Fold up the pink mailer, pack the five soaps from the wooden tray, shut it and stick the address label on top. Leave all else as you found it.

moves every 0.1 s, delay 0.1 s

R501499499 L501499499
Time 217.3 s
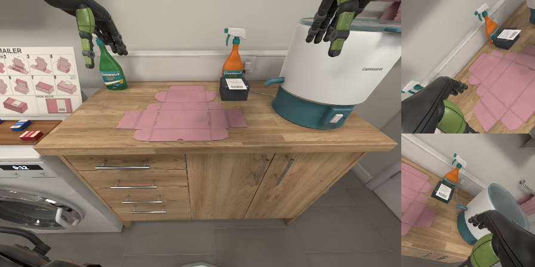C542 R554515330500600500524500597096t515488623i521606624m504606625r487607622l472604602e596505261 L439527351500600500475499403096t515512623i521394624m504394625r487393622l472396602e390504271 E514541

Lt507496501i500497499m500499500
Lt537474501i501491496m500491499r500496499
Lt558443487i503475486m500478495r499487495l497496497
Lt551417467i505469479m500461482r497472485l494491493
Lt512410453i505470475m500464479r495469480l490484486
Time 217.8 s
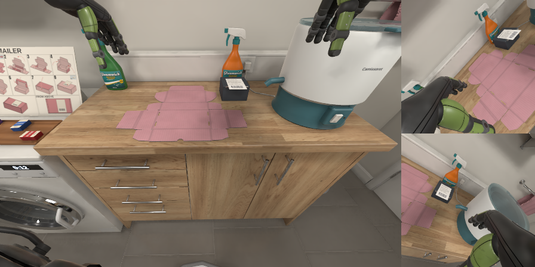C542 R554515330500600500524500597096t515488623i521606624m504606625r487607622l472604602e596505261 L439527351500600499475499403083t563477620i523379617m504378623r487385619l471395602e390504271 E514541

Lt487436463m500480487l491484485
Li501496496m500493494r498491492l494492492
Lt487490496i501499498m500501501l497497497
Lt493502506i501508507m500530517r501513510l499501501
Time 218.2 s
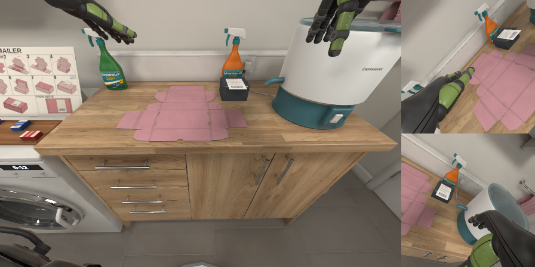C542 R554515330500600500524500597096t515488623i521606624m504606625r487607622l472604602e596505261 L439527351500600499475499403030t562400576i526359601m504350606r483358601l462382591e390504271 E514541

Lt491510513i502519515m501585512r503556521l502525513
Lt484517516i502523516m501605470r506597494l512567505
Lt477519512i502516510m501576442r507589454l516578472
Li501508503m501528447r503549439l511553452
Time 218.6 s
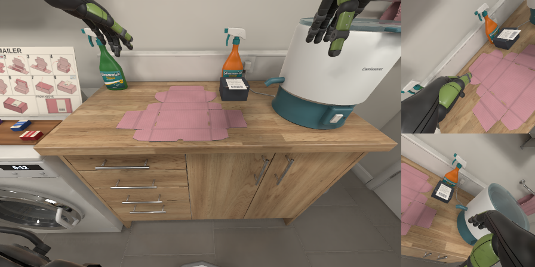C542 R554515330500600500524500597096t515488623i521606624m504606625r487607622l472604602e596505261 L439527351500600499475499403000t547411591i528383619m505450603r489436614l471429605e390504271 E514541

Lt490508504i501502500
Lt497502500i500501500m500500493l503500482
Lt500501500i500499499r500499496l501499494
Rt507504501i500503499m500501500 Lt500501499
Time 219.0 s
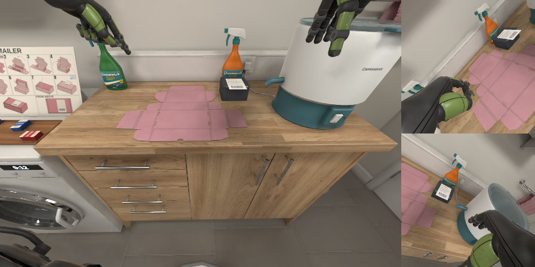C542 R554515330500600500524500597096t515488623i521606624m504606625r487607622l472604602e596505261 L439527351500600499475499403000t533421595i528393624m505460565r490463560l478463557e390504271 E514541

Rt537527501i501509496m500509499r500504499
Rt558557487i503525486m500522495r499513495l497504497
Rt552582467i505531479m500539482r497528485l494509493
Rt512589453i505530475m500536479r495531480l490516486
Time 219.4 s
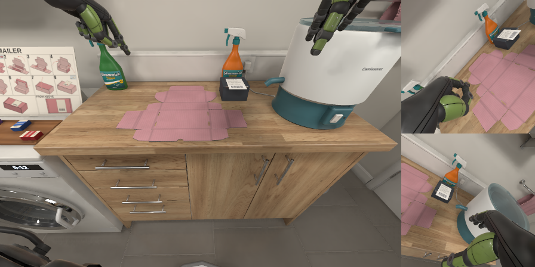C542 R554515330500600500525500597083t563523620i523621617m504622623r487615619l471605602e596505261 L439527351500600499475499403000t533422595i528393624m505460564r490462559l478462555e390504271 E514541

Rt487564463l491516485
Ri501504496m501507493r498509492l494508492
Rt488510496i501501498m501499501r500503497l497503497
Rt494498506i501492507m500469519r501489509l499499501
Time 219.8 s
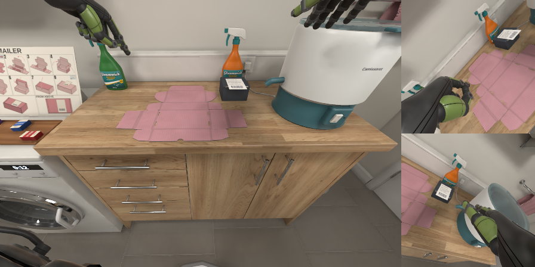C542 R554515330500600500525500597031t562600576i526641601m504651604r483642601l462618591e596505261 L439527351500600499475499403000t533422595i528393624m505460564r490462559l478462555e390504271 E514541

Rt490489513i502481515m500414513r503441521l502475513
Rt483483516i502477516m501394471r506401493l512433505
Rt475482512i502484510m501423442r506411452l516422472
Rt482488505i501492503r504453439l511447452
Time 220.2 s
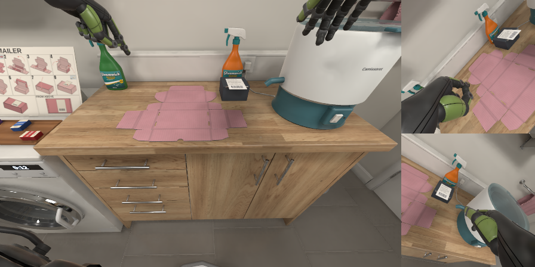C542 R554515330500600500524500597000t547588591i528617619m505550603r488562613l471571605e596505261 L439527351500600499475499403000t533422595i528393624m505460564r490462559l478462555e390504271 E514541

Rt490496500i501498500m500498477
Rt498497500i500499500m500501493l503500482
Rt500498502i500501499r500501496l501501494
R501497498t500499500i500502499 L501496498
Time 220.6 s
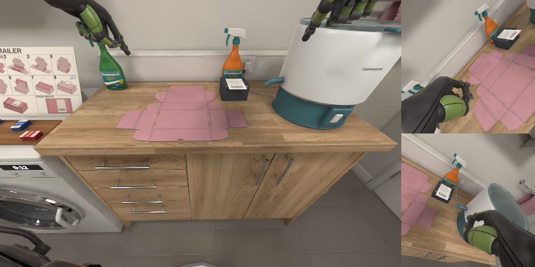C542 R554515330500600500524500597000t533580594i528608623m505540565r490537560l478537557e596505261 L439527351500600499475499403000t533422595i528393624m505460564r490462559l478462555e390504271 E514541

R501490498t500499500e500491500 L501489498e500491500
R500481498e500482500 L501481499e500482500
R500475499e499477500 L501475499e501477500
R501475499e498478500 L500474499e501478500
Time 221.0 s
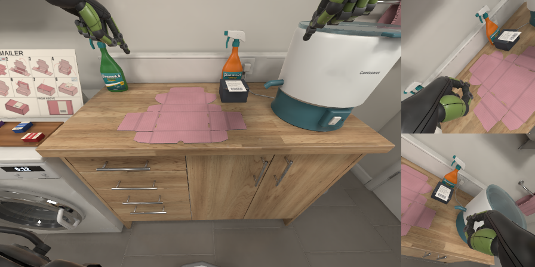C542 R554515330500600500524500597000t533579594i528607624m505540564r490538559l478538555e595504261 L439526351500600499475499403000t533422595i528393624m505460564r490462559l478462555e390502271 E514541

R501476499e499479500 L500475499e501479500
R501478499e500479500 L501478498e500479500
R501480499e501480500 L501480498e499480500
R501485498e504482500 L501484499e497482500
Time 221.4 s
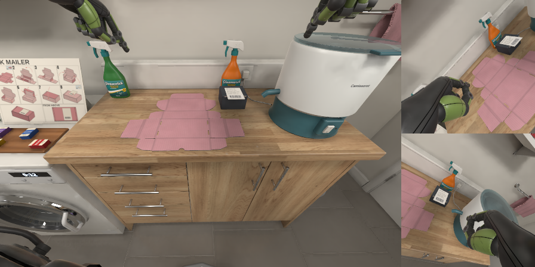C542 R554514330500600500524500597000t533578594i528607624m505540564r490538559l478538555e595504261 L439525351500600499475499403000t533422595i528393624m505460564r490462559l478462555e390502271 E514541

Le498490500
hold
hold
hold
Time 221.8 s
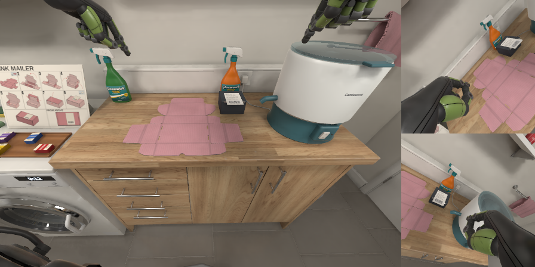C542 R554516330500600500525500597000t533578594i528607624m505540564r490538559l478538555e596506261 L439527351500600499475499403000t533422595i528393624m505460564r490462559l478462555e389504271 E514541

hold
B499501501
B496505510
B489513526
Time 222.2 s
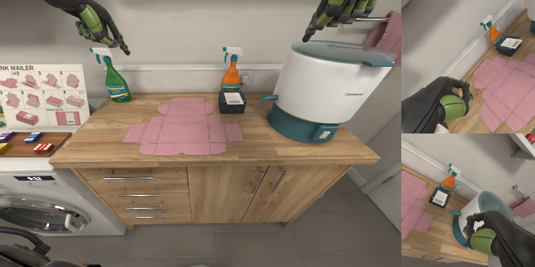C542 R554515330500600500524500597000t533578594i528607624m505540564r490538559l478538555e595505261 L439527351500600499475499403000t533422595i528393624m505460564r490462559l478462555e388504269 E514541

B480522543
B474528556
B472530561
B472529560
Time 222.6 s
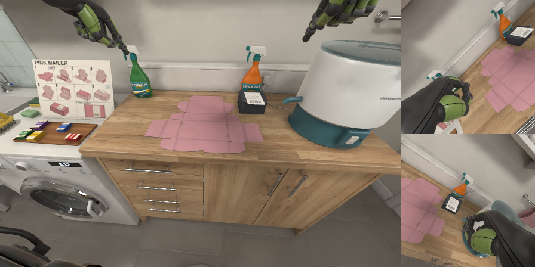C542 R554515329500600500524500597000t533578594i528607624m505540564r490538559l478538555e592505261 L438527350499600499475499403000t533422595i528393624m505460564r490462559l478462555e385504266 E514541

B476525551
R508501501 B483518537
B492509518
hold
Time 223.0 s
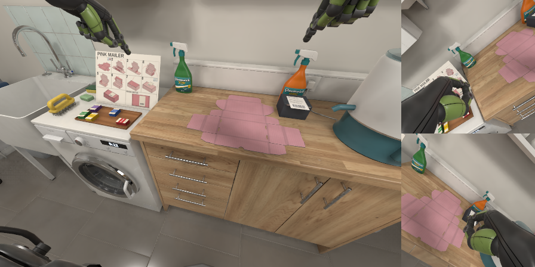C541 R555515330501600500525500597000t533578594i528607624m505540564r490538559l478538555e598506261 L440527351500600500475500403000t533422595i528393624m505460564r490462559l478462555e392503271 E514541

hold
hold
hold
hold
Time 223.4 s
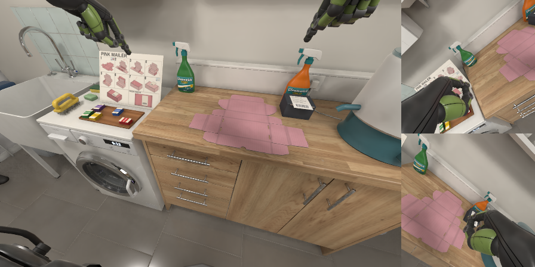C542 R555516330500600500525500597000t533578594i528607624m505540564r490538559l478538555e595506260 L440527351499600499475499403000t533422595i528393624m505460564r490462559l478462555e389504270 E514541

hold
hold
hold
hold
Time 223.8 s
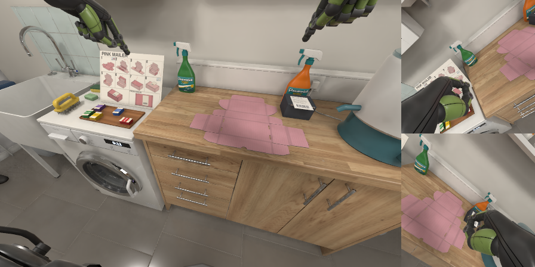C542 R554515330500600500524500597000t533578594i528607624m505540564r490538559l478538555e596505261 L439527351500600499475499403000t533422595i528393624m505460564r490462559l478462555e390504271 E514541

hold
E489503
E468509
E447514
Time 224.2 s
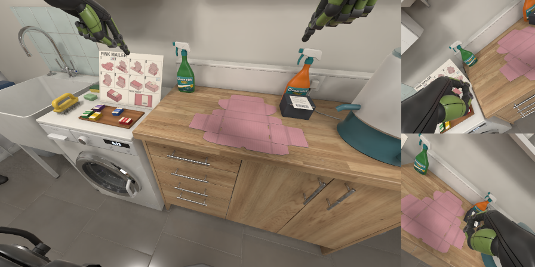C542 R552515331500600500522500597000t533578594i528607624m505540564r490538559l478538555e595505263 L436527350500600499477499403000t533422595i528393624m505460564r490462559l478462555e389504268 E513542

E442515
E458511
hold
hold
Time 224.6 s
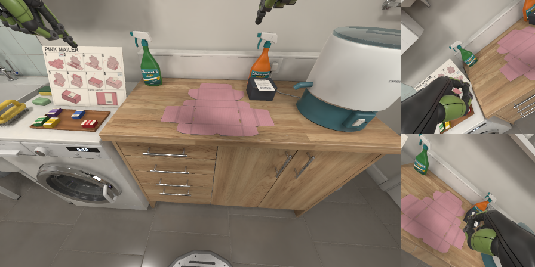C545 R529514341500600500501500600000t533578594i528607624m505540564r490538559l478538555e585504284 L412525335500600499498499400000t533422595i528393624m505460564r490462559l478462555e382502245 E501545

hold
hold
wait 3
L499499498
L495499498501499499500
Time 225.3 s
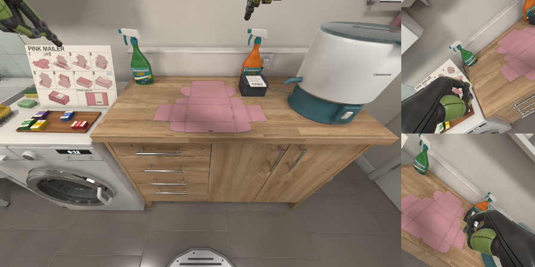C545 R527514342500600500500500600000t533578594i528607624m505540564r490538559l478538555e584504285 L410525334500600499500499400000t533422595i528393624m505460564r490462559l478462555e382503243 E500545

L489498497502498498500
L483499497503496497500
L478500496503495496500
L473502495504495495500
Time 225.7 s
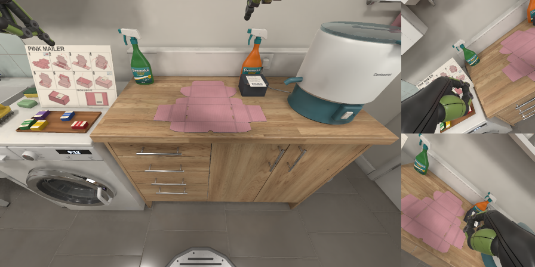C545 R527514342500600500500500600000t533578594i528607624m505540564r490538559l478538555e584504285 L404525333503600503504502400000t533422595i528393624m505460564r490462559l478462555e378507241 E500545

L469504495505494494500
L466508495505493493500
L465511495505493492500
L465515495505493491500
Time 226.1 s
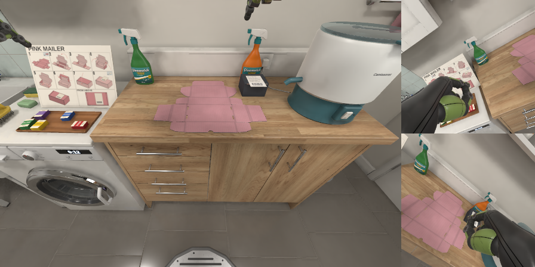C545 R527514342500600500500500600000t533578594i528607624m505540564r490538559l478538555e584504285 L390528332513599510514509401000t533422595i528393624m505460564r490462559l478462555e371519236 E500545

L467520497505493490500
L470526500505494489500
L475530504505494488500
L481533508505495488500
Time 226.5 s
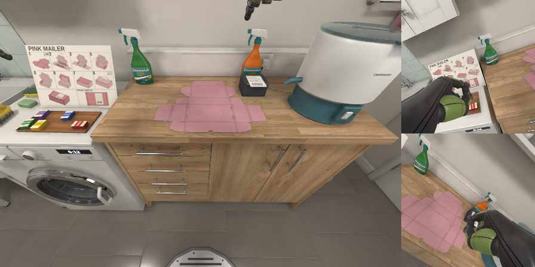C545 R527514342500600500500500600000t533578594i528607624m505540564r490538559l478538555e585504285 L377538332528594520525513404000t533422595i528393624m505460564r490462559l478462555e364539235 E500545

L489536512504497488500
L497538518504498489500e499550515
L505539523503500490500e504552522
L515539529503502491500e509551529
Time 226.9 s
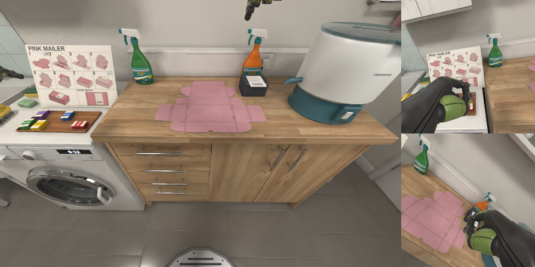C545 R527514342500600500500500600000t533578594i528607624m505540564r490538559l478538555e585504285 L373554339543586528532514406000t533422595i528393624m505460564r490462559l478462555e364562242 E500545

L523541534502503493500e514547533
L530541538501504497500e519542537
L538541542500505501500e523536541
L546540544500507505500e526529543
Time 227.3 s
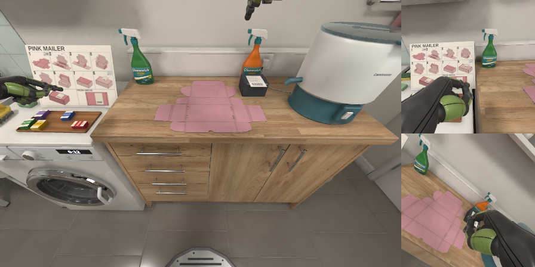C545 R527514342500600500500500600000t533578594i528607624m505540564r490538559l478538555e585504285 L384572355551581527528514405000t533422595i528393624m505460564r490462559l478462555e372580258 E500545

L553536543500509509500e529522543
L558530541501510512500e532516543
L561524538502511514500
L561518534502511516500
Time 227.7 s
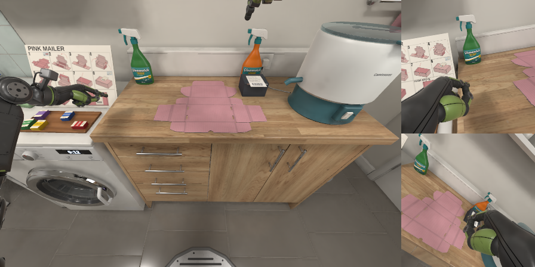C546 R527514342500600500500500600000t533578594i528607624m505540564r490538559l478538555e585504285 L407587373543588520512516402000t533422595i528393624m505460564r490462559l478462555e385587276 E500545

L559511530503511517500
L557505525505511517500
L552500520506510516500
L545497515505509514500
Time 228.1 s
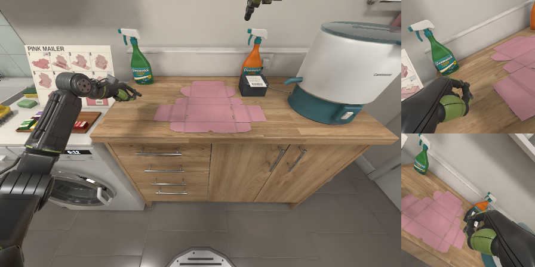C546 R527514342500600500500500600000t533578594i528607624m505540564r490538559l478538555e584504285 L431592386524595519490522403000t533422595i528393624m505460564r490462559l478462555e398586290 E500545

L538495511505507512500
L531495508505506510500
L523495506504505507500
L514496503502503504500
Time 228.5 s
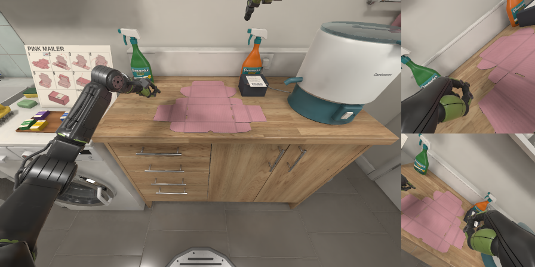C546 R527514341500600500500500600000t533578594i528607624m505540564r490538559l478538555e584504285 L446591391509597524476525406000t533422595i528393624m505460564r490462559l478462555e406584297 E500545

L507498501501501502500
hold
hold
hold
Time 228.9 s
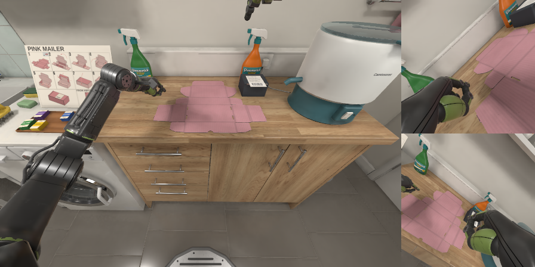C546 R527514341500600500500500600000t533578594i528607624m505540564r490538559l478538555e584504285 L448590392507597525474526407000t533422595i528393624m505460564r490462559l478462555e407583297 E500545

hold
L500498498
L500497497
hold
hold
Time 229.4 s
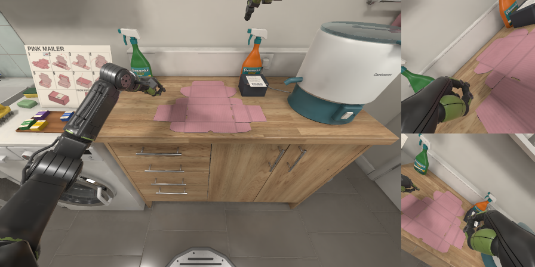C546 R527514341500600500500500600000t533578594i528607624m505540564r490538559l478538555e584504285 L448590392507597525474526407000t533422595i528393624m505460564r490462559l478462555e407583297 E500545

L500499499
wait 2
R498500498500500501500
R495501498499499503500
R490504498497498507500
R483506498496498511500
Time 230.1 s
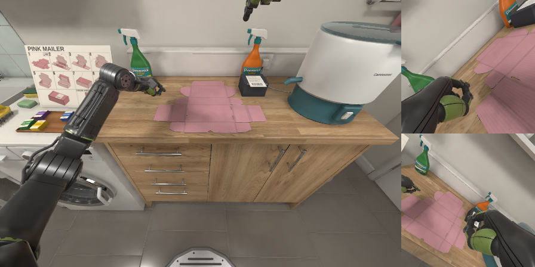C546 R525515341497600498499501600000t533578594i528607624m505540564r490538559l478538555e584505286 L448590392507597525474526407000t533422595i528393624m505460564r490462559l478462555e407583297 E500545

R478508497494498515500e501507505
R473508495492498519500e501509506
R468506493489498522500e502512508
R464505490486498526500e502514511
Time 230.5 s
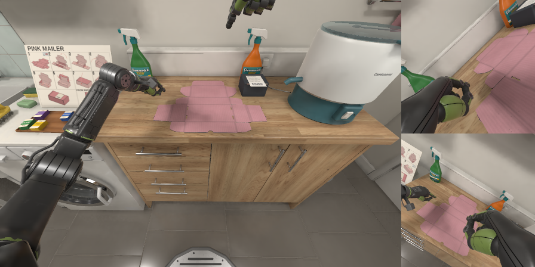C546 R514518339473596488494511599000t533578594i528607624m505540564r490538559l478538555e585508288 L448590392507597525474526407000t533422595i528393624m505460564r490462559l478462555e407583297 E500545

R462501487483499530500e503517511
R462495486479500533500e504520511
R463487485475501535500e503522512
R466479486470503537500e504523512 L500498499
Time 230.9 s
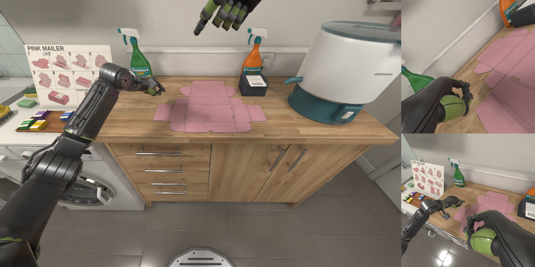C546 R495516333436568464483533593000t533578594i528607624m505540564r490538559l478538555e586516293 L448590392507597525474526407000t533422595i528393624m505460564r490462559l478462555e407583297 E500545

R472472488465504538500e505525511
R481465494459505539500e505528511
R491460503454505540500e505531511
R502457514449505540500e505532510
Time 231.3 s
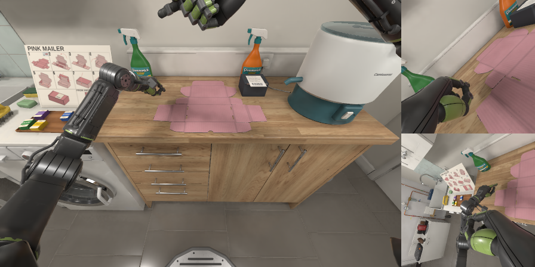C546 R484501329413498451460563567000t533578594i528607624m505540564r490538559l478538555e588527297 L448590392507597525474526407000t533422595i528393624m505460564r490462559l478462555e407583297 E500545

R513459526445504539500e505533508
R524467538441503538500e505535507
R533478550438501537500e506535504
R540493559436499537500e505535503
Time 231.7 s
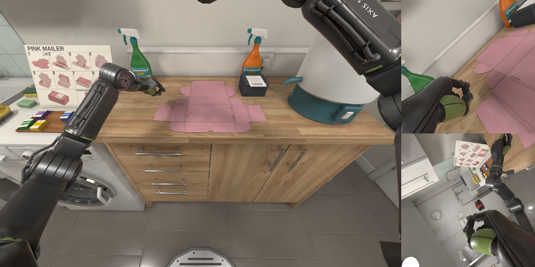C546 R491483344435424492424564512000t533578594i528607624m505540564r490538559l478538555e591541300 L448590392507597525474526407000t533422595i528393624m505460564r490462559l478462555e407584297 E500545

R545511566434498537500e503536503
R549524568438500536500e505535500
R554533566444504534500
R556541560448507533500
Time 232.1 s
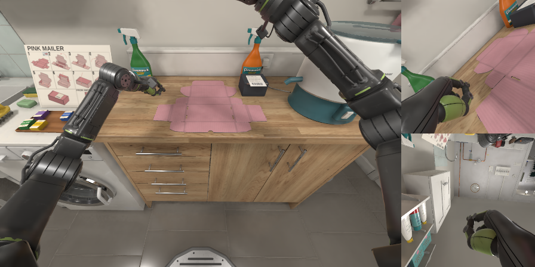C546 R509487372473424560404515476000t533578594i528607624m505540564r490538559l478538555e592551300 L448590392507597525474526407000t533422595i528393624m505460564r490462559l478462555e407583297 E500545

R555553552449508532500
R553561544452509531500
R552567537455510529500
R548571529458511527500
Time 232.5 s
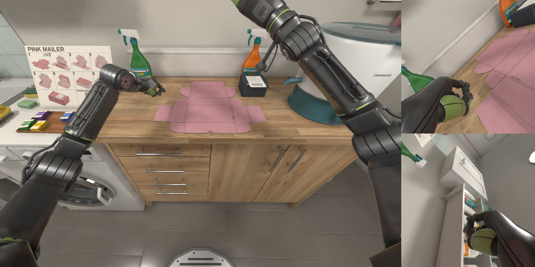C546 R536515399508491599412452503000t533578594i528607624m505540564r490538559l478538555e595564297 L448590392507597525474526407000t533422595i528393624m505460564r490462559l478462555e406584297 E500545

R544572518461512525500e499522497
R537572508463511524500e499521497
R531569500465510522500e500517496
R526562493468510520500e499514497
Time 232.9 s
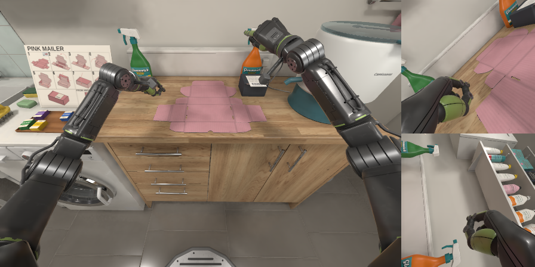C546 R555548406515552584438438549000t533578594i528607624m505540564r490538559l478538555e596572295 L448589391507597525474526407000t533422595i528393624m505460564r490462559l478462555e406583297 E500545

R521557489470509518500e499513496
R516551485473508516500e499511497
R512544483476508514500e499510497
R510538483479507512500e499509497
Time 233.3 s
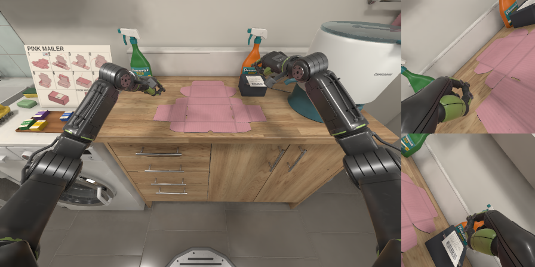C546 R563574400505585553461453579000t533578594i528607624m505540564r490538559l478538555e596578293 L448590391507597525474526407000t533422595i528393624m505460564r490462559l478462555e406583297 E500545

R507530484482506510500e499507498
R505523486486504508500e499505499
R503518488489503505500e499504499
R502511491492502504500e499502500
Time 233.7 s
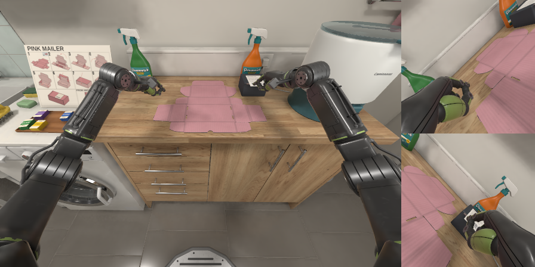C546 R566588393496595531474469591000t533578594i528607624m505540564r490538559l478538555e596581291 L448590391507597525474526407000t533422595i528393624m505460564r490462559l478462555e406583297 E500545

R501505494495501502500
R501501497
hold
hold
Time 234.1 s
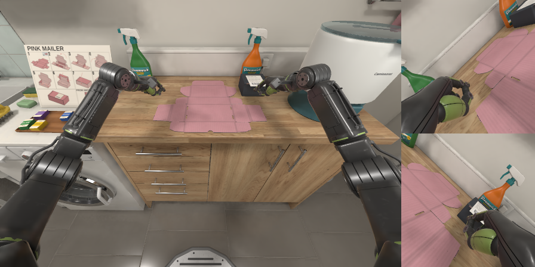C546 R566590391494597525476474594000t533578594i528607624m505540564r490538559l478538555e596581291 L448589392507597525474526407000t533422595i528393624m505460564r490462559l478462555e406583297 E500545

hold
hold
R499498499
R499497498
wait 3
R500512499500501500500 L500518500
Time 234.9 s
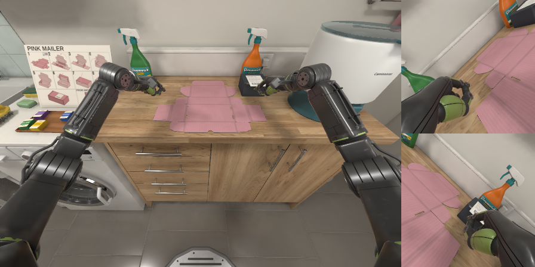C546 R566590390494597525476474594000t533578594i528607624m505540564r490538559l478538555e596581291 L448589392507597525474526407000t533422595i528393624m505460564r490462559l478462555e406583297 E500545

R500526499 L499535500
R500533499 L499539500
R500531499 L499531500
R500525498501500501500 L500523499
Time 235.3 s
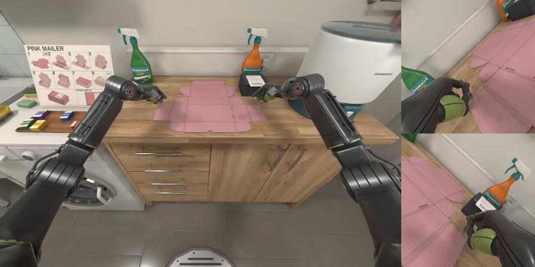C546 R566601390494597525477475594000t533578594i528607624m505540564r490538559l478538555e596587288 L448603392507597525474526407000t533422595i528393624m505460564r490462559l478462555e407590294 E500545

R500517498 L500516499
R500511499 L500509499i501498498
R500511500 Li501498498
R499509500i501502498 L500507500498500501500i501499498
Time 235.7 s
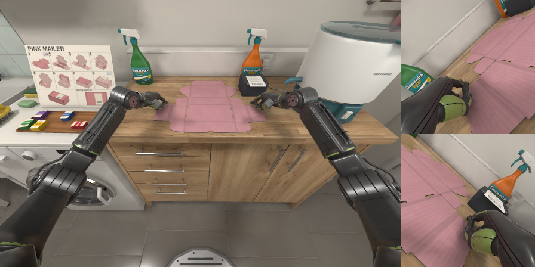C545 R566607391493596526477473593000t533578594i528608623m505540564r490538559l478538555e596590287 L448607393508596527474528408000t533422595i528390623m505460564r490462559l478462555e407592293 E500545

Ri501502498 Li501499498
Ri501501498 L500506500i501499497
Ri501501498
R499505498i500501497 L500505498i501499497
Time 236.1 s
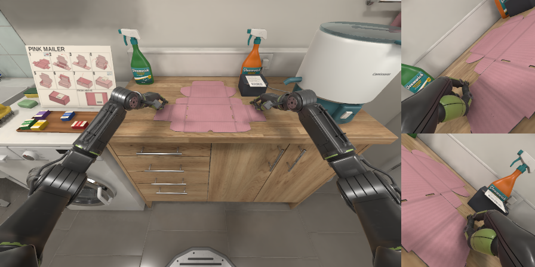C545 R566608391492596528477471593000t533578594i529610622m505540564r490538559l478538555e596590287 L448608393508596527474528408000t533422595i529387621m505460564r490462559l478462555e407592293 E500545

R498503491 L498501490i501501498
R496500482i500501497 L496498481i501503500
R495498474i501499498 L494497474i500505501
R493498469i501499498 L493498470i500504502
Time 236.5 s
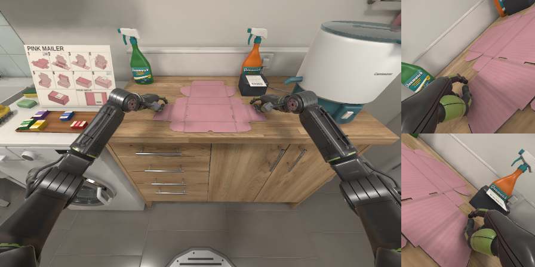C546 R565609386493596526477473593000t533578594i529614618m505540564r490538559l478538555e600592282 L447608387507596526474527407000t533422595i530386617m505460564r490462559l478462555e402594288 E500545

R492498469i501498499 L492498469i499504502
R492499470i500498500 L492499470i499504502
R492499471i499497503 L492499471i499503502
R491500470 L492500471i499503502e481499481
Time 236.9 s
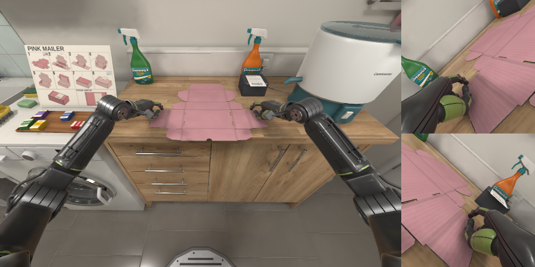C546 R562608373493596526477473593000t533578594i530613617m505540564r490538559l478538555e605594274 L444608375507596526474527407000t533422595i529389619m505460564r490462559l478462555e394597280 E500545

R491500470i500497503 L491500471i499503502
R492500473i500496503 L492499473i500504502
R494497484 L494497484i500504502
R497493497 L497493498i500504502
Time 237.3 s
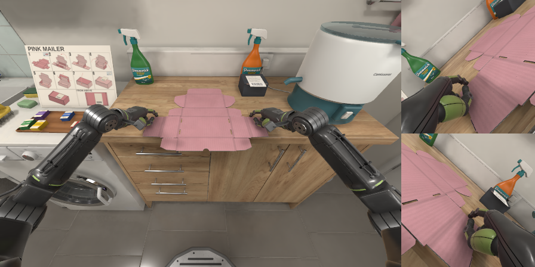C545 R558608362493596526477473593000t533578594i529613619m505540564r490538559l478538555e609595269 L441608363507596525474526407000t533422595i529389620m505460564r490462559l478462555e387596273 E500545

R498484505i500496502 L499483506i500502501
R499474506 L500473507i500500501
R500467504i500500501 L500467504i500498500
R500466502i500501500 L500466501
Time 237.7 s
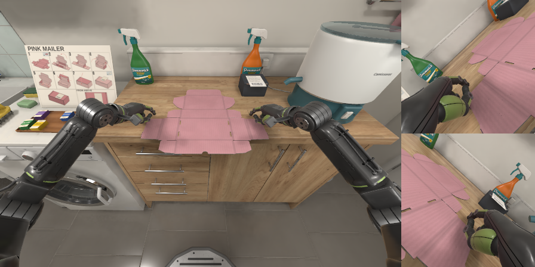C546 R558600363493596525477474594000t533578594i529608622m505540564r490538559l478538555e608591273 L440600365507597525474525407000t533422595i529391622m505460564r490462559l478462555e388592277 E500545

R500477500 L500477500
L500491500
R500498500
hold
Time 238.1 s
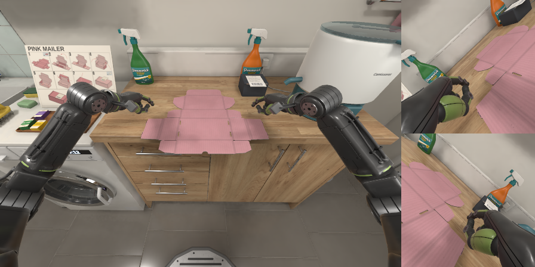C546 R558593364493596525477474594000t533578594i529609622m505540564r490538559l478538555e607589276 L440592366507597525474526407000t533422595i529391622m505460564r490462559l478462555e389590280 E500545

Ri500501500
Rt504502500i500506497m500499505r500499501
Rt514509497i499515492m500504534r500497518l501499504
Rt520516491i498527482m499545561r497522554l498503529
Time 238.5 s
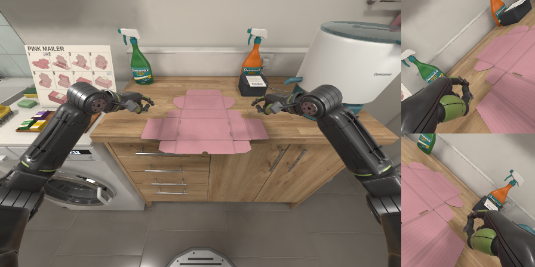C546 R558593364493596525477474594000t538581595i529616619m505538573r490536562l478537555e607589276 L440592366507597525474526407000t533422595i529391622m505460564r490462559l478462555e389590280 E500545

Rt518520483i498527479m499604540r494577556l488538549
Rt511519480m499609504r492609519l483581529
Rt503512486l485579505
Rt499506492i500503497l491547486
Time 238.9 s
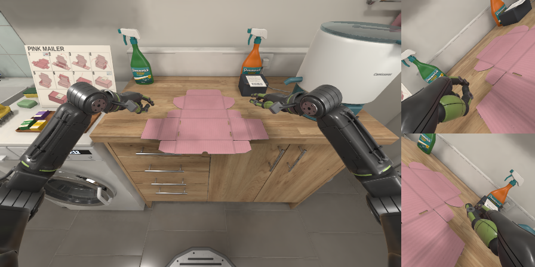C546 R558593364493596525477474594027t557603575i527642598m504648608r483635607l463606599e607589276 L440592366507597525474526407000t533422595i529391622m505460564r490462559l478462555e389590280 E500545

Rt498500501m500506494r500510491l498513491
Rt499500501r500503497l499506493
Lt500507508i498500500m500500501
Rr500501499l499504496 Lt497528524i494501501m501499503r500500501
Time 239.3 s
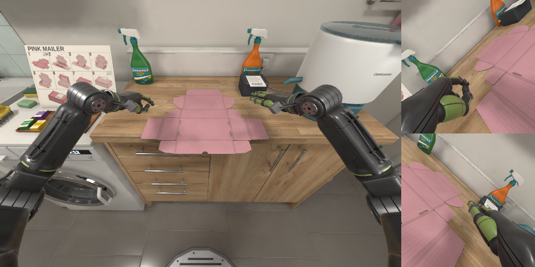C546 R558593364493596525477474594030t555604575i527644597m504654602r482645598l461621586e607589276 L440592366507597525474526407000t533423596i528391622m505460564r490462559l478462555e389590280 E500545

Rr500500499 Lt491556531i489503502m501498507r500499503l501500501
Lt484578521i490504502r500500503l501499503
Lt487557509i493503501m500497507r500498505
Lt490539497m500498505l501500502
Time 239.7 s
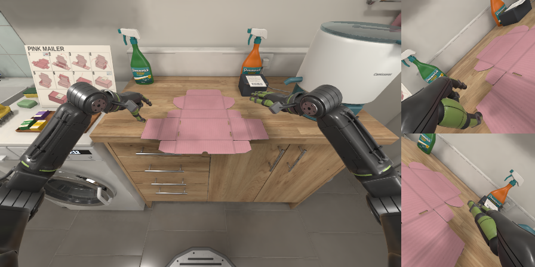C546 R558593364493596525477474594030t555604575i527644597m504654602r482644598l460623585e607589276 L440592366507597525474526407044t522485627i518393623m506458570r490462562l478462557e389590280 E500545

Lt495517496i498501500l500500502
Lt497510497r500499502
hold
R499499495500499500500 L500499500500499499500l501499501
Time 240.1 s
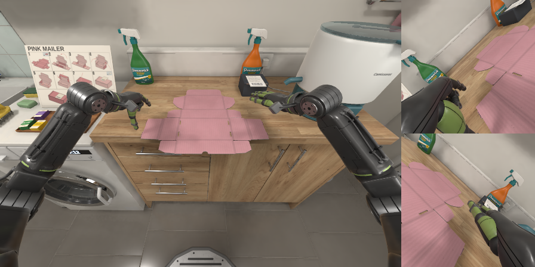C546 R558593364493596525477474594030t555604575i527644597m504654602r482645597l460623585e607589276 L440592366507597525474526407071t515512623i515395624m506457574r490460566l478462559e389590280 E500545

R497501483498494499500 L501498502497496494500
R496502469497488498500 L502497504494493489500
R495503460497485498500 L502496506493492487500
R494504457496483498500 L502497506493491486500
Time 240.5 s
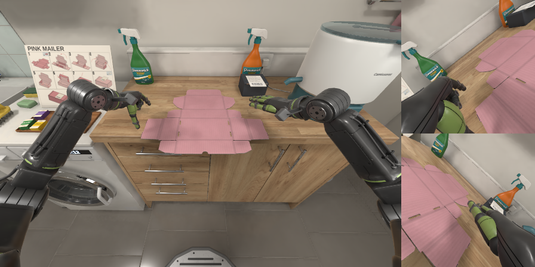C546 R556594352492597521462478590030t555604575i527644597m504654602r482645597l460623585e612588270 L441592368518597519485521404071t515512623i515395624m506457574r490460566l479461560e391590282 E500545

R493504456495482498500 L502497506493491485500
R490506455495483499500 L502497506492491485500
R483509456496485499500 L502497506492491485500
R475512458497487499500 L502498506492491486500
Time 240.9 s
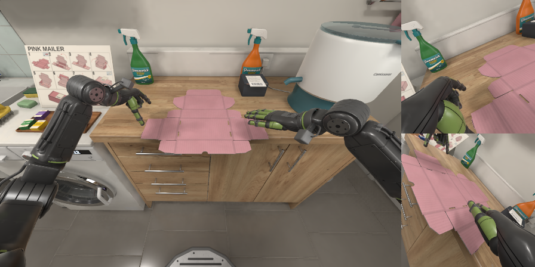C546 R551598333491599513441484579030t555604575i527644597m504654602r482645597l460623585e619585260 L443591371538592511502511401071t515512623i515395624m506457574r490460566l479461560e395591285 E500545

R467514463498491499500 L501498506493490486500
R463517468499494500500 L501497506493490486500
R464519471500495500500 L502498505492491485500
R470519476500496500500 L502498505492491485500
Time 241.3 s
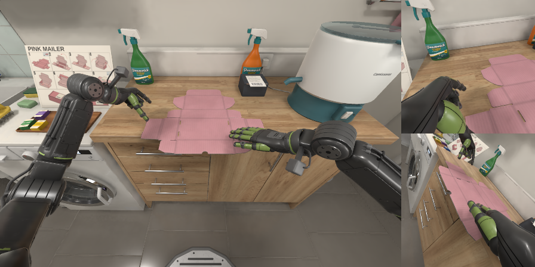C546 R537605319490599511432486572030t555604575i527644597m504654602r482645597l460623585e617590259 L444590373556583507517497402071t515512623i515395624m506457574r490460566l479461560e398593287 E500545

R482519485 L502498505493491486500
R493519494 L503498505493491486500
R499520498 L503498506493491486500
R501518499m500501499 L503498506492491486500
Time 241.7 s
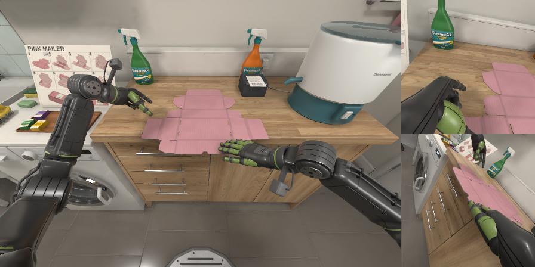C545 R532613315490599511431485571030t555604575i527644597m504655601r482645597l460623585e615595257 L446589376571570507528481406071t515512623i515395624m506457574r490460566l479461560e402594288 E500545

R501511500r500499501 L502498505492490485500
R500503500m501500500 L502498505493491485500
Rm500499501 L502499505493491486500
Rm500499501r500500501 L503498505492491486500
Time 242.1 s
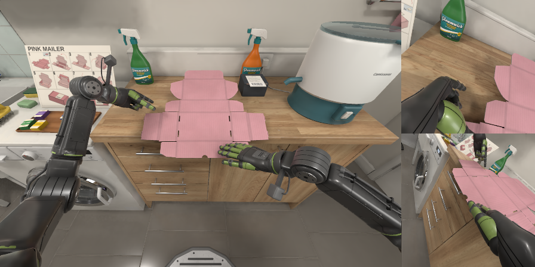C546 R532616316490599511431485571030t555604575i527644597m504655601r482645597l460623585e615596256 L447588379584553511534464413071t515512623i515395624m506457574r490460566l479461560e405596289 E500545

Rm500500499 L503498504492491486500
Rm500499500r500499502 L503499504492491486500
Rm500498501 L504499505493490485500
Rm500499502 L504499505493490485500
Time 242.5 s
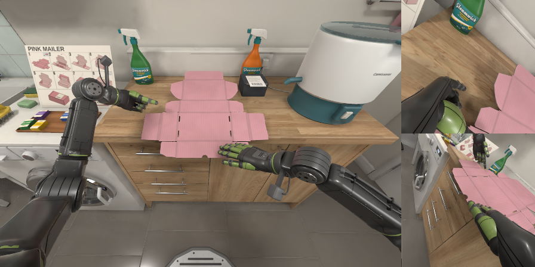C545 R532616316490599511431485571030t555604575i527644597m504654601r483645597l460623585e615596256 L449587382592536518536446424071t515512623i515395624m506457574r490460566l479461560e408598290 E500545

L503498504492491486500
L503498504492491486500
L504498504493491485500
Rm500501499 L504499504493491485500
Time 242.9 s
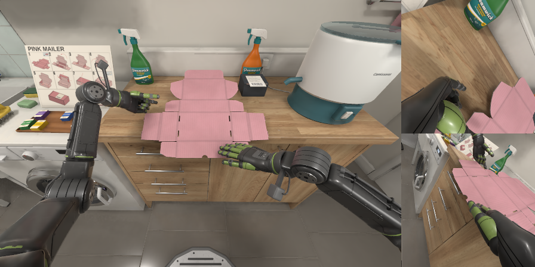C545 R532616316490599511431485571030t555604575i527644597m504654602r483645597l460623585e615596255 L451586384595517528532430436071t515512623i515395624m506457574r490460566l479461560e412601289 E500545

Rr499499501 L504499504492491486500
Rm500501498 L505499505491491486500
Rm500500499 L505498506490491487500
Rm500499500r499500500 L505498506488493490500
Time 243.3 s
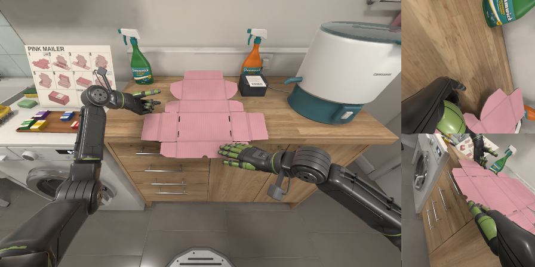C545 R532616316490599511431485571030t555604575i527644597m504655601r482645597l460623585e615596256 L453585387592502539523416450071t515512623i515395624m506457574r490460566l479461560e417603290 E500545

Rm500499501 L506498507485495494500
L507498509483497496500
Rr500499500 L506498509482498498500
L506498509481498499500
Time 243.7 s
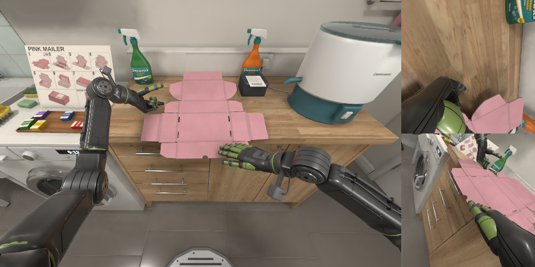C545 R532616315490599511431485571030t555604575i527644597m504654601r482646597l460623585e615596255 L455585392590506543519405473071t515512623i515395624m506457574r490460566l479461560e420595297 E500545

Rm500499501 L507497509481498498500
Rr500498501 L507497509482499498500
Rr499500500 L506498509483499499500
Rm500499502 L505498507485499499500
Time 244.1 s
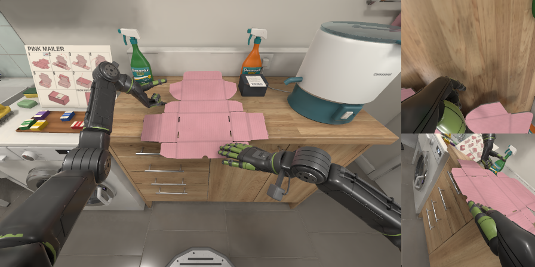C546 R532616315490599511431485571030t555604575i527644597m504654601r482645596l460623585e615596255 L458585396589515542517401501071t515512623i515395624m506457574r490460566l479461560e424581305 E500545

Rr499501499 L502498503491499499500
Rr499500500
Rm500499501r500500501
Rm499500500r500499502
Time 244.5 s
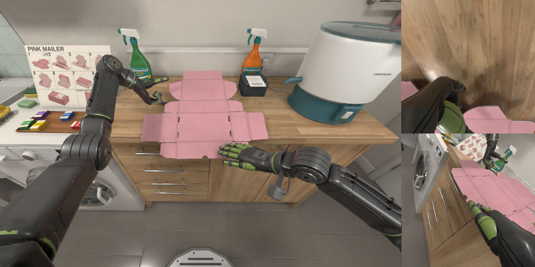C546 R532616315490599511431485571030t555604575i527644597m505654602r482646596l460623585e615595255 L458585397589518542516402509071t515512623i515395624m506457574r490460566l479461560e425576307 E500545

Rr501499502
Rm500499501
hold
L500498499
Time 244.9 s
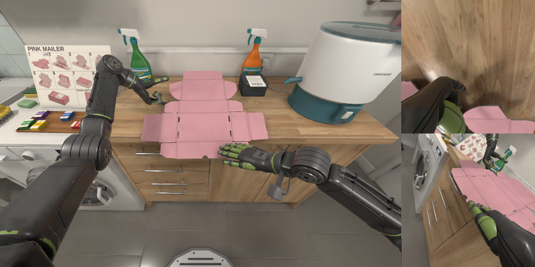C546 R532616315490599511431485571030t555604575i527644597m504654602r482646597l460623585e615595255 L458585397589518542516402509071t515512623i515395624m506457574r490460566l479461560e425576307 E500545

Rr500498502 L510491497
Rm499499501 L522483496e506497502
L530485499500499499500e507495503
Rm499499501 L531493504500499497500e511494504
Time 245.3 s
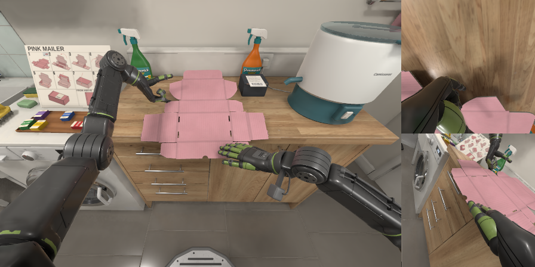C546 R532616315490599511431485571029t555604575i527644597m504653602r482645597l460623585e615596255 L466580397589517542515402509071t515512623i515395624m506457574r490460566l479461560e427576308 E500545

L521497505500500492500
Rm500499501 L507496502500499486500
L499495500500498482500
R499499499r500499502 L497495500500498480500
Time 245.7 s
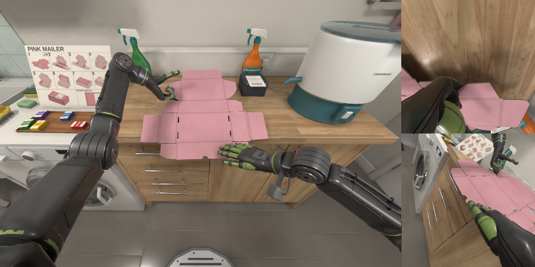C546 R532616315490599511431485571029t555604575i527644597m504653602r482645597l460623585e614595255 L472578398590501544497400509071t515512623i515395624m506457574r490460566l479461560e429578307 E500545

R498490499 L498494500501498481500
R497479500500502500500 L499495500501498483500
R490474506499504500500m500501499r500500499 L499497500500499489500
R482477513499505499500
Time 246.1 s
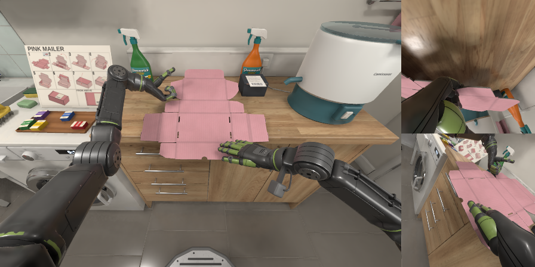C546 R530610317490599510433486573029t555604575i527644597m504653603r482644599l460623585e612595261 L471576399587480546473404509072t515512623i515395624m506457574r490460566l479461560e430582306 E500545

R471484523498506498500r500501498 L499498499
R462491530498508498500
R458495534498509498500
R458496535498509498500
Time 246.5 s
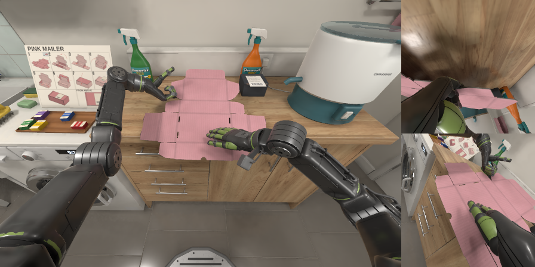C546 R516605329494599508442490581030t555604575i527644597m504654602r482645597l460623585e593599282 L471575399587480546473404509072t515512623i515395624m506457574r490460566l479461560e430582306 E500545

R462499532499509498500
R468504527499508498500
R480512516
R494520505 Li500501500
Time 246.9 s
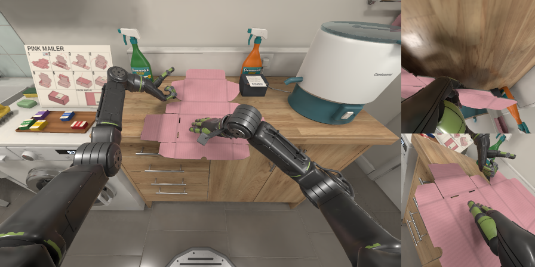C546 R503607341496600507451492587031t555604575i527644597m504656599r482645597l460623585e578599292 L472576399587480546473404509072t515512623i516393623m506457574r490460566l479461560e431583305 E500545

R502524497m500497504 Li500503501
R505524493m501496505r500499502 Li499506501
R504520493497500499500i500497503m501495506r500498503 Li499508502
Ri500497503m501493509 Li499509502
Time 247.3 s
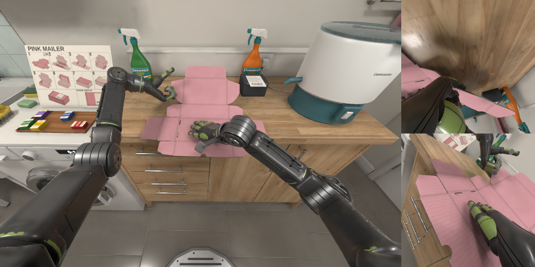C546 R503613340495599510451488587034t555604575i527647593m503659594r482648593l460623585e580603288 L471576399587480546473404508071t515512623i516395623m506457574r490460566l479461560e430582306 E500545

Rr501495506 Li499509503
Rm502493509 Li499511503
R503508496m502492510r501494507 Li499511503
Ri500496505m502491511r501493508
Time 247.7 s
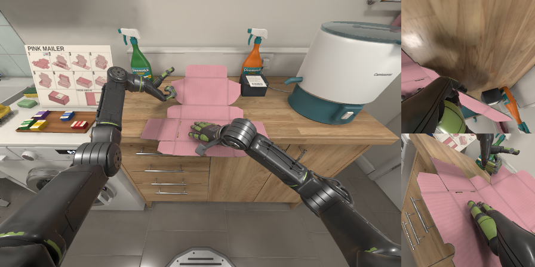C546 R503613340494599511451488587034t555604575i527646593m504659595r482648594l460623585e580603288 L471576399587480546473404508067t515512623i516403626m506457574r490460566l479461560e430582306 E500545

Ri500495505m502490512r500494507
Ri499495506m502489513r500493508
Rm502488513r500492508
Ri499494507m502487514r500492509 Li499502500
Ri499495506m502487514 L501499498502501500500
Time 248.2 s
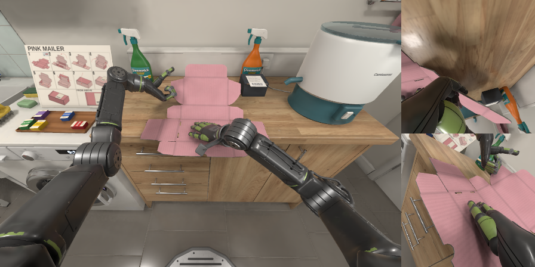C546 R503613340494599511451487586032t555604575i527645595m504657597r482646596l460623585e580603288 L471575399587480546473404508066t515512623i516406626m506457574r490460566l479461560e430582306 E500545

Ri499495506m502487514r501493508 L502501495507504502500i499501500
L502503492512506504500i499500500
Ri499495505m502487514r501493508 L502504491515507504500
Ri499495505m502486515r500493507 L502505491516508504500
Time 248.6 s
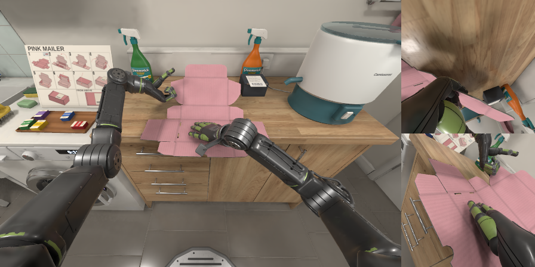C546 R503612340494599512451486586031t555604575i527644597m504656599r483645597l460623585e580603288 L472576397590477537477403497066t515512623i515405626m506457574r490460566l479461560e430585304 E500545

Rm502485515 L502505490517509505500i499500500
Rm502485515r500494506 L503505490517509505500
Rm502485515r500494506 L503505490516508505500
Rm502484515 L503505489516508505500i499501500m500499500
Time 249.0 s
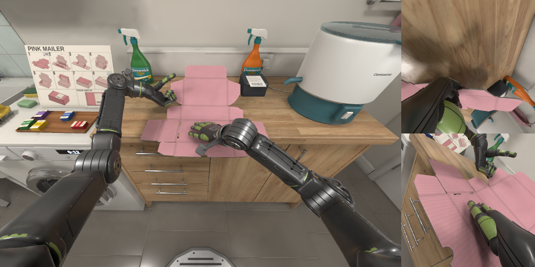C546 R503612341493599512451486586030t555604575i527642598m504655600r482644598l460623585e580603288 L473578393595477520482405475068t515512623i516403626m506457574r490460566l479461560e429588303 E500545

L503505489516508505500
Rr500495505 L503504489516509505500
Rm502484515 L503499489516509507500m500499501
L502496488515509508500i499504501
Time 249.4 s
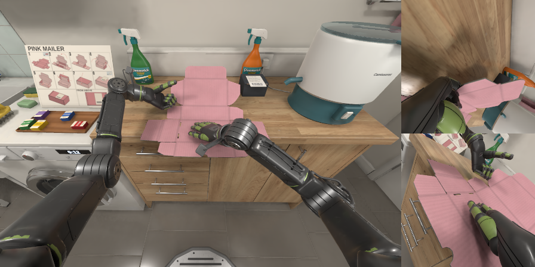C546 R503612341493599513451486586029t555604575i527642598m504654601r482644599l460623585e580603288 L474580388598482503485412455069t515512623i516400625m506457574r490460566l479461560e428590302 E500545

Rm502484515r500496504 L502494487514510509500i499505501
Ri499497503m501483516 L502493487514510509500i499506501
Rr500497504 L502492487514510509500
Ri499498503 L502492486514509509500i499507501m500500501
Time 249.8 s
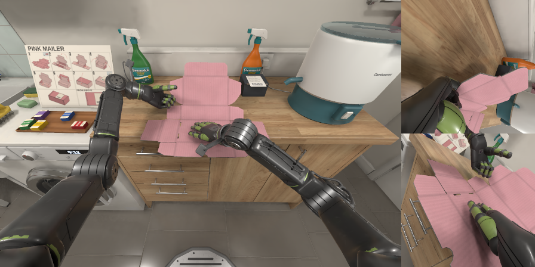C546 R503612341493599513451486586029t555604575i527642598m504654601r482644599l460623585e580603288 L474579383599496486489422438069t515512623i516400625m506456574r490460566l479461560e426590302 E500545

Rr500497503 L502492486514509510500
Ri499498502 L502494486514508511500i499508502
Ri499498502m502482516r500497503 L503494485514508511500i499508502
L503495485514508511500m499499501
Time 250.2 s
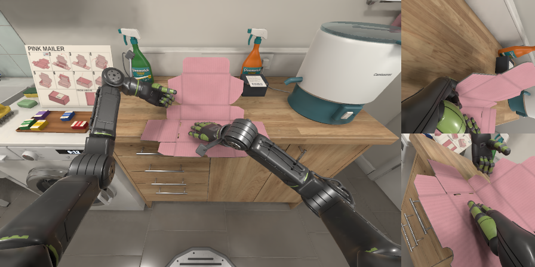C546 R503612341493599513451486586029t555604575i527642598m504654601r482644598l460623585e580603288 L475578376596515476492434425069t515512623i515400625m507457574r490460566l479461560e424590301 E500545

Ri499499502m502482517r501498503 L502495485515508511500
Ri499499501m502482517r501498502 L502496484516508510500
L502497483517507510500
Ri499495505m503481517r501498502 L501498483517507510500i499509502m499498502
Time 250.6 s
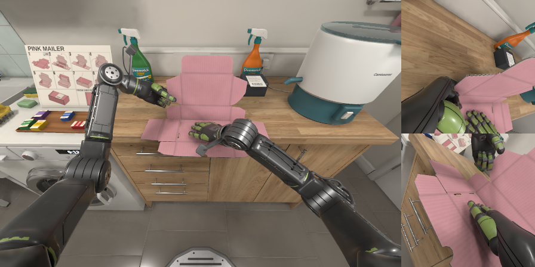C546 R503612341493599513452486586030t555604575i526643598m504655601r482644598l460623585e580603288 L475578370589535471492450414069t515512623i516400625m506457574r490460566l479461560e421593298 E500545

Ri500499500r501498502 L501498483516507510500
Ri500500499 L501498484516509509500
Ri500501498m503482516r501499501 L499498486514513506500
Ri500501498r501500500 L497499488512517504500
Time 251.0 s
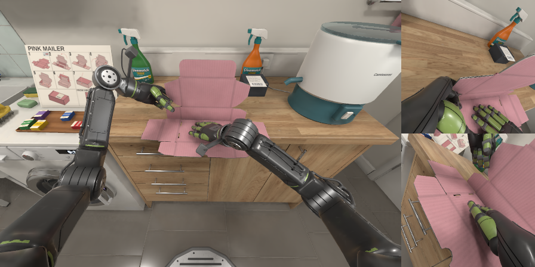C546 R503612341493599513452485586028t555604575i526642599m504653602r482643599l460623585e581603288 L474580363580552472487469406069t515512623i516400625m506457574r490460566l479461560e418595296 E500545

Ri500501497 L496501489511518504500m499498502
Ri500501497m503482516 L496501490511518504500
Ri500501496 L496502492511518503500i498509501
Rr500500499 L495504494510518503500
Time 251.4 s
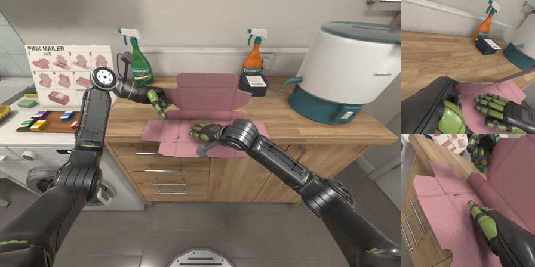C546 R503612340493599513452485586029t555604575i526642599m505653602r483644599l460623585e581603288 L471582358569561461465481408069t515512623i516400625m506456574r490460566l479461560e416594296 E500545

Ri500501496 L495506495509518503500
Ri500501498r499500500 L495507495509517503500
Ri500499502r499499502 L496509497509517503500
Ri500499503r499499502 L496511499509517504500
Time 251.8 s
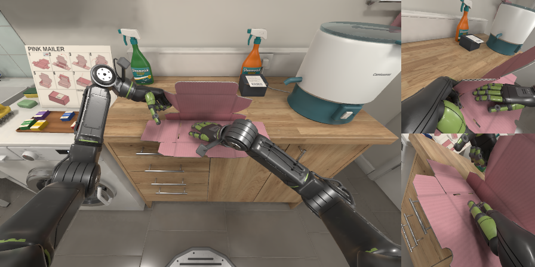C545 R503612341493599513452485586030t555604575i526643595m505654601r483644597l460623585e580603288 L468584357556570455443492418070t515512623i516399625m506456575r490460566l479461560e416591298 E500545

Ri500498503m501480517r499500500 L497513500508517504500i497510502
Ri500500501 L497513501507517504500
Ri500501500 L498512503508517503500m501501499
L499511504508517503500
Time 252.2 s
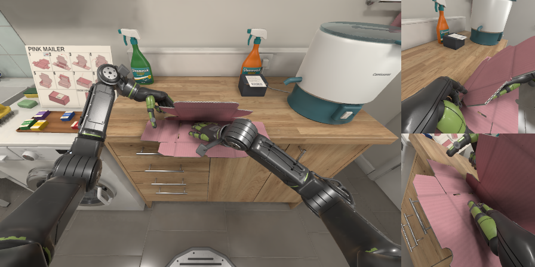C545 R503612341493599513452485586029t555604575i526643597m505654601r482645598l460623585e580603288 L466590357540578452424499435067t515512623i513405626m505455576r490460566l479461560e418586301 E500545

Rm501480518 L501512504508516503500i500503501
L501513503507513503500i501502500
Ri500501499m501479518 L501516500504507502500
L501519497501503502500i501502500
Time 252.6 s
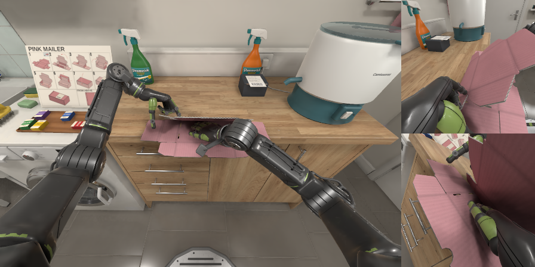C545 R503612341493599513452485586030t555604575i526644597m505654601r482645597l460623585e580603288 L466594360528585455412503452067t515512623i514405626m506456575r490460566l479461560e421583304 E500545

Rr501500500 L501523495
Ri500501499m501479519 L501524494i501507502
L502521494
hold
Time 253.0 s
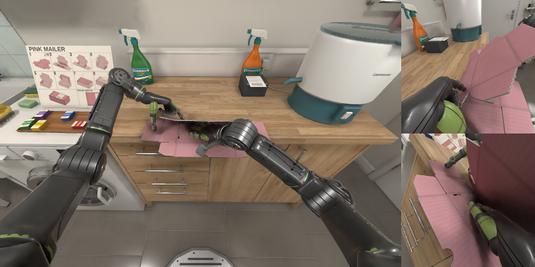C545 R503612341493599513452486586030t555604575i527645596m504654601r482645597l460623585e581603288 L466597360530585457412507453071t515512623i515397624m506456574r490460566l479461560e420585303 E500545

hold
Rm502478519 Lm500501500
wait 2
Li500512503
Lm499500501
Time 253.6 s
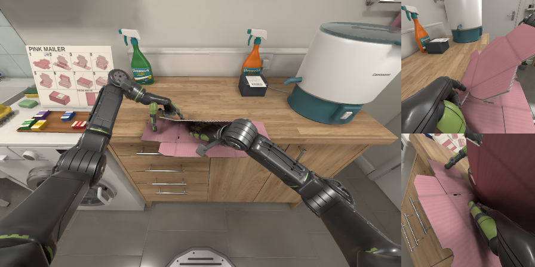C545 R503612341493599513452485586030t555604575i527645595m504654601r483645597l460623585e581603288 L466597360531585458413508452071t515512623i515396624m505457573r490460566l479461560e420586303 E500545

Rm502477519
hold
Lm500500502
Rm502477519
hold
hold
Lm501500502
hold
hold
Rm502477520 Lm500500502
hold
hold
Rm503477520
hold
Rm503477519
Rm502478519 Lm499499502
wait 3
Rm502478518
hold
hold
Lm501499503
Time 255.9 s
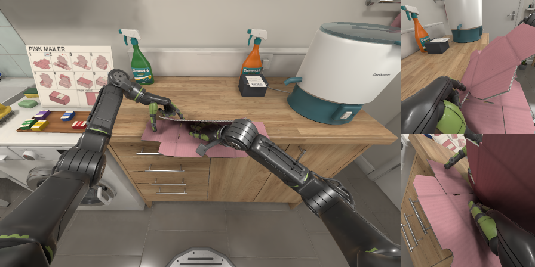C545 R503612341493599513452485586030t555604575i527645595m504654602r483645597l460623585e581603288 L466597360531585458413508452071t515512623i515396624m506457574r490460566l479461560e420586303 E500545

hold
Li499513503
Rm502477519
L503517494
hold
Li500513503
Lm499500503
hold
hold
hold
hold
Lm500499502
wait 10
Rm502477519
hold
hold
hold
hold
hold
hold
hold
hold
Lm500499503
hold
hold
Rm502477520
hold
hold
hold
Rm502478519
hold
hold
hold
Rm502479518
hold
hold
hold
hold
hold
hold
hold
L503507496
L503498498495501505500m499500503
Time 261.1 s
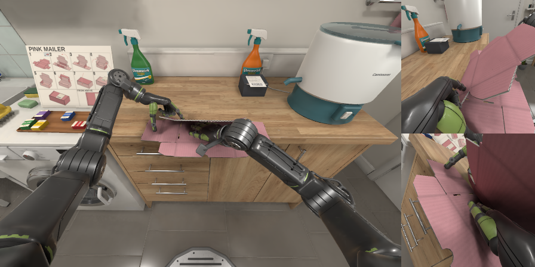C545 R503612341493599513452485586030t555604575i527645595m504654602r483645597l460623585e581603288 L466597360530585457412507452071t515512623i515396624m506456575r490460566l479461560e420585303 E500545

Rm502478518 L503492498494498504500
L501487497493494502500m500500499
L500487496492489500500m501500498
L499489496491485499500i502505501m501500498
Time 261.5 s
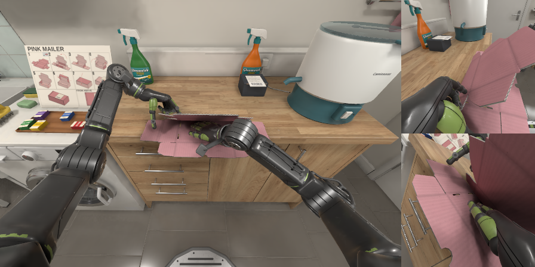C545 R503612341493599513451485586030t555604575i527645595m506653602r483645597l460623585e580603288 L466592359533582453417501444066t515512623i514406626m506456576r490460566l479461560e420584303 E500545

Rm500478518 L499490496491484498500
L500489497491484498500m500500499
L501490498491484497500i501502501
L502491499491484497500
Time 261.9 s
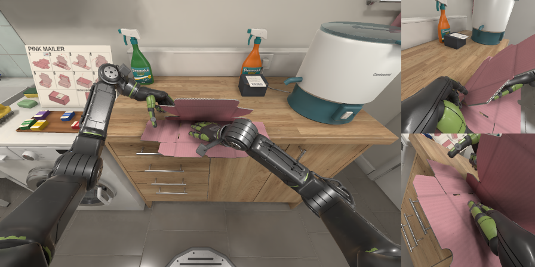C545 R503612341493599513451485586030t555604575i527645595m505653601r483645597l460623585e580603288 L467587358548574452433495426066t515512623i516406626m506456575r490460566l479461560e417589300 E500545

L503491502491484497500i500501500
Rm501478519 L504491505491484497500i500500499
L504491506492484498500i500499499
L503491507492484498500i500499500
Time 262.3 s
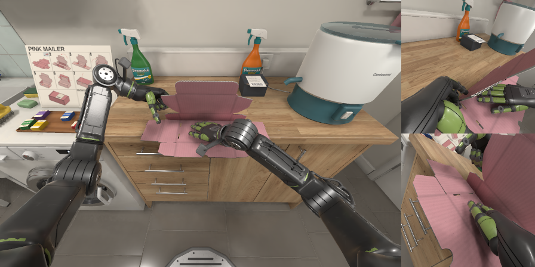C545 R503612341493599513451485586030t555604575i527645595m505654601r483645597l460623585e580603288 L469583360562566457453487413066t515512623i516406626m506456574r490460566l479461560e416591298 E500545

L496491510491483497500i500497500
L486492513492484497500i499491498
L470494514494488498500i499490498
L458495512496493499500i499492498
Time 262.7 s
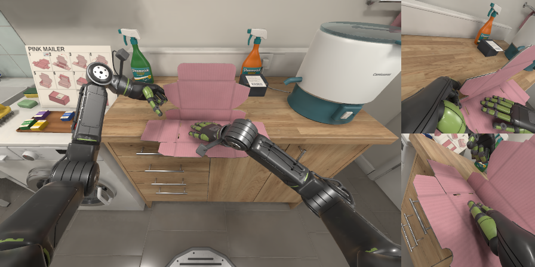C545 R503612341493599513451485586030t555604575i527645595m505654601r483645597l460623585e580603288 L463580366573558465473478406070t515512623i515398625m506456574r490460566l479461560e413590298 E500545

Rm500477520 L457496505501498500500i500496499
L465497497507502502500
L478499491512506504500
L489499488514508505500
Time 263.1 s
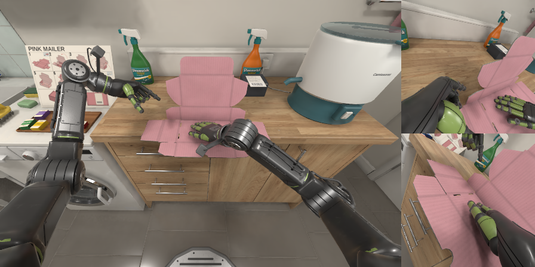C545 R503612341493599513451485586030t555604575i527645595m504653602r483645597l460623585e581603288 L448579366571563469471485405072t515512623i515394624m506456574r490460566l479461560e407588296 E500545

L495499488515508506500
R502511497 L495499488516508506500
R499505497492501496500 L495499487516509505500
R497496496492503496500m502477519 L495500487515509505500
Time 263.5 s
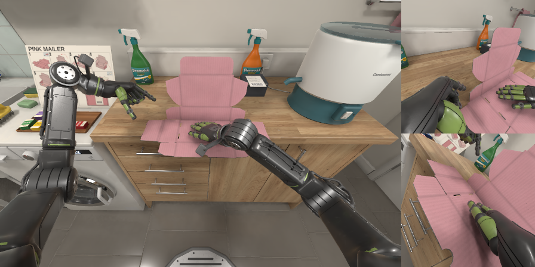C545 R503611341494599512452486587030t555604575i527645595m503652603r483645597l460623585e579603289 L445580361562575477460504408072t515512623i515394624m506456574r490460566l479461560e403592291 E500545

R497485496493502497500 L495500487515508505500
R500475496m502480515 L494499486516508505500
R510467495496495498500m502485510 L495499485516509505500
R521462494497490499500m500502499 L495499485516509505500
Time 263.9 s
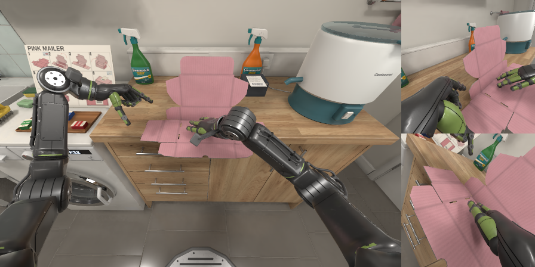C546 R503601339496600507451492587019t555604575i527645595m505630621r483645597l460623585e577597294 L442580355553584488448521417072t515512623i515394624m506456574r490460566l479461560e400595285 E500545

R531466493497485499500m499515489 L496499485515508505500
R535473493498482499500m499519486 L496499486515508505500
R534477494498483499500m499514488 L495500487514508505500
R530481495498485499500m500509491 L496500488513507504500
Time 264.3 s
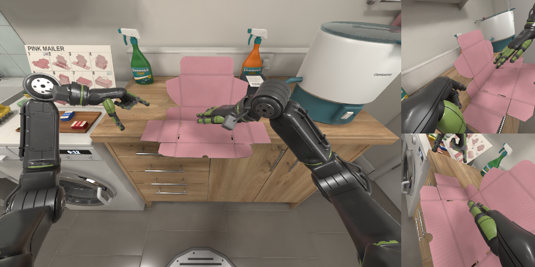C546 R516589336497600504432495573028t555604575i527645595m505648608r483645597l460623585e587590293 L439581350546589502436534431072t515512623i515394624m506456574r490460566l479461560e397598280 E500545

R518489497499491500500m500505494 L498500493508504503500
hold
Rm500502498 L500499499500501500500
hold
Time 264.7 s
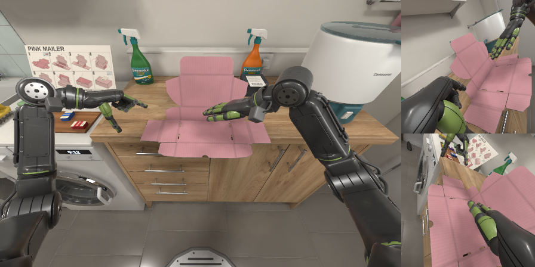C546 R521587336497600503426496567030t555604575i527645595m505653602r483645597l460623585e590588292 L438581348544590507433537436072t515512623i515394624m506456574r490460566l479461560e396599279 E500545

hold
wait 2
R501499499 L501499499
R502500499
hold
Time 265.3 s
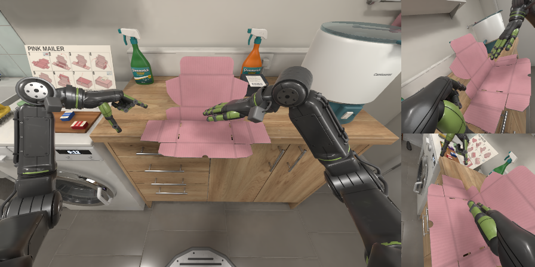C546 R521587336497600503426496568030t555604575i527645595m505654602r483645597l460623585e591588292 L438581348544590506433537436072t515512623i515394624m506456574r490460566l479461560e396599279 E500545

L501499499
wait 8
Rt501498502i501497503m500493507r500499501
Rt499492509i502488512m500453525r500483514l500495505
Rt494485515i502477520m500403508r504429521l506458520
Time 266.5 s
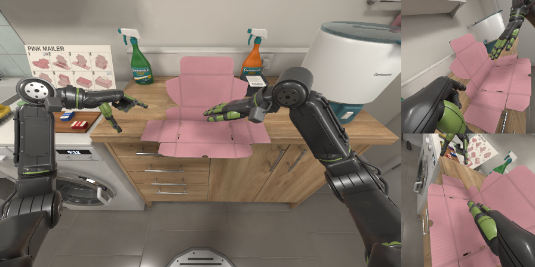C546 R521587336497600503426496568025t555602577i527641599m505642613r483641601l460622586e591588292 L439581348544590506433537436072t515512623i515394624m506456574r490460566l479461560e396599279 E500545

Rt485480516i502475519m501397461r507397487l515421502
Rt479483511i501480513m501434439r507415446l517422467
Rt484491505m501480456l506454454
Rt492495502i500492504r501495468l505490466
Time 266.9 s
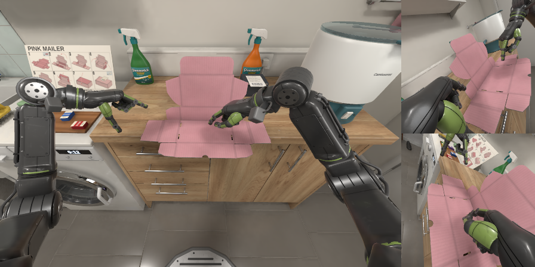C546 R521587336497600503426496568000t537583593i529616618m505540574r490537577l473538578e591588292 L439581348544590506433537436072t515512623i515394624m506456574r490460566l479461560e396599279 E500545

Rt498497501m500501494r500501492l504502487
Rt500497502r500501497l502501495
Rt500497501 Lt501499501
Rt500498500m500500499l500500499 Lt515492503i501493497m500500505r500500501
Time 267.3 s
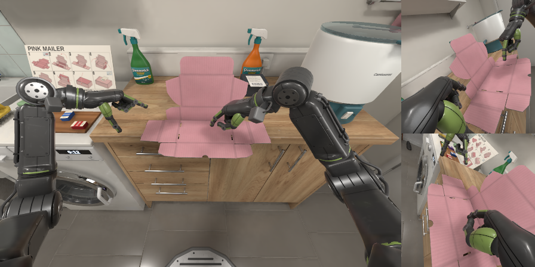C546 R521587336497600503426496568000t533579595i529610621m506541564r490538559l478537555e591588292 L439581348544590506433537436072t515512623i515394624m506456574r490460566l479461560e396599279 E500545

Lt547463498i504482491m498489532r500500517l500501504
Lt560432480i509469480m497446551r496473548l496493529
Lt541411460i509471478m498402529r492422547l487461544
Lt500417454i507482485m500402495r492402517l478425526
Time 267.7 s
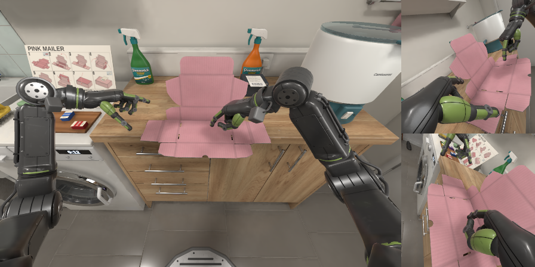C546 R521587336497600503426496568000t533578595i529610621m506540564r490538558l478537555e591588292 L439581348544590506433537436049t578451607i523366607m503408627r486436614l476455589e396599279 E500545

Lt481447468r496424488l483425499
Lt479474485i502496496m501487491r500467482l494456487
Lt490494499i501502502m500508507r501491492l500491494
Lt493506509i502512510m500550522r502522513l501508505
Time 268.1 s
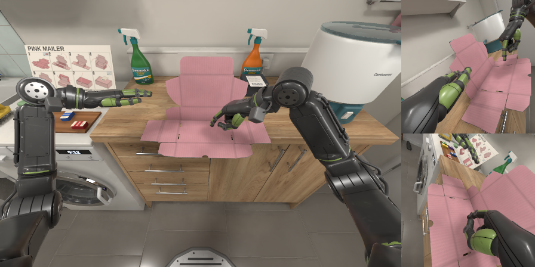C546 R521587336497600503426496568000t533578595i529610621m506540564r490538558l478537555e591588292 L439581348544590506433537436027t559398576i527358599m504354609r483360602l459384592e396599279 E500545

Lt489514515i502523518m501594498r505576512l508544513
Lt481520515i502522516m501595457r507600475l517574488
Lt479516509i501517510m500560442r505575442l517567460
Lt485510505i501509505m500517459l515535454
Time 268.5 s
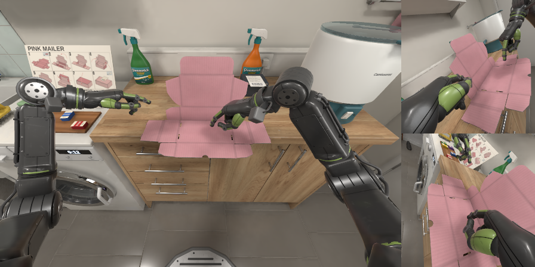C546 R521587336497600503426496568000t533578595i529610621m506540564r490538558l478537555e591588292 L439581348544590506433537436000t539416593i529383618m505459582r489461586l473458585e396599279 E500545

Lt494505501i500508503l506505472
Lt499503501m500500493l500499491
R500499501500499499500 L502501497m500499495r500500498
R498501511499494498500 L509510488504499498500r500499499l500499498
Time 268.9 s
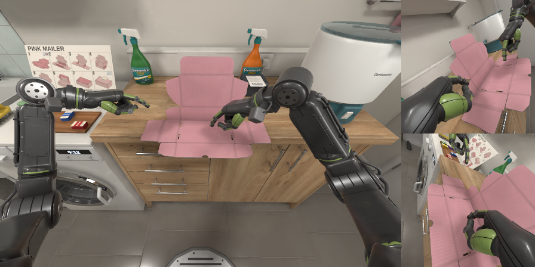C546 R521587336498600502426496567000t533578595i529610621m506540564r490538558l478537555e590588292 L439581348544590506433537436000t533421594i529390621m505461565r490463560l478462557e396600279 E500545

R495504522498488496500 L517520478508498496500t500501500l500500498
R493506529497484495500 L522528470510498494500
R492506531497483494500 L524532467510498493500
R492507532498483494500 L525533466511498493500
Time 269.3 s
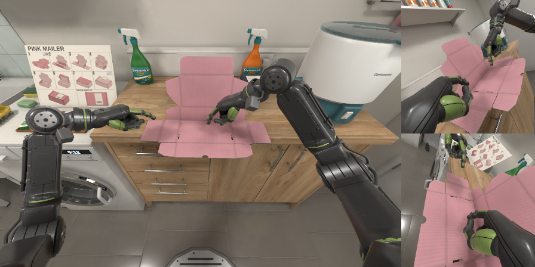C546 R519589348505600498413505550000t533578595i529610621m506540564r490538558l478537555e583583299 L448592337551584520438551440000t533422594i529390621m505460564r490462559l478462555e401615261 E500545

R493507531498483495500 L525532465511498494500
R494509527498485496500 L525533465511498494500
R495513521499488496500 L525533466511498493500
R498518512500493497500 L527534467511498493500
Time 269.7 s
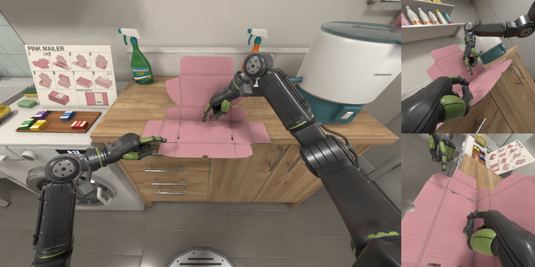C546 R516593359512599496406512531000t533578595i529610621m506540564r490538558l478537555e575578304 L457605325557575533445565447000t533422594i529390621m505460564r490462559l478462555e410626241 E500545

R500521504 L529533471510498494500e536506440
R501524500 L535532482509499494500e519499456
R501522499 L539530495508500493500e504497477
R501515499 L534522507505500495500e500500498
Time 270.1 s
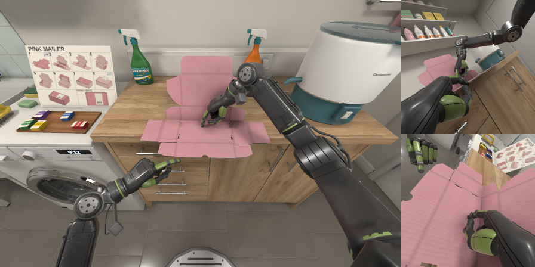C545 R515601362512599497405513527000t533578595i530611621m506540564r490538558l478537555e572579305 L471618316563563545454577456000t533422594i529390621m505460564r490462559l478462555e423629217 E500545

R500514500i499498500 L527513516503500497500e505504512
Ri499497501 L521505522e502504521
Ri499497501 L515500522e495503524
L507499514e493501516
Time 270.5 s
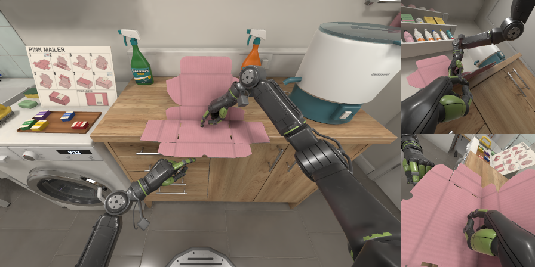C545 R515602362509600498404509527000t533578595i530611620m506540564r490538558l478537555e572581305 L483623324566559548457581460000t533422594i529390621m505460564r490462559l478462555e423631223 E500545

Ri498497502
R500512499 L499499501i499501501
Ri498496502
L499497501
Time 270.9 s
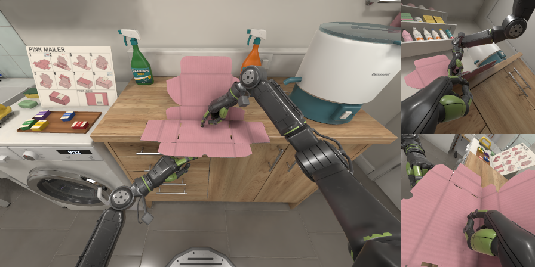C545 R515602362508600498404509527000t533578595i529612621m506540564r490538558l478537555e573582305 L483623326565559548457581460000t533422594i529391621m505460564r490462559l478462555e423631225 E500545

R499512500 L499483503499499501500i500499500
Ri498495502 L499467505498499502500
L499460511495498506500e495501530
L498462517491497510500r501501500e501501544
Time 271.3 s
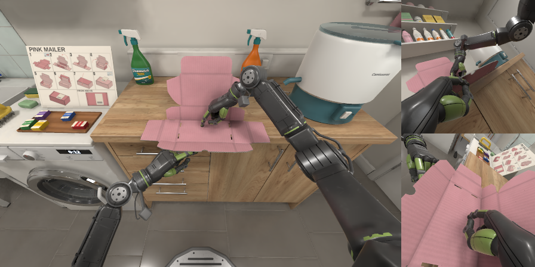C545 R515602362508600498404508527000t533578595i529611621m506540564r490538558l478537555e573582305 L483612327562563547454577457000t533422594i528392623m505460564r490462559l478462555e421630231 E500545

L497470519489496513500e504499550
L497478518489495514500i500496498
Ri500494502 L499483517489494514500
L499485517488494513500i499491497r499499500
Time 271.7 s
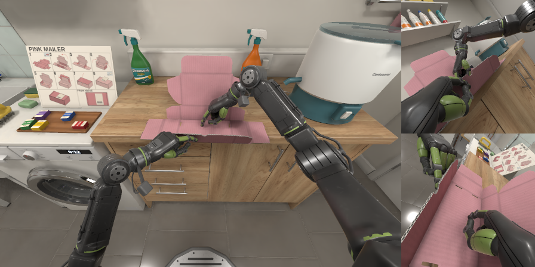C545 R515602362508600498404508527000t533578595i527612621m506540564r490538558l478537555e573582305 L482603332547579540445562444000t533422594i530400624m505460564r491463559l478463555e422630247 E500545

L499488518488495513500i498491497
Ri501492502 L499490518488495514500i498489497
L499495517488495513500i498488496
Ri501491503 L500500516489495512500i497487495
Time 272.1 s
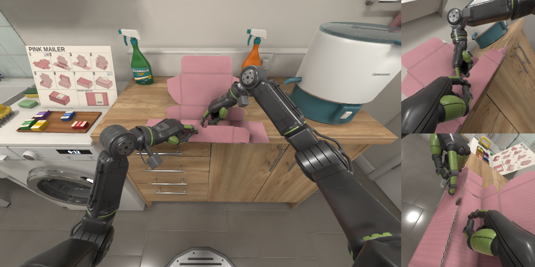C545 R515602362508600498404509527000t533578595i528612620m506540564r490538558l478537555e573582305 L481599339526593527438537430000t533422594i531394622m505460564r490462559l478462555e424621272 E500545

Ri502492503 L500507512491496510500i496488495
Ri502491503 L500513508494498507500
L499520507496498504500i495492497
Ri503491504 L500524508i494492497
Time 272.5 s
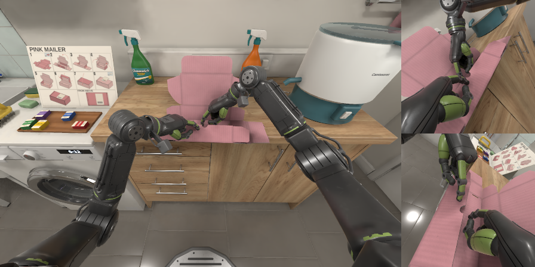C545 R515602363509600498404509528000t533578595i526612620m506540564r490538558l478537555e573582306 L481600342518596522438529427000t533422594i532386619m505460564r490462559l478462555e425618278 E500545

Ri503490504 L501522508i493493498
Ri504490504
Li492500500
Li491503502
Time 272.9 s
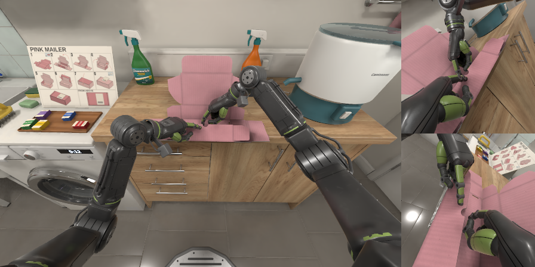C545 R515602363509600499405509529000t533578595i526611621m506540564r490538558l478537555e573582306 L481603343520595523438531428000t533422594i533377615m505460564r490462559l478462555e425619276 E500545

Ri505489503 Li491505503
Li490506504
Ri506489503 Li490507504
Ri506488503 Li490508505
Ri507488504 Li490510505
Li490511506
Ri507487504 Li490515507
Li490517508
Li490518508
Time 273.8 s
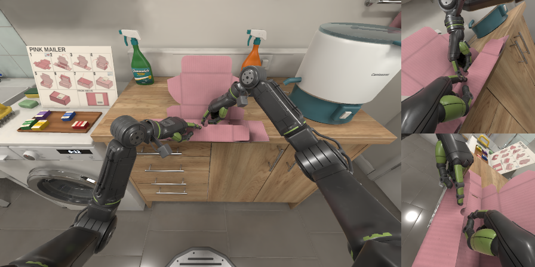C545 R515602363509600499405509529000t533578595i529611621m506540564r490538558l478537555e573582305 L482602342520595524438531428000t533422594i531380617m505460564r490462559l478462555e425619276 E500545

Li490520508
hold
Li490521508
Li490522507
Ri505486503 Li490523508
Li490524508
Li490524507
Ri505485504 Li490526507
Li490530508
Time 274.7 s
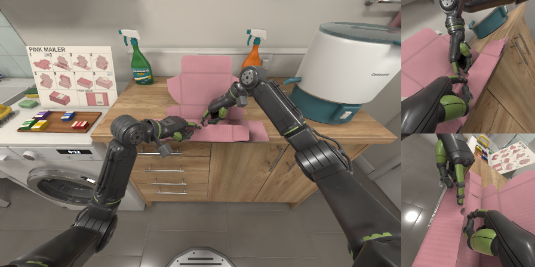C545 R515602363508600498405509529000t533578595i530611620m506540564r490538558l478537555e573582305 L482602342521595524438532428000t533422594i530382618m505460564r490462559l478462555e425619276 E500545

Ri504485504 Li490532508
Li490533508
Ri503484505 Li490534508
Li491534508
Li491535507
Li491536507
Ri503483504
Ri502483504 Li491536507
Li491537507
hold
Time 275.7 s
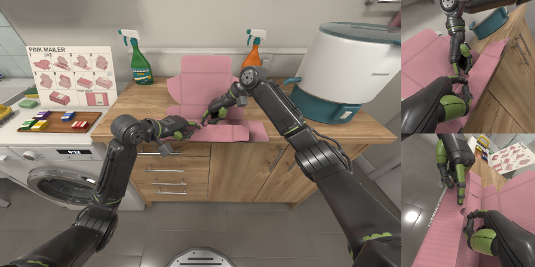C545 R515602363508600498405508529000t533578595i530610621m506540564r490538558l478537555e572582305 L482601343521595525438532429000t533422594i529386619m505460564r490462559l478462555e425619276 E500545

hold
Ri502483505 Li491534507
hold
hold
Li491535506
Ri501483504
hold
Li492535506
hold
Ri502482504
hold
hold
hold
hold
Ri501482505
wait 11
Ri501482504
hold
hold
hold
hold
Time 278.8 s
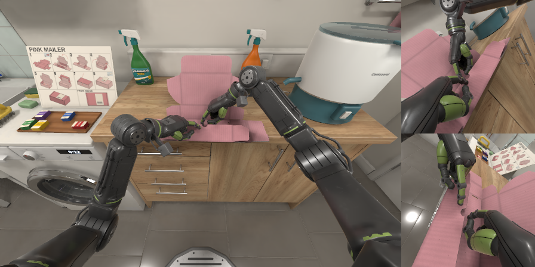C545 R515602363508600498404508528000t533578595i529610621m506540564r490538558l478537555e572582305 L482601343521595525438532428000t533422594i529386619m505460564r490462559l478462555e425619276 E500545

Ri502482504
hold
hold
hold
hold
hold
hold
Ri502482505
hold
hold
hold
hold
hold
hold
hold
hold
hold
Ri502481504
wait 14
Ri502482505
hold
hold
hold
hold
hold
hold
Ri502482504
hold
hold
hold
L494510499
L494501494493498506500
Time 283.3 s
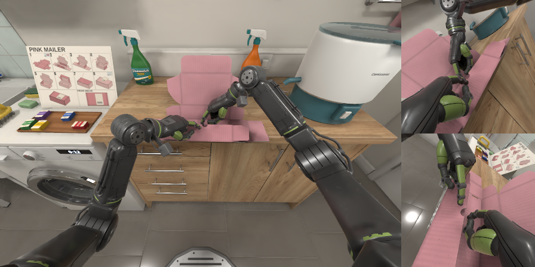C545 R515602363508600498405508528000t533578595i529610621m506540564r490538558l478537555e572582305 L482601343521595524438532428000t533422594i529388620m505460564r490462559l478462555e425619277 E500545

L495496487496499503500i493527504
Ri501483504 L496492478499500499500i497511501e500504494
R503513496498499494500 L492494468502502497500i498500501e494511480
R503511495 L484500464504504496500i504481499
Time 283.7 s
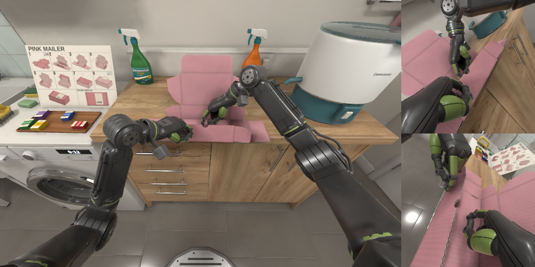C545 R515602362508600498404508528000t533578595i530608622m506540564r490538558l478537555e573582304 L480598334521595523438532428000t533423595i521420626m505460564r490462559l478462555e424621272 E500545

R503503492498501493500i499485504 L468504475504507496500i504475497
R502495487498502493500 L454501490504509497500i507478496
R501496482498505495500 L451490500502504499500i505488496
R501502479499508497500i499491501 L455480503499498501500i504493497e475486505
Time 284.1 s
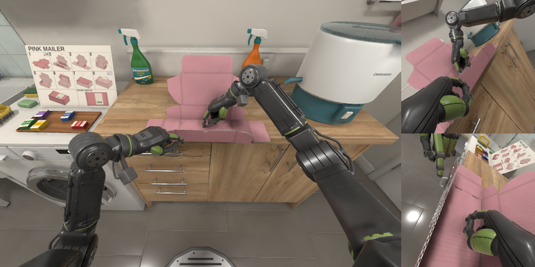C546 R515600359511599497405511531000t533578595i530597625m506540564r490538558l478537555e575582303 L465598326528592527434539436000t533422595i526395623m505460564r490462559l478462555e410621260 E500545

R501510484499506498500i499497500 L463475503497495503500
R502517491499502498500i500499500 L471476503497494503500
R502517495i501499500 L483484503498495502500
R502517496i502502500
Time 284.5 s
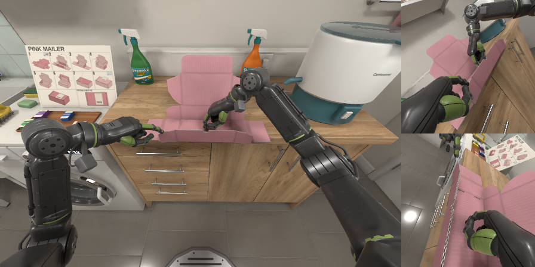C545 R515601355509600498408509538000t533578595i527596624m506540564r490538558l478537555e577585301 L450589328523594526437535430000t533422595i529390621m505460564r490462559l478462555e403615266 E500545

Ri502503500
Ri503505500
Ri503506499
Ri504508498
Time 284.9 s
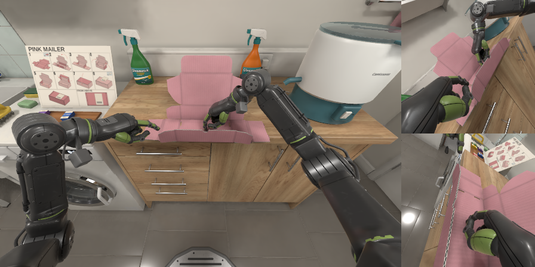C545 R515601355507600498408508538000t533578595i527598624m506540564r490538558l478537555e577586301 L450588328523594526438534430000t533422595i529390621m505460564r490462559l478462555e402614266 E500545

Ri504509498 L499501501
Ri504510498 L498501503
Ri504510498
Ri504511497
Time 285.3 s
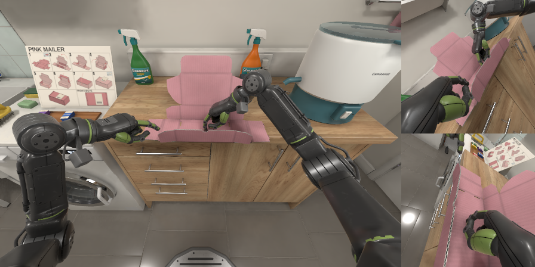C545 R515601355507600498408508538000t533578595i527600624m506540564r490538558l478537555e578586301 L449588329523594526438534430000t533422595i529390621m505460564r490462559l478462555e402614267 E500545

Ri505513496
Ri505514495
Ri505513496 L498501501
Ri503510496 L497502507500502500500
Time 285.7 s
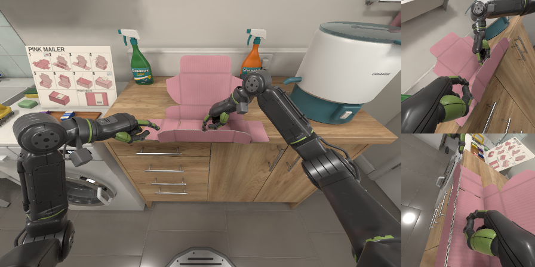C545 R515602355507600497408508538000t533578595i529608621m506540564r490538558l478537555e578586301 L449588329523594526438534430000t533422595i529390621m505460564r490462559l478462555e402614266 E500545

Ri502507497 L493504522499506501500
Ri501503499 L489507536498509502500
Ri500501500 L487509545498510503500e502484525
L486509549498511503500e505481530
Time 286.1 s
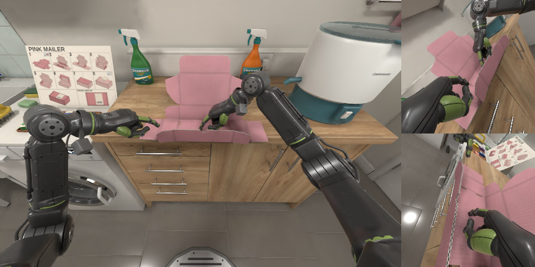C545 R515603354509600497408509537000t533578595i533621616m506540564r490538558l478537555e578586301 L446591339523595521431531435000t533422595i529390621m505460564r490462559l478462555e402610273 E500545

Ri498497502 L486509550498512503500
Ri498496502 L487509549498512503500
Ri497494503 L488509549499512502500
Ri497493504 L493509549499510502500
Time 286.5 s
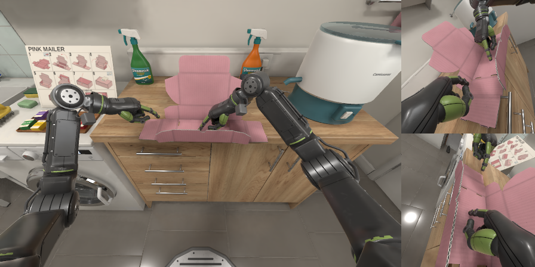C545 R515603354508600497408509537000t533578595i532621617m506540564r490538558l478537555e578586301 L440595361522597514419526448000t533422595i529390621m505460564r490462559l478462555e405598288 E500545

Ri497494503 L503509549
Ri497492504 L513509543501502501500
Ri496489505 L521510528502502500500
Ri496490504 L524510511502501499500
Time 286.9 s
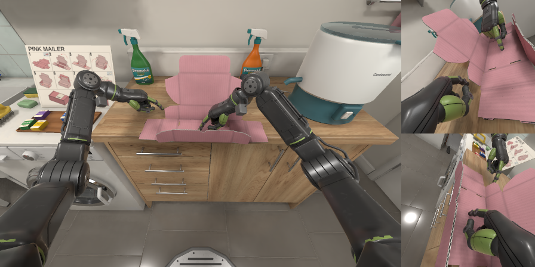C545 R515603354508600497407509537000t533578595i531619617m506540564r490538558l478537555e578586300 L441599378522597511415524454000t533422595i529390621m505460564r490462559l478462555e411588298 E500545

Ri496489505 L523509497502501498500
Ri496489505 L517505487502500498500
Ri496487505 L506497480501498499500
Ri495484505 L501494474500496500500
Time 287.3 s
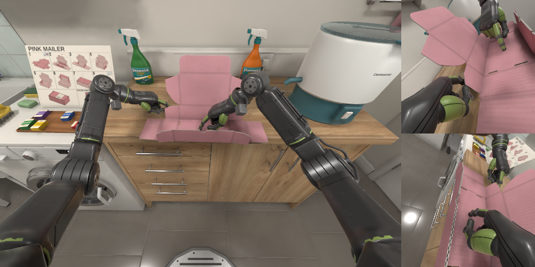C545 R515603354508600497407509537000t533578595i530617618m506540564r490538558l478537555e578586300 L450602378524596513415528455000t532423595i529390621m505460564r490462559l478462555e414594296 E500545

Ri496483505 L500495471500494500500t500499500
L504496471500493500500
Ri496483506 L511494474500492500500
Ri495482506 L519493479499492500500i501500501
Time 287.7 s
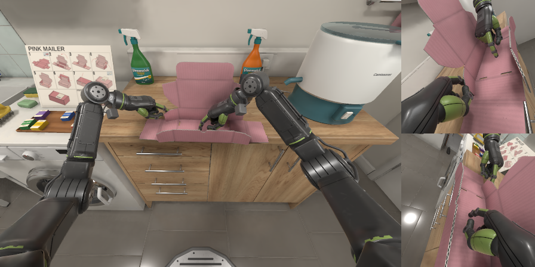C545 R514603354508600497407508536000t533578595i530615618m506540564r490538558l478537555e578586300 L451600366523596516420528447000t533422595i527390621m505460564r490462559l478462555e410603287 E500545

L527492484500493500500
Ri494486505 L532493490500494500500i506499500e515508501
Ri494486505l500500499 L535497496500494501500i507500500e519507504
Ri493487505 L535502502500495501500i508501500e520505505
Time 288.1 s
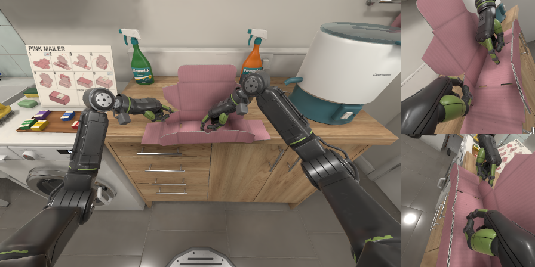C545 R515602354507600497407507536000t533578595i530607621m506540564r490538558l478537555e578586301 L460597362521596518429528436000t533422595i522390622m505460564r490462559l478462555e415606286 E500545

L534505506500495501500i510499499
L529507507500496501500i511499499
Ri496495501 L521506504i511499499
Ri498501500 L513504501i511499498
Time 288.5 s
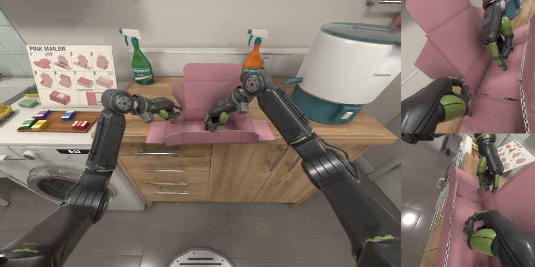C545 R515601355507600498407507536000t533578595i525592626m506540564r490538558l478537554e578586301 L470598365520596521437529428000t533422595i524392623m505460564r490462559l478462555e421608288 E500545

Ri499506499 Li509498498
Li510496498
Ri500511498 Li510496498
Ri501513498 L506502493500504502500i511496498
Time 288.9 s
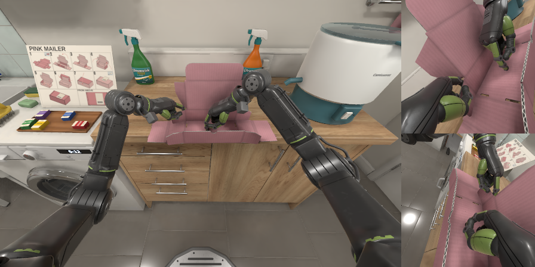C545 R515601355507600497407508537000t533578595i525590626m506540564r490538558l478537554e579586301 L470598365521596521437529428000t533422595i526393622m505460564r490462559l478462555e422608288 E500545

Ri501515498 L496501478502504500500i512496497
Ri502516497 L484499467504504499500i512497498
Ri500518497l500500501 L468495468505505498500
Ri498518496 L458491477505507498500i511501499
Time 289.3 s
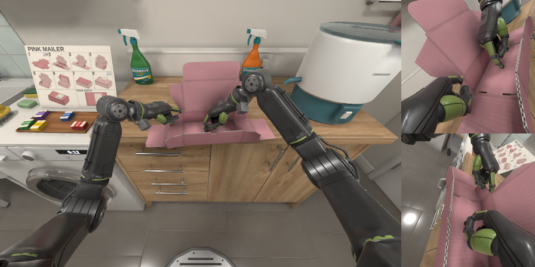C545 R514601354507600498407507535000t533578595i531597625m506540564r490538558l478537554e578586301 L464599356523595523437532429000t533422595i529385619m505460564r490462559l478462555e413613279 E500545

Ri495514496l501500501 L455491486504507498500i510503500
Ri496511496 L463495492503506499500i506507502e481498488
Ri495511495 L479498497i505508503
Ri496507496 Li495504503
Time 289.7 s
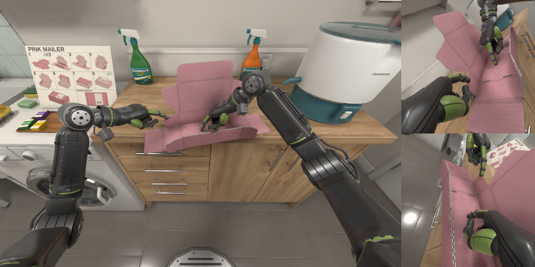C545 R515602354508600497407508536000t533578595i530615620m506540564r491538558l479537555e578586301 L448595351527593526434538435000t533422595i539388619m505460564r490462559l478462555e405612273 E500545

Ri497503498l500500499 Li493501502
Ri498500500 Li492500501
Ri498498501 Li494500500
Ri498496502
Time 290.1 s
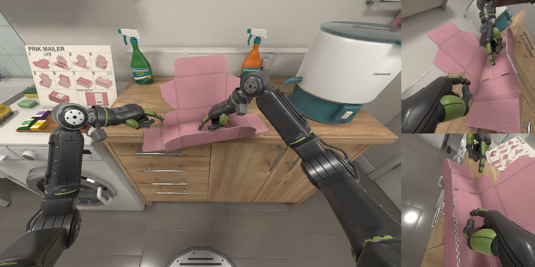C545 R515603354509600497407509536000t533578595i528622616m506540564r491538558l479537554e577586301 L447595351527593526433537436000t533422595i532390622m505460564r490462559l478462555e404612273 E500545

Ri499494503 L498499494499496500500
Ri499492504 L496499484498490501500
Ri499490505 L494498476498485502500
Ri498488506 L493498473497482502500
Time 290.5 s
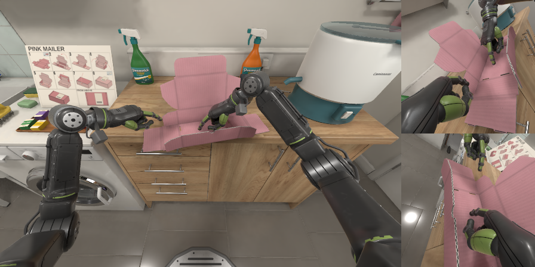C545 R515603354508600497407509537000t533578595i529621616m506540564r491538558l478537554e577586301 L446595346523593527439536429000t533422595i529390621m505460564r490462559l478462555e403614268 E500545

Ri498488506 L495499469497481502500
Ri499487506 L498501464497482502500e501509481
Ri499485506 L503504458496484502500e503510480
Ri499483507 L508507461496489502500e503509482
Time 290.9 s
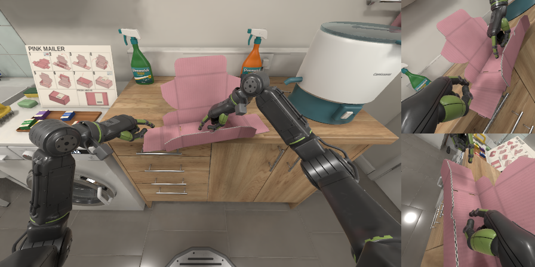C545 R515603354508600497407509537000t533578595i529619617m506540564r491538558l478537554e578586301 L444595334514595529458532415000t533422595i529390621m505460564r490462559l478462555e402617262 E500545

Ri499481507 L507506477
hold
Ri499479507 L501500500
L501500500499500500500
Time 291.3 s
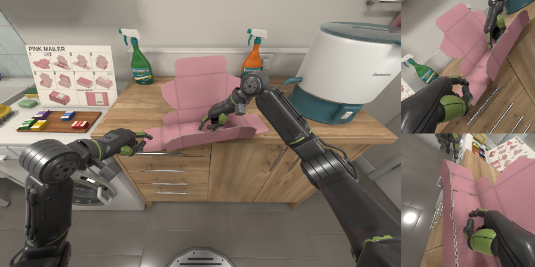C545 R515603355508600497408509537000t533578595i529617618m506540564r491538558l478537554e578586301 L446598324510596527466529411000t533422595i529390621m505460564r490462559l478462555e403619256 E500545

Ri498478507 L501499500
Ri498477507
Ri498476507
Ri498475507
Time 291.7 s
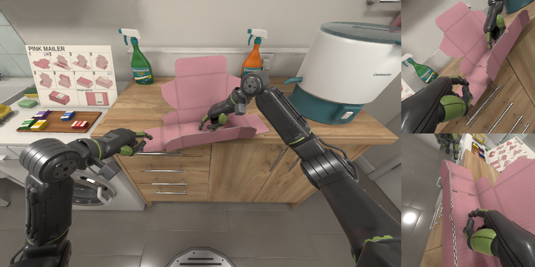C545 R514603355508600497408508537000t533578595i529616619m506540564r491538558l478537554e578586301 L446598323510596526466528410000t533422595i529390621m505460564r490462559l478462555e404619257 E500545

Ri498475507
Ri498474507 L503499500
Ri498474507 L503498500
Ri499475507
hold
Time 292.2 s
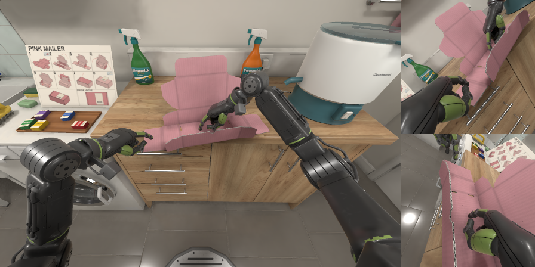C545 R514602355507600497408508537000t533578595i529614619m506540564r491538558l478537554e578586301 L446597324510596526466528410000t533422595i529390621m505460564r490462559l478462555e404619257 E500545

Ri498474507
Ri498473507
L501500496499505501500
Ri498472507 L500500493498510502500
Ri497471507 L499501492497513502500
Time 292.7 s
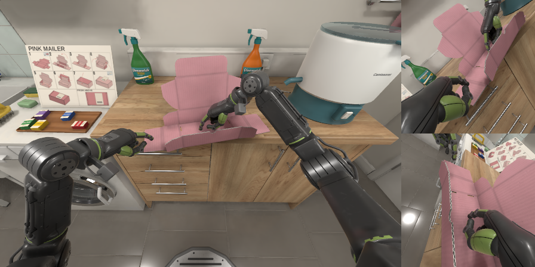C545 R514602355507600497408508537000t533578595i529613620m506540564r491538558l478537554e578586301 L446598322511596525461527412000t533422595i529390621m505460564r490462559l478462555e403619257 E500545

Ri497471506 L499501492496515502500
Ri497470506 L499501492496515502500
L498502492497515502500
R506506498 L499508494497512502500
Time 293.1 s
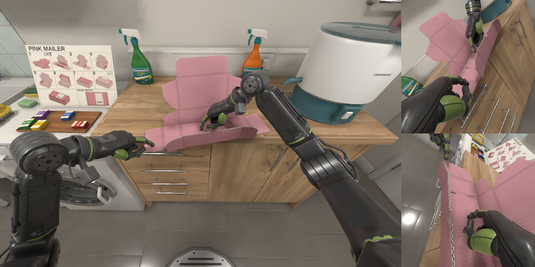C545 R514602355507600497408507537000t533578595i529610621m506540564r491538558l478537554e578586301 L445599318512598516440520423000t533422595i529390621m505460564r490462559l478462555e398616256 E500545

R506500498 L500514497497508502500
R505501498 L501518499498505501500
R504503498i498485502 L502519501e507509486
Ri499492501 L501513505
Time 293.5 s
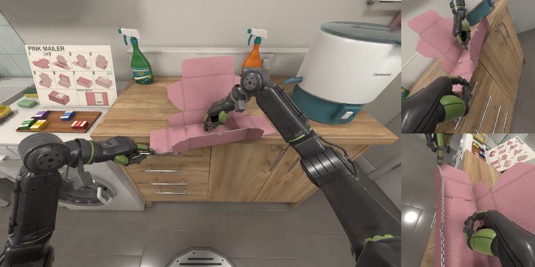C545 R515600354510599496408510537000t533578595i527592626m506540564r491538558l478537554e577584302 L445606318512598513433517428000t533422595i529390621m505460564r490462559l478462555e398617251 E500545

Ri499496501 L498505510
R503506500i500498500 L496502515500499501500
R502507503i500496500 L494501518
R501507505i500502500 L492502518i497501501
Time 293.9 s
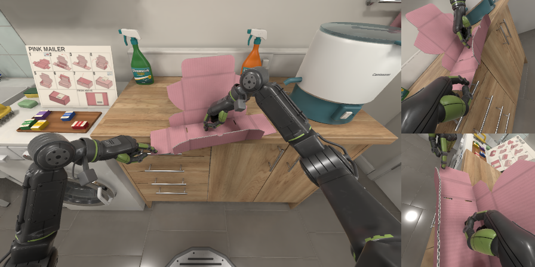C545 R514600355510599496408511537000t533578595i528592625m506540564r491538558l478537554e576584302 L443607323512598514433519428000t533422595i531388620m505460564r490462559l478462555e398617254 E500545

R501506505i499504500 L491502518
R501506506i499507499 L491502519i496503502
R500506507i498506499 L492503519i496505503
R499505506i499509498 L492504519i495506503
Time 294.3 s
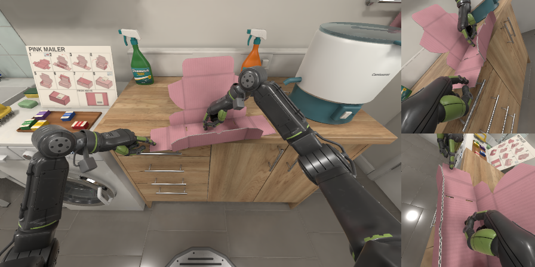C545 R514601357511599496408511537000t533578595i528595625m506540564r491538558l478537554e575583303 L440606331513598514433519428000t533422595i531385620m505460564r490462559l478462555e397615258 E500545

R499505505i499510498 L492504518
R499499503i500511498 L494500509
R498493501499499498500i501510497 L497495498i495506503
R498492498500497500500i501507498 L498482494i497507503
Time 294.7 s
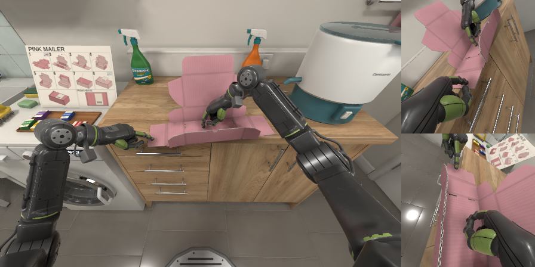C546 R514600358512599495408513536000t533578595i527606623m506540564r491538558l478537554e573582304 L438606334513598514433518428000t533422595i527388621m505460564r490462559l478462555e397613260 E500545

R499495494501494502500i501504498 L499468496499500501500e496487520
R500498492501492503500i501502499 L500468511501503499500i501502500e501485528
R500501493501492504500 L500478529503506497500i503499499e505486530
R500502494500493504500 L500488538504507496500i503497498e508488527
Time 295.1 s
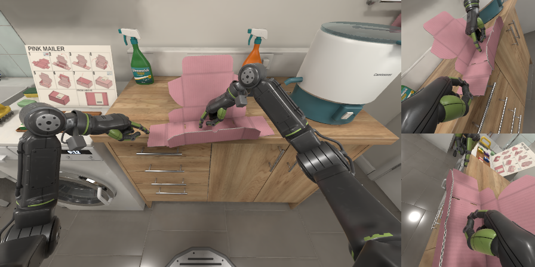C545 R513599356508600498404509526000t533578595i528610621m506540564r491538558l478537554e574583303 L437594339515598514431520431000t533422595i527393623m505460564r490462559l478462555e397608270 E500545

R500502495500494503500 L500495536504506496500
R500500496500496502500 L500498523503504498500
hold
L501498499
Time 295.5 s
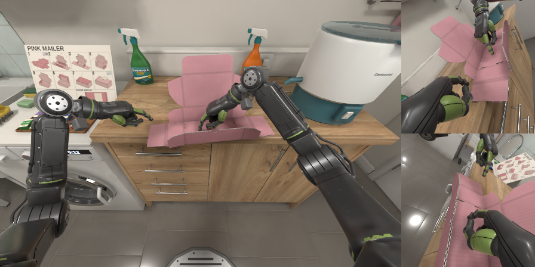C546 R513600354505600498402506520000t533578595i528610621m506540564r491538558l478537554e575584302 L437593349519597517427525437000t533422595i529390621m505460564r490462559l478462555e399605276 E500545

hold
hold
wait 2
L500499499
hold
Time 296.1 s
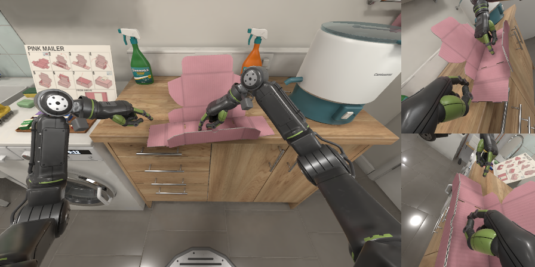C546 R513600354505600498402506520000t533578595i528610621m506540564r491538558l478537554e575584302 L437593350519597517427525436000t533422595i529390621m505460564r490462559l478462555e399605276 E500545

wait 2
Rt500500501
Rt499489512i497499501m500500501
Rt495465527i492498502m500501504r500500502l500500501
Rt489429530i489497502m501502507r500500504l500501503
Rt487430520i491496502m501501506r500502506
Rt486445504i494497501m500502507l500501504
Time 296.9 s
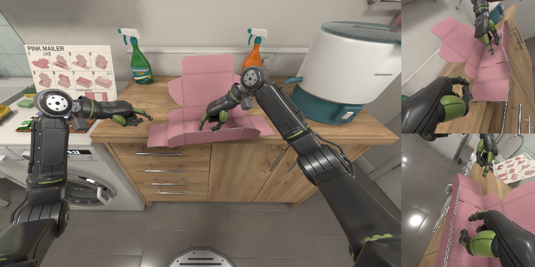C546 R513600354505600498402506520028t527532626i519608623m506542569r491538561l478538556e575584302 L437593350519597517427525436000t533422595i529390621m505460564r490462559l478462555e399605276 E500545

Rt491469495r499502504
Rt495485496
Rm500501501l501501501
R503499499501498501500
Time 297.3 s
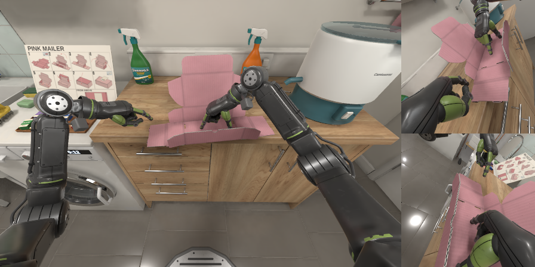C546 R513600354505600498402506520070t515489623i515606624m506543574r490540566l478538559e575584302 L437593350519597517427525436000t533422595i529390621m505460564r490462559l478462555e399605276 E500545

R507500500501493503500
R511501501501490504500
R512502502501490503500
R509505501501492503500
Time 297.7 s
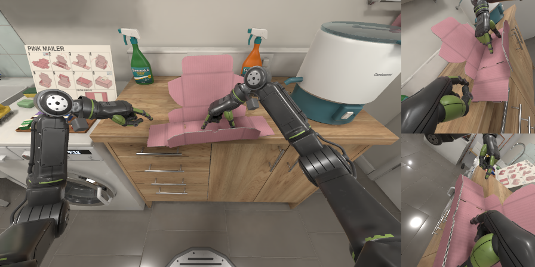C546 R516600355502600499401502510072t515488623i515606624m506544574r490540566l479539559e576584301 L437593350519597517427525436000t533422595i529390621m505460564r490462559l478462555e399605276 E500545

R505510500501495502500
R501512499500499500500
R498507499500503499500
R496507499500505500500
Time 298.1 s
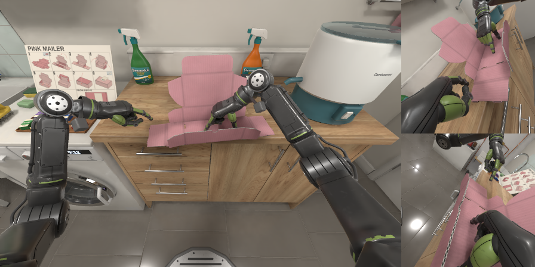C545 R517603356500600501400500505073t514486622i515605624m506544574r490540566l479539559e577585301 L437593350519597517427526436000t533422595i529390621m505460564r490462559l478462555e399605276 E500545

R494507500499506500500t501502501
R493507499499507500500t503504501
R492506498499507499500t504506502
R492506498499507499500t505508503i500502499
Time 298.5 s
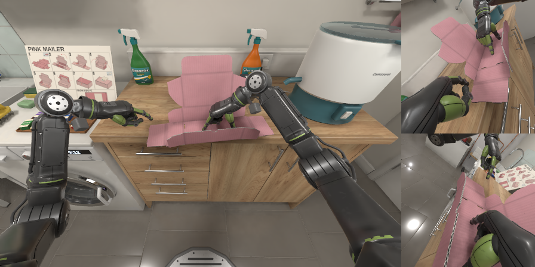C545 R514603356499600501401499513076t512483621i516604624m506544574r490540566l479539559e576587301 L437593350519597517427525436000t533422595i529390621m505460564r490462559l478462555e399605276 E500545

R491506498500506499500t504508503
R493507499500505499500t504508503i500502499
R496509499499501499500t504508503
R498512499499499499500t503508503i499506498
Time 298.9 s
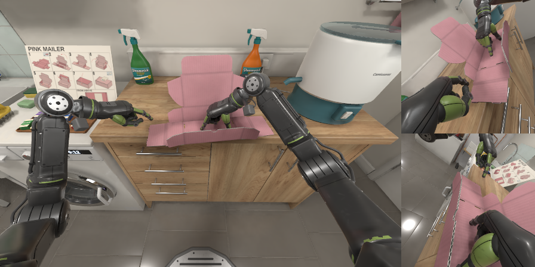C545 R512603356499600501402498520072t515486622i516602625m506544574r490540566l479539559e575587301 L437593350519597517427525436000t533422595i529390621m505460564r490462559l478462555e399605277 E500545

R498515499i499507498
R499516499t503509503i500507497
R499516499t504510503i500505498
R499516500498500499500t505509503i501503499
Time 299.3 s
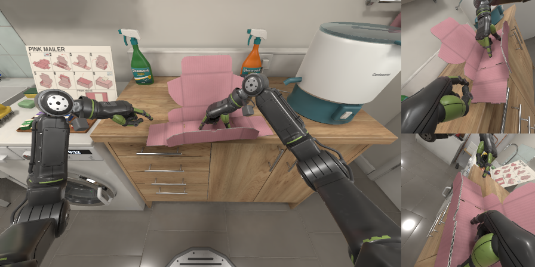C545 R512603356499600502402499519076t515484621i514606623m506544574r490540566l479539559e575587301 L437593350519597517427525436000t533422595i529390621m505460564r490462559l478462555e399605277 E500545

Rt502508503
R499515499t503508502i501500500
Rt501509503i501499501
Rt503510503
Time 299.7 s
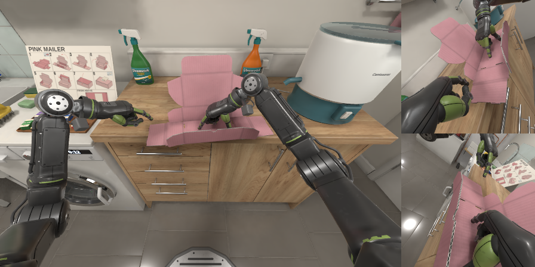C545 R512603356500600501402499518078t516483620i514609622m506544574r490540566l479539559e575587301 L437593350519597517427525436000t533422595i529390621m505460564r490462559l478462555e399605277 E500545

Rt501511503i501498501
Rt503512503i502497501
Rt501513504 L501500497
Ri502496501 L504502484498500502500
Rt499515505 L507503471496499504500
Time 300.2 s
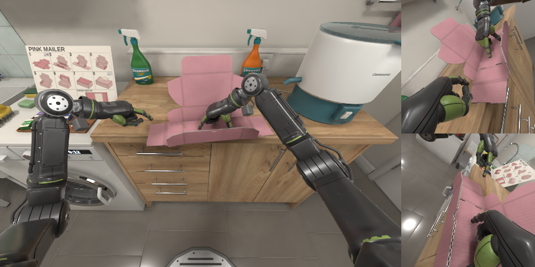C545 R512603356499600501402499518078t516484620i515609622m506544574r490540566l479539559e575587301 L437593349519597517427525436000t533422595i529390621m505460564r490462559l478462555e398606275 E500545

Rt504515505i502495502 L509503462495499506500
R500514498499500499500t504516505i502492503 L509504459494499506500e486500483
R499511498499500497500t503517505i502490504 L509509462494500505500e482498480
R499508499498500495500t505517504i502487504 L508514469495500505500
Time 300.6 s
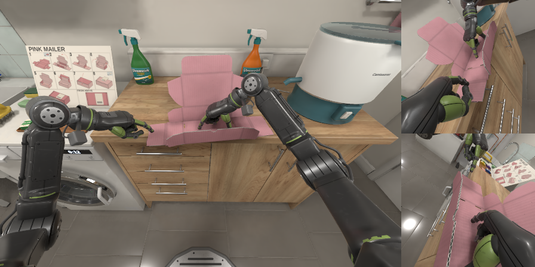C545 R512603356500600501402500519077t516484621i515609622m506544574r490540566l479539559e575587302 L440596332510599510426514434000t533422595i529390621m505460564r490462559l478462555e393606268 E500545

R498506499497500494500t504516504i502485505 L506519482
R499504498497500493500t505510503i502484505 L504522495498500501500
R500503498498500493500t500504501i502484504 L502524501
R501502498498500493500t497493499 L502522502
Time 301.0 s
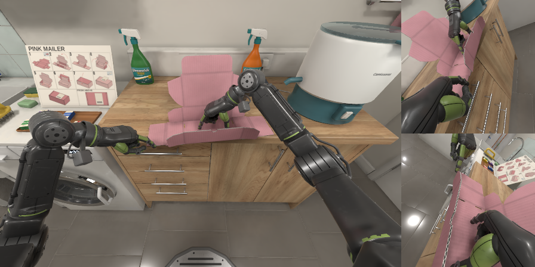C545 R511602356506600499402506519059t521500626i515605624m506544574r490540566l479539559e573584303 L443604325507600506426509433000t533422595i529390621m505460564r490462559l478462555e393610261 E500545

R502503498498500494500t494489497 L501513505
R503504498499500495500t495489497 L500503508
Rt497493498 L499499510
Ri502489503 L498499509
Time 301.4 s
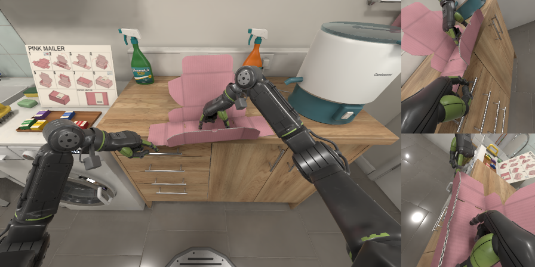C545 R511601356509600499402510519068t516490623i515602624m506544574r490540566l479539559e572583304 L443609328507600506426509433000t533422595i529390621m505460564r490462559l478462555e394610260 E500545

L497498509
L496499510
L496499510i498499500
L497498507
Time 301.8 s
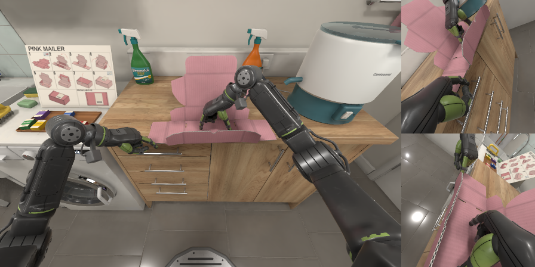C545 R511601356510600499402510519069t515488623i516600625m506544574r490540566l479539559e572582304 L441609332507600506426509434000t533422595i530391621m505460564r490462559l478462555e393609263 E500545

R503506498 L499495498
R503507498499500498500 L500488491i498499500
R503509498499500500500 L501473491
R504512498500500501500 L501462500501501499500i501500500e500486521
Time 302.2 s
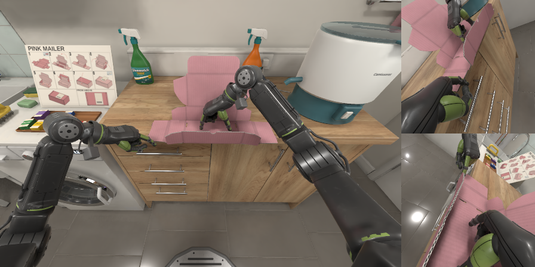C545 R511601356509600499402509518069t515488623i516599626m506544574r490540566l479539559e572583304 L440607332507600506426509434000t533422595i528390621m505460564r490462559l478462555e393608263 E500545

R504514498500500502500 L501466519504503495500e507489526
R504515498500500502500 L501479535506504492500
R503516499499500501500 L501491540507505491500
R503517499499500500500 L501497536507505493500
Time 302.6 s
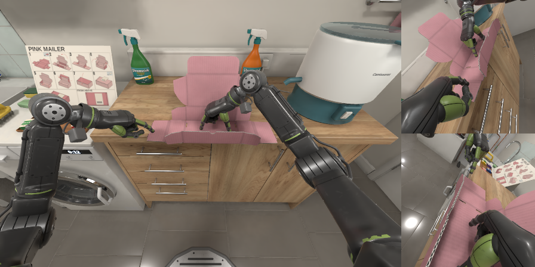C545 R511602356499600501402499518069t515488623i516599626m506544574r490540566l479539559e575587301 L440594341515598512424519438000t533422595i529390621m505460564r490462559l478462555e396603275 E500545

Ri500493501 L501500521504503496500
hold
Rt500503501 L501500501
Rt501503501
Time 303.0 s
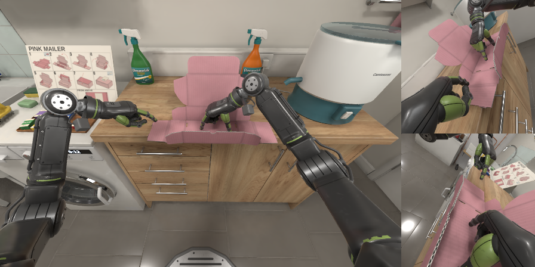C545 R511603356498600502402497518070t514486622i515599625m506544574r490540566l479539559e575587301 L441593349521597516423526442000t533422595i529390621m505460564r490462559l478462555e398603277 E500545

Ri501493502
Rt501503501i501492502
hold
Rt501504501
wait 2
Rt502505502 L504502517500504500500
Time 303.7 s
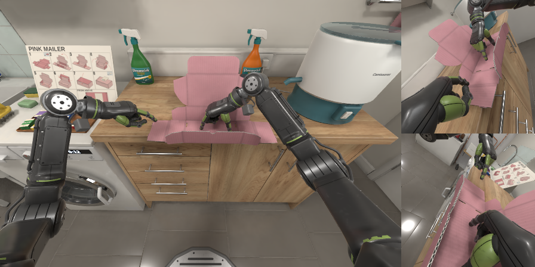C545 R511602356498600502402498518070t515486622i515599626m506544574r490540566l479539559e575587301 L440593349521597516423526442000t533422595i529390621m505460564r490462559l478462555e398603277 E500545

L508505535499508500500
L511507546499510501500
L512507549500509501500
L514507550500505501500
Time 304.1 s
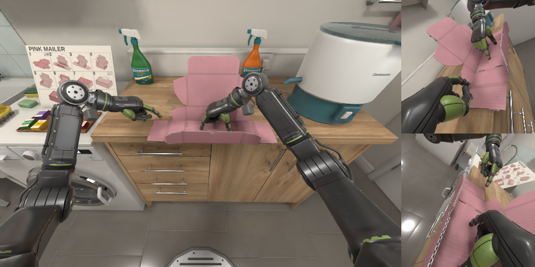C545 R511602356498600502402498518069t515487623i516599626m506544574r490540566l479539559e575587301 L443596364522597512417525451000t533422595i529390621m505460564r490462559l478462555e405595290 E500545

Rt502505502 L517508546501502501500
L521510530502501500500
L523511513502501499500
L522509499502501498500
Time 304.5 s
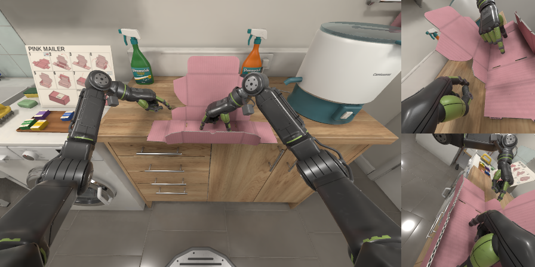C545 R511602356498600502402498518069t516487623i516599626m506544574r490540566l479539559e575587301 L451600380523597512415525454000t533422595i529390621m505460564r490462559l478462555e414590298 E500545

R502516498t501506502 L519506489
L508499481501498499500
L499493475500496499500
L497493472500495500500
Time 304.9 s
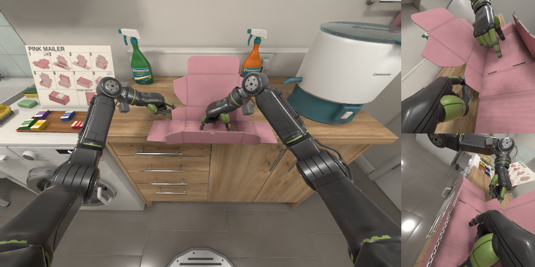C545 R511602356498600502402498518069t515487623i516599625m506544574r490540566l479539559e575587301 L456601374524596514416528454000t533422595i529390621m505460564r490462559l478462555e412597293 E500545

L502495472500494500500
L510495475500492500500i500501500
Ri500492502 L517493479499492500500
L523492485499493500500e509510496
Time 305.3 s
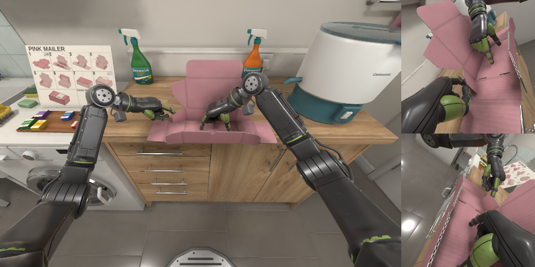C545 R511602356498600502402498518069t515487623i516599625m506544574r490540566l479539559e575587301 L459599363523596517421528445000t533422595i528391622m505460564r490462559l478462555e410603286 E500545

L528493491500493500500
Rt502506502i500493501 L530496498500492500500
Ri500494501 L530500503500492500500i502497499
L528504508500492500500
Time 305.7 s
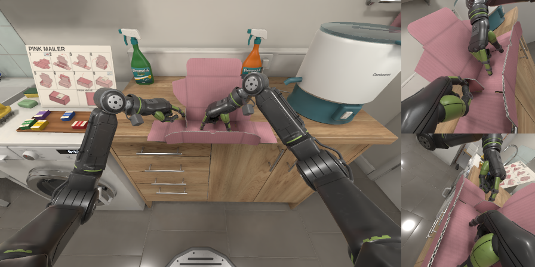C545 R511603356498600502402498518069t515487623i515599626m506544574r490540566l479539559e575587301 L470596360521596519429528436000t533422595i528393622m505460564r490462559l478462555e416606288 E500545

Rt502506502i501494501 L524506511500493500500i502497499
L514505509500496500500i501496499
L505502504i501497499
hold
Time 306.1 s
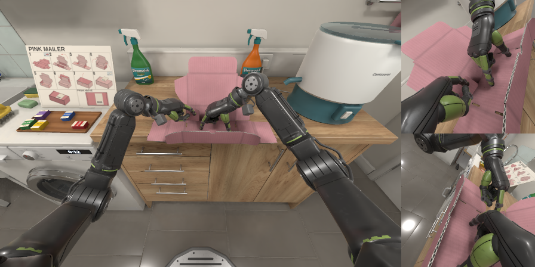C545 R511603356499600502402498518069t515488623i515600625m506544574r490540566l479539559e575587301 L478598363519596520434528430000t533422595i530390621m505460564r490462559l478462555e421606289 E500545

Rt502506502i500492502
Ri501492502 Li500499500
Ri501491502 L498500498i499499500
Rt503506502 L490499484502499498500
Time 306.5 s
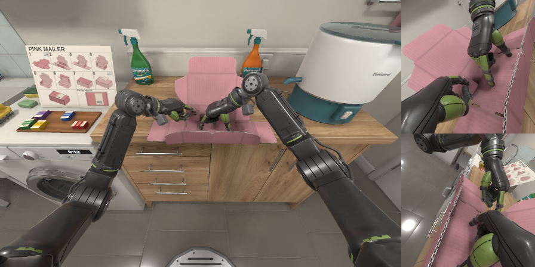C545 R511603356499600502402498518069t515488623i515600625m506544574r490540566l479539559e575587301 L478598363520596521434528430000t533422595i530389621m505460564r490462559l478462555e421607289 E500545

L480498471504500497500
L466497470504501496500
L456494477503503496500i500502500
L454494485502504497500e472501477
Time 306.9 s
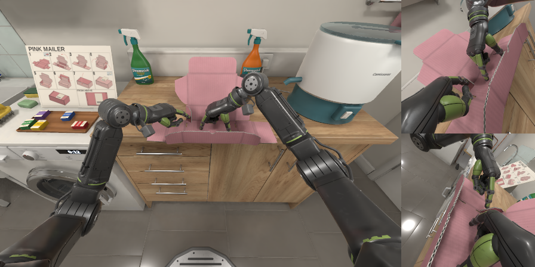C545 R511602356498600502402498518069t515488623i515600625m506544574r490540566l479539559e575587301 L469597353523594525436534432000t533422595i529388621m505460564r490462559l478462555e412611280 E500545

L459495491501504498500
L476497496
L492498500
hold
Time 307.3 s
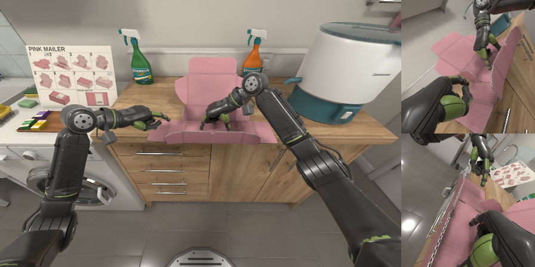C545 R511603356498600502402498518069t515488623i515600625m506544574r490540566l479539559e575587301 L454595348528592526434538436000t533422595i529390621m505460564r490462559l478462555e403611272 E500545

L501500501
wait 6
Lt500501501i499500500
Lt499513514i496501502m500500501
Lt495537527i491502502m501499505r500500502
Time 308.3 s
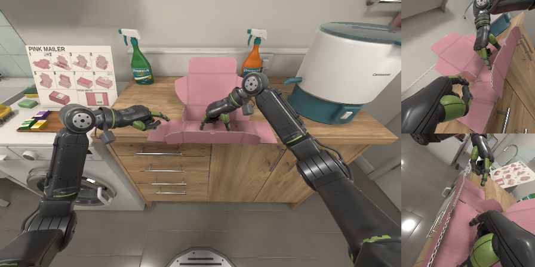C545 R511603356498600502402498518069t515488623i515600625m506544574r490540566l479539559e575587301 L453595349528593526434538436000t533423595i529390621m505460564r490462559l478462555e403611272 E500545

Lt489574529i490504502m501499506l501500502
Lt487572517i491504501m501498508r500499504l501499503
Lt487555503i494503501r500499504
Lt492528495m500498504
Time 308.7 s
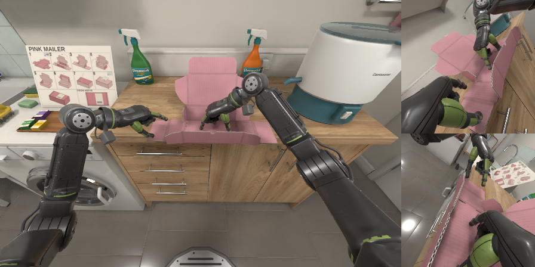C545 R511603356498600502402498518069t515488623i515600625m506544574r490540566l479539559e575587301 L453595349528593526434538436053t522494627i517394623m506459571r490462562l478462557e403611272 E500545

Lm500498502l500500501
Lr500499501l501500501
Lt499499500i500501500r500499502l501499502
L501500487500502500500t499483501i500511501
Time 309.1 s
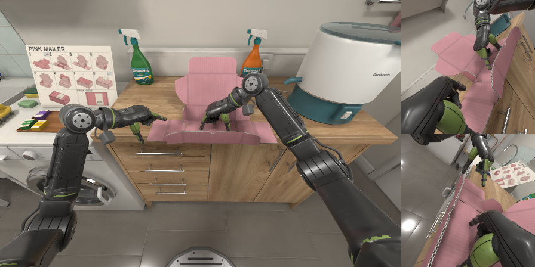C545 R511603356498600502402498518069t515488623i515600625m506544574r490540566l479539559e575587301 L453595349528593526434538436071t516512623i515395624m506456574r490461564l479462558e403611272 E500545

L503501465500506500500i500511501
L509500453500509500500t500486501i500515501
L518495453500510500500t500487500i500514500
Rt503506501 L521503468501509499500t500493500i500513500
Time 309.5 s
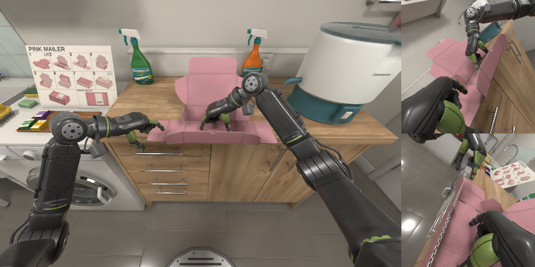C545 R511603356498600502402498518069t515488623i515600625m506544574r490540566l479539559e575587301 L456595333530592524428538442047t515495624i515409625m506456574r490460566l479461560e399614264 E500545

L517518490502506497500t500494500i500505500e511515483
L511521510502501496500t500499500i500501500e515515489
Rt503507502 L505512524502496497500t501490500i501509500m500500498r500500499l500500499e513507502
L505504530501494498500t501479497i502521497m500500497r500500497l500500497e512502513
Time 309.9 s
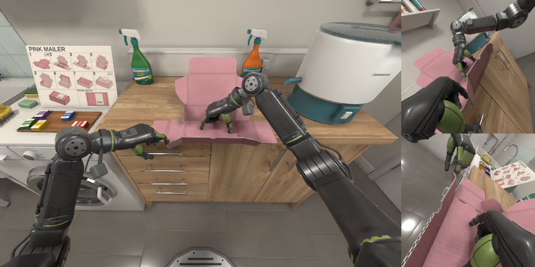C545 R511603357499600502402498518070t515487622i515600625m506544574r490540566l479539559e575587302 L462600330535591524426542448036t515488624i515418625m506456574r490460566l479461560e403618259 E500545

L509501529500492500500t502468493i503531493m500500497e514500517
L515499523498488502500t499506500i499494500m500500502r500500501l500500501e517500518
L521495516497484503500m500500502l500500502e521500520
Rt503508503 L524492510496482504500i498479504r500500502e525500521
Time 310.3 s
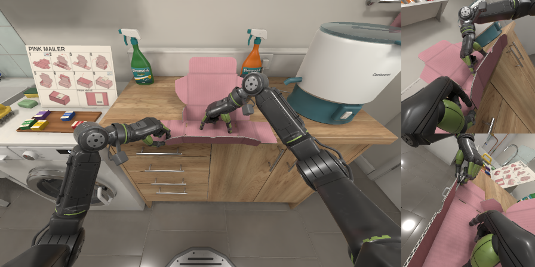C545 R511603356498600502402498518070t515487622i515600625m506544574r490540566l479539559e575587301 L467601342530591528435542436010t516471622i516435623m506456573r490460564l478461558e411619268 E500545

L525490505496482504500t500509501m500500501
L526488500495482504500t501503500
L526488498494482504500
L526489495495483504500t502501500e527489527
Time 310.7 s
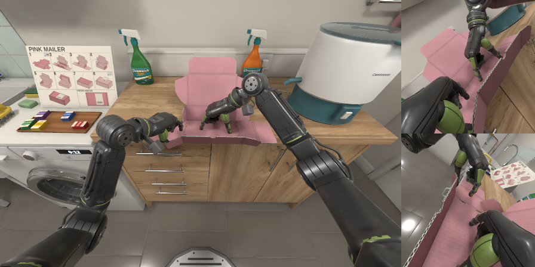C545 R511603356498600502402498518069t515488623i515600625m506544574r490540566l479539559e575587301 L476597343518594528453533418033t514486624i515420625m506456574r490460566l478461559e424617278 E500545

L527492491496485503500e516486525
L521495491498490501500e507487517
L511497495499496500500t506499501
Lt507498501
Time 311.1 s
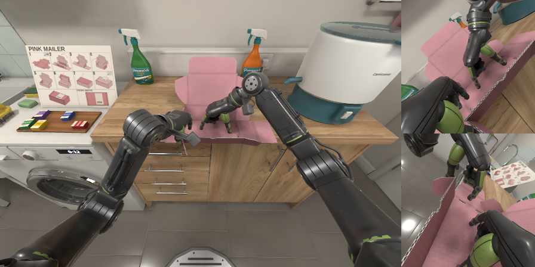C545 R511603356498600502402498518069t515488623i516600625m506544574r490540566l479539559e575587301 L485594340510596527468528410035t512488624i515420625m506456575r490460566l478461559e428612286 E500545

Lt505497500
Lt504497500
Lt502499500i500503500
L501500502500499500500t500501500i500512500
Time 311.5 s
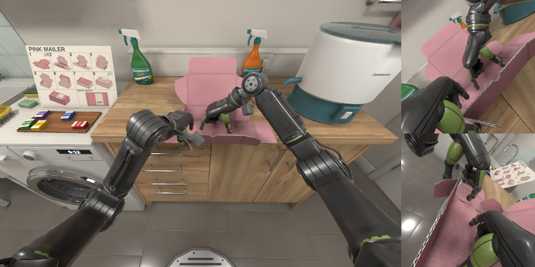C545 R511603356498600502402498518069t515488623i515600625m506544574r490540566l479539559e575587301 L485594340510596526468528410034t516487625i515420625m506456575r490460566l478461559e428612286 E500545

L503500503499498500500i500512500e499495505
Rt503507502 L504499503499497500500t499500500i500513500e497492508
L503499503499496501500t500496500i500501500e497492508
L503500503499496501500t501491499i501503498m500500498r500499499l501500499
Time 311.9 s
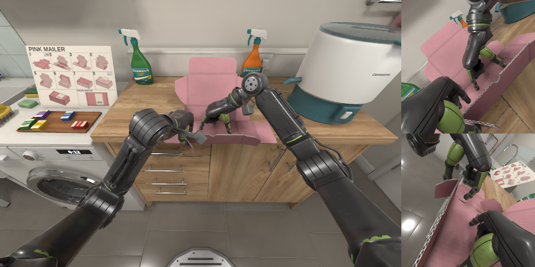C545 R511603356499600502402498518069t515488623i515600625m506544574r490540566l479539559e575587301 L486593341509596526471527408029t514489625i515434626m506456575r490460566l478461559e428609288 E500545

L504499503499497500500t502485498i502506497m500500497r500500497l501500497e499493506
L504499503499497500500t502485498i502509497r500500497e497492507
L503499504500497500500t503485498i501509498m500500497r500500497e498492507
L505499504500497500500t504487499i501507499m500500497r500500497l501500498e500493507
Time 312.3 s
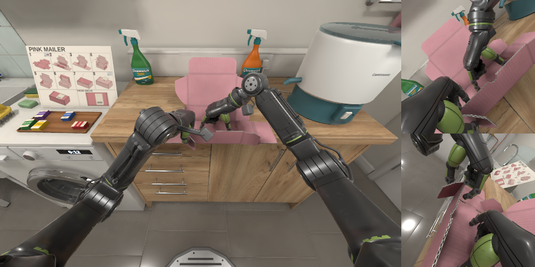C545 R511603356499600502402498518069t515488623i515600625m506544574r490540566l479539559e575587301 L487593342507597525475526407016t512480623i517440623m507456572r490460563l479461557e427607291 E500545

L505499504499496500500t504489499i500506499m500500497l501499498e500492507
Rt503507502 L506499503499496500500t506488499m500500497r500500497l501499498e501492507
L506500503500497500500t507488498m500500497r500499497l500500498e501493506
L506500503m500500497l500500498e501496504
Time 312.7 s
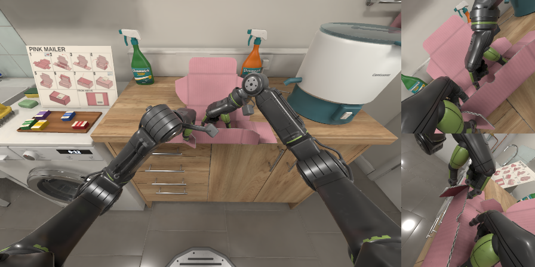C545 R511603357498600502402498518069t515487623i515600625m506544574r490540566l479539559e575587301 L488593343505597524480524405014t508479624i516443623m507456568r490460560l479460554e427603294 E500545

Lm500500497r500499498l500500498e501498502
L505500502500500499500t510487498m500500497r500499498l500499498
hold
Lm500499498r499499499
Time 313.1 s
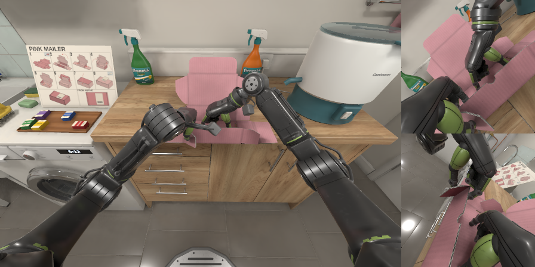C545 R511603357498600502402498518069t515487623i515599625m506544574r490540566l479539559e576587301 L489593343504597524481524405014t508479623i516443623m507456564r490459557l479459552e427602295 E500545

Rt503508503 Lr499499499l500499499
hold
Lt511487498r500498499
hold
hold
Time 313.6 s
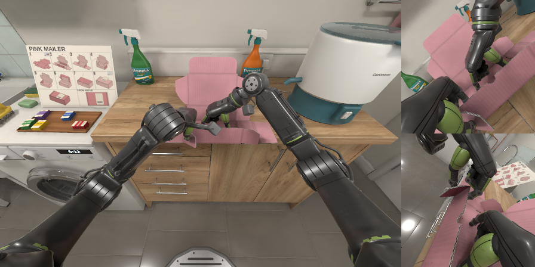C545 R511603357498600502402498518069t515488623i515599625m506544574r490540566l479539559e576587301 L489593343504597524481524405015t508479623i516443623m507455563r490457556l478458551e427602295 E500545

hold
Rt504508503 L502500501500500500500t512487498
hold
hold
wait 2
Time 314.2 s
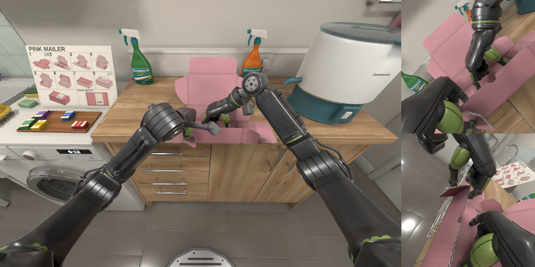C545 R511603357498600502402498518069t515488623i515600625m506544574r490540566l479539559e575587301 L488593343504597523481524405015t509479623i516443623m507455563r490457556l478458551e427602295 E500545

Lt505494499i500502499
Lt500501500i500499500
Lt500502500i500498500
Lt501504500i500495500
Lt502503500
Ri501491502
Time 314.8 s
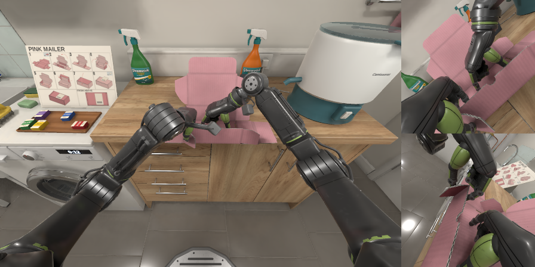C545 R511603356499600502402498518069t515488623i515600625m506544574r490540566l479539559e575587301 L489593343504597524481524405022t507484623i516439623m507455563r490457556l478458551e427602295 E500545

Rt503507502 Lt503500500
hold
L501497502t504499500
L503491505500500499500
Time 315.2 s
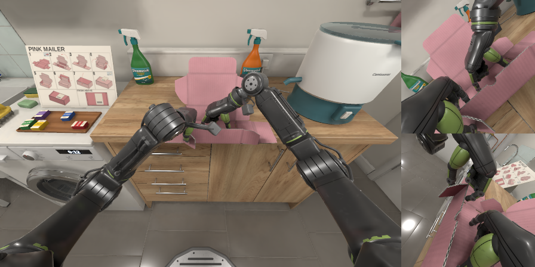C545 R511603356499600502402498518069t515488623i516600625m506544574r490540566l479539559e575587301 L489593343504597524481524405024t508486623i516438623m507455563r490457556l478458551e427602295 E500545

L503483506500501499500t504497500e502487510
L501476505500502500500e496478515
L493476505500505500500e488479511
L484481505500509500500t502496500e480488503
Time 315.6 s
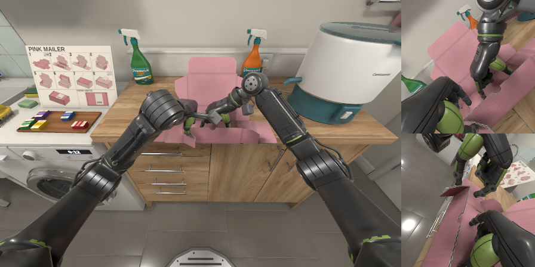C545 R511603356499600502402498518069t515488623i516600625m506544574r490540566l479539559e575587301 L488584345506597524478524406024t511485623i516438623m507455563r490457556l478458551e425595299 E500545

L475487505501513499500t501497501i500498501m500500501
L469493505501516499500t501497501i500494502m500501505r500501502l500501501
L466498505501517499500t501497501i499492502m500501506r500502506l501502505
L465499505501517499500t502498500i499493501m500500506r500502504l500502504
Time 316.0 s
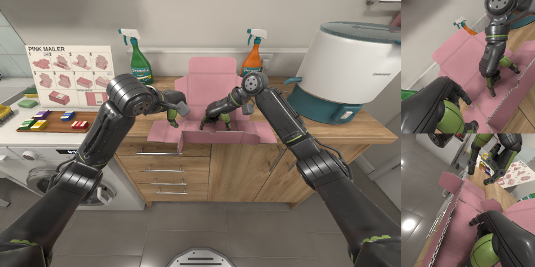C545 R511602356499600502402498518069t516488623i516600625m506544574r490540566l479539559e575587301 L476580347511597523457526413022t512481624i516432625m507456567r490458558l478459552e412594295 E500545

L466498505501517499500t502499500i499495500m499500506r500502506
Rt502507502 L467498506501517499500m499500505r500501505l501502503
L468498506501516499500i500498500r500501505
L471499505500515499500t501500500m500500502r500500502
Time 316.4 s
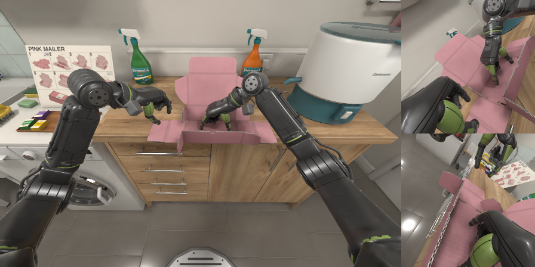C545 R511602356499600502402498518069t515488623i516600625m506544574r490540566l479539559e575587301 L462579349518596521437528427023t514480624i515427625m506456573r490460565l479462557e400594287 E500545

L480499503500511499500r500500501l500500501
Lr500500501l500499501
hold
Ll500499501
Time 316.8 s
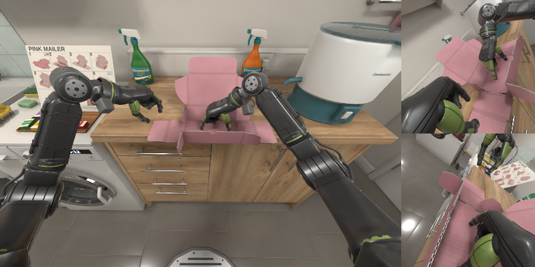C545 R511602356498600502402498518069t515488623i516600625m506544574r490540566l479539559e575587301 L457579350521596519431528434024t515480624i515427625m506456574r490460566l479462558e397593285 E500545

hold
Ll500500501
hold
L501500502
Rt502508502
Ri500491502
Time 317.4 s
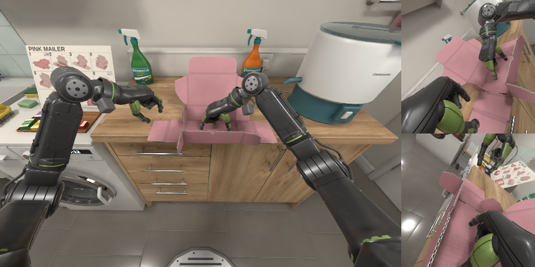C545 R511602356498600502402498518069t515487623i516600625m506544574r490540566l479539559e575587301 L457579350521596519431528433024t515480624i515427625m506456574r490460566l479461559e397593286 E500545

hold
hold
Rt502509502
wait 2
Rt503508502
Rt502507502
Rt502506501i501491502
Rt502505501 L506501494501502500500t500506500i500494500
L517503481502505499500
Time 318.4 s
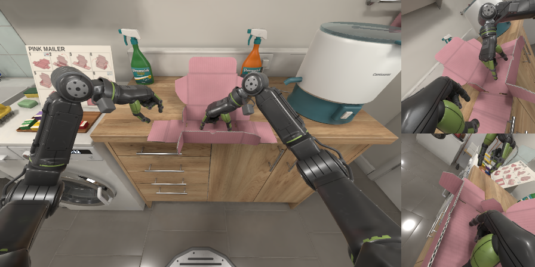C545 R511602356499600502402498518069t515487622i515600625m506544574r490540566l479539559e575587301 L457579350521596519431528434024t515480624i515427625m506456574r490460566l479461559e397594285 E500545

L527505470502507497500
L532506464502509496500
L533506462502510496500
Rt502504501 L534506462502510497500
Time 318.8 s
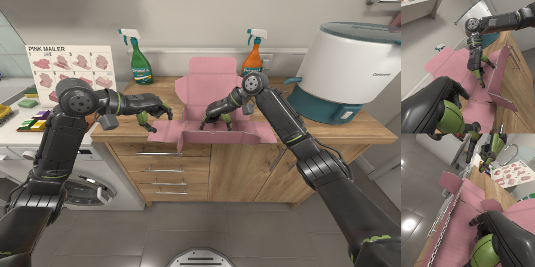C545 R511602356499600502402499518069t515488622i515600625m506544574r490540566l479539559e575587301 L469582336527594520425533443032t515486624i515421625m506456574r490460566l479461559e398600281 E500545

L528516469503509496500
L518532482503506495500e505530469
L504539493503503495500
L491534500502501496500
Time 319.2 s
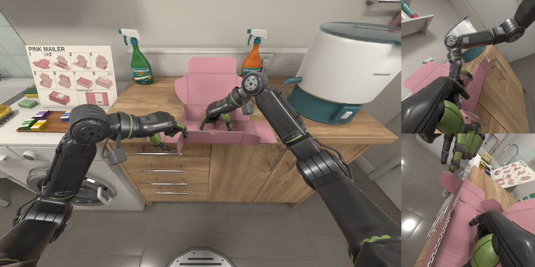C545 R511603356499600502402499518069t515488622i515600625m506544574r490540566l479539559e575587301 L479591325535591521421541453032t515486624i515421625m506456574r490460566l479461559e400610270 E500545

L481522505501500497500
L474508509
L474501514500497500500
L478500520500494500500
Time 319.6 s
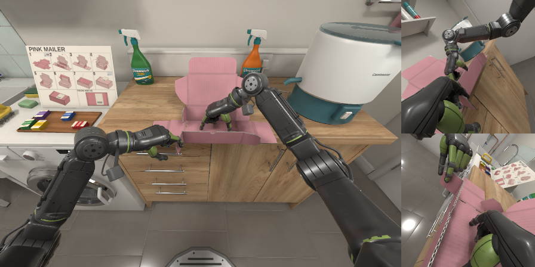C545 R511603356499600502402499518069t515488622i515600625m506544574r490540566l479539559e575587302 L471599327538590523423544454033t515486624i515421625m506456574r490460566l479461559e394611262 E500545

L484502525500492500500
L491504528500492500500
L500505527499492501500i499500500
L508503524499490502500
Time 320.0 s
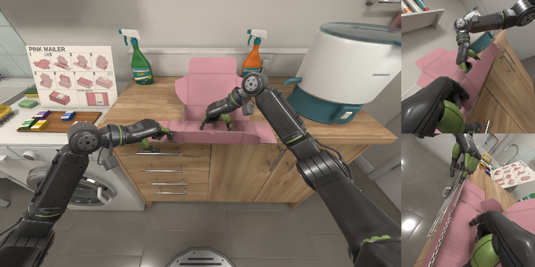C545 R511603357499600502402498518069t515488622i515600625m506544574r490540566l479539559e575587302 L465600338536590526429544446032t515486624i516421625m506456574r490460566l479461559e396610265 E500545

L515500518498487503500
L519497511497485503500e523506519
L521493506496483504500i500500501
L522491502496483504500i500499501
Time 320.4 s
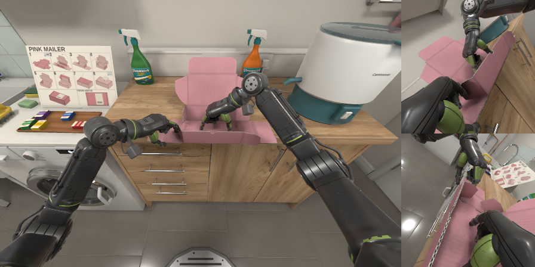C545 R511602356499600502402498518069t515488622i515600625m506544574r490540566l479539559e575587302 L470599344527592529439539431033t515486624i515421625m506456574r490460566l479461559e405612273 E500545

L522490499495483504500
L523490496494483504500
Ri501491502 L524490494495484503500
L525493491496486503500
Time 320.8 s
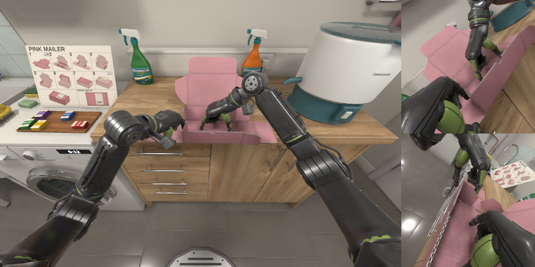C545 R511602356499600502402498518069t515488622i515600625m506544574r490540566l479539559e575587301 L479595343514595527458531415033t515486624i515421626m506456574r490460566l479461559e418610284 E500545

L520496491498490502500
L510498496i500500499
Li501500499
hold
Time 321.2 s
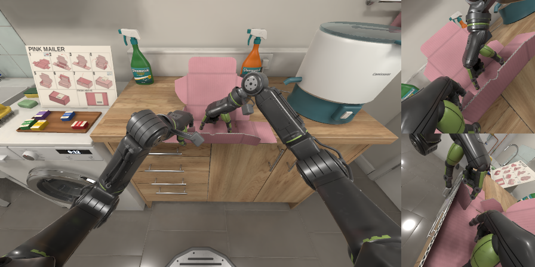C545 R511602356499600502402499518069t515488623i515600625m506544574r490540566l479539559e575587301 L485594341509596526468528410033t515486624i514421626m506456574r490460566l479461559e424610287 E500545

hold
hold
Rt502504500
hold
hold
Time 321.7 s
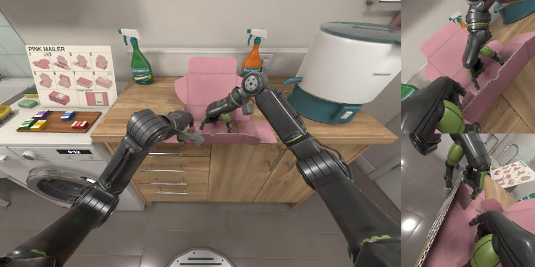C545 R511602356499600502402499518069t515488622i515600625m506544574r490540566l479539559e575587301 L485594341509596526468528410033t515486624i515420625m506456574r490460566l479461559e424610287 E500545

Rt503505502
Rt502505502 Li500501500
Lt500499500
Rt502506501 L502499501500499500500t500488500i500512500
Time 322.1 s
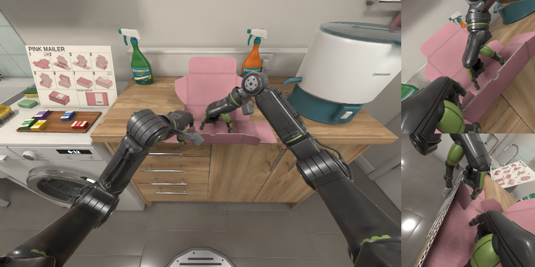C545 R511602356499600502402498518070t515487622i515600625m506544574r490540566l479539559e575587301 L485594341510596526468528410033t515486624i515420625m506456574r490460566l479461559e425610287 E500545

Rt502505501 L503499502499498500500
L503499502499497500500t500489500i500512500
Rt503504501 L503500502499497500500t500491500i500498500
L503500503499497501500t500502500i500501500
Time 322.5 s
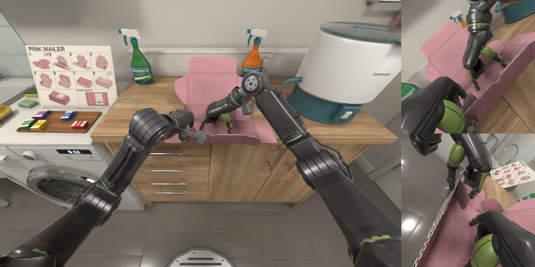C545 R511602356499600502402499518070t515487622i516600625m506544574r490540566l479539559e575587301 L486594341509596526471527408017t515475624i515431625m506456574r490460566l479461559e427609288 E500545

Ri500492502 L504499503499497501500t501498499i501505499m500500499r500500499l500499499e503495506
L504499503499496500500t501500499i501509498m500500497r500500497l501500497e500493507
Rt503505501 L503499503500496500500t501495499i501508499e498492507
L503499503500497500500i500504499m500500497r500500497l501500497e498492506
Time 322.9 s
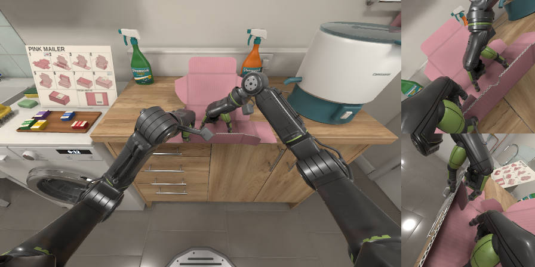C545 R511602356499600502402499518069t515488622i515600625m506544574r490540566l479539559e575587302 L488593342507597525475526407015t515476624i516434624m506456572r490460564l479461558e427607291 E500545

L503498503499497500500t501494499m500500497r500500497l500500498e499492506
Ri501493501 L503498503499497500500t501493499i500502500m500500497r500500497l500499498e500492507
L504499503499497500500m500500497r500500497l500499498e500492507
Ri500494501 Li500502500m500500497
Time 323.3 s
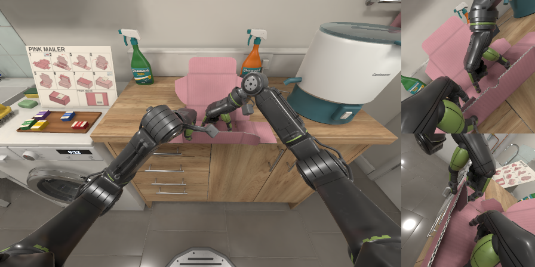C545 R511603356499600502402499518069t515488622i515601625m506544574r490540566l479539559e575587302 L489593343506597524480525405012t515473624i516436624m506456568r490460561l479461555e427603294 E500545

L501499502500499500500t500494499i500504499m500500497r500499498l500499498
Ri500492502 Lt500493499i500504499m500500497r500499498l500499498
Lt501492498i501505498r500499498
Ri501491502 Lt501491498i501505499m500499498r500499498
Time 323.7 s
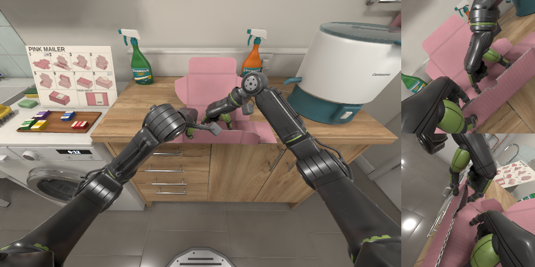C545 R511603356499600502402499518069t515488622i515601625m506544574r490540566l479539559e575587302 L489593343505597524481525405008t515471624i516439624m506456565r490459558l479459552e427603294 E500545

Lt502490497i501506498l500499499
Ri500490502 Lt501490497
Lt501489497i501507498r499499499
Ri500490502 Lt501491498
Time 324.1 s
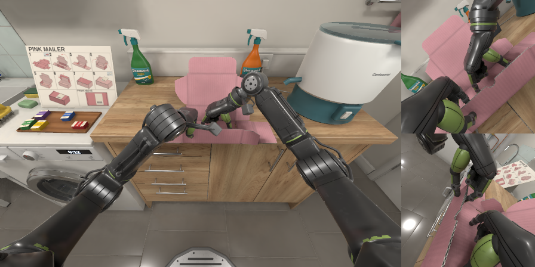C545 R511603356499600502402499518069t515488622i515601625m506544574r490540566l479539559e575587302 L489593343505597524481525405001t516466622i517443623m506455563r490458557l478458551e427603294 E500545

hold
Ri501490502 Lt501492498i501506499r500499499
Lt501491497
Li501507498
Lt501490497i501508498
Lt501491498i501507498
Lt500492498i500506498
Lt500496499i500503499m500500499
Lt500498500i500501500
Lt500499500i500501500m500499500
Lt501500500i501500500m500500501
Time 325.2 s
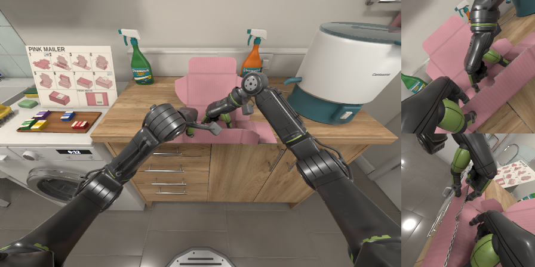C545 R511603356499600502402499518069t515488622i515601625m506544574r490540566l479539559e575587302 L489593343505597524481525405002t516466624i516443625m506455563r490457556l478458551e427603294 E500545

Lt500502500i500498500
Lt500504500i500496500
Lt500513500i499485500m500502503r500501504l501502502
Lt499515500i499483500m500502504l500501503
Lt499515500i499487500m500501508r500502507l501502506
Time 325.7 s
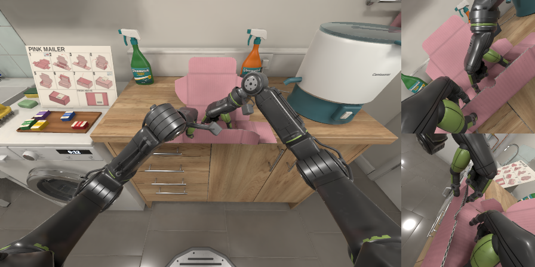C545 R511603356499600502402499518069t516488622i515601625m506544574r490540566l479539559e575587302 L489593343505597524481525405014t516474624i516434625m507456565r490458558l479459552e427603294 E500545

Lt499505500i499496500
Lt500499501m500499506r500499503l500500503
Li500502501r500500502l500500502
L500495502r500500502l500500502
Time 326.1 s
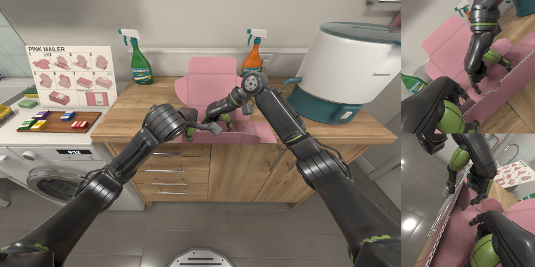C545 R511603356499600502402499518069t516488622i516601625m506544574r490540566l479539559e575587301 L489593343505597524481525405026t515482624i515425625m507457572r490459563l479460557e427603294 E500545

L500489505r500501502
L500482505500501500500i500501500e499484512
Ri500490502 L498476504500502500500m500500501r500501501e493477515
L490477504500506500500t500498499e486480510
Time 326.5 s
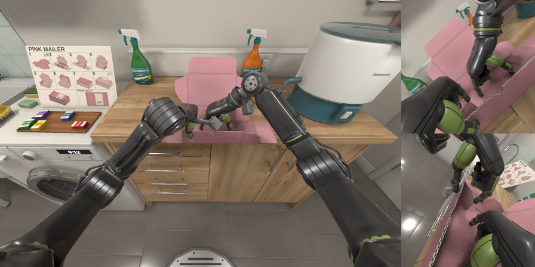C545 R511602356499600502402499518069t516488622i516601625m506544574r490540566l479539559e575587302 L489587345505597524480525405025t515481625i515427626m507456574r490459565l479460559e426596299 E500545

L481481505500511500500l500501501e478489501
L473488505500514499500
L468495506501516499500
L466499506501517499500
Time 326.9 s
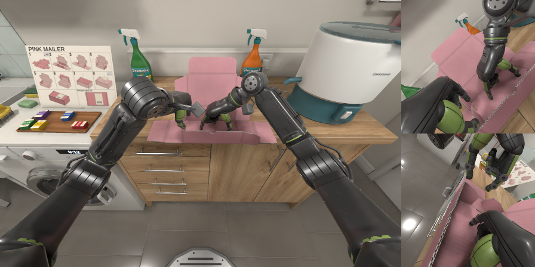C545 R511603356499600502402499518069t516488622i515601625m506544574r490540566l479539559e575587301 L481580347509597523464525410023t515479624i515427626m507456574r490460566l478461560e415594296 E500545

L466499506501517499500
L466498505501517499500
L467498505501517499500
L469498505500516499500
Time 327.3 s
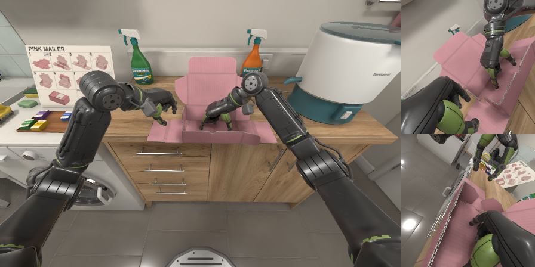C545 R511603356499600502402499518069t516488622i515601625m506544574r490540566l479539559e575587301 L467580349516596522443527423023t515479624i515427626m507456574r490460566l478461560e401594289 E500545

L472498505500514499500
L482499504501509499500
hold
hold
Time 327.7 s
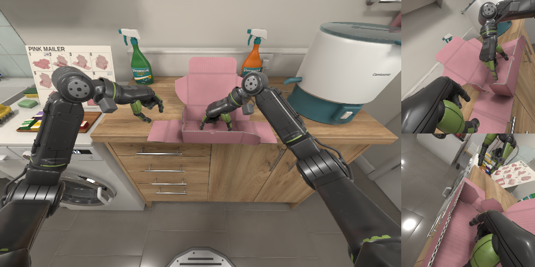C545 R511603356499600502402499518069t516488622i515601625m506544574r490540566l479539559e575587301 L457579350521596520431529434023t515479624i515427626m507456574r490460566l478461560e397593286 E500545

hold
hold
hold
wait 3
L501500501499500500500t500501501i500499500
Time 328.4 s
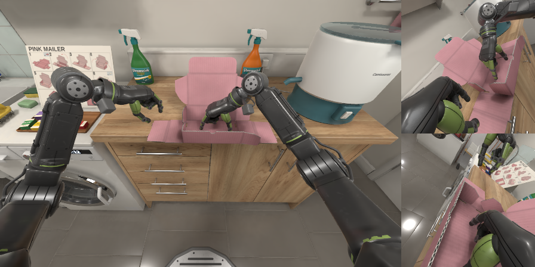C545 R511603356499600502402499518069t516488622i515601625m506544574r490540566l479539559e575587301 L457579350521596520431528434023t515479624i515427626m507456574r490460566l478461560e397593286 E500545

L501499505494496498500t500513501i500487500
L501499509489492495500t500525501i500475500
L501499511487491493500t500530498i500471498
L502499512486490493500
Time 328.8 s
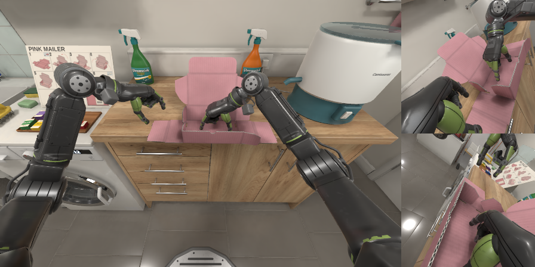C545 R511603356499600502402499518069t516488622i515601625m506544574r490540566l479539559e575587302 L457579352524596511437524426049t515496626i515409626m507456574r490460566l478461560e398592288 E500545

L502499512486489493500i500491498
L501499512486489493500
L501499512486489493500
L501499512486489493500
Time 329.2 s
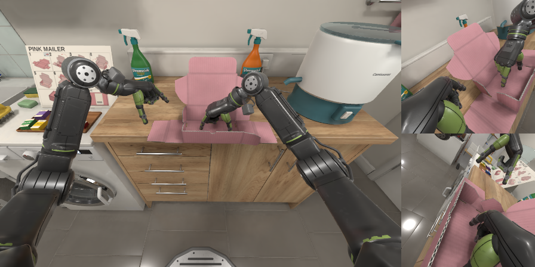C545 R511602356499600502402499518069t516488622i515601625m506544574r490540566l479539559e575587301 L458579357536593493454511412071t515512623i515394624m507456574r490460566l478461560e403589293 E500545

L501500512486490493500
L501500511486490493500
L502500511486490493500
R501516499499501499500i501491502 L501500512486489493500
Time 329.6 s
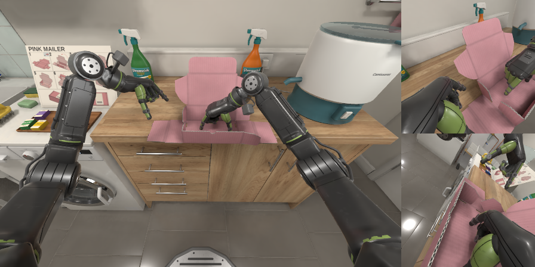C545 R511602356499600502402499518069t516488622i515601625m506544574r490540566l479539559e575587301 L459578361546587482467497406071t515512623i515395624m507456574r490460566l478461560e406587296 E500545

R501516498501501498500 L501500511486489493500
R501516497504501498500t503505501 L501499511486489493500
R501516497506501498500 L501500511486489493500
R501517497507501497500 L501500510486490493500
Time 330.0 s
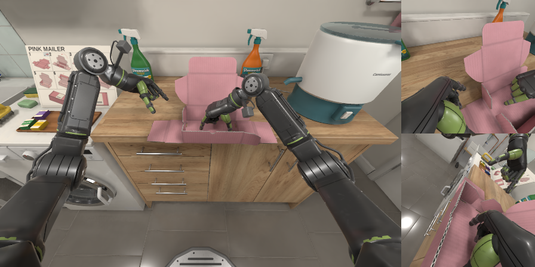C545 R511602356500600508402499518070t516487622i516600625m506544574r490540566l479539559e576588300 L460578366561574472483477404071t515512623i515395624m507456574r490460566l478461560e410584300 E500545

R501517498507501497500i500491502 L501500510486490493500
R501517498506501497500 L501500511486489493500
R501517498506501498500 L502501511486489493500
R501517499505501498500 L501501511486490494500
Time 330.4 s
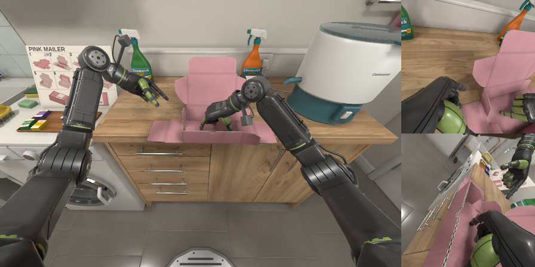C545 R511602356502598519402499518070t515487622i515600625m506544574r490540566l479539559e578590299 L460577370572562468493460408071t515512623i515395624m507456574r490460566l478461560e412582302 E500545

R501517500502501498500 L501501511486490494500
L502501511486489493500
L501501511486489493500
L501500510486489493500
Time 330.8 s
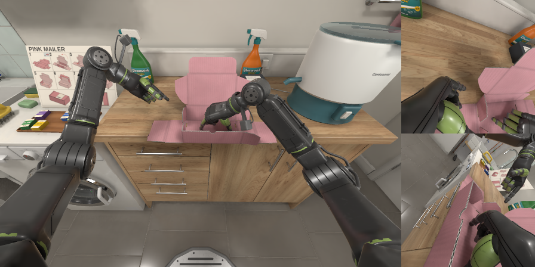C545 R511602356503597524402499518070t515487622i515600625m506544574r490540566l479539559e579591298 L461577375584545469503440420071t515512623i515395624m507456574r490460566l478461560e416579305 E500545

L505501510486489493500
Ri502491502 L511502509487490493500
L527501506491494496500
L543500502
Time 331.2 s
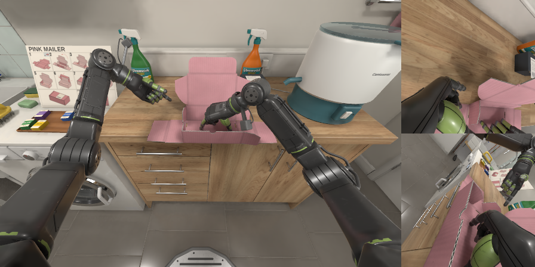C545 R511602356503597524402499518070t515487622i515600625m506544574r490540566l479539559e580591298 L467577378591532473506426433071t515512623i515395624m507456574r490460566l478461560e421578306 E500545

L545498499
L536498497501500500500e508504500
L521499492506502499500e497510496
L509500487512506497500e492519491
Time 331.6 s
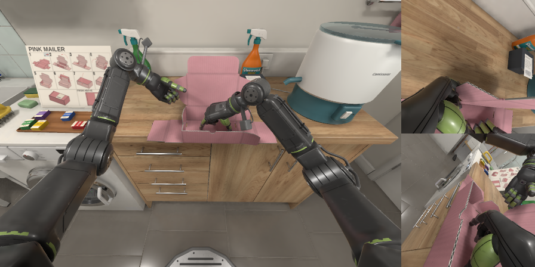C545 R511602356503597524402499518070t515487622i515600625m506544574r490540566l479539559e579590298 L482576376591532474506428431072t515512623i515394623m507457574r490460566l478461560e425580306 E500545

L503501484515508496500m499500500
L500501483516508497500i501501500
L499502483517509500500
L500502482517509503500
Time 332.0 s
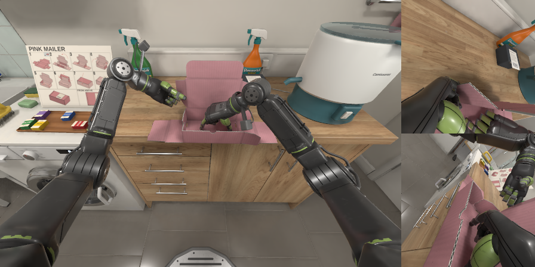C545 R511602356503597524402499518070t515487622i515600625m506544574r490540566l479539559e580591298 L482577369589537472496446416071t515512623i516395624m506457574r490460566l478461560e421590301 E500545

L501501482516508506500m500499501
L503502481516507508500
R502517500i502492502 L504502479515507508500m500499501
L504501477512506508500i499499499
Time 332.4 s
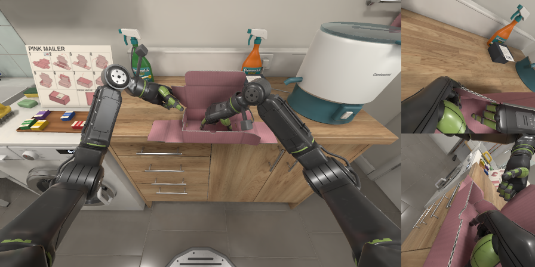C545 R511602356503597524402498518070t515487622i515600625m506544574r490540566l479539559e580591298 L481579361582552474493465407071t515512623i516396624m506457574r490460566l478461560e416594297 E500545

L504500484507504505500i499498499
hold
L505501497501502501500i497501500
hold
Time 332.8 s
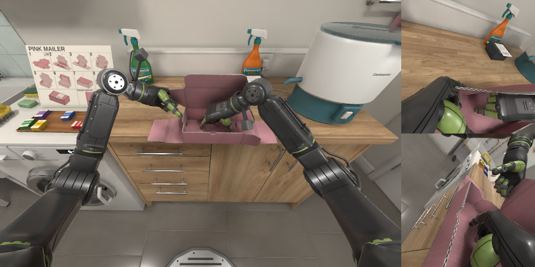C545 R511602356502597524402498518070t515487622i515600625m506544574r490540566l479539559e580591297 L481579358579556476492471405073t515512623i517392623m506456575r490460566l478461560e415596295 E500545

Ri502492502 Li496503501
Li496504501
Li496505501m499500500
Li497506502
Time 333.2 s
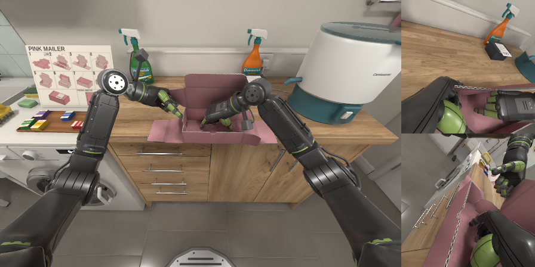C545 R511602356502597524402498518070t515487622i515600625m506544574r490540566l479539559e580591298 L481579358579556476492471405074t515512623i516391622m506456575r490460566l478461560e415596295 E500545

Li497507502
Li497508502
Li497509503
Li497509503m500500499
hold
Ri502493502 Li497511503
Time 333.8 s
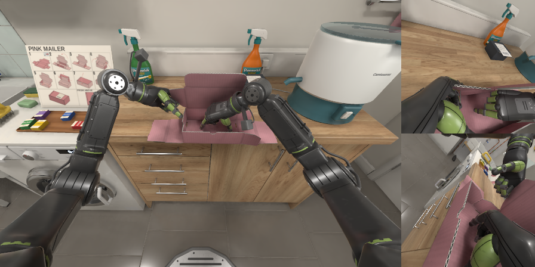C545 R511602356502597524402498518070t515487622i515600625m506544574r490540566l479539559e580591297 L481579358579556476492471405073t515512623i516391622m506456574r490460566l478461560e415596295 E500545

hold
Li497511503
Li497511503m499500501
Ri502494501
Ri502495501 Li497512503
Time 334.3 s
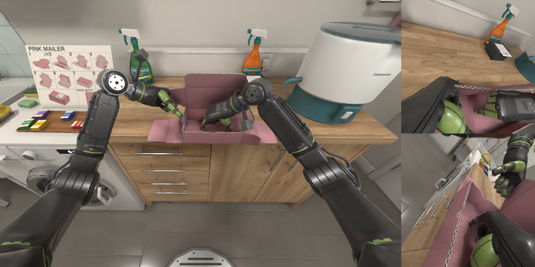C545 R511602356502597524402498518069t516487622i515600626m506544574r490540566l479539559e580591297 L481579358579556476492471405072t515512623i515392623m506456574r490460566l478461560e415596295 E500545

Ri502496501
Ri502496501 Lm500500501
Li498512503
hold
Ri502495501
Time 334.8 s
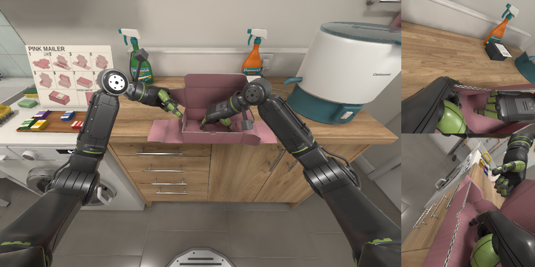C545 R511602356502597524402498518070t516487622i516600625m506544574r490540566l479539559e580591298 L481579358579556477492471405072t515512623i515394623m506457575r490460566l478461560e415596295 E500545

Li498512503
hold
Ri501494502 Li498513503m500499500
Ri501493502
Ri501492502 Li498514503
Li498515503
hold
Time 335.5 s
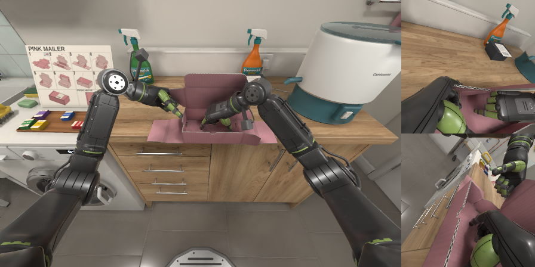C545 R511602356502597524402498518069t516487622i516600625m506544574r490540566l479539559e580591297 L481579358579556477492471405072t515512623i515394623m506456574r490460566l478461560e415596295 E500545

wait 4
Ri501492502
Li499514503
hold
Lm499500501
hold
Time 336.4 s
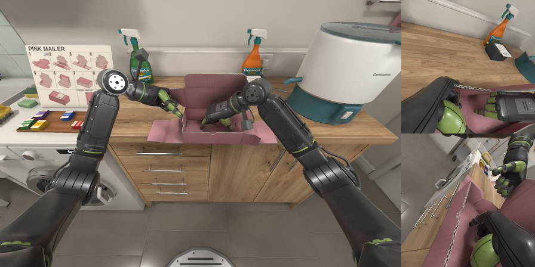C545 R511602356502597524402498518069t516487622i515600625m506544574r490540566l479539559e580591298 L481579358579556477492471405071t515512623i515395623m506456574r490460566l478461560e415596295 E500545

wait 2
Lm500499500
Ri501493502
hold
Ri501494501
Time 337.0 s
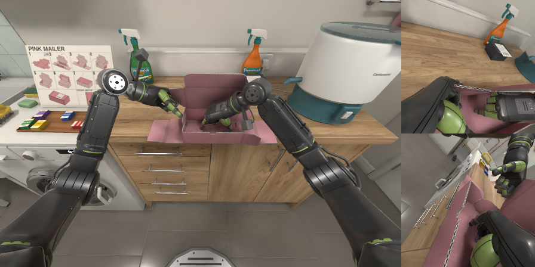C545 R511602356502597524402498518069t515487622i515600626m506544574r490540566l479539559e580591298 L481579358579557477492471405071t515512623i515395623m506456574r490460566l478461560e415596295 E500545

Ri501495501
Ri501496501
Ri501496501
hold
Ri501496501
Ri501497501
hold
Lm499500500
hold
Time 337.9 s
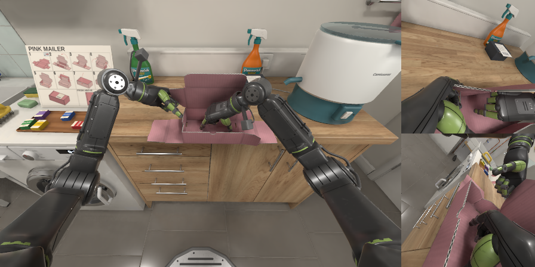C545 R511602356502597524402498518069t515488622i515600625m506544574r490540566l479539559e580590298 L481579358579557477492471405071t515512623i515395623m506456574r490460566l478461560e414596295 E500545

Rt503504500i501497500
Ri501498500 Li498514503m500501500
hold
hold
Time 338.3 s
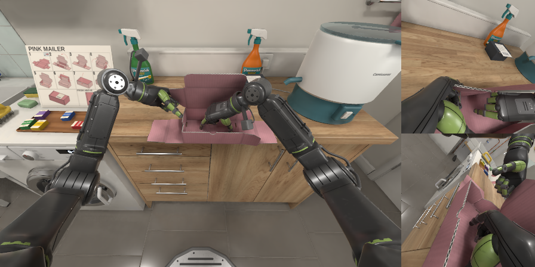C545 R511602356502597524402498517070t515487621i515601625m506544574r490540566l479539559e580590298 L481579358579557477492471405071t515512623i515395623m506457574r490460566l478461560e414596295 E500545

Ri501496501 Lm500499500
Ri501495501 L504500497
Ri501494502 L503498507494501498500
Ri501493502 L502496519488499495500
Ri501492502 L498496527485497493500i499512503m500500501
L492498529485496493500m500499502
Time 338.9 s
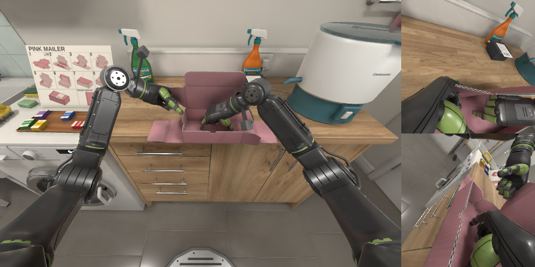C545 R511602356503597524402499518070t515487621i515601625m506544574r490540566l479539559e580590298 L482578363582549471492461408067t515512623i515403625m506458572r490460566l478461560e418591300 E500545

Ri501491502 L474500523490497496500
Ri502490502 L452500516497499500500m499497504
L445499507503502503500
L452499500507504506500i501495499m500499500
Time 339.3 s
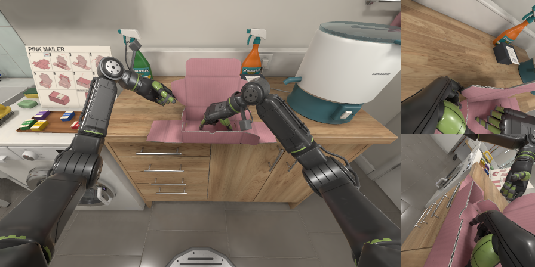C545 R511602356503597523402499518070t515487621i515601625m506544574r490540566l479539559e579590298 L468577371584543468492450414065t515512623i514408627m506456575r490460566l478461560e414585301 E500545

L468500495512505506500i501488497m500500499
L483502491515506505500i501487497
L492504490517507505500
L494504490518507504500
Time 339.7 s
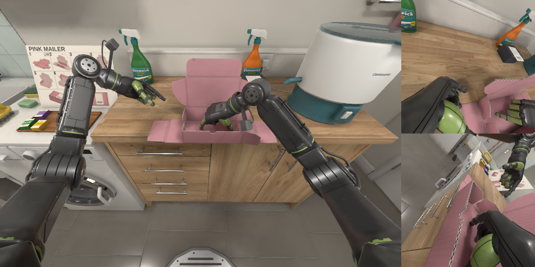C545 R511602356503597524402499518070t515487621i515600625m506544574r490540566l479539559e580591298 L456578369579554470489464407070t515512623i515398625m506456574r490460566l478461560e408586298 E500545

L494504490517507504500
L494505489517507504500
L494504489517507504500
L494505489517507504500
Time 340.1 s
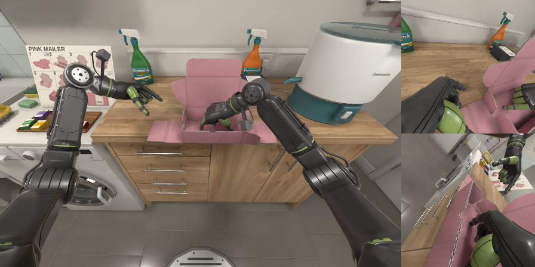C545 R511602356503597524402499518070t515487621i515600625m506544574r490540566l479539559e580591298 L453580363571567479479492403072t515512623i515395624m506456574r490460566l478461560e402593290 E500545

L494504490517507504500
L494504489517507503500
L494505489517507503500
L494506489517507504500
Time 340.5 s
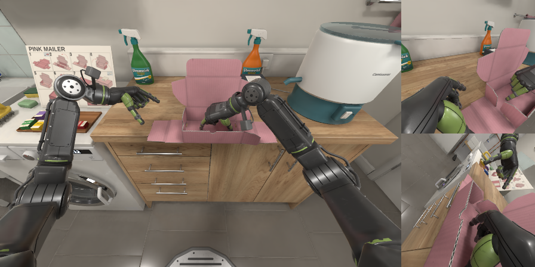C545 R511602356503597524402499518070t515487621i515600625m506544574r490540566l479539559e580591298 L450582359565575491469515406072t515512623i515395624m506456574r490460566l478461560e399599283 E500545

L494505489517507504500
Ri502491503 L494505489517507504500
L494505489517507504500
L494505490517507504500
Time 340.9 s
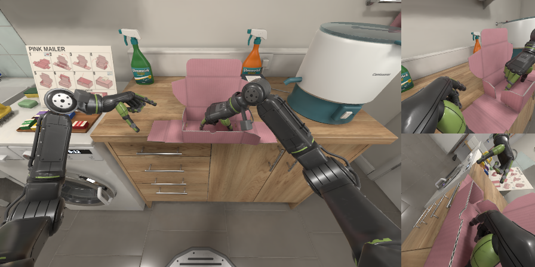C545 R511602356503597524402499518070t515487621i515600625m506544574r490540566l479539559e580591298 L447585354560580505458537417072t515512623i515395624m506456574r490460566l478461560e396604275 E500545

Rt504505502i503492502 L494505489517507504500
L494506489517507504500
Ri503494501 L494506490516507504500
Ri503495501 L495505491514507503500
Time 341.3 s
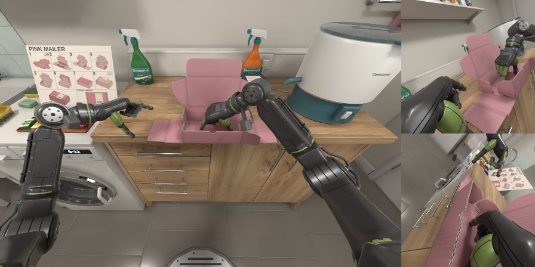C545 R511602356503597524402498518070t515486622i515599626m506544574r490540566l479539559e580591298 L444587349557580520447554434072t515512623i515395624m506456574r490460566l478461560e396609267 E500545

Ri503496501 L497503494509504502500
Rt504505501 L500502499
hold
Ri502494502
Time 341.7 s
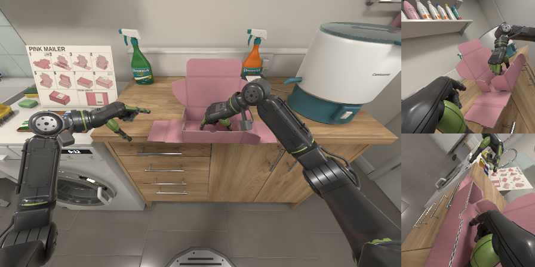C545 R511602356503597524402499518069t515488622i515601625m506544574r490540566l479539559e580591298 L442588347556579526443559443072t515512623i515395624m506456574r490460566l478461560e396611265 E500545

hold
Ri502493502
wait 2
Ri502494501
L500501502
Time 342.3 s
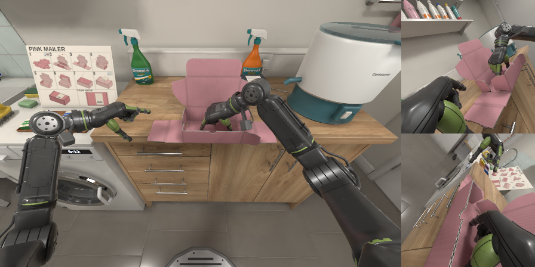C545 R511602356503597524402499518069t515488622i515601625m506544574r490540566l479539559e580590298 L442588347556579526443559443072t515512623i515395624m506456574r490460566l478461560e396611265 E500545

Ri503495501
L501500502
Ri502494502
Ri502493502
Ri502492502
hold
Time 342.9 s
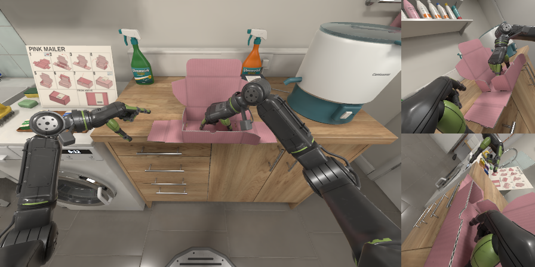C545 R511602356503597524402499518070t515488622i515601625m506544574r490540566l479539559e580590298 L442588347556579526443559443072t515512623i515395624m506456574r490460566l478461560e396610265 E500545

hold
Ri503491502
Lt510498501i501495498m500501503
Lt541468500i504485493m499495525r500502510l501500503
Lt559437485i508471482m497457550r497481544l498496524
Lt547412464i509472481m498411538r492432551l490465543
Lt504411452i508477481m499397502r493399522l484428531
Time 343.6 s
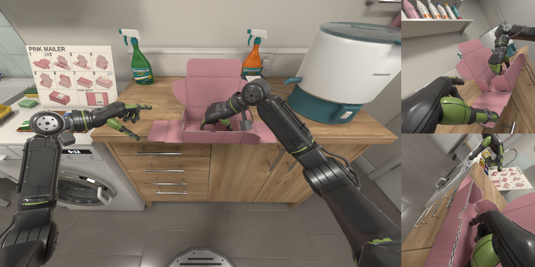C545 R511602356503597524402499518070t515487622i516601625m506544574r490540566l479539559e580591298 L442588347556579526443559443049t575457611i522369609m503419625r487444609l478457585e396610265 E500545

Lm501429478r495417494l485424505
Lt486475484i502496496m501480488l487452487
Lt492494498i501503503r500488490
Ri502491502 Lt495506509i502511510m500543521r501513509l498498498
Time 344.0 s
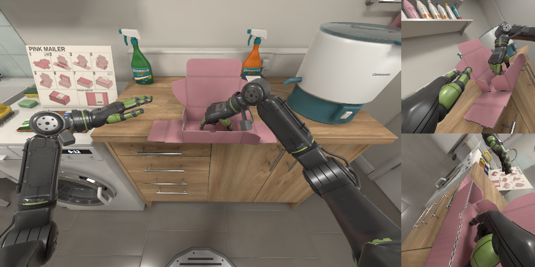C545 R511602356503597524402499518070t515487622i516601625m506544574r490540566l479539559e580591298 L442588347556579526443559443030t562401577i526358599m504353608r482362604l462383592e396610265 E500545

Lt487512514i502519516m501590502r504567515l504533514
Lt479517515i502526517m501598463r507600483l513572499
Lt476516509i501520512m501564439r507583449l516576468
Lt483510504i500514507m500520452r504537441l507547452
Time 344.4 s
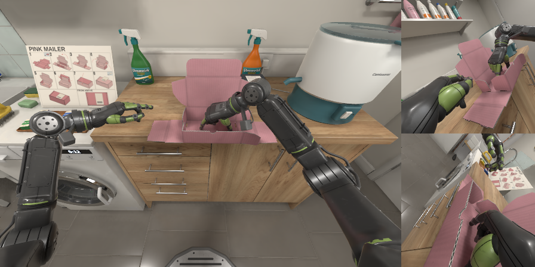C545 R511602356503597524402499518070t515487622i515601625m506544574r490540566l479539559e580591298 L442588347556579526443559443000t541416594i529385619m505458584r489458593l473451592e396610265 E500545

Lt491504501
Lt499503501m500500494l504500489
Lr500500497l502499495
L501503500501500501500t501502500
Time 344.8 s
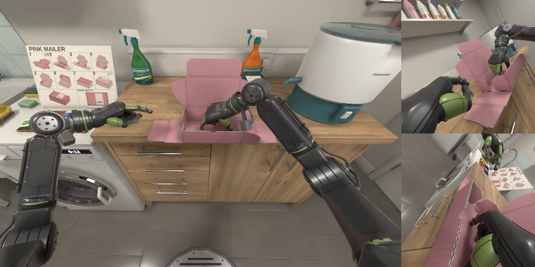C545 R511602356503597524402499518070t515487622i515601625m506544574r490540566l479539559e580591298 L442588347556579526443559443000t533421595i529390621m505460564r490462559l478463557e396610265 E500545

L501514489506497502500l500500498
L501527478510493503500l500500499
L501538471513492501500
L500543470515492498500
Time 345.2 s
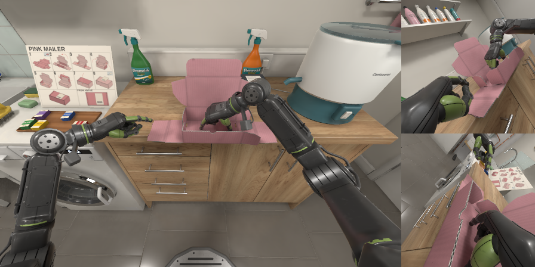C545 R511602356503597524402499518070t515487622i515600625m506544574r490540566l479539559e580591298 L442598339551576541446565447000t533422594i529390621m505460564r490463559l478463554e399619248 E500545

L497544473515493493500e544529435
L496542479513495490500e549522450
L499542494509497491500
L504538509505499494500
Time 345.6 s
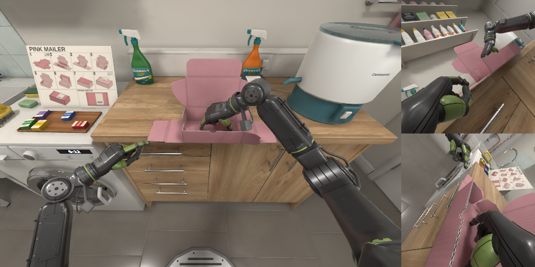C545 R511602356503597524402499518070t514488622i515601625m506544574r490540566l479539559e580591298 L441615331555559559459581457000t533422594i529390621m505460564r490463559l478463554e418629227 E500545

L507523521
L507504526
L505481522500502501500
L504463516500504501500
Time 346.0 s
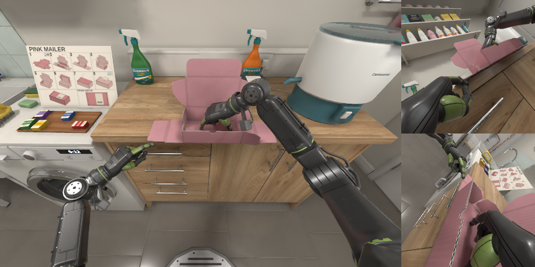C545 R511602356503597524402499518070t514487622i515601625m506544574r490540566l479539559e580591298 L443618340557557559460582459000t533422594i529390622m505460564r490463559l478463554e420630234 E500545

L508452513499507501500
L515450514497512502500
Ri503491503 L524453516496515504500
L531459517496517506500i500498499
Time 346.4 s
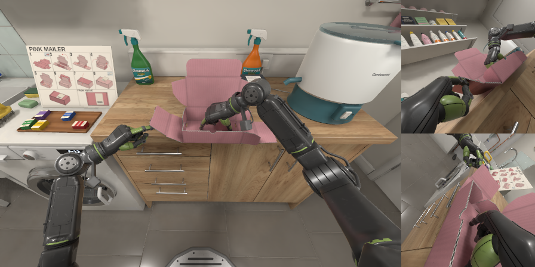C545 R511602356503597524402499518069t514488622i515600625m506544574r490540566l479539559e580591298 L450598345564561547451579464000t533422594i528392622m505460564r490463559l478463554e409624252 E500545

L536468517496517507500
Ri503492502 L538476517495516508500i500497499
Ri503494501 L538484516495516509500
Ri503495501 L536491514496515510500
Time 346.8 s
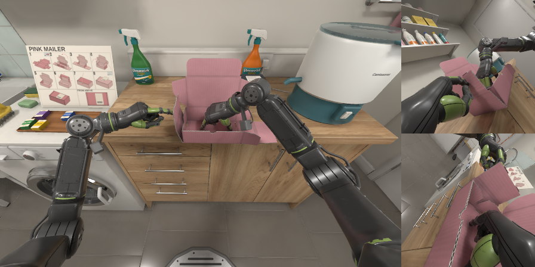C545 R511602356503597524402499518069t515487622i515600626m506544574r490540566l479539559e580591298 L465587350565572526434570473000t533422594i528390621m505460564r490463559l478463554e407612275 E500545

Ri503495501 L530498512496514512500i501498499
Ri503495501 L524503511496512514500i501499499
L518509510496510516500
L511511508497508515500
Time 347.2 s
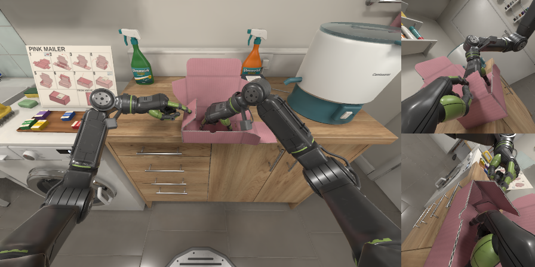C545 R511602356503597524402499518070t515488622i516601625m506544574r490540566l479539559e580591298 L475589354552585510417553483000t533422594i530389620m505460564r490463559l478463554e412602290 E500545

Ri503493502 L491496507499506507500
L470481506501505496500
Ri503491503 L454482505502503488500i499501501
L449492503502502484500i499501501
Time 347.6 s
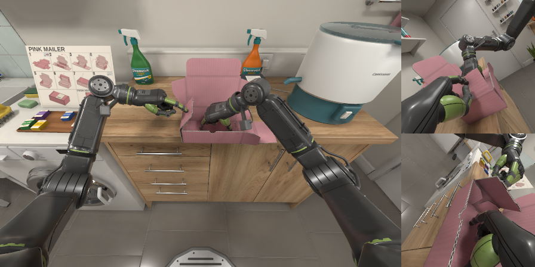C545 R511602356503597524402499518069t515488622i516601625m506544574r490540566l479539559e579590298 L465584356555584507417555490000t533422594i529389620m505460564r490463559l478463554e409596292 E500545

Ri502490502 L451502502502502483500i499501501
L458506502501501485500
Ri502491502 L475505501500500491500i500501500
L492502501500500497500i500501500
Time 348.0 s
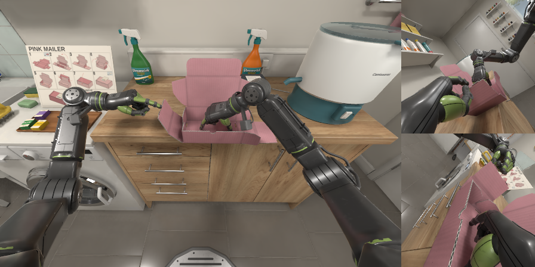C545 R511602356503597524402499518070t515487622i516600625m506544574r490540566l479539559e580591298 L448585356571570507430571493000t533422594i529390621m505460564r490463559l478463554e405598288 E500545

hold
hold
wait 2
Ri502491502 Lt499509511i499501501m500501507
Lt495537528i497502502m500496532r500499501l500500501
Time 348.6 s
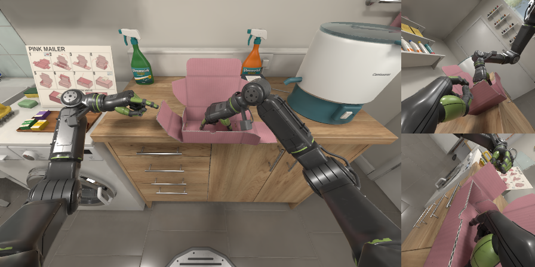C545 R511602356503597524402499518070t515487622i516600625m506544574r490540566l479539559e580591298 L448585356571570507430571493000t533422595i529390621m505460564r490463559l478463554e405598288 E500545

Lt490565531i496503503m500474554r500499503l500499502
Lt485576518i496503502m501441552r500498506l501500503
Lt486555504m501444530l501499504
Lt491532496m501462508r500498504l501499504
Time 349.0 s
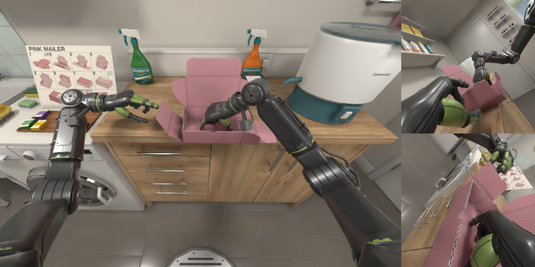C545 R511602356503597524402499518070t515487622i516600625m506544574r490540566l479539559e580591298 L448585356571570507430571493067t522490627i524393624m505424623r490461563l478462557e405598288 E500545

Lt496514497m501481500r500500502
Lm500490500r500499501l500499501
hold
hold
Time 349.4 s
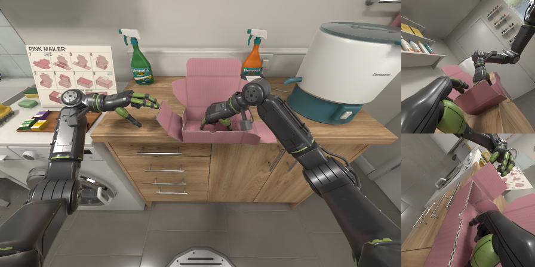C545 R511602356503597524402499518070t515487622i516600625m506544574r490540566l479539559e580591298 L448585356571570507430571493096t515512623i524394624m506395625r490460566l479461560e405598288 E500545

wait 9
Ri501491502
hold
hold
hold
Ri502491502
hold
hold
hold
hold
hold
hold
hold
hold
Ri503491502
hold
hold
hold
R502507501491499500500t502511504i501489503
R503495501484499501500t501521503i500485501
R503479500484499502500t500519502i500487500
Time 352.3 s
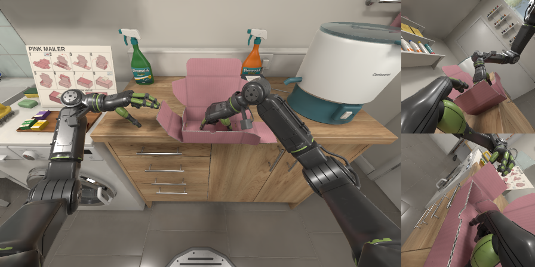C545 R511602356503598519402499518069t515488622i515601625m506544574r490540566l479539559e579590299 L448585356571570507430571493096t515512623i524394624m506394625r490460566l479461560e405598288 E500545

R505465498487500502500t499511500
R511453496493502503500t499507499i500495499
R520451497499504504500t500510500i500489500
R533464498503507508500t500511500i500488500
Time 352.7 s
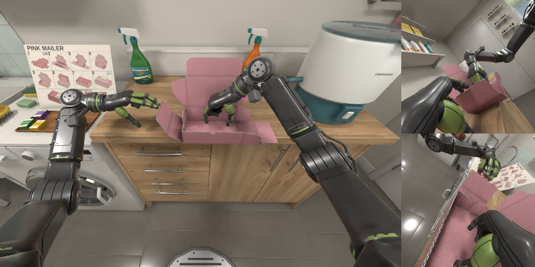C546 R515587354498600501402498519041t515508625i515585626m506544574r490540566l479539560e578578303 L448585355571570507430571493096t515512623i524394624m506394625r490460566l479461560e405598287 E500545

R544481499504510513500t500510500i500489500
R549491499505510515500t500509500i500493500
R549493499506510516500t500509500i500495500
R547493499505510516500t500503500i500495500
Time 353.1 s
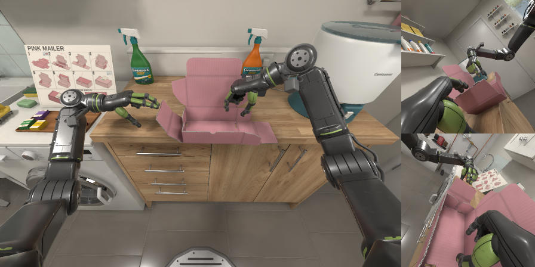C546 R532578354480598509407479531022t515521625i515572626m506544574r490540566l479539559e592585293 L448585356571570507430571493096t515512623i524394624m506394625r490460566l479461560e404598287 E500545

R546494499504511515500t500504500
R541496501502511515500t501511497i501488497m500500499r500500499l500500499
R534498503499511514500t500501499i500498499m501500500r501500500l500499500
R523500506494510513500t500499500m501500500l500500501
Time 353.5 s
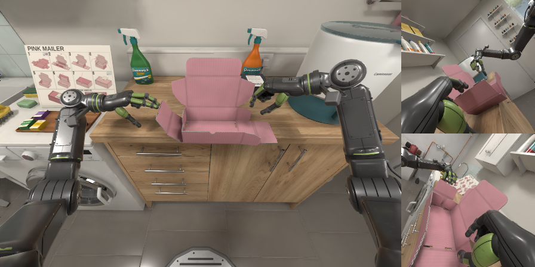C546 R550576355461590518421457544009t516529624i516564624m506544574r490540566l479539559e601591282 L448585356571570507430571493096t515512623i524394624m506394625r490460566l479461560e404598287 E500545

R513501507490509513500t499496501i499505501m500500501l500500501
R506502509488509512500i499502501
R504503509487508511500
R503504509486508511500r499500500
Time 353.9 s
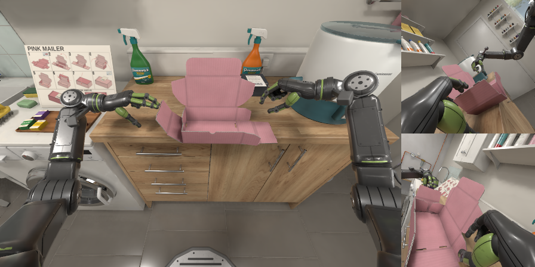C546 R555577358447584512437451561014t515526624i515567625m506543575r491540566l478539560e601593281 L448585356571570507430571493096t515512623i524394624m506394625r490460566l479461560e404598287 E500545

R503503509486508511500
R503503509487508510500
R503503509487508510500
R502504509487508511500
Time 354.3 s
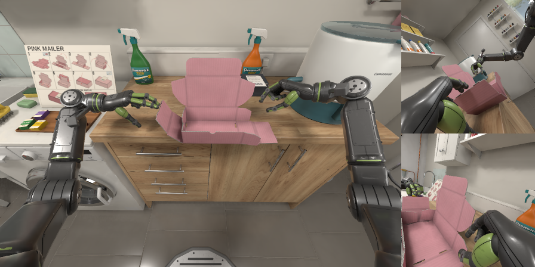C546 R556578362434575503453456577014t515526624i515567625m506543575r490540566l478539560e599593281 L448585356571570507430571493096t515512623i524394624m506394625r490460566l479461560e404598287 E500545

R502504508487508511500
R503504508487508510500
R504504508487509510500
R503504508487509511500
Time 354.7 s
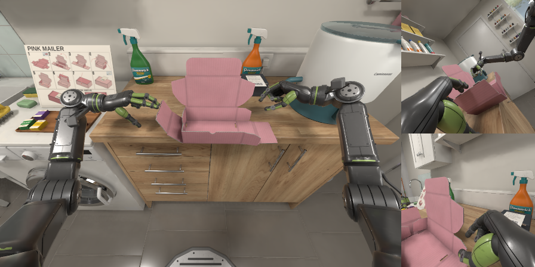C546 R557580366423563497470467589014t515526624i515567625m506543575r490540566l478539560e598595282 L448585356571570507430571493096t515512623i524394624m506394625r490460566l479461560e404598287 E500545

R503504508487508511500
R502503508487508511500
R502504508487508511500
R502504508487508511500
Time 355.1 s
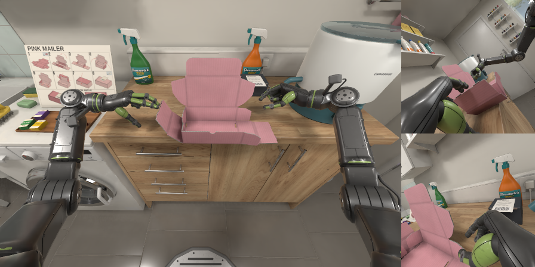C546 R558581370413549497486482597014t515526624i515567625m506543575r490540566l478539560e597596281 L448585356571570507430571493096t515512623i524394624m506394625r490460566l479461560e404598287 E500545

R501504508487508511500
R494503507488508510500
R484503506489507509500
R472501504493504505500
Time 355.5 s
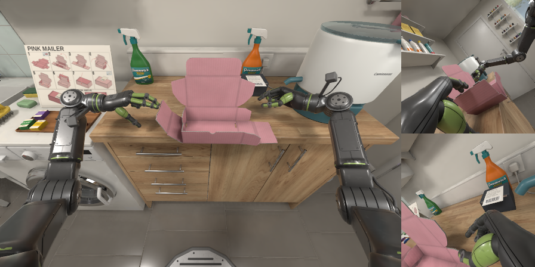C546 R556582374406534500500500600014t515526624i515567625m506543575r490540566l478539560e595599281 L448585356571570507430571493096t515512623i524394624m506394625r490460566l479461560e404598287 E500545

R463500501
R461499499
R466499499
R481498499
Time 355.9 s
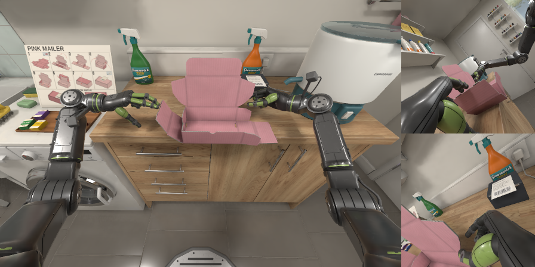C546 R543583375405531500502504600014t515526624i515567625m506543575r490540566l478539560e591601282 L448585356571570507430571493096t515512623i524394624m506394625r490460566l479461560e404598287 E500545

R494498499
hold
hold
R500499498501500500500t500504500i500495500
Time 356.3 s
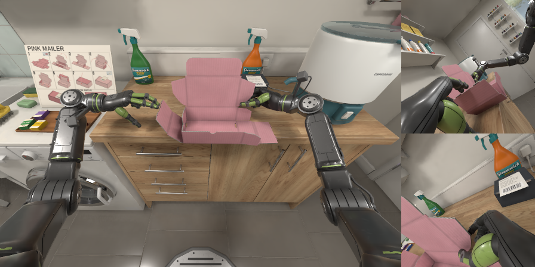C546 R538583375405531501502504600014t515526624i515567625m506543575r490540566l478539560e589602283 L448585356571570507430571493096t515512623i524394624m506394625r490460566l479461560e404598287 E500545

R500499497
Rt500504500i500494500
Rt500504500i501494500
Ri501494500
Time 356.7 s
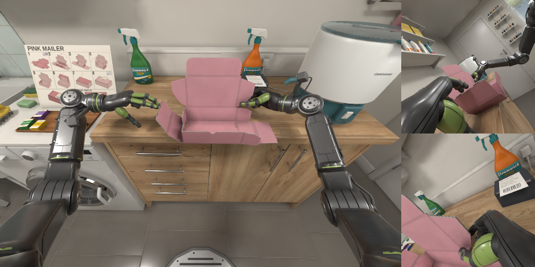C546 R538583375405531501502503600007t515530624i515562626m506543575r490540566l478539560e589602282 L448585356571570507430571493096t515512623i524394624m506394625r490460566l479461560e405598287 E500545

Rt500504500i501494500
Rt500504500i500494500
Rt500504500i500494500
Rt500504500i501495499
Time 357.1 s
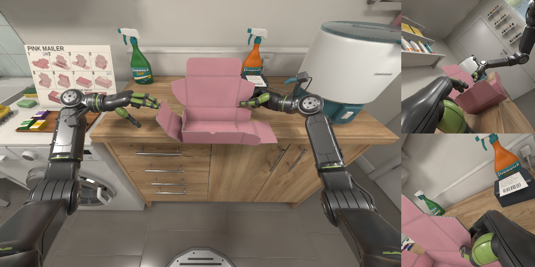C546 R538583375405531501502503600000t515535624i516555626m506543575r490540566l478539560e589602282 L448585356571570507430571493096t515512623i524394624m506394625r490460566l479461560e405598287 E500545

R500499498t500504500
R500500497502500500500i500498500
R500502495505501500500t501511496i502488496m500500498r500500499l501500499
R500503492508501500500t502521491i504475489m500500497r500500497l501500497
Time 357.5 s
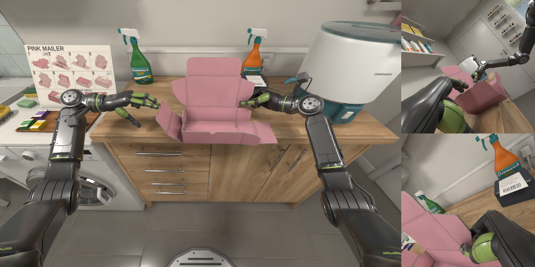C546 R538583374405531502502501600000t515538625i516553626m506543575r490540566l478539560e589604281 L448585356571570507430571493096t515512623i524394624m506394625r490460566l479461560e405598287 E500545

R500503489511500500500t503529485i507467481m500500497
R500504489512500500500m500500497r500500497
R500505490511500499500t502529486i506468482m500500497r500500497l501500497
R500506491510500499500m500500497
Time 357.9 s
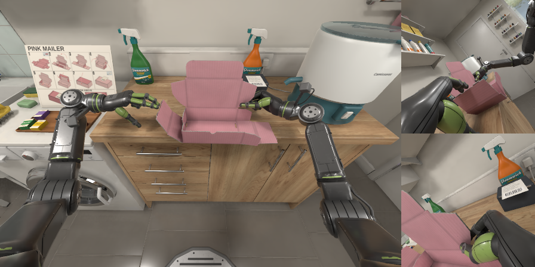C546 R538583371405530508503484599000t517539624i517550625m506544571r490540563l479539557e589609276 L448585356571570507430571493096t515512623i524394624m506394625r490460566l479461560e405598287 E500545

R500507492510499499500m500500497r500500497
R500507495m500500497r500501497l500500498
hold
R499506498500500499500t501528486m500500497r500501497l500501498
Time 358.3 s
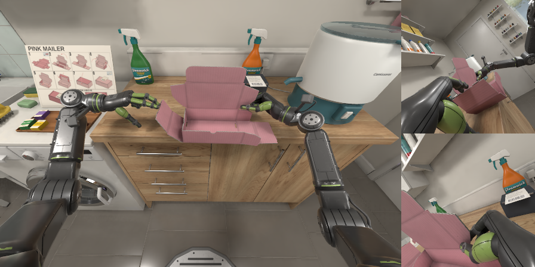C545 R538584369405529511502473596000t517540624i517551626m506544567r490540559l479539554e587611274 L448585356571570507430571493096t515512623i524394624m506394625r490460566l479461560e405598287 E500545

hold
hold
Rm500501498r500501499l500501499
Lt500495502i500508502m500506500
R500506500 L500501496500502499500t500488501i500516501m500512500
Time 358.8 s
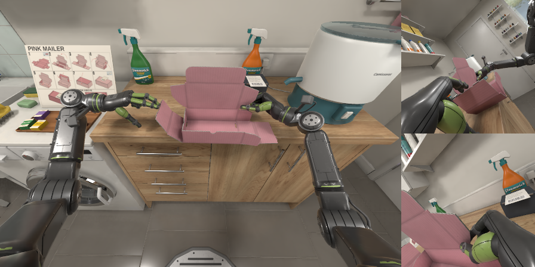C545 R538584369405529511503472596000t517540624i517551626m506544564r490541557l478541552e587612273 L448585356571570507430571493096t515512623i524394624m506394625r490460566l479461560e405598287 E500545

R499506502r500501499l500501499 L500504493500503498500i500515501m500512500
R499506504 L500505494501502498500t500488501i500510500m500512500
R500507504 L500505498501501498500t500493499i500511500m500512500
L500505500t499495499i500511500m500512500
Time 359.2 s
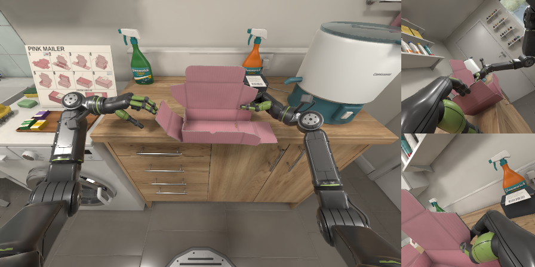C545 R538583370405529511503472596000t517539624i517551625m506545563r490542556l478542551e587611275 L448587354573568506432573496073t516498626i524411626m506409625r490460566l479461560e405600287 E500545

L500506500t499492499i500510500m500512500
L500505500500501499500t500489500m500505500
Rt499528486r499501500 L500505500t500490500i500505500m500505500
L500505500t500499500i500502500
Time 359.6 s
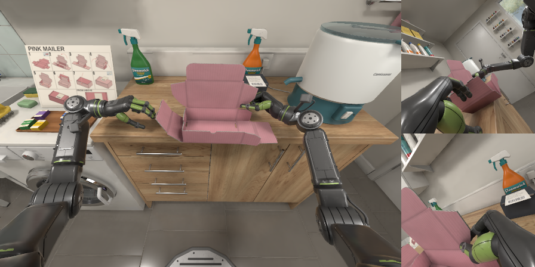C545 R538584371405529511503472596000t518539624i517551625m506545563r490542556l478542551e587611275 L448589354574567505433574496052t515489625i523422626m506421625r490460566l479461560e406600286 E500545

L503505499500500499500t501490499i500508499m500509498r500500499l500500498
L517500499t500496500i500501500m500502500r500500501l501500500
L533495499
L540490499l500500501
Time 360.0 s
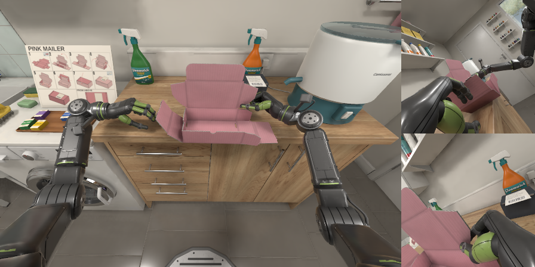C545 R538583371405529511503472596000t517539624i517551625m506545563r490543556l478542551e587611275 L452590354575566505434575496039t515481624i524427625m506427625r491460566l479461559e409603286 E500545

L540488499500500501500
L539487499500500502500
L538490499500500503500
L535495499499500508500
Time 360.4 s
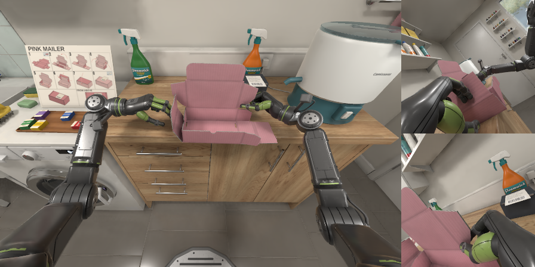C545 R538583371405529511503472596000t517540624i517551625m506545563r490543556l478542551e587611275 L469586354573568504432573496042t515482625i523426626m506425625r491460566l479461560e415604289 E500545

L531499499499500514500
L525501499499500517500i500497500
R494507498t502528486 L522505499499500519500i501495500m500493502
L518509500498500521500i501493501m500488503
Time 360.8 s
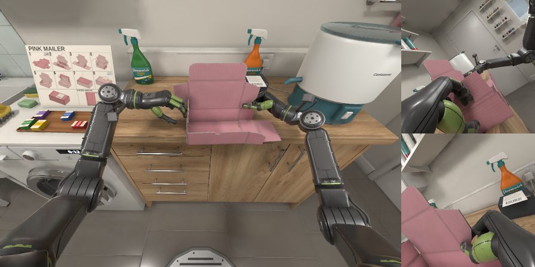C545 R541583372405529513504472596000t517541623i516552626m506545563r490543556l478542551e588611275 L479584354559580504420559496035t515482625i523430625m506435622r491460566l479461560e416598294 E500545

L516512500497500522500i501491501m500484504
L515512501498501522500i501490501m500480505
R487505496499497500500 L515512501498501522500i500492501m499478505
R487504496 L514512501497500523500i500495500m498479503
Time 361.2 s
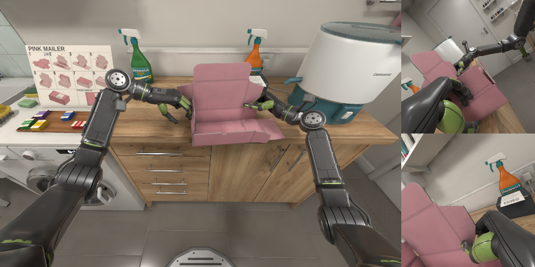C545 R542584372405530513505472596000t517543622i516554626m506545563r490543556l478542551e588611275 L481586354539592504408539495038t515482625i524424625m507433624r491460566l479461560e417593298 E500545

L515513502497500524500i500499500m498480502
L515513503497501524500i500503500m497482500
L516515503496501523500i500505500
L515514502496500518500m496483499
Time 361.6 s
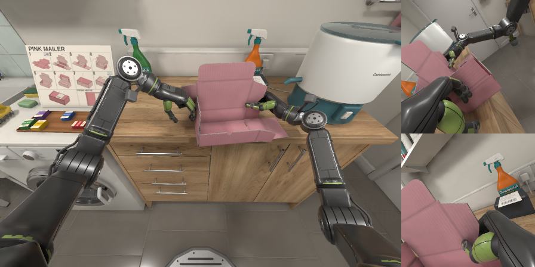C545 R544584372405530514505473596000t517545621i516555627m506545561r490543556l478542551e588610275 L481587356513599504401513494043t515482625i524422626m508427627r491460566l479461560e420583304 E500545

R500500500500500500500 L501498499500500497500t500499500i500503500m496483499
L500498499m496482499
Lm497488498
Lt500499500m498494499
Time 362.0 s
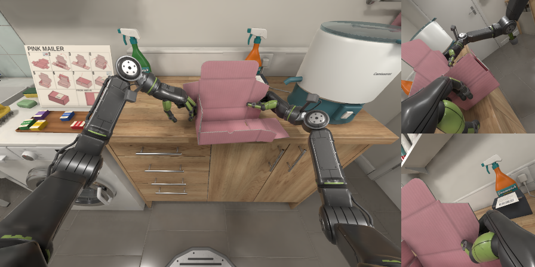C546 R545584372405529515506472596000t518544622i516555626m506545563r490543556l478542551e588610274 L480588355516599504402517494045t515482625i524425626m505418626r491460566l479461560e418585302 E500545

Lm499495499
R494501497 L500499495500498500500m499497500
R494502498 L495498490499494495500m499498500
R494504499 L490498487499491491500m500499500
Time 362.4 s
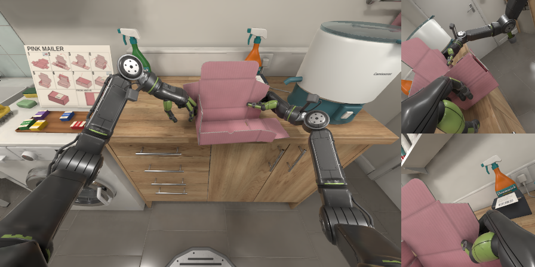C546 R544584372405529514506472596000t518544622i516555626m506545563r490543556l478542551e587610274 L480587354517599504402517492044t515481625i524425626m504418625r491460566l479461560e416587300 E500545

R496505499 L487499486500491488500m500502500
R497506500 L487500489501494486500m501504500
R497506502 L486501494502497485500m501505500
R497507503 L486502497503499484500m501504500
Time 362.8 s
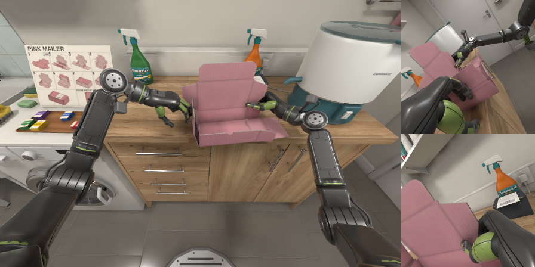C545 R544584373405529514506472596000t518544622i516555626m506545563r490543556l478542551e587611275 L476587350532595507407533482043t515481625i524426626m504420625r491460566l479461560e411595293 E500545

R496508503 L487503499503500483500m502504500
L486502499503501483500
L484502498503500484500m501502500
L483502497503500485500
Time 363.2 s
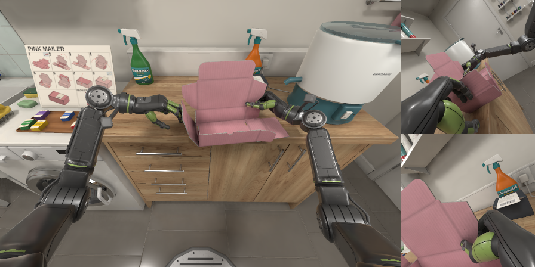C545 R544585374405529514506471596000t519544622i516555626m506545563r490543556l478542551e587610276 L471587349557582512420558484041t515481625i524426626m506425625r491460566l479461560e408606283 E500545

L482502497503500485500
L485502498502500489500
L493501499501500495500
hold
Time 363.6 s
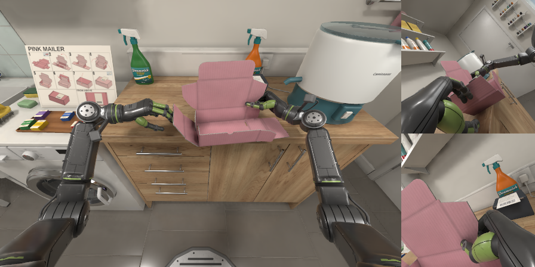C545 R544585374405529515506472596000t519544622i516555626m506545563r490543556l478542551e587610276 L465588349571569515432572486040t515481625i524426626m506426625r491460566l479461560e409610278 E500545

hold
hold
Rt499524488
L499499499
L499498498
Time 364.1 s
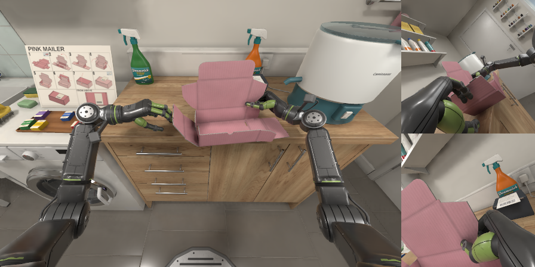C545 R544585374405529515506472596000t518544622i516555626m506545563r490543556l478542551e587610276 L465588348571569515432572486040t515481625i524426626m506426625r491460566l479461560e408610278 E500545

hold
L500499498
hold
hold
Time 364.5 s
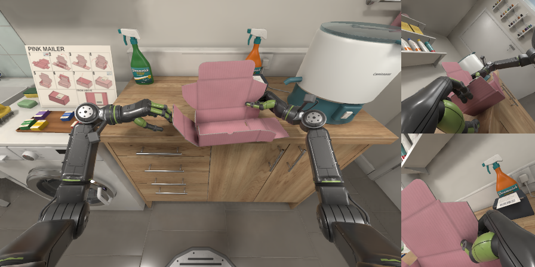C545 R544585374405529515506472596000t518544622i516555626m506545563r490543556l478542551e587610276 L465587348571569515432572486040t515481625i524426626m506426625r491460566l479461560e408610278 E500545

L513493498
L526488497
L531485499
L530486501
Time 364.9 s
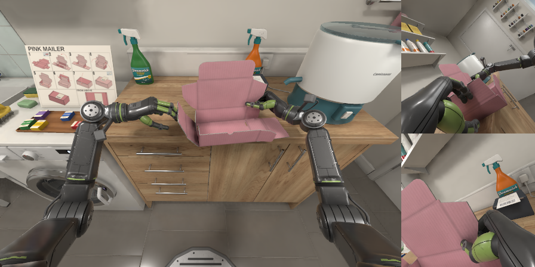C545 R544585374405529515506472596000t518544622i516555626m506545563r490543556l478542551e587610276 L474584347571569514432572486040t515481625i524426626m506426625r491460566l479461560e412610280 E500545

L530488502
L529492503
L527497503
L523501502
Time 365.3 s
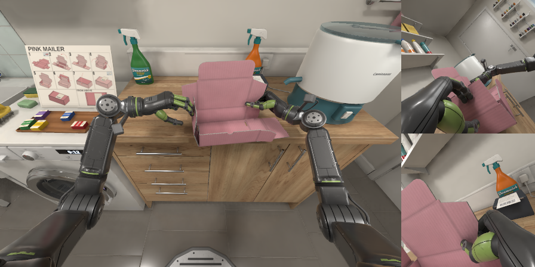C545 R544585374405529515506472596000t518544622i516555626m506545563r490543556l478542551e587610276 L486580349571569514432572487040t515481625i524426626m506426625r491460566l479461560e418609285 E500545

L513501500
L504500500i499499500
hold
hold
L500499499
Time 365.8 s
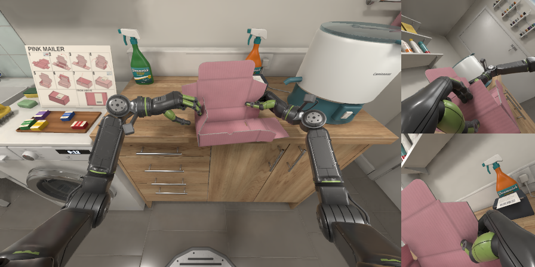C545 R544585374405529515506471596000t518544622i516555626m506545563r490543556l478542551e587610276 L490581349571569515432572487040t515481625i523426626m506426625r491460566l479461560e420609285 E500545

L501500499500500501500
L505506500499500504500
Rt498524487 L510512501498500509500i501500500
L511511501497500513500
L509507501497500516500
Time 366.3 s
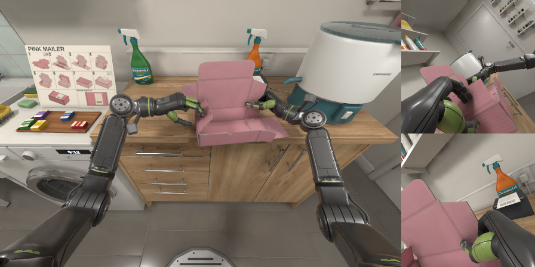C545 R544585374405529515506471596000t518544622i516555626m506545563r490543556l478542551e587610276 L492584349566574514428568485040t515481625i523425626m506426625r491460566l479461560e420608287 E500545

L507505500497500517500
L506505500497500517500
L505504500496500517500
L505503500496500517500
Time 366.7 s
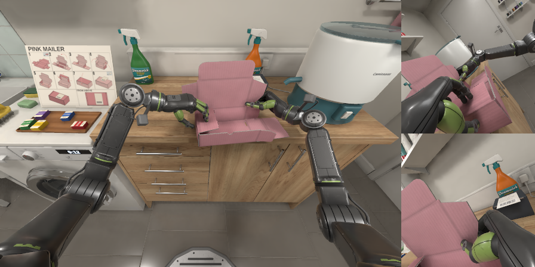C545 R544585374405529515506471596000t518544622i516555626m506545563r490543556l478542551e587610276 L495587350546588510414548483040t515481625i524425625m506426625r491460566l479461560e420601293 E500545

L504503501497500517500
L504504501497500517500m501499501
L503504502496500517500
L503503503496500516500
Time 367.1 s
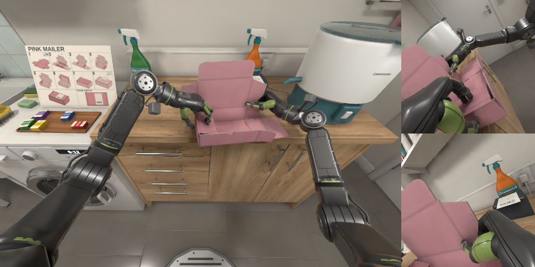C545 R544585374405529515506471596000t518544622i516555626m506545563r490543556l478542551e587610276 L496589350520598504404520481040t515481625i524426625m506426625r491460566l479461560e423589302 E500545

L502503503497500516500
L501503503497500514500
L500502502498500509500e504486506
Lm499501501
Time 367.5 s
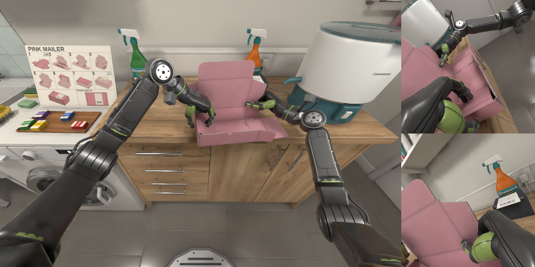C545 R543585374405529514506471596000t518544622i516555626m506545563r490543556l478542551e586610276 L496591351498600499402498480041t515481625i524425625m507425625r491460566l479461560e427581306 E500545

hold
Lm499501500
Lt500494500i500505500
L499502499500500504500m500502499
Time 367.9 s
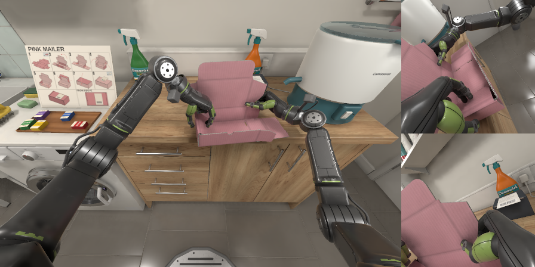C545 R544585374405529514506471596000t518544622i516555626m506545563r490543556l478542551e586610276 L496591351497600499402497480041t515481625i524426625m506425626r491460566l479461560e427581307 E500545

R497507498 L499504498499501508500i500505500e503490504
R497507497 L500505497498501510500t500495500i499500500m500501500e502483506
R497508497 L499507497497500511500t500495500i500499500e500480506
R497508497 L499508497498500511500i500499500e503481506
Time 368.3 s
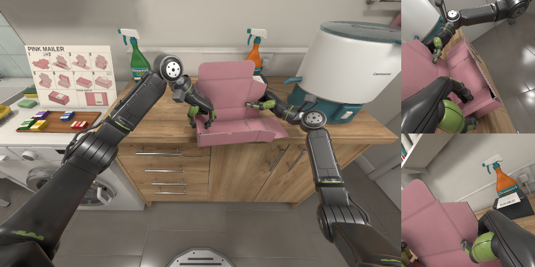C545 R544585373405529514506471596000t518544622i516555626m506545563r490543556l478542551e587610275 L496593351485599497403485481031t515474625i524429626m506426625r491460566l479461560e428574308 E500545

L500508498498500511500t500495500e507486504
L502508499498500510500t500495500e511488504
L501508500498500508500t500494498i500504499m500504499r500500499e509491503
L500505500499500505500t501492497i499505499m500505499r500500498l500500498e504492502
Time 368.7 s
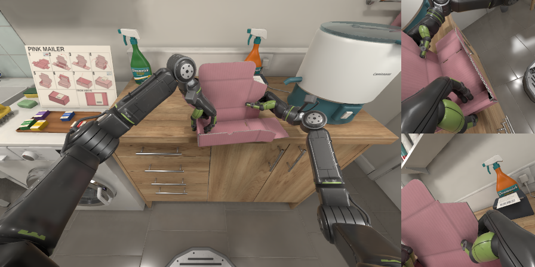C545 R544585373405529515506471596000t518544622i516555627m506545563r490543556l478542551e587611275 L496596350470595494407469482029t515471625i524428626m506425626r491460566l479461560e432569310 E500545

L499502500t501490497i499506499m500506499r500500497e500495501
L498500500t501489497r500500497l501500497e498498500
L497500499t501488497i500505499m500506499r499500497e498499500
Rt497524487 Lt501487496i500506499l500499498
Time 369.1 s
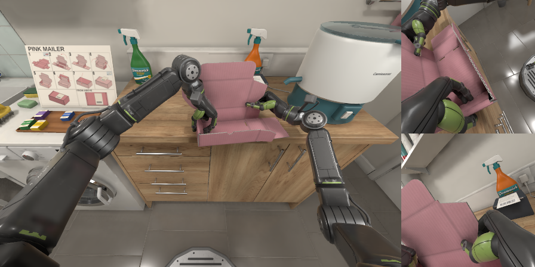C545 R544584373405529515506471596000t518544622i516555627m506545563r490543556l478542551e587610275 L495597350467594494407467482026t515470624i523430625m507427625r491460563l479461557e431567311 E500545

Lt501487496m500508498r500499498
Lt501486496i499507499l500499499
hold
Lt501484495i499508498m499509497r500500499l501500499
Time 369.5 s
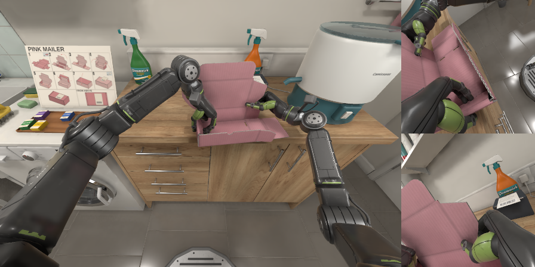C545 R544585373405529515506471596000t518544622i516555627m506545563r490543556l478542551e587611275 L495597350468594494407467482025t515469624i524431625m507427625r490459561l478460555e431567311 E500545

hold
Lt502482494i499509498m499510497r499500498l500500499
hold
Lt502481494i499509498m500509498l500500499
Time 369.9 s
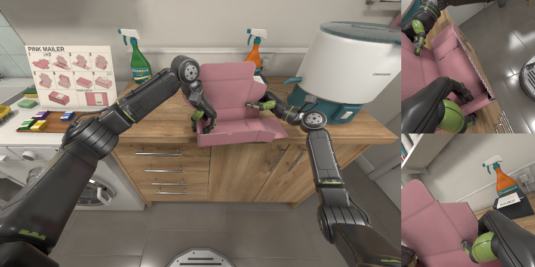C545 R544585373405529515506471596000t518544622i516555627m506545563r490543556l478542551e587610275 L495597350467594494407467482021t515467623i524432625m506429624r490459560l479460554e431567311 E500545

Lt502480493i499509498m500509497r500499499
Lt502480492r500499499l500500499
R497508499 Lt502479492i499510497m500509497r500499499
Lt502478492r500499499l500499499
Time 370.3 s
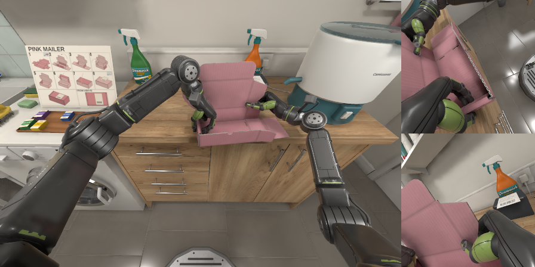C545 R544585373405529515506471596000t518544622i516555627m506545563r490543556l478542551e587610275 L495597350467594493408466482015t515465623i523435624m506433624r490458559l478460553e431567311 E500545

Lt502478491i499509497
Lt503476490i499509497m499507498r500500499l501499499
Lt503475490i498509498m499507498r500500499
Lt503475489i498509498m499507498
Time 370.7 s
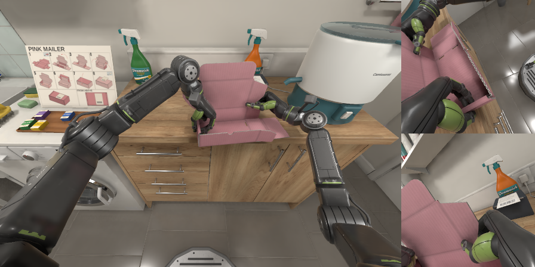C545 R544585373405529515506471596000t518544622i516555627m506545563r490543556l478542551e587610275 L494597350467594493408466482010t516463623i523439623m506437623r490458558l478459552e431567311 E500545

Lt503473488i499509497m500507498r500499499l500500499
Lt503472487i499510497m500507498
L503500500r500499499
L501501500
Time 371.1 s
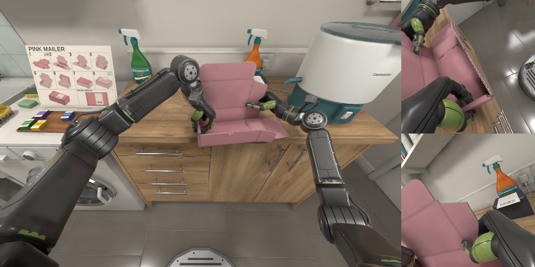C545 R544585373405529515506471596000t518544622i516555627m506545563r490543556l478542551e587610275 L494597350466594493408466482006t516461623i523441624m506439623r490457557l478458551e431567311 E500545

hold
hold
hold
Lt502473487
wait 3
Lt501476489i499508497m500505498r500500499
L501502500t500482493i499505498m500502500
L500503500t500486495i500503499m500499500
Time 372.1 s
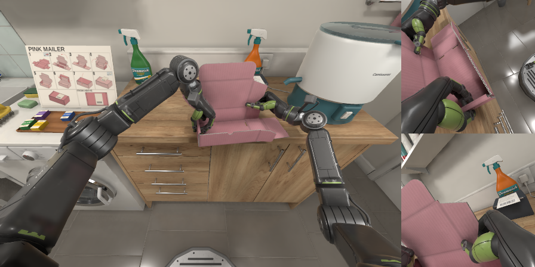C545 R544585373405529515506471596000t518544622i516555627m506545563r490543556l478542551e587610275 L494597350467594494408466482006t516461623i523441624m506439623r490457556l478458551e430567311 E500545

L500504500t499489497i500501500m500498501
Lt499492497i500501500m500497501
Lt500493498i500499500
Lt500494498m499500500
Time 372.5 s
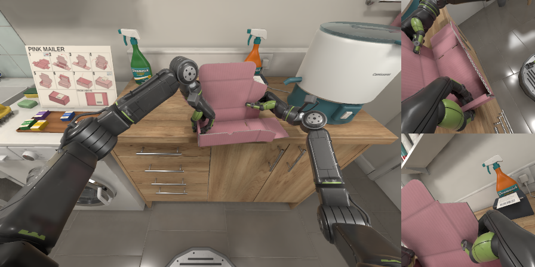C545 R544585373405529515506471596000t518544622i516555627m506545563r490543556l478542551e587610275 L494598350467594494408466482008t515461623i523440624m506436624r490457556l478458551e430568311 E500545

Lt500495498
hold
Lm501500500
Lt500495499
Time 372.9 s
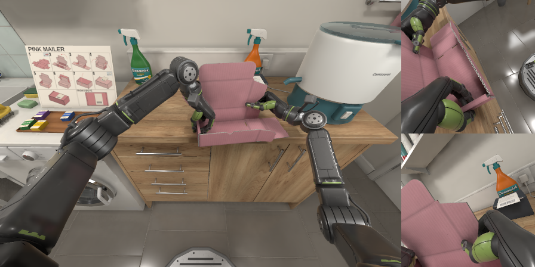C545 R544585373405529515506471596000t518544622i516555627m506545563r490543556l478542551e587610275 L494598350467594494408466482009t514462623i523439624m506437624r490457555l478458551e430568310 E500545

Lr500500501
R497507499t496523488i506466482 Lt500493498i500501500m500501500
R498502501t496520490i506468485 L500498499t501487495i500504499m499504499r500501502
R499498503t495519491i505470486 L499497499t502483493i499506498m499505498r500501501
R499497503t496518491i505472487
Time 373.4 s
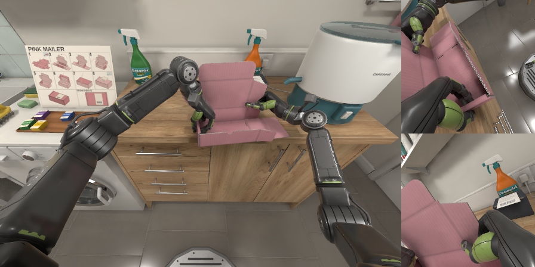C545 R544584374405529514505472596000t517543622i516554626m506545563r490543556l478542551e587610276 L494598350467594494408466482007t514461623i524439624m506438624r490457556l478458551e430568310 E500545

Rt496518492i505474489 L499497499t502484494i499506498m500505498r499500500
R496498498500501500500t496517492i504475489 L495497500500501500500
R492498497500502500500i504476489 L490498501500502500500
R485499498500503500500i504476490 L483498504500502499500
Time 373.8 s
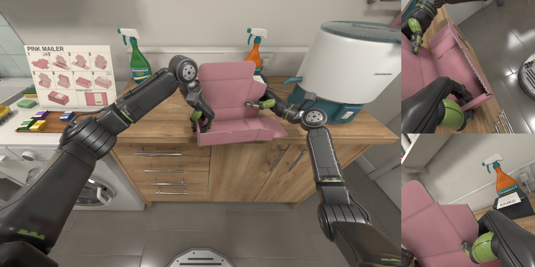C546 R542584373406529515507473596000t516542622i517554626m506545563r490543556l478542551e587610275 L492597350466594494408466484007t515460623i524439624m506438624r490457556l478458551e429567310 E500545

R480499499501504500500 L477498506500503499500
R476499499501504500500t496516493i503477490 L473499507500504500500
R475499498500505499500 L472499507500505500500
R475499498500505499500t497516493i503478491 L472498507500505499500
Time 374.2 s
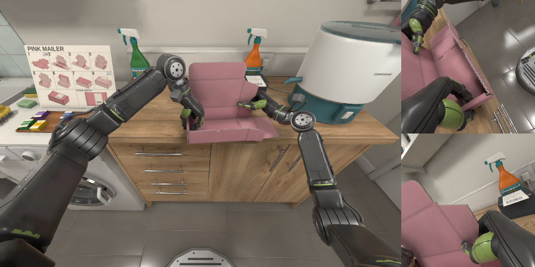C546 R533584374407530521512473595000t516542622i517554626m506545563r490543556l478542551e584613274 L481597353466594496407466489006t515460623i524439624m506438624r489457556l478458551e423567308 E500545

R477499498500505500500 L474498507500504499500
R482499498 L480498506500503500500
R487499498501502500500 L486498503500502500500
R493499499 L493498501500501500500
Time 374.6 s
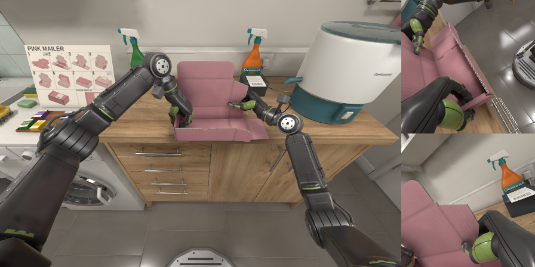C546 R526584374408529525517473595000t516542622i517554626m506545563r490543556l478542551e580615274 L473597356467594498406467494006t515460623i524439624m506438624r489457556l478458551e419567307 E500545

R498499499500501500500
R500499499
hold
Lm500506497
hold
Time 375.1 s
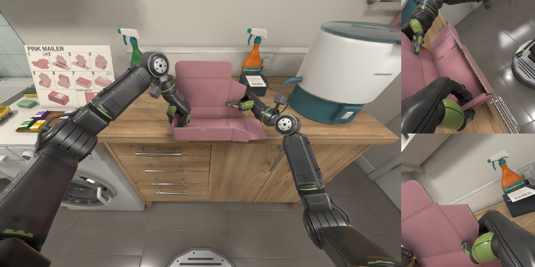C546 R525584374408529526518473595000t516542622i517554626m506545563r490543556l478542551e579615274 L472597357466594498406466495006t515460623i524439624m506439623r489457556l478458551e419567307 E500545

R499499499
R498499499
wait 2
Rt498517493
hold
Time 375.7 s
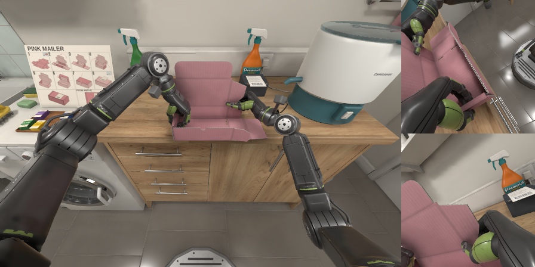C546 R525584374408529526518473595000t516542622i517554626m506545563r490543556l478542551e579615274 L472597357466594498406466495006t515460623i524439624m506439623r489457556l478458551e418567307 E500545

R499499498t500525487i505470485 Lt501492497i499503499m500503499
R499499496t501528485i506467483 Lt500499500i500501500m500500501
R499500495 Lt500502500i500498500m500498500
R499500495t501528485 Lt500504500i500495500m500496500
R499500496 L500492498500500499500t500510500i500492500m500492500r500501502l500501501
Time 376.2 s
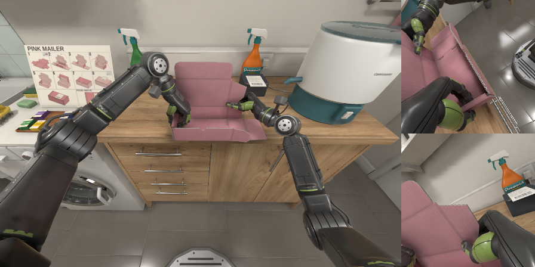C546 R525584373408529526518473595000t516543622i516554626m506545563r490543556l478542551e579616273 L472597357466594498406466494010t515463624i524439624m506438624r489457556l478458551e418567307 E500545

Rt501527485 L500481497500499497500t500512500i500494501m500493501r500501504l500501504
L500473497500499495500i500498501m500498501l500501503
L500470498501499492500t500504500i500500501r500501506l501501505
L507472498501497489500m500501501l501501504
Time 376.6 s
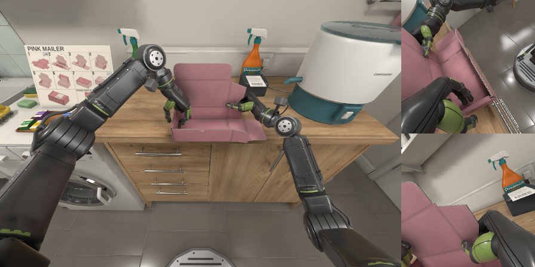C546 R525584372408529526518473594000t516543622i516554626m506545563r490543556l478542551e580616273 L473589356472596498404472494028t514474624i524432625m507431624r490458560l478460554e417564307 E500545

L519477500502495487500r500500503l501501504
R500500499 L532487501502492487500i500499500r500500502
L542499502502489488500r500500502e511509502
L538516502502490491500e509516500
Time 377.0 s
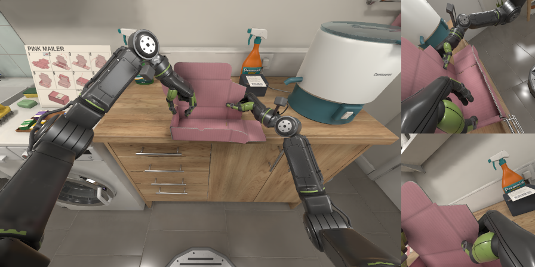C546 R525584372408529526518473594000t516543622i516554626m506545563r490543556l478542551e580616273 L484581356491600499402490484028t514474624i523432625m507432625r490459564l478461559e420566308 E500545

L523534501501493495500r500501501e504523497
L510542500500495498500
L503538500r500501501
L501530499501499500500
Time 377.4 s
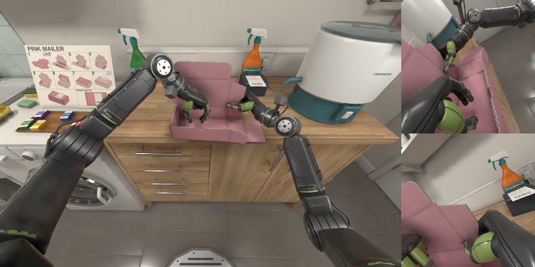C546 R525584372408529526518473594000t516543622i516554626m506545563r490543556l478542551e580616273 L493595357497600499403497474028t515474624i524431625m507432625r490460566l478461559e420575306 E500545

L500524499
L499515499
L497512499
Lt501501501m500498501
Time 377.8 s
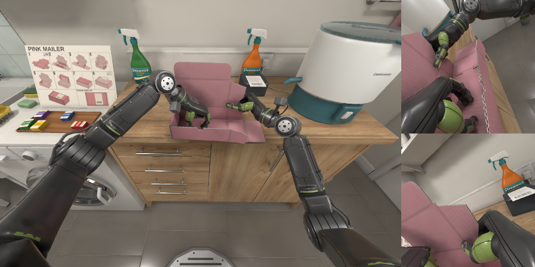C545 R525584372408529526518473594000t516543622i516554626m506545563r490543556l478542551e579616274 L494601358499600501404499474026t514474624i523433624m506433625r490460566l478461559e420578306 E500545

Lt501499500m500500501
Lt501494499i500501500m500502499r500499498l501500499
R500500501t501515494i503482494 Lt501490498i500503500m500504499r500500497l501500497
R500500502t500501500i500499500 Lt501491498m500503499
R500500502t500498500i500502500 Lt501493499i500502500r500500497
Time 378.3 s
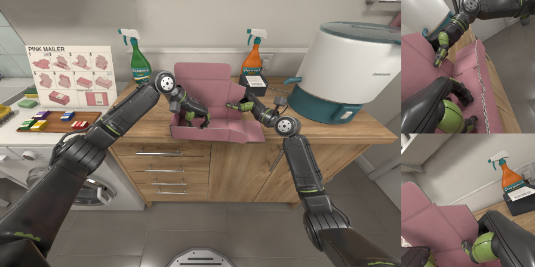C545 R525584373408529526518473594000t517543622i517554626m506545563r490543556l478542551e579616274 L494601358499600501404499474024t515473624i523433624m506435624r490460565l479461558e420578306 E500545

R499499502t499497499i499505500 Lt500508502i500497502m500496502r500500502l500500502
Rt498489500i498512499m500499503r500499502l500499501 Lr500500502l500500502
Rt498474501i498522498m500499505r500500504l501497503 Lt499510502i501495502m500495501
Ri498517499m500499504r500499505l500499504 Lt499509502i501494502m500495501r500500501l500500502
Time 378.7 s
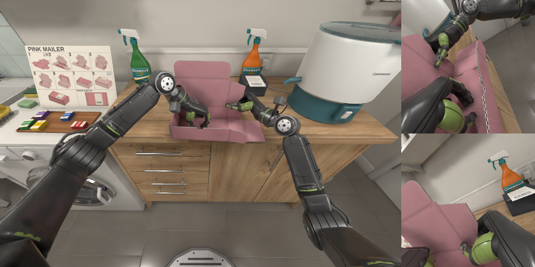C545 R525584373408529526518473594003t516535623i516562626m506544565r490543557l478541551e579615274 L494601358499600501404500474020t516470623i523435625m506435625r490460565l479461558e420578306 E500545

Rt499488501i499509499m500500507r501497505l501499503
Ri500501500m500500506r500497504l500501504 L499499500500500500500t499508501i501493502m500497501
Rm500500503r500498503l501499504 Lt499509501m500497501
Rm500500503r500500502l501499504 Lt500505500i501494501m500499500
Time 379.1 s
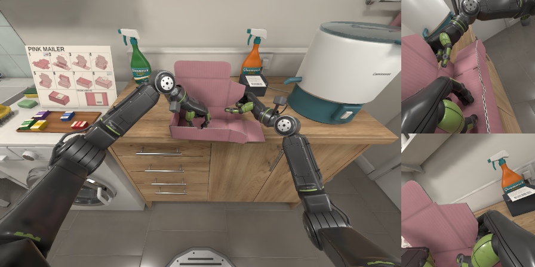C546 R525584373408529526518473594026t515518624i515575625m506543572r490540563l478540556e579615274 L494601358500600500404500474031t515476625i524431626m506431625r490460566l478461560e420578305 E500545

Ri500499500m500500503r500500502 L499501498t500498500i500498500m500501500
hold
R500498499r500500501 Lt500496500i500499500
R503498500m500501502 Lm500501500
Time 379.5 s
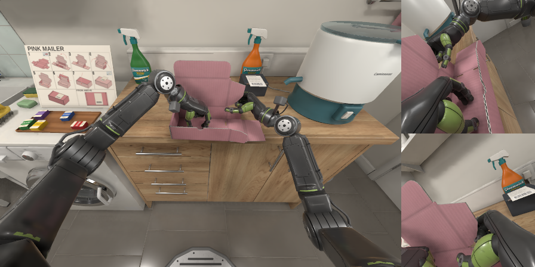C546 R525584373408529526518473594025t515519624i515575625m506543574r490540565l479539559e579615273 L494601358500600501404500474031t515477625i524431626m506431626r490460566l478461560e420578305 E500545

R510495499 Lt501497500
R524491494500501500500m500501500
R538488489501501500500m500500499 Li500501500
R545486486502499498500 Lt501498499
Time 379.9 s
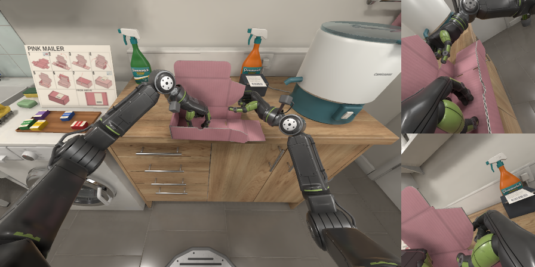C546 R532582371408529527519473594025t515519624i515575625m506544576r490540566l479539559e586614271 L494601358500600501404500474030t515476625i524430626m506432625r490460566l478461560e420578305 E500545

R544487487503497495500
R533491490506494491500 Lt500498499i500501500
R520496493508492488500 Lt500501500
R513498494510492487500
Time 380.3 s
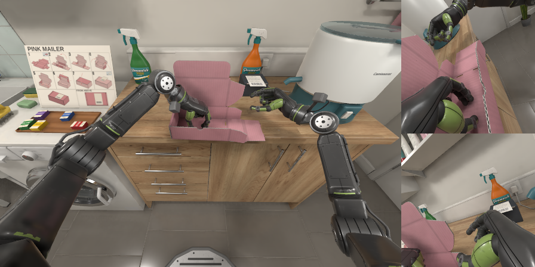C546 R547578367410535524512467593025t515519624i515574625m506544575r490540566l479539559e593610269 L494601358500600501404500474027t516473624i524431626m506432625r490460566l478461560e420578305 E500545

R511499494510492486500
R511499494510492486500 Li500501500
R511499494510492486500
R510500495509492486500 Li500501499
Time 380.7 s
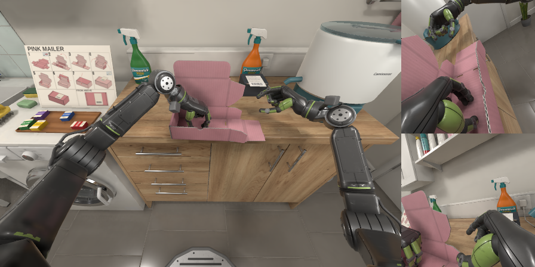C546 R554579364417552520490451587025t515519624i515574625m506544575r490540566l479539559e598605270 L494601358500600501404500474028t515474624i524431626m506432625r490460566l478461560e420578305 E500545

R510499495509492486500
R510499494509492486500
R510499494510492486500
R510500494510492485500 Li500499501
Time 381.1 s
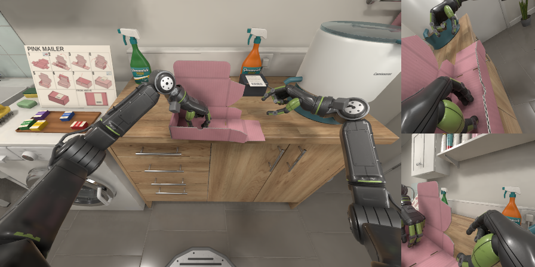C546 R559580362427566518469444577025t515519624i515574625m506544575r490540566l479539559e601600272 L494601358500600501404500474027t515474624i524432625m506432625r490460566l478461560e420578305 E500545

R510500494509492486500 Lt499501501
R510499493509492486500
R511499493509492486500
R510500494509492486500
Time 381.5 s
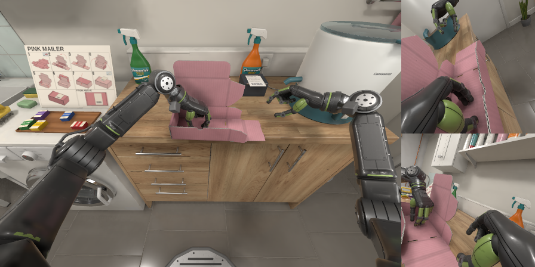C546 R565581360440577520448443564025t515519624i515574625m506544575r490540566l479539559e604596274 L494601358500600501404500474027t515474625i523432625m506432625r490460566l478461560e420578305 E500545

R509501492509492486500
R507503485509493485500
R503506476507496485500 Lt499502500
R494512463502502489500
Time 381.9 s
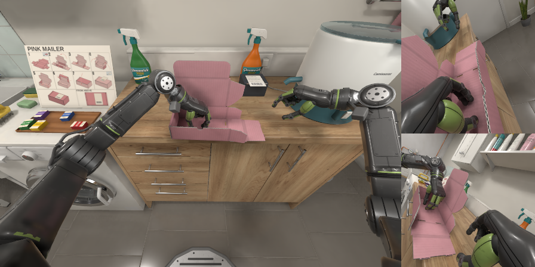C546 R569582355455586525430449550025t515519624i515574625m506544575r490540566l479539559e608594270 L494601357500600501404500474027t515474625i523432626m506432625r490460566l478461560e420578305 E500545

R487515455498506493500
R485514456497507495500 Li501500500
R487511465497506496500
R492506481 Lt500502500
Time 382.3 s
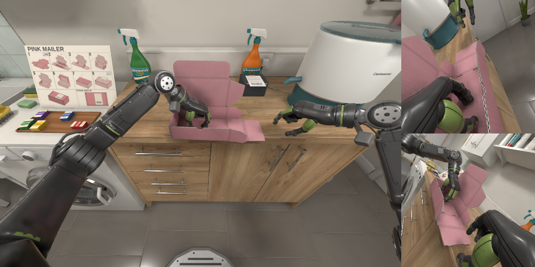C545 R565589338467591527429458557025t515519624i515574625m506544575r490540566l479539559e614598253 L494601358500600501404500474028t515474625i524432625m506432625r490460566l478461560e420578305 E500545

hold
hold
Li500499500
Rt501501501i500501500
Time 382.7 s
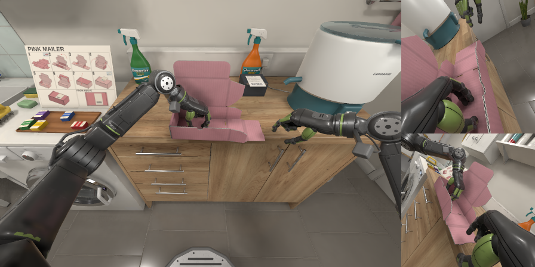C545 R564590335469591526430459558025t515519624i515574625m506544575r490540566l479539559e614598252 L494601358500600501404500474028t515475624i524432625m506432625r490460566l478461560e420578305 E500545

Rt520507501i501509501m499500508r500500502 Lt500501500i499499500
Rt544530491i503539494m498517538r499503524l500500510
Rt551551474i507558481m496565549r495535552l495512534
Rt533565459i509555473m499598525r493588541l486549543
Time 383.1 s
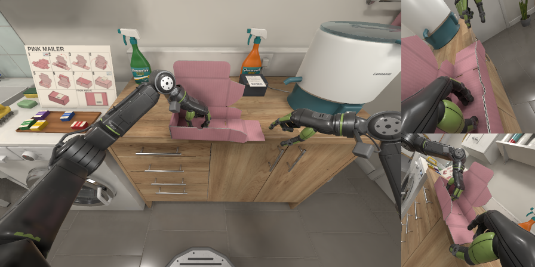C546 R564590335469591526430459558024t546534622i516598624m505548599r490539579l479538565e614598252 L494601358500600501404500474028t515475624i524432625m506432625r490460566l478461560e420578305 E500545

Rt497562456i509530480m500593490r493598511l481577520
Rt486538472i506511490r497569485l483569496 Lm500499500
Rt487515490i503504495m501511492l492533488 Li500499500
Rt495500502i502497503m500485511r500505495l499508494
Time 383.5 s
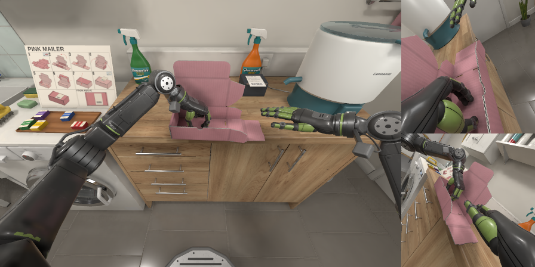C546 R564590335468591526430459558029t559602575i527641600m504651605r483639604l459616592e614598252 L494601358500600501404500474028t515475624i524432625m506432625r490460566l478461560e420578305 E500545

Rt495491511i502488511m500438521r502467516l502489507
Rt488485516i502474519m501401490r505415506l510449510 Lt501501500
Rt479480515i502479515m501410448r507401465l517423483
Rt481485509i501486508r505434439l515436457
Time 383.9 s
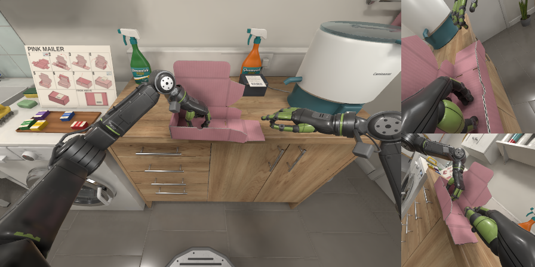C546 R564590335468591526430459558000t546588591i529619617m505550603r488558610l467565602e614598252 L494601358500600501404500474029t515475624i524432625m506431625r490460566l478461560e420578305 E500545

Rt486493503i500491504l511472453
Rt494497500i499493503
Rt499497500m500501494
Rt500497501i500498501l501501498 L498499501500501500500
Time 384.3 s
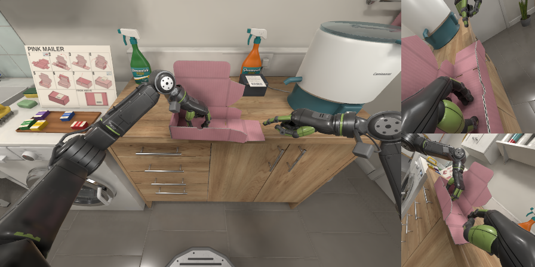C546 R564590335468591526430459558000t532581594i529611621m505539568r490538559l478537556e614598252 L494601358500600501404500474029t515475624i524432625m506431625r490460566l478461560e420578305 E500545

Rt500498501 L496495506500503500500
R495502497t500499500 L494494510499504500500t500500501i500500501
R484510489500502500500l500500499 L494498510499503500500t499499500
R473518480500503500500 L494506508500502500500i500501500
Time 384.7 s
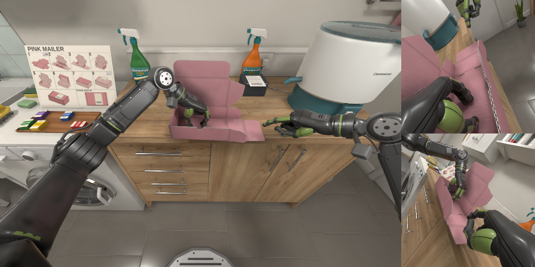C546 R562591334469591526430459558000t533578594i529610621m505540564r490538559l478538555e614598251 L493600361500600500402499478030t516476625i524431626m506431625r490460566l478461560e421577306 E500545

R466523474500503500500 L496512503
R465522478500503499500e488519483 L497515500
R472516495 L497516500
R483509514 Lm500501500
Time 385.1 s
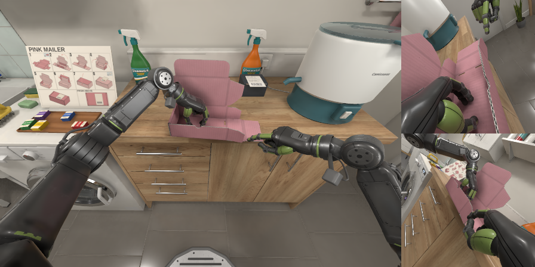C545 R548601327471591528432459561000t533578594i529610621m505540564r490538559l478538554e609607245 L492601364501600501402501479028t515474624i524431625m506431625r490460566l478461560e423577308 E500545

R495503528500496500500
R501499535500492500500 Lt500500501
R497498537500490500500
R488498535500489500500
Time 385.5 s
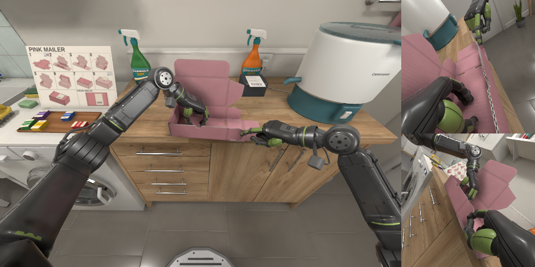C545 R547602340468591525427459555000t533578594i529609622m505540564r490538559l478538554e606605258 L492601364500600501402500479028t515475624i524432625m506432625r490460566l478461560e422577308 E500545

R478498530500489500500
R471498523500488500500i500502499
R467499513500487500500i500503499
R467500504500486500500
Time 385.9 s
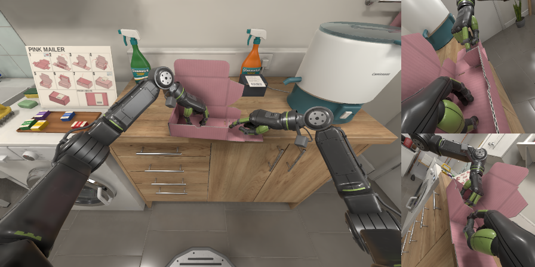C545 R536602349464591518418459541000t533578594i528608622m505540564r490538559l478538554e597604274 L492601363500600501402500479028t515475624i524432625m506432625r490460566l478461560e423576307 E500545

R473500497500486500500
R481500494500488500500i501503499
R490500496501493500500
R497500498
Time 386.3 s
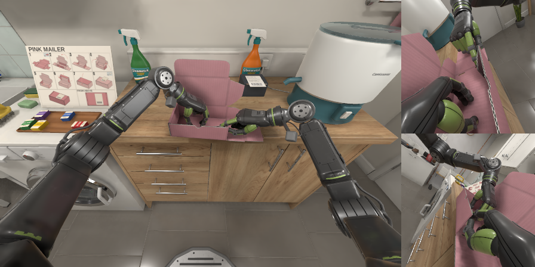C545 R528602348461591512413459527000t532578594i528611621m505540564r490538559l478538554e593604279 L492601363500600501402500479028t515475624i524432625m506432625r490460566l478461560e423576307 E500545

hold
Ri501500500
hold
Rt501500501i501499501 Lm500499501
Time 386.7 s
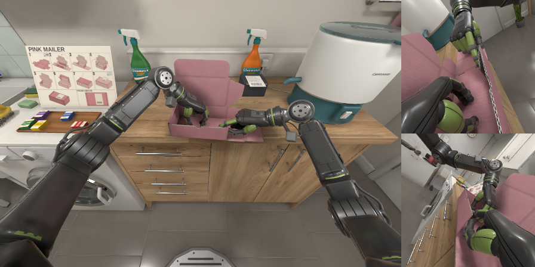C545 R528602347461591512413459526000t532578594i529611621m505540564r490538559l478538554e593604279 L492601363500600500402500479028t515475624i524432625m506432625r490460566l478461560e423576307 E500545

hold
R502498502499502499500
R513494512499507497500i500499500 Lt499499501
R528491519499512495500i500499500
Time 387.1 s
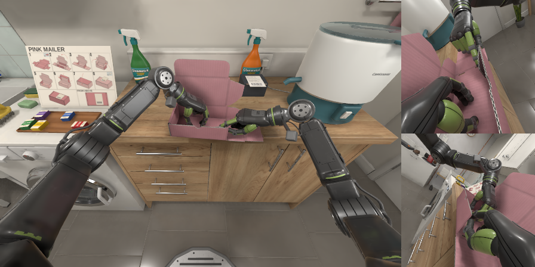C545 R530601349463592513413461530000t533578595i529610622m505540564r490538559l478538554e594602280 L492601363500600501402500479028t515475624i524432625m506432625r490460566l478461560e423576307 E500545

R541491516498514495500 Lm500499500
R547494512497513495500t500500499 Li499501500
R545496518497510494500
R539497528497507494500 Lt499501500
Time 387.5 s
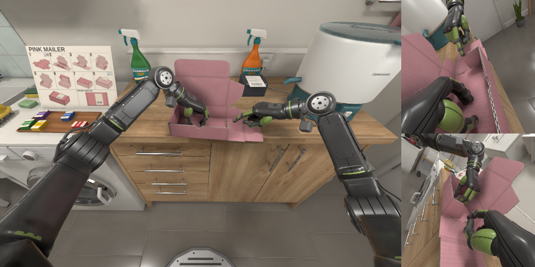C545 R549598356473595516418469547000t533578594i529610622m505540564r490538559l478538554e600596279 L492601364499600501402499479027t515474625i523432625m506431625r490460566l478461560e423576308 E500545

R529499537497505494500
R516501542497503495500
R498504541499500498500 L497516500
R483506531501499500500
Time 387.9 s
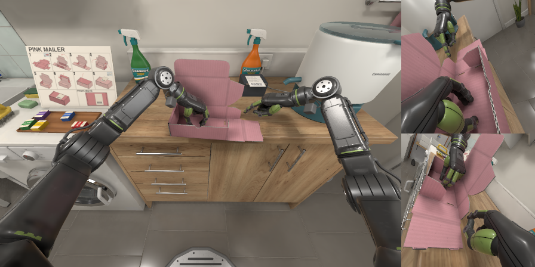C545 R558599373478597513418475552000t533578594i529610622m505540564r490538559l478538554e595588290 L492601363500600501402500479028t515475624i523432625m506431625r490460566l478461560e423576307 E500545

R476505511502499501500
R477503491502501501500 Li500499500
R488501476501505501500 Li501499501m500501500
R496499468501508501500
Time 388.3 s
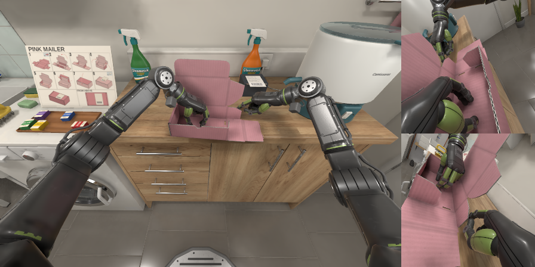C545 R550600371478596515420473553000t533578594i529610622m505540564r490538559l478538554e594592288 L492601363500600500402500479028t515474624i523432625m506431625r490460566l478461560e423576307 E500545

R492499467500508501500
R482499469500507500500 Lt498500500
R474499475500507500500 Lt498500500i500498500m500499500
R468499483499507500500
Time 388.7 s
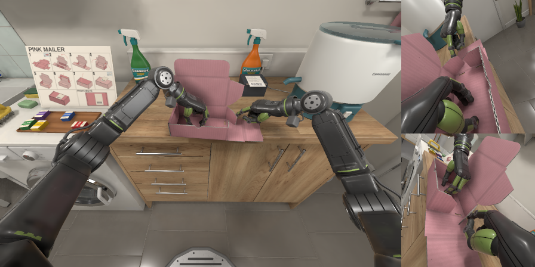C545 R543600358479596519427472562000t533578594i528610622m505540564r490538559l478538554e599598278 L492601364500600501402500479028t516475624i524433625m506432625r490460566l479461560e423576307 E500545

R464500493499507500500 Li500497500
R464500502500508500500i501500499
R468500510500509500500
R475500513500509500500
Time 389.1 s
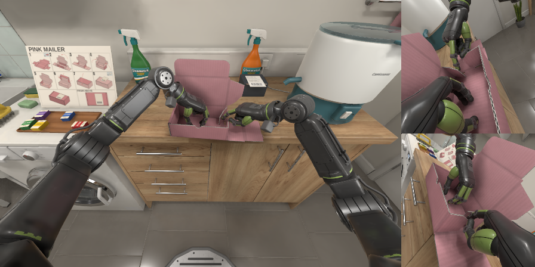C545 R529600358481596521436472571000t533578594i529608622m505540564r490538559l478538554e592601282 L492601364500600501402500479028t515475624i524432625m506431625r490460566l479461560e423576307 E500545

R486500509
Ri500501500 Lt497501500
Li500498501m500501500
Lt497501501
Ri500502500
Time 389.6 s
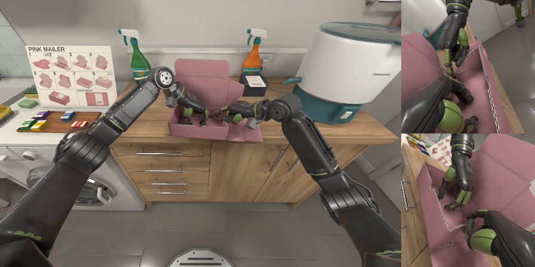C545 R526600360482596522439472574000t533578594i529608621m505540564r490538559l478538554e589601284 L492601364500600501402500479028t515475624i523432625m506432625r490460566l479461560e423576307 E500545

Li501497501m500500501
Ri500503499 Li501497501
R503500497
R514498486503501502500
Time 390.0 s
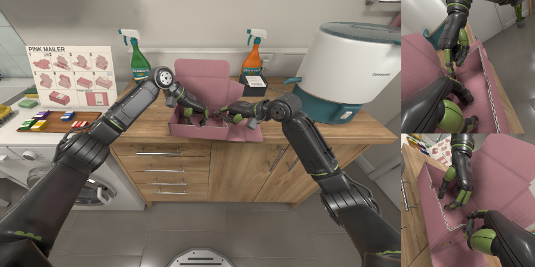C545 R527600359482596522439472574000t533578594i529610621m505540564r490538559l478538554e590601284 L492601363500600501402500479027t515474624i524432625m506432625r490460566l479461560e423576307 E500545

R527496477505500504500 Lm500499500
R539494477504498504500e531503464
R540495484503497503500t500499502i500499500
R524496493t500500501
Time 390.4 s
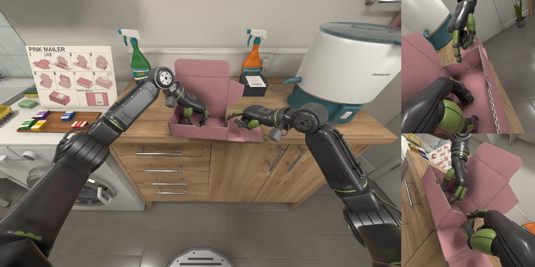C545 R541598351477593528439464571000t533578594i529611621m505540564r490538559l478538554e602602270 L492601364500600501402500479027t516474625i524432626m506432625r490460566l479461560e423576307 E500545

Lt496502500
hold
Li501496501
R500500501
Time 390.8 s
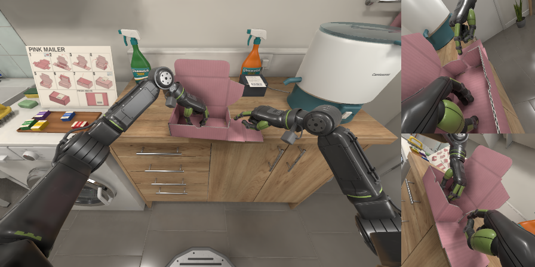C545 R542597350477593528439464570000t533578595i529610621m505540564r490538559l478538554e603602269 L492601364500600501402500479028t515475624i524432625m506432625r490460566l479461560e423577307 E500545

hold
R511499498500499500500
R526496495501498501500
R525496495501498501500
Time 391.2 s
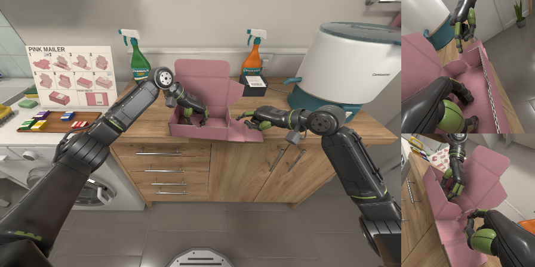C545 R548596349476593528438463569000t533578595i529610621m505540564r490538559l478538554e607601265 L492601364500600501402501479028t515475624i524432626m506431625r490460566l479461560e423577307 E500545

R511498498 Lm500501500
hold
Li501495501
R499500501 Lt495501501
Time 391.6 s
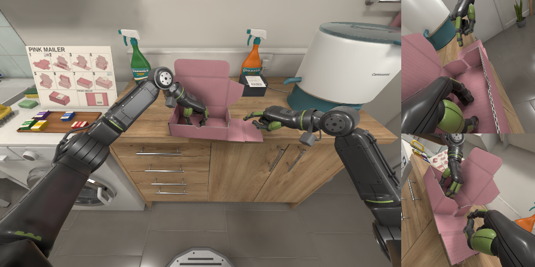C545 R551596348475593528437462568000t533578595i529610621m505540564r490538559l478538554e608600264 L492601364500600501402501479027t515475624i524432625m506432625r490460566l479461560e423577307 E500545

hold
Li501495500m500499500
R500501503 Lt495502500
hold
Lt496503500
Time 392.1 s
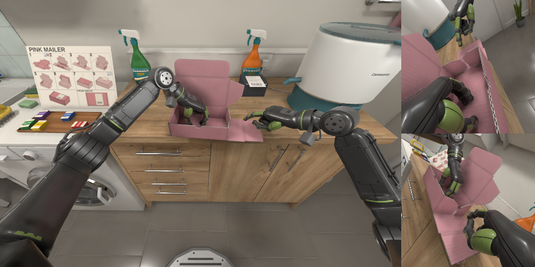C545 R551596349475593528438463568000t533578595i529610621m505540564r490538559l478538554e608600264 L492601363499600500402500479028t515474624i524430625m506432625r490460566l479461560e423576308 E500545

Li500498501
hold
R501502498501500502500
R507506488506502506500 L497516501497500501500i500498501
R513509478510503509500 L497516501495500501500t497502500
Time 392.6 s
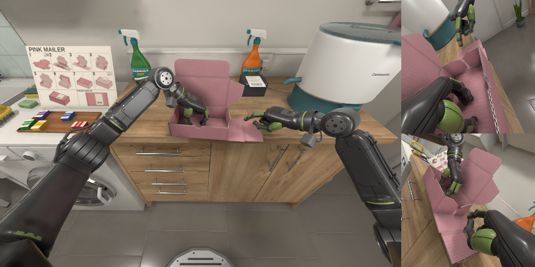C545 R552597347473591530439460568000t533578595i529610621m505540564r490538559l478538554e608600263 L492601363500600500402500479029t514475624i524430625m506432625r490460566l479461560e423577307 E500545

R516512473513503511500e500522440 L497516501495500501500i500498501
R515515473514503511500e489526437 L497516501495500501500i500498501
R512521474514504511500e477528438 L496515501494500502500
R509527476514504511500e464530442 L496515501494500502500
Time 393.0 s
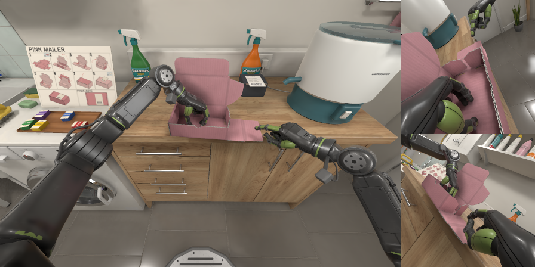C545 R558602335460576551451435559000t533578595i529610621m505540564r490538559l478538554e605612232 L492601364500600493402499479029t513476624i524432625m506433624r490460566l479461560e425575309 E500545

R506535477513504511500e451532449 L496516500494500503500t499500501m500498502l501500500
R503539482512503510500e445529462 L496515500494500503500
R499541494509502507500e451523482 Lt500499501
R496536504505501504500e466516498 Lm501497503
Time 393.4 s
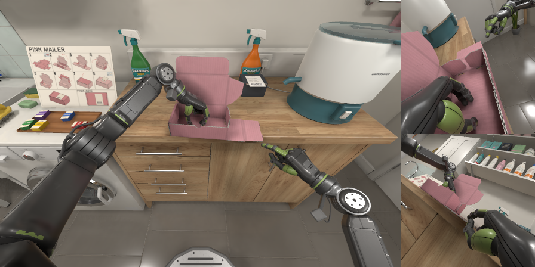C545 R560617328453559565465420548000t533578595i529610621m505540564r490538559l478538554e584624216 L493601364500599489402498479029t513476625i523432626m506433624r490460566l479461560e427574310 E500545

R496520506502500502500e484508503 Lt501499500
hold
R499500501 Lt501499499m501497503
Lt502499499
R498500504 Lt502498499m501496504
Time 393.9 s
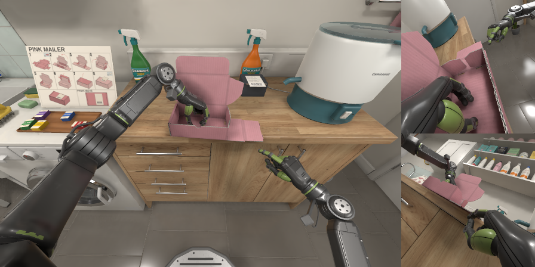C545 R559622329452557566466418546000t533578595i529610621m505540564r490538559l478538554e579626217 L493601364500599489402498479028t514475625i524432626m506433624r490460566l479461560e427574309 E500545

R497499514
R496495522 Lt501500500m500495504
R496484521 L496516499t500501500i500497500
R497472517500498500500 Lm500494505
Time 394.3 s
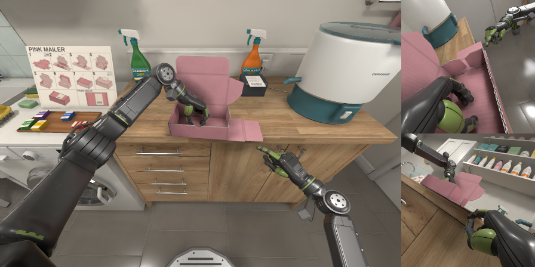C545 R559622334451557566466418546000t533578595i529610621m505540564r490538559l478538554e580626221 L493601364501599489402498479026t515474624i524432626m506433624r490460566l479461560e427574309 E500545

R494460514499494499500
R490453514498491498500i499499501 Lm501493505
R483454515497488497500 Lm501492505
R476458517496485496500i499501500
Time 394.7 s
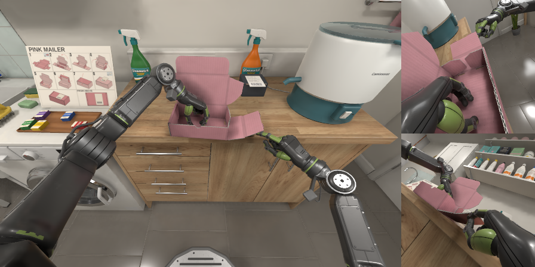C545 R555604341446559560460420544000t533578595i529608622m505540564r490538559l478538554e594620237 L493601364501599490402499479028t515475624i524431625m506434624r490460566l479461560e427574309 E500545

R471464519495484495500 Lm500490506
R468471519495484494500i501503499
R466479519495484493500i501503499 Lm500489506
R465485519495485492500i501503499 Li500500501l499500500
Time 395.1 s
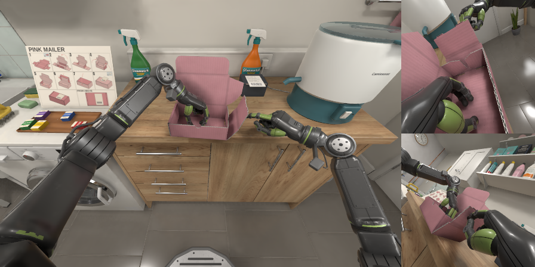C545 R542590347439568541444427538000t533578595i528608622m505540564r490538559l478538554e600610261 L493601364501599490402499480028t515475624i524430625m506434624r490460566l479461560e427574309 E500545

R468491517495486491500i501503499 Lm500488506
R472496515495487489500
R477502513495489487500i500502499 Li500501500m500487506
R483506511495491486500 Ll501500500
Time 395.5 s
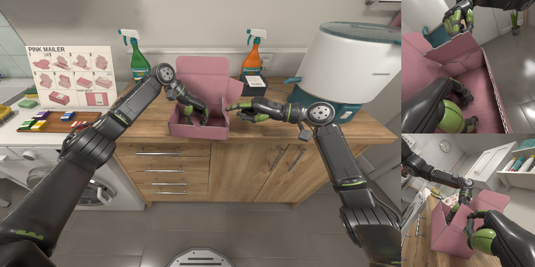C545 R530588354444579523426439530000t533578595i529611621m505540564r490538559l478538554e595601280 L493601364501599489402499480028t515475624i524430626m506434624r490460566l478461560e427574309 E500545

R490509508496492486500 Lm501486506
R501504506497493489500 Li500502499
R519489503500495499500i499499501 Lm501485506
R536478500502496509500i499497501
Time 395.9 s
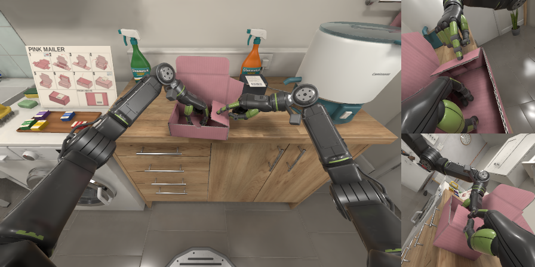C545 R530590356455589513415454524000t533578595i529614620m505540564r490538559l478538554e594594287 L493601364501599490402499480028t515475624i524431626m506434624r490460566l479461560e428574309 E500545

R546485497503497514500i499496501
R548497496504498516500 Lm500485506
R545504496504499515500i500499500 Lm500484506
R536506497503500512500
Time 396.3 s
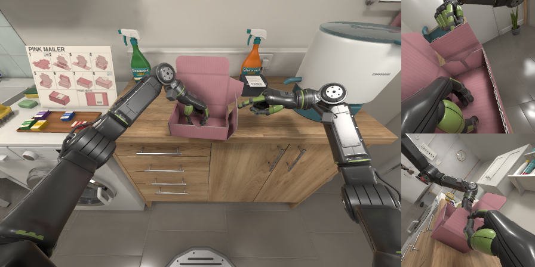C545 R548585355438577515425436517000t533578595i528609621m505540564r490538559l478538554e599596280 L493601364501599490402498480027t515475624i524432625m506433624r490460566l479461560e427574309 E500545

R518504499501500507500
R504501501
R499500502500500500500 Lm500483506
R499500501
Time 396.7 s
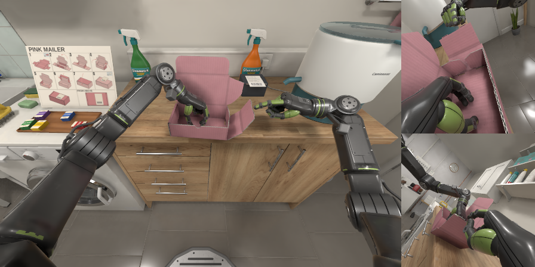C545 R555586354431571516431429516000t533578595i528609621m505540564r490538559l478538554e599597279 L493601364501599490402498480027t515475624i524432625m506433624r490460566l479461560e427574309 E500545

hold
Rt499490511i499500501m500499507
Rt496468525i498498502m500504531r500500502l501500501 Lm500483506
Rt490432531i496496503m500527554r501500502l501500502 Ll501500500
Rt486423519i496494503m500559552r501501505l501501503
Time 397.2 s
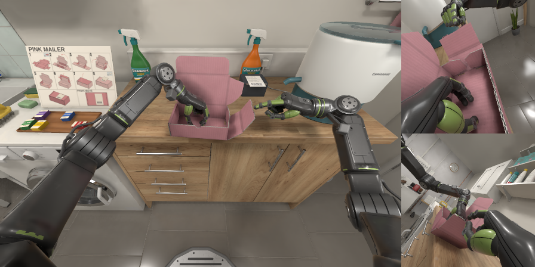C545 R556586354431571517431429516000t531561612i527609622m506539583r490538560l478538555e599598279 L493601364501599489402498480027t515475624i524432625m506433624r490460566l479461560e427574309 E500545

Rt487445506i497498501m501556531l501500502
Rt491468496m501537508 Lm500482506
Rt495486497i500501500m501519500r499502503l500501503
hold
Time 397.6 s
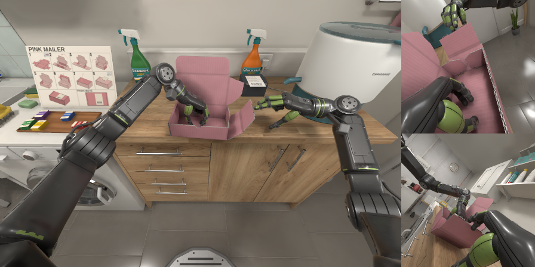C545 R556586354431571517431429516094t517493624i524606624m506598626r491539564l479538557e599598279 L493601364501599489402498480027t515475624i524432625m506433624r490460566l479461560e427574309 E500545

Rr500501501l500501502
Rr500500501
R498501500500499501500t500515501i500489501m500489499
R497503497500498502500t500517501i500488501m500489500
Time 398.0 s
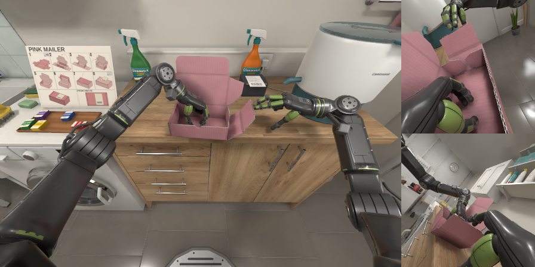C545 R556586354431571517431429516096t515488623i524606624m506606625r490540566l479539560e599598279 L493601364500599489402498480027t515475624i524432625m506433624r490460566l479461560e427574309 E500545

R497506496500498503500t500515501i500487500m500488500 Lm500481506
R499509499501498502500t500512500i500489500m500487500
R501511501500499502500t500514500i500488500m500488500e500502498
R502511502500499501500t500513500i500487500m500488500
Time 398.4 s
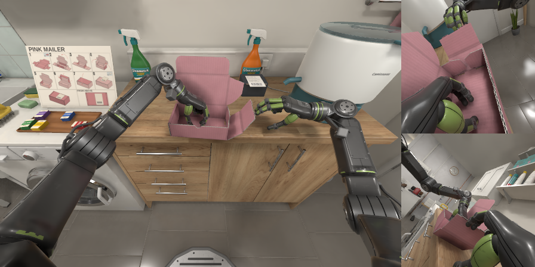C545 R555589353428568515433427513066t515508624i524588625m506589625r490540566l479539560e598600278 L493601364500599489402498480028t515475624i524432625m506433625r490460566l479461560e427574309 E500545

R494506503t500505500i500489500m500489500
R476497504t500502500i500495500m500495500 Ll499500500
R464489505500500500500t500502500i500497500m500495500
R462484505t500506499i500497499m500498499r500501499l500500499
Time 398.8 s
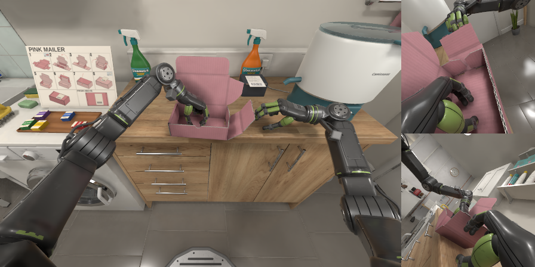C545 R549590353427567515434426513046t515516624i524577625m506577625r490540566l479539560e595601279 L492601364500599489402498480028t515475624i524432625m506432625r490460566l479461560e427574309 E500545

R464483505t501517497i499491499m500492498r500500497l500500498 Lm500481506
R465487505t502524494i499487498m500489497l501500497 Ll501500500
R466493505t500496501i500502501m500501501r500500501l501500501
R466501504499500499500m500506502
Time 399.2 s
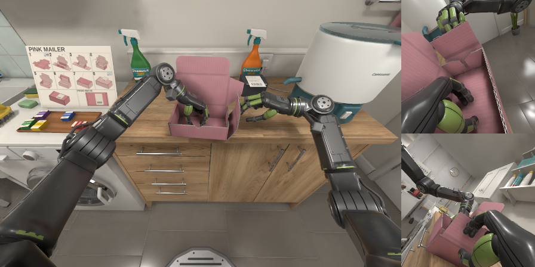C545 R534584355427567515434426512017t517535621i523566624m506568623r490540564l479539557e590602284 L493601364501599489402498480028t515475624i524432625m506432625r490460566l479461560e427574309 E500545

R470506504499500495500i501510501r500500502l500500502
R479507503498500489500i501506501
R486507503497500484500i501505500
R490506502497500482500
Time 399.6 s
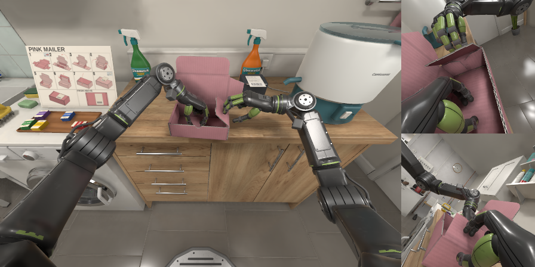C545 R524586356433573513428432514040t515519625i524574625m506576625r490540566l479539560e588601286 L493601364501599489402498480028t515475624i524432625m506432625r490460566l479461560e427574309 E500545

R491505501497500481500i500503500e505479513
R493505501496500481500i500499500
R494505502496500481500i499498500
R494505503496500481500i500497500
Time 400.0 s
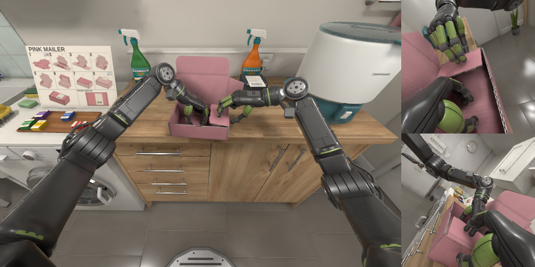C545 R522589357459591508411458517043t515518625i524577625m506575625r490540566l479539560e588590294 L493601364501599489402498480028t515475624i524432625m506432625r490460566l479461560e427574309 E500545

R495504503496500482500 Lm501481506
R496504504496500482500i500499500
R496505505497500482500
R496505505497500482500m500500501
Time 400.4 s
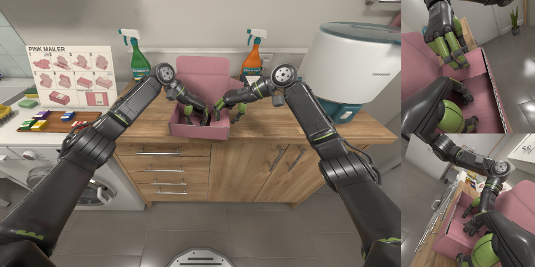C545 R521590357481598504404481519042t515518625i524575625m506576625r490540566l479539560e586583299 L493601364501599490402498480028t515475624i524432625m506432625r490460566l479461560e427574309 E500545

R497504504497500486500
Rm500499501 Lm500481506
hold
hold
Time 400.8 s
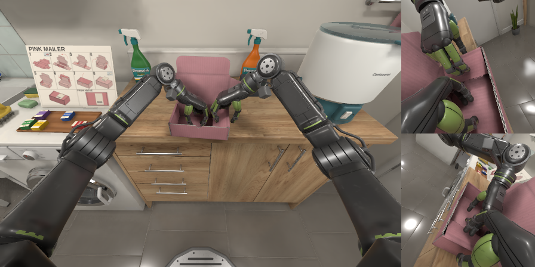C545 R520591358500600500402500519042t515518625i524575625m506576626r490540566l479539560e582577303 L493601364501599490402498480028t515475624i524432625m506432625r490460566l479461560e428574309 E500545

R501502501500500499500t500501500i500499500 Lm500482506
R500503501499500496500t500505500i500495500m500499500
R500505501499499492500m500499499
R500507500498499490500t500505500i500495500
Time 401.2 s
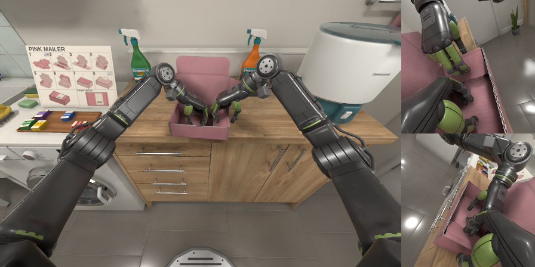C545 R520592358502600500402502519040t515520625i524574625m507576626r490540566l479539560e581576304 L493601364501599490402499480028t515475624i524432625m506432625r490460566l479461560e427574309 E500545

R500508500498499489500t500505500i500499500
R499509500498499488500t500504500i500501500
R499509501498499489500t499505500i500501500
R499510501498500490500t499505500
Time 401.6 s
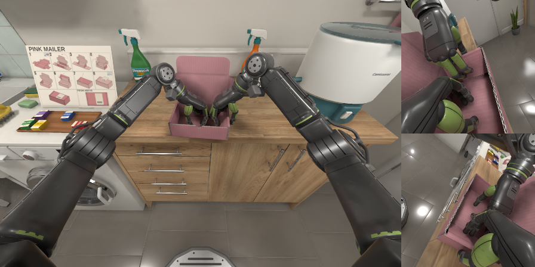C545 R521595358521598497404521517032t516526625i524572625m506575625r490540566l479539560e576572307 L493601364501599490402499480028t515475624i524432625m506432625r490460566l479461560e428574309 E500545

R499509501498500491500t500505500
R499506501499500494500t501506498i499496499m500497499
R500502501t501507497i499495499m500496499r500501498l500500498 Lm500483506l501500501
R501500501t501509497i499493499m500495499 Li500499500
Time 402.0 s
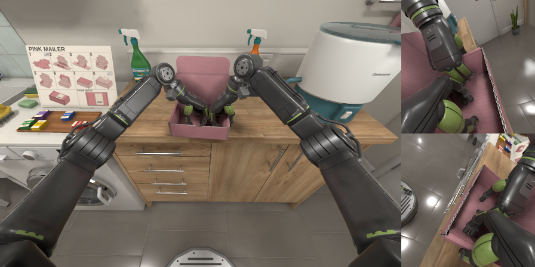C545 R521598358531595495407531517029t515529624i524571625m507574624r490540566l479539560e573571308 L493601364501599490402499480028t515475624i524432625m506432625r490460566l479461560e427574309 E500545

R502500501t501510498r500500497l500500497
Rt501510498i500494499m500496500r500500497l501501498
Rt501511497m499495499
R501500501t501511497i499493499m499494499r500501498l500501498
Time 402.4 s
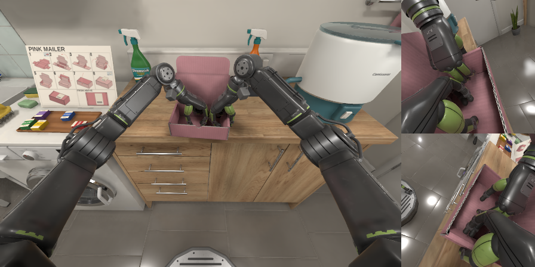C545 R521598358531595495406531517026t515531624i524570625m507573625r490540562l479539556e574571308 L493601364501599490402499480028t515475624i524431625m506432625r490460566l479461560e427574309 E500545

R502500501t501513496i499492498m499493498
R502501501t501513496r500501498
R502501501t502514496i499491498m500492498 Ll500500499
Rt502515495l501500499
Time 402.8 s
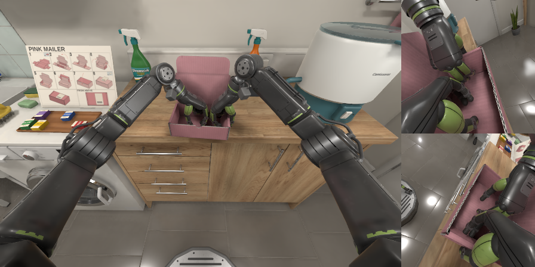C545 R522598358530595495406531516024t515532624i524569625m506572625r490541561l478540555e574571307 L493601364501599490402499480028t515475624i524431625m506432625r490460566l479461560e428574309 E500545

Lm501483506
Rt502516495i499490498m499491498r500500499
Rt501517494i499490497m499491497
hold
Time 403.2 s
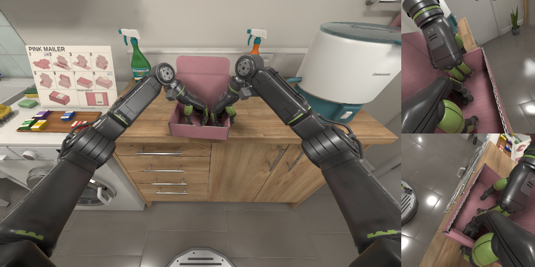C545 R522598358531595495406531517019t516534623i524567625m506569624r490542560l479540554e574571307 L493601364501599490402499480028t515475624i524431625m507432625r490460566l479461559e427574309 E500545

Rt502519493i499490497m500491497r499501499l500501499 Lm500483506
Rt502520493
Rt502521492i499491498r500501499l500501499
Rt502522491i499491498m500492497r500500499l500500499 Ll500500501
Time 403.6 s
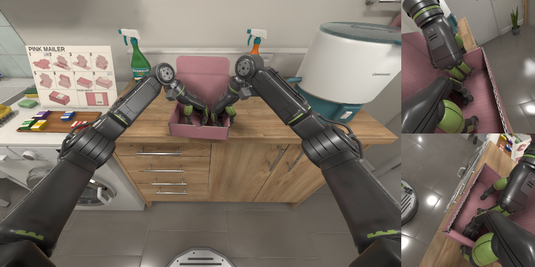C545 R522598358531595495406531517014t516536623i523563624m506566623r490542558l478541553e574571307 L493601364501599490402499479028t515475624i524431625m506432625r490460566l479461559e427574309 E500545

Rt502523490i499490497r500500499
Rt502525490m499492497r500500499l500500499
Rt502526489i498490497r500500499 Ll501500500
Rt503527488m499493497r500500499
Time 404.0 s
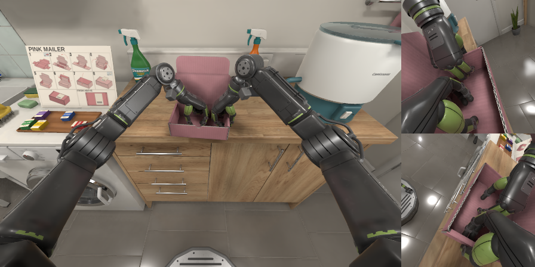C545 R523598358531595495407532517009t515537623i523560623m506562622r490543557l478541552e574571307 L493601364501599490402499479028t515475624i524431625m506432625r490460566l479461560e427574309 E500545

Rt503527488i499491498m500493498 L498516499496500503500m500483506
Rm500494498r500500499l500501499
hold
Rt502527487
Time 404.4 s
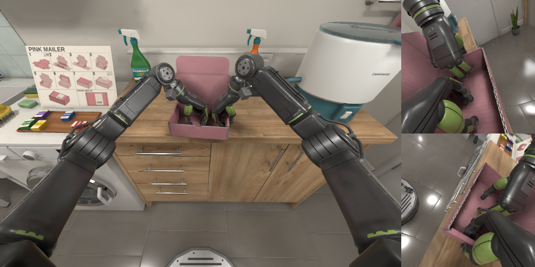C545 R523598358531595495407532517005t516539623i523558624m506560622r490543556l478542551e574571307 L493601364501599489402499479028t515475624i524431625m506432625r490460566l479461560e427574309 E500545

Rt501522491i499494498m500495499
R498502501t501517494i499497499m500498500
R498503501t500512496i499499500m501500500 Ll501499499
R499504501t500509497i500501500m500501500
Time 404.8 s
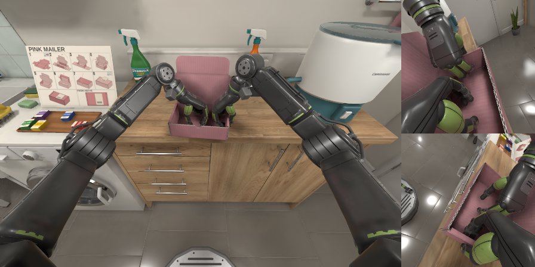C545 R523598358531595495406531517006t516539623i523559624m506560623r490543556l478542551e574571307 L493601364501599489402499479028t515475624i524431625m506432625r490460566l479461560e427574309 E500545

Rt499507497i500501500m500502500
R499504501t499506498i500501500
Rt499505498i500501500
Rm500502501
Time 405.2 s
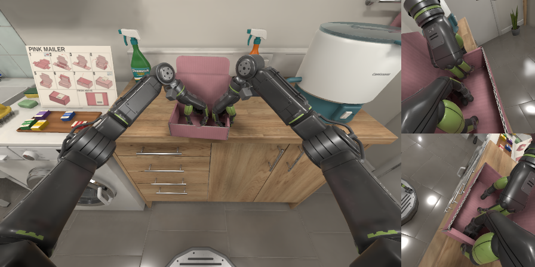C545 R523598358531595495406531517008t515538623i523560624m506562623r490543555l478542551e575572307 L493601364501599489402498480028t515475624i524431625m506432625r490460566l480460559e428574309 E500545

Rt501505498 Ll501500500
Ri500499500
Rt501506499 Lm501483506
Ll501500501
Rr500500501l501499501
R497502502t501509497i500498499m500499500r500499502 L498514499
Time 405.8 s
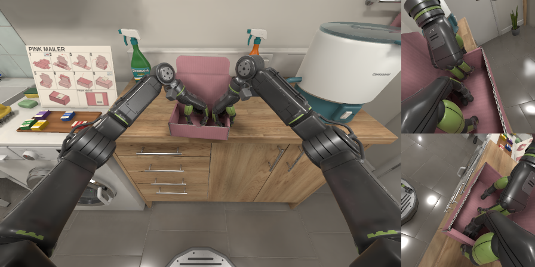C545 R523599358531595496406531517010t515537624i523561624m506564624r490543555l478542551e575572307 L493601364501599489402498480028t515475624i524431625m506432625r490460566l480460559e428574309 E500545

R491501506500499500500t502515494i499495498m500496499 L498507498498500502500
R484500511500498500500t502518493i499494498m500495498r500500501 L496502500500500501500l501500500
R477499514500497500500 L488501505500499500500l502500500
R475499514501497500500r500500499 L479502509499498500500m501487503l500501500
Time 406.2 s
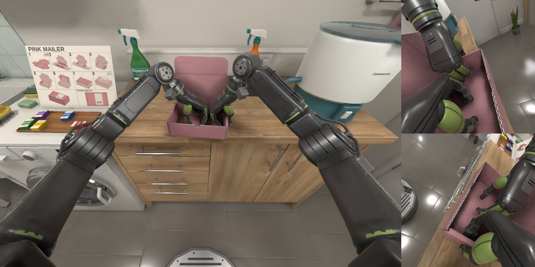C545 R519599361531595496406532515007t517537624i523558623m506560622r490543557l478541552e568569309 L491600364501600491402499479031t515475624i524431625m506427628r490460566l480460560e425574308 E500545

R475499514501498500500m500499500l500501499 L474502511498497501500m501490502l499501500
R476499514501498501500 L474503512498497501500m501493501
R476499514500497501500i499496499 L473503513499497501500m501496500
R476499514500497500500i499495499 L473503513499497501500m500499500
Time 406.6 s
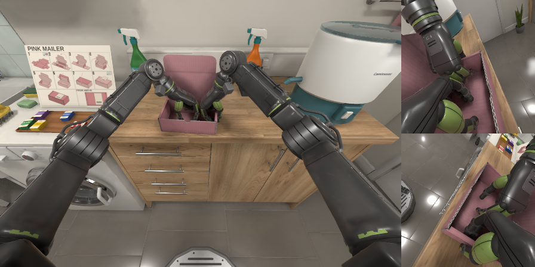C546 R510598367531595497406531512006t517538624i523558624m506560622r490543556l478542551e556564311 L481600370502599490403499475033t515475624i524431625m507422629r490460566l479461560e423572308 E500545

R476499514501497500500 L473503513499497501500m500502499
R481499511t500516494i500494498m500498499 L476503511500497501500m499505499
R490499506e483487500 L485502506m499507499
Ri499493497 Lm499508499
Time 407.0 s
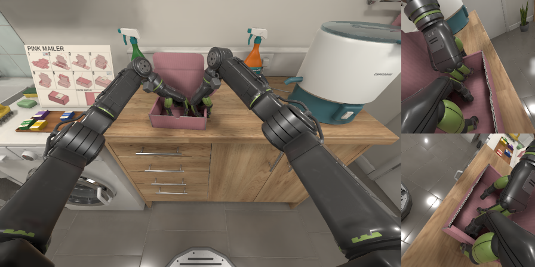C546 R501598372531595498405531508006t517539623i523560624m506560623r490543556l478542551e545558311 L471600375502599490404500471033t515475624i524431625m507422627r490460566l479461560e422569308 E500545

Lm499509498
Lm499507498
Lm499505498
Rt500508497i500496499m500498499 Lm500503499
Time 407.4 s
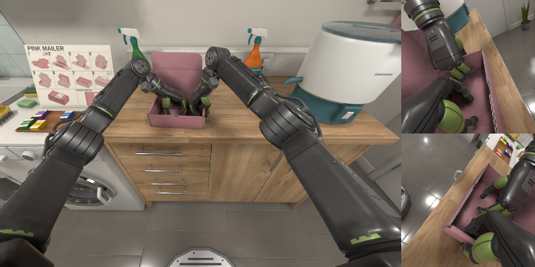C546 R501598373531595499405531508006t517539623i523560624m506561623r490543556l478542551e545558311 L471600375502599490404499471029t515475624i524431625m506432625r490460566l479461560e422569307 E500545

Rt500501500i500499500m500499500 Lm500502500
Rt500498500i500502500m500502500 Lm500499500
Rt500496500i500504500m500504500
Rt499489500i500509501m500509501r500499502l500499501 Lm500498500
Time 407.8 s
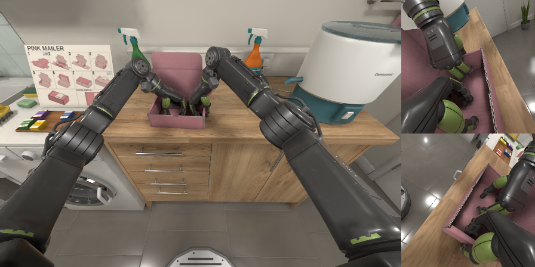C546 R501598373531595499405531508009t517537624i523561624m506562623r490543556l478542551e545558311 L471601375501599490404498471028t515475624i524431625m506434625r490460566l479461560e422569307 E500545

Rt499487500i501511501m500509502r500499504l500498504 L501499499
Rt499490500i501507501m500505502r500499504l501497504
Rt499495500i501501500m500500501r500498508l501498505
Rm500499501r499499507
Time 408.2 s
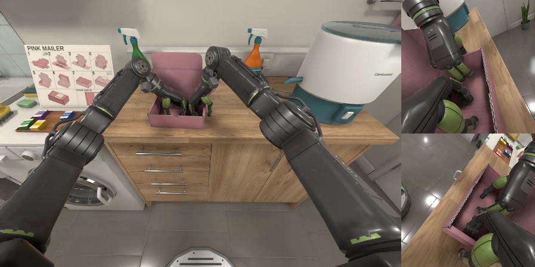C546 R501598373531595499405531509031t516525624i524571625m506570625r490542558l478539554e545558311 L471601375501599490404498471028t515475624i524431625m506432625r490460566l479461560e422569308 E500545

Ri500498500r499499507
R502497498499501501500r500500507l500500502 L499493499502502501500
R500484498499503503500r500500507 L496480498506506501500
R500472498500505506500r500500503l501500502 L491466496508505501500
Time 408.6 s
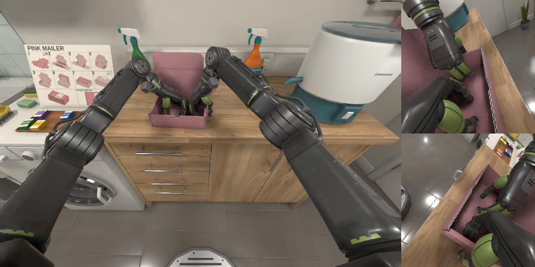C546 R501597372530595498405531509030t516524624i524569625m506569625r490540567l478539558e545556311 L470599375500600492404498473028t515475624i524431625m506432625r490460566l479461560e421568307 E500545

R501468496501506509500r500500499 L485456495507498501500e482482498
R504470495502508511500r500500498 L480455495504491500500
R507472494503509513500r500500498l500500501 L477462493502486498500
R510476493503511514500 L477472493502483497500
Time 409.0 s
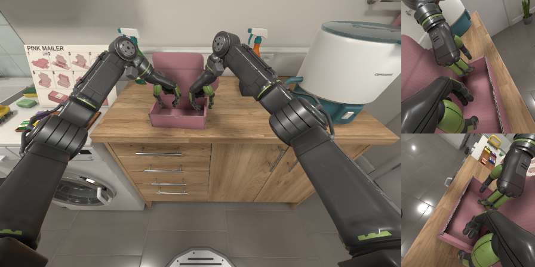C546 R501586372519598497404519518030t516524624i524569625m506569625r490540568l479539559e552556311 L464583374500600501405500470028t515475624i524431625m506432625r490460566l479461560e414563306 E500545

R513480490504513512500r500500499 L478480492502483496500
R515484488504515509500 L479485491502483496500
R517487488503516508500r500500499 L480487491503483496500
R518489487503516507500 L480488491503483496500
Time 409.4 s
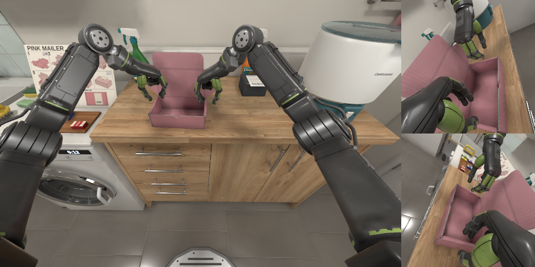C546 R506576368501600502408500540030t515524624i524569625m506569625r490540567l479539560e571564308 L453573371505600505417507444028t515475624i524431625m506432625r490460566l479461560e399564298 E500545

R519489487504516507500 L481489492503484496500
R521489486504516507500e531509487 L486491494502488497500
R525490485503517507500 L494495496
R531491483503517506500 L500498498500499499500
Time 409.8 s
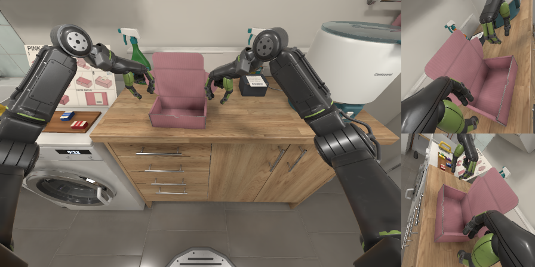C546 R514572362491599509421487561030t515524624i524569625m506569625r490540566l479539560e586569302 L446570369509599510431514429028t515475624i524431625m506432625r490460566l479461560e393566294 E500545

R539492481503516505500
R544493479503514504500
R547494478503513502500
R549495478503512501500
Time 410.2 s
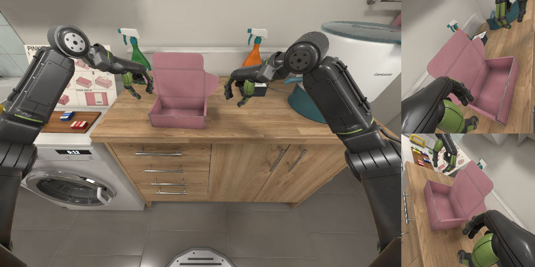C546 R531569354487598517439479576030t515524624i524569625m506569625r490540566l479539560e602573291 L446570369510599510431514429028t515475624i524431625m506432625r490460566l479461560e392566293 E500545

R550496478502512502500
R549496478502512502500
R549496479503512501500
R549496479503512501500
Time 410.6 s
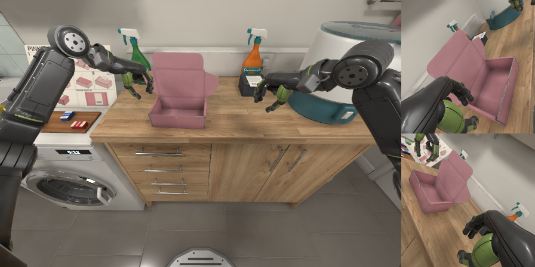C546 R552567345489596524454474585030t515524624i524569625m506569625r490540566l479539560e617572273 L446569369510599510431514429028t515475624i524431625m506432625r490460566l479461560e392566294 E500545

R550496478502512502500
R547496479502511502500
R541496482502510501500e522468442
R535496484502509501500e515451440
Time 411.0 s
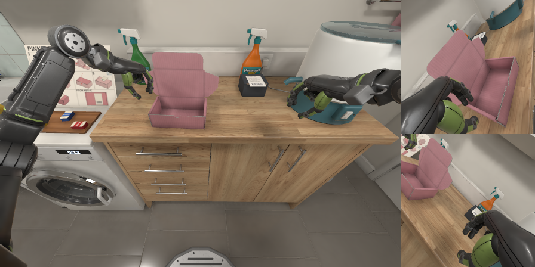C546 R572566337491595530470469590030t515524624i524569625m506569625r490540566l479539560e628562248 L446569369510599510431514429028t515475624i524431625m506432625r490460566l479461560e392566294 E500545

R533496484502508501500e506435438
R534495484503509501500e496433440
R528496487502507500500
R514497493501504500500
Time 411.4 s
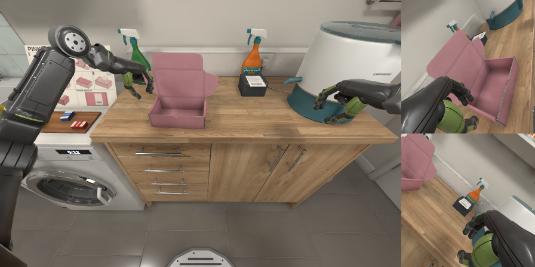C545 R587565331494594533482466592030t515524624i524569625m506569625r490540566l479539560e628538225 L446569369509599510431514429028t515475624i524431625m506432625r490460566l479461560e392566294 E500545

hold
R500500500500500500500
L499499500
hold
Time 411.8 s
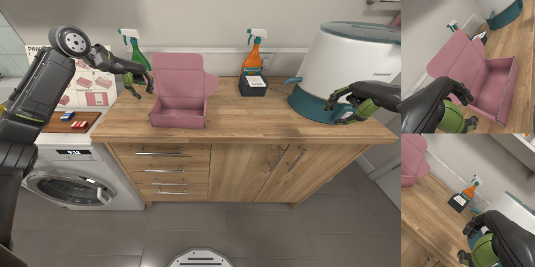C546 R589565330494594534484466593030t515524624i524569625m506569625r490540566l479539560e628537223 L446570369509599510431514429028t515475624i524431625m506432625r490460566l479461560e392566294 E500545

hold
R499498498
R499497497
R499497497 L498499498
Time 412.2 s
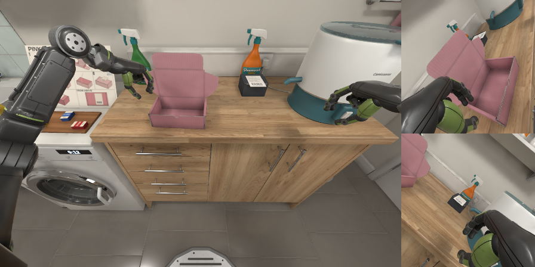C545 R589565330494594534484466593030t515524624i524569625m506569625r490540566l479539560e628537223 L446570369509599510431514429028t515475624i524431625m506432625r490460566l479461560e392566294 E500545

hold
hold
hold
E501500
E517500
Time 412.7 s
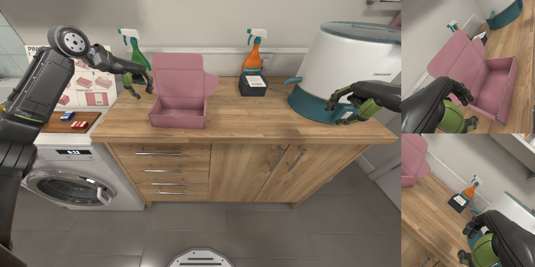C545 R589565330494594534484466593030t515524624i524569625m506569625r490540566l479539560e628537223 L446570369509599510431514429028t515475624i524431625m506432625r490460566l479461560e392566294 E500545

E545500
E576500
E596500
E596500
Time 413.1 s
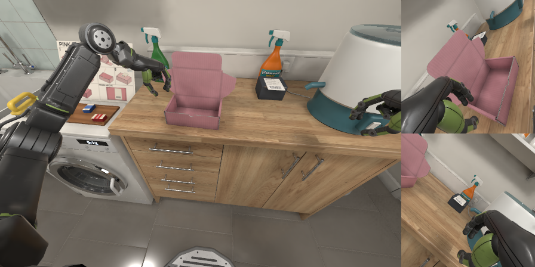C545 R607565309501594534503466594030t515524624i524569625m506569625r490540566l479539560e624537196 L475570376511599508418514445028t515475624i524431625m506432625r490460566l479461560e408566314 E512545

E575500
hold
hold
hold
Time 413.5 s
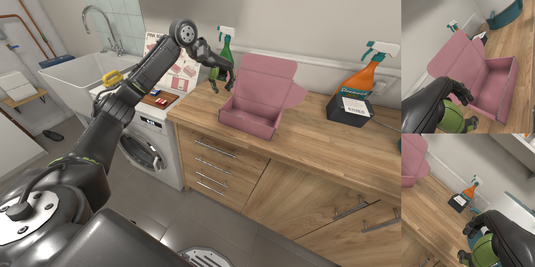C545 R627565272512594532531466589030t515524624i524569625m506569625r490540566l479539560e609537159 L521570376513599504405514472028t515475624i524431625m506432625r490460566l479461560e438566337 E529545

hold
hold
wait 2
B500502498
B499510494
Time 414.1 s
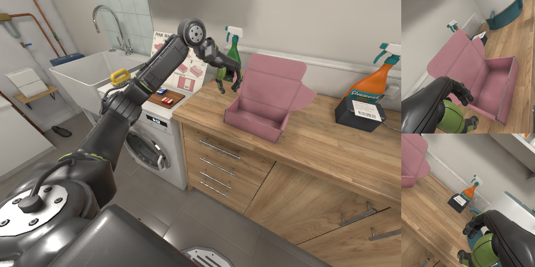C545 R627565270512594532532466588030t515524624i524569625m506569625r490540566l479539560e607537158 L523570375513599504405514473028t515475624i524431625m506432625r490460566l479461560e439566337 E530545

B498521486
B497533478
L494499502 B496544472
R495497501 B496553467
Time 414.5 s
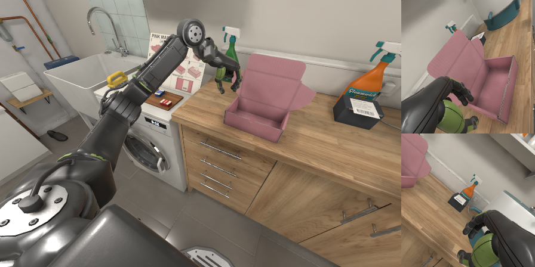C545 R626565270512594532532466588030t515524624i524569625m506569625r490540566l479539560e603537159 L522569376513599504405514473028t515475624i524431625m506432625r490460566l479461560e436566340 E530545

L498499500500500500500 B496558463
B496562460
B496563458
B496563459
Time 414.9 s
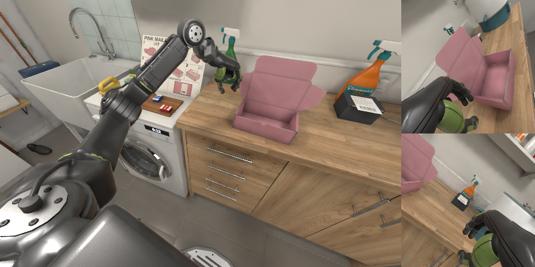C545 R627564270512594532532466588030t515524624i524569625m506569625r490540566l479539560e603537158 L523569376513599504405514473028t515475624i524431625m506432625r490460566l479461560e438566340 E530545

B496559462
B496554465
B497546470
B497537476
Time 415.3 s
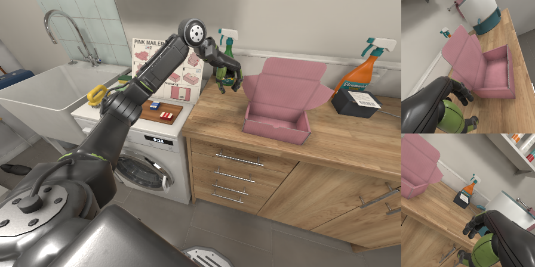C545 R627564270512594532532466588030t515524624i524569625m506569625r490540566l479539560e606537157 L523569375513599504405514473028t515475624i524431625m506432625r490460566l479461560e439566339 E530545

B498525483
B499513491
hold
hold
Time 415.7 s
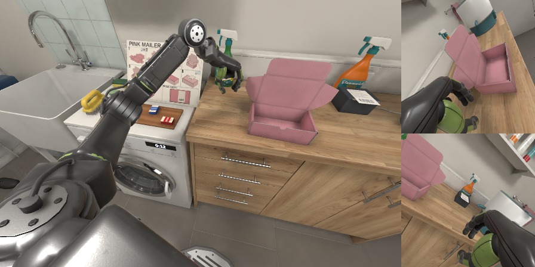C546 R628564270512594532532466588030t515524624i524569625m506569625r490540566l479539560e609536157 L523569375513599504405514473028t515475624i524431625m506432625r490460566l479461560e441566337 E530545

hold
hold
hold
hold
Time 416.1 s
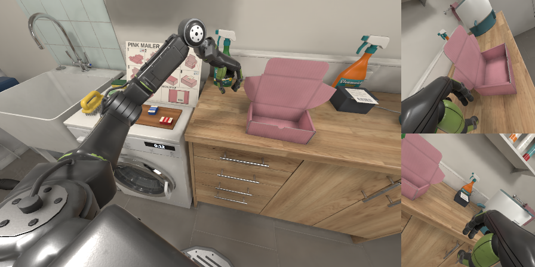C545 R627565270512594532532466588030t515524624i524569625m506569625r490540566l479539560e607537158 L523569376513599504405513473028t515475624i524431625m506432625r490460566l479461560e439566337 E530545

hold
hold
L500499499
hold
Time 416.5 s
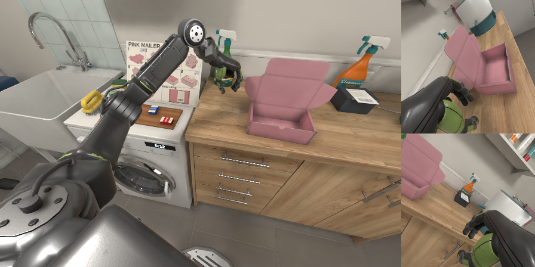C545 R627564270512594532532466588030t515524624i524569625m506569625r490540566l479539560e608537158 L523569376513599504405514473028t515475624i524431625m506432625r490460566l479461560e439566337 E530545

L488500500500500499500t500513500i500487500m500487500
L471502502500501498500t500521500i500479500m500479500
L456504505500503497500m500481500
L448506506500503497500t500511500i500490500
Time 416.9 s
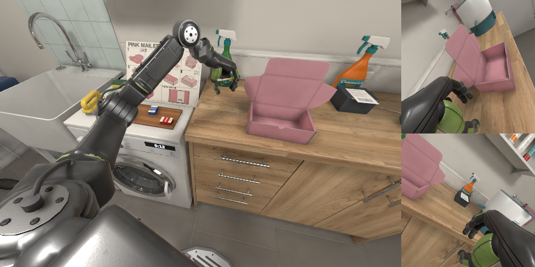C545 R627564270512594532532466588030t515524624i524569625m506569625r490540566l479539560e607537158 L515570376515599504405515474057t515489624i524416625m506417625r490460566l479461560e430568335 E530545

L446508506500504497500
L446511506499505497500
L448514506499506498500
L450518507500508499500
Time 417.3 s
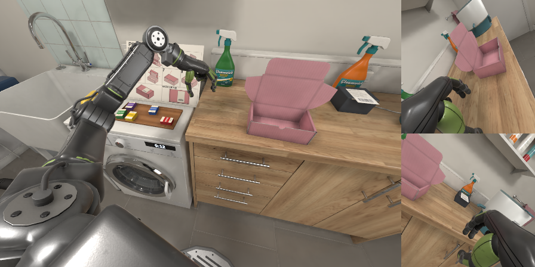C545 R627564270512594532532466588030t515524624i524569625m506569625r490540566l479539560e608537158 L495574379519598503404519479070t515496624i524410625m506411625r490460566l479461560e418570330 E530545

L452523508500510501500
L454527508500511502500
L458530509501512502500
L461533509501514503500
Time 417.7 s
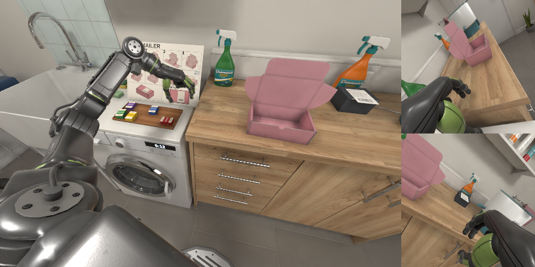C545 R627564270512594532532466588030t515524624i524569625m506569625r490540566l479539560e608537158 L472585383519598500402519495070t515496624i524410625m506411625r490460566l479461560e409572324 E530545

L464533508500514503500
L468531507500513503500
L478522505501509503500
L490509502501504502500
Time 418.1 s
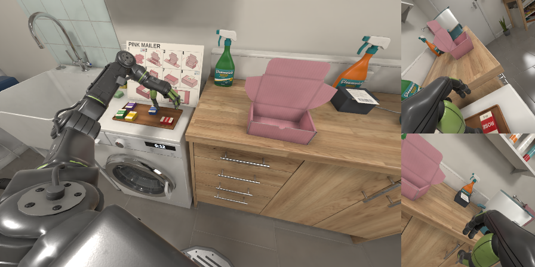C545 R627564270512594532532466588030t515524624i524569625m506569625r490540566l479539560e608537158 L457599386515599497402515514070t515496624i524411625m506411625r490460566l479461560e411573325 E530545

hold
hold
hold
hold
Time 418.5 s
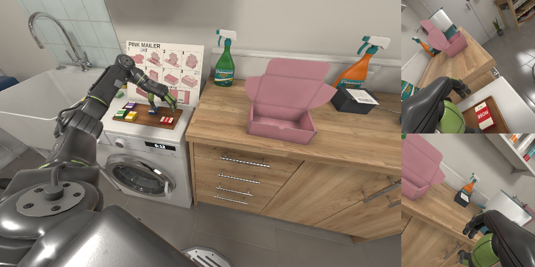C545 R627564270512594532532466588030t515524624i524569625m506569625r490540566l479539560e608537158 L456601387514599498402514516070t515496624i524411625m506411625r490460566l479461560e412573326 E530545

L500499500
L501499500
hold
L501499500
hold
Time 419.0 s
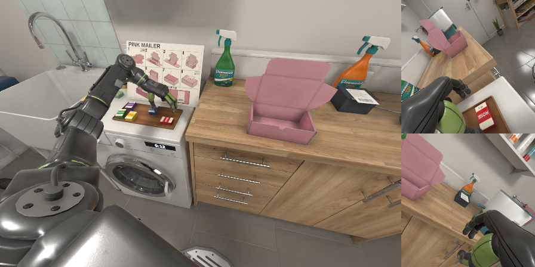C545 R627564270512594532532466588030t515524624i524569625m506569625r490540566l479539560e608537158 L456601387514599498402514516070t515496624i524411625m506411625r490460566l479461560e412573326 E530545

hold
L502511498501501504500
L504522496502502508500e498503499
L505527496501503508500
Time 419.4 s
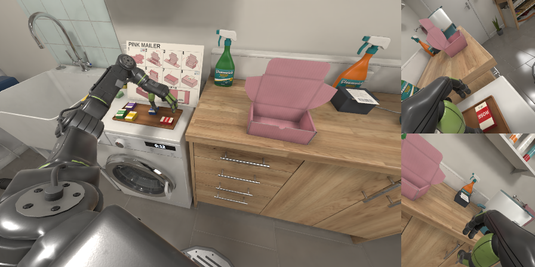C545 R627564270512594532532466588030t515524624i524569625m506569625r490540566l479539560e608537158 L457604387510600498402510517070t515496624i524411625m506411625r490460566l479461560e412574326 E530545

L504525497501502506500
L503522498501501504500
L501516499
L499509500
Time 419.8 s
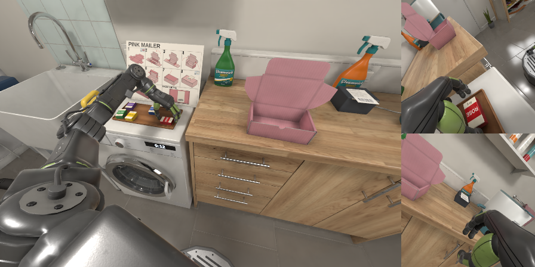C545 R627564270512594532532466588030t515524624i524569625m506569625r490540566l479539560e608537158 L458614386502600499402502520070t515496624i524411625m506411625r490460566l479461560e412576325 E530545

hold
hold
Li500502500
Lt500493500i500501500m500500501
Lt500487500
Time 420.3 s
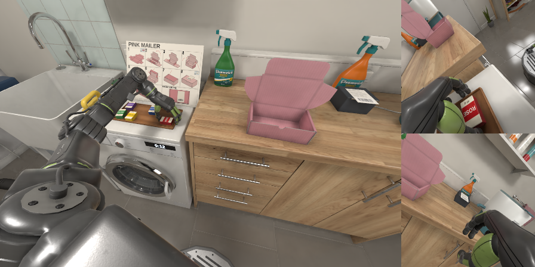C545 R627564270512594532532466588030t515524624i524569625m506569625r490540566l479539560e608537158 L458616386502600500402502520071t515496624i524410625m506409625r490460566l479461560e413577325 E530545

Li499500500
Lt500488500i500501500m501500500
Lt501500500i500503500m500502499
Lt501497500i500505501m500504500r500499498l500499498
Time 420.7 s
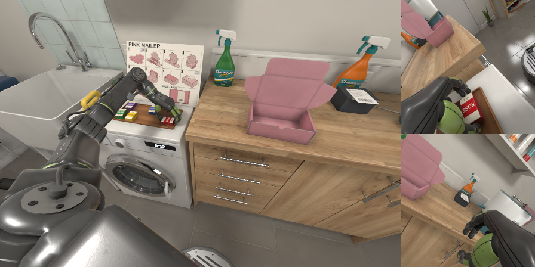C545 R627564270512594532532466588030t515524624i524569625m506569625r490540566l479539560e608537158 L458616386501600500402501520064t515487624i524409625m506407625r490460566l479461560e413577325 E530545

Lt501494500i500507501m500506500r500500497l501500497
Lt500497500i500505500m500504500
L499498499500500499500r500500497l500500497
L500482499499499496500
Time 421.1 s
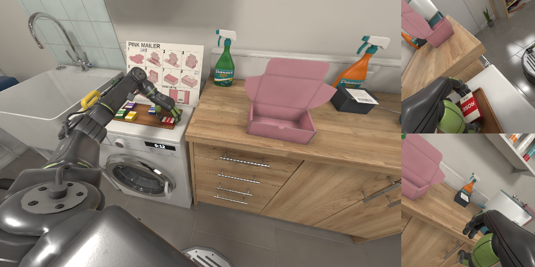C545 R627564270512594532532466588030t515524624i524569625m506569625r490540566l479539560e608537158 L458615386502600500402502520059t515485625i524412625m506410625r490460563l479461557e412577325 E530545

L503463499499498493500t500496499i500506500m500505499r500499498
L514453496499494493500t500494499i500505500m500505500r500499498l500499499
L524454493499490494500t500501500i500502500m500501500r500500501l501500501
L519471494499492496500t500499500i500505500m500511500r500500505l501500505
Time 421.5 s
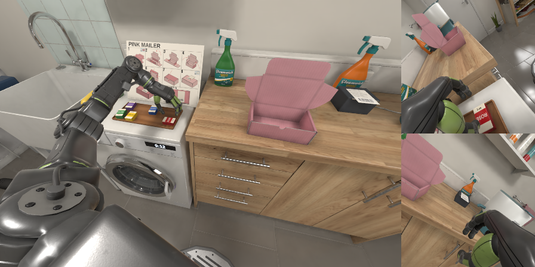C545 R627564270512594532532466588030t515524624i524569625m506569625r490540566l479539560e608537158 L464598384511599499401511511050t515481624i524418625m506415625r490459560l478460555e411574325 E530545

Li500505500m500510500
L500499500t500498500i500505500m500505500l500500503
Li500505500m500503500
Li500501500m500501500
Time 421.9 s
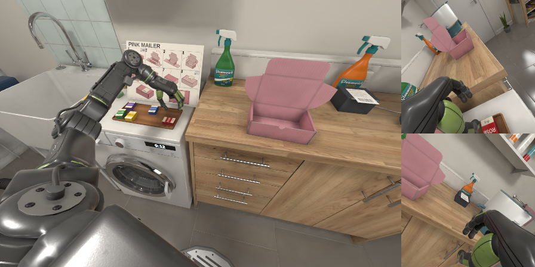C545 R627564270512594532532466588030t515524624i524569625m506569625r490540566l479539560e608537158 L466596384513599499401513508043t515481624i524423625m506423625r490460566l479461560e411573325 E530545

L500498499i500502500
L510487496500496499500t500498500i500501500
L524471493500490497500t500500501
L535463490499486496500t500498500i500501500m500501500
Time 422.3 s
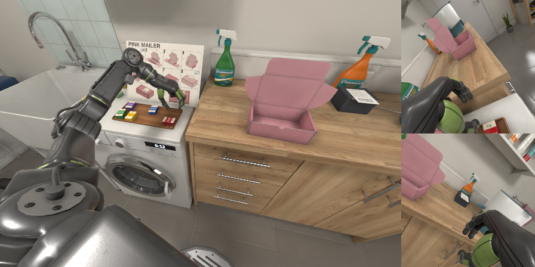C545 R627564270512594532532466588030t515524624i524569625m506569625r490540566l479539560e608537158 L471590383515599500401515501040t515480624i524425625m506425625r490460566l479461560e410573325 E530545

L540463488499484496500t500501500i500501500
L544470487499482496500
L546476487499481497500
L547483487499481499500
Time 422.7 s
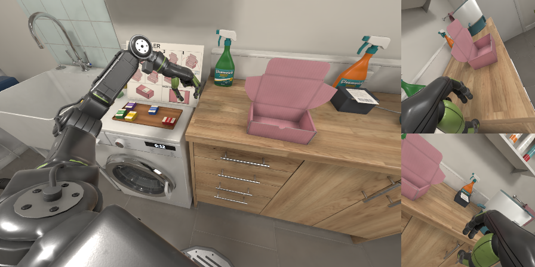C545 R627564270512594532532466588030t515524624i524569625m506569625r490540566l479539560e608537158 L487578378519598502404519479040t515481624i524426625m506426625r490460566l479461560e411572326 E530545

L547489487499481500500
L547494487499480501500
L547497487499480502500
L548499487499481502500
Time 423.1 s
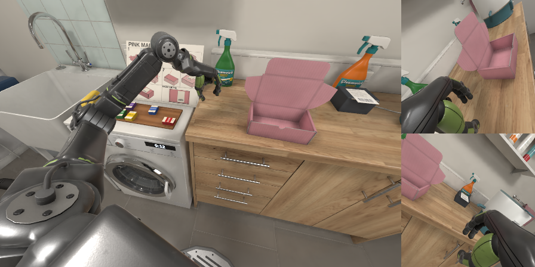C545 R627564270512594532532466588030t515524624i524569625m506569625r490540566l479539560e608537158 L510574372516599506416517449040t515481624i524426625m506426625r490460566l479461560e424571332 E530545

L548499487499481502500
L547499487499481502500
L547499487500481502500
L546499487500481502500
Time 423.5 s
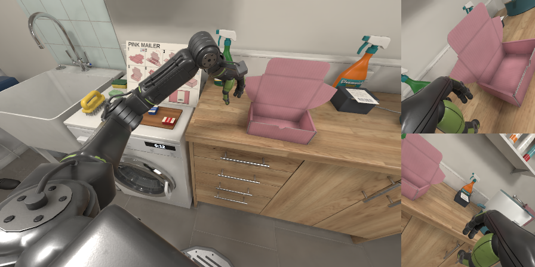C545 R627564270512594532532466588030t515524624i524569625m506569625r490540566l479539560e608537158 L531575367511599509433514427040t515481624i524426625m506426625r490460566l479461560e444570337 E530545

L546499487499481502500
L548499486499481502500
L550500486499482502500e561484492
L552502487500485501500
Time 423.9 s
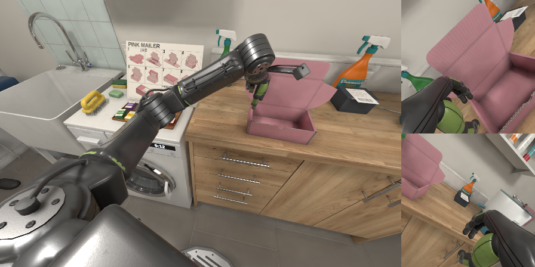C545 R627564270512594532532466588030t515524624i524569625m506569625r490540566l479539560e608537158 L549575362506599509452511413040t515481624i524426625m506426625r490460566l479461560e464567337 E530545

L552503488500488501500
L552504488500491500500
L552506489499493500500e552484472
L546517491498494500500e541481474
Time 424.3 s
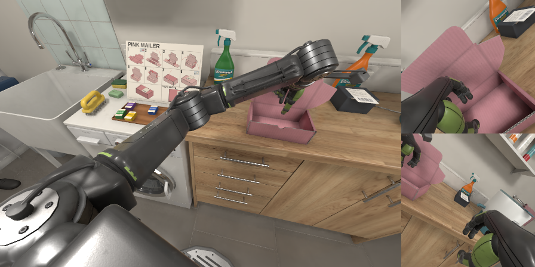C545 R627564270512594532532466588030t515524624i524569625m506569625r490540566l479539560e607537158 L575577357502600508469509405040t515481624i524426625m506426625r490460566l479461560e494558326 E530545

L536529494497496500500e531485478
Re501502500 L520539499497498500500e518495486
L507542502496499500500e505502495
Re499497500 L500537503496500500500e500504499
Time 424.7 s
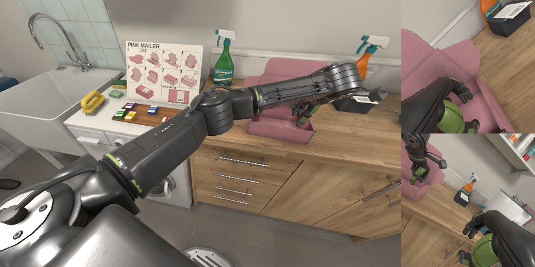C545 R627564270512594532532466588030t515524624i524569625m506569625r490540566l479539560e607537158 L586590355500600505473505404040t515481624i524426625m506426625r490460566l479461560e502555320 E530545

L498526502e499505500
L498512500
hold
hold
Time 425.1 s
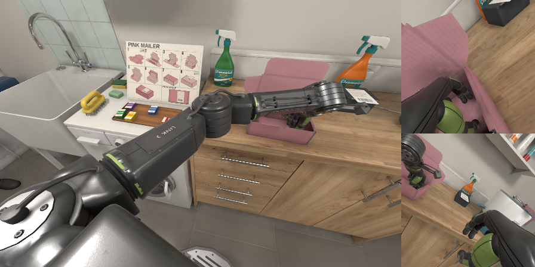C545 R627565270512594532532466588030t515524624i524569625m506569625r490540566l479539560e607536158 L586600356500600502473502404040t515481624i524426625m506426625r490460566l479461560e502556320 E530545

L499499499
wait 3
L497498499
hold
hold
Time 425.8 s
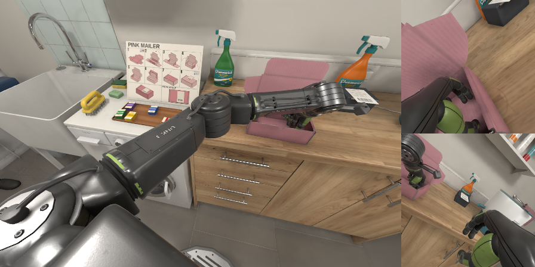C545 R627565270512594532532466588030t515524624i524569625m506569625r490540566l479539560e607536158 L586600356500600502473502404040t515481624i524426625m506426625r490460566l479461560e502557320 E530545

hold
L498481499502500499500t500509500i500491500m500491500
L497463498503500499500t500514500i500486500m500486500e499476501
L493452499504500499500e494468503
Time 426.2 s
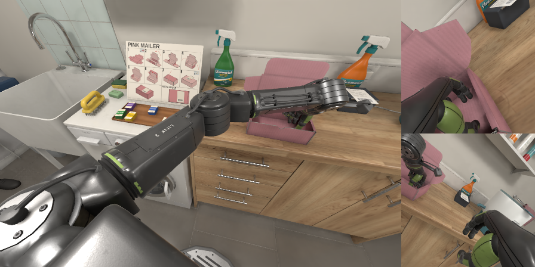C545 R627564270512594532532466588030t515524624i524569625m506569625r490540566l479539560e607536158 L586592355501600504473504404054t515488624i524418625m506419625r490460566l479461560e501551321 E530545

L485453500504501499500m500493500e487473508
L470464504503504499500e470482520
L456479508502506499500
L449487510501507499500
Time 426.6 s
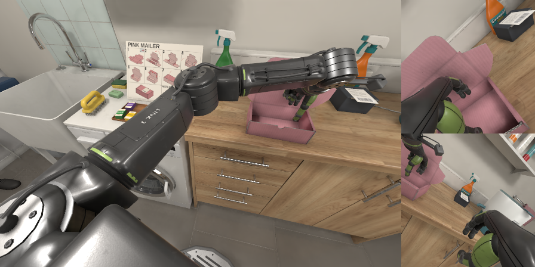C545 R627564270512594532532466588030t515524624i524569625m506569625r490540566l479539560e607537158 L574578357503600510469510406068t515495624i524412625m506412625r490460566l479461560e488544329 E530545

L447491510500507500500
L447493510500509500500
L448495510500512499500
L448497511500515499500
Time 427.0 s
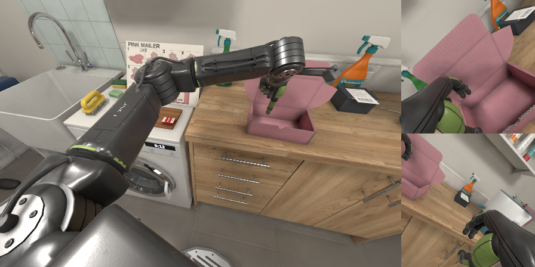C545 R627564270512594532532466588030t515524624i524569625m506569625r490540566l479539560e607536158 L552575361506599510456511411068t515495624i524412625m506412625r490460566l479461560e463546338 E530545

L449498512501517498500
L451499513501518498500
L453500512501518498500
L454499512500518498500
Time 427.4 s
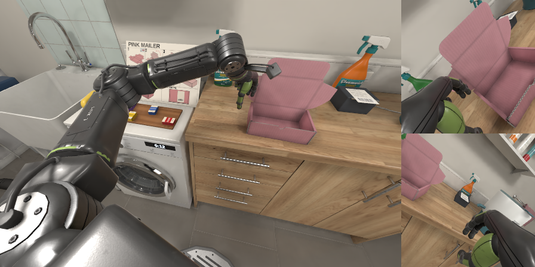C545 R627564270512594532532466588030t515524624i524569625m506569625r490540566l479539560e608536158 L532574367511599510435515426068t515495624i524412625m506412625r490460566l479461560e437551338 E530545

L453499511500518498500
L453499511501518498500
L453499512501518498500
L454500512501518498500e464502483
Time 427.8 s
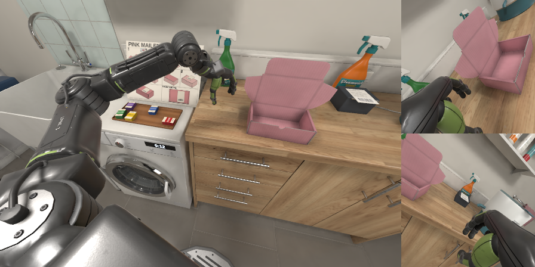C545 R627564270512594532532466588030t515524624i524569625m506569625r490540566l479539560e608537158 L512574372516598507418517446068t515495624i524412625m506412625r490460566l479461560e417555331 E530545

L454501511501518498500
L454503511501519499500
L454507511501519499500
L455511512501518500500
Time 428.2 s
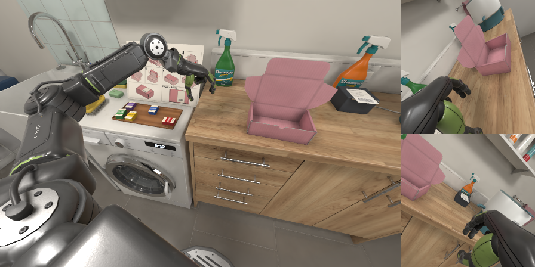C545 R627564270512594532532466588030t515524624i524569625m506569625r490540566l479539560e608537158 L493576377520598504407520471068t515495624i524412625m506412625r490460566l479461560e406556325 E530545

L455516512501518501500
L456521511501519501500
L457526510501518502500
L459530510501517503500
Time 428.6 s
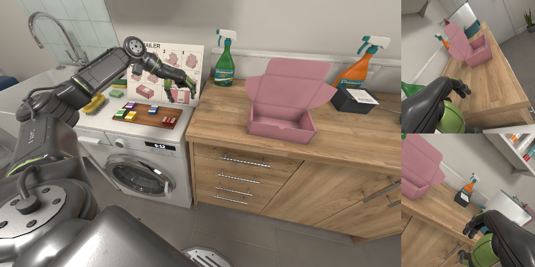C545 R627564270512594532532466588030t515524624i524569625m506569625r490540566l479539560e608537158 L474585382519598500402519497068t515495624i524412625m506412625r490460566l479461560e403559323 E530545

L462532509501516504500
L467531508501514504500
L472526507501512503500
L484515503500507502500
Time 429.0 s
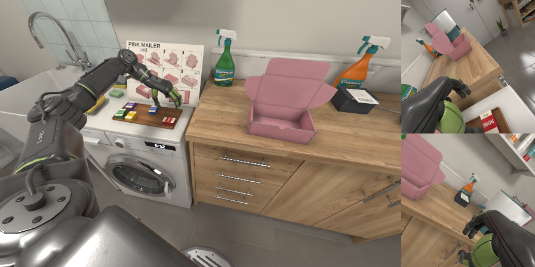C545 R627564270512594532532466588030t515524624i524569625m506569625r490540566l479539560e608536158 L459598386515599498403515518068t515495624i524412625m506412625r490460566l479461560e407562325 E530545

L495504500
Le499496499
hold
hold
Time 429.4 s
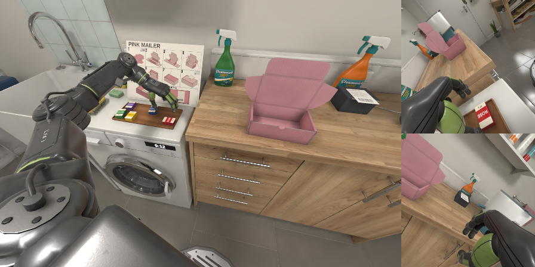C545 R627564270512594532532466588030t515524624i524569625m506569625r490540566l479539560e608537158 L457600386514599497403514520068t515495624i524412625m506412625r490460566l479461560e408562325 E530545

L505516498501501506500
L509533496502501510500
L508536496502500509500
L503528498502500505500
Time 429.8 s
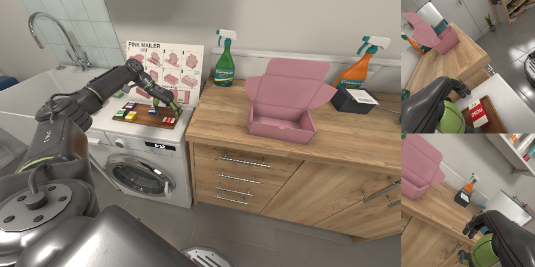C545 R627564270512594532532466588030t515524624i524569625m506569625r490540566l479539560e608536158 L460611385503600499402503520068t515495624i524412625m506412625r490460566l479461560e408564325 E530545

L501516499
hold
hold
hold
hold
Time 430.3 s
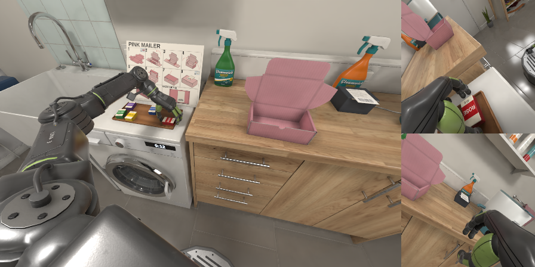C545 R627564270512594532532466588030t515524624i524569625m506569625r490540566l479539560e608536158 L460615385502600500402502521068t515495624i524412625m506412625r490460566l479461560e408566325 E530545

hold
L501499499
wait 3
Lt500487500i500512500m500512500
Lt500486500
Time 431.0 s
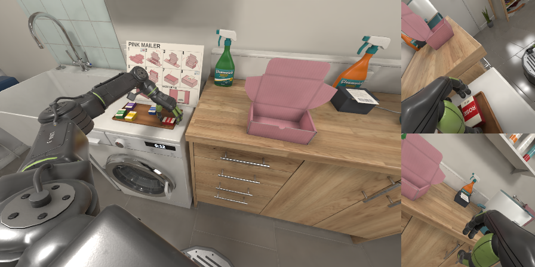C545 R627564270512594532532466588030t515524624i524569625m506569625r490540566l479539560e608536158 L460615385502600500402502521064t515493624i524414625m506414625r490460566l479461560e408566325 E530545

Li500512500m500512500
Lt500499500i500497500m500497500
Lt501494500i499498500m500499500r500500498l500500498
Lt501490499i499500500m500500499r500500497
Lm500502499l501500497
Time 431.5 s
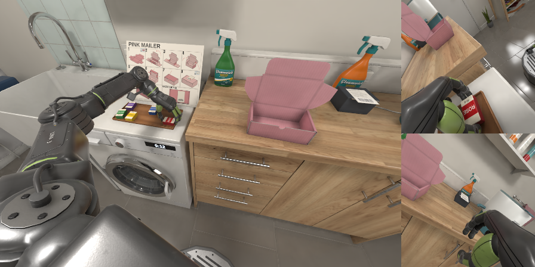C545 R627564270512594532532466588030t515524624i524569625m506569625r490540566l479539560e608536158 L460615385502600500402502521054t515488625i523419626m506419625r490460565l479461559e408566325 E530545

Lt501487499i500506500m500506499r500500497
Li500507499m500507499r500500497l501499498
Ll500500498
L500493499500500499500r500500497l500500498
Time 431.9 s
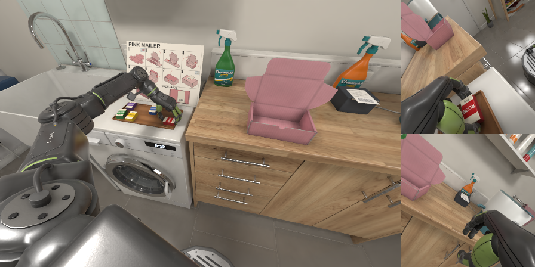C545 R627564270512594532532466588030t515524624i524569625m506569625r490540566l479539560e608536158 L460615385502600500402502521052t515487625i523420625m506420625r490460561l479460556e408566325 E530545

L500482499499500497500l500500498
L499474500499500496500t501487498r500499497l500499498
L499473500499500496500
L499480499499500497500l500499498
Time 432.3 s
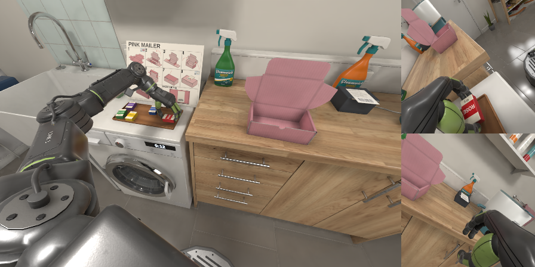C545 R627564270512594532532466588030t515524624i524569625m506569625r490540566l479539560e608536158 L460607385506600499402506521052t515487625i524420625m507420625r491459558l479460553e408564325 E530545

L499490499r499499498
hold
hold
hold
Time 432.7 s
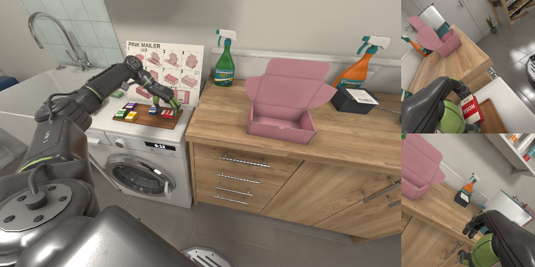C545 R627564270512594532532466588030t515524624i524569625m506569625r490540566l479539560e608536158 L460604385508600498403508521052t515487624i524420625m507420625r490458556l478459552e408563325 E530545

hold
L512485497500494498500
L525471493500489496500e491491496
L533462491500486495500e490489494
L536460490499485495500e493492495
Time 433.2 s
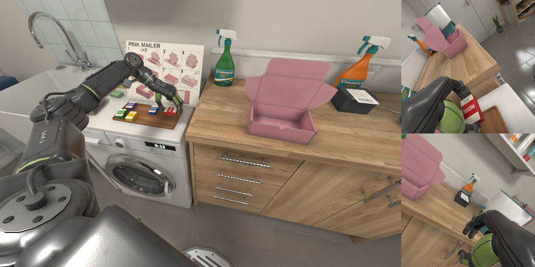C545 R627564270512594532532466588030t515524624i524569625m506569625r490540566l479539560e608536158 L467596383512599499401512510052t515487624i524420625m507420625r490458556l478459552e405560324 E530545

L539462489499484495500e496491498
L541466489499483496500
L543471488499481497500
L545477488499481498500
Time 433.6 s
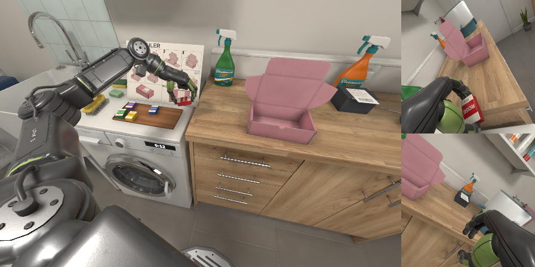C545 R627564270512594532532466588030t515524624i524569625m506569625r490540566l479539560e608537158 L485580379518598501403518486052t515487624i524420625m507420625r490458556l478459552e405557324 E530545

L545484488499481499500
L546489487499481499500
L546493487500481500500
L546496488499481501500
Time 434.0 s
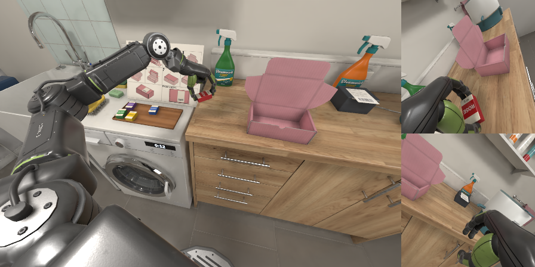C545 R627564270512594532532466588030t515524624i524569625m506569625r490540566l479539560e608537158 L505574373518598505411518459052t515487624i524420625m507420625r490458556l478459552e413554329 E530545

L546497488499480502500
L545499488499480502500
L545499488499481502500
L545499487499481502500e552489513
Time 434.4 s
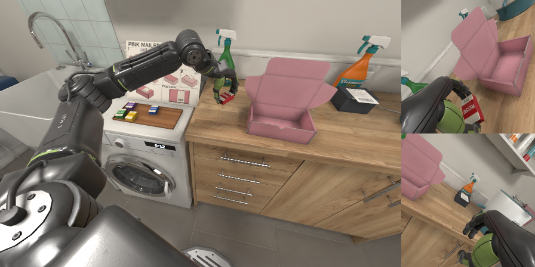C545 R627564270512594532532466588030t515524624i524569625m506569625r490540566l479539560e608537158 L524574369513599508426515435052t515487624i524420625m507420625r490458556l478459552e431551336 E530545

L545499487499481502500e555486509
L546498488500481501500
L547500487499481502500
L549499487499482502500
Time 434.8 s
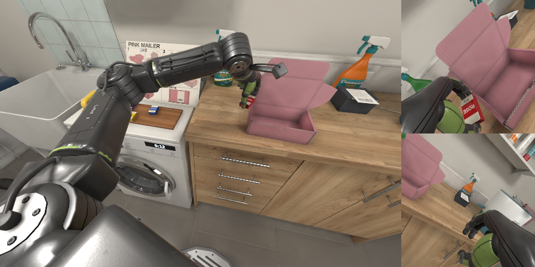C545 R627564270512594532532466588030t515524624i524569625m506569625r490540566l479539560e608536158 L542574364508599509444512418052t515487624i524420625m507420625r490458556l478459552e449548339 E530545

L550501487500485501500
L551503488500488500500
L552505489499491500500e561494477
L551507489499493500500
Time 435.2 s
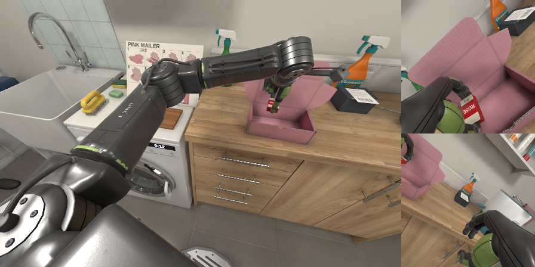C545 R627564270512594532532466588030t515524624i524569625m506569625r490540566l479539560e607536158 L567576359503600509466510407052t515487624i524420625m507420625r490458556l478459552e484544331 E530545

L545516490499494501500e553499469
L537527493498496501500e542505471
L521537498496498500500e527513482
L507544502495499500500
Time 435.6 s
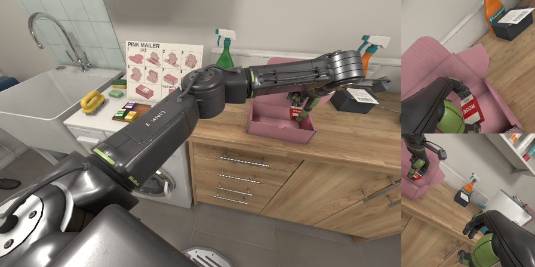C545 R627564270512594532532466588030t515524624i524569625m506569625r490540566l479539560e607537158 L585585355501600506473506404052t515487624i524420625m507420625r490458556l478459552e501546320 E530545

L499538503
L498524501
L498511500
hold
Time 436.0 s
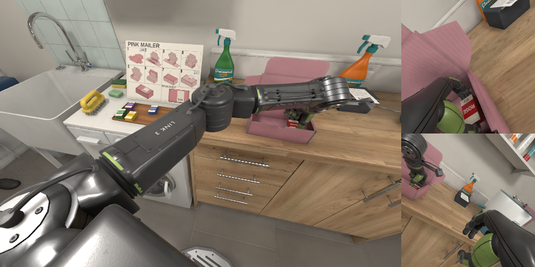C545 R627564270512594532532466588030t515524624i524569625m506569625r490540566l479539560e607537158 L586599355500600502474502404052t515487624i524420625m507420625r490458556l478459552e502552320 E530545

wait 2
L498499500
hold
L498500500t500494500i500503500m500503500r500499500
L498501499t501500500i500501500m500501500r500500499
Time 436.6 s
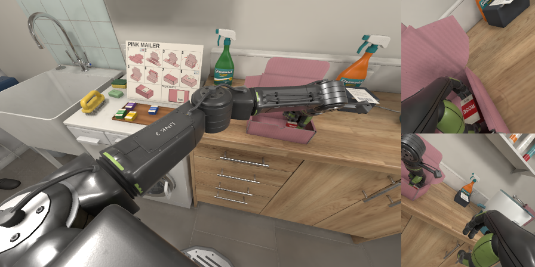C545 R627564270512594532532466588030t515524624i524569625m506569625r490540566l479539560e607537158 L586599356501600502473502404052t515487624i524420625m507420625r490458556l478459552e502552320 E530545

L499501499t500502500i500498500m500498500r500501500
Lt500504500i500496500m500496500r500501500
L498489499t500507500i500491500m500491500r500501502l500500502
L498471498502500499500i500493500m500493500r500501504l500501504
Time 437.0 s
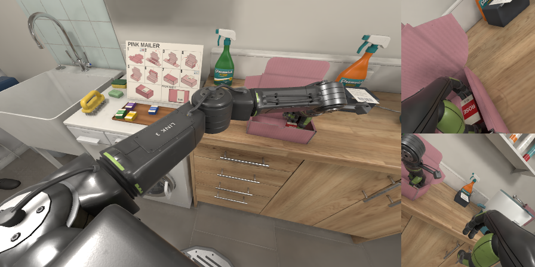C545 R627564270512594532532466588030t515524624i524569625m506569625r490540566l479539560e607537158 L586599355500600502473502404058t515490624i524417625m507417625r490459556l478459551e502552320 E530545

L495457498504500499500t500504500i500496500m500496500r500501507l500501503
L488451499504501499500l501502503e489473506
L476457502504503499500l501501503
L460471507502505499500r500500502l501501503
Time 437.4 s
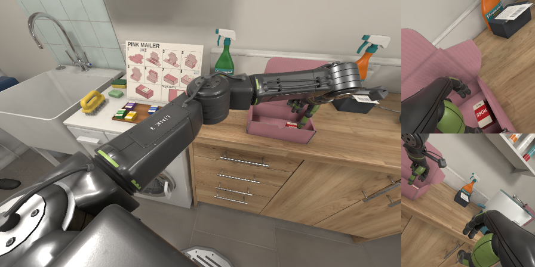C545 R627564270512594532532466588030t515524624i524569625m506569625r490540566l479539560e607536158 L583582355502600508472508404069t515495624i524412625m507411625r490460563l478461556e495542324 E530545

L449485510501506499500r500500502
L445490511501506500500r500500502l500500502
L446493512500505500500e447497519
L447495513500503500500
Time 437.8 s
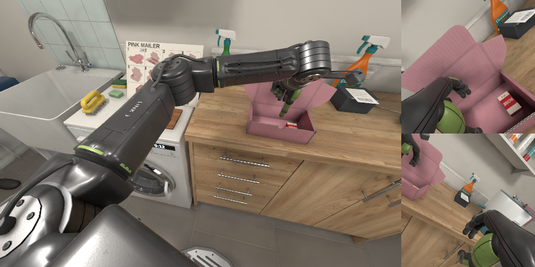C545 R627564270512594532532466588030t515524624i524569625m506569625r490540566l479539560e607536158 L562575359504599510465511407069t515495624i524412625m507411625r490460565l479461559e472541335 E530545

L447496515501501500500
L447498517501499500500
L448499520501497500500
L448499520501497500500e453501499
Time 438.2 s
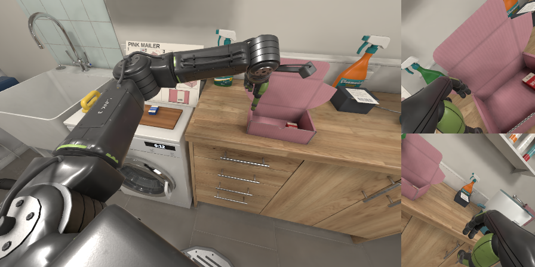C545 R627564270512594532532466588030t515524624i524569625m506569625r490540566l479539560e607536158 L540574367505599512464513408069t515495624i524412625m507411625r490460566l479461559e450543339 E530545

L448499520502496500500
L448499519502496500500
L449500519502496500500
L448499520502496500500
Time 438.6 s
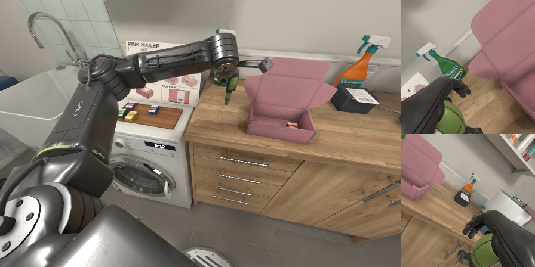C545 R627564270512594532532466588030t515524624i524569625m506569625r490540566l479539560e608537158 L518574375504599515469516406069t515495624i524412625m507411625r490460566l479461559e431545336 E530545

L448499520501496500500
L448499520501496499500e462504485
L449499519502496499500e463503483
L449499519502497500500e466503482
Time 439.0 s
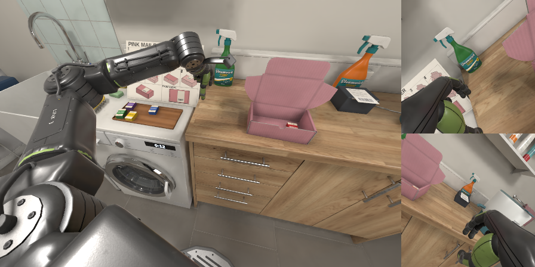C545 R627564270512594532532466588030t515524624i524569625m506569625r490540566l479539560e608536158 L496574385504598518476518405069t515495624i524412625m507411625r490460566l479461559e414547330 E530545

L449502519502497500500
L449504520501496500500
L449508519501496500500
L451513519500496500500
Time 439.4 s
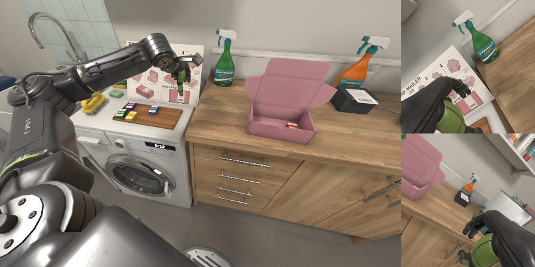C545 R627564270512594532532466588030t515524624i524569625m506569625r490540566l479539560e608536158 L475576393503598520480520404069t515495624i524412625m507411625r490460566l479461559e402550322 E530545

L453518519499496500500
L455523518499496500500
L457528517498497500500
L460532516497497500500
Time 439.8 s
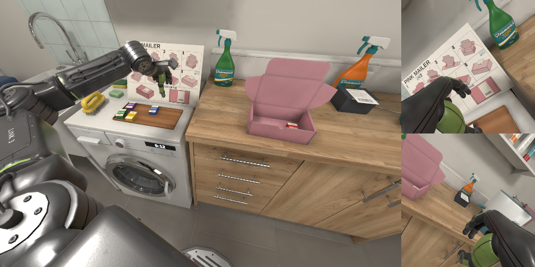C545 R627564270512594532532466588030t515524624i524569625m506569625r490540566l479539560e608536158 L455585401503598519486519403069t515495624i524412625m507411625r490460566l479461559e395553315 E530545

L463532514497497500500
L467529513498497501500
L476520509499498501500
L490509504
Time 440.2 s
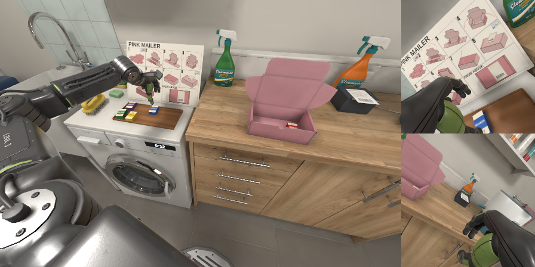C545 R627564270512594532532466588030t515524624i524569625m506569625r490540566l479539560e608536158 L439598408501599514489514402069t515495624i524412625m507411625r490460566l479461559e393555313 E530545

L499501500500500500500
hold
hold
hold
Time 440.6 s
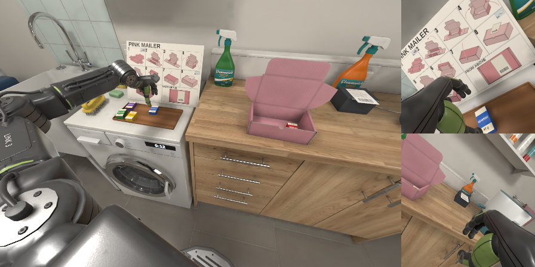C545 R627564270512594532532466588030t515524624i524569625m506569625r490540566l479539560e608536158 L438600408501599514490514402069t515495624i524412625m507411625r490460566l479461559e393555313 E530545

hold
L501499500
hold
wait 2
L499517500494500500500
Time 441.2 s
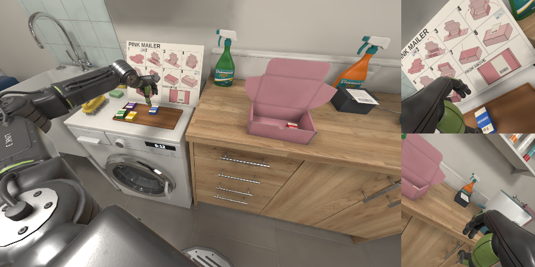C545 R627564270512594532532466588030t515524624i524569625m506569625r490540566l479539560e608536158 L438599408501599514490514402069t515495624i524412625m507411625r490460566l479461559e393555314 E530545

L498534500489500501500e510502511
L499537500491500501500e509501510
L500528500496500501500e506504505
L499516499e503503504
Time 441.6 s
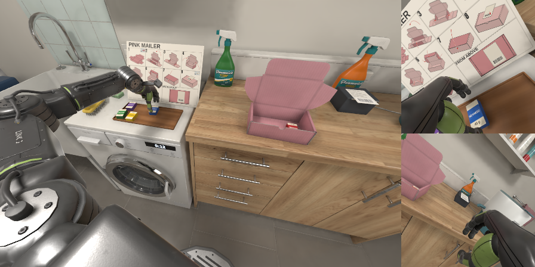C545 R627564270512594532532466588030t515524624i524569625m506569625r490540566l479539560e608537158 L438612408500600503490503401069t515495624i524412625m507411625r490460566l479461559e397556317 E530545

Le501501501
L499500499
hold
Lt500494500i500506500m499506500
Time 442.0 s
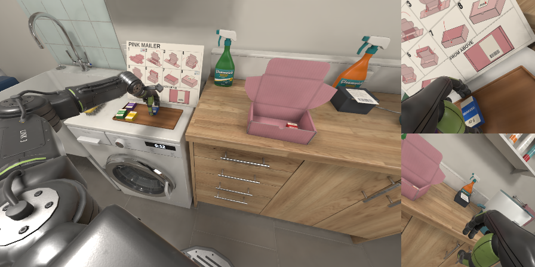C545 R627564270512594532532466588030t515524624i524569625m506569625r490540566l479539560e608537158 L438615408500600502489502401069t515495624i524412625m507411625r490460566l479461559e397556318 E530545

Lt500488500i500512500m499512500
Lt500488500i500512500
Lt499500500i500501500m500504500
Lt500497500i500501500m500499500
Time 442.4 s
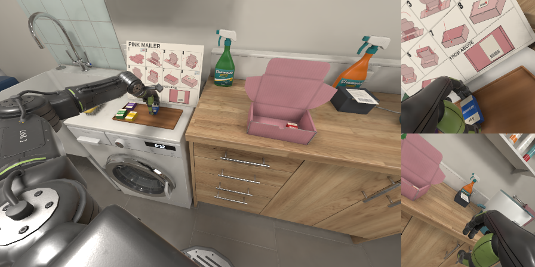C545 R627564270512594532532466588030t515524624i524569625m506569625r490540566l479539560e608537158 L438615408500600503489503401053t515488625i524420626m506420625r490460566l479461559e397556317 E530545

Lt500491499i499502499m500501499r500500497l500499498
Lt501488499i499504500m500503499l501500497
Lr500500497l501499497
Lt501489499i500508500m500506499r500500497l501499498
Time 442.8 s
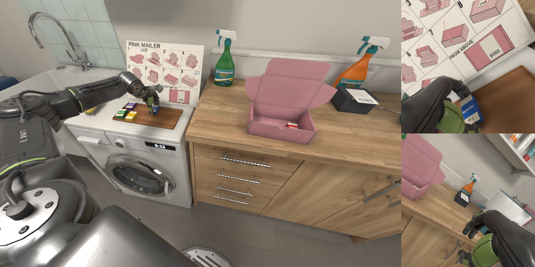C545 R627564270512594532532466588030t515524624i524569625m506569625r490540566l479539560e608537158 L438615408500600502489502401052t515486624i523419626m506419625r490460563l479460556e397556317 E530545

Lr500500497l501499498
L500497500l500500498
L500488499502500499500t501488499r500500497l500500498
L500478499504500499500
L500473499504500500500r500499497l500499498
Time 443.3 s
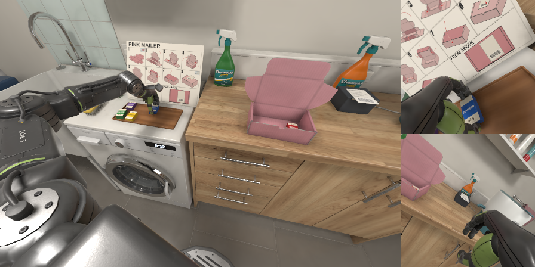C545 R627564270512594532532466588030t515524624i524569625m506569625r490540566l479539560e608536158 L438612408501600504490504401052t515486624i524420626m506420625r490460559l479460554e395556316 E530545

L500474498504500500500
L501484498
Lr500499499l500499499
L501499500500500500500
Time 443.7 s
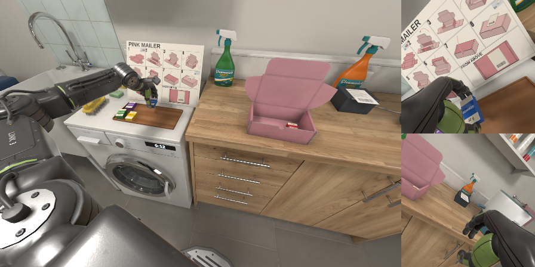C545 R627564270512594532532466588030t515524624i524569625m506569625r490540566l479539560e608537158 L438604408501600509490509401052t515487624i524420626m506420625r490459557l478459552e394555315 E530545

hold
L502497499r499498499
L512486495502501500500
L524473490504502500500
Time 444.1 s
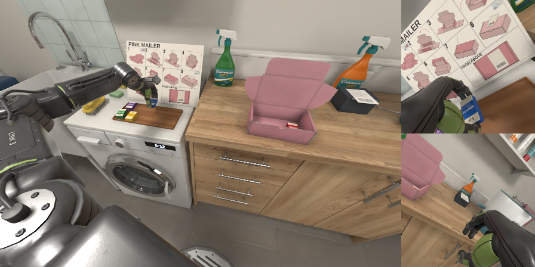C545 R627564270512594532532466588030t515524624i524569625m506569625r490540566l479539560e608537158 L439603407501600509490509401052t515487624i524420626m506420625r490458556l478458551e394554315 E530545

L531464486505502499500
L535461484505502499500
L538463484504503500500
L541466484504503500500
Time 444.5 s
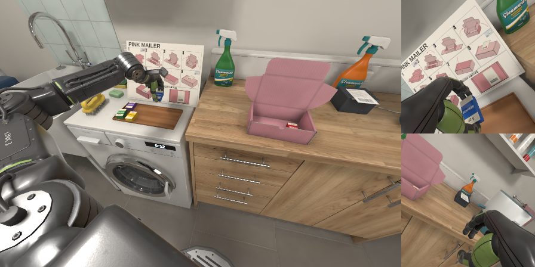C545 R627564270512594532532466588030t515524624i524569625m506569625r490540566l479539560e608537158 L450590403502599516487516402052t515487624i524420626m506420625r490457556l478458551e394553315 E530545

L544471482503503499500
L546476481502503499500e517490514
L548483481500504500500
L549487480500504501500
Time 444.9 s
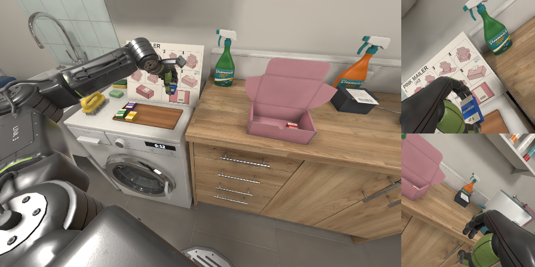C545 R627564270512594532532466588030t515524624i524569625m506569625r490540566l479539560e608537158 L471577394504598520482521404052t515487624i524420626m506420625r490457556l478458551e403549322 E530545

L550493480499504501500
L551497480498504500500
L551499480498504500500
L551499479498504500500e536493517
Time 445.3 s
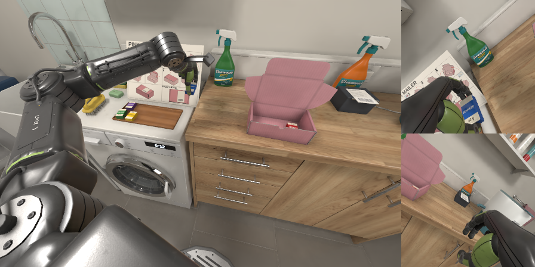C545 R627564270512594532532466588030t515524624i524569625m506569625r490540566l479539560e608537158 L493574386504598518476519405052t515487624i524420626m506420625r490457556l478458551e416547331 E530545

L551499479498504500500e537492515
L550499480498504500500e542494514
L550499480498503500500e544495512
L550499480498503500500e544493509
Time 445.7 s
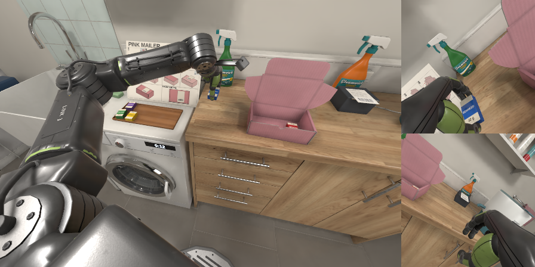C545 R627564270512594532532466588030t515524624i524569625m506569625r490540566l479539560e608536158 L515574377504599515471516406052t515487624i524420626m506420625r490457556l478458551e433545337 E530545

L549499479498504500500
L549498479498504500500
L550499479498504500500
L550499480499503500500
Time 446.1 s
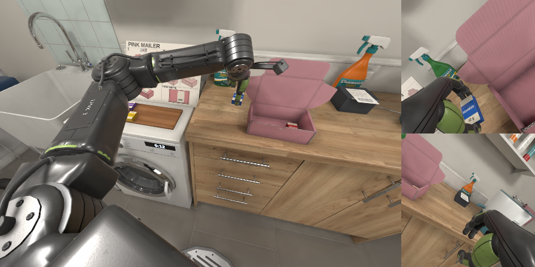C545 R627564270512594532532466588030t515524624i524569625m506569625r490540566l479539560e608536158 L537574368504599512466512407052t515487624i524420626m506420625r490457556l478458551e453543338 E530545

L550500482499501500500e550495494
L550502484499499500500e551495490
L550505487499496500500e556498485
L549510490498493500500e557502480
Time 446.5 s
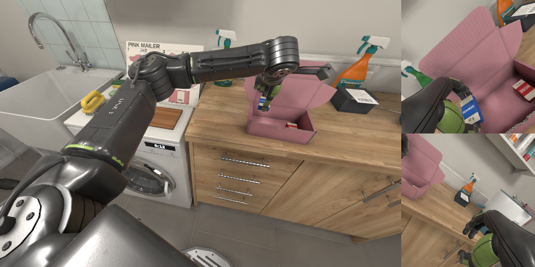C545 R627565270512594532532466588030t515524624i524569625m506569625r490540566l479539560e607536158 L557575361504599510464510407052t515487624i524420626m506420625r490457556l478458551e470542336 E530545

L540523494497493500500e548510481
L528536497497494501500e534518484
L513543501497497501500e521521491
L502542502496499500500t502488499m500505500
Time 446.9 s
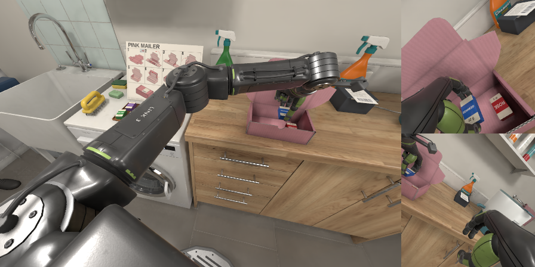C545 R627564270512594532532466588030t515524624i524569625m506569625r490540566l479539560e607537158 L576588358501600505474505404052t515487624i524420626m506420625r490457556l478458551e492547327 E530545

L498531502
L498519501
L498509499
L499502499
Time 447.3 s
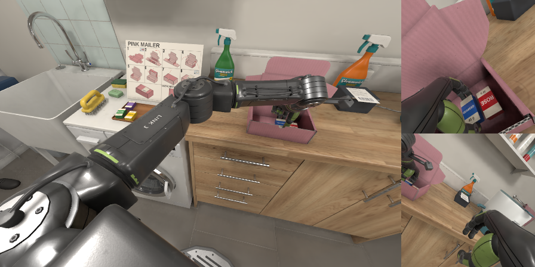C545 R627563270512594532532466588030t515524624i524569625m506569625r490540566l479539560e607537158 L576599359501600502474502403052t516487625i524420626m506420626r490457556l478458551e492552328 E530545

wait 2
Lt501491499i499505499m500504499
Lt500497500i500502500m500501500
Lt500501500i500499500m500499500
Lt500503500i500497500m500496500
L499499499500500501500t500505500i500495500m500495500
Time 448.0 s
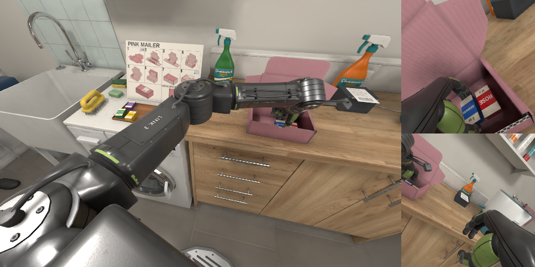C545 R627564270512594532532466588030t515524624i524569625m506569625r490540566l479539560e607537158 L576599359501600502474502403055t516488625i524419626m506418626r490457556l478458551e492552328 E530545

Lt500508500i500492500m500492500r500502504l500502503
L498498500500500500500t499506500i500494500m500495500r500501504l500501503
Lt499503500i500497500r500502507l500501504
hold
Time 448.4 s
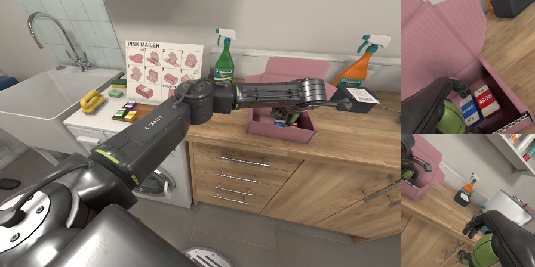C545 R627564270512594532532466588030t515524624i524569625m506569625r490540566l479539560e607537158 L576599359500600502474502403069t515495625i524412626m506412626r490459560l478459554e492552328 E530545

Lr500501505l501502504
L499496500r500500502
L499481499502500499500r500500502l501501503
L498463498503500499500
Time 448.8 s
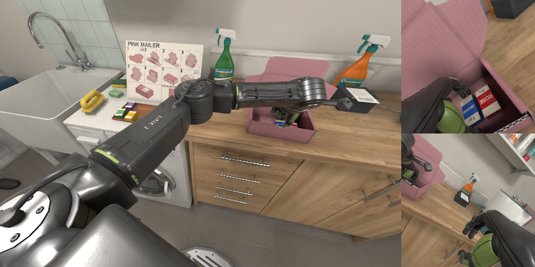C545 R627564270512594532532466588030t515524624i524569625m506569625r490540566l479539560e607537158 L576598359500600502474502403069t515495625i524412626m506412626r490460565l478461558e492552328 E530545

L492452498504501499500r500500501
L484452499504503499500e484473506
L469463502503505499500
L455476506502507499500
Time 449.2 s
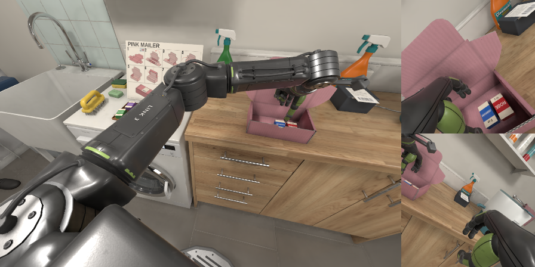C545 R627564270512594532532466588030t515524624i524569625m506569625r490540566l479539560e607537158 L569578359502600509470509405069t515495625i524412626m506412626r490460566l479461559e483541331 E530545

L447487509501507499500
L446491510501506500500
L446495510501503500500
L447498511501500500500e448502506
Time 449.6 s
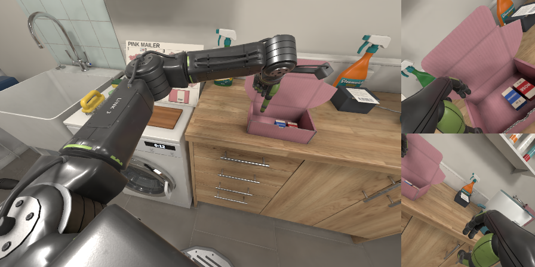C545 R627564270512594532532466588030t515524624i524569625m506569625r490540566l479539560e608537158 L547574363504599511463512408069t515495625i524412626m506412626r490460566l479461559e460542338 E530545

L446499512501499500500e449501502
L446499512501498500500e448502498
L446500512501498500500
L446499512501498500500
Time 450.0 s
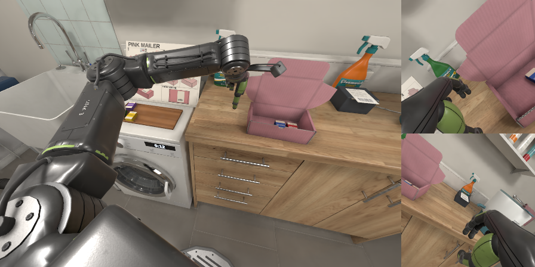C545 R627564270512594532532466588030t515524624i524569625m506569625r490540566l479539560e607536158 L527574368505599513465514407069t515495625i524412626m506412626r490460566l479461559e443543338 E530545

L446499512501498499500
L447500513502498499500
L446499513502498500500e456504482
L446499512501498500500e457504479
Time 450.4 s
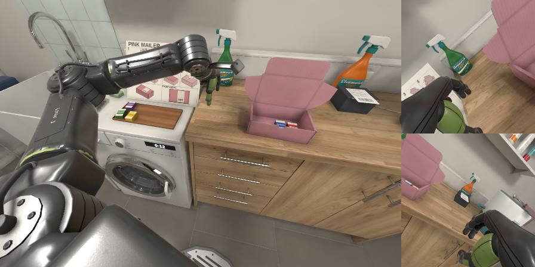C545 R627564270512594532532466588030t515524624i524569625m506569625r490540566l479539560e608537158 L502574374505599516468517407069t515495625i524412626m506412626r490460566l479461559e417547331 E530545

L447499512501497500500e459505477
L447500512501498500500e462505475
L447499512502498500500
L446499512502498499500
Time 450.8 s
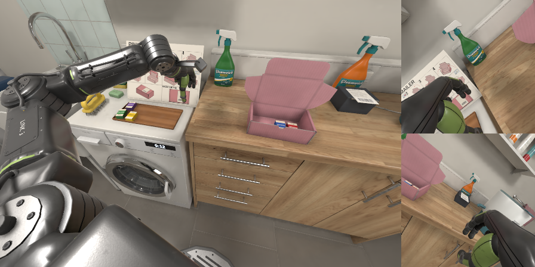C545 R627564270512594532532466588030t515524624i524569625m506569625r490540566l479539560e608537158 L479575380505598518471519406069t515495625i524412626m506412626r490460566l479461559e400549320 E530545

L447500512501498499500
L447500512501498500500
L447502512501498500500
L448506512501497500500
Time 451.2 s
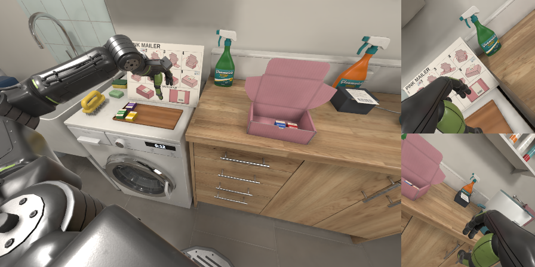C545 R627564270512594532532466588030t515524624i524569625m506569625r490540566l479539560e608536158 L456575385505598520474521406069t515495625i524412626m506412626r490460566l479461559e388552308 E530545

L449512512500497500500
L451516512499498500500
L452521512499498500500
L454526511498498501500
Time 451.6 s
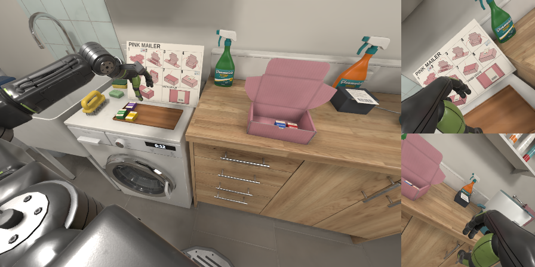C545 R627564270512594532532466588030t515524624i524569625m506569625r490540566l479539560e608536158 L435582391505598519477520405069t515495625i524412626m506412626r490460566l479461559e382553298 E530545

L457530511497498501500e494503490
L461532510497498501500e496503494
L465530509497499501500e497502496
L470525508498499501500e499500499
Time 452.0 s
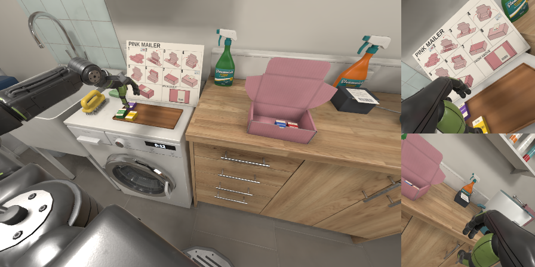C545 R627564270512594532532466588030t515524624i524569625m506569625r490540566l479539560e608537158 L417595395503599515479515403069t515495625i524412626m506412626r490460566l479461559e380553295 E530545

L483515504e499500500
L495504501e499500500
Le500500500
hold
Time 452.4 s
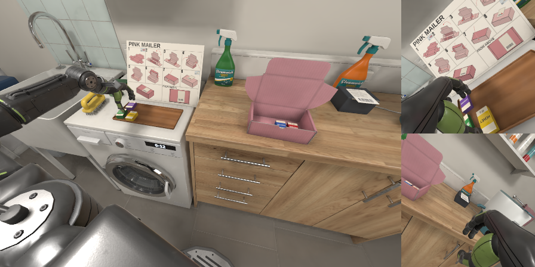C545 R627564270512594532532466588030t515524624i524569625m506569625r490540566l479539560e608537158 L413599396503599514480514403069t515495625i524412626m506412626r490460566l479461559e380553295 E530545

L501502500499500500500
L502517500494499501500t500495500i500502500m500503500r500500499
L502532500490498502500t500501500i500499500m500500499r500500501
L502535500492498502500t500496500i500502500m500502500r500500499
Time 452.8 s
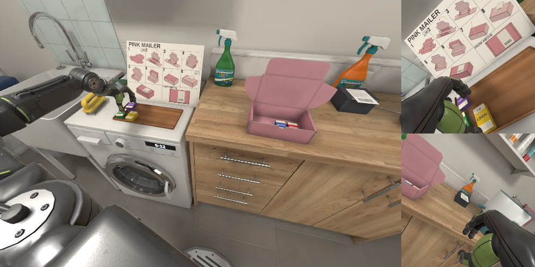C545 R627564270512594532532466588030t515524624i524569625m506569625r490540566l479539560e608537158 L413606396501600506481506402065t515493625i524412626m506413625r490460566l479461559e382554298 E530545

L501530500495499501500t500501500i500501500m500499500r500500501
L500516500i500501500
L500505499
hold
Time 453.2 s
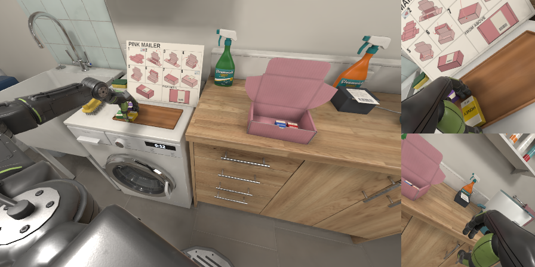C545 R627564270512594532532466588030t515524624i524569625m506569625r490540566l479539560e608537158 L413615396501600502482502402066t515494625i524413626m506412625r490460566l479461559e383554301 E530545

hold
Lt500501500i500505500m500506500
Li500511500m500512500
Li500511500m500512500
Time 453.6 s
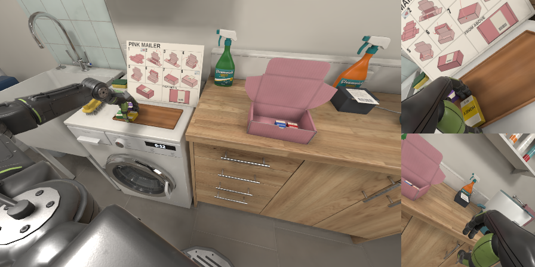C545 R627564270512594532532466588030t515524624i524569625m506569625r490540566l479539560e608537158 L413615395501600502482502402062t515495625i524418626m506418625r490460566l479461559e383554301 E530545

Lt500498500i500498500m500499500r500500499
Lt500493500i500496500m500496500r500500498l500500499
L500499500t501491500i499497500m500497499r500500497l501500497
Lt501491500i499503500m500502499r500500497
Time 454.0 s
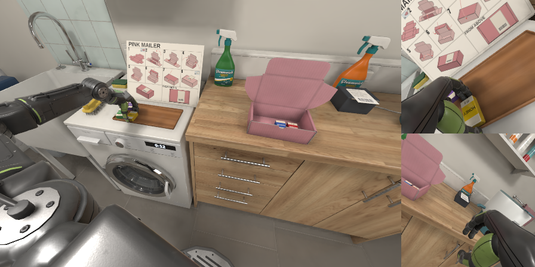C545 R627564270512594532532466588030t515524624i524569625m506569625r490540566l479539560e608537158 L413615395501600502482502402059t515492625i524418626m506419625r490460565l478461558e383554301 E530545

Lt500492499m500504499r500500497
Lt500491499i500505499m500505499r500500497l500499498
Lt500490499i500505499m500506499r500500497l500500498
Lt501489499i500506499m500506499r500500497l500500498
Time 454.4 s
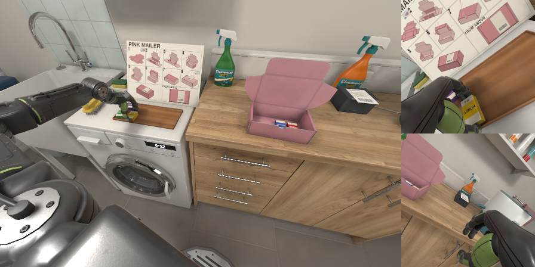C545 R627564270512594532532466588030t515524624i524569625m506569625r490540566l479539560e608537158 L413615396501600502482502402053t515488624i523421625m506421625r490460562l479460555e383554301 E530545

Lt501488499m500506499r500499497l500499498
Lt501487499l501499498
Lt501488499r500499498
L501498500r500499498l500499498
L500489500502500500500
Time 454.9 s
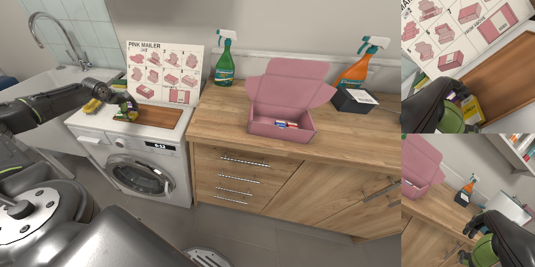C545 R627564270512594532532466588030t515524624i524569625m506569625r490540566l479539560e608537158 L413615396500600502482502402052t515488624i523421625m507421625r490459558l479459552e383554301 E530545

L500478500504500499500
L500474499505500499500m499506499r500499499
L501475498504500499500
L500484499503500500500
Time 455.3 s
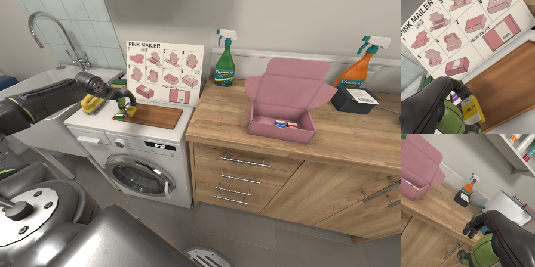C545 R627564270512594532532466588030t515524624i524569625m506569625r490540566l479539560e608537158 L413605395502600508482508402052t515488624i523421625m506421625r490458556l478459551e382553297 E530545

L501494500501500500500
hold
hold
hold
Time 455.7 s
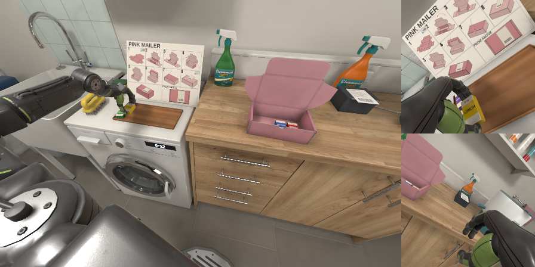C545 R627564270512594532532466588030t515524624i524569625m506569625r490540566l479539560e608537158 L413604395502600509482509402052t515488624i523421625m506421625r490458556l478459551e381553297 E530545

hold
L513486496502501500500
L526472493504501499500
L534463491505501499500
L537462490505502499500
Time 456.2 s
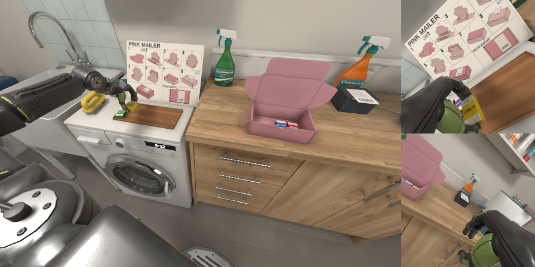C545 R627564270512594532532466588030t515524624i524569625m506569625r490540566l479539560e608537158 L420597394503599512481513403052t515488624i523421625m506421625r490458556l478459551e381553296 E530545

L540463490504502499500
L542466490504502499500
L545471490503502500500
L548476489502502500500
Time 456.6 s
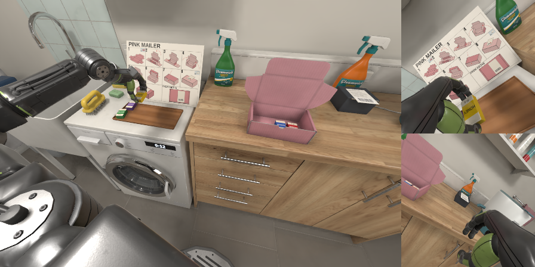C545 R627564270512594532532466588030t515524624i524569625m506569625r490540566l479539560e608537158 L437581389504598519478520404052t515488624i523421625m506421625r490458556l478459551e383553300 E530545

L551482488501502500500
L552487488500502500500
Re500500500 L553493488499503500500e521494527
L553497488499503500500e524491527
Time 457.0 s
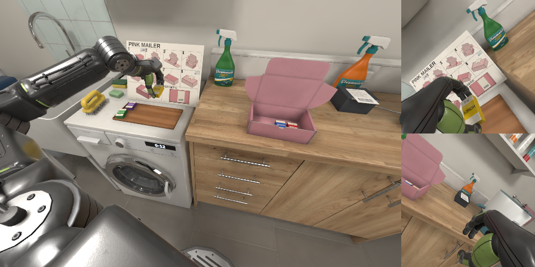C545 R627564270512594532532466588030t515524624i524569625m506569625r490540566l479539560e608537158 L456575385504598520476521405052t515488624i523421625m506421625r490458556l478459551e388552308 E530545

L553497488499502500500
L553500487498502500500
L553499487498503500500
L553500487498503501500
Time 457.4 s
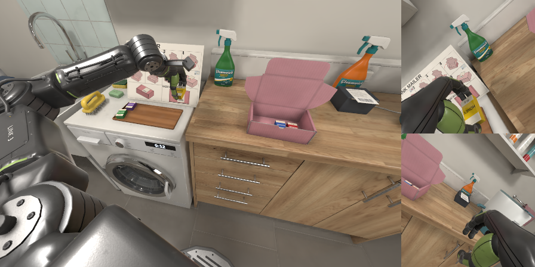C545 R627564270512594532532466588030t515524624i524569625m506569625r490540566l479539560e608537158 L482574379505598518472519406052t515488624i523421625m506421625r490458556l478459551e404549323 E530545

L553500488499502501500
L553499488499502500500e542490522
L553499487498503500500e544489519
L552498487498503500500
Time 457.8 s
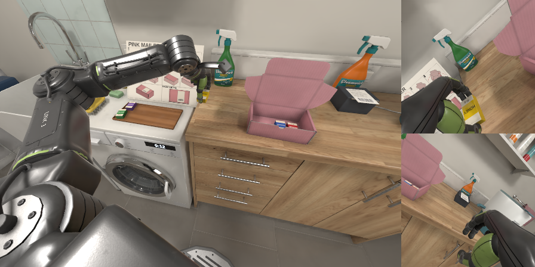C545 R627564270512594532532466588030t515524624i524569625m506569625r490540566l479539560e608537158 L505574373505599515468516406052t515488624i523421625m506421625r490458556l478459551e422545333 E530545

L552499486
L552499487499502500500
L552499487499503500500
L551499487499503500500
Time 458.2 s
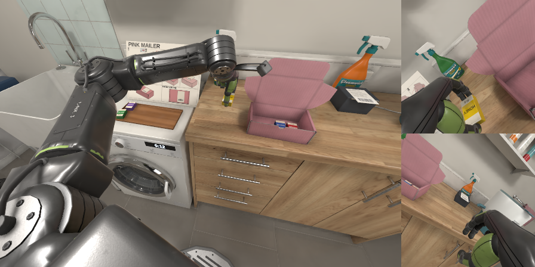C545 R627564270512594532532466588030t515524624i524569625m506569625r490540566l479539560e608537158 L525575368504599513466514407052t515488624i523421625m506421625r490458556l478459551e438544338 E530545

L551499487498502500500e550494500
L551499487e552493496
L551502489499497500500e554496492
L549509492498493500500e556501488
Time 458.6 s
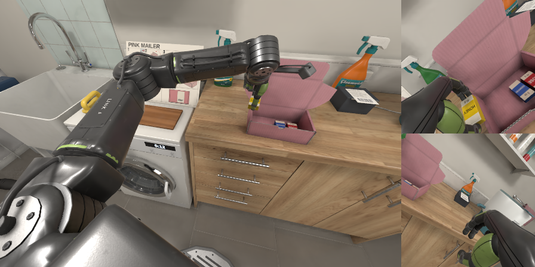C545 R627565270512594532532466588030t515524624i524569625m506569625r490540566l479539560e607536158 L551575362504599510463511408052t515488624i523421625m506421625r490458556l478459551e467542337 E530545

L538524497497492501500e546510488
L523538500496493501500e532517491
L509545502496495501500
L501542503497498500500
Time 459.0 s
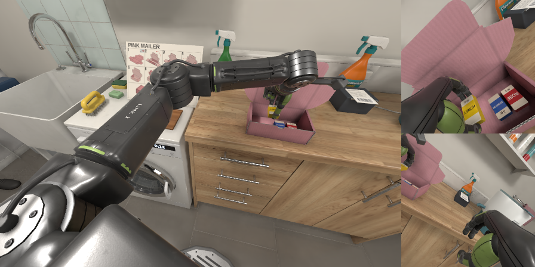C545 R627565270512594532532466588030t515524624i524569625m506569625r490540566l479539560e607537158 L565587361501600505473505404052t515488624i523421625m506421625r490458556l478459551e481548333 E530545

L499532502498500500500t499488499i499506500m501506499r499499499
L499520500
L499508499
hold
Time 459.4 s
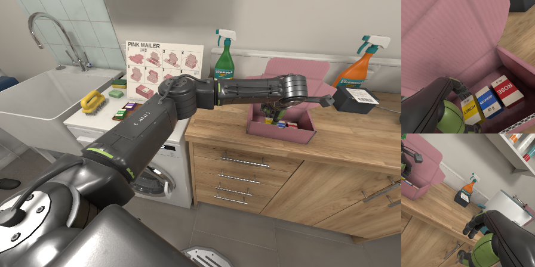C545 R627564270512594532532466588030t515524624i524569625m506569625r490540566l479539560e607537158 L566600362500600502474502403052t514488624i523422626m507421625r490457556l478459551e482553333 E530545

L498499500
Lt502488499
hold
hold
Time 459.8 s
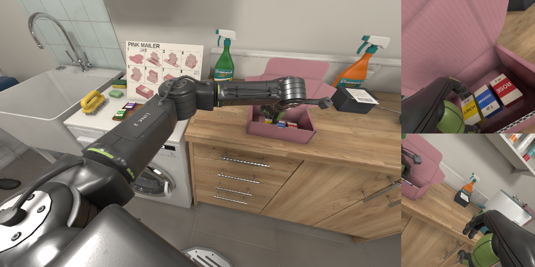C545 R627564270512594532532466588030t515524624i524569625m506569625r490540566l479539560e607537158 L566600362500600502474502403052t515488624i523422626m507421625r490457556l478458551e482554333 E530545

L498499499
L497499499
hold
L498498500
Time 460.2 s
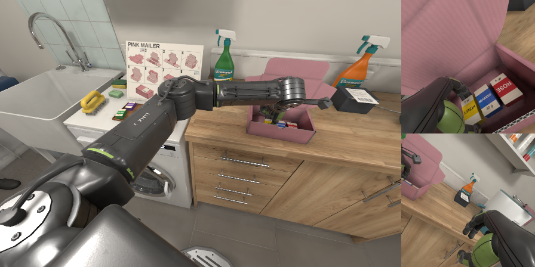C545 R627564270512594532532466588030t515524624i524569625m506569625r490540566l479539560e607537158 L565600362500600502474502403052t515488624i523422626m507422625r490457556l478458551e481554333 E530545

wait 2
L499500500t500494500i500503500m500503500
L499501500t499500500i500501500m500501500
Lt500502500i500498500m500498500
L498497499t500504500i500495500m500496500
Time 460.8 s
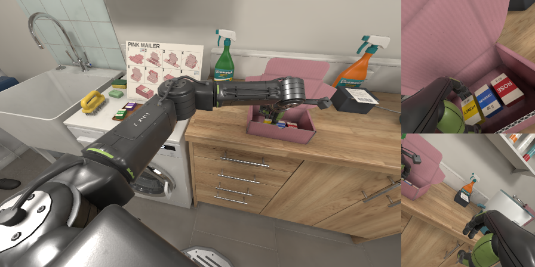C545 R627564270512594532532466588030t515524624i524569625m506569625r490540566l479539560e607537158 L566600362500600502474502403054t515490624i523421626m507421625r490457556l478458551e481554333 E530545

L498481498501500499500t500505500i500492500m500493500r500501502l500501502
L498462498503500499500t500503500i500494500r501503503l500501504e499478499
Re500500500 L494450497504501499500t500501500r500501505l500501503
L488448497505503499500t500499500m499499500r500501503l501501505
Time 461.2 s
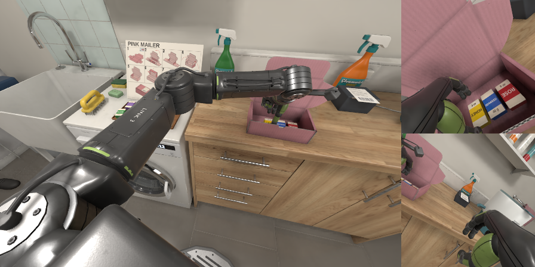C545 R627564270512594532532466588030t515524624i524569625m506569625r490540566l479539560e607537158 L565587361501600506473506404065t515494624i523414626m507414625r490459559l478460554e480545333 E530545

L472458501504508498500r500499505
L456475505502511499500r500501505l501501504
L447486512502507499500
L446494516502501500500r500500502
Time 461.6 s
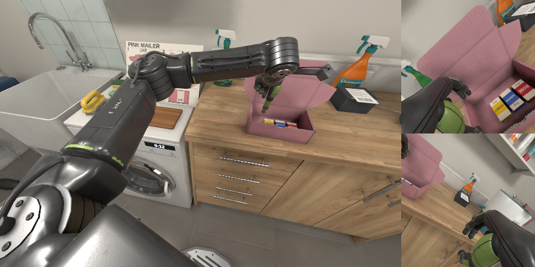C545 R627564270512594532532466588030t515524624i524569625m506569625r490540566l479539560e607537158 L549574364504599511463512408064t515493624i523414626m506414625r490460565l479461559e461542338 E530545

L447499518501498500500r500500501l500500501
L448499519501498500500i501501499r500500501e453504500
L447499519501497500500e451502496
L446499519501497500500
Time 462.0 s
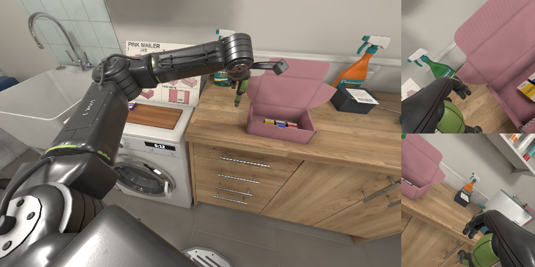C545 R627564270512594532532466588030t515524624i524569625m506569625r490540566l479539560e607537158 L529574371504599513465514407064t515493624i524414625m506414625r490460566l478461560e445544338 E530545

L446500519501497500500
L447499519501497500500
L447499519501497499500
L447499519502497499500e459503483
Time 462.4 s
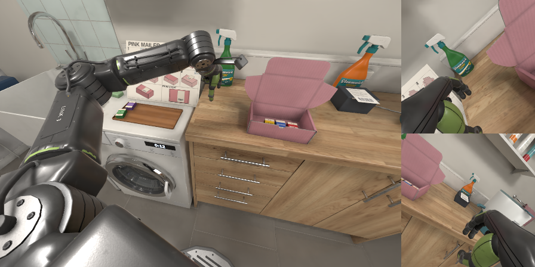C545 R627564270512594532532466588030t515524624i524569625m506569625r490540566l479539560e608537158 L504574380504599515470516406063t515493624i524415625m506414625r490460566l478461560e421546333 E530545

L447500519502497500500
L447499519501498500500
L447499519501498500500
L448499519502497500500
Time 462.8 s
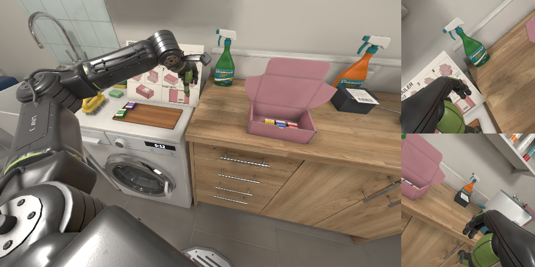C545 R627564270512594532532466588030t515524624i524569625m506569625r490540566l479539560e608537158 L481574389504598517474518405063t515493624i524415625m506414625r490460566l478461560e406549325 E530545

L448500518502497500500
L448500518502497499500
L447499519502497499500
L447500519501497500500
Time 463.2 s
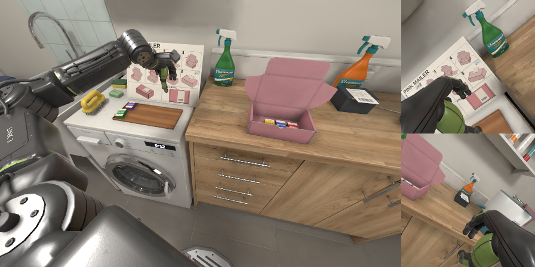C545 R627564270512594532532466588030t515524624i524569625m506569625r490540566l479539560e608537158 L459574398504598520478521405063t515493624i524415625m506414625r490460566l478461560e395551316 E530545

L448502519501497500500
L449505518501497500500
L450510518500497500500
L451515518499497500500
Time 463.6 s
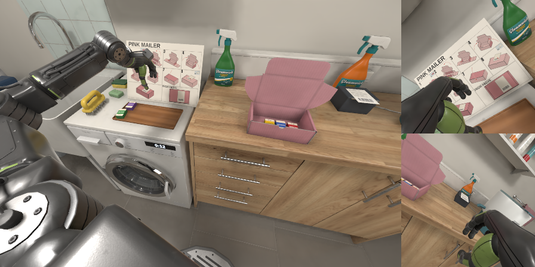C545 R627564270512594532532466588030t515524624i524569625m506569625r490540566l479539560e608537158 L437577406504598521482521404063t515493624i524415625m506414625r490460566l478461560e390552310 E530545

L453522517499497500500
L455526517498498500500
L458530516497498501500
L461532515497498501500
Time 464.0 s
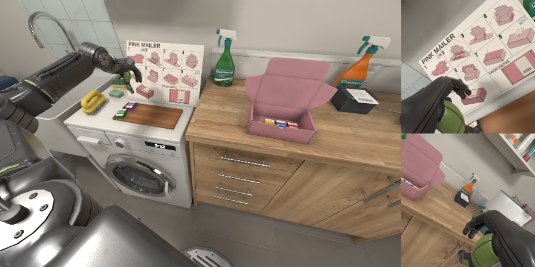C545 R627564270512594532532466588030t515524624i524569625m506569625r490540566l479539560e608537158 L417588414503598517485518403063t515493624i524415625m506414625r490460566l478461560e390554310 E530545

L466530513498498501500e505501507
L471525511498498501500e506501508
L483514506e504501506
Le501501502
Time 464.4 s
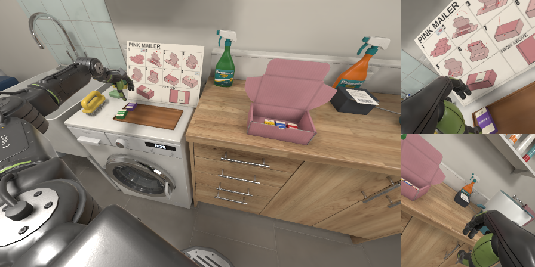C545 R627564270512594532532466588030t515524624i524569625m506569625r490540566l479539560e608536158 L405599418502599514487514402063t515493624i524415625m506414625r490460566l478461560e392555312 E530545

hold
L501498499
L501502500499499500500
L502517501494499500500
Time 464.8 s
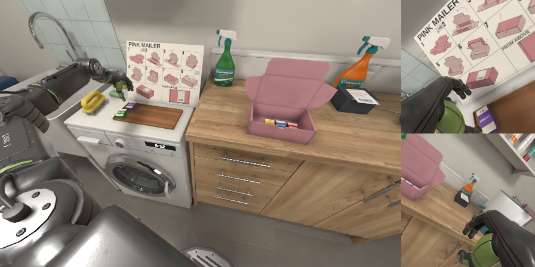C545 R627564270512594532532466588030t515524624i524569625m506569625r490540566l479539560e608537158 L405600418502599514488514402063t515493624i524415625m506414625r490460566l478461560e393555313 E530545

L503532502490500501500
L503536502491500501500
L502530501495500501500
L500516500
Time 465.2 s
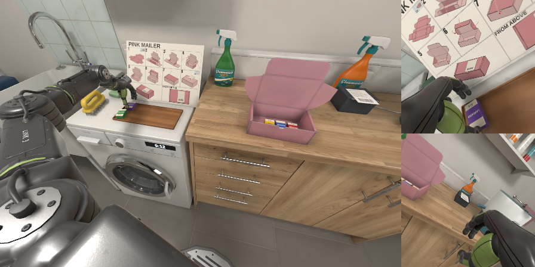C546 R627564270512594532532466588030t515524624i524569625m506569625r490540566l479539560e608537158 L405614419501600502488502401063t515493624i524415625m506414625r490460566l478461560e399558319 E530545

hold
hold
hold
hold
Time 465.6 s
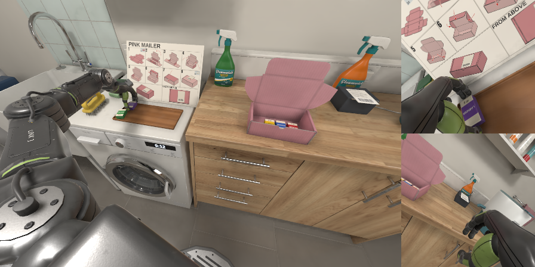C545 R627564270512594532532466588030t515524624i524569625m506569625r490540566l479539560e608537158 L405615419500600502488502401063t515493624i524415625m506414625r490460566l478461560e400558320 E530545

hold
L502499499
hold
hold
hold
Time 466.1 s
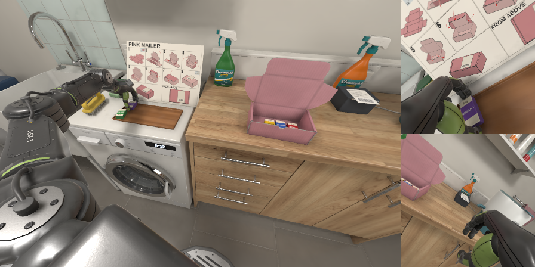C545 R627564270512594532532466588030t515524624i524569625m506569625r490540566l479539560e608537158 L406615419500600502488502401063t515493624i524415625m506414625r490460566l478461560e399558319 E530545

L500498498t500488500i500506500m500512500
L500498497
L500499497i500506500m500506500
Lt501502500i500505501m500498500
Lt501498500i499502501m500503499
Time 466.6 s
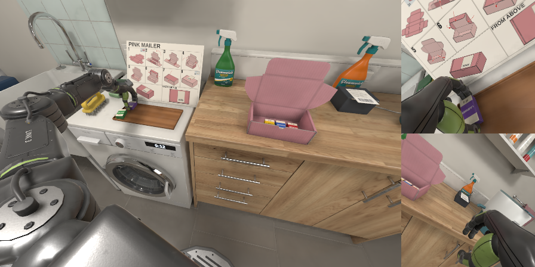C545 R627564270512594532532466588030t515524624i524569625m506569625r490540566l479539560e608537158 L406615418500600502488502401054t514487625i524419625m506418626r490460566l478461560e398558319 E530545

L501498499t501494499i499504500m500506499r500500498l501500498
L500489499502500500500t501487499i499505500m500508499r500500497
L500478499504500500500i500505499l501500497
L500472498505499499500t502487499i500506499m500507499r500500497l501500497
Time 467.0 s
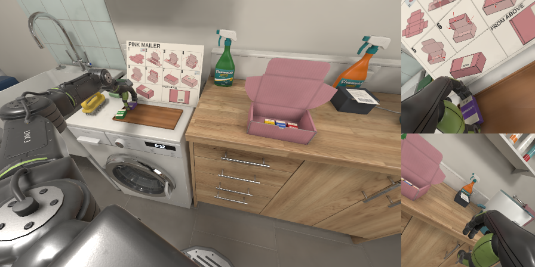C546 R627564270512594532532466588030t515524624i524569625m506569625r490540566l479539560e608537158 L405612418500600504488504401053t514487624i524421626m507419626r490460564l479461558e397557317 E530545

L501473498504499499500r500500497
L501483499l500500498
L501493500501500500500r500500497l500500498
hold
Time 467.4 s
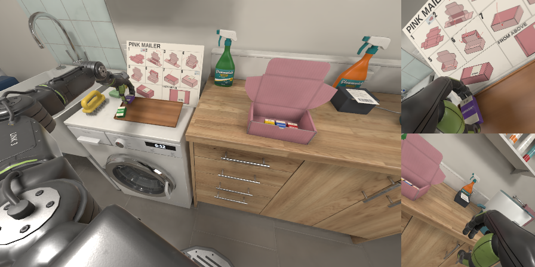C545 R627564270512594532532466588030t515524624i524569625m506569625r490540566l479539560e608537158 L406604418501600508489508401052t514487624i524421625m507420626r490460561l479461555e395556315 E530545

Lr500499497l500499498
L502496498
L512485494502501500500
L524473490504501499500r500499498l500499498
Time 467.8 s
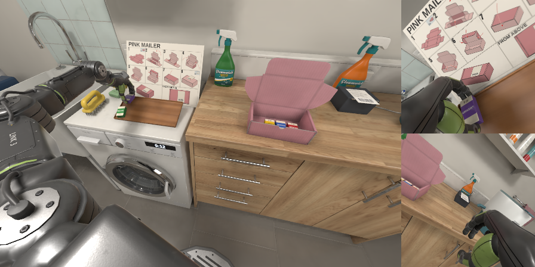C545 R627564270512594532532466588030t515524624i524569625m506569625r490540566l479539560e608537158 L406603417501600509488509401052t514487624i524421625m507420626r490459558l479460553e393555314 E530545

L532465487505501499500
L535463485505502500500
L538463485505502500500r499499499l500499499
L540466485504502499500
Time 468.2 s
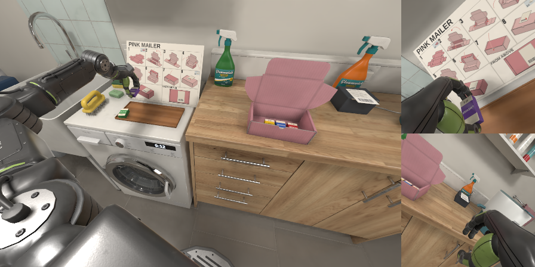C545 R627564270512594532532466588030t515524624i524569625m506569625r490540566l479539560e608537158 L420589412502599517486517402052t515487624i524421625m507420626r490458556l478459551e390553310 E530545

L543470484503503499500
L545476483502503500500
Re500500501 L548482482501503500500e506495507
L550487481
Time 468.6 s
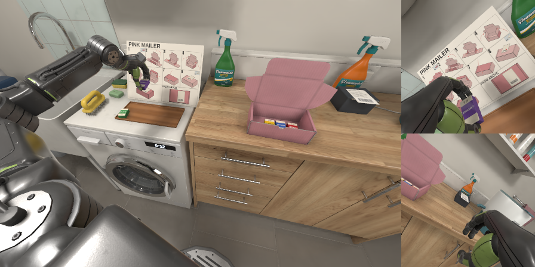C545 R627564270512594532532466588030t515524624i524569625m506569625r490540566l479539560e608537158 L436578406503598521483521404052t515487624i524421625m507420626r490458556l478458551e390553310 E530545

L551491481499503500500
L551496481
L551499481498503500500
L551500481498503500500
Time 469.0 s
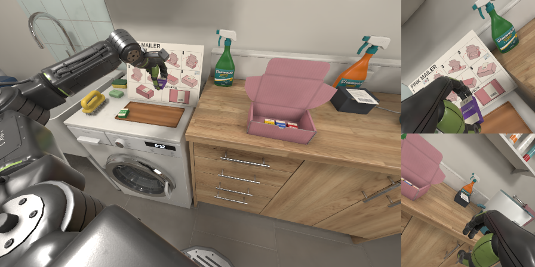C545 R627564270512594532532466588030t515524624i524569625m506569625r490540566l479539560e608536158 L461574397504598520479521404052t515487624i524421625m507420626r490458556l478458551e397550318 E530545

L551499481498503500500e523494519
L551499481498503500500e525491519
L550498481499503500500
L550499481499503501500
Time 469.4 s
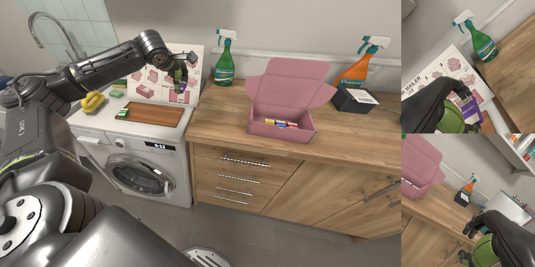C545 R627564270512594532532466588030t515524624i524569625m506569625r490540566l479539560e608536158 L483574388504598517475518405052t515487624i524421625m507420626r490458556l478458551e408548326 E530545

L550499481498503501500
L551499481498503500500
L550499481499503500500
L550499481499503500500e541494514
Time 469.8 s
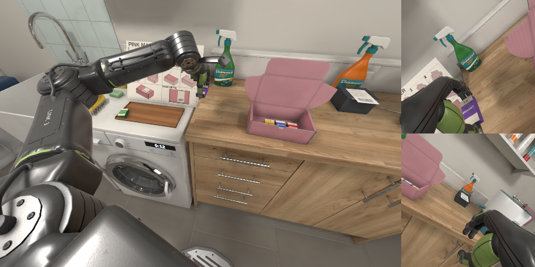C545 R627564270512594532532466588030t515524624i524569625m506569625r490540566l479539560e608536158 L505574380504599515470516406052t515487624i524421625m507420626r490458556l478458551e424546334 E530545

L550499481498503500500e544492512
L550499480498503500500t500487499m499505499r500499500e544492509
L549499480499503500500
L549499481499503500500
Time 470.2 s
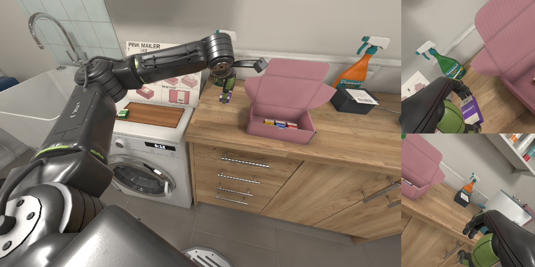C545 R627565270512594532532466588030t515524624i524569625m506569625r490540566l479539560e608536158 L524575373504599513467513407052t515487624i524421625m507420626r490458556l478458551e438544337 E530545

L549498481499503500500
L549499481499502500500e548493497
L549501483499499500500
L549505486498496500500
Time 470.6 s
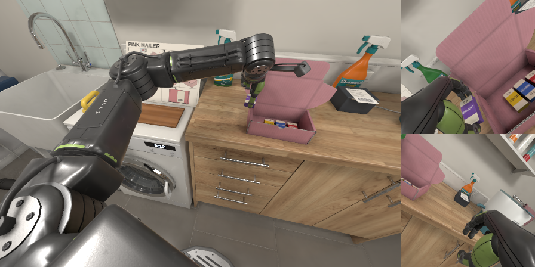C545 R627564270512594532532466588030t515524624i524569625m506569625r490540566l479539560e607536158 L549574364504599510463511408052t514487625i524421625m506420626r490457556l478458551e464541337 E530545

L543517492497493500500
L533529497496491501500
L518537501496493501500
L505537503496497501500
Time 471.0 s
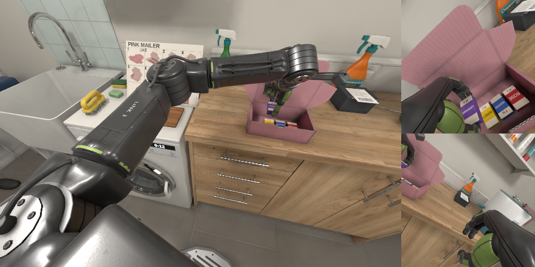C545 R627564270512594532532466588030t515524624i524569625m506569625r490540566l479539560e607537158 L566584361501600505473505404052t514487625i524421625m506420626r490457556l478458551e482546332 E530545

L498528502
L497518500e499508501
Re500499500 L498508500e500501500
hold
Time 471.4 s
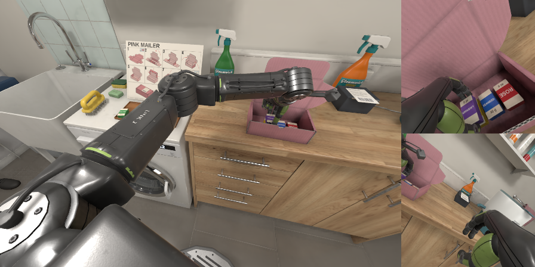C545 R627565270512594532532466588030t515524624i524569625m506569625r490540566l479539560e607536158 L566596361500600502474502403052t514487625i524421625m506420626r490457556l478458551e482551333 E530545

L499500499499500500500
hold
L498500500
Lt500491499i500504500m500504500
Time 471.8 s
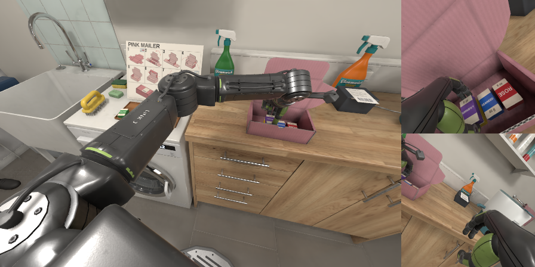C545 R627564270512594532532466588030t515524624i524569625m506569625r490540566l479539560e607537158 L566595362500600502474502403052t514487625i524421625m506420625r490457556l478458551e482550333 E530545

Lt500497500i500501500m500501500
Lt500501500i500499500m500499500
Lt500503500i500497500m500497500
Lt500505500i500495500m500495500
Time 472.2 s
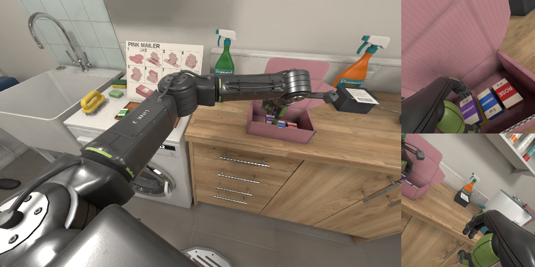C545 R627564270512594532532466588030t515524624i524569625m506569625r490540566l479539560e607537158 L566595361500600502474502403054t514489625i524420625m506419626r490457556l478458551e482550333 E530545

Lt500507500i500493500m500493500r500502504l501502504
Lt501504500m500495500r500501504l500501503
Lr500502507l501502506
Ll500501502
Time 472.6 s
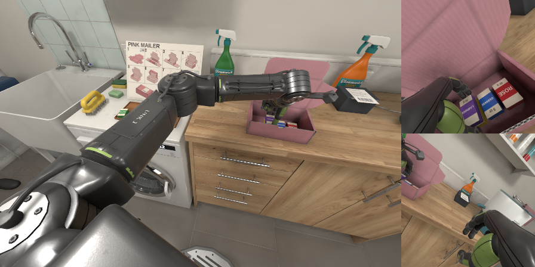C545 R627564270512594532532466588030t515524624i524569625m506569625r490540566l479539560e607536158 L566596361500600501474502403066t515494625i524413625m506413626r490458559l478460554e482550333 E530545

Lr500500504l501502503
L499496500501500500500m500499499r500500502l501501503
L499480499502500499500r500500502
L497463497504501499500
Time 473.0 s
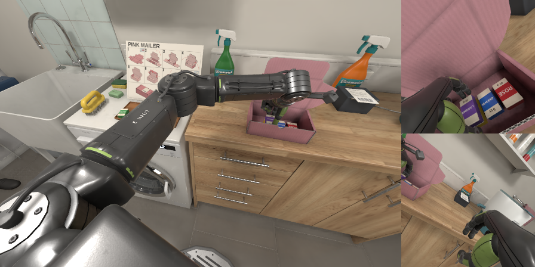C545 R627564270512594532532466588030t515524624i524569625m506569625r490540566l479539560e607536158 L566594361500600502474502403067t515494625i524412625m506413625r490459564l479462558e482549333 E530545

L487455497505504498500r500500502
L475458498505507498500l500499501
L460470503503508499500m500501500e458485511
L450483507502507500500
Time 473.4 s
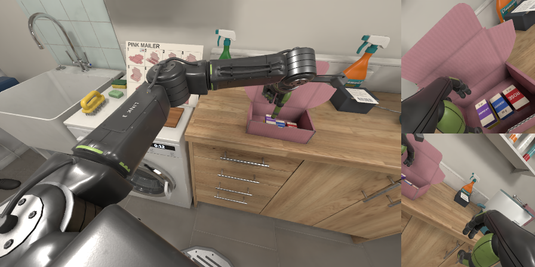C545 R627564270512594532532466588030t515524624i524569625m506569625r490540566l479539560e607536158 L559577361504599510468510406067t515494625i524412625m506412625r490459566l479461559e470541336 E530545

L446493510501503500500
L446497512501499500500
L447500513501496500500
L447500512501496500500e453503498
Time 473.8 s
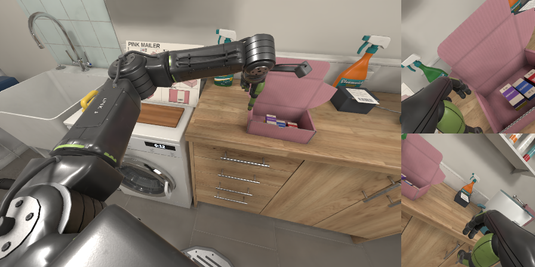C545 R627564270512594532532466588030t515524624i524569625m506569625r490540566l479539560e608537158 L537574366504599512465513407067t515494625i524412625m506413625r490459566l479461560e448543338 E530545

L446499512501496500500e450501494
L445498513501496500500
L446499513501496500500
L446499513502496500500
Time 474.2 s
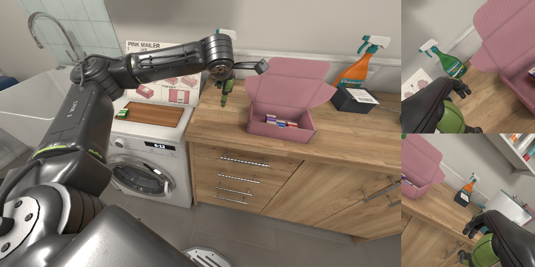C545 R627564270512594532532466588030t515524624i524569625m506569625r490540566l479539560e608537158 L514574371504599514471515405067t515494625i524412625m506413625r490459566l479461560e427544335 E530545

L446500513502496500500
L446500513501496500500
L446499512501497500500e461504478
L446499512501497500500e461504475
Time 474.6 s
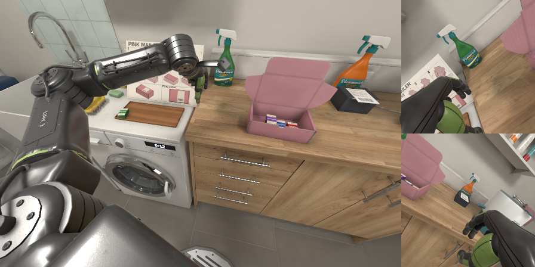C545 R627564270512594532532466588030t515524624i524569625m506569625r490540566l479539560e608537158 L494574377503599517476517404067t515494625i524412625m506413625r490459566l479461560e413547329 E530545

L447499512502496499500e465504474
L447499513502496499500
L447499513501496500500
L447500513501496500500
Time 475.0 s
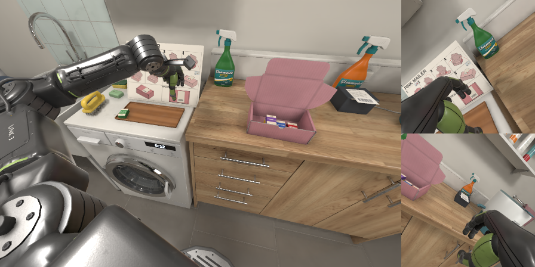C545 R627564270512594532532466588030t515524624i524569625m506569625r490540566l479539560e608536158 L468574383503598519482520404067t515494625i524412625m506413625r490459566l479461560e394550315 E530545

L447500513502496500500
L447501512501496500500
L447502512501496500500
L448505513501496500500
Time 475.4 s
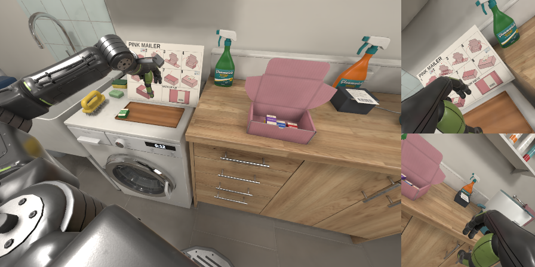C545 R627564270512594532532466588030t515524624i524569625m506569625r490540566l479539560e608536158 L445575389502598521488521403067t515494625i524412625m506413625r490459566l479461560e385552304 E530545

L449511512500496500500
L450516512499496500500
L452522512498497500500
L455526512498497500500e494503491
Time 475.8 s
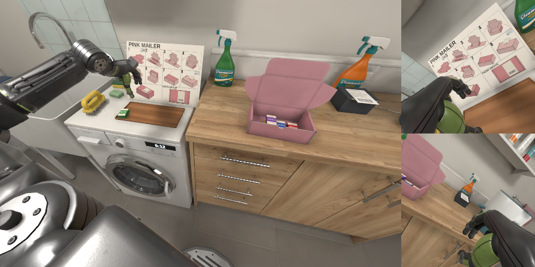C545 R627564270512594532532466588030t515524624i524569625m506569625r490540566l479539560e608536158 L423581394501598520493520402067t515494625i524412625m506413625r490459566l479461560e381553297 E530545

L457530511498497500500e496504494
L460531510497497500500e498502498
L464530509497497501500e501500501
L471526508497497501500e502500503
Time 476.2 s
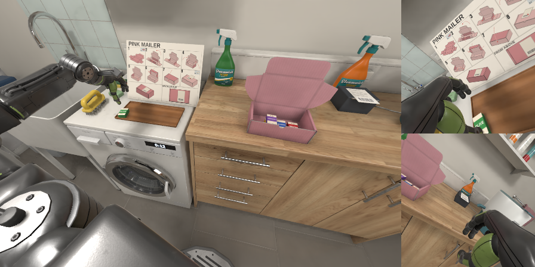C545 R627564270512594532532466588030t515524624i524569625m506569625r490540566l479539560e608537158 L405593399501599516497516401067t515494625i524412625m506413625r490459566l479461560e381553296 E530545

L483515504e501500502
Le500500500
hold
hold
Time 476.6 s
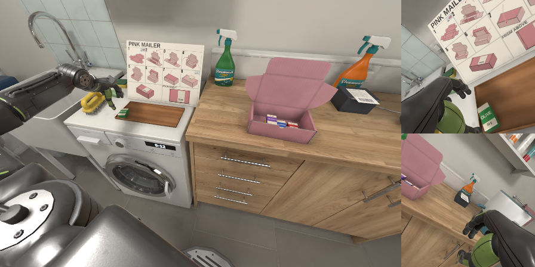C545 R627564270512594532532466588030t515524624i524569625m506569625r490540566l479539560e608537158 L399599401500599514499514401067t515494625i524412625m506413625r490459566l479461560e381553296 E530545

hold
L505516502495501500500
L508534504490501500500
L507537504491501500500
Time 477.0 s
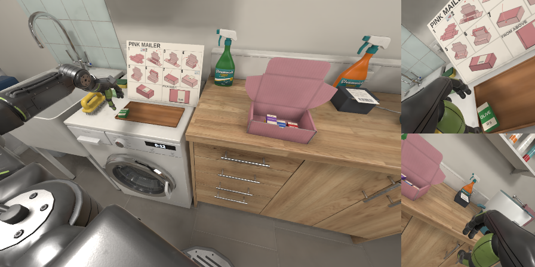C545 R627564270512594532532466588030t515524624i524569625m506569625r490540566l479539560e608537158 L400604401500600509498509400067t515494625i524412625m506413625r490459566l479461560e383554300 E530545

L504529503495501500500
L502516501
hold
hold
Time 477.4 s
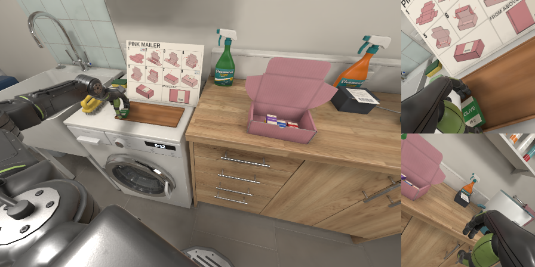C545 R627564270512594532532466588030t515524624i524569625m506569625r490540566l479539560e608537158 L401614402500600502497502400067t515494625i524412625m506413625r490459566l479461560e385554303 E530545

L500500499
Lt500495500i499507500m500506501
Lt500489500i499513500m500512501
Lt500489500m500512500
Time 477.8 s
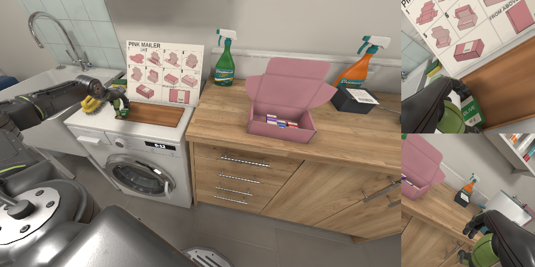C545 R627564270512594532532466588030t515524624i524569625m506569625r490540566l479539560e608537158 L401614402500600502497502400058t515491625i524419625m506418626r490459566l479461560e385554303 E530545

Lt500490500i500505500m500505500
Lt500498500i501500500m500500499
Lt500494500i500502500m500502499r500500498l500500499
Lt501489499i499505499m500505498r500500497l500500497
Lt501488499m500505499l501500497
Lt501487499i499506499m500506499r500500497
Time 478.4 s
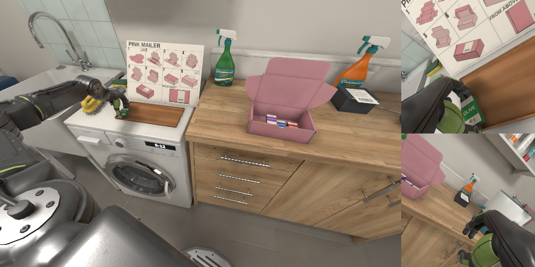C545 R627564270512594532532466588030t515524624i524569625m506569625r490540566l479539560e608537158 L401614401500600502497502400052t515490625i523422625m506422625r490459564l479461558e385554303 E530545

Lr500500497l501499498
Ll500500498
Lr500500497l500500498
L500498501l500500498
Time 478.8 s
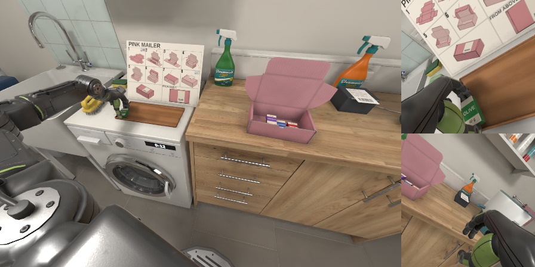C545 R627564270512594532532466588030t515524624i524569625m506569625r490540566l479539560e608537158 L401614401500600502497502400052t515490625i523423625m506423625r490459561l479460555e385554303 E530545

L500489500502500500500
L501479500504500500500r500499497l500499498
L501474499505500500500
L501475499505500500500
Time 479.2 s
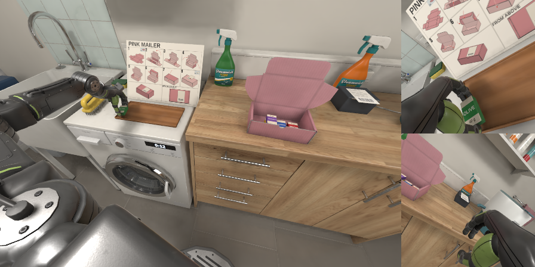C545 R627564270512594532532466588030t515524624i524569625m506569625r490540566l479539560e608537158 L401608401500600507497507400052t515489625i523422625m506423625r490459558l479459553e384554301 E530545

L500484499r500499498l500499498
L500494499
hold
L501499500
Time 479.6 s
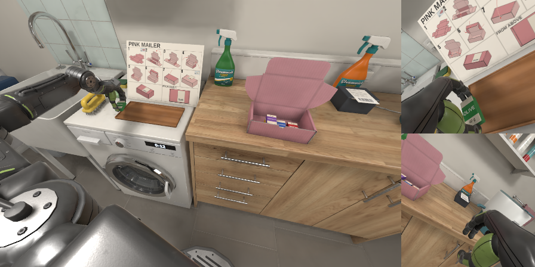C545 R627564270512594532532466588030t515524624i524569625m506569625r490540566l479539560e608537158 L401604401500600509497509400052t515489625i523422625m506423625r490458556l478458551e383553299 E530545

L503497499
L514485496502501500500
L526472493504502500500
L535463490505502500500
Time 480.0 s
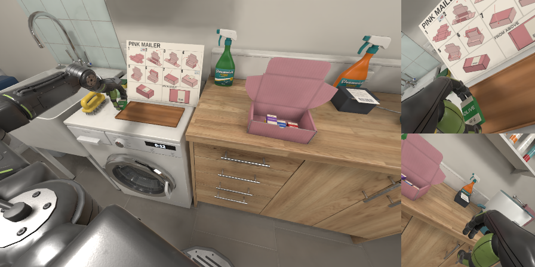C545 R627564270512594532532466588030t515524624i524569625m506569625r490540566l479539560e608537158 L407598400500599512496512401052t515489625i523422625m506423625r490458556l478458551e382553298 E530545

L539460489505502500500
L542462489505503500500
L544466489504503500500
L547471488503503499500
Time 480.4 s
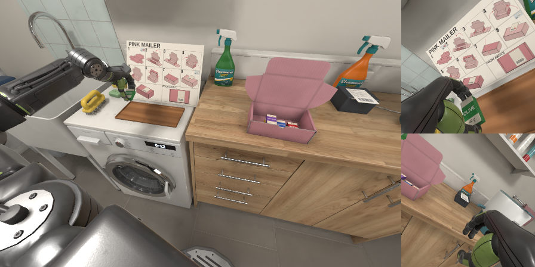C545 R627564270512594532532466588030t515524624i524569625m506569625r490540566l479539560e608537158 L424582395501598519492519402052t515489625i523422625m506423625r490458556l478458551e382553298 E530545

L549477487502504499500
L552483487501504500500
L554488487500504501500
Re500500501 L555494486499504500500e517494524
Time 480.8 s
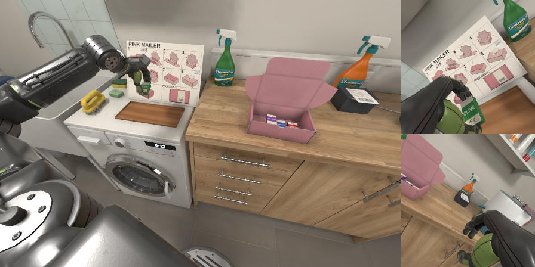C545 R627564270512594532532466588030t515524624i524569625m506569625r490540566l479539560e608537158 L446574390502598522487522403052t515489625i523422625m506423625r490458556l478458551e387552306 E530545

L555497486498504500500e519492524
L555498487498504500500e523492526
L555501486498504500500
L555499486499504500500
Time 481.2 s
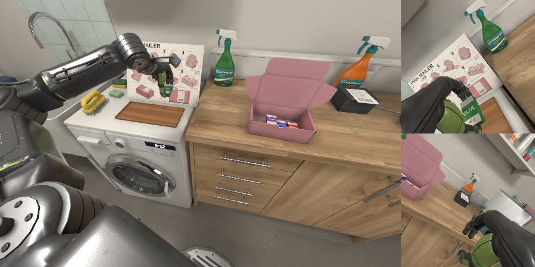C545 R627564270512594532532466588030t515524624i524569625m506569625r490540566l479539560e608537158 L470574383503598519481519404052t515489625i523422625m506423625r490458556l478458551e397549317 E530545

L555499486499504500500
L555499486498504500500
L554499486498504500500
L554499486498504500500t500487499i500505500r499499500e541491522
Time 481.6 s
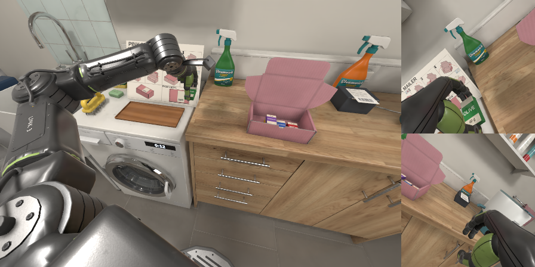C545 R627564270512594532532466588030t515524624i524569625m506569625r490540566l479539560e608537158 L490574378504599517476517404052t515489625i523422625m506423625r490458556l478458551e408547326 E530545

L554499486499504501500e544490520
L554499485499504500500e546492517
L553500485498504500500e547494514
L553499486498504500500e549494511
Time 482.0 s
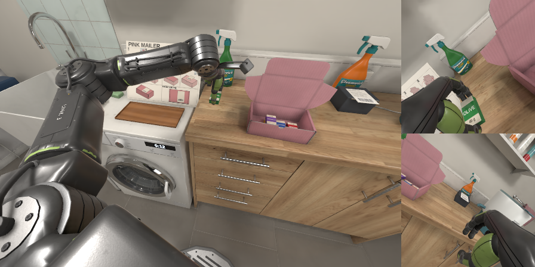C545 R627564270512594532532466588030t515524624i524569625m506569625r490540566l479539560e608537158 L517574371504599514470514406052t515489625i524422626m506422625r490457556l478458551e432544336 E530545

L553498486499504500500e550496508
L553499485499504500500e550495504
L553499485499504500500
L553499486
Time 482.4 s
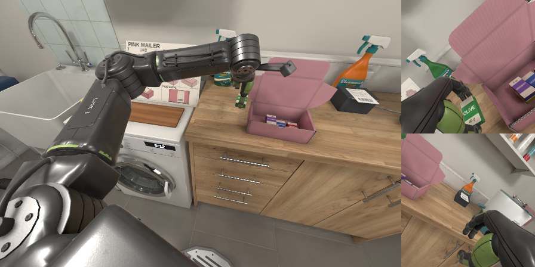C545 R627564270512594532532466588030t515524624i524569625m506569625r490540566l479539560e608537158 L541574365503599511464512407052t515489625i524422626m506422625r489457556l478458551e454541338 E530545

L553500486499501499500
L553503488498498499500
L552506490499495500500e559497483
L549514492498493501500
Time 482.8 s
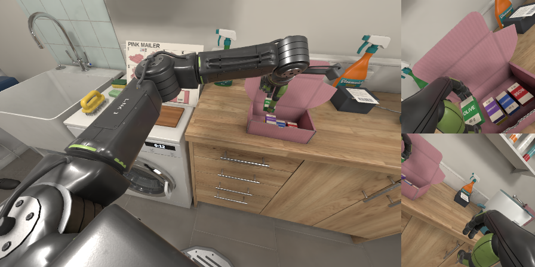C545 R627564270512594532532466588030t515524624i524569625m506569625r490540566l479539560e607537158 L564576360503600509467509406052t515489625i524422626m506422625r489457556l478458551e478541333 E530545

L542522494497492500500
L525534498496495500500
L508538502496498501500
L498532503
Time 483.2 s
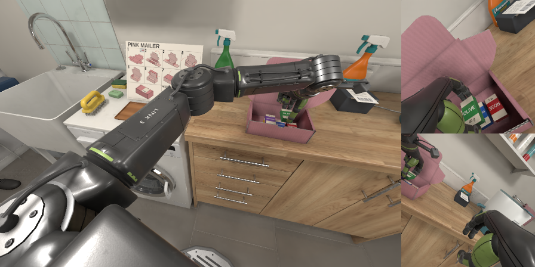C545 R627564270512594532532466588030t515524624i524569625m506569625r490540566l479539560e607537158 L576590359500600503474503403052t515489625i524422626m506422625r489457556l478458551e492547327 E530545

L497520501
L498509500500500499500
hold
hold
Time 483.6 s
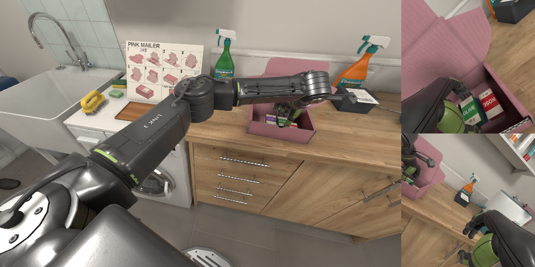C545 R627564270512594532532466588030t515524624i524569625m506569625r490540566l479539560e607537158 L577595359501600502474502403052t514489625i524422626m506422625r489457556l478458551e492551327 E530545

hold
Lt501491499i500504499m500504499
Lt500497500i500501500m500501500
Lt500501500i500499500m500499500
Lt500503500i500497500m500497500
Lt500505500i500495500m500495500
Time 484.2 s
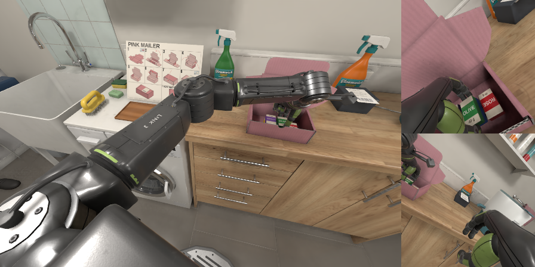C545 R627564270512594532532466588030t515524624i524569625m506569625r490540566l479539560e607537158 L577595359501600502474502403054t514490624i524421625m506421625r489457556l478458551e492551327 E530545

Lt501507500i500491500m500491500r500501502l500501504
Lt501503500i500493500m500493500r500502506l500501503
Lt501500500i500496500r500501504l501502506
Lt500498500m500499500l501501503
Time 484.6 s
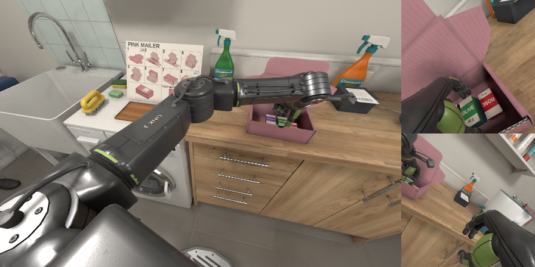C545 R627564270512594532532466588030t515524624i524569625m506569625r490540566l479539560e607537158 L577595359501600502474502403068t515495624i524413625m506413625r490459561l478460554e492551327 E530545

Lr501502503
L498496500r501502504l500500502
L498481499502500500500
L496464497504500499500r500500502e496480500
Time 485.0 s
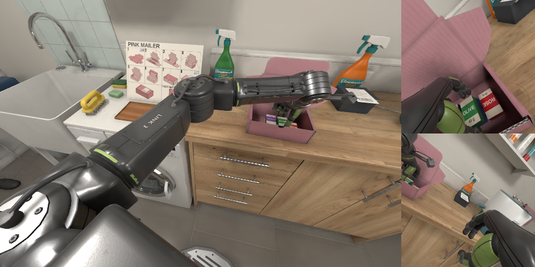C545 R627564270512594532532466588030t515524624i524569625m506569625r490540566l479539560e607537158 L576594359501600502474502403066t515494624i524412625m506413625r491461564l478460557e492550327 E530545

L487457496505503498500l500500502e486474506
L475459497505506498500r499499501
L461469499503509499500
L453478499502512499500
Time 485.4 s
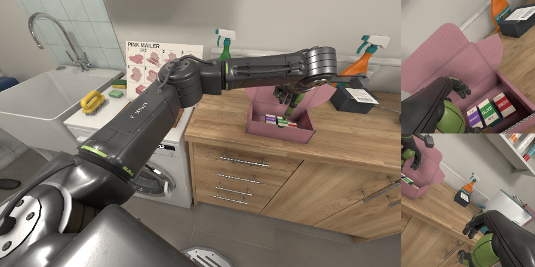C545 R627564270512594532532466588030t515524624i524569625m506569625r490540566l479539560e607537158 L567576358504599510467511406066t515494624i524412625m506413625r490460566l478460559e479540333 E530545

L449484499502513499500
L449484499501513499500
L449484499501514499500e441498506
L449484498501514499500
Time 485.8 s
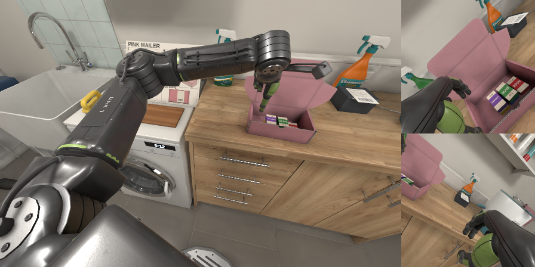C545 R627564270512594532532466588030t515524624i524569625m506569625r490540566l479539560e608537158 L546569357508599512449514415066t515494624i524412625m506413625r490460566l478460559e454540338 E530545

L449484498501513500500
L450485499501513500500
L454486500501512499500
L461488499501510499500
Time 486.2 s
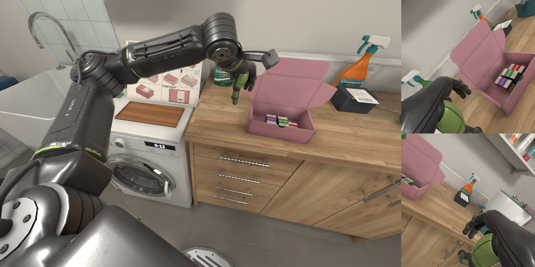C545 R627564270512594532532466588030t515524624i524569625m506569625r490540566l479539560e608537158 L525563357511599513434517427066t515494624i524412625m506413625r490460566l478460559e430542335 E530545

L477493499501506500500
L492498500500502500500
hold
hold
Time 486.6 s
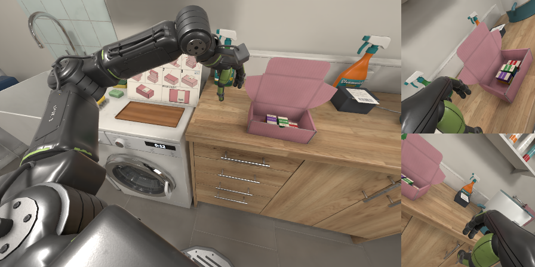C545 R627564270512594532532466588030t515524624i524569625m506569625r490540566l479539560e608537158 L520561357512598513430518430066t515494624i524412625m506413625r490460566l478460559e424543334 E530545

hold
hold
L498499500
L497499500
hold
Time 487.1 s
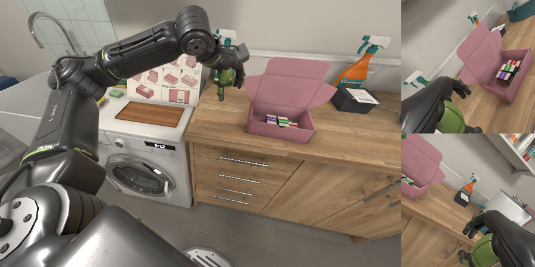C545 R627564270512594532532466588030t515524624i524569625m506569625r490540566l479539560e608537158 L519561357512598513431517430066t515494624i524412625m506413625r490460566l478460559e424543334 E530545

hold
hold
B501497503
B502487513
B505473526
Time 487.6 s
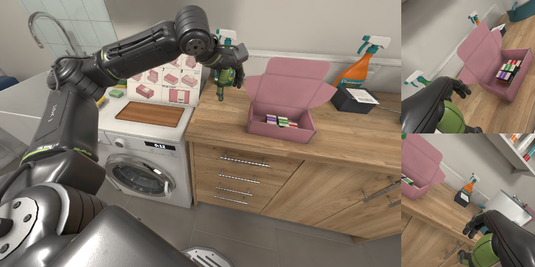C545 R627564270512594532532466588030t515524624i524569625m506569625r490540566l479539560e610537158 L520561357512598512431518430066t515494624i524412625m506413625r490460566l478460559e425543332 E530545

B508460538
B510451546
B510447550
B510449549
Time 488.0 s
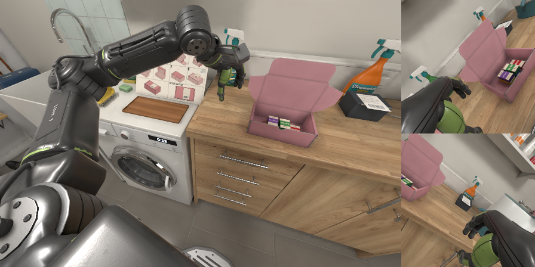C545 R628564270512594532532466588030t515524624i524569625m506569625r490540566l479539560e612537159 L520561357512598513430518430066t515494624i524412625m506413625r490460566l478460559e425543331 E530545

B509455544
B507465535
B504478522
B502491509
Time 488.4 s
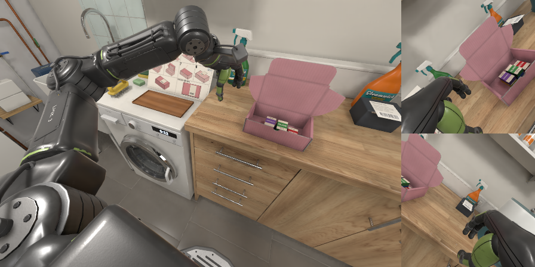C545 R626564270512594532532466588030t515524624i524569625m506569625r490540566l479539560e608537159 L519561358512598513431517430066t515494624i524412625m506413625r490460566l478460559e421543333 E530545

hold
hold
hold
hold
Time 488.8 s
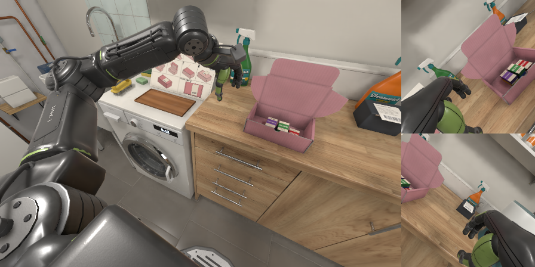C545 R627563270512594532532466588030t515524624i524569625m506569625r490540566l479539560e609537158 L519561357513598512431518430066t515494624i524412625m506413625r490460566l478460559e424543333 E530545

hold
hold
hold
hold
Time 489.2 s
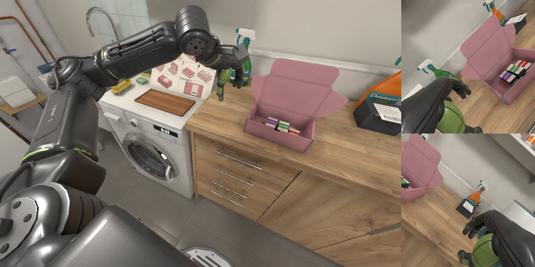C545 R627564270512594532532466588030t515524624i524569625m506569625r490540566l479539560e608537158 L519561357512598513430517430066t515494624i524412625m506413625r490460566l478460559e423543334 E530545

E497500
E479500
E449500
E419500
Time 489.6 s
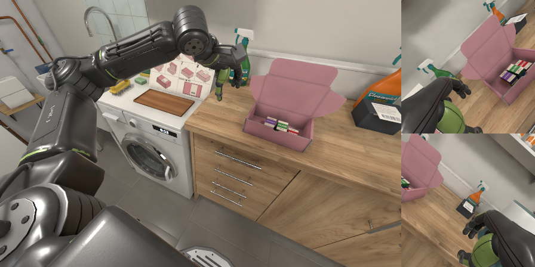C545 R625564276511594533528466590030t515524624i524569625m506569625r490540566l479539560e611537163 L514561358512598513434518427066t515494624i524412625m506413625r490460566l478460559e419543330 E527545

E402500
E406500
E431500
hold
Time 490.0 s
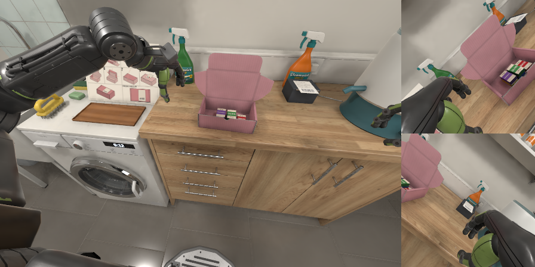C545 R601564317499594534496466594030t515524624i524569625m506569625r490540566l479539560e626537206 L469561356507598516462517409066t515494624i524412625m506413625r490460566l478460559e389543298 E508545

hold
hold
hold
hold
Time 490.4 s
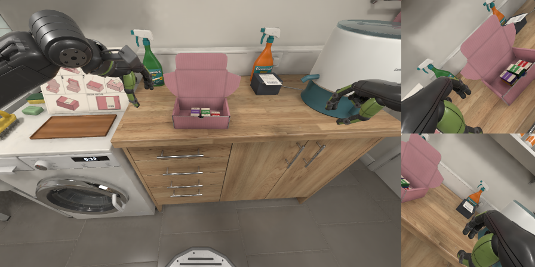C545 R589564330494594534484466593030t515524624i524569625m506569625r490540566l479539560e628537223 L452561351504598517475517405066t515494624i524412625m506413625r490460566l478460559e381543283 E500545

hold
R497498501t500498500i500502500m500502500 L501498500501500499500t500499500i500501500m500501500
R486493508501500502500t500493500i500507500m500507500 L507490506503499496500t500489500i500511500m500511500
R473488515502499504500 L514481513506499492500t500492500i500504500m500504500
R470487518502499505500 L516479516507498491500i500505500m500505500
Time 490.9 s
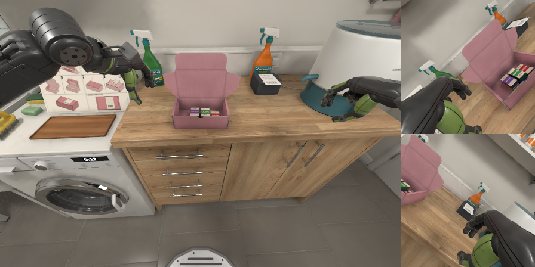C545 R583561334492593535484464592040t515519624i524575625m506575625r490540566l479539560e630545232 L455557355510597522477523406053t515487625i524419626m506419626r490460566l478460559e382542285 E500545

R472488517502500505500e495562562 L515481515507498492500t500497500i500504500m500504500
R472488516502500505500 L514481514507499492500t500497500
R467485517503499505500 L516477515508499490500t500495499m500503499
R460482521504499505500 L520473518510498488500t501482497i499509499m500509498r500500498l501500498
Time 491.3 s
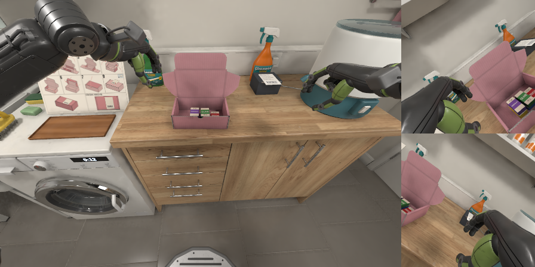C546 R570556341484591538487459590044t515517624i524576625m506576625r490540566l479539560e625566257 L463548362522592532483536408045t515483624i524423626m506423625r490460566l478460559e386542288 E500545

R455480525504499506500 L522470521511497487500t500496499i500503499m500503499r501500500l501500500
R454480526504499507500 L523470523511497486500t500503501i500499500m500499501r500500501
R455480525504500507500 L524474526509497487500e520498516
R456479525504500507500 L525479529505497489500
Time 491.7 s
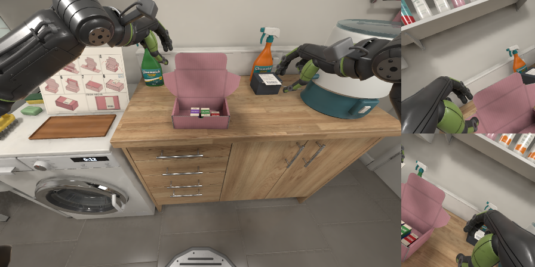C546 R551547353475587543491453588044t515517624i524576625m506576625r490540566l479539560e613569280 L474536373537581545495551414041t515481624i524425625m506424625r490460566l479460559e394542295 E500545

R456479525504499507500 L523488531498498492500
R456481525505499507500 L518501531491499496500
R456481525505500507500 L510506523491500499500
R456480525504500507500 L503503509
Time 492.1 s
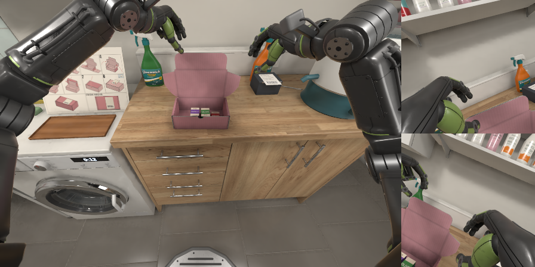C546 R532539365465581548495448585044t515517624i524576625m506576625r490540566l479539560e597567295 L482535385542582539500543410043t515482625i524424625m506424626r490460566l479460559e406540302 E500545

R456482526503500506500 L499499500
R457486529500500506500
R465494532495500504500
R477503535489500502500
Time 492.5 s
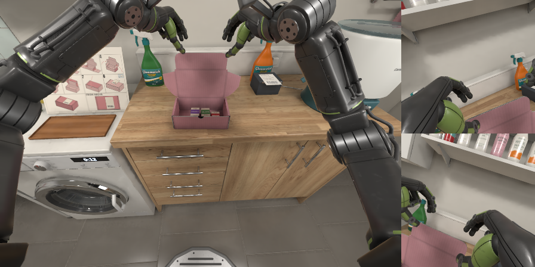C546 R515533378459579546499449586044t515517624i524576625m506576625r490540566l479539560e580562306 L482535386542582539500543410043t515482625i524424625m506424626r490460566l479460559e407539302 E500545

R488507527489500501500
R496504511
R501501501
hold
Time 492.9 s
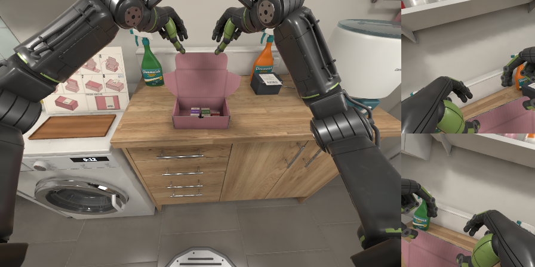C546 R511536385458582538499458591044t515517624i524576625m506576625r490540566l479539560e574559308 L482535385542582539500543410043t515482625i524424625m506424626r490460566l479460559e407539302 E500545

hold
hold
hold
R501500500 L501499500
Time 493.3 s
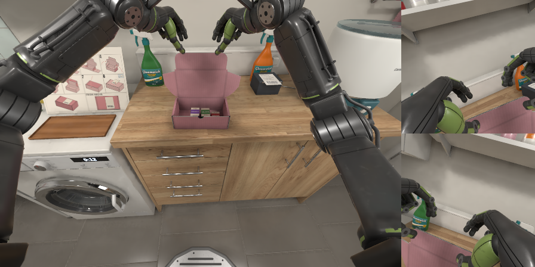C546 R511536385458582538500458591044t515517624i524576625m506576625r490540566l479539560e574559308 L482535386542582539500543410043t515482625i524424625m506424626r490460566l479460559e407539302 E500545

R502500499
hold
hold
hold
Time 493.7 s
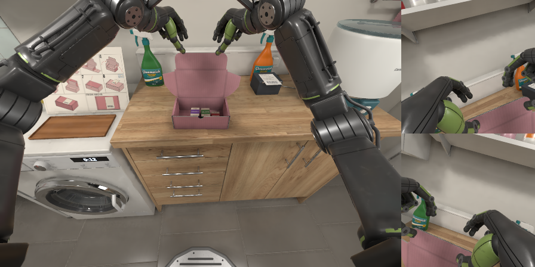C546 R512536385458582538500458591044t515517624i524576625m506576625r490540566l479539560e574559308 L482535386542582539500543410043t515482625i524424625m506424626r490460566l479460559e407539302 E500545

R501508502 L501508501
R501517506500501500500 L501518504
R502521508 L501523506
R502519507 L501521506
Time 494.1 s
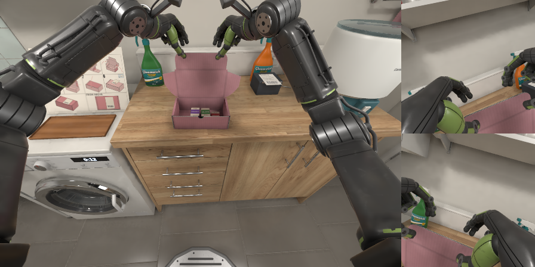C546 R512542388458582538500458591044t515517624i524576625m506576625r490540566l479539560e574563308 L483541388542582539500543410043t515482625i524424625m506424626r490460566l479460559e407543303 E500545

R501512503 L500513503500501500500e500505501
R500503500
hold
hold
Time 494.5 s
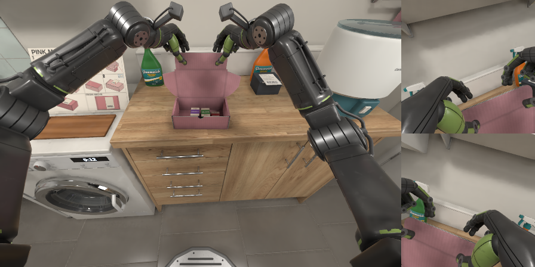C546 R512546389458582539500458591044t515517624i524576625m506576625r490540566l479539560e575565307 L483545389543582538499543410043t515482625i524424625m506424626r490460566l479460559e406544303 E500545

hold
hold
hold
R500498498
hold
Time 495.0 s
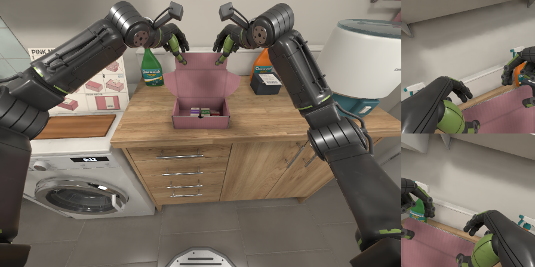C546 R512546389458582539500458591044t515517624i524576625m506576625r490540566l479539560e575565307 L483545389543582538499543410043t515482625i524424625m506424626r490460566l479460559e406544303 E500545

hold
hold
Rt500505500i500495500m500495500 Lt500494500i500505500m500506500
hold
Rm500495500 Lt500494500i500505500
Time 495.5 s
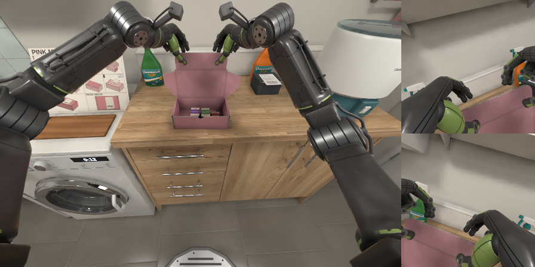C546 R512545389458582539500458591040t515519624i524574625m506574625r490540566l479539560e575565307 L483545389543582538499543410039t515480625i524426626m506426626r490460566l479460559e406544303 E500545

Rt499504500i500496500m500495500 Lt500495500i500505500m500506500
Ri500496500m500495500 Lt500495500i500505500m500506500
Rt500503500i500496500m500495500 Lt500495500i500505500m500506500
Rt500503500i500496500m500495500 Lt500495500i500505500m500506500
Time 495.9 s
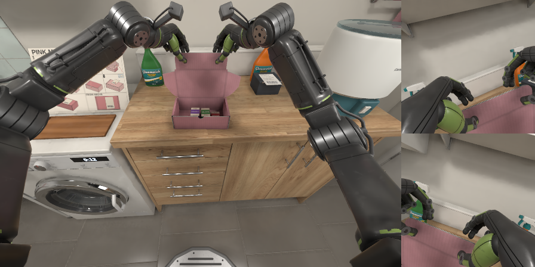C546 R512545389458582539500458591029t515524624i524569625m506568625r490540566l479539560e575565307 L483545389543582538499543410025t515473625i524432626m506434626r490460566l479460559e406544303 E500545

Rt500503500i500496500m500495500 Lt500495500i500505500m500506500
Rt500503500i500496500m500495500 Lt500495500i500506500m500506500
Rt500503500i500496500m500495500 Lt500494500i500506500m500506500
Rt500504500i500496500m500495500 Lt500494500i500506500m500506500
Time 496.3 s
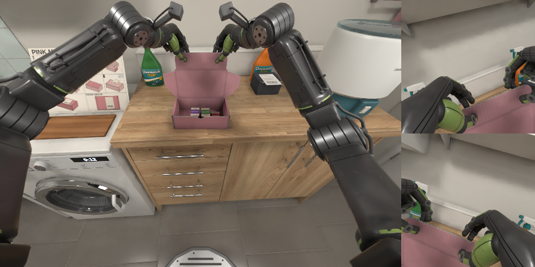C546 R512545389458582539500458591022t515527624i524564625m506562625r490540566l479539560e575565307 L483545389543582538499543410015t515469625i524438626m506440626r490460566l479460559e406544303 E500545

Ri500496500m500495500 Lt500494500i500506500m500506500
Rt500504500i500495500m500495500 Li500506500m500506500
Rt500504500i500495500m500495500 Lt500500499i500506499m500504499
Rt500504500i500495500m500495500 Lt500494498i499503499
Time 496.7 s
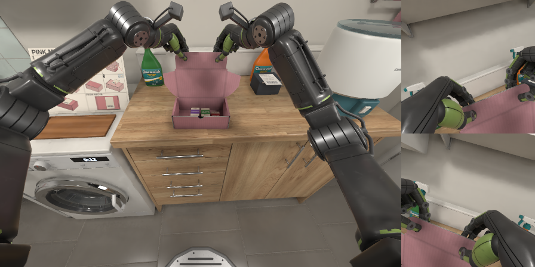C546 R512545389458582539500458591011t515531624i524559625m506556626r490540566l479539560e575565307 L483545389543582538499543410002t515463625i524445626m506448626r490460566l479460559e406544303 E500545

Rt500504500i500495500m500495500 Lt501485495i498505498m499504497r500500497l500500498
Rt500504500i500495500 Lt502477492i498506497m499507496
Rt500504501i500495500 Lt502478491i498508496m499508495l501500497
Rt500504500i499500499 Lt502479492i498510496m499510495r500500497
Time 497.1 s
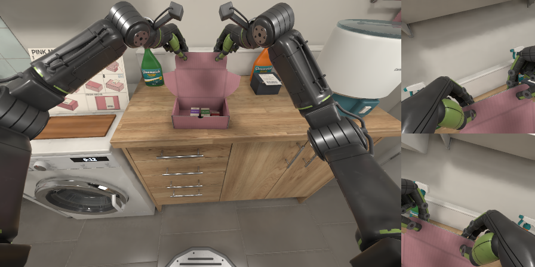C546 R512545389458582539501458591002t515535624i524554626m506551626r490540566l479539560e575565307 L483545389543582538499542409000t515461624i523446625m506448625r490460564l479460558e406544303 E500545

Rt500506498i498496498m500496498r500500499l500500499 Lt502480492l501499498
Rt501513495i498492497m499492496r500500497l500500498 Lr500500497l500500498
R500499499t502519492i498489496m499489494l501500497 Lr500500497l500500498
R500500495504500500500r500500497 L500500495504499500500
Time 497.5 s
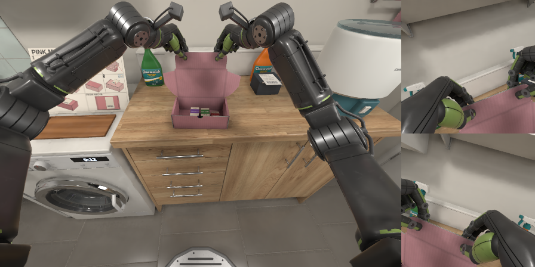C546 R512545389458582539500458591000t515537624i524553626m506550626r490540565l478539558e575565307 L483545389543582538499542409000t515461624i523446625m504449625r490460561l479460555e406544303 E500545

R500503487512500500500t502519493i497489496m499490495r500500497l501501497e514518492 L500503487512499500500r500499497l500499498
R501505485517500500500t501519493e518526488 L500505485517500500500
R501507491518500500500r500500497l500500498e514527488 L500506490518500500500
R500509497518500500500m497489494r500500497l500500498 L500509497518500500500t502481492m501510494r500499498l500499498
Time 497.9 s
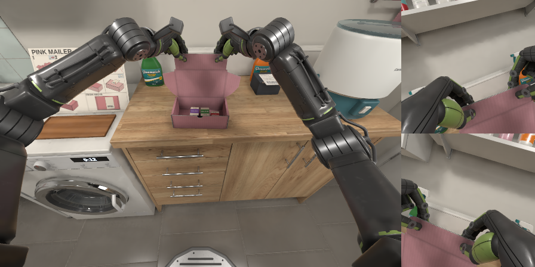C546 R512546385458574553501442581000t516538624i524553626m508549626r490540561l479540555e581574304 L483546385543574553500558419000t515460624i523446626m504449625r490459558l478459553e400551300 E500545

R501513499518500500500 L500512499519500500500
R500517498518500500500t500518493r500501497l500501498 L500516498518500500500
R500521497518500499500 L501520497518500500500t500483493i498511495r500498499
R500523498518500499500 L501521498518500500500
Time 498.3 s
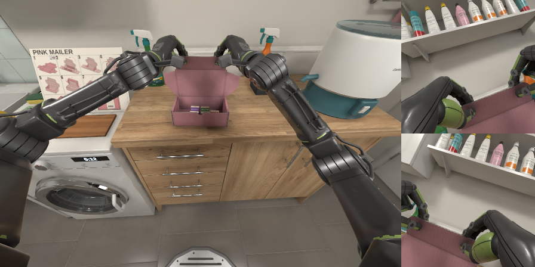C545 R512548384458556571501421562000t517540624i524553626m507550626r490541558l479540553e583587298 L483548385543556571500579438000t516459624i523445626m507447625r490459556l478458551e398565299 E500545

R500523500518501500500t500516494m498487493r500501499l500501499 L501522499518500500500
R500522502517501500500 L501520501518500500500e508544490
R501520502516500500500 L501518501517500500500t500482493i498507497m498512494e511541490
R502517501512500500500t503519492i498493497m502487493r499501499l500501499 L501514500512500500500
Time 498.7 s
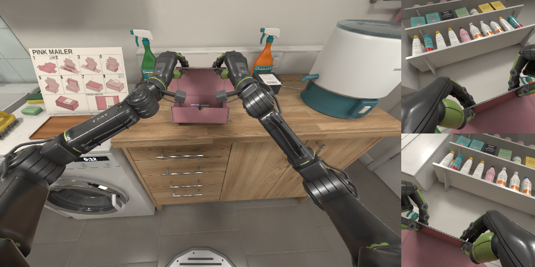C545 R512554384458535584500408538000t514537624i523550625m502551626r490542557l478541552e578603289 L483555384543534583500592462000t515461624i523448624m508447625r490457556l478458551e401583294 E500545

R502512501505501500500 L501509499505500500500
L501504500501500500500
Lt501480492i499505498
hold
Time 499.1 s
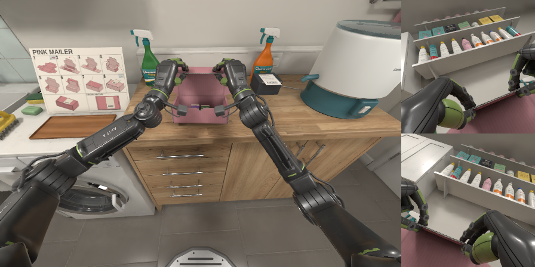C545 R512556384459527587500404529000t514537624i523550625m503552627r489542556l478542551e575607287 L483557384543527586500595470000t515461624i523449624m509447625r490457556l478458551e402587293 E500545

R502508501t501510497i499497499m502492496 L501505499t501490496i500502499m498506497
R502513499t500499500i500499500m500499500 L501510497t499500500i499500500m500501500
R502516498t500498500i500502500m499502500 L501513496t500502500i500498500m500498500
R501518499498500500500t500496500i501506501m498502500 L501515497t500504500i500496500m500497500
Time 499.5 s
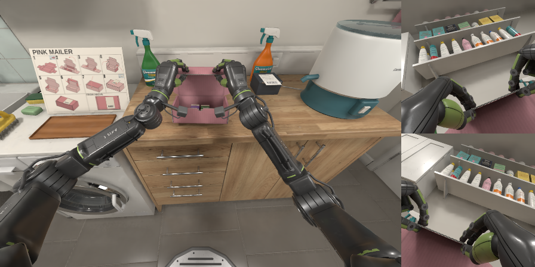C545 R512558383459526587500404529001t514536625i524550625m503555627r489542556l478542551e575608286 L483558384543527586500595470000t515462625i523448624m509446625r490457556l478458551e402589292 E500545

R502517502t501491500i501515501m499509499r500499502l500499501 L502515499t501509499i501490500m500490498r500501502l500501501
R502517503t502488499i499513499m502510497r501497503l501498505 L502514501t501512499i500485501m500488498r500503503l500500503
R502516503t501491499i499511499m505506494r500498506l500499503 L501513502t500509499i500489501m498489498r500502506l500501504
R501515503t501498500m505500494r500499504l501498505 L501512502t500504500m497494499r500501504
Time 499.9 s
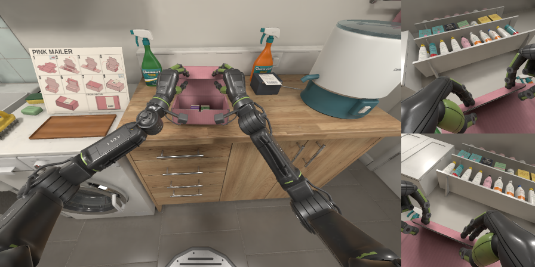C545 R512564383459527587500405530028t515525624i524563625m502573628r490540558l478541553e573612282 L483565383543527586500595469025t515473624i524436625m510431625r490459558l478459553e403594290 E500545

R500511503t500502500m503494495r500500503l500500503 L501510502t500499500m496499499r500500503l501502505
R500507502m503492496r500500502 Lm496503499r500499504l501502503
Rt500502500m502492498r500500502l500500502 Lm497505499l501501503
Rm501492499r500500502 Lm498506499r500500502l500500502
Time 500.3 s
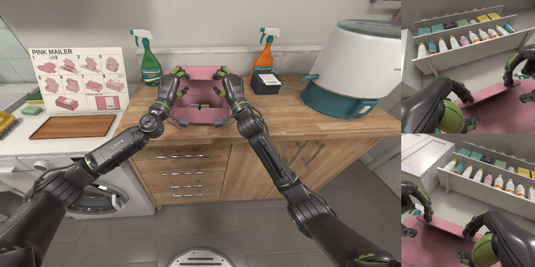C546 R512568384459528587500405530029t515526624i523567625m508572623r490540563l478540557e571613281 L483568384543528586500595469029t515474624i523433625m505426624r490459563l479461558e404596289 E500545

Rm500493500r500500502 L500499499m499506500r500500502
Rm499494501r500500502l501500501 Lm499506500r500501501l500500501
R500500500
Rm499496501 Lm501504500
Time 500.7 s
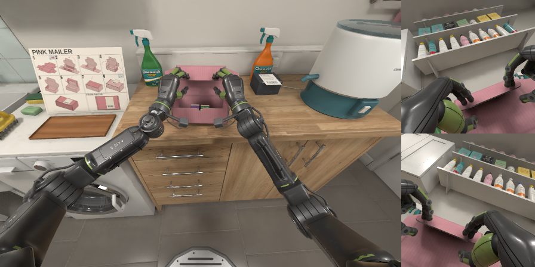C546 R512568384459528587500405531026t515526624i523567625m508567624r490540565l478540559e571613281 L483568384543528586500595469026t515474624i523433625m504432625r490459566l478461559e404596289 E500545

Rl500499501
Rm499497500
hold
hold
Rm499497499 Lm501499500
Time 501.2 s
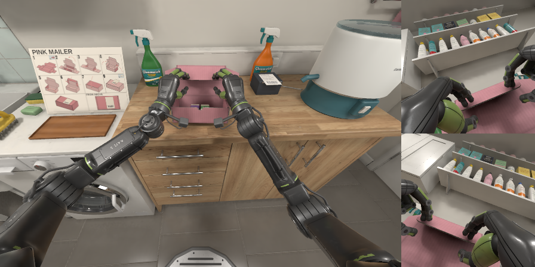C546 R512568384459528587500405531026t515526624i523567625m507567625r490540566l478539560e571613281 L483568384543528586500595469025t515474624i523433625m505434625r490460566l478461560e404595289 E500545

L501498499
Rm498498499 Lm501498500
hold
Rm499498500
hold
R501499499t500494500i500506500m500505500 L501498498t500507500i500493500m500493500
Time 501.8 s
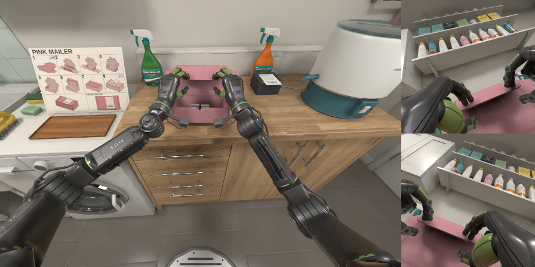C546 R512568384459528587500405531026t515526624i523567625m506567625r490540566l478539560e571613281 L483568384543528586500595469026t515474624i523433625m506433625r490460566l478461560e404595289 E500545

R501494495t500490500i500510500m500510499 L500494494t500510500i500490500m500490500
R501490491m500511499 L500489490e492491501
R502486488m500508499 L498486488
R505484487 L495484486
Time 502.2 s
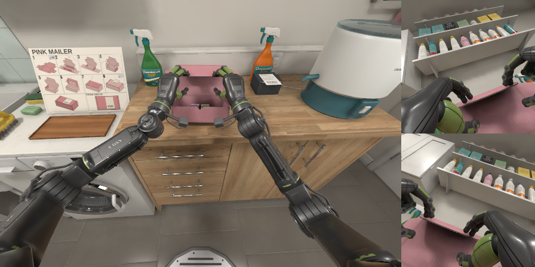C546 R513566381459528587500405531045t515517624i523576625m506578625r490540566l478539560e574612281 L483565381543528586500595469044t515482624i523424625m506423625r490460566l478461560e402593289 E500545

R516480483e527488499 L484480482
R526477480498500502500m500499500e536484496 L474476480498499499500
R526482484494502506500m500497501e527488497 L474482485493497495500
R520491491489504509500e511494499 L480493493489495490500
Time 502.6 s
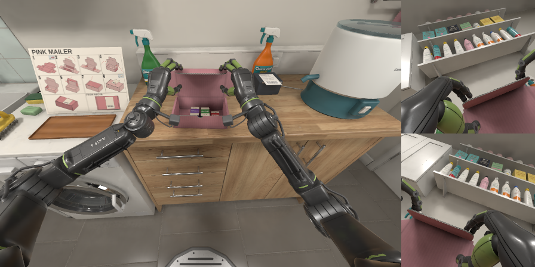C546 R520558374459529586502406533048t515516624i523577625m506580625r490540566l478539560e586608280 L475557374543529586502594467046t515483624i523423625m506423625r490460566l478461560e392586285 E500545

R515499499487505510500e501498502 L485501499487495489500
R512502502487506511500e496499504 L488502502487495489500
R511504502487506511500 L489503503486494489500
R511503502487506511500 L489503502486494489500
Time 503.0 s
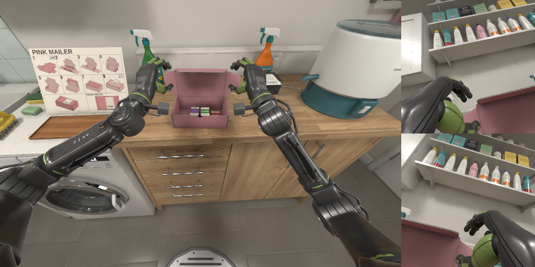C546 R526558374460538583518414548046t515516624i523577625m506578625r490540566l478539560e586607280 L469558374542538583518586452046t515484624i523423625m506423625r490460566l478461560e390584285 E500545

R511502501487505511500 L490503501487495489500
R511502501486505511500 L490503501487495489500
R511503502486506511500 L489503502486494489500e500493504
R511503503487506511500 L489503502486494489500e500492504
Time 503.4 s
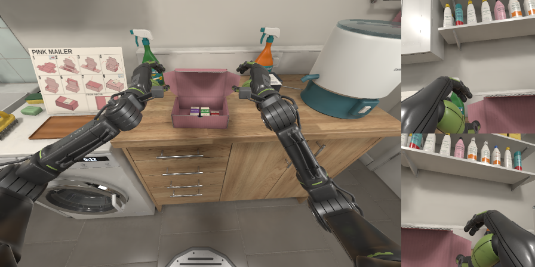C546 R532560375459548577537432563046t515516624i523577625m506578625r490540566l478539560e582606284 L464560375543548576537567436046t515484624i523423625m506423625r490460566l478461560e391581287 E500545

R511503502487505511500 L489503502487494489500e501494504
R511503502487505511500 L489503502487495489500
R511504502486505510500 L489504503486495489500
R512503502486506510500 L489503503486494489500
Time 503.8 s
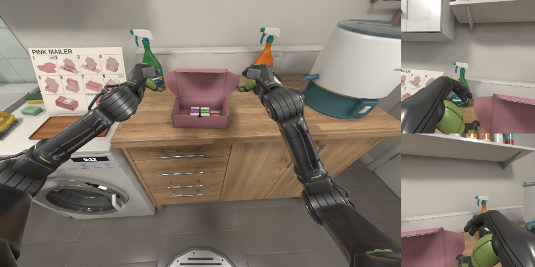C546 R536563376456556570553453571046t515516624i523577625m506578625r490540566l478539560e579604287 L459563376546556569553546428046t515484624i523423625m506423625r490460566l478461560e391579288 E500545

R512503502487506511500 L489503502487494489500
R511503502487505511500 L489503502487495489500
R511504502487505511500 L489504502486495489500
R511503504487505510500 L489504504486496490500
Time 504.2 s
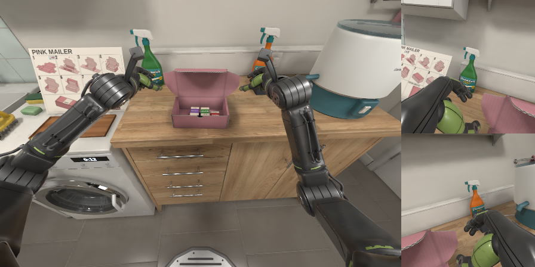C546 R541565377451561562564477573046t515516624i523577625m506578625r490540566l478539560e575601291 L454565378550561561564521426046t515484624i523423625m506423625r490460566l478461560e392578290 E500545

R511504513487501509500 L490504512488502492500
R509503522489496508500 L492502520491508493500
R505502530493492505500 L495501526495513496500e502491505
R502501531498489502500 L498501528498517499500
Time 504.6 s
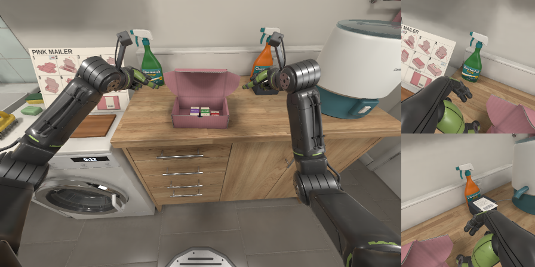C546 R545567384442564550565499576046t515516624i523577625m506578625r490540566l478539560e573595297 L451567384561564547561500421046t515484624i523423625m506423625r490460566l478461560e393575292 E500545

R501499520 L500499527500517500500
R501498506501498500500 L501498523501515500500
L500498512501509500500
L500498503
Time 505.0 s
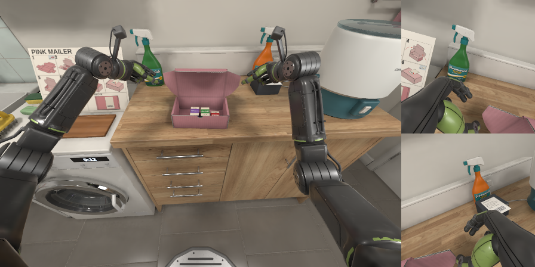C546 R545568391437564544558501581046t515516624i523577625m506578625r490540566l478539560e573592298 L451567394570564531541499409046t515484624i523423625m506423625r490460566l478461560e397572295 E500545

L500499499
L500499499501500501500
hold
hold
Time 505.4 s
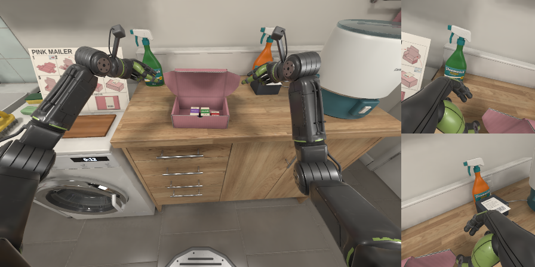C546 R545567391438564545558500581046t515516624i523577625m506578625r490540566l478539560e573592298 L451567395570564531540500408046t515484624i523423625m506423625r490460566l478461560e397572295 E500545

R488500498502500500500 L509499498501501500500
R475500496504501499500e491506499 L518499497503502500500
R470500496505501499500 L522500497503502500500
R473499496504501500500 L521499498503502500500
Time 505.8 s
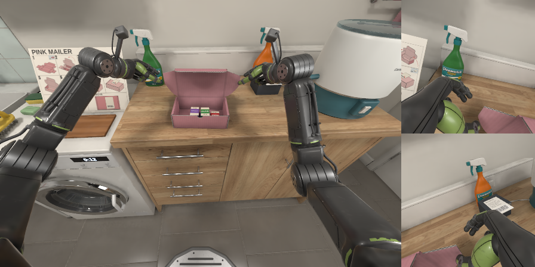C546 R538568391439563547559497581046t515516624i523577625m506578625r490540566l478539560e570594298 L455567394571564531538502408046t515484624i523423625m506423625r490460566l478461560e399573296 E500545

R483499497 L521498498503502500500
R494499498501501500500 L519498498503501500500
R500499499501500500500 L512499498502501500500
L505499498
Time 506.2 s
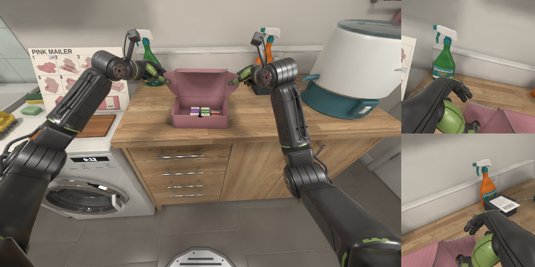C546 R532568390439562550560494580046t515516624i523577625m506578625r490540566l478539560e568596298 L464567394572562532536506407046t515484624i523423625m506423625r490460566l478461560e402575298 E500545

hold
hold
Rt500505500i500496500m500495500 Lt500495500i500505500m500504500
hold
Ri500496500m500495500 Lm500504500
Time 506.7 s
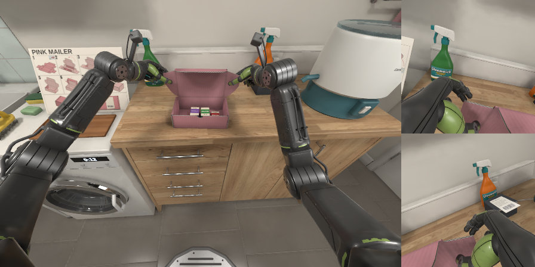C546 R532568390439561550560494580042t515518624i523575625m506575625r490540566l478539560e568596298 L464567394572562532536506407042t515482624i523425625m506425625r490460566l478461560e402575298 E500545

Rt500504500i500496500m500495500 Lt500496500i500504500m500504500
Rt500504500i500496500m500495500 Li500504500m500504500
Ri500496500m500495500 Lt500497500i500504500m500504500
Rt500504500i500496500m500495500 Lt500497500i500504500m500504500
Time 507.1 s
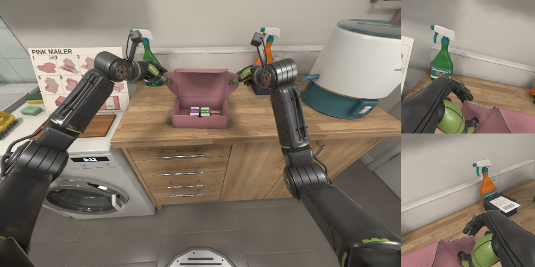C546 R532568390439561550560494580032t515523624i523570625m506569625r490540566l478539560e568596298 L464567394572562532536506407032t515477624i523431625m506430625r490460566l478461560e402575298 E500545

Rt500504500i500496500m500495500 Lt500497500i500504500m500504500
Rt500504500i500496500m500495500 Lt500497500i500504500m500504500
Rt500504500i500496500m500495500 Lt500497500i500504500m500504500
Rt500504500i500496500m500495500 Lt499497500i500504500m500504500
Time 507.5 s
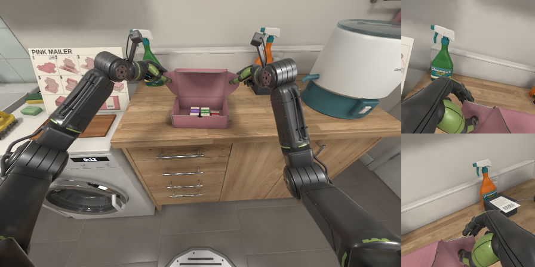C546 R532568390439561550560494580022t515527624i523566625m506563626r490540566l478539560e568596298 L464567394572562532536506407024t516474624i523435625m506434625r490460566l478461560e402575298 E500545

Rt500504500i500496500m500495500 Lt499496500i500504500m500504500
Rt500504500i500496500m500494500 Lt500502500i500505500m500504500
Rt500505500i500496500m500494500 Li500505500m500504500
Rt500499500i500496500m500494500 Lt500503500i500505500m500504500
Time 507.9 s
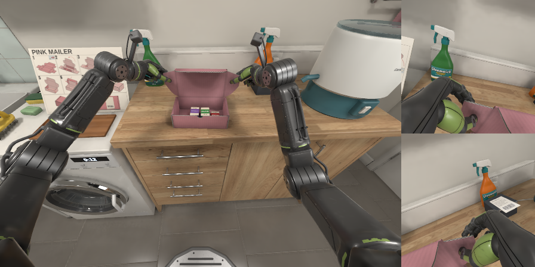C546 R532568390439561550560494580013t515531625i523561625m506557626r490540566l478539560e568596298 L464567394572562532536506407017t515472624i523441625m506439625r490460566l478461560e402575298 E500545

Rt500499500i500495500m500495500 Li500505500m500504500
Ri500495500m500499499 Li500505500m500504500
Ri500495500 Li500505500m500504500
Ri500495500 Li500504500m500505500
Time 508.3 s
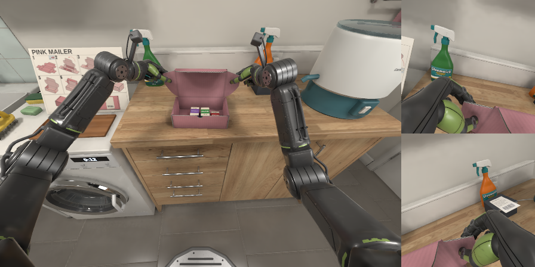C546 R532568390439561550560494580009t515530625i524555625m506553626r490540566l478539560e568596298 L464567394572562532536506407014t515474624i524446626m506443625r490460566l478461560e402575298 E500545

Rt500505499i500499499m500497499 Lm500505500
Rt501511497i499498498m500495498r500501498l501501498 Lt500498500m500500499
Rr500500497 Lt500493499i499503499m500501499l500500499
Rt501509498m500495498l501501497 Lt501487497i499505497m500503497r500500497l501500497
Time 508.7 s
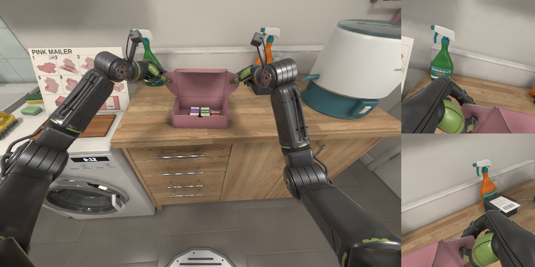C546 R532568390439561550559494580005t515532624i523552624m506553625r490540565l479539559e568596298 L464567394572562532536506407010t515473624i524450626m506446625r490460566l478461560e402575298 E500545

Ri500499500m500494497r500500497 Lt502483495i498507496m499507496
Rt501509498m499493497r500500497l500500498 Lt501489497i499504498m499505497
Rt501510497i500498500m499492496l500500498 Lt501490497i499504499m499506497r500500497l501500498
Rt501511496i500497499m499491495r500500497l500500498 L500498498500499500500l501500498
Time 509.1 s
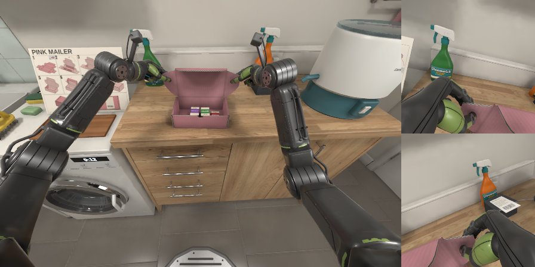C546 R532568390439561550559494580003t515534624i523551624m507553626r490540562l479540556e568596298 L464567394572562531536506407001t515466623i523453624m506447624r491460563l479461557e402575298 E500545

Rt502513496i499497499m499490495l500501498 L500499495500494499500t502490497i499505498m500507497r500500497l500500498
Rt502514495i499497498r500501497l500501498 L501499492500488499500t502489497i498505498m500507498r499500497l500500498
Rm499490495l500501498 L501499490500486500500t502488497i498506498l500500498
R501499498500502500500t502515495i500497499m499489495r500501498l500501498 L502499490500485500500t501487496r500499497l500499498
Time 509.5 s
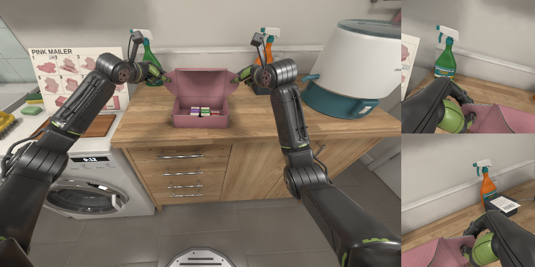C546 R532568390439561550559494580001t515535624i522549623m506552625r490541558l478541553e568596298 L464567392568561540546506411000t515466623i523453624m506449624r490460559l479461554e402577297 E500545

R499499494499507500500l500501498 L504500490499485499500t501486496i498507497m500507497r500499498l500499498e506502503
R496499488499513501500e496502500 L505500489499484499500t502485496i498508497m500507497e508501504
R492500485500516501500i499497499m499488494r500501499e498501500 L507500487500483499500
R490500484501517501500e497499502 L510500486501483499500t502485495m499508496r500499499l500499499
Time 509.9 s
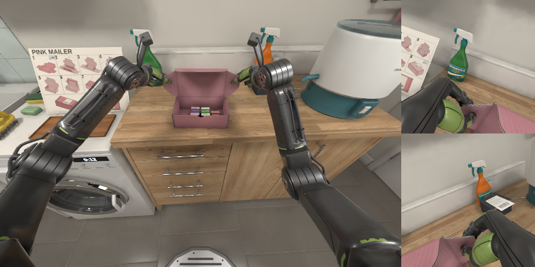C546 R531568387445561557570495572000t514536623i523549623m505553626r490541557l478542551e567596297 L464567389558561554566504425000t514466623i523454624m506449625r490459557l479460552e405578298 E500545

R487501484502518501500e495497503 L514501485502483499500
R484501485503518502500t504512496i499495498r499501499e492496504 L517501485503483499500
R482502487505516502500e489497504 L520502485505484499500t502488496i497509496r499498499l500499500
R481504487507515502500i498493497m502492495e485502501 L521504486507485498500
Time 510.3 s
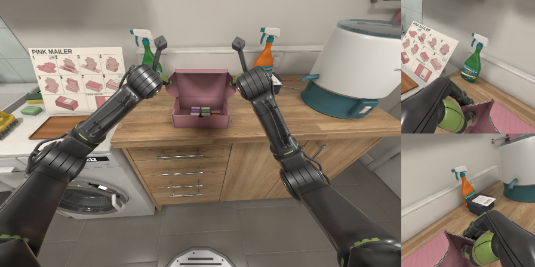C546 R527569382462558572586494550000t516537623i523551624m504549624r490542556l478542551e564595299 L468568383543557570583505445000t515464623i524452625m506451624r490458556l478459551e413580302 E500545

R483508486511511501500t500513496i498491496m502495497r500501500 L518509485511490498500i496512495m500505498
R485513483515506501500i498492497 L514513483515495499500i496511496
R489519481517501500500 L510519481516498500500t499486495m500502499
R491524482517498500500 L507524482517501500500
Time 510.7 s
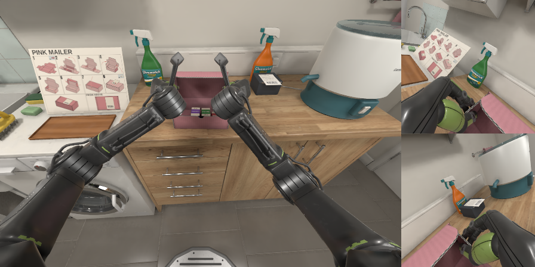C546 R523571377473545585593489535000t518537624i524553625m506550624r490543556l478542551e562600296 L472570378533544584591510459000t518466624i525450626m506453623r490457556l478458551e416586301 E500545

R493527485516497500500t497511496m499492496 L506527485516502501500e490523483
R493527489514497499500 L506527489513502501500e492518486
R493519495508498499500e503515484 L506519495507502501500t497486495m500502499
L506509500502503501500
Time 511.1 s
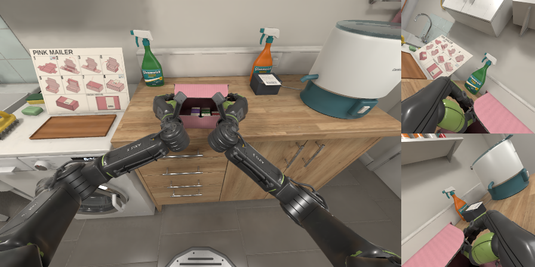C545 R522580371474521594593479531001t518538624i524555626m507551625r490543556l478542551e568612284 L472579372532520593591519464000t517465624i523449626m506453624r490457556l478458551e412596294 E500545

hold
Rt496510496i497488495
Lt498490496i498510496m500501499
Lt499497499i500503499m500501500
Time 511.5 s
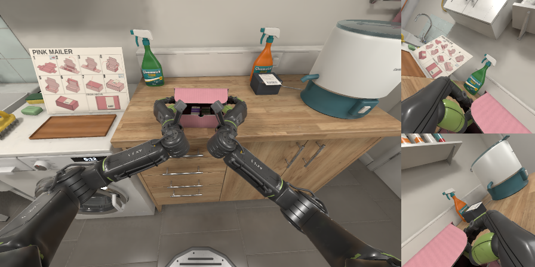C545 R522580371474520595593479530001t517537624i524555626m507551625r490543556l478542551e567613284 L472580372532519593591520464000t517465624i524449626m506452624r490457556l478458551e412596294 E500545

Lt500501500i500499500m500499500
L506502500t500503500i500496501m500496500
Lt500504500i500494501m500494500
Ri497486494 Lt498516500i500478499m500479501r500502504l501502503
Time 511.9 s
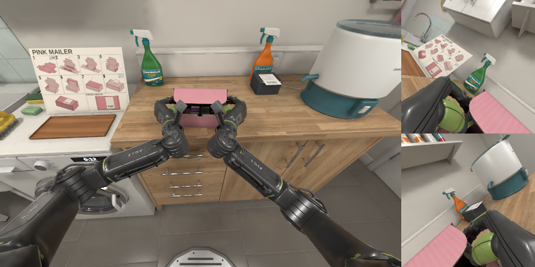C545 R522581371474520594593480530001t517537624i524554625m507551625r490543556l478542551e567613284 L473580372533519592591520463006t518469624i524445627m506450623r490457556l478458551e412596293 E500545

Lt498526499i498470495m500474501r500501504l500501503
Lt498519500i498471493m500479501r500502507l500501504
Lt499505500i498481494m500487501r500500504l500501502
Rm499494497 Lt499495501i501500501r500500504l501502504
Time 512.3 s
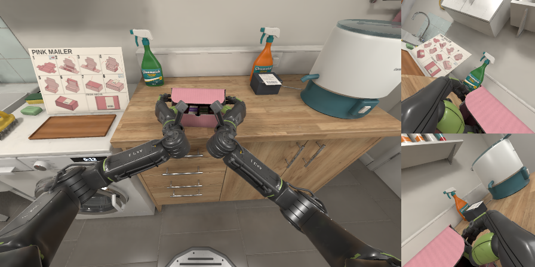C546 R521581371473520594593480531000t516536624i524552625m507549625r490543556l478542551e567613283 L474580372534520592590520462057t515490624i522412622m506424625r490459562l478460555e412596293 E500545

Li501508503m500498500r500500502
Lt500497500i501510503r500500502l501501503
L499499497r500500502
L499500484r500500501l500500502
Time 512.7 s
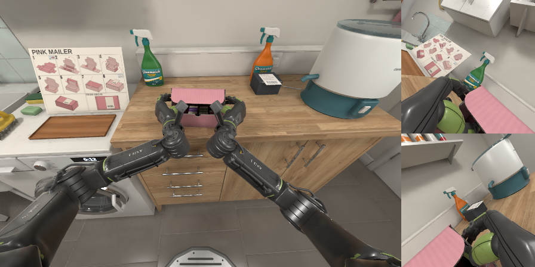C546 R521581371473520594593480531000t516536624i524552625m507549625r490543556l478542551e567613283 L474580371534520592590520462048t515485625i523421625m506422625r490459565l479461559e412596293 E500545

L499501470r500501501
L498501464
L492500465e492514484
L474496474499501501500
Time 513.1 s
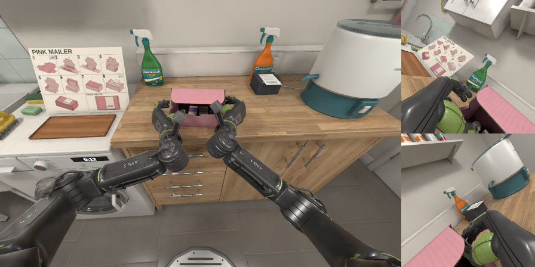C546 R521581371473520594593480531000t516536624i524552625m507549625r490543556l478542551e567613283 L472581358534521592590520462048t515485624i523422625m506422625r490460566l478461560e409601288 E500545

L459491485499502503500
L465486495497506507500
L482483500495510511500
L494481503494512513500e474470498
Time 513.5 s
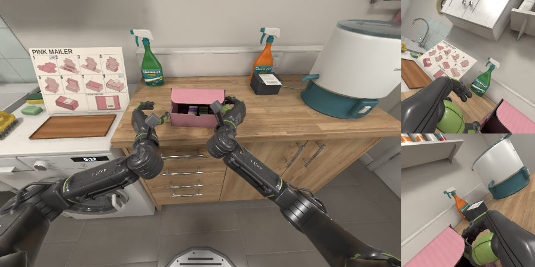C545 R521581371473520594593479531000t516536624i524552625m507549625r490543556l478542551e567613284 L460576354540528587584527453048t515485624i523422625m506422625r490460566l478461560e394594281 E500545

L499481504493512513500
Ri496488494m499496497 L500481504493512513500
L500481504493513513500
L500481504494513513500
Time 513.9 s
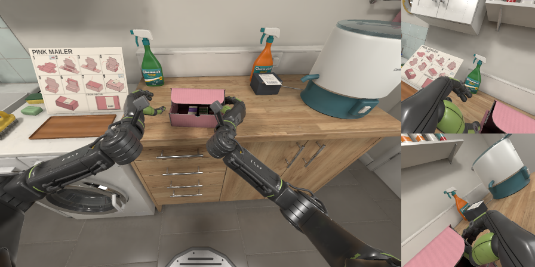C545 R521581371472520594593480532000t516535624i523552624m507549624r490543556l478542551e567613284 L459570356547546575567537435048t515485624i523422625m506422625r490460566l478461560e385582281 E500545

L500481504494512513500
L500482504493512513500
L501482504493512513500
L502482504494512513500e494473502
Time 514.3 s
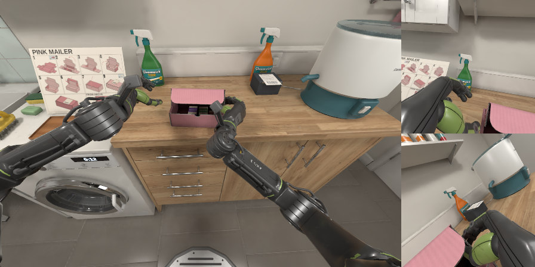C545 R521581371472520594593480532000t516535624i523551624m507549624r490543556l478542551e567613284 L459563358549562561546541421048t515485624i523422625m506422625r490460566l478461560e381571281 E500545

L505483504494513513500
L508484505493513513500
L512487505493512513500
L516489506494512514500
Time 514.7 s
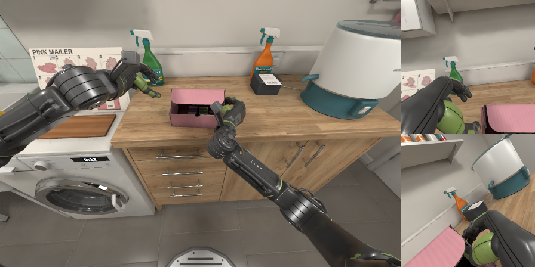C545 R521581371473520594593480531000t516535624i523551624m507549624r490543556l478542551e567613283 L462558359546575547525540412048t515485624i523422625m506422625r490460566l478461560e381563283 E500545

L521491506494512514500
Rm499497499 L526493507494512513500
L529496507493512513500
L531496508493512513500
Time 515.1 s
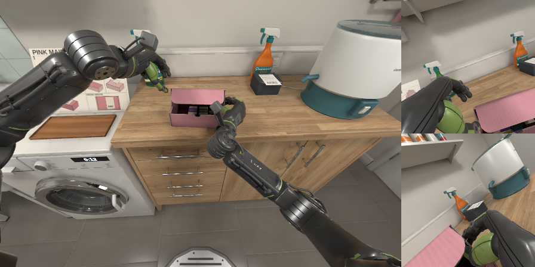C546 R521581371472520594593480531000t516535624i523551624m506549624r490543556l478542551e567613283 L472556362535589530498533405048t515485624i523422625m506422625r490460566l478461560e392554295 E500545

L532497508494512513500
L533497508494513513500
L533497508494512513500
L533497507494512513500
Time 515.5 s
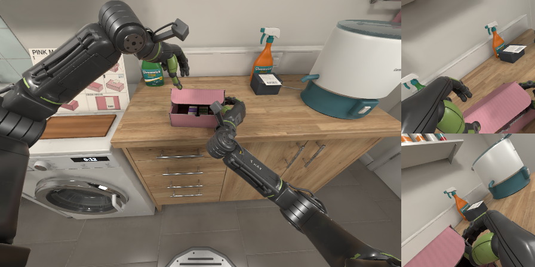C546 R521581371472520594593480531000t516535624i523551624m506549624r490543556l478542551e567613283 L484555365523596517477522405048t515485624i523422625m506422625r490460566l478461560e403549302 E500545

L532498507494512513500
L530498507495511513500
L526498506496510511500e539482508
L516498503497506506500
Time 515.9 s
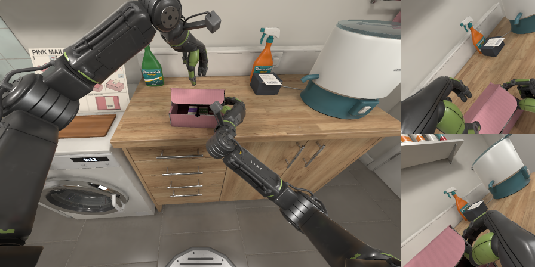C546 R521581371472520594593480532000t516535624i523551624m506549624r490543556l478542551e567613283 L497555369504600505456506410048t515485624i523422625m506422625r490460566l478461560e425539309 E500545

L505498500
hold
hold
hold
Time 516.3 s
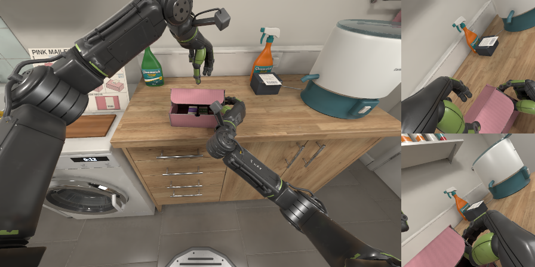C546 R521581371472520594593480532000t516535624i523551624m506549624r490543556l478542551e567613283 L499555369502600504455504411048t515485624i523422625m506422625r490460566l478461560e427538309 E500545

hold
L498507499501501500500
L495515500
L494518500500502500500
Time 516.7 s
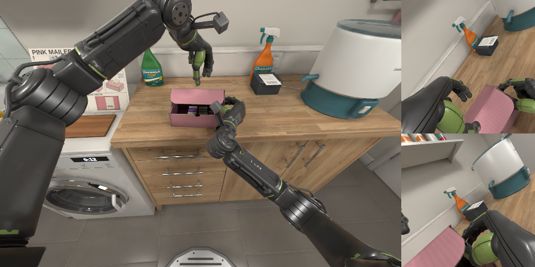C546 R521581371472520594593480532000t516535624i523551624m506549624r490543556l478542551e567613283 L498558369502600504454505411048t515485624i523422625m506422625r490460566l478461560e425541309 E500545

L494517500
L495518500500502500500
Ri497489495m500498499 L496516500
L497510500
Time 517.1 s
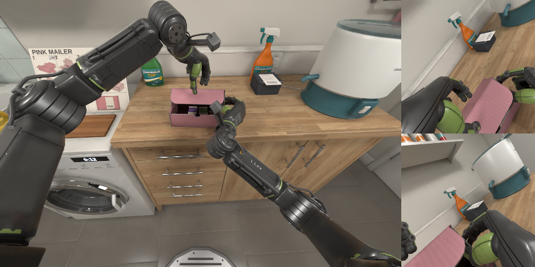C546 R521581371472520594593480532000t516535624i523551624m506549624r490543556l478542551e567613283 L495566370502600504452505412048t515485624i523422625m506422625r490460566l478461560e422546309 E500545

L498502499
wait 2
Rt498509498i499492497m500499500
Rt499503499i500497499
Rt500499500i500501500m500501500
Rt500497500i500503500m500503500
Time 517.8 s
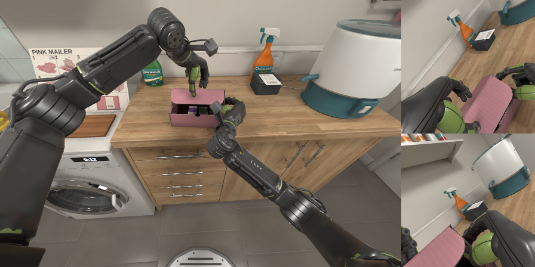C546 R521581371472520594593480532001t516534624i522552625m507549625r490543556l478542551e567613283 L495567370502600504452505412048t515485624i523422625m506422625r490460566l478461560e421546309 E500545

Rt500495500i500505500m500506500
Rt499488500i500512500m500516500r500498503l501498502
Rt499492500i501513500m500515500r500497504l500499503
Rt499497500i501510501r500498507l501498506
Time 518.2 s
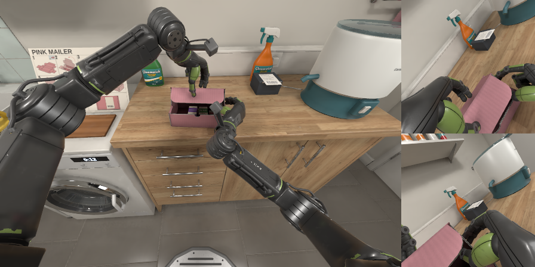C546 R521581371472521594592479532023t515525624i522563624m507563625r490541558l478541553e567613283 L495567370502600504452505412048t515485624i523422625m506422625r490460566l478461560e421546309 E500545

Rm500505501l500499503
Ri501501501r500500503l501498503
R500499497r500500502l501499503
R497500485r500500502
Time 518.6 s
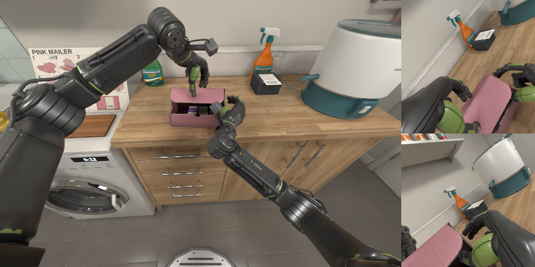C546 R521581370472521594592479532026t515526624i523567626m507567625r490540563l479539557e567613283 L495567370502600504452505412048t515485624i523422625m506422625r490460566l478461560e421546309 E500545

R494501472500501500500r500500502
R493500466500502500500r500500502
R497500466500503500500e498508490
R514498471e514505489
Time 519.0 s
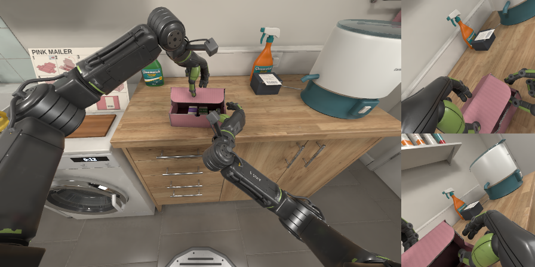C546 R519582357474521594593480530026t515526624i524567626m507567626r490540566l479539559e566617278 L495567370502600504452505412048t515485624i523422625m506422625r490460566l478461560e421546309 E500545

R533495479500500499500e531501485
R539493486498497495500e541495486
R533491491495493490500e544487491
R522492495494491487500e539484495
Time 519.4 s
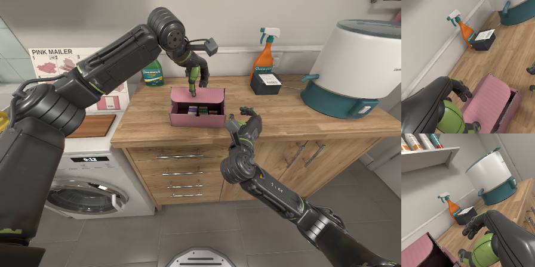C546 R532580351472527592590474535026t515526624i524567626m507567626r490540566l479539559e582615273 L495567370502600504452505412048t515485624i523422625m506422625r490460566l478461560e421546309 E500545

R514492497494491486500e533482498 L500500499
R511493498494491486500 L500504498505500497500
R510493498493490487500 L500508497510500495500
R509493498493490487500 L499512497512500494500
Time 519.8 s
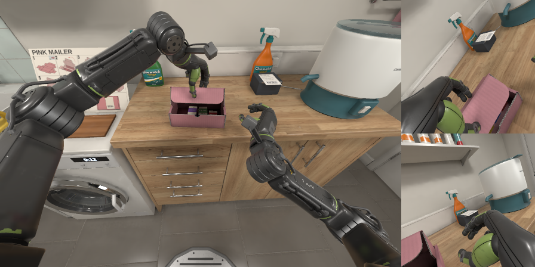C546 R537578350467540586579462548026t515526624i524567626m507567626r490540566l479539559e592609272 L495568370505599509452510413048t515485624i523422625m506422625r490460566l478461560e420548309 E500545

R509492498494490486500 L500515497513500493500
R510493499494490486500 L500518498512500493500i500501501
R510493499493490487500 L501517498511500494500e484518493
R510493499493490487500e524471497 L501512499e491511496
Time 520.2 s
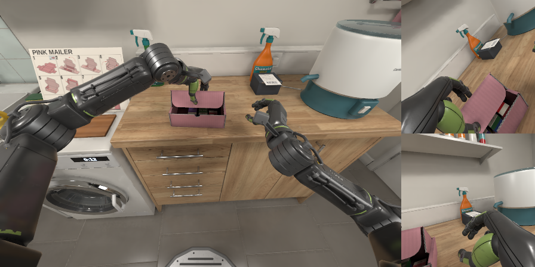C545 R541576349464555575561453563026t515526624i524567626m507567626r490540566l479539559e604599271 L496574370515595526454530416050t515486624i523421625m506422625r490460566l478461560e412556306 E500545

R509493498494490486500e523470495 L500505499502500499500t500498500i501502500
R509492498494490486500 Lt500497500
R509493499493490487500
R509493499494491487500
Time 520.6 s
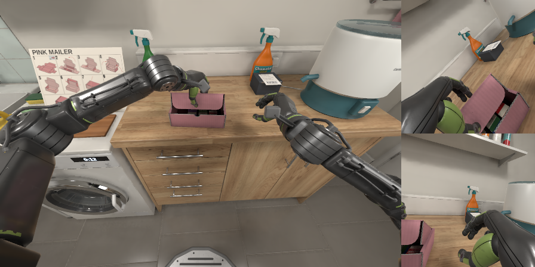C545 R546574348467571562538449578026t515526624i524567626m507567626r490540566l479539559e615584269 L496575370516594530455534418050t515486624i524421626m506422625r490460566l478461560e409559305 E500545

R509493498494491487500 Lt500496500
R508493498493490486500
R508492498493490486500
R508493498494490487500 Lt500496500
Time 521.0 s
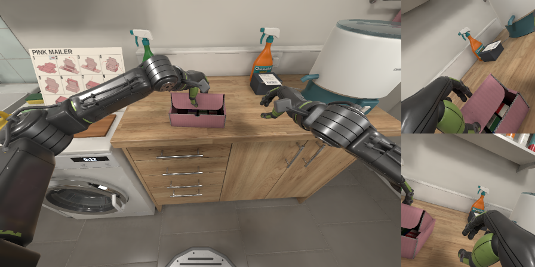C545 R550572347476583550515452586026t515526624i524567626m507567626r490540566l479539559e619575268 L496575370516594530455534418049t515486624i524421626m506422625r490460566l478461560e409559305 E500545

R508493498494490487500 Li500502499
R508494498494490486500 Lt500496500
R507494498494490487500
R506494499494491488500 Lt501496500i500503500
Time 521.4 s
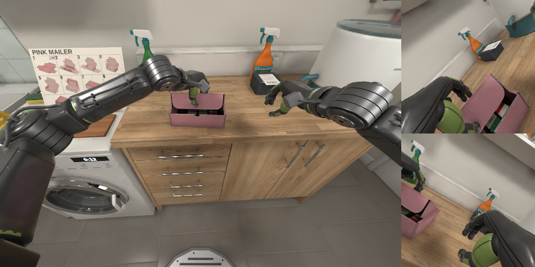C546 R554570346486591539493459591026t515526624i524567626m507567626r490540566l479539559e620569268 L496575370516594530455534418049t515485625i524421625m506422625r490460566l478461560e409559305 E500545

R505494499494492489500 Lt501496500
R502496498497495493500
R501498498499498497500
R500499499
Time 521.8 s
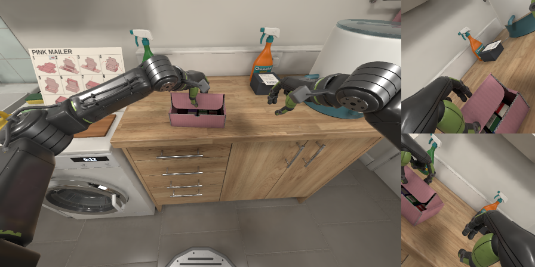C546 R556569346494594533482466592026t515526624i524567626m507567626r490540566l479539559e620567270 L496575370516594530455534418048t515485625i524421625m506422625r490460566l478461560e409559305 E500545

Li499503500
L500502499t500496499
L501506499503498499500
L502511497505497497500
L501514496505498497500
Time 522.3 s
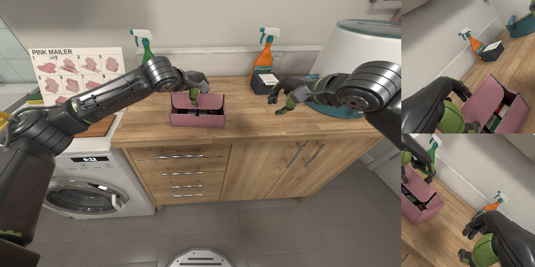C545 R556569346494594533482466592026t515526624i524567626m507567626r490540566l479539559e620567270 L497577369517593533457537418048t515485624i523422625m506422625r490460566l478461560e409561305 E500545

L500514496504499498500
L499510497
Lt500496500i501503501
hold
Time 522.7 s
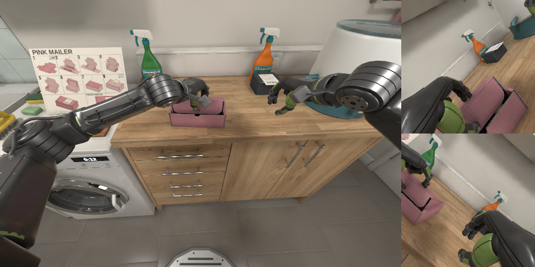C545 R556569346494594533482466592026t515526624i524567626m507567626r490540566l479539559e620567270 L497580368520590538459543419048t515485624i523422625m506422625r490460566l478461560e407565304 E500545

hold
L499506499t500496500
L500510499
L500509499
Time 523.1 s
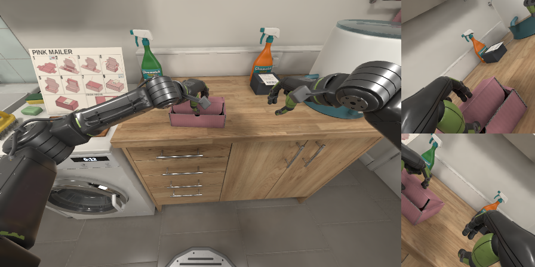C545 R556569346494594533482466592026t515526624i524567626m507567626r490540566l479539559e620567270 L497582368520590538459543419048t516485624i524422626m506422625r490460566l478461560e407566304 E500545

hold
Li500502499
L499502500t499495500
L499502499t499501500i500496499m500494500
L498502495498501502500t499506500i501491500m500491500
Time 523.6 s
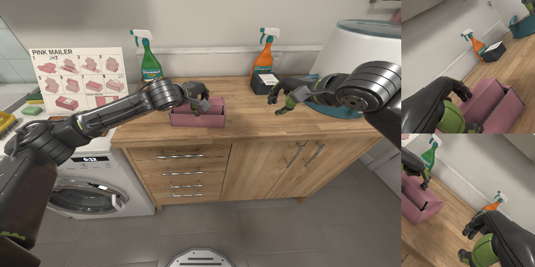C545 R556569346494594533482466592026t515526624i524567626m507567626r490540566l479539559e620567270 L497582368520590538459543419048t516485625i524422625m506422625r490460566l478461560e407566303 E500545

L498502490496501502500t499508500i500491500
L497503486496501502500t499508500i500493500
L496505483496501502500i500497500
L495508483497501502500t500502500
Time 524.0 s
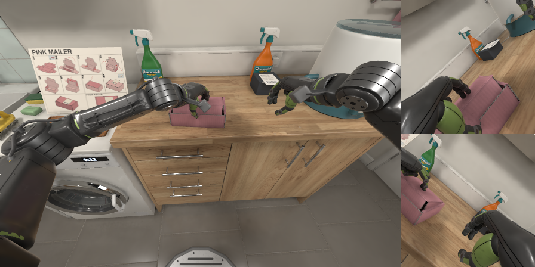C546 R556569346494594533482466592026t515526624i524567626m507567626r490540566l479539559e620567270 L496583363518592534457539418068t515493625i524410625m506411625r490460566l478461560e406565302 E500545

L496511486i500501501
L497515490i500503501e497506497
L498517493501500500500m500505501e495507496
L498512496i500504500
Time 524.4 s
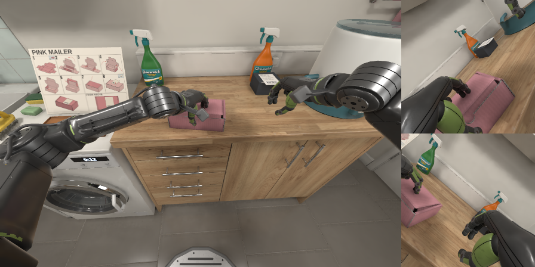C546 R556569346494594533482466592026t515526624i524567626m507567626r490540566l479539559e620567270 L495588359518593533457537418070t515494625i524410626m506409625r490460566l478461560e403568301 E500545

Lm500506501
Lm500507500
Lm500508500
L499500499i500501499m500509499
L497486496499501500500m500510499
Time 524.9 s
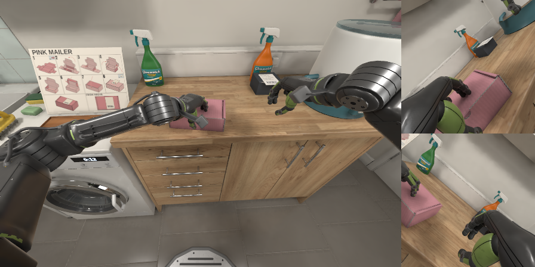C546 R556569346494594533482466592026t515526624i524567626m507567626r490540566l479539559e620567270 L495590358518592534457539419068t515494625i524413626m506409626r490460566l478461560e403568301 E500545

L493470495499504500500
L483464498499509500500m499500500
L473470504499514501500i500499501m500496501
L466476516499515501500m500495501
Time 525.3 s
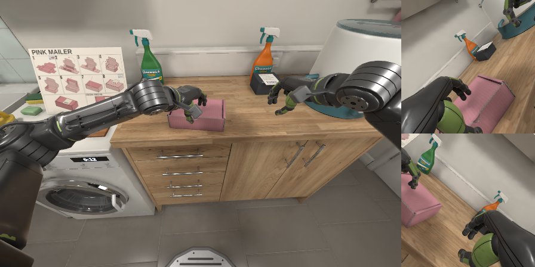C546 R556569346494594533482466592026t515526624i524567626m507567626r490540566l479539559e620567270 L491579357520593531449537423064t515494625i524414625m506417625r490460566l478461560e396561298 E500545

L463479527499513500500
L463481532499512500500m500498500
L464482532499513500500
L468484528499512500500
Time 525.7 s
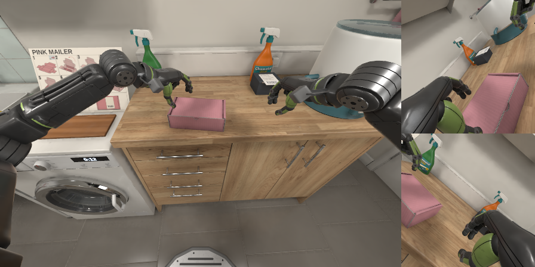C546 R556569346494594533482466592026t515526624i524567626m507567626r490540566l479539559e620567270 L478571367524593526436536432066t515494625i524413626m506413626r490460566l478461560e392557295 E500545

L474487522499510501500
L485492512500506501500
L495496503
hold
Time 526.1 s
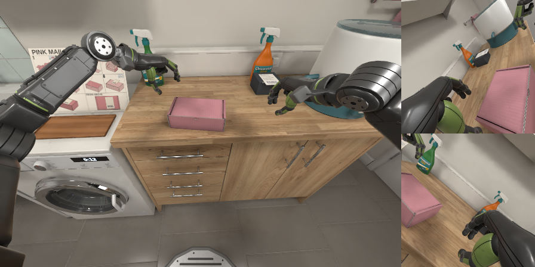C546 R556569346494594533482466592026t515526624i524567626m507567626r490540566l479539559e620567269 L467566377527594521426534442066t515494625i524413626m506413626r490460566l478461560e395556297 E500545

hold
hold
hold
L499500499
hold
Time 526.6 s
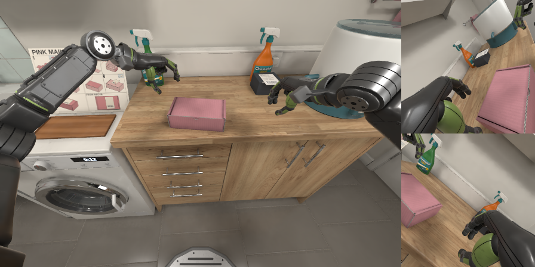C546 R556569346494594533482466592026t515526624i524567626m507567626r490540566l479539559e620567270 L467566377527594521426534442066t515494625i524413626m506413626r490460566l478461560e395556297 E500545

hold
hold
B499497503
B497487512
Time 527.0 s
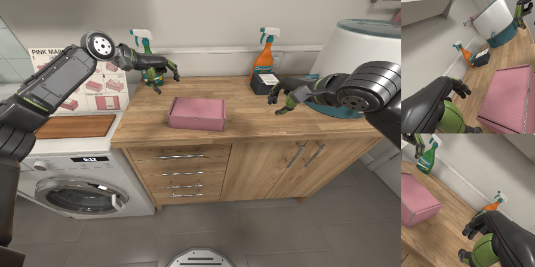C546 R556569346494594533482466592026t515526624i524567626m507567626r490540566l479539559e620567269 L467566377527594521427534442066t515494625i524413626m506413626r490460566l478461560e395556297 E500545

B495472524
B492459535
B490450542
B490446546
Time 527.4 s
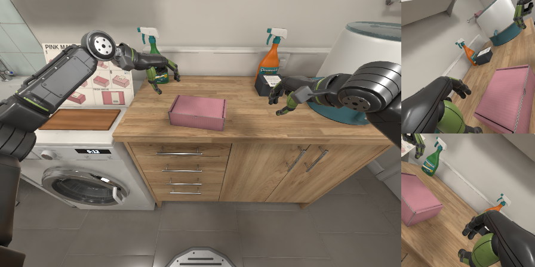C546 R557569346494594533482466592026t515526624i524567626m507567626r490540566l479539559e621567269 L468566377527594521426534442066t515494625i524413626m506413626r490460566l478461560e396556297 E500545

B490446546
B491451542
B493460535
B495472525
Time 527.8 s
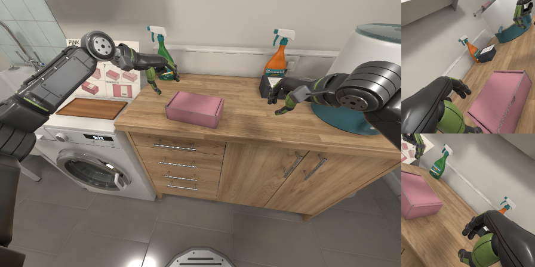C545 R555569346493594533482466592026t515526624i524567626m507567626r490540566l479539559e619567270 L466566378527594521426534442066t515494625i524413626m506413626r490460566l478461560e394556297 E500545

B497486513
hold
hold
hold
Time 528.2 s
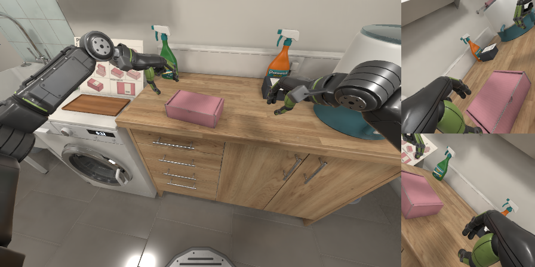C546 R555569346494594533482466592026t515526624i524567626m507567626r490540566l479539559e619567271 L466566378527594521427534441066t515494625i524413626m506413626r490460566l478461560e394556297 E500545

hold
hold
hold
hold
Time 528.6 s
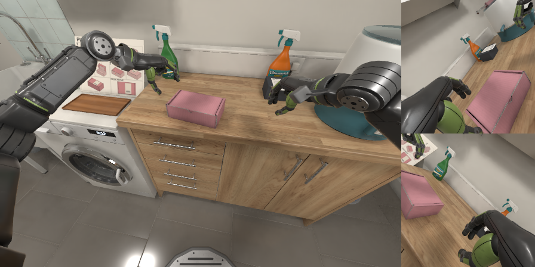C546 R556569346494594533482466592026t515526624i524567626m507567626r490540566l479539559e620567270 L467566377527594521426534442066t515494625i524413626m506413626r490460566l478461560e395556297 E500545

hold
hold
R508500511505503500500
R518502523510507500500
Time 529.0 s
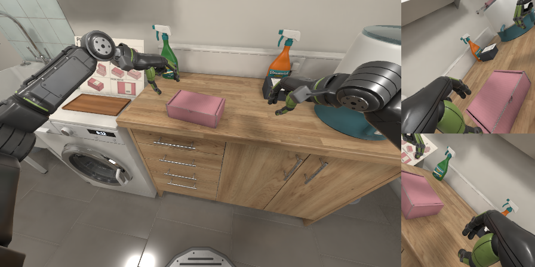C546 R557569348494593536483463592026t515526624i524567626m507567626r490540566l479539559e620567269 L467566377527594521426534442066t515494625i524413626m506413626r490460566l478461560e395556297 E500545

R524504531513509500500
R525504534514509500500
R526504535515509499500
R525504535516510499500
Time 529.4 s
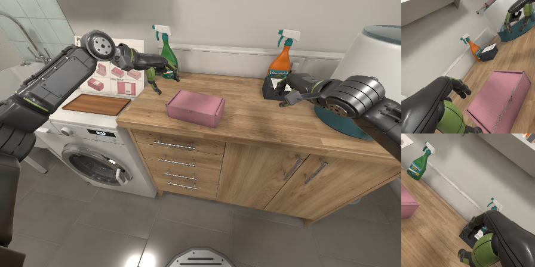C546 R568571363500584554495446584026t515526624i524567626m507567626r490540566l479539559e620572267 L467566377527594521426534442066t515494625i524413626m506413626r490460566l478461560e395556297 E500545

R525504535516510500500
R525504535515510500500
R525504535515510500500
R524504535515510499500
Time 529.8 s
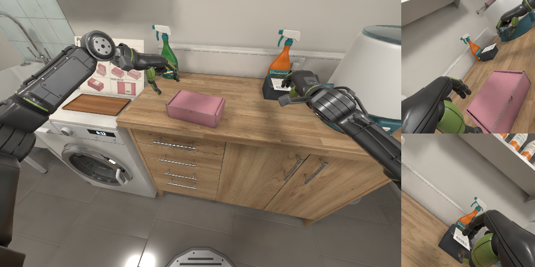C546 R580572380509570571506429570026t515526624i524567626m507567626r490540566l479539559e616580270 L467566377527594521426534442066t515494625i524413626m506413626r490460566l478461560e395556297 E500545

R522504532514509499500e483520513
R518503526512507500500
R510501515507504500500
R502500504503502500500
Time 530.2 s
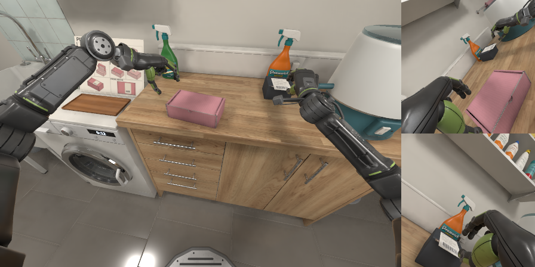C546 R588573391517558580512419557026t515526624i524567626m507567626r490540566l479539559e610587274 L467566377527594521426534441066t515494625i524413626m506413626r490460566l478461560e395556297 E500545

hold
R499498498
hold
hold
R500515503506499499500
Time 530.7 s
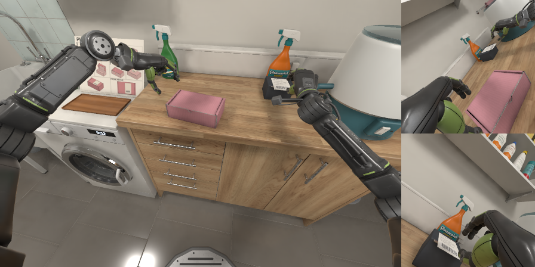C546 R588573392518557580513418556026t515526624i524567626m507567626r490540566l479539559e610587274 L467566377527594521426534442066t515494625i524413626m506413626r490460566l478461560e395556297 E500545

R500530506511497498500
R500530512510497498500
R502518518506499498500
R502508521
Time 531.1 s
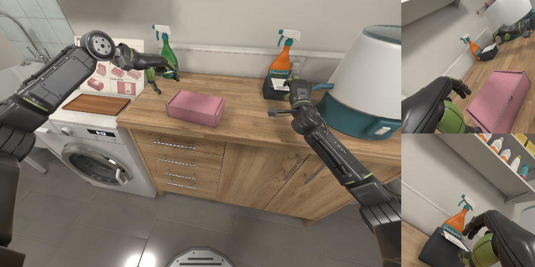C546 R588583396516547587509412546026t515526624i524567626m507568626r490540566l479539559e602599274 L467566377527594521426534442066t515494625i524413626m506413626r490460566l478461560e395556297 E500545

R502502519
R501499511
R500499502500499500500
hold
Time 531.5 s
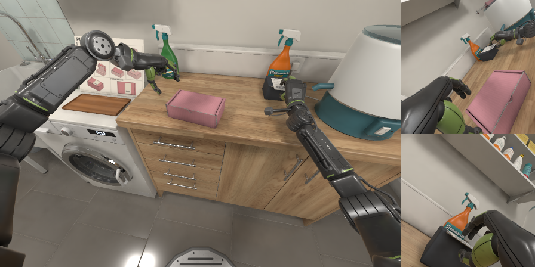C546 R589584403517546587508411545026t515526624i524567626m507568626r490540566l479539559e598599278 L467566377527594521426534442066t515494625i524413626m506413626r490460566l478461560e395556296 E500545

R500499498
Rt500504500i500494500m500494500
hold
Rt500504500i500494500m500494500
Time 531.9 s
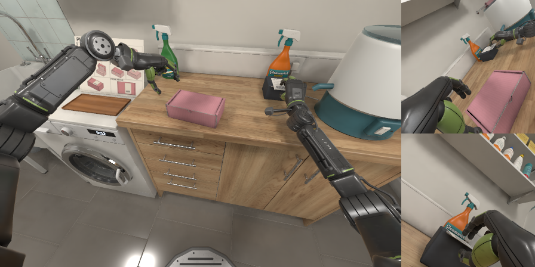C546 R589585403516546587508411545022t515528624i524564626m507565626r490540566l479539559e598599278 L467566377527594521426534442066t515494625i524413626m506413626r490460566l478461560e395556297 E500545

Rt500504500i500494499m500494499
Ri500494500m500494500
Rt500504500i500495500m500495500
Rt500504500i500495500m500495500
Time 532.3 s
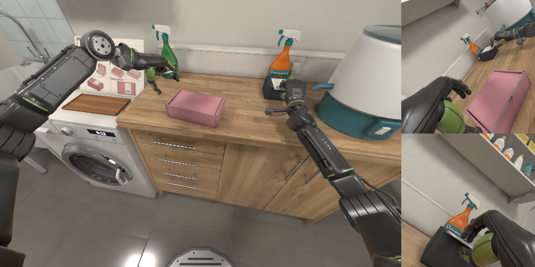C546 R589585403516546587508411545010t515532624i524557626m507557625r490540566l479539559e598599278 L467566377527594521426534442066t515494625i524413626m506413626r490460566l478461560e395556297 E500545

Rt500504500i500494500m500494500
Rt500504500
Rt500504500
Rt500505500i500499499m500500499
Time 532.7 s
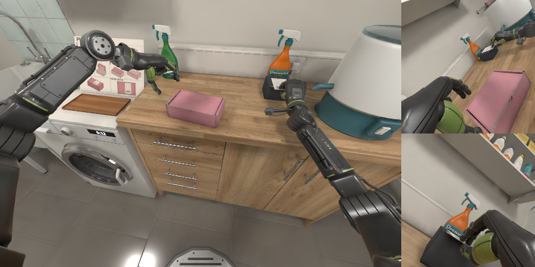C546 R589584403516546587508411545002t515535625i524552626m507552626r490540566l479539559e598599278 L467566377527594521426534442066t515494625i524413626m506413626r490460566l478461560e395556297 E500545

Rt500502499i499497499m499497499
Rt500507498i499494498m499495498r500500499
Rt501512496i498491497m499492497r500500497l500500498
Rt502516495i498491497m499492496l501500497
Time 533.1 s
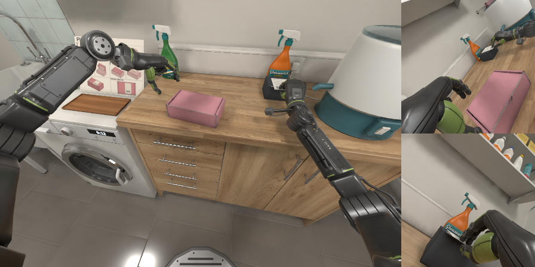C546 R589584403516546588508411545001t515536625i524551626m506552626r490540566l479539559e598599278 L467566377527594521426534442066t515494625i524413626m506413626r490460566l478461560e395556297 E500545

Rt502516494r500500497
Ri497492497r500500497l501501497
Rt501513495m500492496
Rr500500497l500500498
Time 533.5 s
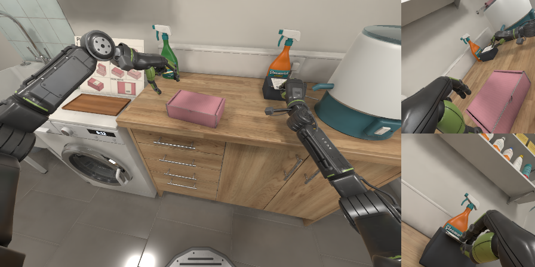C546 R589584403516545588508411545000t515538624i524550626m506551626r490540562l479539555e598599278 L467566377527594521426534442066t515494625i524413626m506413626r490460566l478461560e395556297 E500545

Rr500500497l500500498
R500500498l500500498
R499496492r500501497l500501498
R497489483500501500500e513494491
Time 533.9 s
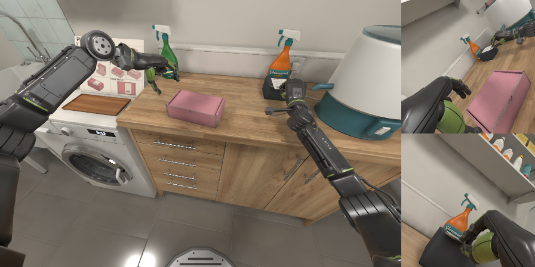C546 R590584403516545588508411545000t515538624i524551626m507551626r490540559l479539553e599599277 L467566377527594521426534442066t515494625i524413626m506413626r490460566l478461560e395556297 E500545

R496477475e521488488
R496466474
R496459476r500501499l500501499
R496455479
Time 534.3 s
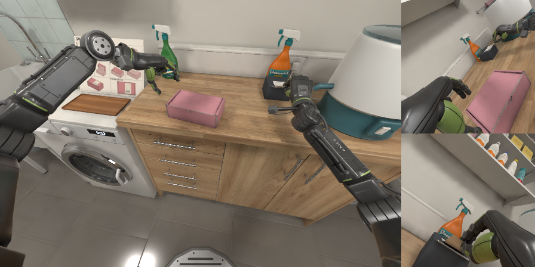C546 R588573393517545588509411544000t515539624i524549625m507550625r490541557l479540552e608592272 L466566377527594521426534442066t515494625i524413626m506413626r490460566l478461560e395556297 E500545

R497457486
R498463492r499501499l500501500
R499477496e505486503
hold
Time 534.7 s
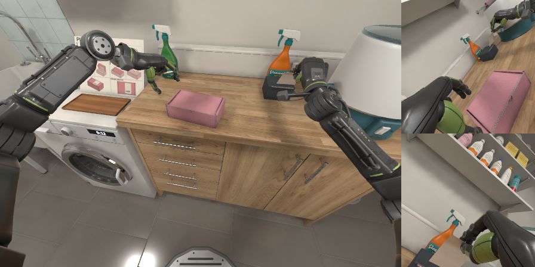C546 R587557388517545587508411545000t515539624i524549625m507550625r490542556l478542551e612584273 L467566377527594521426534442066t515494625i524413626m506413626r490460566l478461560e395556297 E500545

hold
hold
hold
R499498499 Lt501500500
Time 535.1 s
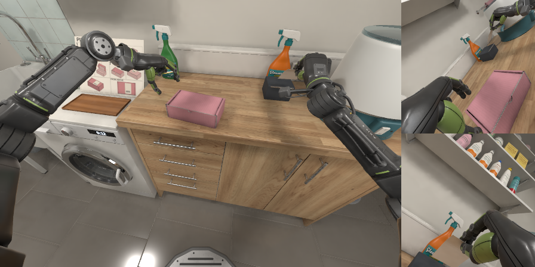C546 R587557388517546587508411545000t515539624i524549625m507550625r490543556l478542551e612584273 L467566377527594521426534442066t515494625i524413626m506413626r490460566l478461560e395556297 E500545

Lt517493501i500491498m500496500r500500501
Lt544468494i501477495m500484500r500500517l501500504
Lt555443477i502459484m499456493r497473548l497492530
Lt538426460i502460480m498448485r492422547l487457544
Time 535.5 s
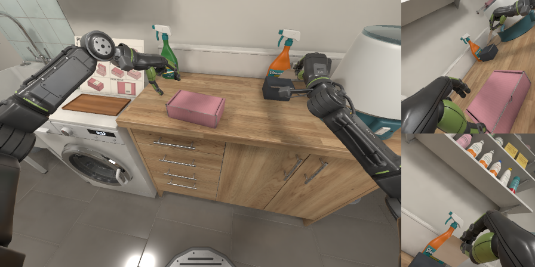C546 R587557388517546587508411545000t515539624i524549625m507550625r490543556l478542551e612584273 L467566377527594521426534442063t545478624i524397623m506403626r490461575l479462562e395556297 E500545

Lt500429455i502469478m498459482r493402517l479424525
Lt485454468m499480487r496424488l483425497
Lt485480487i500495496m500490491r500466482l493460487
Lt493498500i497506507m500502501r500491493l500486490
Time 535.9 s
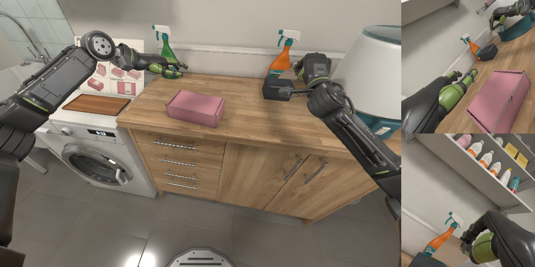C546 R587557388517546587508411545000t515539624i524549625m507550625r490543556l478542551e612584273 L467566377527594521426534442029t562400577i527360600m504353609r483364605l459386594e395556297 E500545

Lt496512509i491537525m499543518r501518512l501504503
Lt489527512i491569527m500590503r504571514l506535514
Lt479539508i494579516m502595466r507596480l515572499
Lt468546496i499558502m502561454r506576454l516570470
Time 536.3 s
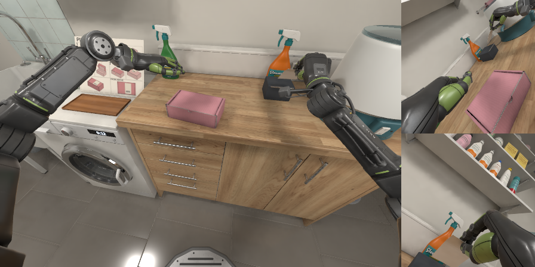C546 R587557388517546587508411545000t515539624i524549625m507550625r490543556l478542551e612584273 L467566377527594521426534442000t551415587i517407627m504418622r485405620l463402602e395556297 E500545

Lm502519467r504532452l507545459
Lt486518495i500510498m501503490r501505476l504512472
Lt494505498m500501494r500500492l504501488
R497499498 Lt498502499i500503499m500500495r500500497l502499494
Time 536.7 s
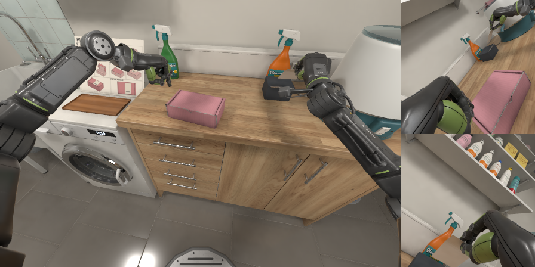C546 R587557388517546587508411545000t515539624i524549625m507550625r490543556l478542551e612584273 L467566377527594521426534442000t524454582i517450625m506457579r490460568l476462564e395556297 E500545

R482500492501501500500
R465500486502502499500
R453500482503503499500 Lt499500499
R449500480503503499500e476518515
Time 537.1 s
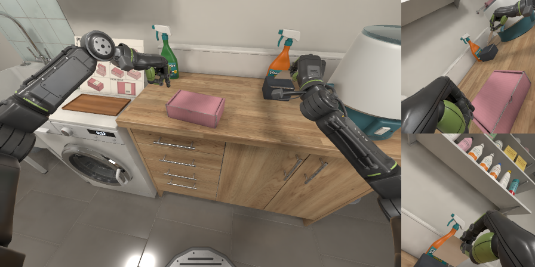C546 R577557384519544588509410543000t515539624i524549625m507550625r490543556l478542551e607589276 L467566377527594521426534442000t522456581i517453624m506456574r490460566l478461559e395556297 E500545

R448501480503504499500e473517517 Lt499500500
R448500480504504499500e468517519
R447500479504503498500e464518519
R447501479503503498500e462516518
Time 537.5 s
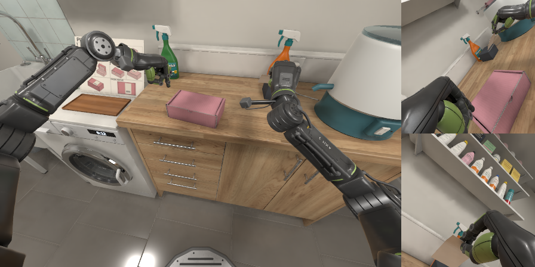C546 R555558376524539589510408537000t515539624i524549625m507550625r490543556l478542551e594597283 L467566377527594521426534442000t521456580i517453624m506456574r490460566l478461559e395556297 E500545

R448501479503503499500e459514517
R448500480503504499500e456512516
R448501481503504499500e454510515
R448502483503503499500e453508513
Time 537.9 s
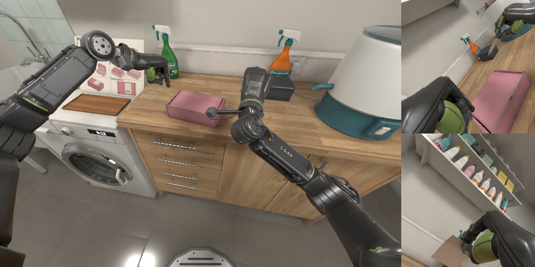C546 R533558367529534589511406533000t515539624i524549625m507550625r490543556l478542551e575602290 L467566377527594521426534442000t521456580i517453624m506456574r490460566l478461559e395556297 E500545

R448504491503502499500e453504511
R448505501504502499500e454499510
R450506512504501499500e456495510
R453508519503500499500e459492509
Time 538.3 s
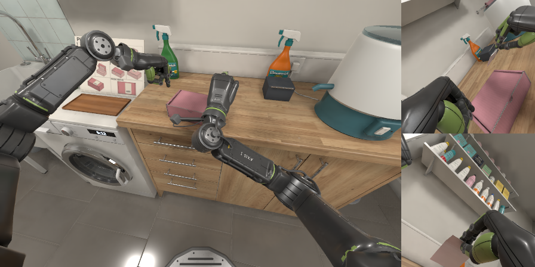C546 R511561366533529590510404527000t515539624i524549625m507550625r490543556l478542551e556603295 L467566377527594521427534442000t521456580i517453624m506456574r490460566l478461559e395556297 E500545

R459508521502499499500
R466506518502499499500e471486508
R481503510e484489506
Re495495503
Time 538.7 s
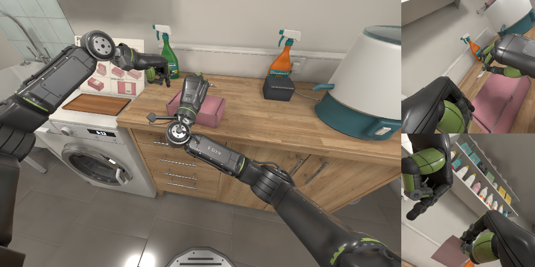C546 R494564375534526591509403524000t515539624i524549625m507550625r490543556l478542551e543598298 L467566377527594521427534441000t521456580i517453624m506456574r490460566l478461559e396556297 E500545

hold
hold
R501499499
hold
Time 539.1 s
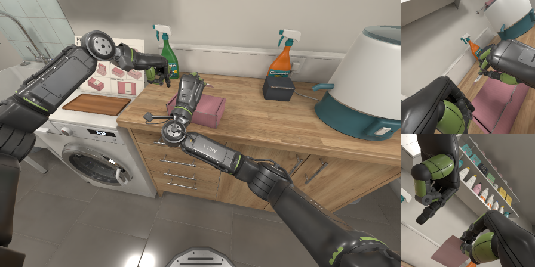C546 R493564375533526591509403524000t515539624i524549625m507550625r490543556l478542551e543598298 L467566377527594521426534442000t521456580i517453624m506456574r490460566l478461559e395556297 E500545

R501506498e502499501
R503518495500501500500e507499501
R504523493e507503499 L506500504500504500500
R502520494 L513503515501510499500
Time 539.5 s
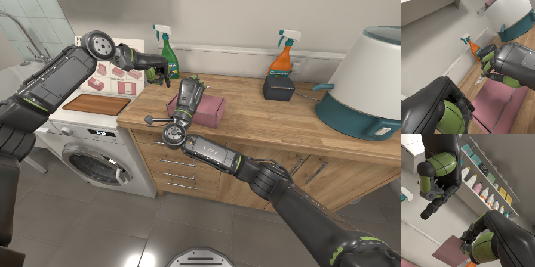C546 R494569374534526591509403524000t515539624i524549625m507550625r490543556l478542551e546598298 L467566377527594521426534442000t521456580i517453624m506456574r490460566l478461559e397556298 E500545

R500516496499500501500 L520507523501514499500
R499514495497500502500 L524509525501516499500
R499512493494500502500 L530510523501515498500
R499511493489500504500e498499500 L539512517501510499500
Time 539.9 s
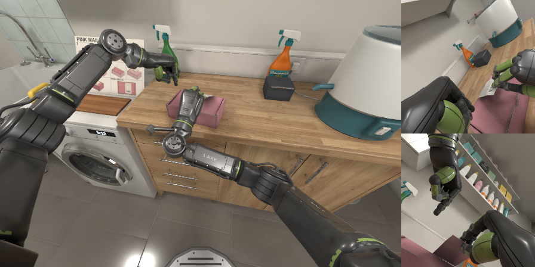C546 R493576372533528590510404526000t515539624i524549625m507550625r490543556l478542551e546600296 L474569386532593516417536457000t521456580i517453624m506456574r490460566l478461559e410557305 E500545

R500510494485500506500e498493505 L546515510501505500500
R500508495485500506500e498490507 L544515506501502500500
R500507496487500504500e498491506 L536513503
R499503497493500502500e499494504 L519506501
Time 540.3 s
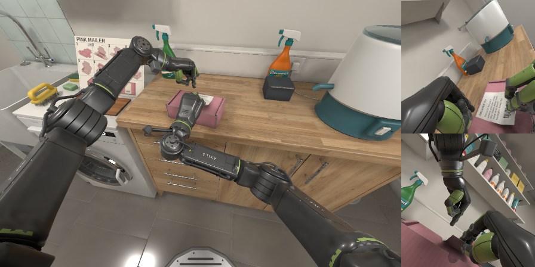C546 R492582370530549582517413546000t515539624i524549625m507550625r490543556l478542551e545598298 L494576392535593513414538466000t521456580i517453624m506456574r490460566l478461559e433556311 E500545

L505501499
hold
hold
hold
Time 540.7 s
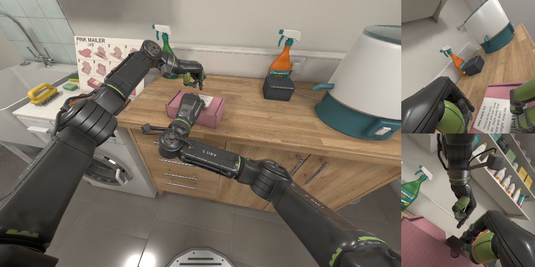C546 R492583369530553580518415549000t515539624i524549625m507550625r490543556l478542551e545598298 L497577392535593514414538466000t521456580i517453624m506456574r490460566l478461559e434556311 E500545

hold
L502499498
hold
L501498498
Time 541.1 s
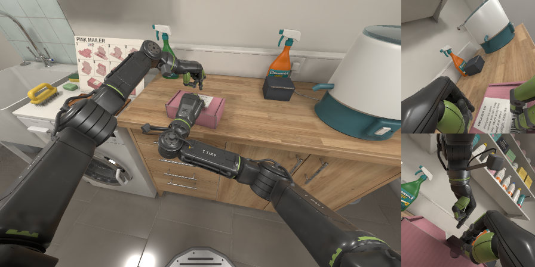C546 R492583369530553580518415549000t515539624i524549625m507550625r490543556l478542551e545597298 L497577392535593514414538466000t521456580i517453624m506456574r490460566l478461559e434556311 E500545

hold
hold
L503506497
L505514497
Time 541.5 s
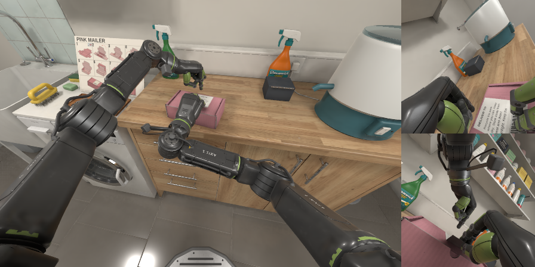C546 R492583369530553580518415549000t515539624i524549625m507550625r490543556l478542551e545598298 L497578392535593514414538466000t521456580i517453624m506456574r490460566l478461559e434557311 E500545

L506517497
L506516497
L506516497
L506515497
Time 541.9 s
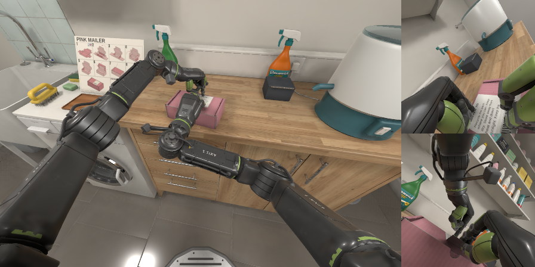C546 R492583369530553580518415549000t515539624i524549625m507550625r490543556l478542551e545598298 L500585392536592514414538466000t521456580i517454624m506456574r490460566l478461559e434561311 E500545

L504513497
hold
hold
R501500500 Li500497501
hold
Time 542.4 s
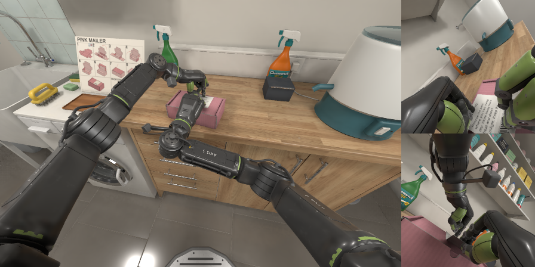C545 R492583370530552580518415549000t515539624i524549625m507549625r490543556l478542551e545598299 L500585393536592515415539466000t521456580i517454624m506456574r490460566l478461559e435562311 E500545

hold
Li499496501
hold
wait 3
Li499495502
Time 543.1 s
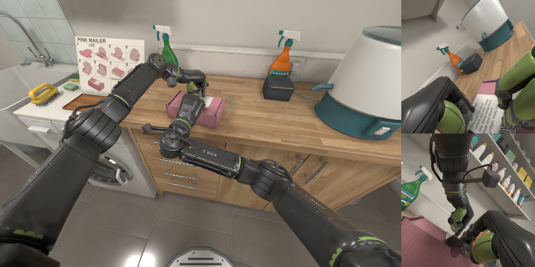C545 R492583370530552580518415549000t515539624i524549625m507549625r490543556l478542551e545598299 L500585393536592515415539466000t521456580i518454624m506456574r490460566l478461559e435562312 E500545

Rt500506498i499497499m499497499
Rt499500500i500499500m500499500
Rt500498500i500503501m500502500 Li499495501
Rt500496500i500505501m501504500
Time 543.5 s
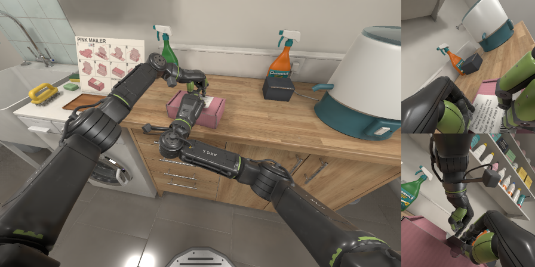C545 R492583370530552580518415549000t515537624i524550626m507550625r490543556l478542551e545598299 L500585393536592515415539466000t521456580i517453624m506456574r490460566l478461559e435562312 E500545

Rt500491500i500513500m500511499r500499502l500499501
Rt501489500m500512500r501497503l500500503 Li499491503
Rt501490500m499509500r500498506l500499503 Li499496502
Rt501491500r500499504l501498506 Li498491503
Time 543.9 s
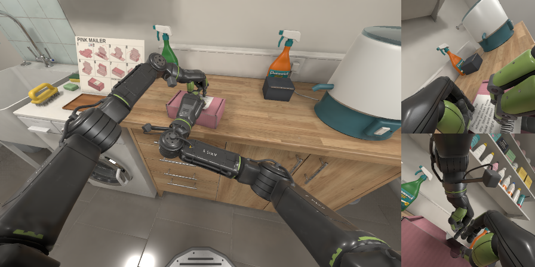C545 R493583370530552580518415549015t515531623i524561626m507562625r490540559l478541553e545598299 L500585393536592515415539466000t521456580i517452624m506456574r490460566l478461559e435562312 E500545

R501498498t500491501i500501500r500500503 Li499496501
R501493496t500491501r500500502l500500503
R500491492499500501500t500491501r500500502l500500502 Li500498501
R497493488498500501500t499494501r500500502e497495503 Li499494502
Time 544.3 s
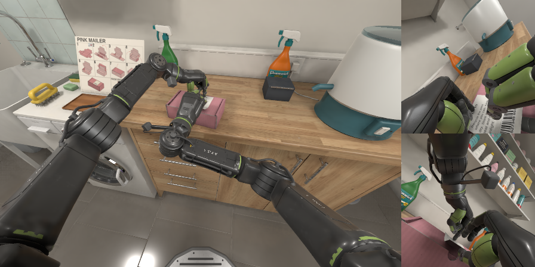C546 R493582369530553579519415550023t517524624i524562626m506563625r490540563l478540558e545597299 L500585392537592514415540466000t521456580i517453624m506456574r490460566l478461559e435562311 E500545

R494494483498500501500t497497500r500500502e497494504
R493495482498499501500r500500502e496494503 Li499494502
R493497485498499501500t499500500r500500502l501500501e496496502
Rt500503500
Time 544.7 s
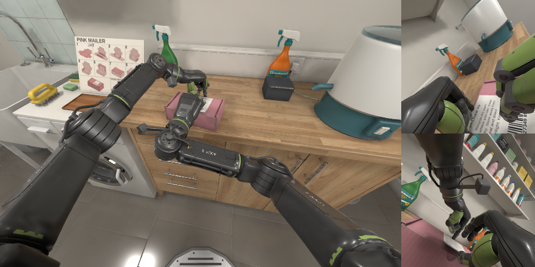C545 R491580364529555578519417552026t515522624i524562626m506563625r490540565l478539559e544595301 L501585392537592514414539466000t521456580i517449626m506456574r490460566l478461559e435562312 E500545

Rt500508500 Li499498500
R502500501t500508500 Li500502499
Rt500506500
Li500503499
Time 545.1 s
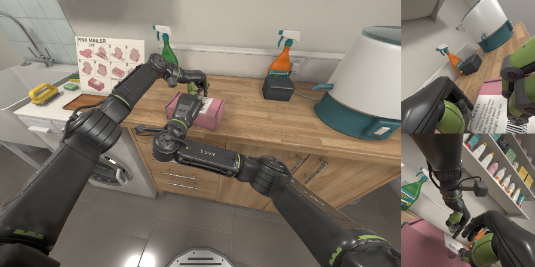C545 R490580363529556578519417552018t515530625i524562626m506563625r490540566l479539560e544595301 L501585392537592514415540466000t521456580i517448625m506456574r490460566l478461559e435562312 E500545

Rt500498500i500503500m500503500 Li500503499
R501500500496500501500t500487500i500514500m500514500e500496502 Li500503499
R502501499491500503500m500513500e500491505 Li500503499
R502502499487500505500e500487507 Li500504499
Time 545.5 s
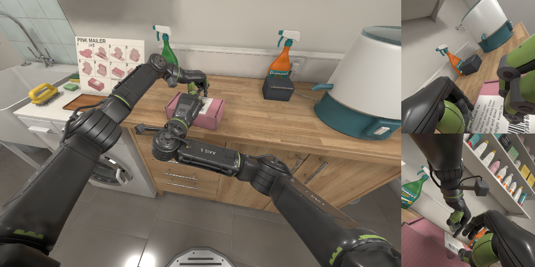C545 R490581363528559575520419556031t515524625i524570626m506570625r490540566l479539560e544594301 L501585392537592514415540466000t521456580i517449625m506456574r490460566l478461559e435562312 E500545

R503503500485500506500e500486508
R503504500484500506500e500486507 Li501504498
R502506501485501506500e500487506 Li500502499
R502508502488501505500e501490505
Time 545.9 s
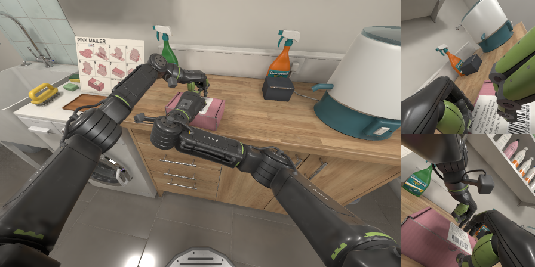C545 R491584363522578558527438573043t515518625i524576626m506576625r490540566l479539560e544588305 L501585392537592514415540467000t521456580i517450625m506456574r490460566l478461559e435562312 E500545

R501511502491500503500e502497502 Li501506498
R501513501494500502500e502501500 Li501507497
R501514500496500502500 Li501508497
R501510500 Li502509497
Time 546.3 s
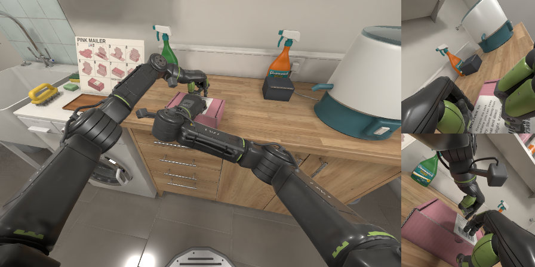C545 R491590363519584550530446579044t515518625i524576626m506576625r490540566l479539560e545587305 L501585392537592514415540466000t521456580i517450625m506456574r490460566l478461559e435562312 E500545

R501504500 Li502510496
Li501506497
Li501509496
Rm500499501 Li501508497
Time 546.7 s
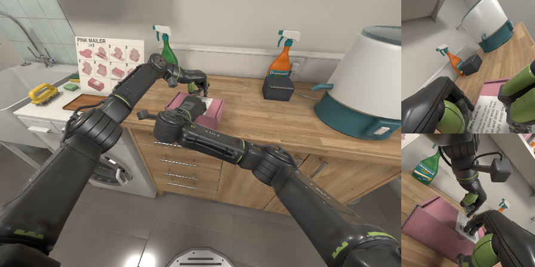C545 R491590363518584550530446579044t515518625i524576626m506577625r490540566l479539560e545588305 L501585392537592515415540466000t521456580i517451624m506456574r490460566l478461559e435562312 E500545

R501503500 Li501507497
R501505500 Li502509496
Li502511495
Rm500498501 Li503515494
R504492499498497500500m500497501
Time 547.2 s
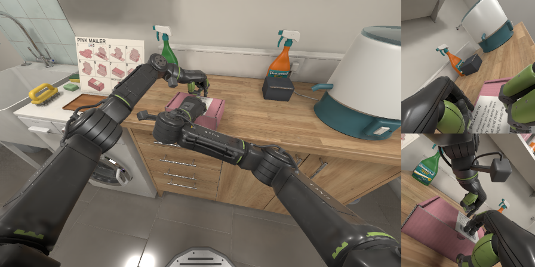C545 R491590363518584551530446579045t515517625i524577626m506578625r490540566l479539560e545588305 L501585393537592515415540466000t521456580i517451625m506456574r490460566l478461559e435562312 E500545

R508476496498493500500
R520467490499490500500m500499500 Li503513494
R534470484499489500500 Li503513494
R543477481499489500500m500501499e550498497 L496503491
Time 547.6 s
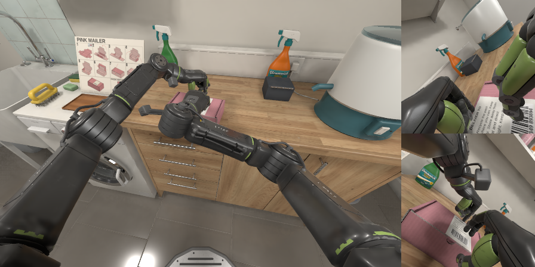C545 R497581359513585551521447583043t515518625i524576626m506575626r490540566l479539560e556586305 L501585392537592515415540466000t521456580i517453624m506456574r490460566l478461559e435562312 E500545

R546482481499490500500e552498493 L494490481i503514494
R546483480499490500500 L493491476i502512494
R546482478499490501500 L493501477i501503499
R547482478499491501500 L495504483i499497501
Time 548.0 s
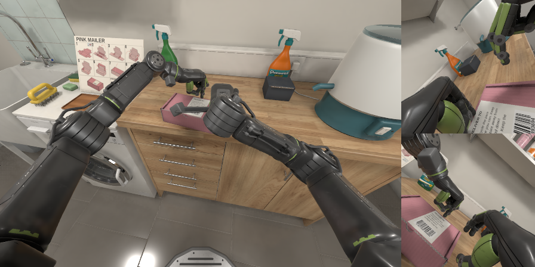C546 R516573350505586552507448585044t515518625i524576626m506576625r490540566l479539560e578586299 L499583384535593514414538466000t521457581i519463620m506456574r490460566l478461559e423565308 E500545

R548483480498491500500 L498494490
R544485483498491500500e548494473 L496493488i499497501
R539486484499492500500 L493500481i500497501
R524490488500495500500 L493504482
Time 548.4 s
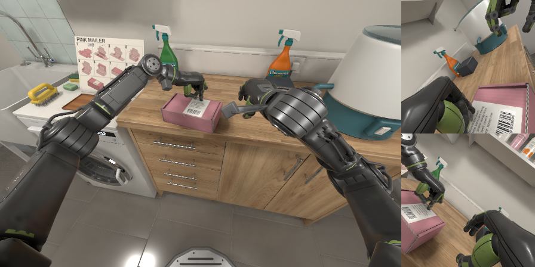C546 R535566342497586550496450586044t515518625i524576626m506576625r490540566l479539560e598584288 L497583379535593514414538466000t521457581i518457623m506456574r490460566l478461559e416567306 E500545

R508496495 L495502490
R500499500 L490488496
L480471496
L466466494
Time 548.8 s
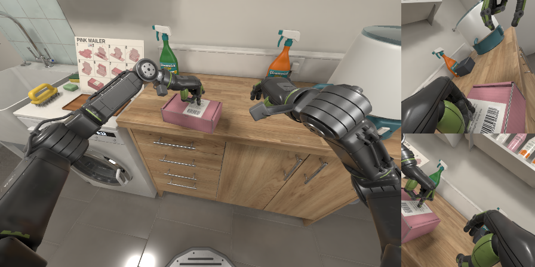C546 R539565341496586550493450586044t515518625i524576626m506576625r490540566l479539560e601584286 L493581375535593514414538466000t521457581i518456623m506456574r490460566l478461559e411566305 E500545

L455475491e472489488
R499499498500500500500 L448482489
L447484489
L451485491
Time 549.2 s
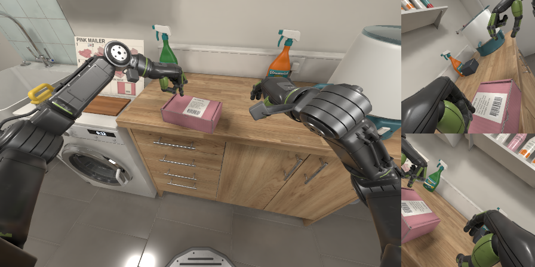C546 R539565340496586550493450586044t515518625i524576626m506576625r490540566l479539560e601584286 L474571372535593514414538466000t521457581i518456623m506456574r490460566l478461559e398563299 E500545

L457486492
L472490494
hold
hold
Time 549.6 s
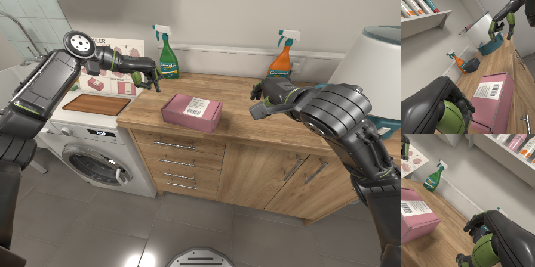C546 R539565341496587550493450586044t515518625i524576626m506576625r490540566l479539560e601584287 L459566369535593514414538466000t521457581i518456623m506456574r490460566l478461559e393562295 E500545

R501499499
hold
L500499499
hold
R500499498 L499499499
hold
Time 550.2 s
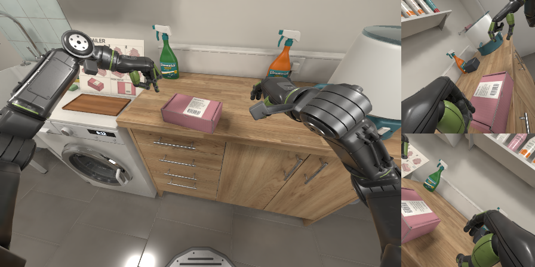C546 R539565340496587550493450586044t515518625i524576626m506576625r490540566l479539560e601584286 L459566369535593513414537466000t521457581i518456623m506456574r490460566l478461559e393562295 E500545

hold
R500499499 L516506499
L534512499e510504507
L545516498
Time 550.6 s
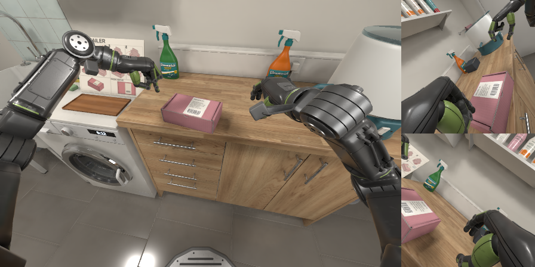C546 R539565340496587550493450586044t515518625i524576626m506576625r490540566l479539560e601584287 L463568369535593513414538466000t521457581i518456623m506456574r490460566l478461559e395563296 E500545

L548517498
L550519498
L547519498
L533523501501499500500
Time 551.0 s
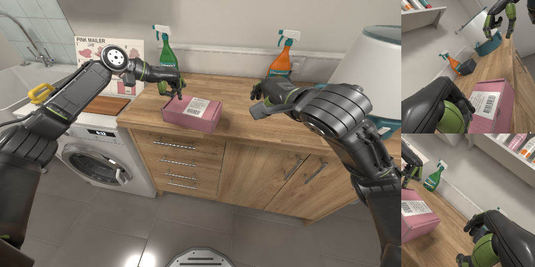C546 R539565340496587550493450586044t515518625i524576626m506576625r490540566l479539560e601584287 L484576369535593513414537466000t521457581i518456623m506456574r490460566l478461559e404566301 E500545

L518526503e510509504
L506523502
L500518500
L499509499
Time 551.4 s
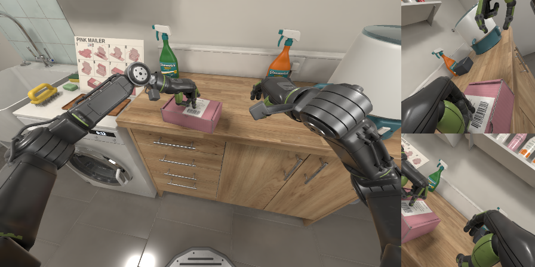C546 R539565340496587550493450586044t515518625i524576626m506576625r490540566l479539560e601584287 L491586370535593514414538466000t521457581i518456623m506456574r490460566l478461559e406570302 E500545

L499508500i499498501
L502508505
L503508510i499497501
L504509513
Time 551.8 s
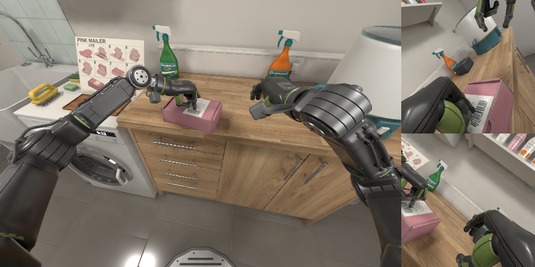C545 R539565341496586550493450586044t515518625i524576626m506576625r490540566l479539560e601584287 L492586372536592515414539466000t521457581i518457623m506456574r490460566l478461559e408570304 E500545

L504509515
L504509515i498492503
L503509513
L502510508i498493502
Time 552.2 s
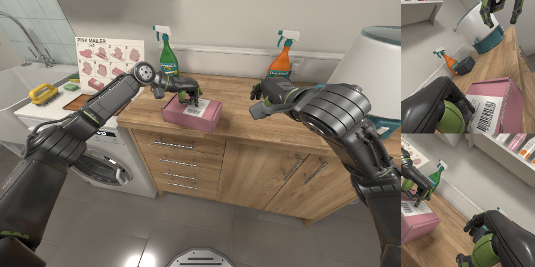C545 R539565341496586550493450586044t515518625i524576626m506576625r490540566l479539560e601584287 L493586377536592514414539466000t521456581i518456623m506456574r490460566l478461559e414569306 E500545

Li498492502
L499510503i498493502
Li498493503
Li498490504
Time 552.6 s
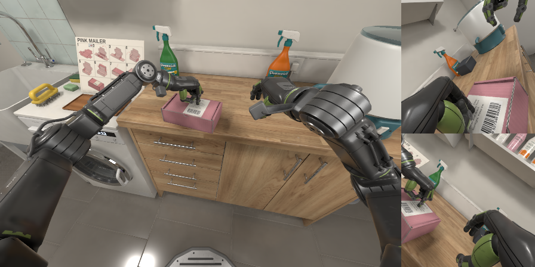C545 R539565341496586550493450586044t515518625i524576626m506576625r490540566l479539560e601584288 L494585378536592514414539466000t521456580i518456623m506456574r490460566l478461559e414569307 E500545

L499509502
L499505500i498492503
L498498497i498492502
L495483496
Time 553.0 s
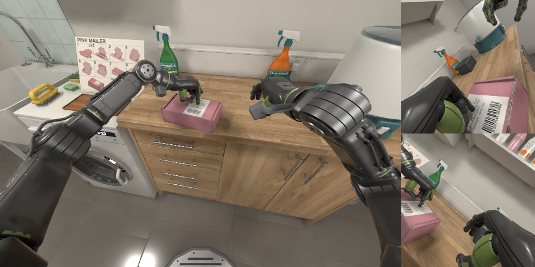C545 R539565341496587550493450586044t515518625i524576626m506576625r490540566l479539560e601584287 L493585378535592514414538466000t521456580i517451625m506456574r490460566l478461559e414569306 E500545

L490468494i499494501
L474467490i500502500
L458478488i501508498e472490489
L450484488i501507498
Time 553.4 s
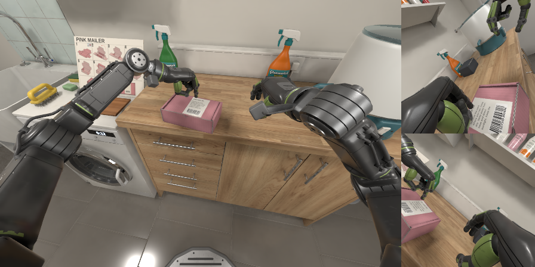C546 R539565340496586550493450586044t515518625i524576626m506576625r490540566l479539560e600584286 L485575375535593514414537465000t521456580i516446626m506456574r490460566l478461559e405564302 E500545

L449486488
L450486488
L453486488
L457487489i500498501
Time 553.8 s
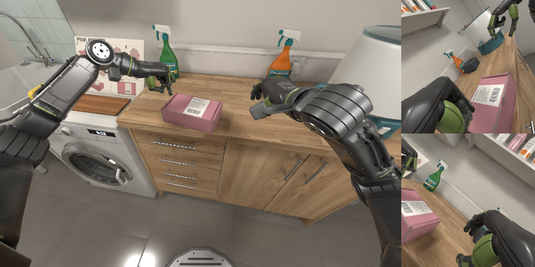C546 R539565340496587550493450586044t515518625i524576626m506576625r490540566l479539560e601584287 L464569370535593515414538465000t521456580i518454624m506456574r490460566l478461559e394563295 E500545

L464489491
L479493494
hold
hold
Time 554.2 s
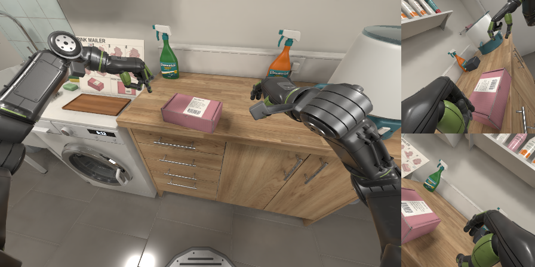C546 R539565340496587550493450586044t515518625i524576626m506576625r490540566l479539560e601584287 L451566367535593515414538466000t521456580i518453624m506456574r490460566l478461559e390562292 E500545

hold
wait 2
Lt500500502i499497501m500500501
L500499499t499502517i498483504m500499511r500501505l500501501
Lt497519538i500468504m499489532r499499524l501503514
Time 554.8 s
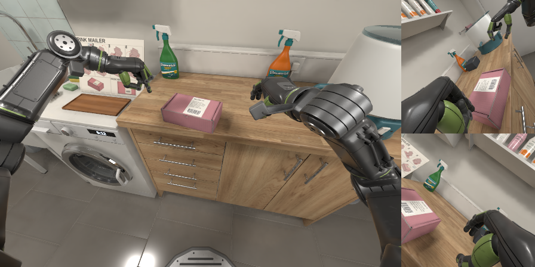C546 R539565340496587550493450586044t515518625i524576626m506576625r490540566l479539560e601584287 L451566367535593514414537465000t521456582i517451625m506456575r490460566l478461559e390562292 E500545

Lt495542541i503451500m498459547r498473550l498490539
Lt495552526i503463498m498446539r497446550l494458547
Lt497537508m499455519r498436530l492437530
Lt499519498i502487496m500476502l496445505
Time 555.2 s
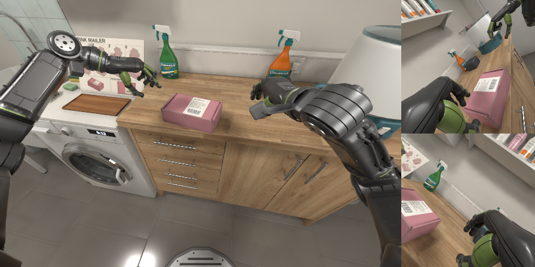C546 R539565340496587550493450586044t515518625i524576626m506576625r490540566l479539560e601584287 L451566367535593514414537465062t516492625i519407628m504423622r488439615l476453598e390562292 E500545

Lt500507498i502492498m500486499r500483498l500475496
Lr500494498l501489495
hold
hold
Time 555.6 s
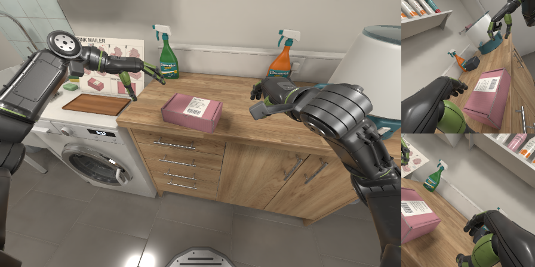C546 R539565340496587550493450586044t515518625i524576626m506576625r490540566l479539560e601584287 L451566367535593514414537465096t515511623i521394624m504394625r487395622l472399604e390562292 E500545

hold
hold
hold
hold
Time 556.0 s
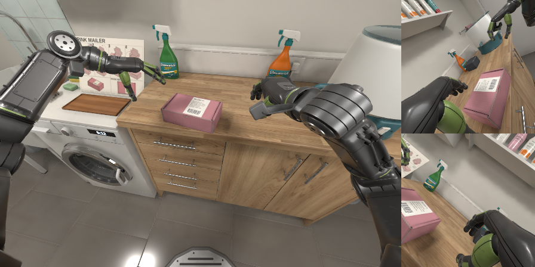C546 R539565340496587550493450586044t515518625i524576626m506576625r490540566l479539560e601584287 L451566367535593514414537465096t515512623i521394624m504393625r487394621l472396602e390562292 E500545

hold
hold
hold
hold
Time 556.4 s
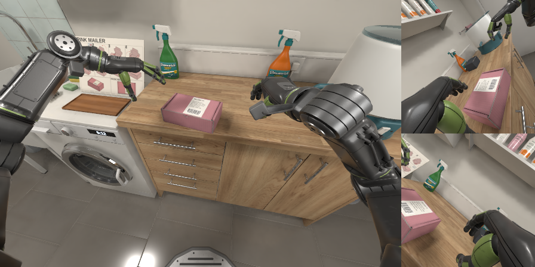C546 R539565340496587550493450586044t515518625i524576626m506576625r490540566l479539560e601584287 L451566367535593514414537465096t515512623i521394624m504393625r487394621l472396602e390562292 E500545

done
